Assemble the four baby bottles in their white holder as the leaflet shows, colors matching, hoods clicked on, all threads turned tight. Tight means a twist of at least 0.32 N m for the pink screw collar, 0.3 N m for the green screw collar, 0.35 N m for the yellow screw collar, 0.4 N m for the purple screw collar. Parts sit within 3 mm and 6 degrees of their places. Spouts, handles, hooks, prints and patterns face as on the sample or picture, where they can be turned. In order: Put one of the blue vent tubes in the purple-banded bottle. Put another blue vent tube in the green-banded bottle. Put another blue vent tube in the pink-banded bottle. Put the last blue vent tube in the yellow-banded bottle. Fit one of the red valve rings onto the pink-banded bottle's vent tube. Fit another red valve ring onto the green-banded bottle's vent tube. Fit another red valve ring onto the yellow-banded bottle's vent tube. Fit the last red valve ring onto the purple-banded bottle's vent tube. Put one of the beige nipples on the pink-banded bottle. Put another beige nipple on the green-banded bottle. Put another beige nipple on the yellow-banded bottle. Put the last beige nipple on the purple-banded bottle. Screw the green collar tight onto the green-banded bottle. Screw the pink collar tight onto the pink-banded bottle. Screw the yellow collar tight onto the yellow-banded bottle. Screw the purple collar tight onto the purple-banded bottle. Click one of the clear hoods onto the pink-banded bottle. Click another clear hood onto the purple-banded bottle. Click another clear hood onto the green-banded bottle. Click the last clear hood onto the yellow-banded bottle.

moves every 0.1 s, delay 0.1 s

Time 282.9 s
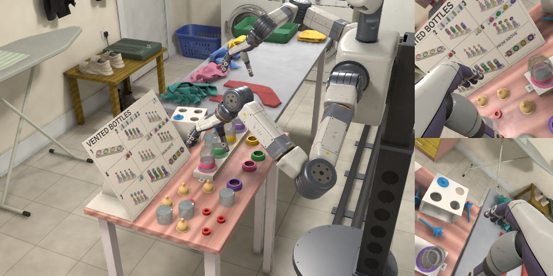C531 R523684680500600500409500542096t515488623i521606624m504606625r487607622l472604602e591640740 L494701568500600500591500458096t515512623i521394624m504394625r487393622l472396602e567695509

hold
Lm500502500
Li498500500m500519499r500511501l500502501
Li496500500m500544485r500542494l502524507
Li495500500m501555462r502563467l506554496
Lm502541456r503550448l507561468
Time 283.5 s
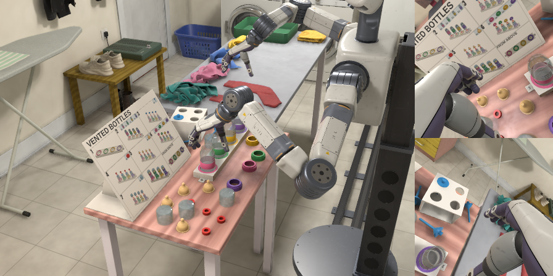C531 R523684680500600500409500542096t515488623i521606624m504606625r487607622l472604602e591640740 L494701568500600500591500458086t515512623i518395624m504428617r487423620l473411608e567695509

Li498500500m502517469r502523457l505538455
Lm501504488l501511465
Lm500501494l500500486
Lt500499500i500501500m500500496r500499495l500499494
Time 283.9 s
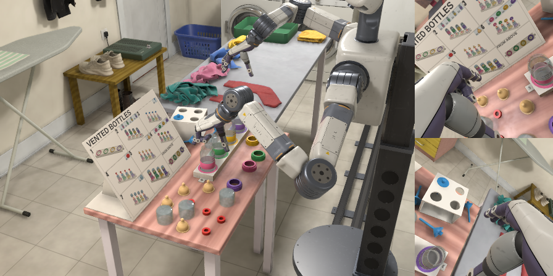C531 R523684680500600500409500542096t515488623i521606624m504606625r487607622l472604602e591640740 L494701568500600500591500458072t515512623i515395624m506456579r490461571l478462564e567695509

R502502505 L498496505t500488501i500511501
R505505514500498500500 L496490513501501500500t500486501i500512501
R509508524500497500500 L493484523501502499500t500485501i500515501m500500499
R512510532500496500500 L490480530501503499500t500487500i500514500
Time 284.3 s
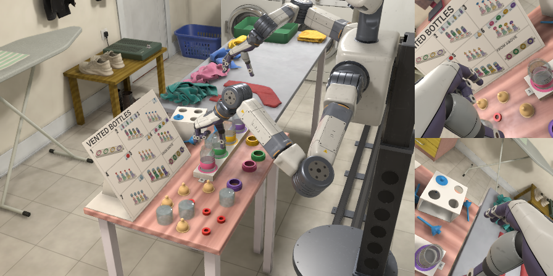C531 R524685683500600500409500541096t515488623i521606624m504606625r487607622l472604602e593641742 L493699571500600501590500457054t515500624i516406625m506456575r490460566l478461560e565693509

R514511536500496500500 L488479534501503499500t500487500i500513500e470465504
R513511536500496500500 L488484534502502499500t500487500i500512500e468488517
R513511534500496500500 L488488536502502499500t500489500i500512500e465509530
R513512536500496500500 L486492541502503499500t500491500i500512500
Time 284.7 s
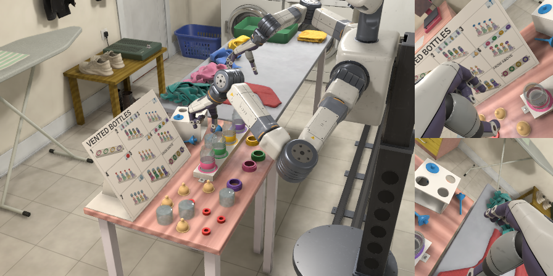C531 R530690697500600500407500536096t515488623i521606624m504606625r487607622l472604602e605645751 L488692584502600502589499454030t515484624i516423625m506456574r490460566l478461560e553681511

R515514543500495500500 L483494548502504499500t500491500i500505500
R517516546500495500500 L482497554502504499500t500493500i500505500
R517515544500495500500 L482498557502504499500t500497500i499503500
R514512535500496500500 L482499557502504499500t500498499i500503499
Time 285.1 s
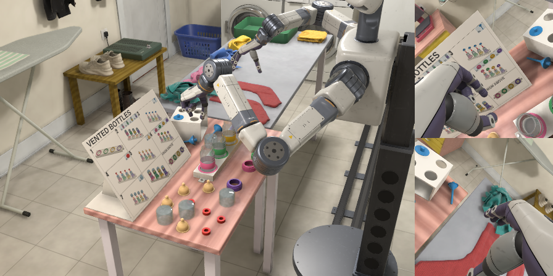C531 R536695714500600500405500530096t515488623i521606624m504606625r487607622l472604602e621650760 L482690604504600505586499449016t515475625i516432625m506457574r490460566l478461560e538688529

R510508526500497500500 L481500555502503499500t501488497i502513497m500500498r500500498l501500498
R506505516500498500500 L481500554502503499500t500496499i500504499m500499500r500500499l501500499
L481500555503504499500t501490498i501510498m500500498r500500498l500500498
R501501502 L482501556503504499500t499505502i498493502m500500501r500500501l500500501
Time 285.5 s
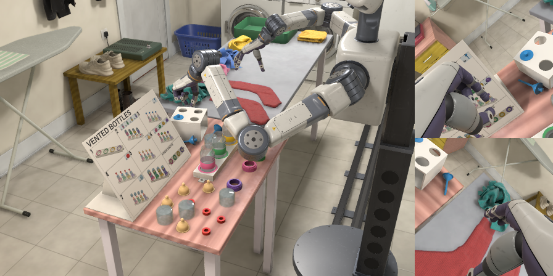C531 R539698723500600500403500526096t515488623i521606624m504606625r487607622l472604602e633653763 L474690626507600507584498445005t516468623i516440624m506456573r490460565l479461559e527689549

L482503556502504499500
L482507554502503500500e491498549
L482513553503503500500t500503500e495500548
L483522550503504499500i500499500
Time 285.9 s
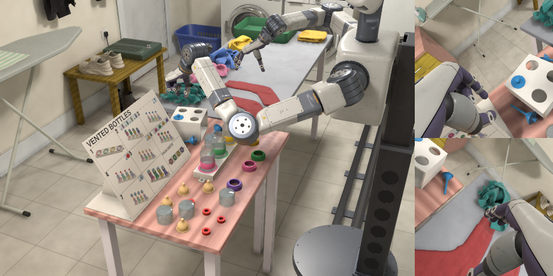C531 R539699724500600500403500526096t515488623i521606624m504606625r487607622l472604602e633653763 L467691648509599509581498441012t515472625i515434626m506456574r490460566l479461560e522687569

L484531545503504499500
L486538538502503499500
L489540529502502499500
L493536520502502500500
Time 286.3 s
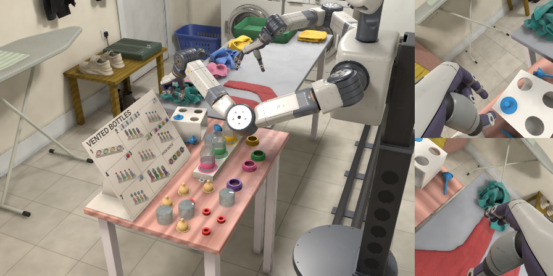C531 R539698724500600500403500526096t515488623i521606624m504606625r487607622l472604602e633653763 L461703666511599511577498437013t515473624i515434625m506456574r490460566l479461560e522688585

L497530511
L500520504
L500510500
L500503499
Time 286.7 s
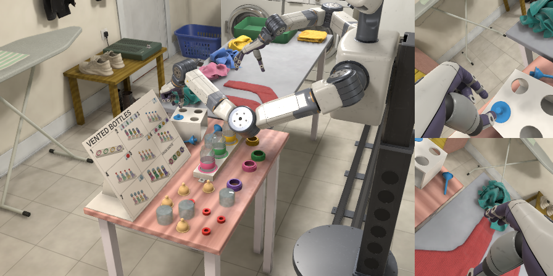C531 R539698723500600500403500526096t515488623i521606624m504606625r487607622l472604602e633653763 L460714670512599512576499435013t515473624i515434625m506456574r490460566l479461560e524692589

hold
hold
L501512500
L501524501
L502529501
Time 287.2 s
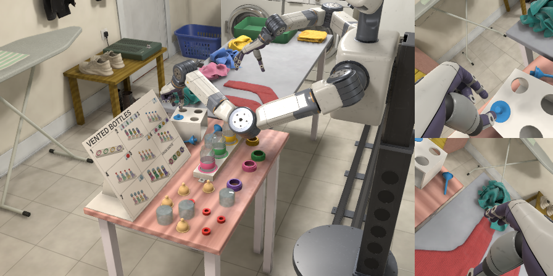C531 R539698723500600500403500526096t515488623i521606624m504606625r487607622l472604602e633653763 L460715670511599513577500436013t515473624i515434625m506456574r490460566l479461560e524693589

L501523502
L501516501
L501509501
hold
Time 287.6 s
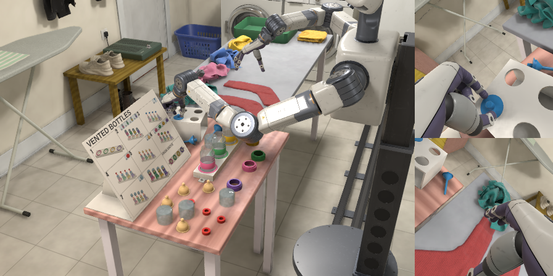C531 R539698723500600500403500526096t515488623i521606624m504606625r487607622l472604602e633653763 L461725671511599513576499436013t515473624i515434625m506456574r490460566l479461560e526697588

hold
L500501500
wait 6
Lt500496500i500505500
L500502500
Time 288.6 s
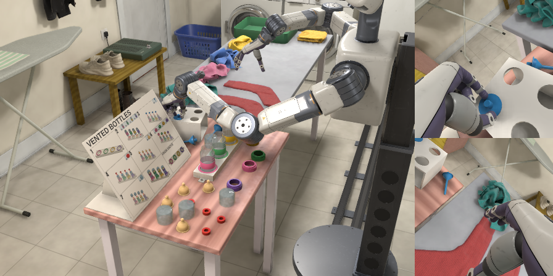C531 R539698723500600500403500526096t515488623i521606624m504606625r487607622l472604602e633653763 L461726671511599513577500436012t515472624i515434625m506456574r490460566l479461560e527698588

Lt500496500i500505500
Lt500496500i501506500
L500502500i501506500
Lt500496500i501507500
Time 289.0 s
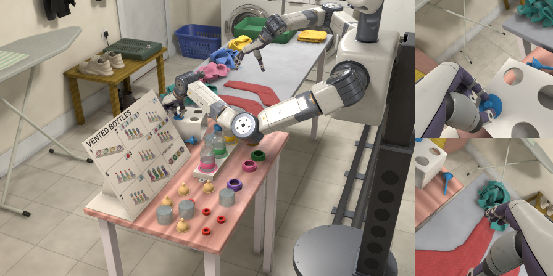C531 R540698723500600500403500526096t515488623i521606624m504606625r487607622l472604602e633653763 L461726671511599513577500436005t515468624i516440626m506456574r490460566l479461560e527698588

Lt500501500i501504499
Lt500495498i501507497r500500499l500500499
Lt501489496i502512495m500500497r500500497l501500497
Lt501484495i502514495
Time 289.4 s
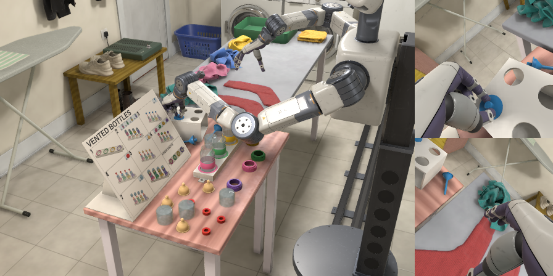C531 R539698723500600500403500526096t515488623i521606624m504606625r487607622l472604602e633653763 L461726671511599513577500436003t515468624i516443625m506456574r490460566l478461559e527698588

L500496500m500500497r500500497l501499497
L500486500t501486496m500500497r500500497l501500497
L499471500t501489497i502511496m500500497l501500498
L500458500t501493498i501507497m500500497r500500497l500500498
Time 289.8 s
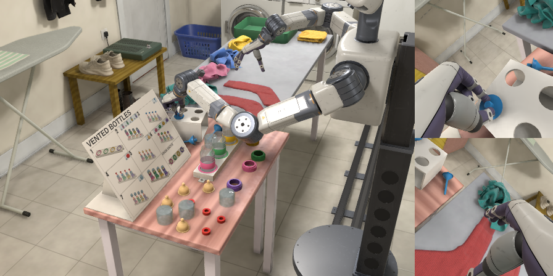C531 R539699723500600500403500526096t515488623i521606624m504606625r487607622l472604602e633653763 L461723671511599513577499436002t515466624i516443626m506456570r490460561l479461555e526697588

L501449500t501495499i501506498m500500497l500500498
L502444499m500500497r500499498l500499498
L509447498500498500500
L520454495500496501500t501493498i501506498
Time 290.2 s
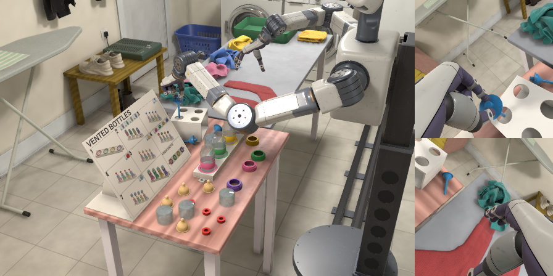C531 R539698723500600500403500526096t515488623i521606624m504606625r487607622l472604602e633653763 L462703670511599513577500436003t515467624i516443626m506456566r490460559l479460553e523690590

L534472497500493501500r500499499l500499500e499502488
L546491505501492501500t501492498i501507498m500500499
L553506515501493501500t501491497i501509497m500499498r500499499l500499499
L554511521501495501500t501489497i502510497r499499498
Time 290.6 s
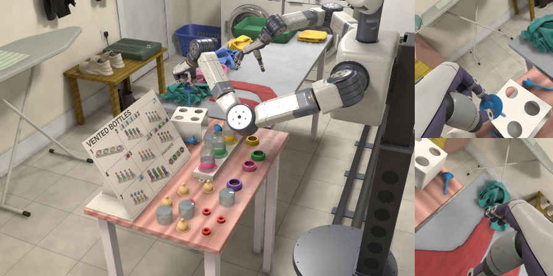C531 R539698723500600500403500526096t515488623i521606624m504606625r487607622l472604602e633653763 L476693671508599515582502443003t515467624i516443626m506456565r490458558l479459553e522689587

L554507519500497500500t501488497i502512496
L557502512500500499500t501487496i502513495m500500499r500499499l500500499
L558496503499503499500i502514495r500499499
L559494496499506498500
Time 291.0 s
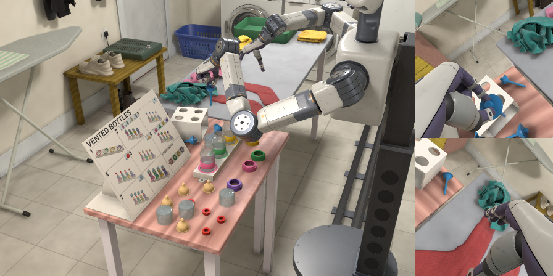C531 R539698724500600500403500526096t515488623i521606624m504606625r487607622l472604602e633653763 L498695677507599516584503446002t515466624i516443626m506455563r490458556l478458551e526697589

L555494492499507498500
L549496490499508498500e502505495
L537500491499507498500e497498489
L523506493499505498500e497498487
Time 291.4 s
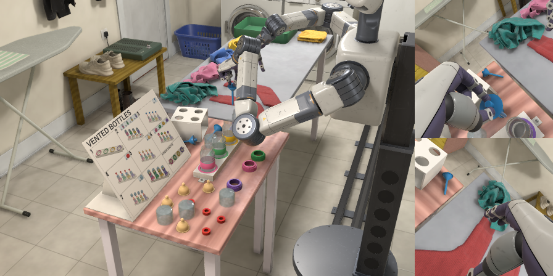C531 R539698724500600500403500526096t515488623i521606624m504606625r487607622l472604602e633653763 L519693674509599514579501439002t515466624i517443626m506455563r490457556l478459551e528700589

L512508496500503499500e499500490
L504506499t502489496i501512495
L501502500t501493498i500507497
Lt501495498i500506498
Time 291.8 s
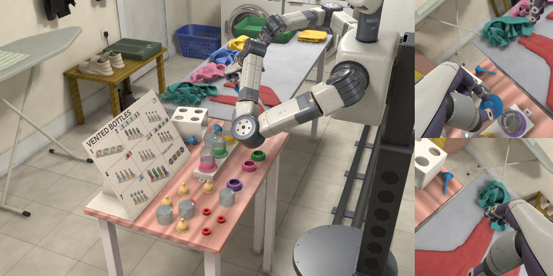C531 R539698723500600500403500526096t515488623i521606624m504606625r487607622l472604602e633653763 L524696672511598514577501436002t515466624i516443625m506455563r490457556l478459551e527700585

Lm500500501r500500501l501500501
hold
Li501506498m500501502r500501501
hold
L499499500
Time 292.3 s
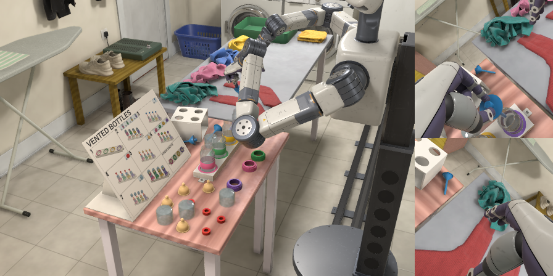C531 R539698723500600500403500526096t515488623i521606624m504606625r487607622l472604602e633653763 L524696672511598514577500436003t515467624i516443625m506456565r490458557l479459552e527700585

hold
hold
hold
L499507500499500501500
L499515501498500503500
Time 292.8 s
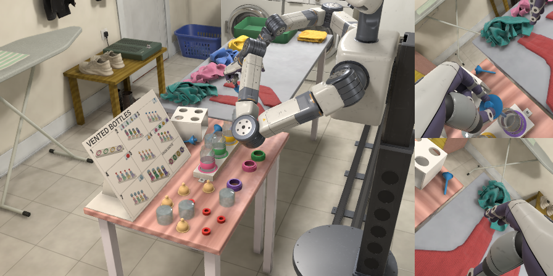C531 R539698723500600500403500526096t515488623i521606624m504606625r487607622l472604602e633653763 L524696672511598514577500436003t515467624i516443625m506456565r490458557l479459552e527700585

L499527501
L500535500
L500538500
L500535500
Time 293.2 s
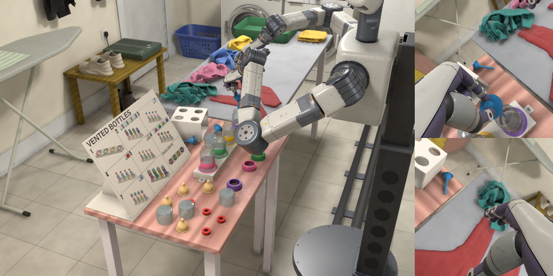C531 R539698724500600500403500526096t515488623i521606624m504606625r487607622l472604602e633653763 L523707672509599512577501436003t515467624i516443625m506456565r490458557l479459552e529704582

L500529500
L500522500
L500516500
L500511500
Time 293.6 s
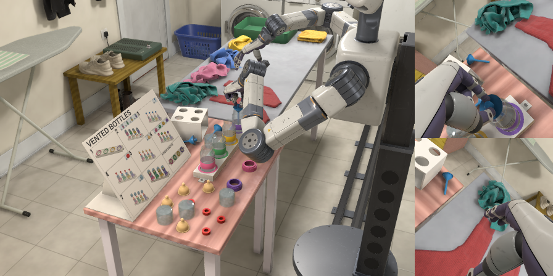C531 R539698723500600500403500526096t515488623i521606624m504606625r487607622l472604602e633653763 L523717673508599512577501436003t515467624i516443625m506456565r490458557l479459552e533709578

L500508500
L500505500
hold
Lt501493498l500500501
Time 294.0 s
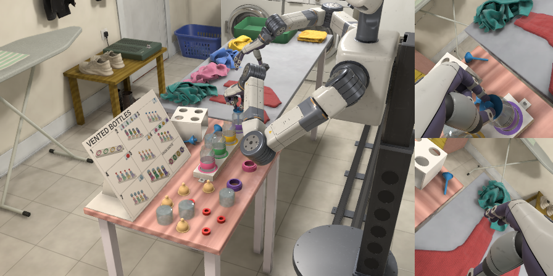C531 R539698723500600500403500526096t515488623i521606624m504606625r487607622l472604602e633653763 L523720673508599512577501436003t515467624i516443625m506456565r490458557l479459552e534711577

Lt501491498i501508498m500499499
Lt501493498i501506498
Lt501492498i501508497r500499499l500500499
Lt501496499i501504499
Lt500500499i500500501m500501501r500501500l501500500
Lt500502500i500498500r500501501l500500501
Lt500504500i499496500
Lt500511500i499486499m500500502r500500502l500501502
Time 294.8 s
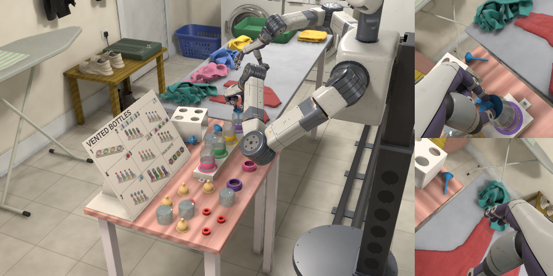C531 R539698723500600500403500526096t515488623i521606624m504606625r487607622l472604602e633653763 L523720673508599512577501436005t515469624i516442626m507456565r490458557l478459552e534711577

Lt500513500i499484499m500500505r500500503l501502503
Lt500513501i499485499r500500504l500501502
Lt500509501i500495500m500499504r500500504l500500502
R500494500 Li500502501m500500504l500500502
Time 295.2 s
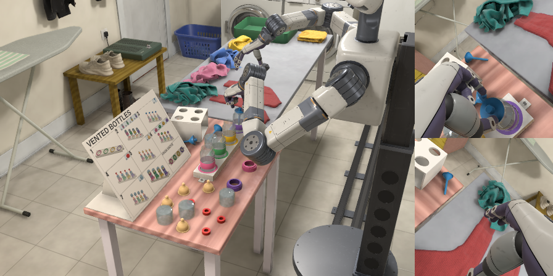C531 R539698723500600500403500526096t515488623i521606624m504606625r487607622l472604602e633653763 L523720672508599512577501436026t515481624i515425625m507456570r490459561l478460555e534711577

R500484500 Lm500501504r500500502
R500472500 L500496500i500503500r500500502l500500502
R499462500 L500486499t499499500
R500461500 L497478501496501502500t500495500l500500502
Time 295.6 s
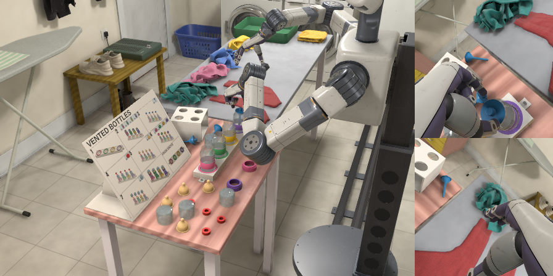C531 R540691723500600500403500526096t515488623i521606624m504606625r487607622l472604602e633651763 L523719672509599512577501436027t515485624i515429625m507457574r490459564l478460558e534711577

R500468500e499484498 L493478505490501505500t500493500r500501501l501500501
R500481500 L489489511482502508500t500494500
R500492501 L485506516475502511500r500501501l501501501
R500498501 L483518518471503514500e490469543
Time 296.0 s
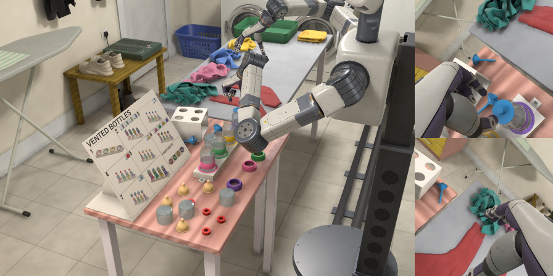C531 R540680723500600500403500526096t515488623i521606624m504606625r487607622l472604602e633646762 L520713674501600495576496435021t515478625i515429625m507457574r490459565l479460559e530704585

L483523519469503515500e490461543
L483524518469503515500e492455544
L482525517470503514500e502465547
L482525515472503513500e511479545
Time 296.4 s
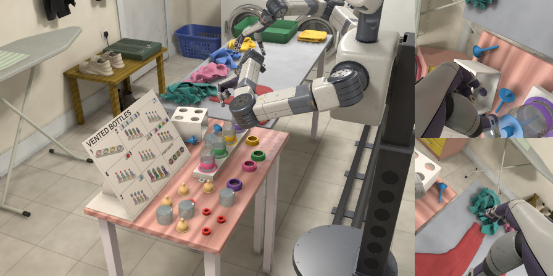C531 R540680723500600500403500526096t515488623i521606624m504606625r487607622l472604602e632645762 L512722680481587454575483436020t515478625i515429625m507457574r490460566l479461560e526689603

L485526512476503511500
R500501500 L489526506483502509500
L493524500492501505500
L497518497
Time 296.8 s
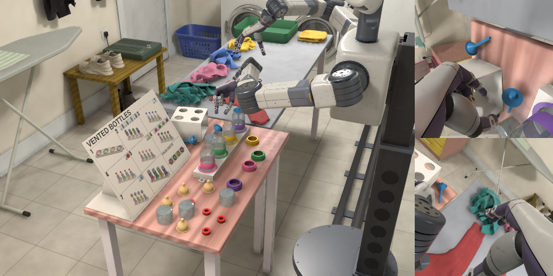C531 R540680724500600500403500526096t515488623i521606624m504606625r487607622l472604602e632645762 L506731683469566432576475440020t515478625i515429625m507457574r490460566l479461560e531684619

hold
hold
hold
hold
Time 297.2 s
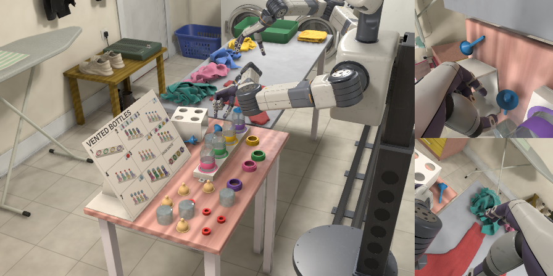C531 R539680723500600500403500526096t515488623i521606624m504606625r487607622l472604602e632645762 L505734682468566432576475440020t515478625i515429625m507457574r490460566l479461560e532686619

hold
L498512497t500495500i500504500
L497524495
L497528494i500504500
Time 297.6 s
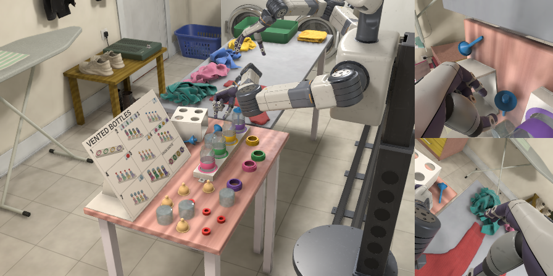C531 R540680723500600500403500526096t515488623i521606624m504606625r487607622l472604602e633645762 L505737682468566432576475440017t515475625i515431625m507457574r490460566l479461560e532687619

L498521495t500496499i500504499l500500499
L499515496t500500499i499500500l500499500
L499509498t500495499i500504499m500500499r500500499l500500499
L500505499t501491498i502509498m500500497r500500497l500500498
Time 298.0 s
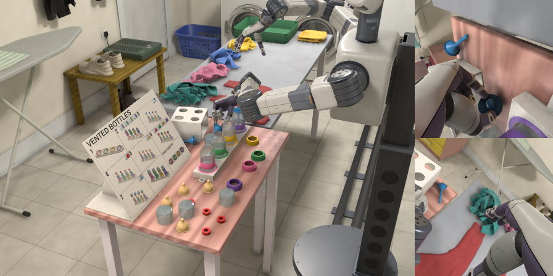C531 R540680723500600500403500526096t515488623i521606624m504606625r487607622l472604602e633646762 L504745680468566432576475440012t515472624i515434625m507457574r490460566l479461559e533691617

Lt501487497i502513497l501500497
Lt500504501i500497501m499499502r500500501l500500501
Li499495501m500500502
Lt500508502m500500502l500500502
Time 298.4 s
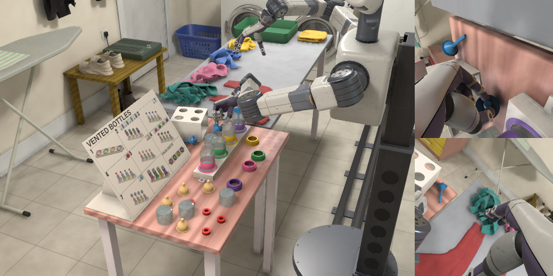C531 R540680723500600500403500526096t515488623i521606624m504606625r487607622l472604602e633646762 L504746680468566432576475440006t515468623i516438624m506457573r490460564l479461558e533692617

Lt500503501i499498501m500500501
hold
Lt500499500
hold
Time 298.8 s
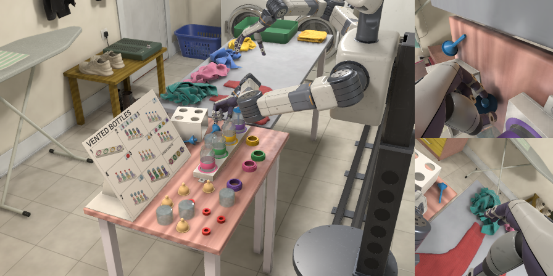C531 R540680723500600500403500526096t515488623i521606624m504606625r487607622l472604602e633646762 L504746680468566432576475440014t515473625i515433626m506457574r490460566l479461559e533692617

L498500500500502500500
L496500501500504500500
L495499501500505500500
hold
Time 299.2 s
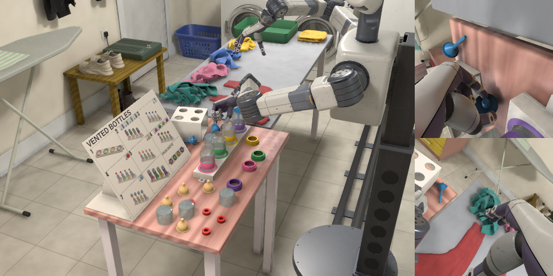C531 R540680723500600500403500526096t515488623i521606624m504606625r487607622l472604602e633646762 L503746680466566433574475438013t515473625i515433626m506457574r490460566l479461559e533692616

L499500500
L500500500500501500500
hold
L500500500
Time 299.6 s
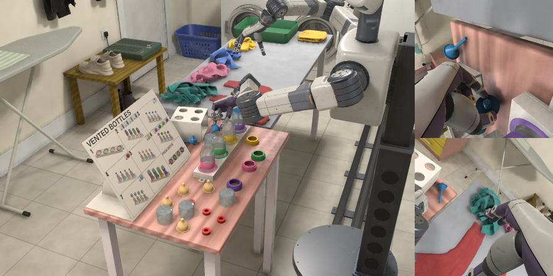C531 R540680723500600500403500526096t515488623i521606624m504606625r487607622l472604602e633646762 L503746680464566434573475436013t515473625i515433626m506457574r490460566l479461559e532691615

Lt500494500i501507500
hold
Lt500494500i501508500
Lt500496499i500505499
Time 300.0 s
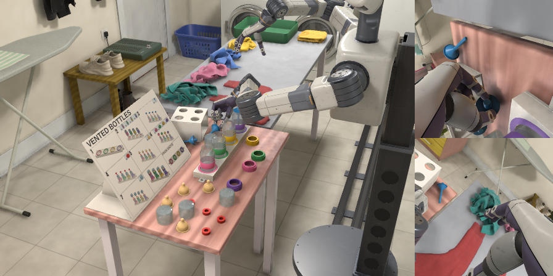C531 R540680723500600500403500526096t515488623i521606624m504606625r487607622l472604602e633646762 L503746680464566434572475436008t515470625i516438626m506457574r490460566l479461559e532691615

Lt501491497i501510497m500500498r500500499l500500499
Lt501484495i502515494m500500497r500500497l500500497
L500499500500499500500t501484495i503516494m500500497l501500497
L502491500500497500500m500500497r500500497
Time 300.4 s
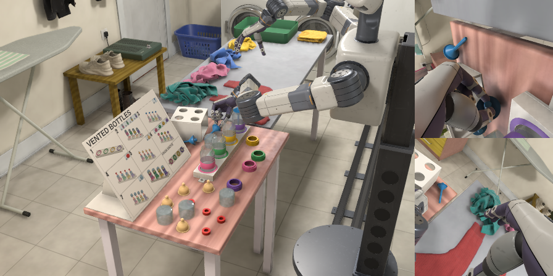C531 R540680723500600500403500526096t515488623i521606624m504606625r487607622l472604602e633646762 L503746680464566434572475436001t515466624i516443625m506456572r490460564l479461557e532691615

L505479499500494499500m500500497r500500497l501499498e497488504
L504465497502495498500i502514495m500500497l500500498
L501454495506498496500t502485495m500500497r500500497l500500498
L499449492510499493500m500500497r500500497l500500498
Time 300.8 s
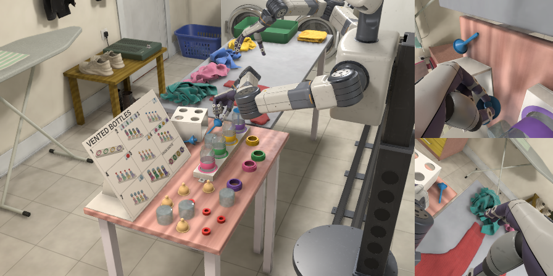C531 R540680724500600500403500526096t515488623i521606624m504606625r487607622l472604602e633645762 L504736679469568433576475440001t515466624i516443625m506456569r490460561l479460555e531687616

L498448489514500490500
L497451487516500489500m500500497r500499498l500499498e482483467
L497454486517500488500e482478465
L497458484516500488500e484479462
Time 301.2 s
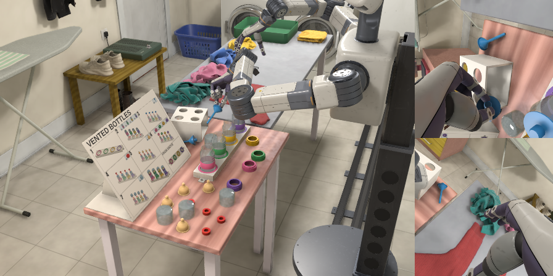C531 R539680723500600500403500526096t515488623i521606624m504606625r487607622l472604602e633645762 L504717676479583448572478435001t515465624i516443625m506456565r491459558l479460552e524681605

L498463482516500488500m500499498r499499499l500499499
L497468477517500487500
L497474473517499487500
L496483466517499488500r500499499
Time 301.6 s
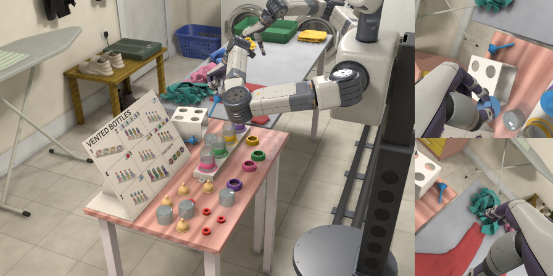C531 R540680724500600500403500526096t515488623i521606624m504606625r487607622l472604602e633645762 L504703669494595469569482430002t515465624i516443625m506455563r490459557l478459551e519676589

L496491461517500488500
L496497456517500488500
L496499454517500487500
L496500453517500487500e520518440
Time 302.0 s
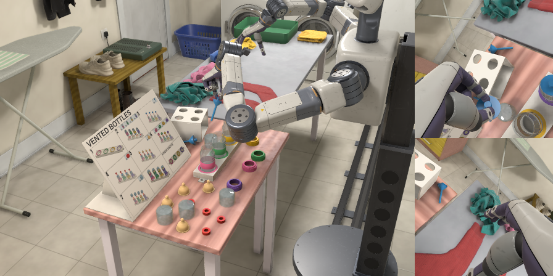C531 R539680723500600500403500526096t515488623i521606624m504606625r487607622l472604602e633645762 L503699654510599492566488426002t515465624i516443625m507455563r490458556l478459551e520681567

L496499454517500488500
L496497455517500488500
L496494456516500488500
L497490461515500489500
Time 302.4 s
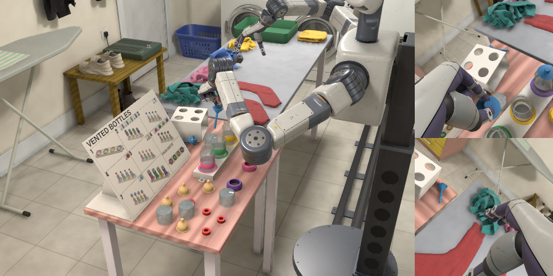C531 R540680723500600500403500526096t515488623i521606624m504606625r487607622l472604602e633646762 L502698636526595516565494424002t515465624i516443625m507455563r490458556l478459551e529687543

L497488468514500491500
L498493478510500493500
L499502487506500495500
L499505494
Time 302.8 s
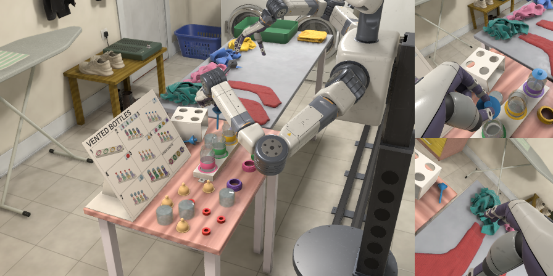C531 R540680723500600500403500526096t515488623i521606624m504606625r487607622l472604602e633645762 L501695625537588531564500424002t515465624i516443625m507455563r490458556l478459551e538687528

hold
hold
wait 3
L501501501
hold
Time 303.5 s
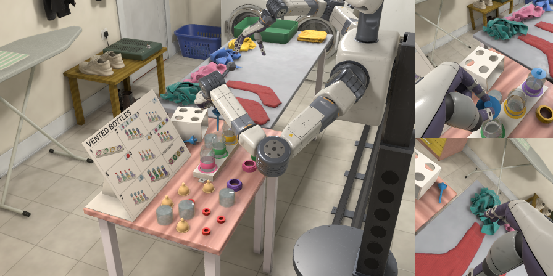C531 R540680723500600500403500526096t515488623i521606624m504606625r487607622l472604602e633645762 L501696624538587532565500424002t515465624i516443625m507455563r490458556l478459551e539687527

hold
hold
L500506500499500498500
L500514501499500497500
L500526501
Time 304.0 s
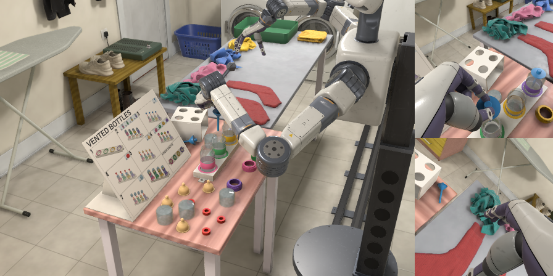C531 R540680723500600500403500526096t515488623i521606624m504606625r487607622l472604602e633645762 L501696625539587532565499424002t515465624i516443625m507455563r490458556l478459551e539687527

L500534501
L500537500
L500535500
L500528499t503485496r500499500
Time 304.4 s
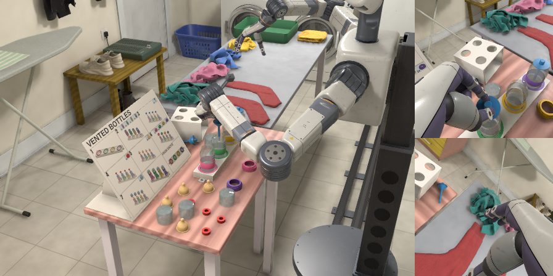C531 R540680723500600500403500526096t515488623i521606624m504606625r487607622l472604602e633645762 L502709625541586531564498424002t515465624i516443625m507455563r490458556l478459551e542691526

L500522500
L500516500
L500512500
L500507500
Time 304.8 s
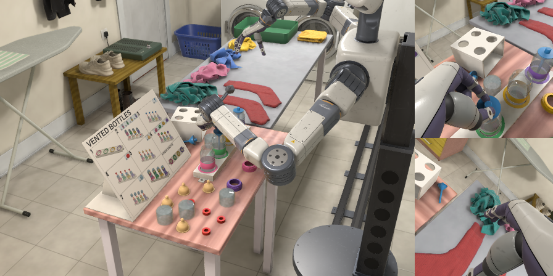C531 R540680723500600500403500526096t515488623i521606624m504606625r487607622l472604602e633645762 L502718625540586531564498424002t516465625i516442626m507455563r490457556l478459551e544694526

L500504500
L500502500
hold
hold
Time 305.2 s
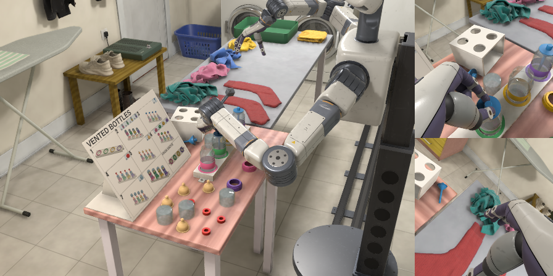C531 R540680723500600500403500526096t515488623i521606624m504606625r487607622l472604602e633645762 L502720625540586531565498424003t516466625i516442626m507455563r490457556l478459551e545695525

Lt501493498i501508498
Lt499500500i500501500
Lt500502500i500498500
Lt500504500i500496500
Lt500510499i499490499m500500502r500501502l500501501
L500501500t500513499i499486499m500500504r500502504l501503503
Lt499512499i499486499m500501507r500501503l501502505
Lt499505500i499489500m500501503r500501506l500501503
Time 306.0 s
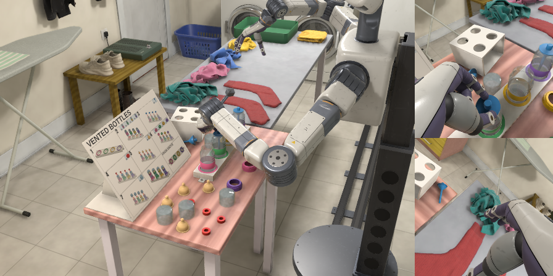C531 R540680723500600500403500526096t515488623i521606624m504606625r487607622l472604602e633645762 L502720625540586531565498424016t516475624i516434625m507455565r490458558l478460552e545695525

Lt499499500m500501506l500500502
Lm500500505r500501505l501501502
Li499500500r500500502l501500502
Lt500499500i499501500r500500502
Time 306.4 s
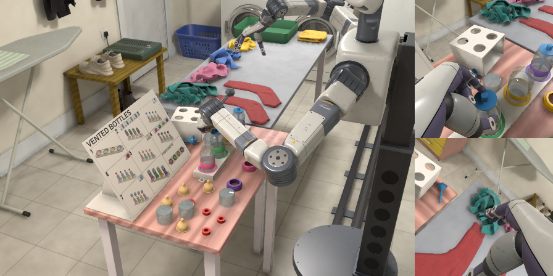C531 R540680723500600500403500526096t515488623i521606624m504606625r487607622l472604602e633645762 L502720625540586532565498424024t515479624i515424625m507457572r490459564l479461556e545695525

Li500503500l500500501
Li500503501l500500502
Li500503501
Li500503501
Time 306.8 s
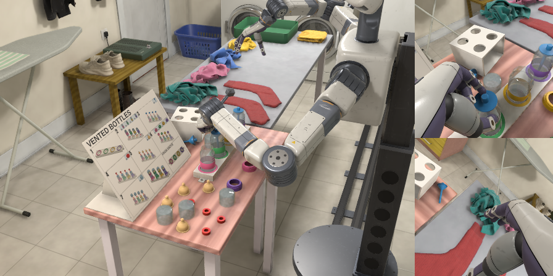C531 R540680723500600500403500526096t515488623i521606624m504606625r487607622l472604602e633645762 L502720625540586532565498424022t515478624i515426625m507456574r490459566l479462558e545695525

hold
hold
L499496499
L498486498
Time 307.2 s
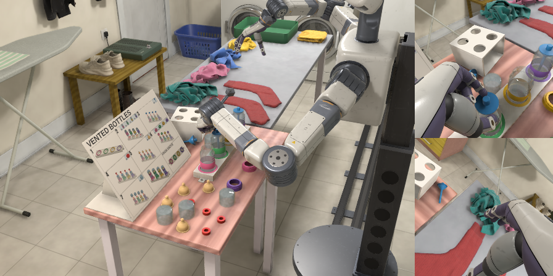C531 R540680723500600500403500526096t515488623i521606624m504606625r487607622l472604602e633645762 L502720625540586532565498424020t515478624i515430626m507456574r490459566l479461559e545695525

L493478501498497501500
L488477508496490503500
L483487517494482506500
L480500525493476509500
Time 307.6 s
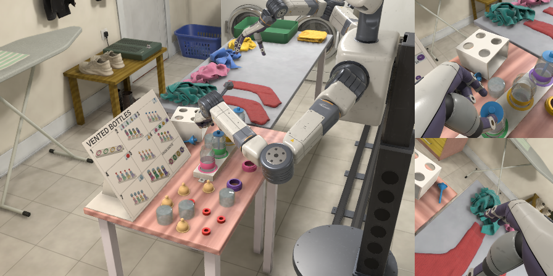C531 R540680723500600500403500526096t515488623i521606624m504606625r487607622l472604602e633645762 L499713625537587531569497427020t515478624i515429626m507456574r490459566l479461559e542693527

L478511530492472510500
L477515532491470511500
L476515533491470511500
L476514534491470511500
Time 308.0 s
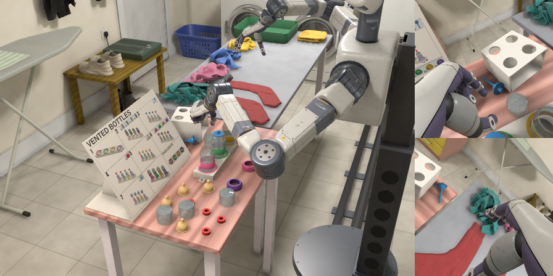C531 R540680723500600500403500526096t515488623i521606624m504606625r487607622l472604602e632645762 L489716636514594531590500456020t515478624i515429626m507456574r490459566l479461559e536696538

L477515532492472510500
L480518528492475509500
L486521520494483507500
L493521511497491504500
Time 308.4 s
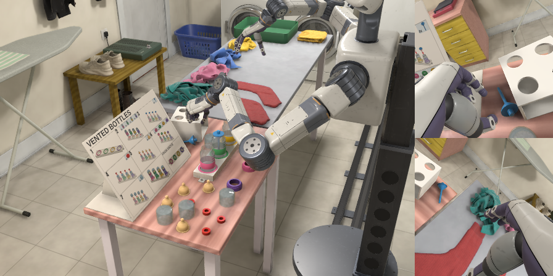C531 R540680724500600500403500526096t515488623i521606624m504606625r487607622l472604602e632645762 L479722648492597521599510492020t515478624i515429626m507456574r490459566l479461559e531703559

L497518504
hold
L500503500
hold
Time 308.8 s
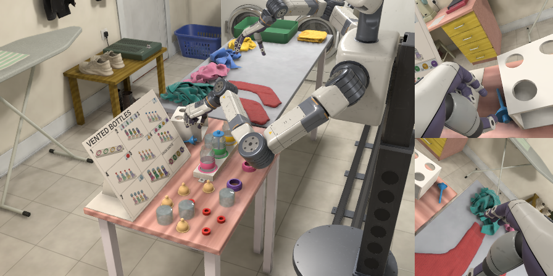C531 R540680723500600500403500526096t515488623i521606624m504606625r487607622l472604602e632645762 L477729651487598518599513500020t515478624i515429626m507456574r490459566l479461559e532706565

hold
L499513501t500495500i500507499
L498525502t500490500e504506500
L498529503i500506500
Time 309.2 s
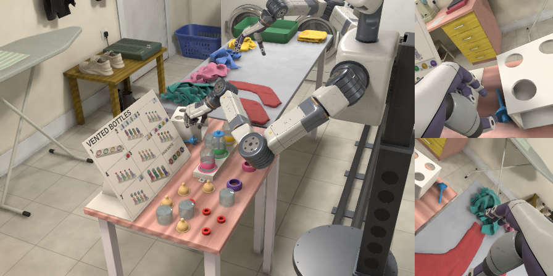C531 R540680723500600500403500526096t515488623i521606624m504606625r487607622l472604602e633645762 L477730651487597518599514500019t515477624i515431626m507456574r490459566l479461559e532706564

L498522503t500497500i500504500
L499515502i500501500
L500510501t501495499i501506498m500500499r500500499l500499499
L500505501t500499500i500503500m500500501r500501500l500499500
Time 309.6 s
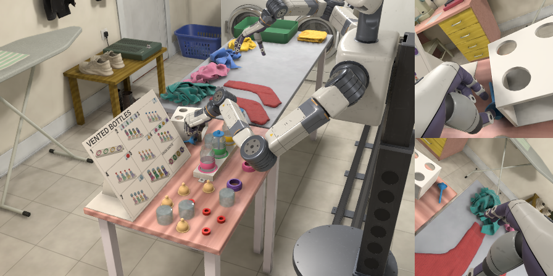C531 R539680723500600500403500526096t515488623i521606624m504606625r487607622l472604602e633646762 L476739652487598518599513500008t515470624i515437625m507456574r490459566l479461559e534709565

Lt501494499i501507499m500500499r500500498l500500499
Lt501491497i502510497m500500497r500500497l500500497
Lt500501501i500497501m500500501r500500501l500500501
Lm500500502
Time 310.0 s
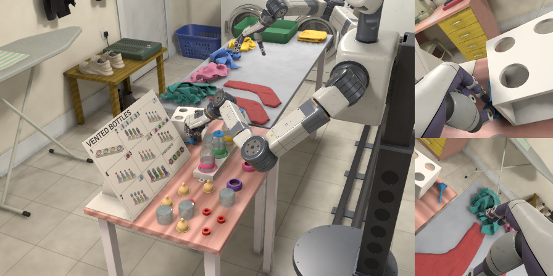C531 R540680723500600500403500526096t515488623i521606624m504606625r487607622l472604602e633646762 L476741652487598518599513500000t516463623i517445624m507456572r490460564l479461558e534709565

Lt499506502i498492502r500500502l500500502
hold
hold
L500500499
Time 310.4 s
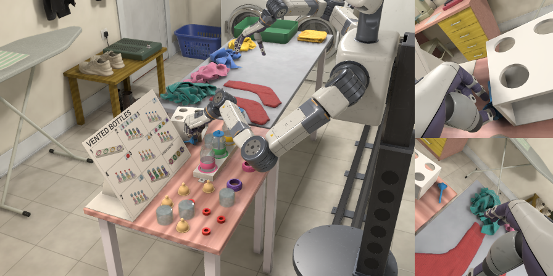C531 R540680723500600500403500526096t515488623i521606624m504606625r487607622l472604602e633646762 L476741652487598518599513500006t515468624i515438625m507456574r490460566l478461559e534709565

hold
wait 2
Lt500494500i501505500
hold
Lt500494500i501505500
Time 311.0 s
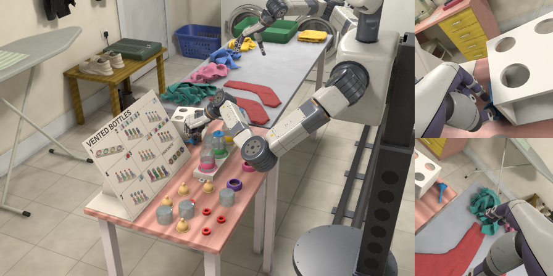C531 R540680723500600500403500526096t515488623i521606624m504606625r487607622l472604602e633646762 L476741652487598518599513500002t515465625i516440626m507456574r490460566l478461559e534709565

Lt500495500i500505500
Lt500495500i500505500
Lt500495500i501505500
L500497499499499500500t501495498i501505498m500501499
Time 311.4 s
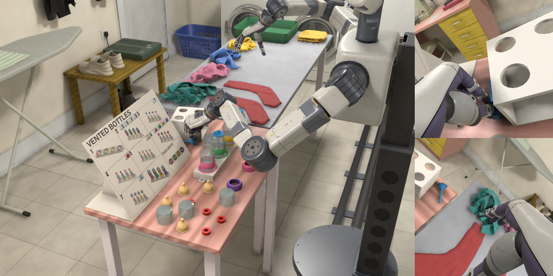C531 R540680723500600500403500526096t515488623i521606624m504606625r487607622l472604602e633646762 L476741652487598518599513500000t515460625i516445626m507456574r490460566l478461559e534709565

L500492497499498500500t501490496i502510496m500500497r500500497l501500498
L500489492498496500500t501486494i502514494
L501492485496492500500m500500497r500500497l501500497
L501496480495490500500t501486495i502514495m500500497r500500497
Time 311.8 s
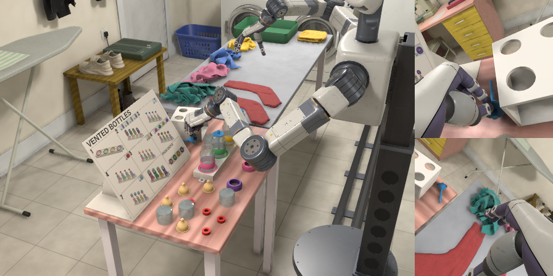C531 R539680723500600500403500526096t515488623i521606624m504606625r487607622l472604602e633646762 L476738650486598515599514503000t515458624i516447625m507456572r490460564l479461558e534709565

L501498479494490500500i503514494m500500497l501500498
L501499482495491499500t502486495m500500497r500500497l500500498
L501501487496493499500
L500501492498496500500m500500497r500500497l500500498
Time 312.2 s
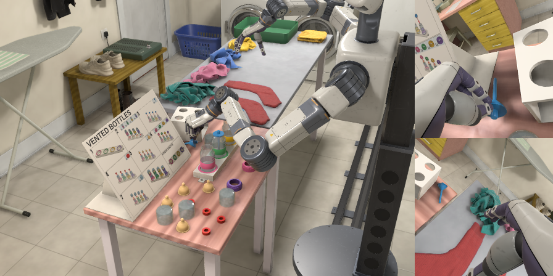C531 R540680723500600500403500526096t515488623i521606624m504606625r487607622l472604602e633646762 L477737642485599507598514516000t515458624i518447625m507456568r491460560l479461555e534708564

hold
L500500499499499500500m500500497r499499498l500499498
hold
Lt502486495m500499498r500499499
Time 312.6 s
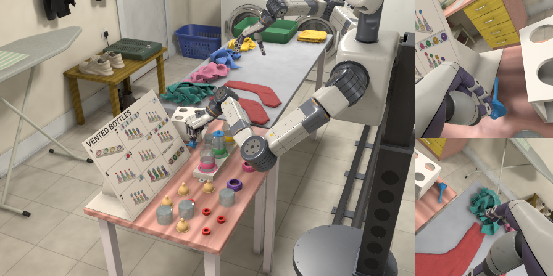C531 R540680723500600500403500526096t515488623i521606624m504606625r487607622l472604602e633646762 L477737640485599504597514518000t515458624i519447625m507456565r490460558l479460553e534708564

L500500501500499500500t503486495m500499498r500499499l500499499
L500500501500493500500e498499508
L501500501500486500500
L501500501500482500500r500499499l500499499
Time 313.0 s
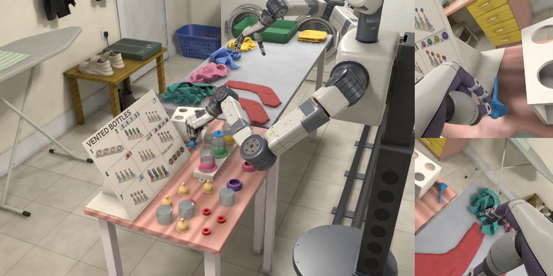C531 R540680723500600500403500526096t515488623i521606624m504606625r487607622l472604602e633645762 L477737641485599503596514524000t516458624i519447625m507455563r490459557l478459552e533708566

L501500502500482500500
L500500501500487500500
hold
L499505499
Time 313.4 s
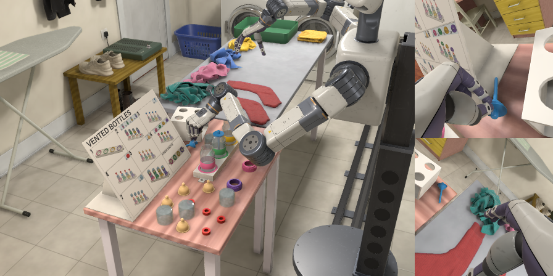C531 R540680724500600500403500526096t515488623i521606624m504606625r487607622l472604602e633645762 L477737641485599500589514543000t516458624i519447625m507455562r490458556l478458551e533710574

L500509500
L500510500
L500507500
hold
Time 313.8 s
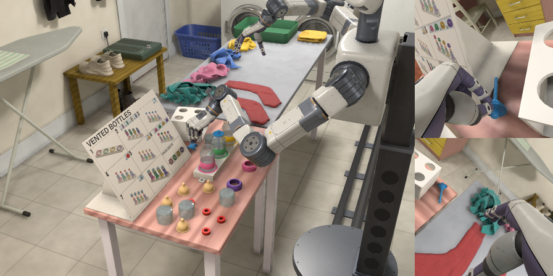C531 R539680723500600500403500526096t515488623i521606624m504606625r487607622l472604602e633645762 L477740641485599500589514543000t516458624i519447625m507455562r490458556l478458551e534711574

hold
Lt504486495r499499500
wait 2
Lt502493498i500507498
Lt499500500i500501500r501500500
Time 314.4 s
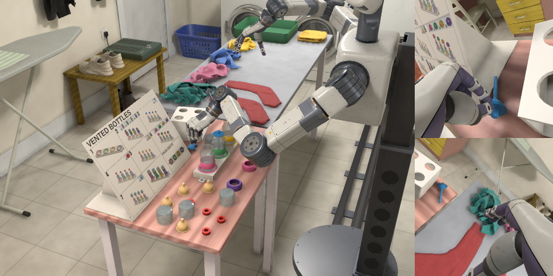C531 R540680723500600500403500526096t515488623i521606624m504606625r487607622l472604602e633645762 L477741641484599500589514543000t516458624i519447625m507455562r490457556l478458551e534711574

Lt500502500i500498500
Lt500504500i500496500
Lt500511499i499489499m500501503r500501502l500501501
Lt500514499i498485499m500501507r499500504l501503503
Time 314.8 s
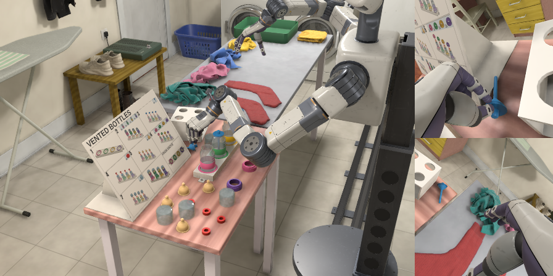C531 R540680723500600500403500526096t515488623i521606624m504606625r487607622l472604602e633645762 L477741641485599500589514543000t516461624i518444626m507455563r491457556l478458551e534711574

Lt500510500i497489499m500501508r499501504l500501504
Li498497500m500501507r500502507l500501503
L501494500m499500505l500499504
L501484500m500500502r500501504l501501504
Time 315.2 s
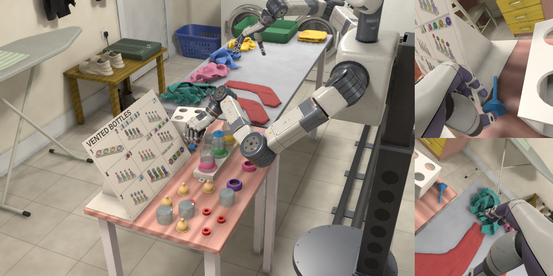C531 R540680723500600500403500526096t515488623i521606624m504606625r487607622l472604602e633645762 L477741641485599500589514543014t516473624i516432625m507457572r490460563l478460555e534711574

L502476501499506500500t499499500m500500502r500500502l501501504e492489495
L503473501496515500500i499501500m500500501
L504478501494525500500
L503486500493530501500
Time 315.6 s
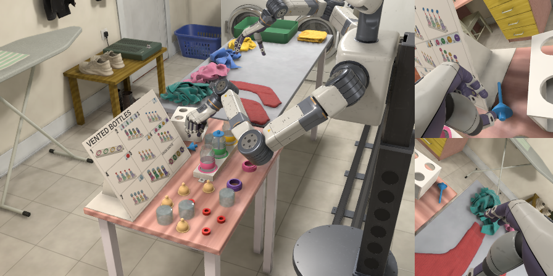C531 R540680724500600500403500526096t515488623i521606624m504606625r487607622l472604602e633645762 L478732641484599499594515531013t515473624i515433625m506457574r490460566l479461559e532707572

L503494500493533501500
L503497501492534501500
L503498501492535500500e498484470
L502498501492534501500
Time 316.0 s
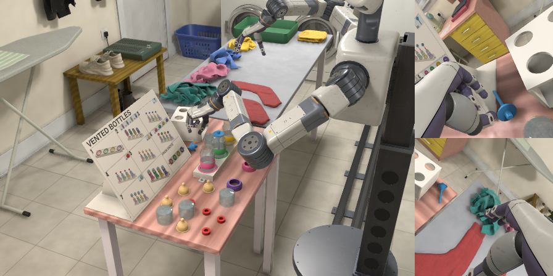C531 R540680723500600500403500526096t515488623i521606624m504606625r487607622l472604602e633645762 L479729641482598496597517484012t515472624i515433625m506457574r490460566l479461559e531703561

L502499501493534501500
L502499501493534501500
L503499501492534500500
L503498501492534500500
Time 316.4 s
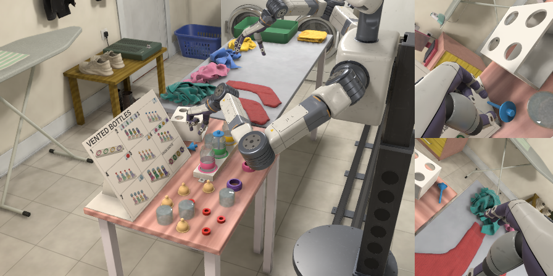C531 R540680723500600500403500526096t515488623i521606624m504606625r487607622l472604602e633645762 L480728642479598494579514440012t515472624i515433625m506457574r490460566l479461559e530697551

L502498501492534501500
L502500500492534501500
L502502500493533501500
L501504500494530500500
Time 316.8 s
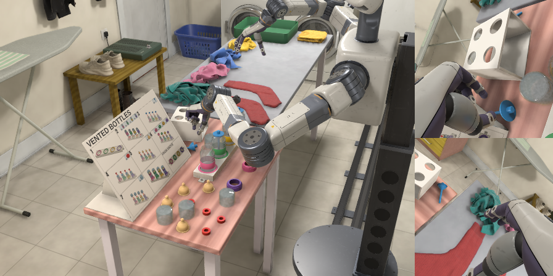C531 R540680723500600500403500526096t515488623i521606624m504606625r487607622l472604602e633645762 L481728642475597494543506410012t515472624i515433625m506457574r490460566l479461559e529690545

L500509500495523500500
L499515500497513500500
L500516500499505500500e500501501
hold
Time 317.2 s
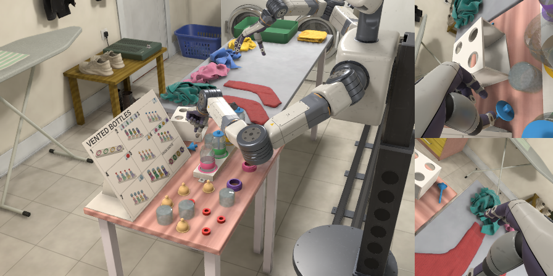C531 R540680723500600500403500526096t515488623i521606624m504606625r487607622l472604602e633645762 L481732642473596495518500402012t515472624i515433625m506457574r490460566l479461559e528688545

hold
L500500500
hold
L500503500
L499513499500501500500
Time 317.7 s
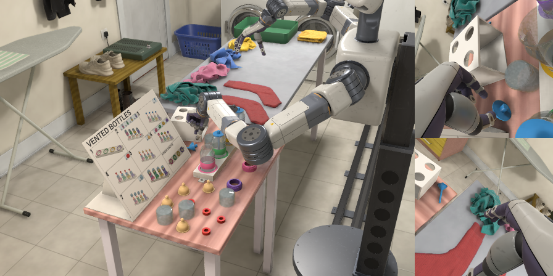C531 R540680723500600500403500526096t515488623i521606624m504606625r487607622l472604602e633645762 L481733642473596496518500402012t515472624i515433625m506457574r490460566l479461559e528688545

L498523498
L498526498
L498522499
L499516500
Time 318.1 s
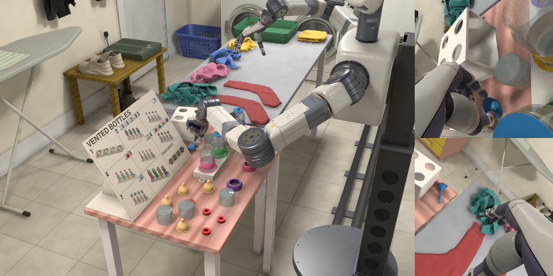C531 R539680723500600500403500526096t515488623i521606624m504606625r487607622l472604602e633645762 L480742641473596496517500401012t515472624i515433625m506457574r490460566l479461559e529691545

L500510500
hold
hold
hold
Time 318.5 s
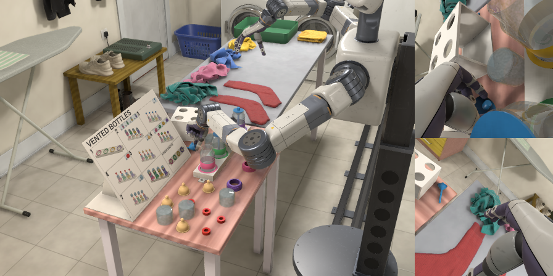C531 R540680723500600500403500526096t515488623i521606624m504606625r487607622l472604602e633645762 L480745641473596496517500401012t515472624i515433625m506457574r490460566l479461559e530692546

Lt500495500i500504500
hold
Li500504500
Lt500496500i500505500
Lt501497499i501503499
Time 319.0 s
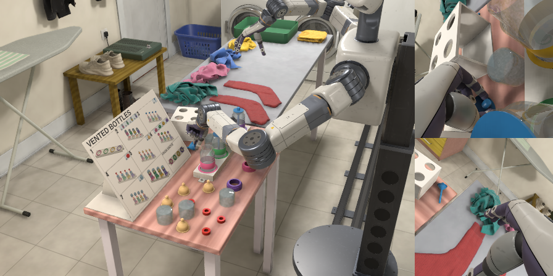C531 R540680723500600500403500526096t515488623i521606624m504606625r487607622l472604602e633645762 L480745641473596496517500401007t515468624i515437625m506457574r490460566l479461559e530692546

Lt501491497i501509497m500500498r500500498l500500498
Lt500498500i500502500m500500501r500500501l500500501
Lt500497499i500503499m500499500r499500500l501500500
Lt500492498i501509498m500500498r500499498l500499498
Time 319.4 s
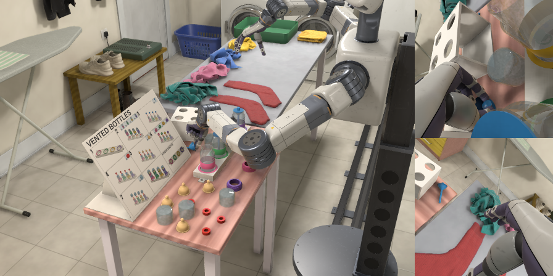C531 R540680723500600500403500526096t515488623i521606624m504606625r487607622l472604602e633645762 L480745641473596496517500401002t515465624i516440625m506457573r490460565l479461559e530692546

Lt501487496i502513496r500500497l501500497
L500499501i502512496m500500497r500500497l501500497
L500490501t501487496i502513496m500500497r500500497l501500498
L500479501m500500497r500500497l500500498
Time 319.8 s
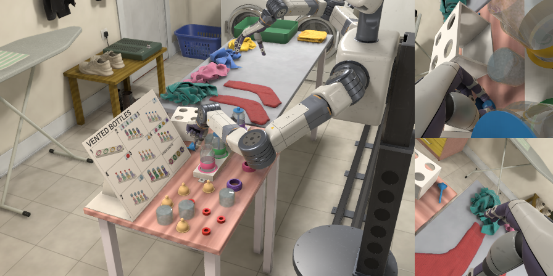C531 R540680723500600500403500526096t515488623i521606624m504606625r487607622l472604602e633645762 L480745641473596496517500401001t515464624i516441625m506456571r490460563l479461556e530692546

L503466504501499497500m500500497r500500497l500500498
L507459509503497492500m500500497r500500497l500500498
L512460515507493485500
L516467516510490478500i502512495m500500497r500499498l500499498
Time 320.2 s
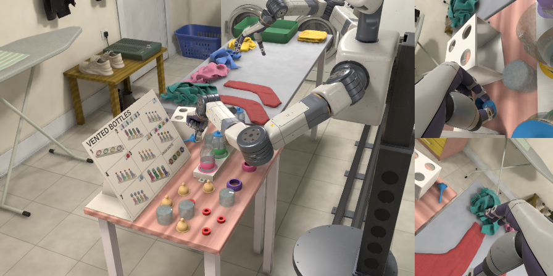C531 R540680723500600500403500526096t515488623i521606624m504606625r487607622l472604602e633645762 L481734643477597497518501402001t515465624i516442625m507456567r490460560l479460554e528689546

L513473501512489474500
L505473481513489473500m500500497r500499498
L498474463514489473500
L496474455514489474500t502487496m500499498r500499499l500499499
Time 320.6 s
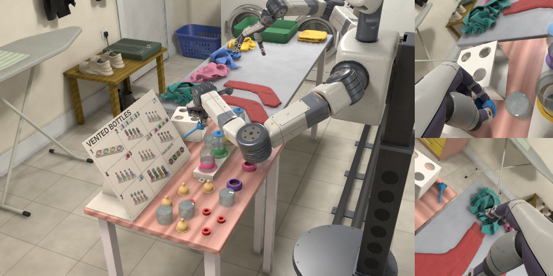C531 R540680724500600500403500526096t515488623i521606624m504606625r487607622l472604602e633645762 L487721645509599511534508406001t515465624i516442625m507456564r490459557l479460552e528687545

L496473452513490475500e516491466
L500473452512492475500e516489468
L505471454512493475500r499499499
L510469456513493475500
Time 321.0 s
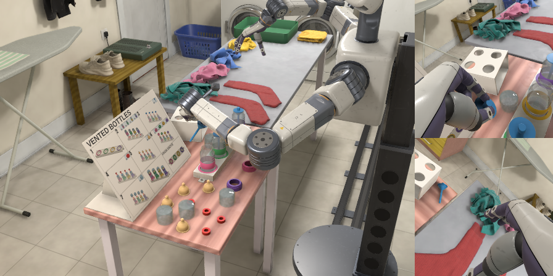C531 R540680723500600500403500526096t515488623i521606624m504606625r487607622l472604602e633645762 L487710627539587532550510414001t515465624i516442625m507455563r490458557l478459551e534684531

L513467458513493475500
L513469460512494476500
L504478463510495478500
L494490466509496480500
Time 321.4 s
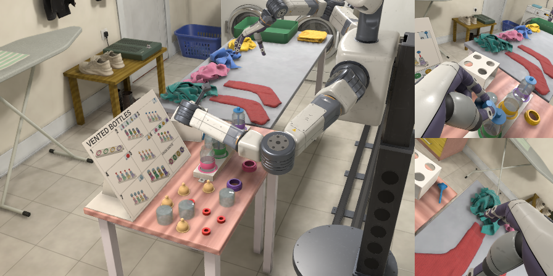C531 R540680723500600500403500526096t515488623i521606624m504606625r487607622l472604602e633645762 L493697611560563550560506420001t515465624i516442625m507455563r490458556l478458551e543680519

L489503476507498486500
L491511487504499492500
L495510495
hold
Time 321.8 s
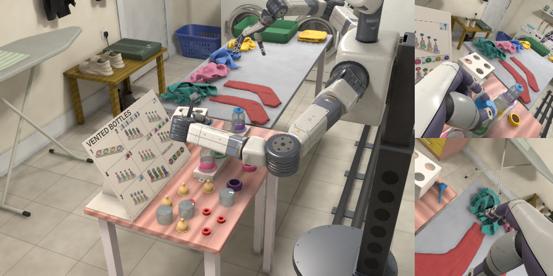C531 R539680723500600500403500526096t515488623i521606624m504606625r487607622l472604602e633645762 L490695601569545557564501423001t515465624i516442625m507455563r490458556l478459551e545680518

hold
hold
hold
L500507501498500499500
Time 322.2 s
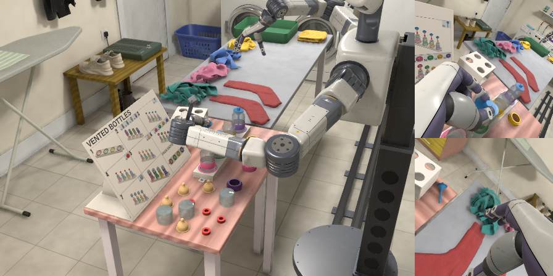C531 R540680723500600500403500526096t515488623i521606624m504606625r487607622l472604602e633645762 L490696600569544558564500423001t515465624i516442625m507455563r490458556l478459551e545681518

L500515501497500498500
L500527501
L499535500
L499538500499500500500e500511505
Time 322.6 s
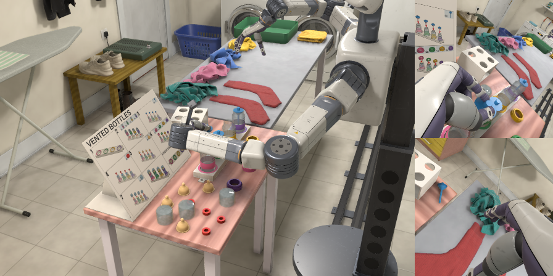C531 R540680723500600500403500526096t515488623i521606624m504606625r487607622l472604602e633645762 L490704601570544556564497423001t515465624i516442625m507455563r490458556l478459551e544683519

L500535500e500509504
L500528500e500508504
L500522500e500508504
L500516500
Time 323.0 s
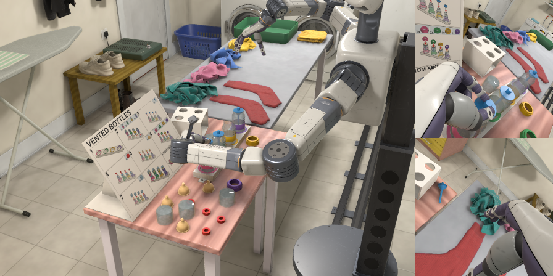C531 R540680723500600500403500526096t515488623i521606624m504606625r487607622l472604602e633646762 L490716601570545556564497423001t515465624i516442625m507455563r490458556l478459551e544687521

L500512500
L500508500
L500505500
hold
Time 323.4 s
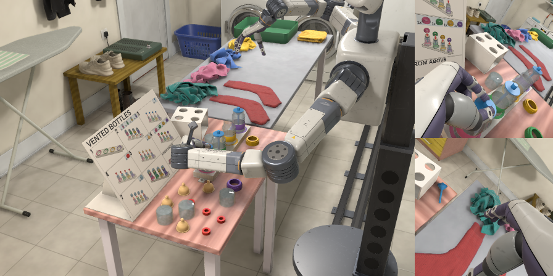C531 R540680723500600500403500526096t515488623i521606624m504606625r487607622l472604602e633646762 L490721601570545556564497423001t515465624i516442625m507455563r490458556l478459551e544689522

hold
Lt501490497i502509497
Lt500497499i500503499
Lt500501500i500499500
Lt500503500i499497500
Lt500505500i500495500
Lt499512500i499488500m500501505r500500503l500500503
Lt499510500i499486500m500501504r500501504l500501503
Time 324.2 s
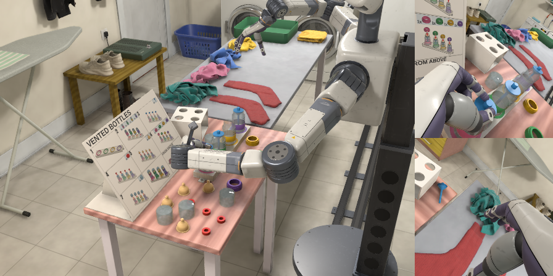C531 R540680723500600500403500526096t515488623i521606624m504606625r487607622l472604602e633646762 L490721601570545556564497423006t516468624i516439625m507455563r490458556l478459551e544689522

Li499487500m500501509r500502507l501502506
Lt500502500i499491500r500500504l501501503
Lm499500506r500500504l500500503
Lr500500502l500500502
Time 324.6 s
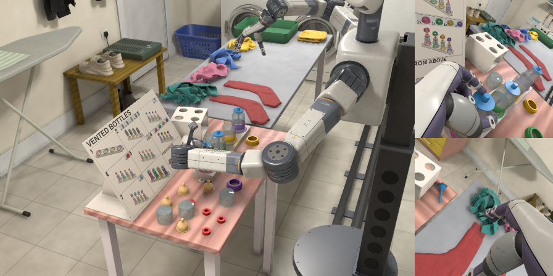C531 R540680723500600500403500526096t515488623i521606624m504606625r487607622l472604602e633646762 L490721601570545556564497423022t515477624i515425625m507457571r490459562l478460556e544689522

Li499500501r500500502
Li499502501m500500501r500500502
Li499503501l501500501
Li499504500r500501501
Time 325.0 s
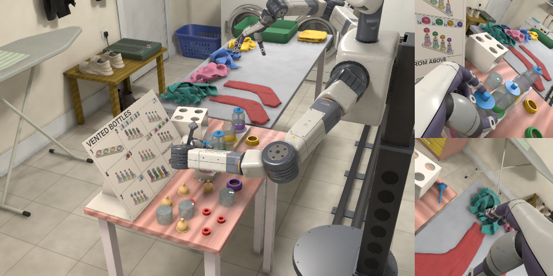C531 R540680723500600500403500526096t515488623i521606624m504606625r487607622l472604602e633646762 L490721601570545556564497423023t515478624i515424626m506457574r490459565l478460558e544689522

Li499503500
L500500500i499503500l500501501
L498494498i499502500
L496486496
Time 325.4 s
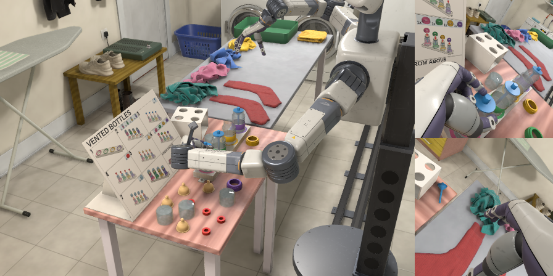C531 R540680723500600500403500526096t515488623i521606624m504606625r487607622l472604602e633646762 L490721601570545556564497423021t515478624i515428626m506457574r490460566l479461559e544689522

L496475494i500502499
L499467492
L508463491i500501500
L516464490
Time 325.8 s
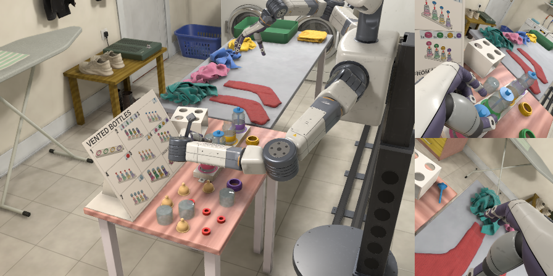C531 R539680723500600500403500526096t515488623i521606624m504606625r487607622l472604602e633646762 L489711598570545556564497423020t515478624i515430625m506457574r490460566l478461560e544686520

L520467490
L518471491
L514478493
L509485496
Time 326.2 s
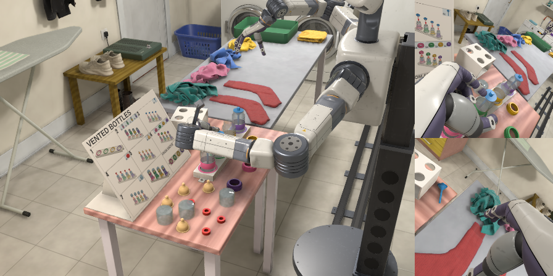C531 R540680723500600500403500526096t515488623i521606624m504606625r487607622l472604602e633646762 L496698594569545556564496423020t515478624i515429626m506457574r490460566l478461560e550677513

L505492498
hold
hold
hold
B500500503
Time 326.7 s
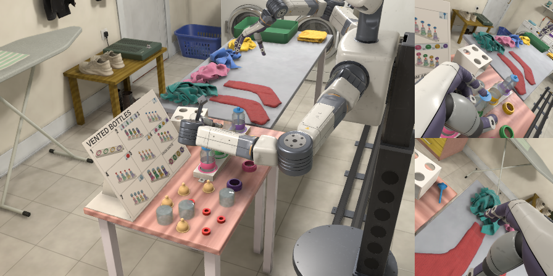C531 R540680723500600500403500526096t515488623i521606624m504606625r487607622l472604602e633646762 L498695593570545556564496423020t515478624i515429626m506457574r490460566l478461560e552674510

B500500510
B500500521
B500500533
B500500544
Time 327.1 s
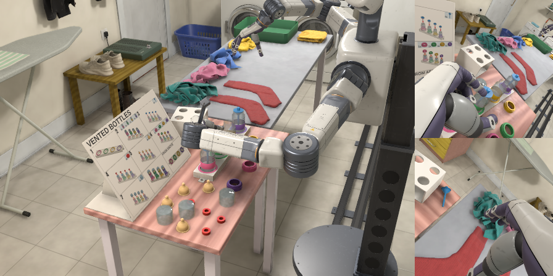C531 R535680719500600500402500522096t515488623i521606624m504606625r487607622l472604602e628646762 L499695587567545559567496426020t515478624i515429626m506457574r490460566l478461560e555674507

B500500553
B500500562
B500500569
B500500573
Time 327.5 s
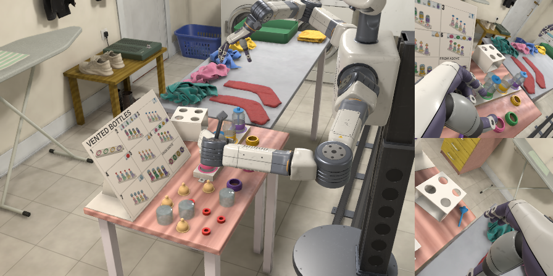C531 R520680700500600500400500505096t515488623i521606624m504606625r487607622l472604602e607646758 L507695564556545569579496439020t515478624i515429626m506457574r490460566l478461560e574674496

B500500577
B500500578
B500500578
B500500577
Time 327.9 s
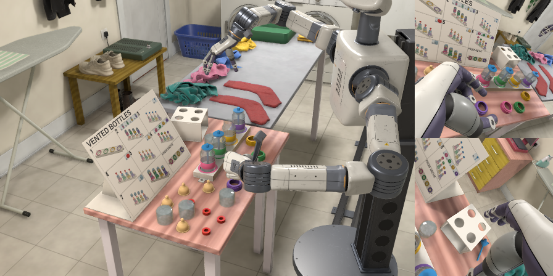C531 R505680670500600500402500482096t515488623i521606624m504606625r487607622l472604602e576645747 L524695535539545581591497458020t515478624i515429626m506457574r490460566l478461560e604674484

B500500573
B500500568
B500500561
B500500553
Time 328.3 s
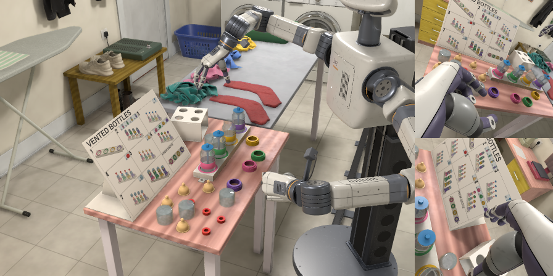C531 R498680640500600500408500461096t515488623i521606624m504606625r487607622l472604602e550645730 L545695511520545587598497479020t515478624i515429626m506457574r490460566l478461560e635674479

B500500544
B500500534
B500500522
B500500510
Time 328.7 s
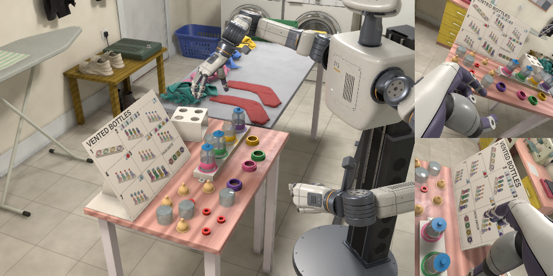C531 R497680622500600500413500450096t515488623i521606624m504606625r487607622l472604602e536645716 L559695500509545589600497491020t515478624i515429626m506457574r490460566l478461560e655674480

hold
hold
B500500500
Ri499500500m500490500r500497501
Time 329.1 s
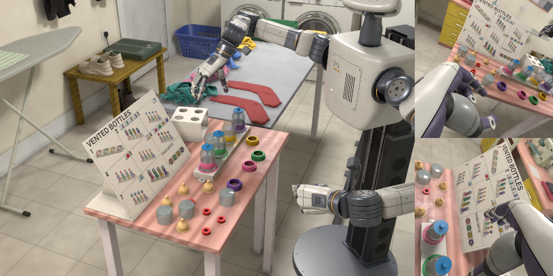C531 R497680621500600500414500449096t515488623i521606624m504606625r487607622l472604602e534645714 L560695500509545589600496492020t515478624i515429626m506457574r490460566l478461560e657674480

Ri497500500m500466493r500476499l501488505
Ri495500500m501445471r501442481l504457504
Ri495500500m502452457r502441455l507438480
Rm502474462r503463450l506451456
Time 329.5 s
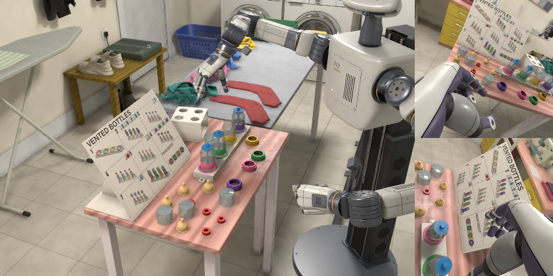C531 R497680621500600500414500449079t515488623i517605624m505558607r488562613l474574609e534646714 L560695500509545589600496492020t515478624i515429626m506457574r490460566l478461560e657674480

Rm501492480r502489468l503479457
Rm500498493r501499489l500498479
Rm500500495l500500495
Rm500500496r500501496l500501496
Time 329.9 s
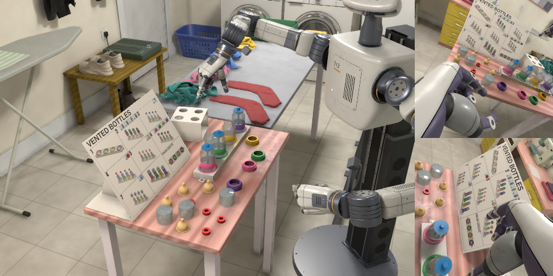C531 R497680621500600500414500449071t515488623i515605624m506543578r490539570l479538563e534646714 L560695500509545589600496492020t515478624i515429626m506457574r490460566l478461560e657674480

hold
hold
hold
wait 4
R497504508500504499500t500503501i500494501
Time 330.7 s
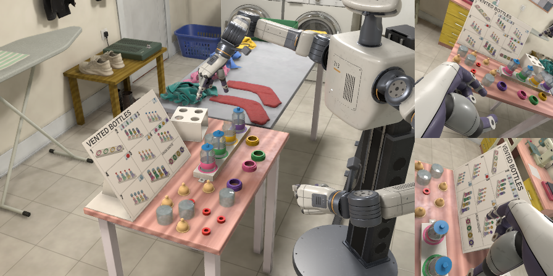C531 R497680621500600500414500449072t515488623i515605624m506543574r490540567l478539559e534646714 L560695500509545589600496492020t515478624i515429626m506457574r490460566l478461560e657674480

R493509516500509497500t500512502i500483502
R489515527499515495500t500511501i500484501
R486519534499519494500t500512500i500487500
R484522540499523493500t500509500i500488500
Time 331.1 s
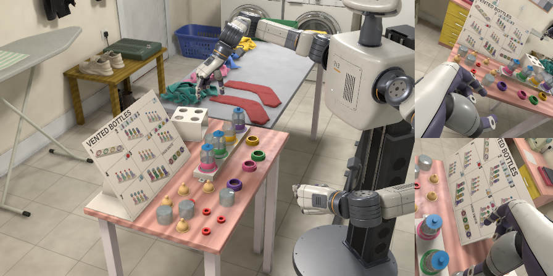C531 R494684628505600499408504462052t515499625i515589625m506543574r490540567l478539559e536647717 L560695500509545589600496492020t515478624i515429626m506457574r490460566l478461560e657674480

R482523542499524492500t500511500i500487500
R481524544499525492500t500512500i500488500
R482525545499525492500t500510500i500488500
R482524545499525493500t500510500i500495500
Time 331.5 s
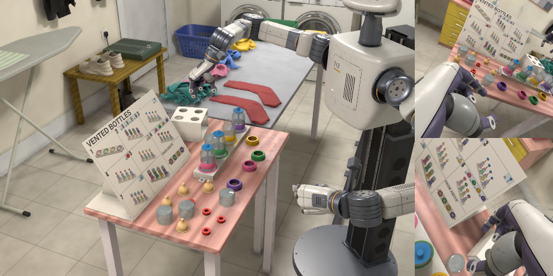C531 R487693645514599494401514494032t515512625i515574625m506543574r490540567l478539559e541651723 L560695500509545589600496492020t515478624i515429626m506457574r490460566l478461560e657674480

R482524545499525493500t500509500i500495500
R482524545499525492500t500510500i500496500e508504508
R482525545499525492500t500503499i500494499r500500499e507502507
R482524544499525493500t501515496i502481495m500500498r500500497l501500498
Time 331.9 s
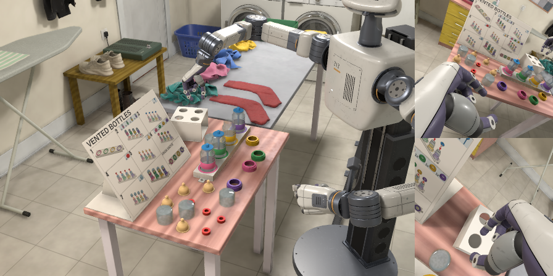C531 R480703662522597486407525528017t515523625i515568626m506543574r490540567l478539559e545654728 L560695500509545589600496492020t515478624i515429626m506457574r490460566l478461560e657674480

R483524544499525493500t500505499i500495499m500500499r500500499l501500500
R483524545499525492500t501516496i502488496m500500498r500500498l500500499
R482524545499525492500t499496502i498510503m500500501r500500501l500500501
R482525545499525492500
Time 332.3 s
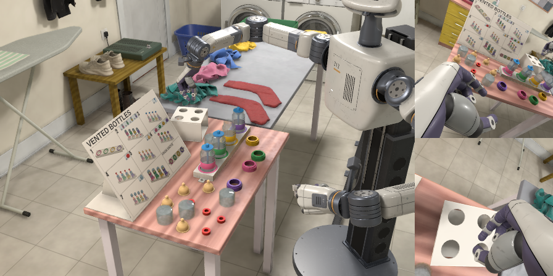C531 R474712680525594476425535556000t516535622i517555622m506543573r490540564l479539558e546656730 L560695500509545589600497492020t515478624i515429626m506457574r490460566l478461560e657674480

R483525544499525493500i498511503
R483524544499525493500
R484524544499524493500
R486526539499521493500
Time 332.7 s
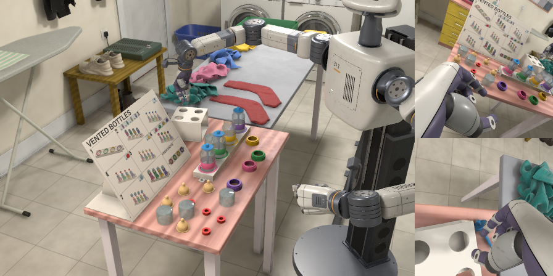C531 R467722697525590465453543577012t515528624i515566626m506543574r490540566l479539559e544659728 L560695500509545589600496492020t515478624i515429626m506457574r490460566l478461560e657674480

R489526529499517495500
R494524516500510497500
R498520505
R500512500501501500500
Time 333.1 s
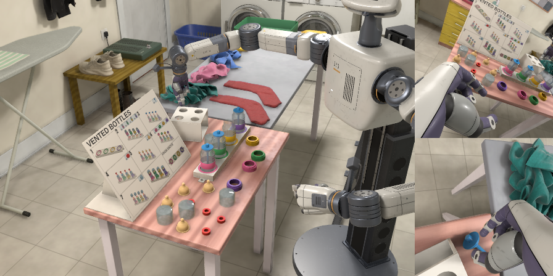C531 R463732707523588459472547584012t515527624i515566626m506543574r490540566l479539559e540662723 L560695500509545589600496492020t515478624i515429626m506457574r490460566l478461560e657674480

hold
hold
hold
R501512498
R503524496
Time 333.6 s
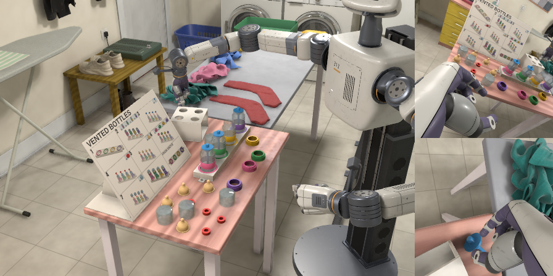C531 R463734707523588459473546585012t515527624i515566626m506543574r490540566l479539559e539663722 L560695500509545589600496492020t515478624i515429626m506457574r490460566l478461560e657674480

R503528496
R501522497
R501515498
R501509499
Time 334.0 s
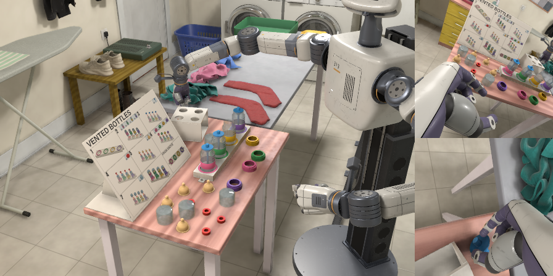C531 R464743706523588459473546584012t515527624i515566626m506543574r490540566l479539559e539667721 L560695500509545589600496492020t515478624i515429626m506457574r490460566l478461560e657674480

R501504499
hold
R500500500
hold
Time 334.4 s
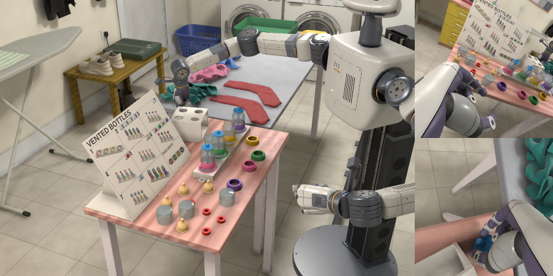C531 R464746705523588459473546584012t515527624i515566626m506543574r490540566l479539559e539668721 L560695500509545589600496492020t515478624i515429626m506457574r490460566l478461560e657674480

hold
R500500500
hold
Re500505500
Re503511501
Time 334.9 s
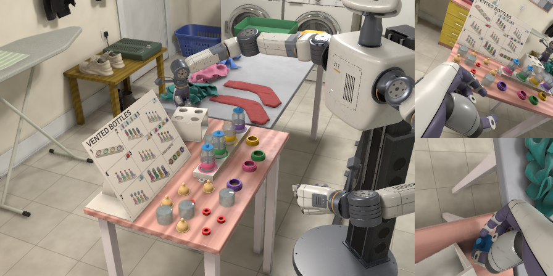C531 R464746706523588459473546585012t515527624i515566626m506543574r490540566l479539559e539668721 L560695500509545589600496492020t515478624i515429626m506457574r490460566l478461560e657674480

Re504515501
Re505516501
Re504516500
Re503516499
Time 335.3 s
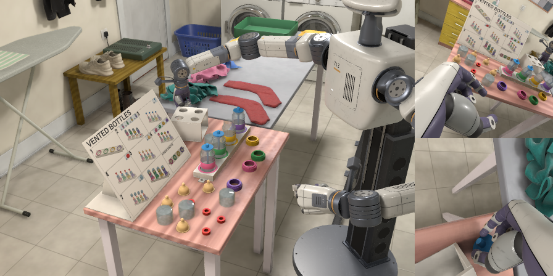C531 R464745706523588459473546585012t515527624i515566626m506543574r490540566l479539559e540673721 L560695500509545589600496492020t515478624i515429626m506457574r490460566l478461560e657674480

Re503516498
Re503516498
Re503517497
Re503517496
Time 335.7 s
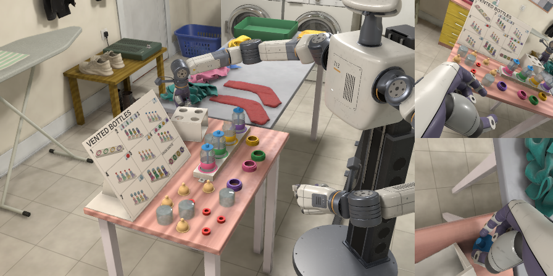C531 R464746706523588459473546585012t515527624i515566626m506543574r490540566l479539559e541679721 L560695500509545589600496492020t515478624i515429626m506457574r490460566l478461560e657674480

Re503517495
Re502517494
Re502518493
Re502518491
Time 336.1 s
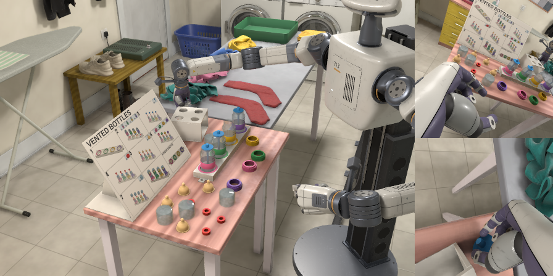C531 R464746706523588459473546584012t515527624i515566626m506543574r490540566l479539559e542686719 L560695500509545589600496492020t515478624i515429626m506457574r490460566l478461560e657674480

Re502518490
Re501518488
Re501518488
Rt500506500i500494500
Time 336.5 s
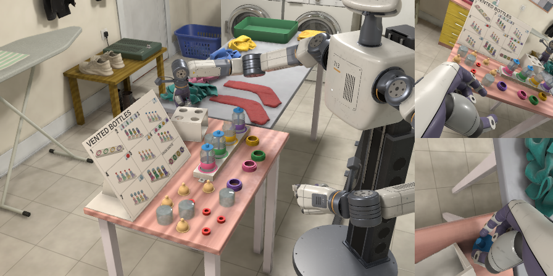C531 R464746706523588459473546584012t515527624i515566626m506543574r490540566l479539559e543693715 L560695500509545589600496492020t515478624i515429626m506457574r490460566l478461560e657674480

hold
Rt500506500i501493500
Rt500501499i500497499
Rt501507498i501493498m500500499
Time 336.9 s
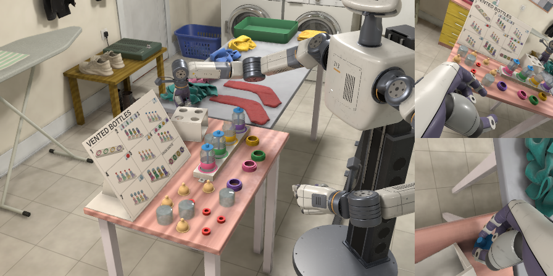C531 R464746706523588459473546585007t515531625i515562626m506543574r490540566l479539559e543696713 L560695500509545589600496492020t515478624i515429626m506457574r490460566l478461560e657674480

Rt502513496i502488496m500500497r500500497l500500497
Rt502517495i502486495
Ri502488496m500500497r500500497
R500494500t501512496i502487495m500500497r500500497l501501498
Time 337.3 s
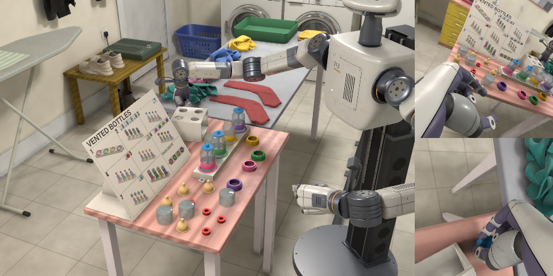C531 R464746706523588459473546585001t515534624i516558625m506544572r491540563l479539557e543696713 L560695500509545589600496492020t515478624i515429626m506457574r490460566l478461560e657674480

R500484500m500500497l501501498e499490506
R504471498499500501500m500500497r500500497l501501498e503487513
R511461496497498503500m500500497r500500497l500500498
R521456492494496505500
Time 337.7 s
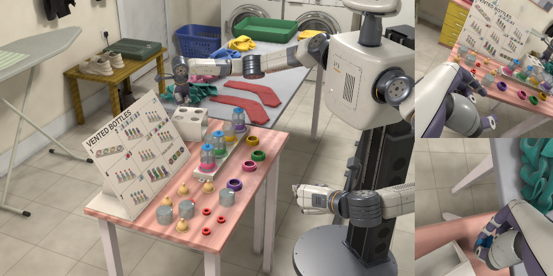C531 R464740705522588459472546584001t515535624i516557625m506544568r491540560l479540555e543693716 L560695500509545589600496492020t515478624i515429626m506457574r490460566l478461560e657674480

R530455488492494507500m500500497r499501498l500500498e528486537
R537458485490493508500e535479543
R541461483489492509500
R540464482489492509500m500501498r500501499l500501499e539478536
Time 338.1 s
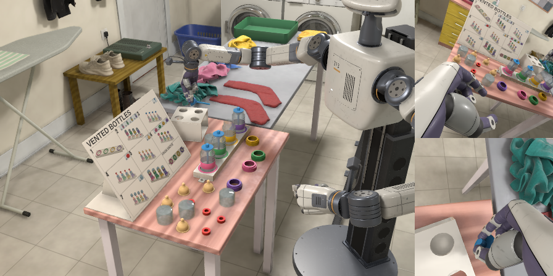C531 R475723701517586452462550578001t515535624i516557625m506544565r490541558l479541552e554687729 L560695500509545589600496492020t515478624i515429626m506457574r490460566l478461560e657674480

R536466482489492509500e537480529
R531468484489491509500e533486522
R524468484488490510500r500501499e527499514
R515469486488489511500e517516503
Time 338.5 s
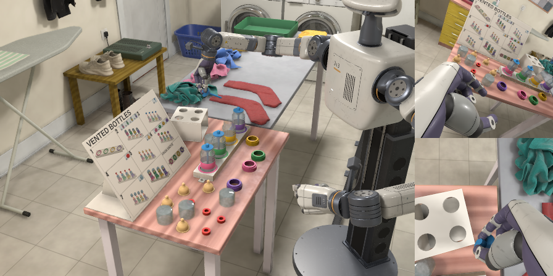C531 R489709693512581442447555565001t515535624i516557625m506545563r490541557l478542552e568679742 L560695500509545589600497492020t515478624i515429626m506457574r490460566l478461560e657674480

R498473490487489512500e507518497
R483478493488488512500e497510495
R469485494488488512500
R464489491488488512500
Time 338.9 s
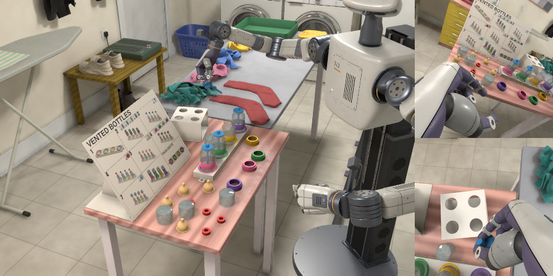C531 R490697688510572431430554547001t515535624i516557625m506545563r490542556l478542551e572684742 L560695500509545589600497492020t515478624i515429626m506457574r490460566l478461560e657674480

R470492483488488512500
R481494474489488512500
R495496466489487512500
R504496460489487511500
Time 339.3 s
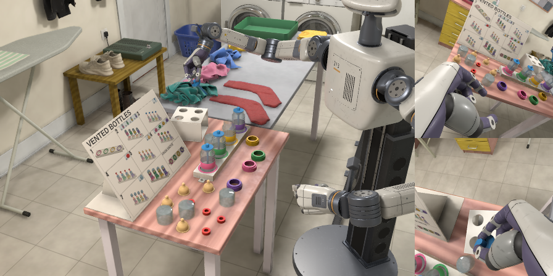C531 R479693682512562423415547525001t515535624i516557625m506545563r490542556l478542551e566686739 L560695500509545589600496492020t515478624i515429626m506457574r490460566l478461560e657674480

R511497457489487511500
R516497456489487511500
R520499459488487511500
R523499463488487510500e507532484
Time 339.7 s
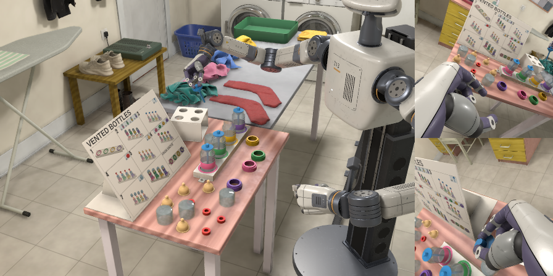C531 R482692665517552417406535502001t515535624i516557625m506545563r490542556l478542551e566695734 L560695500509545589600496492020t515478624i515429626m506457574r490460566l478461560e657674480

R527501468489486510500e511533483
R531502474489486511500
R536504484489486511500
R539505493489486510500e527534483
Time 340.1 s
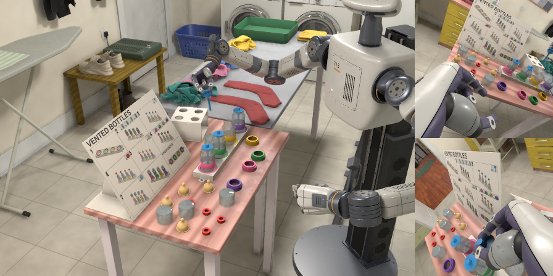C531 R493691652526543413404520480001t515535624i516557625m506545563r490542556l478542551e570708727 L560695500509545589600496492020t515478624i515429626m506457574r490460566l478461560e657674480

R539506499490487508500e528532482
R534508501491489507500
R524511501494492505500
R515512501496495503500
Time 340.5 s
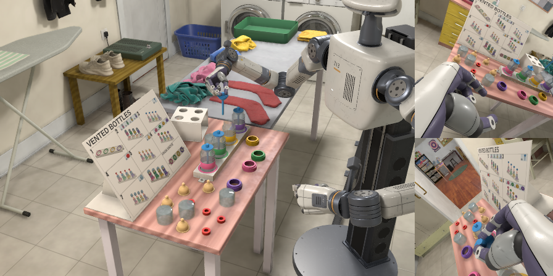C531 R508693650536534413407504463001t515535624i516557625m506545563r490542556l478542551e581720721 L560695500509545589600497492020t515478624i515429626m506457574r490460566l478461560e657674480

R507508500
hold
hold
R500501500
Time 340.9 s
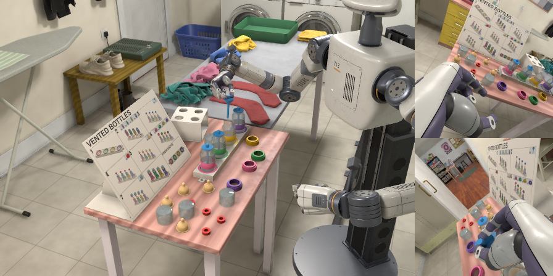C531 R512696650539532414409500459001t515535624i516557625m506545563r490542556l478542551e585723719 L560695500509545589600496492020t515478624i515429626m506457574r490460566l478461560e657674480

R500507499499500501500
R500515499499500502500
R500526499
R500535499
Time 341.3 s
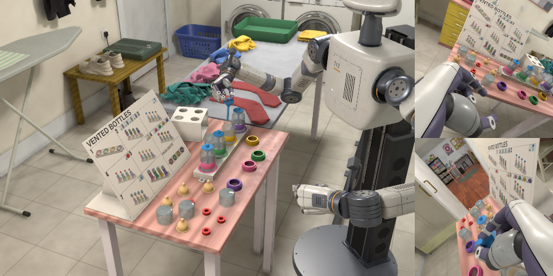C531 R512700650539532414409498459001t515535624i516557625m506545563r490542556l478542551e586724718 L560695500509545589600496492020t515478624i515429626m506457574r490460566l478461560e657674480

R500538500
R500536500
R500528500
R500522500
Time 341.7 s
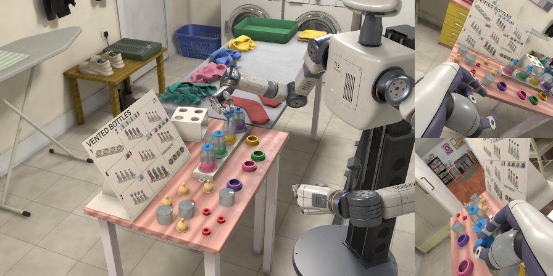C531 R512714650539532414409498459001t515535624i516557625m506545563r490542556l478542551e592728714 L560695500509545589600496492020t515478624i515429626m506457574r490460566l478461560e657674480

R500516500
R500512500
R500507500
R500504500
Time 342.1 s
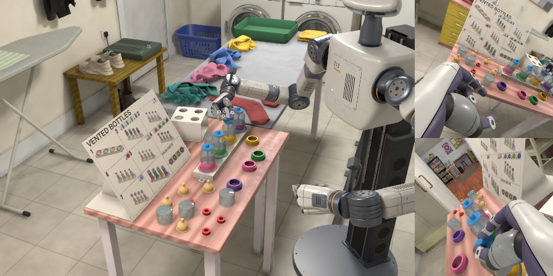C531 R512721650539532414409498459001t515535624i516557625m506545563r490542556l478542551e594729713 L560695500509545589600496492020t515478624i515429626m506457574r490460566l478461560e657674480

R500502500
hold
hold
Rt500506499i501493498
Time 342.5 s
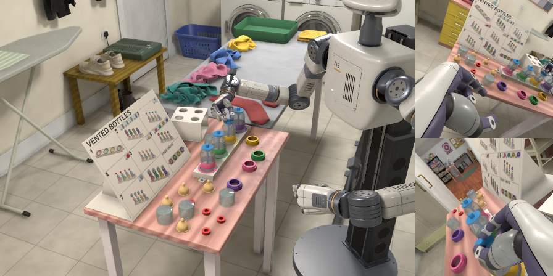C531 R512721650539532414409498459001t515535624i516557625m506545563r490542556l478542551e594730712 L560695500509545589600496492020t515478624i515429626m506457574r490460566l478461560e657674480

Rt499500500i500499500
Rt500498500i500502500
Rt500496500i500504500
Rt500490500i499511500m500500502r500499502l500499501
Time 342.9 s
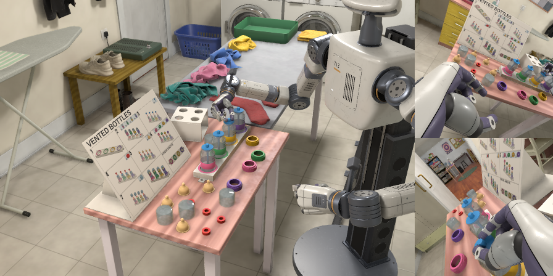C531 R512721650539532414409498459004t515533624i516559625m506545563r490542556l478542551e594729712 L560695500509545589600496492020t515478624i515429626m506457574r490460566l478461560e657674480

Rt500490500i499511500m500501504r500497503l500498504
Rm500499507r500499506l500499503
Rt500498500m500499504r500499504l501498503
Rm500498505r500500503l501499504
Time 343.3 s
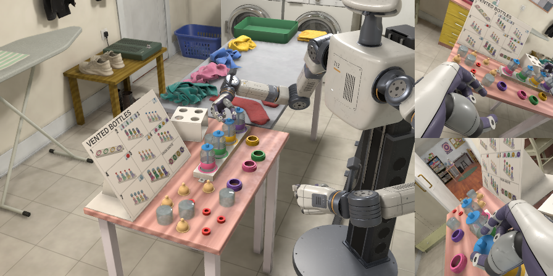C531 R512721650539532414409498459019t515523624i515571625m507544568r490540561l478540555e594730712 L560695500509545589600496492020t515478624i515429626m506457574r490460566l478461560e657674480

Rm500499504r500500502
R499495502r500500502l500501503
R498486505m500500502r500500502l500500502
R497479508m500501502r500500502
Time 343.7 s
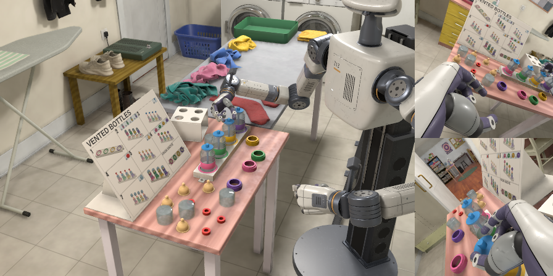C531 R512720650539532414409498459019t515523624i515571625m507543573r490540564l479539559e594729713 L560695500509545589600496492020t515478624i515429626m506457574r490460566l478461560e657674480

R496478508r500500502
R497484506
hold
R500498500
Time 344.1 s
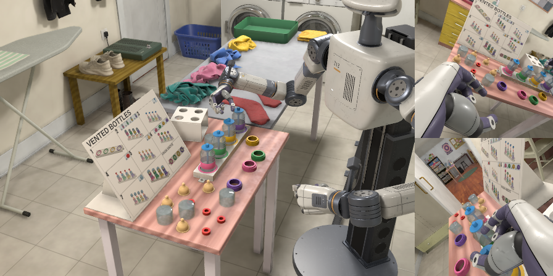C531 R511713653539533414409498459019t515523624i515571625m507544574r490540566l479539560e591727716 L560695500509545589600496492020t515478624i515429626m506457574r490460566l478461560e657674480

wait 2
Rt500499500
Rt500496501i500505501
Rt499485502i499516502
Rt500474501i500527500
Rt500471498i500527497
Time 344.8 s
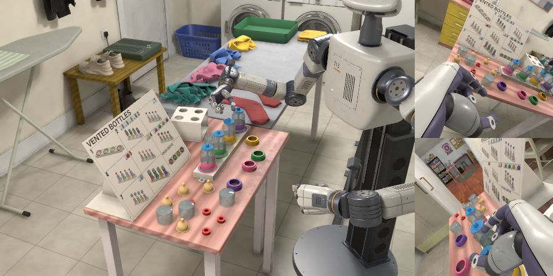C531 R511713653539532414409498459028t515518625i515578627m507544574r490540566l479539560e591727716 L560695500509545589600496492020t515478624i515429626m506457574r490460566l478461560e657674480

Rt501479497i501518497
hold
Rt500496499
hold
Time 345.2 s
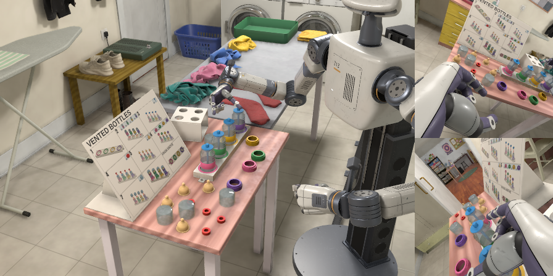C531 R511713653539532414409498459071t515488623i515605624m507544574r490540566l479539560e591727716 L560695500509545589600496492020t515478624i515429626m506457574r490460566l478461560e657674480

R500499500t500505501i500490502
R498491496502500501500t500511501i500483500
R497480490504500502500t500513501i500485497
R494468484507501503500t500511498i500488489
R493460479510502503500t500510493i501488484e469483511
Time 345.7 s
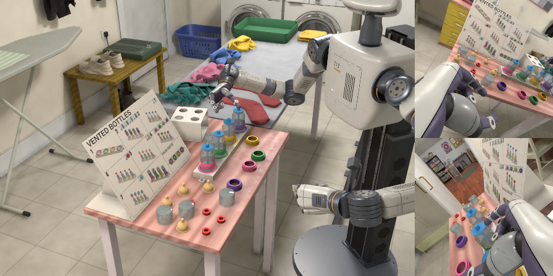C531 R510709651538535414409498458053t515498624i515589624m507544574r490540566l479539560e588726717 L560695500509545589600496492020t515478624i515429626m506457574r490460566l478461560e657674480

R491455473512502504500t500512485i501489487
R489455467513502504500t500511485i500495493
R486461460513502505500t501511489i500498498
R484470455514502505500t500505495i500498499e444469491
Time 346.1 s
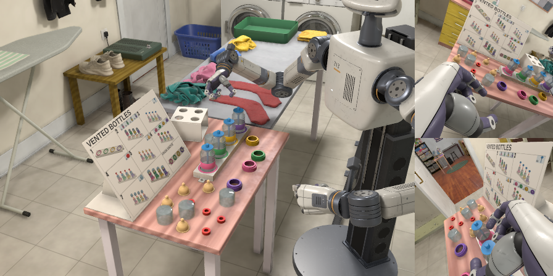C531 R507693641534550420408500460031t516514611i516576608m507544574r490540566l479539560e573716721 L560695500509545589600496492020t515478624i515429626m506457574r490460566l478461560e657674480

R482481450513502505500t500503498i500498500e445475477
R481489446513502505500e447481466
R480495444512502504500t500504499i500497499m500500498r500501498l500501499e452485457
R480498443512502504500t500501500i500498500m499500500r500501500l500501500e456486451
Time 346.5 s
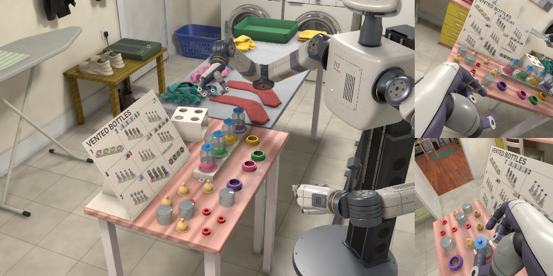C531 R500685622529566430407501462024t516519606i516574608m507544574r490540566l479539560e551706714 L560695500509545589600496492020t515478624i515429626m506457574r490460566l478461560e657674480

R481499443512502505500t501503500i501496499m500500498r500500499l500500499e460485447
R481499443513502505500t501499501i500502501m500500501r500500501l500500501e464484444
R481499443513502505500e469481443
R481500443513502505500e474479442
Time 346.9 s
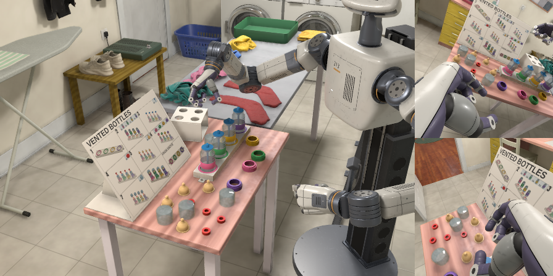C531 R491684601523578442406502465021t517522606i517571607m506544573r490540565l478539559e535700694 L560695500509545589600496492020t515478624i515429626m506457574r490460566l478461560e657674480

R482508445513502505500e480479444
R483516448514502505500e487483448
R485528454514502505500e493489454
R488538460515502505500e498494459
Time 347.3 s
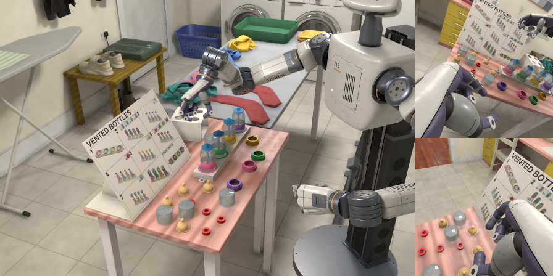C531 R484687580516589457405502468023t517521607i517574608m506544574r490541566l478539560e526691672 L560695500509545589600496492020t515478624i515429626m506457574r490460566l478461560e657674480

R490548467514502505500e502501466
R492552473514502505500e505505471
R494555478513502505500e505504477
R496556481512502505500e501495482
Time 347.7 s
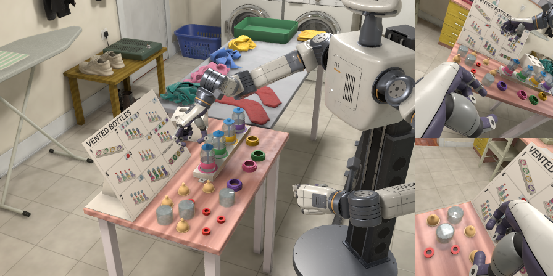C531 R479704566509596475404502471023t517520607i517574608m506544574r490541566l478539560e526690658 L560695500509545589600496492020t515478624i515429626m506457574r490460566l478461560e657674480

R496557482512502504500e499487483
R496555484511501504500e498484479
R496551486510501504500e501487476
R497545489508501503500e504493477
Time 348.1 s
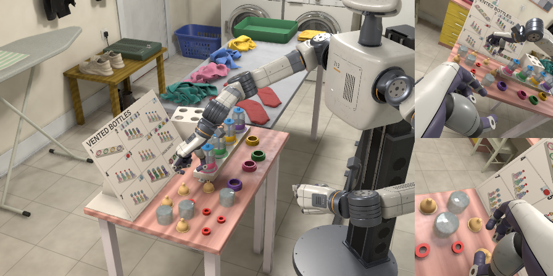C531 R477726560503600492404501473023t517520607i517574608m506544574r490541566l478539560e526686649 L560695500509545589600496492020t515478624i515429626m506457574r490460566l478461560e657674480

R498535494505501502500e505499483
R499524498
R500513500
hold
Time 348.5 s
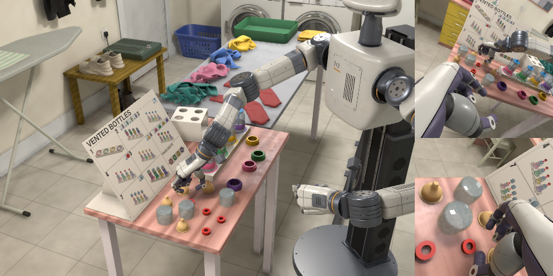C531 R476741557500600500403500474023t517520607i517574608m506544574r490541566l478539560e528685642 L560695500509545589600496492020t515478624i515429626m506457574r490460566l478461560e657674480

hold
hold
hold
R500512500
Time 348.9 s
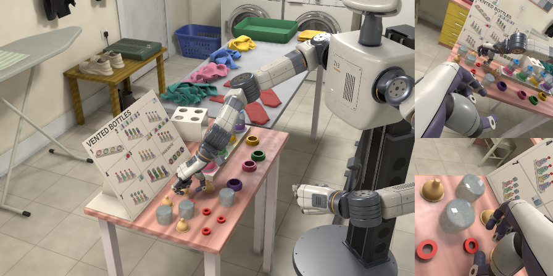C531 R476742557500600500403500474023t517520607i517574608m506544574r490541566l478539560e528686642 L560695500509545589600496492020t515478624i515429626m506457574r490460566l478461560e657674480

R500522500
R501526500
R500519500
R500514500
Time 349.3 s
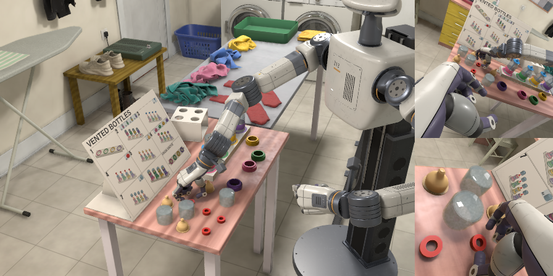C531 R476750557500600500403500474023t517520607i517574608m506544574r490541566l478539560e530688641 L560695500509545589600496492020t515478624i515429626m506457574r490460566l478461560e657674480

R500508500
R500504500
hold
hold
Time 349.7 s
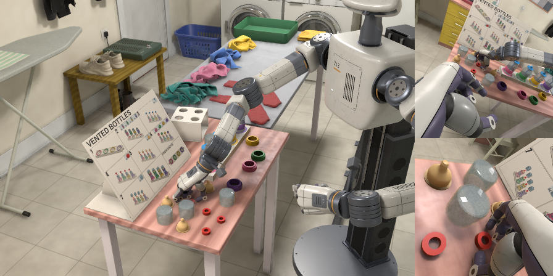C531 R476753557500600500403500474023t517520607i517574608m506544574r490541566l478539560e530690640 L560695500509545589600496492020t515478624i515429626m506457574r490460566l478461560e657674480

hold
Rt500505500i500495500
hold
Ri500495500
Ri501495500
Rt500501500i500495500
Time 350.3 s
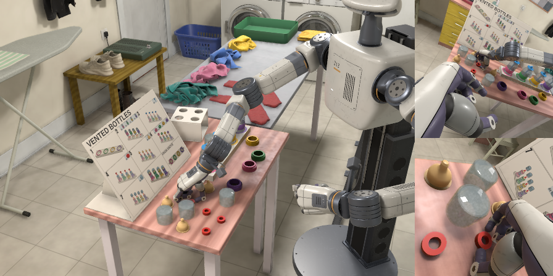C531 R476753557500600500403500474017t517525607i517569608m506544574r490541566l478539560e531690640 L560695500509545589600496492020t515478624i515429626m506457574r490460566l478461560e657674480

Rt501502500i501495500
Rt501503500i501495500
Rt500500499i500498499
Rt500504498i501495497m500500498r500500498l501500498
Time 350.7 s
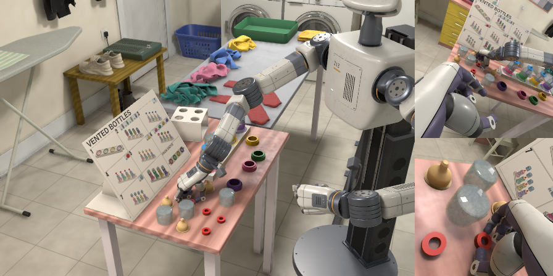C531 R476753557500600500403500474013t518526607i518564608m506544574r490541566l478539560e531690640 L560695500509545589600496492020t515478624i515429626m506457574r490460566l478461560e657674480

Rt500508496i501492495m500500497r500500497
R500495500t501510496i502491496m500500497l501500497
R500486500t501510496i502489495m500500497r500500497
R500474501t500510496m500500497r500500497l500500498
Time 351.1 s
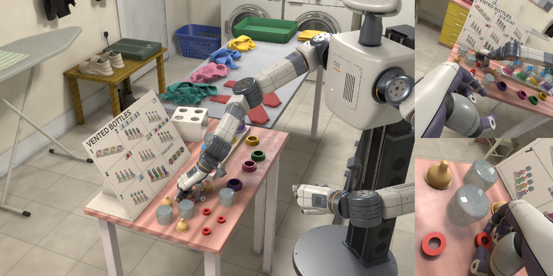C531 R476753557500600500403500474011t518527606i518564608m506544572r490541563l479540558e530690641 L560695500509545589600496492020t515478624i515429626m506457574r490460566l478461560e657674480

R502464504m500500497l500500498
R505461514m500500497r500500497l500500498
R509464528
R512470540m500500497r499501497l500501498e488494547
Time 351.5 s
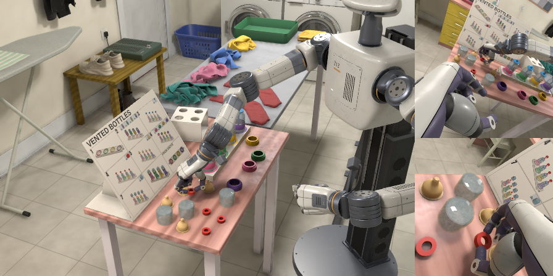C531 R477740559500600499403500474011t518528607i518564608m506544568r491540560l479540555e527684645 L560695500509545589600497492020t515478624i515429626m506457574r490460566l478461560e657674480

R514473545
R515475546m500500497r500501498l500501498
R516474546
R516474545
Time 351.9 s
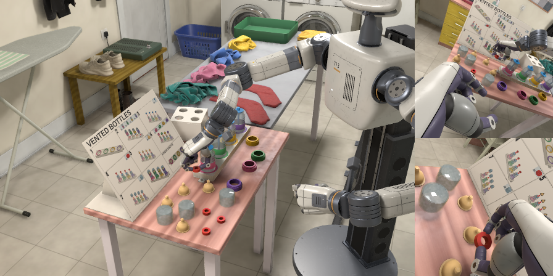C531 R482729576499600499403499474011t518528607i518564608m506544565r490541558l478541553e523682665 L560695500509545589600496492020t515478624i515429626m506457574r490460566l478461560e657674480

R515474546m500501499r499501499l500501499
R514476544
R513480540
R510490530
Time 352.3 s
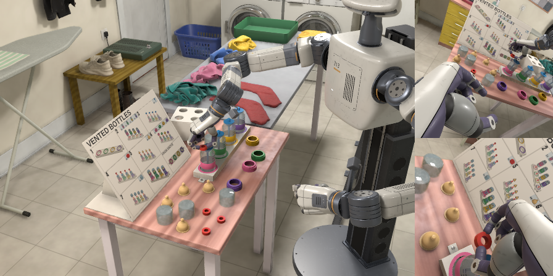C531 R488718593499600499403499474012t518528607i518564608m506545563r490542556l478542551e523677683 L560695500509545589600497492020t515478624i515429626m506457574r490460566l478461560e657674480

R506503517
R502510506
R500508501
hold
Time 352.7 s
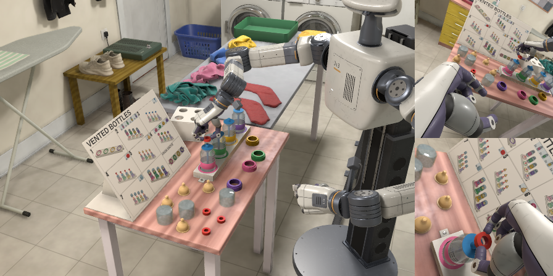C531 R491718602500600499403500474012t518528607i518564608m506545563r490542556l478542551e525676692 L560695500509545589600497492020t515478624i515429626m506457574r490460566l478461560e658674480

hold
hold
R500505501t500513494i502486493r500501500
R500509501i503485493
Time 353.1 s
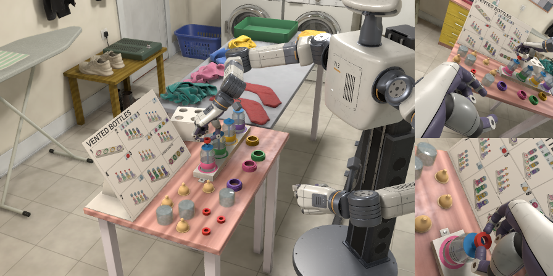C531 R491718602500600500403500474012t518528607i518564608m506545563r490542556l478542551e525677692 L560695500509545589600496492020t515478624i515429626m506457574r490460566l478461560e657674480

R500510501
R500508500t501514493
R500506500
R500505500
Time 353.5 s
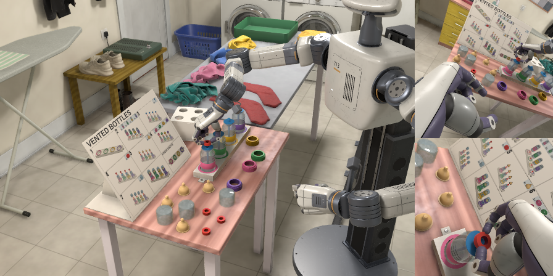C531 R491721602500600500403500474011t517528607i520564609m506545563r490543556l478542551e525678692 L560695500509545589600496492020t515478624i515429626m506457574r490460566l478461560e657674480

hold
hold
hold
R500502500t501507497i500492496
R500500500t500499500i500499500
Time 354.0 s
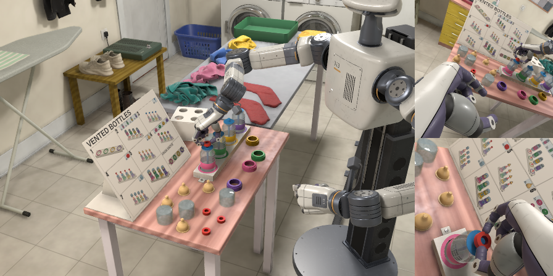C531 R491722602500600499403499474011t517528607i520564609m506545563r490543556l478542551e526678692 L561695500509545589600497492020t515478624i515429626m506457574r490460566l478461560e657674480

Rt500498500i500502500
R500499500t499495501i500504500
R500495500t499495500i500505500
R500491501t500497500i500505500m500500501
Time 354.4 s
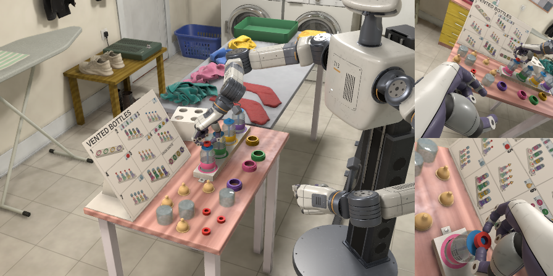C531 R491722602500600500403500474015t517526607i520566609m506545563r490543556l478542551e525678692 L560695500509545589600496492020t515478624i515429626m506457574r490460566l478461560e657674480

R500492501t501500499i499502499m500499505r500498504l500500503
Ri498501499m500498507r500499504l501498505
Ri498500499m500499508r500497504l501497504
Rm500500506r500499505l501498504
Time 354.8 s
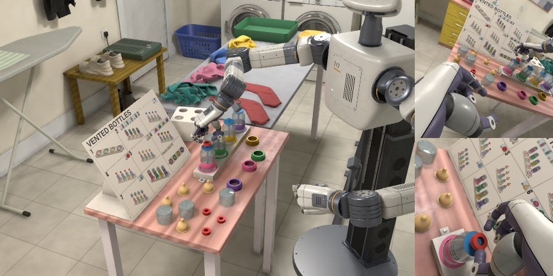C531 R491719602500600500403500474018t517523606i519570608m506544567r490541559l478541554e525677692 L560695500509545589600496492020t515478624i515429626m506457574r490460566l478461560e657674480

Rr500499505l501499503
Rt501511500i501489500m500500502r500500504l500500503
Rt500505499i500495499l500500501
Rt500503500i500497500l500500501
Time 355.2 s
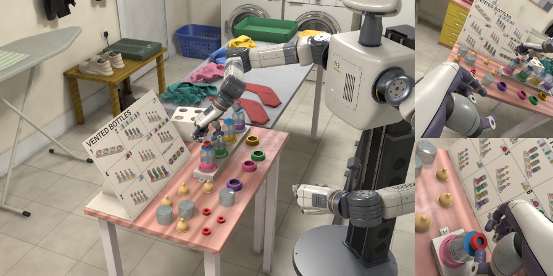C531 R491719602500600500403500474015t517526606i518568608m506544573r490540565l479539559e525677692 L560695500509545589600496492020t515478624i515429626m506457574r490460566l478461560e657674480

Rt500504500i500499500
Rt501505497i502490496m500500498r500501499l500500499
Rt500499500i500496500m500500501r500500501l501500500
Rt500501501i500498501m500500501r500500501
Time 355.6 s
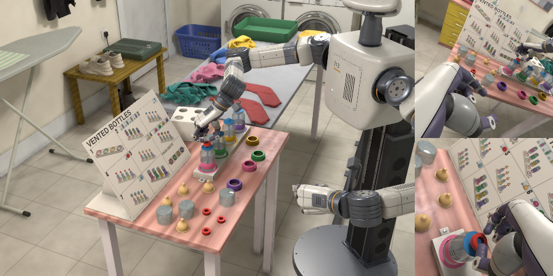C531 R491719602500600500403500474004t518533606i518561607m506543573r490540565l478539559e525677692 L560695500509545589600496492020t515478624i515429626m506457574r490460566l478461560e657674480

Rl500500501
Rt500503500
Rt501508496i502491496m500500498r500500498l500500499
R500502500t500501500i500499500m499500500r500500499l501500500
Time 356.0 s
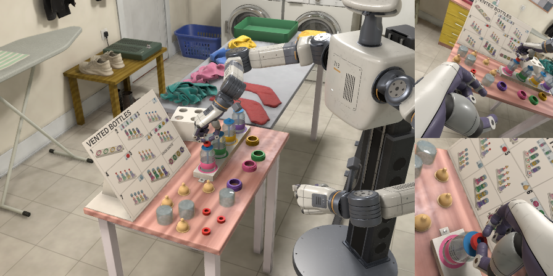C531 R491719602500600500403500474002t518534606i518560608m506543574r490540566l479539560e525677692 L560695500509545589600496492020t515478624i515429626m506457574r490460566l478461560e657674480

R500506500t500504498i500496498m500500499r500500499l501500499
R500509500t499497502i499504502m500500501r500500501l500500501
R500511500
R500513500i499504502
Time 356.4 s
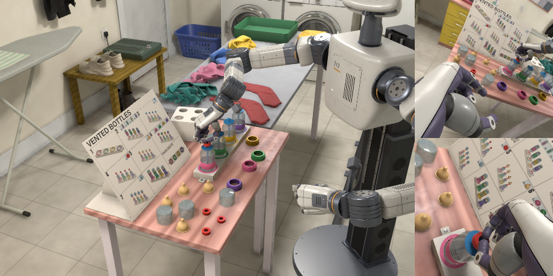C531 R491721602500600499403500474000t518538604i519555606m506543573r490540565l479539559e525678692 L560695500509545589600496492020t515478624i515429626m506457574r490460566l478461560e657674480

R501516500t500497502i499504502
R500514500t500497502
R500514501t500496504
R500512501t500495505i499503503
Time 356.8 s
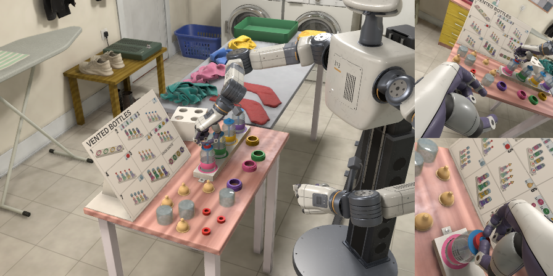C531 R491723602499600499403499474000t517538603i518559606m506543574r490540566l479539560e526679692 L561695500509545589600497492020t515478624i515429626m506457574r490460566l478461560e657674480

R500507502t500494506
R500503502t501497503i500501501l500500499
R500500501t500501502i500498500m500500498r500500498l500501498
R500499501t500497503i500500501m500501500r500501500l501500500
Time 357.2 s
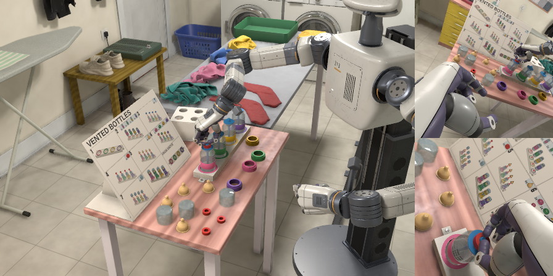C531 R491723602499600499403499474000t518538604i518559607m506543574r490540566l478539560e526679692 L561695500509545589600497492020t515478624i515429626m506457574r490460566l478461560e657674480

Rt500496503m500500501r500500501
Rt500495503r500500501
hold
R500501500t500496502
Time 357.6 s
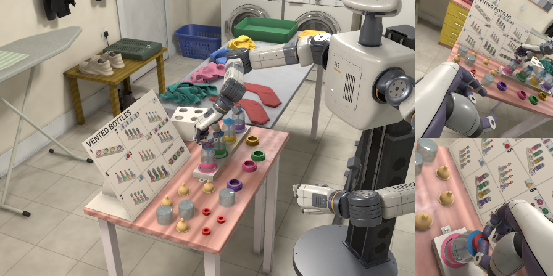C531 R491722602500600500403500474000t518536606i518559608m506543574r490540566l479539560e526678692 L560695500509545589600497492020t515478624i515429626m506457574r490460566l478461560e657674480

R500501500
R500499500
R500497501
R500497503
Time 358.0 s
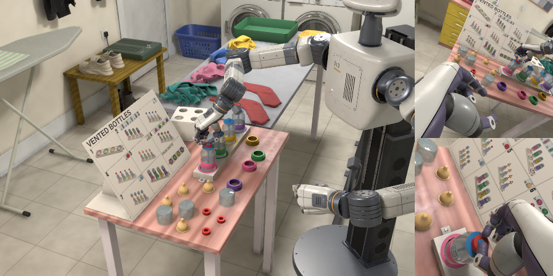C531 R491722602500600500403500474002t518534606i518559608m506543575r490540566l479539560e525678692 L560695500509545589600497492020t515478624i515429626m506457574r490460566l478461560e657674480

R499498505t500500501
R499501504t500502499
R500504502
R500507500
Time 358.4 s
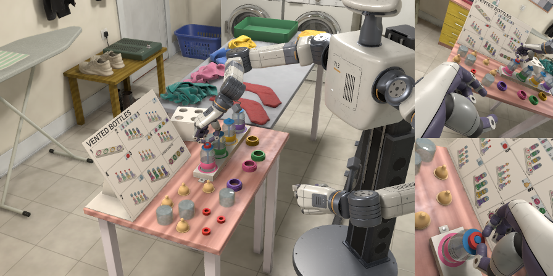C531 R491721604500600500403500474003t518533608i518559608m506543575r490540566l479539560e526677694 L560695500509545589600496492020t515478624i515429626m506457574r490460566l478461560e657674480

R500508500
R500508500
hold
R500503500
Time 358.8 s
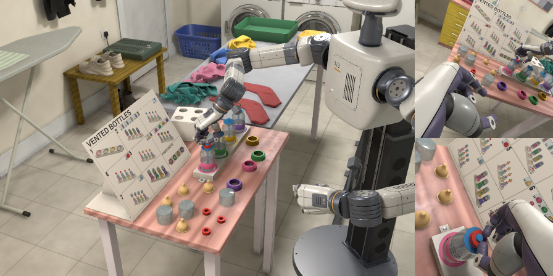C531 R491723604499600499403499474001t518535606i519558607m506543575r490540566l479539560e526678694 L561695500509545589600497492020t515478624i515429626m506457574r490460566l478461560e657674480

R500499500
R500495500i499501501
R500493500
R500494500
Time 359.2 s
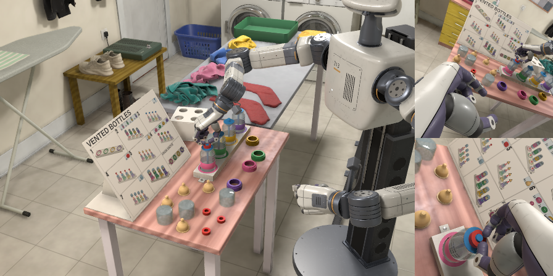C531 R491722604500600500403500474001t518535606i518559608m506543575r490540566l479539560e526678694 L560695500509545589600496492020t515478624i515429626m506457574r490460566l478461560e657674480

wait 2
R500500500
hold
Rt500495500i500505500
hold
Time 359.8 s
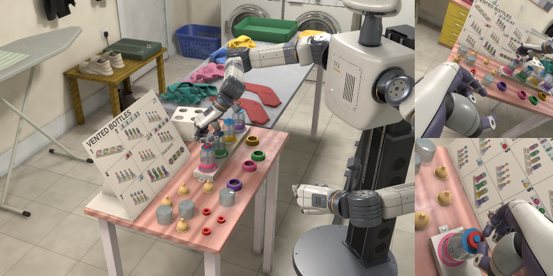C531 R491721604500600500403500474001t518535606i518559608m506543575r490540566l479539560e526677694 L560695500509545589600496492020t515478624i515429626m506457574r490460566l478461560e657674480

hold
Rt500498500
R500495500i499501500
R500487500
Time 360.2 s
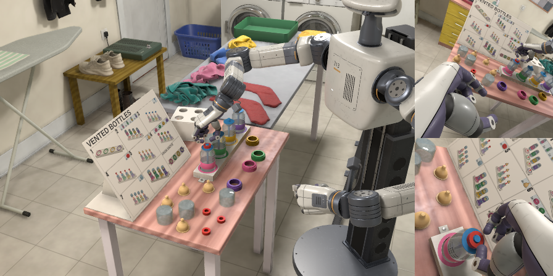C531 R491721604500600500403500474009t518530606i518564608m506543575r490540566l479539560e526677694 L560695500509545589600496492020t515478624i515429626m506457574r490460566l478461560e657674480

R502477505500498500500
R504471512500494500500e503490514
R507467521500491500500
R509465527500488500500
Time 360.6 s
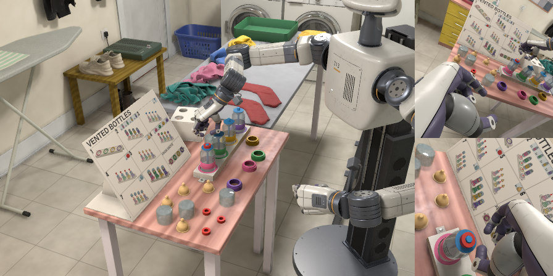C531 R491713606500600500404500471009t518529606i517565608m506543575r490540566l479539560e526674696 L560695500509545589600496492020t515478624i515429626m506457574r490460566l478461560e657674480

R510466528500487500500
R509470526500488500500
R507476521500490500500
R505482515500493499500
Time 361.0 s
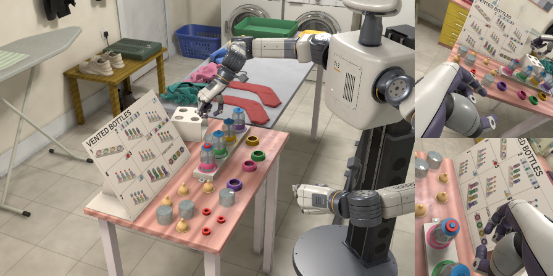C531 R495700616499600500410499456010t518529606i517565608m506543575r490540566l479539560e531668709 L560695500509545589600497492020t515478624i515429626m506457574r490460566l478461560e657674480

R503488509500496499500
R501495504500498500500
hold
hold
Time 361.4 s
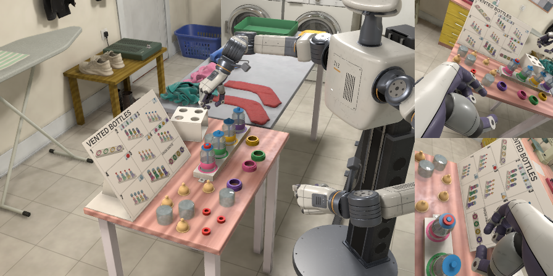C531 R497694621500600499414500449010t518529606i517565608m506543575r490540566l479539560e533666713 L560695500509545589600496492020t515478624i515429626m506457574r490460566l478461560e657674480

hold
hold
B500500496
B500500483
B500500464
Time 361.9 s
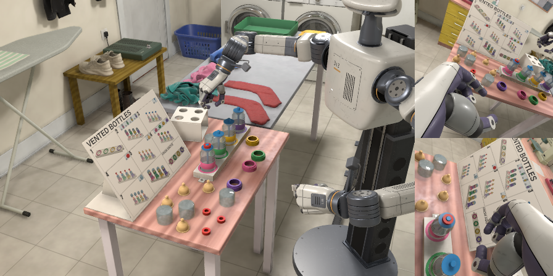C531 R497694622500600500413499450010t518529606i517565608m506543575r490540566l479539560e533666714 L559695500510545589600497491020t515478624i515429626m506457574r490460566l478461560e657674480

B500500448
B500500441
B500500440
B500500445
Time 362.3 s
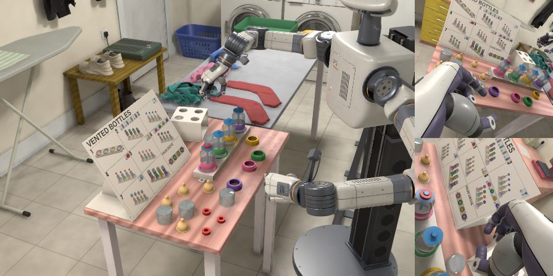C531 R498695644500600499407499464010t518529606i517565608m506543575r490540566l479539560e547666728 L541695515523545586597496476020t515478624i515429626m506457574r490460566l478461560e637674479

B500500457
B500500475
hold
hold
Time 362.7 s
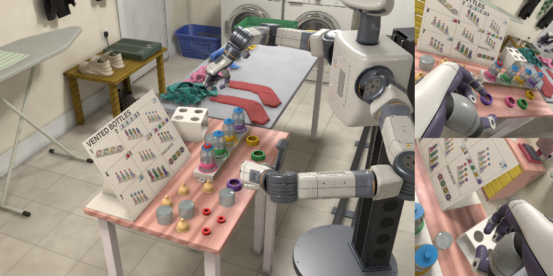C531 R502695660499600499403499474010t518529606i517565608m506543575r490540566l479539560e562666739 L530695526533545583594496465020t515478624i515429626m506457574r490460566l478461560e619674481

hold
hold
hold
hold
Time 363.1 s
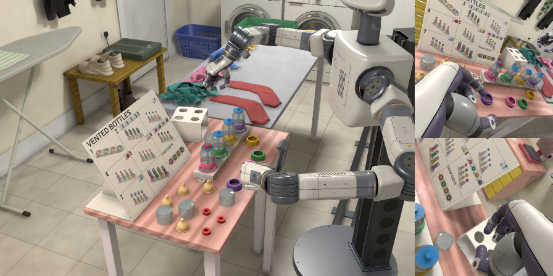C531 R502694659500600500403499474010t518529606i517565608m506543575r490540566l479539560e562666739 L531695526532545583594496466020t515478624i515429626m506457574r490460566l478461560e619674480

Lt500503501i500496501
Lt500512502i500485502
Lt500524501i500474500
Lt500529498i500472497
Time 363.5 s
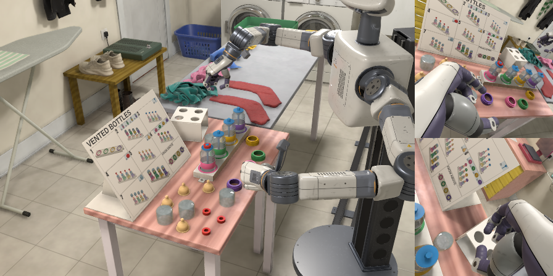C531 R502694659500600500403499474010t518529606i517565608m506543575r490540566l479539560e562666739 L531695526532545583594496466033t515485626i515419628m506457574r490460566l478461560e619674480

Lt500523497i500481496
hold
hold
hold
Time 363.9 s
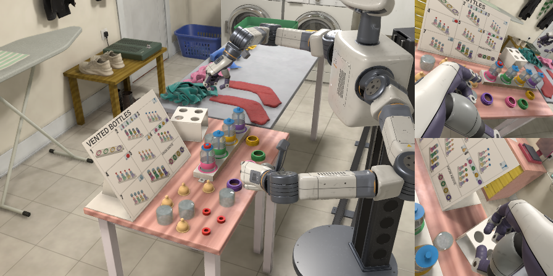C531 R502694659500600500403499474010t518529606i517565608m506543575r490540566l479539560e562666739 L531695526532545583594496466070t515512623i515397624m506457574r490460566l478461560e619674480

hold
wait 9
R500492500 L497504501497499501500t500493502i500503501
R500482500 L493509502493499502500t500484501i500512501
R500472500 L489514504488498503500t500484500i500512501
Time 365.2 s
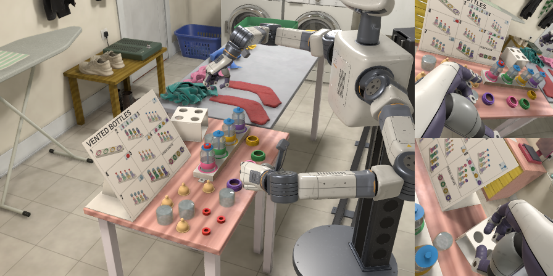C531 R502693659499600500403499474010t518529606i517565608m506543575r490540566l479539560e562665739 L530696526531547582594496466066t515509624i515399625m506457574r490460566l478461560e619674480

R500468501 L487518505485497504500t500489496i500510496
R500472501 L484521506483496504500t500492491i500509489
R501479501 L483522506481496505500t501489484i501511482
R500489500 L482523507480496505500t501490486i501510486
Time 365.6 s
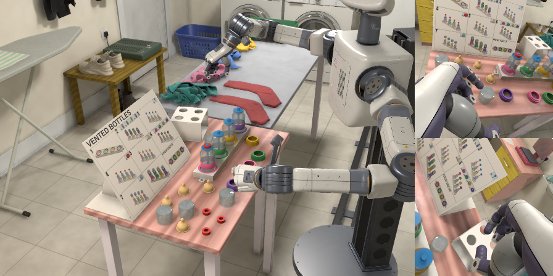C531 R502681659499600500403499474010t518529606i517565608m506543575r490540566l479539560e560661738 L524704527526565572596495471040t515491618i515417618m506457574r490460566l478461560e617675481

L482524507480496505500t500494495i500503498
L482525507481496505500t499497499i500501500m500500499r500500499l501500499
L482524507481496505500t500498498i500502498m501500500r500500501l501500500
L483525507480496505500i501502496m501500500r500500501
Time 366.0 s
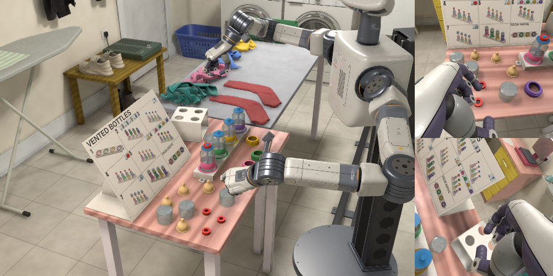C531 R502680659500600500403499474010t518529606i517565608m506543575r490540566l479539560e559660737 L517715529517583553597494478028t515483609i516423610m506456574r490460566l479461559e613677482

L482524507480496506500t501498498i500502498m500500501
L482525507480496505500i500502499m499500500r500500499
L482525508480496505500t501496499i501505499m499500498r500500498l500499498
L483526508480496505500t500499500i500501500m500500499r500500499l500499500
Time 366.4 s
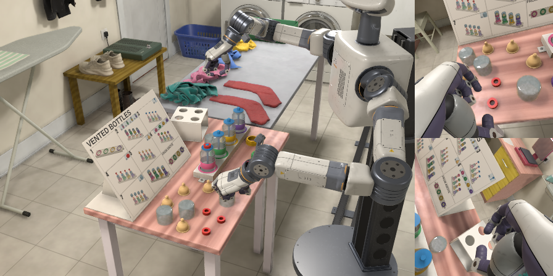C531 R502680659500600500403499474010t518529606i517565608m506543575r490540566l479539560e559660737 L509725531509595530599495484024t516481606i516426607m506457574r490460566l479461560e607680484

L483525507481496506500t500497500i500503500m500500499r500500499l500500499
L484526506483496505500t500501501i500498501m500500501r500500501l500500501
L487527505485497504500t500501500
L492526503490498502500
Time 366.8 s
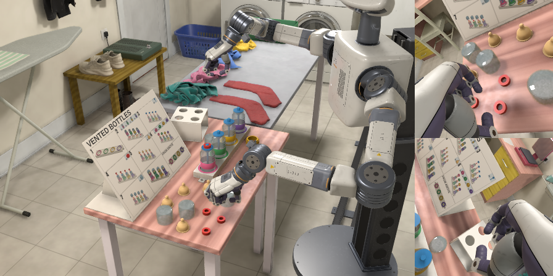C531 R502680659500600500403499474010t518529606i517565608m506543575r490540566l479539560e559660737 L503735533502600506600499490022t516479607i517428607m506457573r490460566l479461559e600686488

L497523501
L499513500
hold
L500501500500500501500
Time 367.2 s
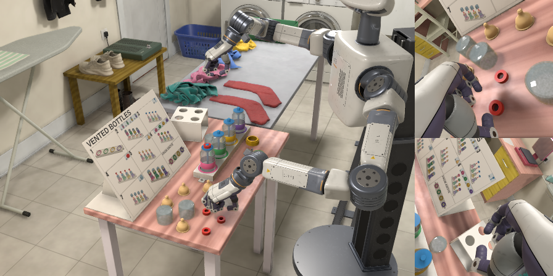C531 R502680659500600500403499474010t518529606i517565608m506543575r490540566l479539560e559660737 L501743534501600500600499491023t516480606i517426608m506456574r490460566l479461560e598690491

hold
hold
hold
L501511499
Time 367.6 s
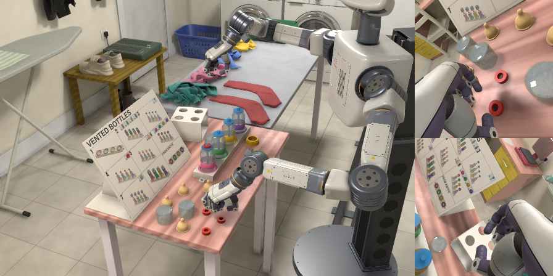C531 R502680659500600500403499474010t518529606i517565608m506543575r490540566l479539560e559660737 L501743534500600500600500491023t516480606i517426608m506456574r490460566l479461560e598690491

L501521499e500504502
L501524499
L500519500
L500514500
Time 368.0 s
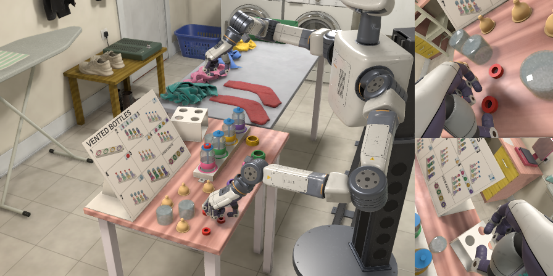C531 R502680659500600500403499474010t518529606i517565608m506543575r490540566l479539560e559660737 L501750533500600500600500491023t516480606i517426608m506456574r490460566l479461560e598691491

L500509500
hold
hold
L500500500
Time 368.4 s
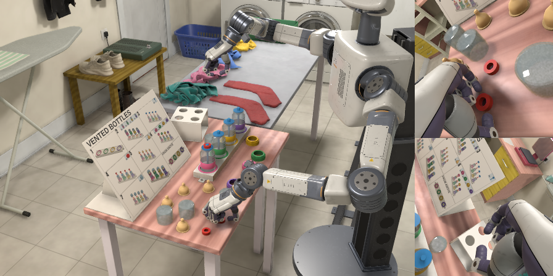C531 R502680659500600500403499474010t518529606i517565608m506543575r490540566l479539560e559660737 L501753533500600500600500491023t516480606i517426608m506456574r490460566l479461560e598693492

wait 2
Lt501495500i500505500
hold
Li500505500
Lt500498500i500505500
Li501505500
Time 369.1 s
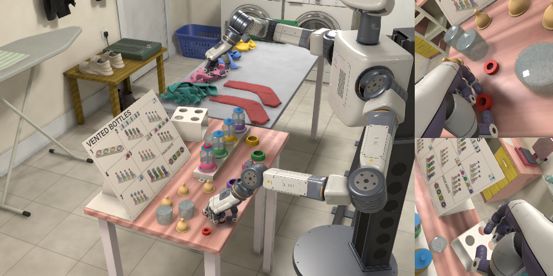C531 R502680659500600500403499474010t518529606i517565608m506543575r490540566l479539560e559660737 L501753533500600500600500491017t517475606i517431608m506457574r490460566l479461560e598693492

Lt500498500i501505500
Lt501497500i501505500
Lt500500499i500501499
Lt500496498i500504497m500500498r500500498l500500498
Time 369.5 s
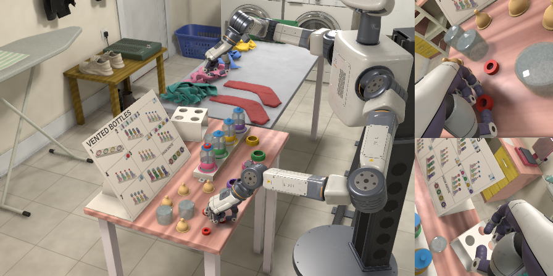C531 R502680659500600500403499474010t518529606i517565608m506543575r490540566l479539560e559660737 L501753533500600500600500491013t517474607i518436608m506457574r490460566l479461560e598693492

Lt500492497i501508496m500500497r500500497
L500495500t501491497i502509496m500500497r500500497l501500497
L500485500t501490497i502511496m500500497r500500497
L500472502m500500497r500500497l501499498
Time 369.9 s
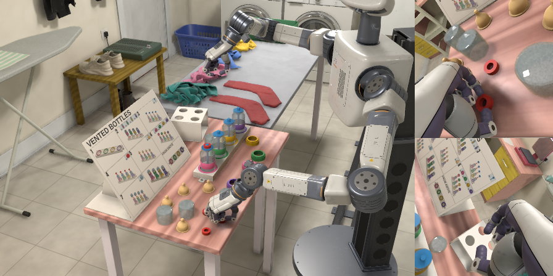C531 R502680659500600500403499474010t518529606i517565608m506543575r490540566l479539560e559660737 L501753533500600500600500491011t517472606i518436608m506456571r490460563l479461557e598693492

L500461505t500490496m500500497r500500497l501499498
L500453511i502511495m500500497r500500497l500500498
L500448517m500500497l500500498
L500450525m500500497r500499497l500500498
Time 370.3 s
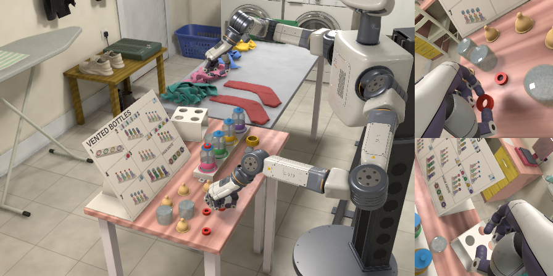C531 R502680659500600500403499474010t518529606i517565608m506543575r490540566l479539560e559660737 L501739535499600500600501491011t518472607i518436608m506456567r490460560l479460555e597689490

L500452531e478491507
L500460539m500499498l500499498e473493511
L500469546
L500481553m500499498r500499499
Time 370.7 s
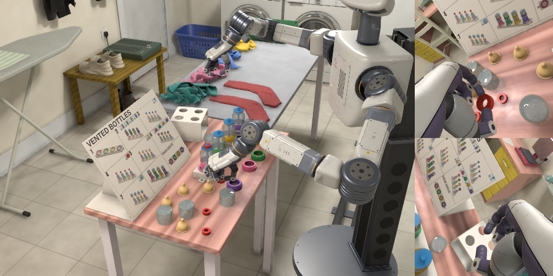C531 R502680659500600500403499474010t518529606i517565608m506543575r490540566l479539560e559660737 L501720547500600500600500491011t518472607i518436608m506456564r490459557l479460552e590685493

L500490557
L501497557
L500499557r499499499l500499499
L500500558
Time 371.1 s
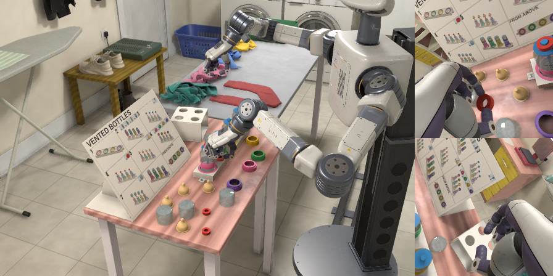C531 R502680659500600500403499474010t518529606i517565608m506543575r490540566l479539560e559660737 L502714569500600500600500491012t518472607i518436608m506455562r490458557l478459551e576688503

L500500558e468504539
L501500558
L501500557
L501500557
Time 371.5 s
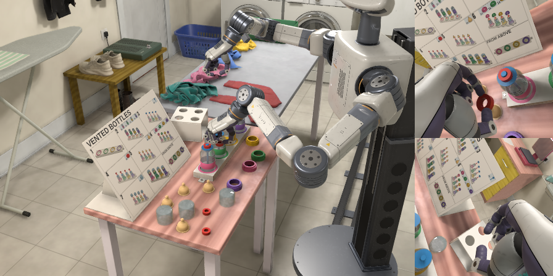C531 R502680659500600500403499474010t518529606i517565608m506543575r490540566l479539560e559660737 L502714592500600500600500491012t518472607i518436608m506455562r490458556l478458551e564690519

L500499558
L500500554
L500501549e484497541
L501505537
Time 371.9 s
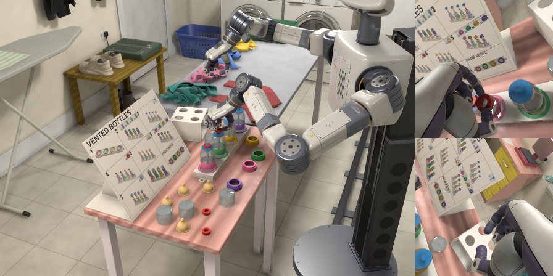C531 R502680659500600500403499474010t518529606i517565608m506543575r490540566l479539560e559660737 L502714614500600500600500491012t518472607i518436608m506455562r490458556l478458551e554692537

L501511521
L500512508
L500508502
hold
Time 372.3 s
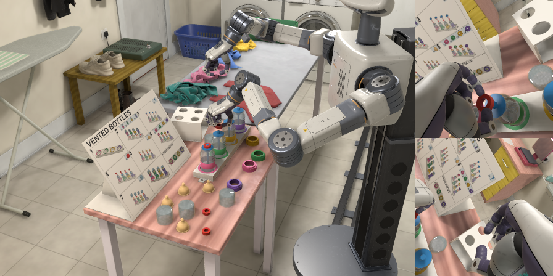C531 R502680659500600500403499474010t518529606i517565608m506543575r490540566l479539560e559660737 L502718625500600500600500491012t518472607i518436608m506455562r490458556l478458551e552692546

hold
hold
L499504499t501489494i502513493r500499500
L498508499t501487494i502514492
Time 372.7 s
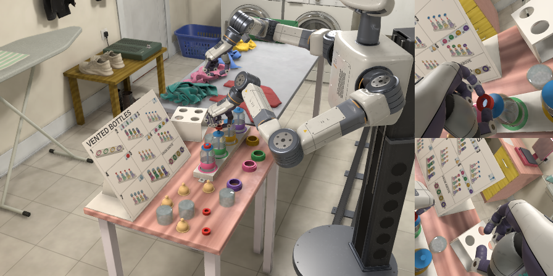C531 R502680659500600500403499474010t518529606i517565608m506543575r490540566l479539560e559660737 L502718625500600500600500491012t518472607i518436608m506455562r490458556l478458551e552693546

L498510499i502515492
L498507500
L499506500
L500505500
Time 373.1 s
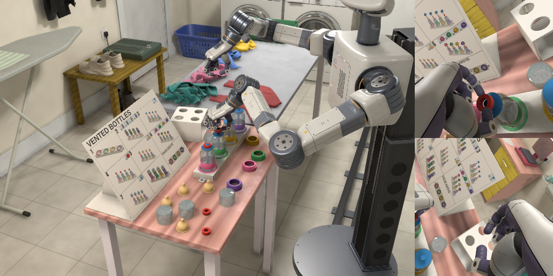C531 R502680659500600500403499474010t518529606i517565608m506543575r490540566l479539560e559660737 L501721625500600500600500491012t518472607i518436608m506455562r490457556l478458551e553694546

hold
L500504500
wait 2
L500501500t500493497i501508496
L500500500t500500501i500501500
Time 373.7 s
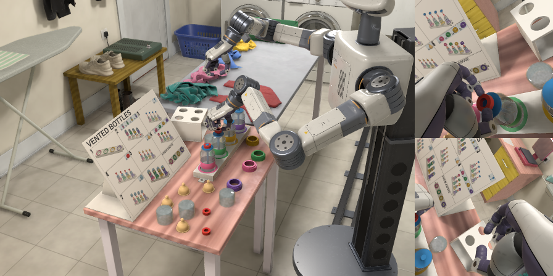C531 R502680659499600500403499474010t518529606i517565608m506543575r490540566l479539560e559660737 L501722625499600500600501491012t518472607i518436608m506455562r490457556l478458551e553694546

Lt500502500i500498500
L500499500t500505501i500496500
L501495500t500505500i500495500
L501491499i499495500m500500501
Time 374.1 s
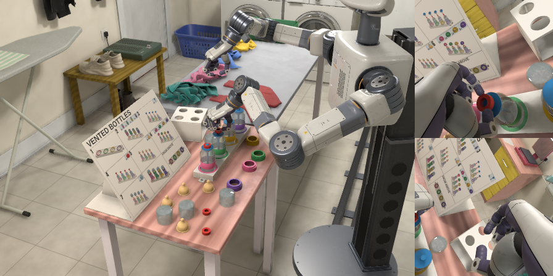C531 R502680659500600500403499474010t518529606i517565608m506543575r490540566l479539560e559660737 L501722625500600500600500491015t518474607i518434608m506455562r490457556l478458551e553694546

L500492500t499500499i499498500m500501505r500501502l500501501
Lm500502507r500502506l501502505
L500499500i500500499m500502508r500501504l500502504
Li500500499m500500506r500503504l501502506
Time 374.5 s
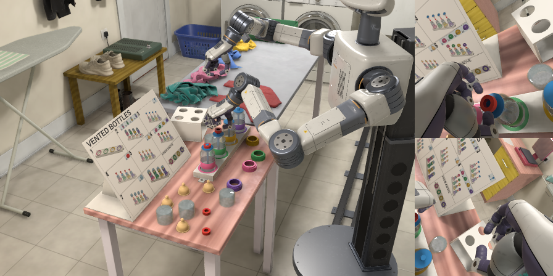C531 R502680659500600500403499474010t518529606i517565608m506543575r490540566l479539560e559660737 L502719625500600500600500491019t517477607i517430608m506456567r490458558l478459552e553693546

Lm500499504r500501505
Lt500489500i501511500m500499503r500501505l501501504
Lt500494498i501505498m500500501r500499503
Lt500497500i500503500m500500501l500500501
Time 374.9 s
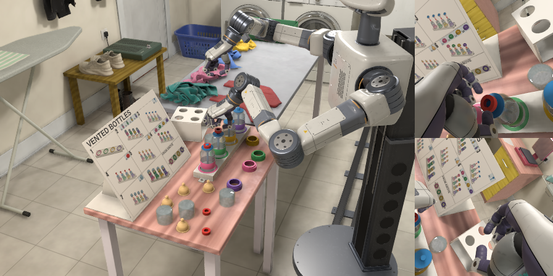C531 R502680659500600500403499474010t518529606i517565608m506543575r490540566l479539560e559660737 L502719624500600500600500491015t517474607i517432608m506456573r490460565l479461558e553693546

Lt500496499i500502499
Lt501494497i502511496m500500498r500500498l500499498
Lt500501500i500504501m500500501r500500501l501500500
Lt500499501i500502502m500500501r500500501
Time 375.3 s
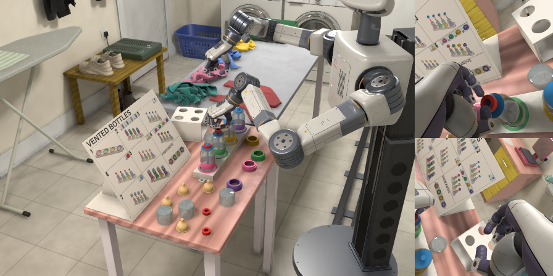C531 R502680659500600500403499474010t518529606i517565608m506543575r490540566l479539560e559660737 L502719624500600500600500491004t517467605i518439606m506457574r490460565l478461559e553693546

Li499498502l500500501
Lt501492497i502508496m500500498r500500499l500499499
Lt500499500i500501500m500499500r500501500l500499500
L500502500i500499501m500500501r500500501l500500501
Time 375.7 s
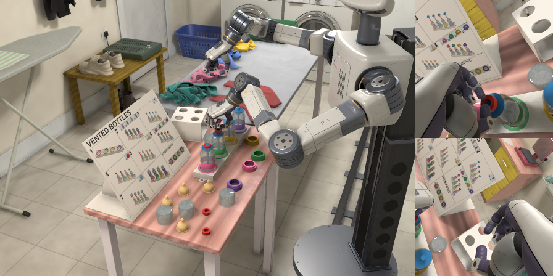C531 R502680659500600500403499474010t518529606i517565608m506543575r490540566l479539560e559660737 L502719624500600500600500491000t518465606i519442607m506457574r490460566l479461559e553693546

L500506500i499496502m500500501r500500501
L500510500
L500512500
L500515500
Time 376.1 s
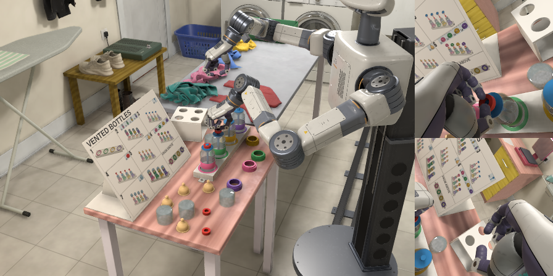C531 R502680659500600500403499474010t518529606i517565608m506543575r490540566l479539560e559660737 L502721625499600500600501491001t517465606i519442607m506457574r490460566l478461560e553694546

L500517500i499499501
L500516499i499498502
L500517499t500501502
L500513499e501501498
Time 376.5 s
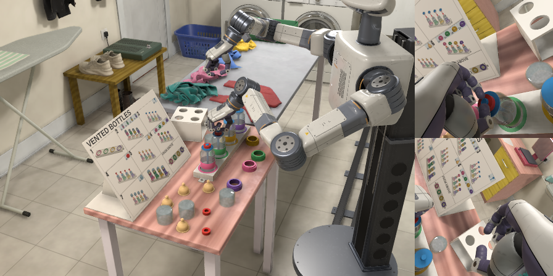C531 R502679659499600500403499474010t518529606i517565608m506543575r490540566l479539560e559660737 L501723625498600501600502491001t517465605i518441606m506457574r490460566l478461560e554695546

L500507499t501497500i500502500m500500499r500500499l501500499
L500503499t501494499i501505499m500500497r500500497l501500497
L500499499t501491496i501507497
L500498500t501491496m500500497r500500497l501500497
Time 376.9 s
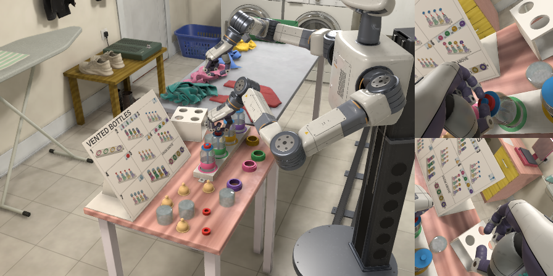C531 R502680659499600500403499474010t518529606i517565608m506543575r490540566l479539560e559660737 L501723625499600500600501491001t517465605i518441606m506457573r490460565l479461559e553695545

L501498500i501507497m500500497r500500497l501500497
Lt501493496i501506497m500500497r500500497
Lt501493497m500500497r500500497l500500498
Lt501494498i501505498m500500497r500500497l500500498
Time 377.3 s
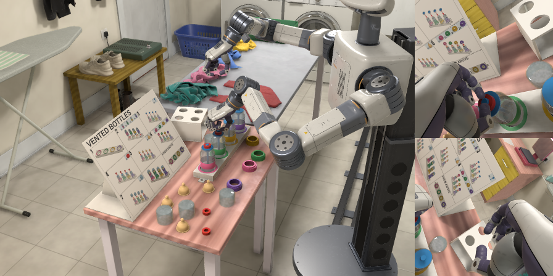C531 R502680659500600500403499474010t518529606i517565608m506543575r490540566l479539560e559660737 L502722624500600500600500491001t517464606i518441607m506456569r490460561l480461555e553694545

Lt501496498i501503498
Lt500499499i500501499m500500501r500500501l501500500
Lt500501500i500499500m500500502l500500501
Lt500504501i500497500
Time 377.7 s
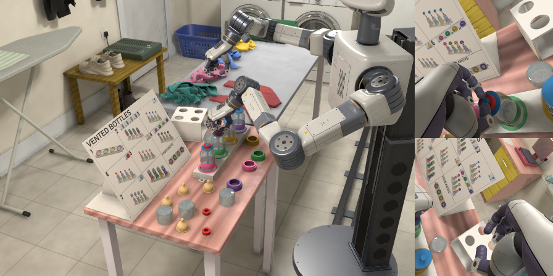C531 R502680659500600500403499474010t518529606i517565608m506543575r490540566l479539560e559660737 L502722624500600500600500491001t518464606i518441607m506456567r490460559l479461553e553694545

Lt499506501i499495500l500500501
Lt499513501i498487500m500500503r500500502l500500502
Lt499510499m500500504
Lt499509500m500500504r500500502l500500502
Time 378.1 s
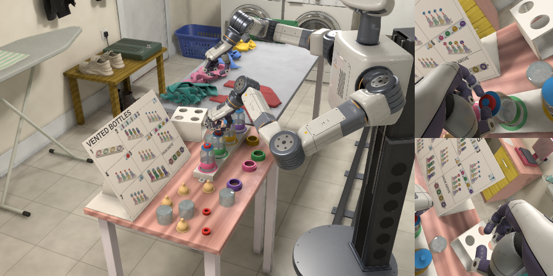C531 R502680659500600500403499474010t518529606i517565608m506543575r490540566l479539560e559660737 L502722624500600500600500491011t517471607i517434607m506457569r491460561l479461555e553694545

Lm500500503r500500502l500500502
Lt500502500m500500502r500500502
L500499500r500500502l500500502
L499490498
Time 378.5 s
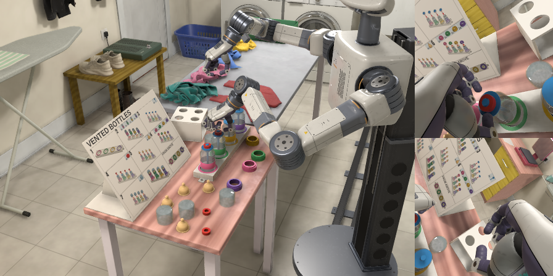C531 R502680659500600500403499474010t518529606i517565608m506543575r490540566l479539560e559660737 L502722624500600500600500491023t516480607i517427607m506457573r491461564l479461558e553694545

L499482493500501500500r500499501
L497481478500504500500r500499501l500500501
L495485461500507500500
L493491447500509500500
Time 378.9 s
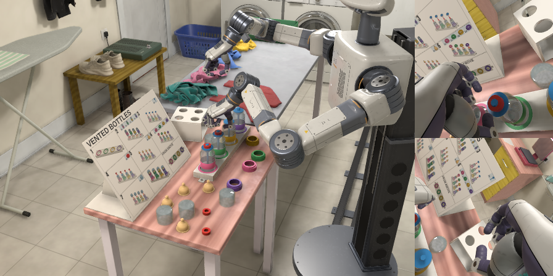C531 R502680660500600499403499474010t518529606i517565608m506543575r490540566l479539560e559660737 L501717621500600500599500489023t517479606i517427607m506457574r491460565l478461559e553692543

L493496441500510500500e521493447
L493499440500510500500
L493499440500510500500
L493500440500510499500
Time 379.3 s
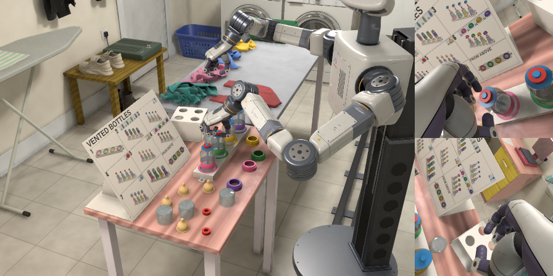C531 R502679659499600499403499474010t518529606i517565608m506543575r490540566l479539560e559660737 L498715599500600500597500476023t517479606i517427607m506457574r491460566l478461560e561689523

L493500440500511499500
L492500440500511500500
L493500440500510500500
L492500440500510500500
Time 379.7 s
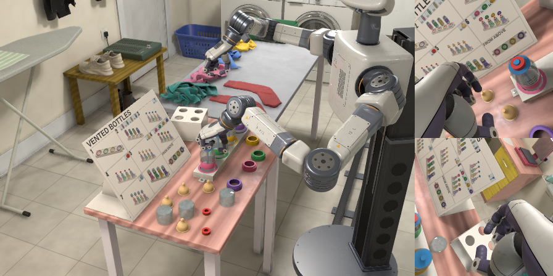C531 R502680659500600499403499474010t518529606i517565608m506543575r490540566l479539560e559660737 L496714575500600500593500462023t517479606i517427607m506457574r491460566l478461560e572687507

L493501440500510500500
L493503441500511500500
L493506441500511500500e518492484
L493514443500511500500
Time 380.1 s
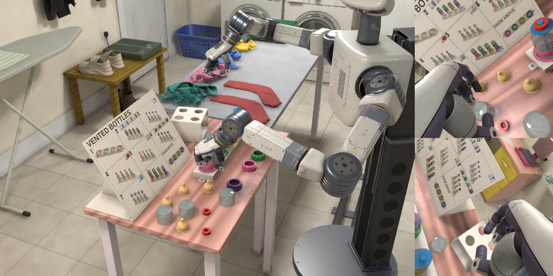C531 R502680659500600499403499474010t518529606i517565608m506543575r490540566l479539560e559660737 L493715551500600500586500450023t517479606i517427607m506457574r491460566l478461560e582684497

L493523446500511500500
L494534453500511500500
L495542460500511500500
L496544469500509501500
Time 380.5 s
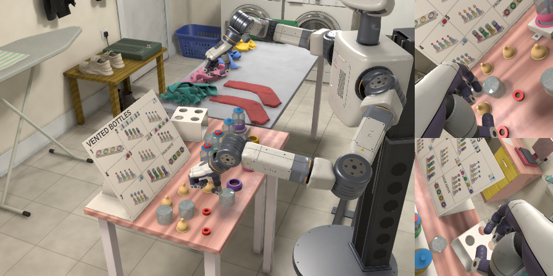C531 R502680659500600500403499474010t518529606i517565608m506543575r490540566l479539560e559660737 L490723530500600500578500437023t517479606i517427607m506457574r491460566l478461560e586684494

L497542477499507501500
L499533486499504500500
L500525494
L500514498
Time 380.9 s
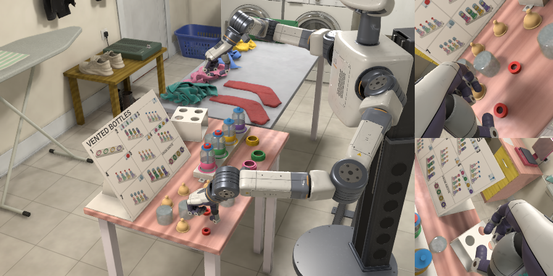C531 R502680659500600500403499474010t518529606i517565608m506543575r490540566l479539560e559660737 L489739520500600500571500430023t517479606i517427607m506457574r491460566l478461560e585689497

hold
hold
hold
L500511501
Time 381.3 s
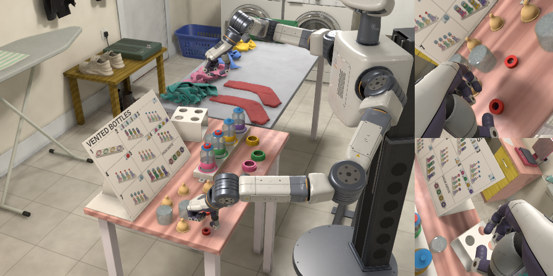C531 R502680659500600500403499474010t518529606i517565608m506543575r490540566l479539560e559660737 L489743520500600500571500430023t517479606i517427607m506457574r491460566l478461560e585691498

L500522501
L500525501500501500500
L500520500
L500513500
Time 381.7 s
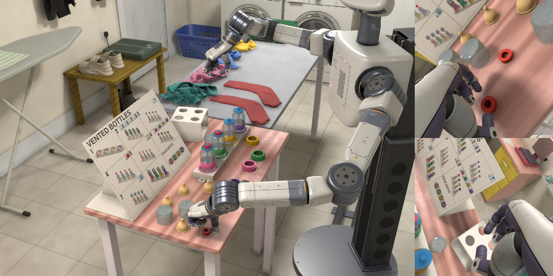C531 R502680659500600500403499474010t518529606i517565608m506543575r490540566l479539560e559660737 L489750520500600500571500429023t517479606i517427607m506457574r491460566l478461560e584693500

L500509500
hold
hold
hold
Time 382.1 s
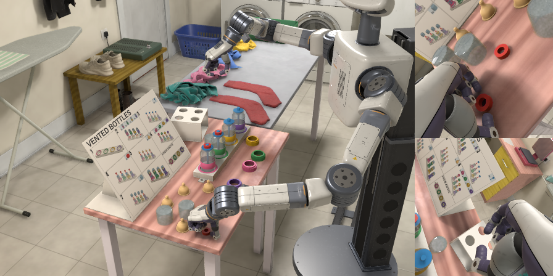C531 R502680659500600500403499474010t518529606i517565608m506543575r490540566l479539560e559660737 L489753520500600500570500429023t517479606i517427607m506457574r491460566l478461560e584695501

Lt500495500i500504501
hold
Li500505500
Li501505500
Lt501499500i501505500
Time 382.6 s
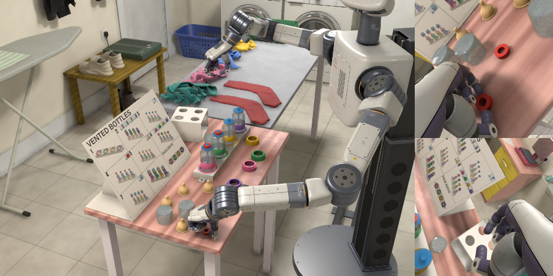C531 R502680659500600500403499474010t518529606i517565608m506543575r490540566l479539560e559660737 L489753520500600500571500429016t517475606i517431608m506457574r491460566l478461560e584695501

Lt501498500i501505500
Lt500497500i500505500
Lt500499499i500502499
Lt500496498i501505497m500500498r499500498l501500498
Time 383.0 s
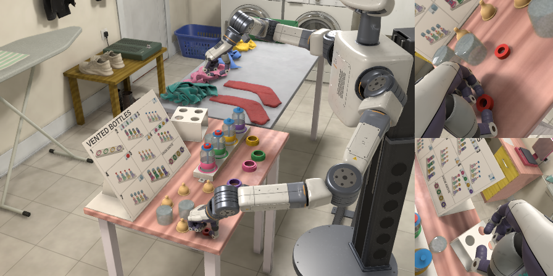C531 R502680659500600500403499474010t518529606i517565608m506543575r490540566l479539560e559660737 L489753520500600500571500429013t517474607i517436609m506457574r491460566l478461560e584695501

Lt501492496i502509495m500500497r499500497
L500499500t500491496m500500497l501500497
L500490500t500490496i502511495m500500497r500500497e501493496
L500479501i502512495m500500497r500500497l501500498e502488493
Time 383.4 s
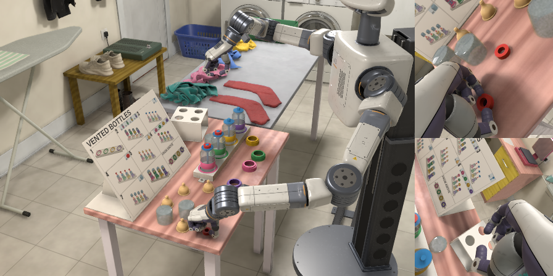C531 R502680659500600500403499474010t518529606i517565608m506543575r490540566l479539560e559660737 L489753520500600500571500429011t518472606i518435608m506457571r490460563l479461557e584695501

L501466504m500500497l501500498
L502457510m500500497r500500497l500500498
L504452518
L505451527t499491496i502512494m500500497r500499497l500500498
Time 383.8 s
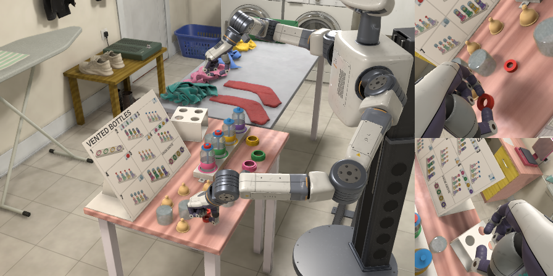C531 R502680659500600500403499474010t518529606i517565608m506543575r490540566l479539560e559660737 L489739522500600500571500429011t518472606i518435609m506456567r490460560l479461554e585690497

L506455534
L507458540m500499497r500499498l500499498
L508466546
L509474550
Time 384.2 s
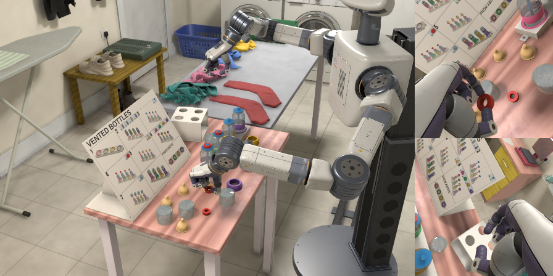C531 R502680659500600500403499474010t518529606i517565608m506543575r490540566l479539560e559660737 L492721536500600500571500429011t518472607i518435609m506456564r490459557l478460552e585685495

L510483554m500499499r500499499l500499499e489496506
L511490557
L510495558
L510498558r499498499
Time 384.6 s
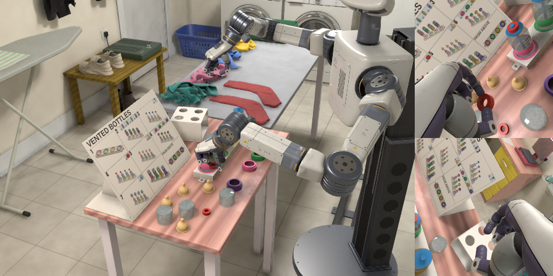C531 R502680659500600500403499474010t518529606i517565608m506543575r490540566l479539560e559660737 L496715558500600500571500429012t518472607i518435609m506455562r490458556l478459551e581683498

L510500557
L511501557
L511500557
L511500558
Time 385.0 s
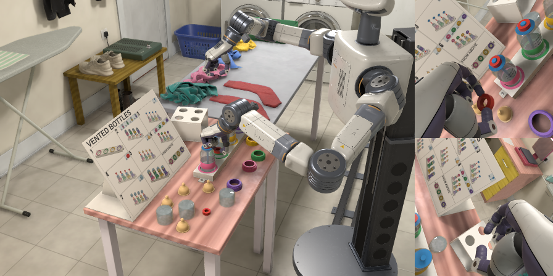C531 R502680659500600500403499474010t518529606i517565608m506543575r490540566l479539560e559660737 L500715581500600500571500429012t518472607i518435609m506455562r489457556l478459551e573686505

L510499558
L510500557e476503532
L511500557e477502534
L511500557e478502537
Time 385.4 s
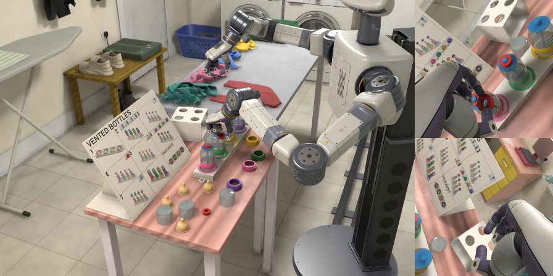C531 R502680659500600500403500474010t518529606i517565608m506543575r490540566l479539560e559660737 L504715604500600500571500429012t518472607i518435609m506455562r489457556l478459551e564688517

L511499558
L510500558
L511500558
L510499556
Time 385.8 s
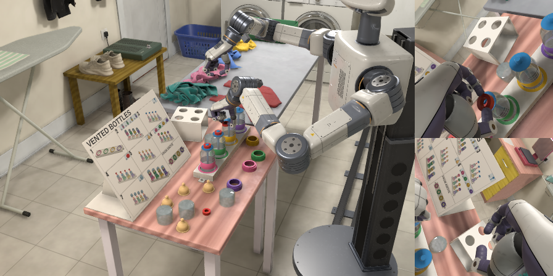C531 R502680659500600500403499474010t518529606i517565608m506543575r490540566l479539560e559660737 L509714627500600500571500429012t518472606i518435609m506455562r489457556l478459551e555689533

L510500552
L508502544
L506509529
L503513514
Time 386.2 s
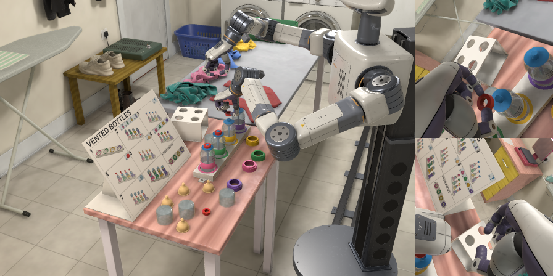C531 R502680659500600500403499474010t518529606i517565608m506543575r490540566l479539560e559660737 L512715646500600500571500429012t518472606i518435609m506455562r489457556l478459551e550689550

L501511504
hold
hold
hold
L499504500t498490496i502514492
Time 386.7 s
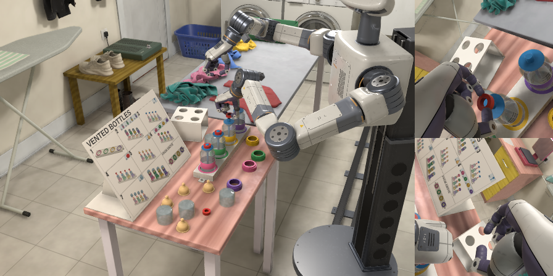C531 R502680659500600500403499474010t518529606i517565608m506543575r490540566l479539560e559660737 L513718649500600500571500429012t518472606i518435609m506455562r489457556l478459551e550691554

L498508500t499488495i503516491
L498509499
L499507500t499487494
L500506500
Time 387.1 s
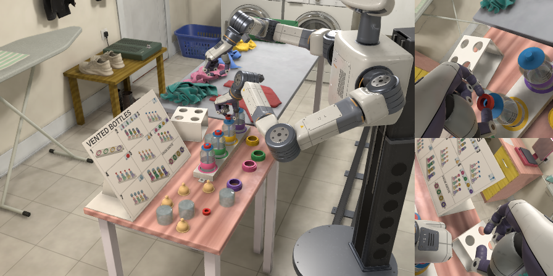C531 R502680659500600500403499474010t518529606i517565608m506543575r490540566l479539560e559660737 L512721649500600500571500429012t518472607i518436609m506455562r489457556l478459551e551692554

L501505500
hold
L500503500
hold
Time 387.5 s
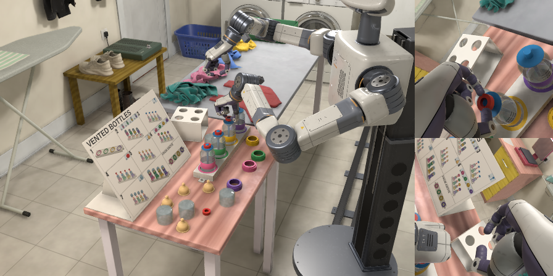C531 R502680659499600500403499474010t518529606i517565608m506543575r490540566l479539560e559660737 L512722649500600500571500429012t517472607i518435609m506455562r489457556l478459551e551693553

hold
hold
L500505500t501481491i504521486
L500508500t501479489i504523484
L500510500t501478489i505524484e501501498
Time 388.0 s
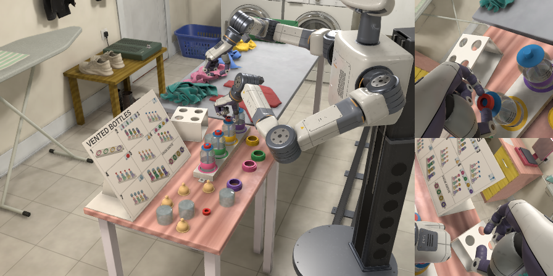C531 R502680659500600500403499474010t518529606i517565608m506543575r490540566l479539560e559660737 L512722649500600500571500429012t517472607i518435609m506455562r489457556l478459551e551693553

L500510499
L500509499
hold
L500505499
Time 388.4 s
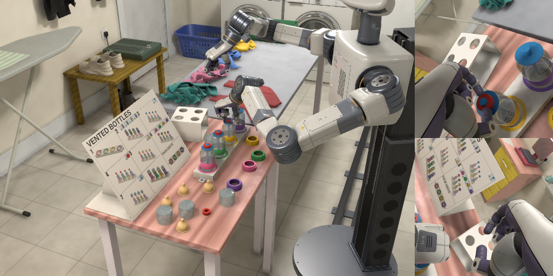C531 R502679659499600500403499474010t518529606i517565608m506543575r490540566l479539560e559660737 L512724649500600501570501429012t517472607i518436608m506455562r489457556l478459551e552694553

L500502499
L500499500
L500497500
L500496500
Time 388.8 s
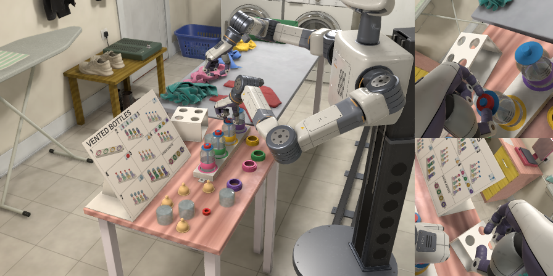C531 R502680659500600500403499474010t518529606i517565608m506543575r490540566l479539560e559660737 L512724649500600500571500429012t517472607i518436608m506455562r489457556l478459551e552693553

L500496500
L500497500
hold
hold
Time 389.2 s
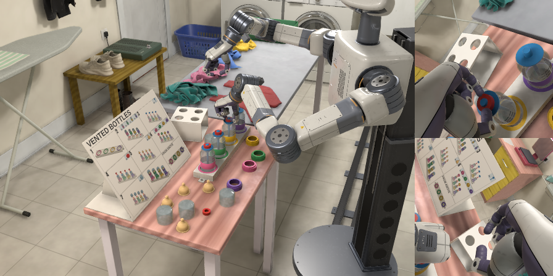C531 R502680659500600500403499474010t518529606i517565608m506543575r490540566l479539560e559660737 L512723649500600500571500429012t517472607i518436608m506455562r489457556l478459551e551693553

hold
hold
hold
hold
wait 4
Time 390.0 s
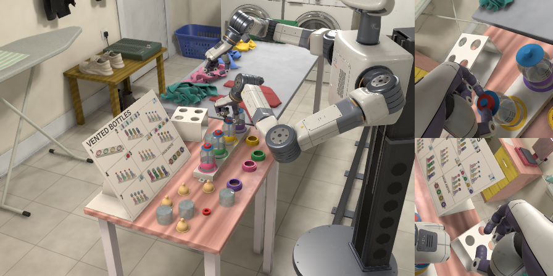C531 R502680659500600500403499474010t518529606i517565608m506543575r490540566l479539560e559660737 L512723649500600500571500429012t517472607i517436609m506455562r489457556l478459551e551693553

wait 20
L500502500
L500504500
L500504500
hold
hold
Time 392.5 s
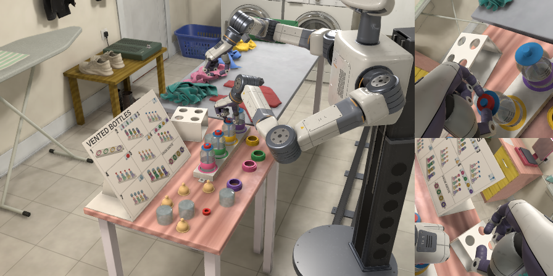C531 R502680659500600500403499474010t518529606i517565608m506543575r490540566l479539560e559660737 L512724649500600500571500429012t517472607i517436609m506455562r489457556l478459551e552693553

hold
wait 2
Lt501488495i503513493
Lt500500499i500501500
Lt500502500i500498500
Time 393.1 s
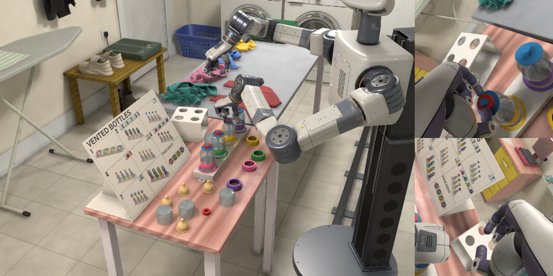C531 R502680659500600500403499474010t518529606i517565608m506543575r490540566l479539560e559660737 L512724649500600500571500429012t517472607i518436609m506455562r489457556l478459551e551693553

Lt499505500i499496500
Lt498510501i498488499m500501503r500501502l500500502
Lt499510501m500501506r501504504l501502503
Lt500504499i499494499r500501505l501502505
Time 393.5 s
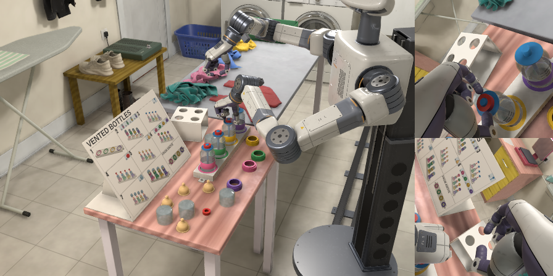C531 R502680659500600500403499474010t518529606i517565608m506543575r490540566l479539560e559660737 L512724649500600500571500429023t516480607i517428608m506455564r490457557l478459552e552693553

Lm500500506r500501503l500501502
R500500505 Lm500500505r500499504l500500502
R499500514 Lt500499500m500501505r500500504l501500502
R498500525 L500495500l501500502
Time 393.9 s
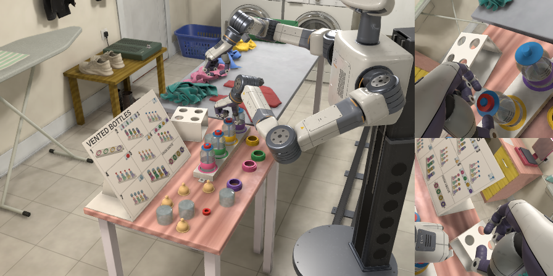C531 R502680660500600500403499474010t518529606i517565608m506543575r490540566l479539560e560660737 L512724649500600500571500429027t516482606i516424608m506456572r490459562l478460556e552693553

R497500536 L500485499500499500500r500500502
R496500544 L498478490500495500500r500500502l500500502
R496500549 L495479475500488500500
R496500547 L491485459500481500500r500501501
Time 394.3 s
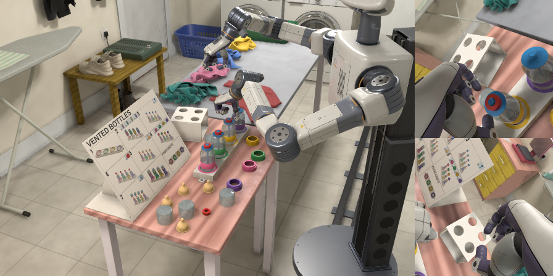C531 R500680675500600499403499474010t518529606i517565608m506543575r490540566l479539560e568660744 L512718646500600500574500432026t516481607i516424608m506457574r490459565l478461558e551691552

R496500543 L489491449500476500500
R497500535 L488496445500474500500l501500501
R498500526 L488498446499474500500e508499470
R498500517 L488499446499474499500e509498471
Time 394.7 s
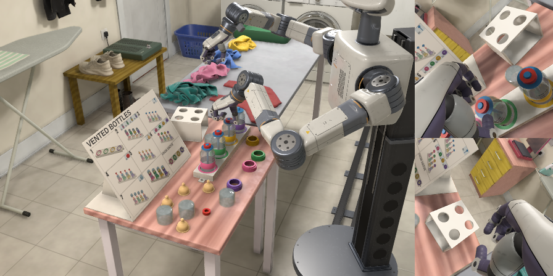C531 R499680691500600499403499474010t518529606i517565608m506543575r490540566l479539560e579660751 L507715626500600501591501459026t516481607i516424608m506457574r490460566l479461559e553691541

R499500508 L488500445499474499500e510498473
L489501445500474500500e511500475
L489501445500474500500e511500476
L488500445500474500500
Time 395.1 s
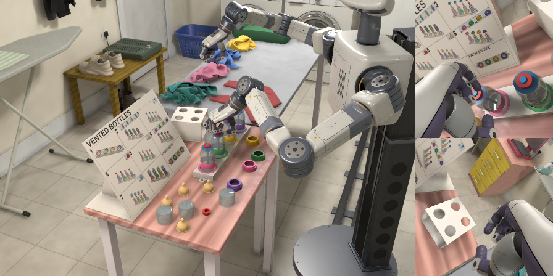C531 R499680694500600499403499474010t518529606i517565608m506543575r490540566l479539560e581660752 L503715604500600501600500495026t516481607i516424608m506457574r490460566l479461560e557691530

L488500446499474500500
L488500446499474500500
L489500446499474500500
L488503445499473500500e509497485
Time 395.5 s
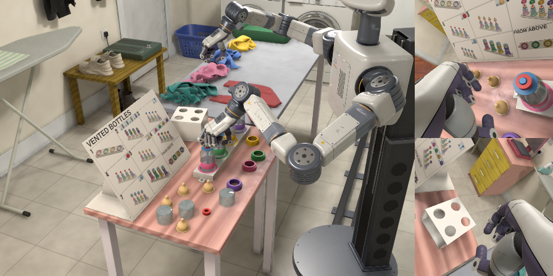C531 R499680694500600499403499474010t518529606i517565608m506543575r490540566l479539560e581660752 L498714583500600501595500530026t516481607i516424608m506457574r490460566l479461560e562691522

L489507446500473500500e508497487
L489513449500472500500
L490520452500472500500
L491529457499473500500
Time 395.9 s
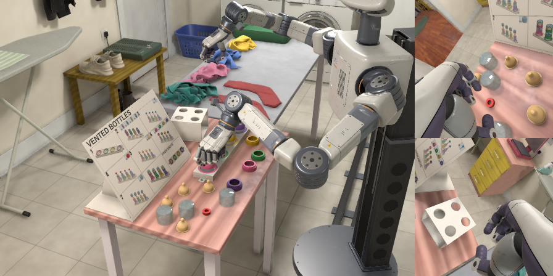C531 R499680694500600500403499474010t518529606i517565608m506543575r490540566l479539560e581660752 L494718562500600501577500564026t516481607i516424608m506457574r490460566l479461560e565691516

L492537462499474500500
L493541469499476500500
L494541475500480500500
L496535484500486500500e502510506
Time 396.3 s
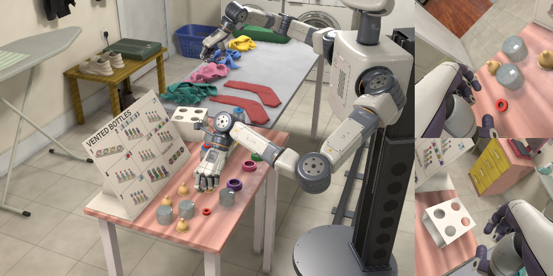C531 R499680694500600500403499474010t518529606i517565608m506543575r490540566l479539560e581660752 L491733547500600500551500586026t516481607i516424608m506457574r490460566l479461560e568696517

L499527492500493500500e502506503
L500518498
hold
L500502500
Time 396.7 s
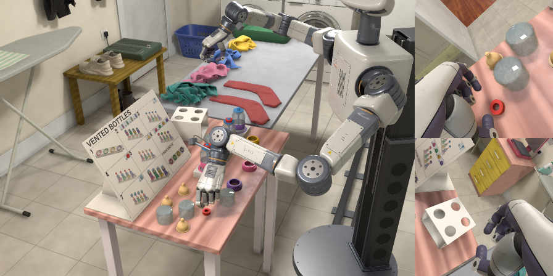C531 R499680694500600500403499474010t518529606i517565608m506543575r490540566l479539560e581660752 L490743544500600500542500591026t516481607i516424608m506457574r490460566l479461560e569699519

hold
hold
L500511500t500499500i500502500
L500522500t500495499i501506498m500500498r500500498l500500498
L500525501t500498499i500503499m500499500r500500499l500500499
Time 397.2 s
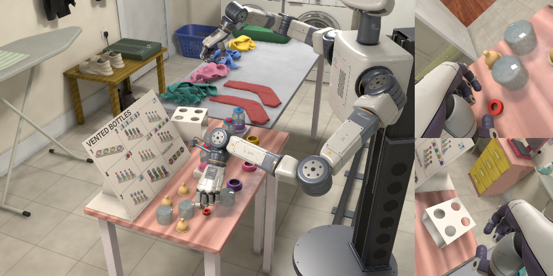C531 R499680694500600500403499474010t518529606i517565608m506543575r490540566l479539560e581660752 L490745544500600500543500590025t516481606i516426608m506457574r490460566l479461560e569700519

L500519500t501494499i501505499m500500498r500500498l500500498
L500513500t500502500i499498501m500500502r500500501l500500501
L500509500t500502501
L500504500
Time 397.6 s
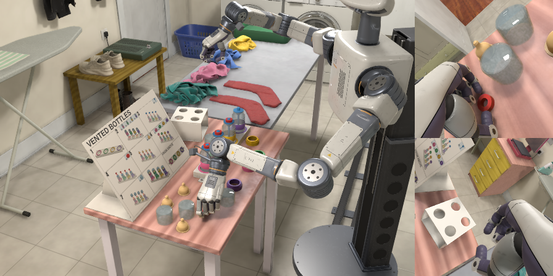C531 R499680694500600500403499474010t518529606i517565608m506543575r490540566l479539560e581660752 L490752544500600500543500590020t517477606i517429607m506457573r490460565l479461559e570703520

Li500499500
L500500500
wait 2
Lt501495500i501505501
hold
Li500505500
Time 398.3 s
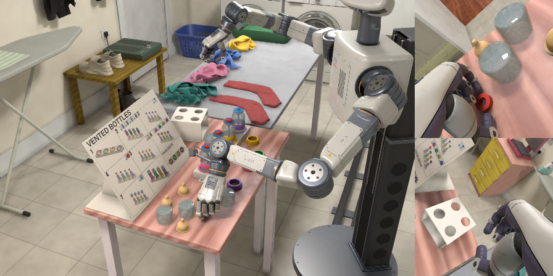C531 R499680694500600500403499474010t518529606i517565608m506543575r490540566l479539560e581660752 L490753544500600500543500590022t517479607i517428608m506457575r490460566l479461559e571703521

Lt500498500i500505500
Li500505500
Lt500498500i501505500
Lt500500499i501502499
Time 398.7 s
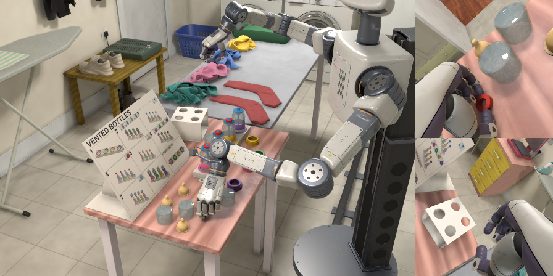C531 R499680694500600500403499474010t518529606i517565608m506543575r490540566l479539560e581660752 L490753544500600500543500590014t517474607i517434608m506457575r490460566l479461559e570703521

Lt500496498i501504497m500500497r500500498l500500499
Lt500492497i501508496r500500497l501500497
Lt501491497i501508496m500500497
L500495500t501490497i502511496m500500497r500500497l501499497
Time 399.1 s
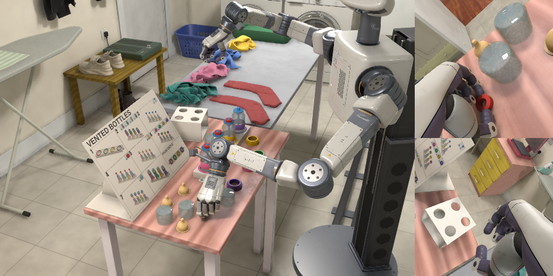C531 R499680694500600500403499474010t518529606i517565608m506543575r490540566l479539560e581660752 L490753544500600500543500590012t517473606i518435608m506456572r490460564l479461558e570703521

L500484500m500500497r500500497
L500471502500501500500t500490496m500500497l500500498
L502460507500504500500i502511494m500500497r500500497l500500498e495485493
L504453515500510500500e494482491
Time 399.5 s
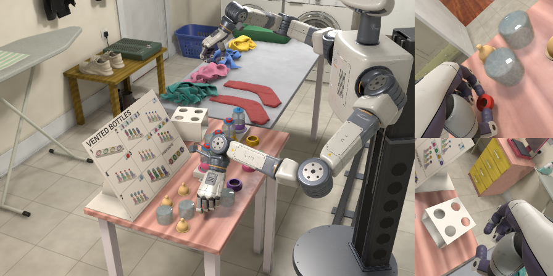C531 R499680694500600500403499474010t518529606i517565608m506543575r490540566l479539560e581660752 L490747544500600500543500590012t518473607i518436609m506456569r490460561l479460555e570702520

L506450524500517500500m500500497r500499497l500499498
L509453532500521500500
L510456537500524500500m500500497l500499498
L511463543500526500500m500499498r500499499
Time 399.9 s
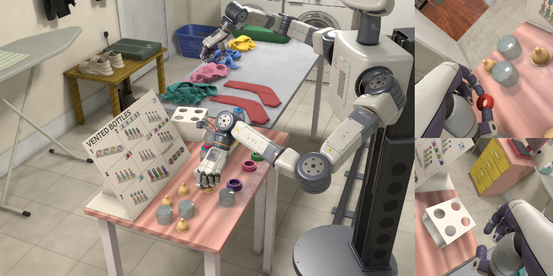C531 R499680694500600500403499474010t518529606i517565608m506543575r490540566l479539560e581660752 L492729553500600500560500580012t518472607i518435609m506456565r490459558l479459553e568695517

L512471548500527499500e490489506
L514480552500526499500e489492510
L514487555500526500500m500499499r499499499e489496513
L514494556500525500500e489500516
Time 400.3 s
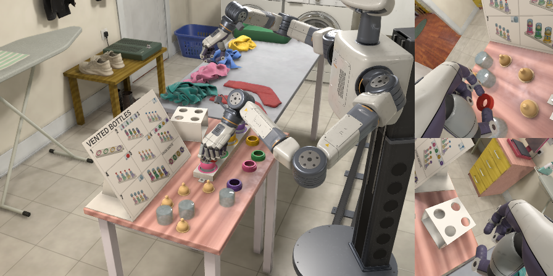C531 R499679694500600500403499474010t518529606i517565608m506543575r490540566l479539560e581660752 L497716571500600500584500554012t518472607i518435609m506455563r490459557l478459551e564691519

L515497556500525500500
L515499557501525500500
L515500557501525500500
L515500558501525499500
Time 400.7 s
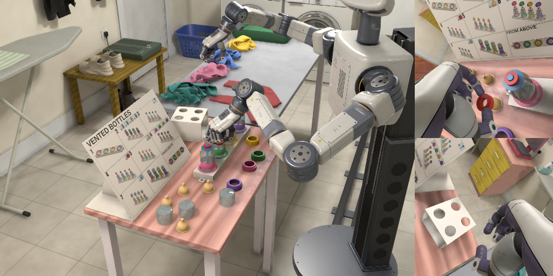C531 R499680694500600500403499474010t518529606i517565608m506543575r490540566l479539560e581660752 L503714593500600499598500522013t518472607i518435609m506455563r490458556l478459551e560691526

L515500557500524500500e488499526
L514500557500524500500e488497527
L515500557500524500500e489498528
L515500557501524500500e490499530
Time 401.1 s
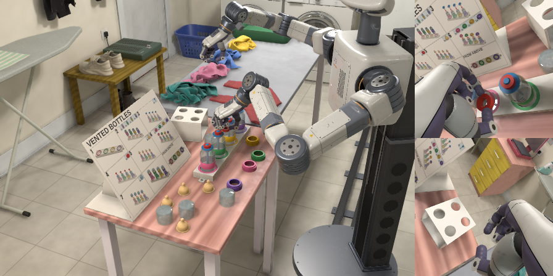C531 R499679694500600500403499474010t518529606i517565608m506543575r490540566l479539560e581660752 L509715616500600499599500488013t518472607i518435609m506455563r490458556l478459551e555691537

L515501557501524500500e491498531
L515500556501525500500
L515499557501525500500
L515499557500525500500
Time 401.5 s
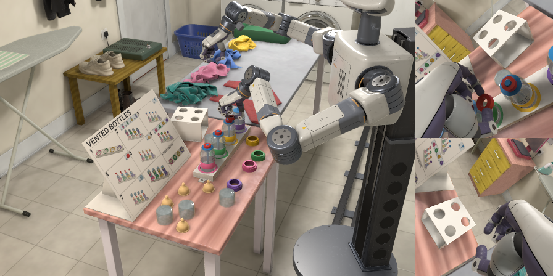C531 R499679694500600500403499474010t518529606i517565608m506543575r490540566l479539560e581660752 L515715639500600500590500455013t518472607i518435609m506455563r490458556l478459551e551690549

L515499557500524500500e494492538
L514500555501523500500e492482534
L512501548501521500500e491473527
L509505535501516500500e492473519
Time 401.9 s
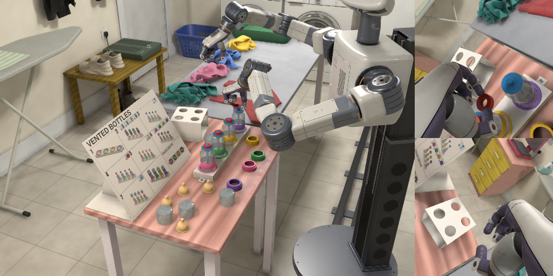C531 R499680694500600500403500474010t518529606i517565608m506543575r490540566l479539560e581660752 L521714662500600499570499428013t518472607i518435609m506455563r490458556l478459551e548687565

L506511521501509500500e495481510
L502512509501504500500e497489504
L500507502
hold
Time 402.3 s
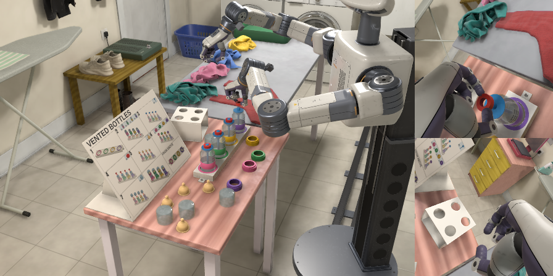C531 R499680694500600500403499474010t518529606i517565608m506543575r490540566l479539560e581660752 L524718673500600500557500418013t518472607i518435609m506455563r490458556l478459551e546678570

hold
hold
L499504500t499489495i502514492r500499500e500499499
L499509500t499487494i502515491e499496500
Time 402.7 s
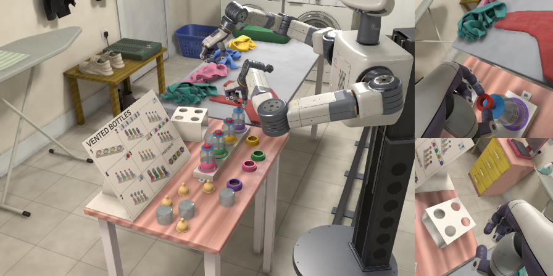C531 R499680694500600500403499474010t518529606i517565608m506543575r490540566l479539560e581660752 L524718672500600500557500418013t518472607i518435609m506455563r490458556l478459551e546678570

L499510500e498493500
L499508500i503515491e499496499
L499505500e499497501
L500504500
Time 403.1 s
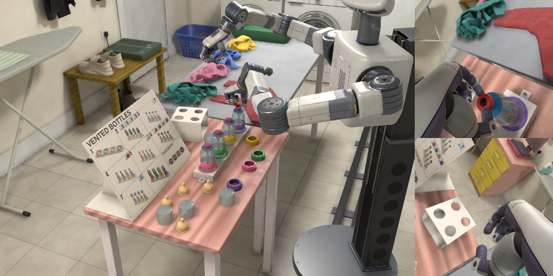C531 R499680694500600500403499474010t518529606i517565608m506543575r490540566l479539560e581660752 L523721673500600500557500418012t518472607i517436608m506455563r490457556l478459551e545676569

L500504500
hold
hold
hold
L500506500t500485493i504518489
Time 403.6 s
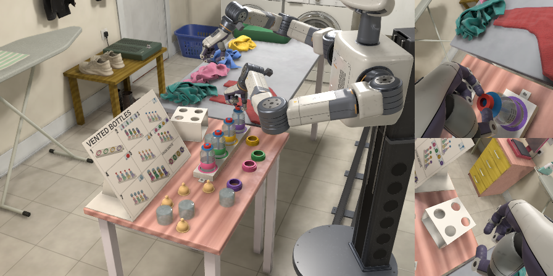C531 R499679694500600500403499474010t518529606i517565608m506543575r490540566l479539560e581660752 L523722673500600500557501418012t518472607i517436608m506455563r490457556l478459551e545676569

L500509500t501479490i505522486
L500512500i505523485
L500512500t500477489i505524485
L500511500
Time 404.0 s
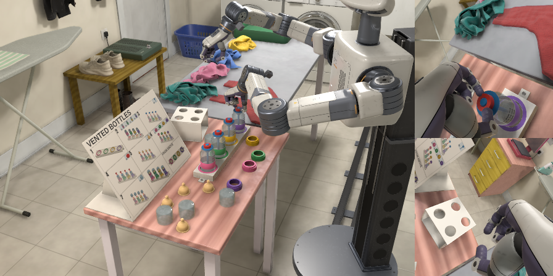C531 R499679694499600500403499474010t518529606i517565608m506543575r490540566l479539560e581660752 L523724673500600501557501418012t519472607i518436608m506455563r490457556l478459551e545677569

hold
L500506499
L500502499
L500499499
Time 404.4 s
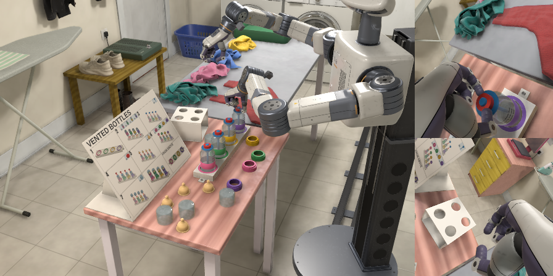C531 R499679694499600500403499474010t518529606i517565608m506543575r490540566l479539560e581660752 L523725673499600501557501418012t518472607i518436608m506455563r490457556l478459551e546678569

L500496500
L500495500
L500495500
R500500500
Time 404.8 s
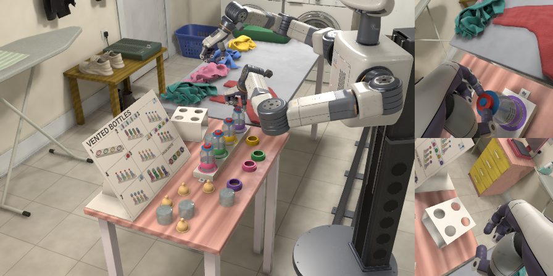C531 R499680694500600500403499474010t518529606i517565608m506543575r490540566l479539560e581660752 L523723672500600500557500418012t517472607i518436609m506455563r490457556l478459551e545677569

hold
hold
L500503500
L499506500
hold
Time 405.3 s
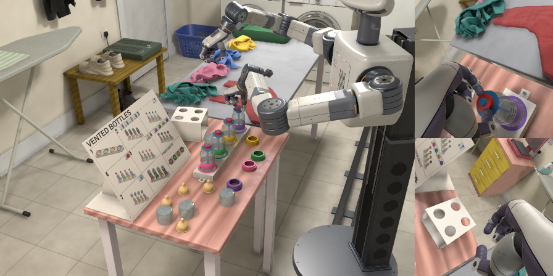C531 R499680694500600500403499474010t518529606i517565608m506543575r490540566l479539560e581660752 L523723672500600500557500418012t517472607i518436609m506455563r490457556l478459551e545677569

hold
hold
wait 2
L500501500
L500502500
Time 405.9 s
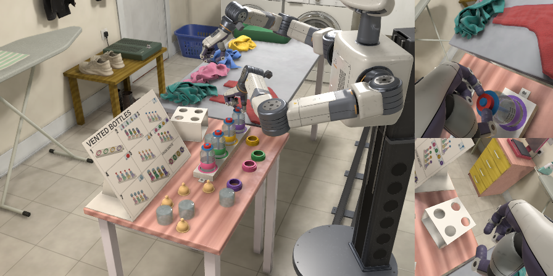C531 R499680694500600500403499474010t518529606i517565608m506543575r490540566l479539560e581660752 L523724672500600500557500418012t517472607i518436609m506455563r490457556l478459551e545678569

hold
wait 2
Lt501487495i502513493
Lt500499500i500501500
Lt500502500i500498500
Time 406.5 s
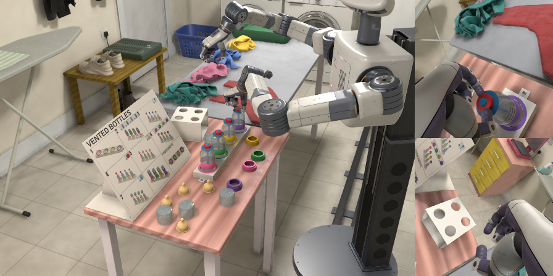C531 R499680694500600500403499474010t518529606i517565608m506543575r490540566l479539560e581660752 L523724672500600501557501418012t517472607i518436609m506455563r490457556l478459551e545678569

Lt499505500i500496500
Lt499510500i499488499m500501503r500501502l500501501
Lt497511501i498488499m500501506r500502504l500501504
Lt498505499i498489499r500501503l500501503
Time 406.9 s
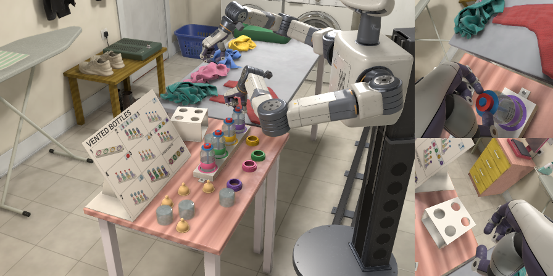C531 R499680694500600500403499474010t518529606i517565608m506543575r490540566l479539560e581660752 L523725672500600500557500418023t517480607i518428608m506455564r490458557l478459552e546678569

Lt499502499i499497499m500500506r500501507l501501505
L500497500t501500499i500502500m500500505l501501504
L500489500t501499499m500501505l501501504
L500481500t501498500r500500502
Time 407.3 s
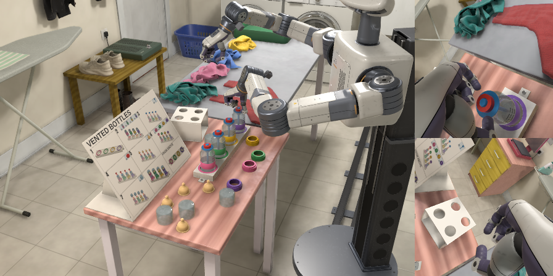C531 R499680694500600500403499474010t518529606i517565608m506543575r490540566l479539560e581660752 L523724672500600500557500418029t516483607i516423607m506456572r490459565l479461558e546678569

L500474500e496480501
L500474500e495473501
L500478500e496475501
L500487500e498485500
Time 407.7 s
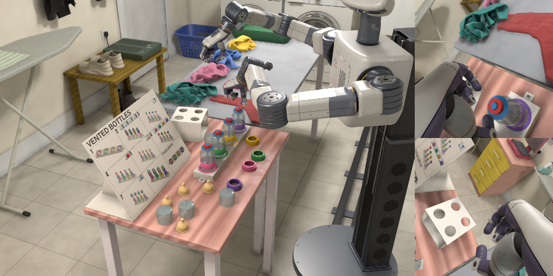C531 R499680694500600500403499474010t518529606i517565608m506543575r490540566l479539560e581660752 L523715672500600500557500418026t516481607i516425608m506457574r490459566l479461559e544671569

hold
L500499500
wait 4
Lt500502504i500497506m500500505
Lt501509512i501487514m499495522
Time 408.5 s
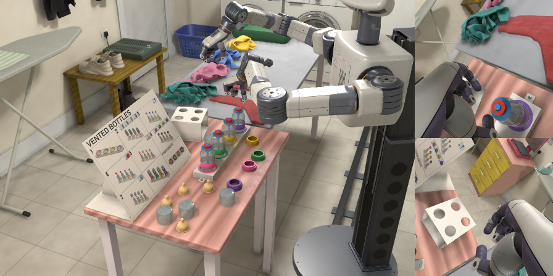C531 R499680694500600500403499474010t518529606i517565608m506543575r490540566l479539560e581660752 L523712672500600500557500418026t516481607i516425608m506457574r490459566l479461559e544667569

Lt500519516i503477516m498473543
Lt499526512i505476510m498448544
Lt501521505i505488503m499445527
Lt499511500i505496500m502466507
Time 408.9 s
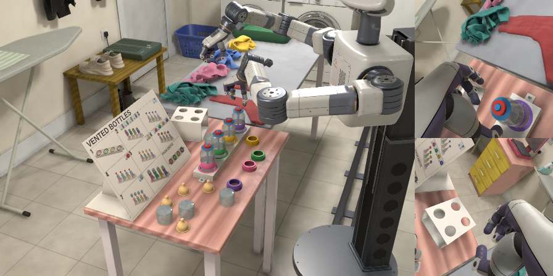C531 R499680694500600500403499474010t518529606i517565608m506543575r490540566l479539560e581660752 L523712672500600500557500418069t517500624i519401625m504432618r490459566l479461559e544667569

Lt499504499i503497500m502483500
hold
Lm501496500
L500499499t499494501i500507501m500506499
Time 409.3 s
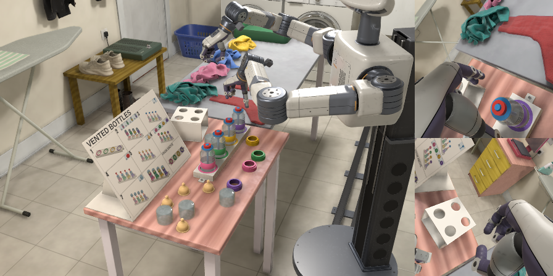C531 R499680694500600500403499474010t518529606i517565608m506543575r490540566l479539560e581660752 L523712672500600500557500418096t516512623i524395624m506394626r490459566l479461559e544667569

L497496492500498500500t499489501i500516501m500512499
L494491482500497500500t500487501m500511500
L490486470500495500500t500488500i500511500m500513500
L487484460500494500500t500488500i500512500m500512500
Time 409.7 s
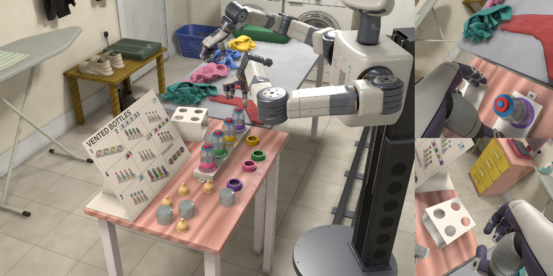C531 R499680694500600499403499474010t518529606i517565608m506543575r490540566l479539560e581660752 L522711669500600500559500419080t515501624i524409625m506404625r490459566l479461559e543666566

L484487452500493500500t500488500i500512500m500512500
L483491448499493499500t500498500i501500500m500504500e505494454
L482495446499493499500t501489499i500503499m500505499r500500499e507494455
L482497445500493500500t500497500i500503500m500505500r500501500e510496454
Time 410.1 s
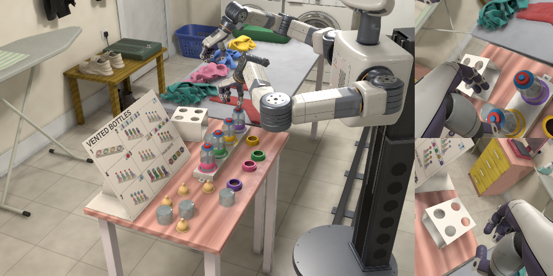C531 R499680694500600499403499474010t518529606i517565608m506543575r490540566l479539560e581660752 L516705652500600500566500425055t515489625i524420625m506417625r490459566l479461559e544664551

L482499445500493500500t500496500
L482499445500493500500t500491499i499505500m500504500
L483500446499492500500t501476495i499512498m500510497r500500498l500499498
L483501446499492500500t500495500i500503500m500503500r500499500l500499500
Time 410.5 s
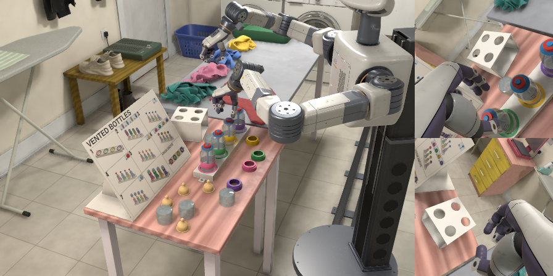C531 R499680694500600499403499474010t518529606i517565608m506543575r490540566l479539560e581660752 L509705630500600500573500432045t515483624i524423625m506423625r490460566l479461559e549664533

L482501446500493500500t499509501i501496500m500497501l500500501e519499464
L481501445500493500500i501493501e521498464
L482505445500492500500r500500501e521501468
L483511446500492499500e521504471
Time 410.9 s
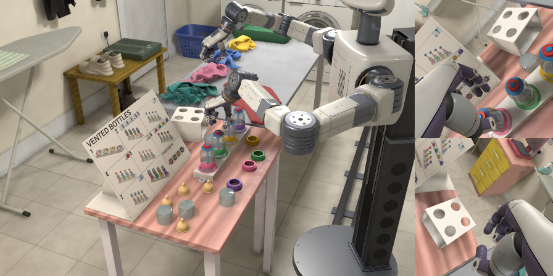C531 R499680694499600499403499474010t518529606i517565608m506543575r490540566l479539560e581660752 L502705608500600500580501439042t515481624i524424625m506424625r490459566l478461559e556664518

L484520451500492499500i500499500
L485529455499492500500
L487539462499492500500
L489545467500492500500
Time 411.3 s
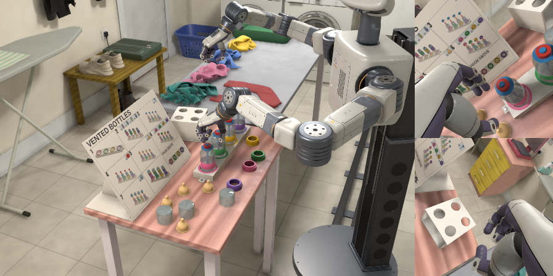C531 R499680694500600500403499474010t518529606i517565608m506543575r490540566l479539560e581660752 L495712588500600500586500449046t515484624i524423625m506423625r490460566l478461560e564667508

L492545475500494500500
L494541481500495501500
L497533490e504511499
L499524496
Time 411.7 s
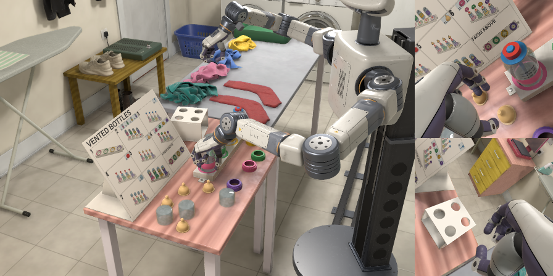C531 R499680694500600500403499474010t518529606i517565608m506543575r490540566l479539560e581660752 L492729577500600500590500457046t515484624i524423625m506423625r490460566l478461560e569675505

L500512499
hold
hold
hold
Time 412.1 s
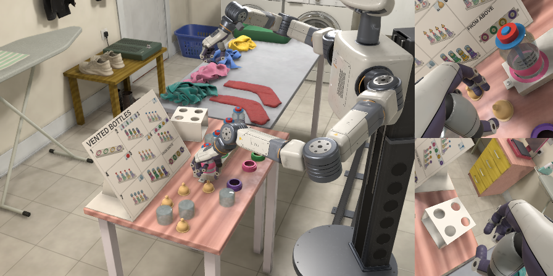C531 R499680694500600500403499474010t518529606i517565608m506543575r490540566l479539560e581660752 L491736576500600500591500458046t515484624i524423625m506423625r490460566l478461560e569677505

hold
hold
hold
L500499500
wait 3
L500513500
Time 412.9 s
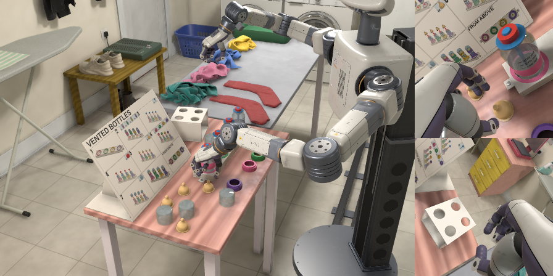C531 R499680694500600500403499474010t518529606i517565608m506543575r490540566l479539560e581660752 L491735576500600500591500458046t515484624i524423625m506423625r490460566l478461560e569676505

L500525500
L500530501
L500524501
L500516501
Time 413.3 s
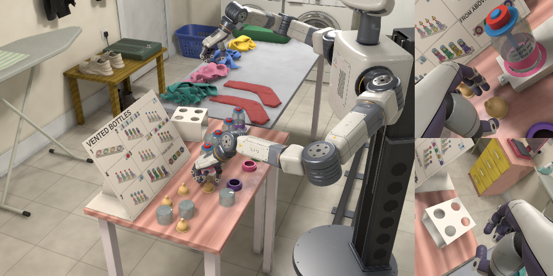C531 R499680694500600500403499474010t518529606i517565608m506543575r490540566l479539560e581660752 L491744576500600500590500457046t515484624i524423625m506423625r490460566l478461560e570680506

L500509499
L500504499
hold
hold
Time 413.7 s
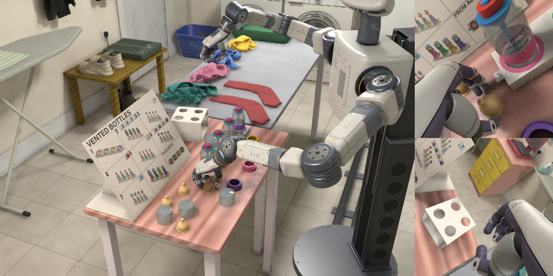C531 R499680694500600500403499474010t518529606i517565608m506543575r490540566l479539560e581660752 L491747576500600500590500457046t515484624i524423625m506423625r490460566l478461560e570682507

hold
L500502501t500495500i500505500m500505500
L500503501
Lt500495500i500505500m500505500
L500501500t500496500i500505500m500505500
Lt500497500i500504500m500505500
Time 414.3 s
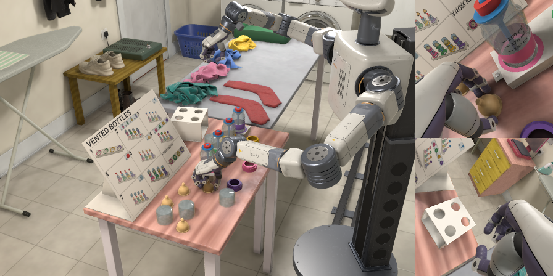C531 R499680694500600500403499474010t518529606i517565608m506543575r490540566l479539560e581660752 L491748576500600500591500457037t515479624i524428625m506427625r490460566l478461560e570683507

L500498500t500497500i500505500m500505500
L500490500t500496500i500505500m500505500
L500480500t500501500i500505500m500499500
L500468500t501496499i499501499m500501499
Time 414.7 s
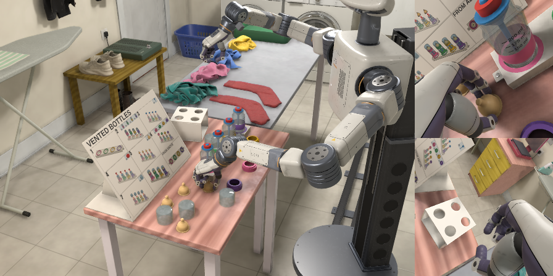C531 R499680694500600500403499474010t518529606i517565608m506543575r490540566l479539560e581660752 L491747576500600500591500457030t515478624i524433625m506432626r490460566l478461560e570682507

L500459502t501490498i499502499m500504498r500500498l501500498e497480496
L500451505t501485497i499504499m500506498r500500497e495475497
L500449508t501490498i500504499m500504499l501500497
L500450515i499506499m500505499r500500497
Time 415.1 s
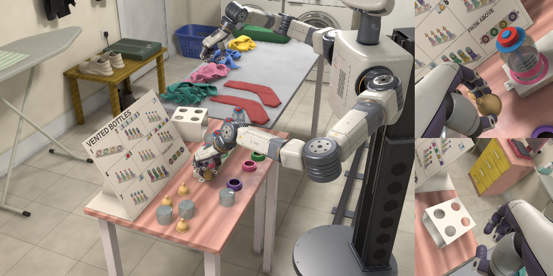C531 R499680694500600500403499474010t518529606i517565608m506543575r490540566l479539560e581660752 L491732577499600500591501458029t515476624i524432625m506432625r490460565l479461558e569675505

L499455523r500500497l501500497
L499469536t501490498m500506498r500500497
L499481545r500500497l500500498e475491529
L500486546r500500497l500500498e476491530
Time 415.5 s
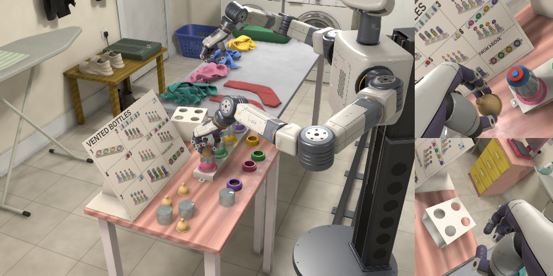C531 R499680694500600500403499474010t518529606i517565608m506543575r490540566l479539560e581660752 L491714586499600500591501458028t515476624i523433625m506433625r490460561l479461555e564668509

L500485538t500489498l500500498
L500495523r500499498l500499498
L500506510t500488497
L500510502r500499499
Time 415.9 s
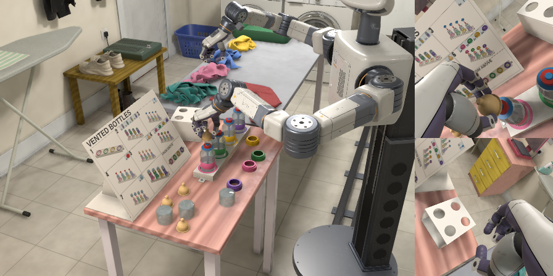C531 R499680694500600500403499474010t518529606i517565608m506543575r490540566l479539560e581660752 L491710601500600500590500457028t515476624i523433625m506433625r490460558l479460553e556666519

Lr499499499l500499499
Li500506498m500506498
L500500500t501488497r500499499l500499499
Lt501487497r500499499
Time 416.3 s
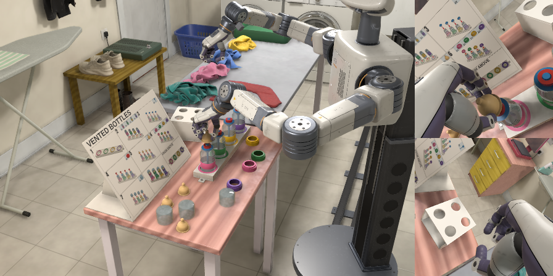C531 R499680694500600500403499474010t518529606i517565608m506543575r490540566l479539560e581660752 L491712601500600500591500458028t515476624i524433625m506433625r490459557l478459551e556667519

L500504500
L500510500r500499499
L500514501
L500513501
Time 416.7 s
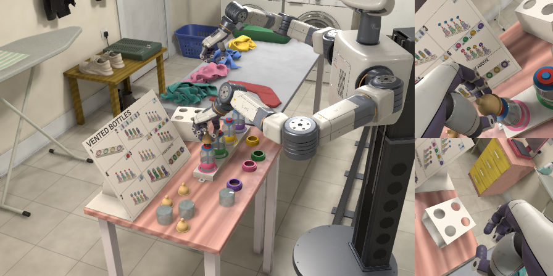C531 R499680694500600500403499474010t518529606i517565608m506543575r490540566l479539560e581660752 L491714602500600500591500458028t515476624i524433625m506433625r490458556l478458551e556668519

L500510500
L500508500
L500506500
L500506500
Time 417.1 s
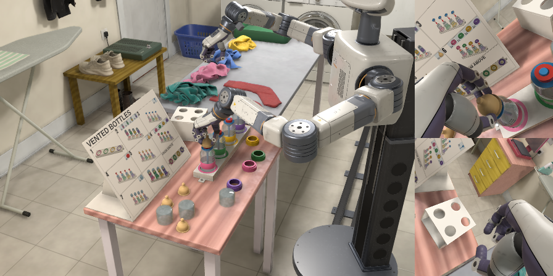C531 R499680694500600500403499474010t518529606i517565608m506543575r490540566l479539560e581660752 L491718602499600500591501458027t515476624i524433625m506433625r490457556l478459551e556670520

L500503500
hold
hold
hold
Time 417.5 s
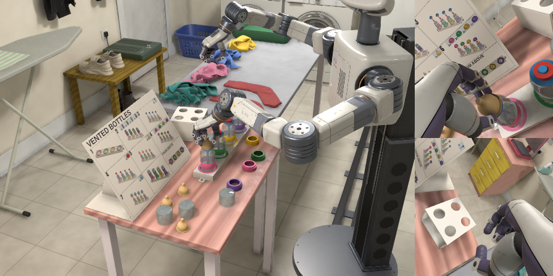C531 R499680694500600500403499474010t518529606i517565608m506543575r490540566l479539560e581660752 L491719602500600500591500458028t515476624i524433625m506433625r490457556l478459551e556671520

hold
Lt501493499i499503499m500503499
Lt501500500i500501500m500501500
Lt500502500i500498500m500498500
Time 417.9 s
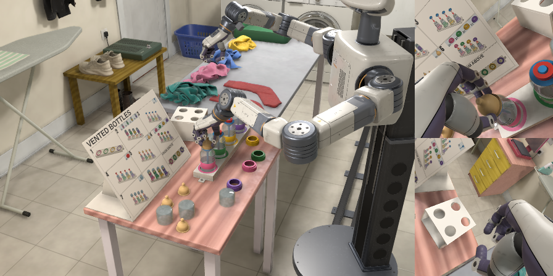C531 R499680694500600500403499474010t518529606i517565608m506543575r490540566l479539560e581660752 L491719602500600500591500458028t515476624i524433625m506433625r490457556l478459551e556671520

Lt500504500i500496500m500496500
Lt500510500i500488500m500488500r500501502l500501501
Lt500511500i500487500m500486500r500502506l501502505
Lt500507500m500490500r500502506l501502505
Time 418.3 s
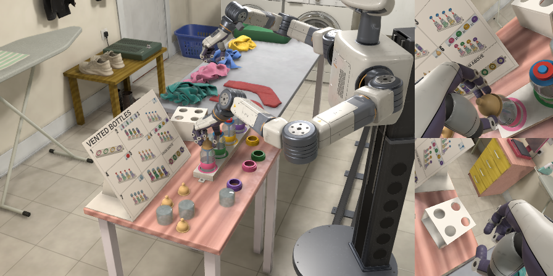C531 R499680694500600500403499474010t518529606i517565608m506543575r490540566l479539560e581660752 L491719602500600500591500458038t515481624i524428625m506428625r490458556l478459551e556671520

Lm500496500r500503504l501502504
Lr500500504l500500504
hold
L500495500r500499503l500500503
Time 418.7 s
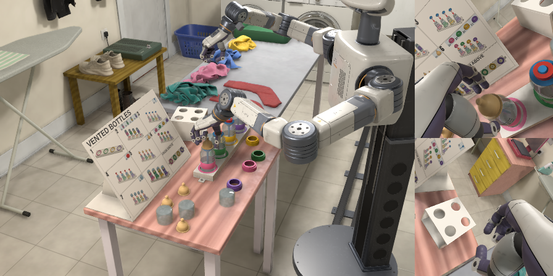C531 R499680694500600500403499474010t518529606i517565608m506543575r490540566l479539560e581660752 L491719602500600500591500458055t515488624i524418625m506418625r490461563l479461557e556671520

L500487500
L498478497
L494474492
L487483483
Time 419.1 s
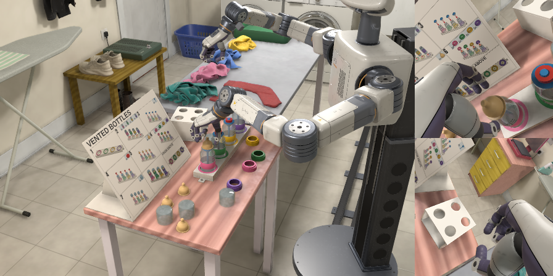C531 R499680694500600500403499474010t518529606i517565608m506543575r490540566l479539560e581660752 L491715601500600500590500457055t515488624i524418625m506418625r490460566l479461560e556669519

L479504473e504498493
L474522465
L472528463
L472529462
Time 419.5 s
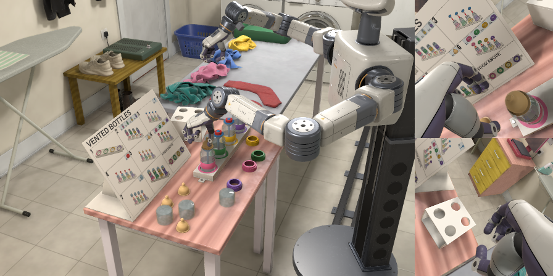C531 R499680694500600500403499474010t518529606i517565608m506543575r490540566l479539560e581660752 L484714592500600500590500457055t515488624i524418625m506418625r490460566l479461560e558668517

L473528464
L475528467
L480528473
L487527482
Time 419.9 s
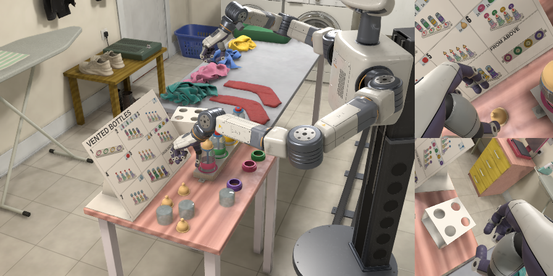C531 R499680694499600500403499474010t518529606i517565608m506543575r490540566l479539560e581660752 L473725578500600500590500457055t515488624i524418625m506418625r490460566l479461560e559673516

L493523491
L498516498
hold
hold
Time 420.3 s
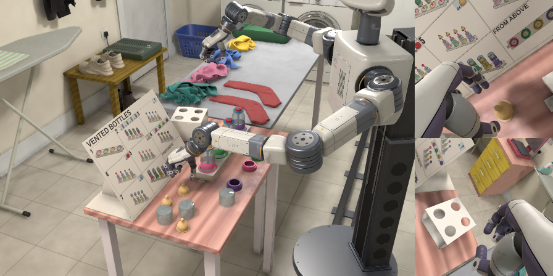C531 R499680694500600500403499474010t518529606i517565608m506543575r490540566l479539560e581660752 L469735573500600500590500457055t515488624i524418625m506418625r490460566l479461560e560678517

L500500500
hold
L500502500t500496500i499505500m500505500
L500513500i499502500m500502500e499502502
L500524500t500496500i500504500m500504500
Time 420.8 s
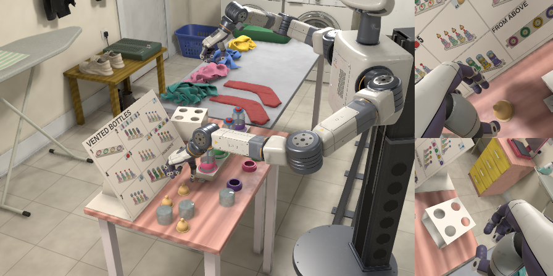C531 R499680694500600500403499474010t518529606i517565608m506543575r490540566l479539560e581660752 L469735573500600500591500457053t515487624i524419625m506419625r490460566l479461560e560678517

L500528500t500495500i500502500
L500524500t500501500i500500501m500500501
L500516500t500495500i500502500m500502500l500500499
L500509500t500501500i500501500m500501500l500499500
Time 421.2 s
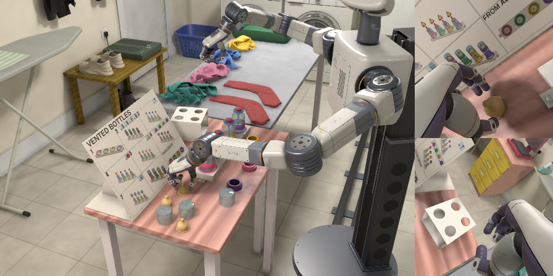C531 R499680694500600500403499474010t518529606i517565608m506543575r490540566l479539560e581660752 L469745573500600500591500457045t515483624i524422625m506422625r490460566l479461560e560682519

L500504500i500501500
hold
hold
L501502500t500495500i500505500m500505500
L501503500t500495500
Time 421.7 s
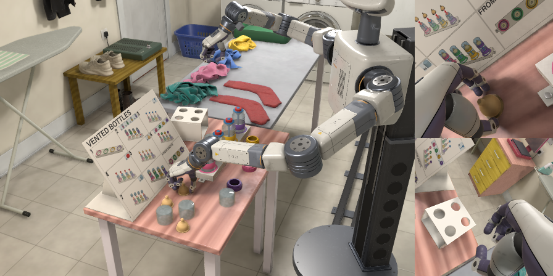C531 R499680694500600500403499474010t518529606i517565608m506543575r490540566l479539560e581660752 L469747573500600500591500457045t515483624i524423626m506423625r490460566l478460560e560683519

L500503500i500506500m500505500
Lt500496500i500506500m500505500
Li500506500m500505500
L500498500t500496500i500506500m500505500
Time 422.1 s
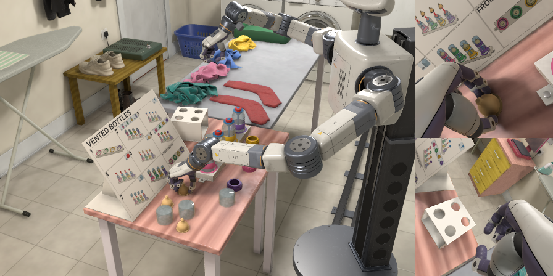C531 R499680694500600500403499474010t518529606i517565608m506543575r490540566l479539560e581660752 L469748573500600500591500458034t515478624i524430626m506429625r490460566l478460560e560683520

L500490500t500501500i500501500m500505500
L500479500t501497499i500502499m500501499
L501467501t501490498i499504498m500503498r500500499l500500498
L502458503t501485497i499506498m500504498r500500497e498477492
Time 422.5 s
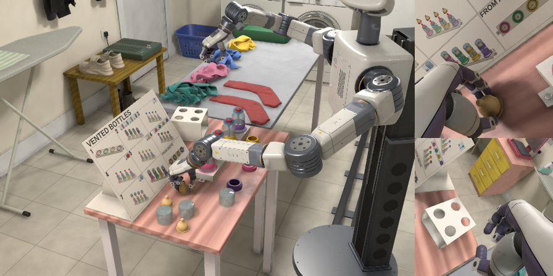C531 R499680694500600500403499474010t518529606i517565608m506543575r490540566l479539560e581660752 L469745573500600500591500457031t515479624i524433626m506433626r490460566l478460560e560682519

L503449506l501500497e497474493
L505446509i499507499m500505499r500500497
L507446511r500500497l501499498
L508446513m500506498l500500498
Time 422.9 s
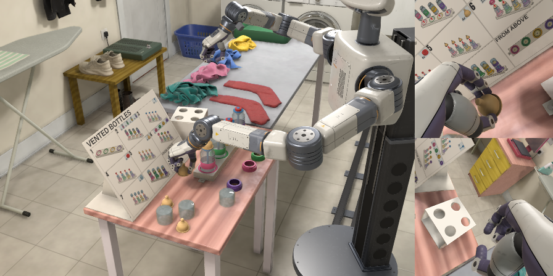C531 R499680694500600500403499474010t518529606i517565608m506543575r490540566l479539560e581660752 L471726575499600500591501458028t515476624i524433625m506433625r491460563l479460557e559673516

L511448517i499507498r500500497l500500498
L514453523t501487497l500500498e494475504
L520465533r499499497l500499498
L524477540i499507498l500499498
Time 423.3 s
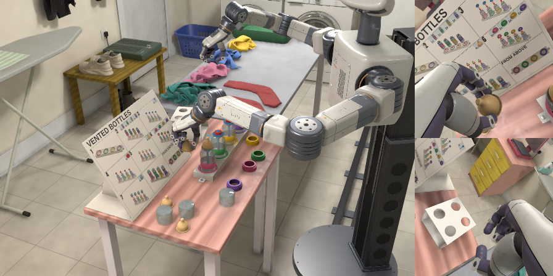C531 R499680694500600500403499474010t518529606i517565608m506543575r490540566l479539560e581660752 L475706581499600500591501458028t515476624i524434625m506433625r491460559l479460554e558664515

L528490546500500499500l500499498
L528496547r500499498l500499498
L529500548
L529501547
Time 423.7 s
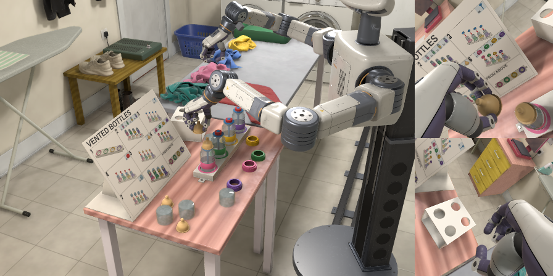C531 R499680694500600500403499474010t518529606i517565608m506543575r490540566l479539560e581660752 L485700599500600500591500458028t515476624i524434625m506433625r490459557l478459552e555660520

L529506547r500498500e488499524
L528512545e488501526
L524520538e490507524
L518526528e493513519
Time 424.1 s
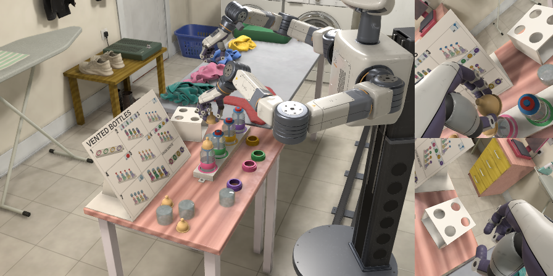C531 R499679694499600500403499474010t518529606i517565608m506543575r490540566l479539560e581659752 L497701617500600500591500458028t515476624i524434625m506433625r490457556l478458551e550660529

L510526516e496512512
L505521507
L501512501
hold
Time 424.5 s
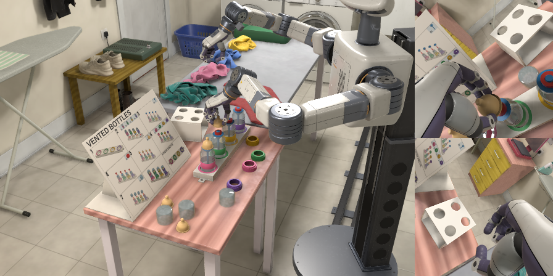C531 R499680694500600500403500474010t518529606i517565608m506543575r490540566l479539560e581660752 L502711625500600500591500458028t515476624i524434625m506433625r490457556l478458551e548665534

hold
hold
L499507500
L498514500
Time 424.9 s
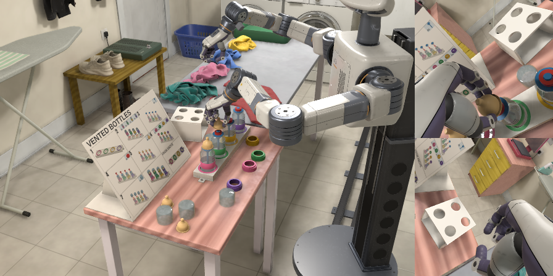C531 R499680694500600500403499474010t518529606i517565608m506543575r490540566l479539560e581660752 L502712625500600500591500458028t515476624i524434625m506433625r490457556l478458551e548665534

L499516501
L499511501
L500509500
L500507500
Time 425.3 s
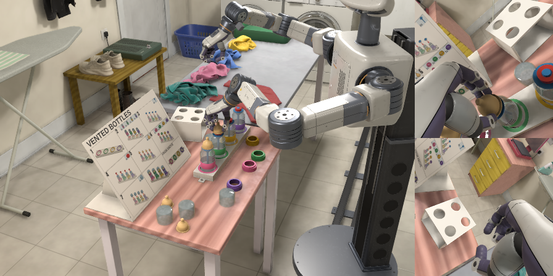C531 R499680694500600500403499474010t518529606i517565608m506543575r490540566l479539560e581660752 L501718625500600500591500458028t515476624i524434625m506433625r490457556l478458551e549668535

L500505500
L500503500
L500502500
hold
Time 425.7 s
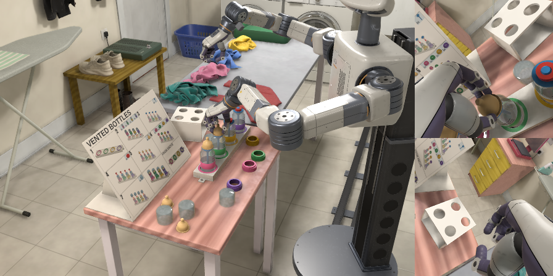C531 R499680694500600500403499474010t518529606i517565608m506543575r490540566l479539560e581660752 L501720625500600500591500458028t515476624i524434625m506433625r490457556l478458551e549670535

hold
hold
L500501500
L500502500
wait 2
Lt501493499i500503499m500503499
Lt500501500i500501500m500501500
Lt500502500i500498500m500498500
Lt500504500i500496500m500496500
Lt500510500i500487500m500487500r500501502l500501501
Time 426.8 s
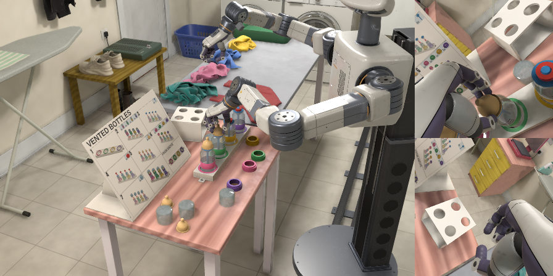C531 R499680694500600500403499474010t518529606i517565608m506543575r490540566l479539560e581660752 L501720625500600500591500458030t514478624i524433625m506433625r490457556l478458551e549670535

Lt500512500i500485500m500483500r500502506l501503503
Lt500507500i500490500m500488500r500501504l500501504
Lm500496500r500503504l500501503
Lm500501500r500502504l500499504
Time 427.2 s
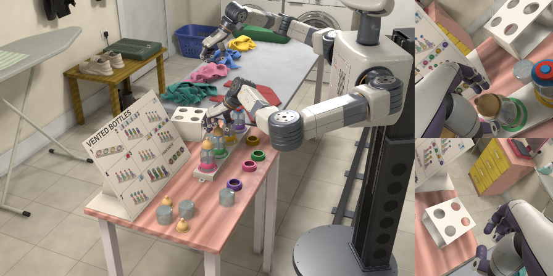C531 R499680694500600500403499474010t518529606i517565608m506543575r490540566l479539560e581660752 L501720625500600500591500458056t514489624i524419625m507417625r490458561l478460554e549670535

Lr500501505l501501504
L500494500l501501504
L500484500
L497473496
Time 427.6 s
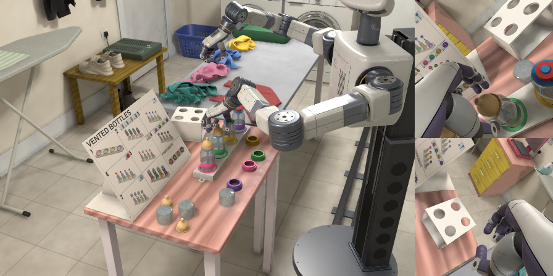C531 R499680694500600500403499474010t518529606i517565608m506543575r490540566l479539560e581660752 L501720625500600500591500458056t514489624i524419625m506418625r490460566l479461558e549670535

L492465488
L485468476e505479483
L476478462
L470490452
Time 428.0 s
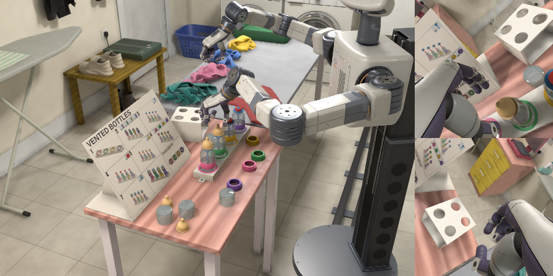C531 R499680694500600499403499474010t518529606i517565608m506543575r490540566l479539560e581660752 L499708621500600500591500458056t514489624i524419625m506418625r490460566l479461559e549663532

L467496449
L466499449
L467500450
L468500450
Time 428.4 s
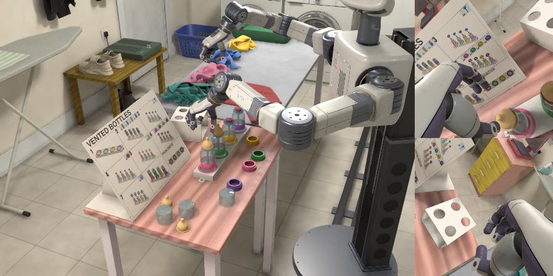C531 R499680694500600500403499474010t518529606i517565608m506543575r490540566l479539560e581660752 L486705602500600500591500458056t514489624i524419625m506418625r490460566l479461559e554662522

L467500449e508498487
Re500498500 L467501449
L467503450
L469511452
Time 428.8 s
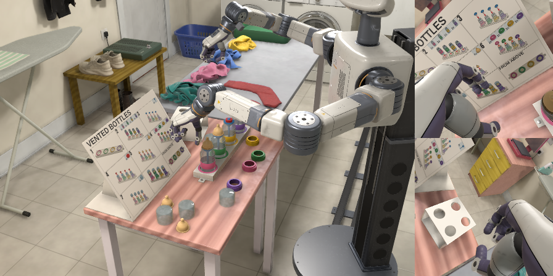C531 R499680694500600500403499474010t518529606i517565608m506543575r490540566l479539560e581660752 L475705584501600500591500458056t514489624i524419625m506418625r490460566l479461559e557662517

L471523455
L475534461
L480545469
L485548476
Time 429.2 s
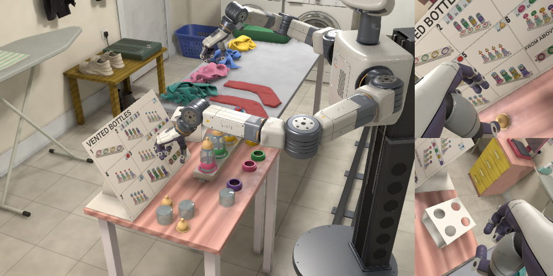C531 R499680694500600500403499474010t518529606i517565608m506543575r490540566l479539560e581660752 L461713564501600500591499458056t514489624i524419625m506418625r490460566l479461559e557667518

L488546482
L492539488
L496530495
L499519498
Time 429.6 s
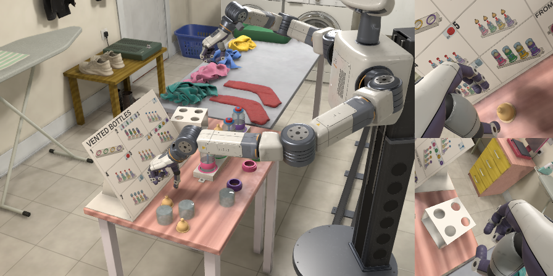C531 R499680694500600500403499474010t518529606i517565608m506543575r490540566l479539560e581660752 L456731556501600500591499458056t514489624i524419625m506418625r490460566l479461559e556676522

L500508500
L500502500
hold
hold
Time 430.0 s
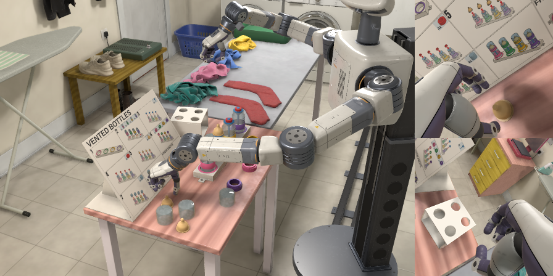C531 R499680694500600500403499474010t518529606i517565608m506543575r490540566l479539560e581660752 L456736555500600500591500458056t514489624i524419625m506418625r490460566l479461559e556678524

L500513500t501498500i500501500
L500525500t501493500i499503500m500503500r500500499l500500499
L501529500t501498500i500501500m500501500r499500500l500499500
L500523500t500493500i500504500m500504500r500500499l500500499
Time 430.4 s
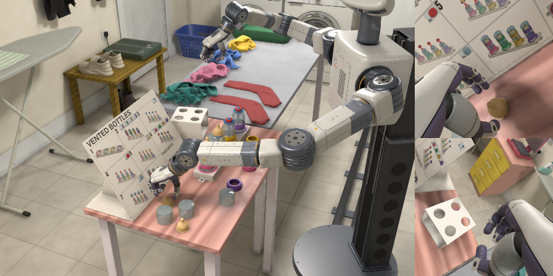C531 R499680694500600500403499474010t518529606i517565608m506543575r490540566l479539560e581660752 L456742555500600500591500458050t515485624i524420625m506419625r490460566l479461559e556680525

L500515500t500499500i500502500r500500501l500500501
L500509500t500495500i500503500r500500499l501500500e499501503
L500504501t500501500i500501500r500500501l500500501
hold
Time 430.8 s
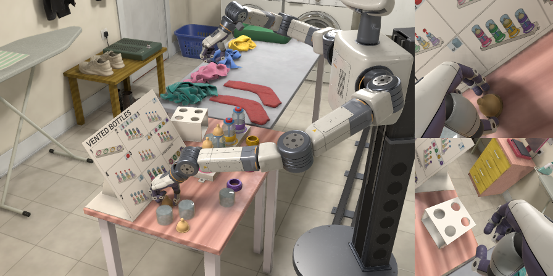C531 R499680694500600500403499474010t518529606i517565608m506543575r490540566l479539560e581660752 L456747555500600500591500458044t515481624i524423625m506422625r490460566l479461559e556683527

hold
hold
L500502500t500496500i500505500m500504500
L500503500
Lt500496500i500505500m500504500
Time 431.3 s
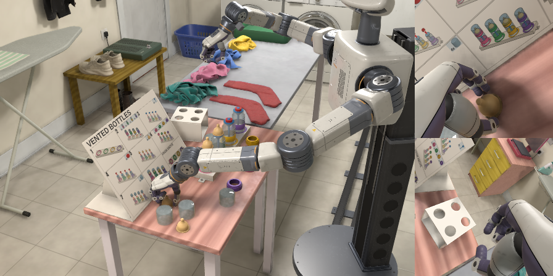C531 R499680694500600500403499474010t518529606i517565608m506543575r490540566l479539560e581660752 L456748555500600500591500458041t515481624i524426625m506425625r490460567l478461560e555683527

Lt500496500i500505500m500504500
Lt500496500i500505500m500504500
L500499500t500496500i500505500m500504500
L500490500t500501500i500501500m500504500
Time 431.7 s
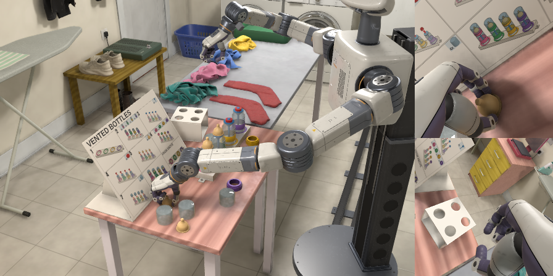C531 R499680694500600500403499474010t518529606i517565608m506543575r490540566l479539560e581660752 L456748555500600500591500458032t515477624i524431626m506430625r490460567l478461560e555684528

L500479500m500504500
L501465502t500498500i500502500m500499500r500500499
L504455505t500491498i499504499m500501499l501500499
L507447511t501489498i499505499m500502499r500500497l501500497
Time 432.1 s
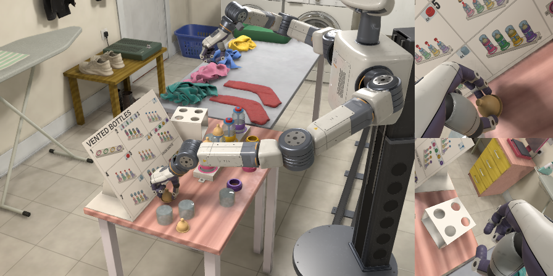C531 R499680694500600500403499474010t518529606i517565608m506543575r490540566l479539560e581660752 L456739556500600500591500458031t515478625i524432626m506431625r490460566l478461560e556680525

L510446516t501493499i499504499r500500497e502472485
L512446520t501493499i500505499m500503499r500500497l501500497
L513448523t501491499i500506499m500504499r500500497l501500497
L516452528t501490498i499507498r500500497
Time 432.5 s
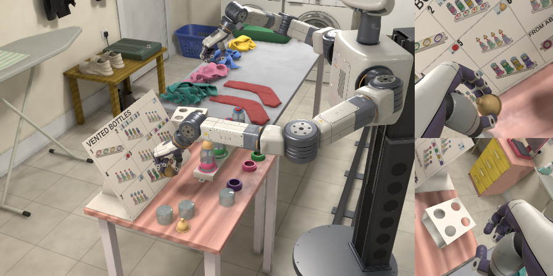C531 R499680694500600499403499474010t518529606i517565608m506543575r490540566l479539560e581660752 L460718563500600500591500458029t515476624i524433626m506431625r490460563l479461556e557670519

L520457534t501488497m500505498r500500497l500500498
L525468540t501487497i499508498r500500497l500500498e499483499
L527477545t502486497i499508498m499506498l500499498e498486502
L529488548r500499498l500499498e496489505
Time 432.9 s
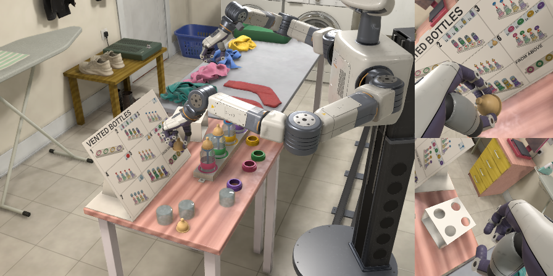C531 R499680694500600500403499474010t518529606i517565608m506543575r490540566l479539560e581660752 L469702577500600500591500458028t515475624i524433625m507432624r490460559l479461553e557662517

Re500499500 L530495550m500505499
L530499551r500499498l500499499
L531499551
L531501551
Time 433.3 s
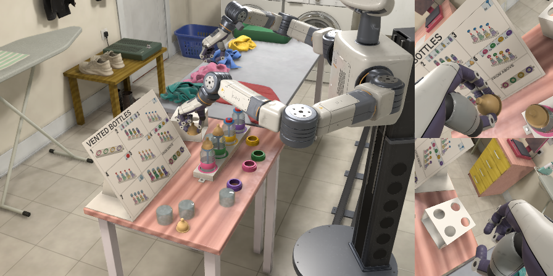C531 R499679694500600499403499474010t518529606i517565608m506543575r490540566l479539560e581660752 L481700596500600500591500458028t515475624i524433625m506432625r490459557l479459552e555658520

L531500551t502487497r499498499l500499499
L530500551
L531500551
L531502551t502489497i499507498m500504498
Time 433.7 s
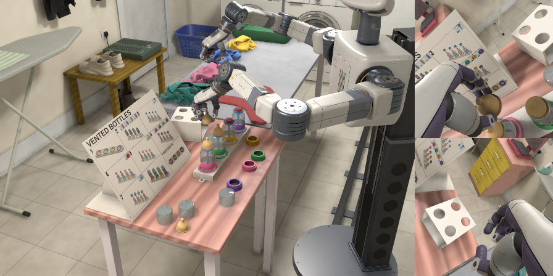C531 R499680694500600500403500474010t518529606i517565608m506543575r490540566l479539560e581660752 L493700616500600500591500458028t515475624i524433625m506432625r490458556l478458551e550658529

L531504551t501491498i499506499m500503499
L530509550e489500537
L528513548
L525518542
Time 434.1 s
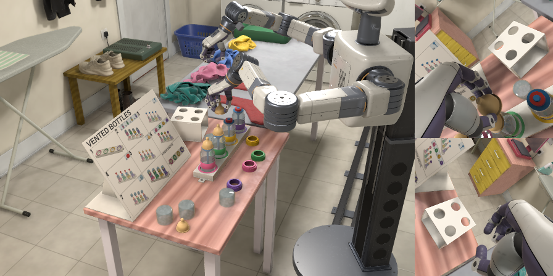C531 R499680694500600500403499474010t518529606i517565608m506543575r490540566l479539560e581660752 L505702637500600500591500458028t515475624i524433626m507432625r490457556l478458551e546658542

L521522534
L513522521
L506520510
L502512503
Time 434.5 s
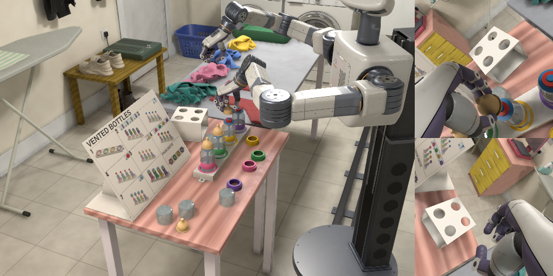C531 R499680694500600500403499474010t518529606i517565608m506543575r490540566l479539560e581660752 L512710649500600500591500458028t515475624i524433626m507432625r490457556l478458551e544662554

hold
L500500500
hold
hold
L500507500
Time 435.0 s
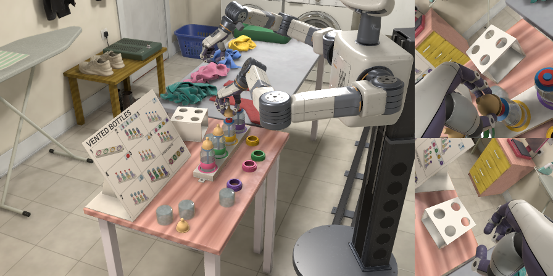C531 R499680694500600500403499474010t518529606i517565608m506543575r490540566l479539560e581660752 L513712649500600500591500458028t515475624i524433626m507432625r490457556l478458551e544664555

L500514501
L501515501
L500511500
L500508500e500500501
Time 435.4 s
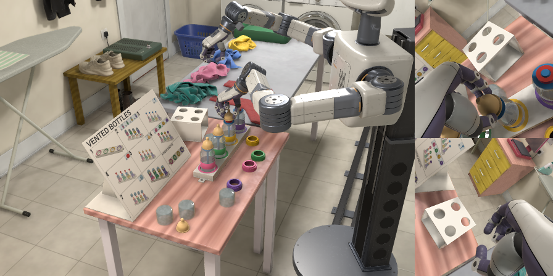C531 R499680694500600500403499474010t518529606i517565608m506543575r490540566l479539560e581660752 L513716649500600500591500458028t515475624i524433626m507432625r490457556l478458551e544667555

L500507500
L500505500
L500504500
hold
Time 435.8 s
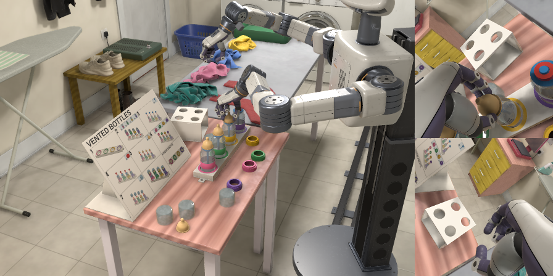C531 R499680694500600500403499474010t518529606i517565608m506543575r490540566l479539560e581659752 L513719649500600500591500458028t515475624i524433626m507432625r490457556l478458551e544667555

hold
Lt502490498i499507498
Lt502488498i499508498m499504499
Lt502487497m499505499
Lt501493499i499504499m500502499
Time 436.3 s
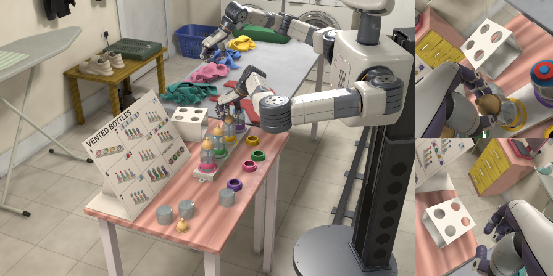C531 R499680694500600500403499474010t518529606i517565608m506543575r490540566l479539560e581659752 L513720649500600500591500458028t515476624i524433625m506432625r490457556l478458551e544667555

Lt500500499i500499500m501499500
Lt500502500i500498500m501497500
Lt500504500i500496500m500495500
Lt500510500i500488500m500489500r500501502l500501501
Lt500512500i500486500m500487500r500503503l501503503
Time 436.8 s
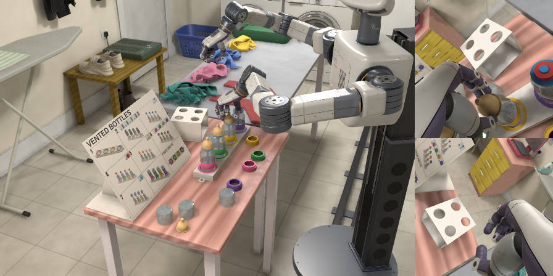C531 R499680694500600500403499474010t518529606i517565608m506543575r490540566l479539560e581659752 L513720649500600500591500458033t515478624i524431626m507430625r490457556l478458551e544667555

L500500500t500508500i500490500m500491500r500502506l500501504
Lt500503500i500497499m500497500r500501504l500501503
Lr500500503l501500506
Lr500500502
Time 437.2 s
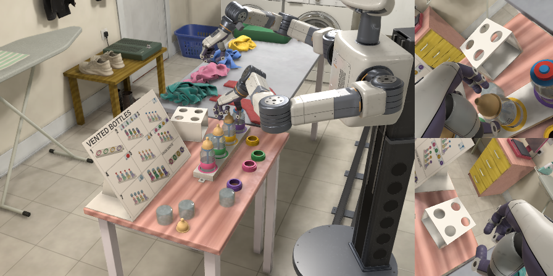C531 R499680694500600500403499474010t518529606i517565608m506543575r490540566l479539560e581659752 L513720649500600500591500458056t515488624i524418625m507418625r490460561l478460554e544667555

L500495500r500500502
L500485500r500500502l500500501
L498474495500499500500r500500502
L495467486500497500500r500500502
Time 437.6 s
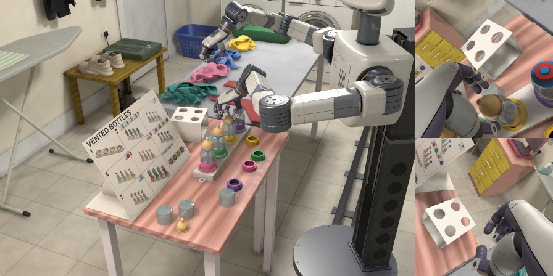C531 R499680694500600500403499474010t518529606i517565608m506543575r490540566l479539560e581659752 L513718649500600500591500458055t515488624i524419625m507418625r490460564l479461559e544666555

L490469472500495500500
L486479458500492500500e505488468
L483490448500490500500e508490461
L481495444500490500500e511495458
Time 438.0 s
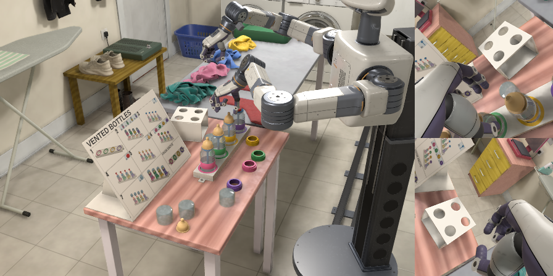C531 R499680694500600499403499474010t518529606i517565608m506543575r490540566l479539560e581659752 L509706639500600500593500464055t515488624i524419625m507418625r490460566l479461559e545661547

L481497444500490500500e513499459
L481498445499490500500e514499462
L481500445499490500500e515498465
L481500446500490500500
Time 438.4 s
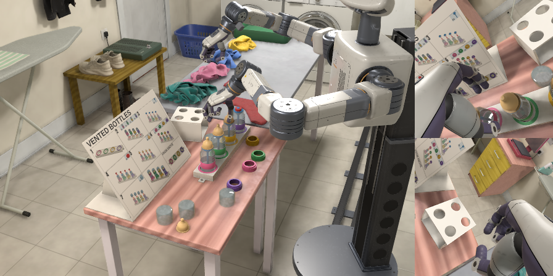C531 R499680694500600499403499474010t518529606i517565608m506543575r490540566l479539560e581660752 L502705617500600500597500477055t515488624i524419625m507418625r490460566l479461559e550659531

L481500445500490500500
L481500444500489500500
L481500445500489500500
L481500446500490500500e517499476
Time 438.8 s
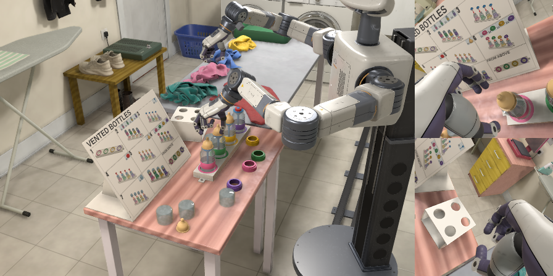C531 R499680694499600499403499474010t518529606i517565608m506543575r490540566l479539560e581660752 L494705595500600500600500491055t515488624i524419625m507418625r490460566l479461559e556660518

L482500446499490500500e517496477
L482500445499490500500
L481501445500489500500
L480501445500489500500
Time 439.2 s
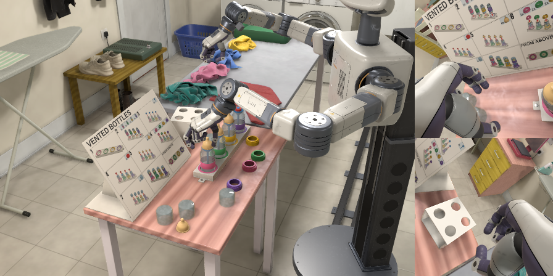C531 R499680694500600500403499474010t518529606i517565608m506543575r490540566l479539560e581660752 L487705573500600500600500505055t515488624i524419625m507418625r490460566l479461559e563659509

L482506446500490500500
L482511446500489500500e511502489
L483517448500489500500
L483524451499489500500
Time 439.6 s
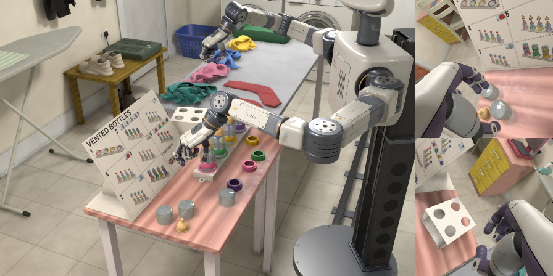C531 R499680694500600499403499474010t518529606i517565608m506543575r490540566l479539560e581660752 L479707552500600501598500520055t515488624i524419625m507418625r490460566l479461559e568661503

L485534455499489500500
L486540462500489501500
L489543468500490501500
L491541474500492500500e499515504
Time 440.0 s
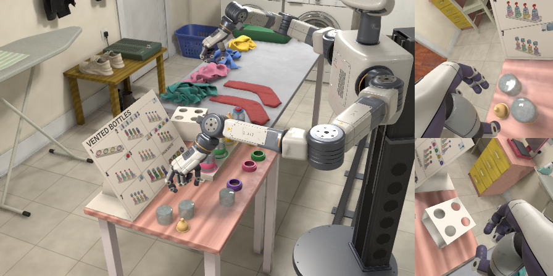C531 R499680694500600500403499474010t518529606i517565608m506543575r490540566l479539560e581659752 L473719534500600500594499535055t515488624i524419625m507418625r490460566l479461559e570665502

L494535482499495500500e497511505
L497527491
L499518498
L500508500
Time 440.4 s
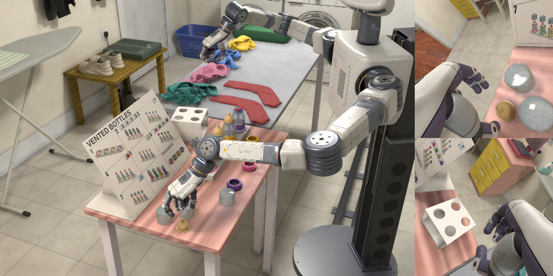C531 R499680694500600500403499474010t518529606i517565608m506543575r490540566l479539560e581659752 L471733526501600500591499542055t515488624i524419625m507418625r490460566l479461559e569671504

hold
hold
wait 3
L500499500
hold
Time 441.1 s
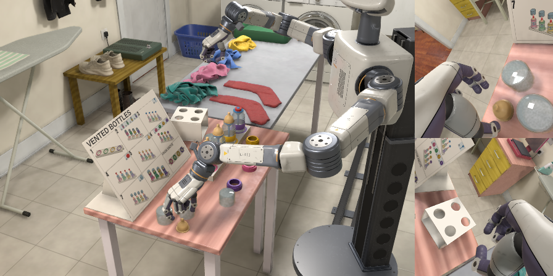C531 R499680694500600500403499474010t518529606i517565608m506543575r490540566l479539560e581659752 L471735526500600500591500542055t515488624i524419625m507418625r490460566l479461559e569672504

hold
hold
L500513500t500495500i500504500m500505500
L500525500i500502501m500501500
L501529500i500504500m500503500
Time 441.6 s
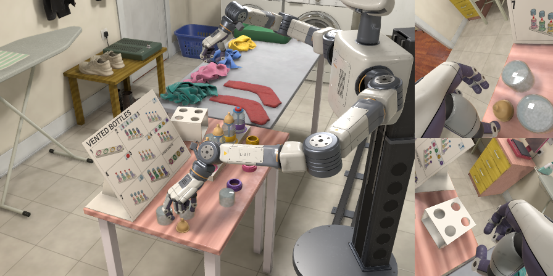C531 R499680694500600500403499474010t518529606i517565608m506543575r490540566l479539560e581659752 L470736526500600500591500542053t515488624i524419625m507419625r490460566l479461559e569672504

L500523500t500496500
L500516501t500499500i500502500
L500510501t500496500i499502500m500502500
Lt500501500i500500501m500501500
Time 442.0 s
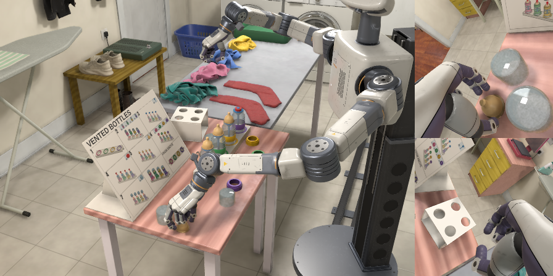C531 R499680694500600500403499474010t518529606i517565608m506543575r490540566l479539560e581659752 L471746526500600500591500542045t515482624i524423625m506422625r490460566l479461559e568677506

hold
L500500499i500499500
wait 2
L500502500t500495500i500505500m500504500
L500504500
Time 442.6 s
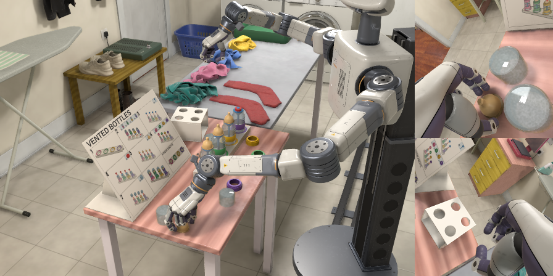C531 R499680694500600500403499474010t518529606i517565608m506543575r490540566l479539560e581659752 L471747526500600500591500542046t515483624i524423625m506423625r490460566l479461559e568678506

Lt500495500i500505500m500504500
Lt500496500i500505500m500504500
Lt500496500i500505500m500504500
L500498500t500496500i500505500m500504500
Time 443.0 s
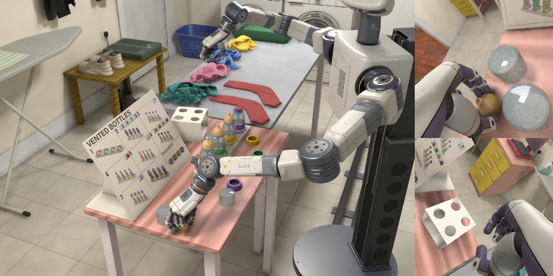C531 R499680694500600500403499474010t518529606i517565608m506543575r490540566l479539560e581659752 L471748526500600500591500542034t515478624i524429625m506428625r490460566l479461559e568678507

L500490500t500501500i500500499m500504500
L500479501i500499500m500504500e501488495
L501466504500501500500t500496499i500503500m499500500e502483493
L503457509500503500500t501489498i499506499m500501499r500500498l500500499e504479491
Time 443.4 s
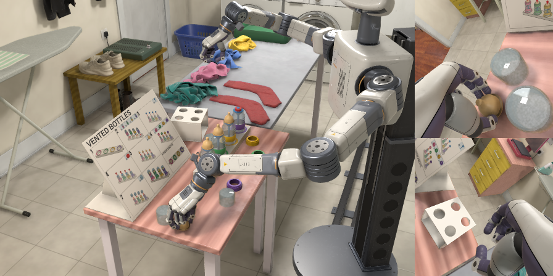C531 R499680694500600500403499474010t518529606i517565608m506543575r490540566l479539560e581660752 L471745526500600500591500542032t515479625i524431625m506432625r490460566l479461559e568676506

L506451517500507500500t501489498r500500497l501500497
L508449522500509500500t501493499i499504499
L510449527500511500500t501492499i500505499m500503499r500500497
L511452530500512499500t501491498i500506499m500504499r500500497l500500498
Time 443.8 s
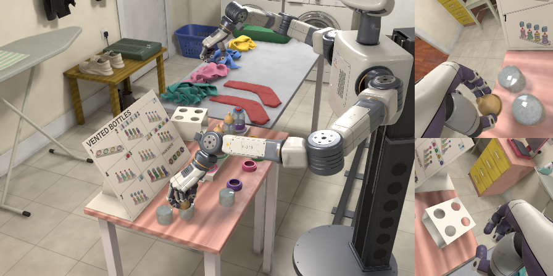C531 R499680694500600500403499474010t518529606i517565608m506543575r490540566l479539560e581660752 L473726531500600500594500535029t515476624i523432625m506431625r490460563l479461557e570668502

L512457535500513499500t501489498l500500498e499481499
L513461539501513500500i499507499m500505499r500500497l500500498e497481501
L516468543501513500500l500499498
L517475547500514500500t501489497r500499497l500499498
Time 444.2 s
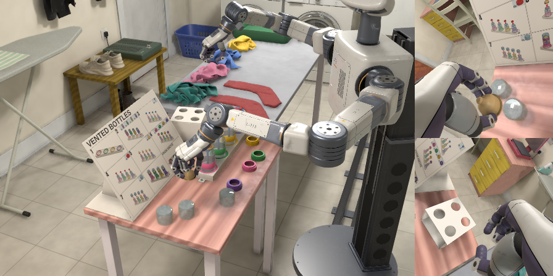C531 R499680694500600500403499474010t518529606i517565608m506543575r490540566l479539560e581660752 L477708545500600500598500518029t515475624i524432626m506432625r490460560l479460554e570661501

L518482551500514499500t501488497i499508498m500505498l500499498
L518488552500514499500t501487497l500499498
L519493553500513500500r500499499
L519496554501512500500l500499499e486497515
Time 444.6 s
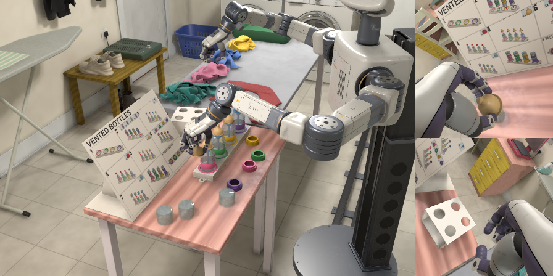C531 R499680694500600500403499474010t518529606i517565608m506543575r490540566l479539560e581660752 L485700564500600499600500499028t515475624i524432626m507432625r490459557l478459552e567658504

L520499555501512500500m499506498r500498499e484496519
L520500555500513499500t502487497i498508498
L520501555500513500500
L519500554500512500500
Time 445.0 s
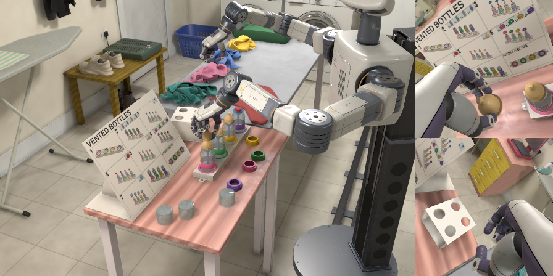C531 R499680694500600500403499474010t518529606i517565608m506543575r490540566l479539560e581660752 L493700586500600500598500482028t515475624i524432626m506432625r490458556l478458551e561657511

L520500554501512500500
L520500554501512500500e483498528
L519500554500512500500e483495531
L519500554500512500500
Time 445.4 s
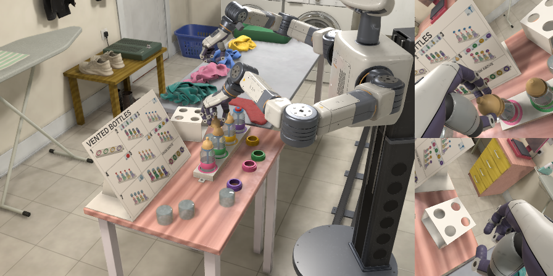C531 R499680694500600500403499474010t518529606i517565608m506543575r490540566l479539560e581659752 L500700608500600500594500466028t515475624i524432626m506432625r490457556l478458551e554657521

L519501554500512499500
L520500554501513500500
L520501554500513500500
L520502554500513500500e488501540
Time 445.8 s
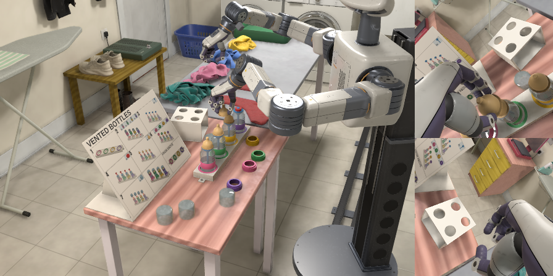C531 R499680694500600500403500474010t518529606i517565608m506543575r490540566l479539560e581660752 L508700629500600500587500450028t515475624i524432626m506432625r490457556l478458551e548657536

L519504554500512500500e491499542
L519507554501512500500e492502542
L519511553501512500500e494505542
L519514551501512500500
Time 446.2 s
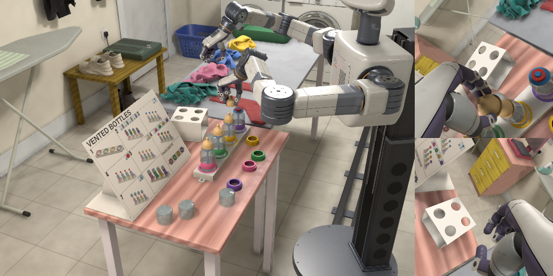C531 R499680694500600500403500474010t518529606i517565608m506543575r490540566l479539560e581660752 L516701651500600500577500436028t515475624i524432626m506432625r490457556l478458551e544657552

L517517546500511500500
L514517538500509500500
L509518524500506500500
L505518512
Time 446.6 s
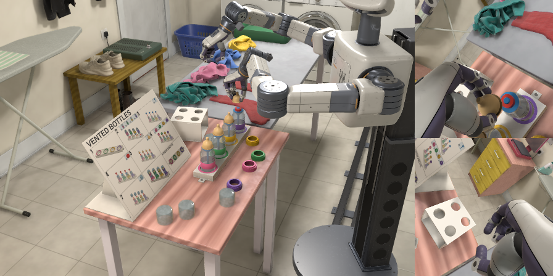C531 R499680694500600500403499474010t518529606i517565608m506543575r490540566l479539560e581660752 L523707669501600499567499425028t515475624i524432626m506432625r490457556l478458551e543661568

L501512503501501501500
hold
L500500500t500487497m500505498
hold
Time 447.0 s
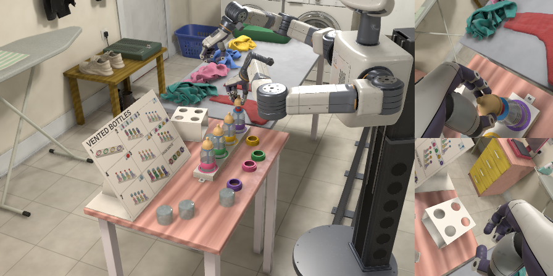C531 R499680694500600500403499474010t518529606i517565608m506543575r490540566l479539560e581660752 L524712673500600500564500424028t515475624i524432626m506432625r490457556l478458551e543664570

hold
L499507500
L499513500
L499515500
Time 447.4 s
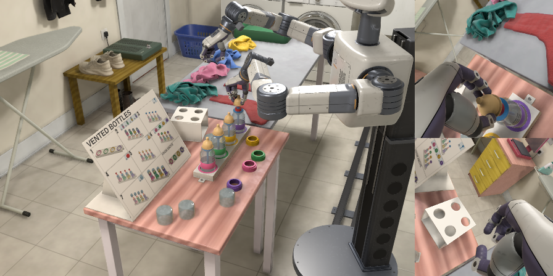C531 R499680694500600500403499474010t518529606i517565608m506543575r490540566l479539560e581660752 L524713673500600500564500424028t514475624i524432626m506432625r490457556l478458551e543664570

L500512501
L500508500
L500506500
L500505500
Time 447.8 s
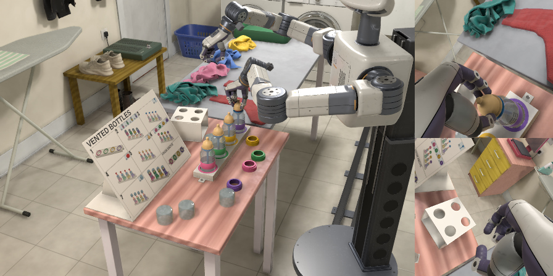C531 R499680694500600500403499474010t518529606i517565608m506543575r490540566l479539560e581660752 L524718673500600500564500424028t514475624i524432626m506432625r490457556l478458551e544667571

L500505500
hold
Lt503487497
hold
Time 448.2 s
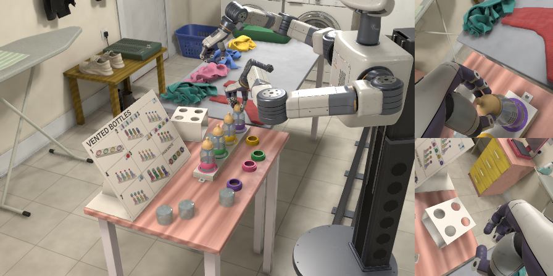C531 R499680694500600500403499474010t518529606i517565608m506543575r490540566l479539560e581660752 L524719673500600500564500424028t514475624i523432626m506432625r490457556l478458551e544668570

hold
hold
R500500497498500500500
R501500491494500499500
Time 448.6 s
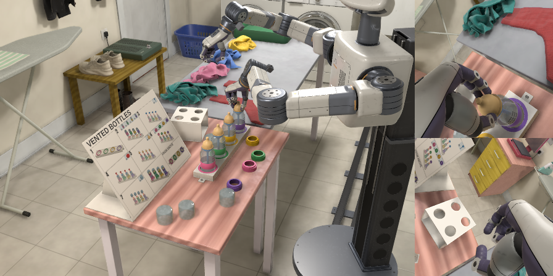C531 R499680694500600500403499474010t518529606i517565608m506543575r490540566l479539560e581660752 L524719673500600500564501424028t515475624i523432626m506432624r490457556l478458551e544668570

R502500483490501498500
R504499476486501497500
R505498469482502496500
R507496463477502494500
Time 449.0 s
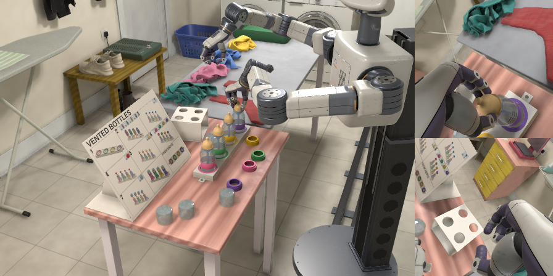C531 R500679688502599487403499475010t518529606i517565608m506543575r490540566l479539560e581661752 L524719673500600500564501424028t515475624i523432626m506432624r490457556l478458551e544668570

R509492458472503492500
R511488455468504489500e499503499
R513482453465506486500
R514476452462506482500
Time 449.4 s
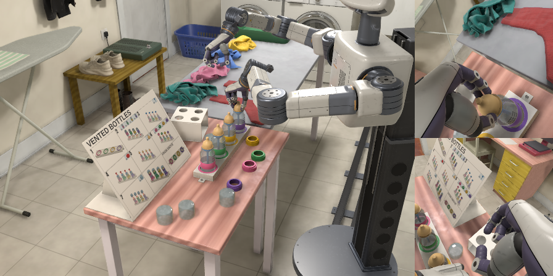C531 R504676670511588453402501479010t518529606i517565608m506543575r490540566l479539560e580662751 L524719673500600500564501424028t515475624i523432626m506432624r490457556l478458551e544668570

R515469453458507477500 Lt501487497i499509498
R513463458455508472500
R511458464454508467500
R507453472452508463500e498508498
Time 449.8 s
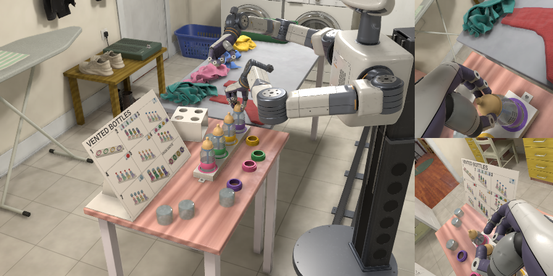C531 R510663650524544413403520484010t518529606i517565608m506543575r490540566l479539560e579666751 L524719673500600501564501424028t515475624i524433626m506432624r490457556l478458551e544668570

R501451481451508458500
R493453492450508452500
R485459502449506448500
R476468512449505445500
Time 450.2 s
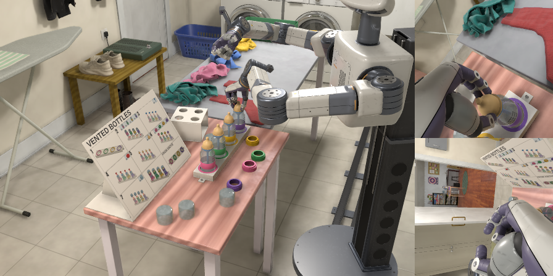C531 R510641641516468407423555468010t518529606i517565608m506543575r490540566l479539560e578669750 L524719673500600501564501424028t514475624i524433626m506432624r490457556l478458551e544668570

R469478519449505443500
R464488525449504443500
R462495529450505445500
R461499533452506449500
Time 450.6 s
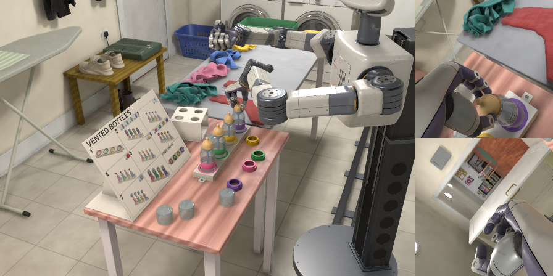C531 R497629650463421450468561427010t518529606i517565608m506543575r490540566l479539560e577674749 L524719673500600500564501424028t514475624i524433626m506432624r490457556l478458551e544668570

R464498534456508456500e494504496
R468498534460509460500e491503494
R472501531464509462500e489501493
R478507526467508462500e489498494
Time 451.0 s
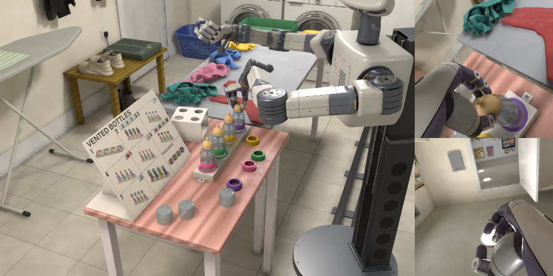C531 R481629665416446501487519403010t518529606i517565608m506543575r490540566l479539560e575676747 L524719673500600500564501424028t514475624i524433626m506432624r490457556l478458551e544668570

R484515520470507462500e489498494
R492521514472506462500e489497493
R499526508473504461500e489498492
R505529504475504461500
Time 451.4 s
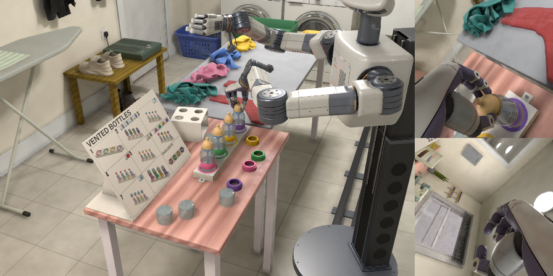C531 R474636674402501522478485403010t518529606i517565608m506543575r490540566l479539560e570675744 L524719673500600500564501424028t514475624i524433626m506432624r490457556l478458551e544668570

R510531501478504460500
R514531501480505459500
R517529502482506460500
R520527502484507463500
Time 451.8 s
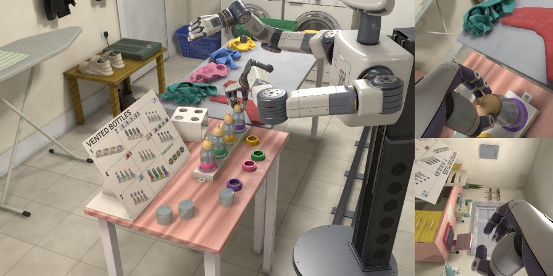C531 R478650675420558518460472412010t518529606i517565608m506543575r490540566l479539560e567673742 L524719673500600500564501424028t514475624i524433626m506432624r490457556l478458551e544668570

R522523502486507465500
R522518503489507468500
R521513503491506471500
R521510502493505475500
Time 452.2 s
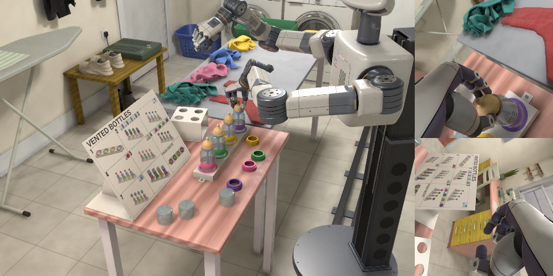C531 R488661676459591508440480422010t518529606i517565608m506543575r490540566l479539560e564671740 L524719673500600500564501424028t514475624i524433626m506432624r490457556l478458551e544668570

R519507501494505478500 Lt501487497i499509497m501504499
R517504502496504481500
R513503502497503485500
R510502502498502489500
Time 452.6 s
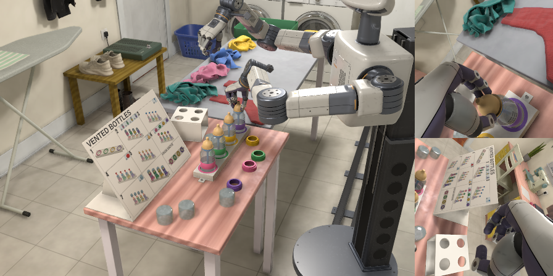C531 R497664676489599502431493428010t518529606i517565608m506543575r490540566l479539560e562669739 L524719673500600500564501424028t514475624i524433625m507432625r490457556l478458551e544668570

R507501501499501493500
hold
hold
hold
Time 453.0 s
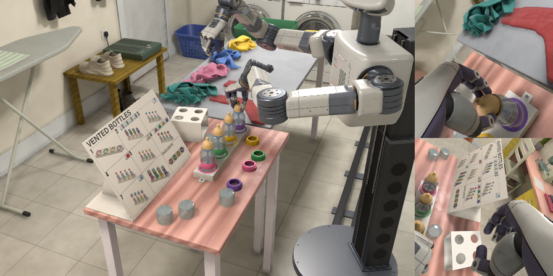C531 R500665677500600500429500429010t518529606i517565608m506543575r490540566l479539560e561668738 L524719673500600500565500424028t514475624i524433625m507432625r490457556l478458551e544668570

hold
Rt500497505i500504506m500500504
Rt500486514i500516515m499504521
Rt501475517i502530516m498527542
Rt499466512i505532509m499551544
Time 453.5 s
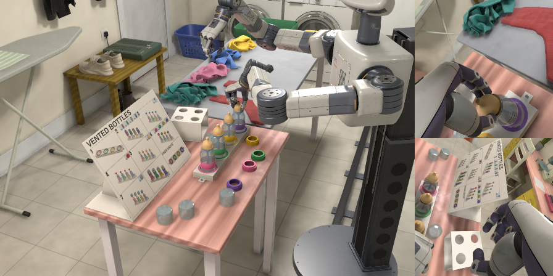C531 R500665677500600500429500429024t518521616i517576620m506544589r490540566l479539560e561668738 L524719673500600500564500424028t514475624i524433625m507432625r490457556l478458551e544668570

Rt499472503i506523501m501552527
R500500500t497484499m502538508
Rt498494498i502503499m501518500 Lt503487497
hold
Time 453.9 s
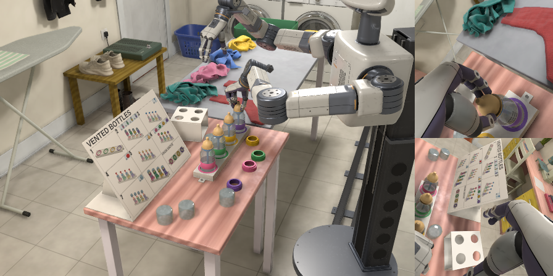C531 R500665677500600500430500429096t516489623i523605624m506602626r490540566l479539560e561668738 L524719673500600500564500424028t514475624i524433625m507432625r490457556l478458551e544668570

Rt500508501i501495501m500494499 Lt502490498i499506498m500503499
Rt500513502i501488501m500489500 Lt500497500i499502500m500501500
Rt500511501m500488500 Lt499501500i500499500m500499500
Rt500509500i500494499m500488500 Lt499503500i500497500m500497500
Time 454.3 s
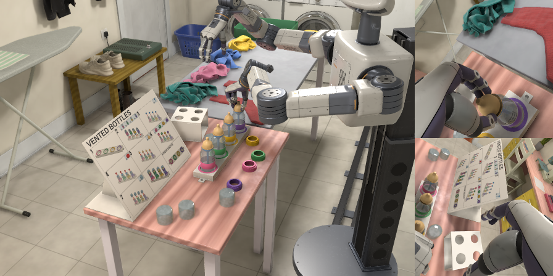C531 R500665677500600500430500429083t515497624i524595627m506597625r490540566l479539560e561668738 L524719673500600500564500424030t515476624i524432625m507432625r490457556l478458551e544668570

Rt500506500i500494499m500495500 Lt500504500i500495500m500495500
Rt500505500i500498499m500495500 Lt500512500i500486500m500487500r500500503l501502502
Rt500501500i500497500 Lt501510500i500489500r500501504l500501503
Rt500498500i499500500m500499500 Li500493500r500502507l500502506
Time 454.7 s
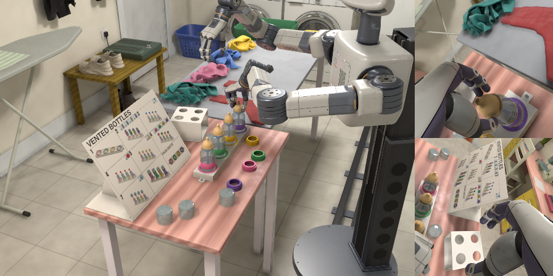C531 R500665677500600500430500429068t515506625i524589625m506588625r490540566l479539560e561668738 L524720673500600500564500424047t514485625i524422625m507422625r490458558l478459552e544668570

Rt500506500i500495500m500496500r500500499l500500499 Lr500501504l500501504
Rt500502500i500499500m501500500r500499500l500501500 Lr499500503
Rt500508500i500496500m500495500r500500499l500500499 Lr500500502l501500502
Rt500498500i500501500m500501500r500500501l500500501 Lr500501503
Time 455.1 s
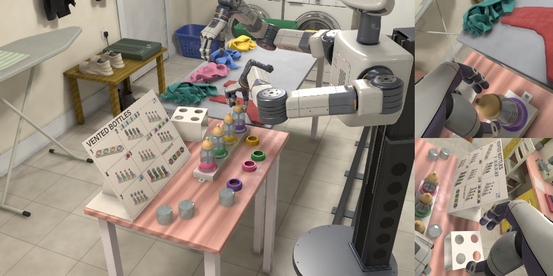C531 R500665677500600500430500429062t515509625i524586626m506586625r490540566l479539559e561668738 L524720673500600500564500424056t515489624i524419625m507418625r490459563l478461557e544668571

L500498500t500499500r500500502
Rm500503500 L500490500r500500502l500500502
L500480499r500500501
L498470492500498500500e498482492
L496467483500495500500e498479484
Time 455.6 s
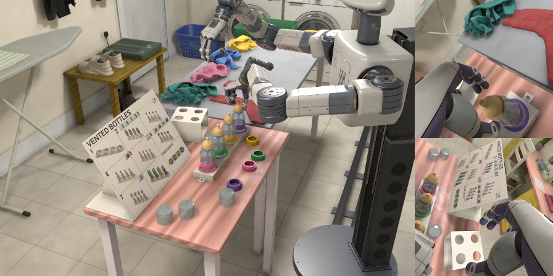C531 R500665677500600500430500429065t515507625i524586625m506587625r490540567l479539560e561668738 L524716673500600500564500424055t515488624i524419625m507418625r490459566l479461559e544666570

Re499501499 L494474468500491500500e498482473
R501501499 L492486455500487499500
R504507494500497500500 L489493448499485499500
R507512489500494500500 L488493447500485500500
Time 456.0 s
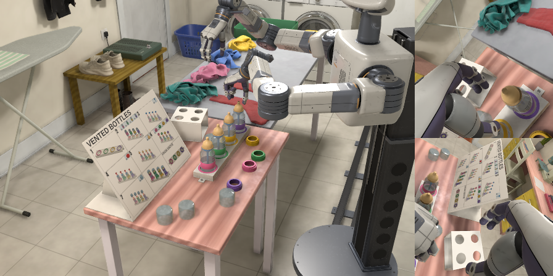C531 R501665677500600500430500429065t515507625i524587625m506587625r490540567l479539560e561669738 L522706661500600500573500431055t515488624i524419625m507418625r490460566l479461560e543660561

R513522483500490500500 L489494447500485500500
R518529479500487500500 L490494447500485500500e508494459
R521534474500485500500 L489494447499485500500e509493461
R521536473500484499500 L489495448499485500500e511494464
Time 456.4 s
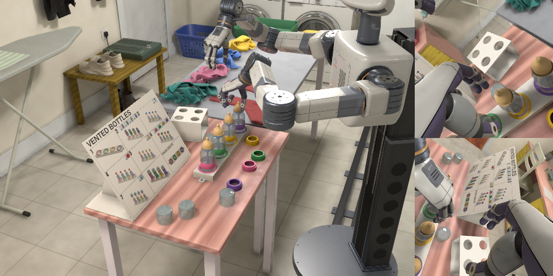C531 R505673670500600500439500421065t515507625i524587625m506587625r490540567l479539560e563673738 L517703640500600501586501448055t515488624i524419625m507418625r490460566l479461560e545659543

R522538471500483499500 L489494448499485499500e513496463
R522538471500483500500 L489495448500485499500e515497463
R523538471500483500500 L489494448500485500500e516496466
R523537472500483500500 L490495448499485500500e517495468
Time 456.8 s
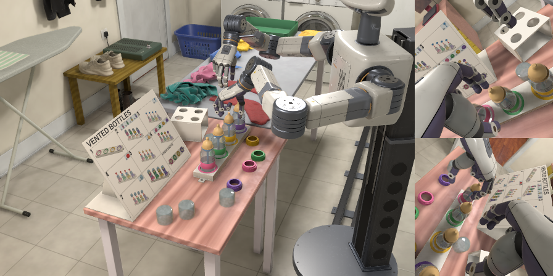C531 R514687659500600500458500409065t515507625i524587625m506587625r490540567l479539560e564681737 L513701619500600500594500467055t515488624i524419625m507418625r490460566l479461560e551657528

R523538471500483500500 L491495452499486500500
R522538471500483500500 L492496459500488500500
R521537472500484500500 L493496469500491500500
R522537472500484499500 L495497478499494500500
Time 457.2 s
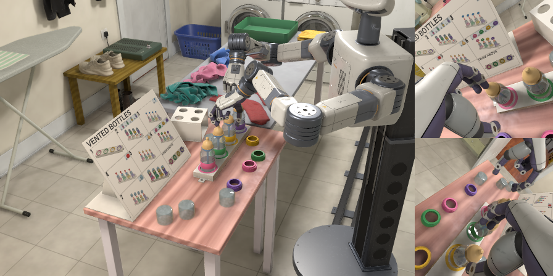C531 R523702648500600500481500402065t515507625i524587625m506587625r490540567l479539560e564689734 L509699600500600500599500486055t515488624i524419625m507418625r490460566l479461560e557656516

R523537472499483499500 L497498489
R523538472499483500500 L499499497500499500500
R522538472500483500500 L500500500
R521537472500484500500
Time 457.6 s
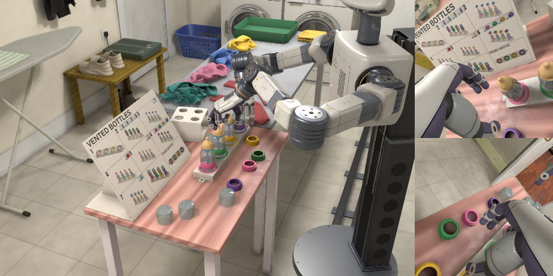C531 R532717636500600500504500400065t515507625i524587625m506587625r490540567l479539560e564697728 L508698594500600500600500491055t515488624i524419625m507418625r490460566l479461560e560656513

R519536476500486500500
R515534481500489500500
R509528489500493500500r500500499
R503522496
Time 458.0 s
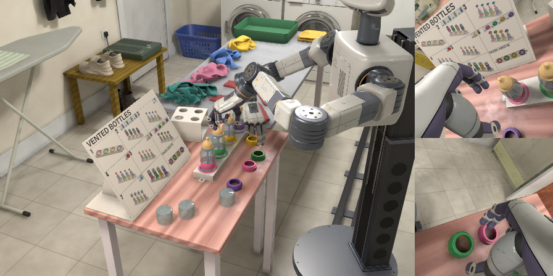C531 R540732627500600500523500403065t515507625i524587625m506587625r490540567l479539560e563705720 L508698594500600500600500491055t515488624i524419625m507418625r490460566l479461560e560656513

R501513499
hold
hold
hold
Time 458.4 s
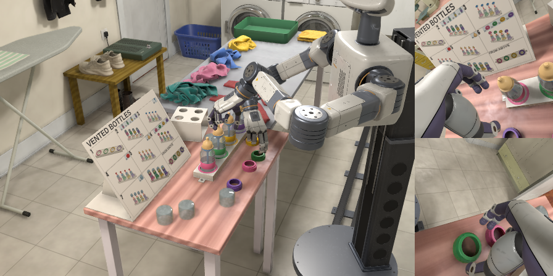C531 R541738625500600500526500403065t515506625i524587625m506587625r490540566l479539560e565708719 L508698594500600500600500491055t515488624i524419625m507418625r490460566l479461560e560656513

hold
R499511501
R500521501
R500525501
R500520501
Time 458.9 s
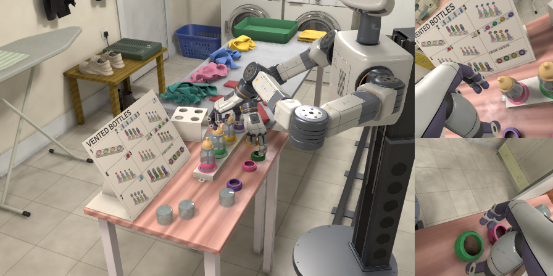C531 R540742625500600500526500403065t515506625i524587625m506587625r490540566l479539560e566709719 L508698594500600500600500491055t515488624i524419625m507418625r490460566l479461560e560656513

R500514500
R501509500
hold
hold
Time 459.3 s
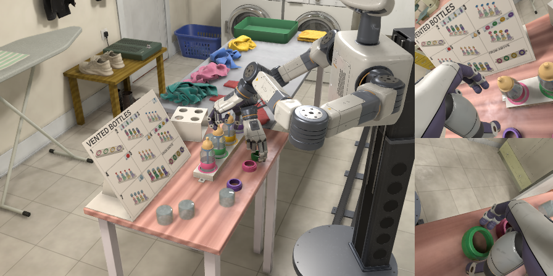C531 R540748626500600500526500403065t515506625i524587625m506587625r490540566l479539560e568711719 L508698594500600500600500491055t515488624i524419625m507418625r490460566l479461560e560656513

hold
R499501500t500503500i500495500m500495500 Lt500509500i500491500m499491500
R499503500
Rt500503500i500495500m500495500
Rt500503500i500495500m500495500 Lt500503500
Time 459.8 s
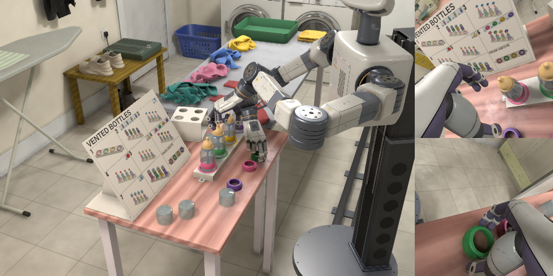C531 R540749626500600500526500403060t515508625i524583625m506583625r490540566l479539560e568711719 L508698594500600500600500491068t515494625i524412625m506411625r490460566l479461560e560656513

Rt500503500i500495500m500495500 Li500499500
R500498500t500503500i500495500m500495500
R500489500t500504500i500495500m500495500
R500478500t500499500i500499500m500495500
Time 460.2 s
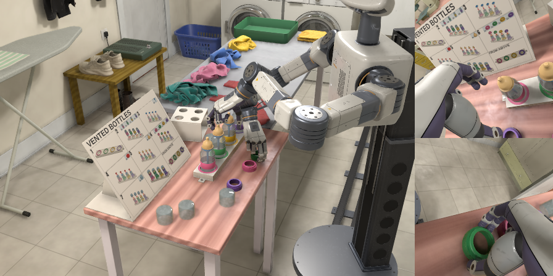C531 R540749626500600500526500403052t515511625i524578626m506578625r490540566l479539560e568711719 L508698594500600500600500491073t515497624i524409625m506409625r490460566l479461560e560656513

R498464500500502500500t500506499i500497499m500497499l500500499
R496455500500504500500t501521497i499491498m500492497r500501498l500500498
R492448500500508500500t502535492i498485497m500487495r500500497l501500497
R487446500500511500500t502536491i498484496m500483494r500500497 L500501500501499500500
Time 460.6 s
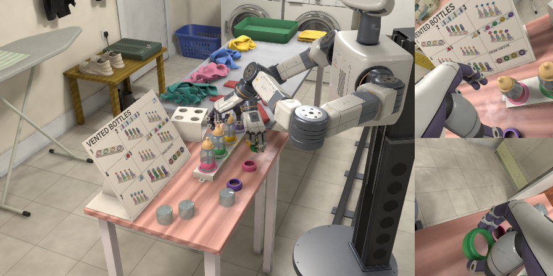C531 R540736626500600500523500403048t515512624i524575625m506576625r490540565l479539559e564707720 L508698594500600500600500491073t515497624i524409625m506409625r490460566l479461560e560656513

R476451500500514500500t502536490i498482496m500480494r500500497l501501497 L501504502504496502500
R466458499500516500500m500479493r500500497 L504508505508492505500
R455472499500517500500r500500497l500500498 L506513508512487507500
R448481499500516500500r500500497l500500498e483484489 L508517510516483509500
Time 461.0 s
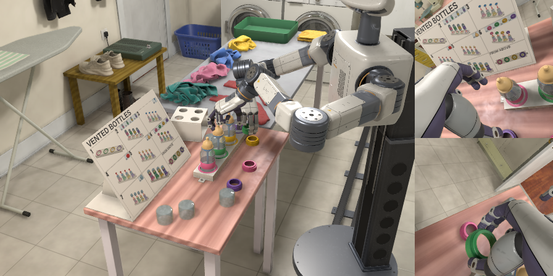C531 R531717626500600500505500400045t515514624i524573625m506576625r490540561l479540556e557700718 L508700595497600505600503497073t515497624i524409625m506409625r490460566l479461560e560658512

R447482499500515500500 L509520512519481511500
R449477500500515500500t503536490r500501497l500501498 L511522513521479513500e503535502
R457481499500513500500 L512523514522478513500e501538508
R466490500500511501500 L512524515522477513500e500543513
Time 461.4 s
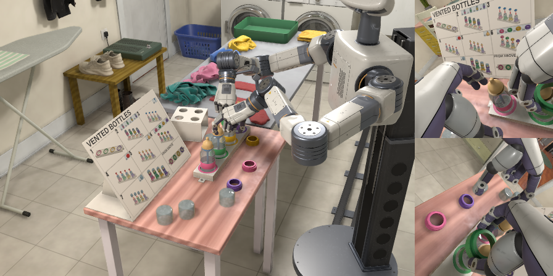C531 R511708625501600500484500401045t515514624i524573625m507576625r490540558l479540553e550693713 L511707601479594526596515524073t515497624i524409625m506409625r490460566l479461560e561669512

R481505500r499501499l500501498 L511524515522477512500e500546519
R492514501500503501500 L511524516522478513500e502548524
R500513500 L511524516522478513500e504548528
Rr500502499 L511524516522477513500e507551533
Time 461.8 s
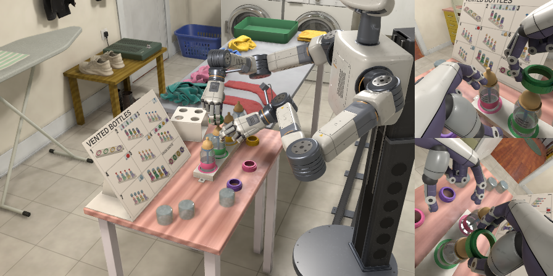C531 R501708625500600500474500403045t515514624i524573625m507576625r490542557l478541551e548692710 L514716607453578542580518557073t515497624i524409625m506409625r490460566l479461560e562687519

L511523516522478513500e517559537
L510524517522478513500e530568540
L506523517519480511500e537563540
L501521516516483510500e536551538
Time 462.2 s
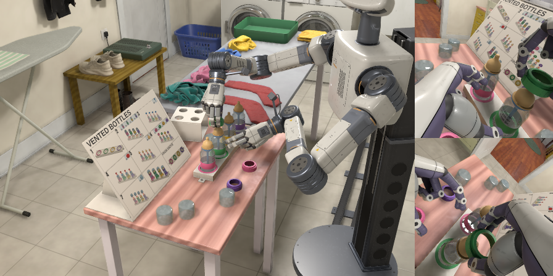C531 R501710625500600500474500404045t515514624i524573625m507576625r490543556l478541551e549693710 L518724614428554544556509582073t515497624i524409625m506409625r490460566l479461560e568710533

L493516513510490506500e527533528
L486513510504496503500e518521520
L479511509e511513516
L477512510500500500500e509510517
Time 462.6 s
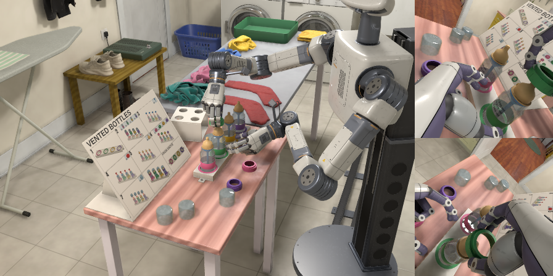C531 R502710625500600500474500404045t515514624i524573625m507576625r490543556l478541551e549693710 L515731619417541538542500591073t515497624i524409625m506409625r490460566l479461560e579725545

L477511511e507508518
L479510510
L483508508
L487506506
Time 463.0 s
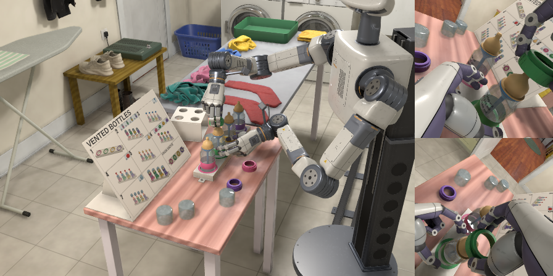C531 R502710625500600500474500404045t515514624i524573625m507576625r490543556l478541551e549692710 L506735623417541538542500591073t515497624i524409625m506409625r490460566l479461560e582728551

hold
R500500500 L498501501
hold
hold
R500503500t504541487i498481495m499477492 Lt500495500i500506500m500505501
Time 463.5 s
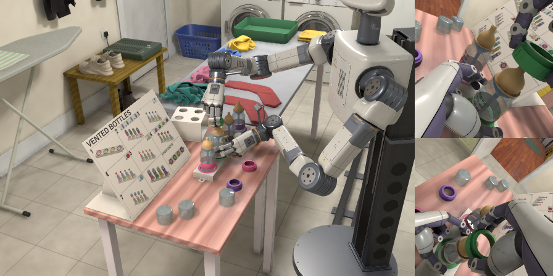C531 R502710625500600500474500404045t515514624i524573625m507576625r490543556l478541551e549693710 L503737625417541538542500591073t515497624i524409625m506409625r490460566l479461560e581728553

R501507499t504542487i498480495m499476492
R502509499 L500500499i500506500m500505500
R502509499t504542486 Lt500496500i500506500m500505500
R501508500 Lt500496500i500506500m500505500
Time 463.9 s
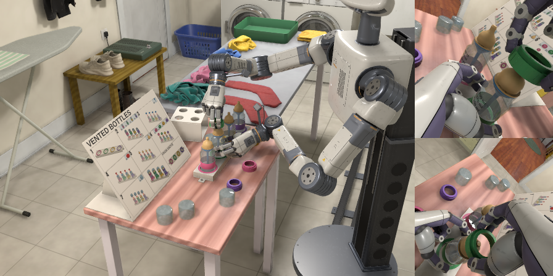C531 R502712625500600500474500404045t516514624i524572625m506576625r490543556l478541551e549694711 L503737624417541538542500591064t515493624i524415625m506414625r490460566l479461560e581728553

R501508500 Lt500496500i500505500m500505500
R502508499 Lt500496500i500505500m500505500
R502508499 Lt500496500i500505500m500505500
R502509499 Lt500501500i499500500m500505500
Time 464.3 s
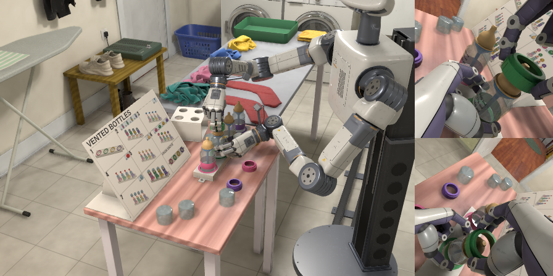C531 R502715625500600500474500403045t516514624i524572625m506576625r490543556l478541551e550695711 L503737624417541538542500591054t515489624i524421625m506420625r490460566l479461560e581728553

R501508500 Li500499500m500502500
R501505500 Lt501484498i499507499m500506498r500500499l500500499
R500502500 Lt502466493i499516497m500513496r500500497l500500497
Lt504456487i498521495m500519493l501500497
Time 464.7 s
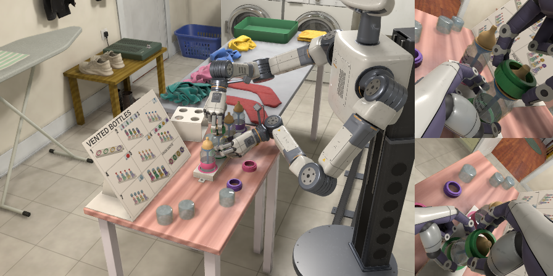C531 R503718625500600500474500404045t516514624i524573625m506576625r490543556l478541551e551697711 L503737624417541538542500591051t515489624i524423625m506423625r490460566l479461560e581728553

Li498521495r500500497
Lt504457486i498524494m500522493r500500497l501499498
R500501500 Lr500500497l501500498
R500504500 Lr500500497l500500498
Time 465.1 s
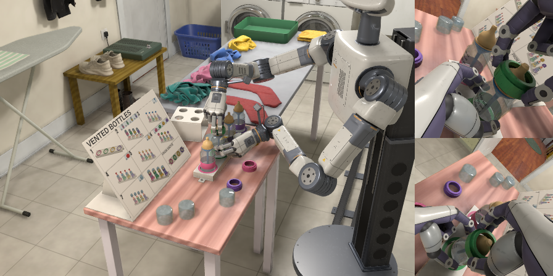C531 R503718625500600500474500404045t516514624i524573625m506576625r490543556l478541551e551697711 L503737624417541538542500591048t515486624i524424625m506423625r490460562l479460556e581728553

R501505500500494500500 Lr500500497l500500498
R501505500500485500500
R500504501500473500500 Li497523495r500499497l500499498
R500504502500461500500
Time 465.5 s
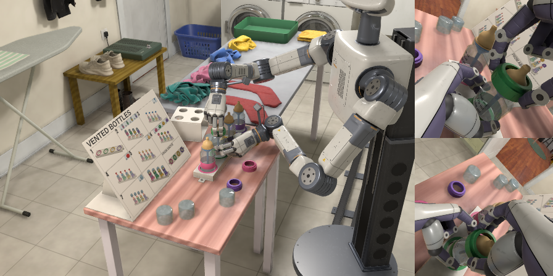C531 R503720625500600500482500402045t516514624i524573625m506576625r490543556l478541551e551697710 L503737624417541538542500591048t515486624i525424625m507424625r490460559l479460554e581728553

R500503502500453500500t502542486
R500503502500449499500 Li497523494r499499499l500499499
R500503502500449499500
R499504502500448499500
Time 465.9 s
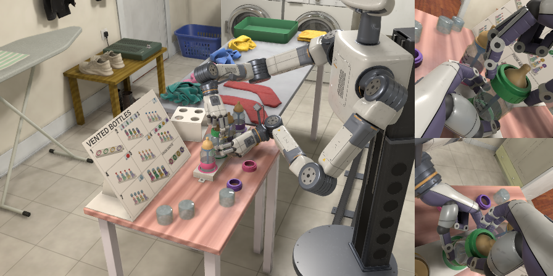C531 R503720625500600500540500408045t517515624i524573625m506576625r490543556l478541551e545693701 L503737624417541538542500591047t515486624i525424626m507424625r490459557l479459552e581728553

R499504502500454500500e482475467 Lr500499499l500500499
R499504502500463499500e485471477
R499504502501476499500e490477485
Re496489492
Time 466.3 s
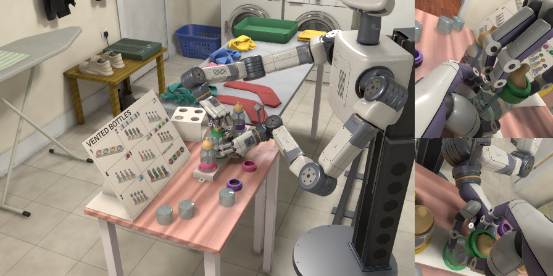C531 R503720626500600499586500449045t517515624i524573625m506576625r490543556l478541551e538684689 L503737624417541538542500591047t516486624i524424626m507424625r490458556l478458551e581728553

hold
R500503500500500500500
hold
R500502500501501500500
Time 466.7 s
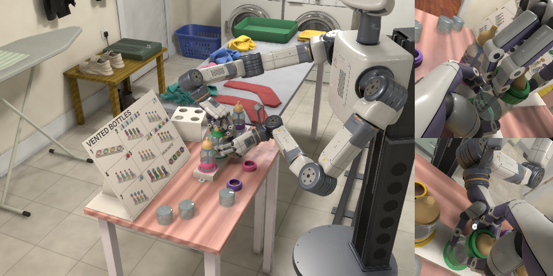C531 R503721626500600500591500458045t517515624i524573625m506576625r490543556l478541551e537681687 L503737624417541538542500591047t516486624i524424626m507424625r490458556l478458551e581728553

R501500500501510499500
R501498499501521499500t501542487
R501497499500534500500
R501497499500544500500
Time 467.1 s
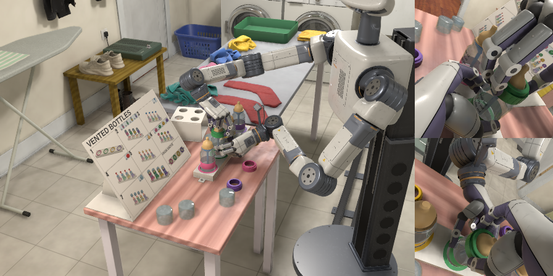C531 R503721626500600500584500446045t516515624i524573625m506576625r490543556l478541551e538682690 L503737624417541539542500591048t515486624i524424626m507424625r490458556l478458551e581728553

R501497498500549500500e517511543
R500497497500551500500
R500497497500551500500
R500498498499549500500
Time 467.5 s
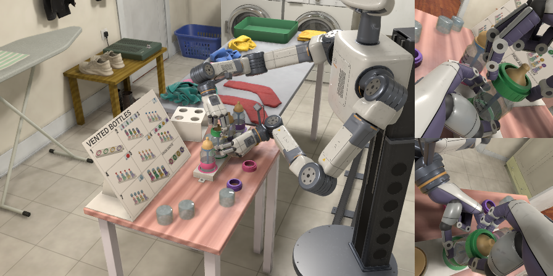C531 R503720625500600501536501407045t515514624i524572625m506576625r490543556l478541551e544686705 L503737624417541539542500591048t515486624i525424626m507424625r490458556l478458551e581728553

R499499498499541501500
R499501498499529500500
R500503498500507500500 Lt505457486r500499500
R501504500500487500500 L499500500
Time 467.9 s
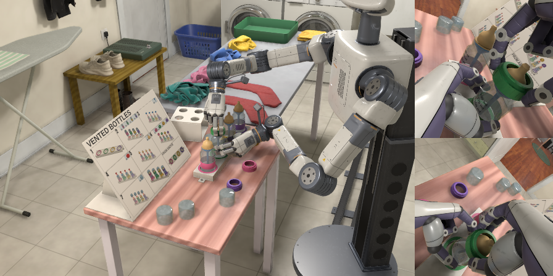C531 R503719624500600500481500402045t515514624i524572625m506576625r490543556l478541551e549688715 L503737624417541538542500591048t515486624i525424626m507424625r490458556l478458551e581728553

R500504502500468500500
R500503503500456500500
R500503502500450500500
R500503502500449500500
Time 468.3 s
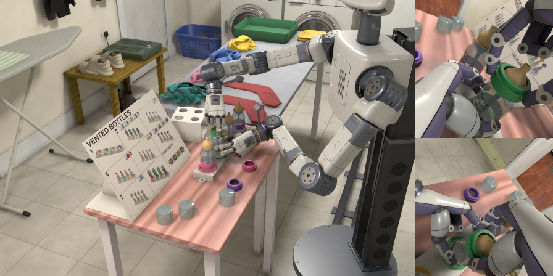C531 R503720625500600500515500401045t515514624i524572625m506576625r490543556l478541551e546688710 L503737624417541538542500591048t516486624i525424626m507424625r490457556l478458551e581728553

R500504502500449499500t504542486m499476491e481486459
R499504502500450499500
R499504502501458499500
R499505501501469500500e491488473
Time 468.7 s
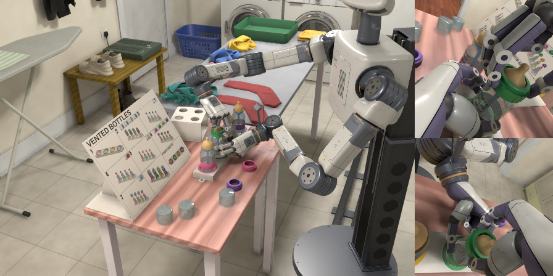C531 R503720626500600499574500433045t516514624i524573625m506576625r490543556l478541551e539683695 L503737624417541538542500591048t516486624i524424626m507424625r490457556l478458551e581728553

R499505501501482500500e495490486
hold
hold
hold
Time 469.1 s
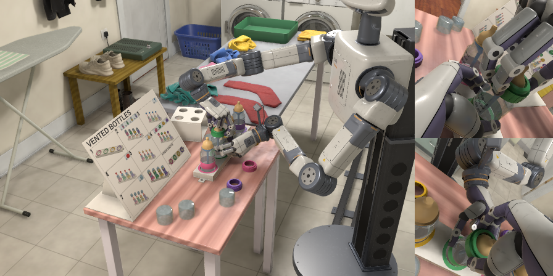C531 R503720626499600500591500458045t517515624i524573625m506576625r490543556l478541551e537679688 L503737624417541538542500591047t516486624i524424626m507424625r490457556l478458551e581728553

R500502500500510499500
R500500500500521499500
R501499500500535500500
R501498498500545500500
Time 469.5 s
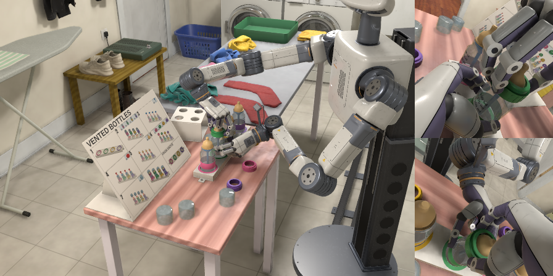C531 R503720626500600500585500447045t516514624i524572625m506576625r490543556l478541551e537680691 L503737624417541538542500591048t516486624i524424626m507424625r490457556l478458551e581728553

R501497498500550500500e516509543
R501497497500551500500t501542486
R500497497499550500500 Lm498521494
R500497497499549500500
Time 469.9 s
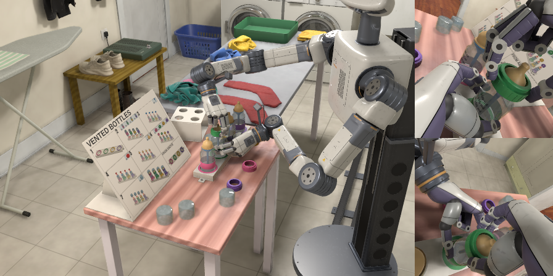C531 R503720625500600501536501407045t516514624i524572625m506576625r490543556l478541551e543684707 L503737625417541539542500591048t516486624i524424626m507424625r490457556l478458551e581728553

R499497498499541500500
R500498499499531500500
R500500499499517500500
hold
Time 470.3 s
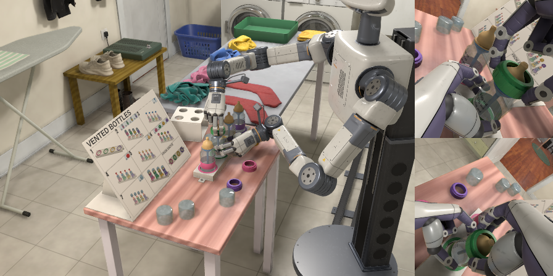C531 R503718624500600500480500402045t515514624i524572625m506576625r490543556l478541551e548684716 L503737624417541538542500591047t516486624i524424626m505424625r490457556l478458551e581728553

hold
hold
R499502501
R500503502501499499500
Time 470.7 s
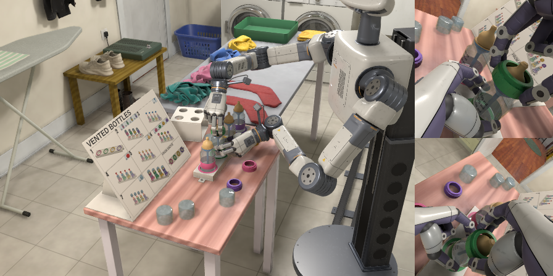C531 R503719624500600500475499403045t515514624i524572625m506576625r490543556l478541551e549685717 L503737624417541538542500591047t516486624i524424626m505424625r490457556l478458551e581728553

R500504502501491500500
R501504501500480500500
R501505502500466500500
R501505502500456499500
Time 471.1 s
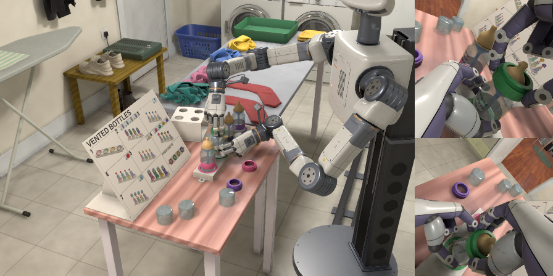C531 R503719625500600500492500400045t515514624i524572625m506576625r490543556l478541551e548685716 L503737624417541538542500591047t516486624i524424626m505424625r490457556l478458551e581728553

R500506503501450499500
R500507503501448499500e481492461 Lt503457486
R500507503501448500500e481488458
R499507503501450500500t504543487m500477492
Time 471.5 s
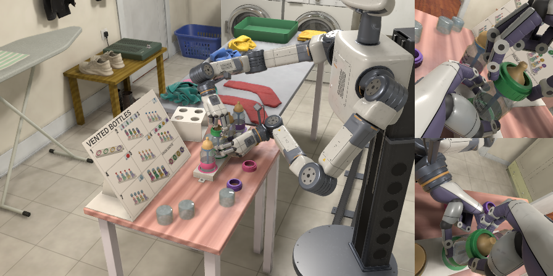C531 R503720626500600500555500417045t515514624i524572625m506576625r490543556l478541551e542683704 L503737624417541538542500591047t516486624i524424625m505424625r490457556l478458551e581728553

R499504502501458500500
R499504501501468499500
R499503501501482499500
hold
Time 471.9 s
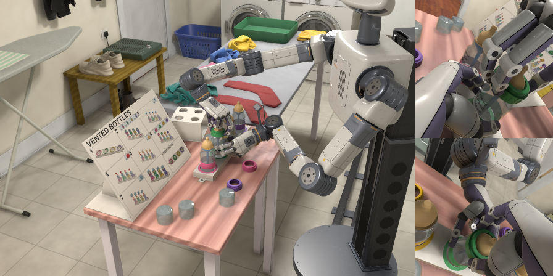C531 R503721626500600499589499455045t515514624i524572625m506575625r490543556l478541551e537679690 L503737624417541538542500591047t515486624i524424625m505424625r490457556l478458551e581728553

R500503501
hold
hold
R500501499501510500500
R500499499501521500500
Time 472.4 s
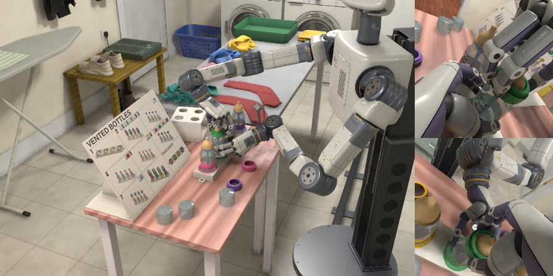C531 R503721627500600499591499458045t515514624i524572625m506575625r490543556l478541551e537679688 L503737624417541538542500591047t515486624i524424625m505424625r490457556l478458551e581728553

R501498499501535500500e509507533
R501498499500544501500
R501498498500550500500
R501497498499552500500
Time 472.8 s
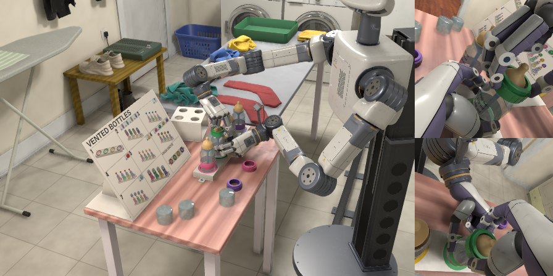C531 R503720626500600501566501425045t515514624i524572625m507575625r490543556l478541551e540681699 L503737624417541538542500591047t515486624i524424625m505424625r490457556l478458551e581728553

R500497497499551500500
R499497497499549500500e516499533
R499499497499541500500
R500500498499529500500
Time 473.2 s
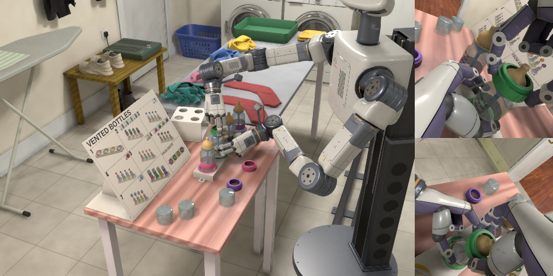C531 R503719625500600501502501400045t515514624i524572625m507575625r490543556l478541551e547684713 L503737624417541538542500591047t515486624i524424626m505424625r490457556l478458551e581728553

R500503499500507500500
R500504500500487500500
R500504501500468500500
R501504502500456500500
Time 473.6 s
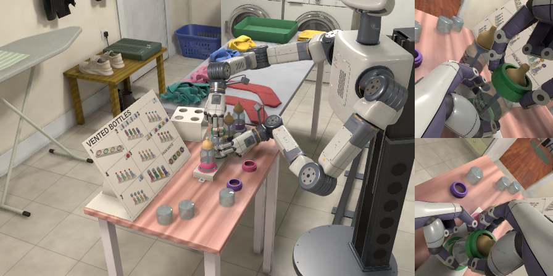C531 R503720625500600500487500401045t515514624i524572625m507575625r490543556l478541551e548684716 L503737624417541538542500591047t515486624i524424626m505424625r490457556l478458551e581728553

R500502503500450500500
R500502502500449500500
R499501502500449500500 Lt503457486m501520494
R500502502500451500500e483486458
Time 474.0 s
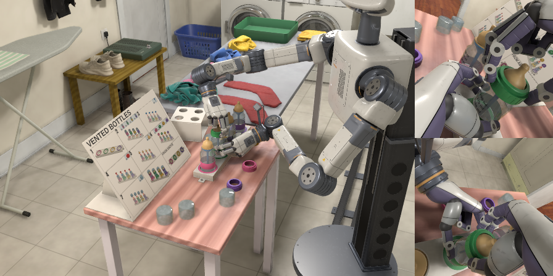C531 R503721626500600500548500412045t515514624i524572625m507575625r490543556l478541551e542683704 L503737624417541538542500591047t515486624i524424626m505424625r490457556l478458551e581728553

R499501502500458500500
R499501502501468500500
R500501502501481500500t489543486i498479494m500481493 Lt502455485m499518495
Rt484542486m501482493
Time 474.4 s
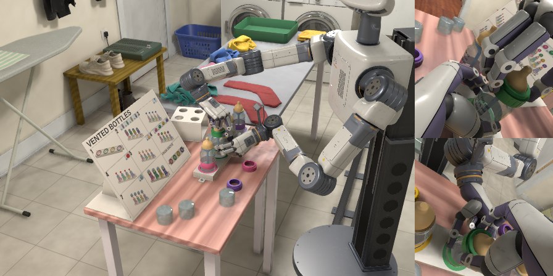C531 R503721626500600500587500451043t530515624i523573625m505572625r490543556l478541551e537679690 L503737624417541537541500591047t516488625i524426625m506426624r490457556l478458551e581728554

Rt482542486
Rt481542485
Rt479543485 Lt502454485i498520495m500516496
R500502501501504500500t477539487i500481495m502484494
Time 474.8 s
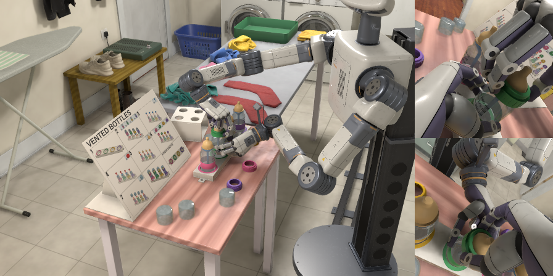C531 R503721626500600500590500456042t530515624i522573625m504572625r490543556l478541551e537678688 L503737624416541536540501592047t516488625i524427625m506426624r490457556l478458551e581728555

R500503501500514500500t477537489i500482496m502485495
R501503500500527501500t478535489i501483496
R501504499500541501500t480534490i500484497m502484495
R501504498500550501500t484533491i500486497e517512545
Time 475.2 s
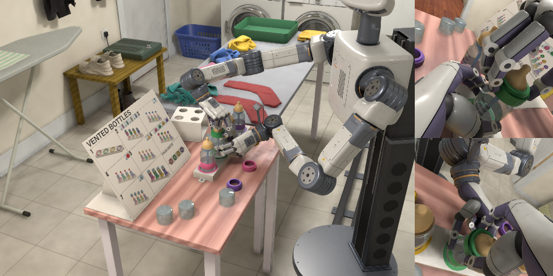C531 R503721626500600500579500439045t520514625i523573625m505574625r490543556l478541551e538680693 L503737624416541536540500592047t516488625i524426625m505426624r490457556l478458551e581728554

R500504498500554500500t489532491i499488497m501483494e520510546
R499504497500555500500t498531493i499490498m500482495e520506542 Lt500456485i498523494m500518495
R497504497500554501500t507530494i498493498e518502536
R497504498500553501500t511529495e515499529
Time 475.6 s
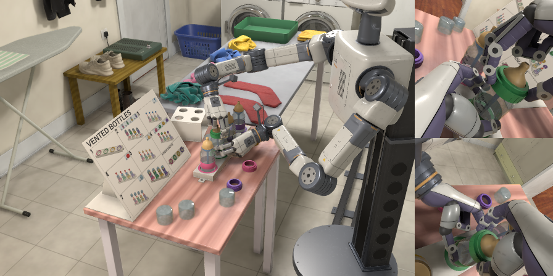C531 R504721625501600501521501402043t500515623i525569624m509577625r490543556l478541551e545684710 L503737624417541538541500591047t517486624i524424626m506424625r490457556l478458551e581728553

R497504499499553501500t511530495m497482495e513505519
R497503499500552501500e509509509
R496503499500553501500t508530494i498491498
R496503499500554501500
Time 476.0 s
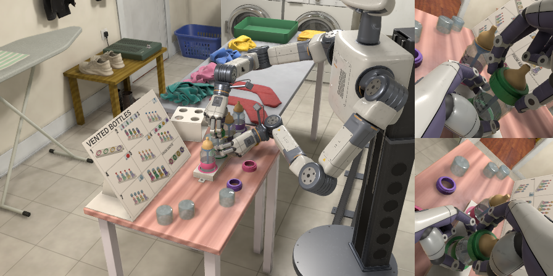C531 R503722624501600501452501412045t508514624i525571624m508576625r490543556l478541551e550685718 L503737624417541538542499591047t514486624i524424626m506424625r490457556l478458551e581728553

R496504500500556500500t507530494
R496503500500557500500
R496503501500557500500
R497503501500557501500e487511456 Lt503457486m500520494
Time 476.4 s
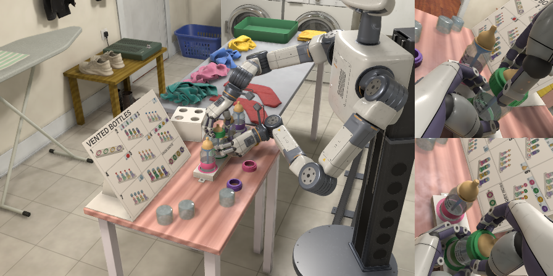C531 R502722624501600500406501467045t512513624i525571625m507576625r490543556l478541551e548690711 L503737625417541538542500591047t514486624i524424626m506424625r490457556l478458551e581728553

R497503502500556501500t505531493
R498503501500555500500e486498453
R499504500500550500500t506531493i498489498e478466465
R499504501501545500500e475441475
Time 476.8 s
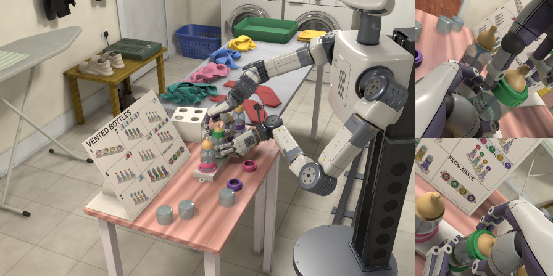C531 R501722624500600500408501540045t512513624i525571625m507576625r490543556l478541551e543692693 L503737624417541538542500591047t514486624i525424626m506424625r490457556l478458551e581728553

R499503503500544500500e479436476
R500503503500548500500e486443470
R500503503500550500500e491453466
R500503502500543500500e496470472
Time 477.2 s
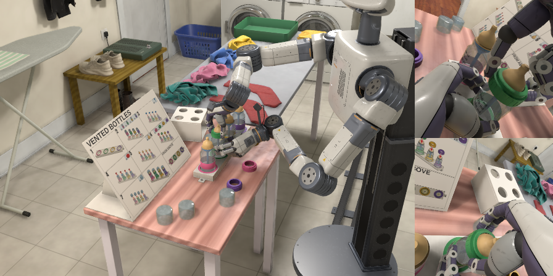C531 R500722625500600501449500586045t515514624i525572625m507576625r490543556l478541551e534670683 L503737624417541539542499591047t514486624i525424626m506424626r490457556l478458551e581728553

R500503501499530500500e499485483
R500503501499516500500
Rt504530493i497487497 Lt504457486i497524493
hold
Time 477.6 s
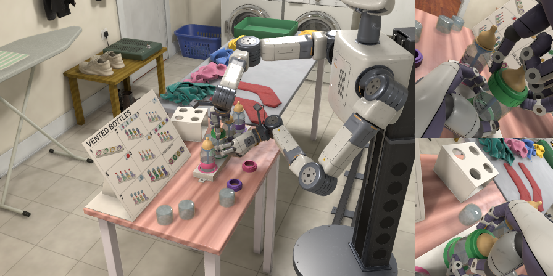C531 R500722626500600501490499599045t515514624i525572625m507576625r490543556l478541551e533661675 L503737624417541539542499591047t514486624i525424626m506424626r490457556l478458551e581727553

hold
Rt502519497i499492498m499489497e500497500
R500504499t500503500i500499500m500498500
Rt499498500i500502500m500502500
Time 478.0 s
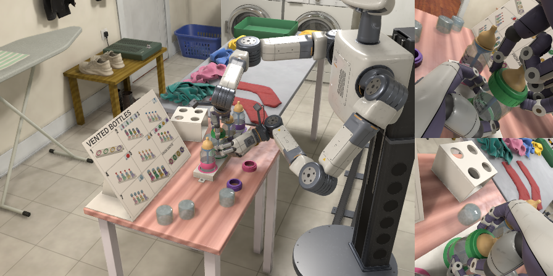C531 R500722626500600501491499600046t516514624i524573625m506576625r490543556l478541551e533661674 L503737624417541539542499591047t514486624i524424625m506424625r490457556l478458551e581727553

R500504499499499500500t499497500i500504500m501504500e500496501
R500503499499489500500t499494500i500510500m501508500r500499501l500499501e500485503 Le498502501
R500501498499477500500t499492500i500514500m500512500r500500503e500476506
R499499498500461500500t500495500i500510500m499507500r500499505l500499504e501474515
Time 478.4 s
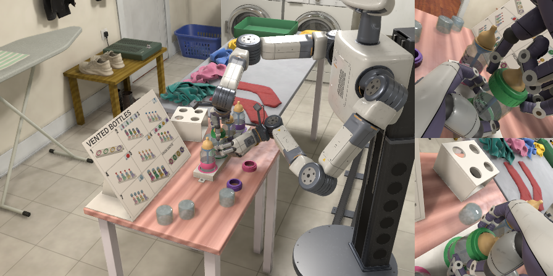C531 R500723626501600500486500599054t515510624i524578625m507581625r490543556l478541551e533658675 L503737624417541539542500591047t514486624i524424625m506424625r490457556l478458551e581728553

R500499498500449500500t500499500i500504500r500497505l501499504 Lt505457486
R501499498499442500500m500499500r500498506l501499506e504481535
R502500498499441500500t500502500m500499500r500500503
R502499497499442500500t500501500r500500502l500500504
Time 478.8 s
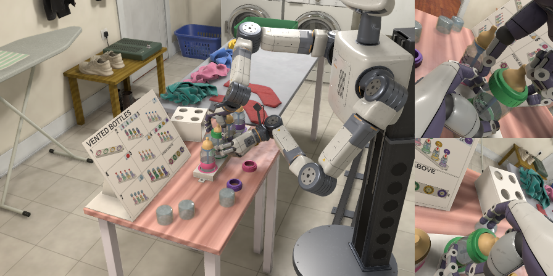C531 R500723625500600500430500571067t515505624i524587625m506588625r490540562l479540556e534649684 L503737624417541538542500591047t515486624i524424625m506424625r490457556l478458551e581728553

R502500497500441500500r500500502l500500502
R502500499500441500500
R503500500499442500500e517497548
R503499500499446500500
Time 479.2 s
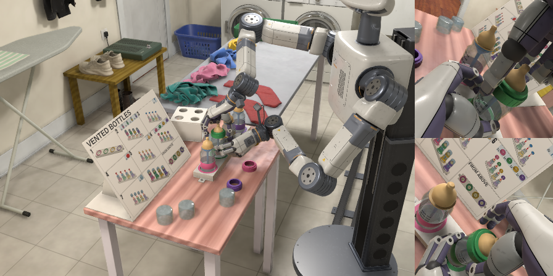C531 R501723624500600501400500498066t515506624i524587625m506587625r490541565l478539559e538646702 L503737624417541538542500591047t515486624i524424625m506424625r490457556l478458551e581728553

R502499500499450500500
R502500500499455499500e510491517
R500499501499463499500
R499499501499467500500
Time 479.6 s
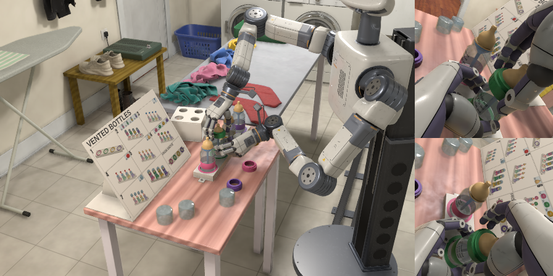C531 R503722624500600501425501434066t515506624i524587625m506587625r490541566l478539559e544644714 L503737624417541538542500591047t515486624i524424625m506424625r490457556l478458551e581728553

R499499501499469500500
R500500502500468500500e500530509 Lt506457486i497524493
R500500501500466500500e499547509
R501500502499464500500e499552504
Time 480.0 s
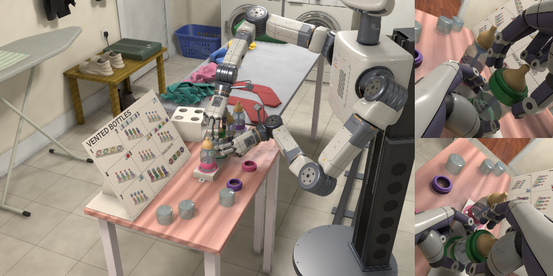C531 R503722624500600501460501408066t515506624i524587625m506587625r490541566l478539559e544646716 L503737624417541538542500591047t515486624i524424625m506424625r490457556l478458551e581728553

R501500502499465500500e497543495
R501500502500467500500
R501500501500474500500
R500500500500485500500
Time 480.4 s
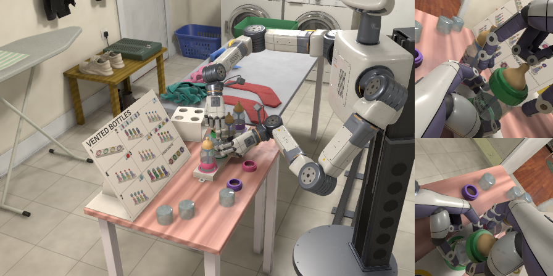C531 R503722625500600500506500400066t515506624i524587625m506587625r490541566l478539559e543663716 L503737624417541538542500591047t516486624i524424625m506424625r490457556l478458551e581728553

hold
hold
hold
hold
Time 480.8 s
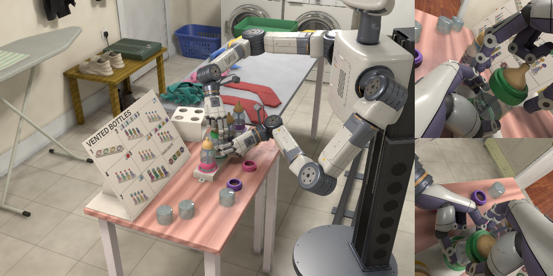C531 R503722625501600500519500402066t515506624i524587625m506587625r490541566l478539559e542665713 L503737624417541538542500591047t516486624i524424625m506424625r490457556l478458551e581728553

R499500501t500505500i500495500m500495500
Ri500494500
R499500501t500505500m500495500
R499500501t500504500i500495500m500495500
Rt500504500i500495500m500495500
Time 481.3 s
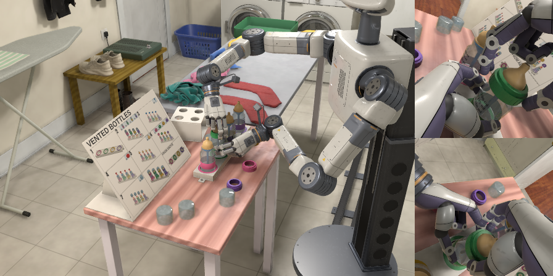C531 R503722625500600500519500402056t515511624i524582625m506582625r490541566l478539559e542665713 L503737624417541538542500591047t516486624i524424625m506424625r490457556l478458551e581728553

R500500500500502500500t500504500i500495500m500495500
R500501499500512500500t500499500i500495500m500498500 Lt503457486
R499501499500522500500i500495500m500500499e506488513
R499501499500531501500t500499500i500495500m500501500
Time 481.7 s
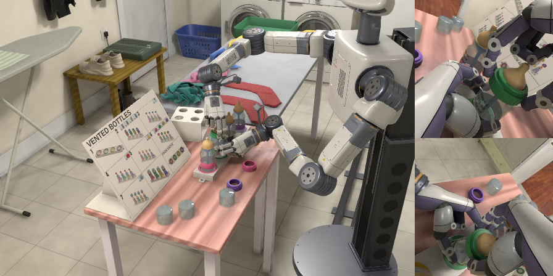C531 R503722625501600500509500400050t515511624i524575625m506578626r490541566l478539559e543664714 L503737624417541538542500591047t516486624i524424625m506424625r490457556l478458551e581728553

R499501499500535501500t500506500i499499500m500497500e505474511 Le500501501
R499501499500537500500t501518498i499495499m500492499r500500498l501500498
R499500499500537500500t502528495i498490498m500487497r500500497e503486505
R499501499500537500500t503530494i498486497m500486496l501500497
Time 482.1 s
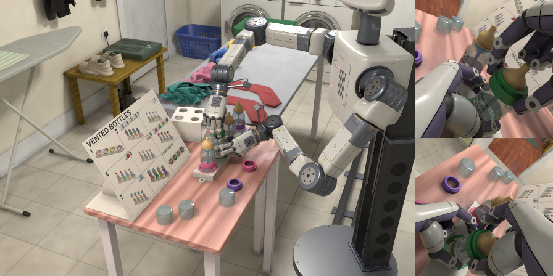C531 R502722625500600501463501407047t515513624i524574625m506577625r490541565l479539558e545655719 L503737624417541538542500591047t516486624i524424625m506424625r490457556l478458551e581728553

R498501498500537500500t503530493i498484496m499484495r500500497
R497500499500540500500m499483495r500500497l500500498
R497500499500545500500l500500498
R496500499500550501500i498485497m500484496r500500497l500500498
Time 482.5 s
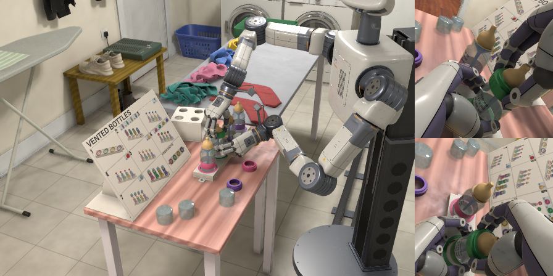C531 R502722624501600501421501438045t515514624i524573625m506577625r490541561l479539556e544655718 L503737624417541538542500591047t515486624i524424625m506424625r490457556l478458551e581728553

R496500499500554501500e484508468
R496500500500558501500r500501497l500501498e482505458
R496500501500560500500e482504452
R496500502500559500500e485507449
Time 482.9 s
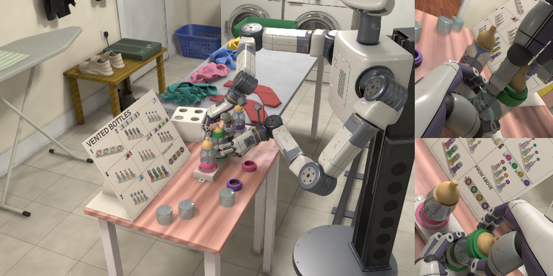C531 R501722624500600500400500508046t515514624i524573625m506576625r490541558l479540553e539658706 L503737624417541538542500591047t515486624i524424625m506424625r490457556l478458551e581728553

R497500502501559500500r500501498l500501498e488509450
R498501503501560500500e491498450 Le500498500
R499501503501560500500e494485451 Le500496500
R499500503501556500500e497479455
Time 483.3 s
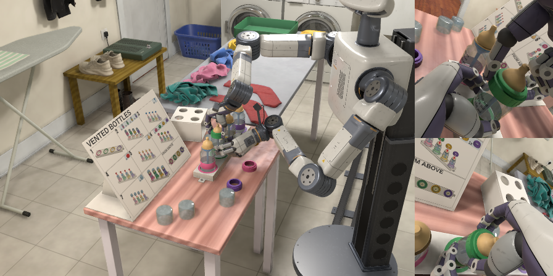C531 R500722625500600500437500578046t515514624i524572625m506576625r490542556l478541551e534660687 L503737624417541538542500591047t515486624i524424625m506424625r490457556l478458551e581729553

R500500503501546500500e500480466
R500500502500533500500e501484477
R500500501500518500500
hold
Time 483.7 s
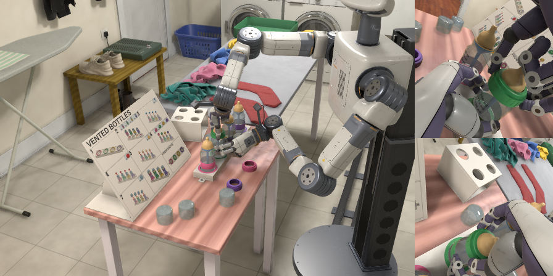C531 R500723626500600500489500599046t515514624i524572625m506576625r490542556l478541551e533652673 L503737624417541538542500591047t515486624i524424625m506424625r490457556l478458551e581728553

R500500501
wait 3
R499500500t501521497i499491498m500490497r500501500
R499501500t500505500i500498500m500498500r500501500
Rt500498500i500502500m500501500r500499500
R500501500500498500500t500497500i500504500m500504500r500499500
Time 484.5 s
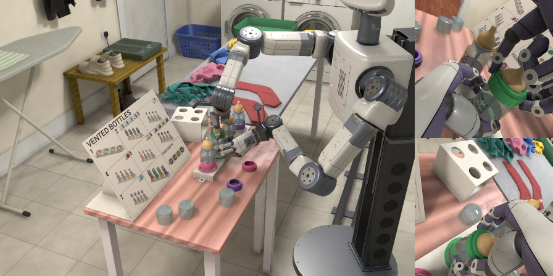C531 R500723626500600500491500600047t515513625i524573625m506577626r490543556l478541551e533652672 L503737624417541538542500591047t515486624i524424625m506424625r490457556l478458551e581728553

R500500499500489500500t501495500i500509500m500506500r500499501l500500501
R500499499500477500500t501491500i500513500m500511500r500499504l500500503
R500499498500463500500t500495500m500507500l500499503
R500499498500451500500t500499500i499505500r500499506l501498505e503481527
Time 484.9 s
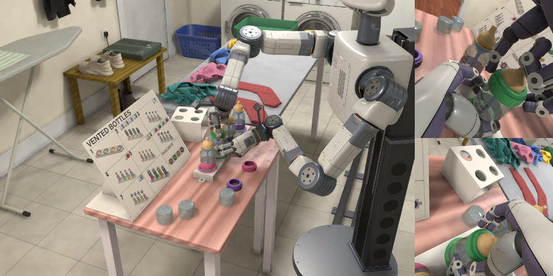C531 R500723626500600500477500597061t515507625i524582626m506584626r491541557l478541552e533650674 L503737624417541538542500591047t515486624i524424625m506424625r490457556l478458551e581728553

R500499498500445500500t500502500l500499503
R501499498500444500500r500499503l500500503e506483537
R502500498500443500500r499500502l500500502
R503500498500443500500r499500503l501499503e511488546
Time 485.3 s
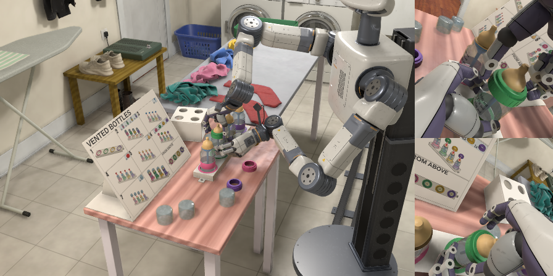C531 R500722625500600500419500558066t515506625i523587626m506587626r491540563l478540557e535644686 L503737624417541538542500591047t515486624i524424625m506424625r490457556l478458551e581728553

R503499498500443499500r500500502
R503499499499444499500e515495545
R502499500499444500500
R502500501499445500500e515488530
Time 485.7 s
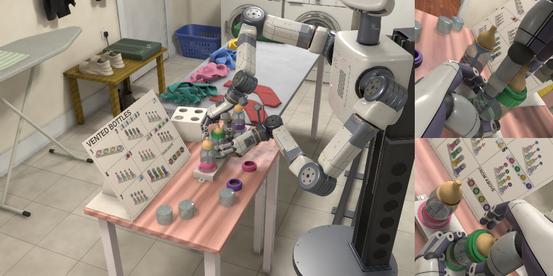C531 R501722624501600501401501484066t515506625i523587626m506587626r490540566l479539559e540641703 L503737624417541538542500591047t515486624i524424625m506424625r490457556l478458551e581728553

R502500501499454500500
R500499500499465500500e507484506
R500499500499472499500
R499499501500474500500e501503504
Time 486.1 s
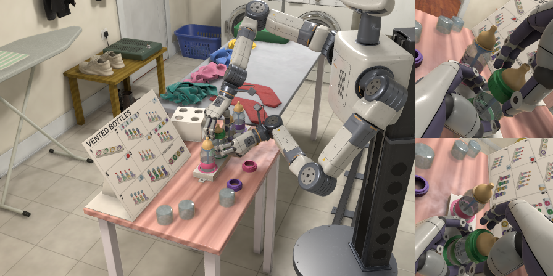C531 R503722624500600501431501428066t515506625i523587626m506587626r490540566l479539560e544636711 L503737624417541538542500591047t515486624i524424625m506424625r490457556l478458551e581728553

R499499501500473500500e500526514
R500500501500471500500e500543519
R501501502499470500500e500550516
R501500502499469500500e499547508
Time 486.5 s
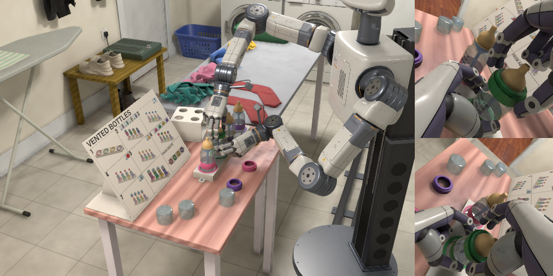C531 R502722624500600501461501408066t515506625i523587626m506587626r490540566l479539560e544643715 L503737624417541538542500591047t515486624i524424625m506424625r490457556l478458551e581728553

R501500502500470500500
R500500501500472500500
R500500500500481500500
hold
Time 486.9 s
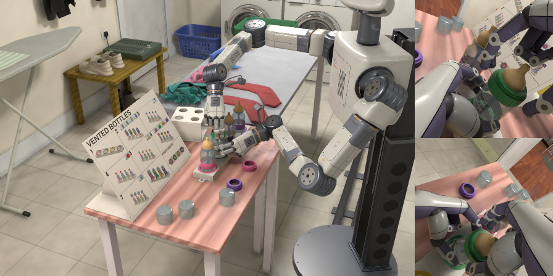C531 R503722625500600500501500400066t515506625i523587626m506587626r490540566l479539560e543658716 L503737624417541538542500591047t515486624i524424625m506424625r490457556l478458551e581728553

hold
hold
R500501500t500504500i500496500m500495500
R500502500
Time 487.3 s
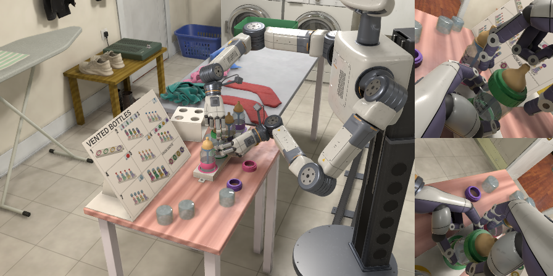C531 R503722625500600500508500400066t515506625i523587626m506587626r490540566l479539560e543659715 L503737624417541538542500591047t515486624i524424625m506424625r490457556l478458551e581728553

Rt500504500i500496500m500495500
R500502501t500504500i500496500m500495500
Rt500504500i500496500m500494500
R500500500500502500500t500504500i500496500m500494500
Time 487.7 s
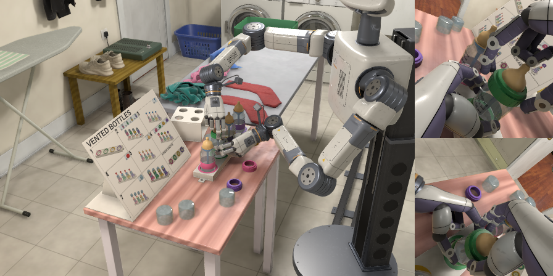C531 R503722625500600500508500400055t515511625i523581626m506580626r490540566l479539560e543659715 L503737624417541538542500591047t515486624i524424625m506424625r490457556l478458551e581728553

R500500499500511500500t500499500i500495500m500494500
R499501499500521500500i500495500m500500499
R499501499500528500500i500494500e505477508
R499501500500531501500i500494500
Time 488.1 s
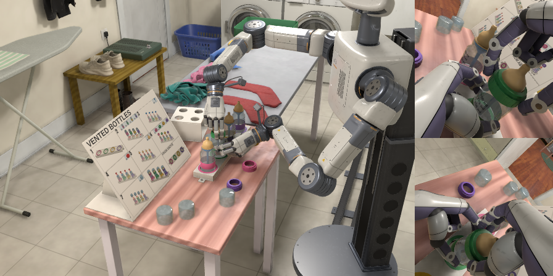C531 R503723625501600500489500401051t515510625i523576626m506577626r490540566l479539560e544658717 L503737624417541538542500591047t515486624i524424625m506424625r490457556l478458551e581728553

R499500499500532501500t500502500i500499500m500499500
R499501499500532500500t501513499i500495499m500494499r500501499l500501499
R499501499500533499500t502524496i499490497m500489497r500500497l500500497e499489495
R498500499500533499500t503530494i498485496m500486496l501500497
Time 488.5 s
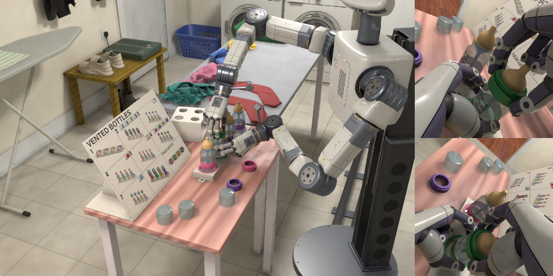C531 R502723625500600501449501414049t514512624i524574626m506577625r490540565l479539559e545647717 L503737624417541538542500591047t515486624i524424625m506424625r490457556l478458551e581728553

R498500499500535500500m500486496r500500497l501500497
R497500499500541501500t503530494i498484497m500484496r500500497l501501497
R497500499500548501500
R496500500500553501500r500500497l500500498e485507468
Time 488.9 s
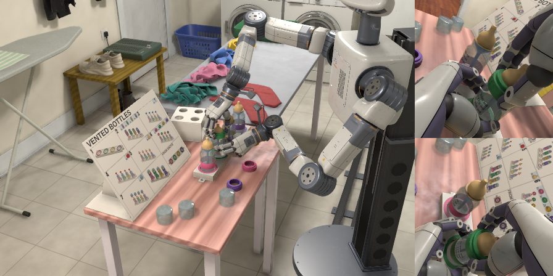C531 R502723624500600501413501451047t515513624i524573625m506577625r491540561l479540555e543647714 L503737624417541538542500591047t515486624i524424625m506424625r490457556l478458551e581728553

R496500500500556500500m499485496l500500498e483506459
R496500501500557500500r499501497l500500498e484504455 Lt506457486
R497500501500558500500e486507453
R497500502501558500500
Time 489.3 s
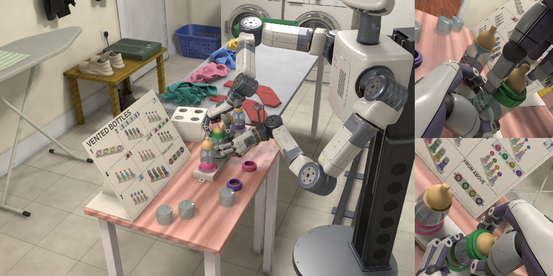C531 R501723625500600499403501524047t515512624i524573626m506576625r490540558l479540553e537650700 L503737624417541538542500591047t516486624i524424625m506424625r490457556l478458551e581728553

R498500503501558500500r500501499l500501499
R499500503501558500500e494515458
R500501503501557500500e497505460
R500501503501548500500r500501499l500501499e499494467
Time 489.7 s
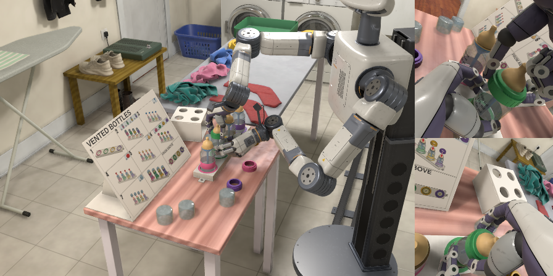C531 R500723625500600499449500586047t515512624i524573626m506576625r490541557l478541552e534656683 L503737624417541538542500591047t516486624i524424625m506424625r490457556l478458551e581728553

R500500502501537500500e500489473
R500499502500522500500
R500500501r499502499e500496493
R500501501500502500500e500498497
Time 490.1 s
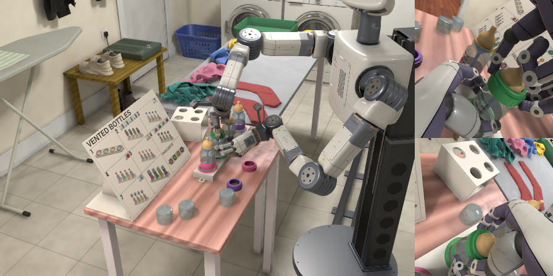C531 R500723626500600500491500600047t515512624i524573626m506576625r490542556l478542551e533653673 L503737624417541539542500591047t516486624i524424625m506424625r490457556l478458551e581727553

hold
hold
Rt501519497i499491498m500491498 Lt503456486
R500501500t500503500i500498500m500498500
Rt500498500i500502500m500502500
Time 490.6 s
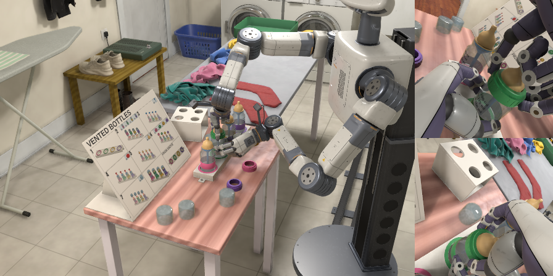C531 R500723626500600500491500600047t515512624i524573626m506576625r490543555l478542551e533652673 L503737624417541538542500591047t516486624i524424625m506424625r490457556l478458551e581728553

R499501500500498500500t500497500i500504500m500504500
R499500499500489500500t500494500i500511500m500508500r500499501l500499501
R499499499500476500500t500492500i500514500m500510500r501497503
R500499498500461500500t500497500i500510500m500507500r500499505l501498505
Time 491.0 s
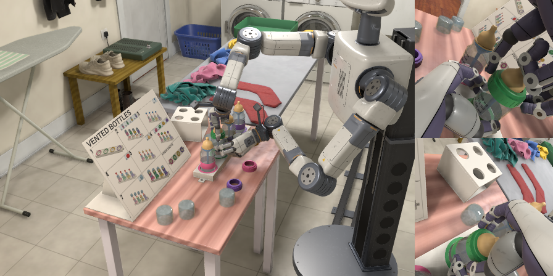C531 R500723626500600500482500598060t515507624i524581626m506582625r490543556l478541551e533652673 L503737624417541538542500591047t516486624i524424625m506424625r490457556l478458551e581728553

R501499498500448500500t500501500i500504500r500499504l501499504e503480529
R501499498500442500500r500499507l501498504
R502499498500441500500r500499505l500499505
R502500497500441499500i500499499r500500504e509487544
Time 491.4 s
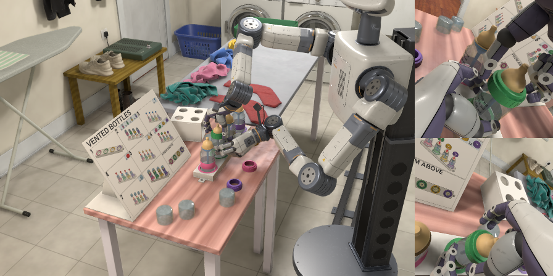C531 R500723625500600500423500563067t515506624i524588626m506587625r490540563l479539556e534646683 L503737624417541538542500591047t515486624i524424625m506424625r490457556l478458551e581728553

R502499498500441500500r500500502l501500502
R503499498499441500500l501500501e514493547
R503500500499442500500
R502500500499446500500e515495536
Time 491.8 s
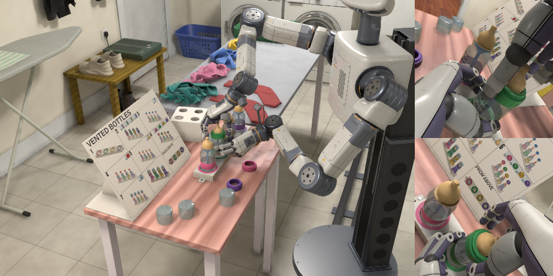C531 R501723624500600501401500488066t515506624i524587625m506587625r490540566l479539559e539642701 L503737624417541538542500591047t515486624i524424625m506424625r490457556l478458551e581728553

R502500501500450500500e513487523
R501499500499457499500
R500499501499465499500e506484504
R499499501499471500500
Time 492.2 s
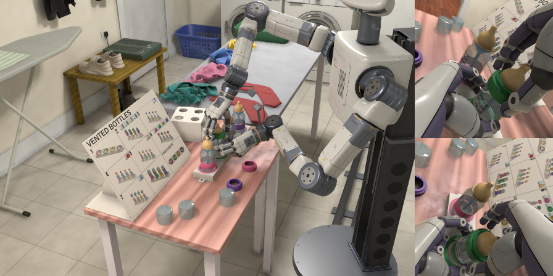C531 R502723624501600501429501430066t515506624i524587625m506587625r490540566l479539560e544638711 L503737624417541538542500591047t515486624i524424625m506424625r490457556l478458551e581728553

R499499501500473501500e501511508
R500499500500473500500e500533516
R501501502500470500500e500548518
R501500502500466500500e499555512
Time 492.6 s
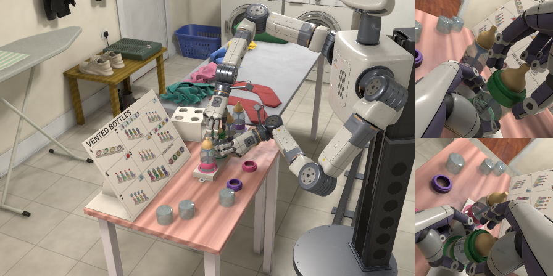C531 R503722624500600501460501408066t515506624i524587625m506587625r490540566l479539560e544641714 L503737624417541538542500591047t515486624i524424625m506424625r490457556l478458551e581728553

R501500502499464500500e499553504
R500500502499465500500
R500500502499467500500
R500499501500477500500
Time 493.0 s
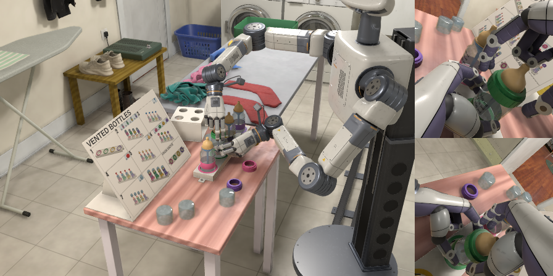C531 R503722625500600500506500400066t515506624i524587625m506587625r490540566l479539560e544660716 L503737624417541538542500591047t515486624i524424625m506424625r490457556l478458551e581728553

hold
hold
hold
R500501500t500505500i500494500m501495500
R500503500
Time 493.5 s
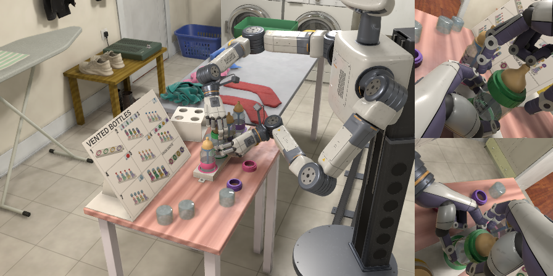C531 R503722625500600500521500402066t515506624i524587625m506587625r490540566l479539560e542663713 L503737624417541538542500591047t515486624i524424625m506424625r490457556l478458551e581728553

Ri500494500m500495500
Rt500504500i500495500m500495500
Rt500504500i500495500m500495500
R499500500500502500500t500504500i500495500m500495500
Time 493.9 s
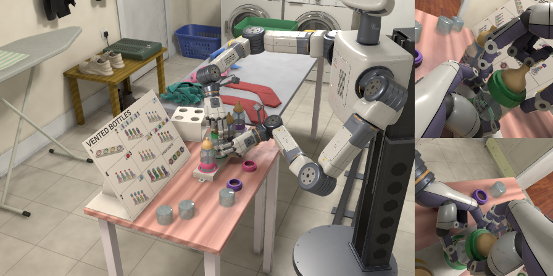C531 R503723625500600500520500402054t515511625i524580625m506581625r490540566l479539560e542663713 L503737624417541538542500591047t515486624i524424625m506424625r490457556l478458551e581728553

R499500499500511500500t500499500i500496500m500495500
R499501499500521500500t500498500i500496501m500499500
R500501499500530500500i500496501e506482513
R499501499500535500500t500502500i499500500m500499500
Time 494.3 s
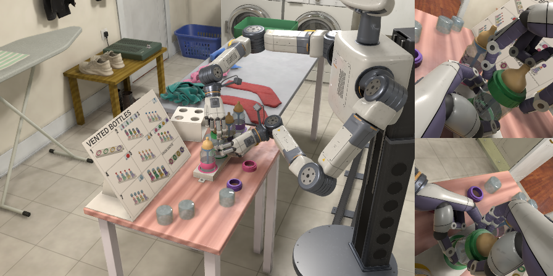C531 R503723625500600500507500400050t515510625i524574625m507577626r490540566l479539560e543662715 L503737624417541539542500591047t515486624i524424625m506424625r490457556l478458551e581728553

R498501499500537501500t501518498i499494498m499491498r500500498l500501499
R499501499500536500500t503534493i498486496m499483495r500500497l500500497e502468500
R499500499500534500500t504543487i498479494m499478492l501500497
R499500499500533500500r500500497l501500497
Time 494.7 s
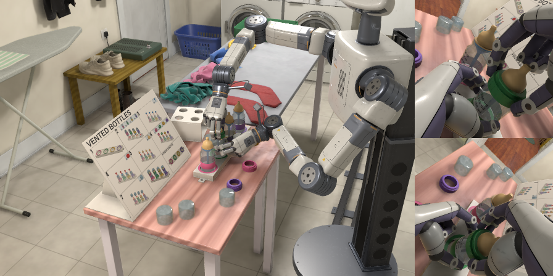C531 R503723625500600501460500409047t515513624i524573625m506577625r490540564l479539558e545651718 L503737624417541538542500591047t515486624i524424625m506424625r490457556l478458551e581728553

R498500498500535500500t503543487i497477494m499476492r500500497l501501497
R497500499500540500500e494502490
R497500499500544500500m500476492r500500497l500500498
R496500500500549500500t503538489i498481495m501480493l500500498e487505473
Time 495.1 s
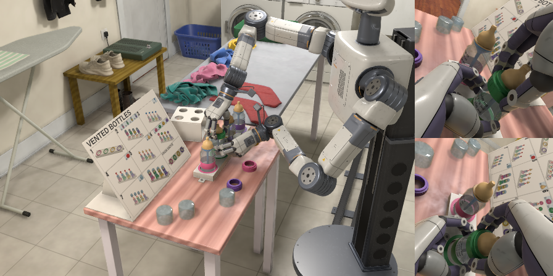C531 R502723624501600501422501438045t515514625i523572625m505576625r490540561l479540555e543648715 L503737624417541538542500591047t515486624i524424625m506424625r490457556l478458551e581728553

R496500500500554500500t502532493i499485496m500483495r500501497l500500498e484505463
R496500501500558501500t504536491i498483496m499481494l500501498e483505455
R496500502500558501500t508540489i497482495m499478493e485505454
R497500502501550500500t510544486i497480494m499476491r499501499l500501499
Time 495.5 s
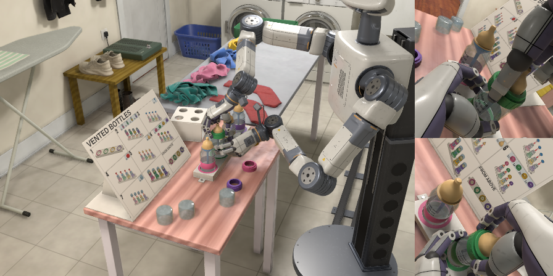C531 R501723624501600500400501503045t509513624i525571625m507577626r490541558l479540552e538650703 L503737625417541539542500591047t514486624i524424625m507424625r490457556l478458551e581727553

R498500502501538500500l500501499
R499500502501523500500t511544486r500501499 Lt507456486
Rt516544486i497482494r500501499
R500500502500504500500
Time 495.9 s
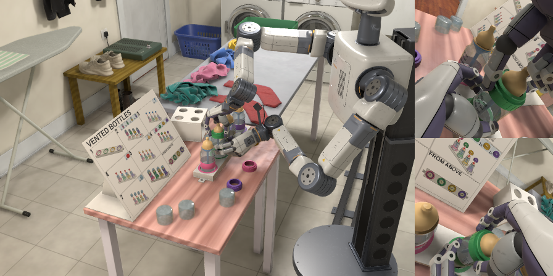C531 R500723624500600500415500553044t505514623i525569625m508577626r490542557l478541551e535652690 L503736625418541539543500590047t512486624i525425625m507424626r490457556l478458551e581728553

Rt519544486m497475491r500501499 Lt510456486m498521493
Rt520545486
R499501501501504499500t521545486i496483495
R499501502500512499500
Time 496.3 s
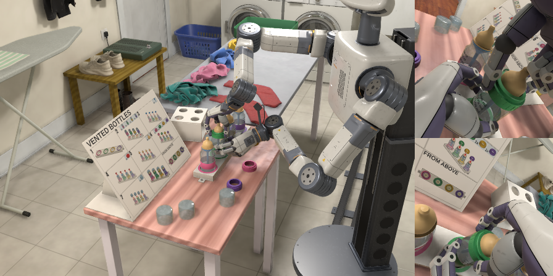C531 R500723625500600500417500555044t505514624i526568625m509577626r490543556l478541551e535653690 L503736625418541540544500590047t512486624i525424625m506423626r490457556l478458551e581728552

R499501502500516500500t522545485m496475490
Lt511456486
Rt523545485m496474490
R500501501500503499500t524545484 Lt513456486
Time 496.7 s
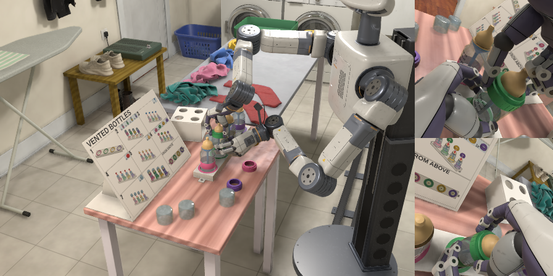C531 R500723625499600500424500565042t506515624i525567625m508576626r490543556l478541551e534654687 L503736625418541541545500589047t512486624i525425625m506423626r490457556l478458551e581728552

hold
hold
R500501501500493499500
R500501501500482499500e502494512 Lt514456486
R500500501500483500500 Le501501506
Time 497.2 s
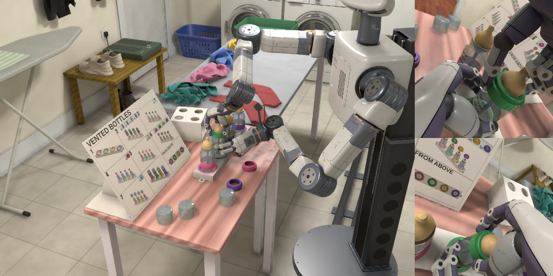C531 R500723624500600500419500559042t510515624i525567625m507576626r490543556l478541551e534654688 L503736625419541541545500589048t513486624i525424625m506423626r490457556l478458551e581728552

Rt520544484i496483494m498475490
hold
R499500501
hold
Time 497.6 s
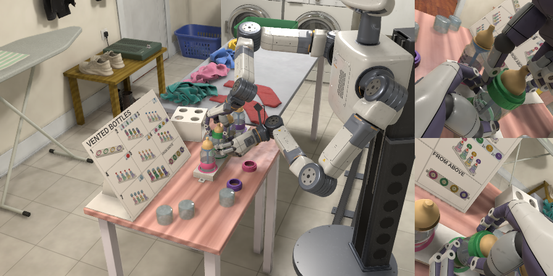C531 R500723624500600500412500548042t517515624i523568625m505575625r490543556l478541551e535652692 L503737625418541541545500590048t514486624i525424625m506424626r490457556l478458551e581728552

Rt509527494i499489497m500485496 Lt508472495i497515497m499513497
Rt502505500i500498500m500497500 Lt501495500i500503500m500502500
Rt500498500i500502500m500502500 Lt500502500i500498500m500498500
Rt500497500i499504500m499504500 Lt501503500i500496500m500496500
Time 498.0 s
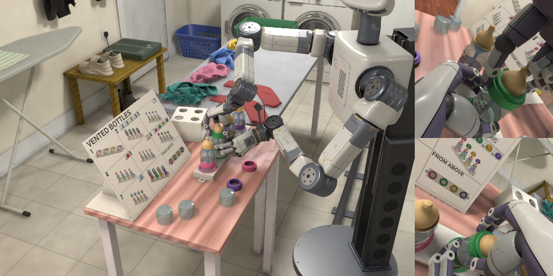C531 R500723625500600500412500548044t516513624i524569625m505576626r490543556l478541551e535652692 L503736625418541540544500590050t513488624i525424626m506423626r490457556l478458551e581728552

Rt500494499i499510500m499507499r500499501l500499501 Lt501506499i500492499m500492499r500501501l500501501
Rt500488499i500520500m500517499r500497503l501498503 Lt502512499i500485499m500486499r500500503
Rt499492500i501516500m501513500r500498506l500498505 Li499489500m500489500r500501505l501502505
Rt499497500i501508500m501504500 Lt501504500m500494500r500503505l501501504
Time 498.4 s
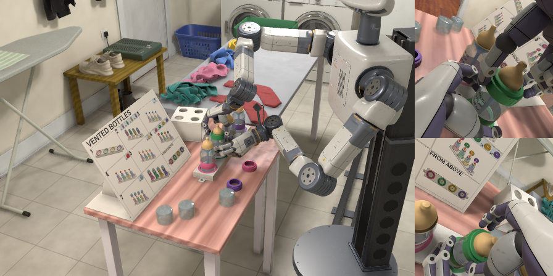C531 R500723625500600500413500550067t516505624i523585626m505589625r490541558l479540553e535653692 L503737624417541539542500591071t515498624i525412625m506412625r490457558l478459552e581728553

Rm501497500r500500503l500500502 Lt500498501r500502505
Rt500502500r500500502l500501503 Lr500500503l500500502
Rr500500502 L503499499r500499503
Rr500500502 L511495495t500499500r500500502l500500502
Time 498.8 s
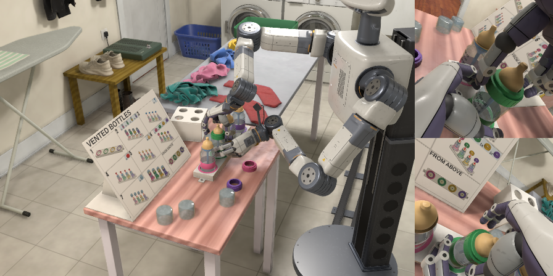C531 R500723625500600500413500550069t515504624i524588625m506589625r490540563l478540557e535653692 L503737624417541538542500591075t515499624i524409625m506409626r490459563l478460556e581728553

Rr500500502l501500501 L520490490t500499500
Rr500500502 L529485484r500501501l500500502
R501496500r500500502 L533481477500499500500
R500488500l500499501 L531479467500498500500r500500501e528510477
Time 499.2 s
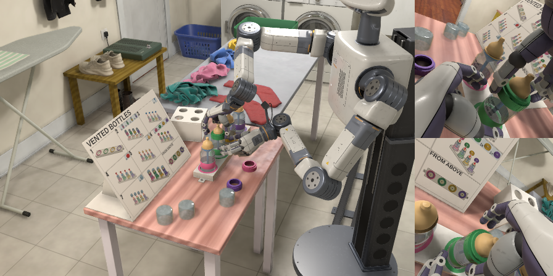C531 R500723625500600500413500550069t515505624i524588625m506589625r490540565l479540559e535653692 L512732620417541538542500591074t515498624i524409625m506409626r490460565l478461558e584729549

R500477499 L521480459500497500500l501500501e540514478
R502465499500499500500 L506486451500497501500e540511476
R508461496500497500500e504475503 L492492448500496501500
R520466489500492499500 L482497447
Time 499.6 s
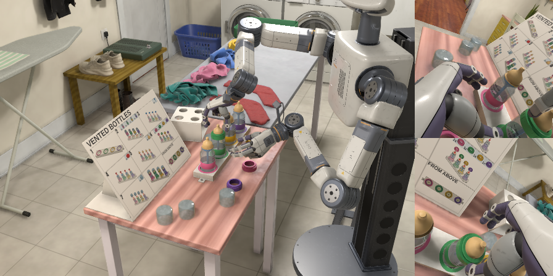C531 R501713625500600500413500549069t515505624i524588625m506589625r490540566l478539559e535648692 L518726603416541536539500592074t515498624i524409625m506409626r490460566l479461559e597733540

R531476481501488499500 L477499448500497500500
R539488477501486500500 L476499449500497500500e505483465
R542498476500485500500 L477499449500496500500e504482467
R541507477500484500500 L477499449500496500500e504481468
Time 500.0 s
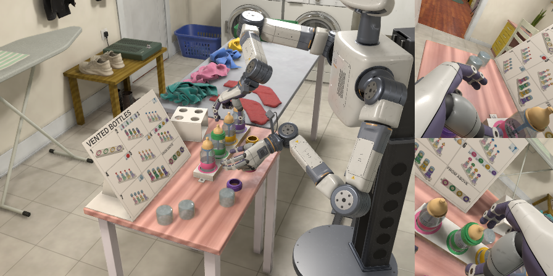C531 R513704617500600500406499534069t515505624i524588625m506589625r490540566l478539559e536641691 L509725582414541532535500594074t515498624i524409625m506409626r490460566l479461559e601729525

R536516480500484499500 L476501450500497500500e504482470
R527529485500484499500 L474502450500497500500e503482474
R518540490500484499500 L471505453500497500500e500484480
R512548494500484500500 L467507457500497500500e496487487
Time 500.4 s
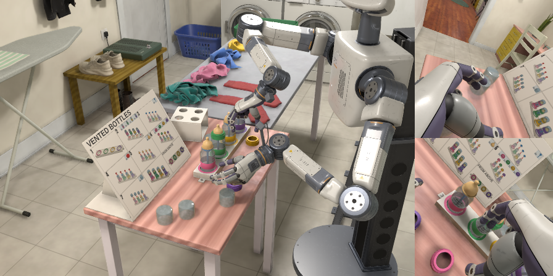C531 R526713610500600501401500513069t515505624i524588625m506589625r490540566l478539559e535643686 L499725562413541528531500595074t515498624i524409625m506409626r490460566l479461559e602721513

R509549496499485500500 L464509462500497500500e491491493
R507545497499488500500 L465511469500497500500e488494499
R504538498500492500500 L469511476500497500500
R502529498500496500500 L476509484
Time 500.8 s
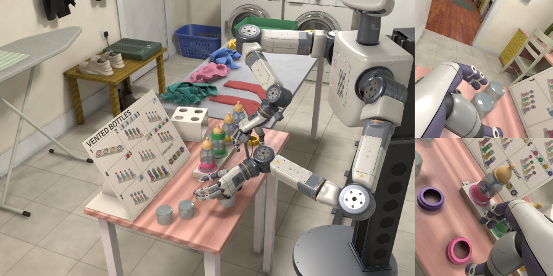C531 R530731608500600500400500494069t515505624i524588625m506589625r490540566l478539559e534653685 L485729547412541525527500596074t515498624i524409625m506409626r490460566l479461559e599717510

R501520500 L484506489
R501509500
hold
R500500500
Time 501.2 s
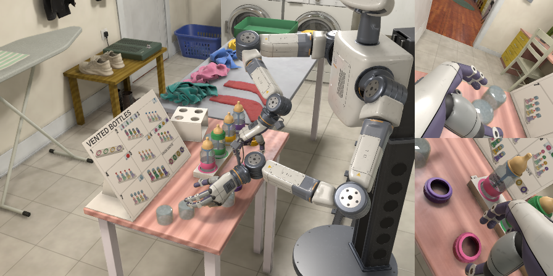C531 R530738608500600500400500492069t515505624i524588625m506589625r490540566l478539559e534659685 L480731544412541524526500597074t515498624i524409625m506409626r490460566l479461559e597717511

L500500500
hold
R500509500
R500519500e500510496
R500524500e500513496
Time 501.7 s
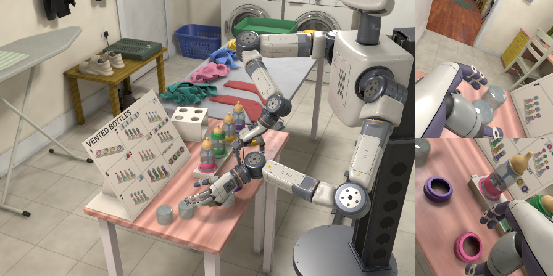C531 R530740608500600500400500492069t515505624i524588625m506589625r490540566l478539559e534660685 L480731544412541524526500597074t515498624i524409625m506409626r490460566l479461559e597717511

R500521500e500511497
R500515500
R500509500
R500504500
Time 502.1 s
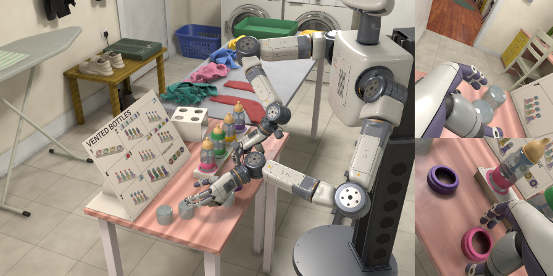C531 R530748608500600500400500492069t515505624i524588625m506589625r490540566l478539559e534665683 L479731544412541524526500597074t515498624i524409625m506409626r490460566l479461559e597717511

hold
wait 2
R500502500t500507500i500495500m500495500
R500503500
Ri500495500m500495500
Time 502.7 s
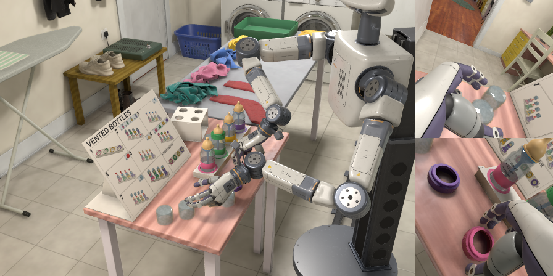C531 R530748608500600500400500492066t516506624i524587625m506588625r490540566l478539559e534666683 L480731544412541524526500597074t515498624i524409625m506409626r490460566l479461559e597717511

R500501500t499505500i500495500m500495500
Rt499505500i500495500m500495500
R500498500i500495500m500495500
R500490500t500499500i500499500m500495500
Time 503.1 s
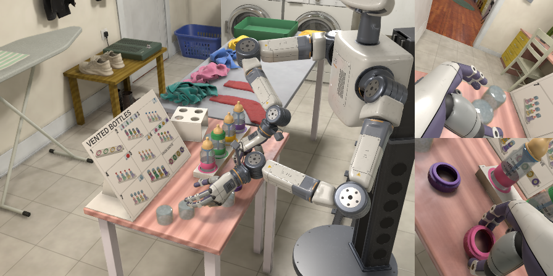C531 R530749608500600500400500492052t515514624i524581625m506581625r490540566l478539559e534666683 L480731544412541524526500597074t515498624i524409625m506409626r490460566l479461559e597717511

R499479500500499500500t501505500i500497500m500498500
R499467500500498500500t502520497i499491499m500493498r500500498l500501498e499476507
R497458500500496500500t503533492i498485497m500487496r500500497l501500497e500468510 L501499501e500501501
R493451499500492500500t503536490i498482496m500484495l501501497e502464515 L504494507e499500501
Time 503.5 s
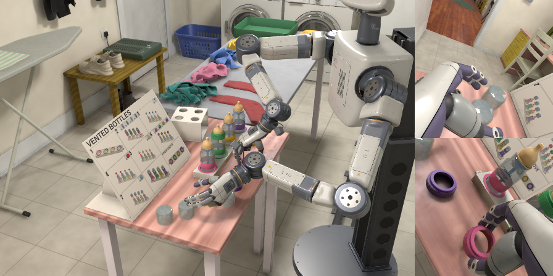C531 R530742608500600500400500491049t515515624i524579626m506579625r490540566l478539559e534661684 L480731544412541524526500597074t515498624i524409625m506409626r490460566l479461559e597717511

R489449498500487500500t502536490i498480496m500482495r500500497l501501498e505463520 L508489514e498500503
R484453498500484500500r500500497l501500498e507466523 L514486524e497504506
R478459497500482500500r500500497l500500498e508472522 L519486533e497507510
R469472495500482499500r500500497l500500498e507482519 L523490540e497511516
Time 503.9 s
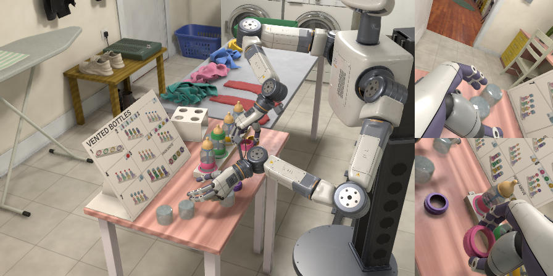C531 R526723607500600500403500475047t515516624i524578625m506578625r490540562l479540556e535647691 L483728548412541524526500597074t515498624i524409625m506409626r490460566l479461559e596718512

R460482493500482499500e505491514 L524495544e497514521
R455487493500483500500r500501497l500501498e503495509 L525499546e497516524
R453484493499483501500e502496505 L526500547e498516527
R454480493499483501500e501495501 L527500546e498516529
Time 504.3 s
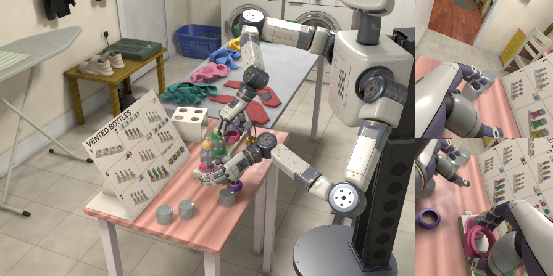C531 R512714605501600501412501453047t514516624i524578625m506578625r491540559l479540553e537642697 L492725565412541524526500597074t515498624i524409625m506409626r490460566l479461559e595723519

R458478493500483500500r499501499l500501499 L527500546e498516530
R465485494500485500500 L526503546e498515532
R473494496500488501500 L524506545500500500500e499514533
R484507498500493501500r500501499l500500499 L518511540e500512531
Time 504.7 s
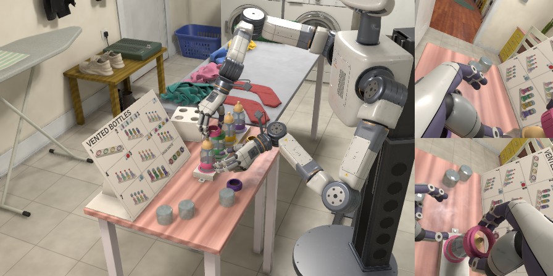C531 R495706602501600500425501434047t514516624i524578625m506578625r490541557l478542552e537640696 L503725584412541524526500597074t515498624i524409625m506409626r490460566l479461559e595729531

R494514499 L509514533e499509526
R500513500500499500500 L498513521
L488511511500500500500
L480510506
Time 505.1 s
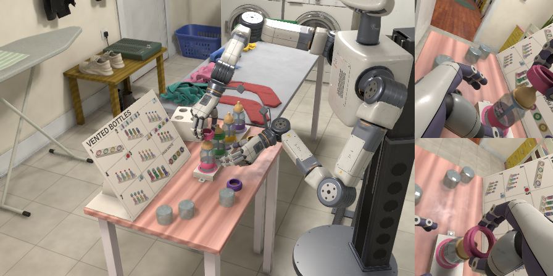C531 R491710602500600500429501429047t514516624i524578625m506578625r490542556l478542551e537644695 L507730597412541523526500597074t515498624i524409625m506409626r490460566l479461559e594733542

L475512506
L475511507e487496510
L477510506e487495509
L482508505
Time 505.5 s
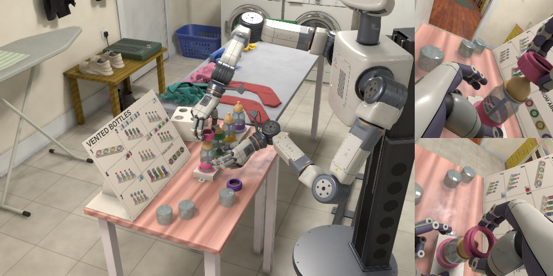C531 R491710602500600500429500429047t514516624i524578625m506578625r490542556l478542551e537644695 L498734600412541523525500597074t515498624i524409625m506409626r490460566l479461559e590732546

L487506503
hold
L498501500
hold
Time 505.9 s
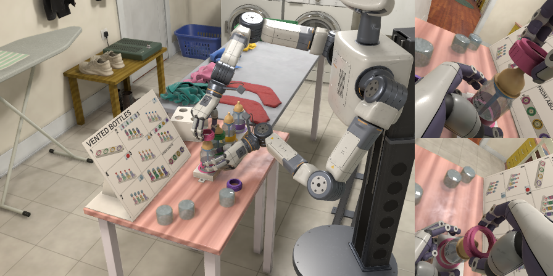C531 R491710602500600500429500429047t514516624i524578625m506578625r490542556l478542551e537644695 L493737601412541523526500597074t515498624i524409625m506409626r490460566l479461559e587731548

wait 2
R500503500t504539488i498479496m500481495r500501500 Lt500495500i500505500m500505500
R500507500t505542486i498478495m500480494 L499500499
R500509500 Lt500495500m500505500
R500509500t505543485 Lt500496500i500505500m500505500
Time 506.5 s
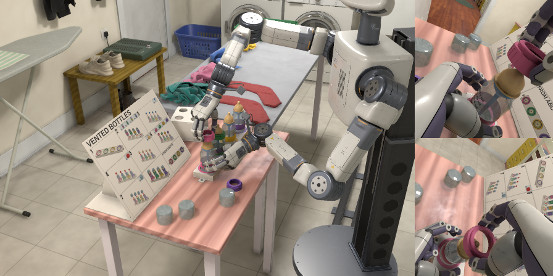C531 R491711602500600500429500429047t515516624i524578625m506578625r490543556l478542551e536644695 L493737601412541523526500597067t515494624i524413625m506412626r490460566l479461559e587731548

R500508500 Lt500496500m500505500
R500508500 Lt500496500i500505500m500505500
R500509500 Lt500496500i500505500m500505500
R501509500 Lt500496500i500505500m500505500
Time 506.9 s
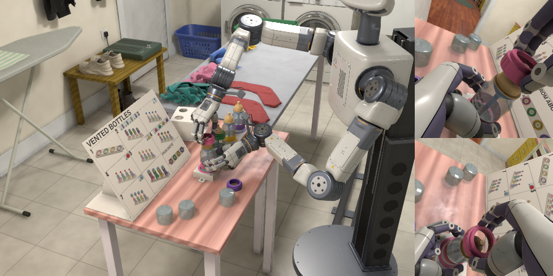C531 R491714602500600500429500429046t515516624i524578625m506578625r490543556l478542551e536646695 L492737601412541523526500597057t515490624i524418625m506418626r490460566l479461559e587731548

R501509501 Lt500496500i500505500m500506500
R500508501 Lt500501500i500501500m500502500
Lt501485498i499507499m500507498r500500499l500500499
R500502500 Lt502468493i499514497m500514495r500500497l500500497
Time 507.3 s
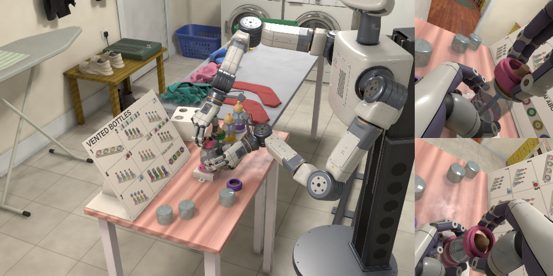C531 R491718602500600500429500429046t515516624i524578625m506578625r490543556l478542551e536648695 L492737601412541523526500597052t515489625i524422626m506423626r490460566l479461559e587731548

Lt504456487i498520496m499520493
Lr500500497l501500497
Lt504457486i498522495m499522493r500500497l501499498
R500501500 Ll501499498
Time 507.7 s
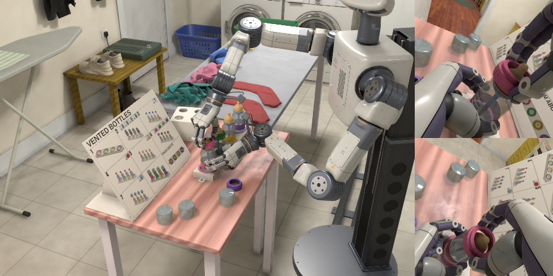C531 R491718602500600500429500429046t515516624i524578625m506578625r490543556l478542551e536649695 L492737601412541523526500597047t515485624i523423625m506423625r490460563l479461556e587731548

R501504500 Lr500500497l500500498
R501505501500495500500
R501505501500486500500 Lt503457486i498523495r500500497l500500498
R499504501500476500500
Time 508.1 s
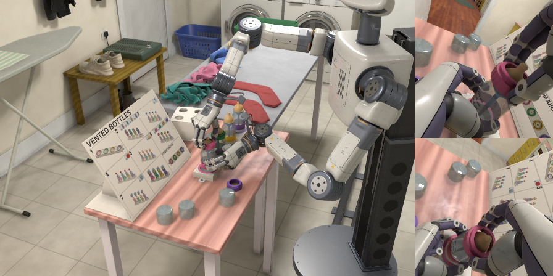C531 R492720602500600500431500428046t515516624i524578625m506578625r490543556l478542551e536649695 L492737601412541523526500597047t516485624i523423625m505423625r491460560l479460554e587731548

R499503500500469500500
R499502500500465500500 Lr499499498l500499499
R499502500500461500500e500540496
R499502500499456500500e499546485
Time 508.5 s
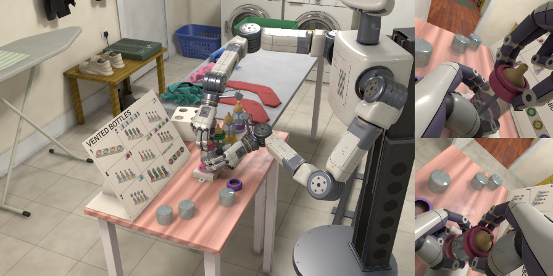C531 R491721602500600501462501407046t515516624i524578625m506578625r490543556l478542551e536656696 L492737601412541523526500597047t515485624i523423625m505423625r490460558l479460552e587731548

R499503500499453500500
R500504499500450500500 L500500500r500498499l500499499
R500504498501454500500
R500504499501463500500
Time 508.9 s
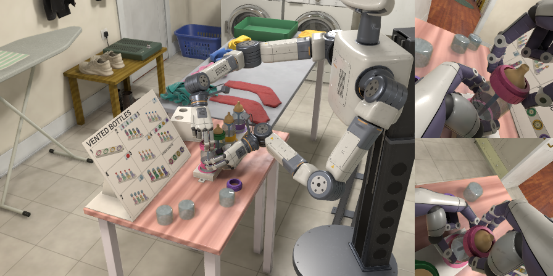C531 R491721602500600499524500403046t515516624i524578625m506578625r490543556l478542551e535670686 L492737601412541523526500597047t515485624i523423625m505423625r490458556l478459551e587731548

R500501500500476500500
R501501501500488500500
hold
Rt497542485i498476495
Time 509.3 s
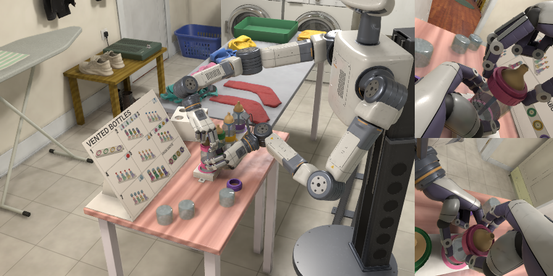C531 R491722601500600499556499417046t521517624i523579625m505577625r490543556l478542551e534671673 L493737601412541523525500597047t515486624i523424625m505424625r490457556l478458551e587731549

R500501500
Rt496542485i499476495
hold
R501501501501500500500t494540486i499477495m500483494
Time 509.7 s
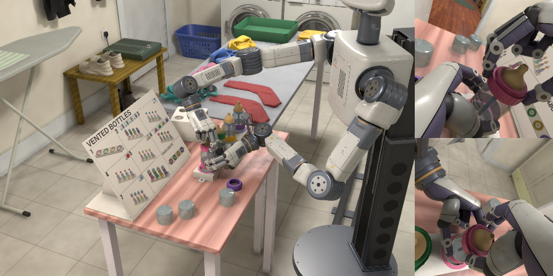C531 R491722601500600500556499417046t521517624i523579625m505577625r490543556l478542551e534670673 L493737601412541522525500597047t515486624i523424625m505424625r490457556l478458551e587731549

R501501501501509500500t493537488i499479495m501484495
R500502501500520500500t493535489i499480496m501485495e501500529
R500502501500535500500t494533491i499481497m501485496
R500502501500546500500t497532491i498483497m500485496
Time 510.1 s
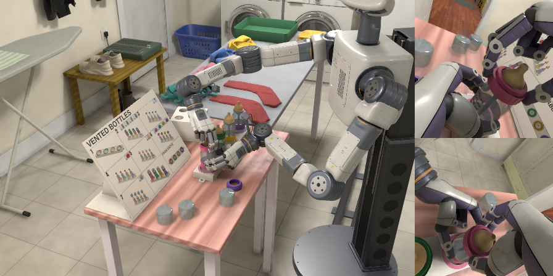C531 R491722602500600500540500408046t513517624i525578625m506578625r490543556l478542551e534671678 L492737601412541523525500597047t515486624i523423625m505424625r490457556l478458551e587731549

R500502501500548501500t502530492i498484497e505489544
R499502501500545501500t505530492i498485497
R499502501500542501500t506529493
R500502501500541500500t507529493m499485496
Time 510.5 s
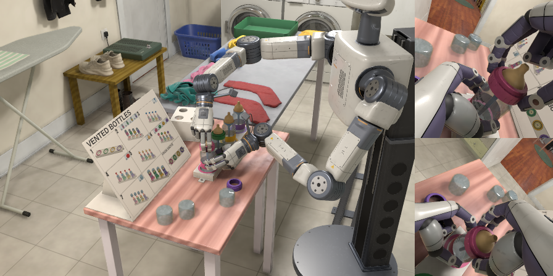C531 R492722602500600501479501402046t509516624i525577625m507579625r490543556l478542551e536666694 L492737601412541523525500597047t515486624i523423626m505424625r490457556l478458551e587731548

R500502501500539500500
R499502500500540500500
R499502500500542501500
R500502500500544501500
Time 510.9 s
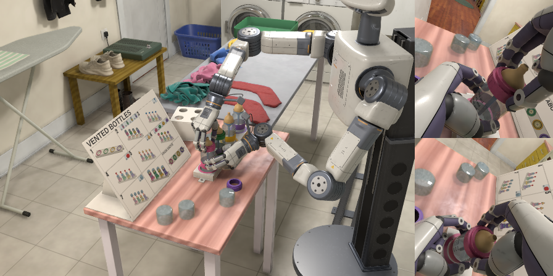C531 R492722602501600500432501427047t512516624i525577625m506578625r490543556l478542551e536659697 L492737601412541523526500597047t515485624i523423626m505424625r490457556l478458551e587731548

R500502500501549501500t506530493i497485498
R499502500501553500500
R499502500501555500500
R500502499500555500500e496504452
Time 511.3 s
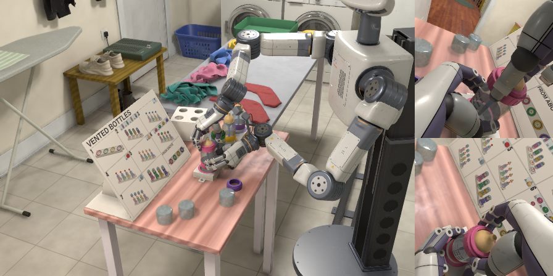C531 R492722602501600500401501485047t514516624i524578626m506578625r490543556l478542551e534659688 L492737601412541523526500597047t515486624i523423626m505424625r490457556l478458551e587731548

R500502499501555501500
R500501499501552501500
R500501499501543500500
R500501500501532500500
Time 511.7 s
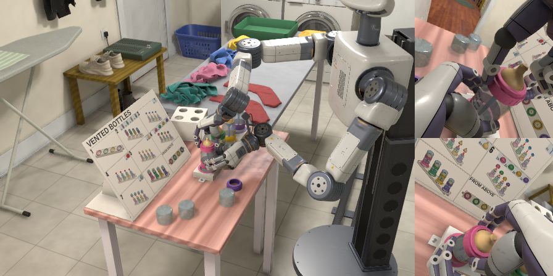C531 R492722601500600499416500554047t514516624i524578626m506578625r490543556l478542551e533662670 L492737601412541523526500597047t515485624i523423626m505424625r490457556l478458551e587732548

R500501500501518500500
hold
hold
Rt504528493i498485497m500487497
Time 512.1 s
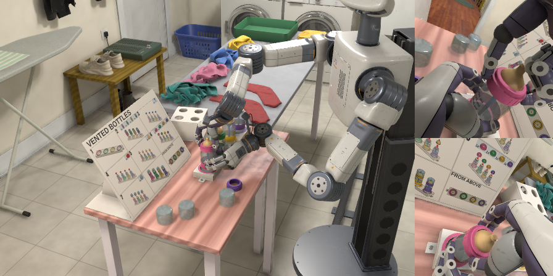C531 R492722601500600500429500571047t514516624i524578626m506578625r490543556l478542551e534664662 L492737601412541523526500597047t515485624i523423626m505424625r490457556l478458551e587732548

R500502500t502514498i499493499m500494499
Rt500499500i500501500m500501500
Rt500498500i500502500m500502500
R500502500500498500500t500496500i500504500m500504500
R500501500500489500500t500489500i500510500m500510500r500499502l500499502e498495508
R499500500500477500500t500491500r500497504l500499503 Lt503457485m500521493
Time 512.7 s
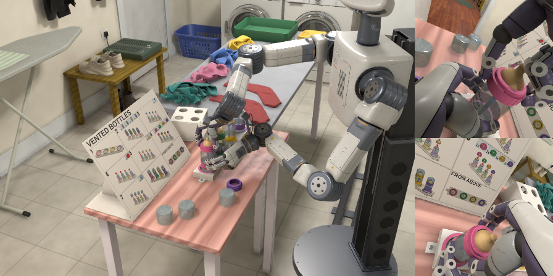C531 R492722601500600500429500570053t515513624i524581626m506581625r490543556l478542551e534664662 L492737601412541523526500597047t515485624i523423626m505424625r490457556l478458551e587732548

R499498501500462500500t500495500i500504500m500504500r500498506l501497504
R499498501500451500500t501500500i499499500m500499500r500500504l501499505e498489547
R500498501499445500500t501502500r500500503 Le500498500
R500499501499443500500r500500502l500500503e503493552
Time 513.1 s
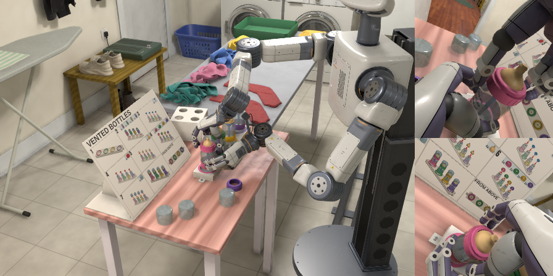C531 R492722602500600501405500531068t515505624i524588626m506588625r490541562l479539555e533661674 L492737601412541523526500597047t514485624i523423626m506424625r490457556l478458551e587731548

R501501501500443500500t500501500r500500502
R499498500499443500500r500500502l500500502
R499499500499449500500r500500502e505493528
R498498500499456500500
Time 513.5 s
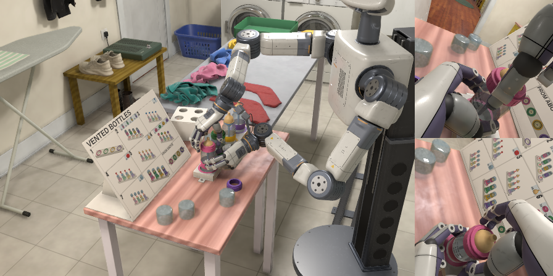C531 R492722602501600501411501455066t515506624i523587626m506587625r490541564l478539558e535659692 L492737601412541523526500597047t514485624i523423626m506424625r490457556l478458551e587730548

R498498500499460500500
R499499499499461500500
R499500500499461500500
R499499500499460500500e500527493
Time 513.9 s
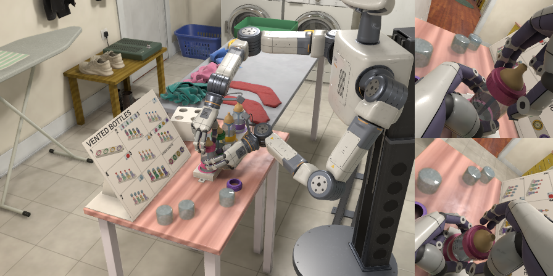C531 R492722602500600501450501413066t515506624i523587626m506587625r490541565l478539559e536659697 L493737601412541523526500597047t514485624i523423626m506424625r490457556l478458551e587730548

R499499500500457500500e500539482
R499500500500453500500e499537469
R500501499500457500500
R500500499500464500500
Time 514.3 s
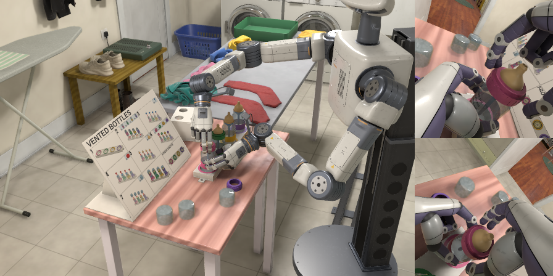C531 R491721602500600500497500400066t515506624i523587626m506587625r490541565l478539559e536672690 L493737601412541523526500597047t514485624i523423626m506423625r490457556l478458551e587731548

R500499499500478500500
R500499500500490500500
hold
hold
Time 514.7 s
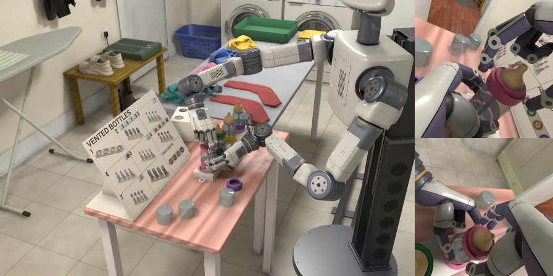C531 R491722601501600500539500408066t515506624i523587626m506587625r490541565l478539559e535674680 L492737601412541523526500597047t514485624i523423626m506424625r490457556l478458551e587731548

hold
R500501500t500506500i500496500m500495500
R501502501
Rt500506500i500496500m500495500
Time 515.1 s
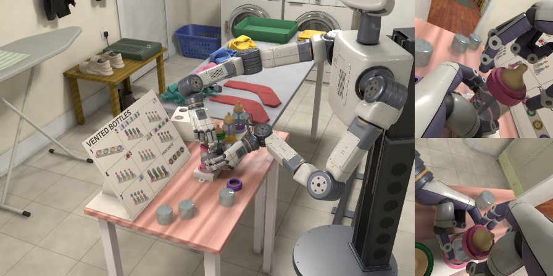C531 R491722602500600500539500408060t515509624i523585626m506584625r490541565l478539559e535673680 L492737601412541523526500597047t514485624i523423626m506424625r490457556l478458551e587731548

R500501500t500505500i500496500m500495500
Rt500504500i500496500m500495500
R500500500500502500500t500504500i500496500m500499500
R500501500500511500500t500499500i500495500m500501500
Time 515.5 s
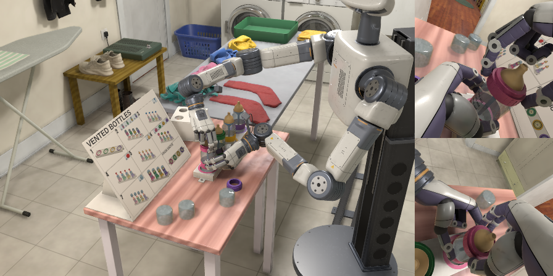C531 R491722602500600500539500408051t515514624i523581626m506580625r490541565l478539559e535674680 L492737601412541523526500597047t514485624i523423626m506424625r490457556l478458551e587731548

R500502501500522500500t500504500i500498500m500497500
R500501501500535501500t501516498i500493499m500491498r500500498l501500498
R500501501500543501500t503527495i499489498m500487497r500500497e504492536
R501501501500545500500t503528493i499486497m500486496l501500497
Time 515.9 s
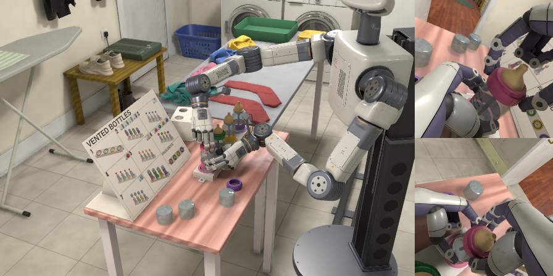C531 R491722602500600501505501400048t515516624i524579626m506579625r490541564l479539558e536674688 L492737601412541524526500597047t514485624i523423626m506424625r490457556l478458551e587731548

R501501500499544500500t503529493i498484497m500485496r500500497
R501501500499543500500m500484496r500500497l500500498e501489512
R500501499500543500500l500500498
R500501499500544499500r500500497l500501498
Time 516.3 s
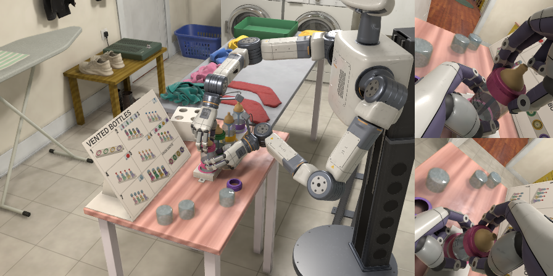C531 R492722602500600500448500415047t515517624i524579625m506578625r490541561l479540556e537669698 L493737601412541524526500597047t514485624i523423626m506424625r490457556l478458551e587731548

R500501499500547500500 Lt505457486i498523494m500521494
R500501499500552500500r500501497l500501498
R500501499500556500500
R500501499500558500500
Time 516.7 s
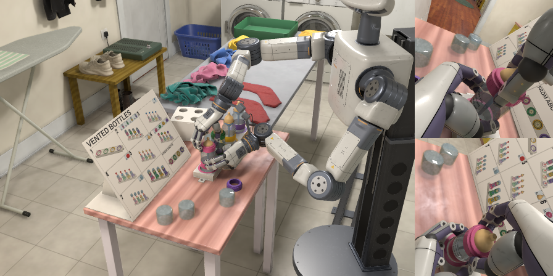C531 R492722602500600500407500464047t515517624i524579625m506578625r490541558l479541553e536668694 L493737601412541523526500597047t515485624i524423626m506423625r490457556l478458551e587731548

R500501499500558500500t504529493r499501499l500501498e496505451
R500501499501558500500
R500500499501554500500
R500501499501545500500e504506455
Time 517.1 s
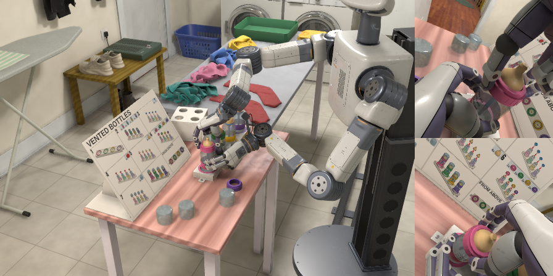C531 R492723602500600499408500540047t515516624i524579625m506578625r490542557l478542551e534671676 L492737601412541523526500597047t515485624i524423626m506423626r490457556l478458551e587731548

R500501500501531500500e503498469
R501501501501516499500
hold
hold
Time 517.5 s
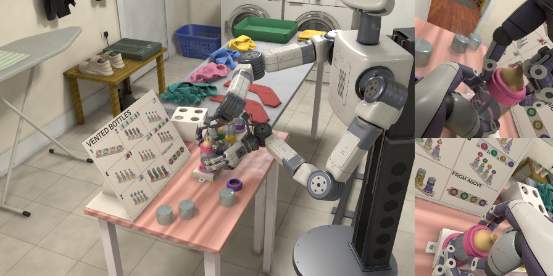C531 R492723602500600500429500570047t515516624i524579625m506578625r490542557l478542551e535672663 L492737601412541524526500597047t515485624i524423626m506423626r490457556l478458551e587731548

hold
Rt503525494i498487498m500488497r500501499
Rt501511499i499495500m500495499
R499502500t500499500i500501500m500501500r500499500
R499501500500499500500t500497500i500503500m500503500r500499501
R500501500500489500500t500496500i500505500m500505500
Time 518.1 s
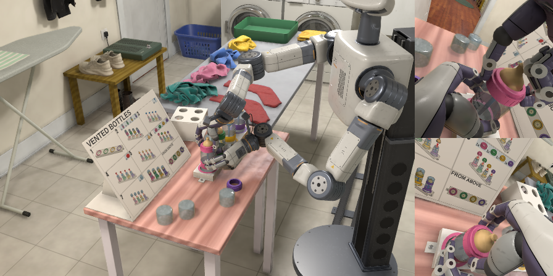C531 R492723602500600500429500570050t515514624i524580625m506579625r490542556l478542551e535672663 L492737601412541523526500597047t515485624i524423626m506424626r490457556l478458551e587731548

R500500500500476500500t500490500i500510500m500510500r500499502l500499503
R500499501500460500500t500492500i500506500m500507500r500499506e496493539
R500499501500448500500t500496500i500502500m500503500l501498506
R500499501500442500500e500490555
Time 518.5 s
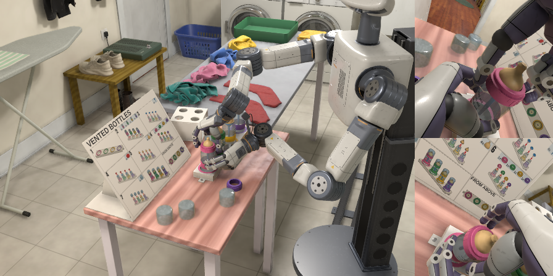C531 R492723602500600500407500538067t515506625i524588625m506588625r490541560l478541554e534670671 L492737601412541523526500597047t515485624i524423626m506424626r490457556l478458551e587731548

R500499501499439500500r500500502l500500503
R500498500499439500500r500500502l500500502
R500499500499441499500r500500502l500500502e506492537
R499499500499446500500r500500502e505488527
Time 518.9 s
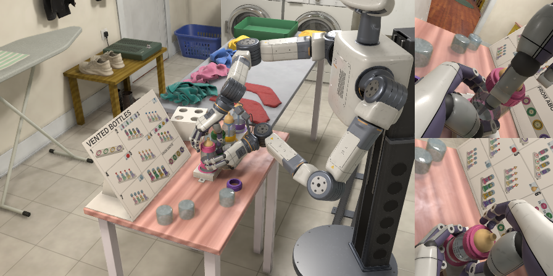C531 R492723602500600501409501458066t515506625i524587625m506587625r490541564l478540558e535668691 L492737601412541523526500597047t515485624i524423626m506423626r490457556l478458551e587731548

R498498500499453500500
R499499500499457500500
R499499500499459499500
R499499500499460500500
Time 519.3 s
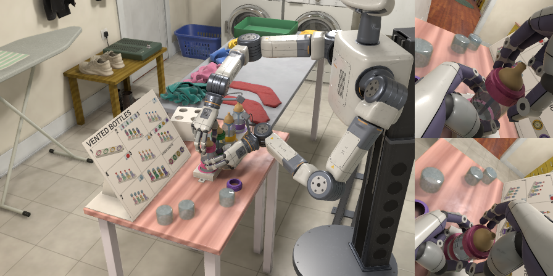C531 R492722602500600501453501412066t515506625i524587625m506587625r490541565l478540559e536665698 L493737601412541523526500597047t515485624i524423626m506424626r490457556l478458551e587731548

R499499499499460500500
R499500499499463500500
R500500499499469500500
R500500500500482500500
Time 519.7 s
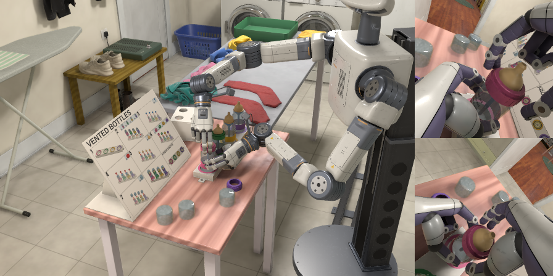C531 R491722602500600500502500400066t515506625i524587625m506587625r490541565l478540559e536671692 L492737601412541523526500597047t515485624i524423626m506424626r490457556l478458551e587731548

R500500500500493500500
hold
hold
R500501500t500505500i500495500m500495500
R500502500
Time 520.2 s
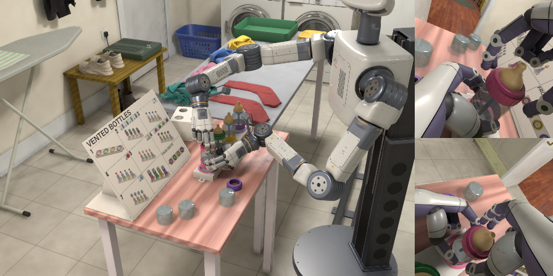C531 R492722602500600500513500401066t515506625i524587625m506587625r490541565l478540559e535673689 L492737601412541523526500597047t515485624i524423626m506424626r490457556l478458551e587731548

Ri500495500m500495500
R500501500t500504500i500495500m500495500
Rt500504500i500495500m500495500
R500500500500502500500i500495500m500495500
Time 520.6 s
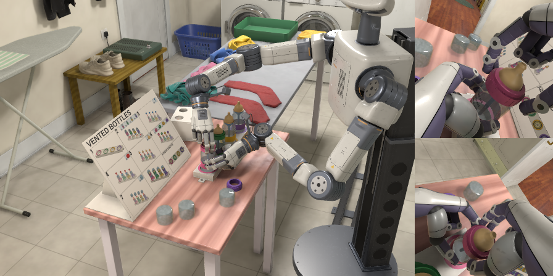C531 R492722602500600500513500401055t516511625i524581625m506581625r490541565l478540559e536673689 L492737601412541523526500597047t515485624i524423626m506424626r490457556l478458551e587731548

R500501500500511500500t499499500i500501500m500499500
R500501501501522500500t500510499i499496500m500496499e503491519
R500501501501532500500t502522497i499490499m500491498r500500497l501500498
R501501501500538500500t503530493i499485497m500486496
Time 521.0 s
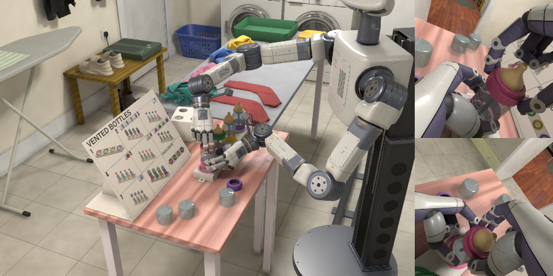C531 R491723602500600500499500400051t514513624i524579625m506579625r490541565l478540559e536672692 L492737601412541523526500597047t515485624i524423626m506424626r490457556l478458551e587731548

R501501500500540500500t503527494r500500497l501500497
R501501500500541500500t503529493i498483497m500484496r500500497
R501501499500542500500l501500498e499492499
R501501499500543500500r500500497l500500498
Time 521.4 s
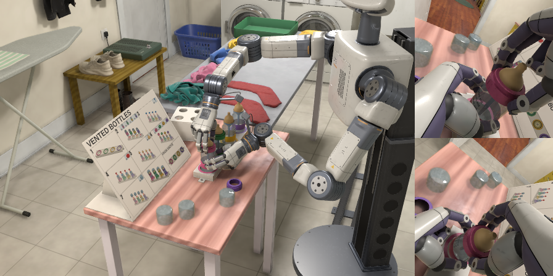C531 R492723602500600501449501414047t515516624i524578625m506578625r490541562l479540556e536665698 L493737601412541524526500597047t515485624i524423626m506424626r490457556l478458551e587731548

R501501499500548500500t504529493l500500498
R500501499500553500500r500501497l500500498
R500501499500557500500e493501460
R500501499500559500500r500501498l500501498
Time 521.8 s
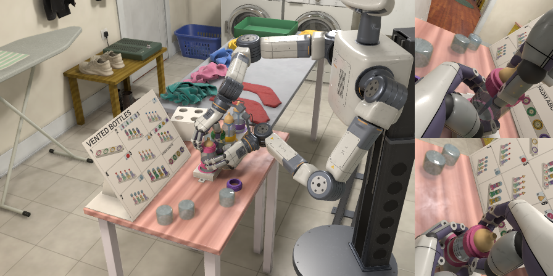C531 R492723602500600500407500462047t515515624i524578625m506577625r490541559l479540554e535665692 L493737601412541523526500597047t515485624i524423626m506424626r490457556l478458551e587731548

R500501499501561500500
R500501498501560499500e501509443
R501500499501551499500r499501499l500501499
R502500499501539499500
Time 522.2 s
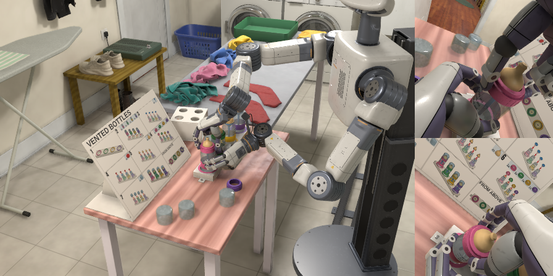C531 R492723602500600499409500540047t515515624i524578625m506577625r490541557l478541552e534668673 L492737601412541523525500597047t515485624i524423626m506424626r490457556l478458551e587731548

R502501500501522499500
hold
R500500500500502500500
hold
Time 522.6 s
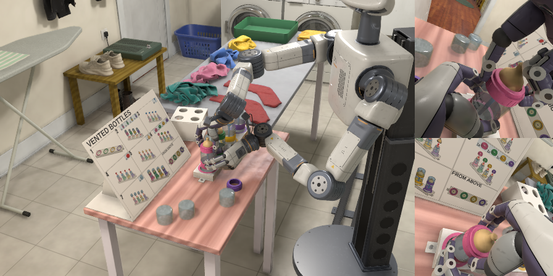C531 R492723602500600500429500570047t515515624i524578625m506577625r490542556l478541551e535670663 L492737601412541524526500597047t515485624i524423626m506424626r490457556l478458551e587731548

hold
R500501499t502517497i499491499m500492498
Rt500502500i500499500m500499500
Rt500498500i500502500m500502500
R500501500500499499500t500496500i500504500m500504500
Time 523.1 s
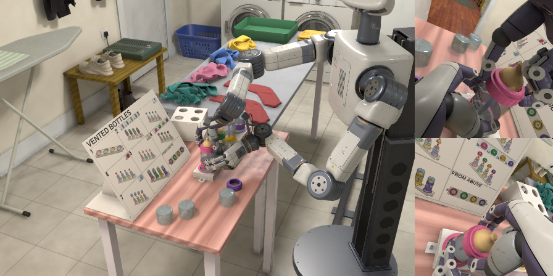C531 R492723602500600500429500571050t515514625i524579625m506578625r490542556l478541551e535670663 L492737601412541523526500597047t515485624i524423626m506424626r490457556l478458551e587731548

R500501500500489499500t500491500i500509500m500509500r500499502l500499501
R500500500500476500500i500509500m500510500r500500504e496493522
R500498501500460500500t500496500i500504500m500505500r500499503l501498505
R500498502500448500500r500499506l501499504
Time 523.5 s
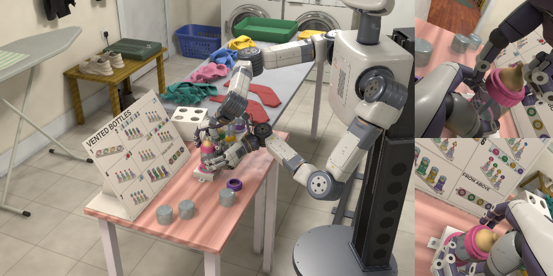C531 R492723601500600500416500553067t515505625i524588625m506588625r490542559l478540552e534669666 L492737601412541524526500597047t515485624i524423626m506424626r490457556l478458551e587731548

R500499502499442500500t500501500e500493554
R500499501499440500500r500499505l500500502
R500499501499439500500r500500502e506494549
R500499501500440500500r500500502l500500502e506489538
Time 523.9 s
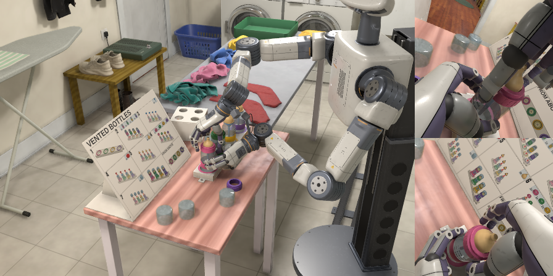C531 R492723602500600501403500478066t515506625i524587625m506588625r490540565l478539557e534666686 L492737601412541523526500597047t515485624i524423626m506424626r490457556l478458551e587731548

R499499501499447500500
R498498500499455500500l501500502
R498499499499459500500
R498499500499460500500
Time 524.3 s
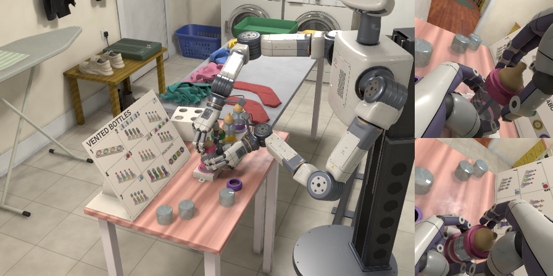C531 R492722602500600501440501420066t515506625i524587625m506587625r490540566l479539559e536663697 L493737601412541523526500597047t515485624i524423626m506424626r490457556l478458551e587731548

R499500500499460499500
R499499500499460500500
R500500499500463500500
R500500499500469500500
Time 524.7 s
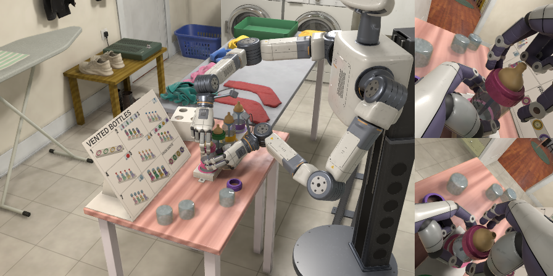C531 R491722602500600500489500401066t515506625i524587625m506587625r490540566l479539559e536669695 L492737601412541523526500597047t515485624i524423626m506424626r490457556l478458551e587731548

R501500499500480500500
hold
R500499501
hold
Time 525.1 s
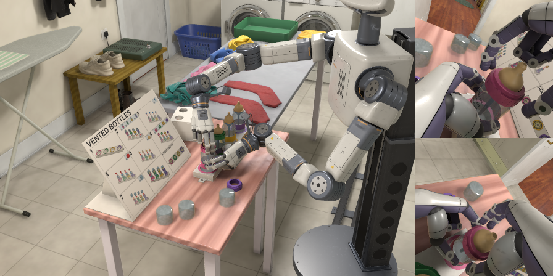C531 R492722601500600500513500401066t515506625i524587625m506587625r490540566l479539559e535672689 L492737601412541523526500597047t515485624i524423626m506424626r490457556l478458551e587731548

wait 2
R500502500t500504500i500495500m500495500
R500503500
Rt500504500i500495500m500495500
Rt500504500i500495500m500495500
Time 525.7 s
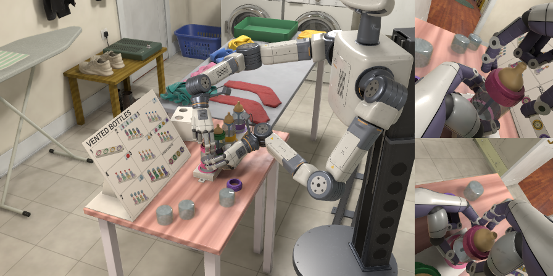C531 R492723602500600500513500401060t515509625i524583625m506584625r490540566l479539559e535672689 L492737601412541523526500597047t515485624i524423626m506424626r490457556l478458551e587731548

Rt500504500i500495500m500495500
R500500500500502500500t500504500i500495500m500495500
R500501501500511500500t500504500i500501500m500500499
R500501501500523500500t500504500i499498500m500498500
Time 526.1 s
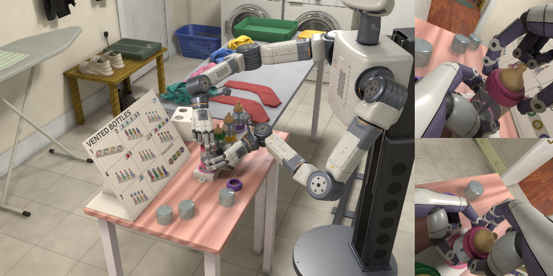C531 R492723601500600500512500401051t515513625i524579626m506579625r490540566l479539559e535672689 L492737601412541523526500597047t515485624i524423626m506424626r490457556l478458551e587731548

R500501501500532500500t501515498i499492499m500492498r500500498l500500498
R501501501500538500500t502525495i499485498m500486497r500500497
R501501500500540500500t503528494i499485497m499485496l501500497
R501500500500540500500t503528493i498483497m499483496r500500497
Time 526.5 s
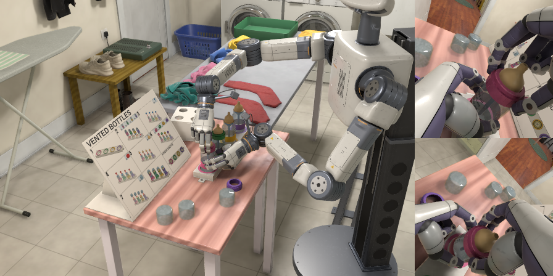C531 R492723602500600500473500404048t515515624i524578625m507579625r490540564l479539558e536669696 L492737601412541524526500597047t515486624i524423626m506424626r490457556l478458551e587731548

R501501500500540500500r500500497l501501498
R500501500500542500500t503528493l500500498
R500501500500547500500r500500497l500500498
R500501500500552500500
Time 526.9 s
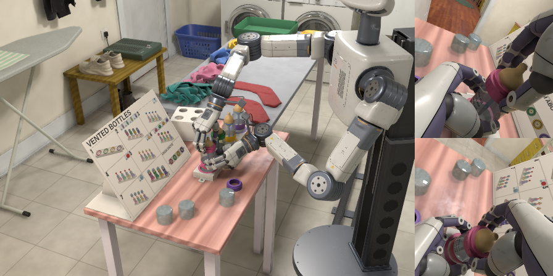C531 R492723602500600500427500432047t515516624i524578625m506578625r490540561l479540555e536664697 L493737601412541524526500597047t515486624i524423625m506424626r490457556l478458551e587731548

R501501499501557499500r500501497l500501498
R500501499501559499500e494504451
R500501499501560500500
R501500499501561500500r500501498l500501498
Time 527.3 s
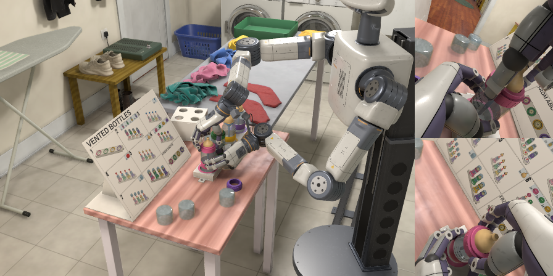C531 R492723602500600499400500499047t515515624i524577625m506578625r490541558l478541553e534666684 L493737601412541523526500597047t515486624i524423625m506424626r490457556l478458551e587731548

R502500499501552499500e503508450
R502500499501540499500
R502501500501524499500t502529493m500485496r500501499
hold
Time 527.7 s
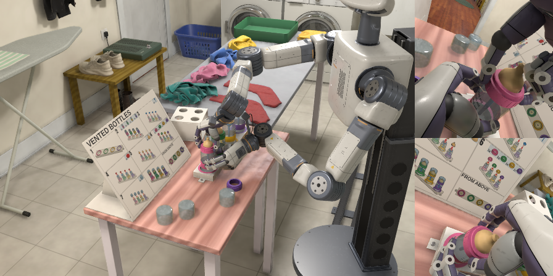C531 R492723601499600500423500564047t515515624i524577625m506577625r490542556l478541551e534669665 L492737601412541523526500597047t515485624i524423625m506424626r490457556l478458551e587731548

hold
Lt506457485
hold
Rt501518497i499491499m500491498
R500501500t500503500i500498500m500498500
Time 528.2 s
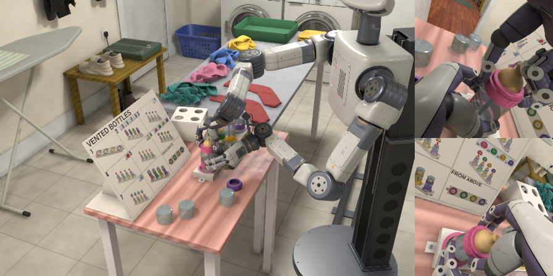C531 R492723602500600501429499571047t515515624i524577625m506577625r490542556l478541551e535669663 L493737601412541523526500597047t515485624i524423625m506424626r490457556l478458551e587731548

Rt500498500i500502500m500502500
Rt500496500i500504500m500504500
R500501500499496500500t500493500i500507500m500507500r500499502l500499501
R500500500499486500500t500492500i499510500m500509500r500497503
R499499501500473500500t500495500i499506500m500505500r500499505l500499504
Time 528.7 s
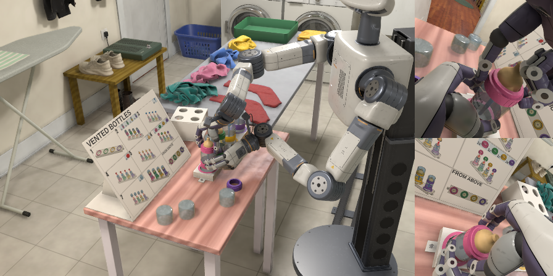C531 R492724601500600500428500569056t515510624i524582625m506582625r490542556l478541551e535669663 L493737601412541523526500597047t516485624i524423625m506424626r490457556l478458551e587731548

R499498501500458500500t500499500i500502500r500499504e496490539
R500499501500447500500i500499500r500500503l501499506
R500499501500442500500r500500502e501492554
R500499501500441500500r500500502l501499504
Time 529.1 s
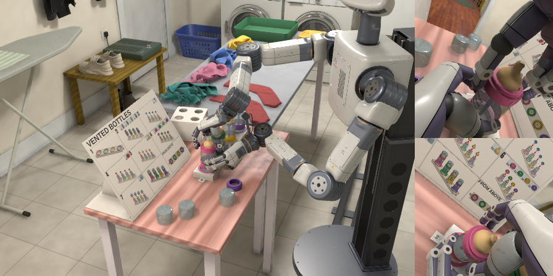C531 R492723601500600500403500525066t515506624i524588625m506587625r490540561l478540555e534667677 L492737601412541523526500597047t517485624i524423625m506424626r490457556l478458551e587731548

R500499501499442499500r500500502l500500502e506493546
R500499500499444499500r500500502e506491536 Lt503457486
R499499500499450500500r500500502e505490525
R498499500499456500500r500500502
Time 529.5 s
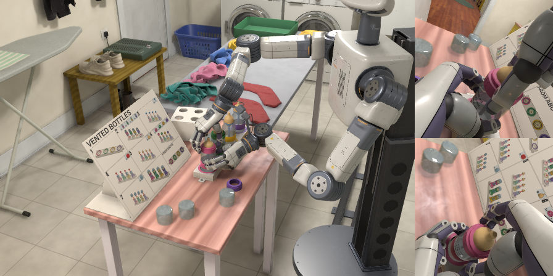C531 R492723602501600501414501448066t515506624i524587625m506587625r490540564l478539559e535664694 L492737601412541523526500597047t517485624i524423625m506424626r490457556l478458551e587731548

R498499500499460500500
R499499500499460500500
R499499500499459500500
R499499500499462500500
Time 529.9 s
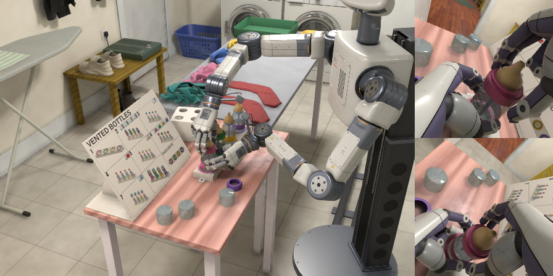C531 R492723602500600501457501410066t515506624i524587625m506587625r490540566l478539559e536664697 L492737601412541523526500597047t517485624i524423625m506424626r490457556l478458551e587731548

R500500499499466500500
R501500499499475500500
R500500500500486500500
hold
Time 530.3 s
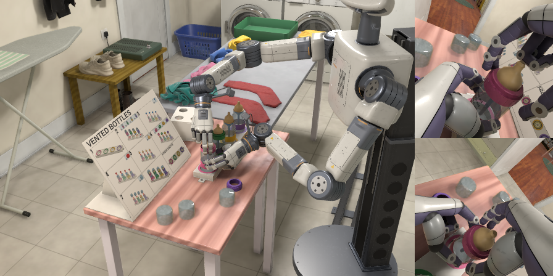C531 R492723602500600500501500400066t515506624i524587625m506587625r490540566l478539559e536671692 L492737601412541523526500597047t517485624i524423625m506424626r490457556l478458551e587731548

Lt502457486
R500500500
Rt500505500i500495500m500495500
R500501499
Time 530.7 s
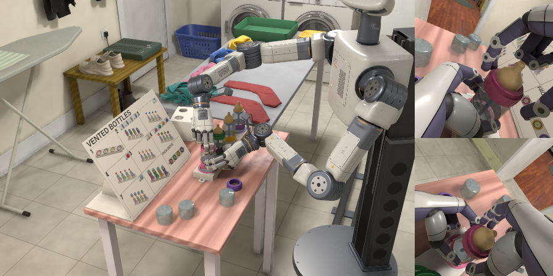C531 R492723602500600500505500400066t515506624i524587625m506587625r490540566l478539559e536671691 L492737601412541523526500597047t516485624i524423625m506424626r490457556l478458551e587731548

R500502499t500505500i500495500m500495500
Rt500504500i500495500m500495500
Rt500504500i500495500m500495500
R500501500t500504500i500495500m500495500
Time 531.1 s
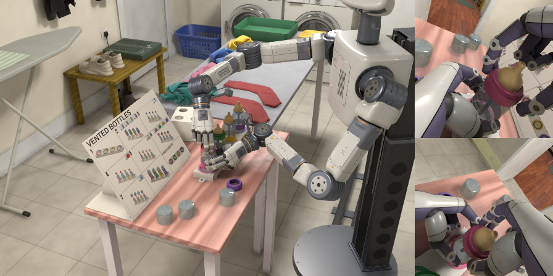C531 R492723601500600500505500400054t515512624i524581625m506581625r490540566l478539559e536671691 L492737601412541523526500597047t516485624i524423625m506424626r490457556l478458551e587731548

Rt500504500i500501500m500499500
Rt500514498i499493499m500493498r500500499l501500499
Rt502530493i499485497m500486495r500500497l501500497
Rt504541487i498477495m500479493
Rr500500497
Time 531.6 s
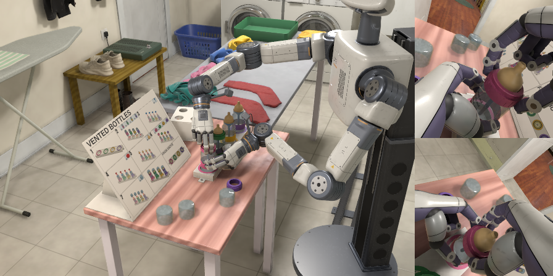C531 R492723601500600500505500400047t515516624i524579625m506578625r490540565l479539558e536671691 L492737601412541523526500597047t516485624i524423625m506424626r490457556l478458551e587731548

Rt504542486i498476495m499478493r500500497l500500498
R500500500500502500500l500500498
R500500500500510500500r500500497l500501498e500494507
R500501500500520500500i497477495r500500497l500501498
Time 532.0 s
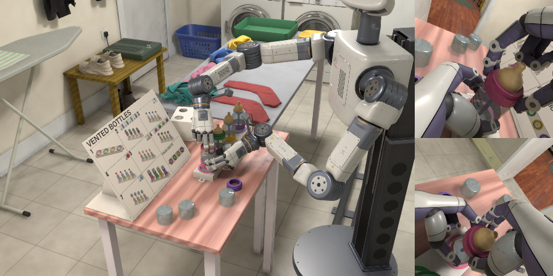C531 R492723601500600500505500400046t515516624i524578625m506577625r490540561l479539555e536671691 L493737601412541523526500597047t515485624i524423625m506424626r490457556l478458551e587731548

R501501500500529500500
R501501500500535500500m500479494r500501498l500501498
R501501500500538500500
R501502500500540500500e501501504
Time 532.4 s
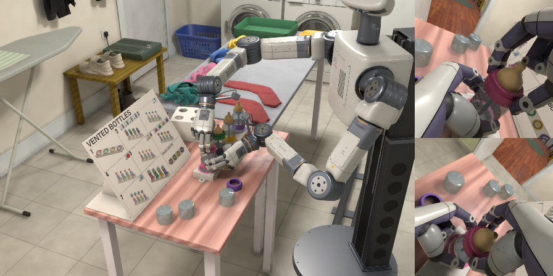C531 R492723602500600500470500405046t515516624i524578625m506577625r491540558l479541553e536666696 L493737601412541523526500597047t515485624i524423625m506424626r490457556l478458551e587731548

R501502500500540500500r499501499l500501498e502523498
R500501500500537500500e502526495
R500501500500532500500
R500501500500521500500t509542485m499478493r500502499
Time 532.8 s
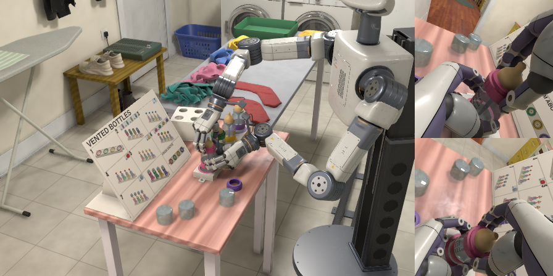C531 R492723601500600500426499433046t511516624i524577625m506577625r490541557l478542551e537670697 L493737601412541524526500597047t515485624i524423625m506424626r490457556l478458551e587731548

hold
R500500500501503499500t512542486
hold
hold
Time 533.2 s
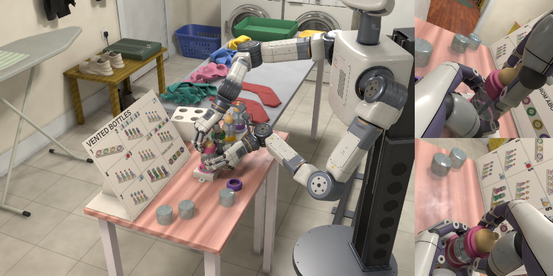C531 R492724602499600499415499447046t512516624i524577625m506577625r490543556l478542550e537672695 L493737601412541524526500597047t514485624i524423626m507423626r490457556l478458551e587731548

R501501499501514499500
R501501500500526499500t511543485
R501500499500523500500
hold
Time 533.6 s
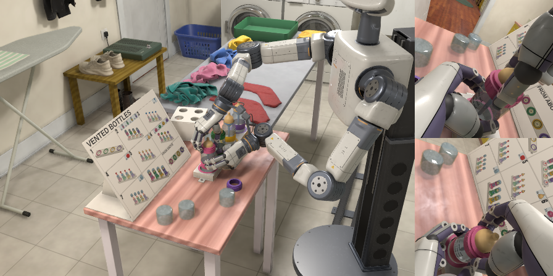C531 R492724601500600500408500461046t510516624i524577625m506577625r490543556l478542550e536672692 L493737601412541524526499596047t514485624i524423626m507423626r490457556l478458551e588731548

Rt516543485m499477492
Rt518543485 Lt506458487m499523492
hold
R500500500501505499500
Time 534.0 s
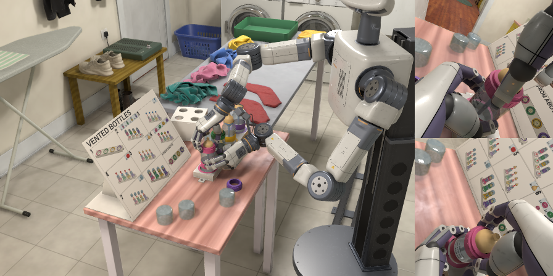C531 R492724601499600499405499469046t508516624i525576625m507578625r490543556l478542550e536673691 L493737601412541525527499596047t513485624i524423626m507423626r490457556l478458551e588731547

R501500500501511499500t519543484m498477492
R501500500500513499500 Lt507458487
Rt521543484
hold
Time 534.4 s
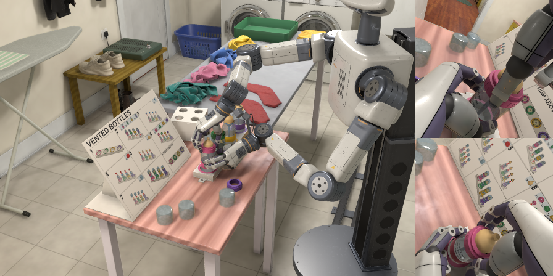C531 R492724601499600499402499478045t508516624i525576625m507578625r490543556l478542550e536673689 L493737601413541526528499596047t512484624i524423626m507422627r490457556l478458551e588731547

Lt509459487m498524491
R500500500501504499500
Rt522544484i495478494
hold
R500500500501501499500 Lt510459487
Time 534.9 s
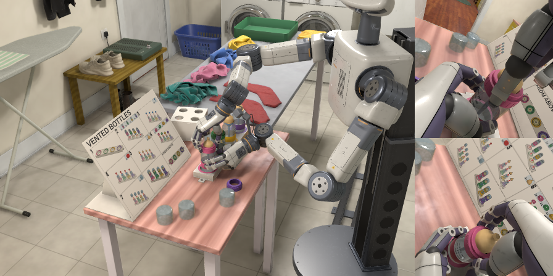C531 R492724601499600500402499479045t508516624i525576625m507578625r490543556l478542550e536673689 L493737601413541526529499596047t512484624i524423626m506422627r490457556l478458551e588731547

R500501500501491499500
R500500501500482499500e501495512
R500500501500486499500
R500501501500495499500
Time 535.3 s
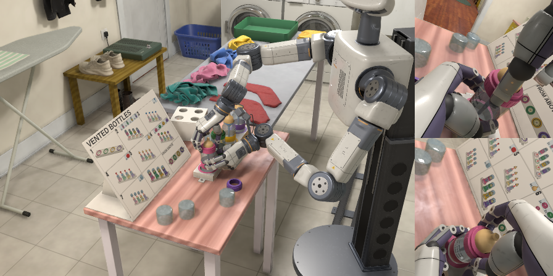C531 R492723601499600500406499465046t512516624i524577625m506577625r490543556l478542550e536673692 L493737601412541526528499596047t514484624i524423626m506422627r490457556l478458551e588731547

hold
Rt516544483m499479493
Lt510459487
Rt509524495i498488498m499489497 Lt505478496i499512498m499513497
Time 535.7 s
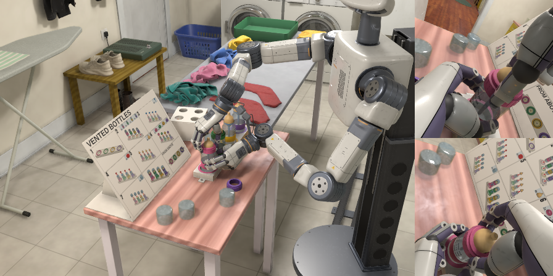C531 R492723601499600500409499459046t515515625i523577625m506576625r490543556l478542550e536672693 L493737601412541525528500596047t514484624i524423626m506422627r490457556l478458551e588731547

Rt499500500i500499500m500499500 Lt499500500i500501500m500501500
Rt500498500i500502500m500502500 Lt500502500i500498500m500498500
Rt501496500i500504500m500504500 Lt500504500i500496500m500496500
Rt502489499i500510500m500510500r500499502l500499501 Lt501509500i500490500m500490499r500501502l500501501
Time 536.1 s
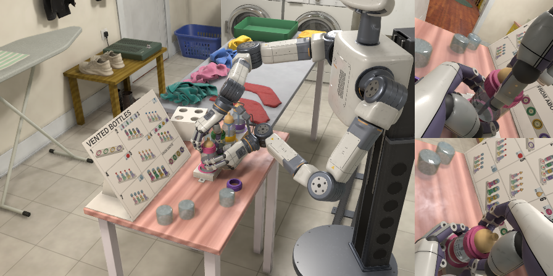C531 R492724601500600500408500460051t513513625i524579625m506579625r490543556l478542550e536672693 L493737601412541524527500596052t513487624i524421626m506421627r490457556l478458551e587731547

Rt501487499i500515500m501515500r500497503l501498505 Lt501514500i500487500m500487499r500503503l501503503
Rt500493500i500509500m501511500r500499505l500498504 Lt501510500i500492499m500491498r500502506l500501504
Rt500499500i500501500m500501500r500499503l501498506 Lt501503500r500501504l500501503
Rt500503500i500496500m500496500r500500502 Lm500500499l501501505
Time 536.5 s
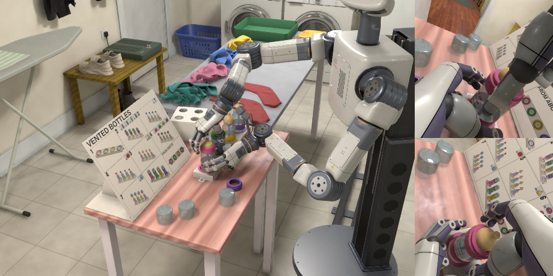C531 R492724601500600500408500461075t515502624i524592625m507593625r490541560l478540555e536672692 L492737601412541523526500597076t514499624i524409625m506408625r490460560l478460554e587731548

Rr500500502l501500504 Lr500500502
Rr500500502l500500502 Lt500499500r500500502l501501504
Rr500500502 Lr500500502l500500502
R500495500r500500502l500500501 L505498499r500500502
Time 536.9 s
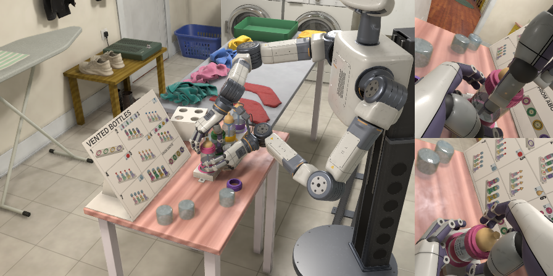C531 R492724601500600500408500461069t515505624i524589625m506589625r490541563l479539559e536672692 L492737601412541523526500597074t515498624i524409625m506409625r490460563l479461559e587731548

R500487500r500500502 L514494497r500500502
R501475500r500500502 L524487492498502499500r500500502
R501465501 L531481486496505497500e513498473
R505462507 L528476480492510494500e508491461
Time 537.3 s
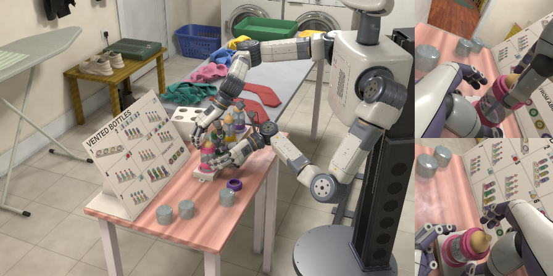C531 R492717602500600500408500461068t515505624i524589625m506589625r490541565l479539560e536670693 L499733599413542524527501596074t515498624i524409625m506409625r490460566l479461560e590732546

R510465519 L517474475486517490500e500481451
R516470530 L507472473482522488500e494472446
R519474536 L502472474480524487500e491465447
R520477536 L502472474480524486500e490460450
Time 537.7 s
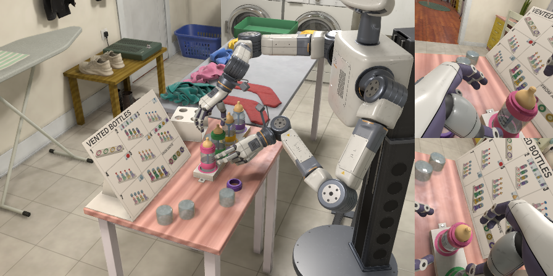C531 R497704610500600500408500461068t515505624i524589625m506589625r490541565l479539560e537663700 L506724590427559534550514585074t515498624i524409625m506409625r490460566l479461560e591725528

R519480533 L501472474480524486500e491456453
R515483527 L501473474480524486500e492453457
R511487520 L501474475480524486500e494452462
R507493512 L502474475481524486500e495452468
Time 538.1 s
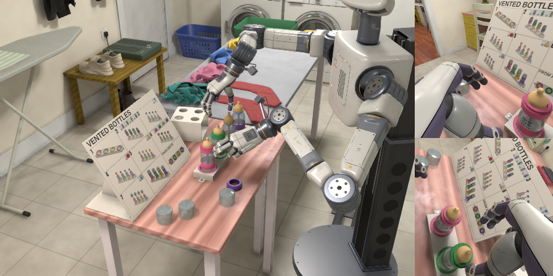C531 R504696622500600500408499461068t515505624i524589625m506589625r490541565l479539560e542659713 L507714579451580534578522559074t515498624i524409625m506409625r490460566l479461560e587708509

R503497506 L501474476481524486500
L502475476481524485500
L502475476480524485500
L502475478481523486500
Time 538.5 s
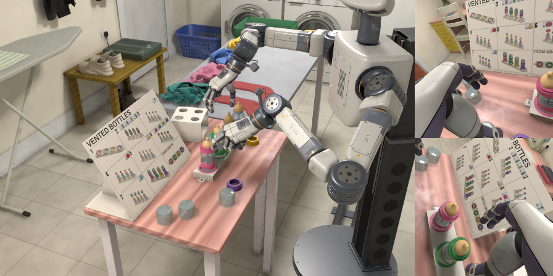C531 R505695624500600500408500461068t515505624i524589625m506589625r490541565l479539560e543658716 L509704569478595522596516525074t515498624i524409625m506409625r490460566l479461560e585691497

L502478481483521488500
L501483485487517490500
L501488488490513493500
L501493493493508495500
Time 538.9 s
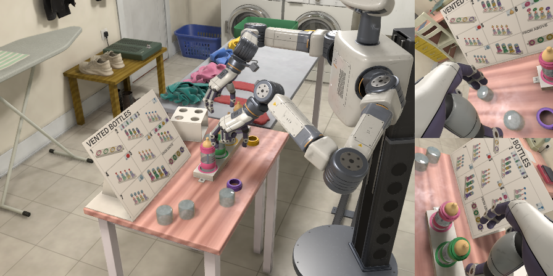C531 R505695624500600500408500461068t515505624i524589625m506589625r490541565l479539560e543658716 L510696561497600504600503496074t515498624i524409625m506409625r490460566l479461560e582679495

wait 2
L500500500
hold
B500500499
B500500490
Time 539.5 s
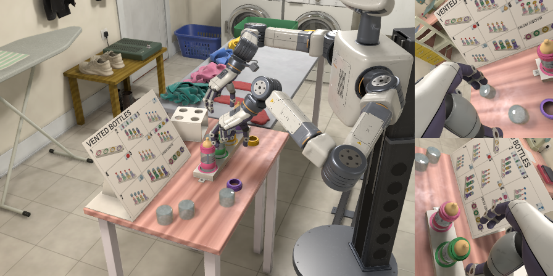C531 R505695624500600500408500461068t515505624i524589625m506589625r490541565l479539560e543658716 L511694560500600500600500491074t515498624i524409625m506409625r490460566l479461560e581677495

B500500473
B500500455
B500500443
B500500439
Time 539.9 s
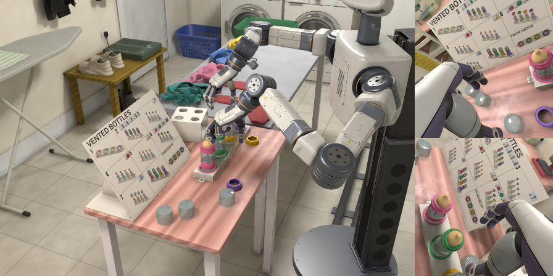C531 R506695634500600500405500468068t515505624i524589625m506589625r490541565l479539560e550658723 L506694569500600500599500484074t515498624i524409625m506409625r490460566l479461560e572677500

B500500443
B500500455
B500500471
hold
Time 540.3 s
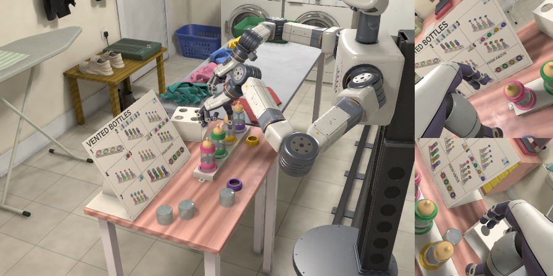C531 R510695657500600500401500484068t515505624i524589625m506589625r490541565l479539560e569658736 L500694593500600500595500468074t515498624i524409625m506409625r490460566l479461560e553677513

hold
hold
hold
hold
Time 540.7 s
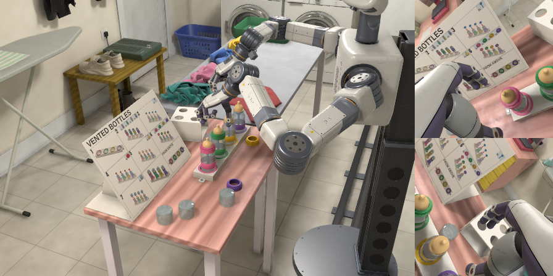C531 R510695659500600500401500486068t515505624i524589625m506589625r490541565l479539560e571658738 L499694595500600500594500466074t515498624i524409625m506409625r490460566l479461560e551677515

R505506500500497500500t500501500i500498500m500498500
R510513498500493500500
R519519496500488500500m500499500
R527520496500485500500
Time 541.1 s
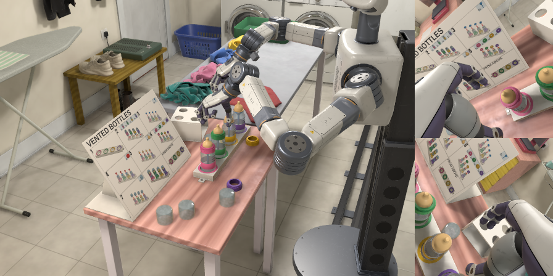C531 R512697659500600500402500481067t515506624i524587625m506587625r490541565l479539560e572659739 L499694595500600500594500466074t515498624i524409625m506409625r490460566l479461560e551677515

R535518495500483500500
R539515494500481500500
R536515493500480500500
R531519494500480499500
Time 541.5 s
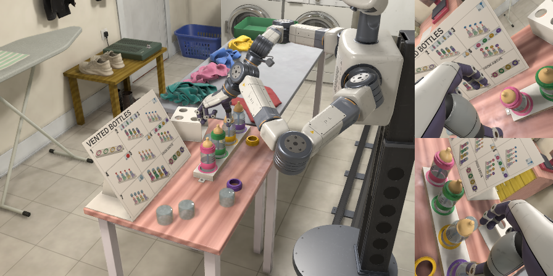C531 R525704657500600500408500460066t515506624i524587625m506587625r490541565l479539560e578664744 L499694595500600500594500466074t515498624i524409625m506409625r490460566l479461560e551677515

R522528496500480499500e514510510
R515536498499480500500e514513508
R510542499499481500500
R508544499500481500500
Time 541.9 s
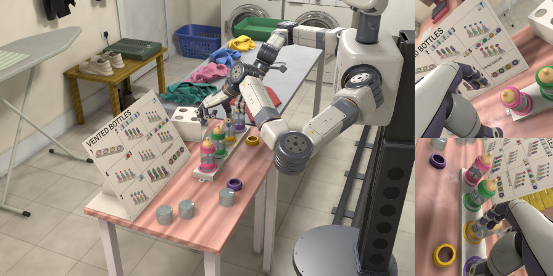C531 R534714655500600500423500436066t515506624i524587625m506587625r490541565l479539560e583668748 L499694595500600500594500466074t515498624i524409625m506409625r490460566l479461560e551677515

R505543499500483500500
R504540499500487500500
R503533499500492500500
R501524500
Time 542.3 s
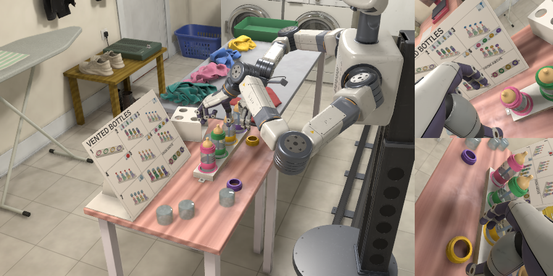C531 R537731654500600500440500420066t515506624i524587625m506587625r490541565l479539560e586676748 L499694595500600500594500466074t515498624i524409625m506409625r490460566l479461560e551677515

R501513500
R500505500500500500500
hold
hold
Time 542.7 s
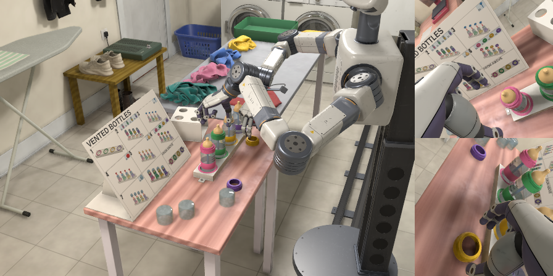C531 R538738654500600500443500418066t515506624i524587625m506587625r490541565l479539560e587679748 L499694595500600500594500466074t515498624i524409625m506409625r490460566l479461560e551677515

R499511500
R499521500
R500525500
R500520500e500507498
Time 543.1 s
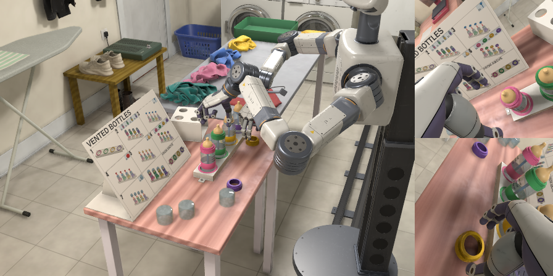C531 R537742654500600500443500418066t515506624i524587625m506587625r490541565l479539560e587681747 L499694595500600500594500466074t515498624i524409625m506409625r490460566l479461560e551677515

R500514500
R500508500
hold
R500501500
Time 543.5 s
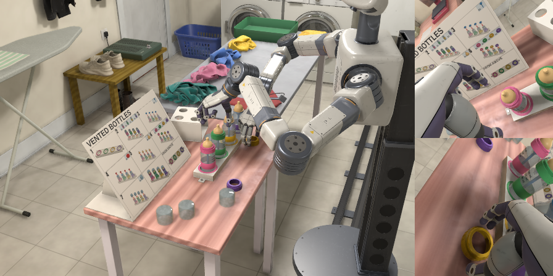C531 R537748654500600500443500418066t515506624i524587625m506587625r490541565l479539560e587683747 L499694595500600500594500466074t515498624i524409625m506409625r490460566l479461560e551677515

hold
hold
R500502500t500506500i500495500m500495500
R500503500
Rt500506500i500495500m500495500
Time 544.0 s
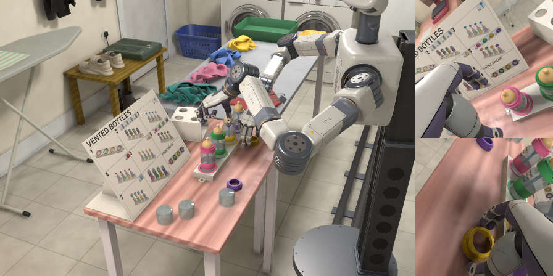C531 R537749654500600500443500418061t515509624i524584625m506585625r490541565l479539560e587683746 L499694595500600500594500466074t515498624i524409625m506409625r490460566l479461560e551677515

R500501500t500505500i500495500m500495500
Rt500505500i500495500m500495500
R500498500i500495500m500495500 L501501501501499500500
R500489500t500500501i500499500m500499500 L504504505504496501500
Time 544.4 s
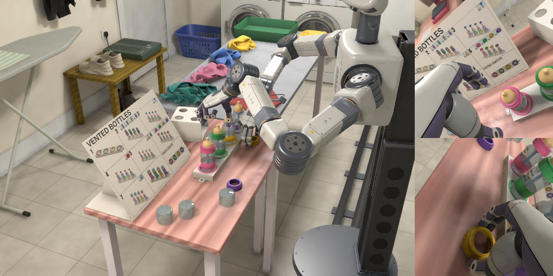C531 R537749654500600500443500418051t515513624i524579625m506579626r490541565l479539560e587684746 L499694595500600500594500466074t515498624i524409625m506409625r490460566l479461560e551677515

R500477500t501514499i499494500m500495499r500500499l500500499 L508509511508492503500
R499463499500499500500t502528495i499488498m500489497r500500497l501500497 L514515518513486505500
R498453499500497500500t503537490i498482497m499483495 L519520523517482505500
R495444499500495500500i498482496r500500497 L523523528520479506500
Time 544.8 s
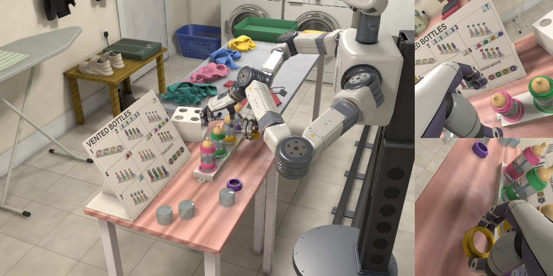C531 R537739654500600500443500418048t515515625i524579626m506578625r490541563l479539558e587680747 L503699601495599512598508480074t515498624i524409625m506409625r490460566l479461560e552681514

R492441499500493500500t503536489i498479495m500481494r500500497l501500497e491466501 L525524532521477507500
R486441497500491499500 L526522534522476507500
R478446495500490499500i498479496r500500497 L527519535523476507500
R464462492500489500500i498480496r500501497l500500498 L527513536523476508500
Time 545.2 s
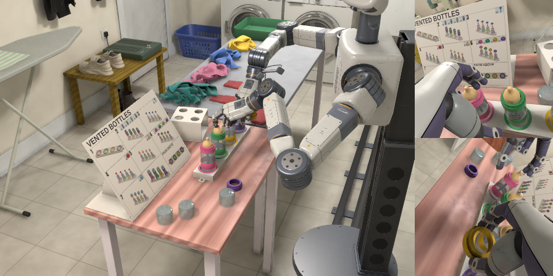C531 R533716653500600500452500412047t514516624i524578625m507578625r490541560l480539555e583668748 L512707614478591536597517515074t515498624i524409625m506409625r490460566l479461560e554695520

R452477490500490500500 L527510537523475508500e503547554
R453487490500491500500 L525512536523475507500e508545556
R464492493500493500500t505536489r499501498l500501499 L523518532523475507500e517543552
R481503496 L520528526523475508500e534547544
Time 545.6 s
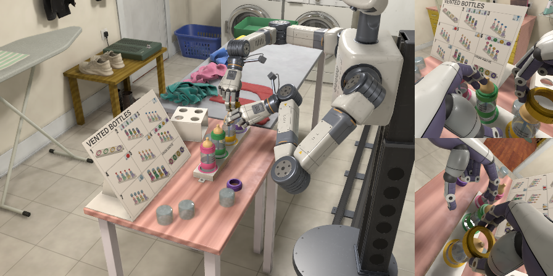C531 R516706649500600500464500407047t514516624i525578625m507578625r491541558l479539553e572664739 L522712629455573551584516551074t515498624i524409625m506409625r490460566l479461560e556713540

R493512499 L517536522523476508500e553551538
R500512500r500501499l500501499 L511539519520479507500e561546532
R500506501 L504536517516483506500e557534528
L496527514510489504500e535518520
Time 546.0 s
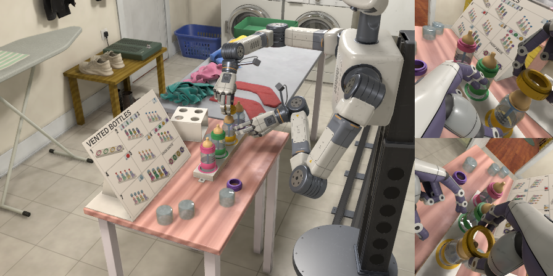C531 R513709649500600500466500406047t515516624i525578625m507578625r490542556l478541552e570665736 L527725638433552552563504578074t515498624i524409625m506409625r490460566l479461560e574732556

L489519512505495502500
L482513512
L479514514
L479513514
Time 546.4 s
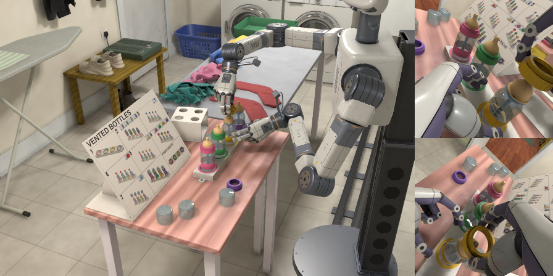C531 R513710649500600500466500406047t515516624i525578625m507578625r490543556l478541551e570665736 L522732643428547551557500582074t515498624i524409625m506409625r490460566l479461560e583737562

L481512513
L485509510e492497508
L490507507
L494503503
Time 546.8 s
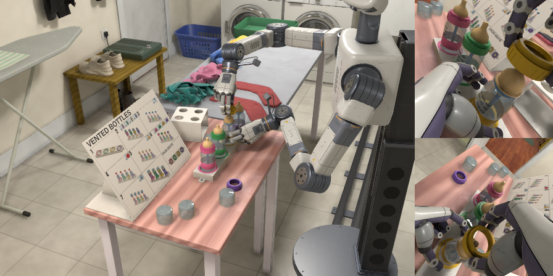C531 R513710649500600500466500406047t515516624i525578625m507578625r490543556l478541551e570666736 L515737648428547551557500582074t515498624i524409625m506409625r490460566l479461560e580736566

hold
L500500500
hold
hold
R500503500t506541486i497477495m499479494l500501499 Lt500493500i500507500m500505500
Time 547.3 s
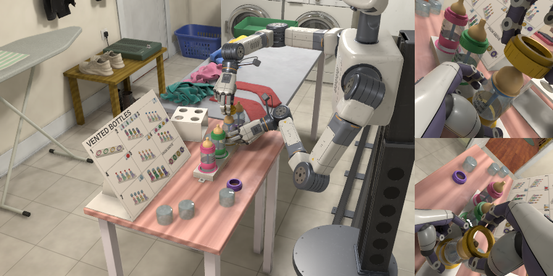C531 R513710649500600500466500406047t515516624i525578625m507578625r490543556l478541551e570665736 L514737648428547551557500582074t515498624i524409625m506409625r490460566l479461560e579736567

R500507500t506542485 L499501499
R500509500t505543485 Lt500494500i500506500m500505500
R500509500i497476494m499479493 Lt500495500i500506500m500505500
R499508500 L500500500t500495500i500506500m500505500
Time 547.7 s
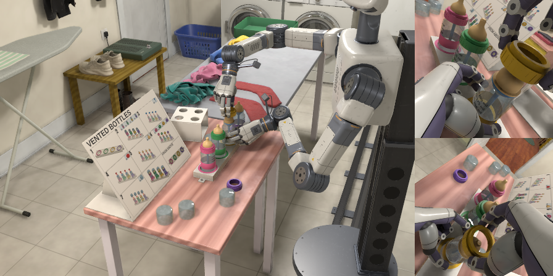C531 R513712649500600500466500406047t516516624i524578625m506577625r490543556l478542551e570667736 L514738648428547551557500582061t515491624i524416625m506414625r490460566l479461560e579736567

R500508500 Lt500495500i500506500m500505500
R500508500 Lt500496500i500505500m500505500
R500509500 Lt500501500i499500500m500505500
R499509500 Lm500504500
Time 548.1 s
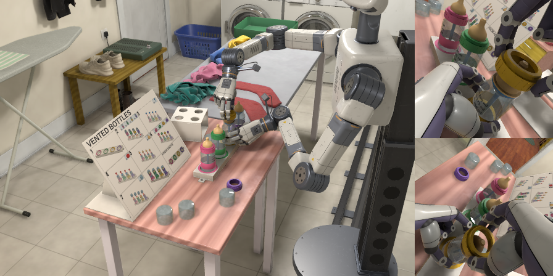C531 R513715649500600500466500406047t517516624i523578625m505577625r490543556l478542550e570668736 L514738648428547551557500582052t515487624i524422625m506420625r490460566l479461560e579736567

R500508500 Lt500493500i499503500m500502500
R500505500 Lt502475496i499512499m500508498r500500498l500499498
Rt502542485 Lt503460490i499519497m500516496r500500497l501500497
Lt504458487i499521495m499519494r500500497l501500497
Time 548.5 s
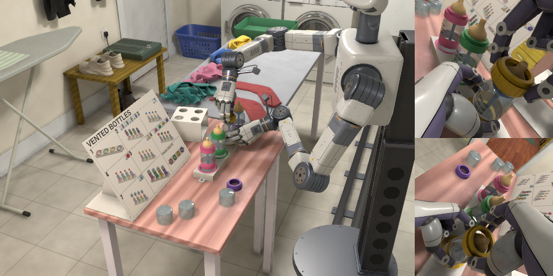C531 R513718649500600500466500406047t516516624i523578625m505577625r490543556l478542550e570670736 L514738648428547551557500582048t515485624i523423625m506422625r490460565l479461558e579736567

Lt504457486i498524494m499522493r500500497l501500497
Lr500500497
R500501500 Lr500500497l500500498
R500503501 Lr500500497l500500498
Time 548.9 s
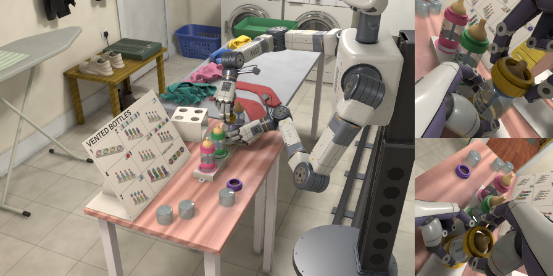C531 R513718649500600500466500406047t515516624i523578625m505577625r490543556l478542550e570670736 L514738648428547551557500582047t515485624i523423625m506422625r490460561l479461555e579736567

R500505501500495500500
R500506501500485500500 Lr500499497l500499498
R500505500500473500500
R500503499500460500500
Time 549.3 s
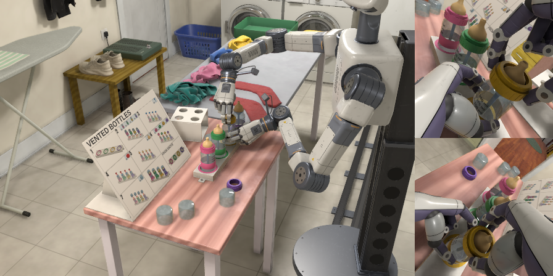C531 R513720650500600500478500402047t515516624i523578625m505577625r490543556l478542550e570671735 L514738648428547551557500582047t515485624i523423625m506422625r490460558l479460553e579736567

R500502499500452500500e478505469 Lr499499499l500499499
R500502499500450500500
R499502499500449500500
R500501499500449500500e475495455 Lt504457485r500498499l500499499
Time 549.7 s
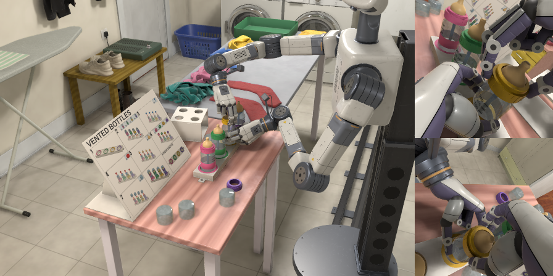C531 R513721649500600500540500408046t515516624i523578625m505577625r490543556l478542550e562674724 L514738648428547551557500582047t515485625i523423625m506423625r490459557l478459552e579736567

R500501499500454500500
R500501499500463500500
R501501500500475500500t495543485 Li498521495m500518495
R501501501501487500500t490543485m502482494
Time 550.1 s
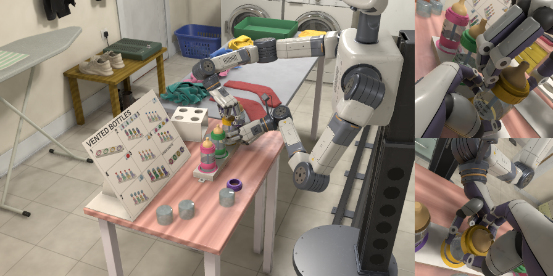C531 R512722648500600499583500444045t526516624i522578625m504575625r490543556l478542550e554673708 L514738648427547550556500583047t517487625i523425625m506425624r490457556l478458551e579736567

hold
Rt486542485 Lt500455485i499520496m500516496
Rt485543484
R500501502500500500500t483541486i501477495m503484495
R500501502500508500500t481538487i501478495m503485495
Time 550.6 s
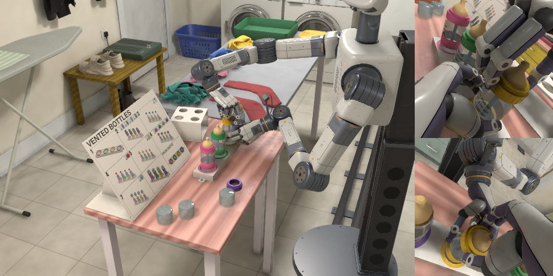C531 R513722648500600500586500449045t526516624i521578625m504575625r490543556l478542550e553672706 L514738648426547549556501583047t518487625i523425625m506425624r490457556l478458551e579736568

R501502502500520500500t481536488i501480496m503486495e507502520
R501502502500535500500t481534489i501481496 Lt499455484
R501502502500546500500t484533490i501482497m502486496
R500502501500552500500t489532491i500483497e526505546
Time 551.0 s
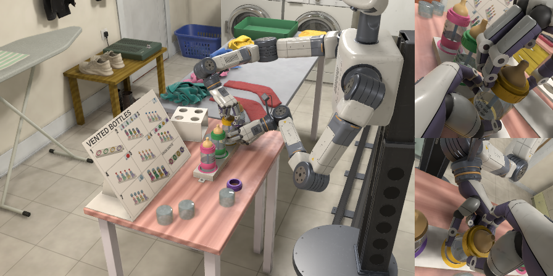C531 R513722649500600500569500427047t515516624i524578625m506578625r490543556l478542550e556673713 L514738648426547549555500583047t518486625i523425625m506425624r490457556l478458551e579736568

R499502501500555500500t496530492i498485498
R499502500500555501500t504529494 Lt498457485i499523494m500519494
R499502501500554501500t510528495i497488498e524489535
R499502501500551501500t512528495m497483496
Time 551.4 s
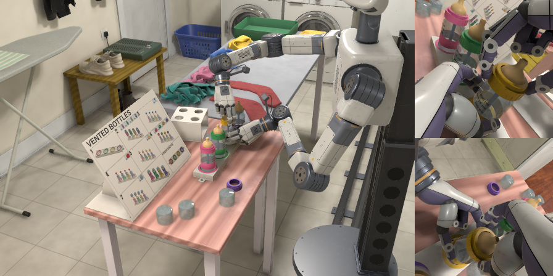C531 R513722649501600501503501400045t500517622i526575625m509579625r490543556l478542550e566674730 L514738648428547550557500582047t516484624i523422626m506422625r490457556l478458551e579736567

R498502501499548501500t512529494m497484496e514491518
R499502501499546501500
R499502501500546500500t509530493i496487497
R500502500500546500500
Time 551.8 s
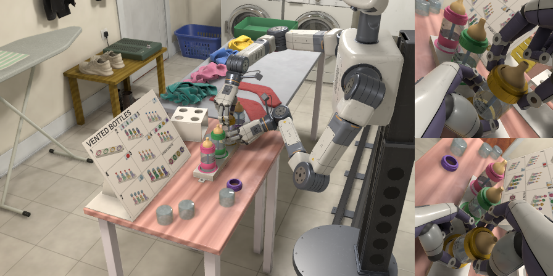C531 R513722649500600500442500419046t508515624i526576625m508578625r490543556l478542550e572670737 L514737648428547551558499582047t514484624i524423625m507422625r490457556l478458551e579735567

R500502500500549500500t508531493
R500502500500553500500 Lt503458485m499521493
R500502500500556500500
R500502499500557501500
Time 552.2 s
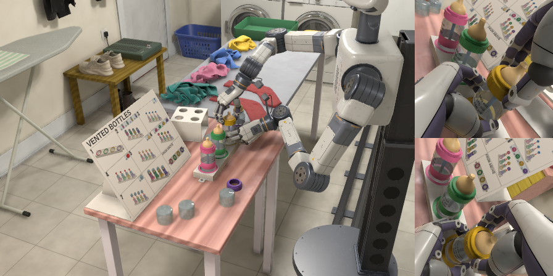C531 R513722649501600500404501471047t511515624i524577625m507578625r490543556l478542550e569672734 L514737648428547551558499582047t514485624i524423625m507422625r490457556l478458551e579736567

R500502499500557501500t507531493m499486497e474511456
R501502499500557500500e474504453
R501502499500556500500e474487454
R500502499501556500500e475472454
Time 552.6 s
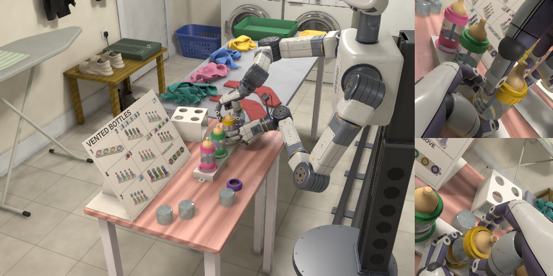C531 R513722649500600499411501546047t513515624i524577625m506577625r490543556l478542550e559676718 L514738648428547551557499582047t514485624i524423625m507422625r490457556l478458551e579736567

R500502499501556500500e478463455
R500502499500556500500e483466457
R500502499500547500500e489471466
R499502500500536500500e494478477 Lt504457485
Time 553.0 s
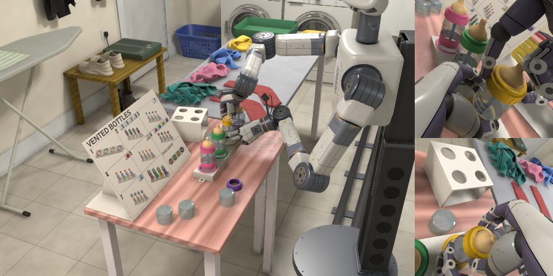C531 R513722649500600500466500594047t514515624i524577625m506577625r490543556l478542550e551664701 L514738648428547551557499582047t514485624i524423625m507422625r490457556l478458551e579736567

R499501500500521500500
hold
hold
Rt506531492i498484497
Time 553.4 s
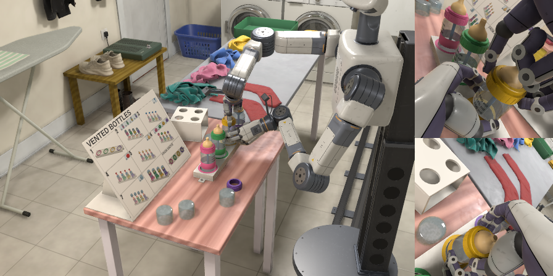C531 R513722649501600500499500600047t514515624i524578625m506577625r490543556l478542550e549659695 L514738648428547551557499582047t515485624i524423625m507422625r490457556l478458551e579736567

hold
R500502499t503518497i499491499m500492498
Rt499501500i500499500m500499500e499496499
R500502500t499498500i500502500m500502500
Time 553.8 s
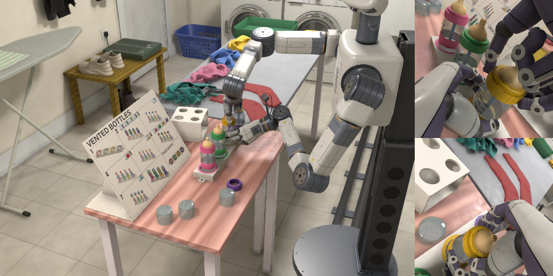C531 R513722649500600500499500600048t515515624i524578625m506578625r490543556l478542550e549659695 L514738648428547551557499582047t515485624i524423625m507422625r490457556l478458551e579736567

Rt499496500i500503500m500504500
R500502500500495500500t500491500i500508500m500509500r500499502l500499501e500494500
R500500500500485500500i500510500m500510500r500499504l500499503e501490505
R500498500500471500500t501495500i500505500m500505500l501498506
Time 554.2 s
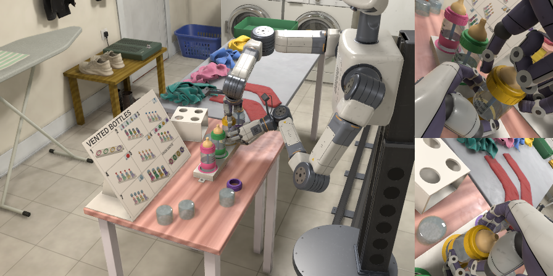C531 R513723649500600500497500600057t514510624i524583625m506583626r490542556l478542551e549657694 L514738648428547551557500582047t515485624i524423625m507422625r490457556l478458551e579736567

R500499500499457500500t501499500r500499506l501499504
R499499501499447500500t501501500i500498500m500499500r500500504l501498504e510481534
R500499501500443500500m500499500r500501503l501499503 Lt505457485
R500499501500443501500r500500502
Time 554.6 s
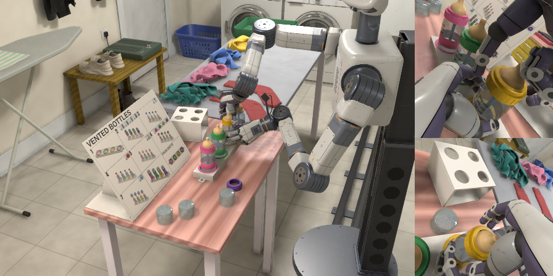C531 R513723649501600500447501585067t515506624i524588625m506588626r490541563l478540556e551651703 L514738648428547551557500582047t514485624i524423625m507422625r490457556l478458551e579736567

R500500500500443500500l500500502e520488545
R500500500499442500500r500499501
R500499501499442500500r500499501e526490543
R500499501499444500500r500499501
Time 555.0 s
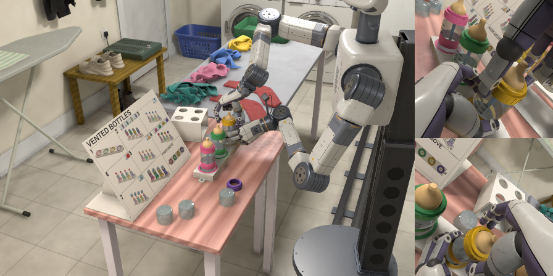C531 R513722649501600500402500521066t515506624i524587625m506588626r490541565l479539559e559646720 L514738648428547551557500582047t515485624i524423625m507422625r490457556l478458551e579735567

R500499501499448500500
R500500500499453500500r500500501e515489517
R498499500499460500500
R498499500499466500500
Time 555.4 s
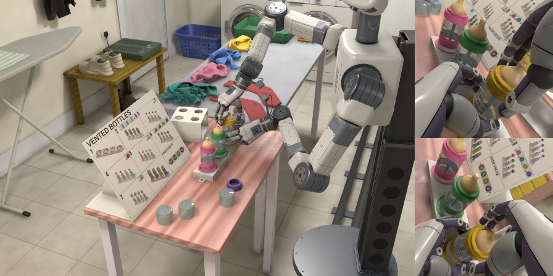C531 R513722649501600501413501451066t515506624i524587625m506587626r490540566l479539559e567643731 L514738648428547551557500582047t515485624i524423625m507422625r490457556l478458551e579736567

R498499500499470500500
R498499500500471501500e501520507
R498499500500468501500e501542511
R500500501500465500500e500554508 Le500500500
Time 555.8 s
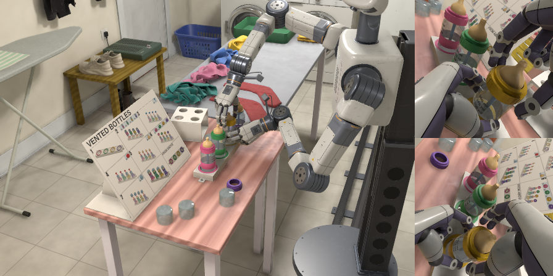C531 R513722649500600500442500418066t515506624i524587625m506587626r490540566l479539559e568643732 L514738648428547551557500582047t515485624i524423625m507422625r490457556l478458551e579736567

R500500501499464500500e498553501
R500500500499466500500 Le499500501
R500500499500469500500e490525486
R500499499500479500500
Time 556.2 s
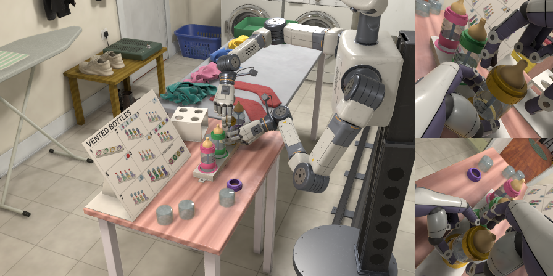C531 R513722649500600500486500401066t515506624i524587625m506587626r490540566l479539559e567662733 L514738648428547551557500582047t515485624i524423625m507422625r490457556l478458551e579736567

R501501500500490500500
hold
hold
hold
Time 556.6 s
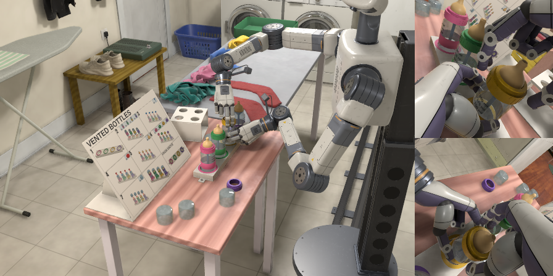C531 R513721649500600499504499400066t515506624i524587625m506587626r490540566l479539559e565665731 L514738648428547551557500582047t515485624i524423625m507422625r490457556l478458551e579736567

R500501500t500505500i500495500m500495500
R500502500
Rt500505500i500495500m500495500 Lt505457485i497523494
Rt500504500i500495500m500495500
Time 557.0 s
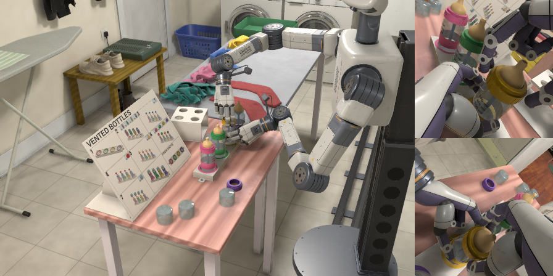C531 R513722649500600500504500400057t515510624i524582625m506583626r490540566l479539559e565665731 L514738648428547551557500582047t515485624i524423625m507422625r490457556l478458551e579736567

Rt500504500i500495500m500495500
R500500500500502500500t500504500i500495500m500495500
R500501500500511500500t500499500i499500500m500499500
R500501501500521500500t501510499i499496500m500495499r500500499l500500499e508489511
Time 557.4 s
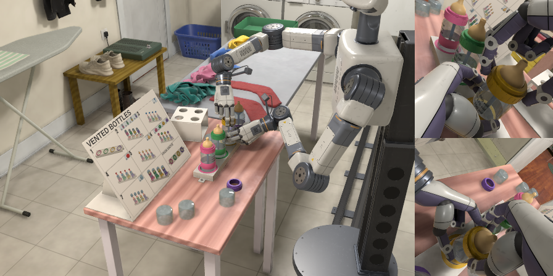C531 R513722649500600500502500400051t515513624i524579625m506579626r490540566l479539559e565665731 L514738648428547551557500582047t516485624i523423625m507423625r490457556l478458551e579736567

R500501501500530500500t502522496i499490498m500490497r500500497l501500497e509478513
R500501501501535500500t503530494i499486498m500486496
R501501501501537500500t502528494i499486498r500500497l501501497
R500501500500537500500t502529493i498484497m500484496r500500497l501501497e506485507
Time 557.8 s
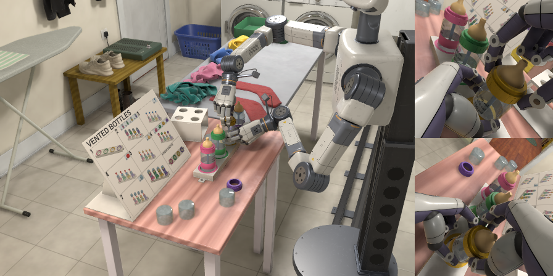C531 R513722649500600501461501408048t515516624i524578625m506578625r490540563l479539557e568658735 L514738648428547551558500582047t516485624i523423625m506423625r490457556l478458551e579735567

R501501500499537500500i498483497r500500497
R501501500500537500500r500500497l500500498
R500501500500540500500
R499501500500544500500t504528493r500501497l500500498
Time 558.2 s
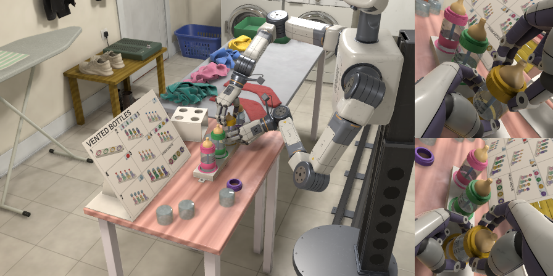C531 R513722649500600500422500437047t514516624i524578625m506578625r491540560l479540554e570654736 L514738648428547551558500582047t516485624i523423625m506423625r490457556l478458551e579735567

R499501500500550500500
R499501500500554500500e478510471
R500501500500557500500r499501498l500501499
R500500500501558500500e473507457
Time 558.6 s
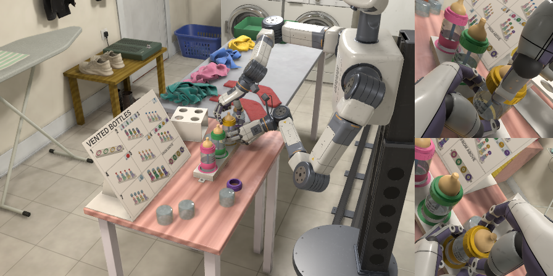C531 R513723649500600499400500501047t515515624i524578625m507578625r491541557l479540552e564658730 L514738648428547551557500582047t516485624i523423625m506423625r490457556l478458551e579735567

R500500499501559499500
R500501499501559499500e477506451
R501501499501558499500t503529493m499485496r500502499l500501499e480492451
R501501500501558499500e484478451 Le500500500
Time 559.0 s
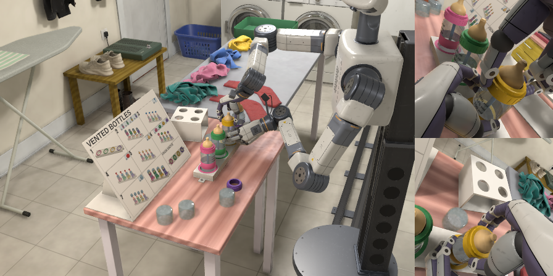C531 R513723649500600499431501572047t515515624i524578625m506577625r490542556l478541551e555661712 L514738648428547551557500582047t515485624i523423625m506423625r490457556l478458551e579736567

R500500499501554500500e489473457
R500500500500544500500e493475465
R500500500500531500500e497483478
R500500500500516500500
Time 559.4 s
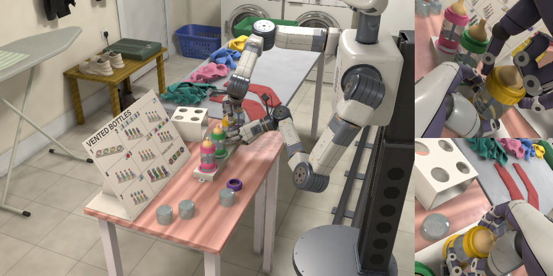C531 R513723649500600500491500600047t515515624i524578625m506577625r490543555l478542550e550652695 L514738648428547551557500582047t515485624i523423625m506423625r490457556l478458551e579736567

hold
hold
R500501500t503525495i499487498m500488497
Rt501511499i499494500m500495499
Rt500499500i500501500m500501500
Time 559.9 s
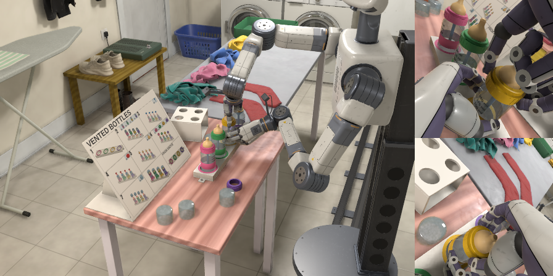C531 R513723649500600500500500600048t515515624i524578625m506577625r490543555l478542550e549651692 L514738648428547551557500582047t516485624i523423625m506423625r490457556l478458551e579735567

R500501500500498500500t500497500i500503500m500503500
R500501500500489500500t500496500i500505500m500504500
R500500500500477500500t500491500i500510500m500510500r500498504l500499503
R500499501500462500500t500493500i500506500m500507500e505484517
R500498501500451500500t500496500r500498507l501498506
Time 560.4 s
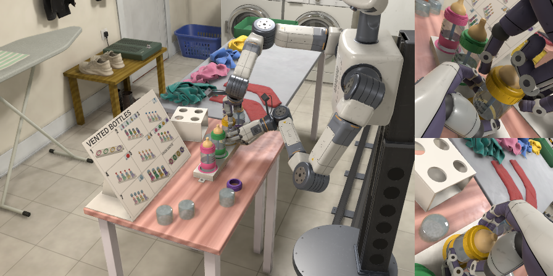C531 R513723649500600500485500599059t515509624i524584626m506583625r490543556l478542551e550649694 L514738648428547551557500582047t516485624i523423625m506423625r490457556l478458551e579735567

R500499501500445500500t499500500r500500504l500499503e512480534
R500499500499443500500t500501500r500500504
R500499500499442500500m501500500r500500502l500500502e518487542 Lt503457485
R500499501500443500500r500500502
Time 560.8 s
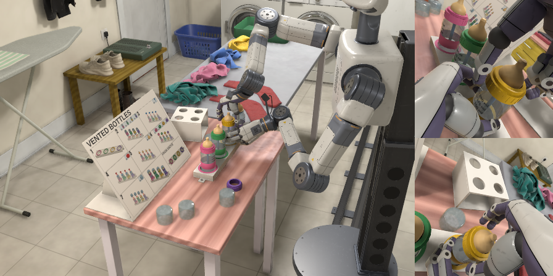C531 R513723649500600500423500564066t515506624i524587625m506587625r490541563l478540556e554642707 L514738648428547551557500582047t516485624i523423625m506423625r490457556l478458551e579736567

R500499501500443500500r500500502e523492543
R500499500500444500500l501500502
R500499500499446500500r500499501e522492532
R500500501499450500500r500499501
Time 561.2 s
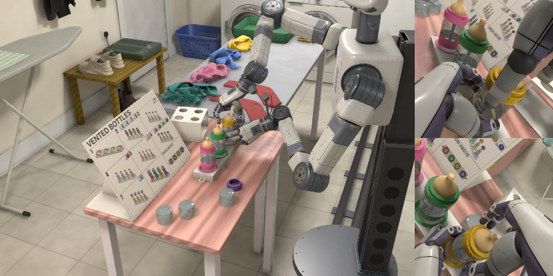C531 R513722649501600501400501491066t515506624i524587625m507587625r490541565l478540558e562639723 L514738648428547551557500582047t515485624i523423625m506423625r490457556l478458551e579735567

R499499500499458500500l500499501e511479506
R498499500499468500500
R497499500499475500500
R498499500499477500500e501503503
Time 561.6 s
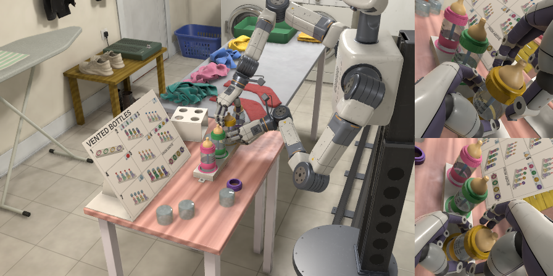C531 R513722649500600501423501437066t515506624i524587625m507587625r490540566l479539560e567632727 L514738648428547551557500582047t515485624i523423625m506423625r490457556l478458551e579736567

R498499500500477501500e502525515
R499500500500473500500e502548522
R500501501500469500500e501560519
R500500501499466500500e501561513
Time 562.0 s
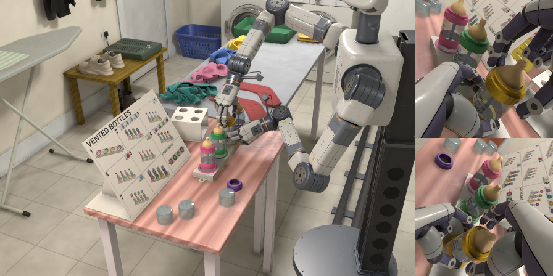C531 R513722649500600501447500415066t515506624i524587625m507587625r490540566l478539560e567640731 L514738648428547551557500582047t515485624i523423625m506423625r490457556l478458551e579736567

R500499500499466500500e497551501 Le500499500
R500499500500467500500
R500500499500474501500
R500500499500486501500
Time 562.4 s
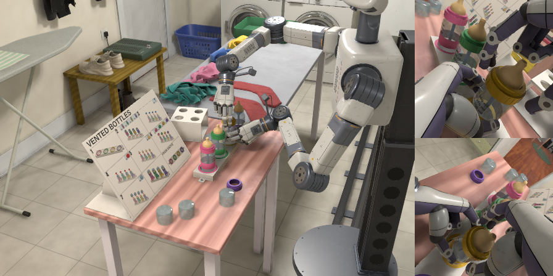C531 R513722649501600500490500401066t515506624i524587625m507587625r490540566l478539560e566660733 L514738648428547551557500582047t515485624i523423625m506423625r490457556l478458551e579736567

hold
hold
R500501500t500505500i500495500m500495500
R499502500
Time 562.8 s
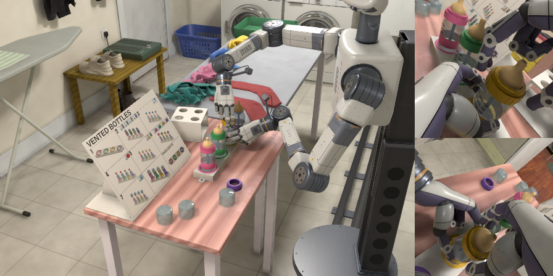C531 R513722649500600500502500400066t515506624i524587625m507587625r490540566l478539560e565662731 L514738648428547551557500582047t515485624i523423625m506423625r490457556l478458551e579736567

Rt500505500i500495500m500495500
Rt500505500i500495500m500495500
Ri500495500m500495500
R500500499500502500500t500504500i500495500m500495500
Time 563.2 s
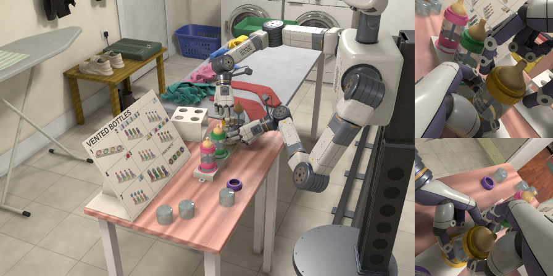C531 R512722649500600500502500400054t515512624i524581625m507581625r490540566l478539560e565662731 L514738648428547551557500582047t515485624i523423625m506423625r490457556l478458551e579736567

R500501500500511500500t499500500i499499500m500499500
R500501500500521500500t500511499i499495500m500496499r500500499l500501499e507486510
R500501501500529500500t502522496i499490498m499491497r500500497l501500497e507475509
R500501501500533500500t503530493i499486497m499487496l501501497
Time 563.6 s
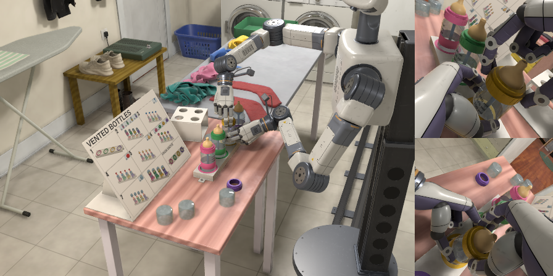C531 R512723649500600500488500401050t514513624i524579626m507579625r490540566l478539560e566660733 L514738648428547551557500582047t515485624i523423625m506423625r490457556l478458551e579736567

R500501500500535500500t503528494r500500497
R501501500500534500500t504529493i498484497m500485496r500500497l501500497
R501501500500533499500m500485497r500500497l500500498e501485499
R501501500500532499500r500500497l500500498
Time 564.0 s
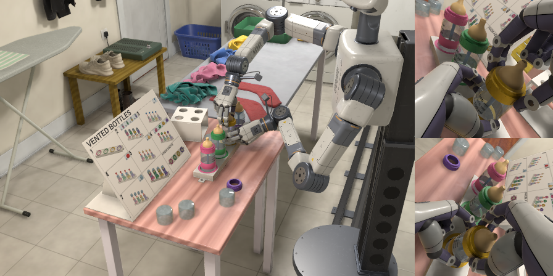C531 R513723649500600500445500416047t514516624i524578625m506578625r490540562l479540556e568648734 L514738648428547551557500582047t515485624i523423625m506423625r490457556l478458551e579736567

R500501500500534500500r500500497l500500498
R500501500500539500500
R500501499500545500500r500501498l500501498
R500501499500551500500
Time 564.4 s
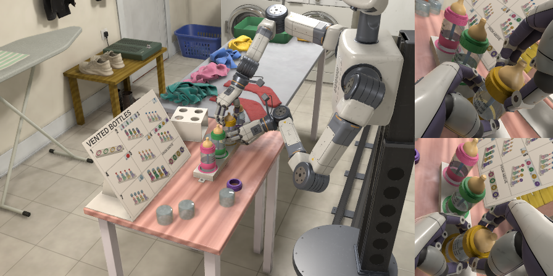C531 R513723649500600500414501450047t514516624i524578625m506577625r490540559l479540553e568648733 L514738648428547551557500582047t515485624i523423625m506423625r490457556l478458551e579736567

R500501499500555500500e476509466
R499501499500558500500r499501499l500501499
R499501499501558500500e474509455
R500501499501559499500
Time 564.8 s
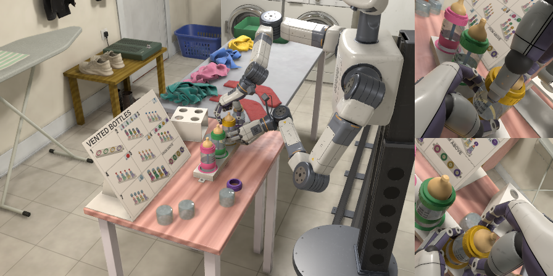C531 R513723649500600499402500519047t514516624i524578625m506577625r490541558l478541552e560652723 L514738648428547551557500582047t515485624i523423625m506422625r490457556l478458551e579735567

R500501499501559499500r500501499e480514453
R500501499501559499500e484511455 Le500501500
R501501499501558499500e487497455 Le500502500
R501501499501550499500e491486461
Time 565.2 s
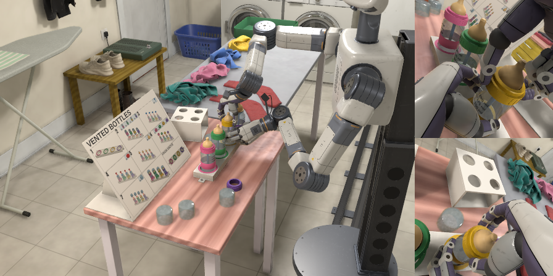C531 R513723649500600499445501584047t514515624i524578625m506577625r490542556l478541551e552657705 L514738648428547551557500582047t515485624i523423625m506422625r490457556l478458551e579735567

R500501499501539499500e495482470
R500500500500525499500
Rt506530493r500501499e499495492
hold
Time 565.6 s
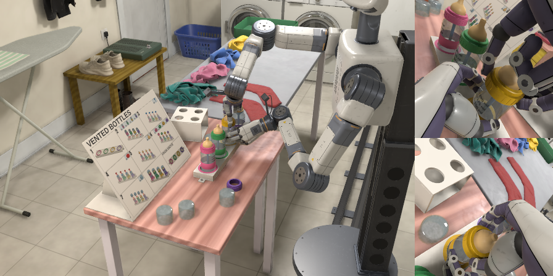C531 R513723649499600500497500600047t514515624i524578625m506577625r490542556l478541551e549651693 L514738648428547551557500582047t515485624i523423625m506423625r490457556l478458551e579736567

hold
hold
R500501499t503520497i499490499m500491498
Rt500505500i500498500m500498500
R500502500t500498500i500501500m500501500
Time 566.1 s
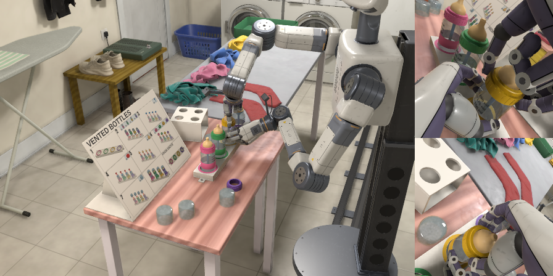C531 R513723649500600500499500600047t515515624i524578625m506577625r490543556l478541551e549651693 L514738648428547551557500582047t515485624i523423625m506423625r490457556l478458551e579736567

R500502500500498500500t500497500i500503500m500503500
R499501500500489500500t500493500i500506500m500506500r500499501l500500501
R500500500500478500500t501491500i500511500m500510500r500498504
R500499500500463500500t500494500i500506500m500509500l501498505e505485518
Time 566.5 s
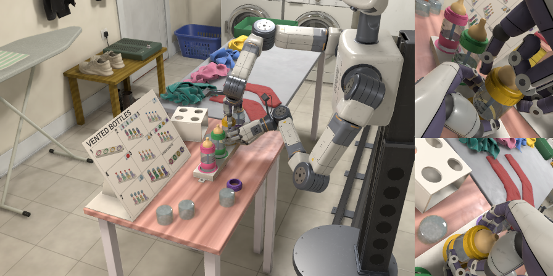C531 R513724649500600500494500600055t515511624i524582625m506581625r490543556l478541551e549651693 L514738648428547551557500582047t515485624i523423625m506423625r490457556l478458551e579736567

R500498500500451500500t500498500i500502500m500504500r500499507l500499503
R500499501500444500500m500499500l501497504e512478535
R500499501500443500500t500501500r500500504l501498503
R500499501500444500500m500499500r500500502l501499503
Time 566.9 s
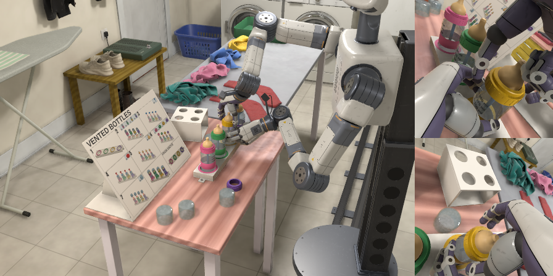C531 R513723649500600500438500578067t515506624i524588625m506588625r490541563l478540556e552644702 L514738648428547551557500582047t515485624i523423625m506423625r490457556l478458551e579736567

R500499500500444500500r500500502e520490543
R500499500499444500500
R501500500499444500500l500501501e524492540 Lt503457486i499523495m499521493
R500500501499446500500
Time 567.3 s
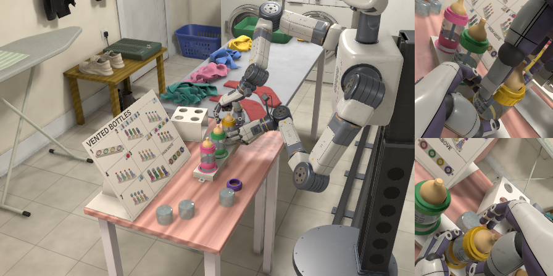C531 R513723649500600501401500512066t515506624i524588625m506587625r490541566l479538558e560640719 L514738648428547551557500582047t515485624i523423625m506423625r490457556l478458551e579736567

R499499501499449500500
R499499500499457500500e511480506
R498499500499467500500
R498499500499474500500
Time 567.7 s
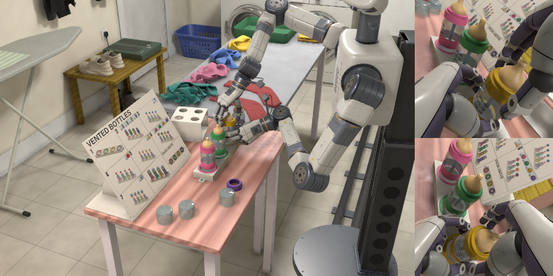C531 R513723649501600500416501446066t515506624i524588625m506587625r490541566l479539559e567635728 L514738648428547551557500582047t515485624i524424626m506423625r490457556l478458551e579736567

R498499500500477500500
R498500500500477501500e501520512
R499500500500474500500e503547525
R500501501500470500500e503562525
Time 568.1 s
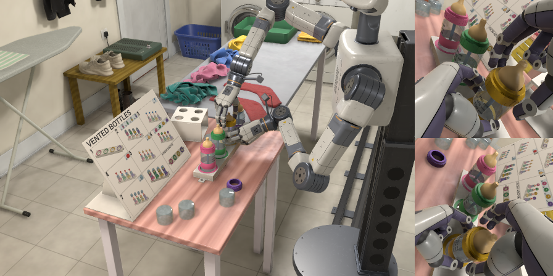C531 R512722649500600501439500421066t515506624i524588625m506587625r490541566l479539559e567633727 L514738648428547551557500582047t515485624i524424626m506423625r490457556l478458551e579736567

R500500501500467500500e500561513
R500499500499467500500e498553503 Le500501501
R500499499499469500500
R500499500499475500500
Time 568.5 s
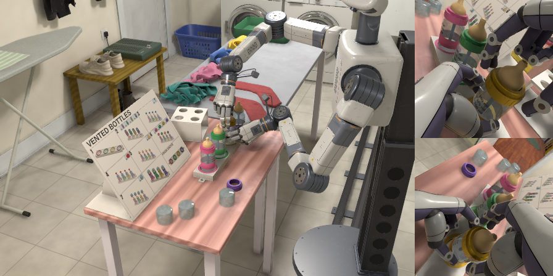C531 R513723649500600500477500403066t515506624i524588625m506587625r490541566l479539559e567656733 L514738648428547551557500582047t515485624i524424626m506423625r490457556l478458551e579736567

R500501500500486500500
R500500500
hold
hold
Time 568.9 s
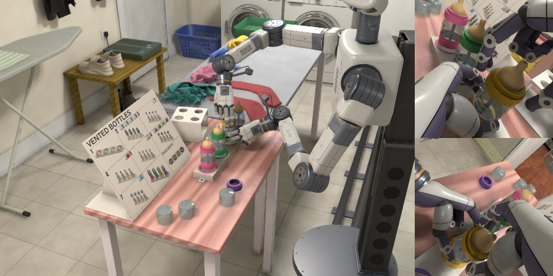C531 R513722649501600499499499400066t515506624i524588625m506587625r490541566l479539559e565662731 L514738648428547551557500582047t515485624i524424626m506423625r490457556l478458551e579736567

R500502500t500505500i500495500m500495500
R500503501
Ri500495500m500495500
Rt500504500i500495500m500495500
Rt500504500i500495500m500495500
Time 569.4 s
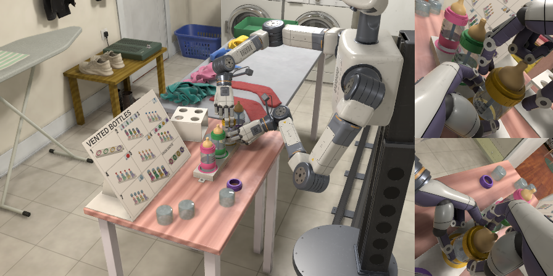C531 R513723649500600500499500400057t515510624i524583625m506582625r490541566l479539559e565662731 L514738648428547551557500582047t515485624i524424626m506423625r490457556l478458551e579736567

R500500500500502500500t500504500i500495500m500495500 Lt505457485
R500500500500510500500t500504500i499500500m500499500
R500501500500520500500t501508500i499496500m500496499
R500501501500529501500t502524496i499488499m500488497r500500497l500500498e509478511
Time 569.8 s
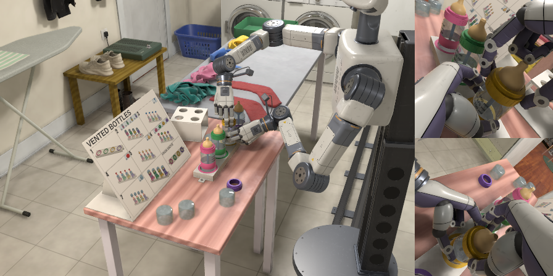C531 R513723649501600500494500400051t514513624i524579625m506579626r490541566l479539559e566661732 L514738648428547551557500582047t515485624i524424626m506423625r490457556l478458551e579736567

R500501501500534500500t504538489i498480496m500481494
R501501500500535500500t504541486i498479495m499479493r500500497l501500497
R501501500500534500500t505542485i497476494m499477492r500500497e503479501
R501500500500533500500r500500497l501501498
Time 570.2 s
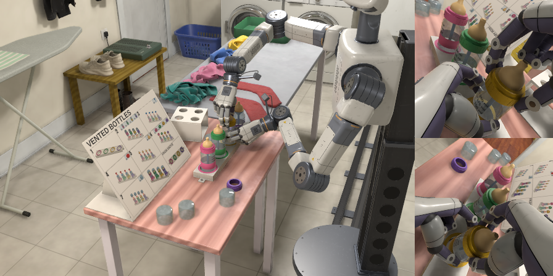C531 R513723650500600500453500412046t514516624i524578625m506577625r490541563l479539557e569652735 L514738648428547551557500582047t515485624i524424626m506423625r490457556l478458551e579735567

R500500500500533500500r500500497l500500498e499497498
R500501500500535499500r500500497l500500498
R499501500500540500500
R499500500500545500500r500501497l500501498
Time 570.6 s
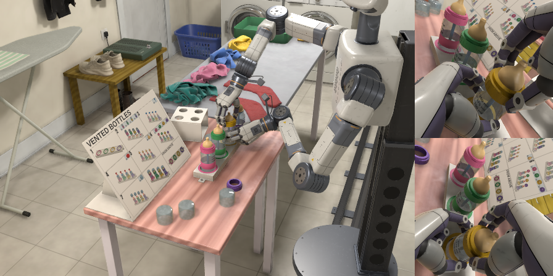C531 R513723649500600500419500441046t514516624i524578625m506577625r490540560l479540554e568649734 L514738648428547551557500582047t515485624i524424626m506423625r490457556l478458551e579736567

R499500499500550500500
R500500499500554500500e476507466
R500501499501556500500t509542486r499501499l500501499
R500500500501553500500
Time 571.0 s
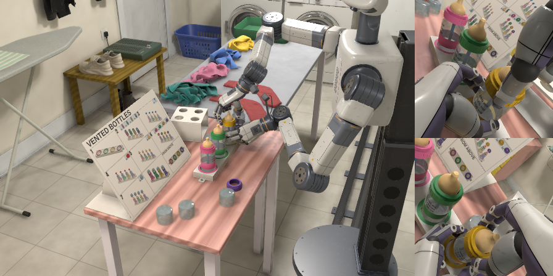C531 R513723649500600499400500503046t510516624i524577625m506577625r490541557l479541552e562654726 L514738648428547551558500582047t514485624i524424626m506423625r490457556l478458551e579736567

R500500501501545499500t516542486i497479495r500501499l500501499e481508463
R500501501501533499500t522543486m498476492r500501499 Lt509457486i496523494
R501501501500520499500t528543486
Rt531543486m496475492 Lt514458486i496523493m498524491
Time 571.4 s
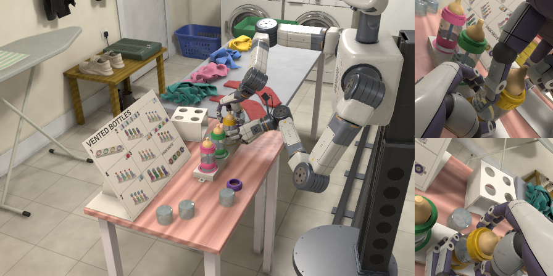C531 R513723649499600500418499557042t497518622i526573625m509578625r490542556l478542551e555656713 L514737649429547553560499580047t509484623i525424626m507421626r490457556l478458551e579735566

Rt533543485
Lt515458487i496524493
hold
R500501501500495498500 Lt516458486
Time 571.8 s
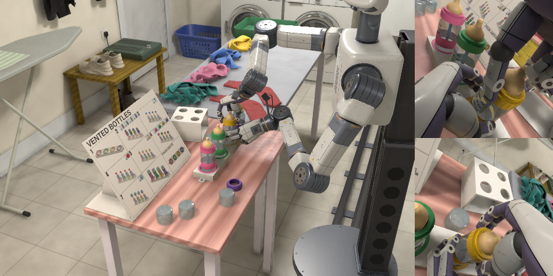C531 R513723649498600500421499561042t497518622i526573625m508578625r490543556l478542551e554657712 L514737649430547554561499579047t509484623i525423626m507421626r490457556l478458551e579735565

R500501501500480498500i495481495m497474491
R500500502500479498500e508493517 Lt517458486
R500500502500489498500
Rt526545484i495479494m497476491
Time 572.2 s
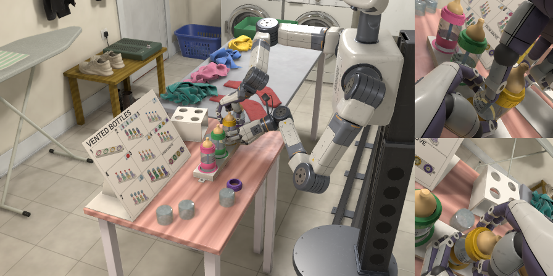C531 R513723649499600500409499542044t504516623i526574625m507577625r490543556l478542551e557656717 L514737648430547553560500580047t512484624i524423626m506422626r490457556l478458551e579735565

hold
hold
Rt517533492i497484496m499483495 Lt510469493i497518496m499516495
Rt506510499i499495499m500495499 Lt503491499i499505499m500505499
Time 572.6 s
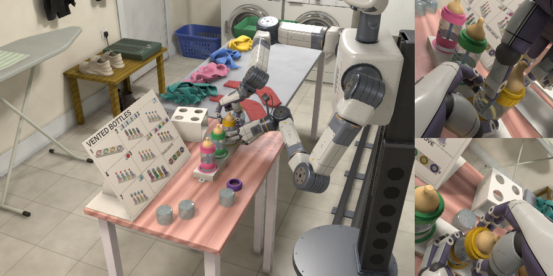C531 R513723649500600500408500539045t506516624i525575625m506577625r490543556l478542551e557655718 L514738648430547553560500580047t514484624i524423626m506422626r490457556l478458551e579735565

Rt500499500i500501500m500501500 Lt500501500i500499500m500499500
Rt501497500i500503500m500503500 L499501499500496500500t500503500i500496500m500496500
Rt502494500i500505500m500505500 Lt501504500i500494500m500494500
R501501500500501500500t507484500i499516500m500515500r500498503l500500503 Lt502513500i500485499m500485500r500500503l500501501
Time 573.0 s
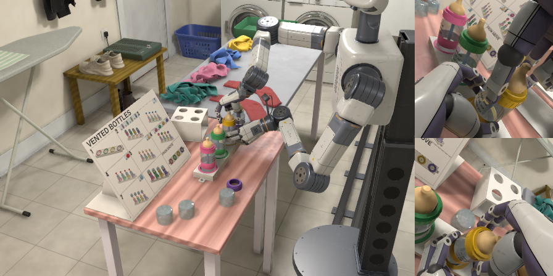C531 R513723649500600500409500540050t504514623i526577625m507580625r490543556l478542551e557655718 L514738648429547552559500581052t513488624i524422626m506421626r490457556l478458551e579735566

R500501500t508489501i498515500m499516500r500498506l501498505 Lt502513500i499488499m500490500r500501504l501502505
Rt507496501i498507500m499507500r500499504l500499503 Lt501507500i499493499r500502507l500502504
Ri499498500m500496500r500500502l501498505 Lt500500501i499499500r500501504l501502506
Rt502503500r500500502 Lt500497500i500501500r500500503
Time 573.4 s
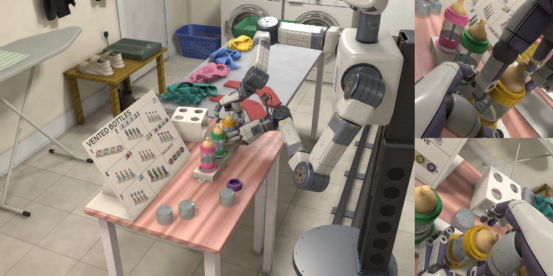C531 R513724649500600500409500541077t512502624i524592625m506595625r490541561l478540555e557655718 L514738648428547550557500582077t515501624i524408625m506409626r490458560l478460554e579735567

Lt500498500r500500502l501500504
Rr500500502l500500502 Lr500500502l500500502
Rr500500502 L502499499
Rr500500502 L508494494r500501501
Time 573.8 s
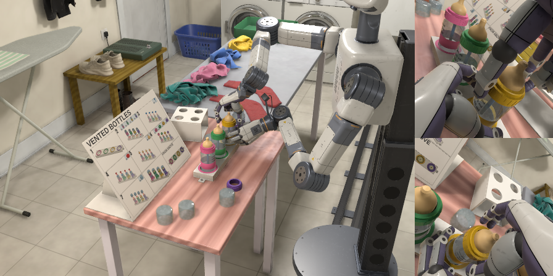C531 R513724649500600500409500541069t514505624i524589626m507589626r490541563l479539559e557655717 L514738648428547550557500582074t515498624i524409625m506409626r490459564l479461559e579735567

Rt501500500r500500502 L515489487500499500500r500501501
L519485475500497500500
L518484464500494500500r500501501
L509487454500490500500e522508480
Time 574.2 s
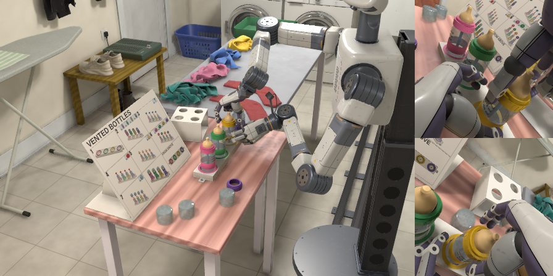C531 R513724649500600500409500541069t515505624i524588626m507589626r490541565l478539560e557655717 L519734643427547549556500583074t515498624i524409625m506409626r490459565l478461559e582736563

L499490448500487500500e535512485
L492493444500486500500e540511488
R500497500 L489493443500486501500
R500488500 L488492443500487501500
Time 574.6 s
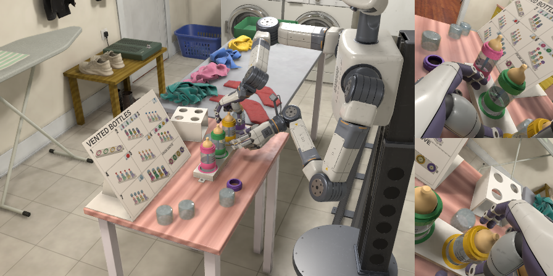C531 R513724649500600500409500541069t515505624i524588626m507589626r490541565l478539560e557655718 L520730622421548538543500591074t515498624i524409625m506409626r490460566l478461559e594740556

R500477499 L487490443500489501500e515499480
R500465495500498500500 L487487444500492500500e514498478
R501459487500495500500 L488483445500494500500e507494472
R501465473500489500500 L488479445e500488463
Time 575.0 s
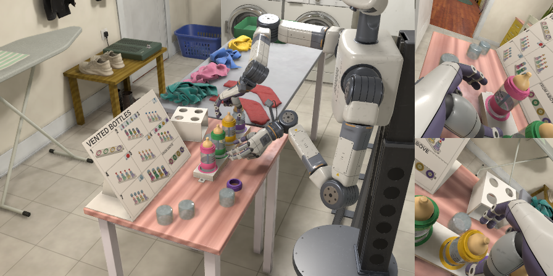C531 R513716649500600500409500541069t515505624i524588626m507589626r490541565l478539560e557651718 L514726599416547526529500596074t515498624i524409625m506409626r490460566l478461559e600739548

R500477460500484500500 L487477446500499500500e498484458
R500489452500481500500 L485473447500502500500e497480455
R501495450500480500500 L483470449500505500500e497475452
R502499450500480500500 L481468451499508500500e499469449
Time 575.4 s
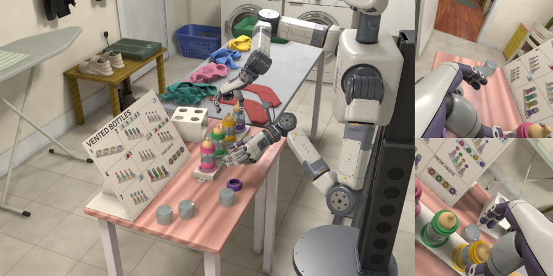C531 R513705635500600500403500522069t515505624i524588626m507589626r490541565l478539560e555645711 L509716578415547524527499596074t515498624i524409625m506409626r490460566l478461559e600733532

R502500451500481500500 L480467453499510500500e501463448
R501500450500481500500 L478467454500512500500e505457447
R501500450500481500500 L477470455500513500500e510454451
R501500450499480500500 L476479459500513500500e515458460
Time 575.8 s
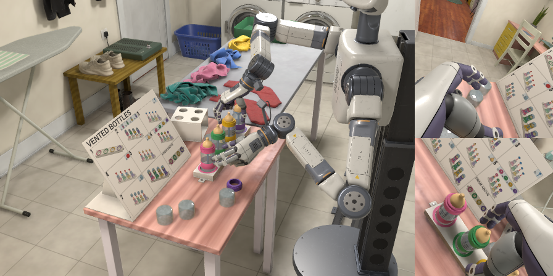C531 R514705615500600500400500495069t515505624i524588626m507589626r490541565l478539560e551646699 L501704559419547535540500592074t515498624i524409625m506409626r490460566l478461559e600719511

R501503452499480500500 L477488464500512500500e516465470
R501509456499480500500e495521475 L481498473501509500500e513478481
R501517461500480500500e496537478 L486503481501506501500e509487490
R500527467499480500500e498543483 L492504491e505495496
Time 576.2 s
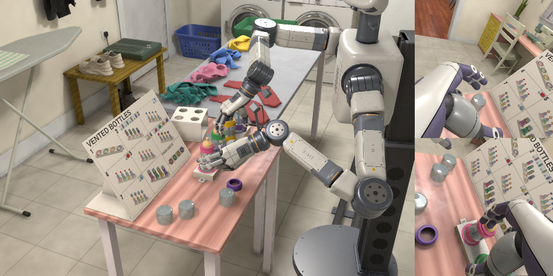C531 R514706596500600500405500468069t515505624i524588626m507589626r490541565l478539560e549649687 L493698545426547548555500584074t515498624i524409625m506409626r490460566l478461559e605705498

R500534473499481501500e500539487 L497502497500501500500e502499499
R501541478499481501500e503544491
R501544481500482500500
R501544484500484500500e506538491
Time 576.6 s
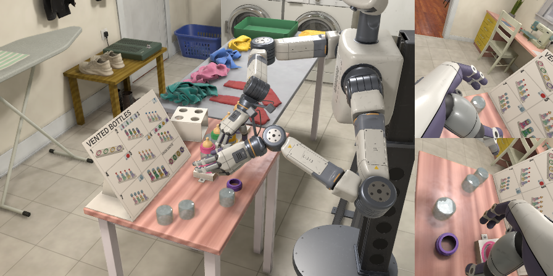C531 R514719584500600500417500444069t515505624i524588626m507589626r490541565l478539560e548666680 L491699543427547551557500582074t515498624i524409625m506409626r490460566l478461559e606703497

R500540488500487501500e507535493
R501533493499492500500e507530496
R500524498
R500512500
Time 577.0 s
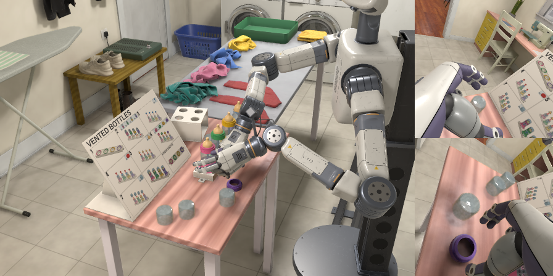C531 R515735579500600500429500430069t515505624i524588626m507589626r490541565l478539560e551680677 L491699543427547550557500582074t515498624i524409625m506409626r490460566l478461559e606703497

R500505500500500501500
hold
hold
R500501500t500502500i500499500m500499500
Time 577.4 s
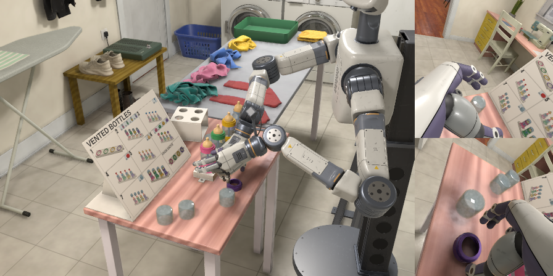C531 R515738579500600500429500429069t515505624i524588626m507589626r490541565l478539560e551682677 L491699543427547550557500582074t515498624i524409625m506409626r490460566l478461559e606703497

R500510501t500504500m500498500e504513500
R500520500t500510500i499496500m500495499r500500499l500500498e508523499
R500524500t499500500i500499500m500499500r500500501l501500500e508523498
R500521500t500497500
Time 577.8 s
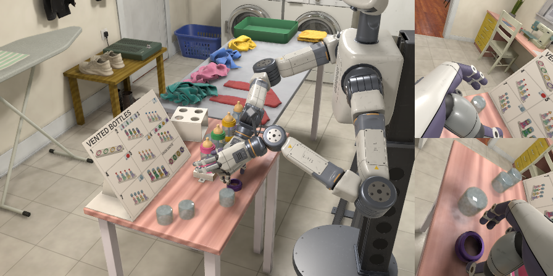C531 R515742579500600500429500429062t515509624i524587626m507586625r490541565l478539559e553686677 L491699543427547550557500582074t515498624i524409625m506409626r490460566l478461559e606703497

R500515500l500500501
R500509500t500498500
hold
hold
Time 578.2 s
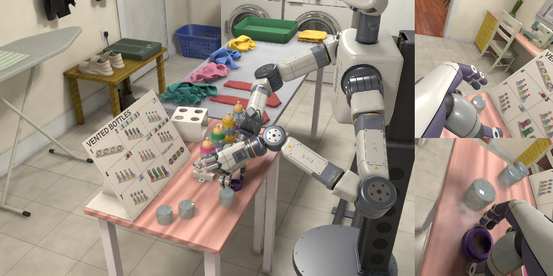C531 R514748579500600500429500429065t515507624i524587626m507587626r490541566l479539560e555691676 L491699543427547550557500582074t515498624i524409625m506409626r490460566l478461559e606704497

hold
R500501500t500505500i500495500m500495500
R500503501
Rt500505500i500495500m500495500
Rt500504500i500495500m500495500
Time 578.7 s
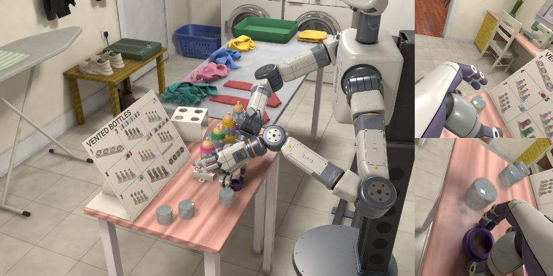C531 R515749579500600500429500429058t515510624i524583626m507583626r490541566l478539560e555691676 L491699543427547550557500582074t515498624i524409625m506409626r490460566l478461559e606704497

Rt500504500i500495500m500495500
R500498500t500504500i500495500m500494500
R500490500t500501500i500499500m500499500
R500479500t501514498i499494499m500494498r500500498l501500499
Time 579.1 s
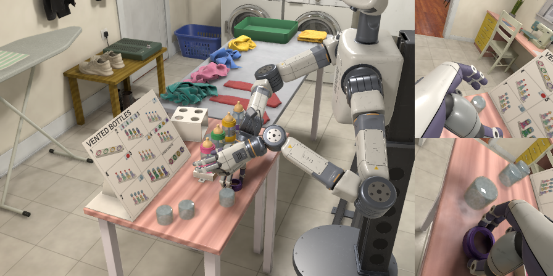C531 R515749579500600500429500429051t515512624i524578626m507578626r490541566l478539560e555691676 L491699543427547550557500582074t515498624i524409625m506409626r490460566l478461559e606704497

R500467502500499500500t502528495i499488498m499488496r500500497l501500497
R500458506500498500500t503537490i498483496m499483494e491476509 L501501501
R501450512500495499500t503535491r500500497l501500497 L504505508499500499500
R502447517500493500500t503537490i498481496m500481495r500500497 L507510518499499497500
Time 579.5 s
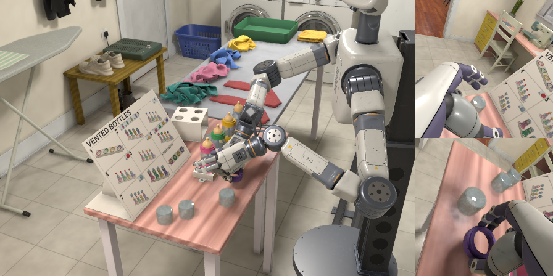C531 R515737580500600500430500429047t515515624i524577625m506577625r490541564l479539557e553686678 L491699543427547550557500582074t515498624i524409625m506409626r490460566l478461559e606704497

R502448523500492500500l500500498 L512513530499497495500
R503451527500491500500r500500497l500500498 L515514540500497494500e481518516
R503455534500491499500 L518515548500497493500e476521521
R504462540500490499500r500501497l500501498 L519515552499498493500e473525528
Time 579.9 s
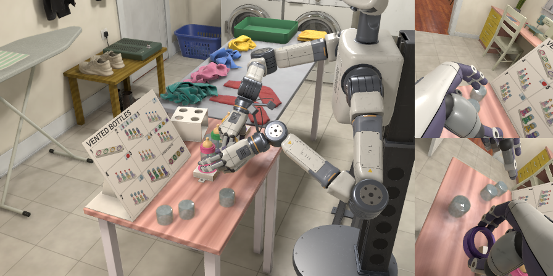C531 R515717588499600500438499422047t515515624i524577625m506577625r490540561l479539555e550675688 L495704553429551548554497584074t515498624i524409625m506409626r490460566l478461559e602709501

R504473548500490499500 L520514554499499493500e472529535
R505485553500490500500 L519514554498501494500e474529539
R505493556500491500500r499501498l500501498 L520513555499501494500e476528542
R505498556500491499500 L520512555499502495500e479525544
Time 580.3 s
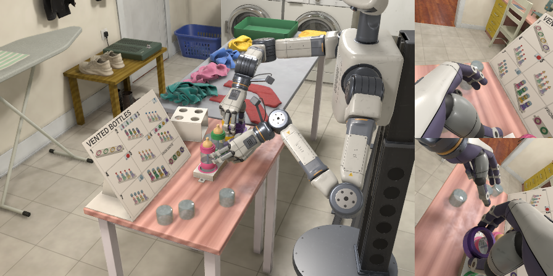C531 R517705606500600500449499414047t515515624i524577625m506577625r490541558l479540553e553670706 L503710574433558546552494585074t515498624i524409625m506409626r490460566l478461559e592720514

R505500556501491499500 L520512554499503496500e483522544
R506501557501491499500r500501499l500501499 L520513554499503497500e486520544
R506500557500491500500 L520512554499504498500e490518543
R505500557500491500500 L520511554500505499500e494516541
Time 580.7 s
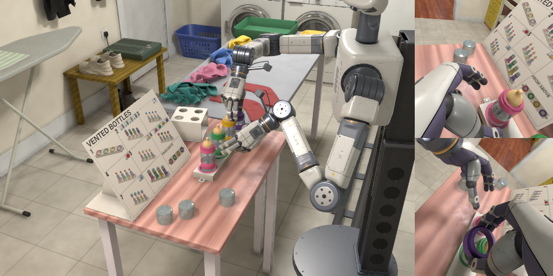C531 R519704629500600500460500408047t515515624i524577625m506577625r490542556l478541551e562671724 L511715596438563547554492583074t515498624i524409625m506409626r490460566l478461559e584729532

R505499557500491500500 L520511554500505501500e497514539
R505499556500491499500 L520511553500505502500e500512538
R506498556500491499500 L520511553501505503500e502510536
R505497555501492500500 L521511553501505503500e504509534
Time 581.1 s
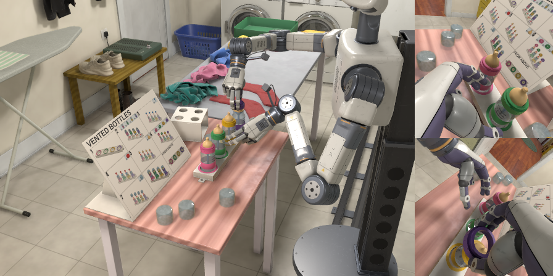C531 R522704651500600499472499404047t515515624i524577625m506577625r490543556l478542551e574673739 L519719617440562550560493580074t515498624i524409625m506409626r490460566l478461559e583735548

R505502548501493500500 L522512553502505505500e506507532
R504508537500494500500 L522512553502506506500e508507530
R502515521500496499500 L523513552503506507500e509506528
R500517508 L522512550504505508500e509504527
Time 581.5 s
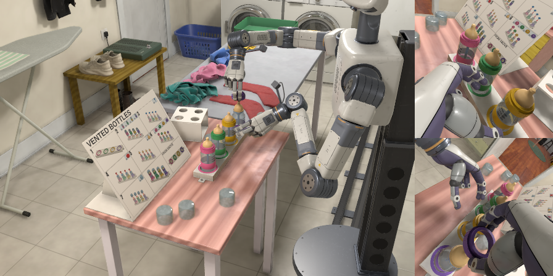C531 R524705671500600499482499402047t515515624i524577625m506577625r490543556l478542551e585673748 L528724639440557556565496575074t515498624i524409625m506409626r490460566l478461559e585738561

R499513501 L518513546504504508500e508503525
L512513541503503507500e505501522
L503512530
L493511520501501502500
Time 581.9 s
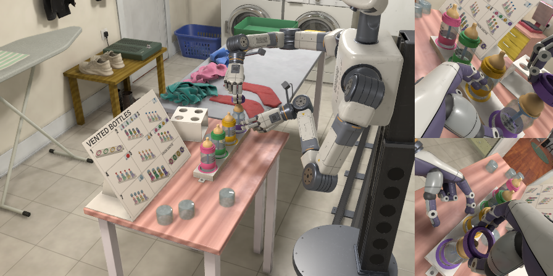C531 R524710673500600500483500401047t515515624i524577625m506577625r490543556l478542551e586675749 L535728658437548561570499572074t515498624i524409625m506409626r490460566l478461559e588739572

L486512516
L482513517
L482513518
L483512516e491496511
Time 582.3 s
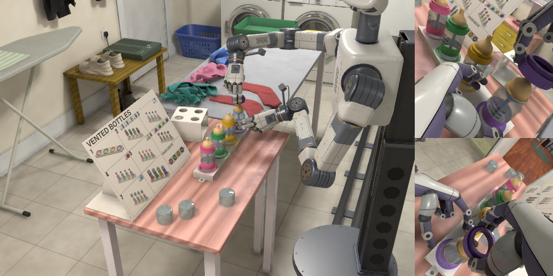C531 R524710673500600500483500401047t515515624i524577625m506577625r490543556l478542551e586674749 L531733666437547562570500571074t515498624i524409625m506409626r490460566l478461559e587738577

L488510513e489495508
L491507508e488495505
L495504504
hold
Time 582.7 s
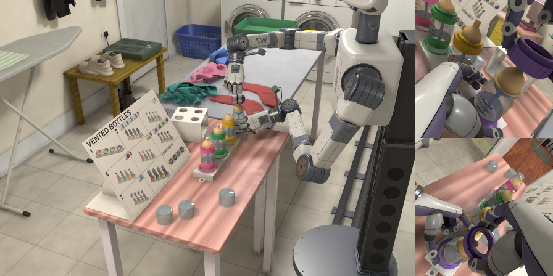C531 R524710673500600500483500401047t515515624i524577625m506577625r490543556l478542551e586674749 L525737671437547562570500571074t515498624i524409625m506409626r490460566l478461559e583736581

hold
hold
R500503500t503542486i498479495m500480493 Lt500494500i500505500m500505499
R501507500t503543485m499479493
R501509500r500501500 Lt500494500i500505500m500505500
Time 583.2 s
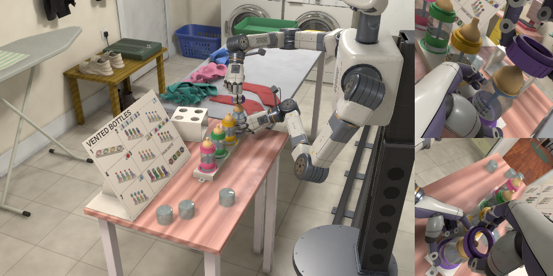C531 R524710673500600500483500401047t515515624i524577625m506577625r490543556l478542551e586675749 L525738672437547562570500571072t515497624i524410625m506410625r490460566l478461559e582736581

R500509500i497478495 Lt500494500i500505500m500505500
R500508500 Lt500495500i500505500m500505500
R500508500 Lt500495500i500505500m500505500
R501508500 Lt500496500i500505500m500505500
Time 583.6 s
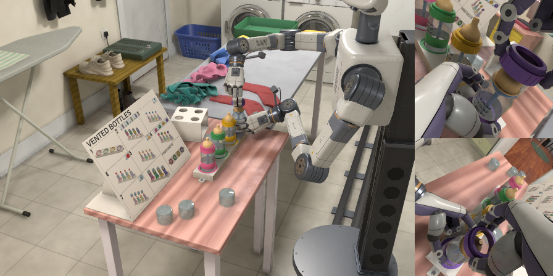C531 R524714673500600500483500401046t514515624i524577625m506577625r490543556l478542551e587676749 L525738672437547562570500571057t515489624i524417625m506417625r490460566l478461559e582736581

R501509500 Lt500496500i500505500m501505500
R500509500 Lt500501500i500499500m501505500
R500508500 Lt500493500i500503500m500502500
Lt501476496i499511499m499509498r500499498l501499498
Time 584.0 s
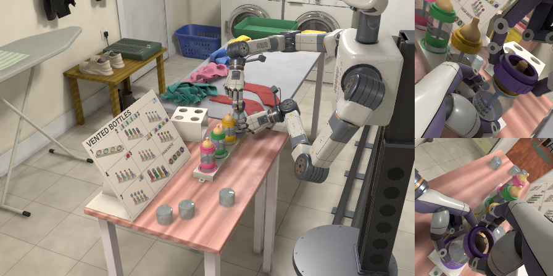C531 R524717673501600500483500401046t514515624i524577625m505577625r490543556l478542551e587678749 L525738672437547562570500571052t515488624i524421625m507422625r490460566l478461559e582736581

R500502499 Lt503460490i498519497m499516495r500500497
Lt504458486i498521495m499520493r500500497l501500497
Lt504458486i498524495m500522493r500500497l500500498
Lr500500497l500500498
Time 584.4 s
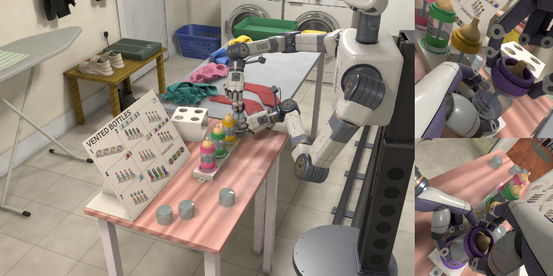C531 R524718673500600500483500401046t514515624i524577625m505577625r490543556l478542551e587678748 L525738672437547562570500571048t515484624i523421625m506422625r490460564l479460557e582736581

R500501500 Lr500500497l500500498
R501503500 Lm499522493r500500497l501499498
R501505500500495500500
R500506500500486500500 Lt504458485r500499497l500499498
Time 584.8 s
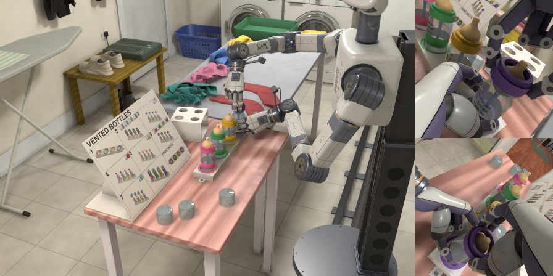C531 R524719672500600500483500401046t514515624i524577625m505577625r490543556l478542551e587678748 L525738672437547562570500571047t515484624i524422626m507422625r490460560l479460554e582736581

R499505500500473500500
R499503500500460500500
R500501500500452500500e468498474 Lr500499499l500499498
R500501500500450500500
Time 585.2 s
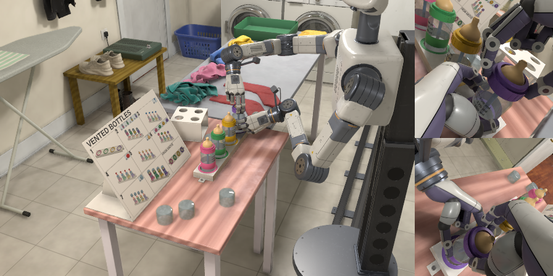C531 R524721673500600500516500401046t514515624i524577625m505577625r490543556l478542551e581680744 L525738672437547562570500571047t515484624i524422626m506422625r490459557l479459552e582736581

R500501500500449500500
R500501500500449500500e469492467 Lr499499499
R499501500500454500500e473482472
R499501500501464500500e479475480
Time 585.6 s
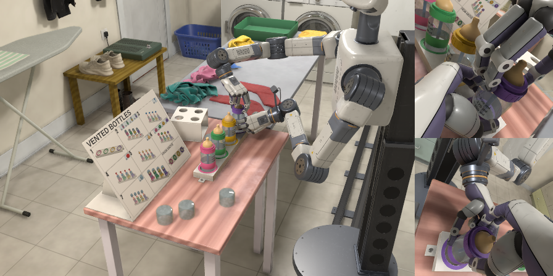C531 R524721673500600499576499435046t514515624i524577625m505577625r490543556l478542551e569679731 L525738672437547562570500571047t515484624i524422626m506422625r490458557l478458551e582736581

R500500500501477500500
R501500501501489500500e495491495
R500500501500496500500
Rt496543485m502480493 Li498522495m500519494r500499500
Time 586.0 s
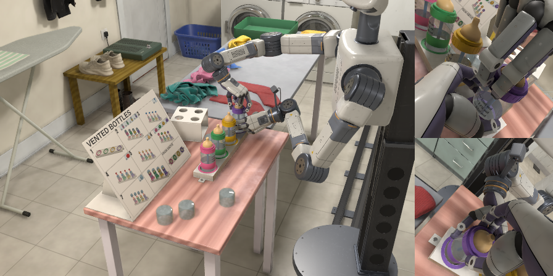C531 R524721672500600500594500465046t521515624i523577625m504576625r490543556l478542551e563672726 L525738672437547562570500572047t516485625i524423626m506423624r490458556l478458551e583736582

hold
R501501500500501500500t494541487m501481494
R501501500500509500500t493538489i499479496m501483495
R501502501500521500500t492536489i499481496m501484495
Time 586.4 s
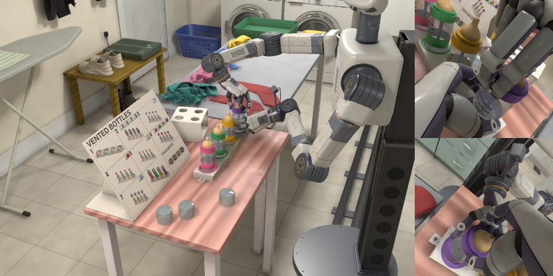C531 R524721672500600500594500465047t521515624i523577625m506576625r490543556l478542551e563672726 L525738672436547561570501572047t516485625i524423625m506424624r490457556l478458551e583736582

R501502501500536500500t492534490i499482496m501485495e519503525
R500502501500548500500t495533491i498483497
R500502500500554500500t501531492i498484497
R499501499500556500500t506530493i497485497e536500536
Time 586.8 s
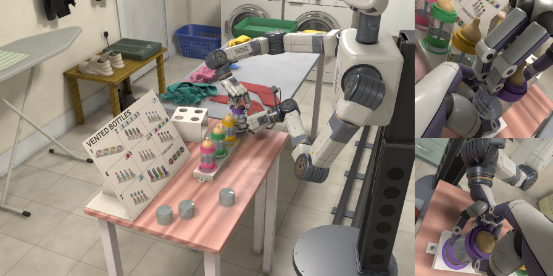C531 R524722673500600500570500428046t508516623i525576625m508579626r490543556l478542551e569673734 L525738671437547562570500572047t516485624i524422626m506423625r490457556l478458551e582736581

R499501499500557501500t508530493
R499502500500556501500t508530493
R500502500500554501500
R500501500499551501500t507530494
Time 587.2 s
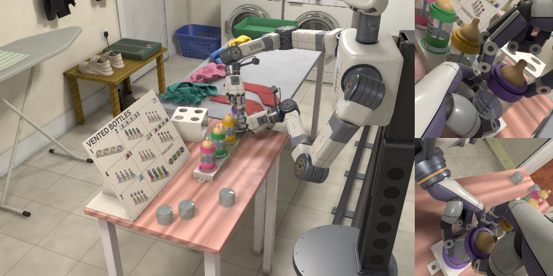C531 R524722672501600501502501400047t510515624i525576625m508578625r490543556l478542551e583672747 L525738672437547562570500571047t516485624i524422626m506423625r490457556l478458551e582736581

R499501500499548501500
R499501500500547500500
R500501499500546500500t506531493i498486497m499485496
R500501499500546501500
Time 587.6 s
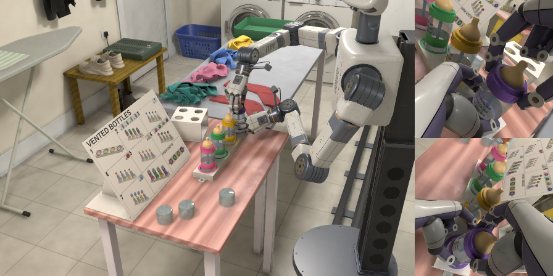C531 R524722672501600500440501420047t512514624i524576625m508577625r490543556l478542551e592670753 L525738672437547562570500571047t515485624i524422626m506423625r490457556l478458551e582736581

R500501500500546501500
R499501499500549500500
R499502499500553500500t506531493m499485496
R499501499500555500500
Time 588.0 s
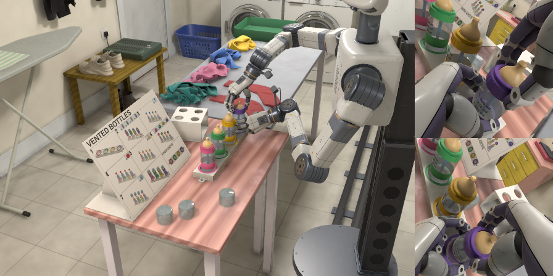C531 R524722673501600500404501472047t513514624i524576625m507577625r490543556l478542551e590672752 L525738672437547562570500571047t515485624i524422626m506423625r490457556l478458551e582736581

R499501499501556500500
R499501499501556500500e459514460
R500502499501556500500e459499460
R500502499501556499500t507531492e459479461
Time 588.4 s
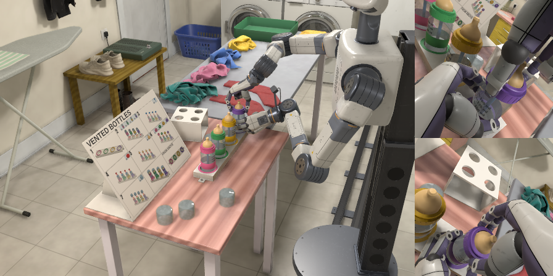C531 R524722672500600499411500545047t514514624i524576625m507577625r490543556l478542551e576679739 L525738672437547562570500571047t515484624i524422626m506423625r490457556l478458551e582736581

R500501499501555499500e461461462
R500501500501548499500e470459469
R500501500501537500500e480468476
R500501500500522499500e489481485
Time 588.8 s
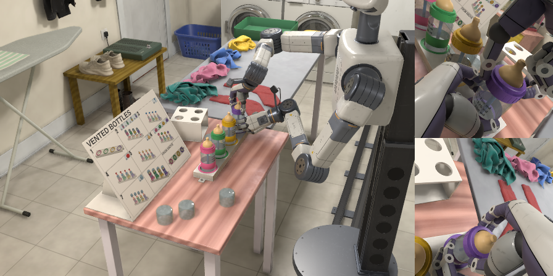C531 R524722672500600500463500593047t516515624i524577625m507577625r490543556l478542551e562667726 L525738672437547562570500571047t516484624i524422626m506423625r490457556l478458551e582736581

R500501500500510499500
hold
Rt503530493i497484497
hold
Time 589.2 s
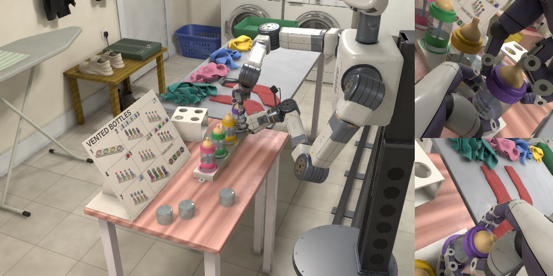C531 R524722673500600500483500598047t516515624i524577625m507577625r490543556l478542551e559663722 L525738672437547562570500571047t515484624i524422626m506423625r490457556l478458551e582736581

R499501499t502519497i499490499m500491498
Rt501503500i501498500m500498500e499494499
R500502499t501498500i501502500m500502500
Rt501497500i500504500m500504500
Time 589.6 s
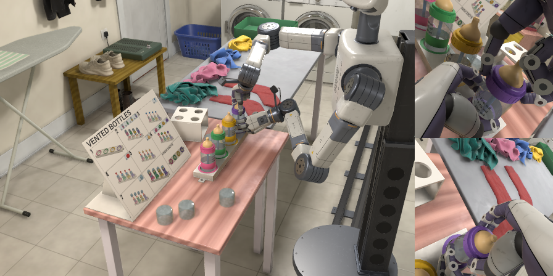C531 R524722673500600500483500598049t516513624i524578625m506578625r490543556l478542551e559662722 L525738672437547562570500571047t516484624i524422626m506423625r490457556l478458551e582736581

R500502499500496500500t501493500i500508500m500508500r500499501l500499501
R500500500500485500500t500492500i500510500m500510500r500500503
R500499500500472500500t499495500i500505500m500506500r500499505l501498505e508487515
R500498501499458500500m500502500r500497505l501499504
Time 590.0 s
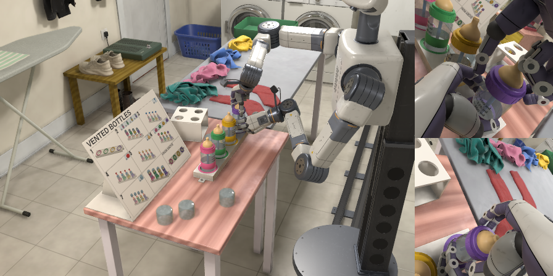C531 R524723672500600500470500595066t516506624i524587625m506587625r490543558l478541552e560661723 L525738672437547562570500571047t515484624i524422626m506423625r490457556l478458551e582736581

R500498500499449500500i499499500m500499500r500498505l501499506
R501499500500444500500t499501500r500499504e530485539
R501500500500443500500l500499504
R501499500500442500500r500500502l500500502
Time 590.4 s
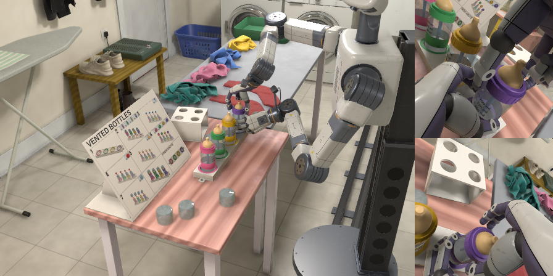C531 R524722672500600500416500554066t515506624i524587625m506587625r490540564l479539558e568655734 L525738672437547562570500571047t515484624i524422626m506423625r490457556l478458551e582736581

R501499500499443500500l500500501e542493537
R501499501499443501500r500500501
R501499501499447500500
R500499501499455500500e520489512
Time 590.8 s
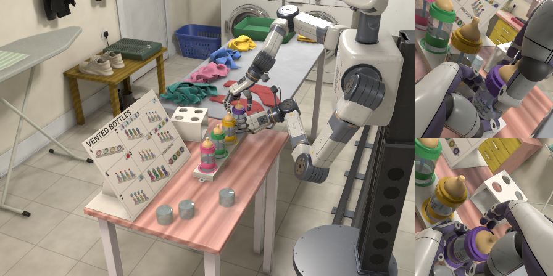C531 R524722672501600501402501479066t515506624i523587625m506587625r490540566l478539559e583652748 L525738672437547562570500571047t515484624i524422626m506423625r490457556l478458551e582736581

R499499500499462500500
R499499500499465500500
R499500500499466500500
R498499501499467501500e500509501
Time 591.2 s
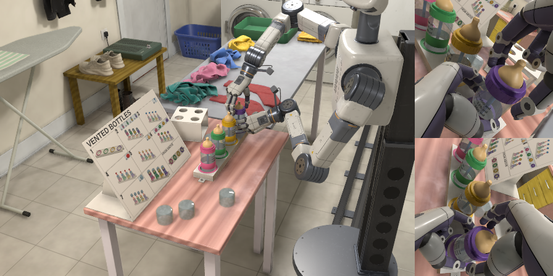C531 R525722672501600501427501432066t515506624i523587625m506587625r490540566l478539559e589647751 L525738672437547562570500571047t515484624i524422626m506423625r490457556l478458551e582736581

R499500501500467501500e499524502
R500500500500464500500e495537500
R501500500500457500500e488540493
R500499500499454500500
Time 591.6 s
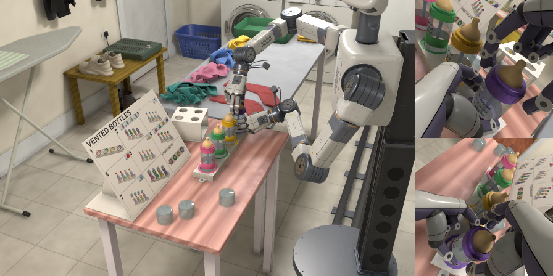C531 R524722672500600501466501406066t515506624i523587625m506587625r490540566l478539559e588655752 L525738672437547562570500571047t515484624i524422626m506423625r490457556l478458551e582736581

R500499500499459500500
R500499499500468500500
R500500500500482500500
R500500500
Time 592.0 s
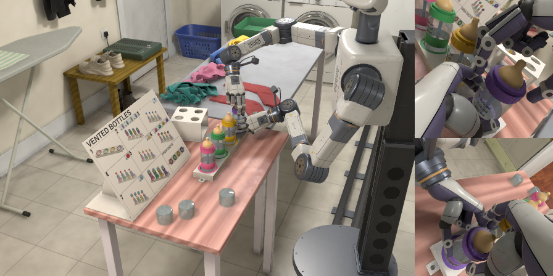C531 R524722672500600500516500401066t515506624i523587625m506587625r490540566l478539559e580664746 L525738672437547562570500571047t515484624i524422626m506423625r490457556l478458551e582736581

hold
hold
Rt500502500i500499500m500499500
R501501500t500506500i500495500m500495500
R501502501
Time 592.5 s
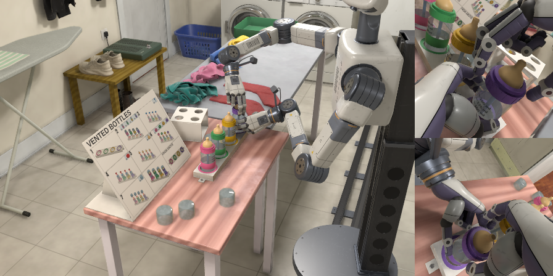C531 R524722672500600500519499402064t515507624i523586625m506587625r490540566l478539559e579664745 L525738672437547562570500571047t515484624i524422626m506423625r490457556l478458551e582736581

Rt500505500i500495500m500495500
R500501501t500504500i500495500m500495500
Rt500504500i500495500m500495500
R500500500500502500500t500504500i500495500m500495500
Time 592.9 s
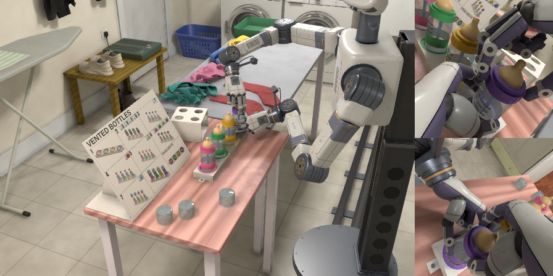C531 R524722673500600500519500402052t515513624i523580625m506580625r490540566l478539559e580664745 L525738672437547562570500571047t515484624i524422626m506423625r490457556l478458551e582736581

R500500500500511500500t500504500i500498500m500498500
R500501500500522500500t501516498i500494499m500493498r500500498l501500498
R500501500501534500500t503527495i499489498m500489497r500500497e521491516
R500501500501543500500t503529494i499487498m499487496l501500497e521481516
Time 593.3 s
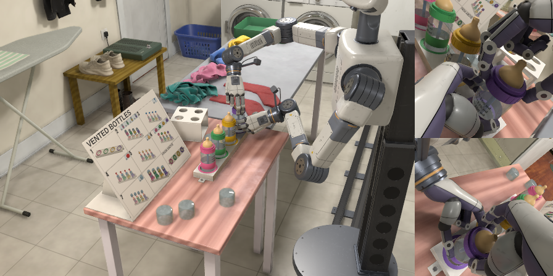C531 R524722673500600500499500400048t514515624i524578625m506579625r490540565l479539559e582664748 L525738672437547562570500571047t515484624i524422626m506423625r490457556l478458551e582736581

R500501500500544500500t503530493i498485498m499485496r500500497 Lm499520495
R500501500500541500500r500500497l501500498
R500501500500538500500m500485496l500500498e509484506
R500501500500536500500t503529493r500500497l500500498e503485501 Le500497499
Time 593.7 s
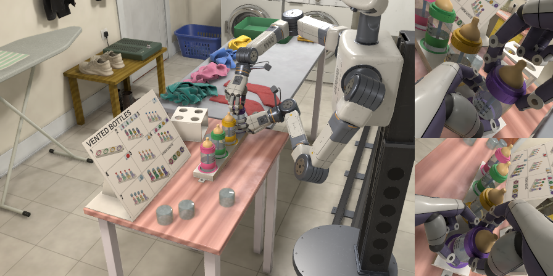C531 R524722673500600500445501417047t515516624i524577625m506578625r490540561l479539556e589657753 L525738672437547562570500571047t515484624i524422626m506423625r490457556l478458551e582737581

R500501500500536500500
R500501499500537500500r500501497l500501498
R499501500500541500500
R499501500500547500500e480509487
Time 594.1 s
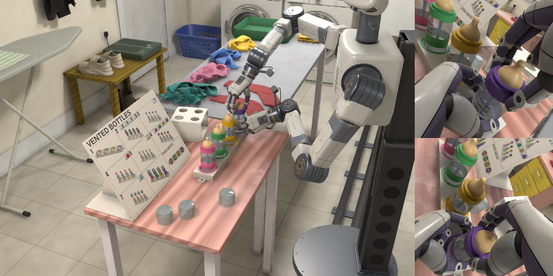C531 R525722672500600500412500453047t514516624i524577625m506578625r490541558l479540553e590654753 L525738672437547562570500571047t515484624i524422626m506423625r490457556l478458551e582736581

R499501500501553500500t504529493r499501498l500501498
R499501500501556500500
R499501500501557500500e458509465
R499501500500558499500r500502499l500501499
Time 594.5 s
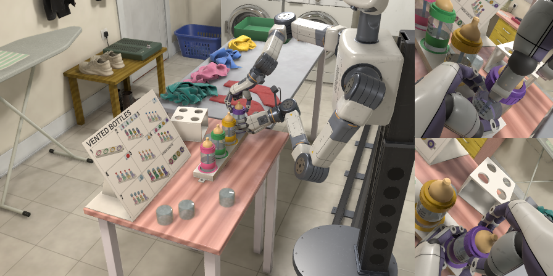C531 R524723672500600499402500522047t515516624i524577626m506578625r490542556l478541551e580658746 L525738672437547562570500571047t515484624i524422626m506423625r490457556l478458551e582736581

R499501500501558499500e460503458
R500501500501558499500e462488455
R500501500501555499500e468472455 Le501498499
R500501500501546499500e477471463
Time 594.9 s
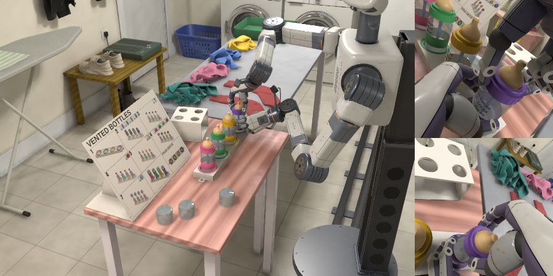C531 R524723673499600499446500584047t515516624i524577626m506578625r490543555l478542550e565659731 L525738672437547562570500571047t515484624i524422626m506423626r490457556l478458551e582736581

R500500500501533499500e486479474
R500500501500517499500
R500500501500506499500
hold
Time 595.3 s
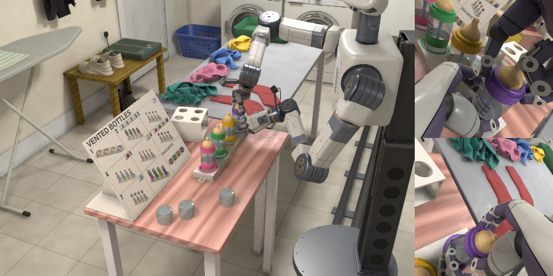C531 R524723673500600500482500598047t516516624i524577626m506578625r490543555l478542550e558650720 L525738672437547562570500571047t515484624i524422626m506423626r490457556l478458551e582736581

hold
R500501500t502527494i499486497m500487497e500494499
Rt501512498i499494499m500494499e499491496
Rt500499500i500501500m500501500
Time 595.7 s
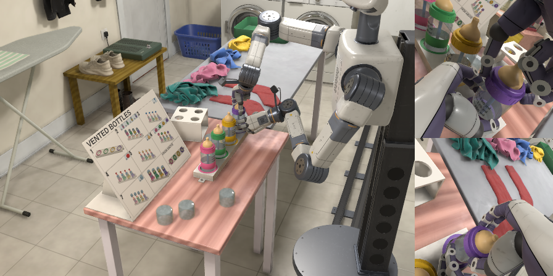C531 R524723673500600500482500598047t516515624i524577625m506578625r490543555l478542550e558650719 L525738672437547562570500571047t515484624i524422626m506423625r490457556l478458551e582736581

R500501500500498500500t500498500i500503500m500503500
R500501500500489500500t500496500i500505500m500505500e503492504 L500500500
R500500500500476500500t500491500i500510500m500510500r500499502l500499501
R500499500500460500500t499491500i500507500m500506500r500498506l501498505e514484520
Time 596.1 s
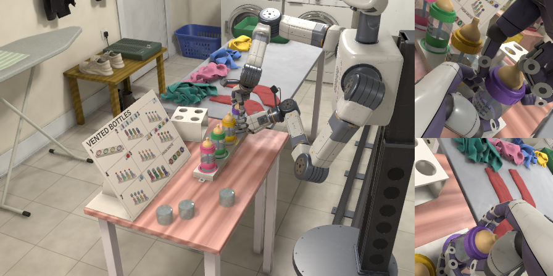C531 R524723673500600500473500596055t516511624i524582625m506582625r490543555l478542550e558647719 L525738672437547562570500571047t515484624i524422626m506423625r490457556l478458551e582736581

R500499500499448500500t500495500r500498504l500498504
R501499500499442500500t499500500r500497504l501499505
R501499500500440500500t500502500r500498504l500500503
R501499500500440501500l500500503
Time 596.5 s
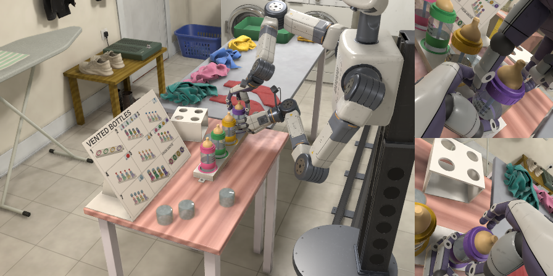C531 R524723672501600500417501555067t515505624i524587625m506587625r490540561l478540556e566642730 L525738672437547562570500571047t515484624i524422626m506423626r490457556l478458551e582736581

R500499500499440501500l500500502e542496540
R501499501499443500500r500500502
R500499501499447500500l501500501
R500499500499455500500e518485509
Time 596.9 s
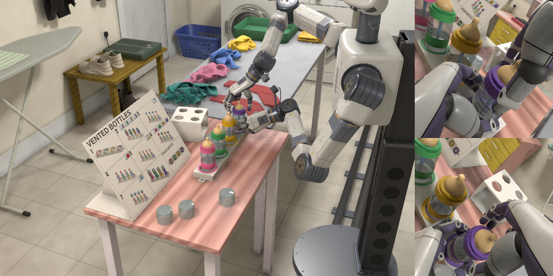C531 R525723673501600501402501479066t515506624i524587625m506587625r490539565l478540558e581641745 L525737672437547562570500571047t515484624i524422626m506423626r490457556l478458551e582736581

R499499500499466501500r500501501 Lt505457485
R499499500499473501500l500499501
R499499501499476500500
R498499501500476500500e499496498
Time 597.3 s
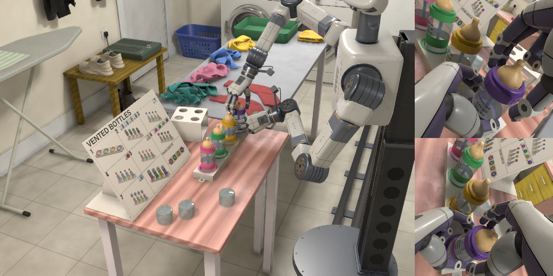C531 R525722672500600500422500437066t515506624i524587625m506587625r490540566l479539559e586635747 L525738672437547562570500571047t515484624i524422626m506423626r490457556l478458551e582736581

R498499500500475500500e502520508
R500501500500473500500e504540515
R500500501500471500500e503545513
R501500501500470500500e499541507
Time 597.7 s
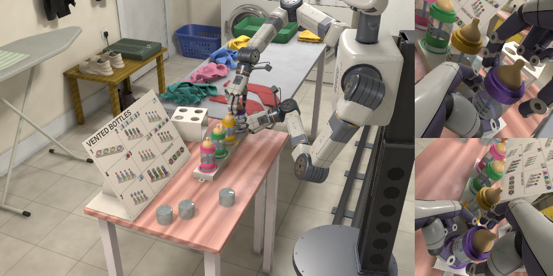C531 R524722673500600500448500414066t515506624i524587625m506587625r490540566l478539560e586640748 L525737672437547562570500571047t516484624i524422626m506423626r490457556l478458551e582736581

R501499500499470500500e496537502
R500499500499470500500
R500500500500476500500
R499500500500486501500
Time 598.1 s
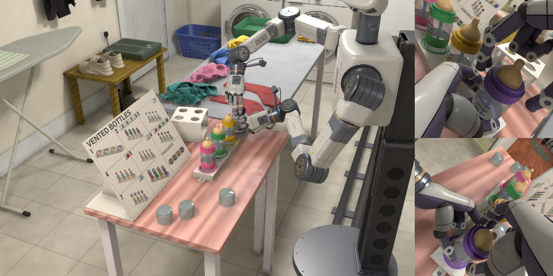C531 R524722673500600500486500401066t515506624i524587625m506587625r490540566l478539560e585654750 L525738672437547562570500571047t516484624i524422626m506423626r490457556l478458551e582737581

hold
R500500500
hold
Rt500505500i500495500m500495500
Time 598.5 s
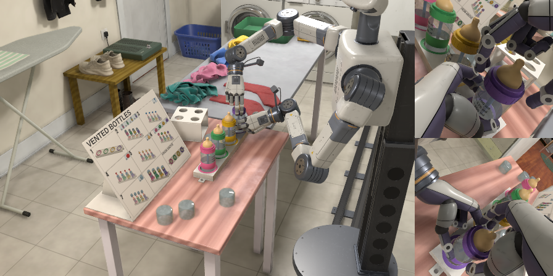C531 R524722673500600500494500400066t515506624i524587625m506587625r490540566l478539560e583656748 L525737672437547562570500571047t516484624i524422626m506423626r490457556l478458551e582736581

R500502500
R501503499t500505500i500495500m500495500
Rt500504500i500495500m500495500
Rt500504500i500495500m500495500
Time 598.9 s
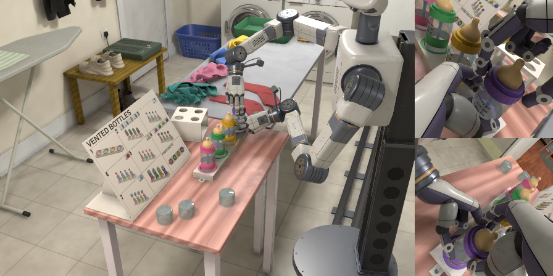C531 R525723672500600500494500400056t515511624i524582625m506582625r490540566l478539560e583656748 L525738672437547562570500571047t516484624i524422626m506423626r490457556l478458551e582736581

Rt500504500i500495500m500495500
R499500500500502500500t500499500i499500500m500499500
R500500500500512500500t500510499i499496500m500495499r500500499l501500499
R500501500500522500500t501522497i499490499m500491498r500500497l501500497
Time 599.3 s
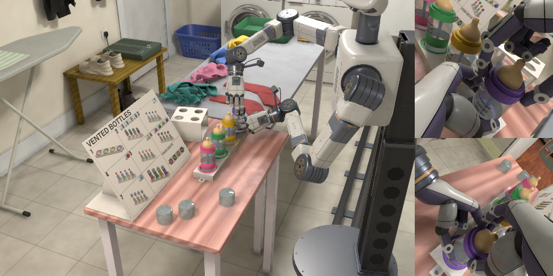C531 R524723672500600500491500400052t515512624i524579625m506579626r490540566l478539560e583656748 L525738672437547562570500571047t516484624i524422626m506423626r490457556l478458551e582736581

R500501500500529500500t503530493i499486497m499486496e511481506
R500501500500532500500t503528494r500500497l501500497
R500501500500532500500t504530493i499484497m499484496r500500497l501501497
R500500499500532499500t504529493
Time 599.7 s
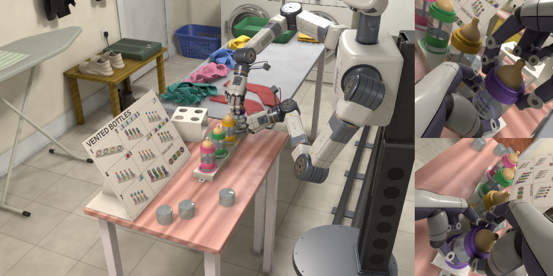C531 R524723672500600500454500411047t514515624i524578625m506578625r490540562l479539556e587650751 L525738672437547562570500571047t516484624i524422626m506423626r490457556l478458551e582736581

R500500500500531499500r500500497l500500498e498477494
R500501500500531500500m500485496r500500497l500500498
R501501500500530500500
R500501500500533500500
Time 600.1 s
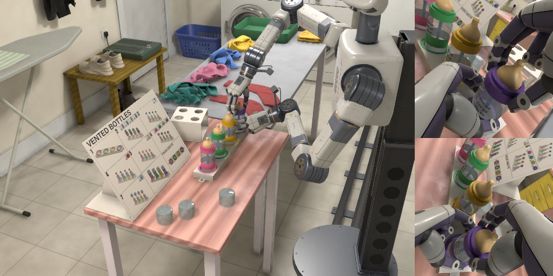C531 R525723672500600500422500438047t514515624i524578625m506578625r490540559l479540553e587642750 L525738672437547562570500571047t516484624i524422626m506423626r490457556l478458551e582736581

R500501500500540500500r500501498l500501499
R499501500500547500500e480512488
R499501499500554500500
R499501499500558499500i498484497r499501499l500501499e460506467
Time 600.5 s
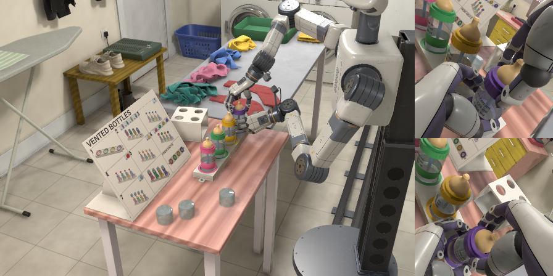C531 R524723672500600499401500489047t514515624i525578625m506578625r491541557l479541552e584647748 L525738672437547562570500571047t516484624i524422626m506423626r490457556l478458551e582736581

R499500500500560499500
R499500500501561499500e458508457
R500501500501562499500r500502499
R501501500501560499500e468509457
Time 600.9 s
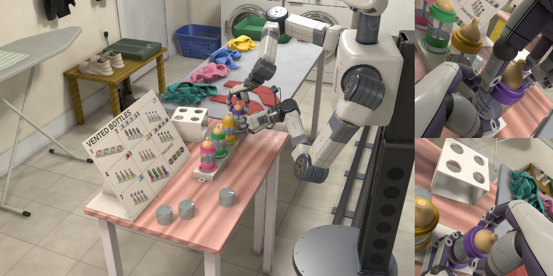C531 R524723672499600499424500564047t514515624i524577625m506578625r490541556l478541551e569650735 L525738672437547562570500571047t516484624i524422626m506423626r490457556l478458551e582736581

R501501500501552498500e476496463
R501500499501540498500e483488470
R501500499500524499500e491489482
hold
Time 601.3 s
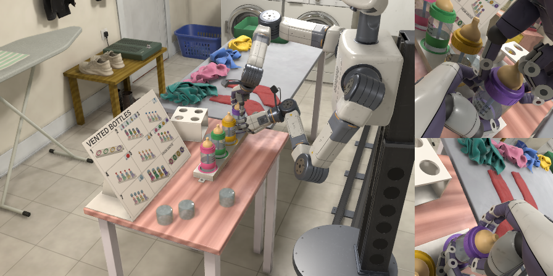C531 R524723672500600500478500597047t515515624i524577625m506578625r490543556l478541551e559650721 L525738672437547562570500571047t515484624i524422626m506423626r490457556l478458551e582736581

hold
R500500500
hold
Rt503518497i498490499m500491498
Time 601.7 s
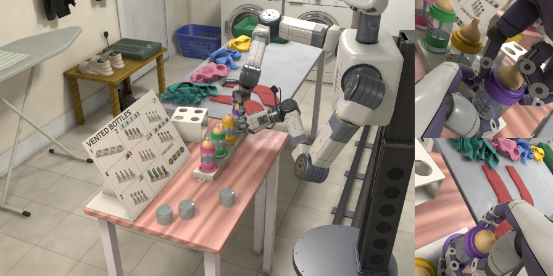C531 R524723673500600500482500598047t515515624i524578625m506578625r490543556l478541551e558648719 L525738672437547562570500571047t515484624i524422626m506423626r490457556l478458551e582736581

Rt500503500i500498500m500498500
R500501500500501500500t500498500i500502500m500502500
Rt500497500i500504500m500504500
R500501500500497500500t500492500i500508500m500508500r500499501l500499501
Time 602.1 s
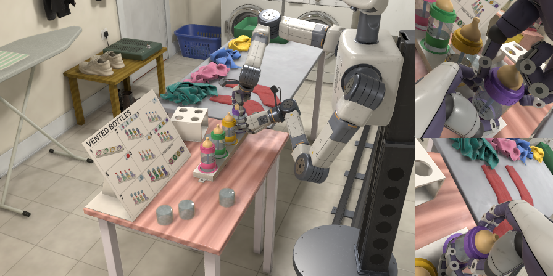C531 R524723672500600500482500598051t515513625i524579625m506580625r490543556l478541551e558648719 L525738672437547562570500571047t515484624i524422626m506423626r490457556l478458551e582736581

R500500500500487500500t500491500i500509500m500509500r500499502l501498503
R500499500500474500500t500494500i500505500m500505500r500498506l501498505
R500498500500461500500t500499500m500501500r500499504e514486521
R501499500500452500500
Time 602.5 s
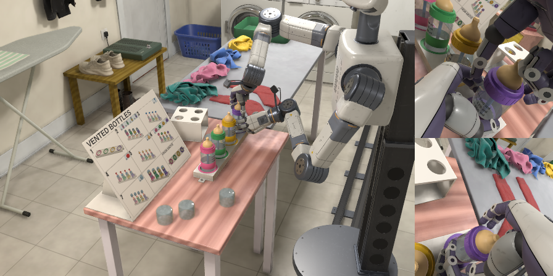C531 R524723672500600500459500591068t515505625i524588625m506588625r490541560l479539555e559647721 L525738672437547562570500571047t515484624i524422626m506423626r490457556l478458551e582736581

R501499500500448500500r500498503l500500502e525488533
R501500500499447500500r500498503
R500499500499447500500r500499503l500500502e534492537
R501499500500447500500r500500502l500500502
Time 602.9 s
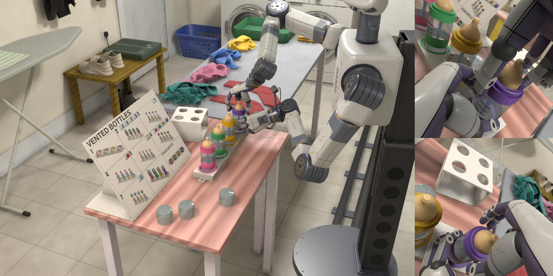C531 R524723672500600500410500543066t515506625i524588625m506587625r490539563l479539557e569643733 L525737672437547562570500571047t515484624i524422626m506423626r490457556l478458551e582736581

R500499500500447500500e536493532
R500500501499448500500r500501501
R500500501499450500500r500501501e525486516
R501500500499454500500e512472500
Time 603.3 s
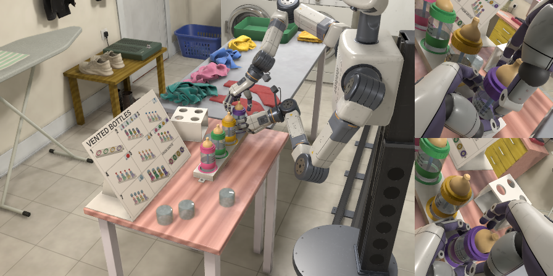C531 R525723672501600501404501472066t515506625i524588625m506587625r490540565l478539559e582640745 L525737672437547562570500571047t516484624i524422626m506423626r490457556l478458551e582736581

R499499500499464500500
R498498501499473501500
R498498501500478501500e499491496
R498499501500479501500e502516508
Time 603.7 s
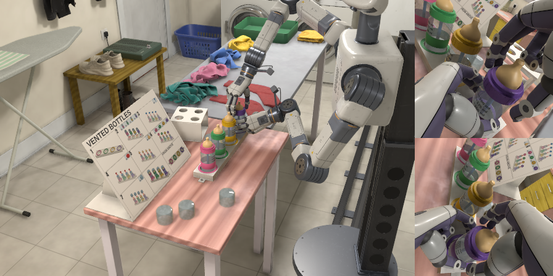C531 R525723672500600500428500431066t515506625i524588625m506587625r490540566l478539559e584629743 L525737672437547562570500571047t516484624i524422626m506423626r490457556l478458551e582736581

R499500500500478500500e505538518
R500501501500472499500e506552520
R501500501500466500500e502557514
R501500501499464500500
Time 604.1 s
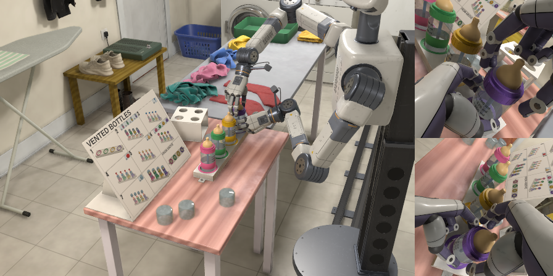C531 R524723672500600501455501411066t515506625i524588625m506587625r490540566l478539559e586641748 L525738672437547562570500571047t516484624i524422626m506423626r490457556l478458551e582736581

R500499500499467500500
R500499499499473500500
R500500499500484500500
hold
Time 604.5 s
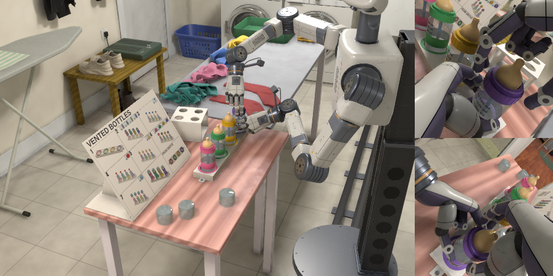C531 R525722672500600499494499400066t515506625i524588625m506587625r490540566l478539559e583654748 L525738672437547562570500571047t516484624i524422626m506423626r490457556l478458551e582736581

hold
hold
R500501500t500504500i499495500m500495500
R500502500
Rt500504500i500495500m500495500 Lt503457485i497523494m500520493
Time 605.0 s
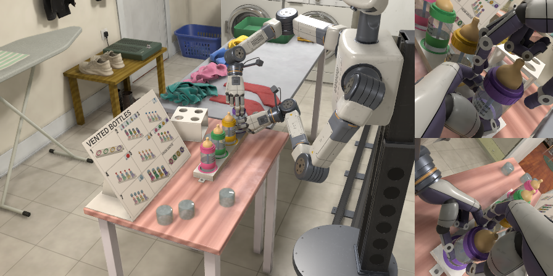C531 R525722672500600500496500400065t515507625i524587625m506586625r490540566l478539559e582655748 L525738672437547562570500571047t516484624i524422626m506423626r490457556l478458551e582736581

Rt500504500i500495500m500495500
Rt500504500i500495500m500495500
R500500500500502500500t500504500i500495500m500495500
R500501500500510500500t500504500i500495500m500498500
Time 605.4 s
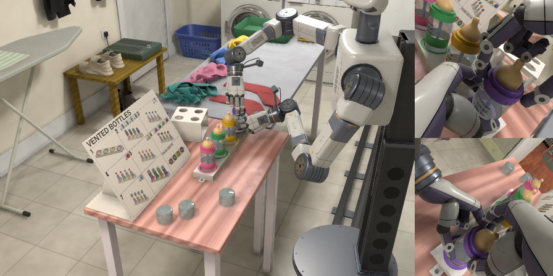C531 R525723672500600500496500400053t515512625i524580625m506580625r490540566l478539559e582655748 L525738672437547562570500571047t516485624i524422626m506423625r490457556l478458551e582736581

R500501500500520500500t501500500i500499500
R500501500500528500500t502516498i499494499m500493498r500500499l501500499
R500501500500533500500t504532493i498486498m499485496r500500497l501500497e511475505
R500501500501535500500t505543486i498480495m499479493
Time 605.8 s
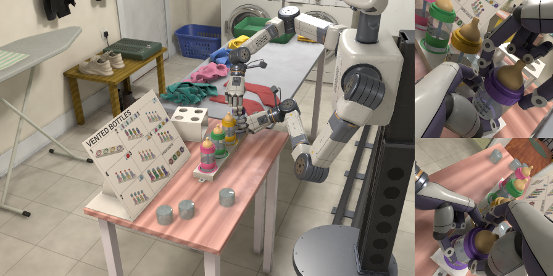C531 R525723672501600500473500404049t514513625i524577625m506578625r490540566l479539559e585653750 L525738672437547562570500571047t515484624i524422626m506423625r490457556l478458551e582736581

R500500500500533500500t505541487i498480495r500500497e504472498
R500500499500531500500t504542486i498477495m500477493r500500497l500500498e504491501
R500500500500531500500l501501498e504510504
R500501500500533500500r500500497l501501498
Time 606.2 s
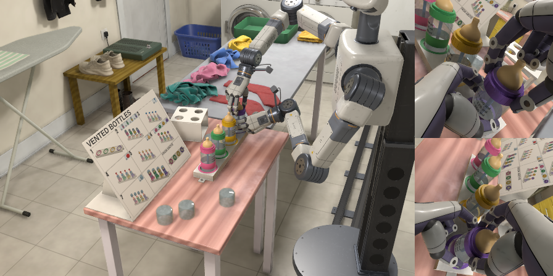C531 R525723672500600500434500425046t515516624i524576625m506578625r490540562l479539556e587643750 L525738672437547562570500571047t515484624i523422626m506423625r490457556l478458551e582736581

R499501501500537500500r500500497l500501498
R499500500500541500500
R499500499501546500500t506542486r499501498l500500498
R499501500501550500500e470509479
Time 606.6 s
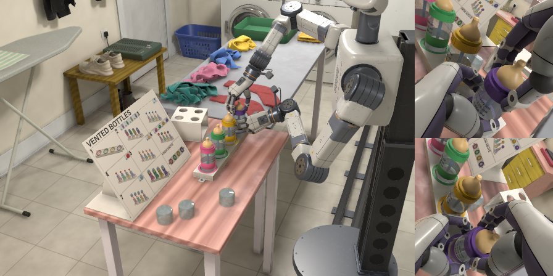C531 R525723672500600500407500464046t513516624i524576625m507578625r491540558l479540553e587649750 L525738672437547562571500571047t515484624i523422626m506423625r490457556l478458551e582736581

R499501500500553500500l500501498
R499501500500554499500t511542485m498476492r500501499e461506466
R500501500500554499500
R500501500501553499500t517542486r500501499e464508460
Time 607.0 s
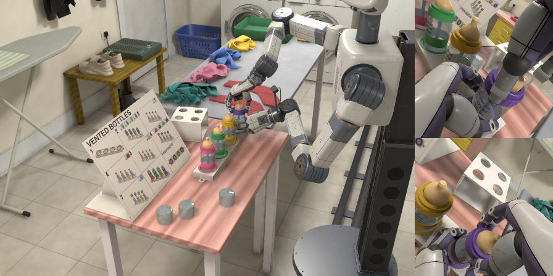C531 R524723672499600499405500532045t506516624i525574625m508578625r490541557l478541551e575653741 L525737672438547563571500570047t513484624i524422626m507422626r490457556l478458551e582736581

R501501501501545499500t523543486i496482495m497475492r500502499 Lt509458486m498523493
R501501501501536498500t529543486m496474491e480503474
R501501501500523497500t533543485 Lt514460487m498525491
Lt517460487m498526490
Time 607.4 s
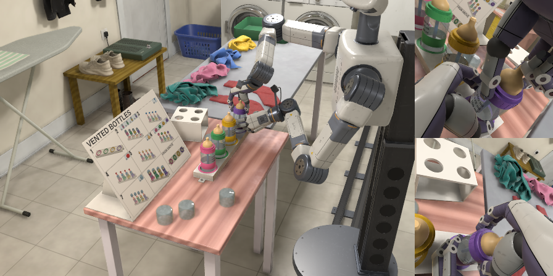C531 R524723672498600500437499578042t495518621i526570625m510578625r490543556l478541551e564656729 L525737673440546565573499568046t506482623i524423626m508420627r490457556l478458551e582736580

hold
Lt519460487m496527489
Ri495484495m495473490
R501501501499499498500e501495501 Lt520459486
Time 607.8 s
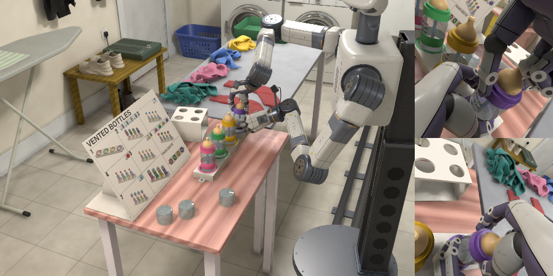C531 R524723672498600501442498581041t495518621i526570624m510578625r490543556l478541551e563656728 L525737673441547566574499567046t506482623i525423626m508420627r490457556l478458551e582736580

R501501501499485498500
R502501502499479497500 L499503497499494500500t521459486
R502501502499487497500
Ri495482495m497475491 Lt520458485
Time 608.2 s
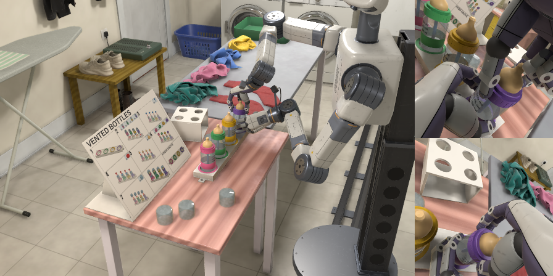C531 R524723672499600500425499566044t502515623i525572624m507578625r490543556l478541551e566653731 L525737672440547565574500568047t509483623i524422626m507420627r490457556l478458551e582735579

hold
R501501501500504499500
hold
hold
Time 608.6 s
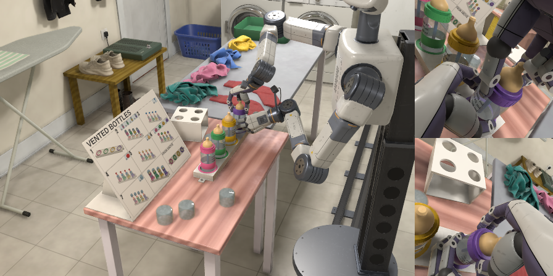C531 R524723672499600500423499564044t503515623i524572625m507578625r490543556l478541551e566653732 L525737672440547565573500568047t510483623i524422626m507420627r490457556l478458551e582735580

R501501502500491498500
R501501502500480498500
R502501503500483499500 Lt520458485
Rt524545484m499476492
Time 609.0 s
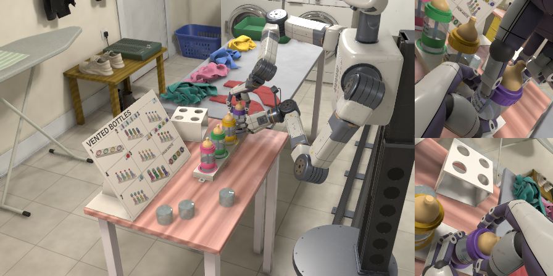C531 R524723672500600500412500548045t508515624i524574625m506578625r490543556l478541551e569653735 L525738672440547564573501568047t513484624i524422626m506421627r490457556l478458551e582735580

L499500498
R500500501500503499500
hold
hold
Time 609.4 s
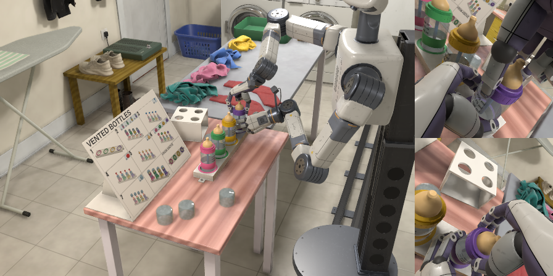C531 R524723672500600500410500544046t510515624i524574625m506578625r490543556l478541551e571652737 L525738672439547564573501568047t515484624i524423626m506422627r490457556l478458551e582736580

Rt512524496i498489498m499487497 Lt509477495i498512498m499513496
Rt499500500i500499500m500499500 Lt499500500i500501500m500501500
Rt500498500i500502500m500502500 Lt500502500i500498500m500498500
Rt501497500i500504500m500504500 Lt501503500i500495500m500495500
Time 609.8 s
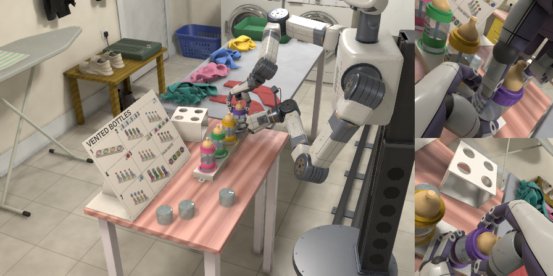C531 R524723672500600500411500545049t508513624i524575625m506578625r490543556l478541551e571652737 L525738672439547563572501569050t512487624i524423626m506421627r490457556l478458551e582735580

R500501500t504490499i499511500m500510500r500499502l500499501 Lt503508500i500489500m500490499r500501502l500501501
Rt504488500i499517500m500516500r500497503l500498505 Lt503513500i500487500m500488499r500500504l501503503
Rt504493500i500514500m500512500r500499505 Lt502510500i500492500m500492499r500501504l500501504
Rt503499501i500503500m500502500r500499503 Lt500504500l500501503
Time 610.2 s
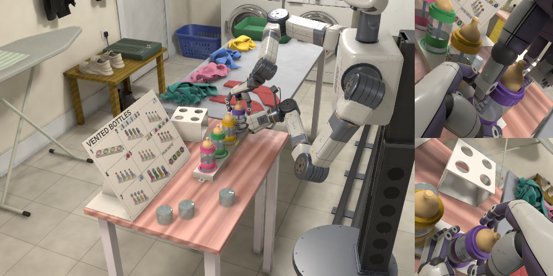C531 R524724672500600500412500547073t512503624i523590626m506592626r490541558l478540554e570652737 L525738672437547562570500571073t515497624i524410626m506410626r490458559l479460553e582736581

Rt502502500i500496500m500495500r500500502 Lt500499501r500503504l500499504
Rt501502500i500496500r500500502l501500502 Lr500502504l501501504
Rm500497500r500500502 Ll501501504
Rr500500502 Lt500499500m500501500r500500502
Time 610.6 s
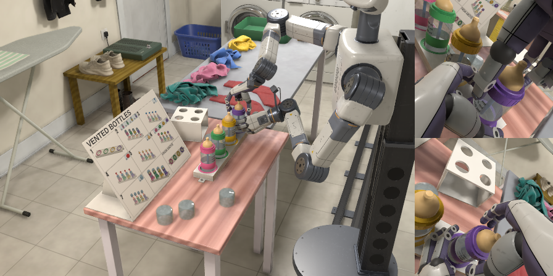C531 R524724672500600500412500547070t515504624i523589626m506589625r490541562l478539557e570652737 L525738672437547562570500571075t515498625i524409626m506408626r490460564l479461558e583736581

R500495500r500500502l500500502 L504497496r500500502
R500487500r500500502e502490501 L510492490
R500475500r500500502l500500502e504483502 L516484483499501500500
R500465501500499500500e507479504 L519473477497503500500
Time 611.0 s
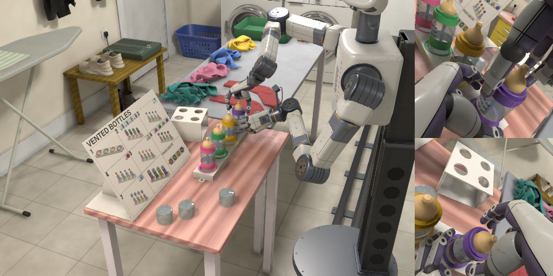C531 R524720672500600500412500547069t515505624i523589626m506589625r490541564l478539559e571651737 L527736669437547562570500571074t515498625i524409626m506409626r490460566l479461559e583736580

R498463506500496500500r500499501e514480512 L516462475494505500500
R495470515500490500500 L510454477491508499500
R492479522500486500500 L501452478488510499500e475490492
R490484526500483500500 L493456476486512498500e469486488
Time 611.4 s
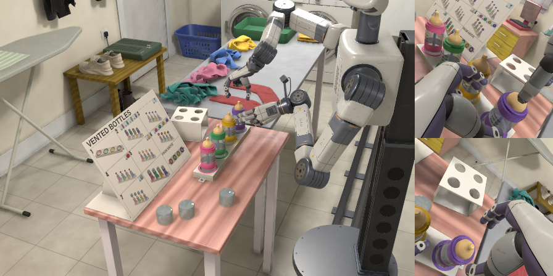C531 R523707676500600500408500539069t515505624i523589626m506589625r490540566l479539560e576644741 L533720660443554563576506564074t515498625i524409626m506409626r490460566l479461559e581736574

R489487526500483500500 L486466470485513498500e469484479
R489488526500483500500 L482474463486513498500e472484469
R490488524500484500500 L479481458486513498500e476483459
R491489523500485500500 L477486455486513498500e480481452
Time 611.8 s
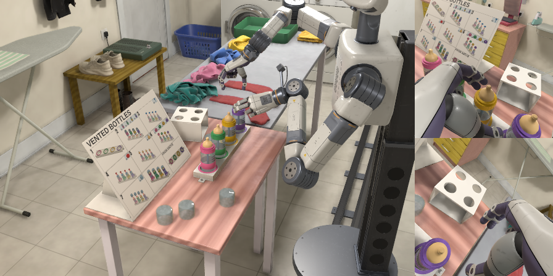C531 R519702686500600500401500517069t515505624i523589626m506589625r490540566l479539560e588643750 L528708647456567560587514548074t515498625i524409626m506409626r490460566l479461559e569731566

R493491519500488500500 L476491454486513498500e485478446
R495494514500491500500 L476495453487513498500e491476441
R497496508500494501500 L477497453488513498500e496473439
R499498503 L479499452488513498500e502470439
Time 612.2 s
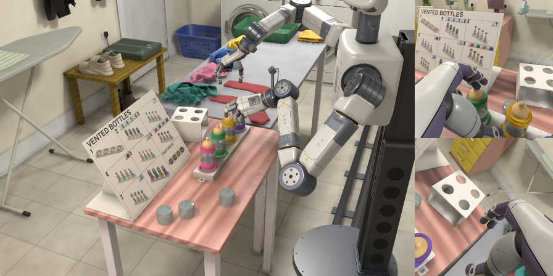C531 R516699693500600500400500501069t515505624i523589626m506589625r490540566l479539560e596644755 L519705628468579553594519528074t515498625i524409626m506409626r490460566l479461559e563722545

L483499452487513498500e507467440
L487500452487514498500
L491502452487514498500
L495504451488514497500
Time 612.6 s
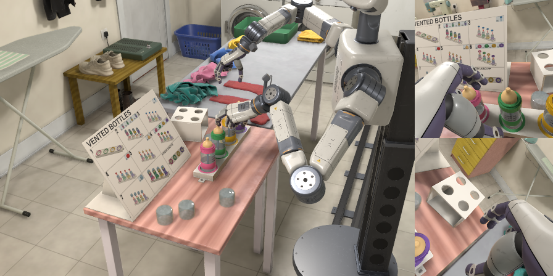C531 R516698693499600500400499500069t515505624i523589626m506589625r490540566l479539560e597644756 L513705609479588543598520506074t515498625i524409626m506409626r490460566l479461559e565709521

L501505451488514498500
L506506452488515498500
L508508453488515498500
L507511454488515498500
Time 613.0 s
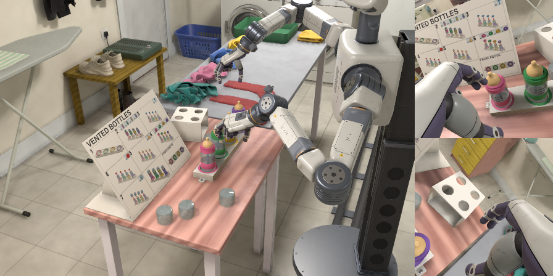C531 R516698693499600500400499500069t515505624i523589626m506589625r490540566l479539560e597644756 L514707589489595530597516484074t515498625i524409626m506409626r490460566l479461559e577693500

L503515455488515498500
L498518457488515498500
L491522461488515498500
L485527465488515498500
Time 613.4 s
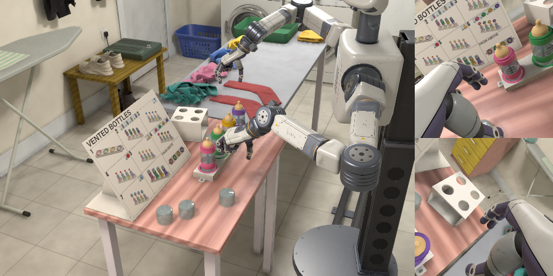C531 R516698693499600500400499500069t515505624i523589626m506589625r490540566l479539560e597644756 L515714571497599516592509462074t515498625i524409626m506409626r490460566l479461559e589672488

L481531469489514499500
L482532475491512499500
L487529483493509500500
L493525491496505500500
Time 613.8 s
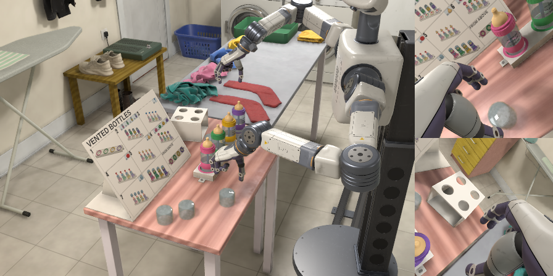C531 R516698693499600500400499500069t515505624i523589626m506589625r490540566l479539560e597644755 L508726559500600502584501445074t515498625i524409626m506409626r490460566l479461559e589672488

L498518497
hold
hold
L500500500
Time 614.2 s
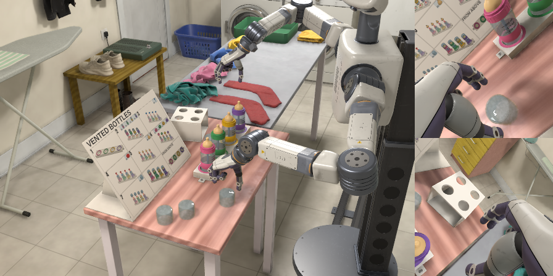C531 R516698693499600500400499500069t515505624i523589626m506589625r490540566l479539560e597644755 L507732557500600500582500443074t515498625i524409626m506409626r490460566l479461559e589676489

hold
L500502500t500496500i500504500m500504500
L500511500
L500520500
L499523500t500496500m500502500
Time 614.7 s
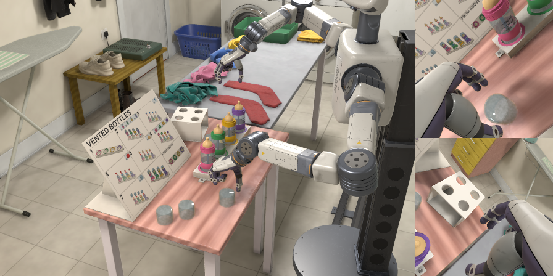C531 R516698693499600500400499500069t515505624i523589626m506589625r490540566l479539560e597644755 L507734557500600500582500443067t515494625i524413626m506413626r490460566l479461559e589676490

L499520500t500487500i499506500m500507499r500499498l500499498
L500514500t500497500i500501500m500502500r500499500l500499500
L500509500t500503500m500498500l500500501
Lr500500501
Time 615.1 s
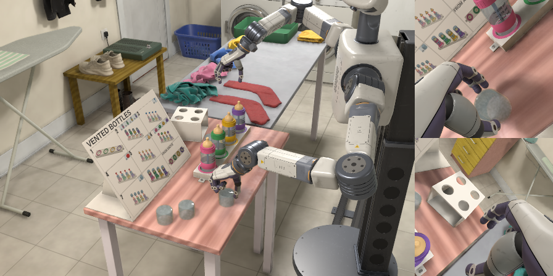C531 R516698693499600500400499500069t515505624i523589626m506589625r490540566l479539560e597644755 L507742557500600500582500443056t515487625i524416626m506417625r490459565l479460559e589680491

hold
L500500500
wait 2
L500501500t500496500i500504500m500505500
L500502500
Li500504500m500505500
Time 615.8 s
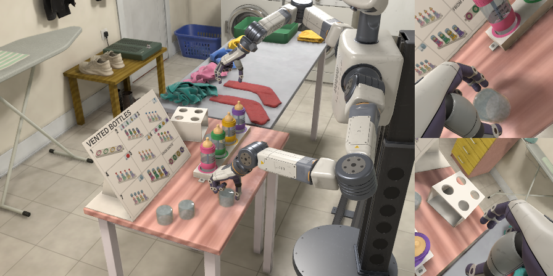C531 R516698693499600500400499500069t515505624i523589626m506589625r490540566l479539560e597644755 L507742557500600500582500443063t515492625i524415626m506414625r490460566l478461560e589681491

L500501500t500497500i500505500m500505500
Lt500497500m500505500
L500499500t500496500i500505500m500505500
L500491500t499501500i500505500m500505500
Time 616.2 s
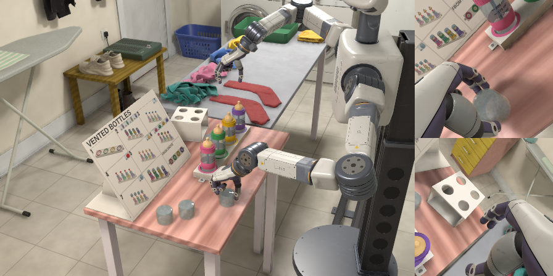C531 R516698693499600500400499500069t515505624i523589626m506589625r490540566l479539560e597644755 L507743557500600500582500443052t516488625i524421626m506421626r490460566l478461560e589681491

L500480500i500506500m500500499
L499468503t501484498i499507499m500507498r500500499l501500499
L498460507t503466492i498512497m500514495r500500497l501500497
L493460520t504455486i498518495m499519494
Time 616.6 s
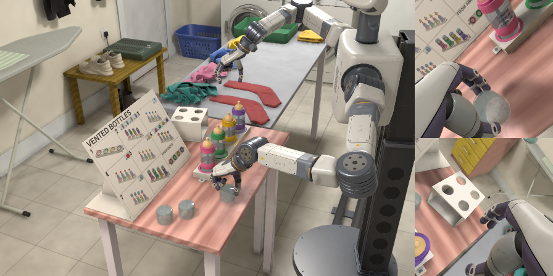C531 R516698693499600500400499500069t515505624i523589626m506589625r490540566l479539560e597644755 L507736558500600500582500443049t515489625i524425626m506424625r490460566l479461560e588678490

L489463532i498520495m499520494r500500497l501500497
L486467540t504458486i498523494m499523493r500500497l501500497
L485468541m500523492
L485468542t503459486r500500497l500500498
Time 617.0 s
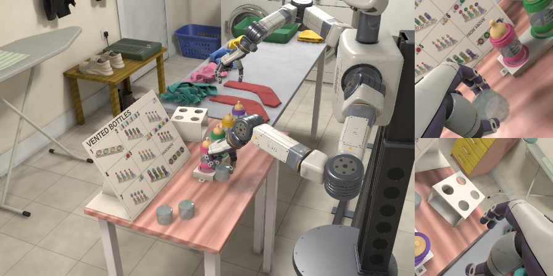C531 R516698693499600500400499500069t515505624i523589626m506589625r490540566l479539560e597644755 L503721568500600500582500443044t516484624i524425625m505424625r490460562l479461556e580685495

L485468542m500522492l500500498
L485469543r500499497l500500498
L485469543
L485471543r500499498l500499498
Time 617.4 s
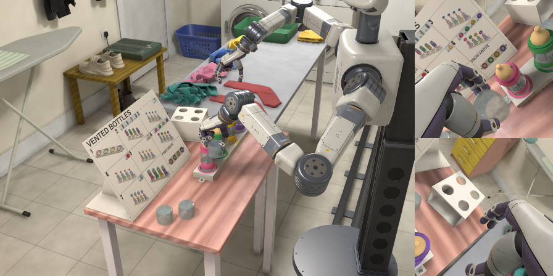C531 R516698693499600500400499500069t515505624i523589626m506589625r490540566l479539560e597644755 L497708585500600500582500443044t516484624i524425625m506425625r490460559l479461553e562691509

L486476540
L490499528
R500500500 L495522515r499499499l500499499
L499531504
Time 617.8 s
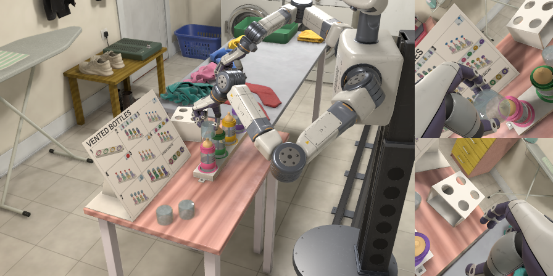C531 R516698694499600500400499500069t515505624i523589626m506589625r490540566l479539560e597644755 L492700600500600500582500443044t516484624i524425625m506425625r491459557l479460551e549691524

L500523500
L500512499r500498499l500499500
L500505500
hold
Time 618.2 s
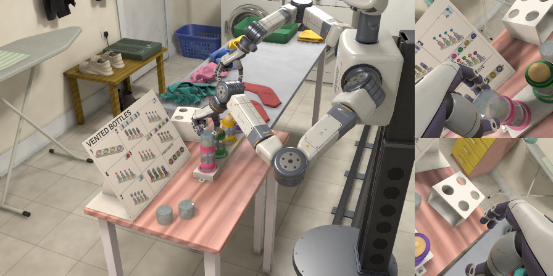C531 R516698693499600500400499500069t515505624i523589626m506589625r490540566l479539560e597644755 L492710601500600500582500443044t516484624i524425625m506425625r490458556l478459551e552695524

L500500500
hold
L500501500501500500500e501498497
L500503500502500501500
L500505500502500501500
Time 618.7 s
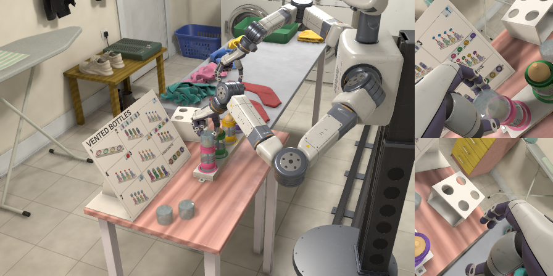C531 R516698693499600500400499500069t515505624i523589626m506589625r490540566l479539560e597644755 L491710601500600500582500443044t516484624i524425625m506425625r490457556l478458551e552695523

L500506500502500501500
L500507500
L500507500
L500506500
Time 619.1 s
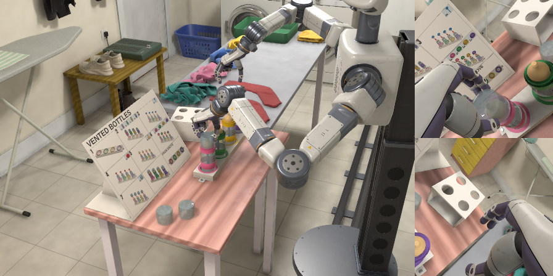C531 R516698693499600500400499500069t515505624i523589626m506589625r490540566l479539560e597644755 L491712602499600503582503443044t516484624i524425625m506425625r490457556l478458551e554696522

hold
hold
L499507500
L499512500
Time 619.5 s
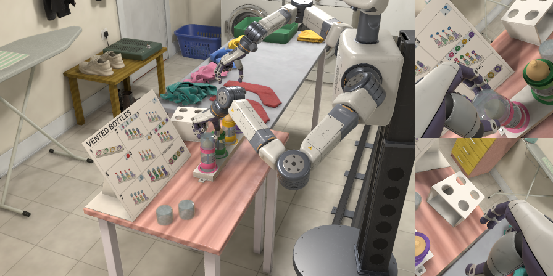C531 R516698694499600500400499500069t515505624i523589626m506589625r490540566l479539560e597644755 L491713602499600503582503443045t516485624i524425625m506425625r490457556l478458551e554696522

L500517500
L500521500
L500522499
L500520499
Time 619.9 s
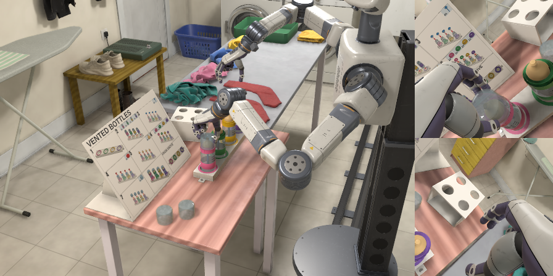C531 R517698694499600500400499500069t515505624i523589626m506589625r490540566l479539560e597644755 L491714602497600503582504443046t515486624i524426625m506425625r490457556l478458551e554697522

L500514499
L500508499
L499502500
L498498500
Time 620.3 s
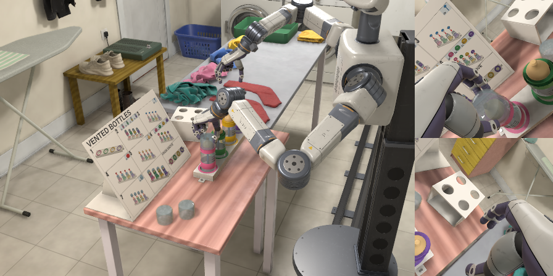C531 R516698694499600500400499500069t515505624i523589626m506589625r490540566l479539560e597644755 L491714602499600503582503443046t516486624i524426625m506425625r490457556l478458551e554697522

L498495500
L499494500
L500495500
hold
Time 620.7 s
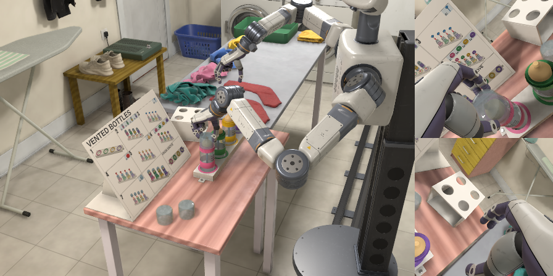C531 R516698693499600500400499500069t515505624i523589626m506589625r490540566l479539560e597644755 L491712602499600503582502443046t515486624i524426625m506425625r490457556l478458551e553696522

L500499500
hold
hold
L500501501499493500500
L499502501499488499500
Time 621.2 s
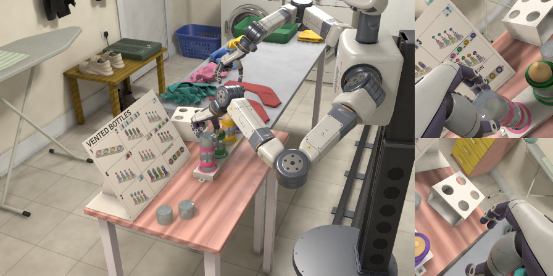C531 R516698693499600500400499500069t515505624i523589626m506589625r490540566l479539560e597644755 L491712601499600503582502443046t515486624i524426625m506425625r490457556l478458551e553696522

L499503502499490499500
L500503501
L500503500
L500503499
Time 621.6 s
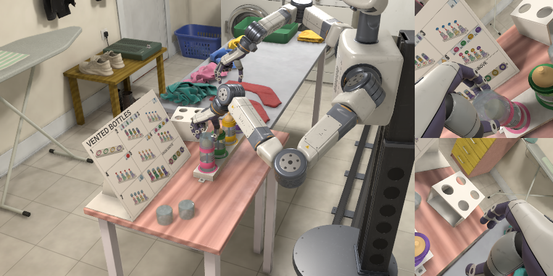C531 R516698694499600500400499500069t515505624i523589626m506589625r490540566l479539560e597644755 L491713602500600501588501453046t515486624i524426625m506425625r490457556l478458551e552696524

hold
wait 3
Rt500501500 Lt503466491i498516496m500516495
Rt501507500i500497500m500497499l500500499 Lt501488499i499506499m500506499
Rt500502500i500498500m500498500l501500500 Lt500501500i500499500m500499500
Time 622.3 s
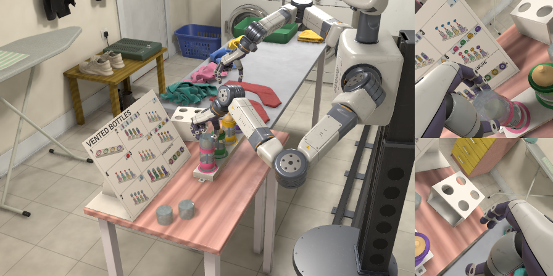C531 R516698693499600500400499500068t515505624i523589626m506589625r490540566l479539560e597644755 L490713602500600501588501453046t516486624i524425625m506425625r490457556l478458551e553697524

Rt500509500i500496500m500495500r500500499l500500499 Lt500503500i500497500m500497500
Rt500498500i500499500m500500501r500500501l500500501 Lt500504499i500495500m500495500
Rm500501500 Lt500514499i500483500m500483500r500502504l501502504
Ri500501500r500500501 Lt499511500l500501503
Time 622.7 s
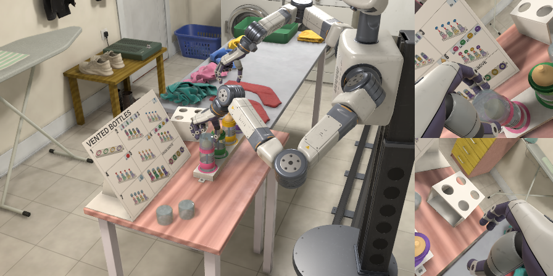C531 R516698693499600500400499500060t515510624i523585626m506585626r490540566l478539560e597644755 L490713602500600501588501453055t516491624i524421625m506420625r490457556l478458551e553697524

Lt499506501i499491500m500492500r500502507l501502506
Lt500499501i499499500r500501504l500501503
Lr500500504l500500503
R499501499500499500500 Lt500498500i500501500r500500502l500500502
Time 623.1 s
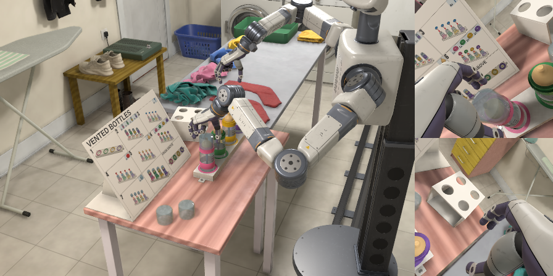C531 R516698693499600500400499500064t515507624i523586626m506587625r490540566l478539560e597644755 L490713602500600501588501453076t515500625i524408626m506408625r490459562l478460556e553697524

R497504494500494499500 Lr500500502
R494509487500488499500 L500499500r500500502
R489514479500481500500 L500492500l501500501
R486518473500474500500 L501483500r500501501
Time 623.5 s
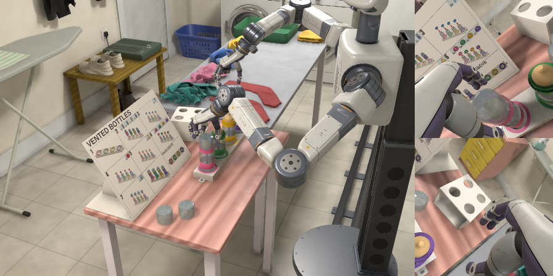C531 R514701690500600500401500489064t515507624i523586626m506587625r490540566l478539560e595644755 L491713602500600501588501453074t515498625i524409626m506409625r490459565l478461558e553697524

R484520468500470500500 L502474499
R483522465499467500500e473507484 L506469496
R482523464499467500500 L513473489
R481522465500467501500 L519481484
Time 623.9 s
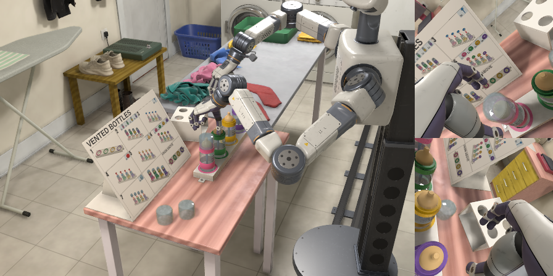C531 R508709677501600500414501449064t515507624i523586626m506587625r490540566l478539560e586648750 L492703601499600501588501453074t515497625i524409626m506409625r490460566l479460559e550693524

R482522465500466501500 L519489484
R482522465500466501500 L515493488
R482523465499466500500 L508497494
R482523466499467500500
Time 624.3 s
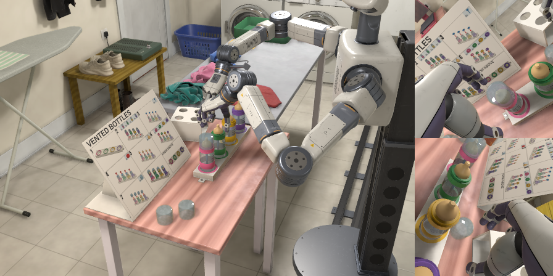C531 R501718663501600500445501416064t515507624i523586626m506587625r490540566l478539560e573655740 L499698595499600501588501453074t515497625i524409626m506409625r490460566l479460559e553691519

R485524469500470501500
R488525474500476501500
R493524484500485501500e485515475
R497521494e493511487
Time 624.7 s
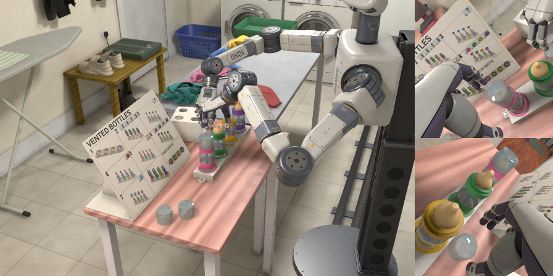C531 R495727651501600500480500402064t515507624i523586626m506587625r490540566l478539560e562667726 L499698595500600501588501453074t515497625i524409626m506409625r490460566l479460559e554691518

R499513500
hold
hold
hold
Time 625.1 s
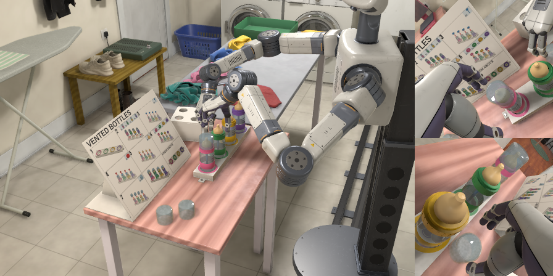C531 R495732651500600500482500402064t515507624i523586626m506587625r490540566l478539560e560670722 L499698595500600501588501453074t515497625i524409626m506409625r490460566l479460559e554691518

hold
hold
R500511501
R500521501
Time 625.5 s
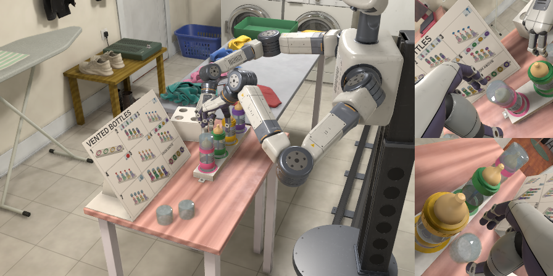C531 R494732651500600500482500402064t515507624i523586626m506587625r490540566l478539560e560670722 L499698595500600501588501453074t515497625i524409626m506409625r490460566l479460559e554691518

R500525500
R499520499
R500514499
R500508500
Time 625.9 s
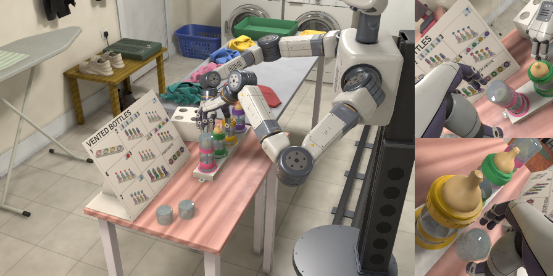C531 R494741651500600500482500402064t515507624i523586626m506587625r490540566l478539560e561675721 L499698595500600501588501453074t515497625i524409626m506409625r490460566l479460559e554691518

R500504500
hold
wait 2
R500501501t500506500i500496500m500495500
R500502501
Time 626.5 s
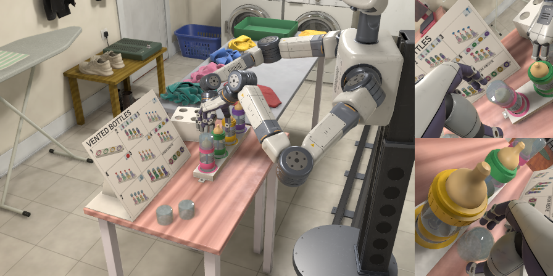C531 R494742651500600500482500402064t515507624i523586626m506587625r490540566l478539560e561676720 L499698595500600501588501453074t515497625i524409626m506409625r490460566l479460559e554691518

Ri500495500m500495500
R500501500t500504500i500495500m500495500
Rt500504500i500495500m500495500
R500499500t500504500i500495500m500495500
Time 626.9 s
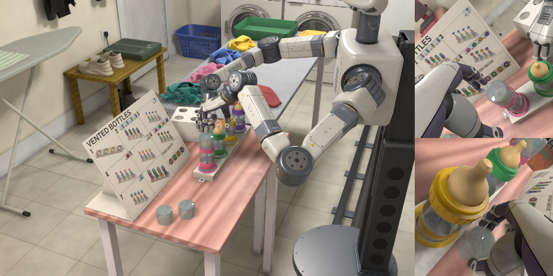C531 R494743651500600500482500402053t515513624i523581626m506581625r490540566l478539560e561677720 L499698595500600501588501453074t515497625i524409626m506409625r490460566l479460559e554691518

R500490500t500499500i500499500m501500500
R500480500t501516498i500493499m500493498r500500498l500500498e499486504
R498467501t502532493i499486498m500486496r500500497l501500497e498478505
R497458502t504543486i498479495m499480493r500500497
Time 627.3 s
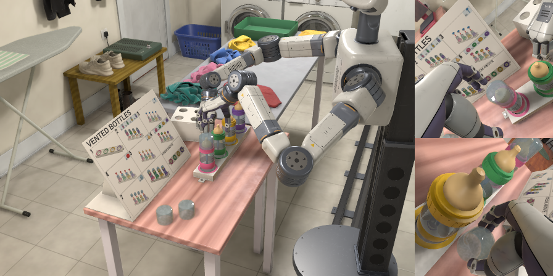C531 R494739651500600500482500402049t515514624i524578626m506578625r490540566l478539560e561674721 L499698595500600501588501453074t515497625i524409626m506409625r490460566l479460559e554691518

R494450504r500500497l501501497
R491447506t504541486i498476494m499478493r500500497
R488446509r500500497l500500498e496474498
R489447512r500500497l500500498e498474499
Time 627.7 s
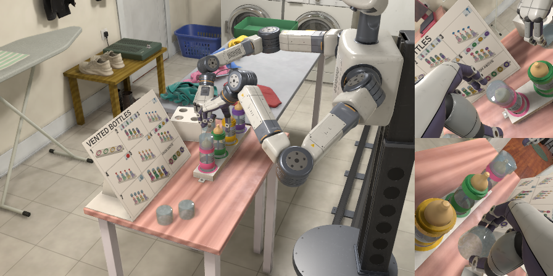C531 R492721653500600500482500402044t515518624i524577625m506577625r490540562l479540556e560665723 L499698595500600501588501453074t515497625i524409626m506409625r490460566l479460559e554691518

R498452517e505476508
R511460523r500501497l500501498e513480520
R526476529e523489533
R538490532t505542485l500501498e530496540
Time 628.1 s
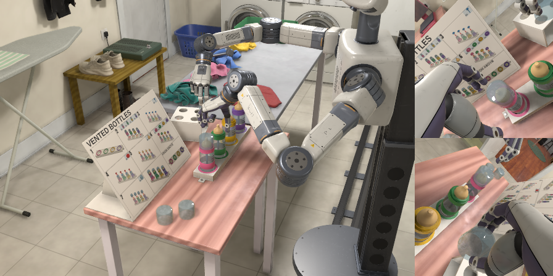C531 R491702659500600500482500402044t515517624i524577625m506576625r491540559l479540554e562656726 L499698595500600502588501453074t515497625i524409626m506409625r490460566l479460559e554691518

R546498530r499501499l500501498e536499542
R549498525e538498539
R552497516e539497535
R551499509r500501499e535498528
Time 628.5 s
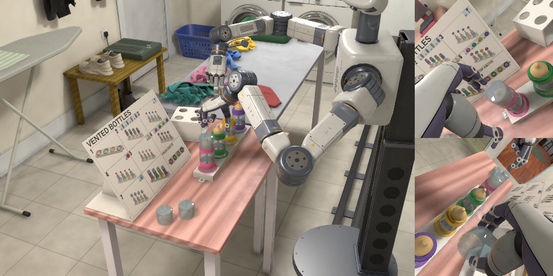C531 R508699671500600500482500402044t515517624i524577625m506576625r490541557l478542551e575654742 L499698595500600501588501453074t515497625i524409626m506409625r490460566l479460559e554691518

R538513504e524504518
R521527501e514509510
R507531500 Le499497500
R501524500
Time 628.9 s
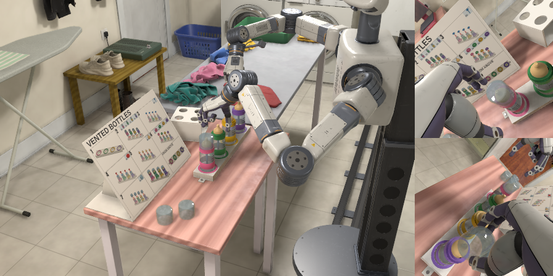C531 R524703673500600500482500402044t515517624i524577625m506576625r490542556l478542551e586655751 L499698595499600501588501453074t515497625i524409626m506409625r490460566l479460559e554691518

R499512500 L499499499500499500500
R501505500
R500500500 L501500500
hold
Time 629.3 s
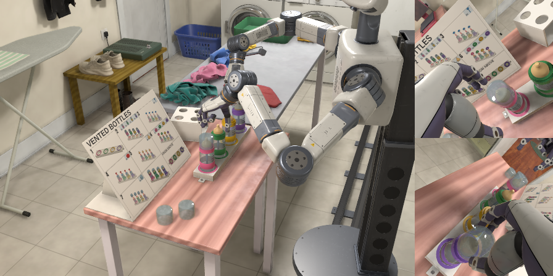C531 R524710673500600500482500402045t515517624i524577625m506576625r490542556l478542551e586657751 L499698595500600501588501453074t515497625i524409626m506409625r490460566l479460559e554690518

hold
hold
R500503500501499499500
R499505500501499498500
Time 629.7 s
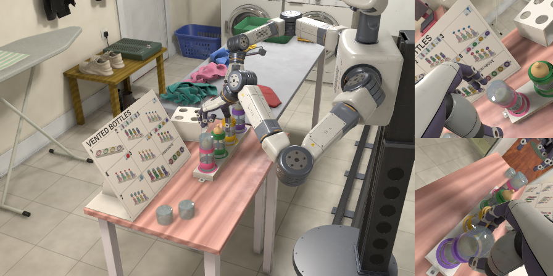C531 R524710673500600500482500402045t515516624i524577625m506576625r490542556l478542551e586657751 L499698595500600501588501453074t515497625i524409626m506409625r490460566l479460559e554690518

R499507499501500498500
R499507500t506543485m500480494r500501499
R500507500
R501506500
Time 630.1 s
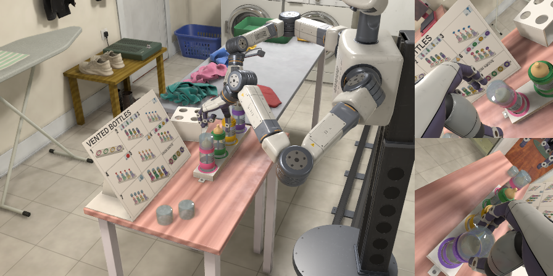C531 R524712673502600501483501402046t515516624i524577625m506576625r490542556l478542551e585658750 L499698595500600501588501453074t515497625i524409626m506409625r490460566l479460559e554690518

hold
hold
hold
R500507501
R500512501
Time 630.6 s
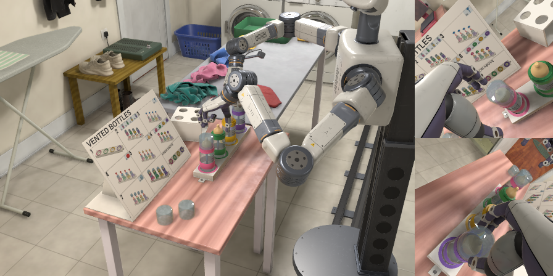C531 R524713673502600501483501402046t516516625i525577625m506576625r490543556l478542551e585659750 L499698595500600501588501453074t515497625i524409626m506409625r490460566l479460559e554690518

R500517501
R500521501t504543485m499479493
R500522501
R500520501
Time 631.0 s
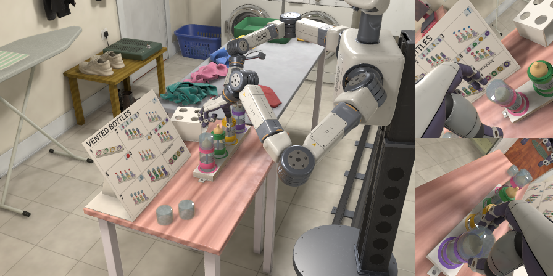C531 R524714673501600501482501402046t515515624i524576625m506575624r490543556l478542551e585659750 L500698595499600501588501453074t515497625i524409626m506409625r490460566l479460559e554690518

R500514502
R500507502
R500502501
R500497501
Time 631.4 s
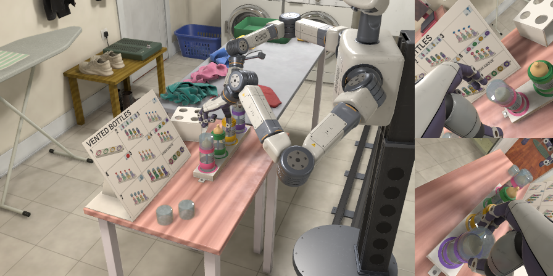C531 R524714673502600501483502402046t515515624i524576625m505575624r490543556l478542551e585659750 L500698595500600501588501453074t515497625i524409626m506409625r490460566l479460559e554690518

R500495500
R500494500
R500495500
hold
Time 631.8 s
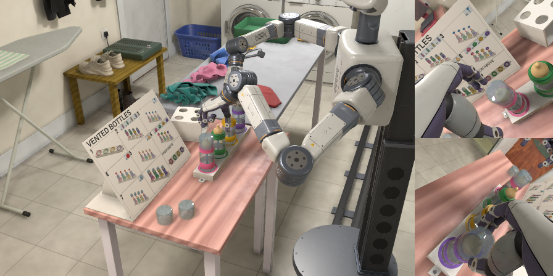C531 R524712673502600501483501402046t515515624i524576625m505575624r490543556l478542551e585659750 L499698595500600501588501453074t515497625i524409626m506409625r490460566l479460559e553690518

hold
hold
R500500499500494500500
R500500499500489500500
R500501499500486500500
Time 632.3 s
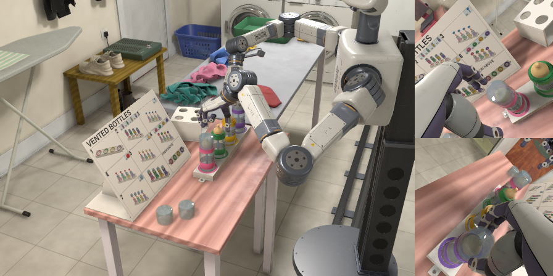C531 R524712673502600501485501401046t515515624i524576625m505575625r490543556l478542551e585659750 L499698595500600501588501453074t515497625i524409626m506409625r490460566l479460559e553690518

R500501499500486500500
R500501499500486501500
R501501499500486501500e492499494
R501502499500491500500
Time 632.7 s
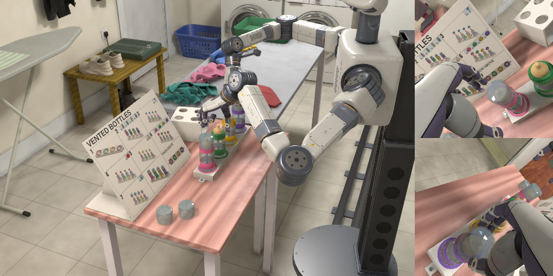C531 R524712672501600501504501400046t515515624i524576625m505575625r490543556l478542551e581661747 L499698595500600501588501453074t515497625i524409626m506409625r490460566l479460559e553690518

R500502500
R500502500
R500503500
hold
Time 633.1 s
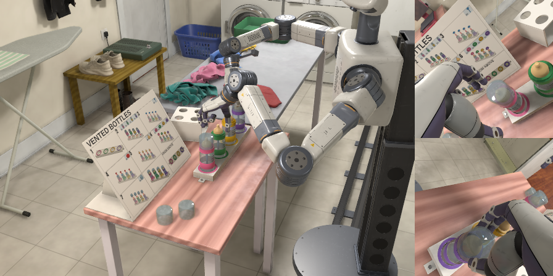C531 R524713672501600501512501401046t515515624i524576625m505575625r490543556l478542551e580660746 L499698595500600501588501453074t515497625i524409626m506409625r490460566l479460559e553690518

hold
hold
Rt502524495i499489498m500490497 Lt500496500i500504500m500505500
Rt500501500i500499500m500499500
Rt500498500i500502500m500502500 Lt500499500i500499500m500501500
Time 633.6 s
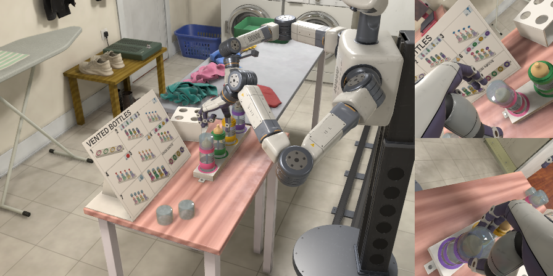C531 R524714672501600502512501401046t515514624i524576625m505575625r490543556l478542551e580661746 L499698595500600501588501453072t515497625i524410626m506410625r490460566l479460559e553690518

Rt500496500i500504500m500504500 Lt500490500i500504500m500504499r500500499
Rt500491499i500510500m500510500r500499502l500499501 Lt500501500i500499500m500501500r500499500
Rt500486499i499516500m500516500r500498506l501497503 Lt500491500i500505500m500506500r500500499l500500499
Rt500491500i499510500m500511500r500499504l500498505 Lt500503500i500500499m500499501r500500501l500500501
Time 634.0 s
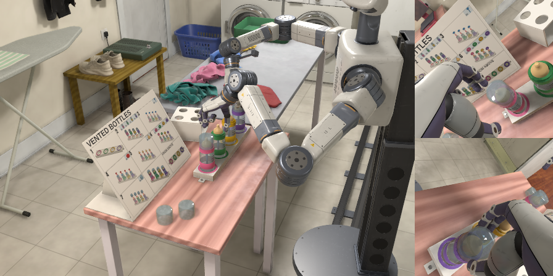C531 R524714672501600502512501401057t515509624i525581625m506581625r490542556l478542551e580661746 L499698595500600501588501453061t515490625i524413626m506415625r490460566l479460559e553690518

Rt500498500m501505500r500499503l500499503 Li500501500m500498500
Ri500499500r500499505l500500502 Li500499500
Rt500502500l501500502
Rr500500504 L498502496
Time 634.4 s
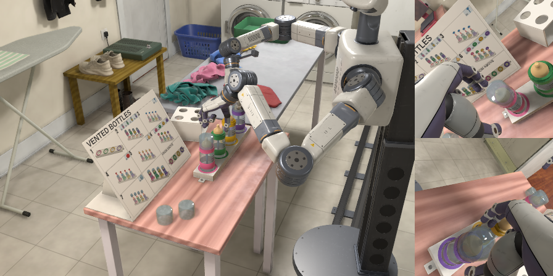C531 R524714672501600502512501401075t515502624i524591625m506591625r490540562l478539555e580661746 L499698595500600501588501453064t515492625i524414625m506414625r490460566l479461560e553690518

Rl500500502 L494506488500501500500
R500496500l500500502 L489511478500502500500
R500488499 L485516469500502500500
R498478500l500500502 L482520462500502500500
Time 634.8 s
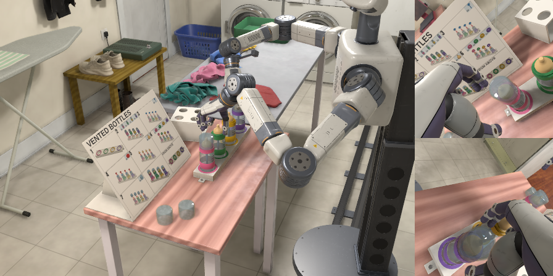C531 R524713672501600501512501401074t515502624i524591625m507591625r490540566l478539558e580661746 L497700591500600501588501452064t515493625i524414625m506413625r490460566l479461560e556690515

R496469502 L479522458499503500500
R488470505 L478522456499503500500
R479477508 L478523455500503500500
R475486509e489492490 L478523455500503500500
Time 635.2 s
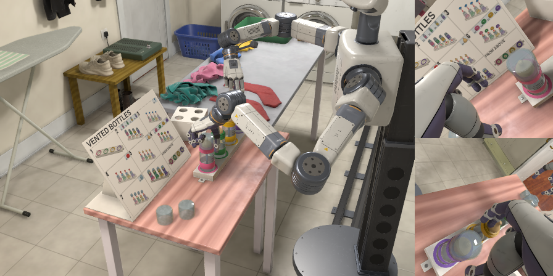C531 R522703673501600501512501401074t515502624i524591625m507591625r490540566l478539560e579657745 L489709575500600500586500449065t515493625i524414625m506413625r490460567l479461560e564690507

R478491508 L478523455500503500500
R486495505 L478523455499503500500
L478523456500503501500
R499500501 L480524460
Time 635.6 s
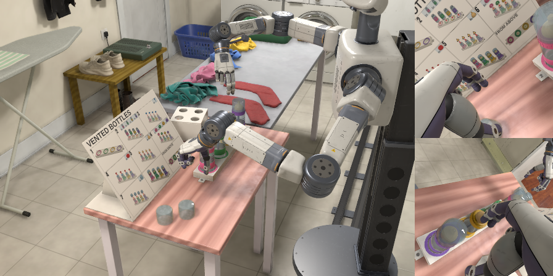C531 R514698676501600501512501401074t515502624i524591625m507591625r490540566l478539560e575655742 L480718557501600500584500445065t515493625i524414625m506413625r490460567l479461560e569689503

L483525466499502500500
L489524477
L494522489
L499516497500500501500
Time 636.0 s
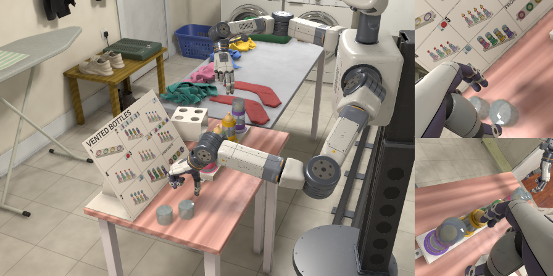C531 R513698676501600502512501401074t515502624i524591625m507591625r490540566l478539560e575655742 L474727543501600500582499443065t515493625i524414625m506413625r490460567l479461560e569690504

L501508500
hold
hold
hold
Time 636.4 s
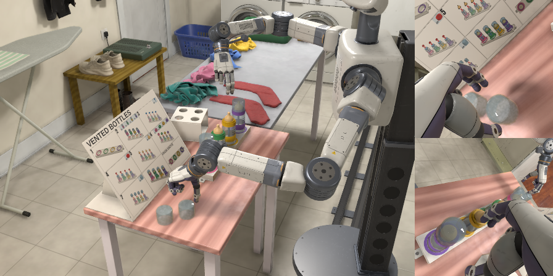C531 R513698676501600501512501401074t515502624i524591625m507591625r490540566l478539560e575655742 L473732542500600500582500443065t515493625i524414625m506413625r490460567l479461560e570692504

L500511500
L500521500
L500526500
L499521500
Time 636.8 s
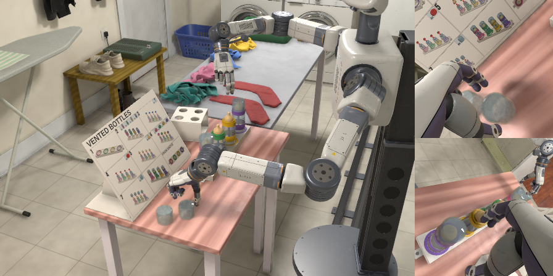C531 R513698676501600501512501401074t515502624i524591625m507591625r490540566l478539560e575655742 L473737543500600500582500443065t515493625i524414625m506413625r490460567l479461560e570693505

L500514500
L500508500
hold
hold
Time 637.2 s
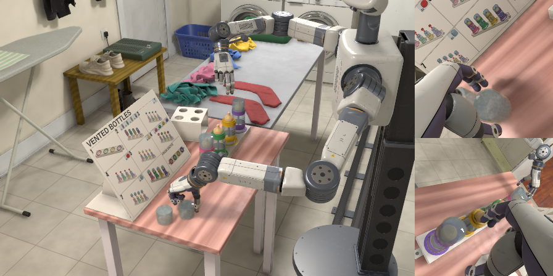C531 R513698676501600501512501401074t515502624i524591625m507591625r490540566l478539560e575655742 L473742542500600500582500443065t515493625i524414625m506413625r490460567l479461560e570696506

L500500500
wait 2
L500502500t500496500i500505500m500505500
L500503500
Li500505500m500505500
Lt500496500i500505500m500505500
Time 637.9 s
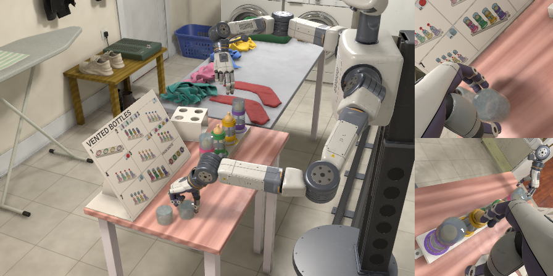C531 R513698676501600501512501401074t515502624i524591625m507591625r490540566l478539560e575655742 L473743542500600500582500443057t515490625i524418625m506418625r490460567l479461560e571696506

Li500505500m500505500
L500499500t500496500i500505500m500505500
L500490500t500501500i501500500m500505500
L500479501t500492499i500503499m500503499r500500499l500500499
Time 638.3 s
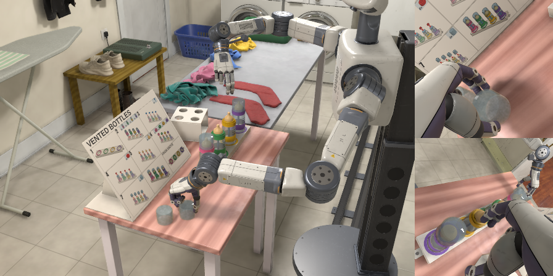C531 R513698676501600501512501401074t515502624i524591625m507591625r490540566l478539560e575655742 L473743543500600500582500443051t515488625i524423625m506422625r490460567l479461560e571696506

L501465502t502475495i499511498m500510497r500500497l500500498
L502455505t503460489i498519496m500516494l501500497
L503449510t503459487i498520495m499519493r500500497
L504446514t503458487i497523495m499522493r500500497l501500498e492482497
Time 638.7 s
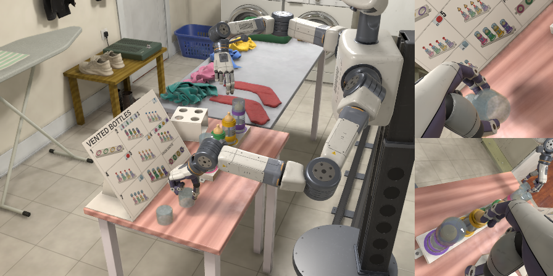C531 R513698676501600502512501401074t515502624i524591625m507591625r490540566l478539560e575655742 L474728544500600500582500443046t515484624i524424625m506423625r490460564l479460557e570692504

L506445518t504459486i497523494r500500497l500500498e490482499
L507446521r500500497l500500498e488484502
R500500500 L510451528t504458486i498522495r500500497l500500498
L512456534
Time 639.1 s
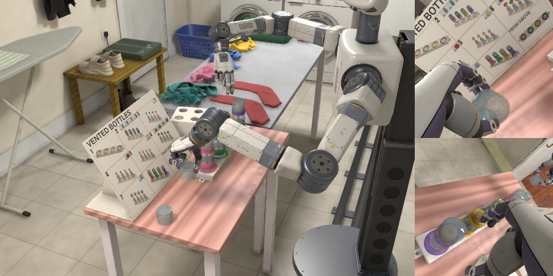C531 R513698676501600502512501401074t515502624i524591625m507591625r490540566l478539560e575655742 L476707551500600500582500443044t515484624i524425625m505425625r490460560l479460555e566685504

L514468543r500499497l500499498
L516478549
L518490553
L519496554i496522494r499499499l500499498
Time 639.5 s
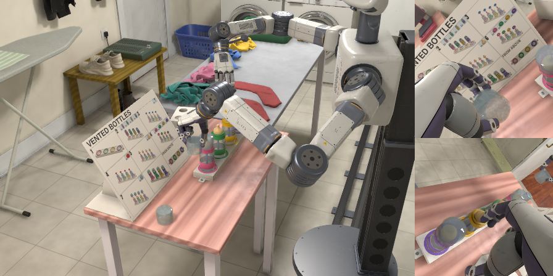C531 R513698676501600502512501401074t515502624i524591625m507591625r490540566l478539560e575655742 L482695569500600500582500443043t515483624i525425625m504425625r490459557l479459553e560683508

L519500555
L519500556
L518500555r500499499
L519500555
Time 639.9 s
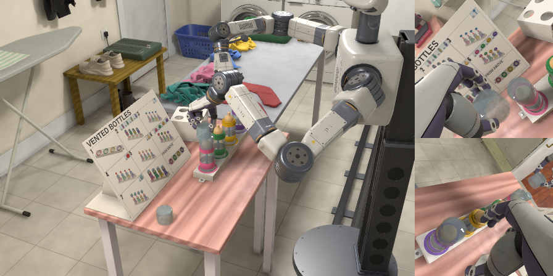C531 R513698676501600502512501401074t515502624i524591625m507591625r490540566l478539560e575655742 L490695591500600500582500443043t515483624i525425625m504425625r490459557l478459551e553686517

L519501555
L519502555
L518505554
L517512550
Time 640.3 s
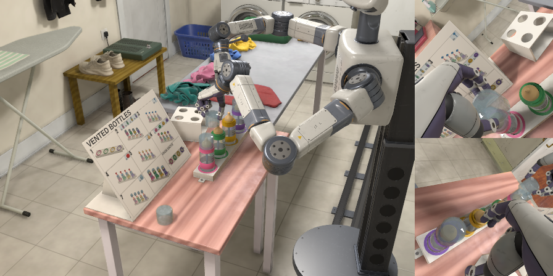C531 R513698676501600502512501401074t515502624i524591625m507591625r490540566l478539560e575655742 L497695612500600500582500443043t515483624i525425625m504425625r490458556l478459551e544689530

L512524536
L507533519e504515507
L503533506
L501525500
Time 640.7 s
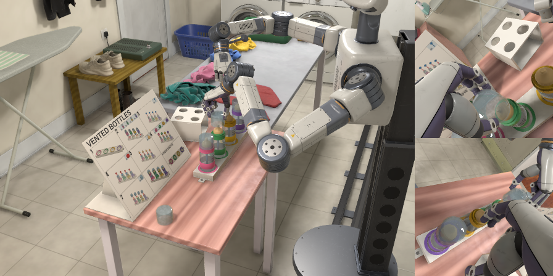C531 R513699677501600501512501401074t515502624i524591625m507591625r490540566l478539560e575655742 L502705625500600500582500443043t515483624i525425625m504425625r490458556l478459551e542693540

L500513499
L500505500
hold
hold
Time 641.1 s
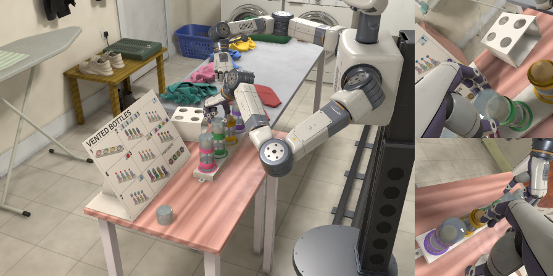C531 R513698676501600501512501401074t515502624i524591625m507591625r490540566l478539560e575655742 L502710625500600500582500443045t515484624i525425625m504425625r490458556l478459551e544696539

Lt503458486i495524494m502521493r500499500
L500501499501500500500
L499503500502500500500
L499505500502500500500
L500506500
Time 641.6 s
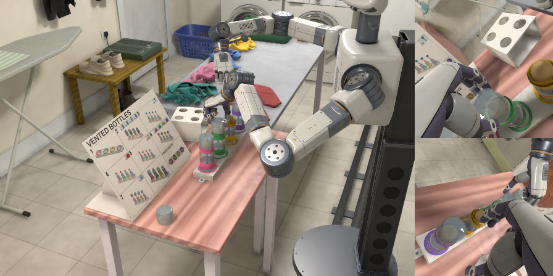C531 R513698676501600501512501401074t515502624i524591625m507591625r490540566l478539560e575655742 L502710625500600501582501443045t515484624i525424626m504424625r490457556l478459551e545697538

L500506500
L500506500
L500505500
hold
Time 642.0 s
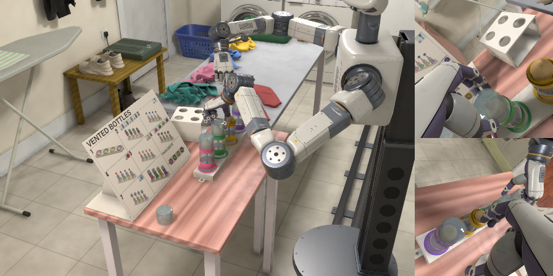C531 R513698676501600501512501401074t515502624i524591625m507591625r490540566l478539560e575655742 L501713625500600502582501443045t515484624i525424626m504424625r490457556l478459551e546698537

hold
L500507500
L500512500
L500517500
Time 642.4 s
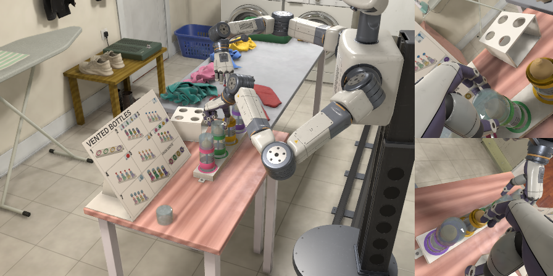C531 R513698676501600501512501401074t515502624i524591625m507591625r490540566l478539560e575655742 L501713625499600503582502443045t515484624i525424626m504424625r490457556l478459551e546698537

L500521500
L500522500t504457486i497523494
hold
L499514500
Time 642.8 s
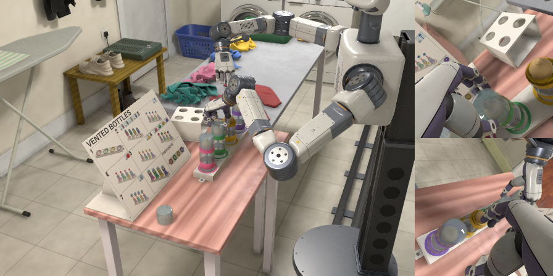C531 R514698676501600502512501401074t515502624i524591625m507591625r490540566l478539560e575655742 L502714625498600503582504443045t514485624i525425625m504425625r490457556l478459551e546699537

L500508500
L501502501
L502498501
L502495501
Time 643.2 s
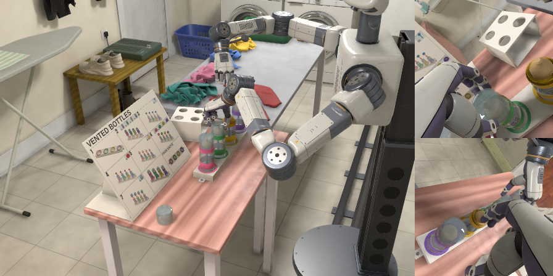C531 R513699676501600502512501401074t515502624i524591625m507591625r490540566l478539560e575655742 L501713625499600502582502443045t515485624i526425625m505424625r490457556l478459551e546699538

L501494500
L500495500
hold
hold
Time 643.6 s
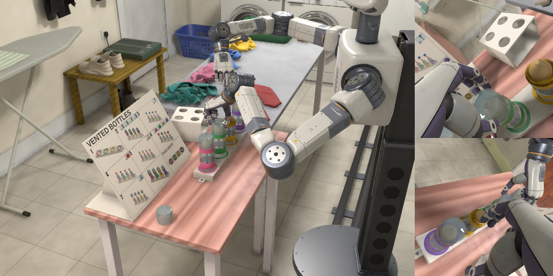C531 R513698676501600501512501401074t515502624i524591625m507591625r490540566l478539560e575655742 L502712625500600502582501443045t515485624i526425625m505424625r490457556l478459551e545698538

L500500500500504500500
L500501500501507501500
L499502500501506501500
L500503500
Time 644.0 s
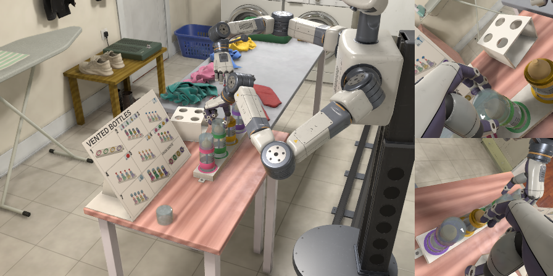C531 R513698676501600501512501401074t515502624i524591625m507591625r490540566l478539560e575655742 L502712625500600502579502439045t515485624i526425625m505424625r490457556l478459551e546698537

L500503500
L500503500
hold
hold
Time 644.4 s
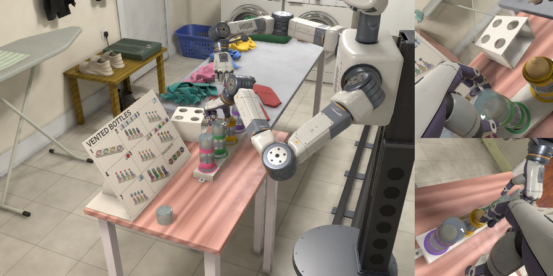C531 R513698676501600501512501401074t515502624i524591625m507591625r490540566l478539560e575655742 L502713625499600503578502437045t515485624i526425625m505424625r490457556l478459551e546699537

Lt503467491i496517496m501516495
Lt501488499i499506499m500506499
Lt500501500i500499500m500499500
Lt500503500i500497500m500497500
Lt500504500i500495500m500495500
Lt500514499i499484500m501483500r500501502l500500503
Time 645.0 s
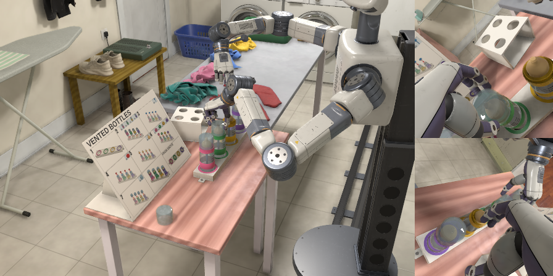C531 R513698676501600501512501401074t515502624i524591625m507591625r490540566l478539560e575655742 L502713625499600503578503437050t515487624i527423626m504422625r490457556l478459551e546699537

Lt500512500i498485500r500502506l500501503
Lt500507500i498491500m502492500r500501504l501502506
R500500502 Lt501500500i498499499l500501504
R501500510 Li499501500r500500502l500500503
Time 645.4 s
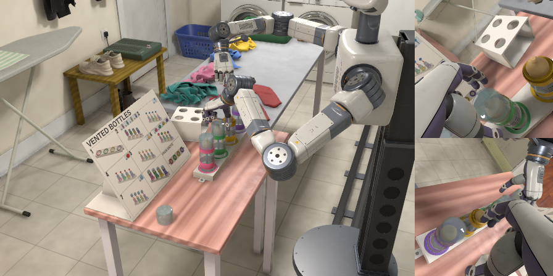C531 R513698676501600501512501401074t515502624i524591625m507591625r490540566l478539560e575655742 L502713625499600503578503437077t514500624i525408626m506407625r490459561l478460555e546699537

R503500520 L500498500i499501500l500500502
R506500531 L500490500r500500502
R507500536 L499480498r500500502
R506500533 L494475488r500500502l501500501
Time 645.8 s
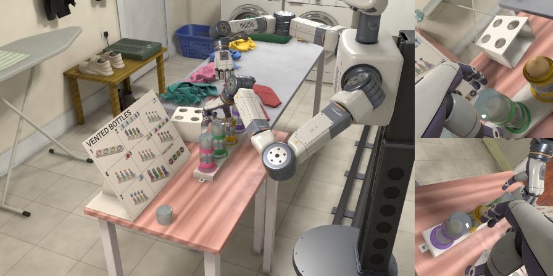C531 R514698683501600501512501401074t515502624i524591625m507591625r490540566l478539560e578655745 L502712625499600503578502437074t515498624i524409626m506408626r490459563l478460558e546698537

R504500524e511497508 L488477476r500500502
R502500512 L480487461499499499500
L475498451r500501501l500501501e512489469
R500500500 L472503447r500501501
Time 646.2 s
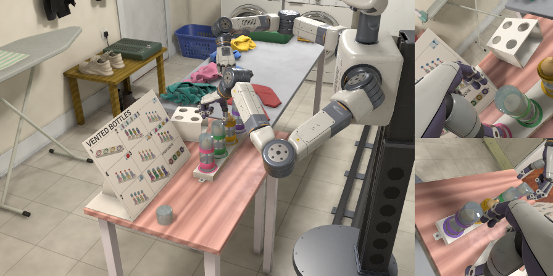C531 R516698694501600501512501401074t515502624i524591625m507591625r490540566l478539560e583655748 L498704617499600503578502437074t515498624i524409626m507408626r490459565l479460559e545693532

L472503447500499500500
L473501447
L473501448499498500500
L473500448
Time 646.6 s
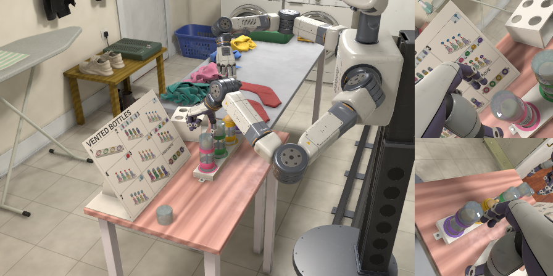C531 R516698694501600501512501401074t515502624i524591625m507591625r490540566l478539560e583655748 L486705596500600502579501438074t515498624i524409626m507408626r490460566l479461560e552690520

L473500448
L472500447500499500500
L473501447
L473502447499499500500
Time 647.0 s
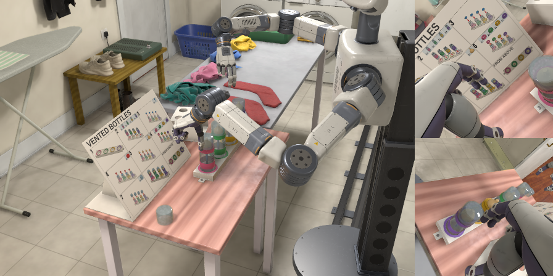C531 R516698694501600501512501401074t515502624i524591625m507591625r490540566l478539560e583655748 L476705575500600502580501440074t515498624i524409626m507408626r490460566l479461560e555687514

L473505448499498501500
L473512450
L475522453499499500500
L478533459499499500500
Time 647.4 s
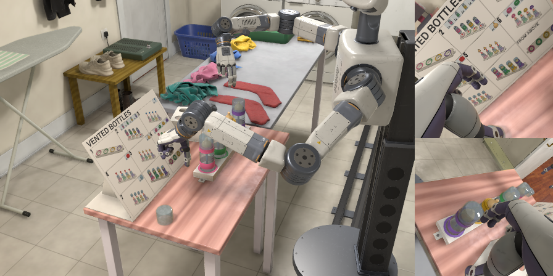C531 R516698694501600501512501401074t515502624i524591625m507591625r490540566l478539560e583655748 L465707554500600501581501441074t515498624i524409626m507408626r490460566l479461560e556685512

L482541465
L486543472499499500500
L490540479499499500500
L494532489
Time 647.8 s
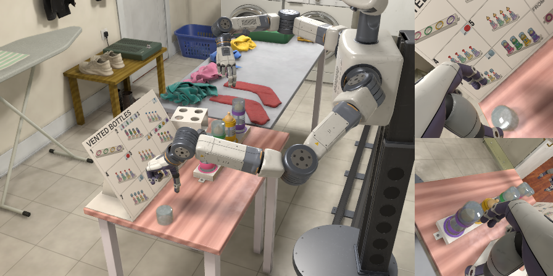C531 R516698694501600502512501401074t515502624i524591625m507591625r490540566l478539560e583655748 L457722539500600501581500442074t515498624i524409626m507408626r490460566l479461560e555687515

L498524495
R500500500 L499513499
L500504500
hold
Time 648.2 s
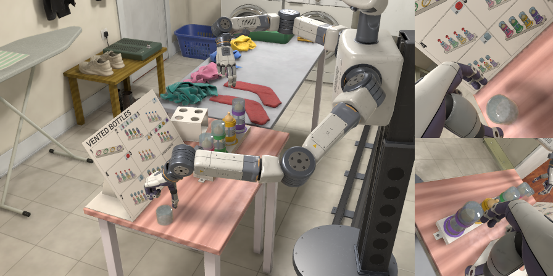C531 R516698694501600502512501401074t515502624i524591625m507591625r490540566l478539560e583655748 L456732536500600500582500442074t515498624i524409626m507408626r490460566l479461560e554690517

hold
hold
L500511500t500495500i500504500m500505500
L500521500
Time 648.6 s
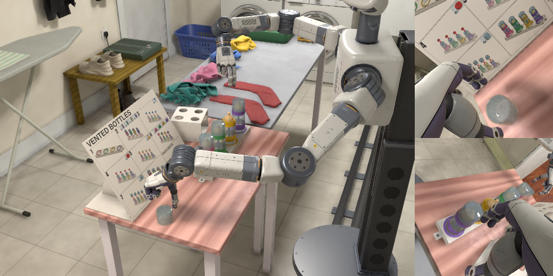C531 R516698694501600501512501401074t515502624i524591625m507591625r490540566l478539560e583655748 L456732536500600500582500443074t515498624i524409626m507408626r490460566l479461560e555690517

L500525500t500495500i500501500m500502499
L499520500t500484500i500507500m500506499r500500498l500499498e501504502
L500514500t499500500i500501500m500501500r500500501l500499500
L500509500r500500501
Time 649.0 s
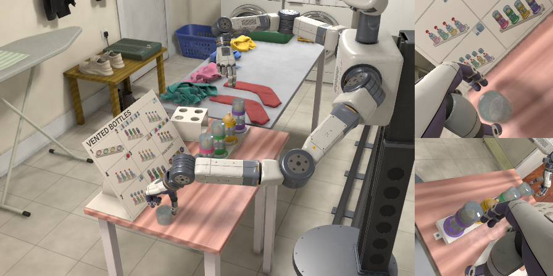C531 R516698694501600502512501401074t515502624i524591625m507591625r490540566l478539560e583655748 L455740536500600500582500442062t516490624i524413626m506413625r490460565l479461559e555693518

Ll500500501
Lt500503500
L500500500
hold
hold
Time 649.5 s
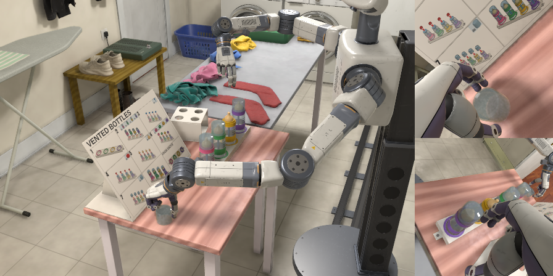C531 R516698694501600501512501401074t515502624i524591625m507591625r490540566l478539560e583655748 L456742536500600500582500443065t515493624i524413626m506414625r490460566l478461560e555693518

L499501500t500495500i500505500m500505500
L499503501
Lt500495500m500505500
Lt500496500i500505500m500505500
Lt500496500i500505500m500505500
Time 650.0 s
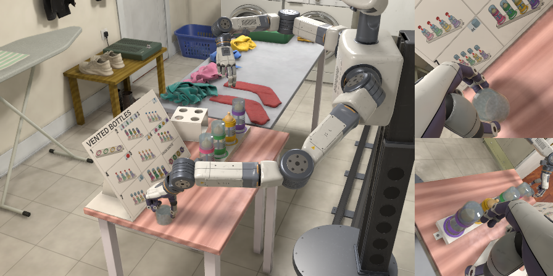C531 R516698694501600501512501401074t515502624i524591625m507591625r490540566l478539560e583655748 L455743537500600500582500442055t515488624i524418626m506419625r490460566l478461560e555693519

L500498500t500496500i500505500m500505500
L500490499t500501500i500505500m500500499
L501479499t501492499i500503499m500504499r500500499
L503465502t502475495i499510498m500511497r500500497l501500498
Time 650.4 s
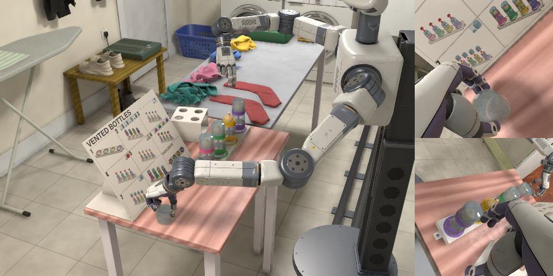C531 R516698694501600501512501401074t515502624i524591625m507591625r490540566l478539560e583655748 L455741536500600500582500443051t515488624i524423626m506422625r490460566l478461560e555693518

L504456507t504460489i498517496m499518495
L506449513t504458487i498520496m499520494r500500497l501500497
L509448519t503458487i498523495m499523493r500500497
L511448522t503459486r500500497l501500498
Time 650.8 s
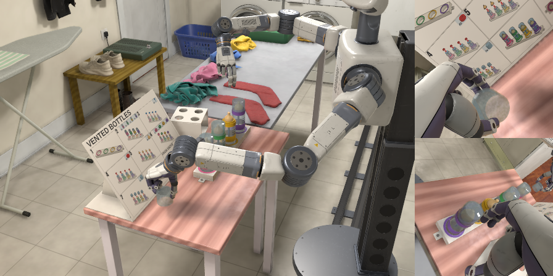C531 R516698694501600501512501401074t515502624i524591625m507591625r490540566l478539560e583655748 L457723540500600500582500443044t516483624i524424625m506423625r490460563l479461557e555688515

L513450526r500500497l500500498
L516454531r500500497l500500498
L518460536e497488498
L521468542r500499497l500499498
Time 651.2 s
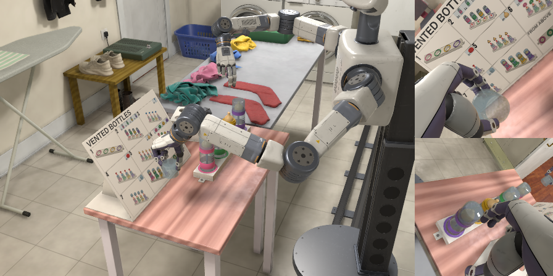C531 R516698694501600502512501401074t515502624i524591625m507591625r490540566l478539560e583655748 L463704551500600500582500443044t515484624i524425625m506425625r490460559l479460555e555683513

L523475546
L525485550
L526492551r499499499l500499498
L527497552
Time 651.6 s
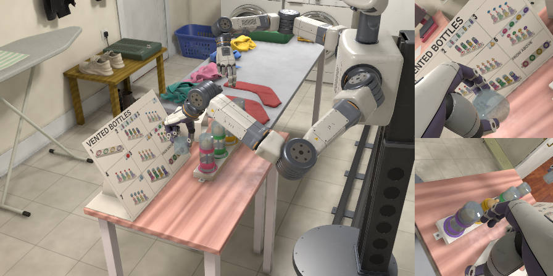C531 R516698694501600502512501401074t515502624i524591625m507591625r490540566l478539560e583655748 L472695569500600500582500443044t515484624i524425625m506425625r491459557l479459553e553681514

L526499552
L526500552r500498499
L526500552
L526500553
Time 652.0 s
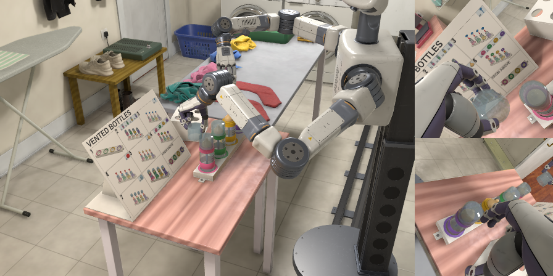C531 R516698694501600502512501401074t515502624i524591625m507591625r490540566l478539560e583655748 L483695590500600500582500443044t515484624i524425625m506425625r490458556l478459551e550684519

L526500552
L526500552
L526500551
L526500552
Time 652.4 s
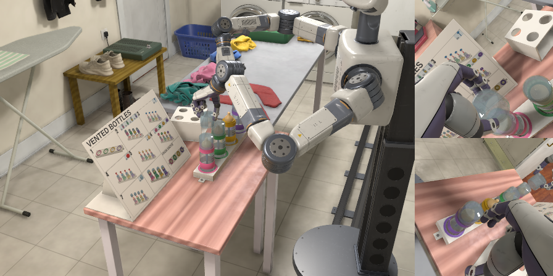C531 R516698694501600502512501401074t515502624i524591625m507591625r490540566l478539560e583655748 L493695611500600500582500443044t515484624i524425625m506425625r490457556l478459551e544686529

L527501553
L526501552e485499539
L526502552
L525505551
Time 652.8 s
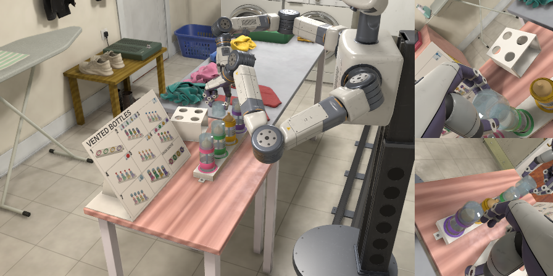C531 R516698694501600502512501401074t515502624i524591625m507591625r490540566l478539560e583655748 L504695632500600500582500443044t515483624i524425625m506425625r490457556l478459551e538687544

L525512548
L518523535
L510533519
L504532506
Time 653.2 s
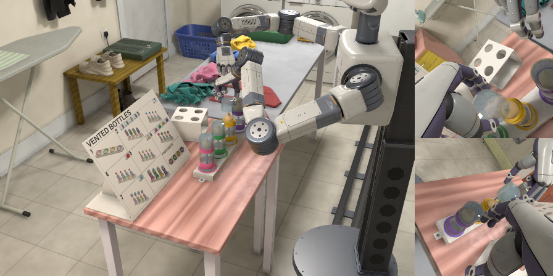C531 R516698694501600501512501401074t515502624i524591625m507591625r490540566l478539560e583655748 L512701648500600500582500443044t515483624i524425625m506425625r490457556l478459551e535690559

L501525501
L500513500
L500505500
hold
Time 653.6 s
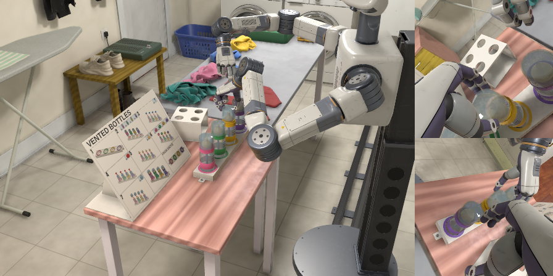C531 R516698693501600502512501401074t515502624i524591625m507591625r490540566l478539560e583655748 L513710649500600500582500443045t515484624i524425625m506424625r490457556l478459551e538695559

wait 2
L500502500
L500505501
L500507501
L500506501
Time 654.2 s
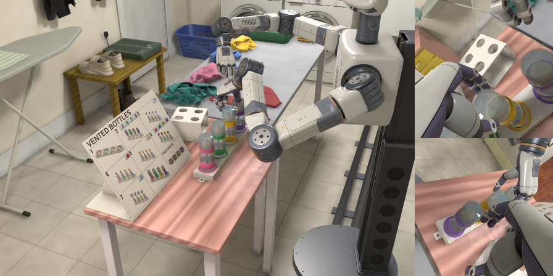C531 R516698694501600501512501401074t515502624i524591625m507591625r490540566l478539560e583655748 L513711649500600500582500443046t515485624i524425625m506424625r490457556l478459551e538696559

L500506500
L500506500
hold
hold
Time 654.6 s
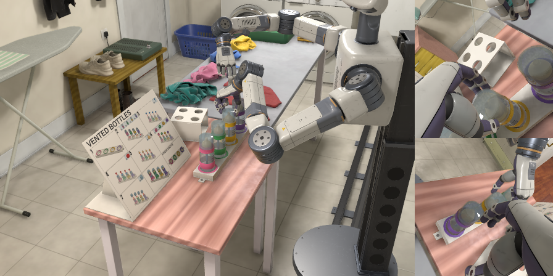C531 R516698694501600501512501401074t515502624i524591625m507591625r490540566l478539560e583655748 L513713649500600500582500442046t515485624i524425625m506424625r490457556l478459551e539697558

L500507500
L500512500
L500517499
L500521499
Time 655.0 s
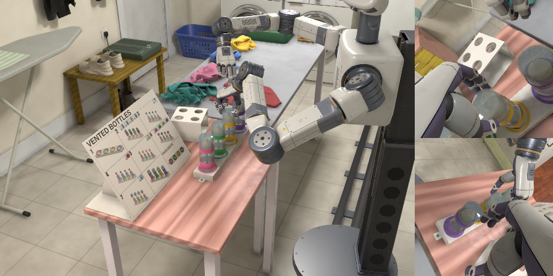C531 R516698693501600502512501401074t515502624i524591625m507591625r490540566l478539560e583655748 L513713649499600501582501443046t515485624i524425625m506424625r490457556l478459551e539697558

L499521499
hold
L500514499
L500507499
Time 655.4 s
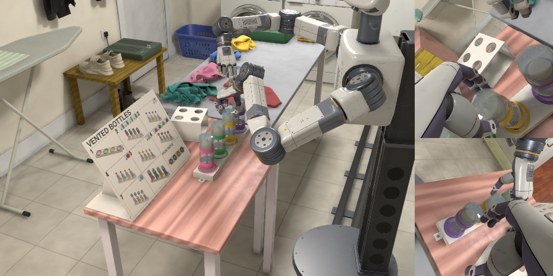C531 R517698693501600502512501401074t515502624i524591625m507591625r490540566l478539560e583655748 L513714650499600501582502443046t514485624i524425625m506424625r490457556l478459551e539698558

L500502499
L500497499
L501495499e498494499
L501494499
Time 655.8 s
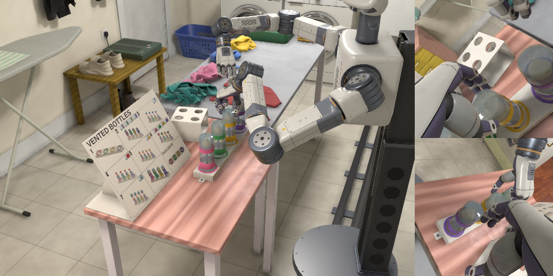C531 R516699694501600501512501401074t515502624i524591625m507591625r490540566l478539560e583655748 L513713649500600500582500443046t514485624i524425625m506424625r490457556l478459551e539697558

L500495500
hold
hold
hold
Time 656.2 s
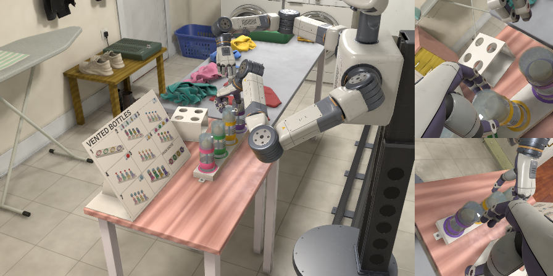C531 R516698694501600502512501401074t515502624i524591625m507591625r490540566l478539560e583655748 L513712649500600500582500443046t514485624i524425625m506424625r490457556l478459551e538696558

hold
L500500500500494500500
L500501500500488500500
L500502501500485500500
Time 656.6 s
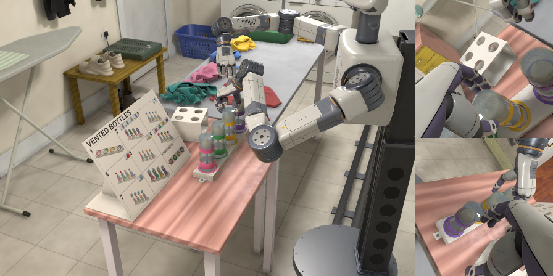C531 R516698694501600502512501401074t515502624i524591625m507591625r490540566l478539560e583655748 L513712649500600500585500447046t514485624i524425625m506424625r490457556l478459551e538696559

L500502501500486500500
L500502500500491500500
L500502500
L500503500500499500500
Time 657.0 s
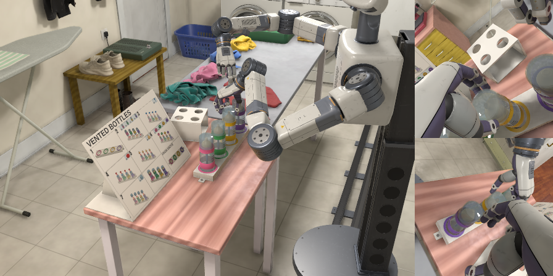C531 R516698694501600501512501401074t515502624i524591625m507591625r490540566l478539560e583655748 L513713649500600500592500461046t514485624i524425625m506424625r490457556l478459551e538697562

L500503500
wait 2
Lt503466491i498516496m500517495
Lt501488499i499505499m500506499
Lt500501500i500499500m500499500
Lt500503500i500497500m500497500
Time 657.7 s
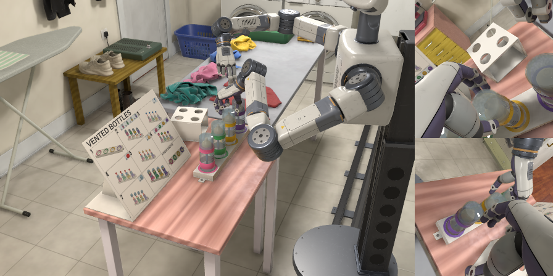C531 R516698694501600501512501401074t515502624i524591625m507591625r490540566l478539560e583655748 L513713649500600500592500461047t514486624i524424625m506424625r490457556l478459551e539697562

Lt500504499i500495500m500495500
Lt500514499i500483499m500483499r500502504l500500503
Lt501512500i500487500m500486500r500501503l500501503
Lt501506500m500493500r500502507l501502506
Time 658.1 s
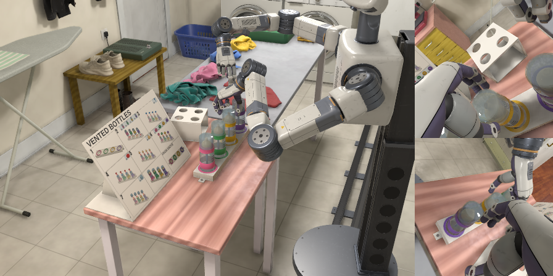C531 R516698694501600501512501401074t515502624i524591625m507591625r490540566l478539560e583655748 L513713649500600500592500461061t514492624i524417625m506416626r490457557l478459552e539697562

Lr500500504l500501503
Lt500498500i500501500r500500504l500500503
Lr500500502l500500502
R500499503500503500500 Lr500500502
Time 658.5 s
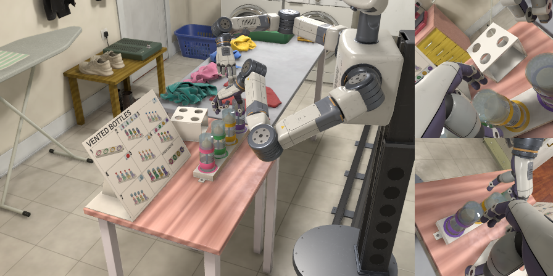C531 R516698694501600501512501401074t515502624i524591625m507591625r490540566l478539560e583655748 L513713649500600500592500461075t515498624i524408625m506409626r490459563l478460557e539697562

R501498507500508500500 L500499500
R502497512500513501500 L500492500r500501501l501500501
R503497516500516501500 L500483500r500501501
R504496518500518501500 L500472498r500501501
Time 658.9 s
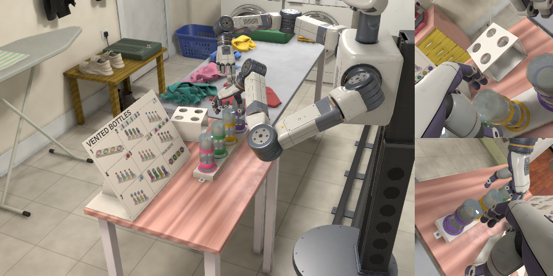C531 R516698696501600501502501400074t515502624i524591625m507591625r490540566l478539560e586655750 L513713649500600500592500461074t515498624i524409625m506409626r490459565l478460559e538697563

R504496519499520500500 L498464495l500501501
R503496519499521500500 L494462485
R503496520499521501500 L490463476
R503496518500519501500 L488465470e492473476
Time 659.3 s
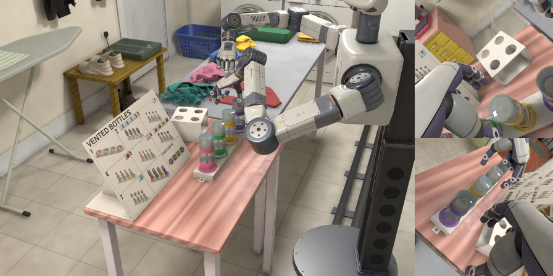C531 R518696703501600500476501403074t515502624i524591625m507591625r490540566l478539560e595655756 L512700647500600500592500461074t515498624i524409625m506409626r490460566l479461560e536691563

R503496515500517500500 L488465469e492465470
R502497511500513500500 L489468472e494462469
R501498508500509500500 L491473476e497468476
R501500505 L493479481
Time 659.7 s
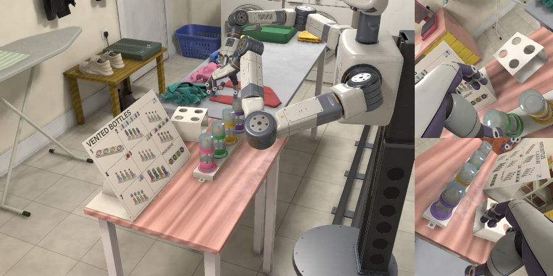C531 R519695710500600500454500411074t515502624i524591625m507591625r490540566l478539560e603654759 L507686635500600500592500461074t515498624i524409625m506409626r490460566l479461560e533679553

L495485487
R500500500500500500500 L497492493
hold
R500500500
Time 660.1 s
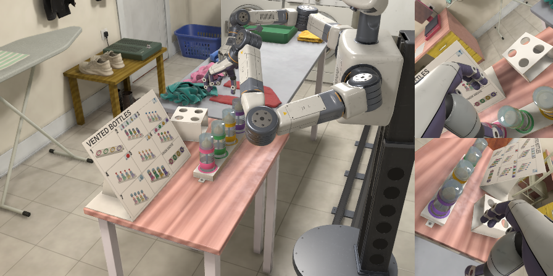C531 R519695711500600500450500413074t515502624i524591625m507591625r490540566l478539560e605654760 L505680629500600500592500461074t515498624i524409625m506409626r490460566l479461560e533673548

hold
hold
hold
hold
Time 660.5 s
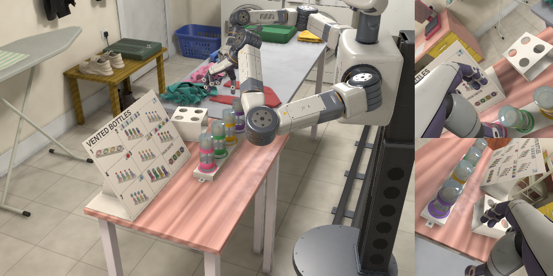C531 R519695711500600500450500413074t515502624i524591625m507591625r490540566l478539560e605654760 L505680629500600500592500461074t515498624i524409625m506409626r490460566l479461560e533673548

hold
hold
hold
hold
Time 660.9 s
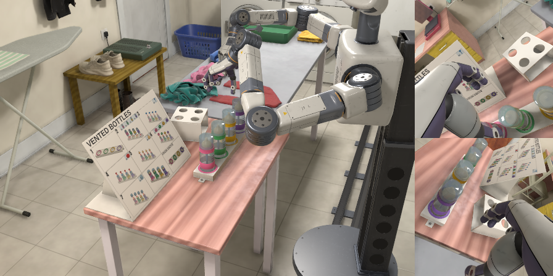C531 R519695711500600500450500413074t515502624i524591625m507591625r490540566l478539560e605654760 L505680629500600500592500461074t515498624i524409625m506409626r490460566l479461560e533673548

done
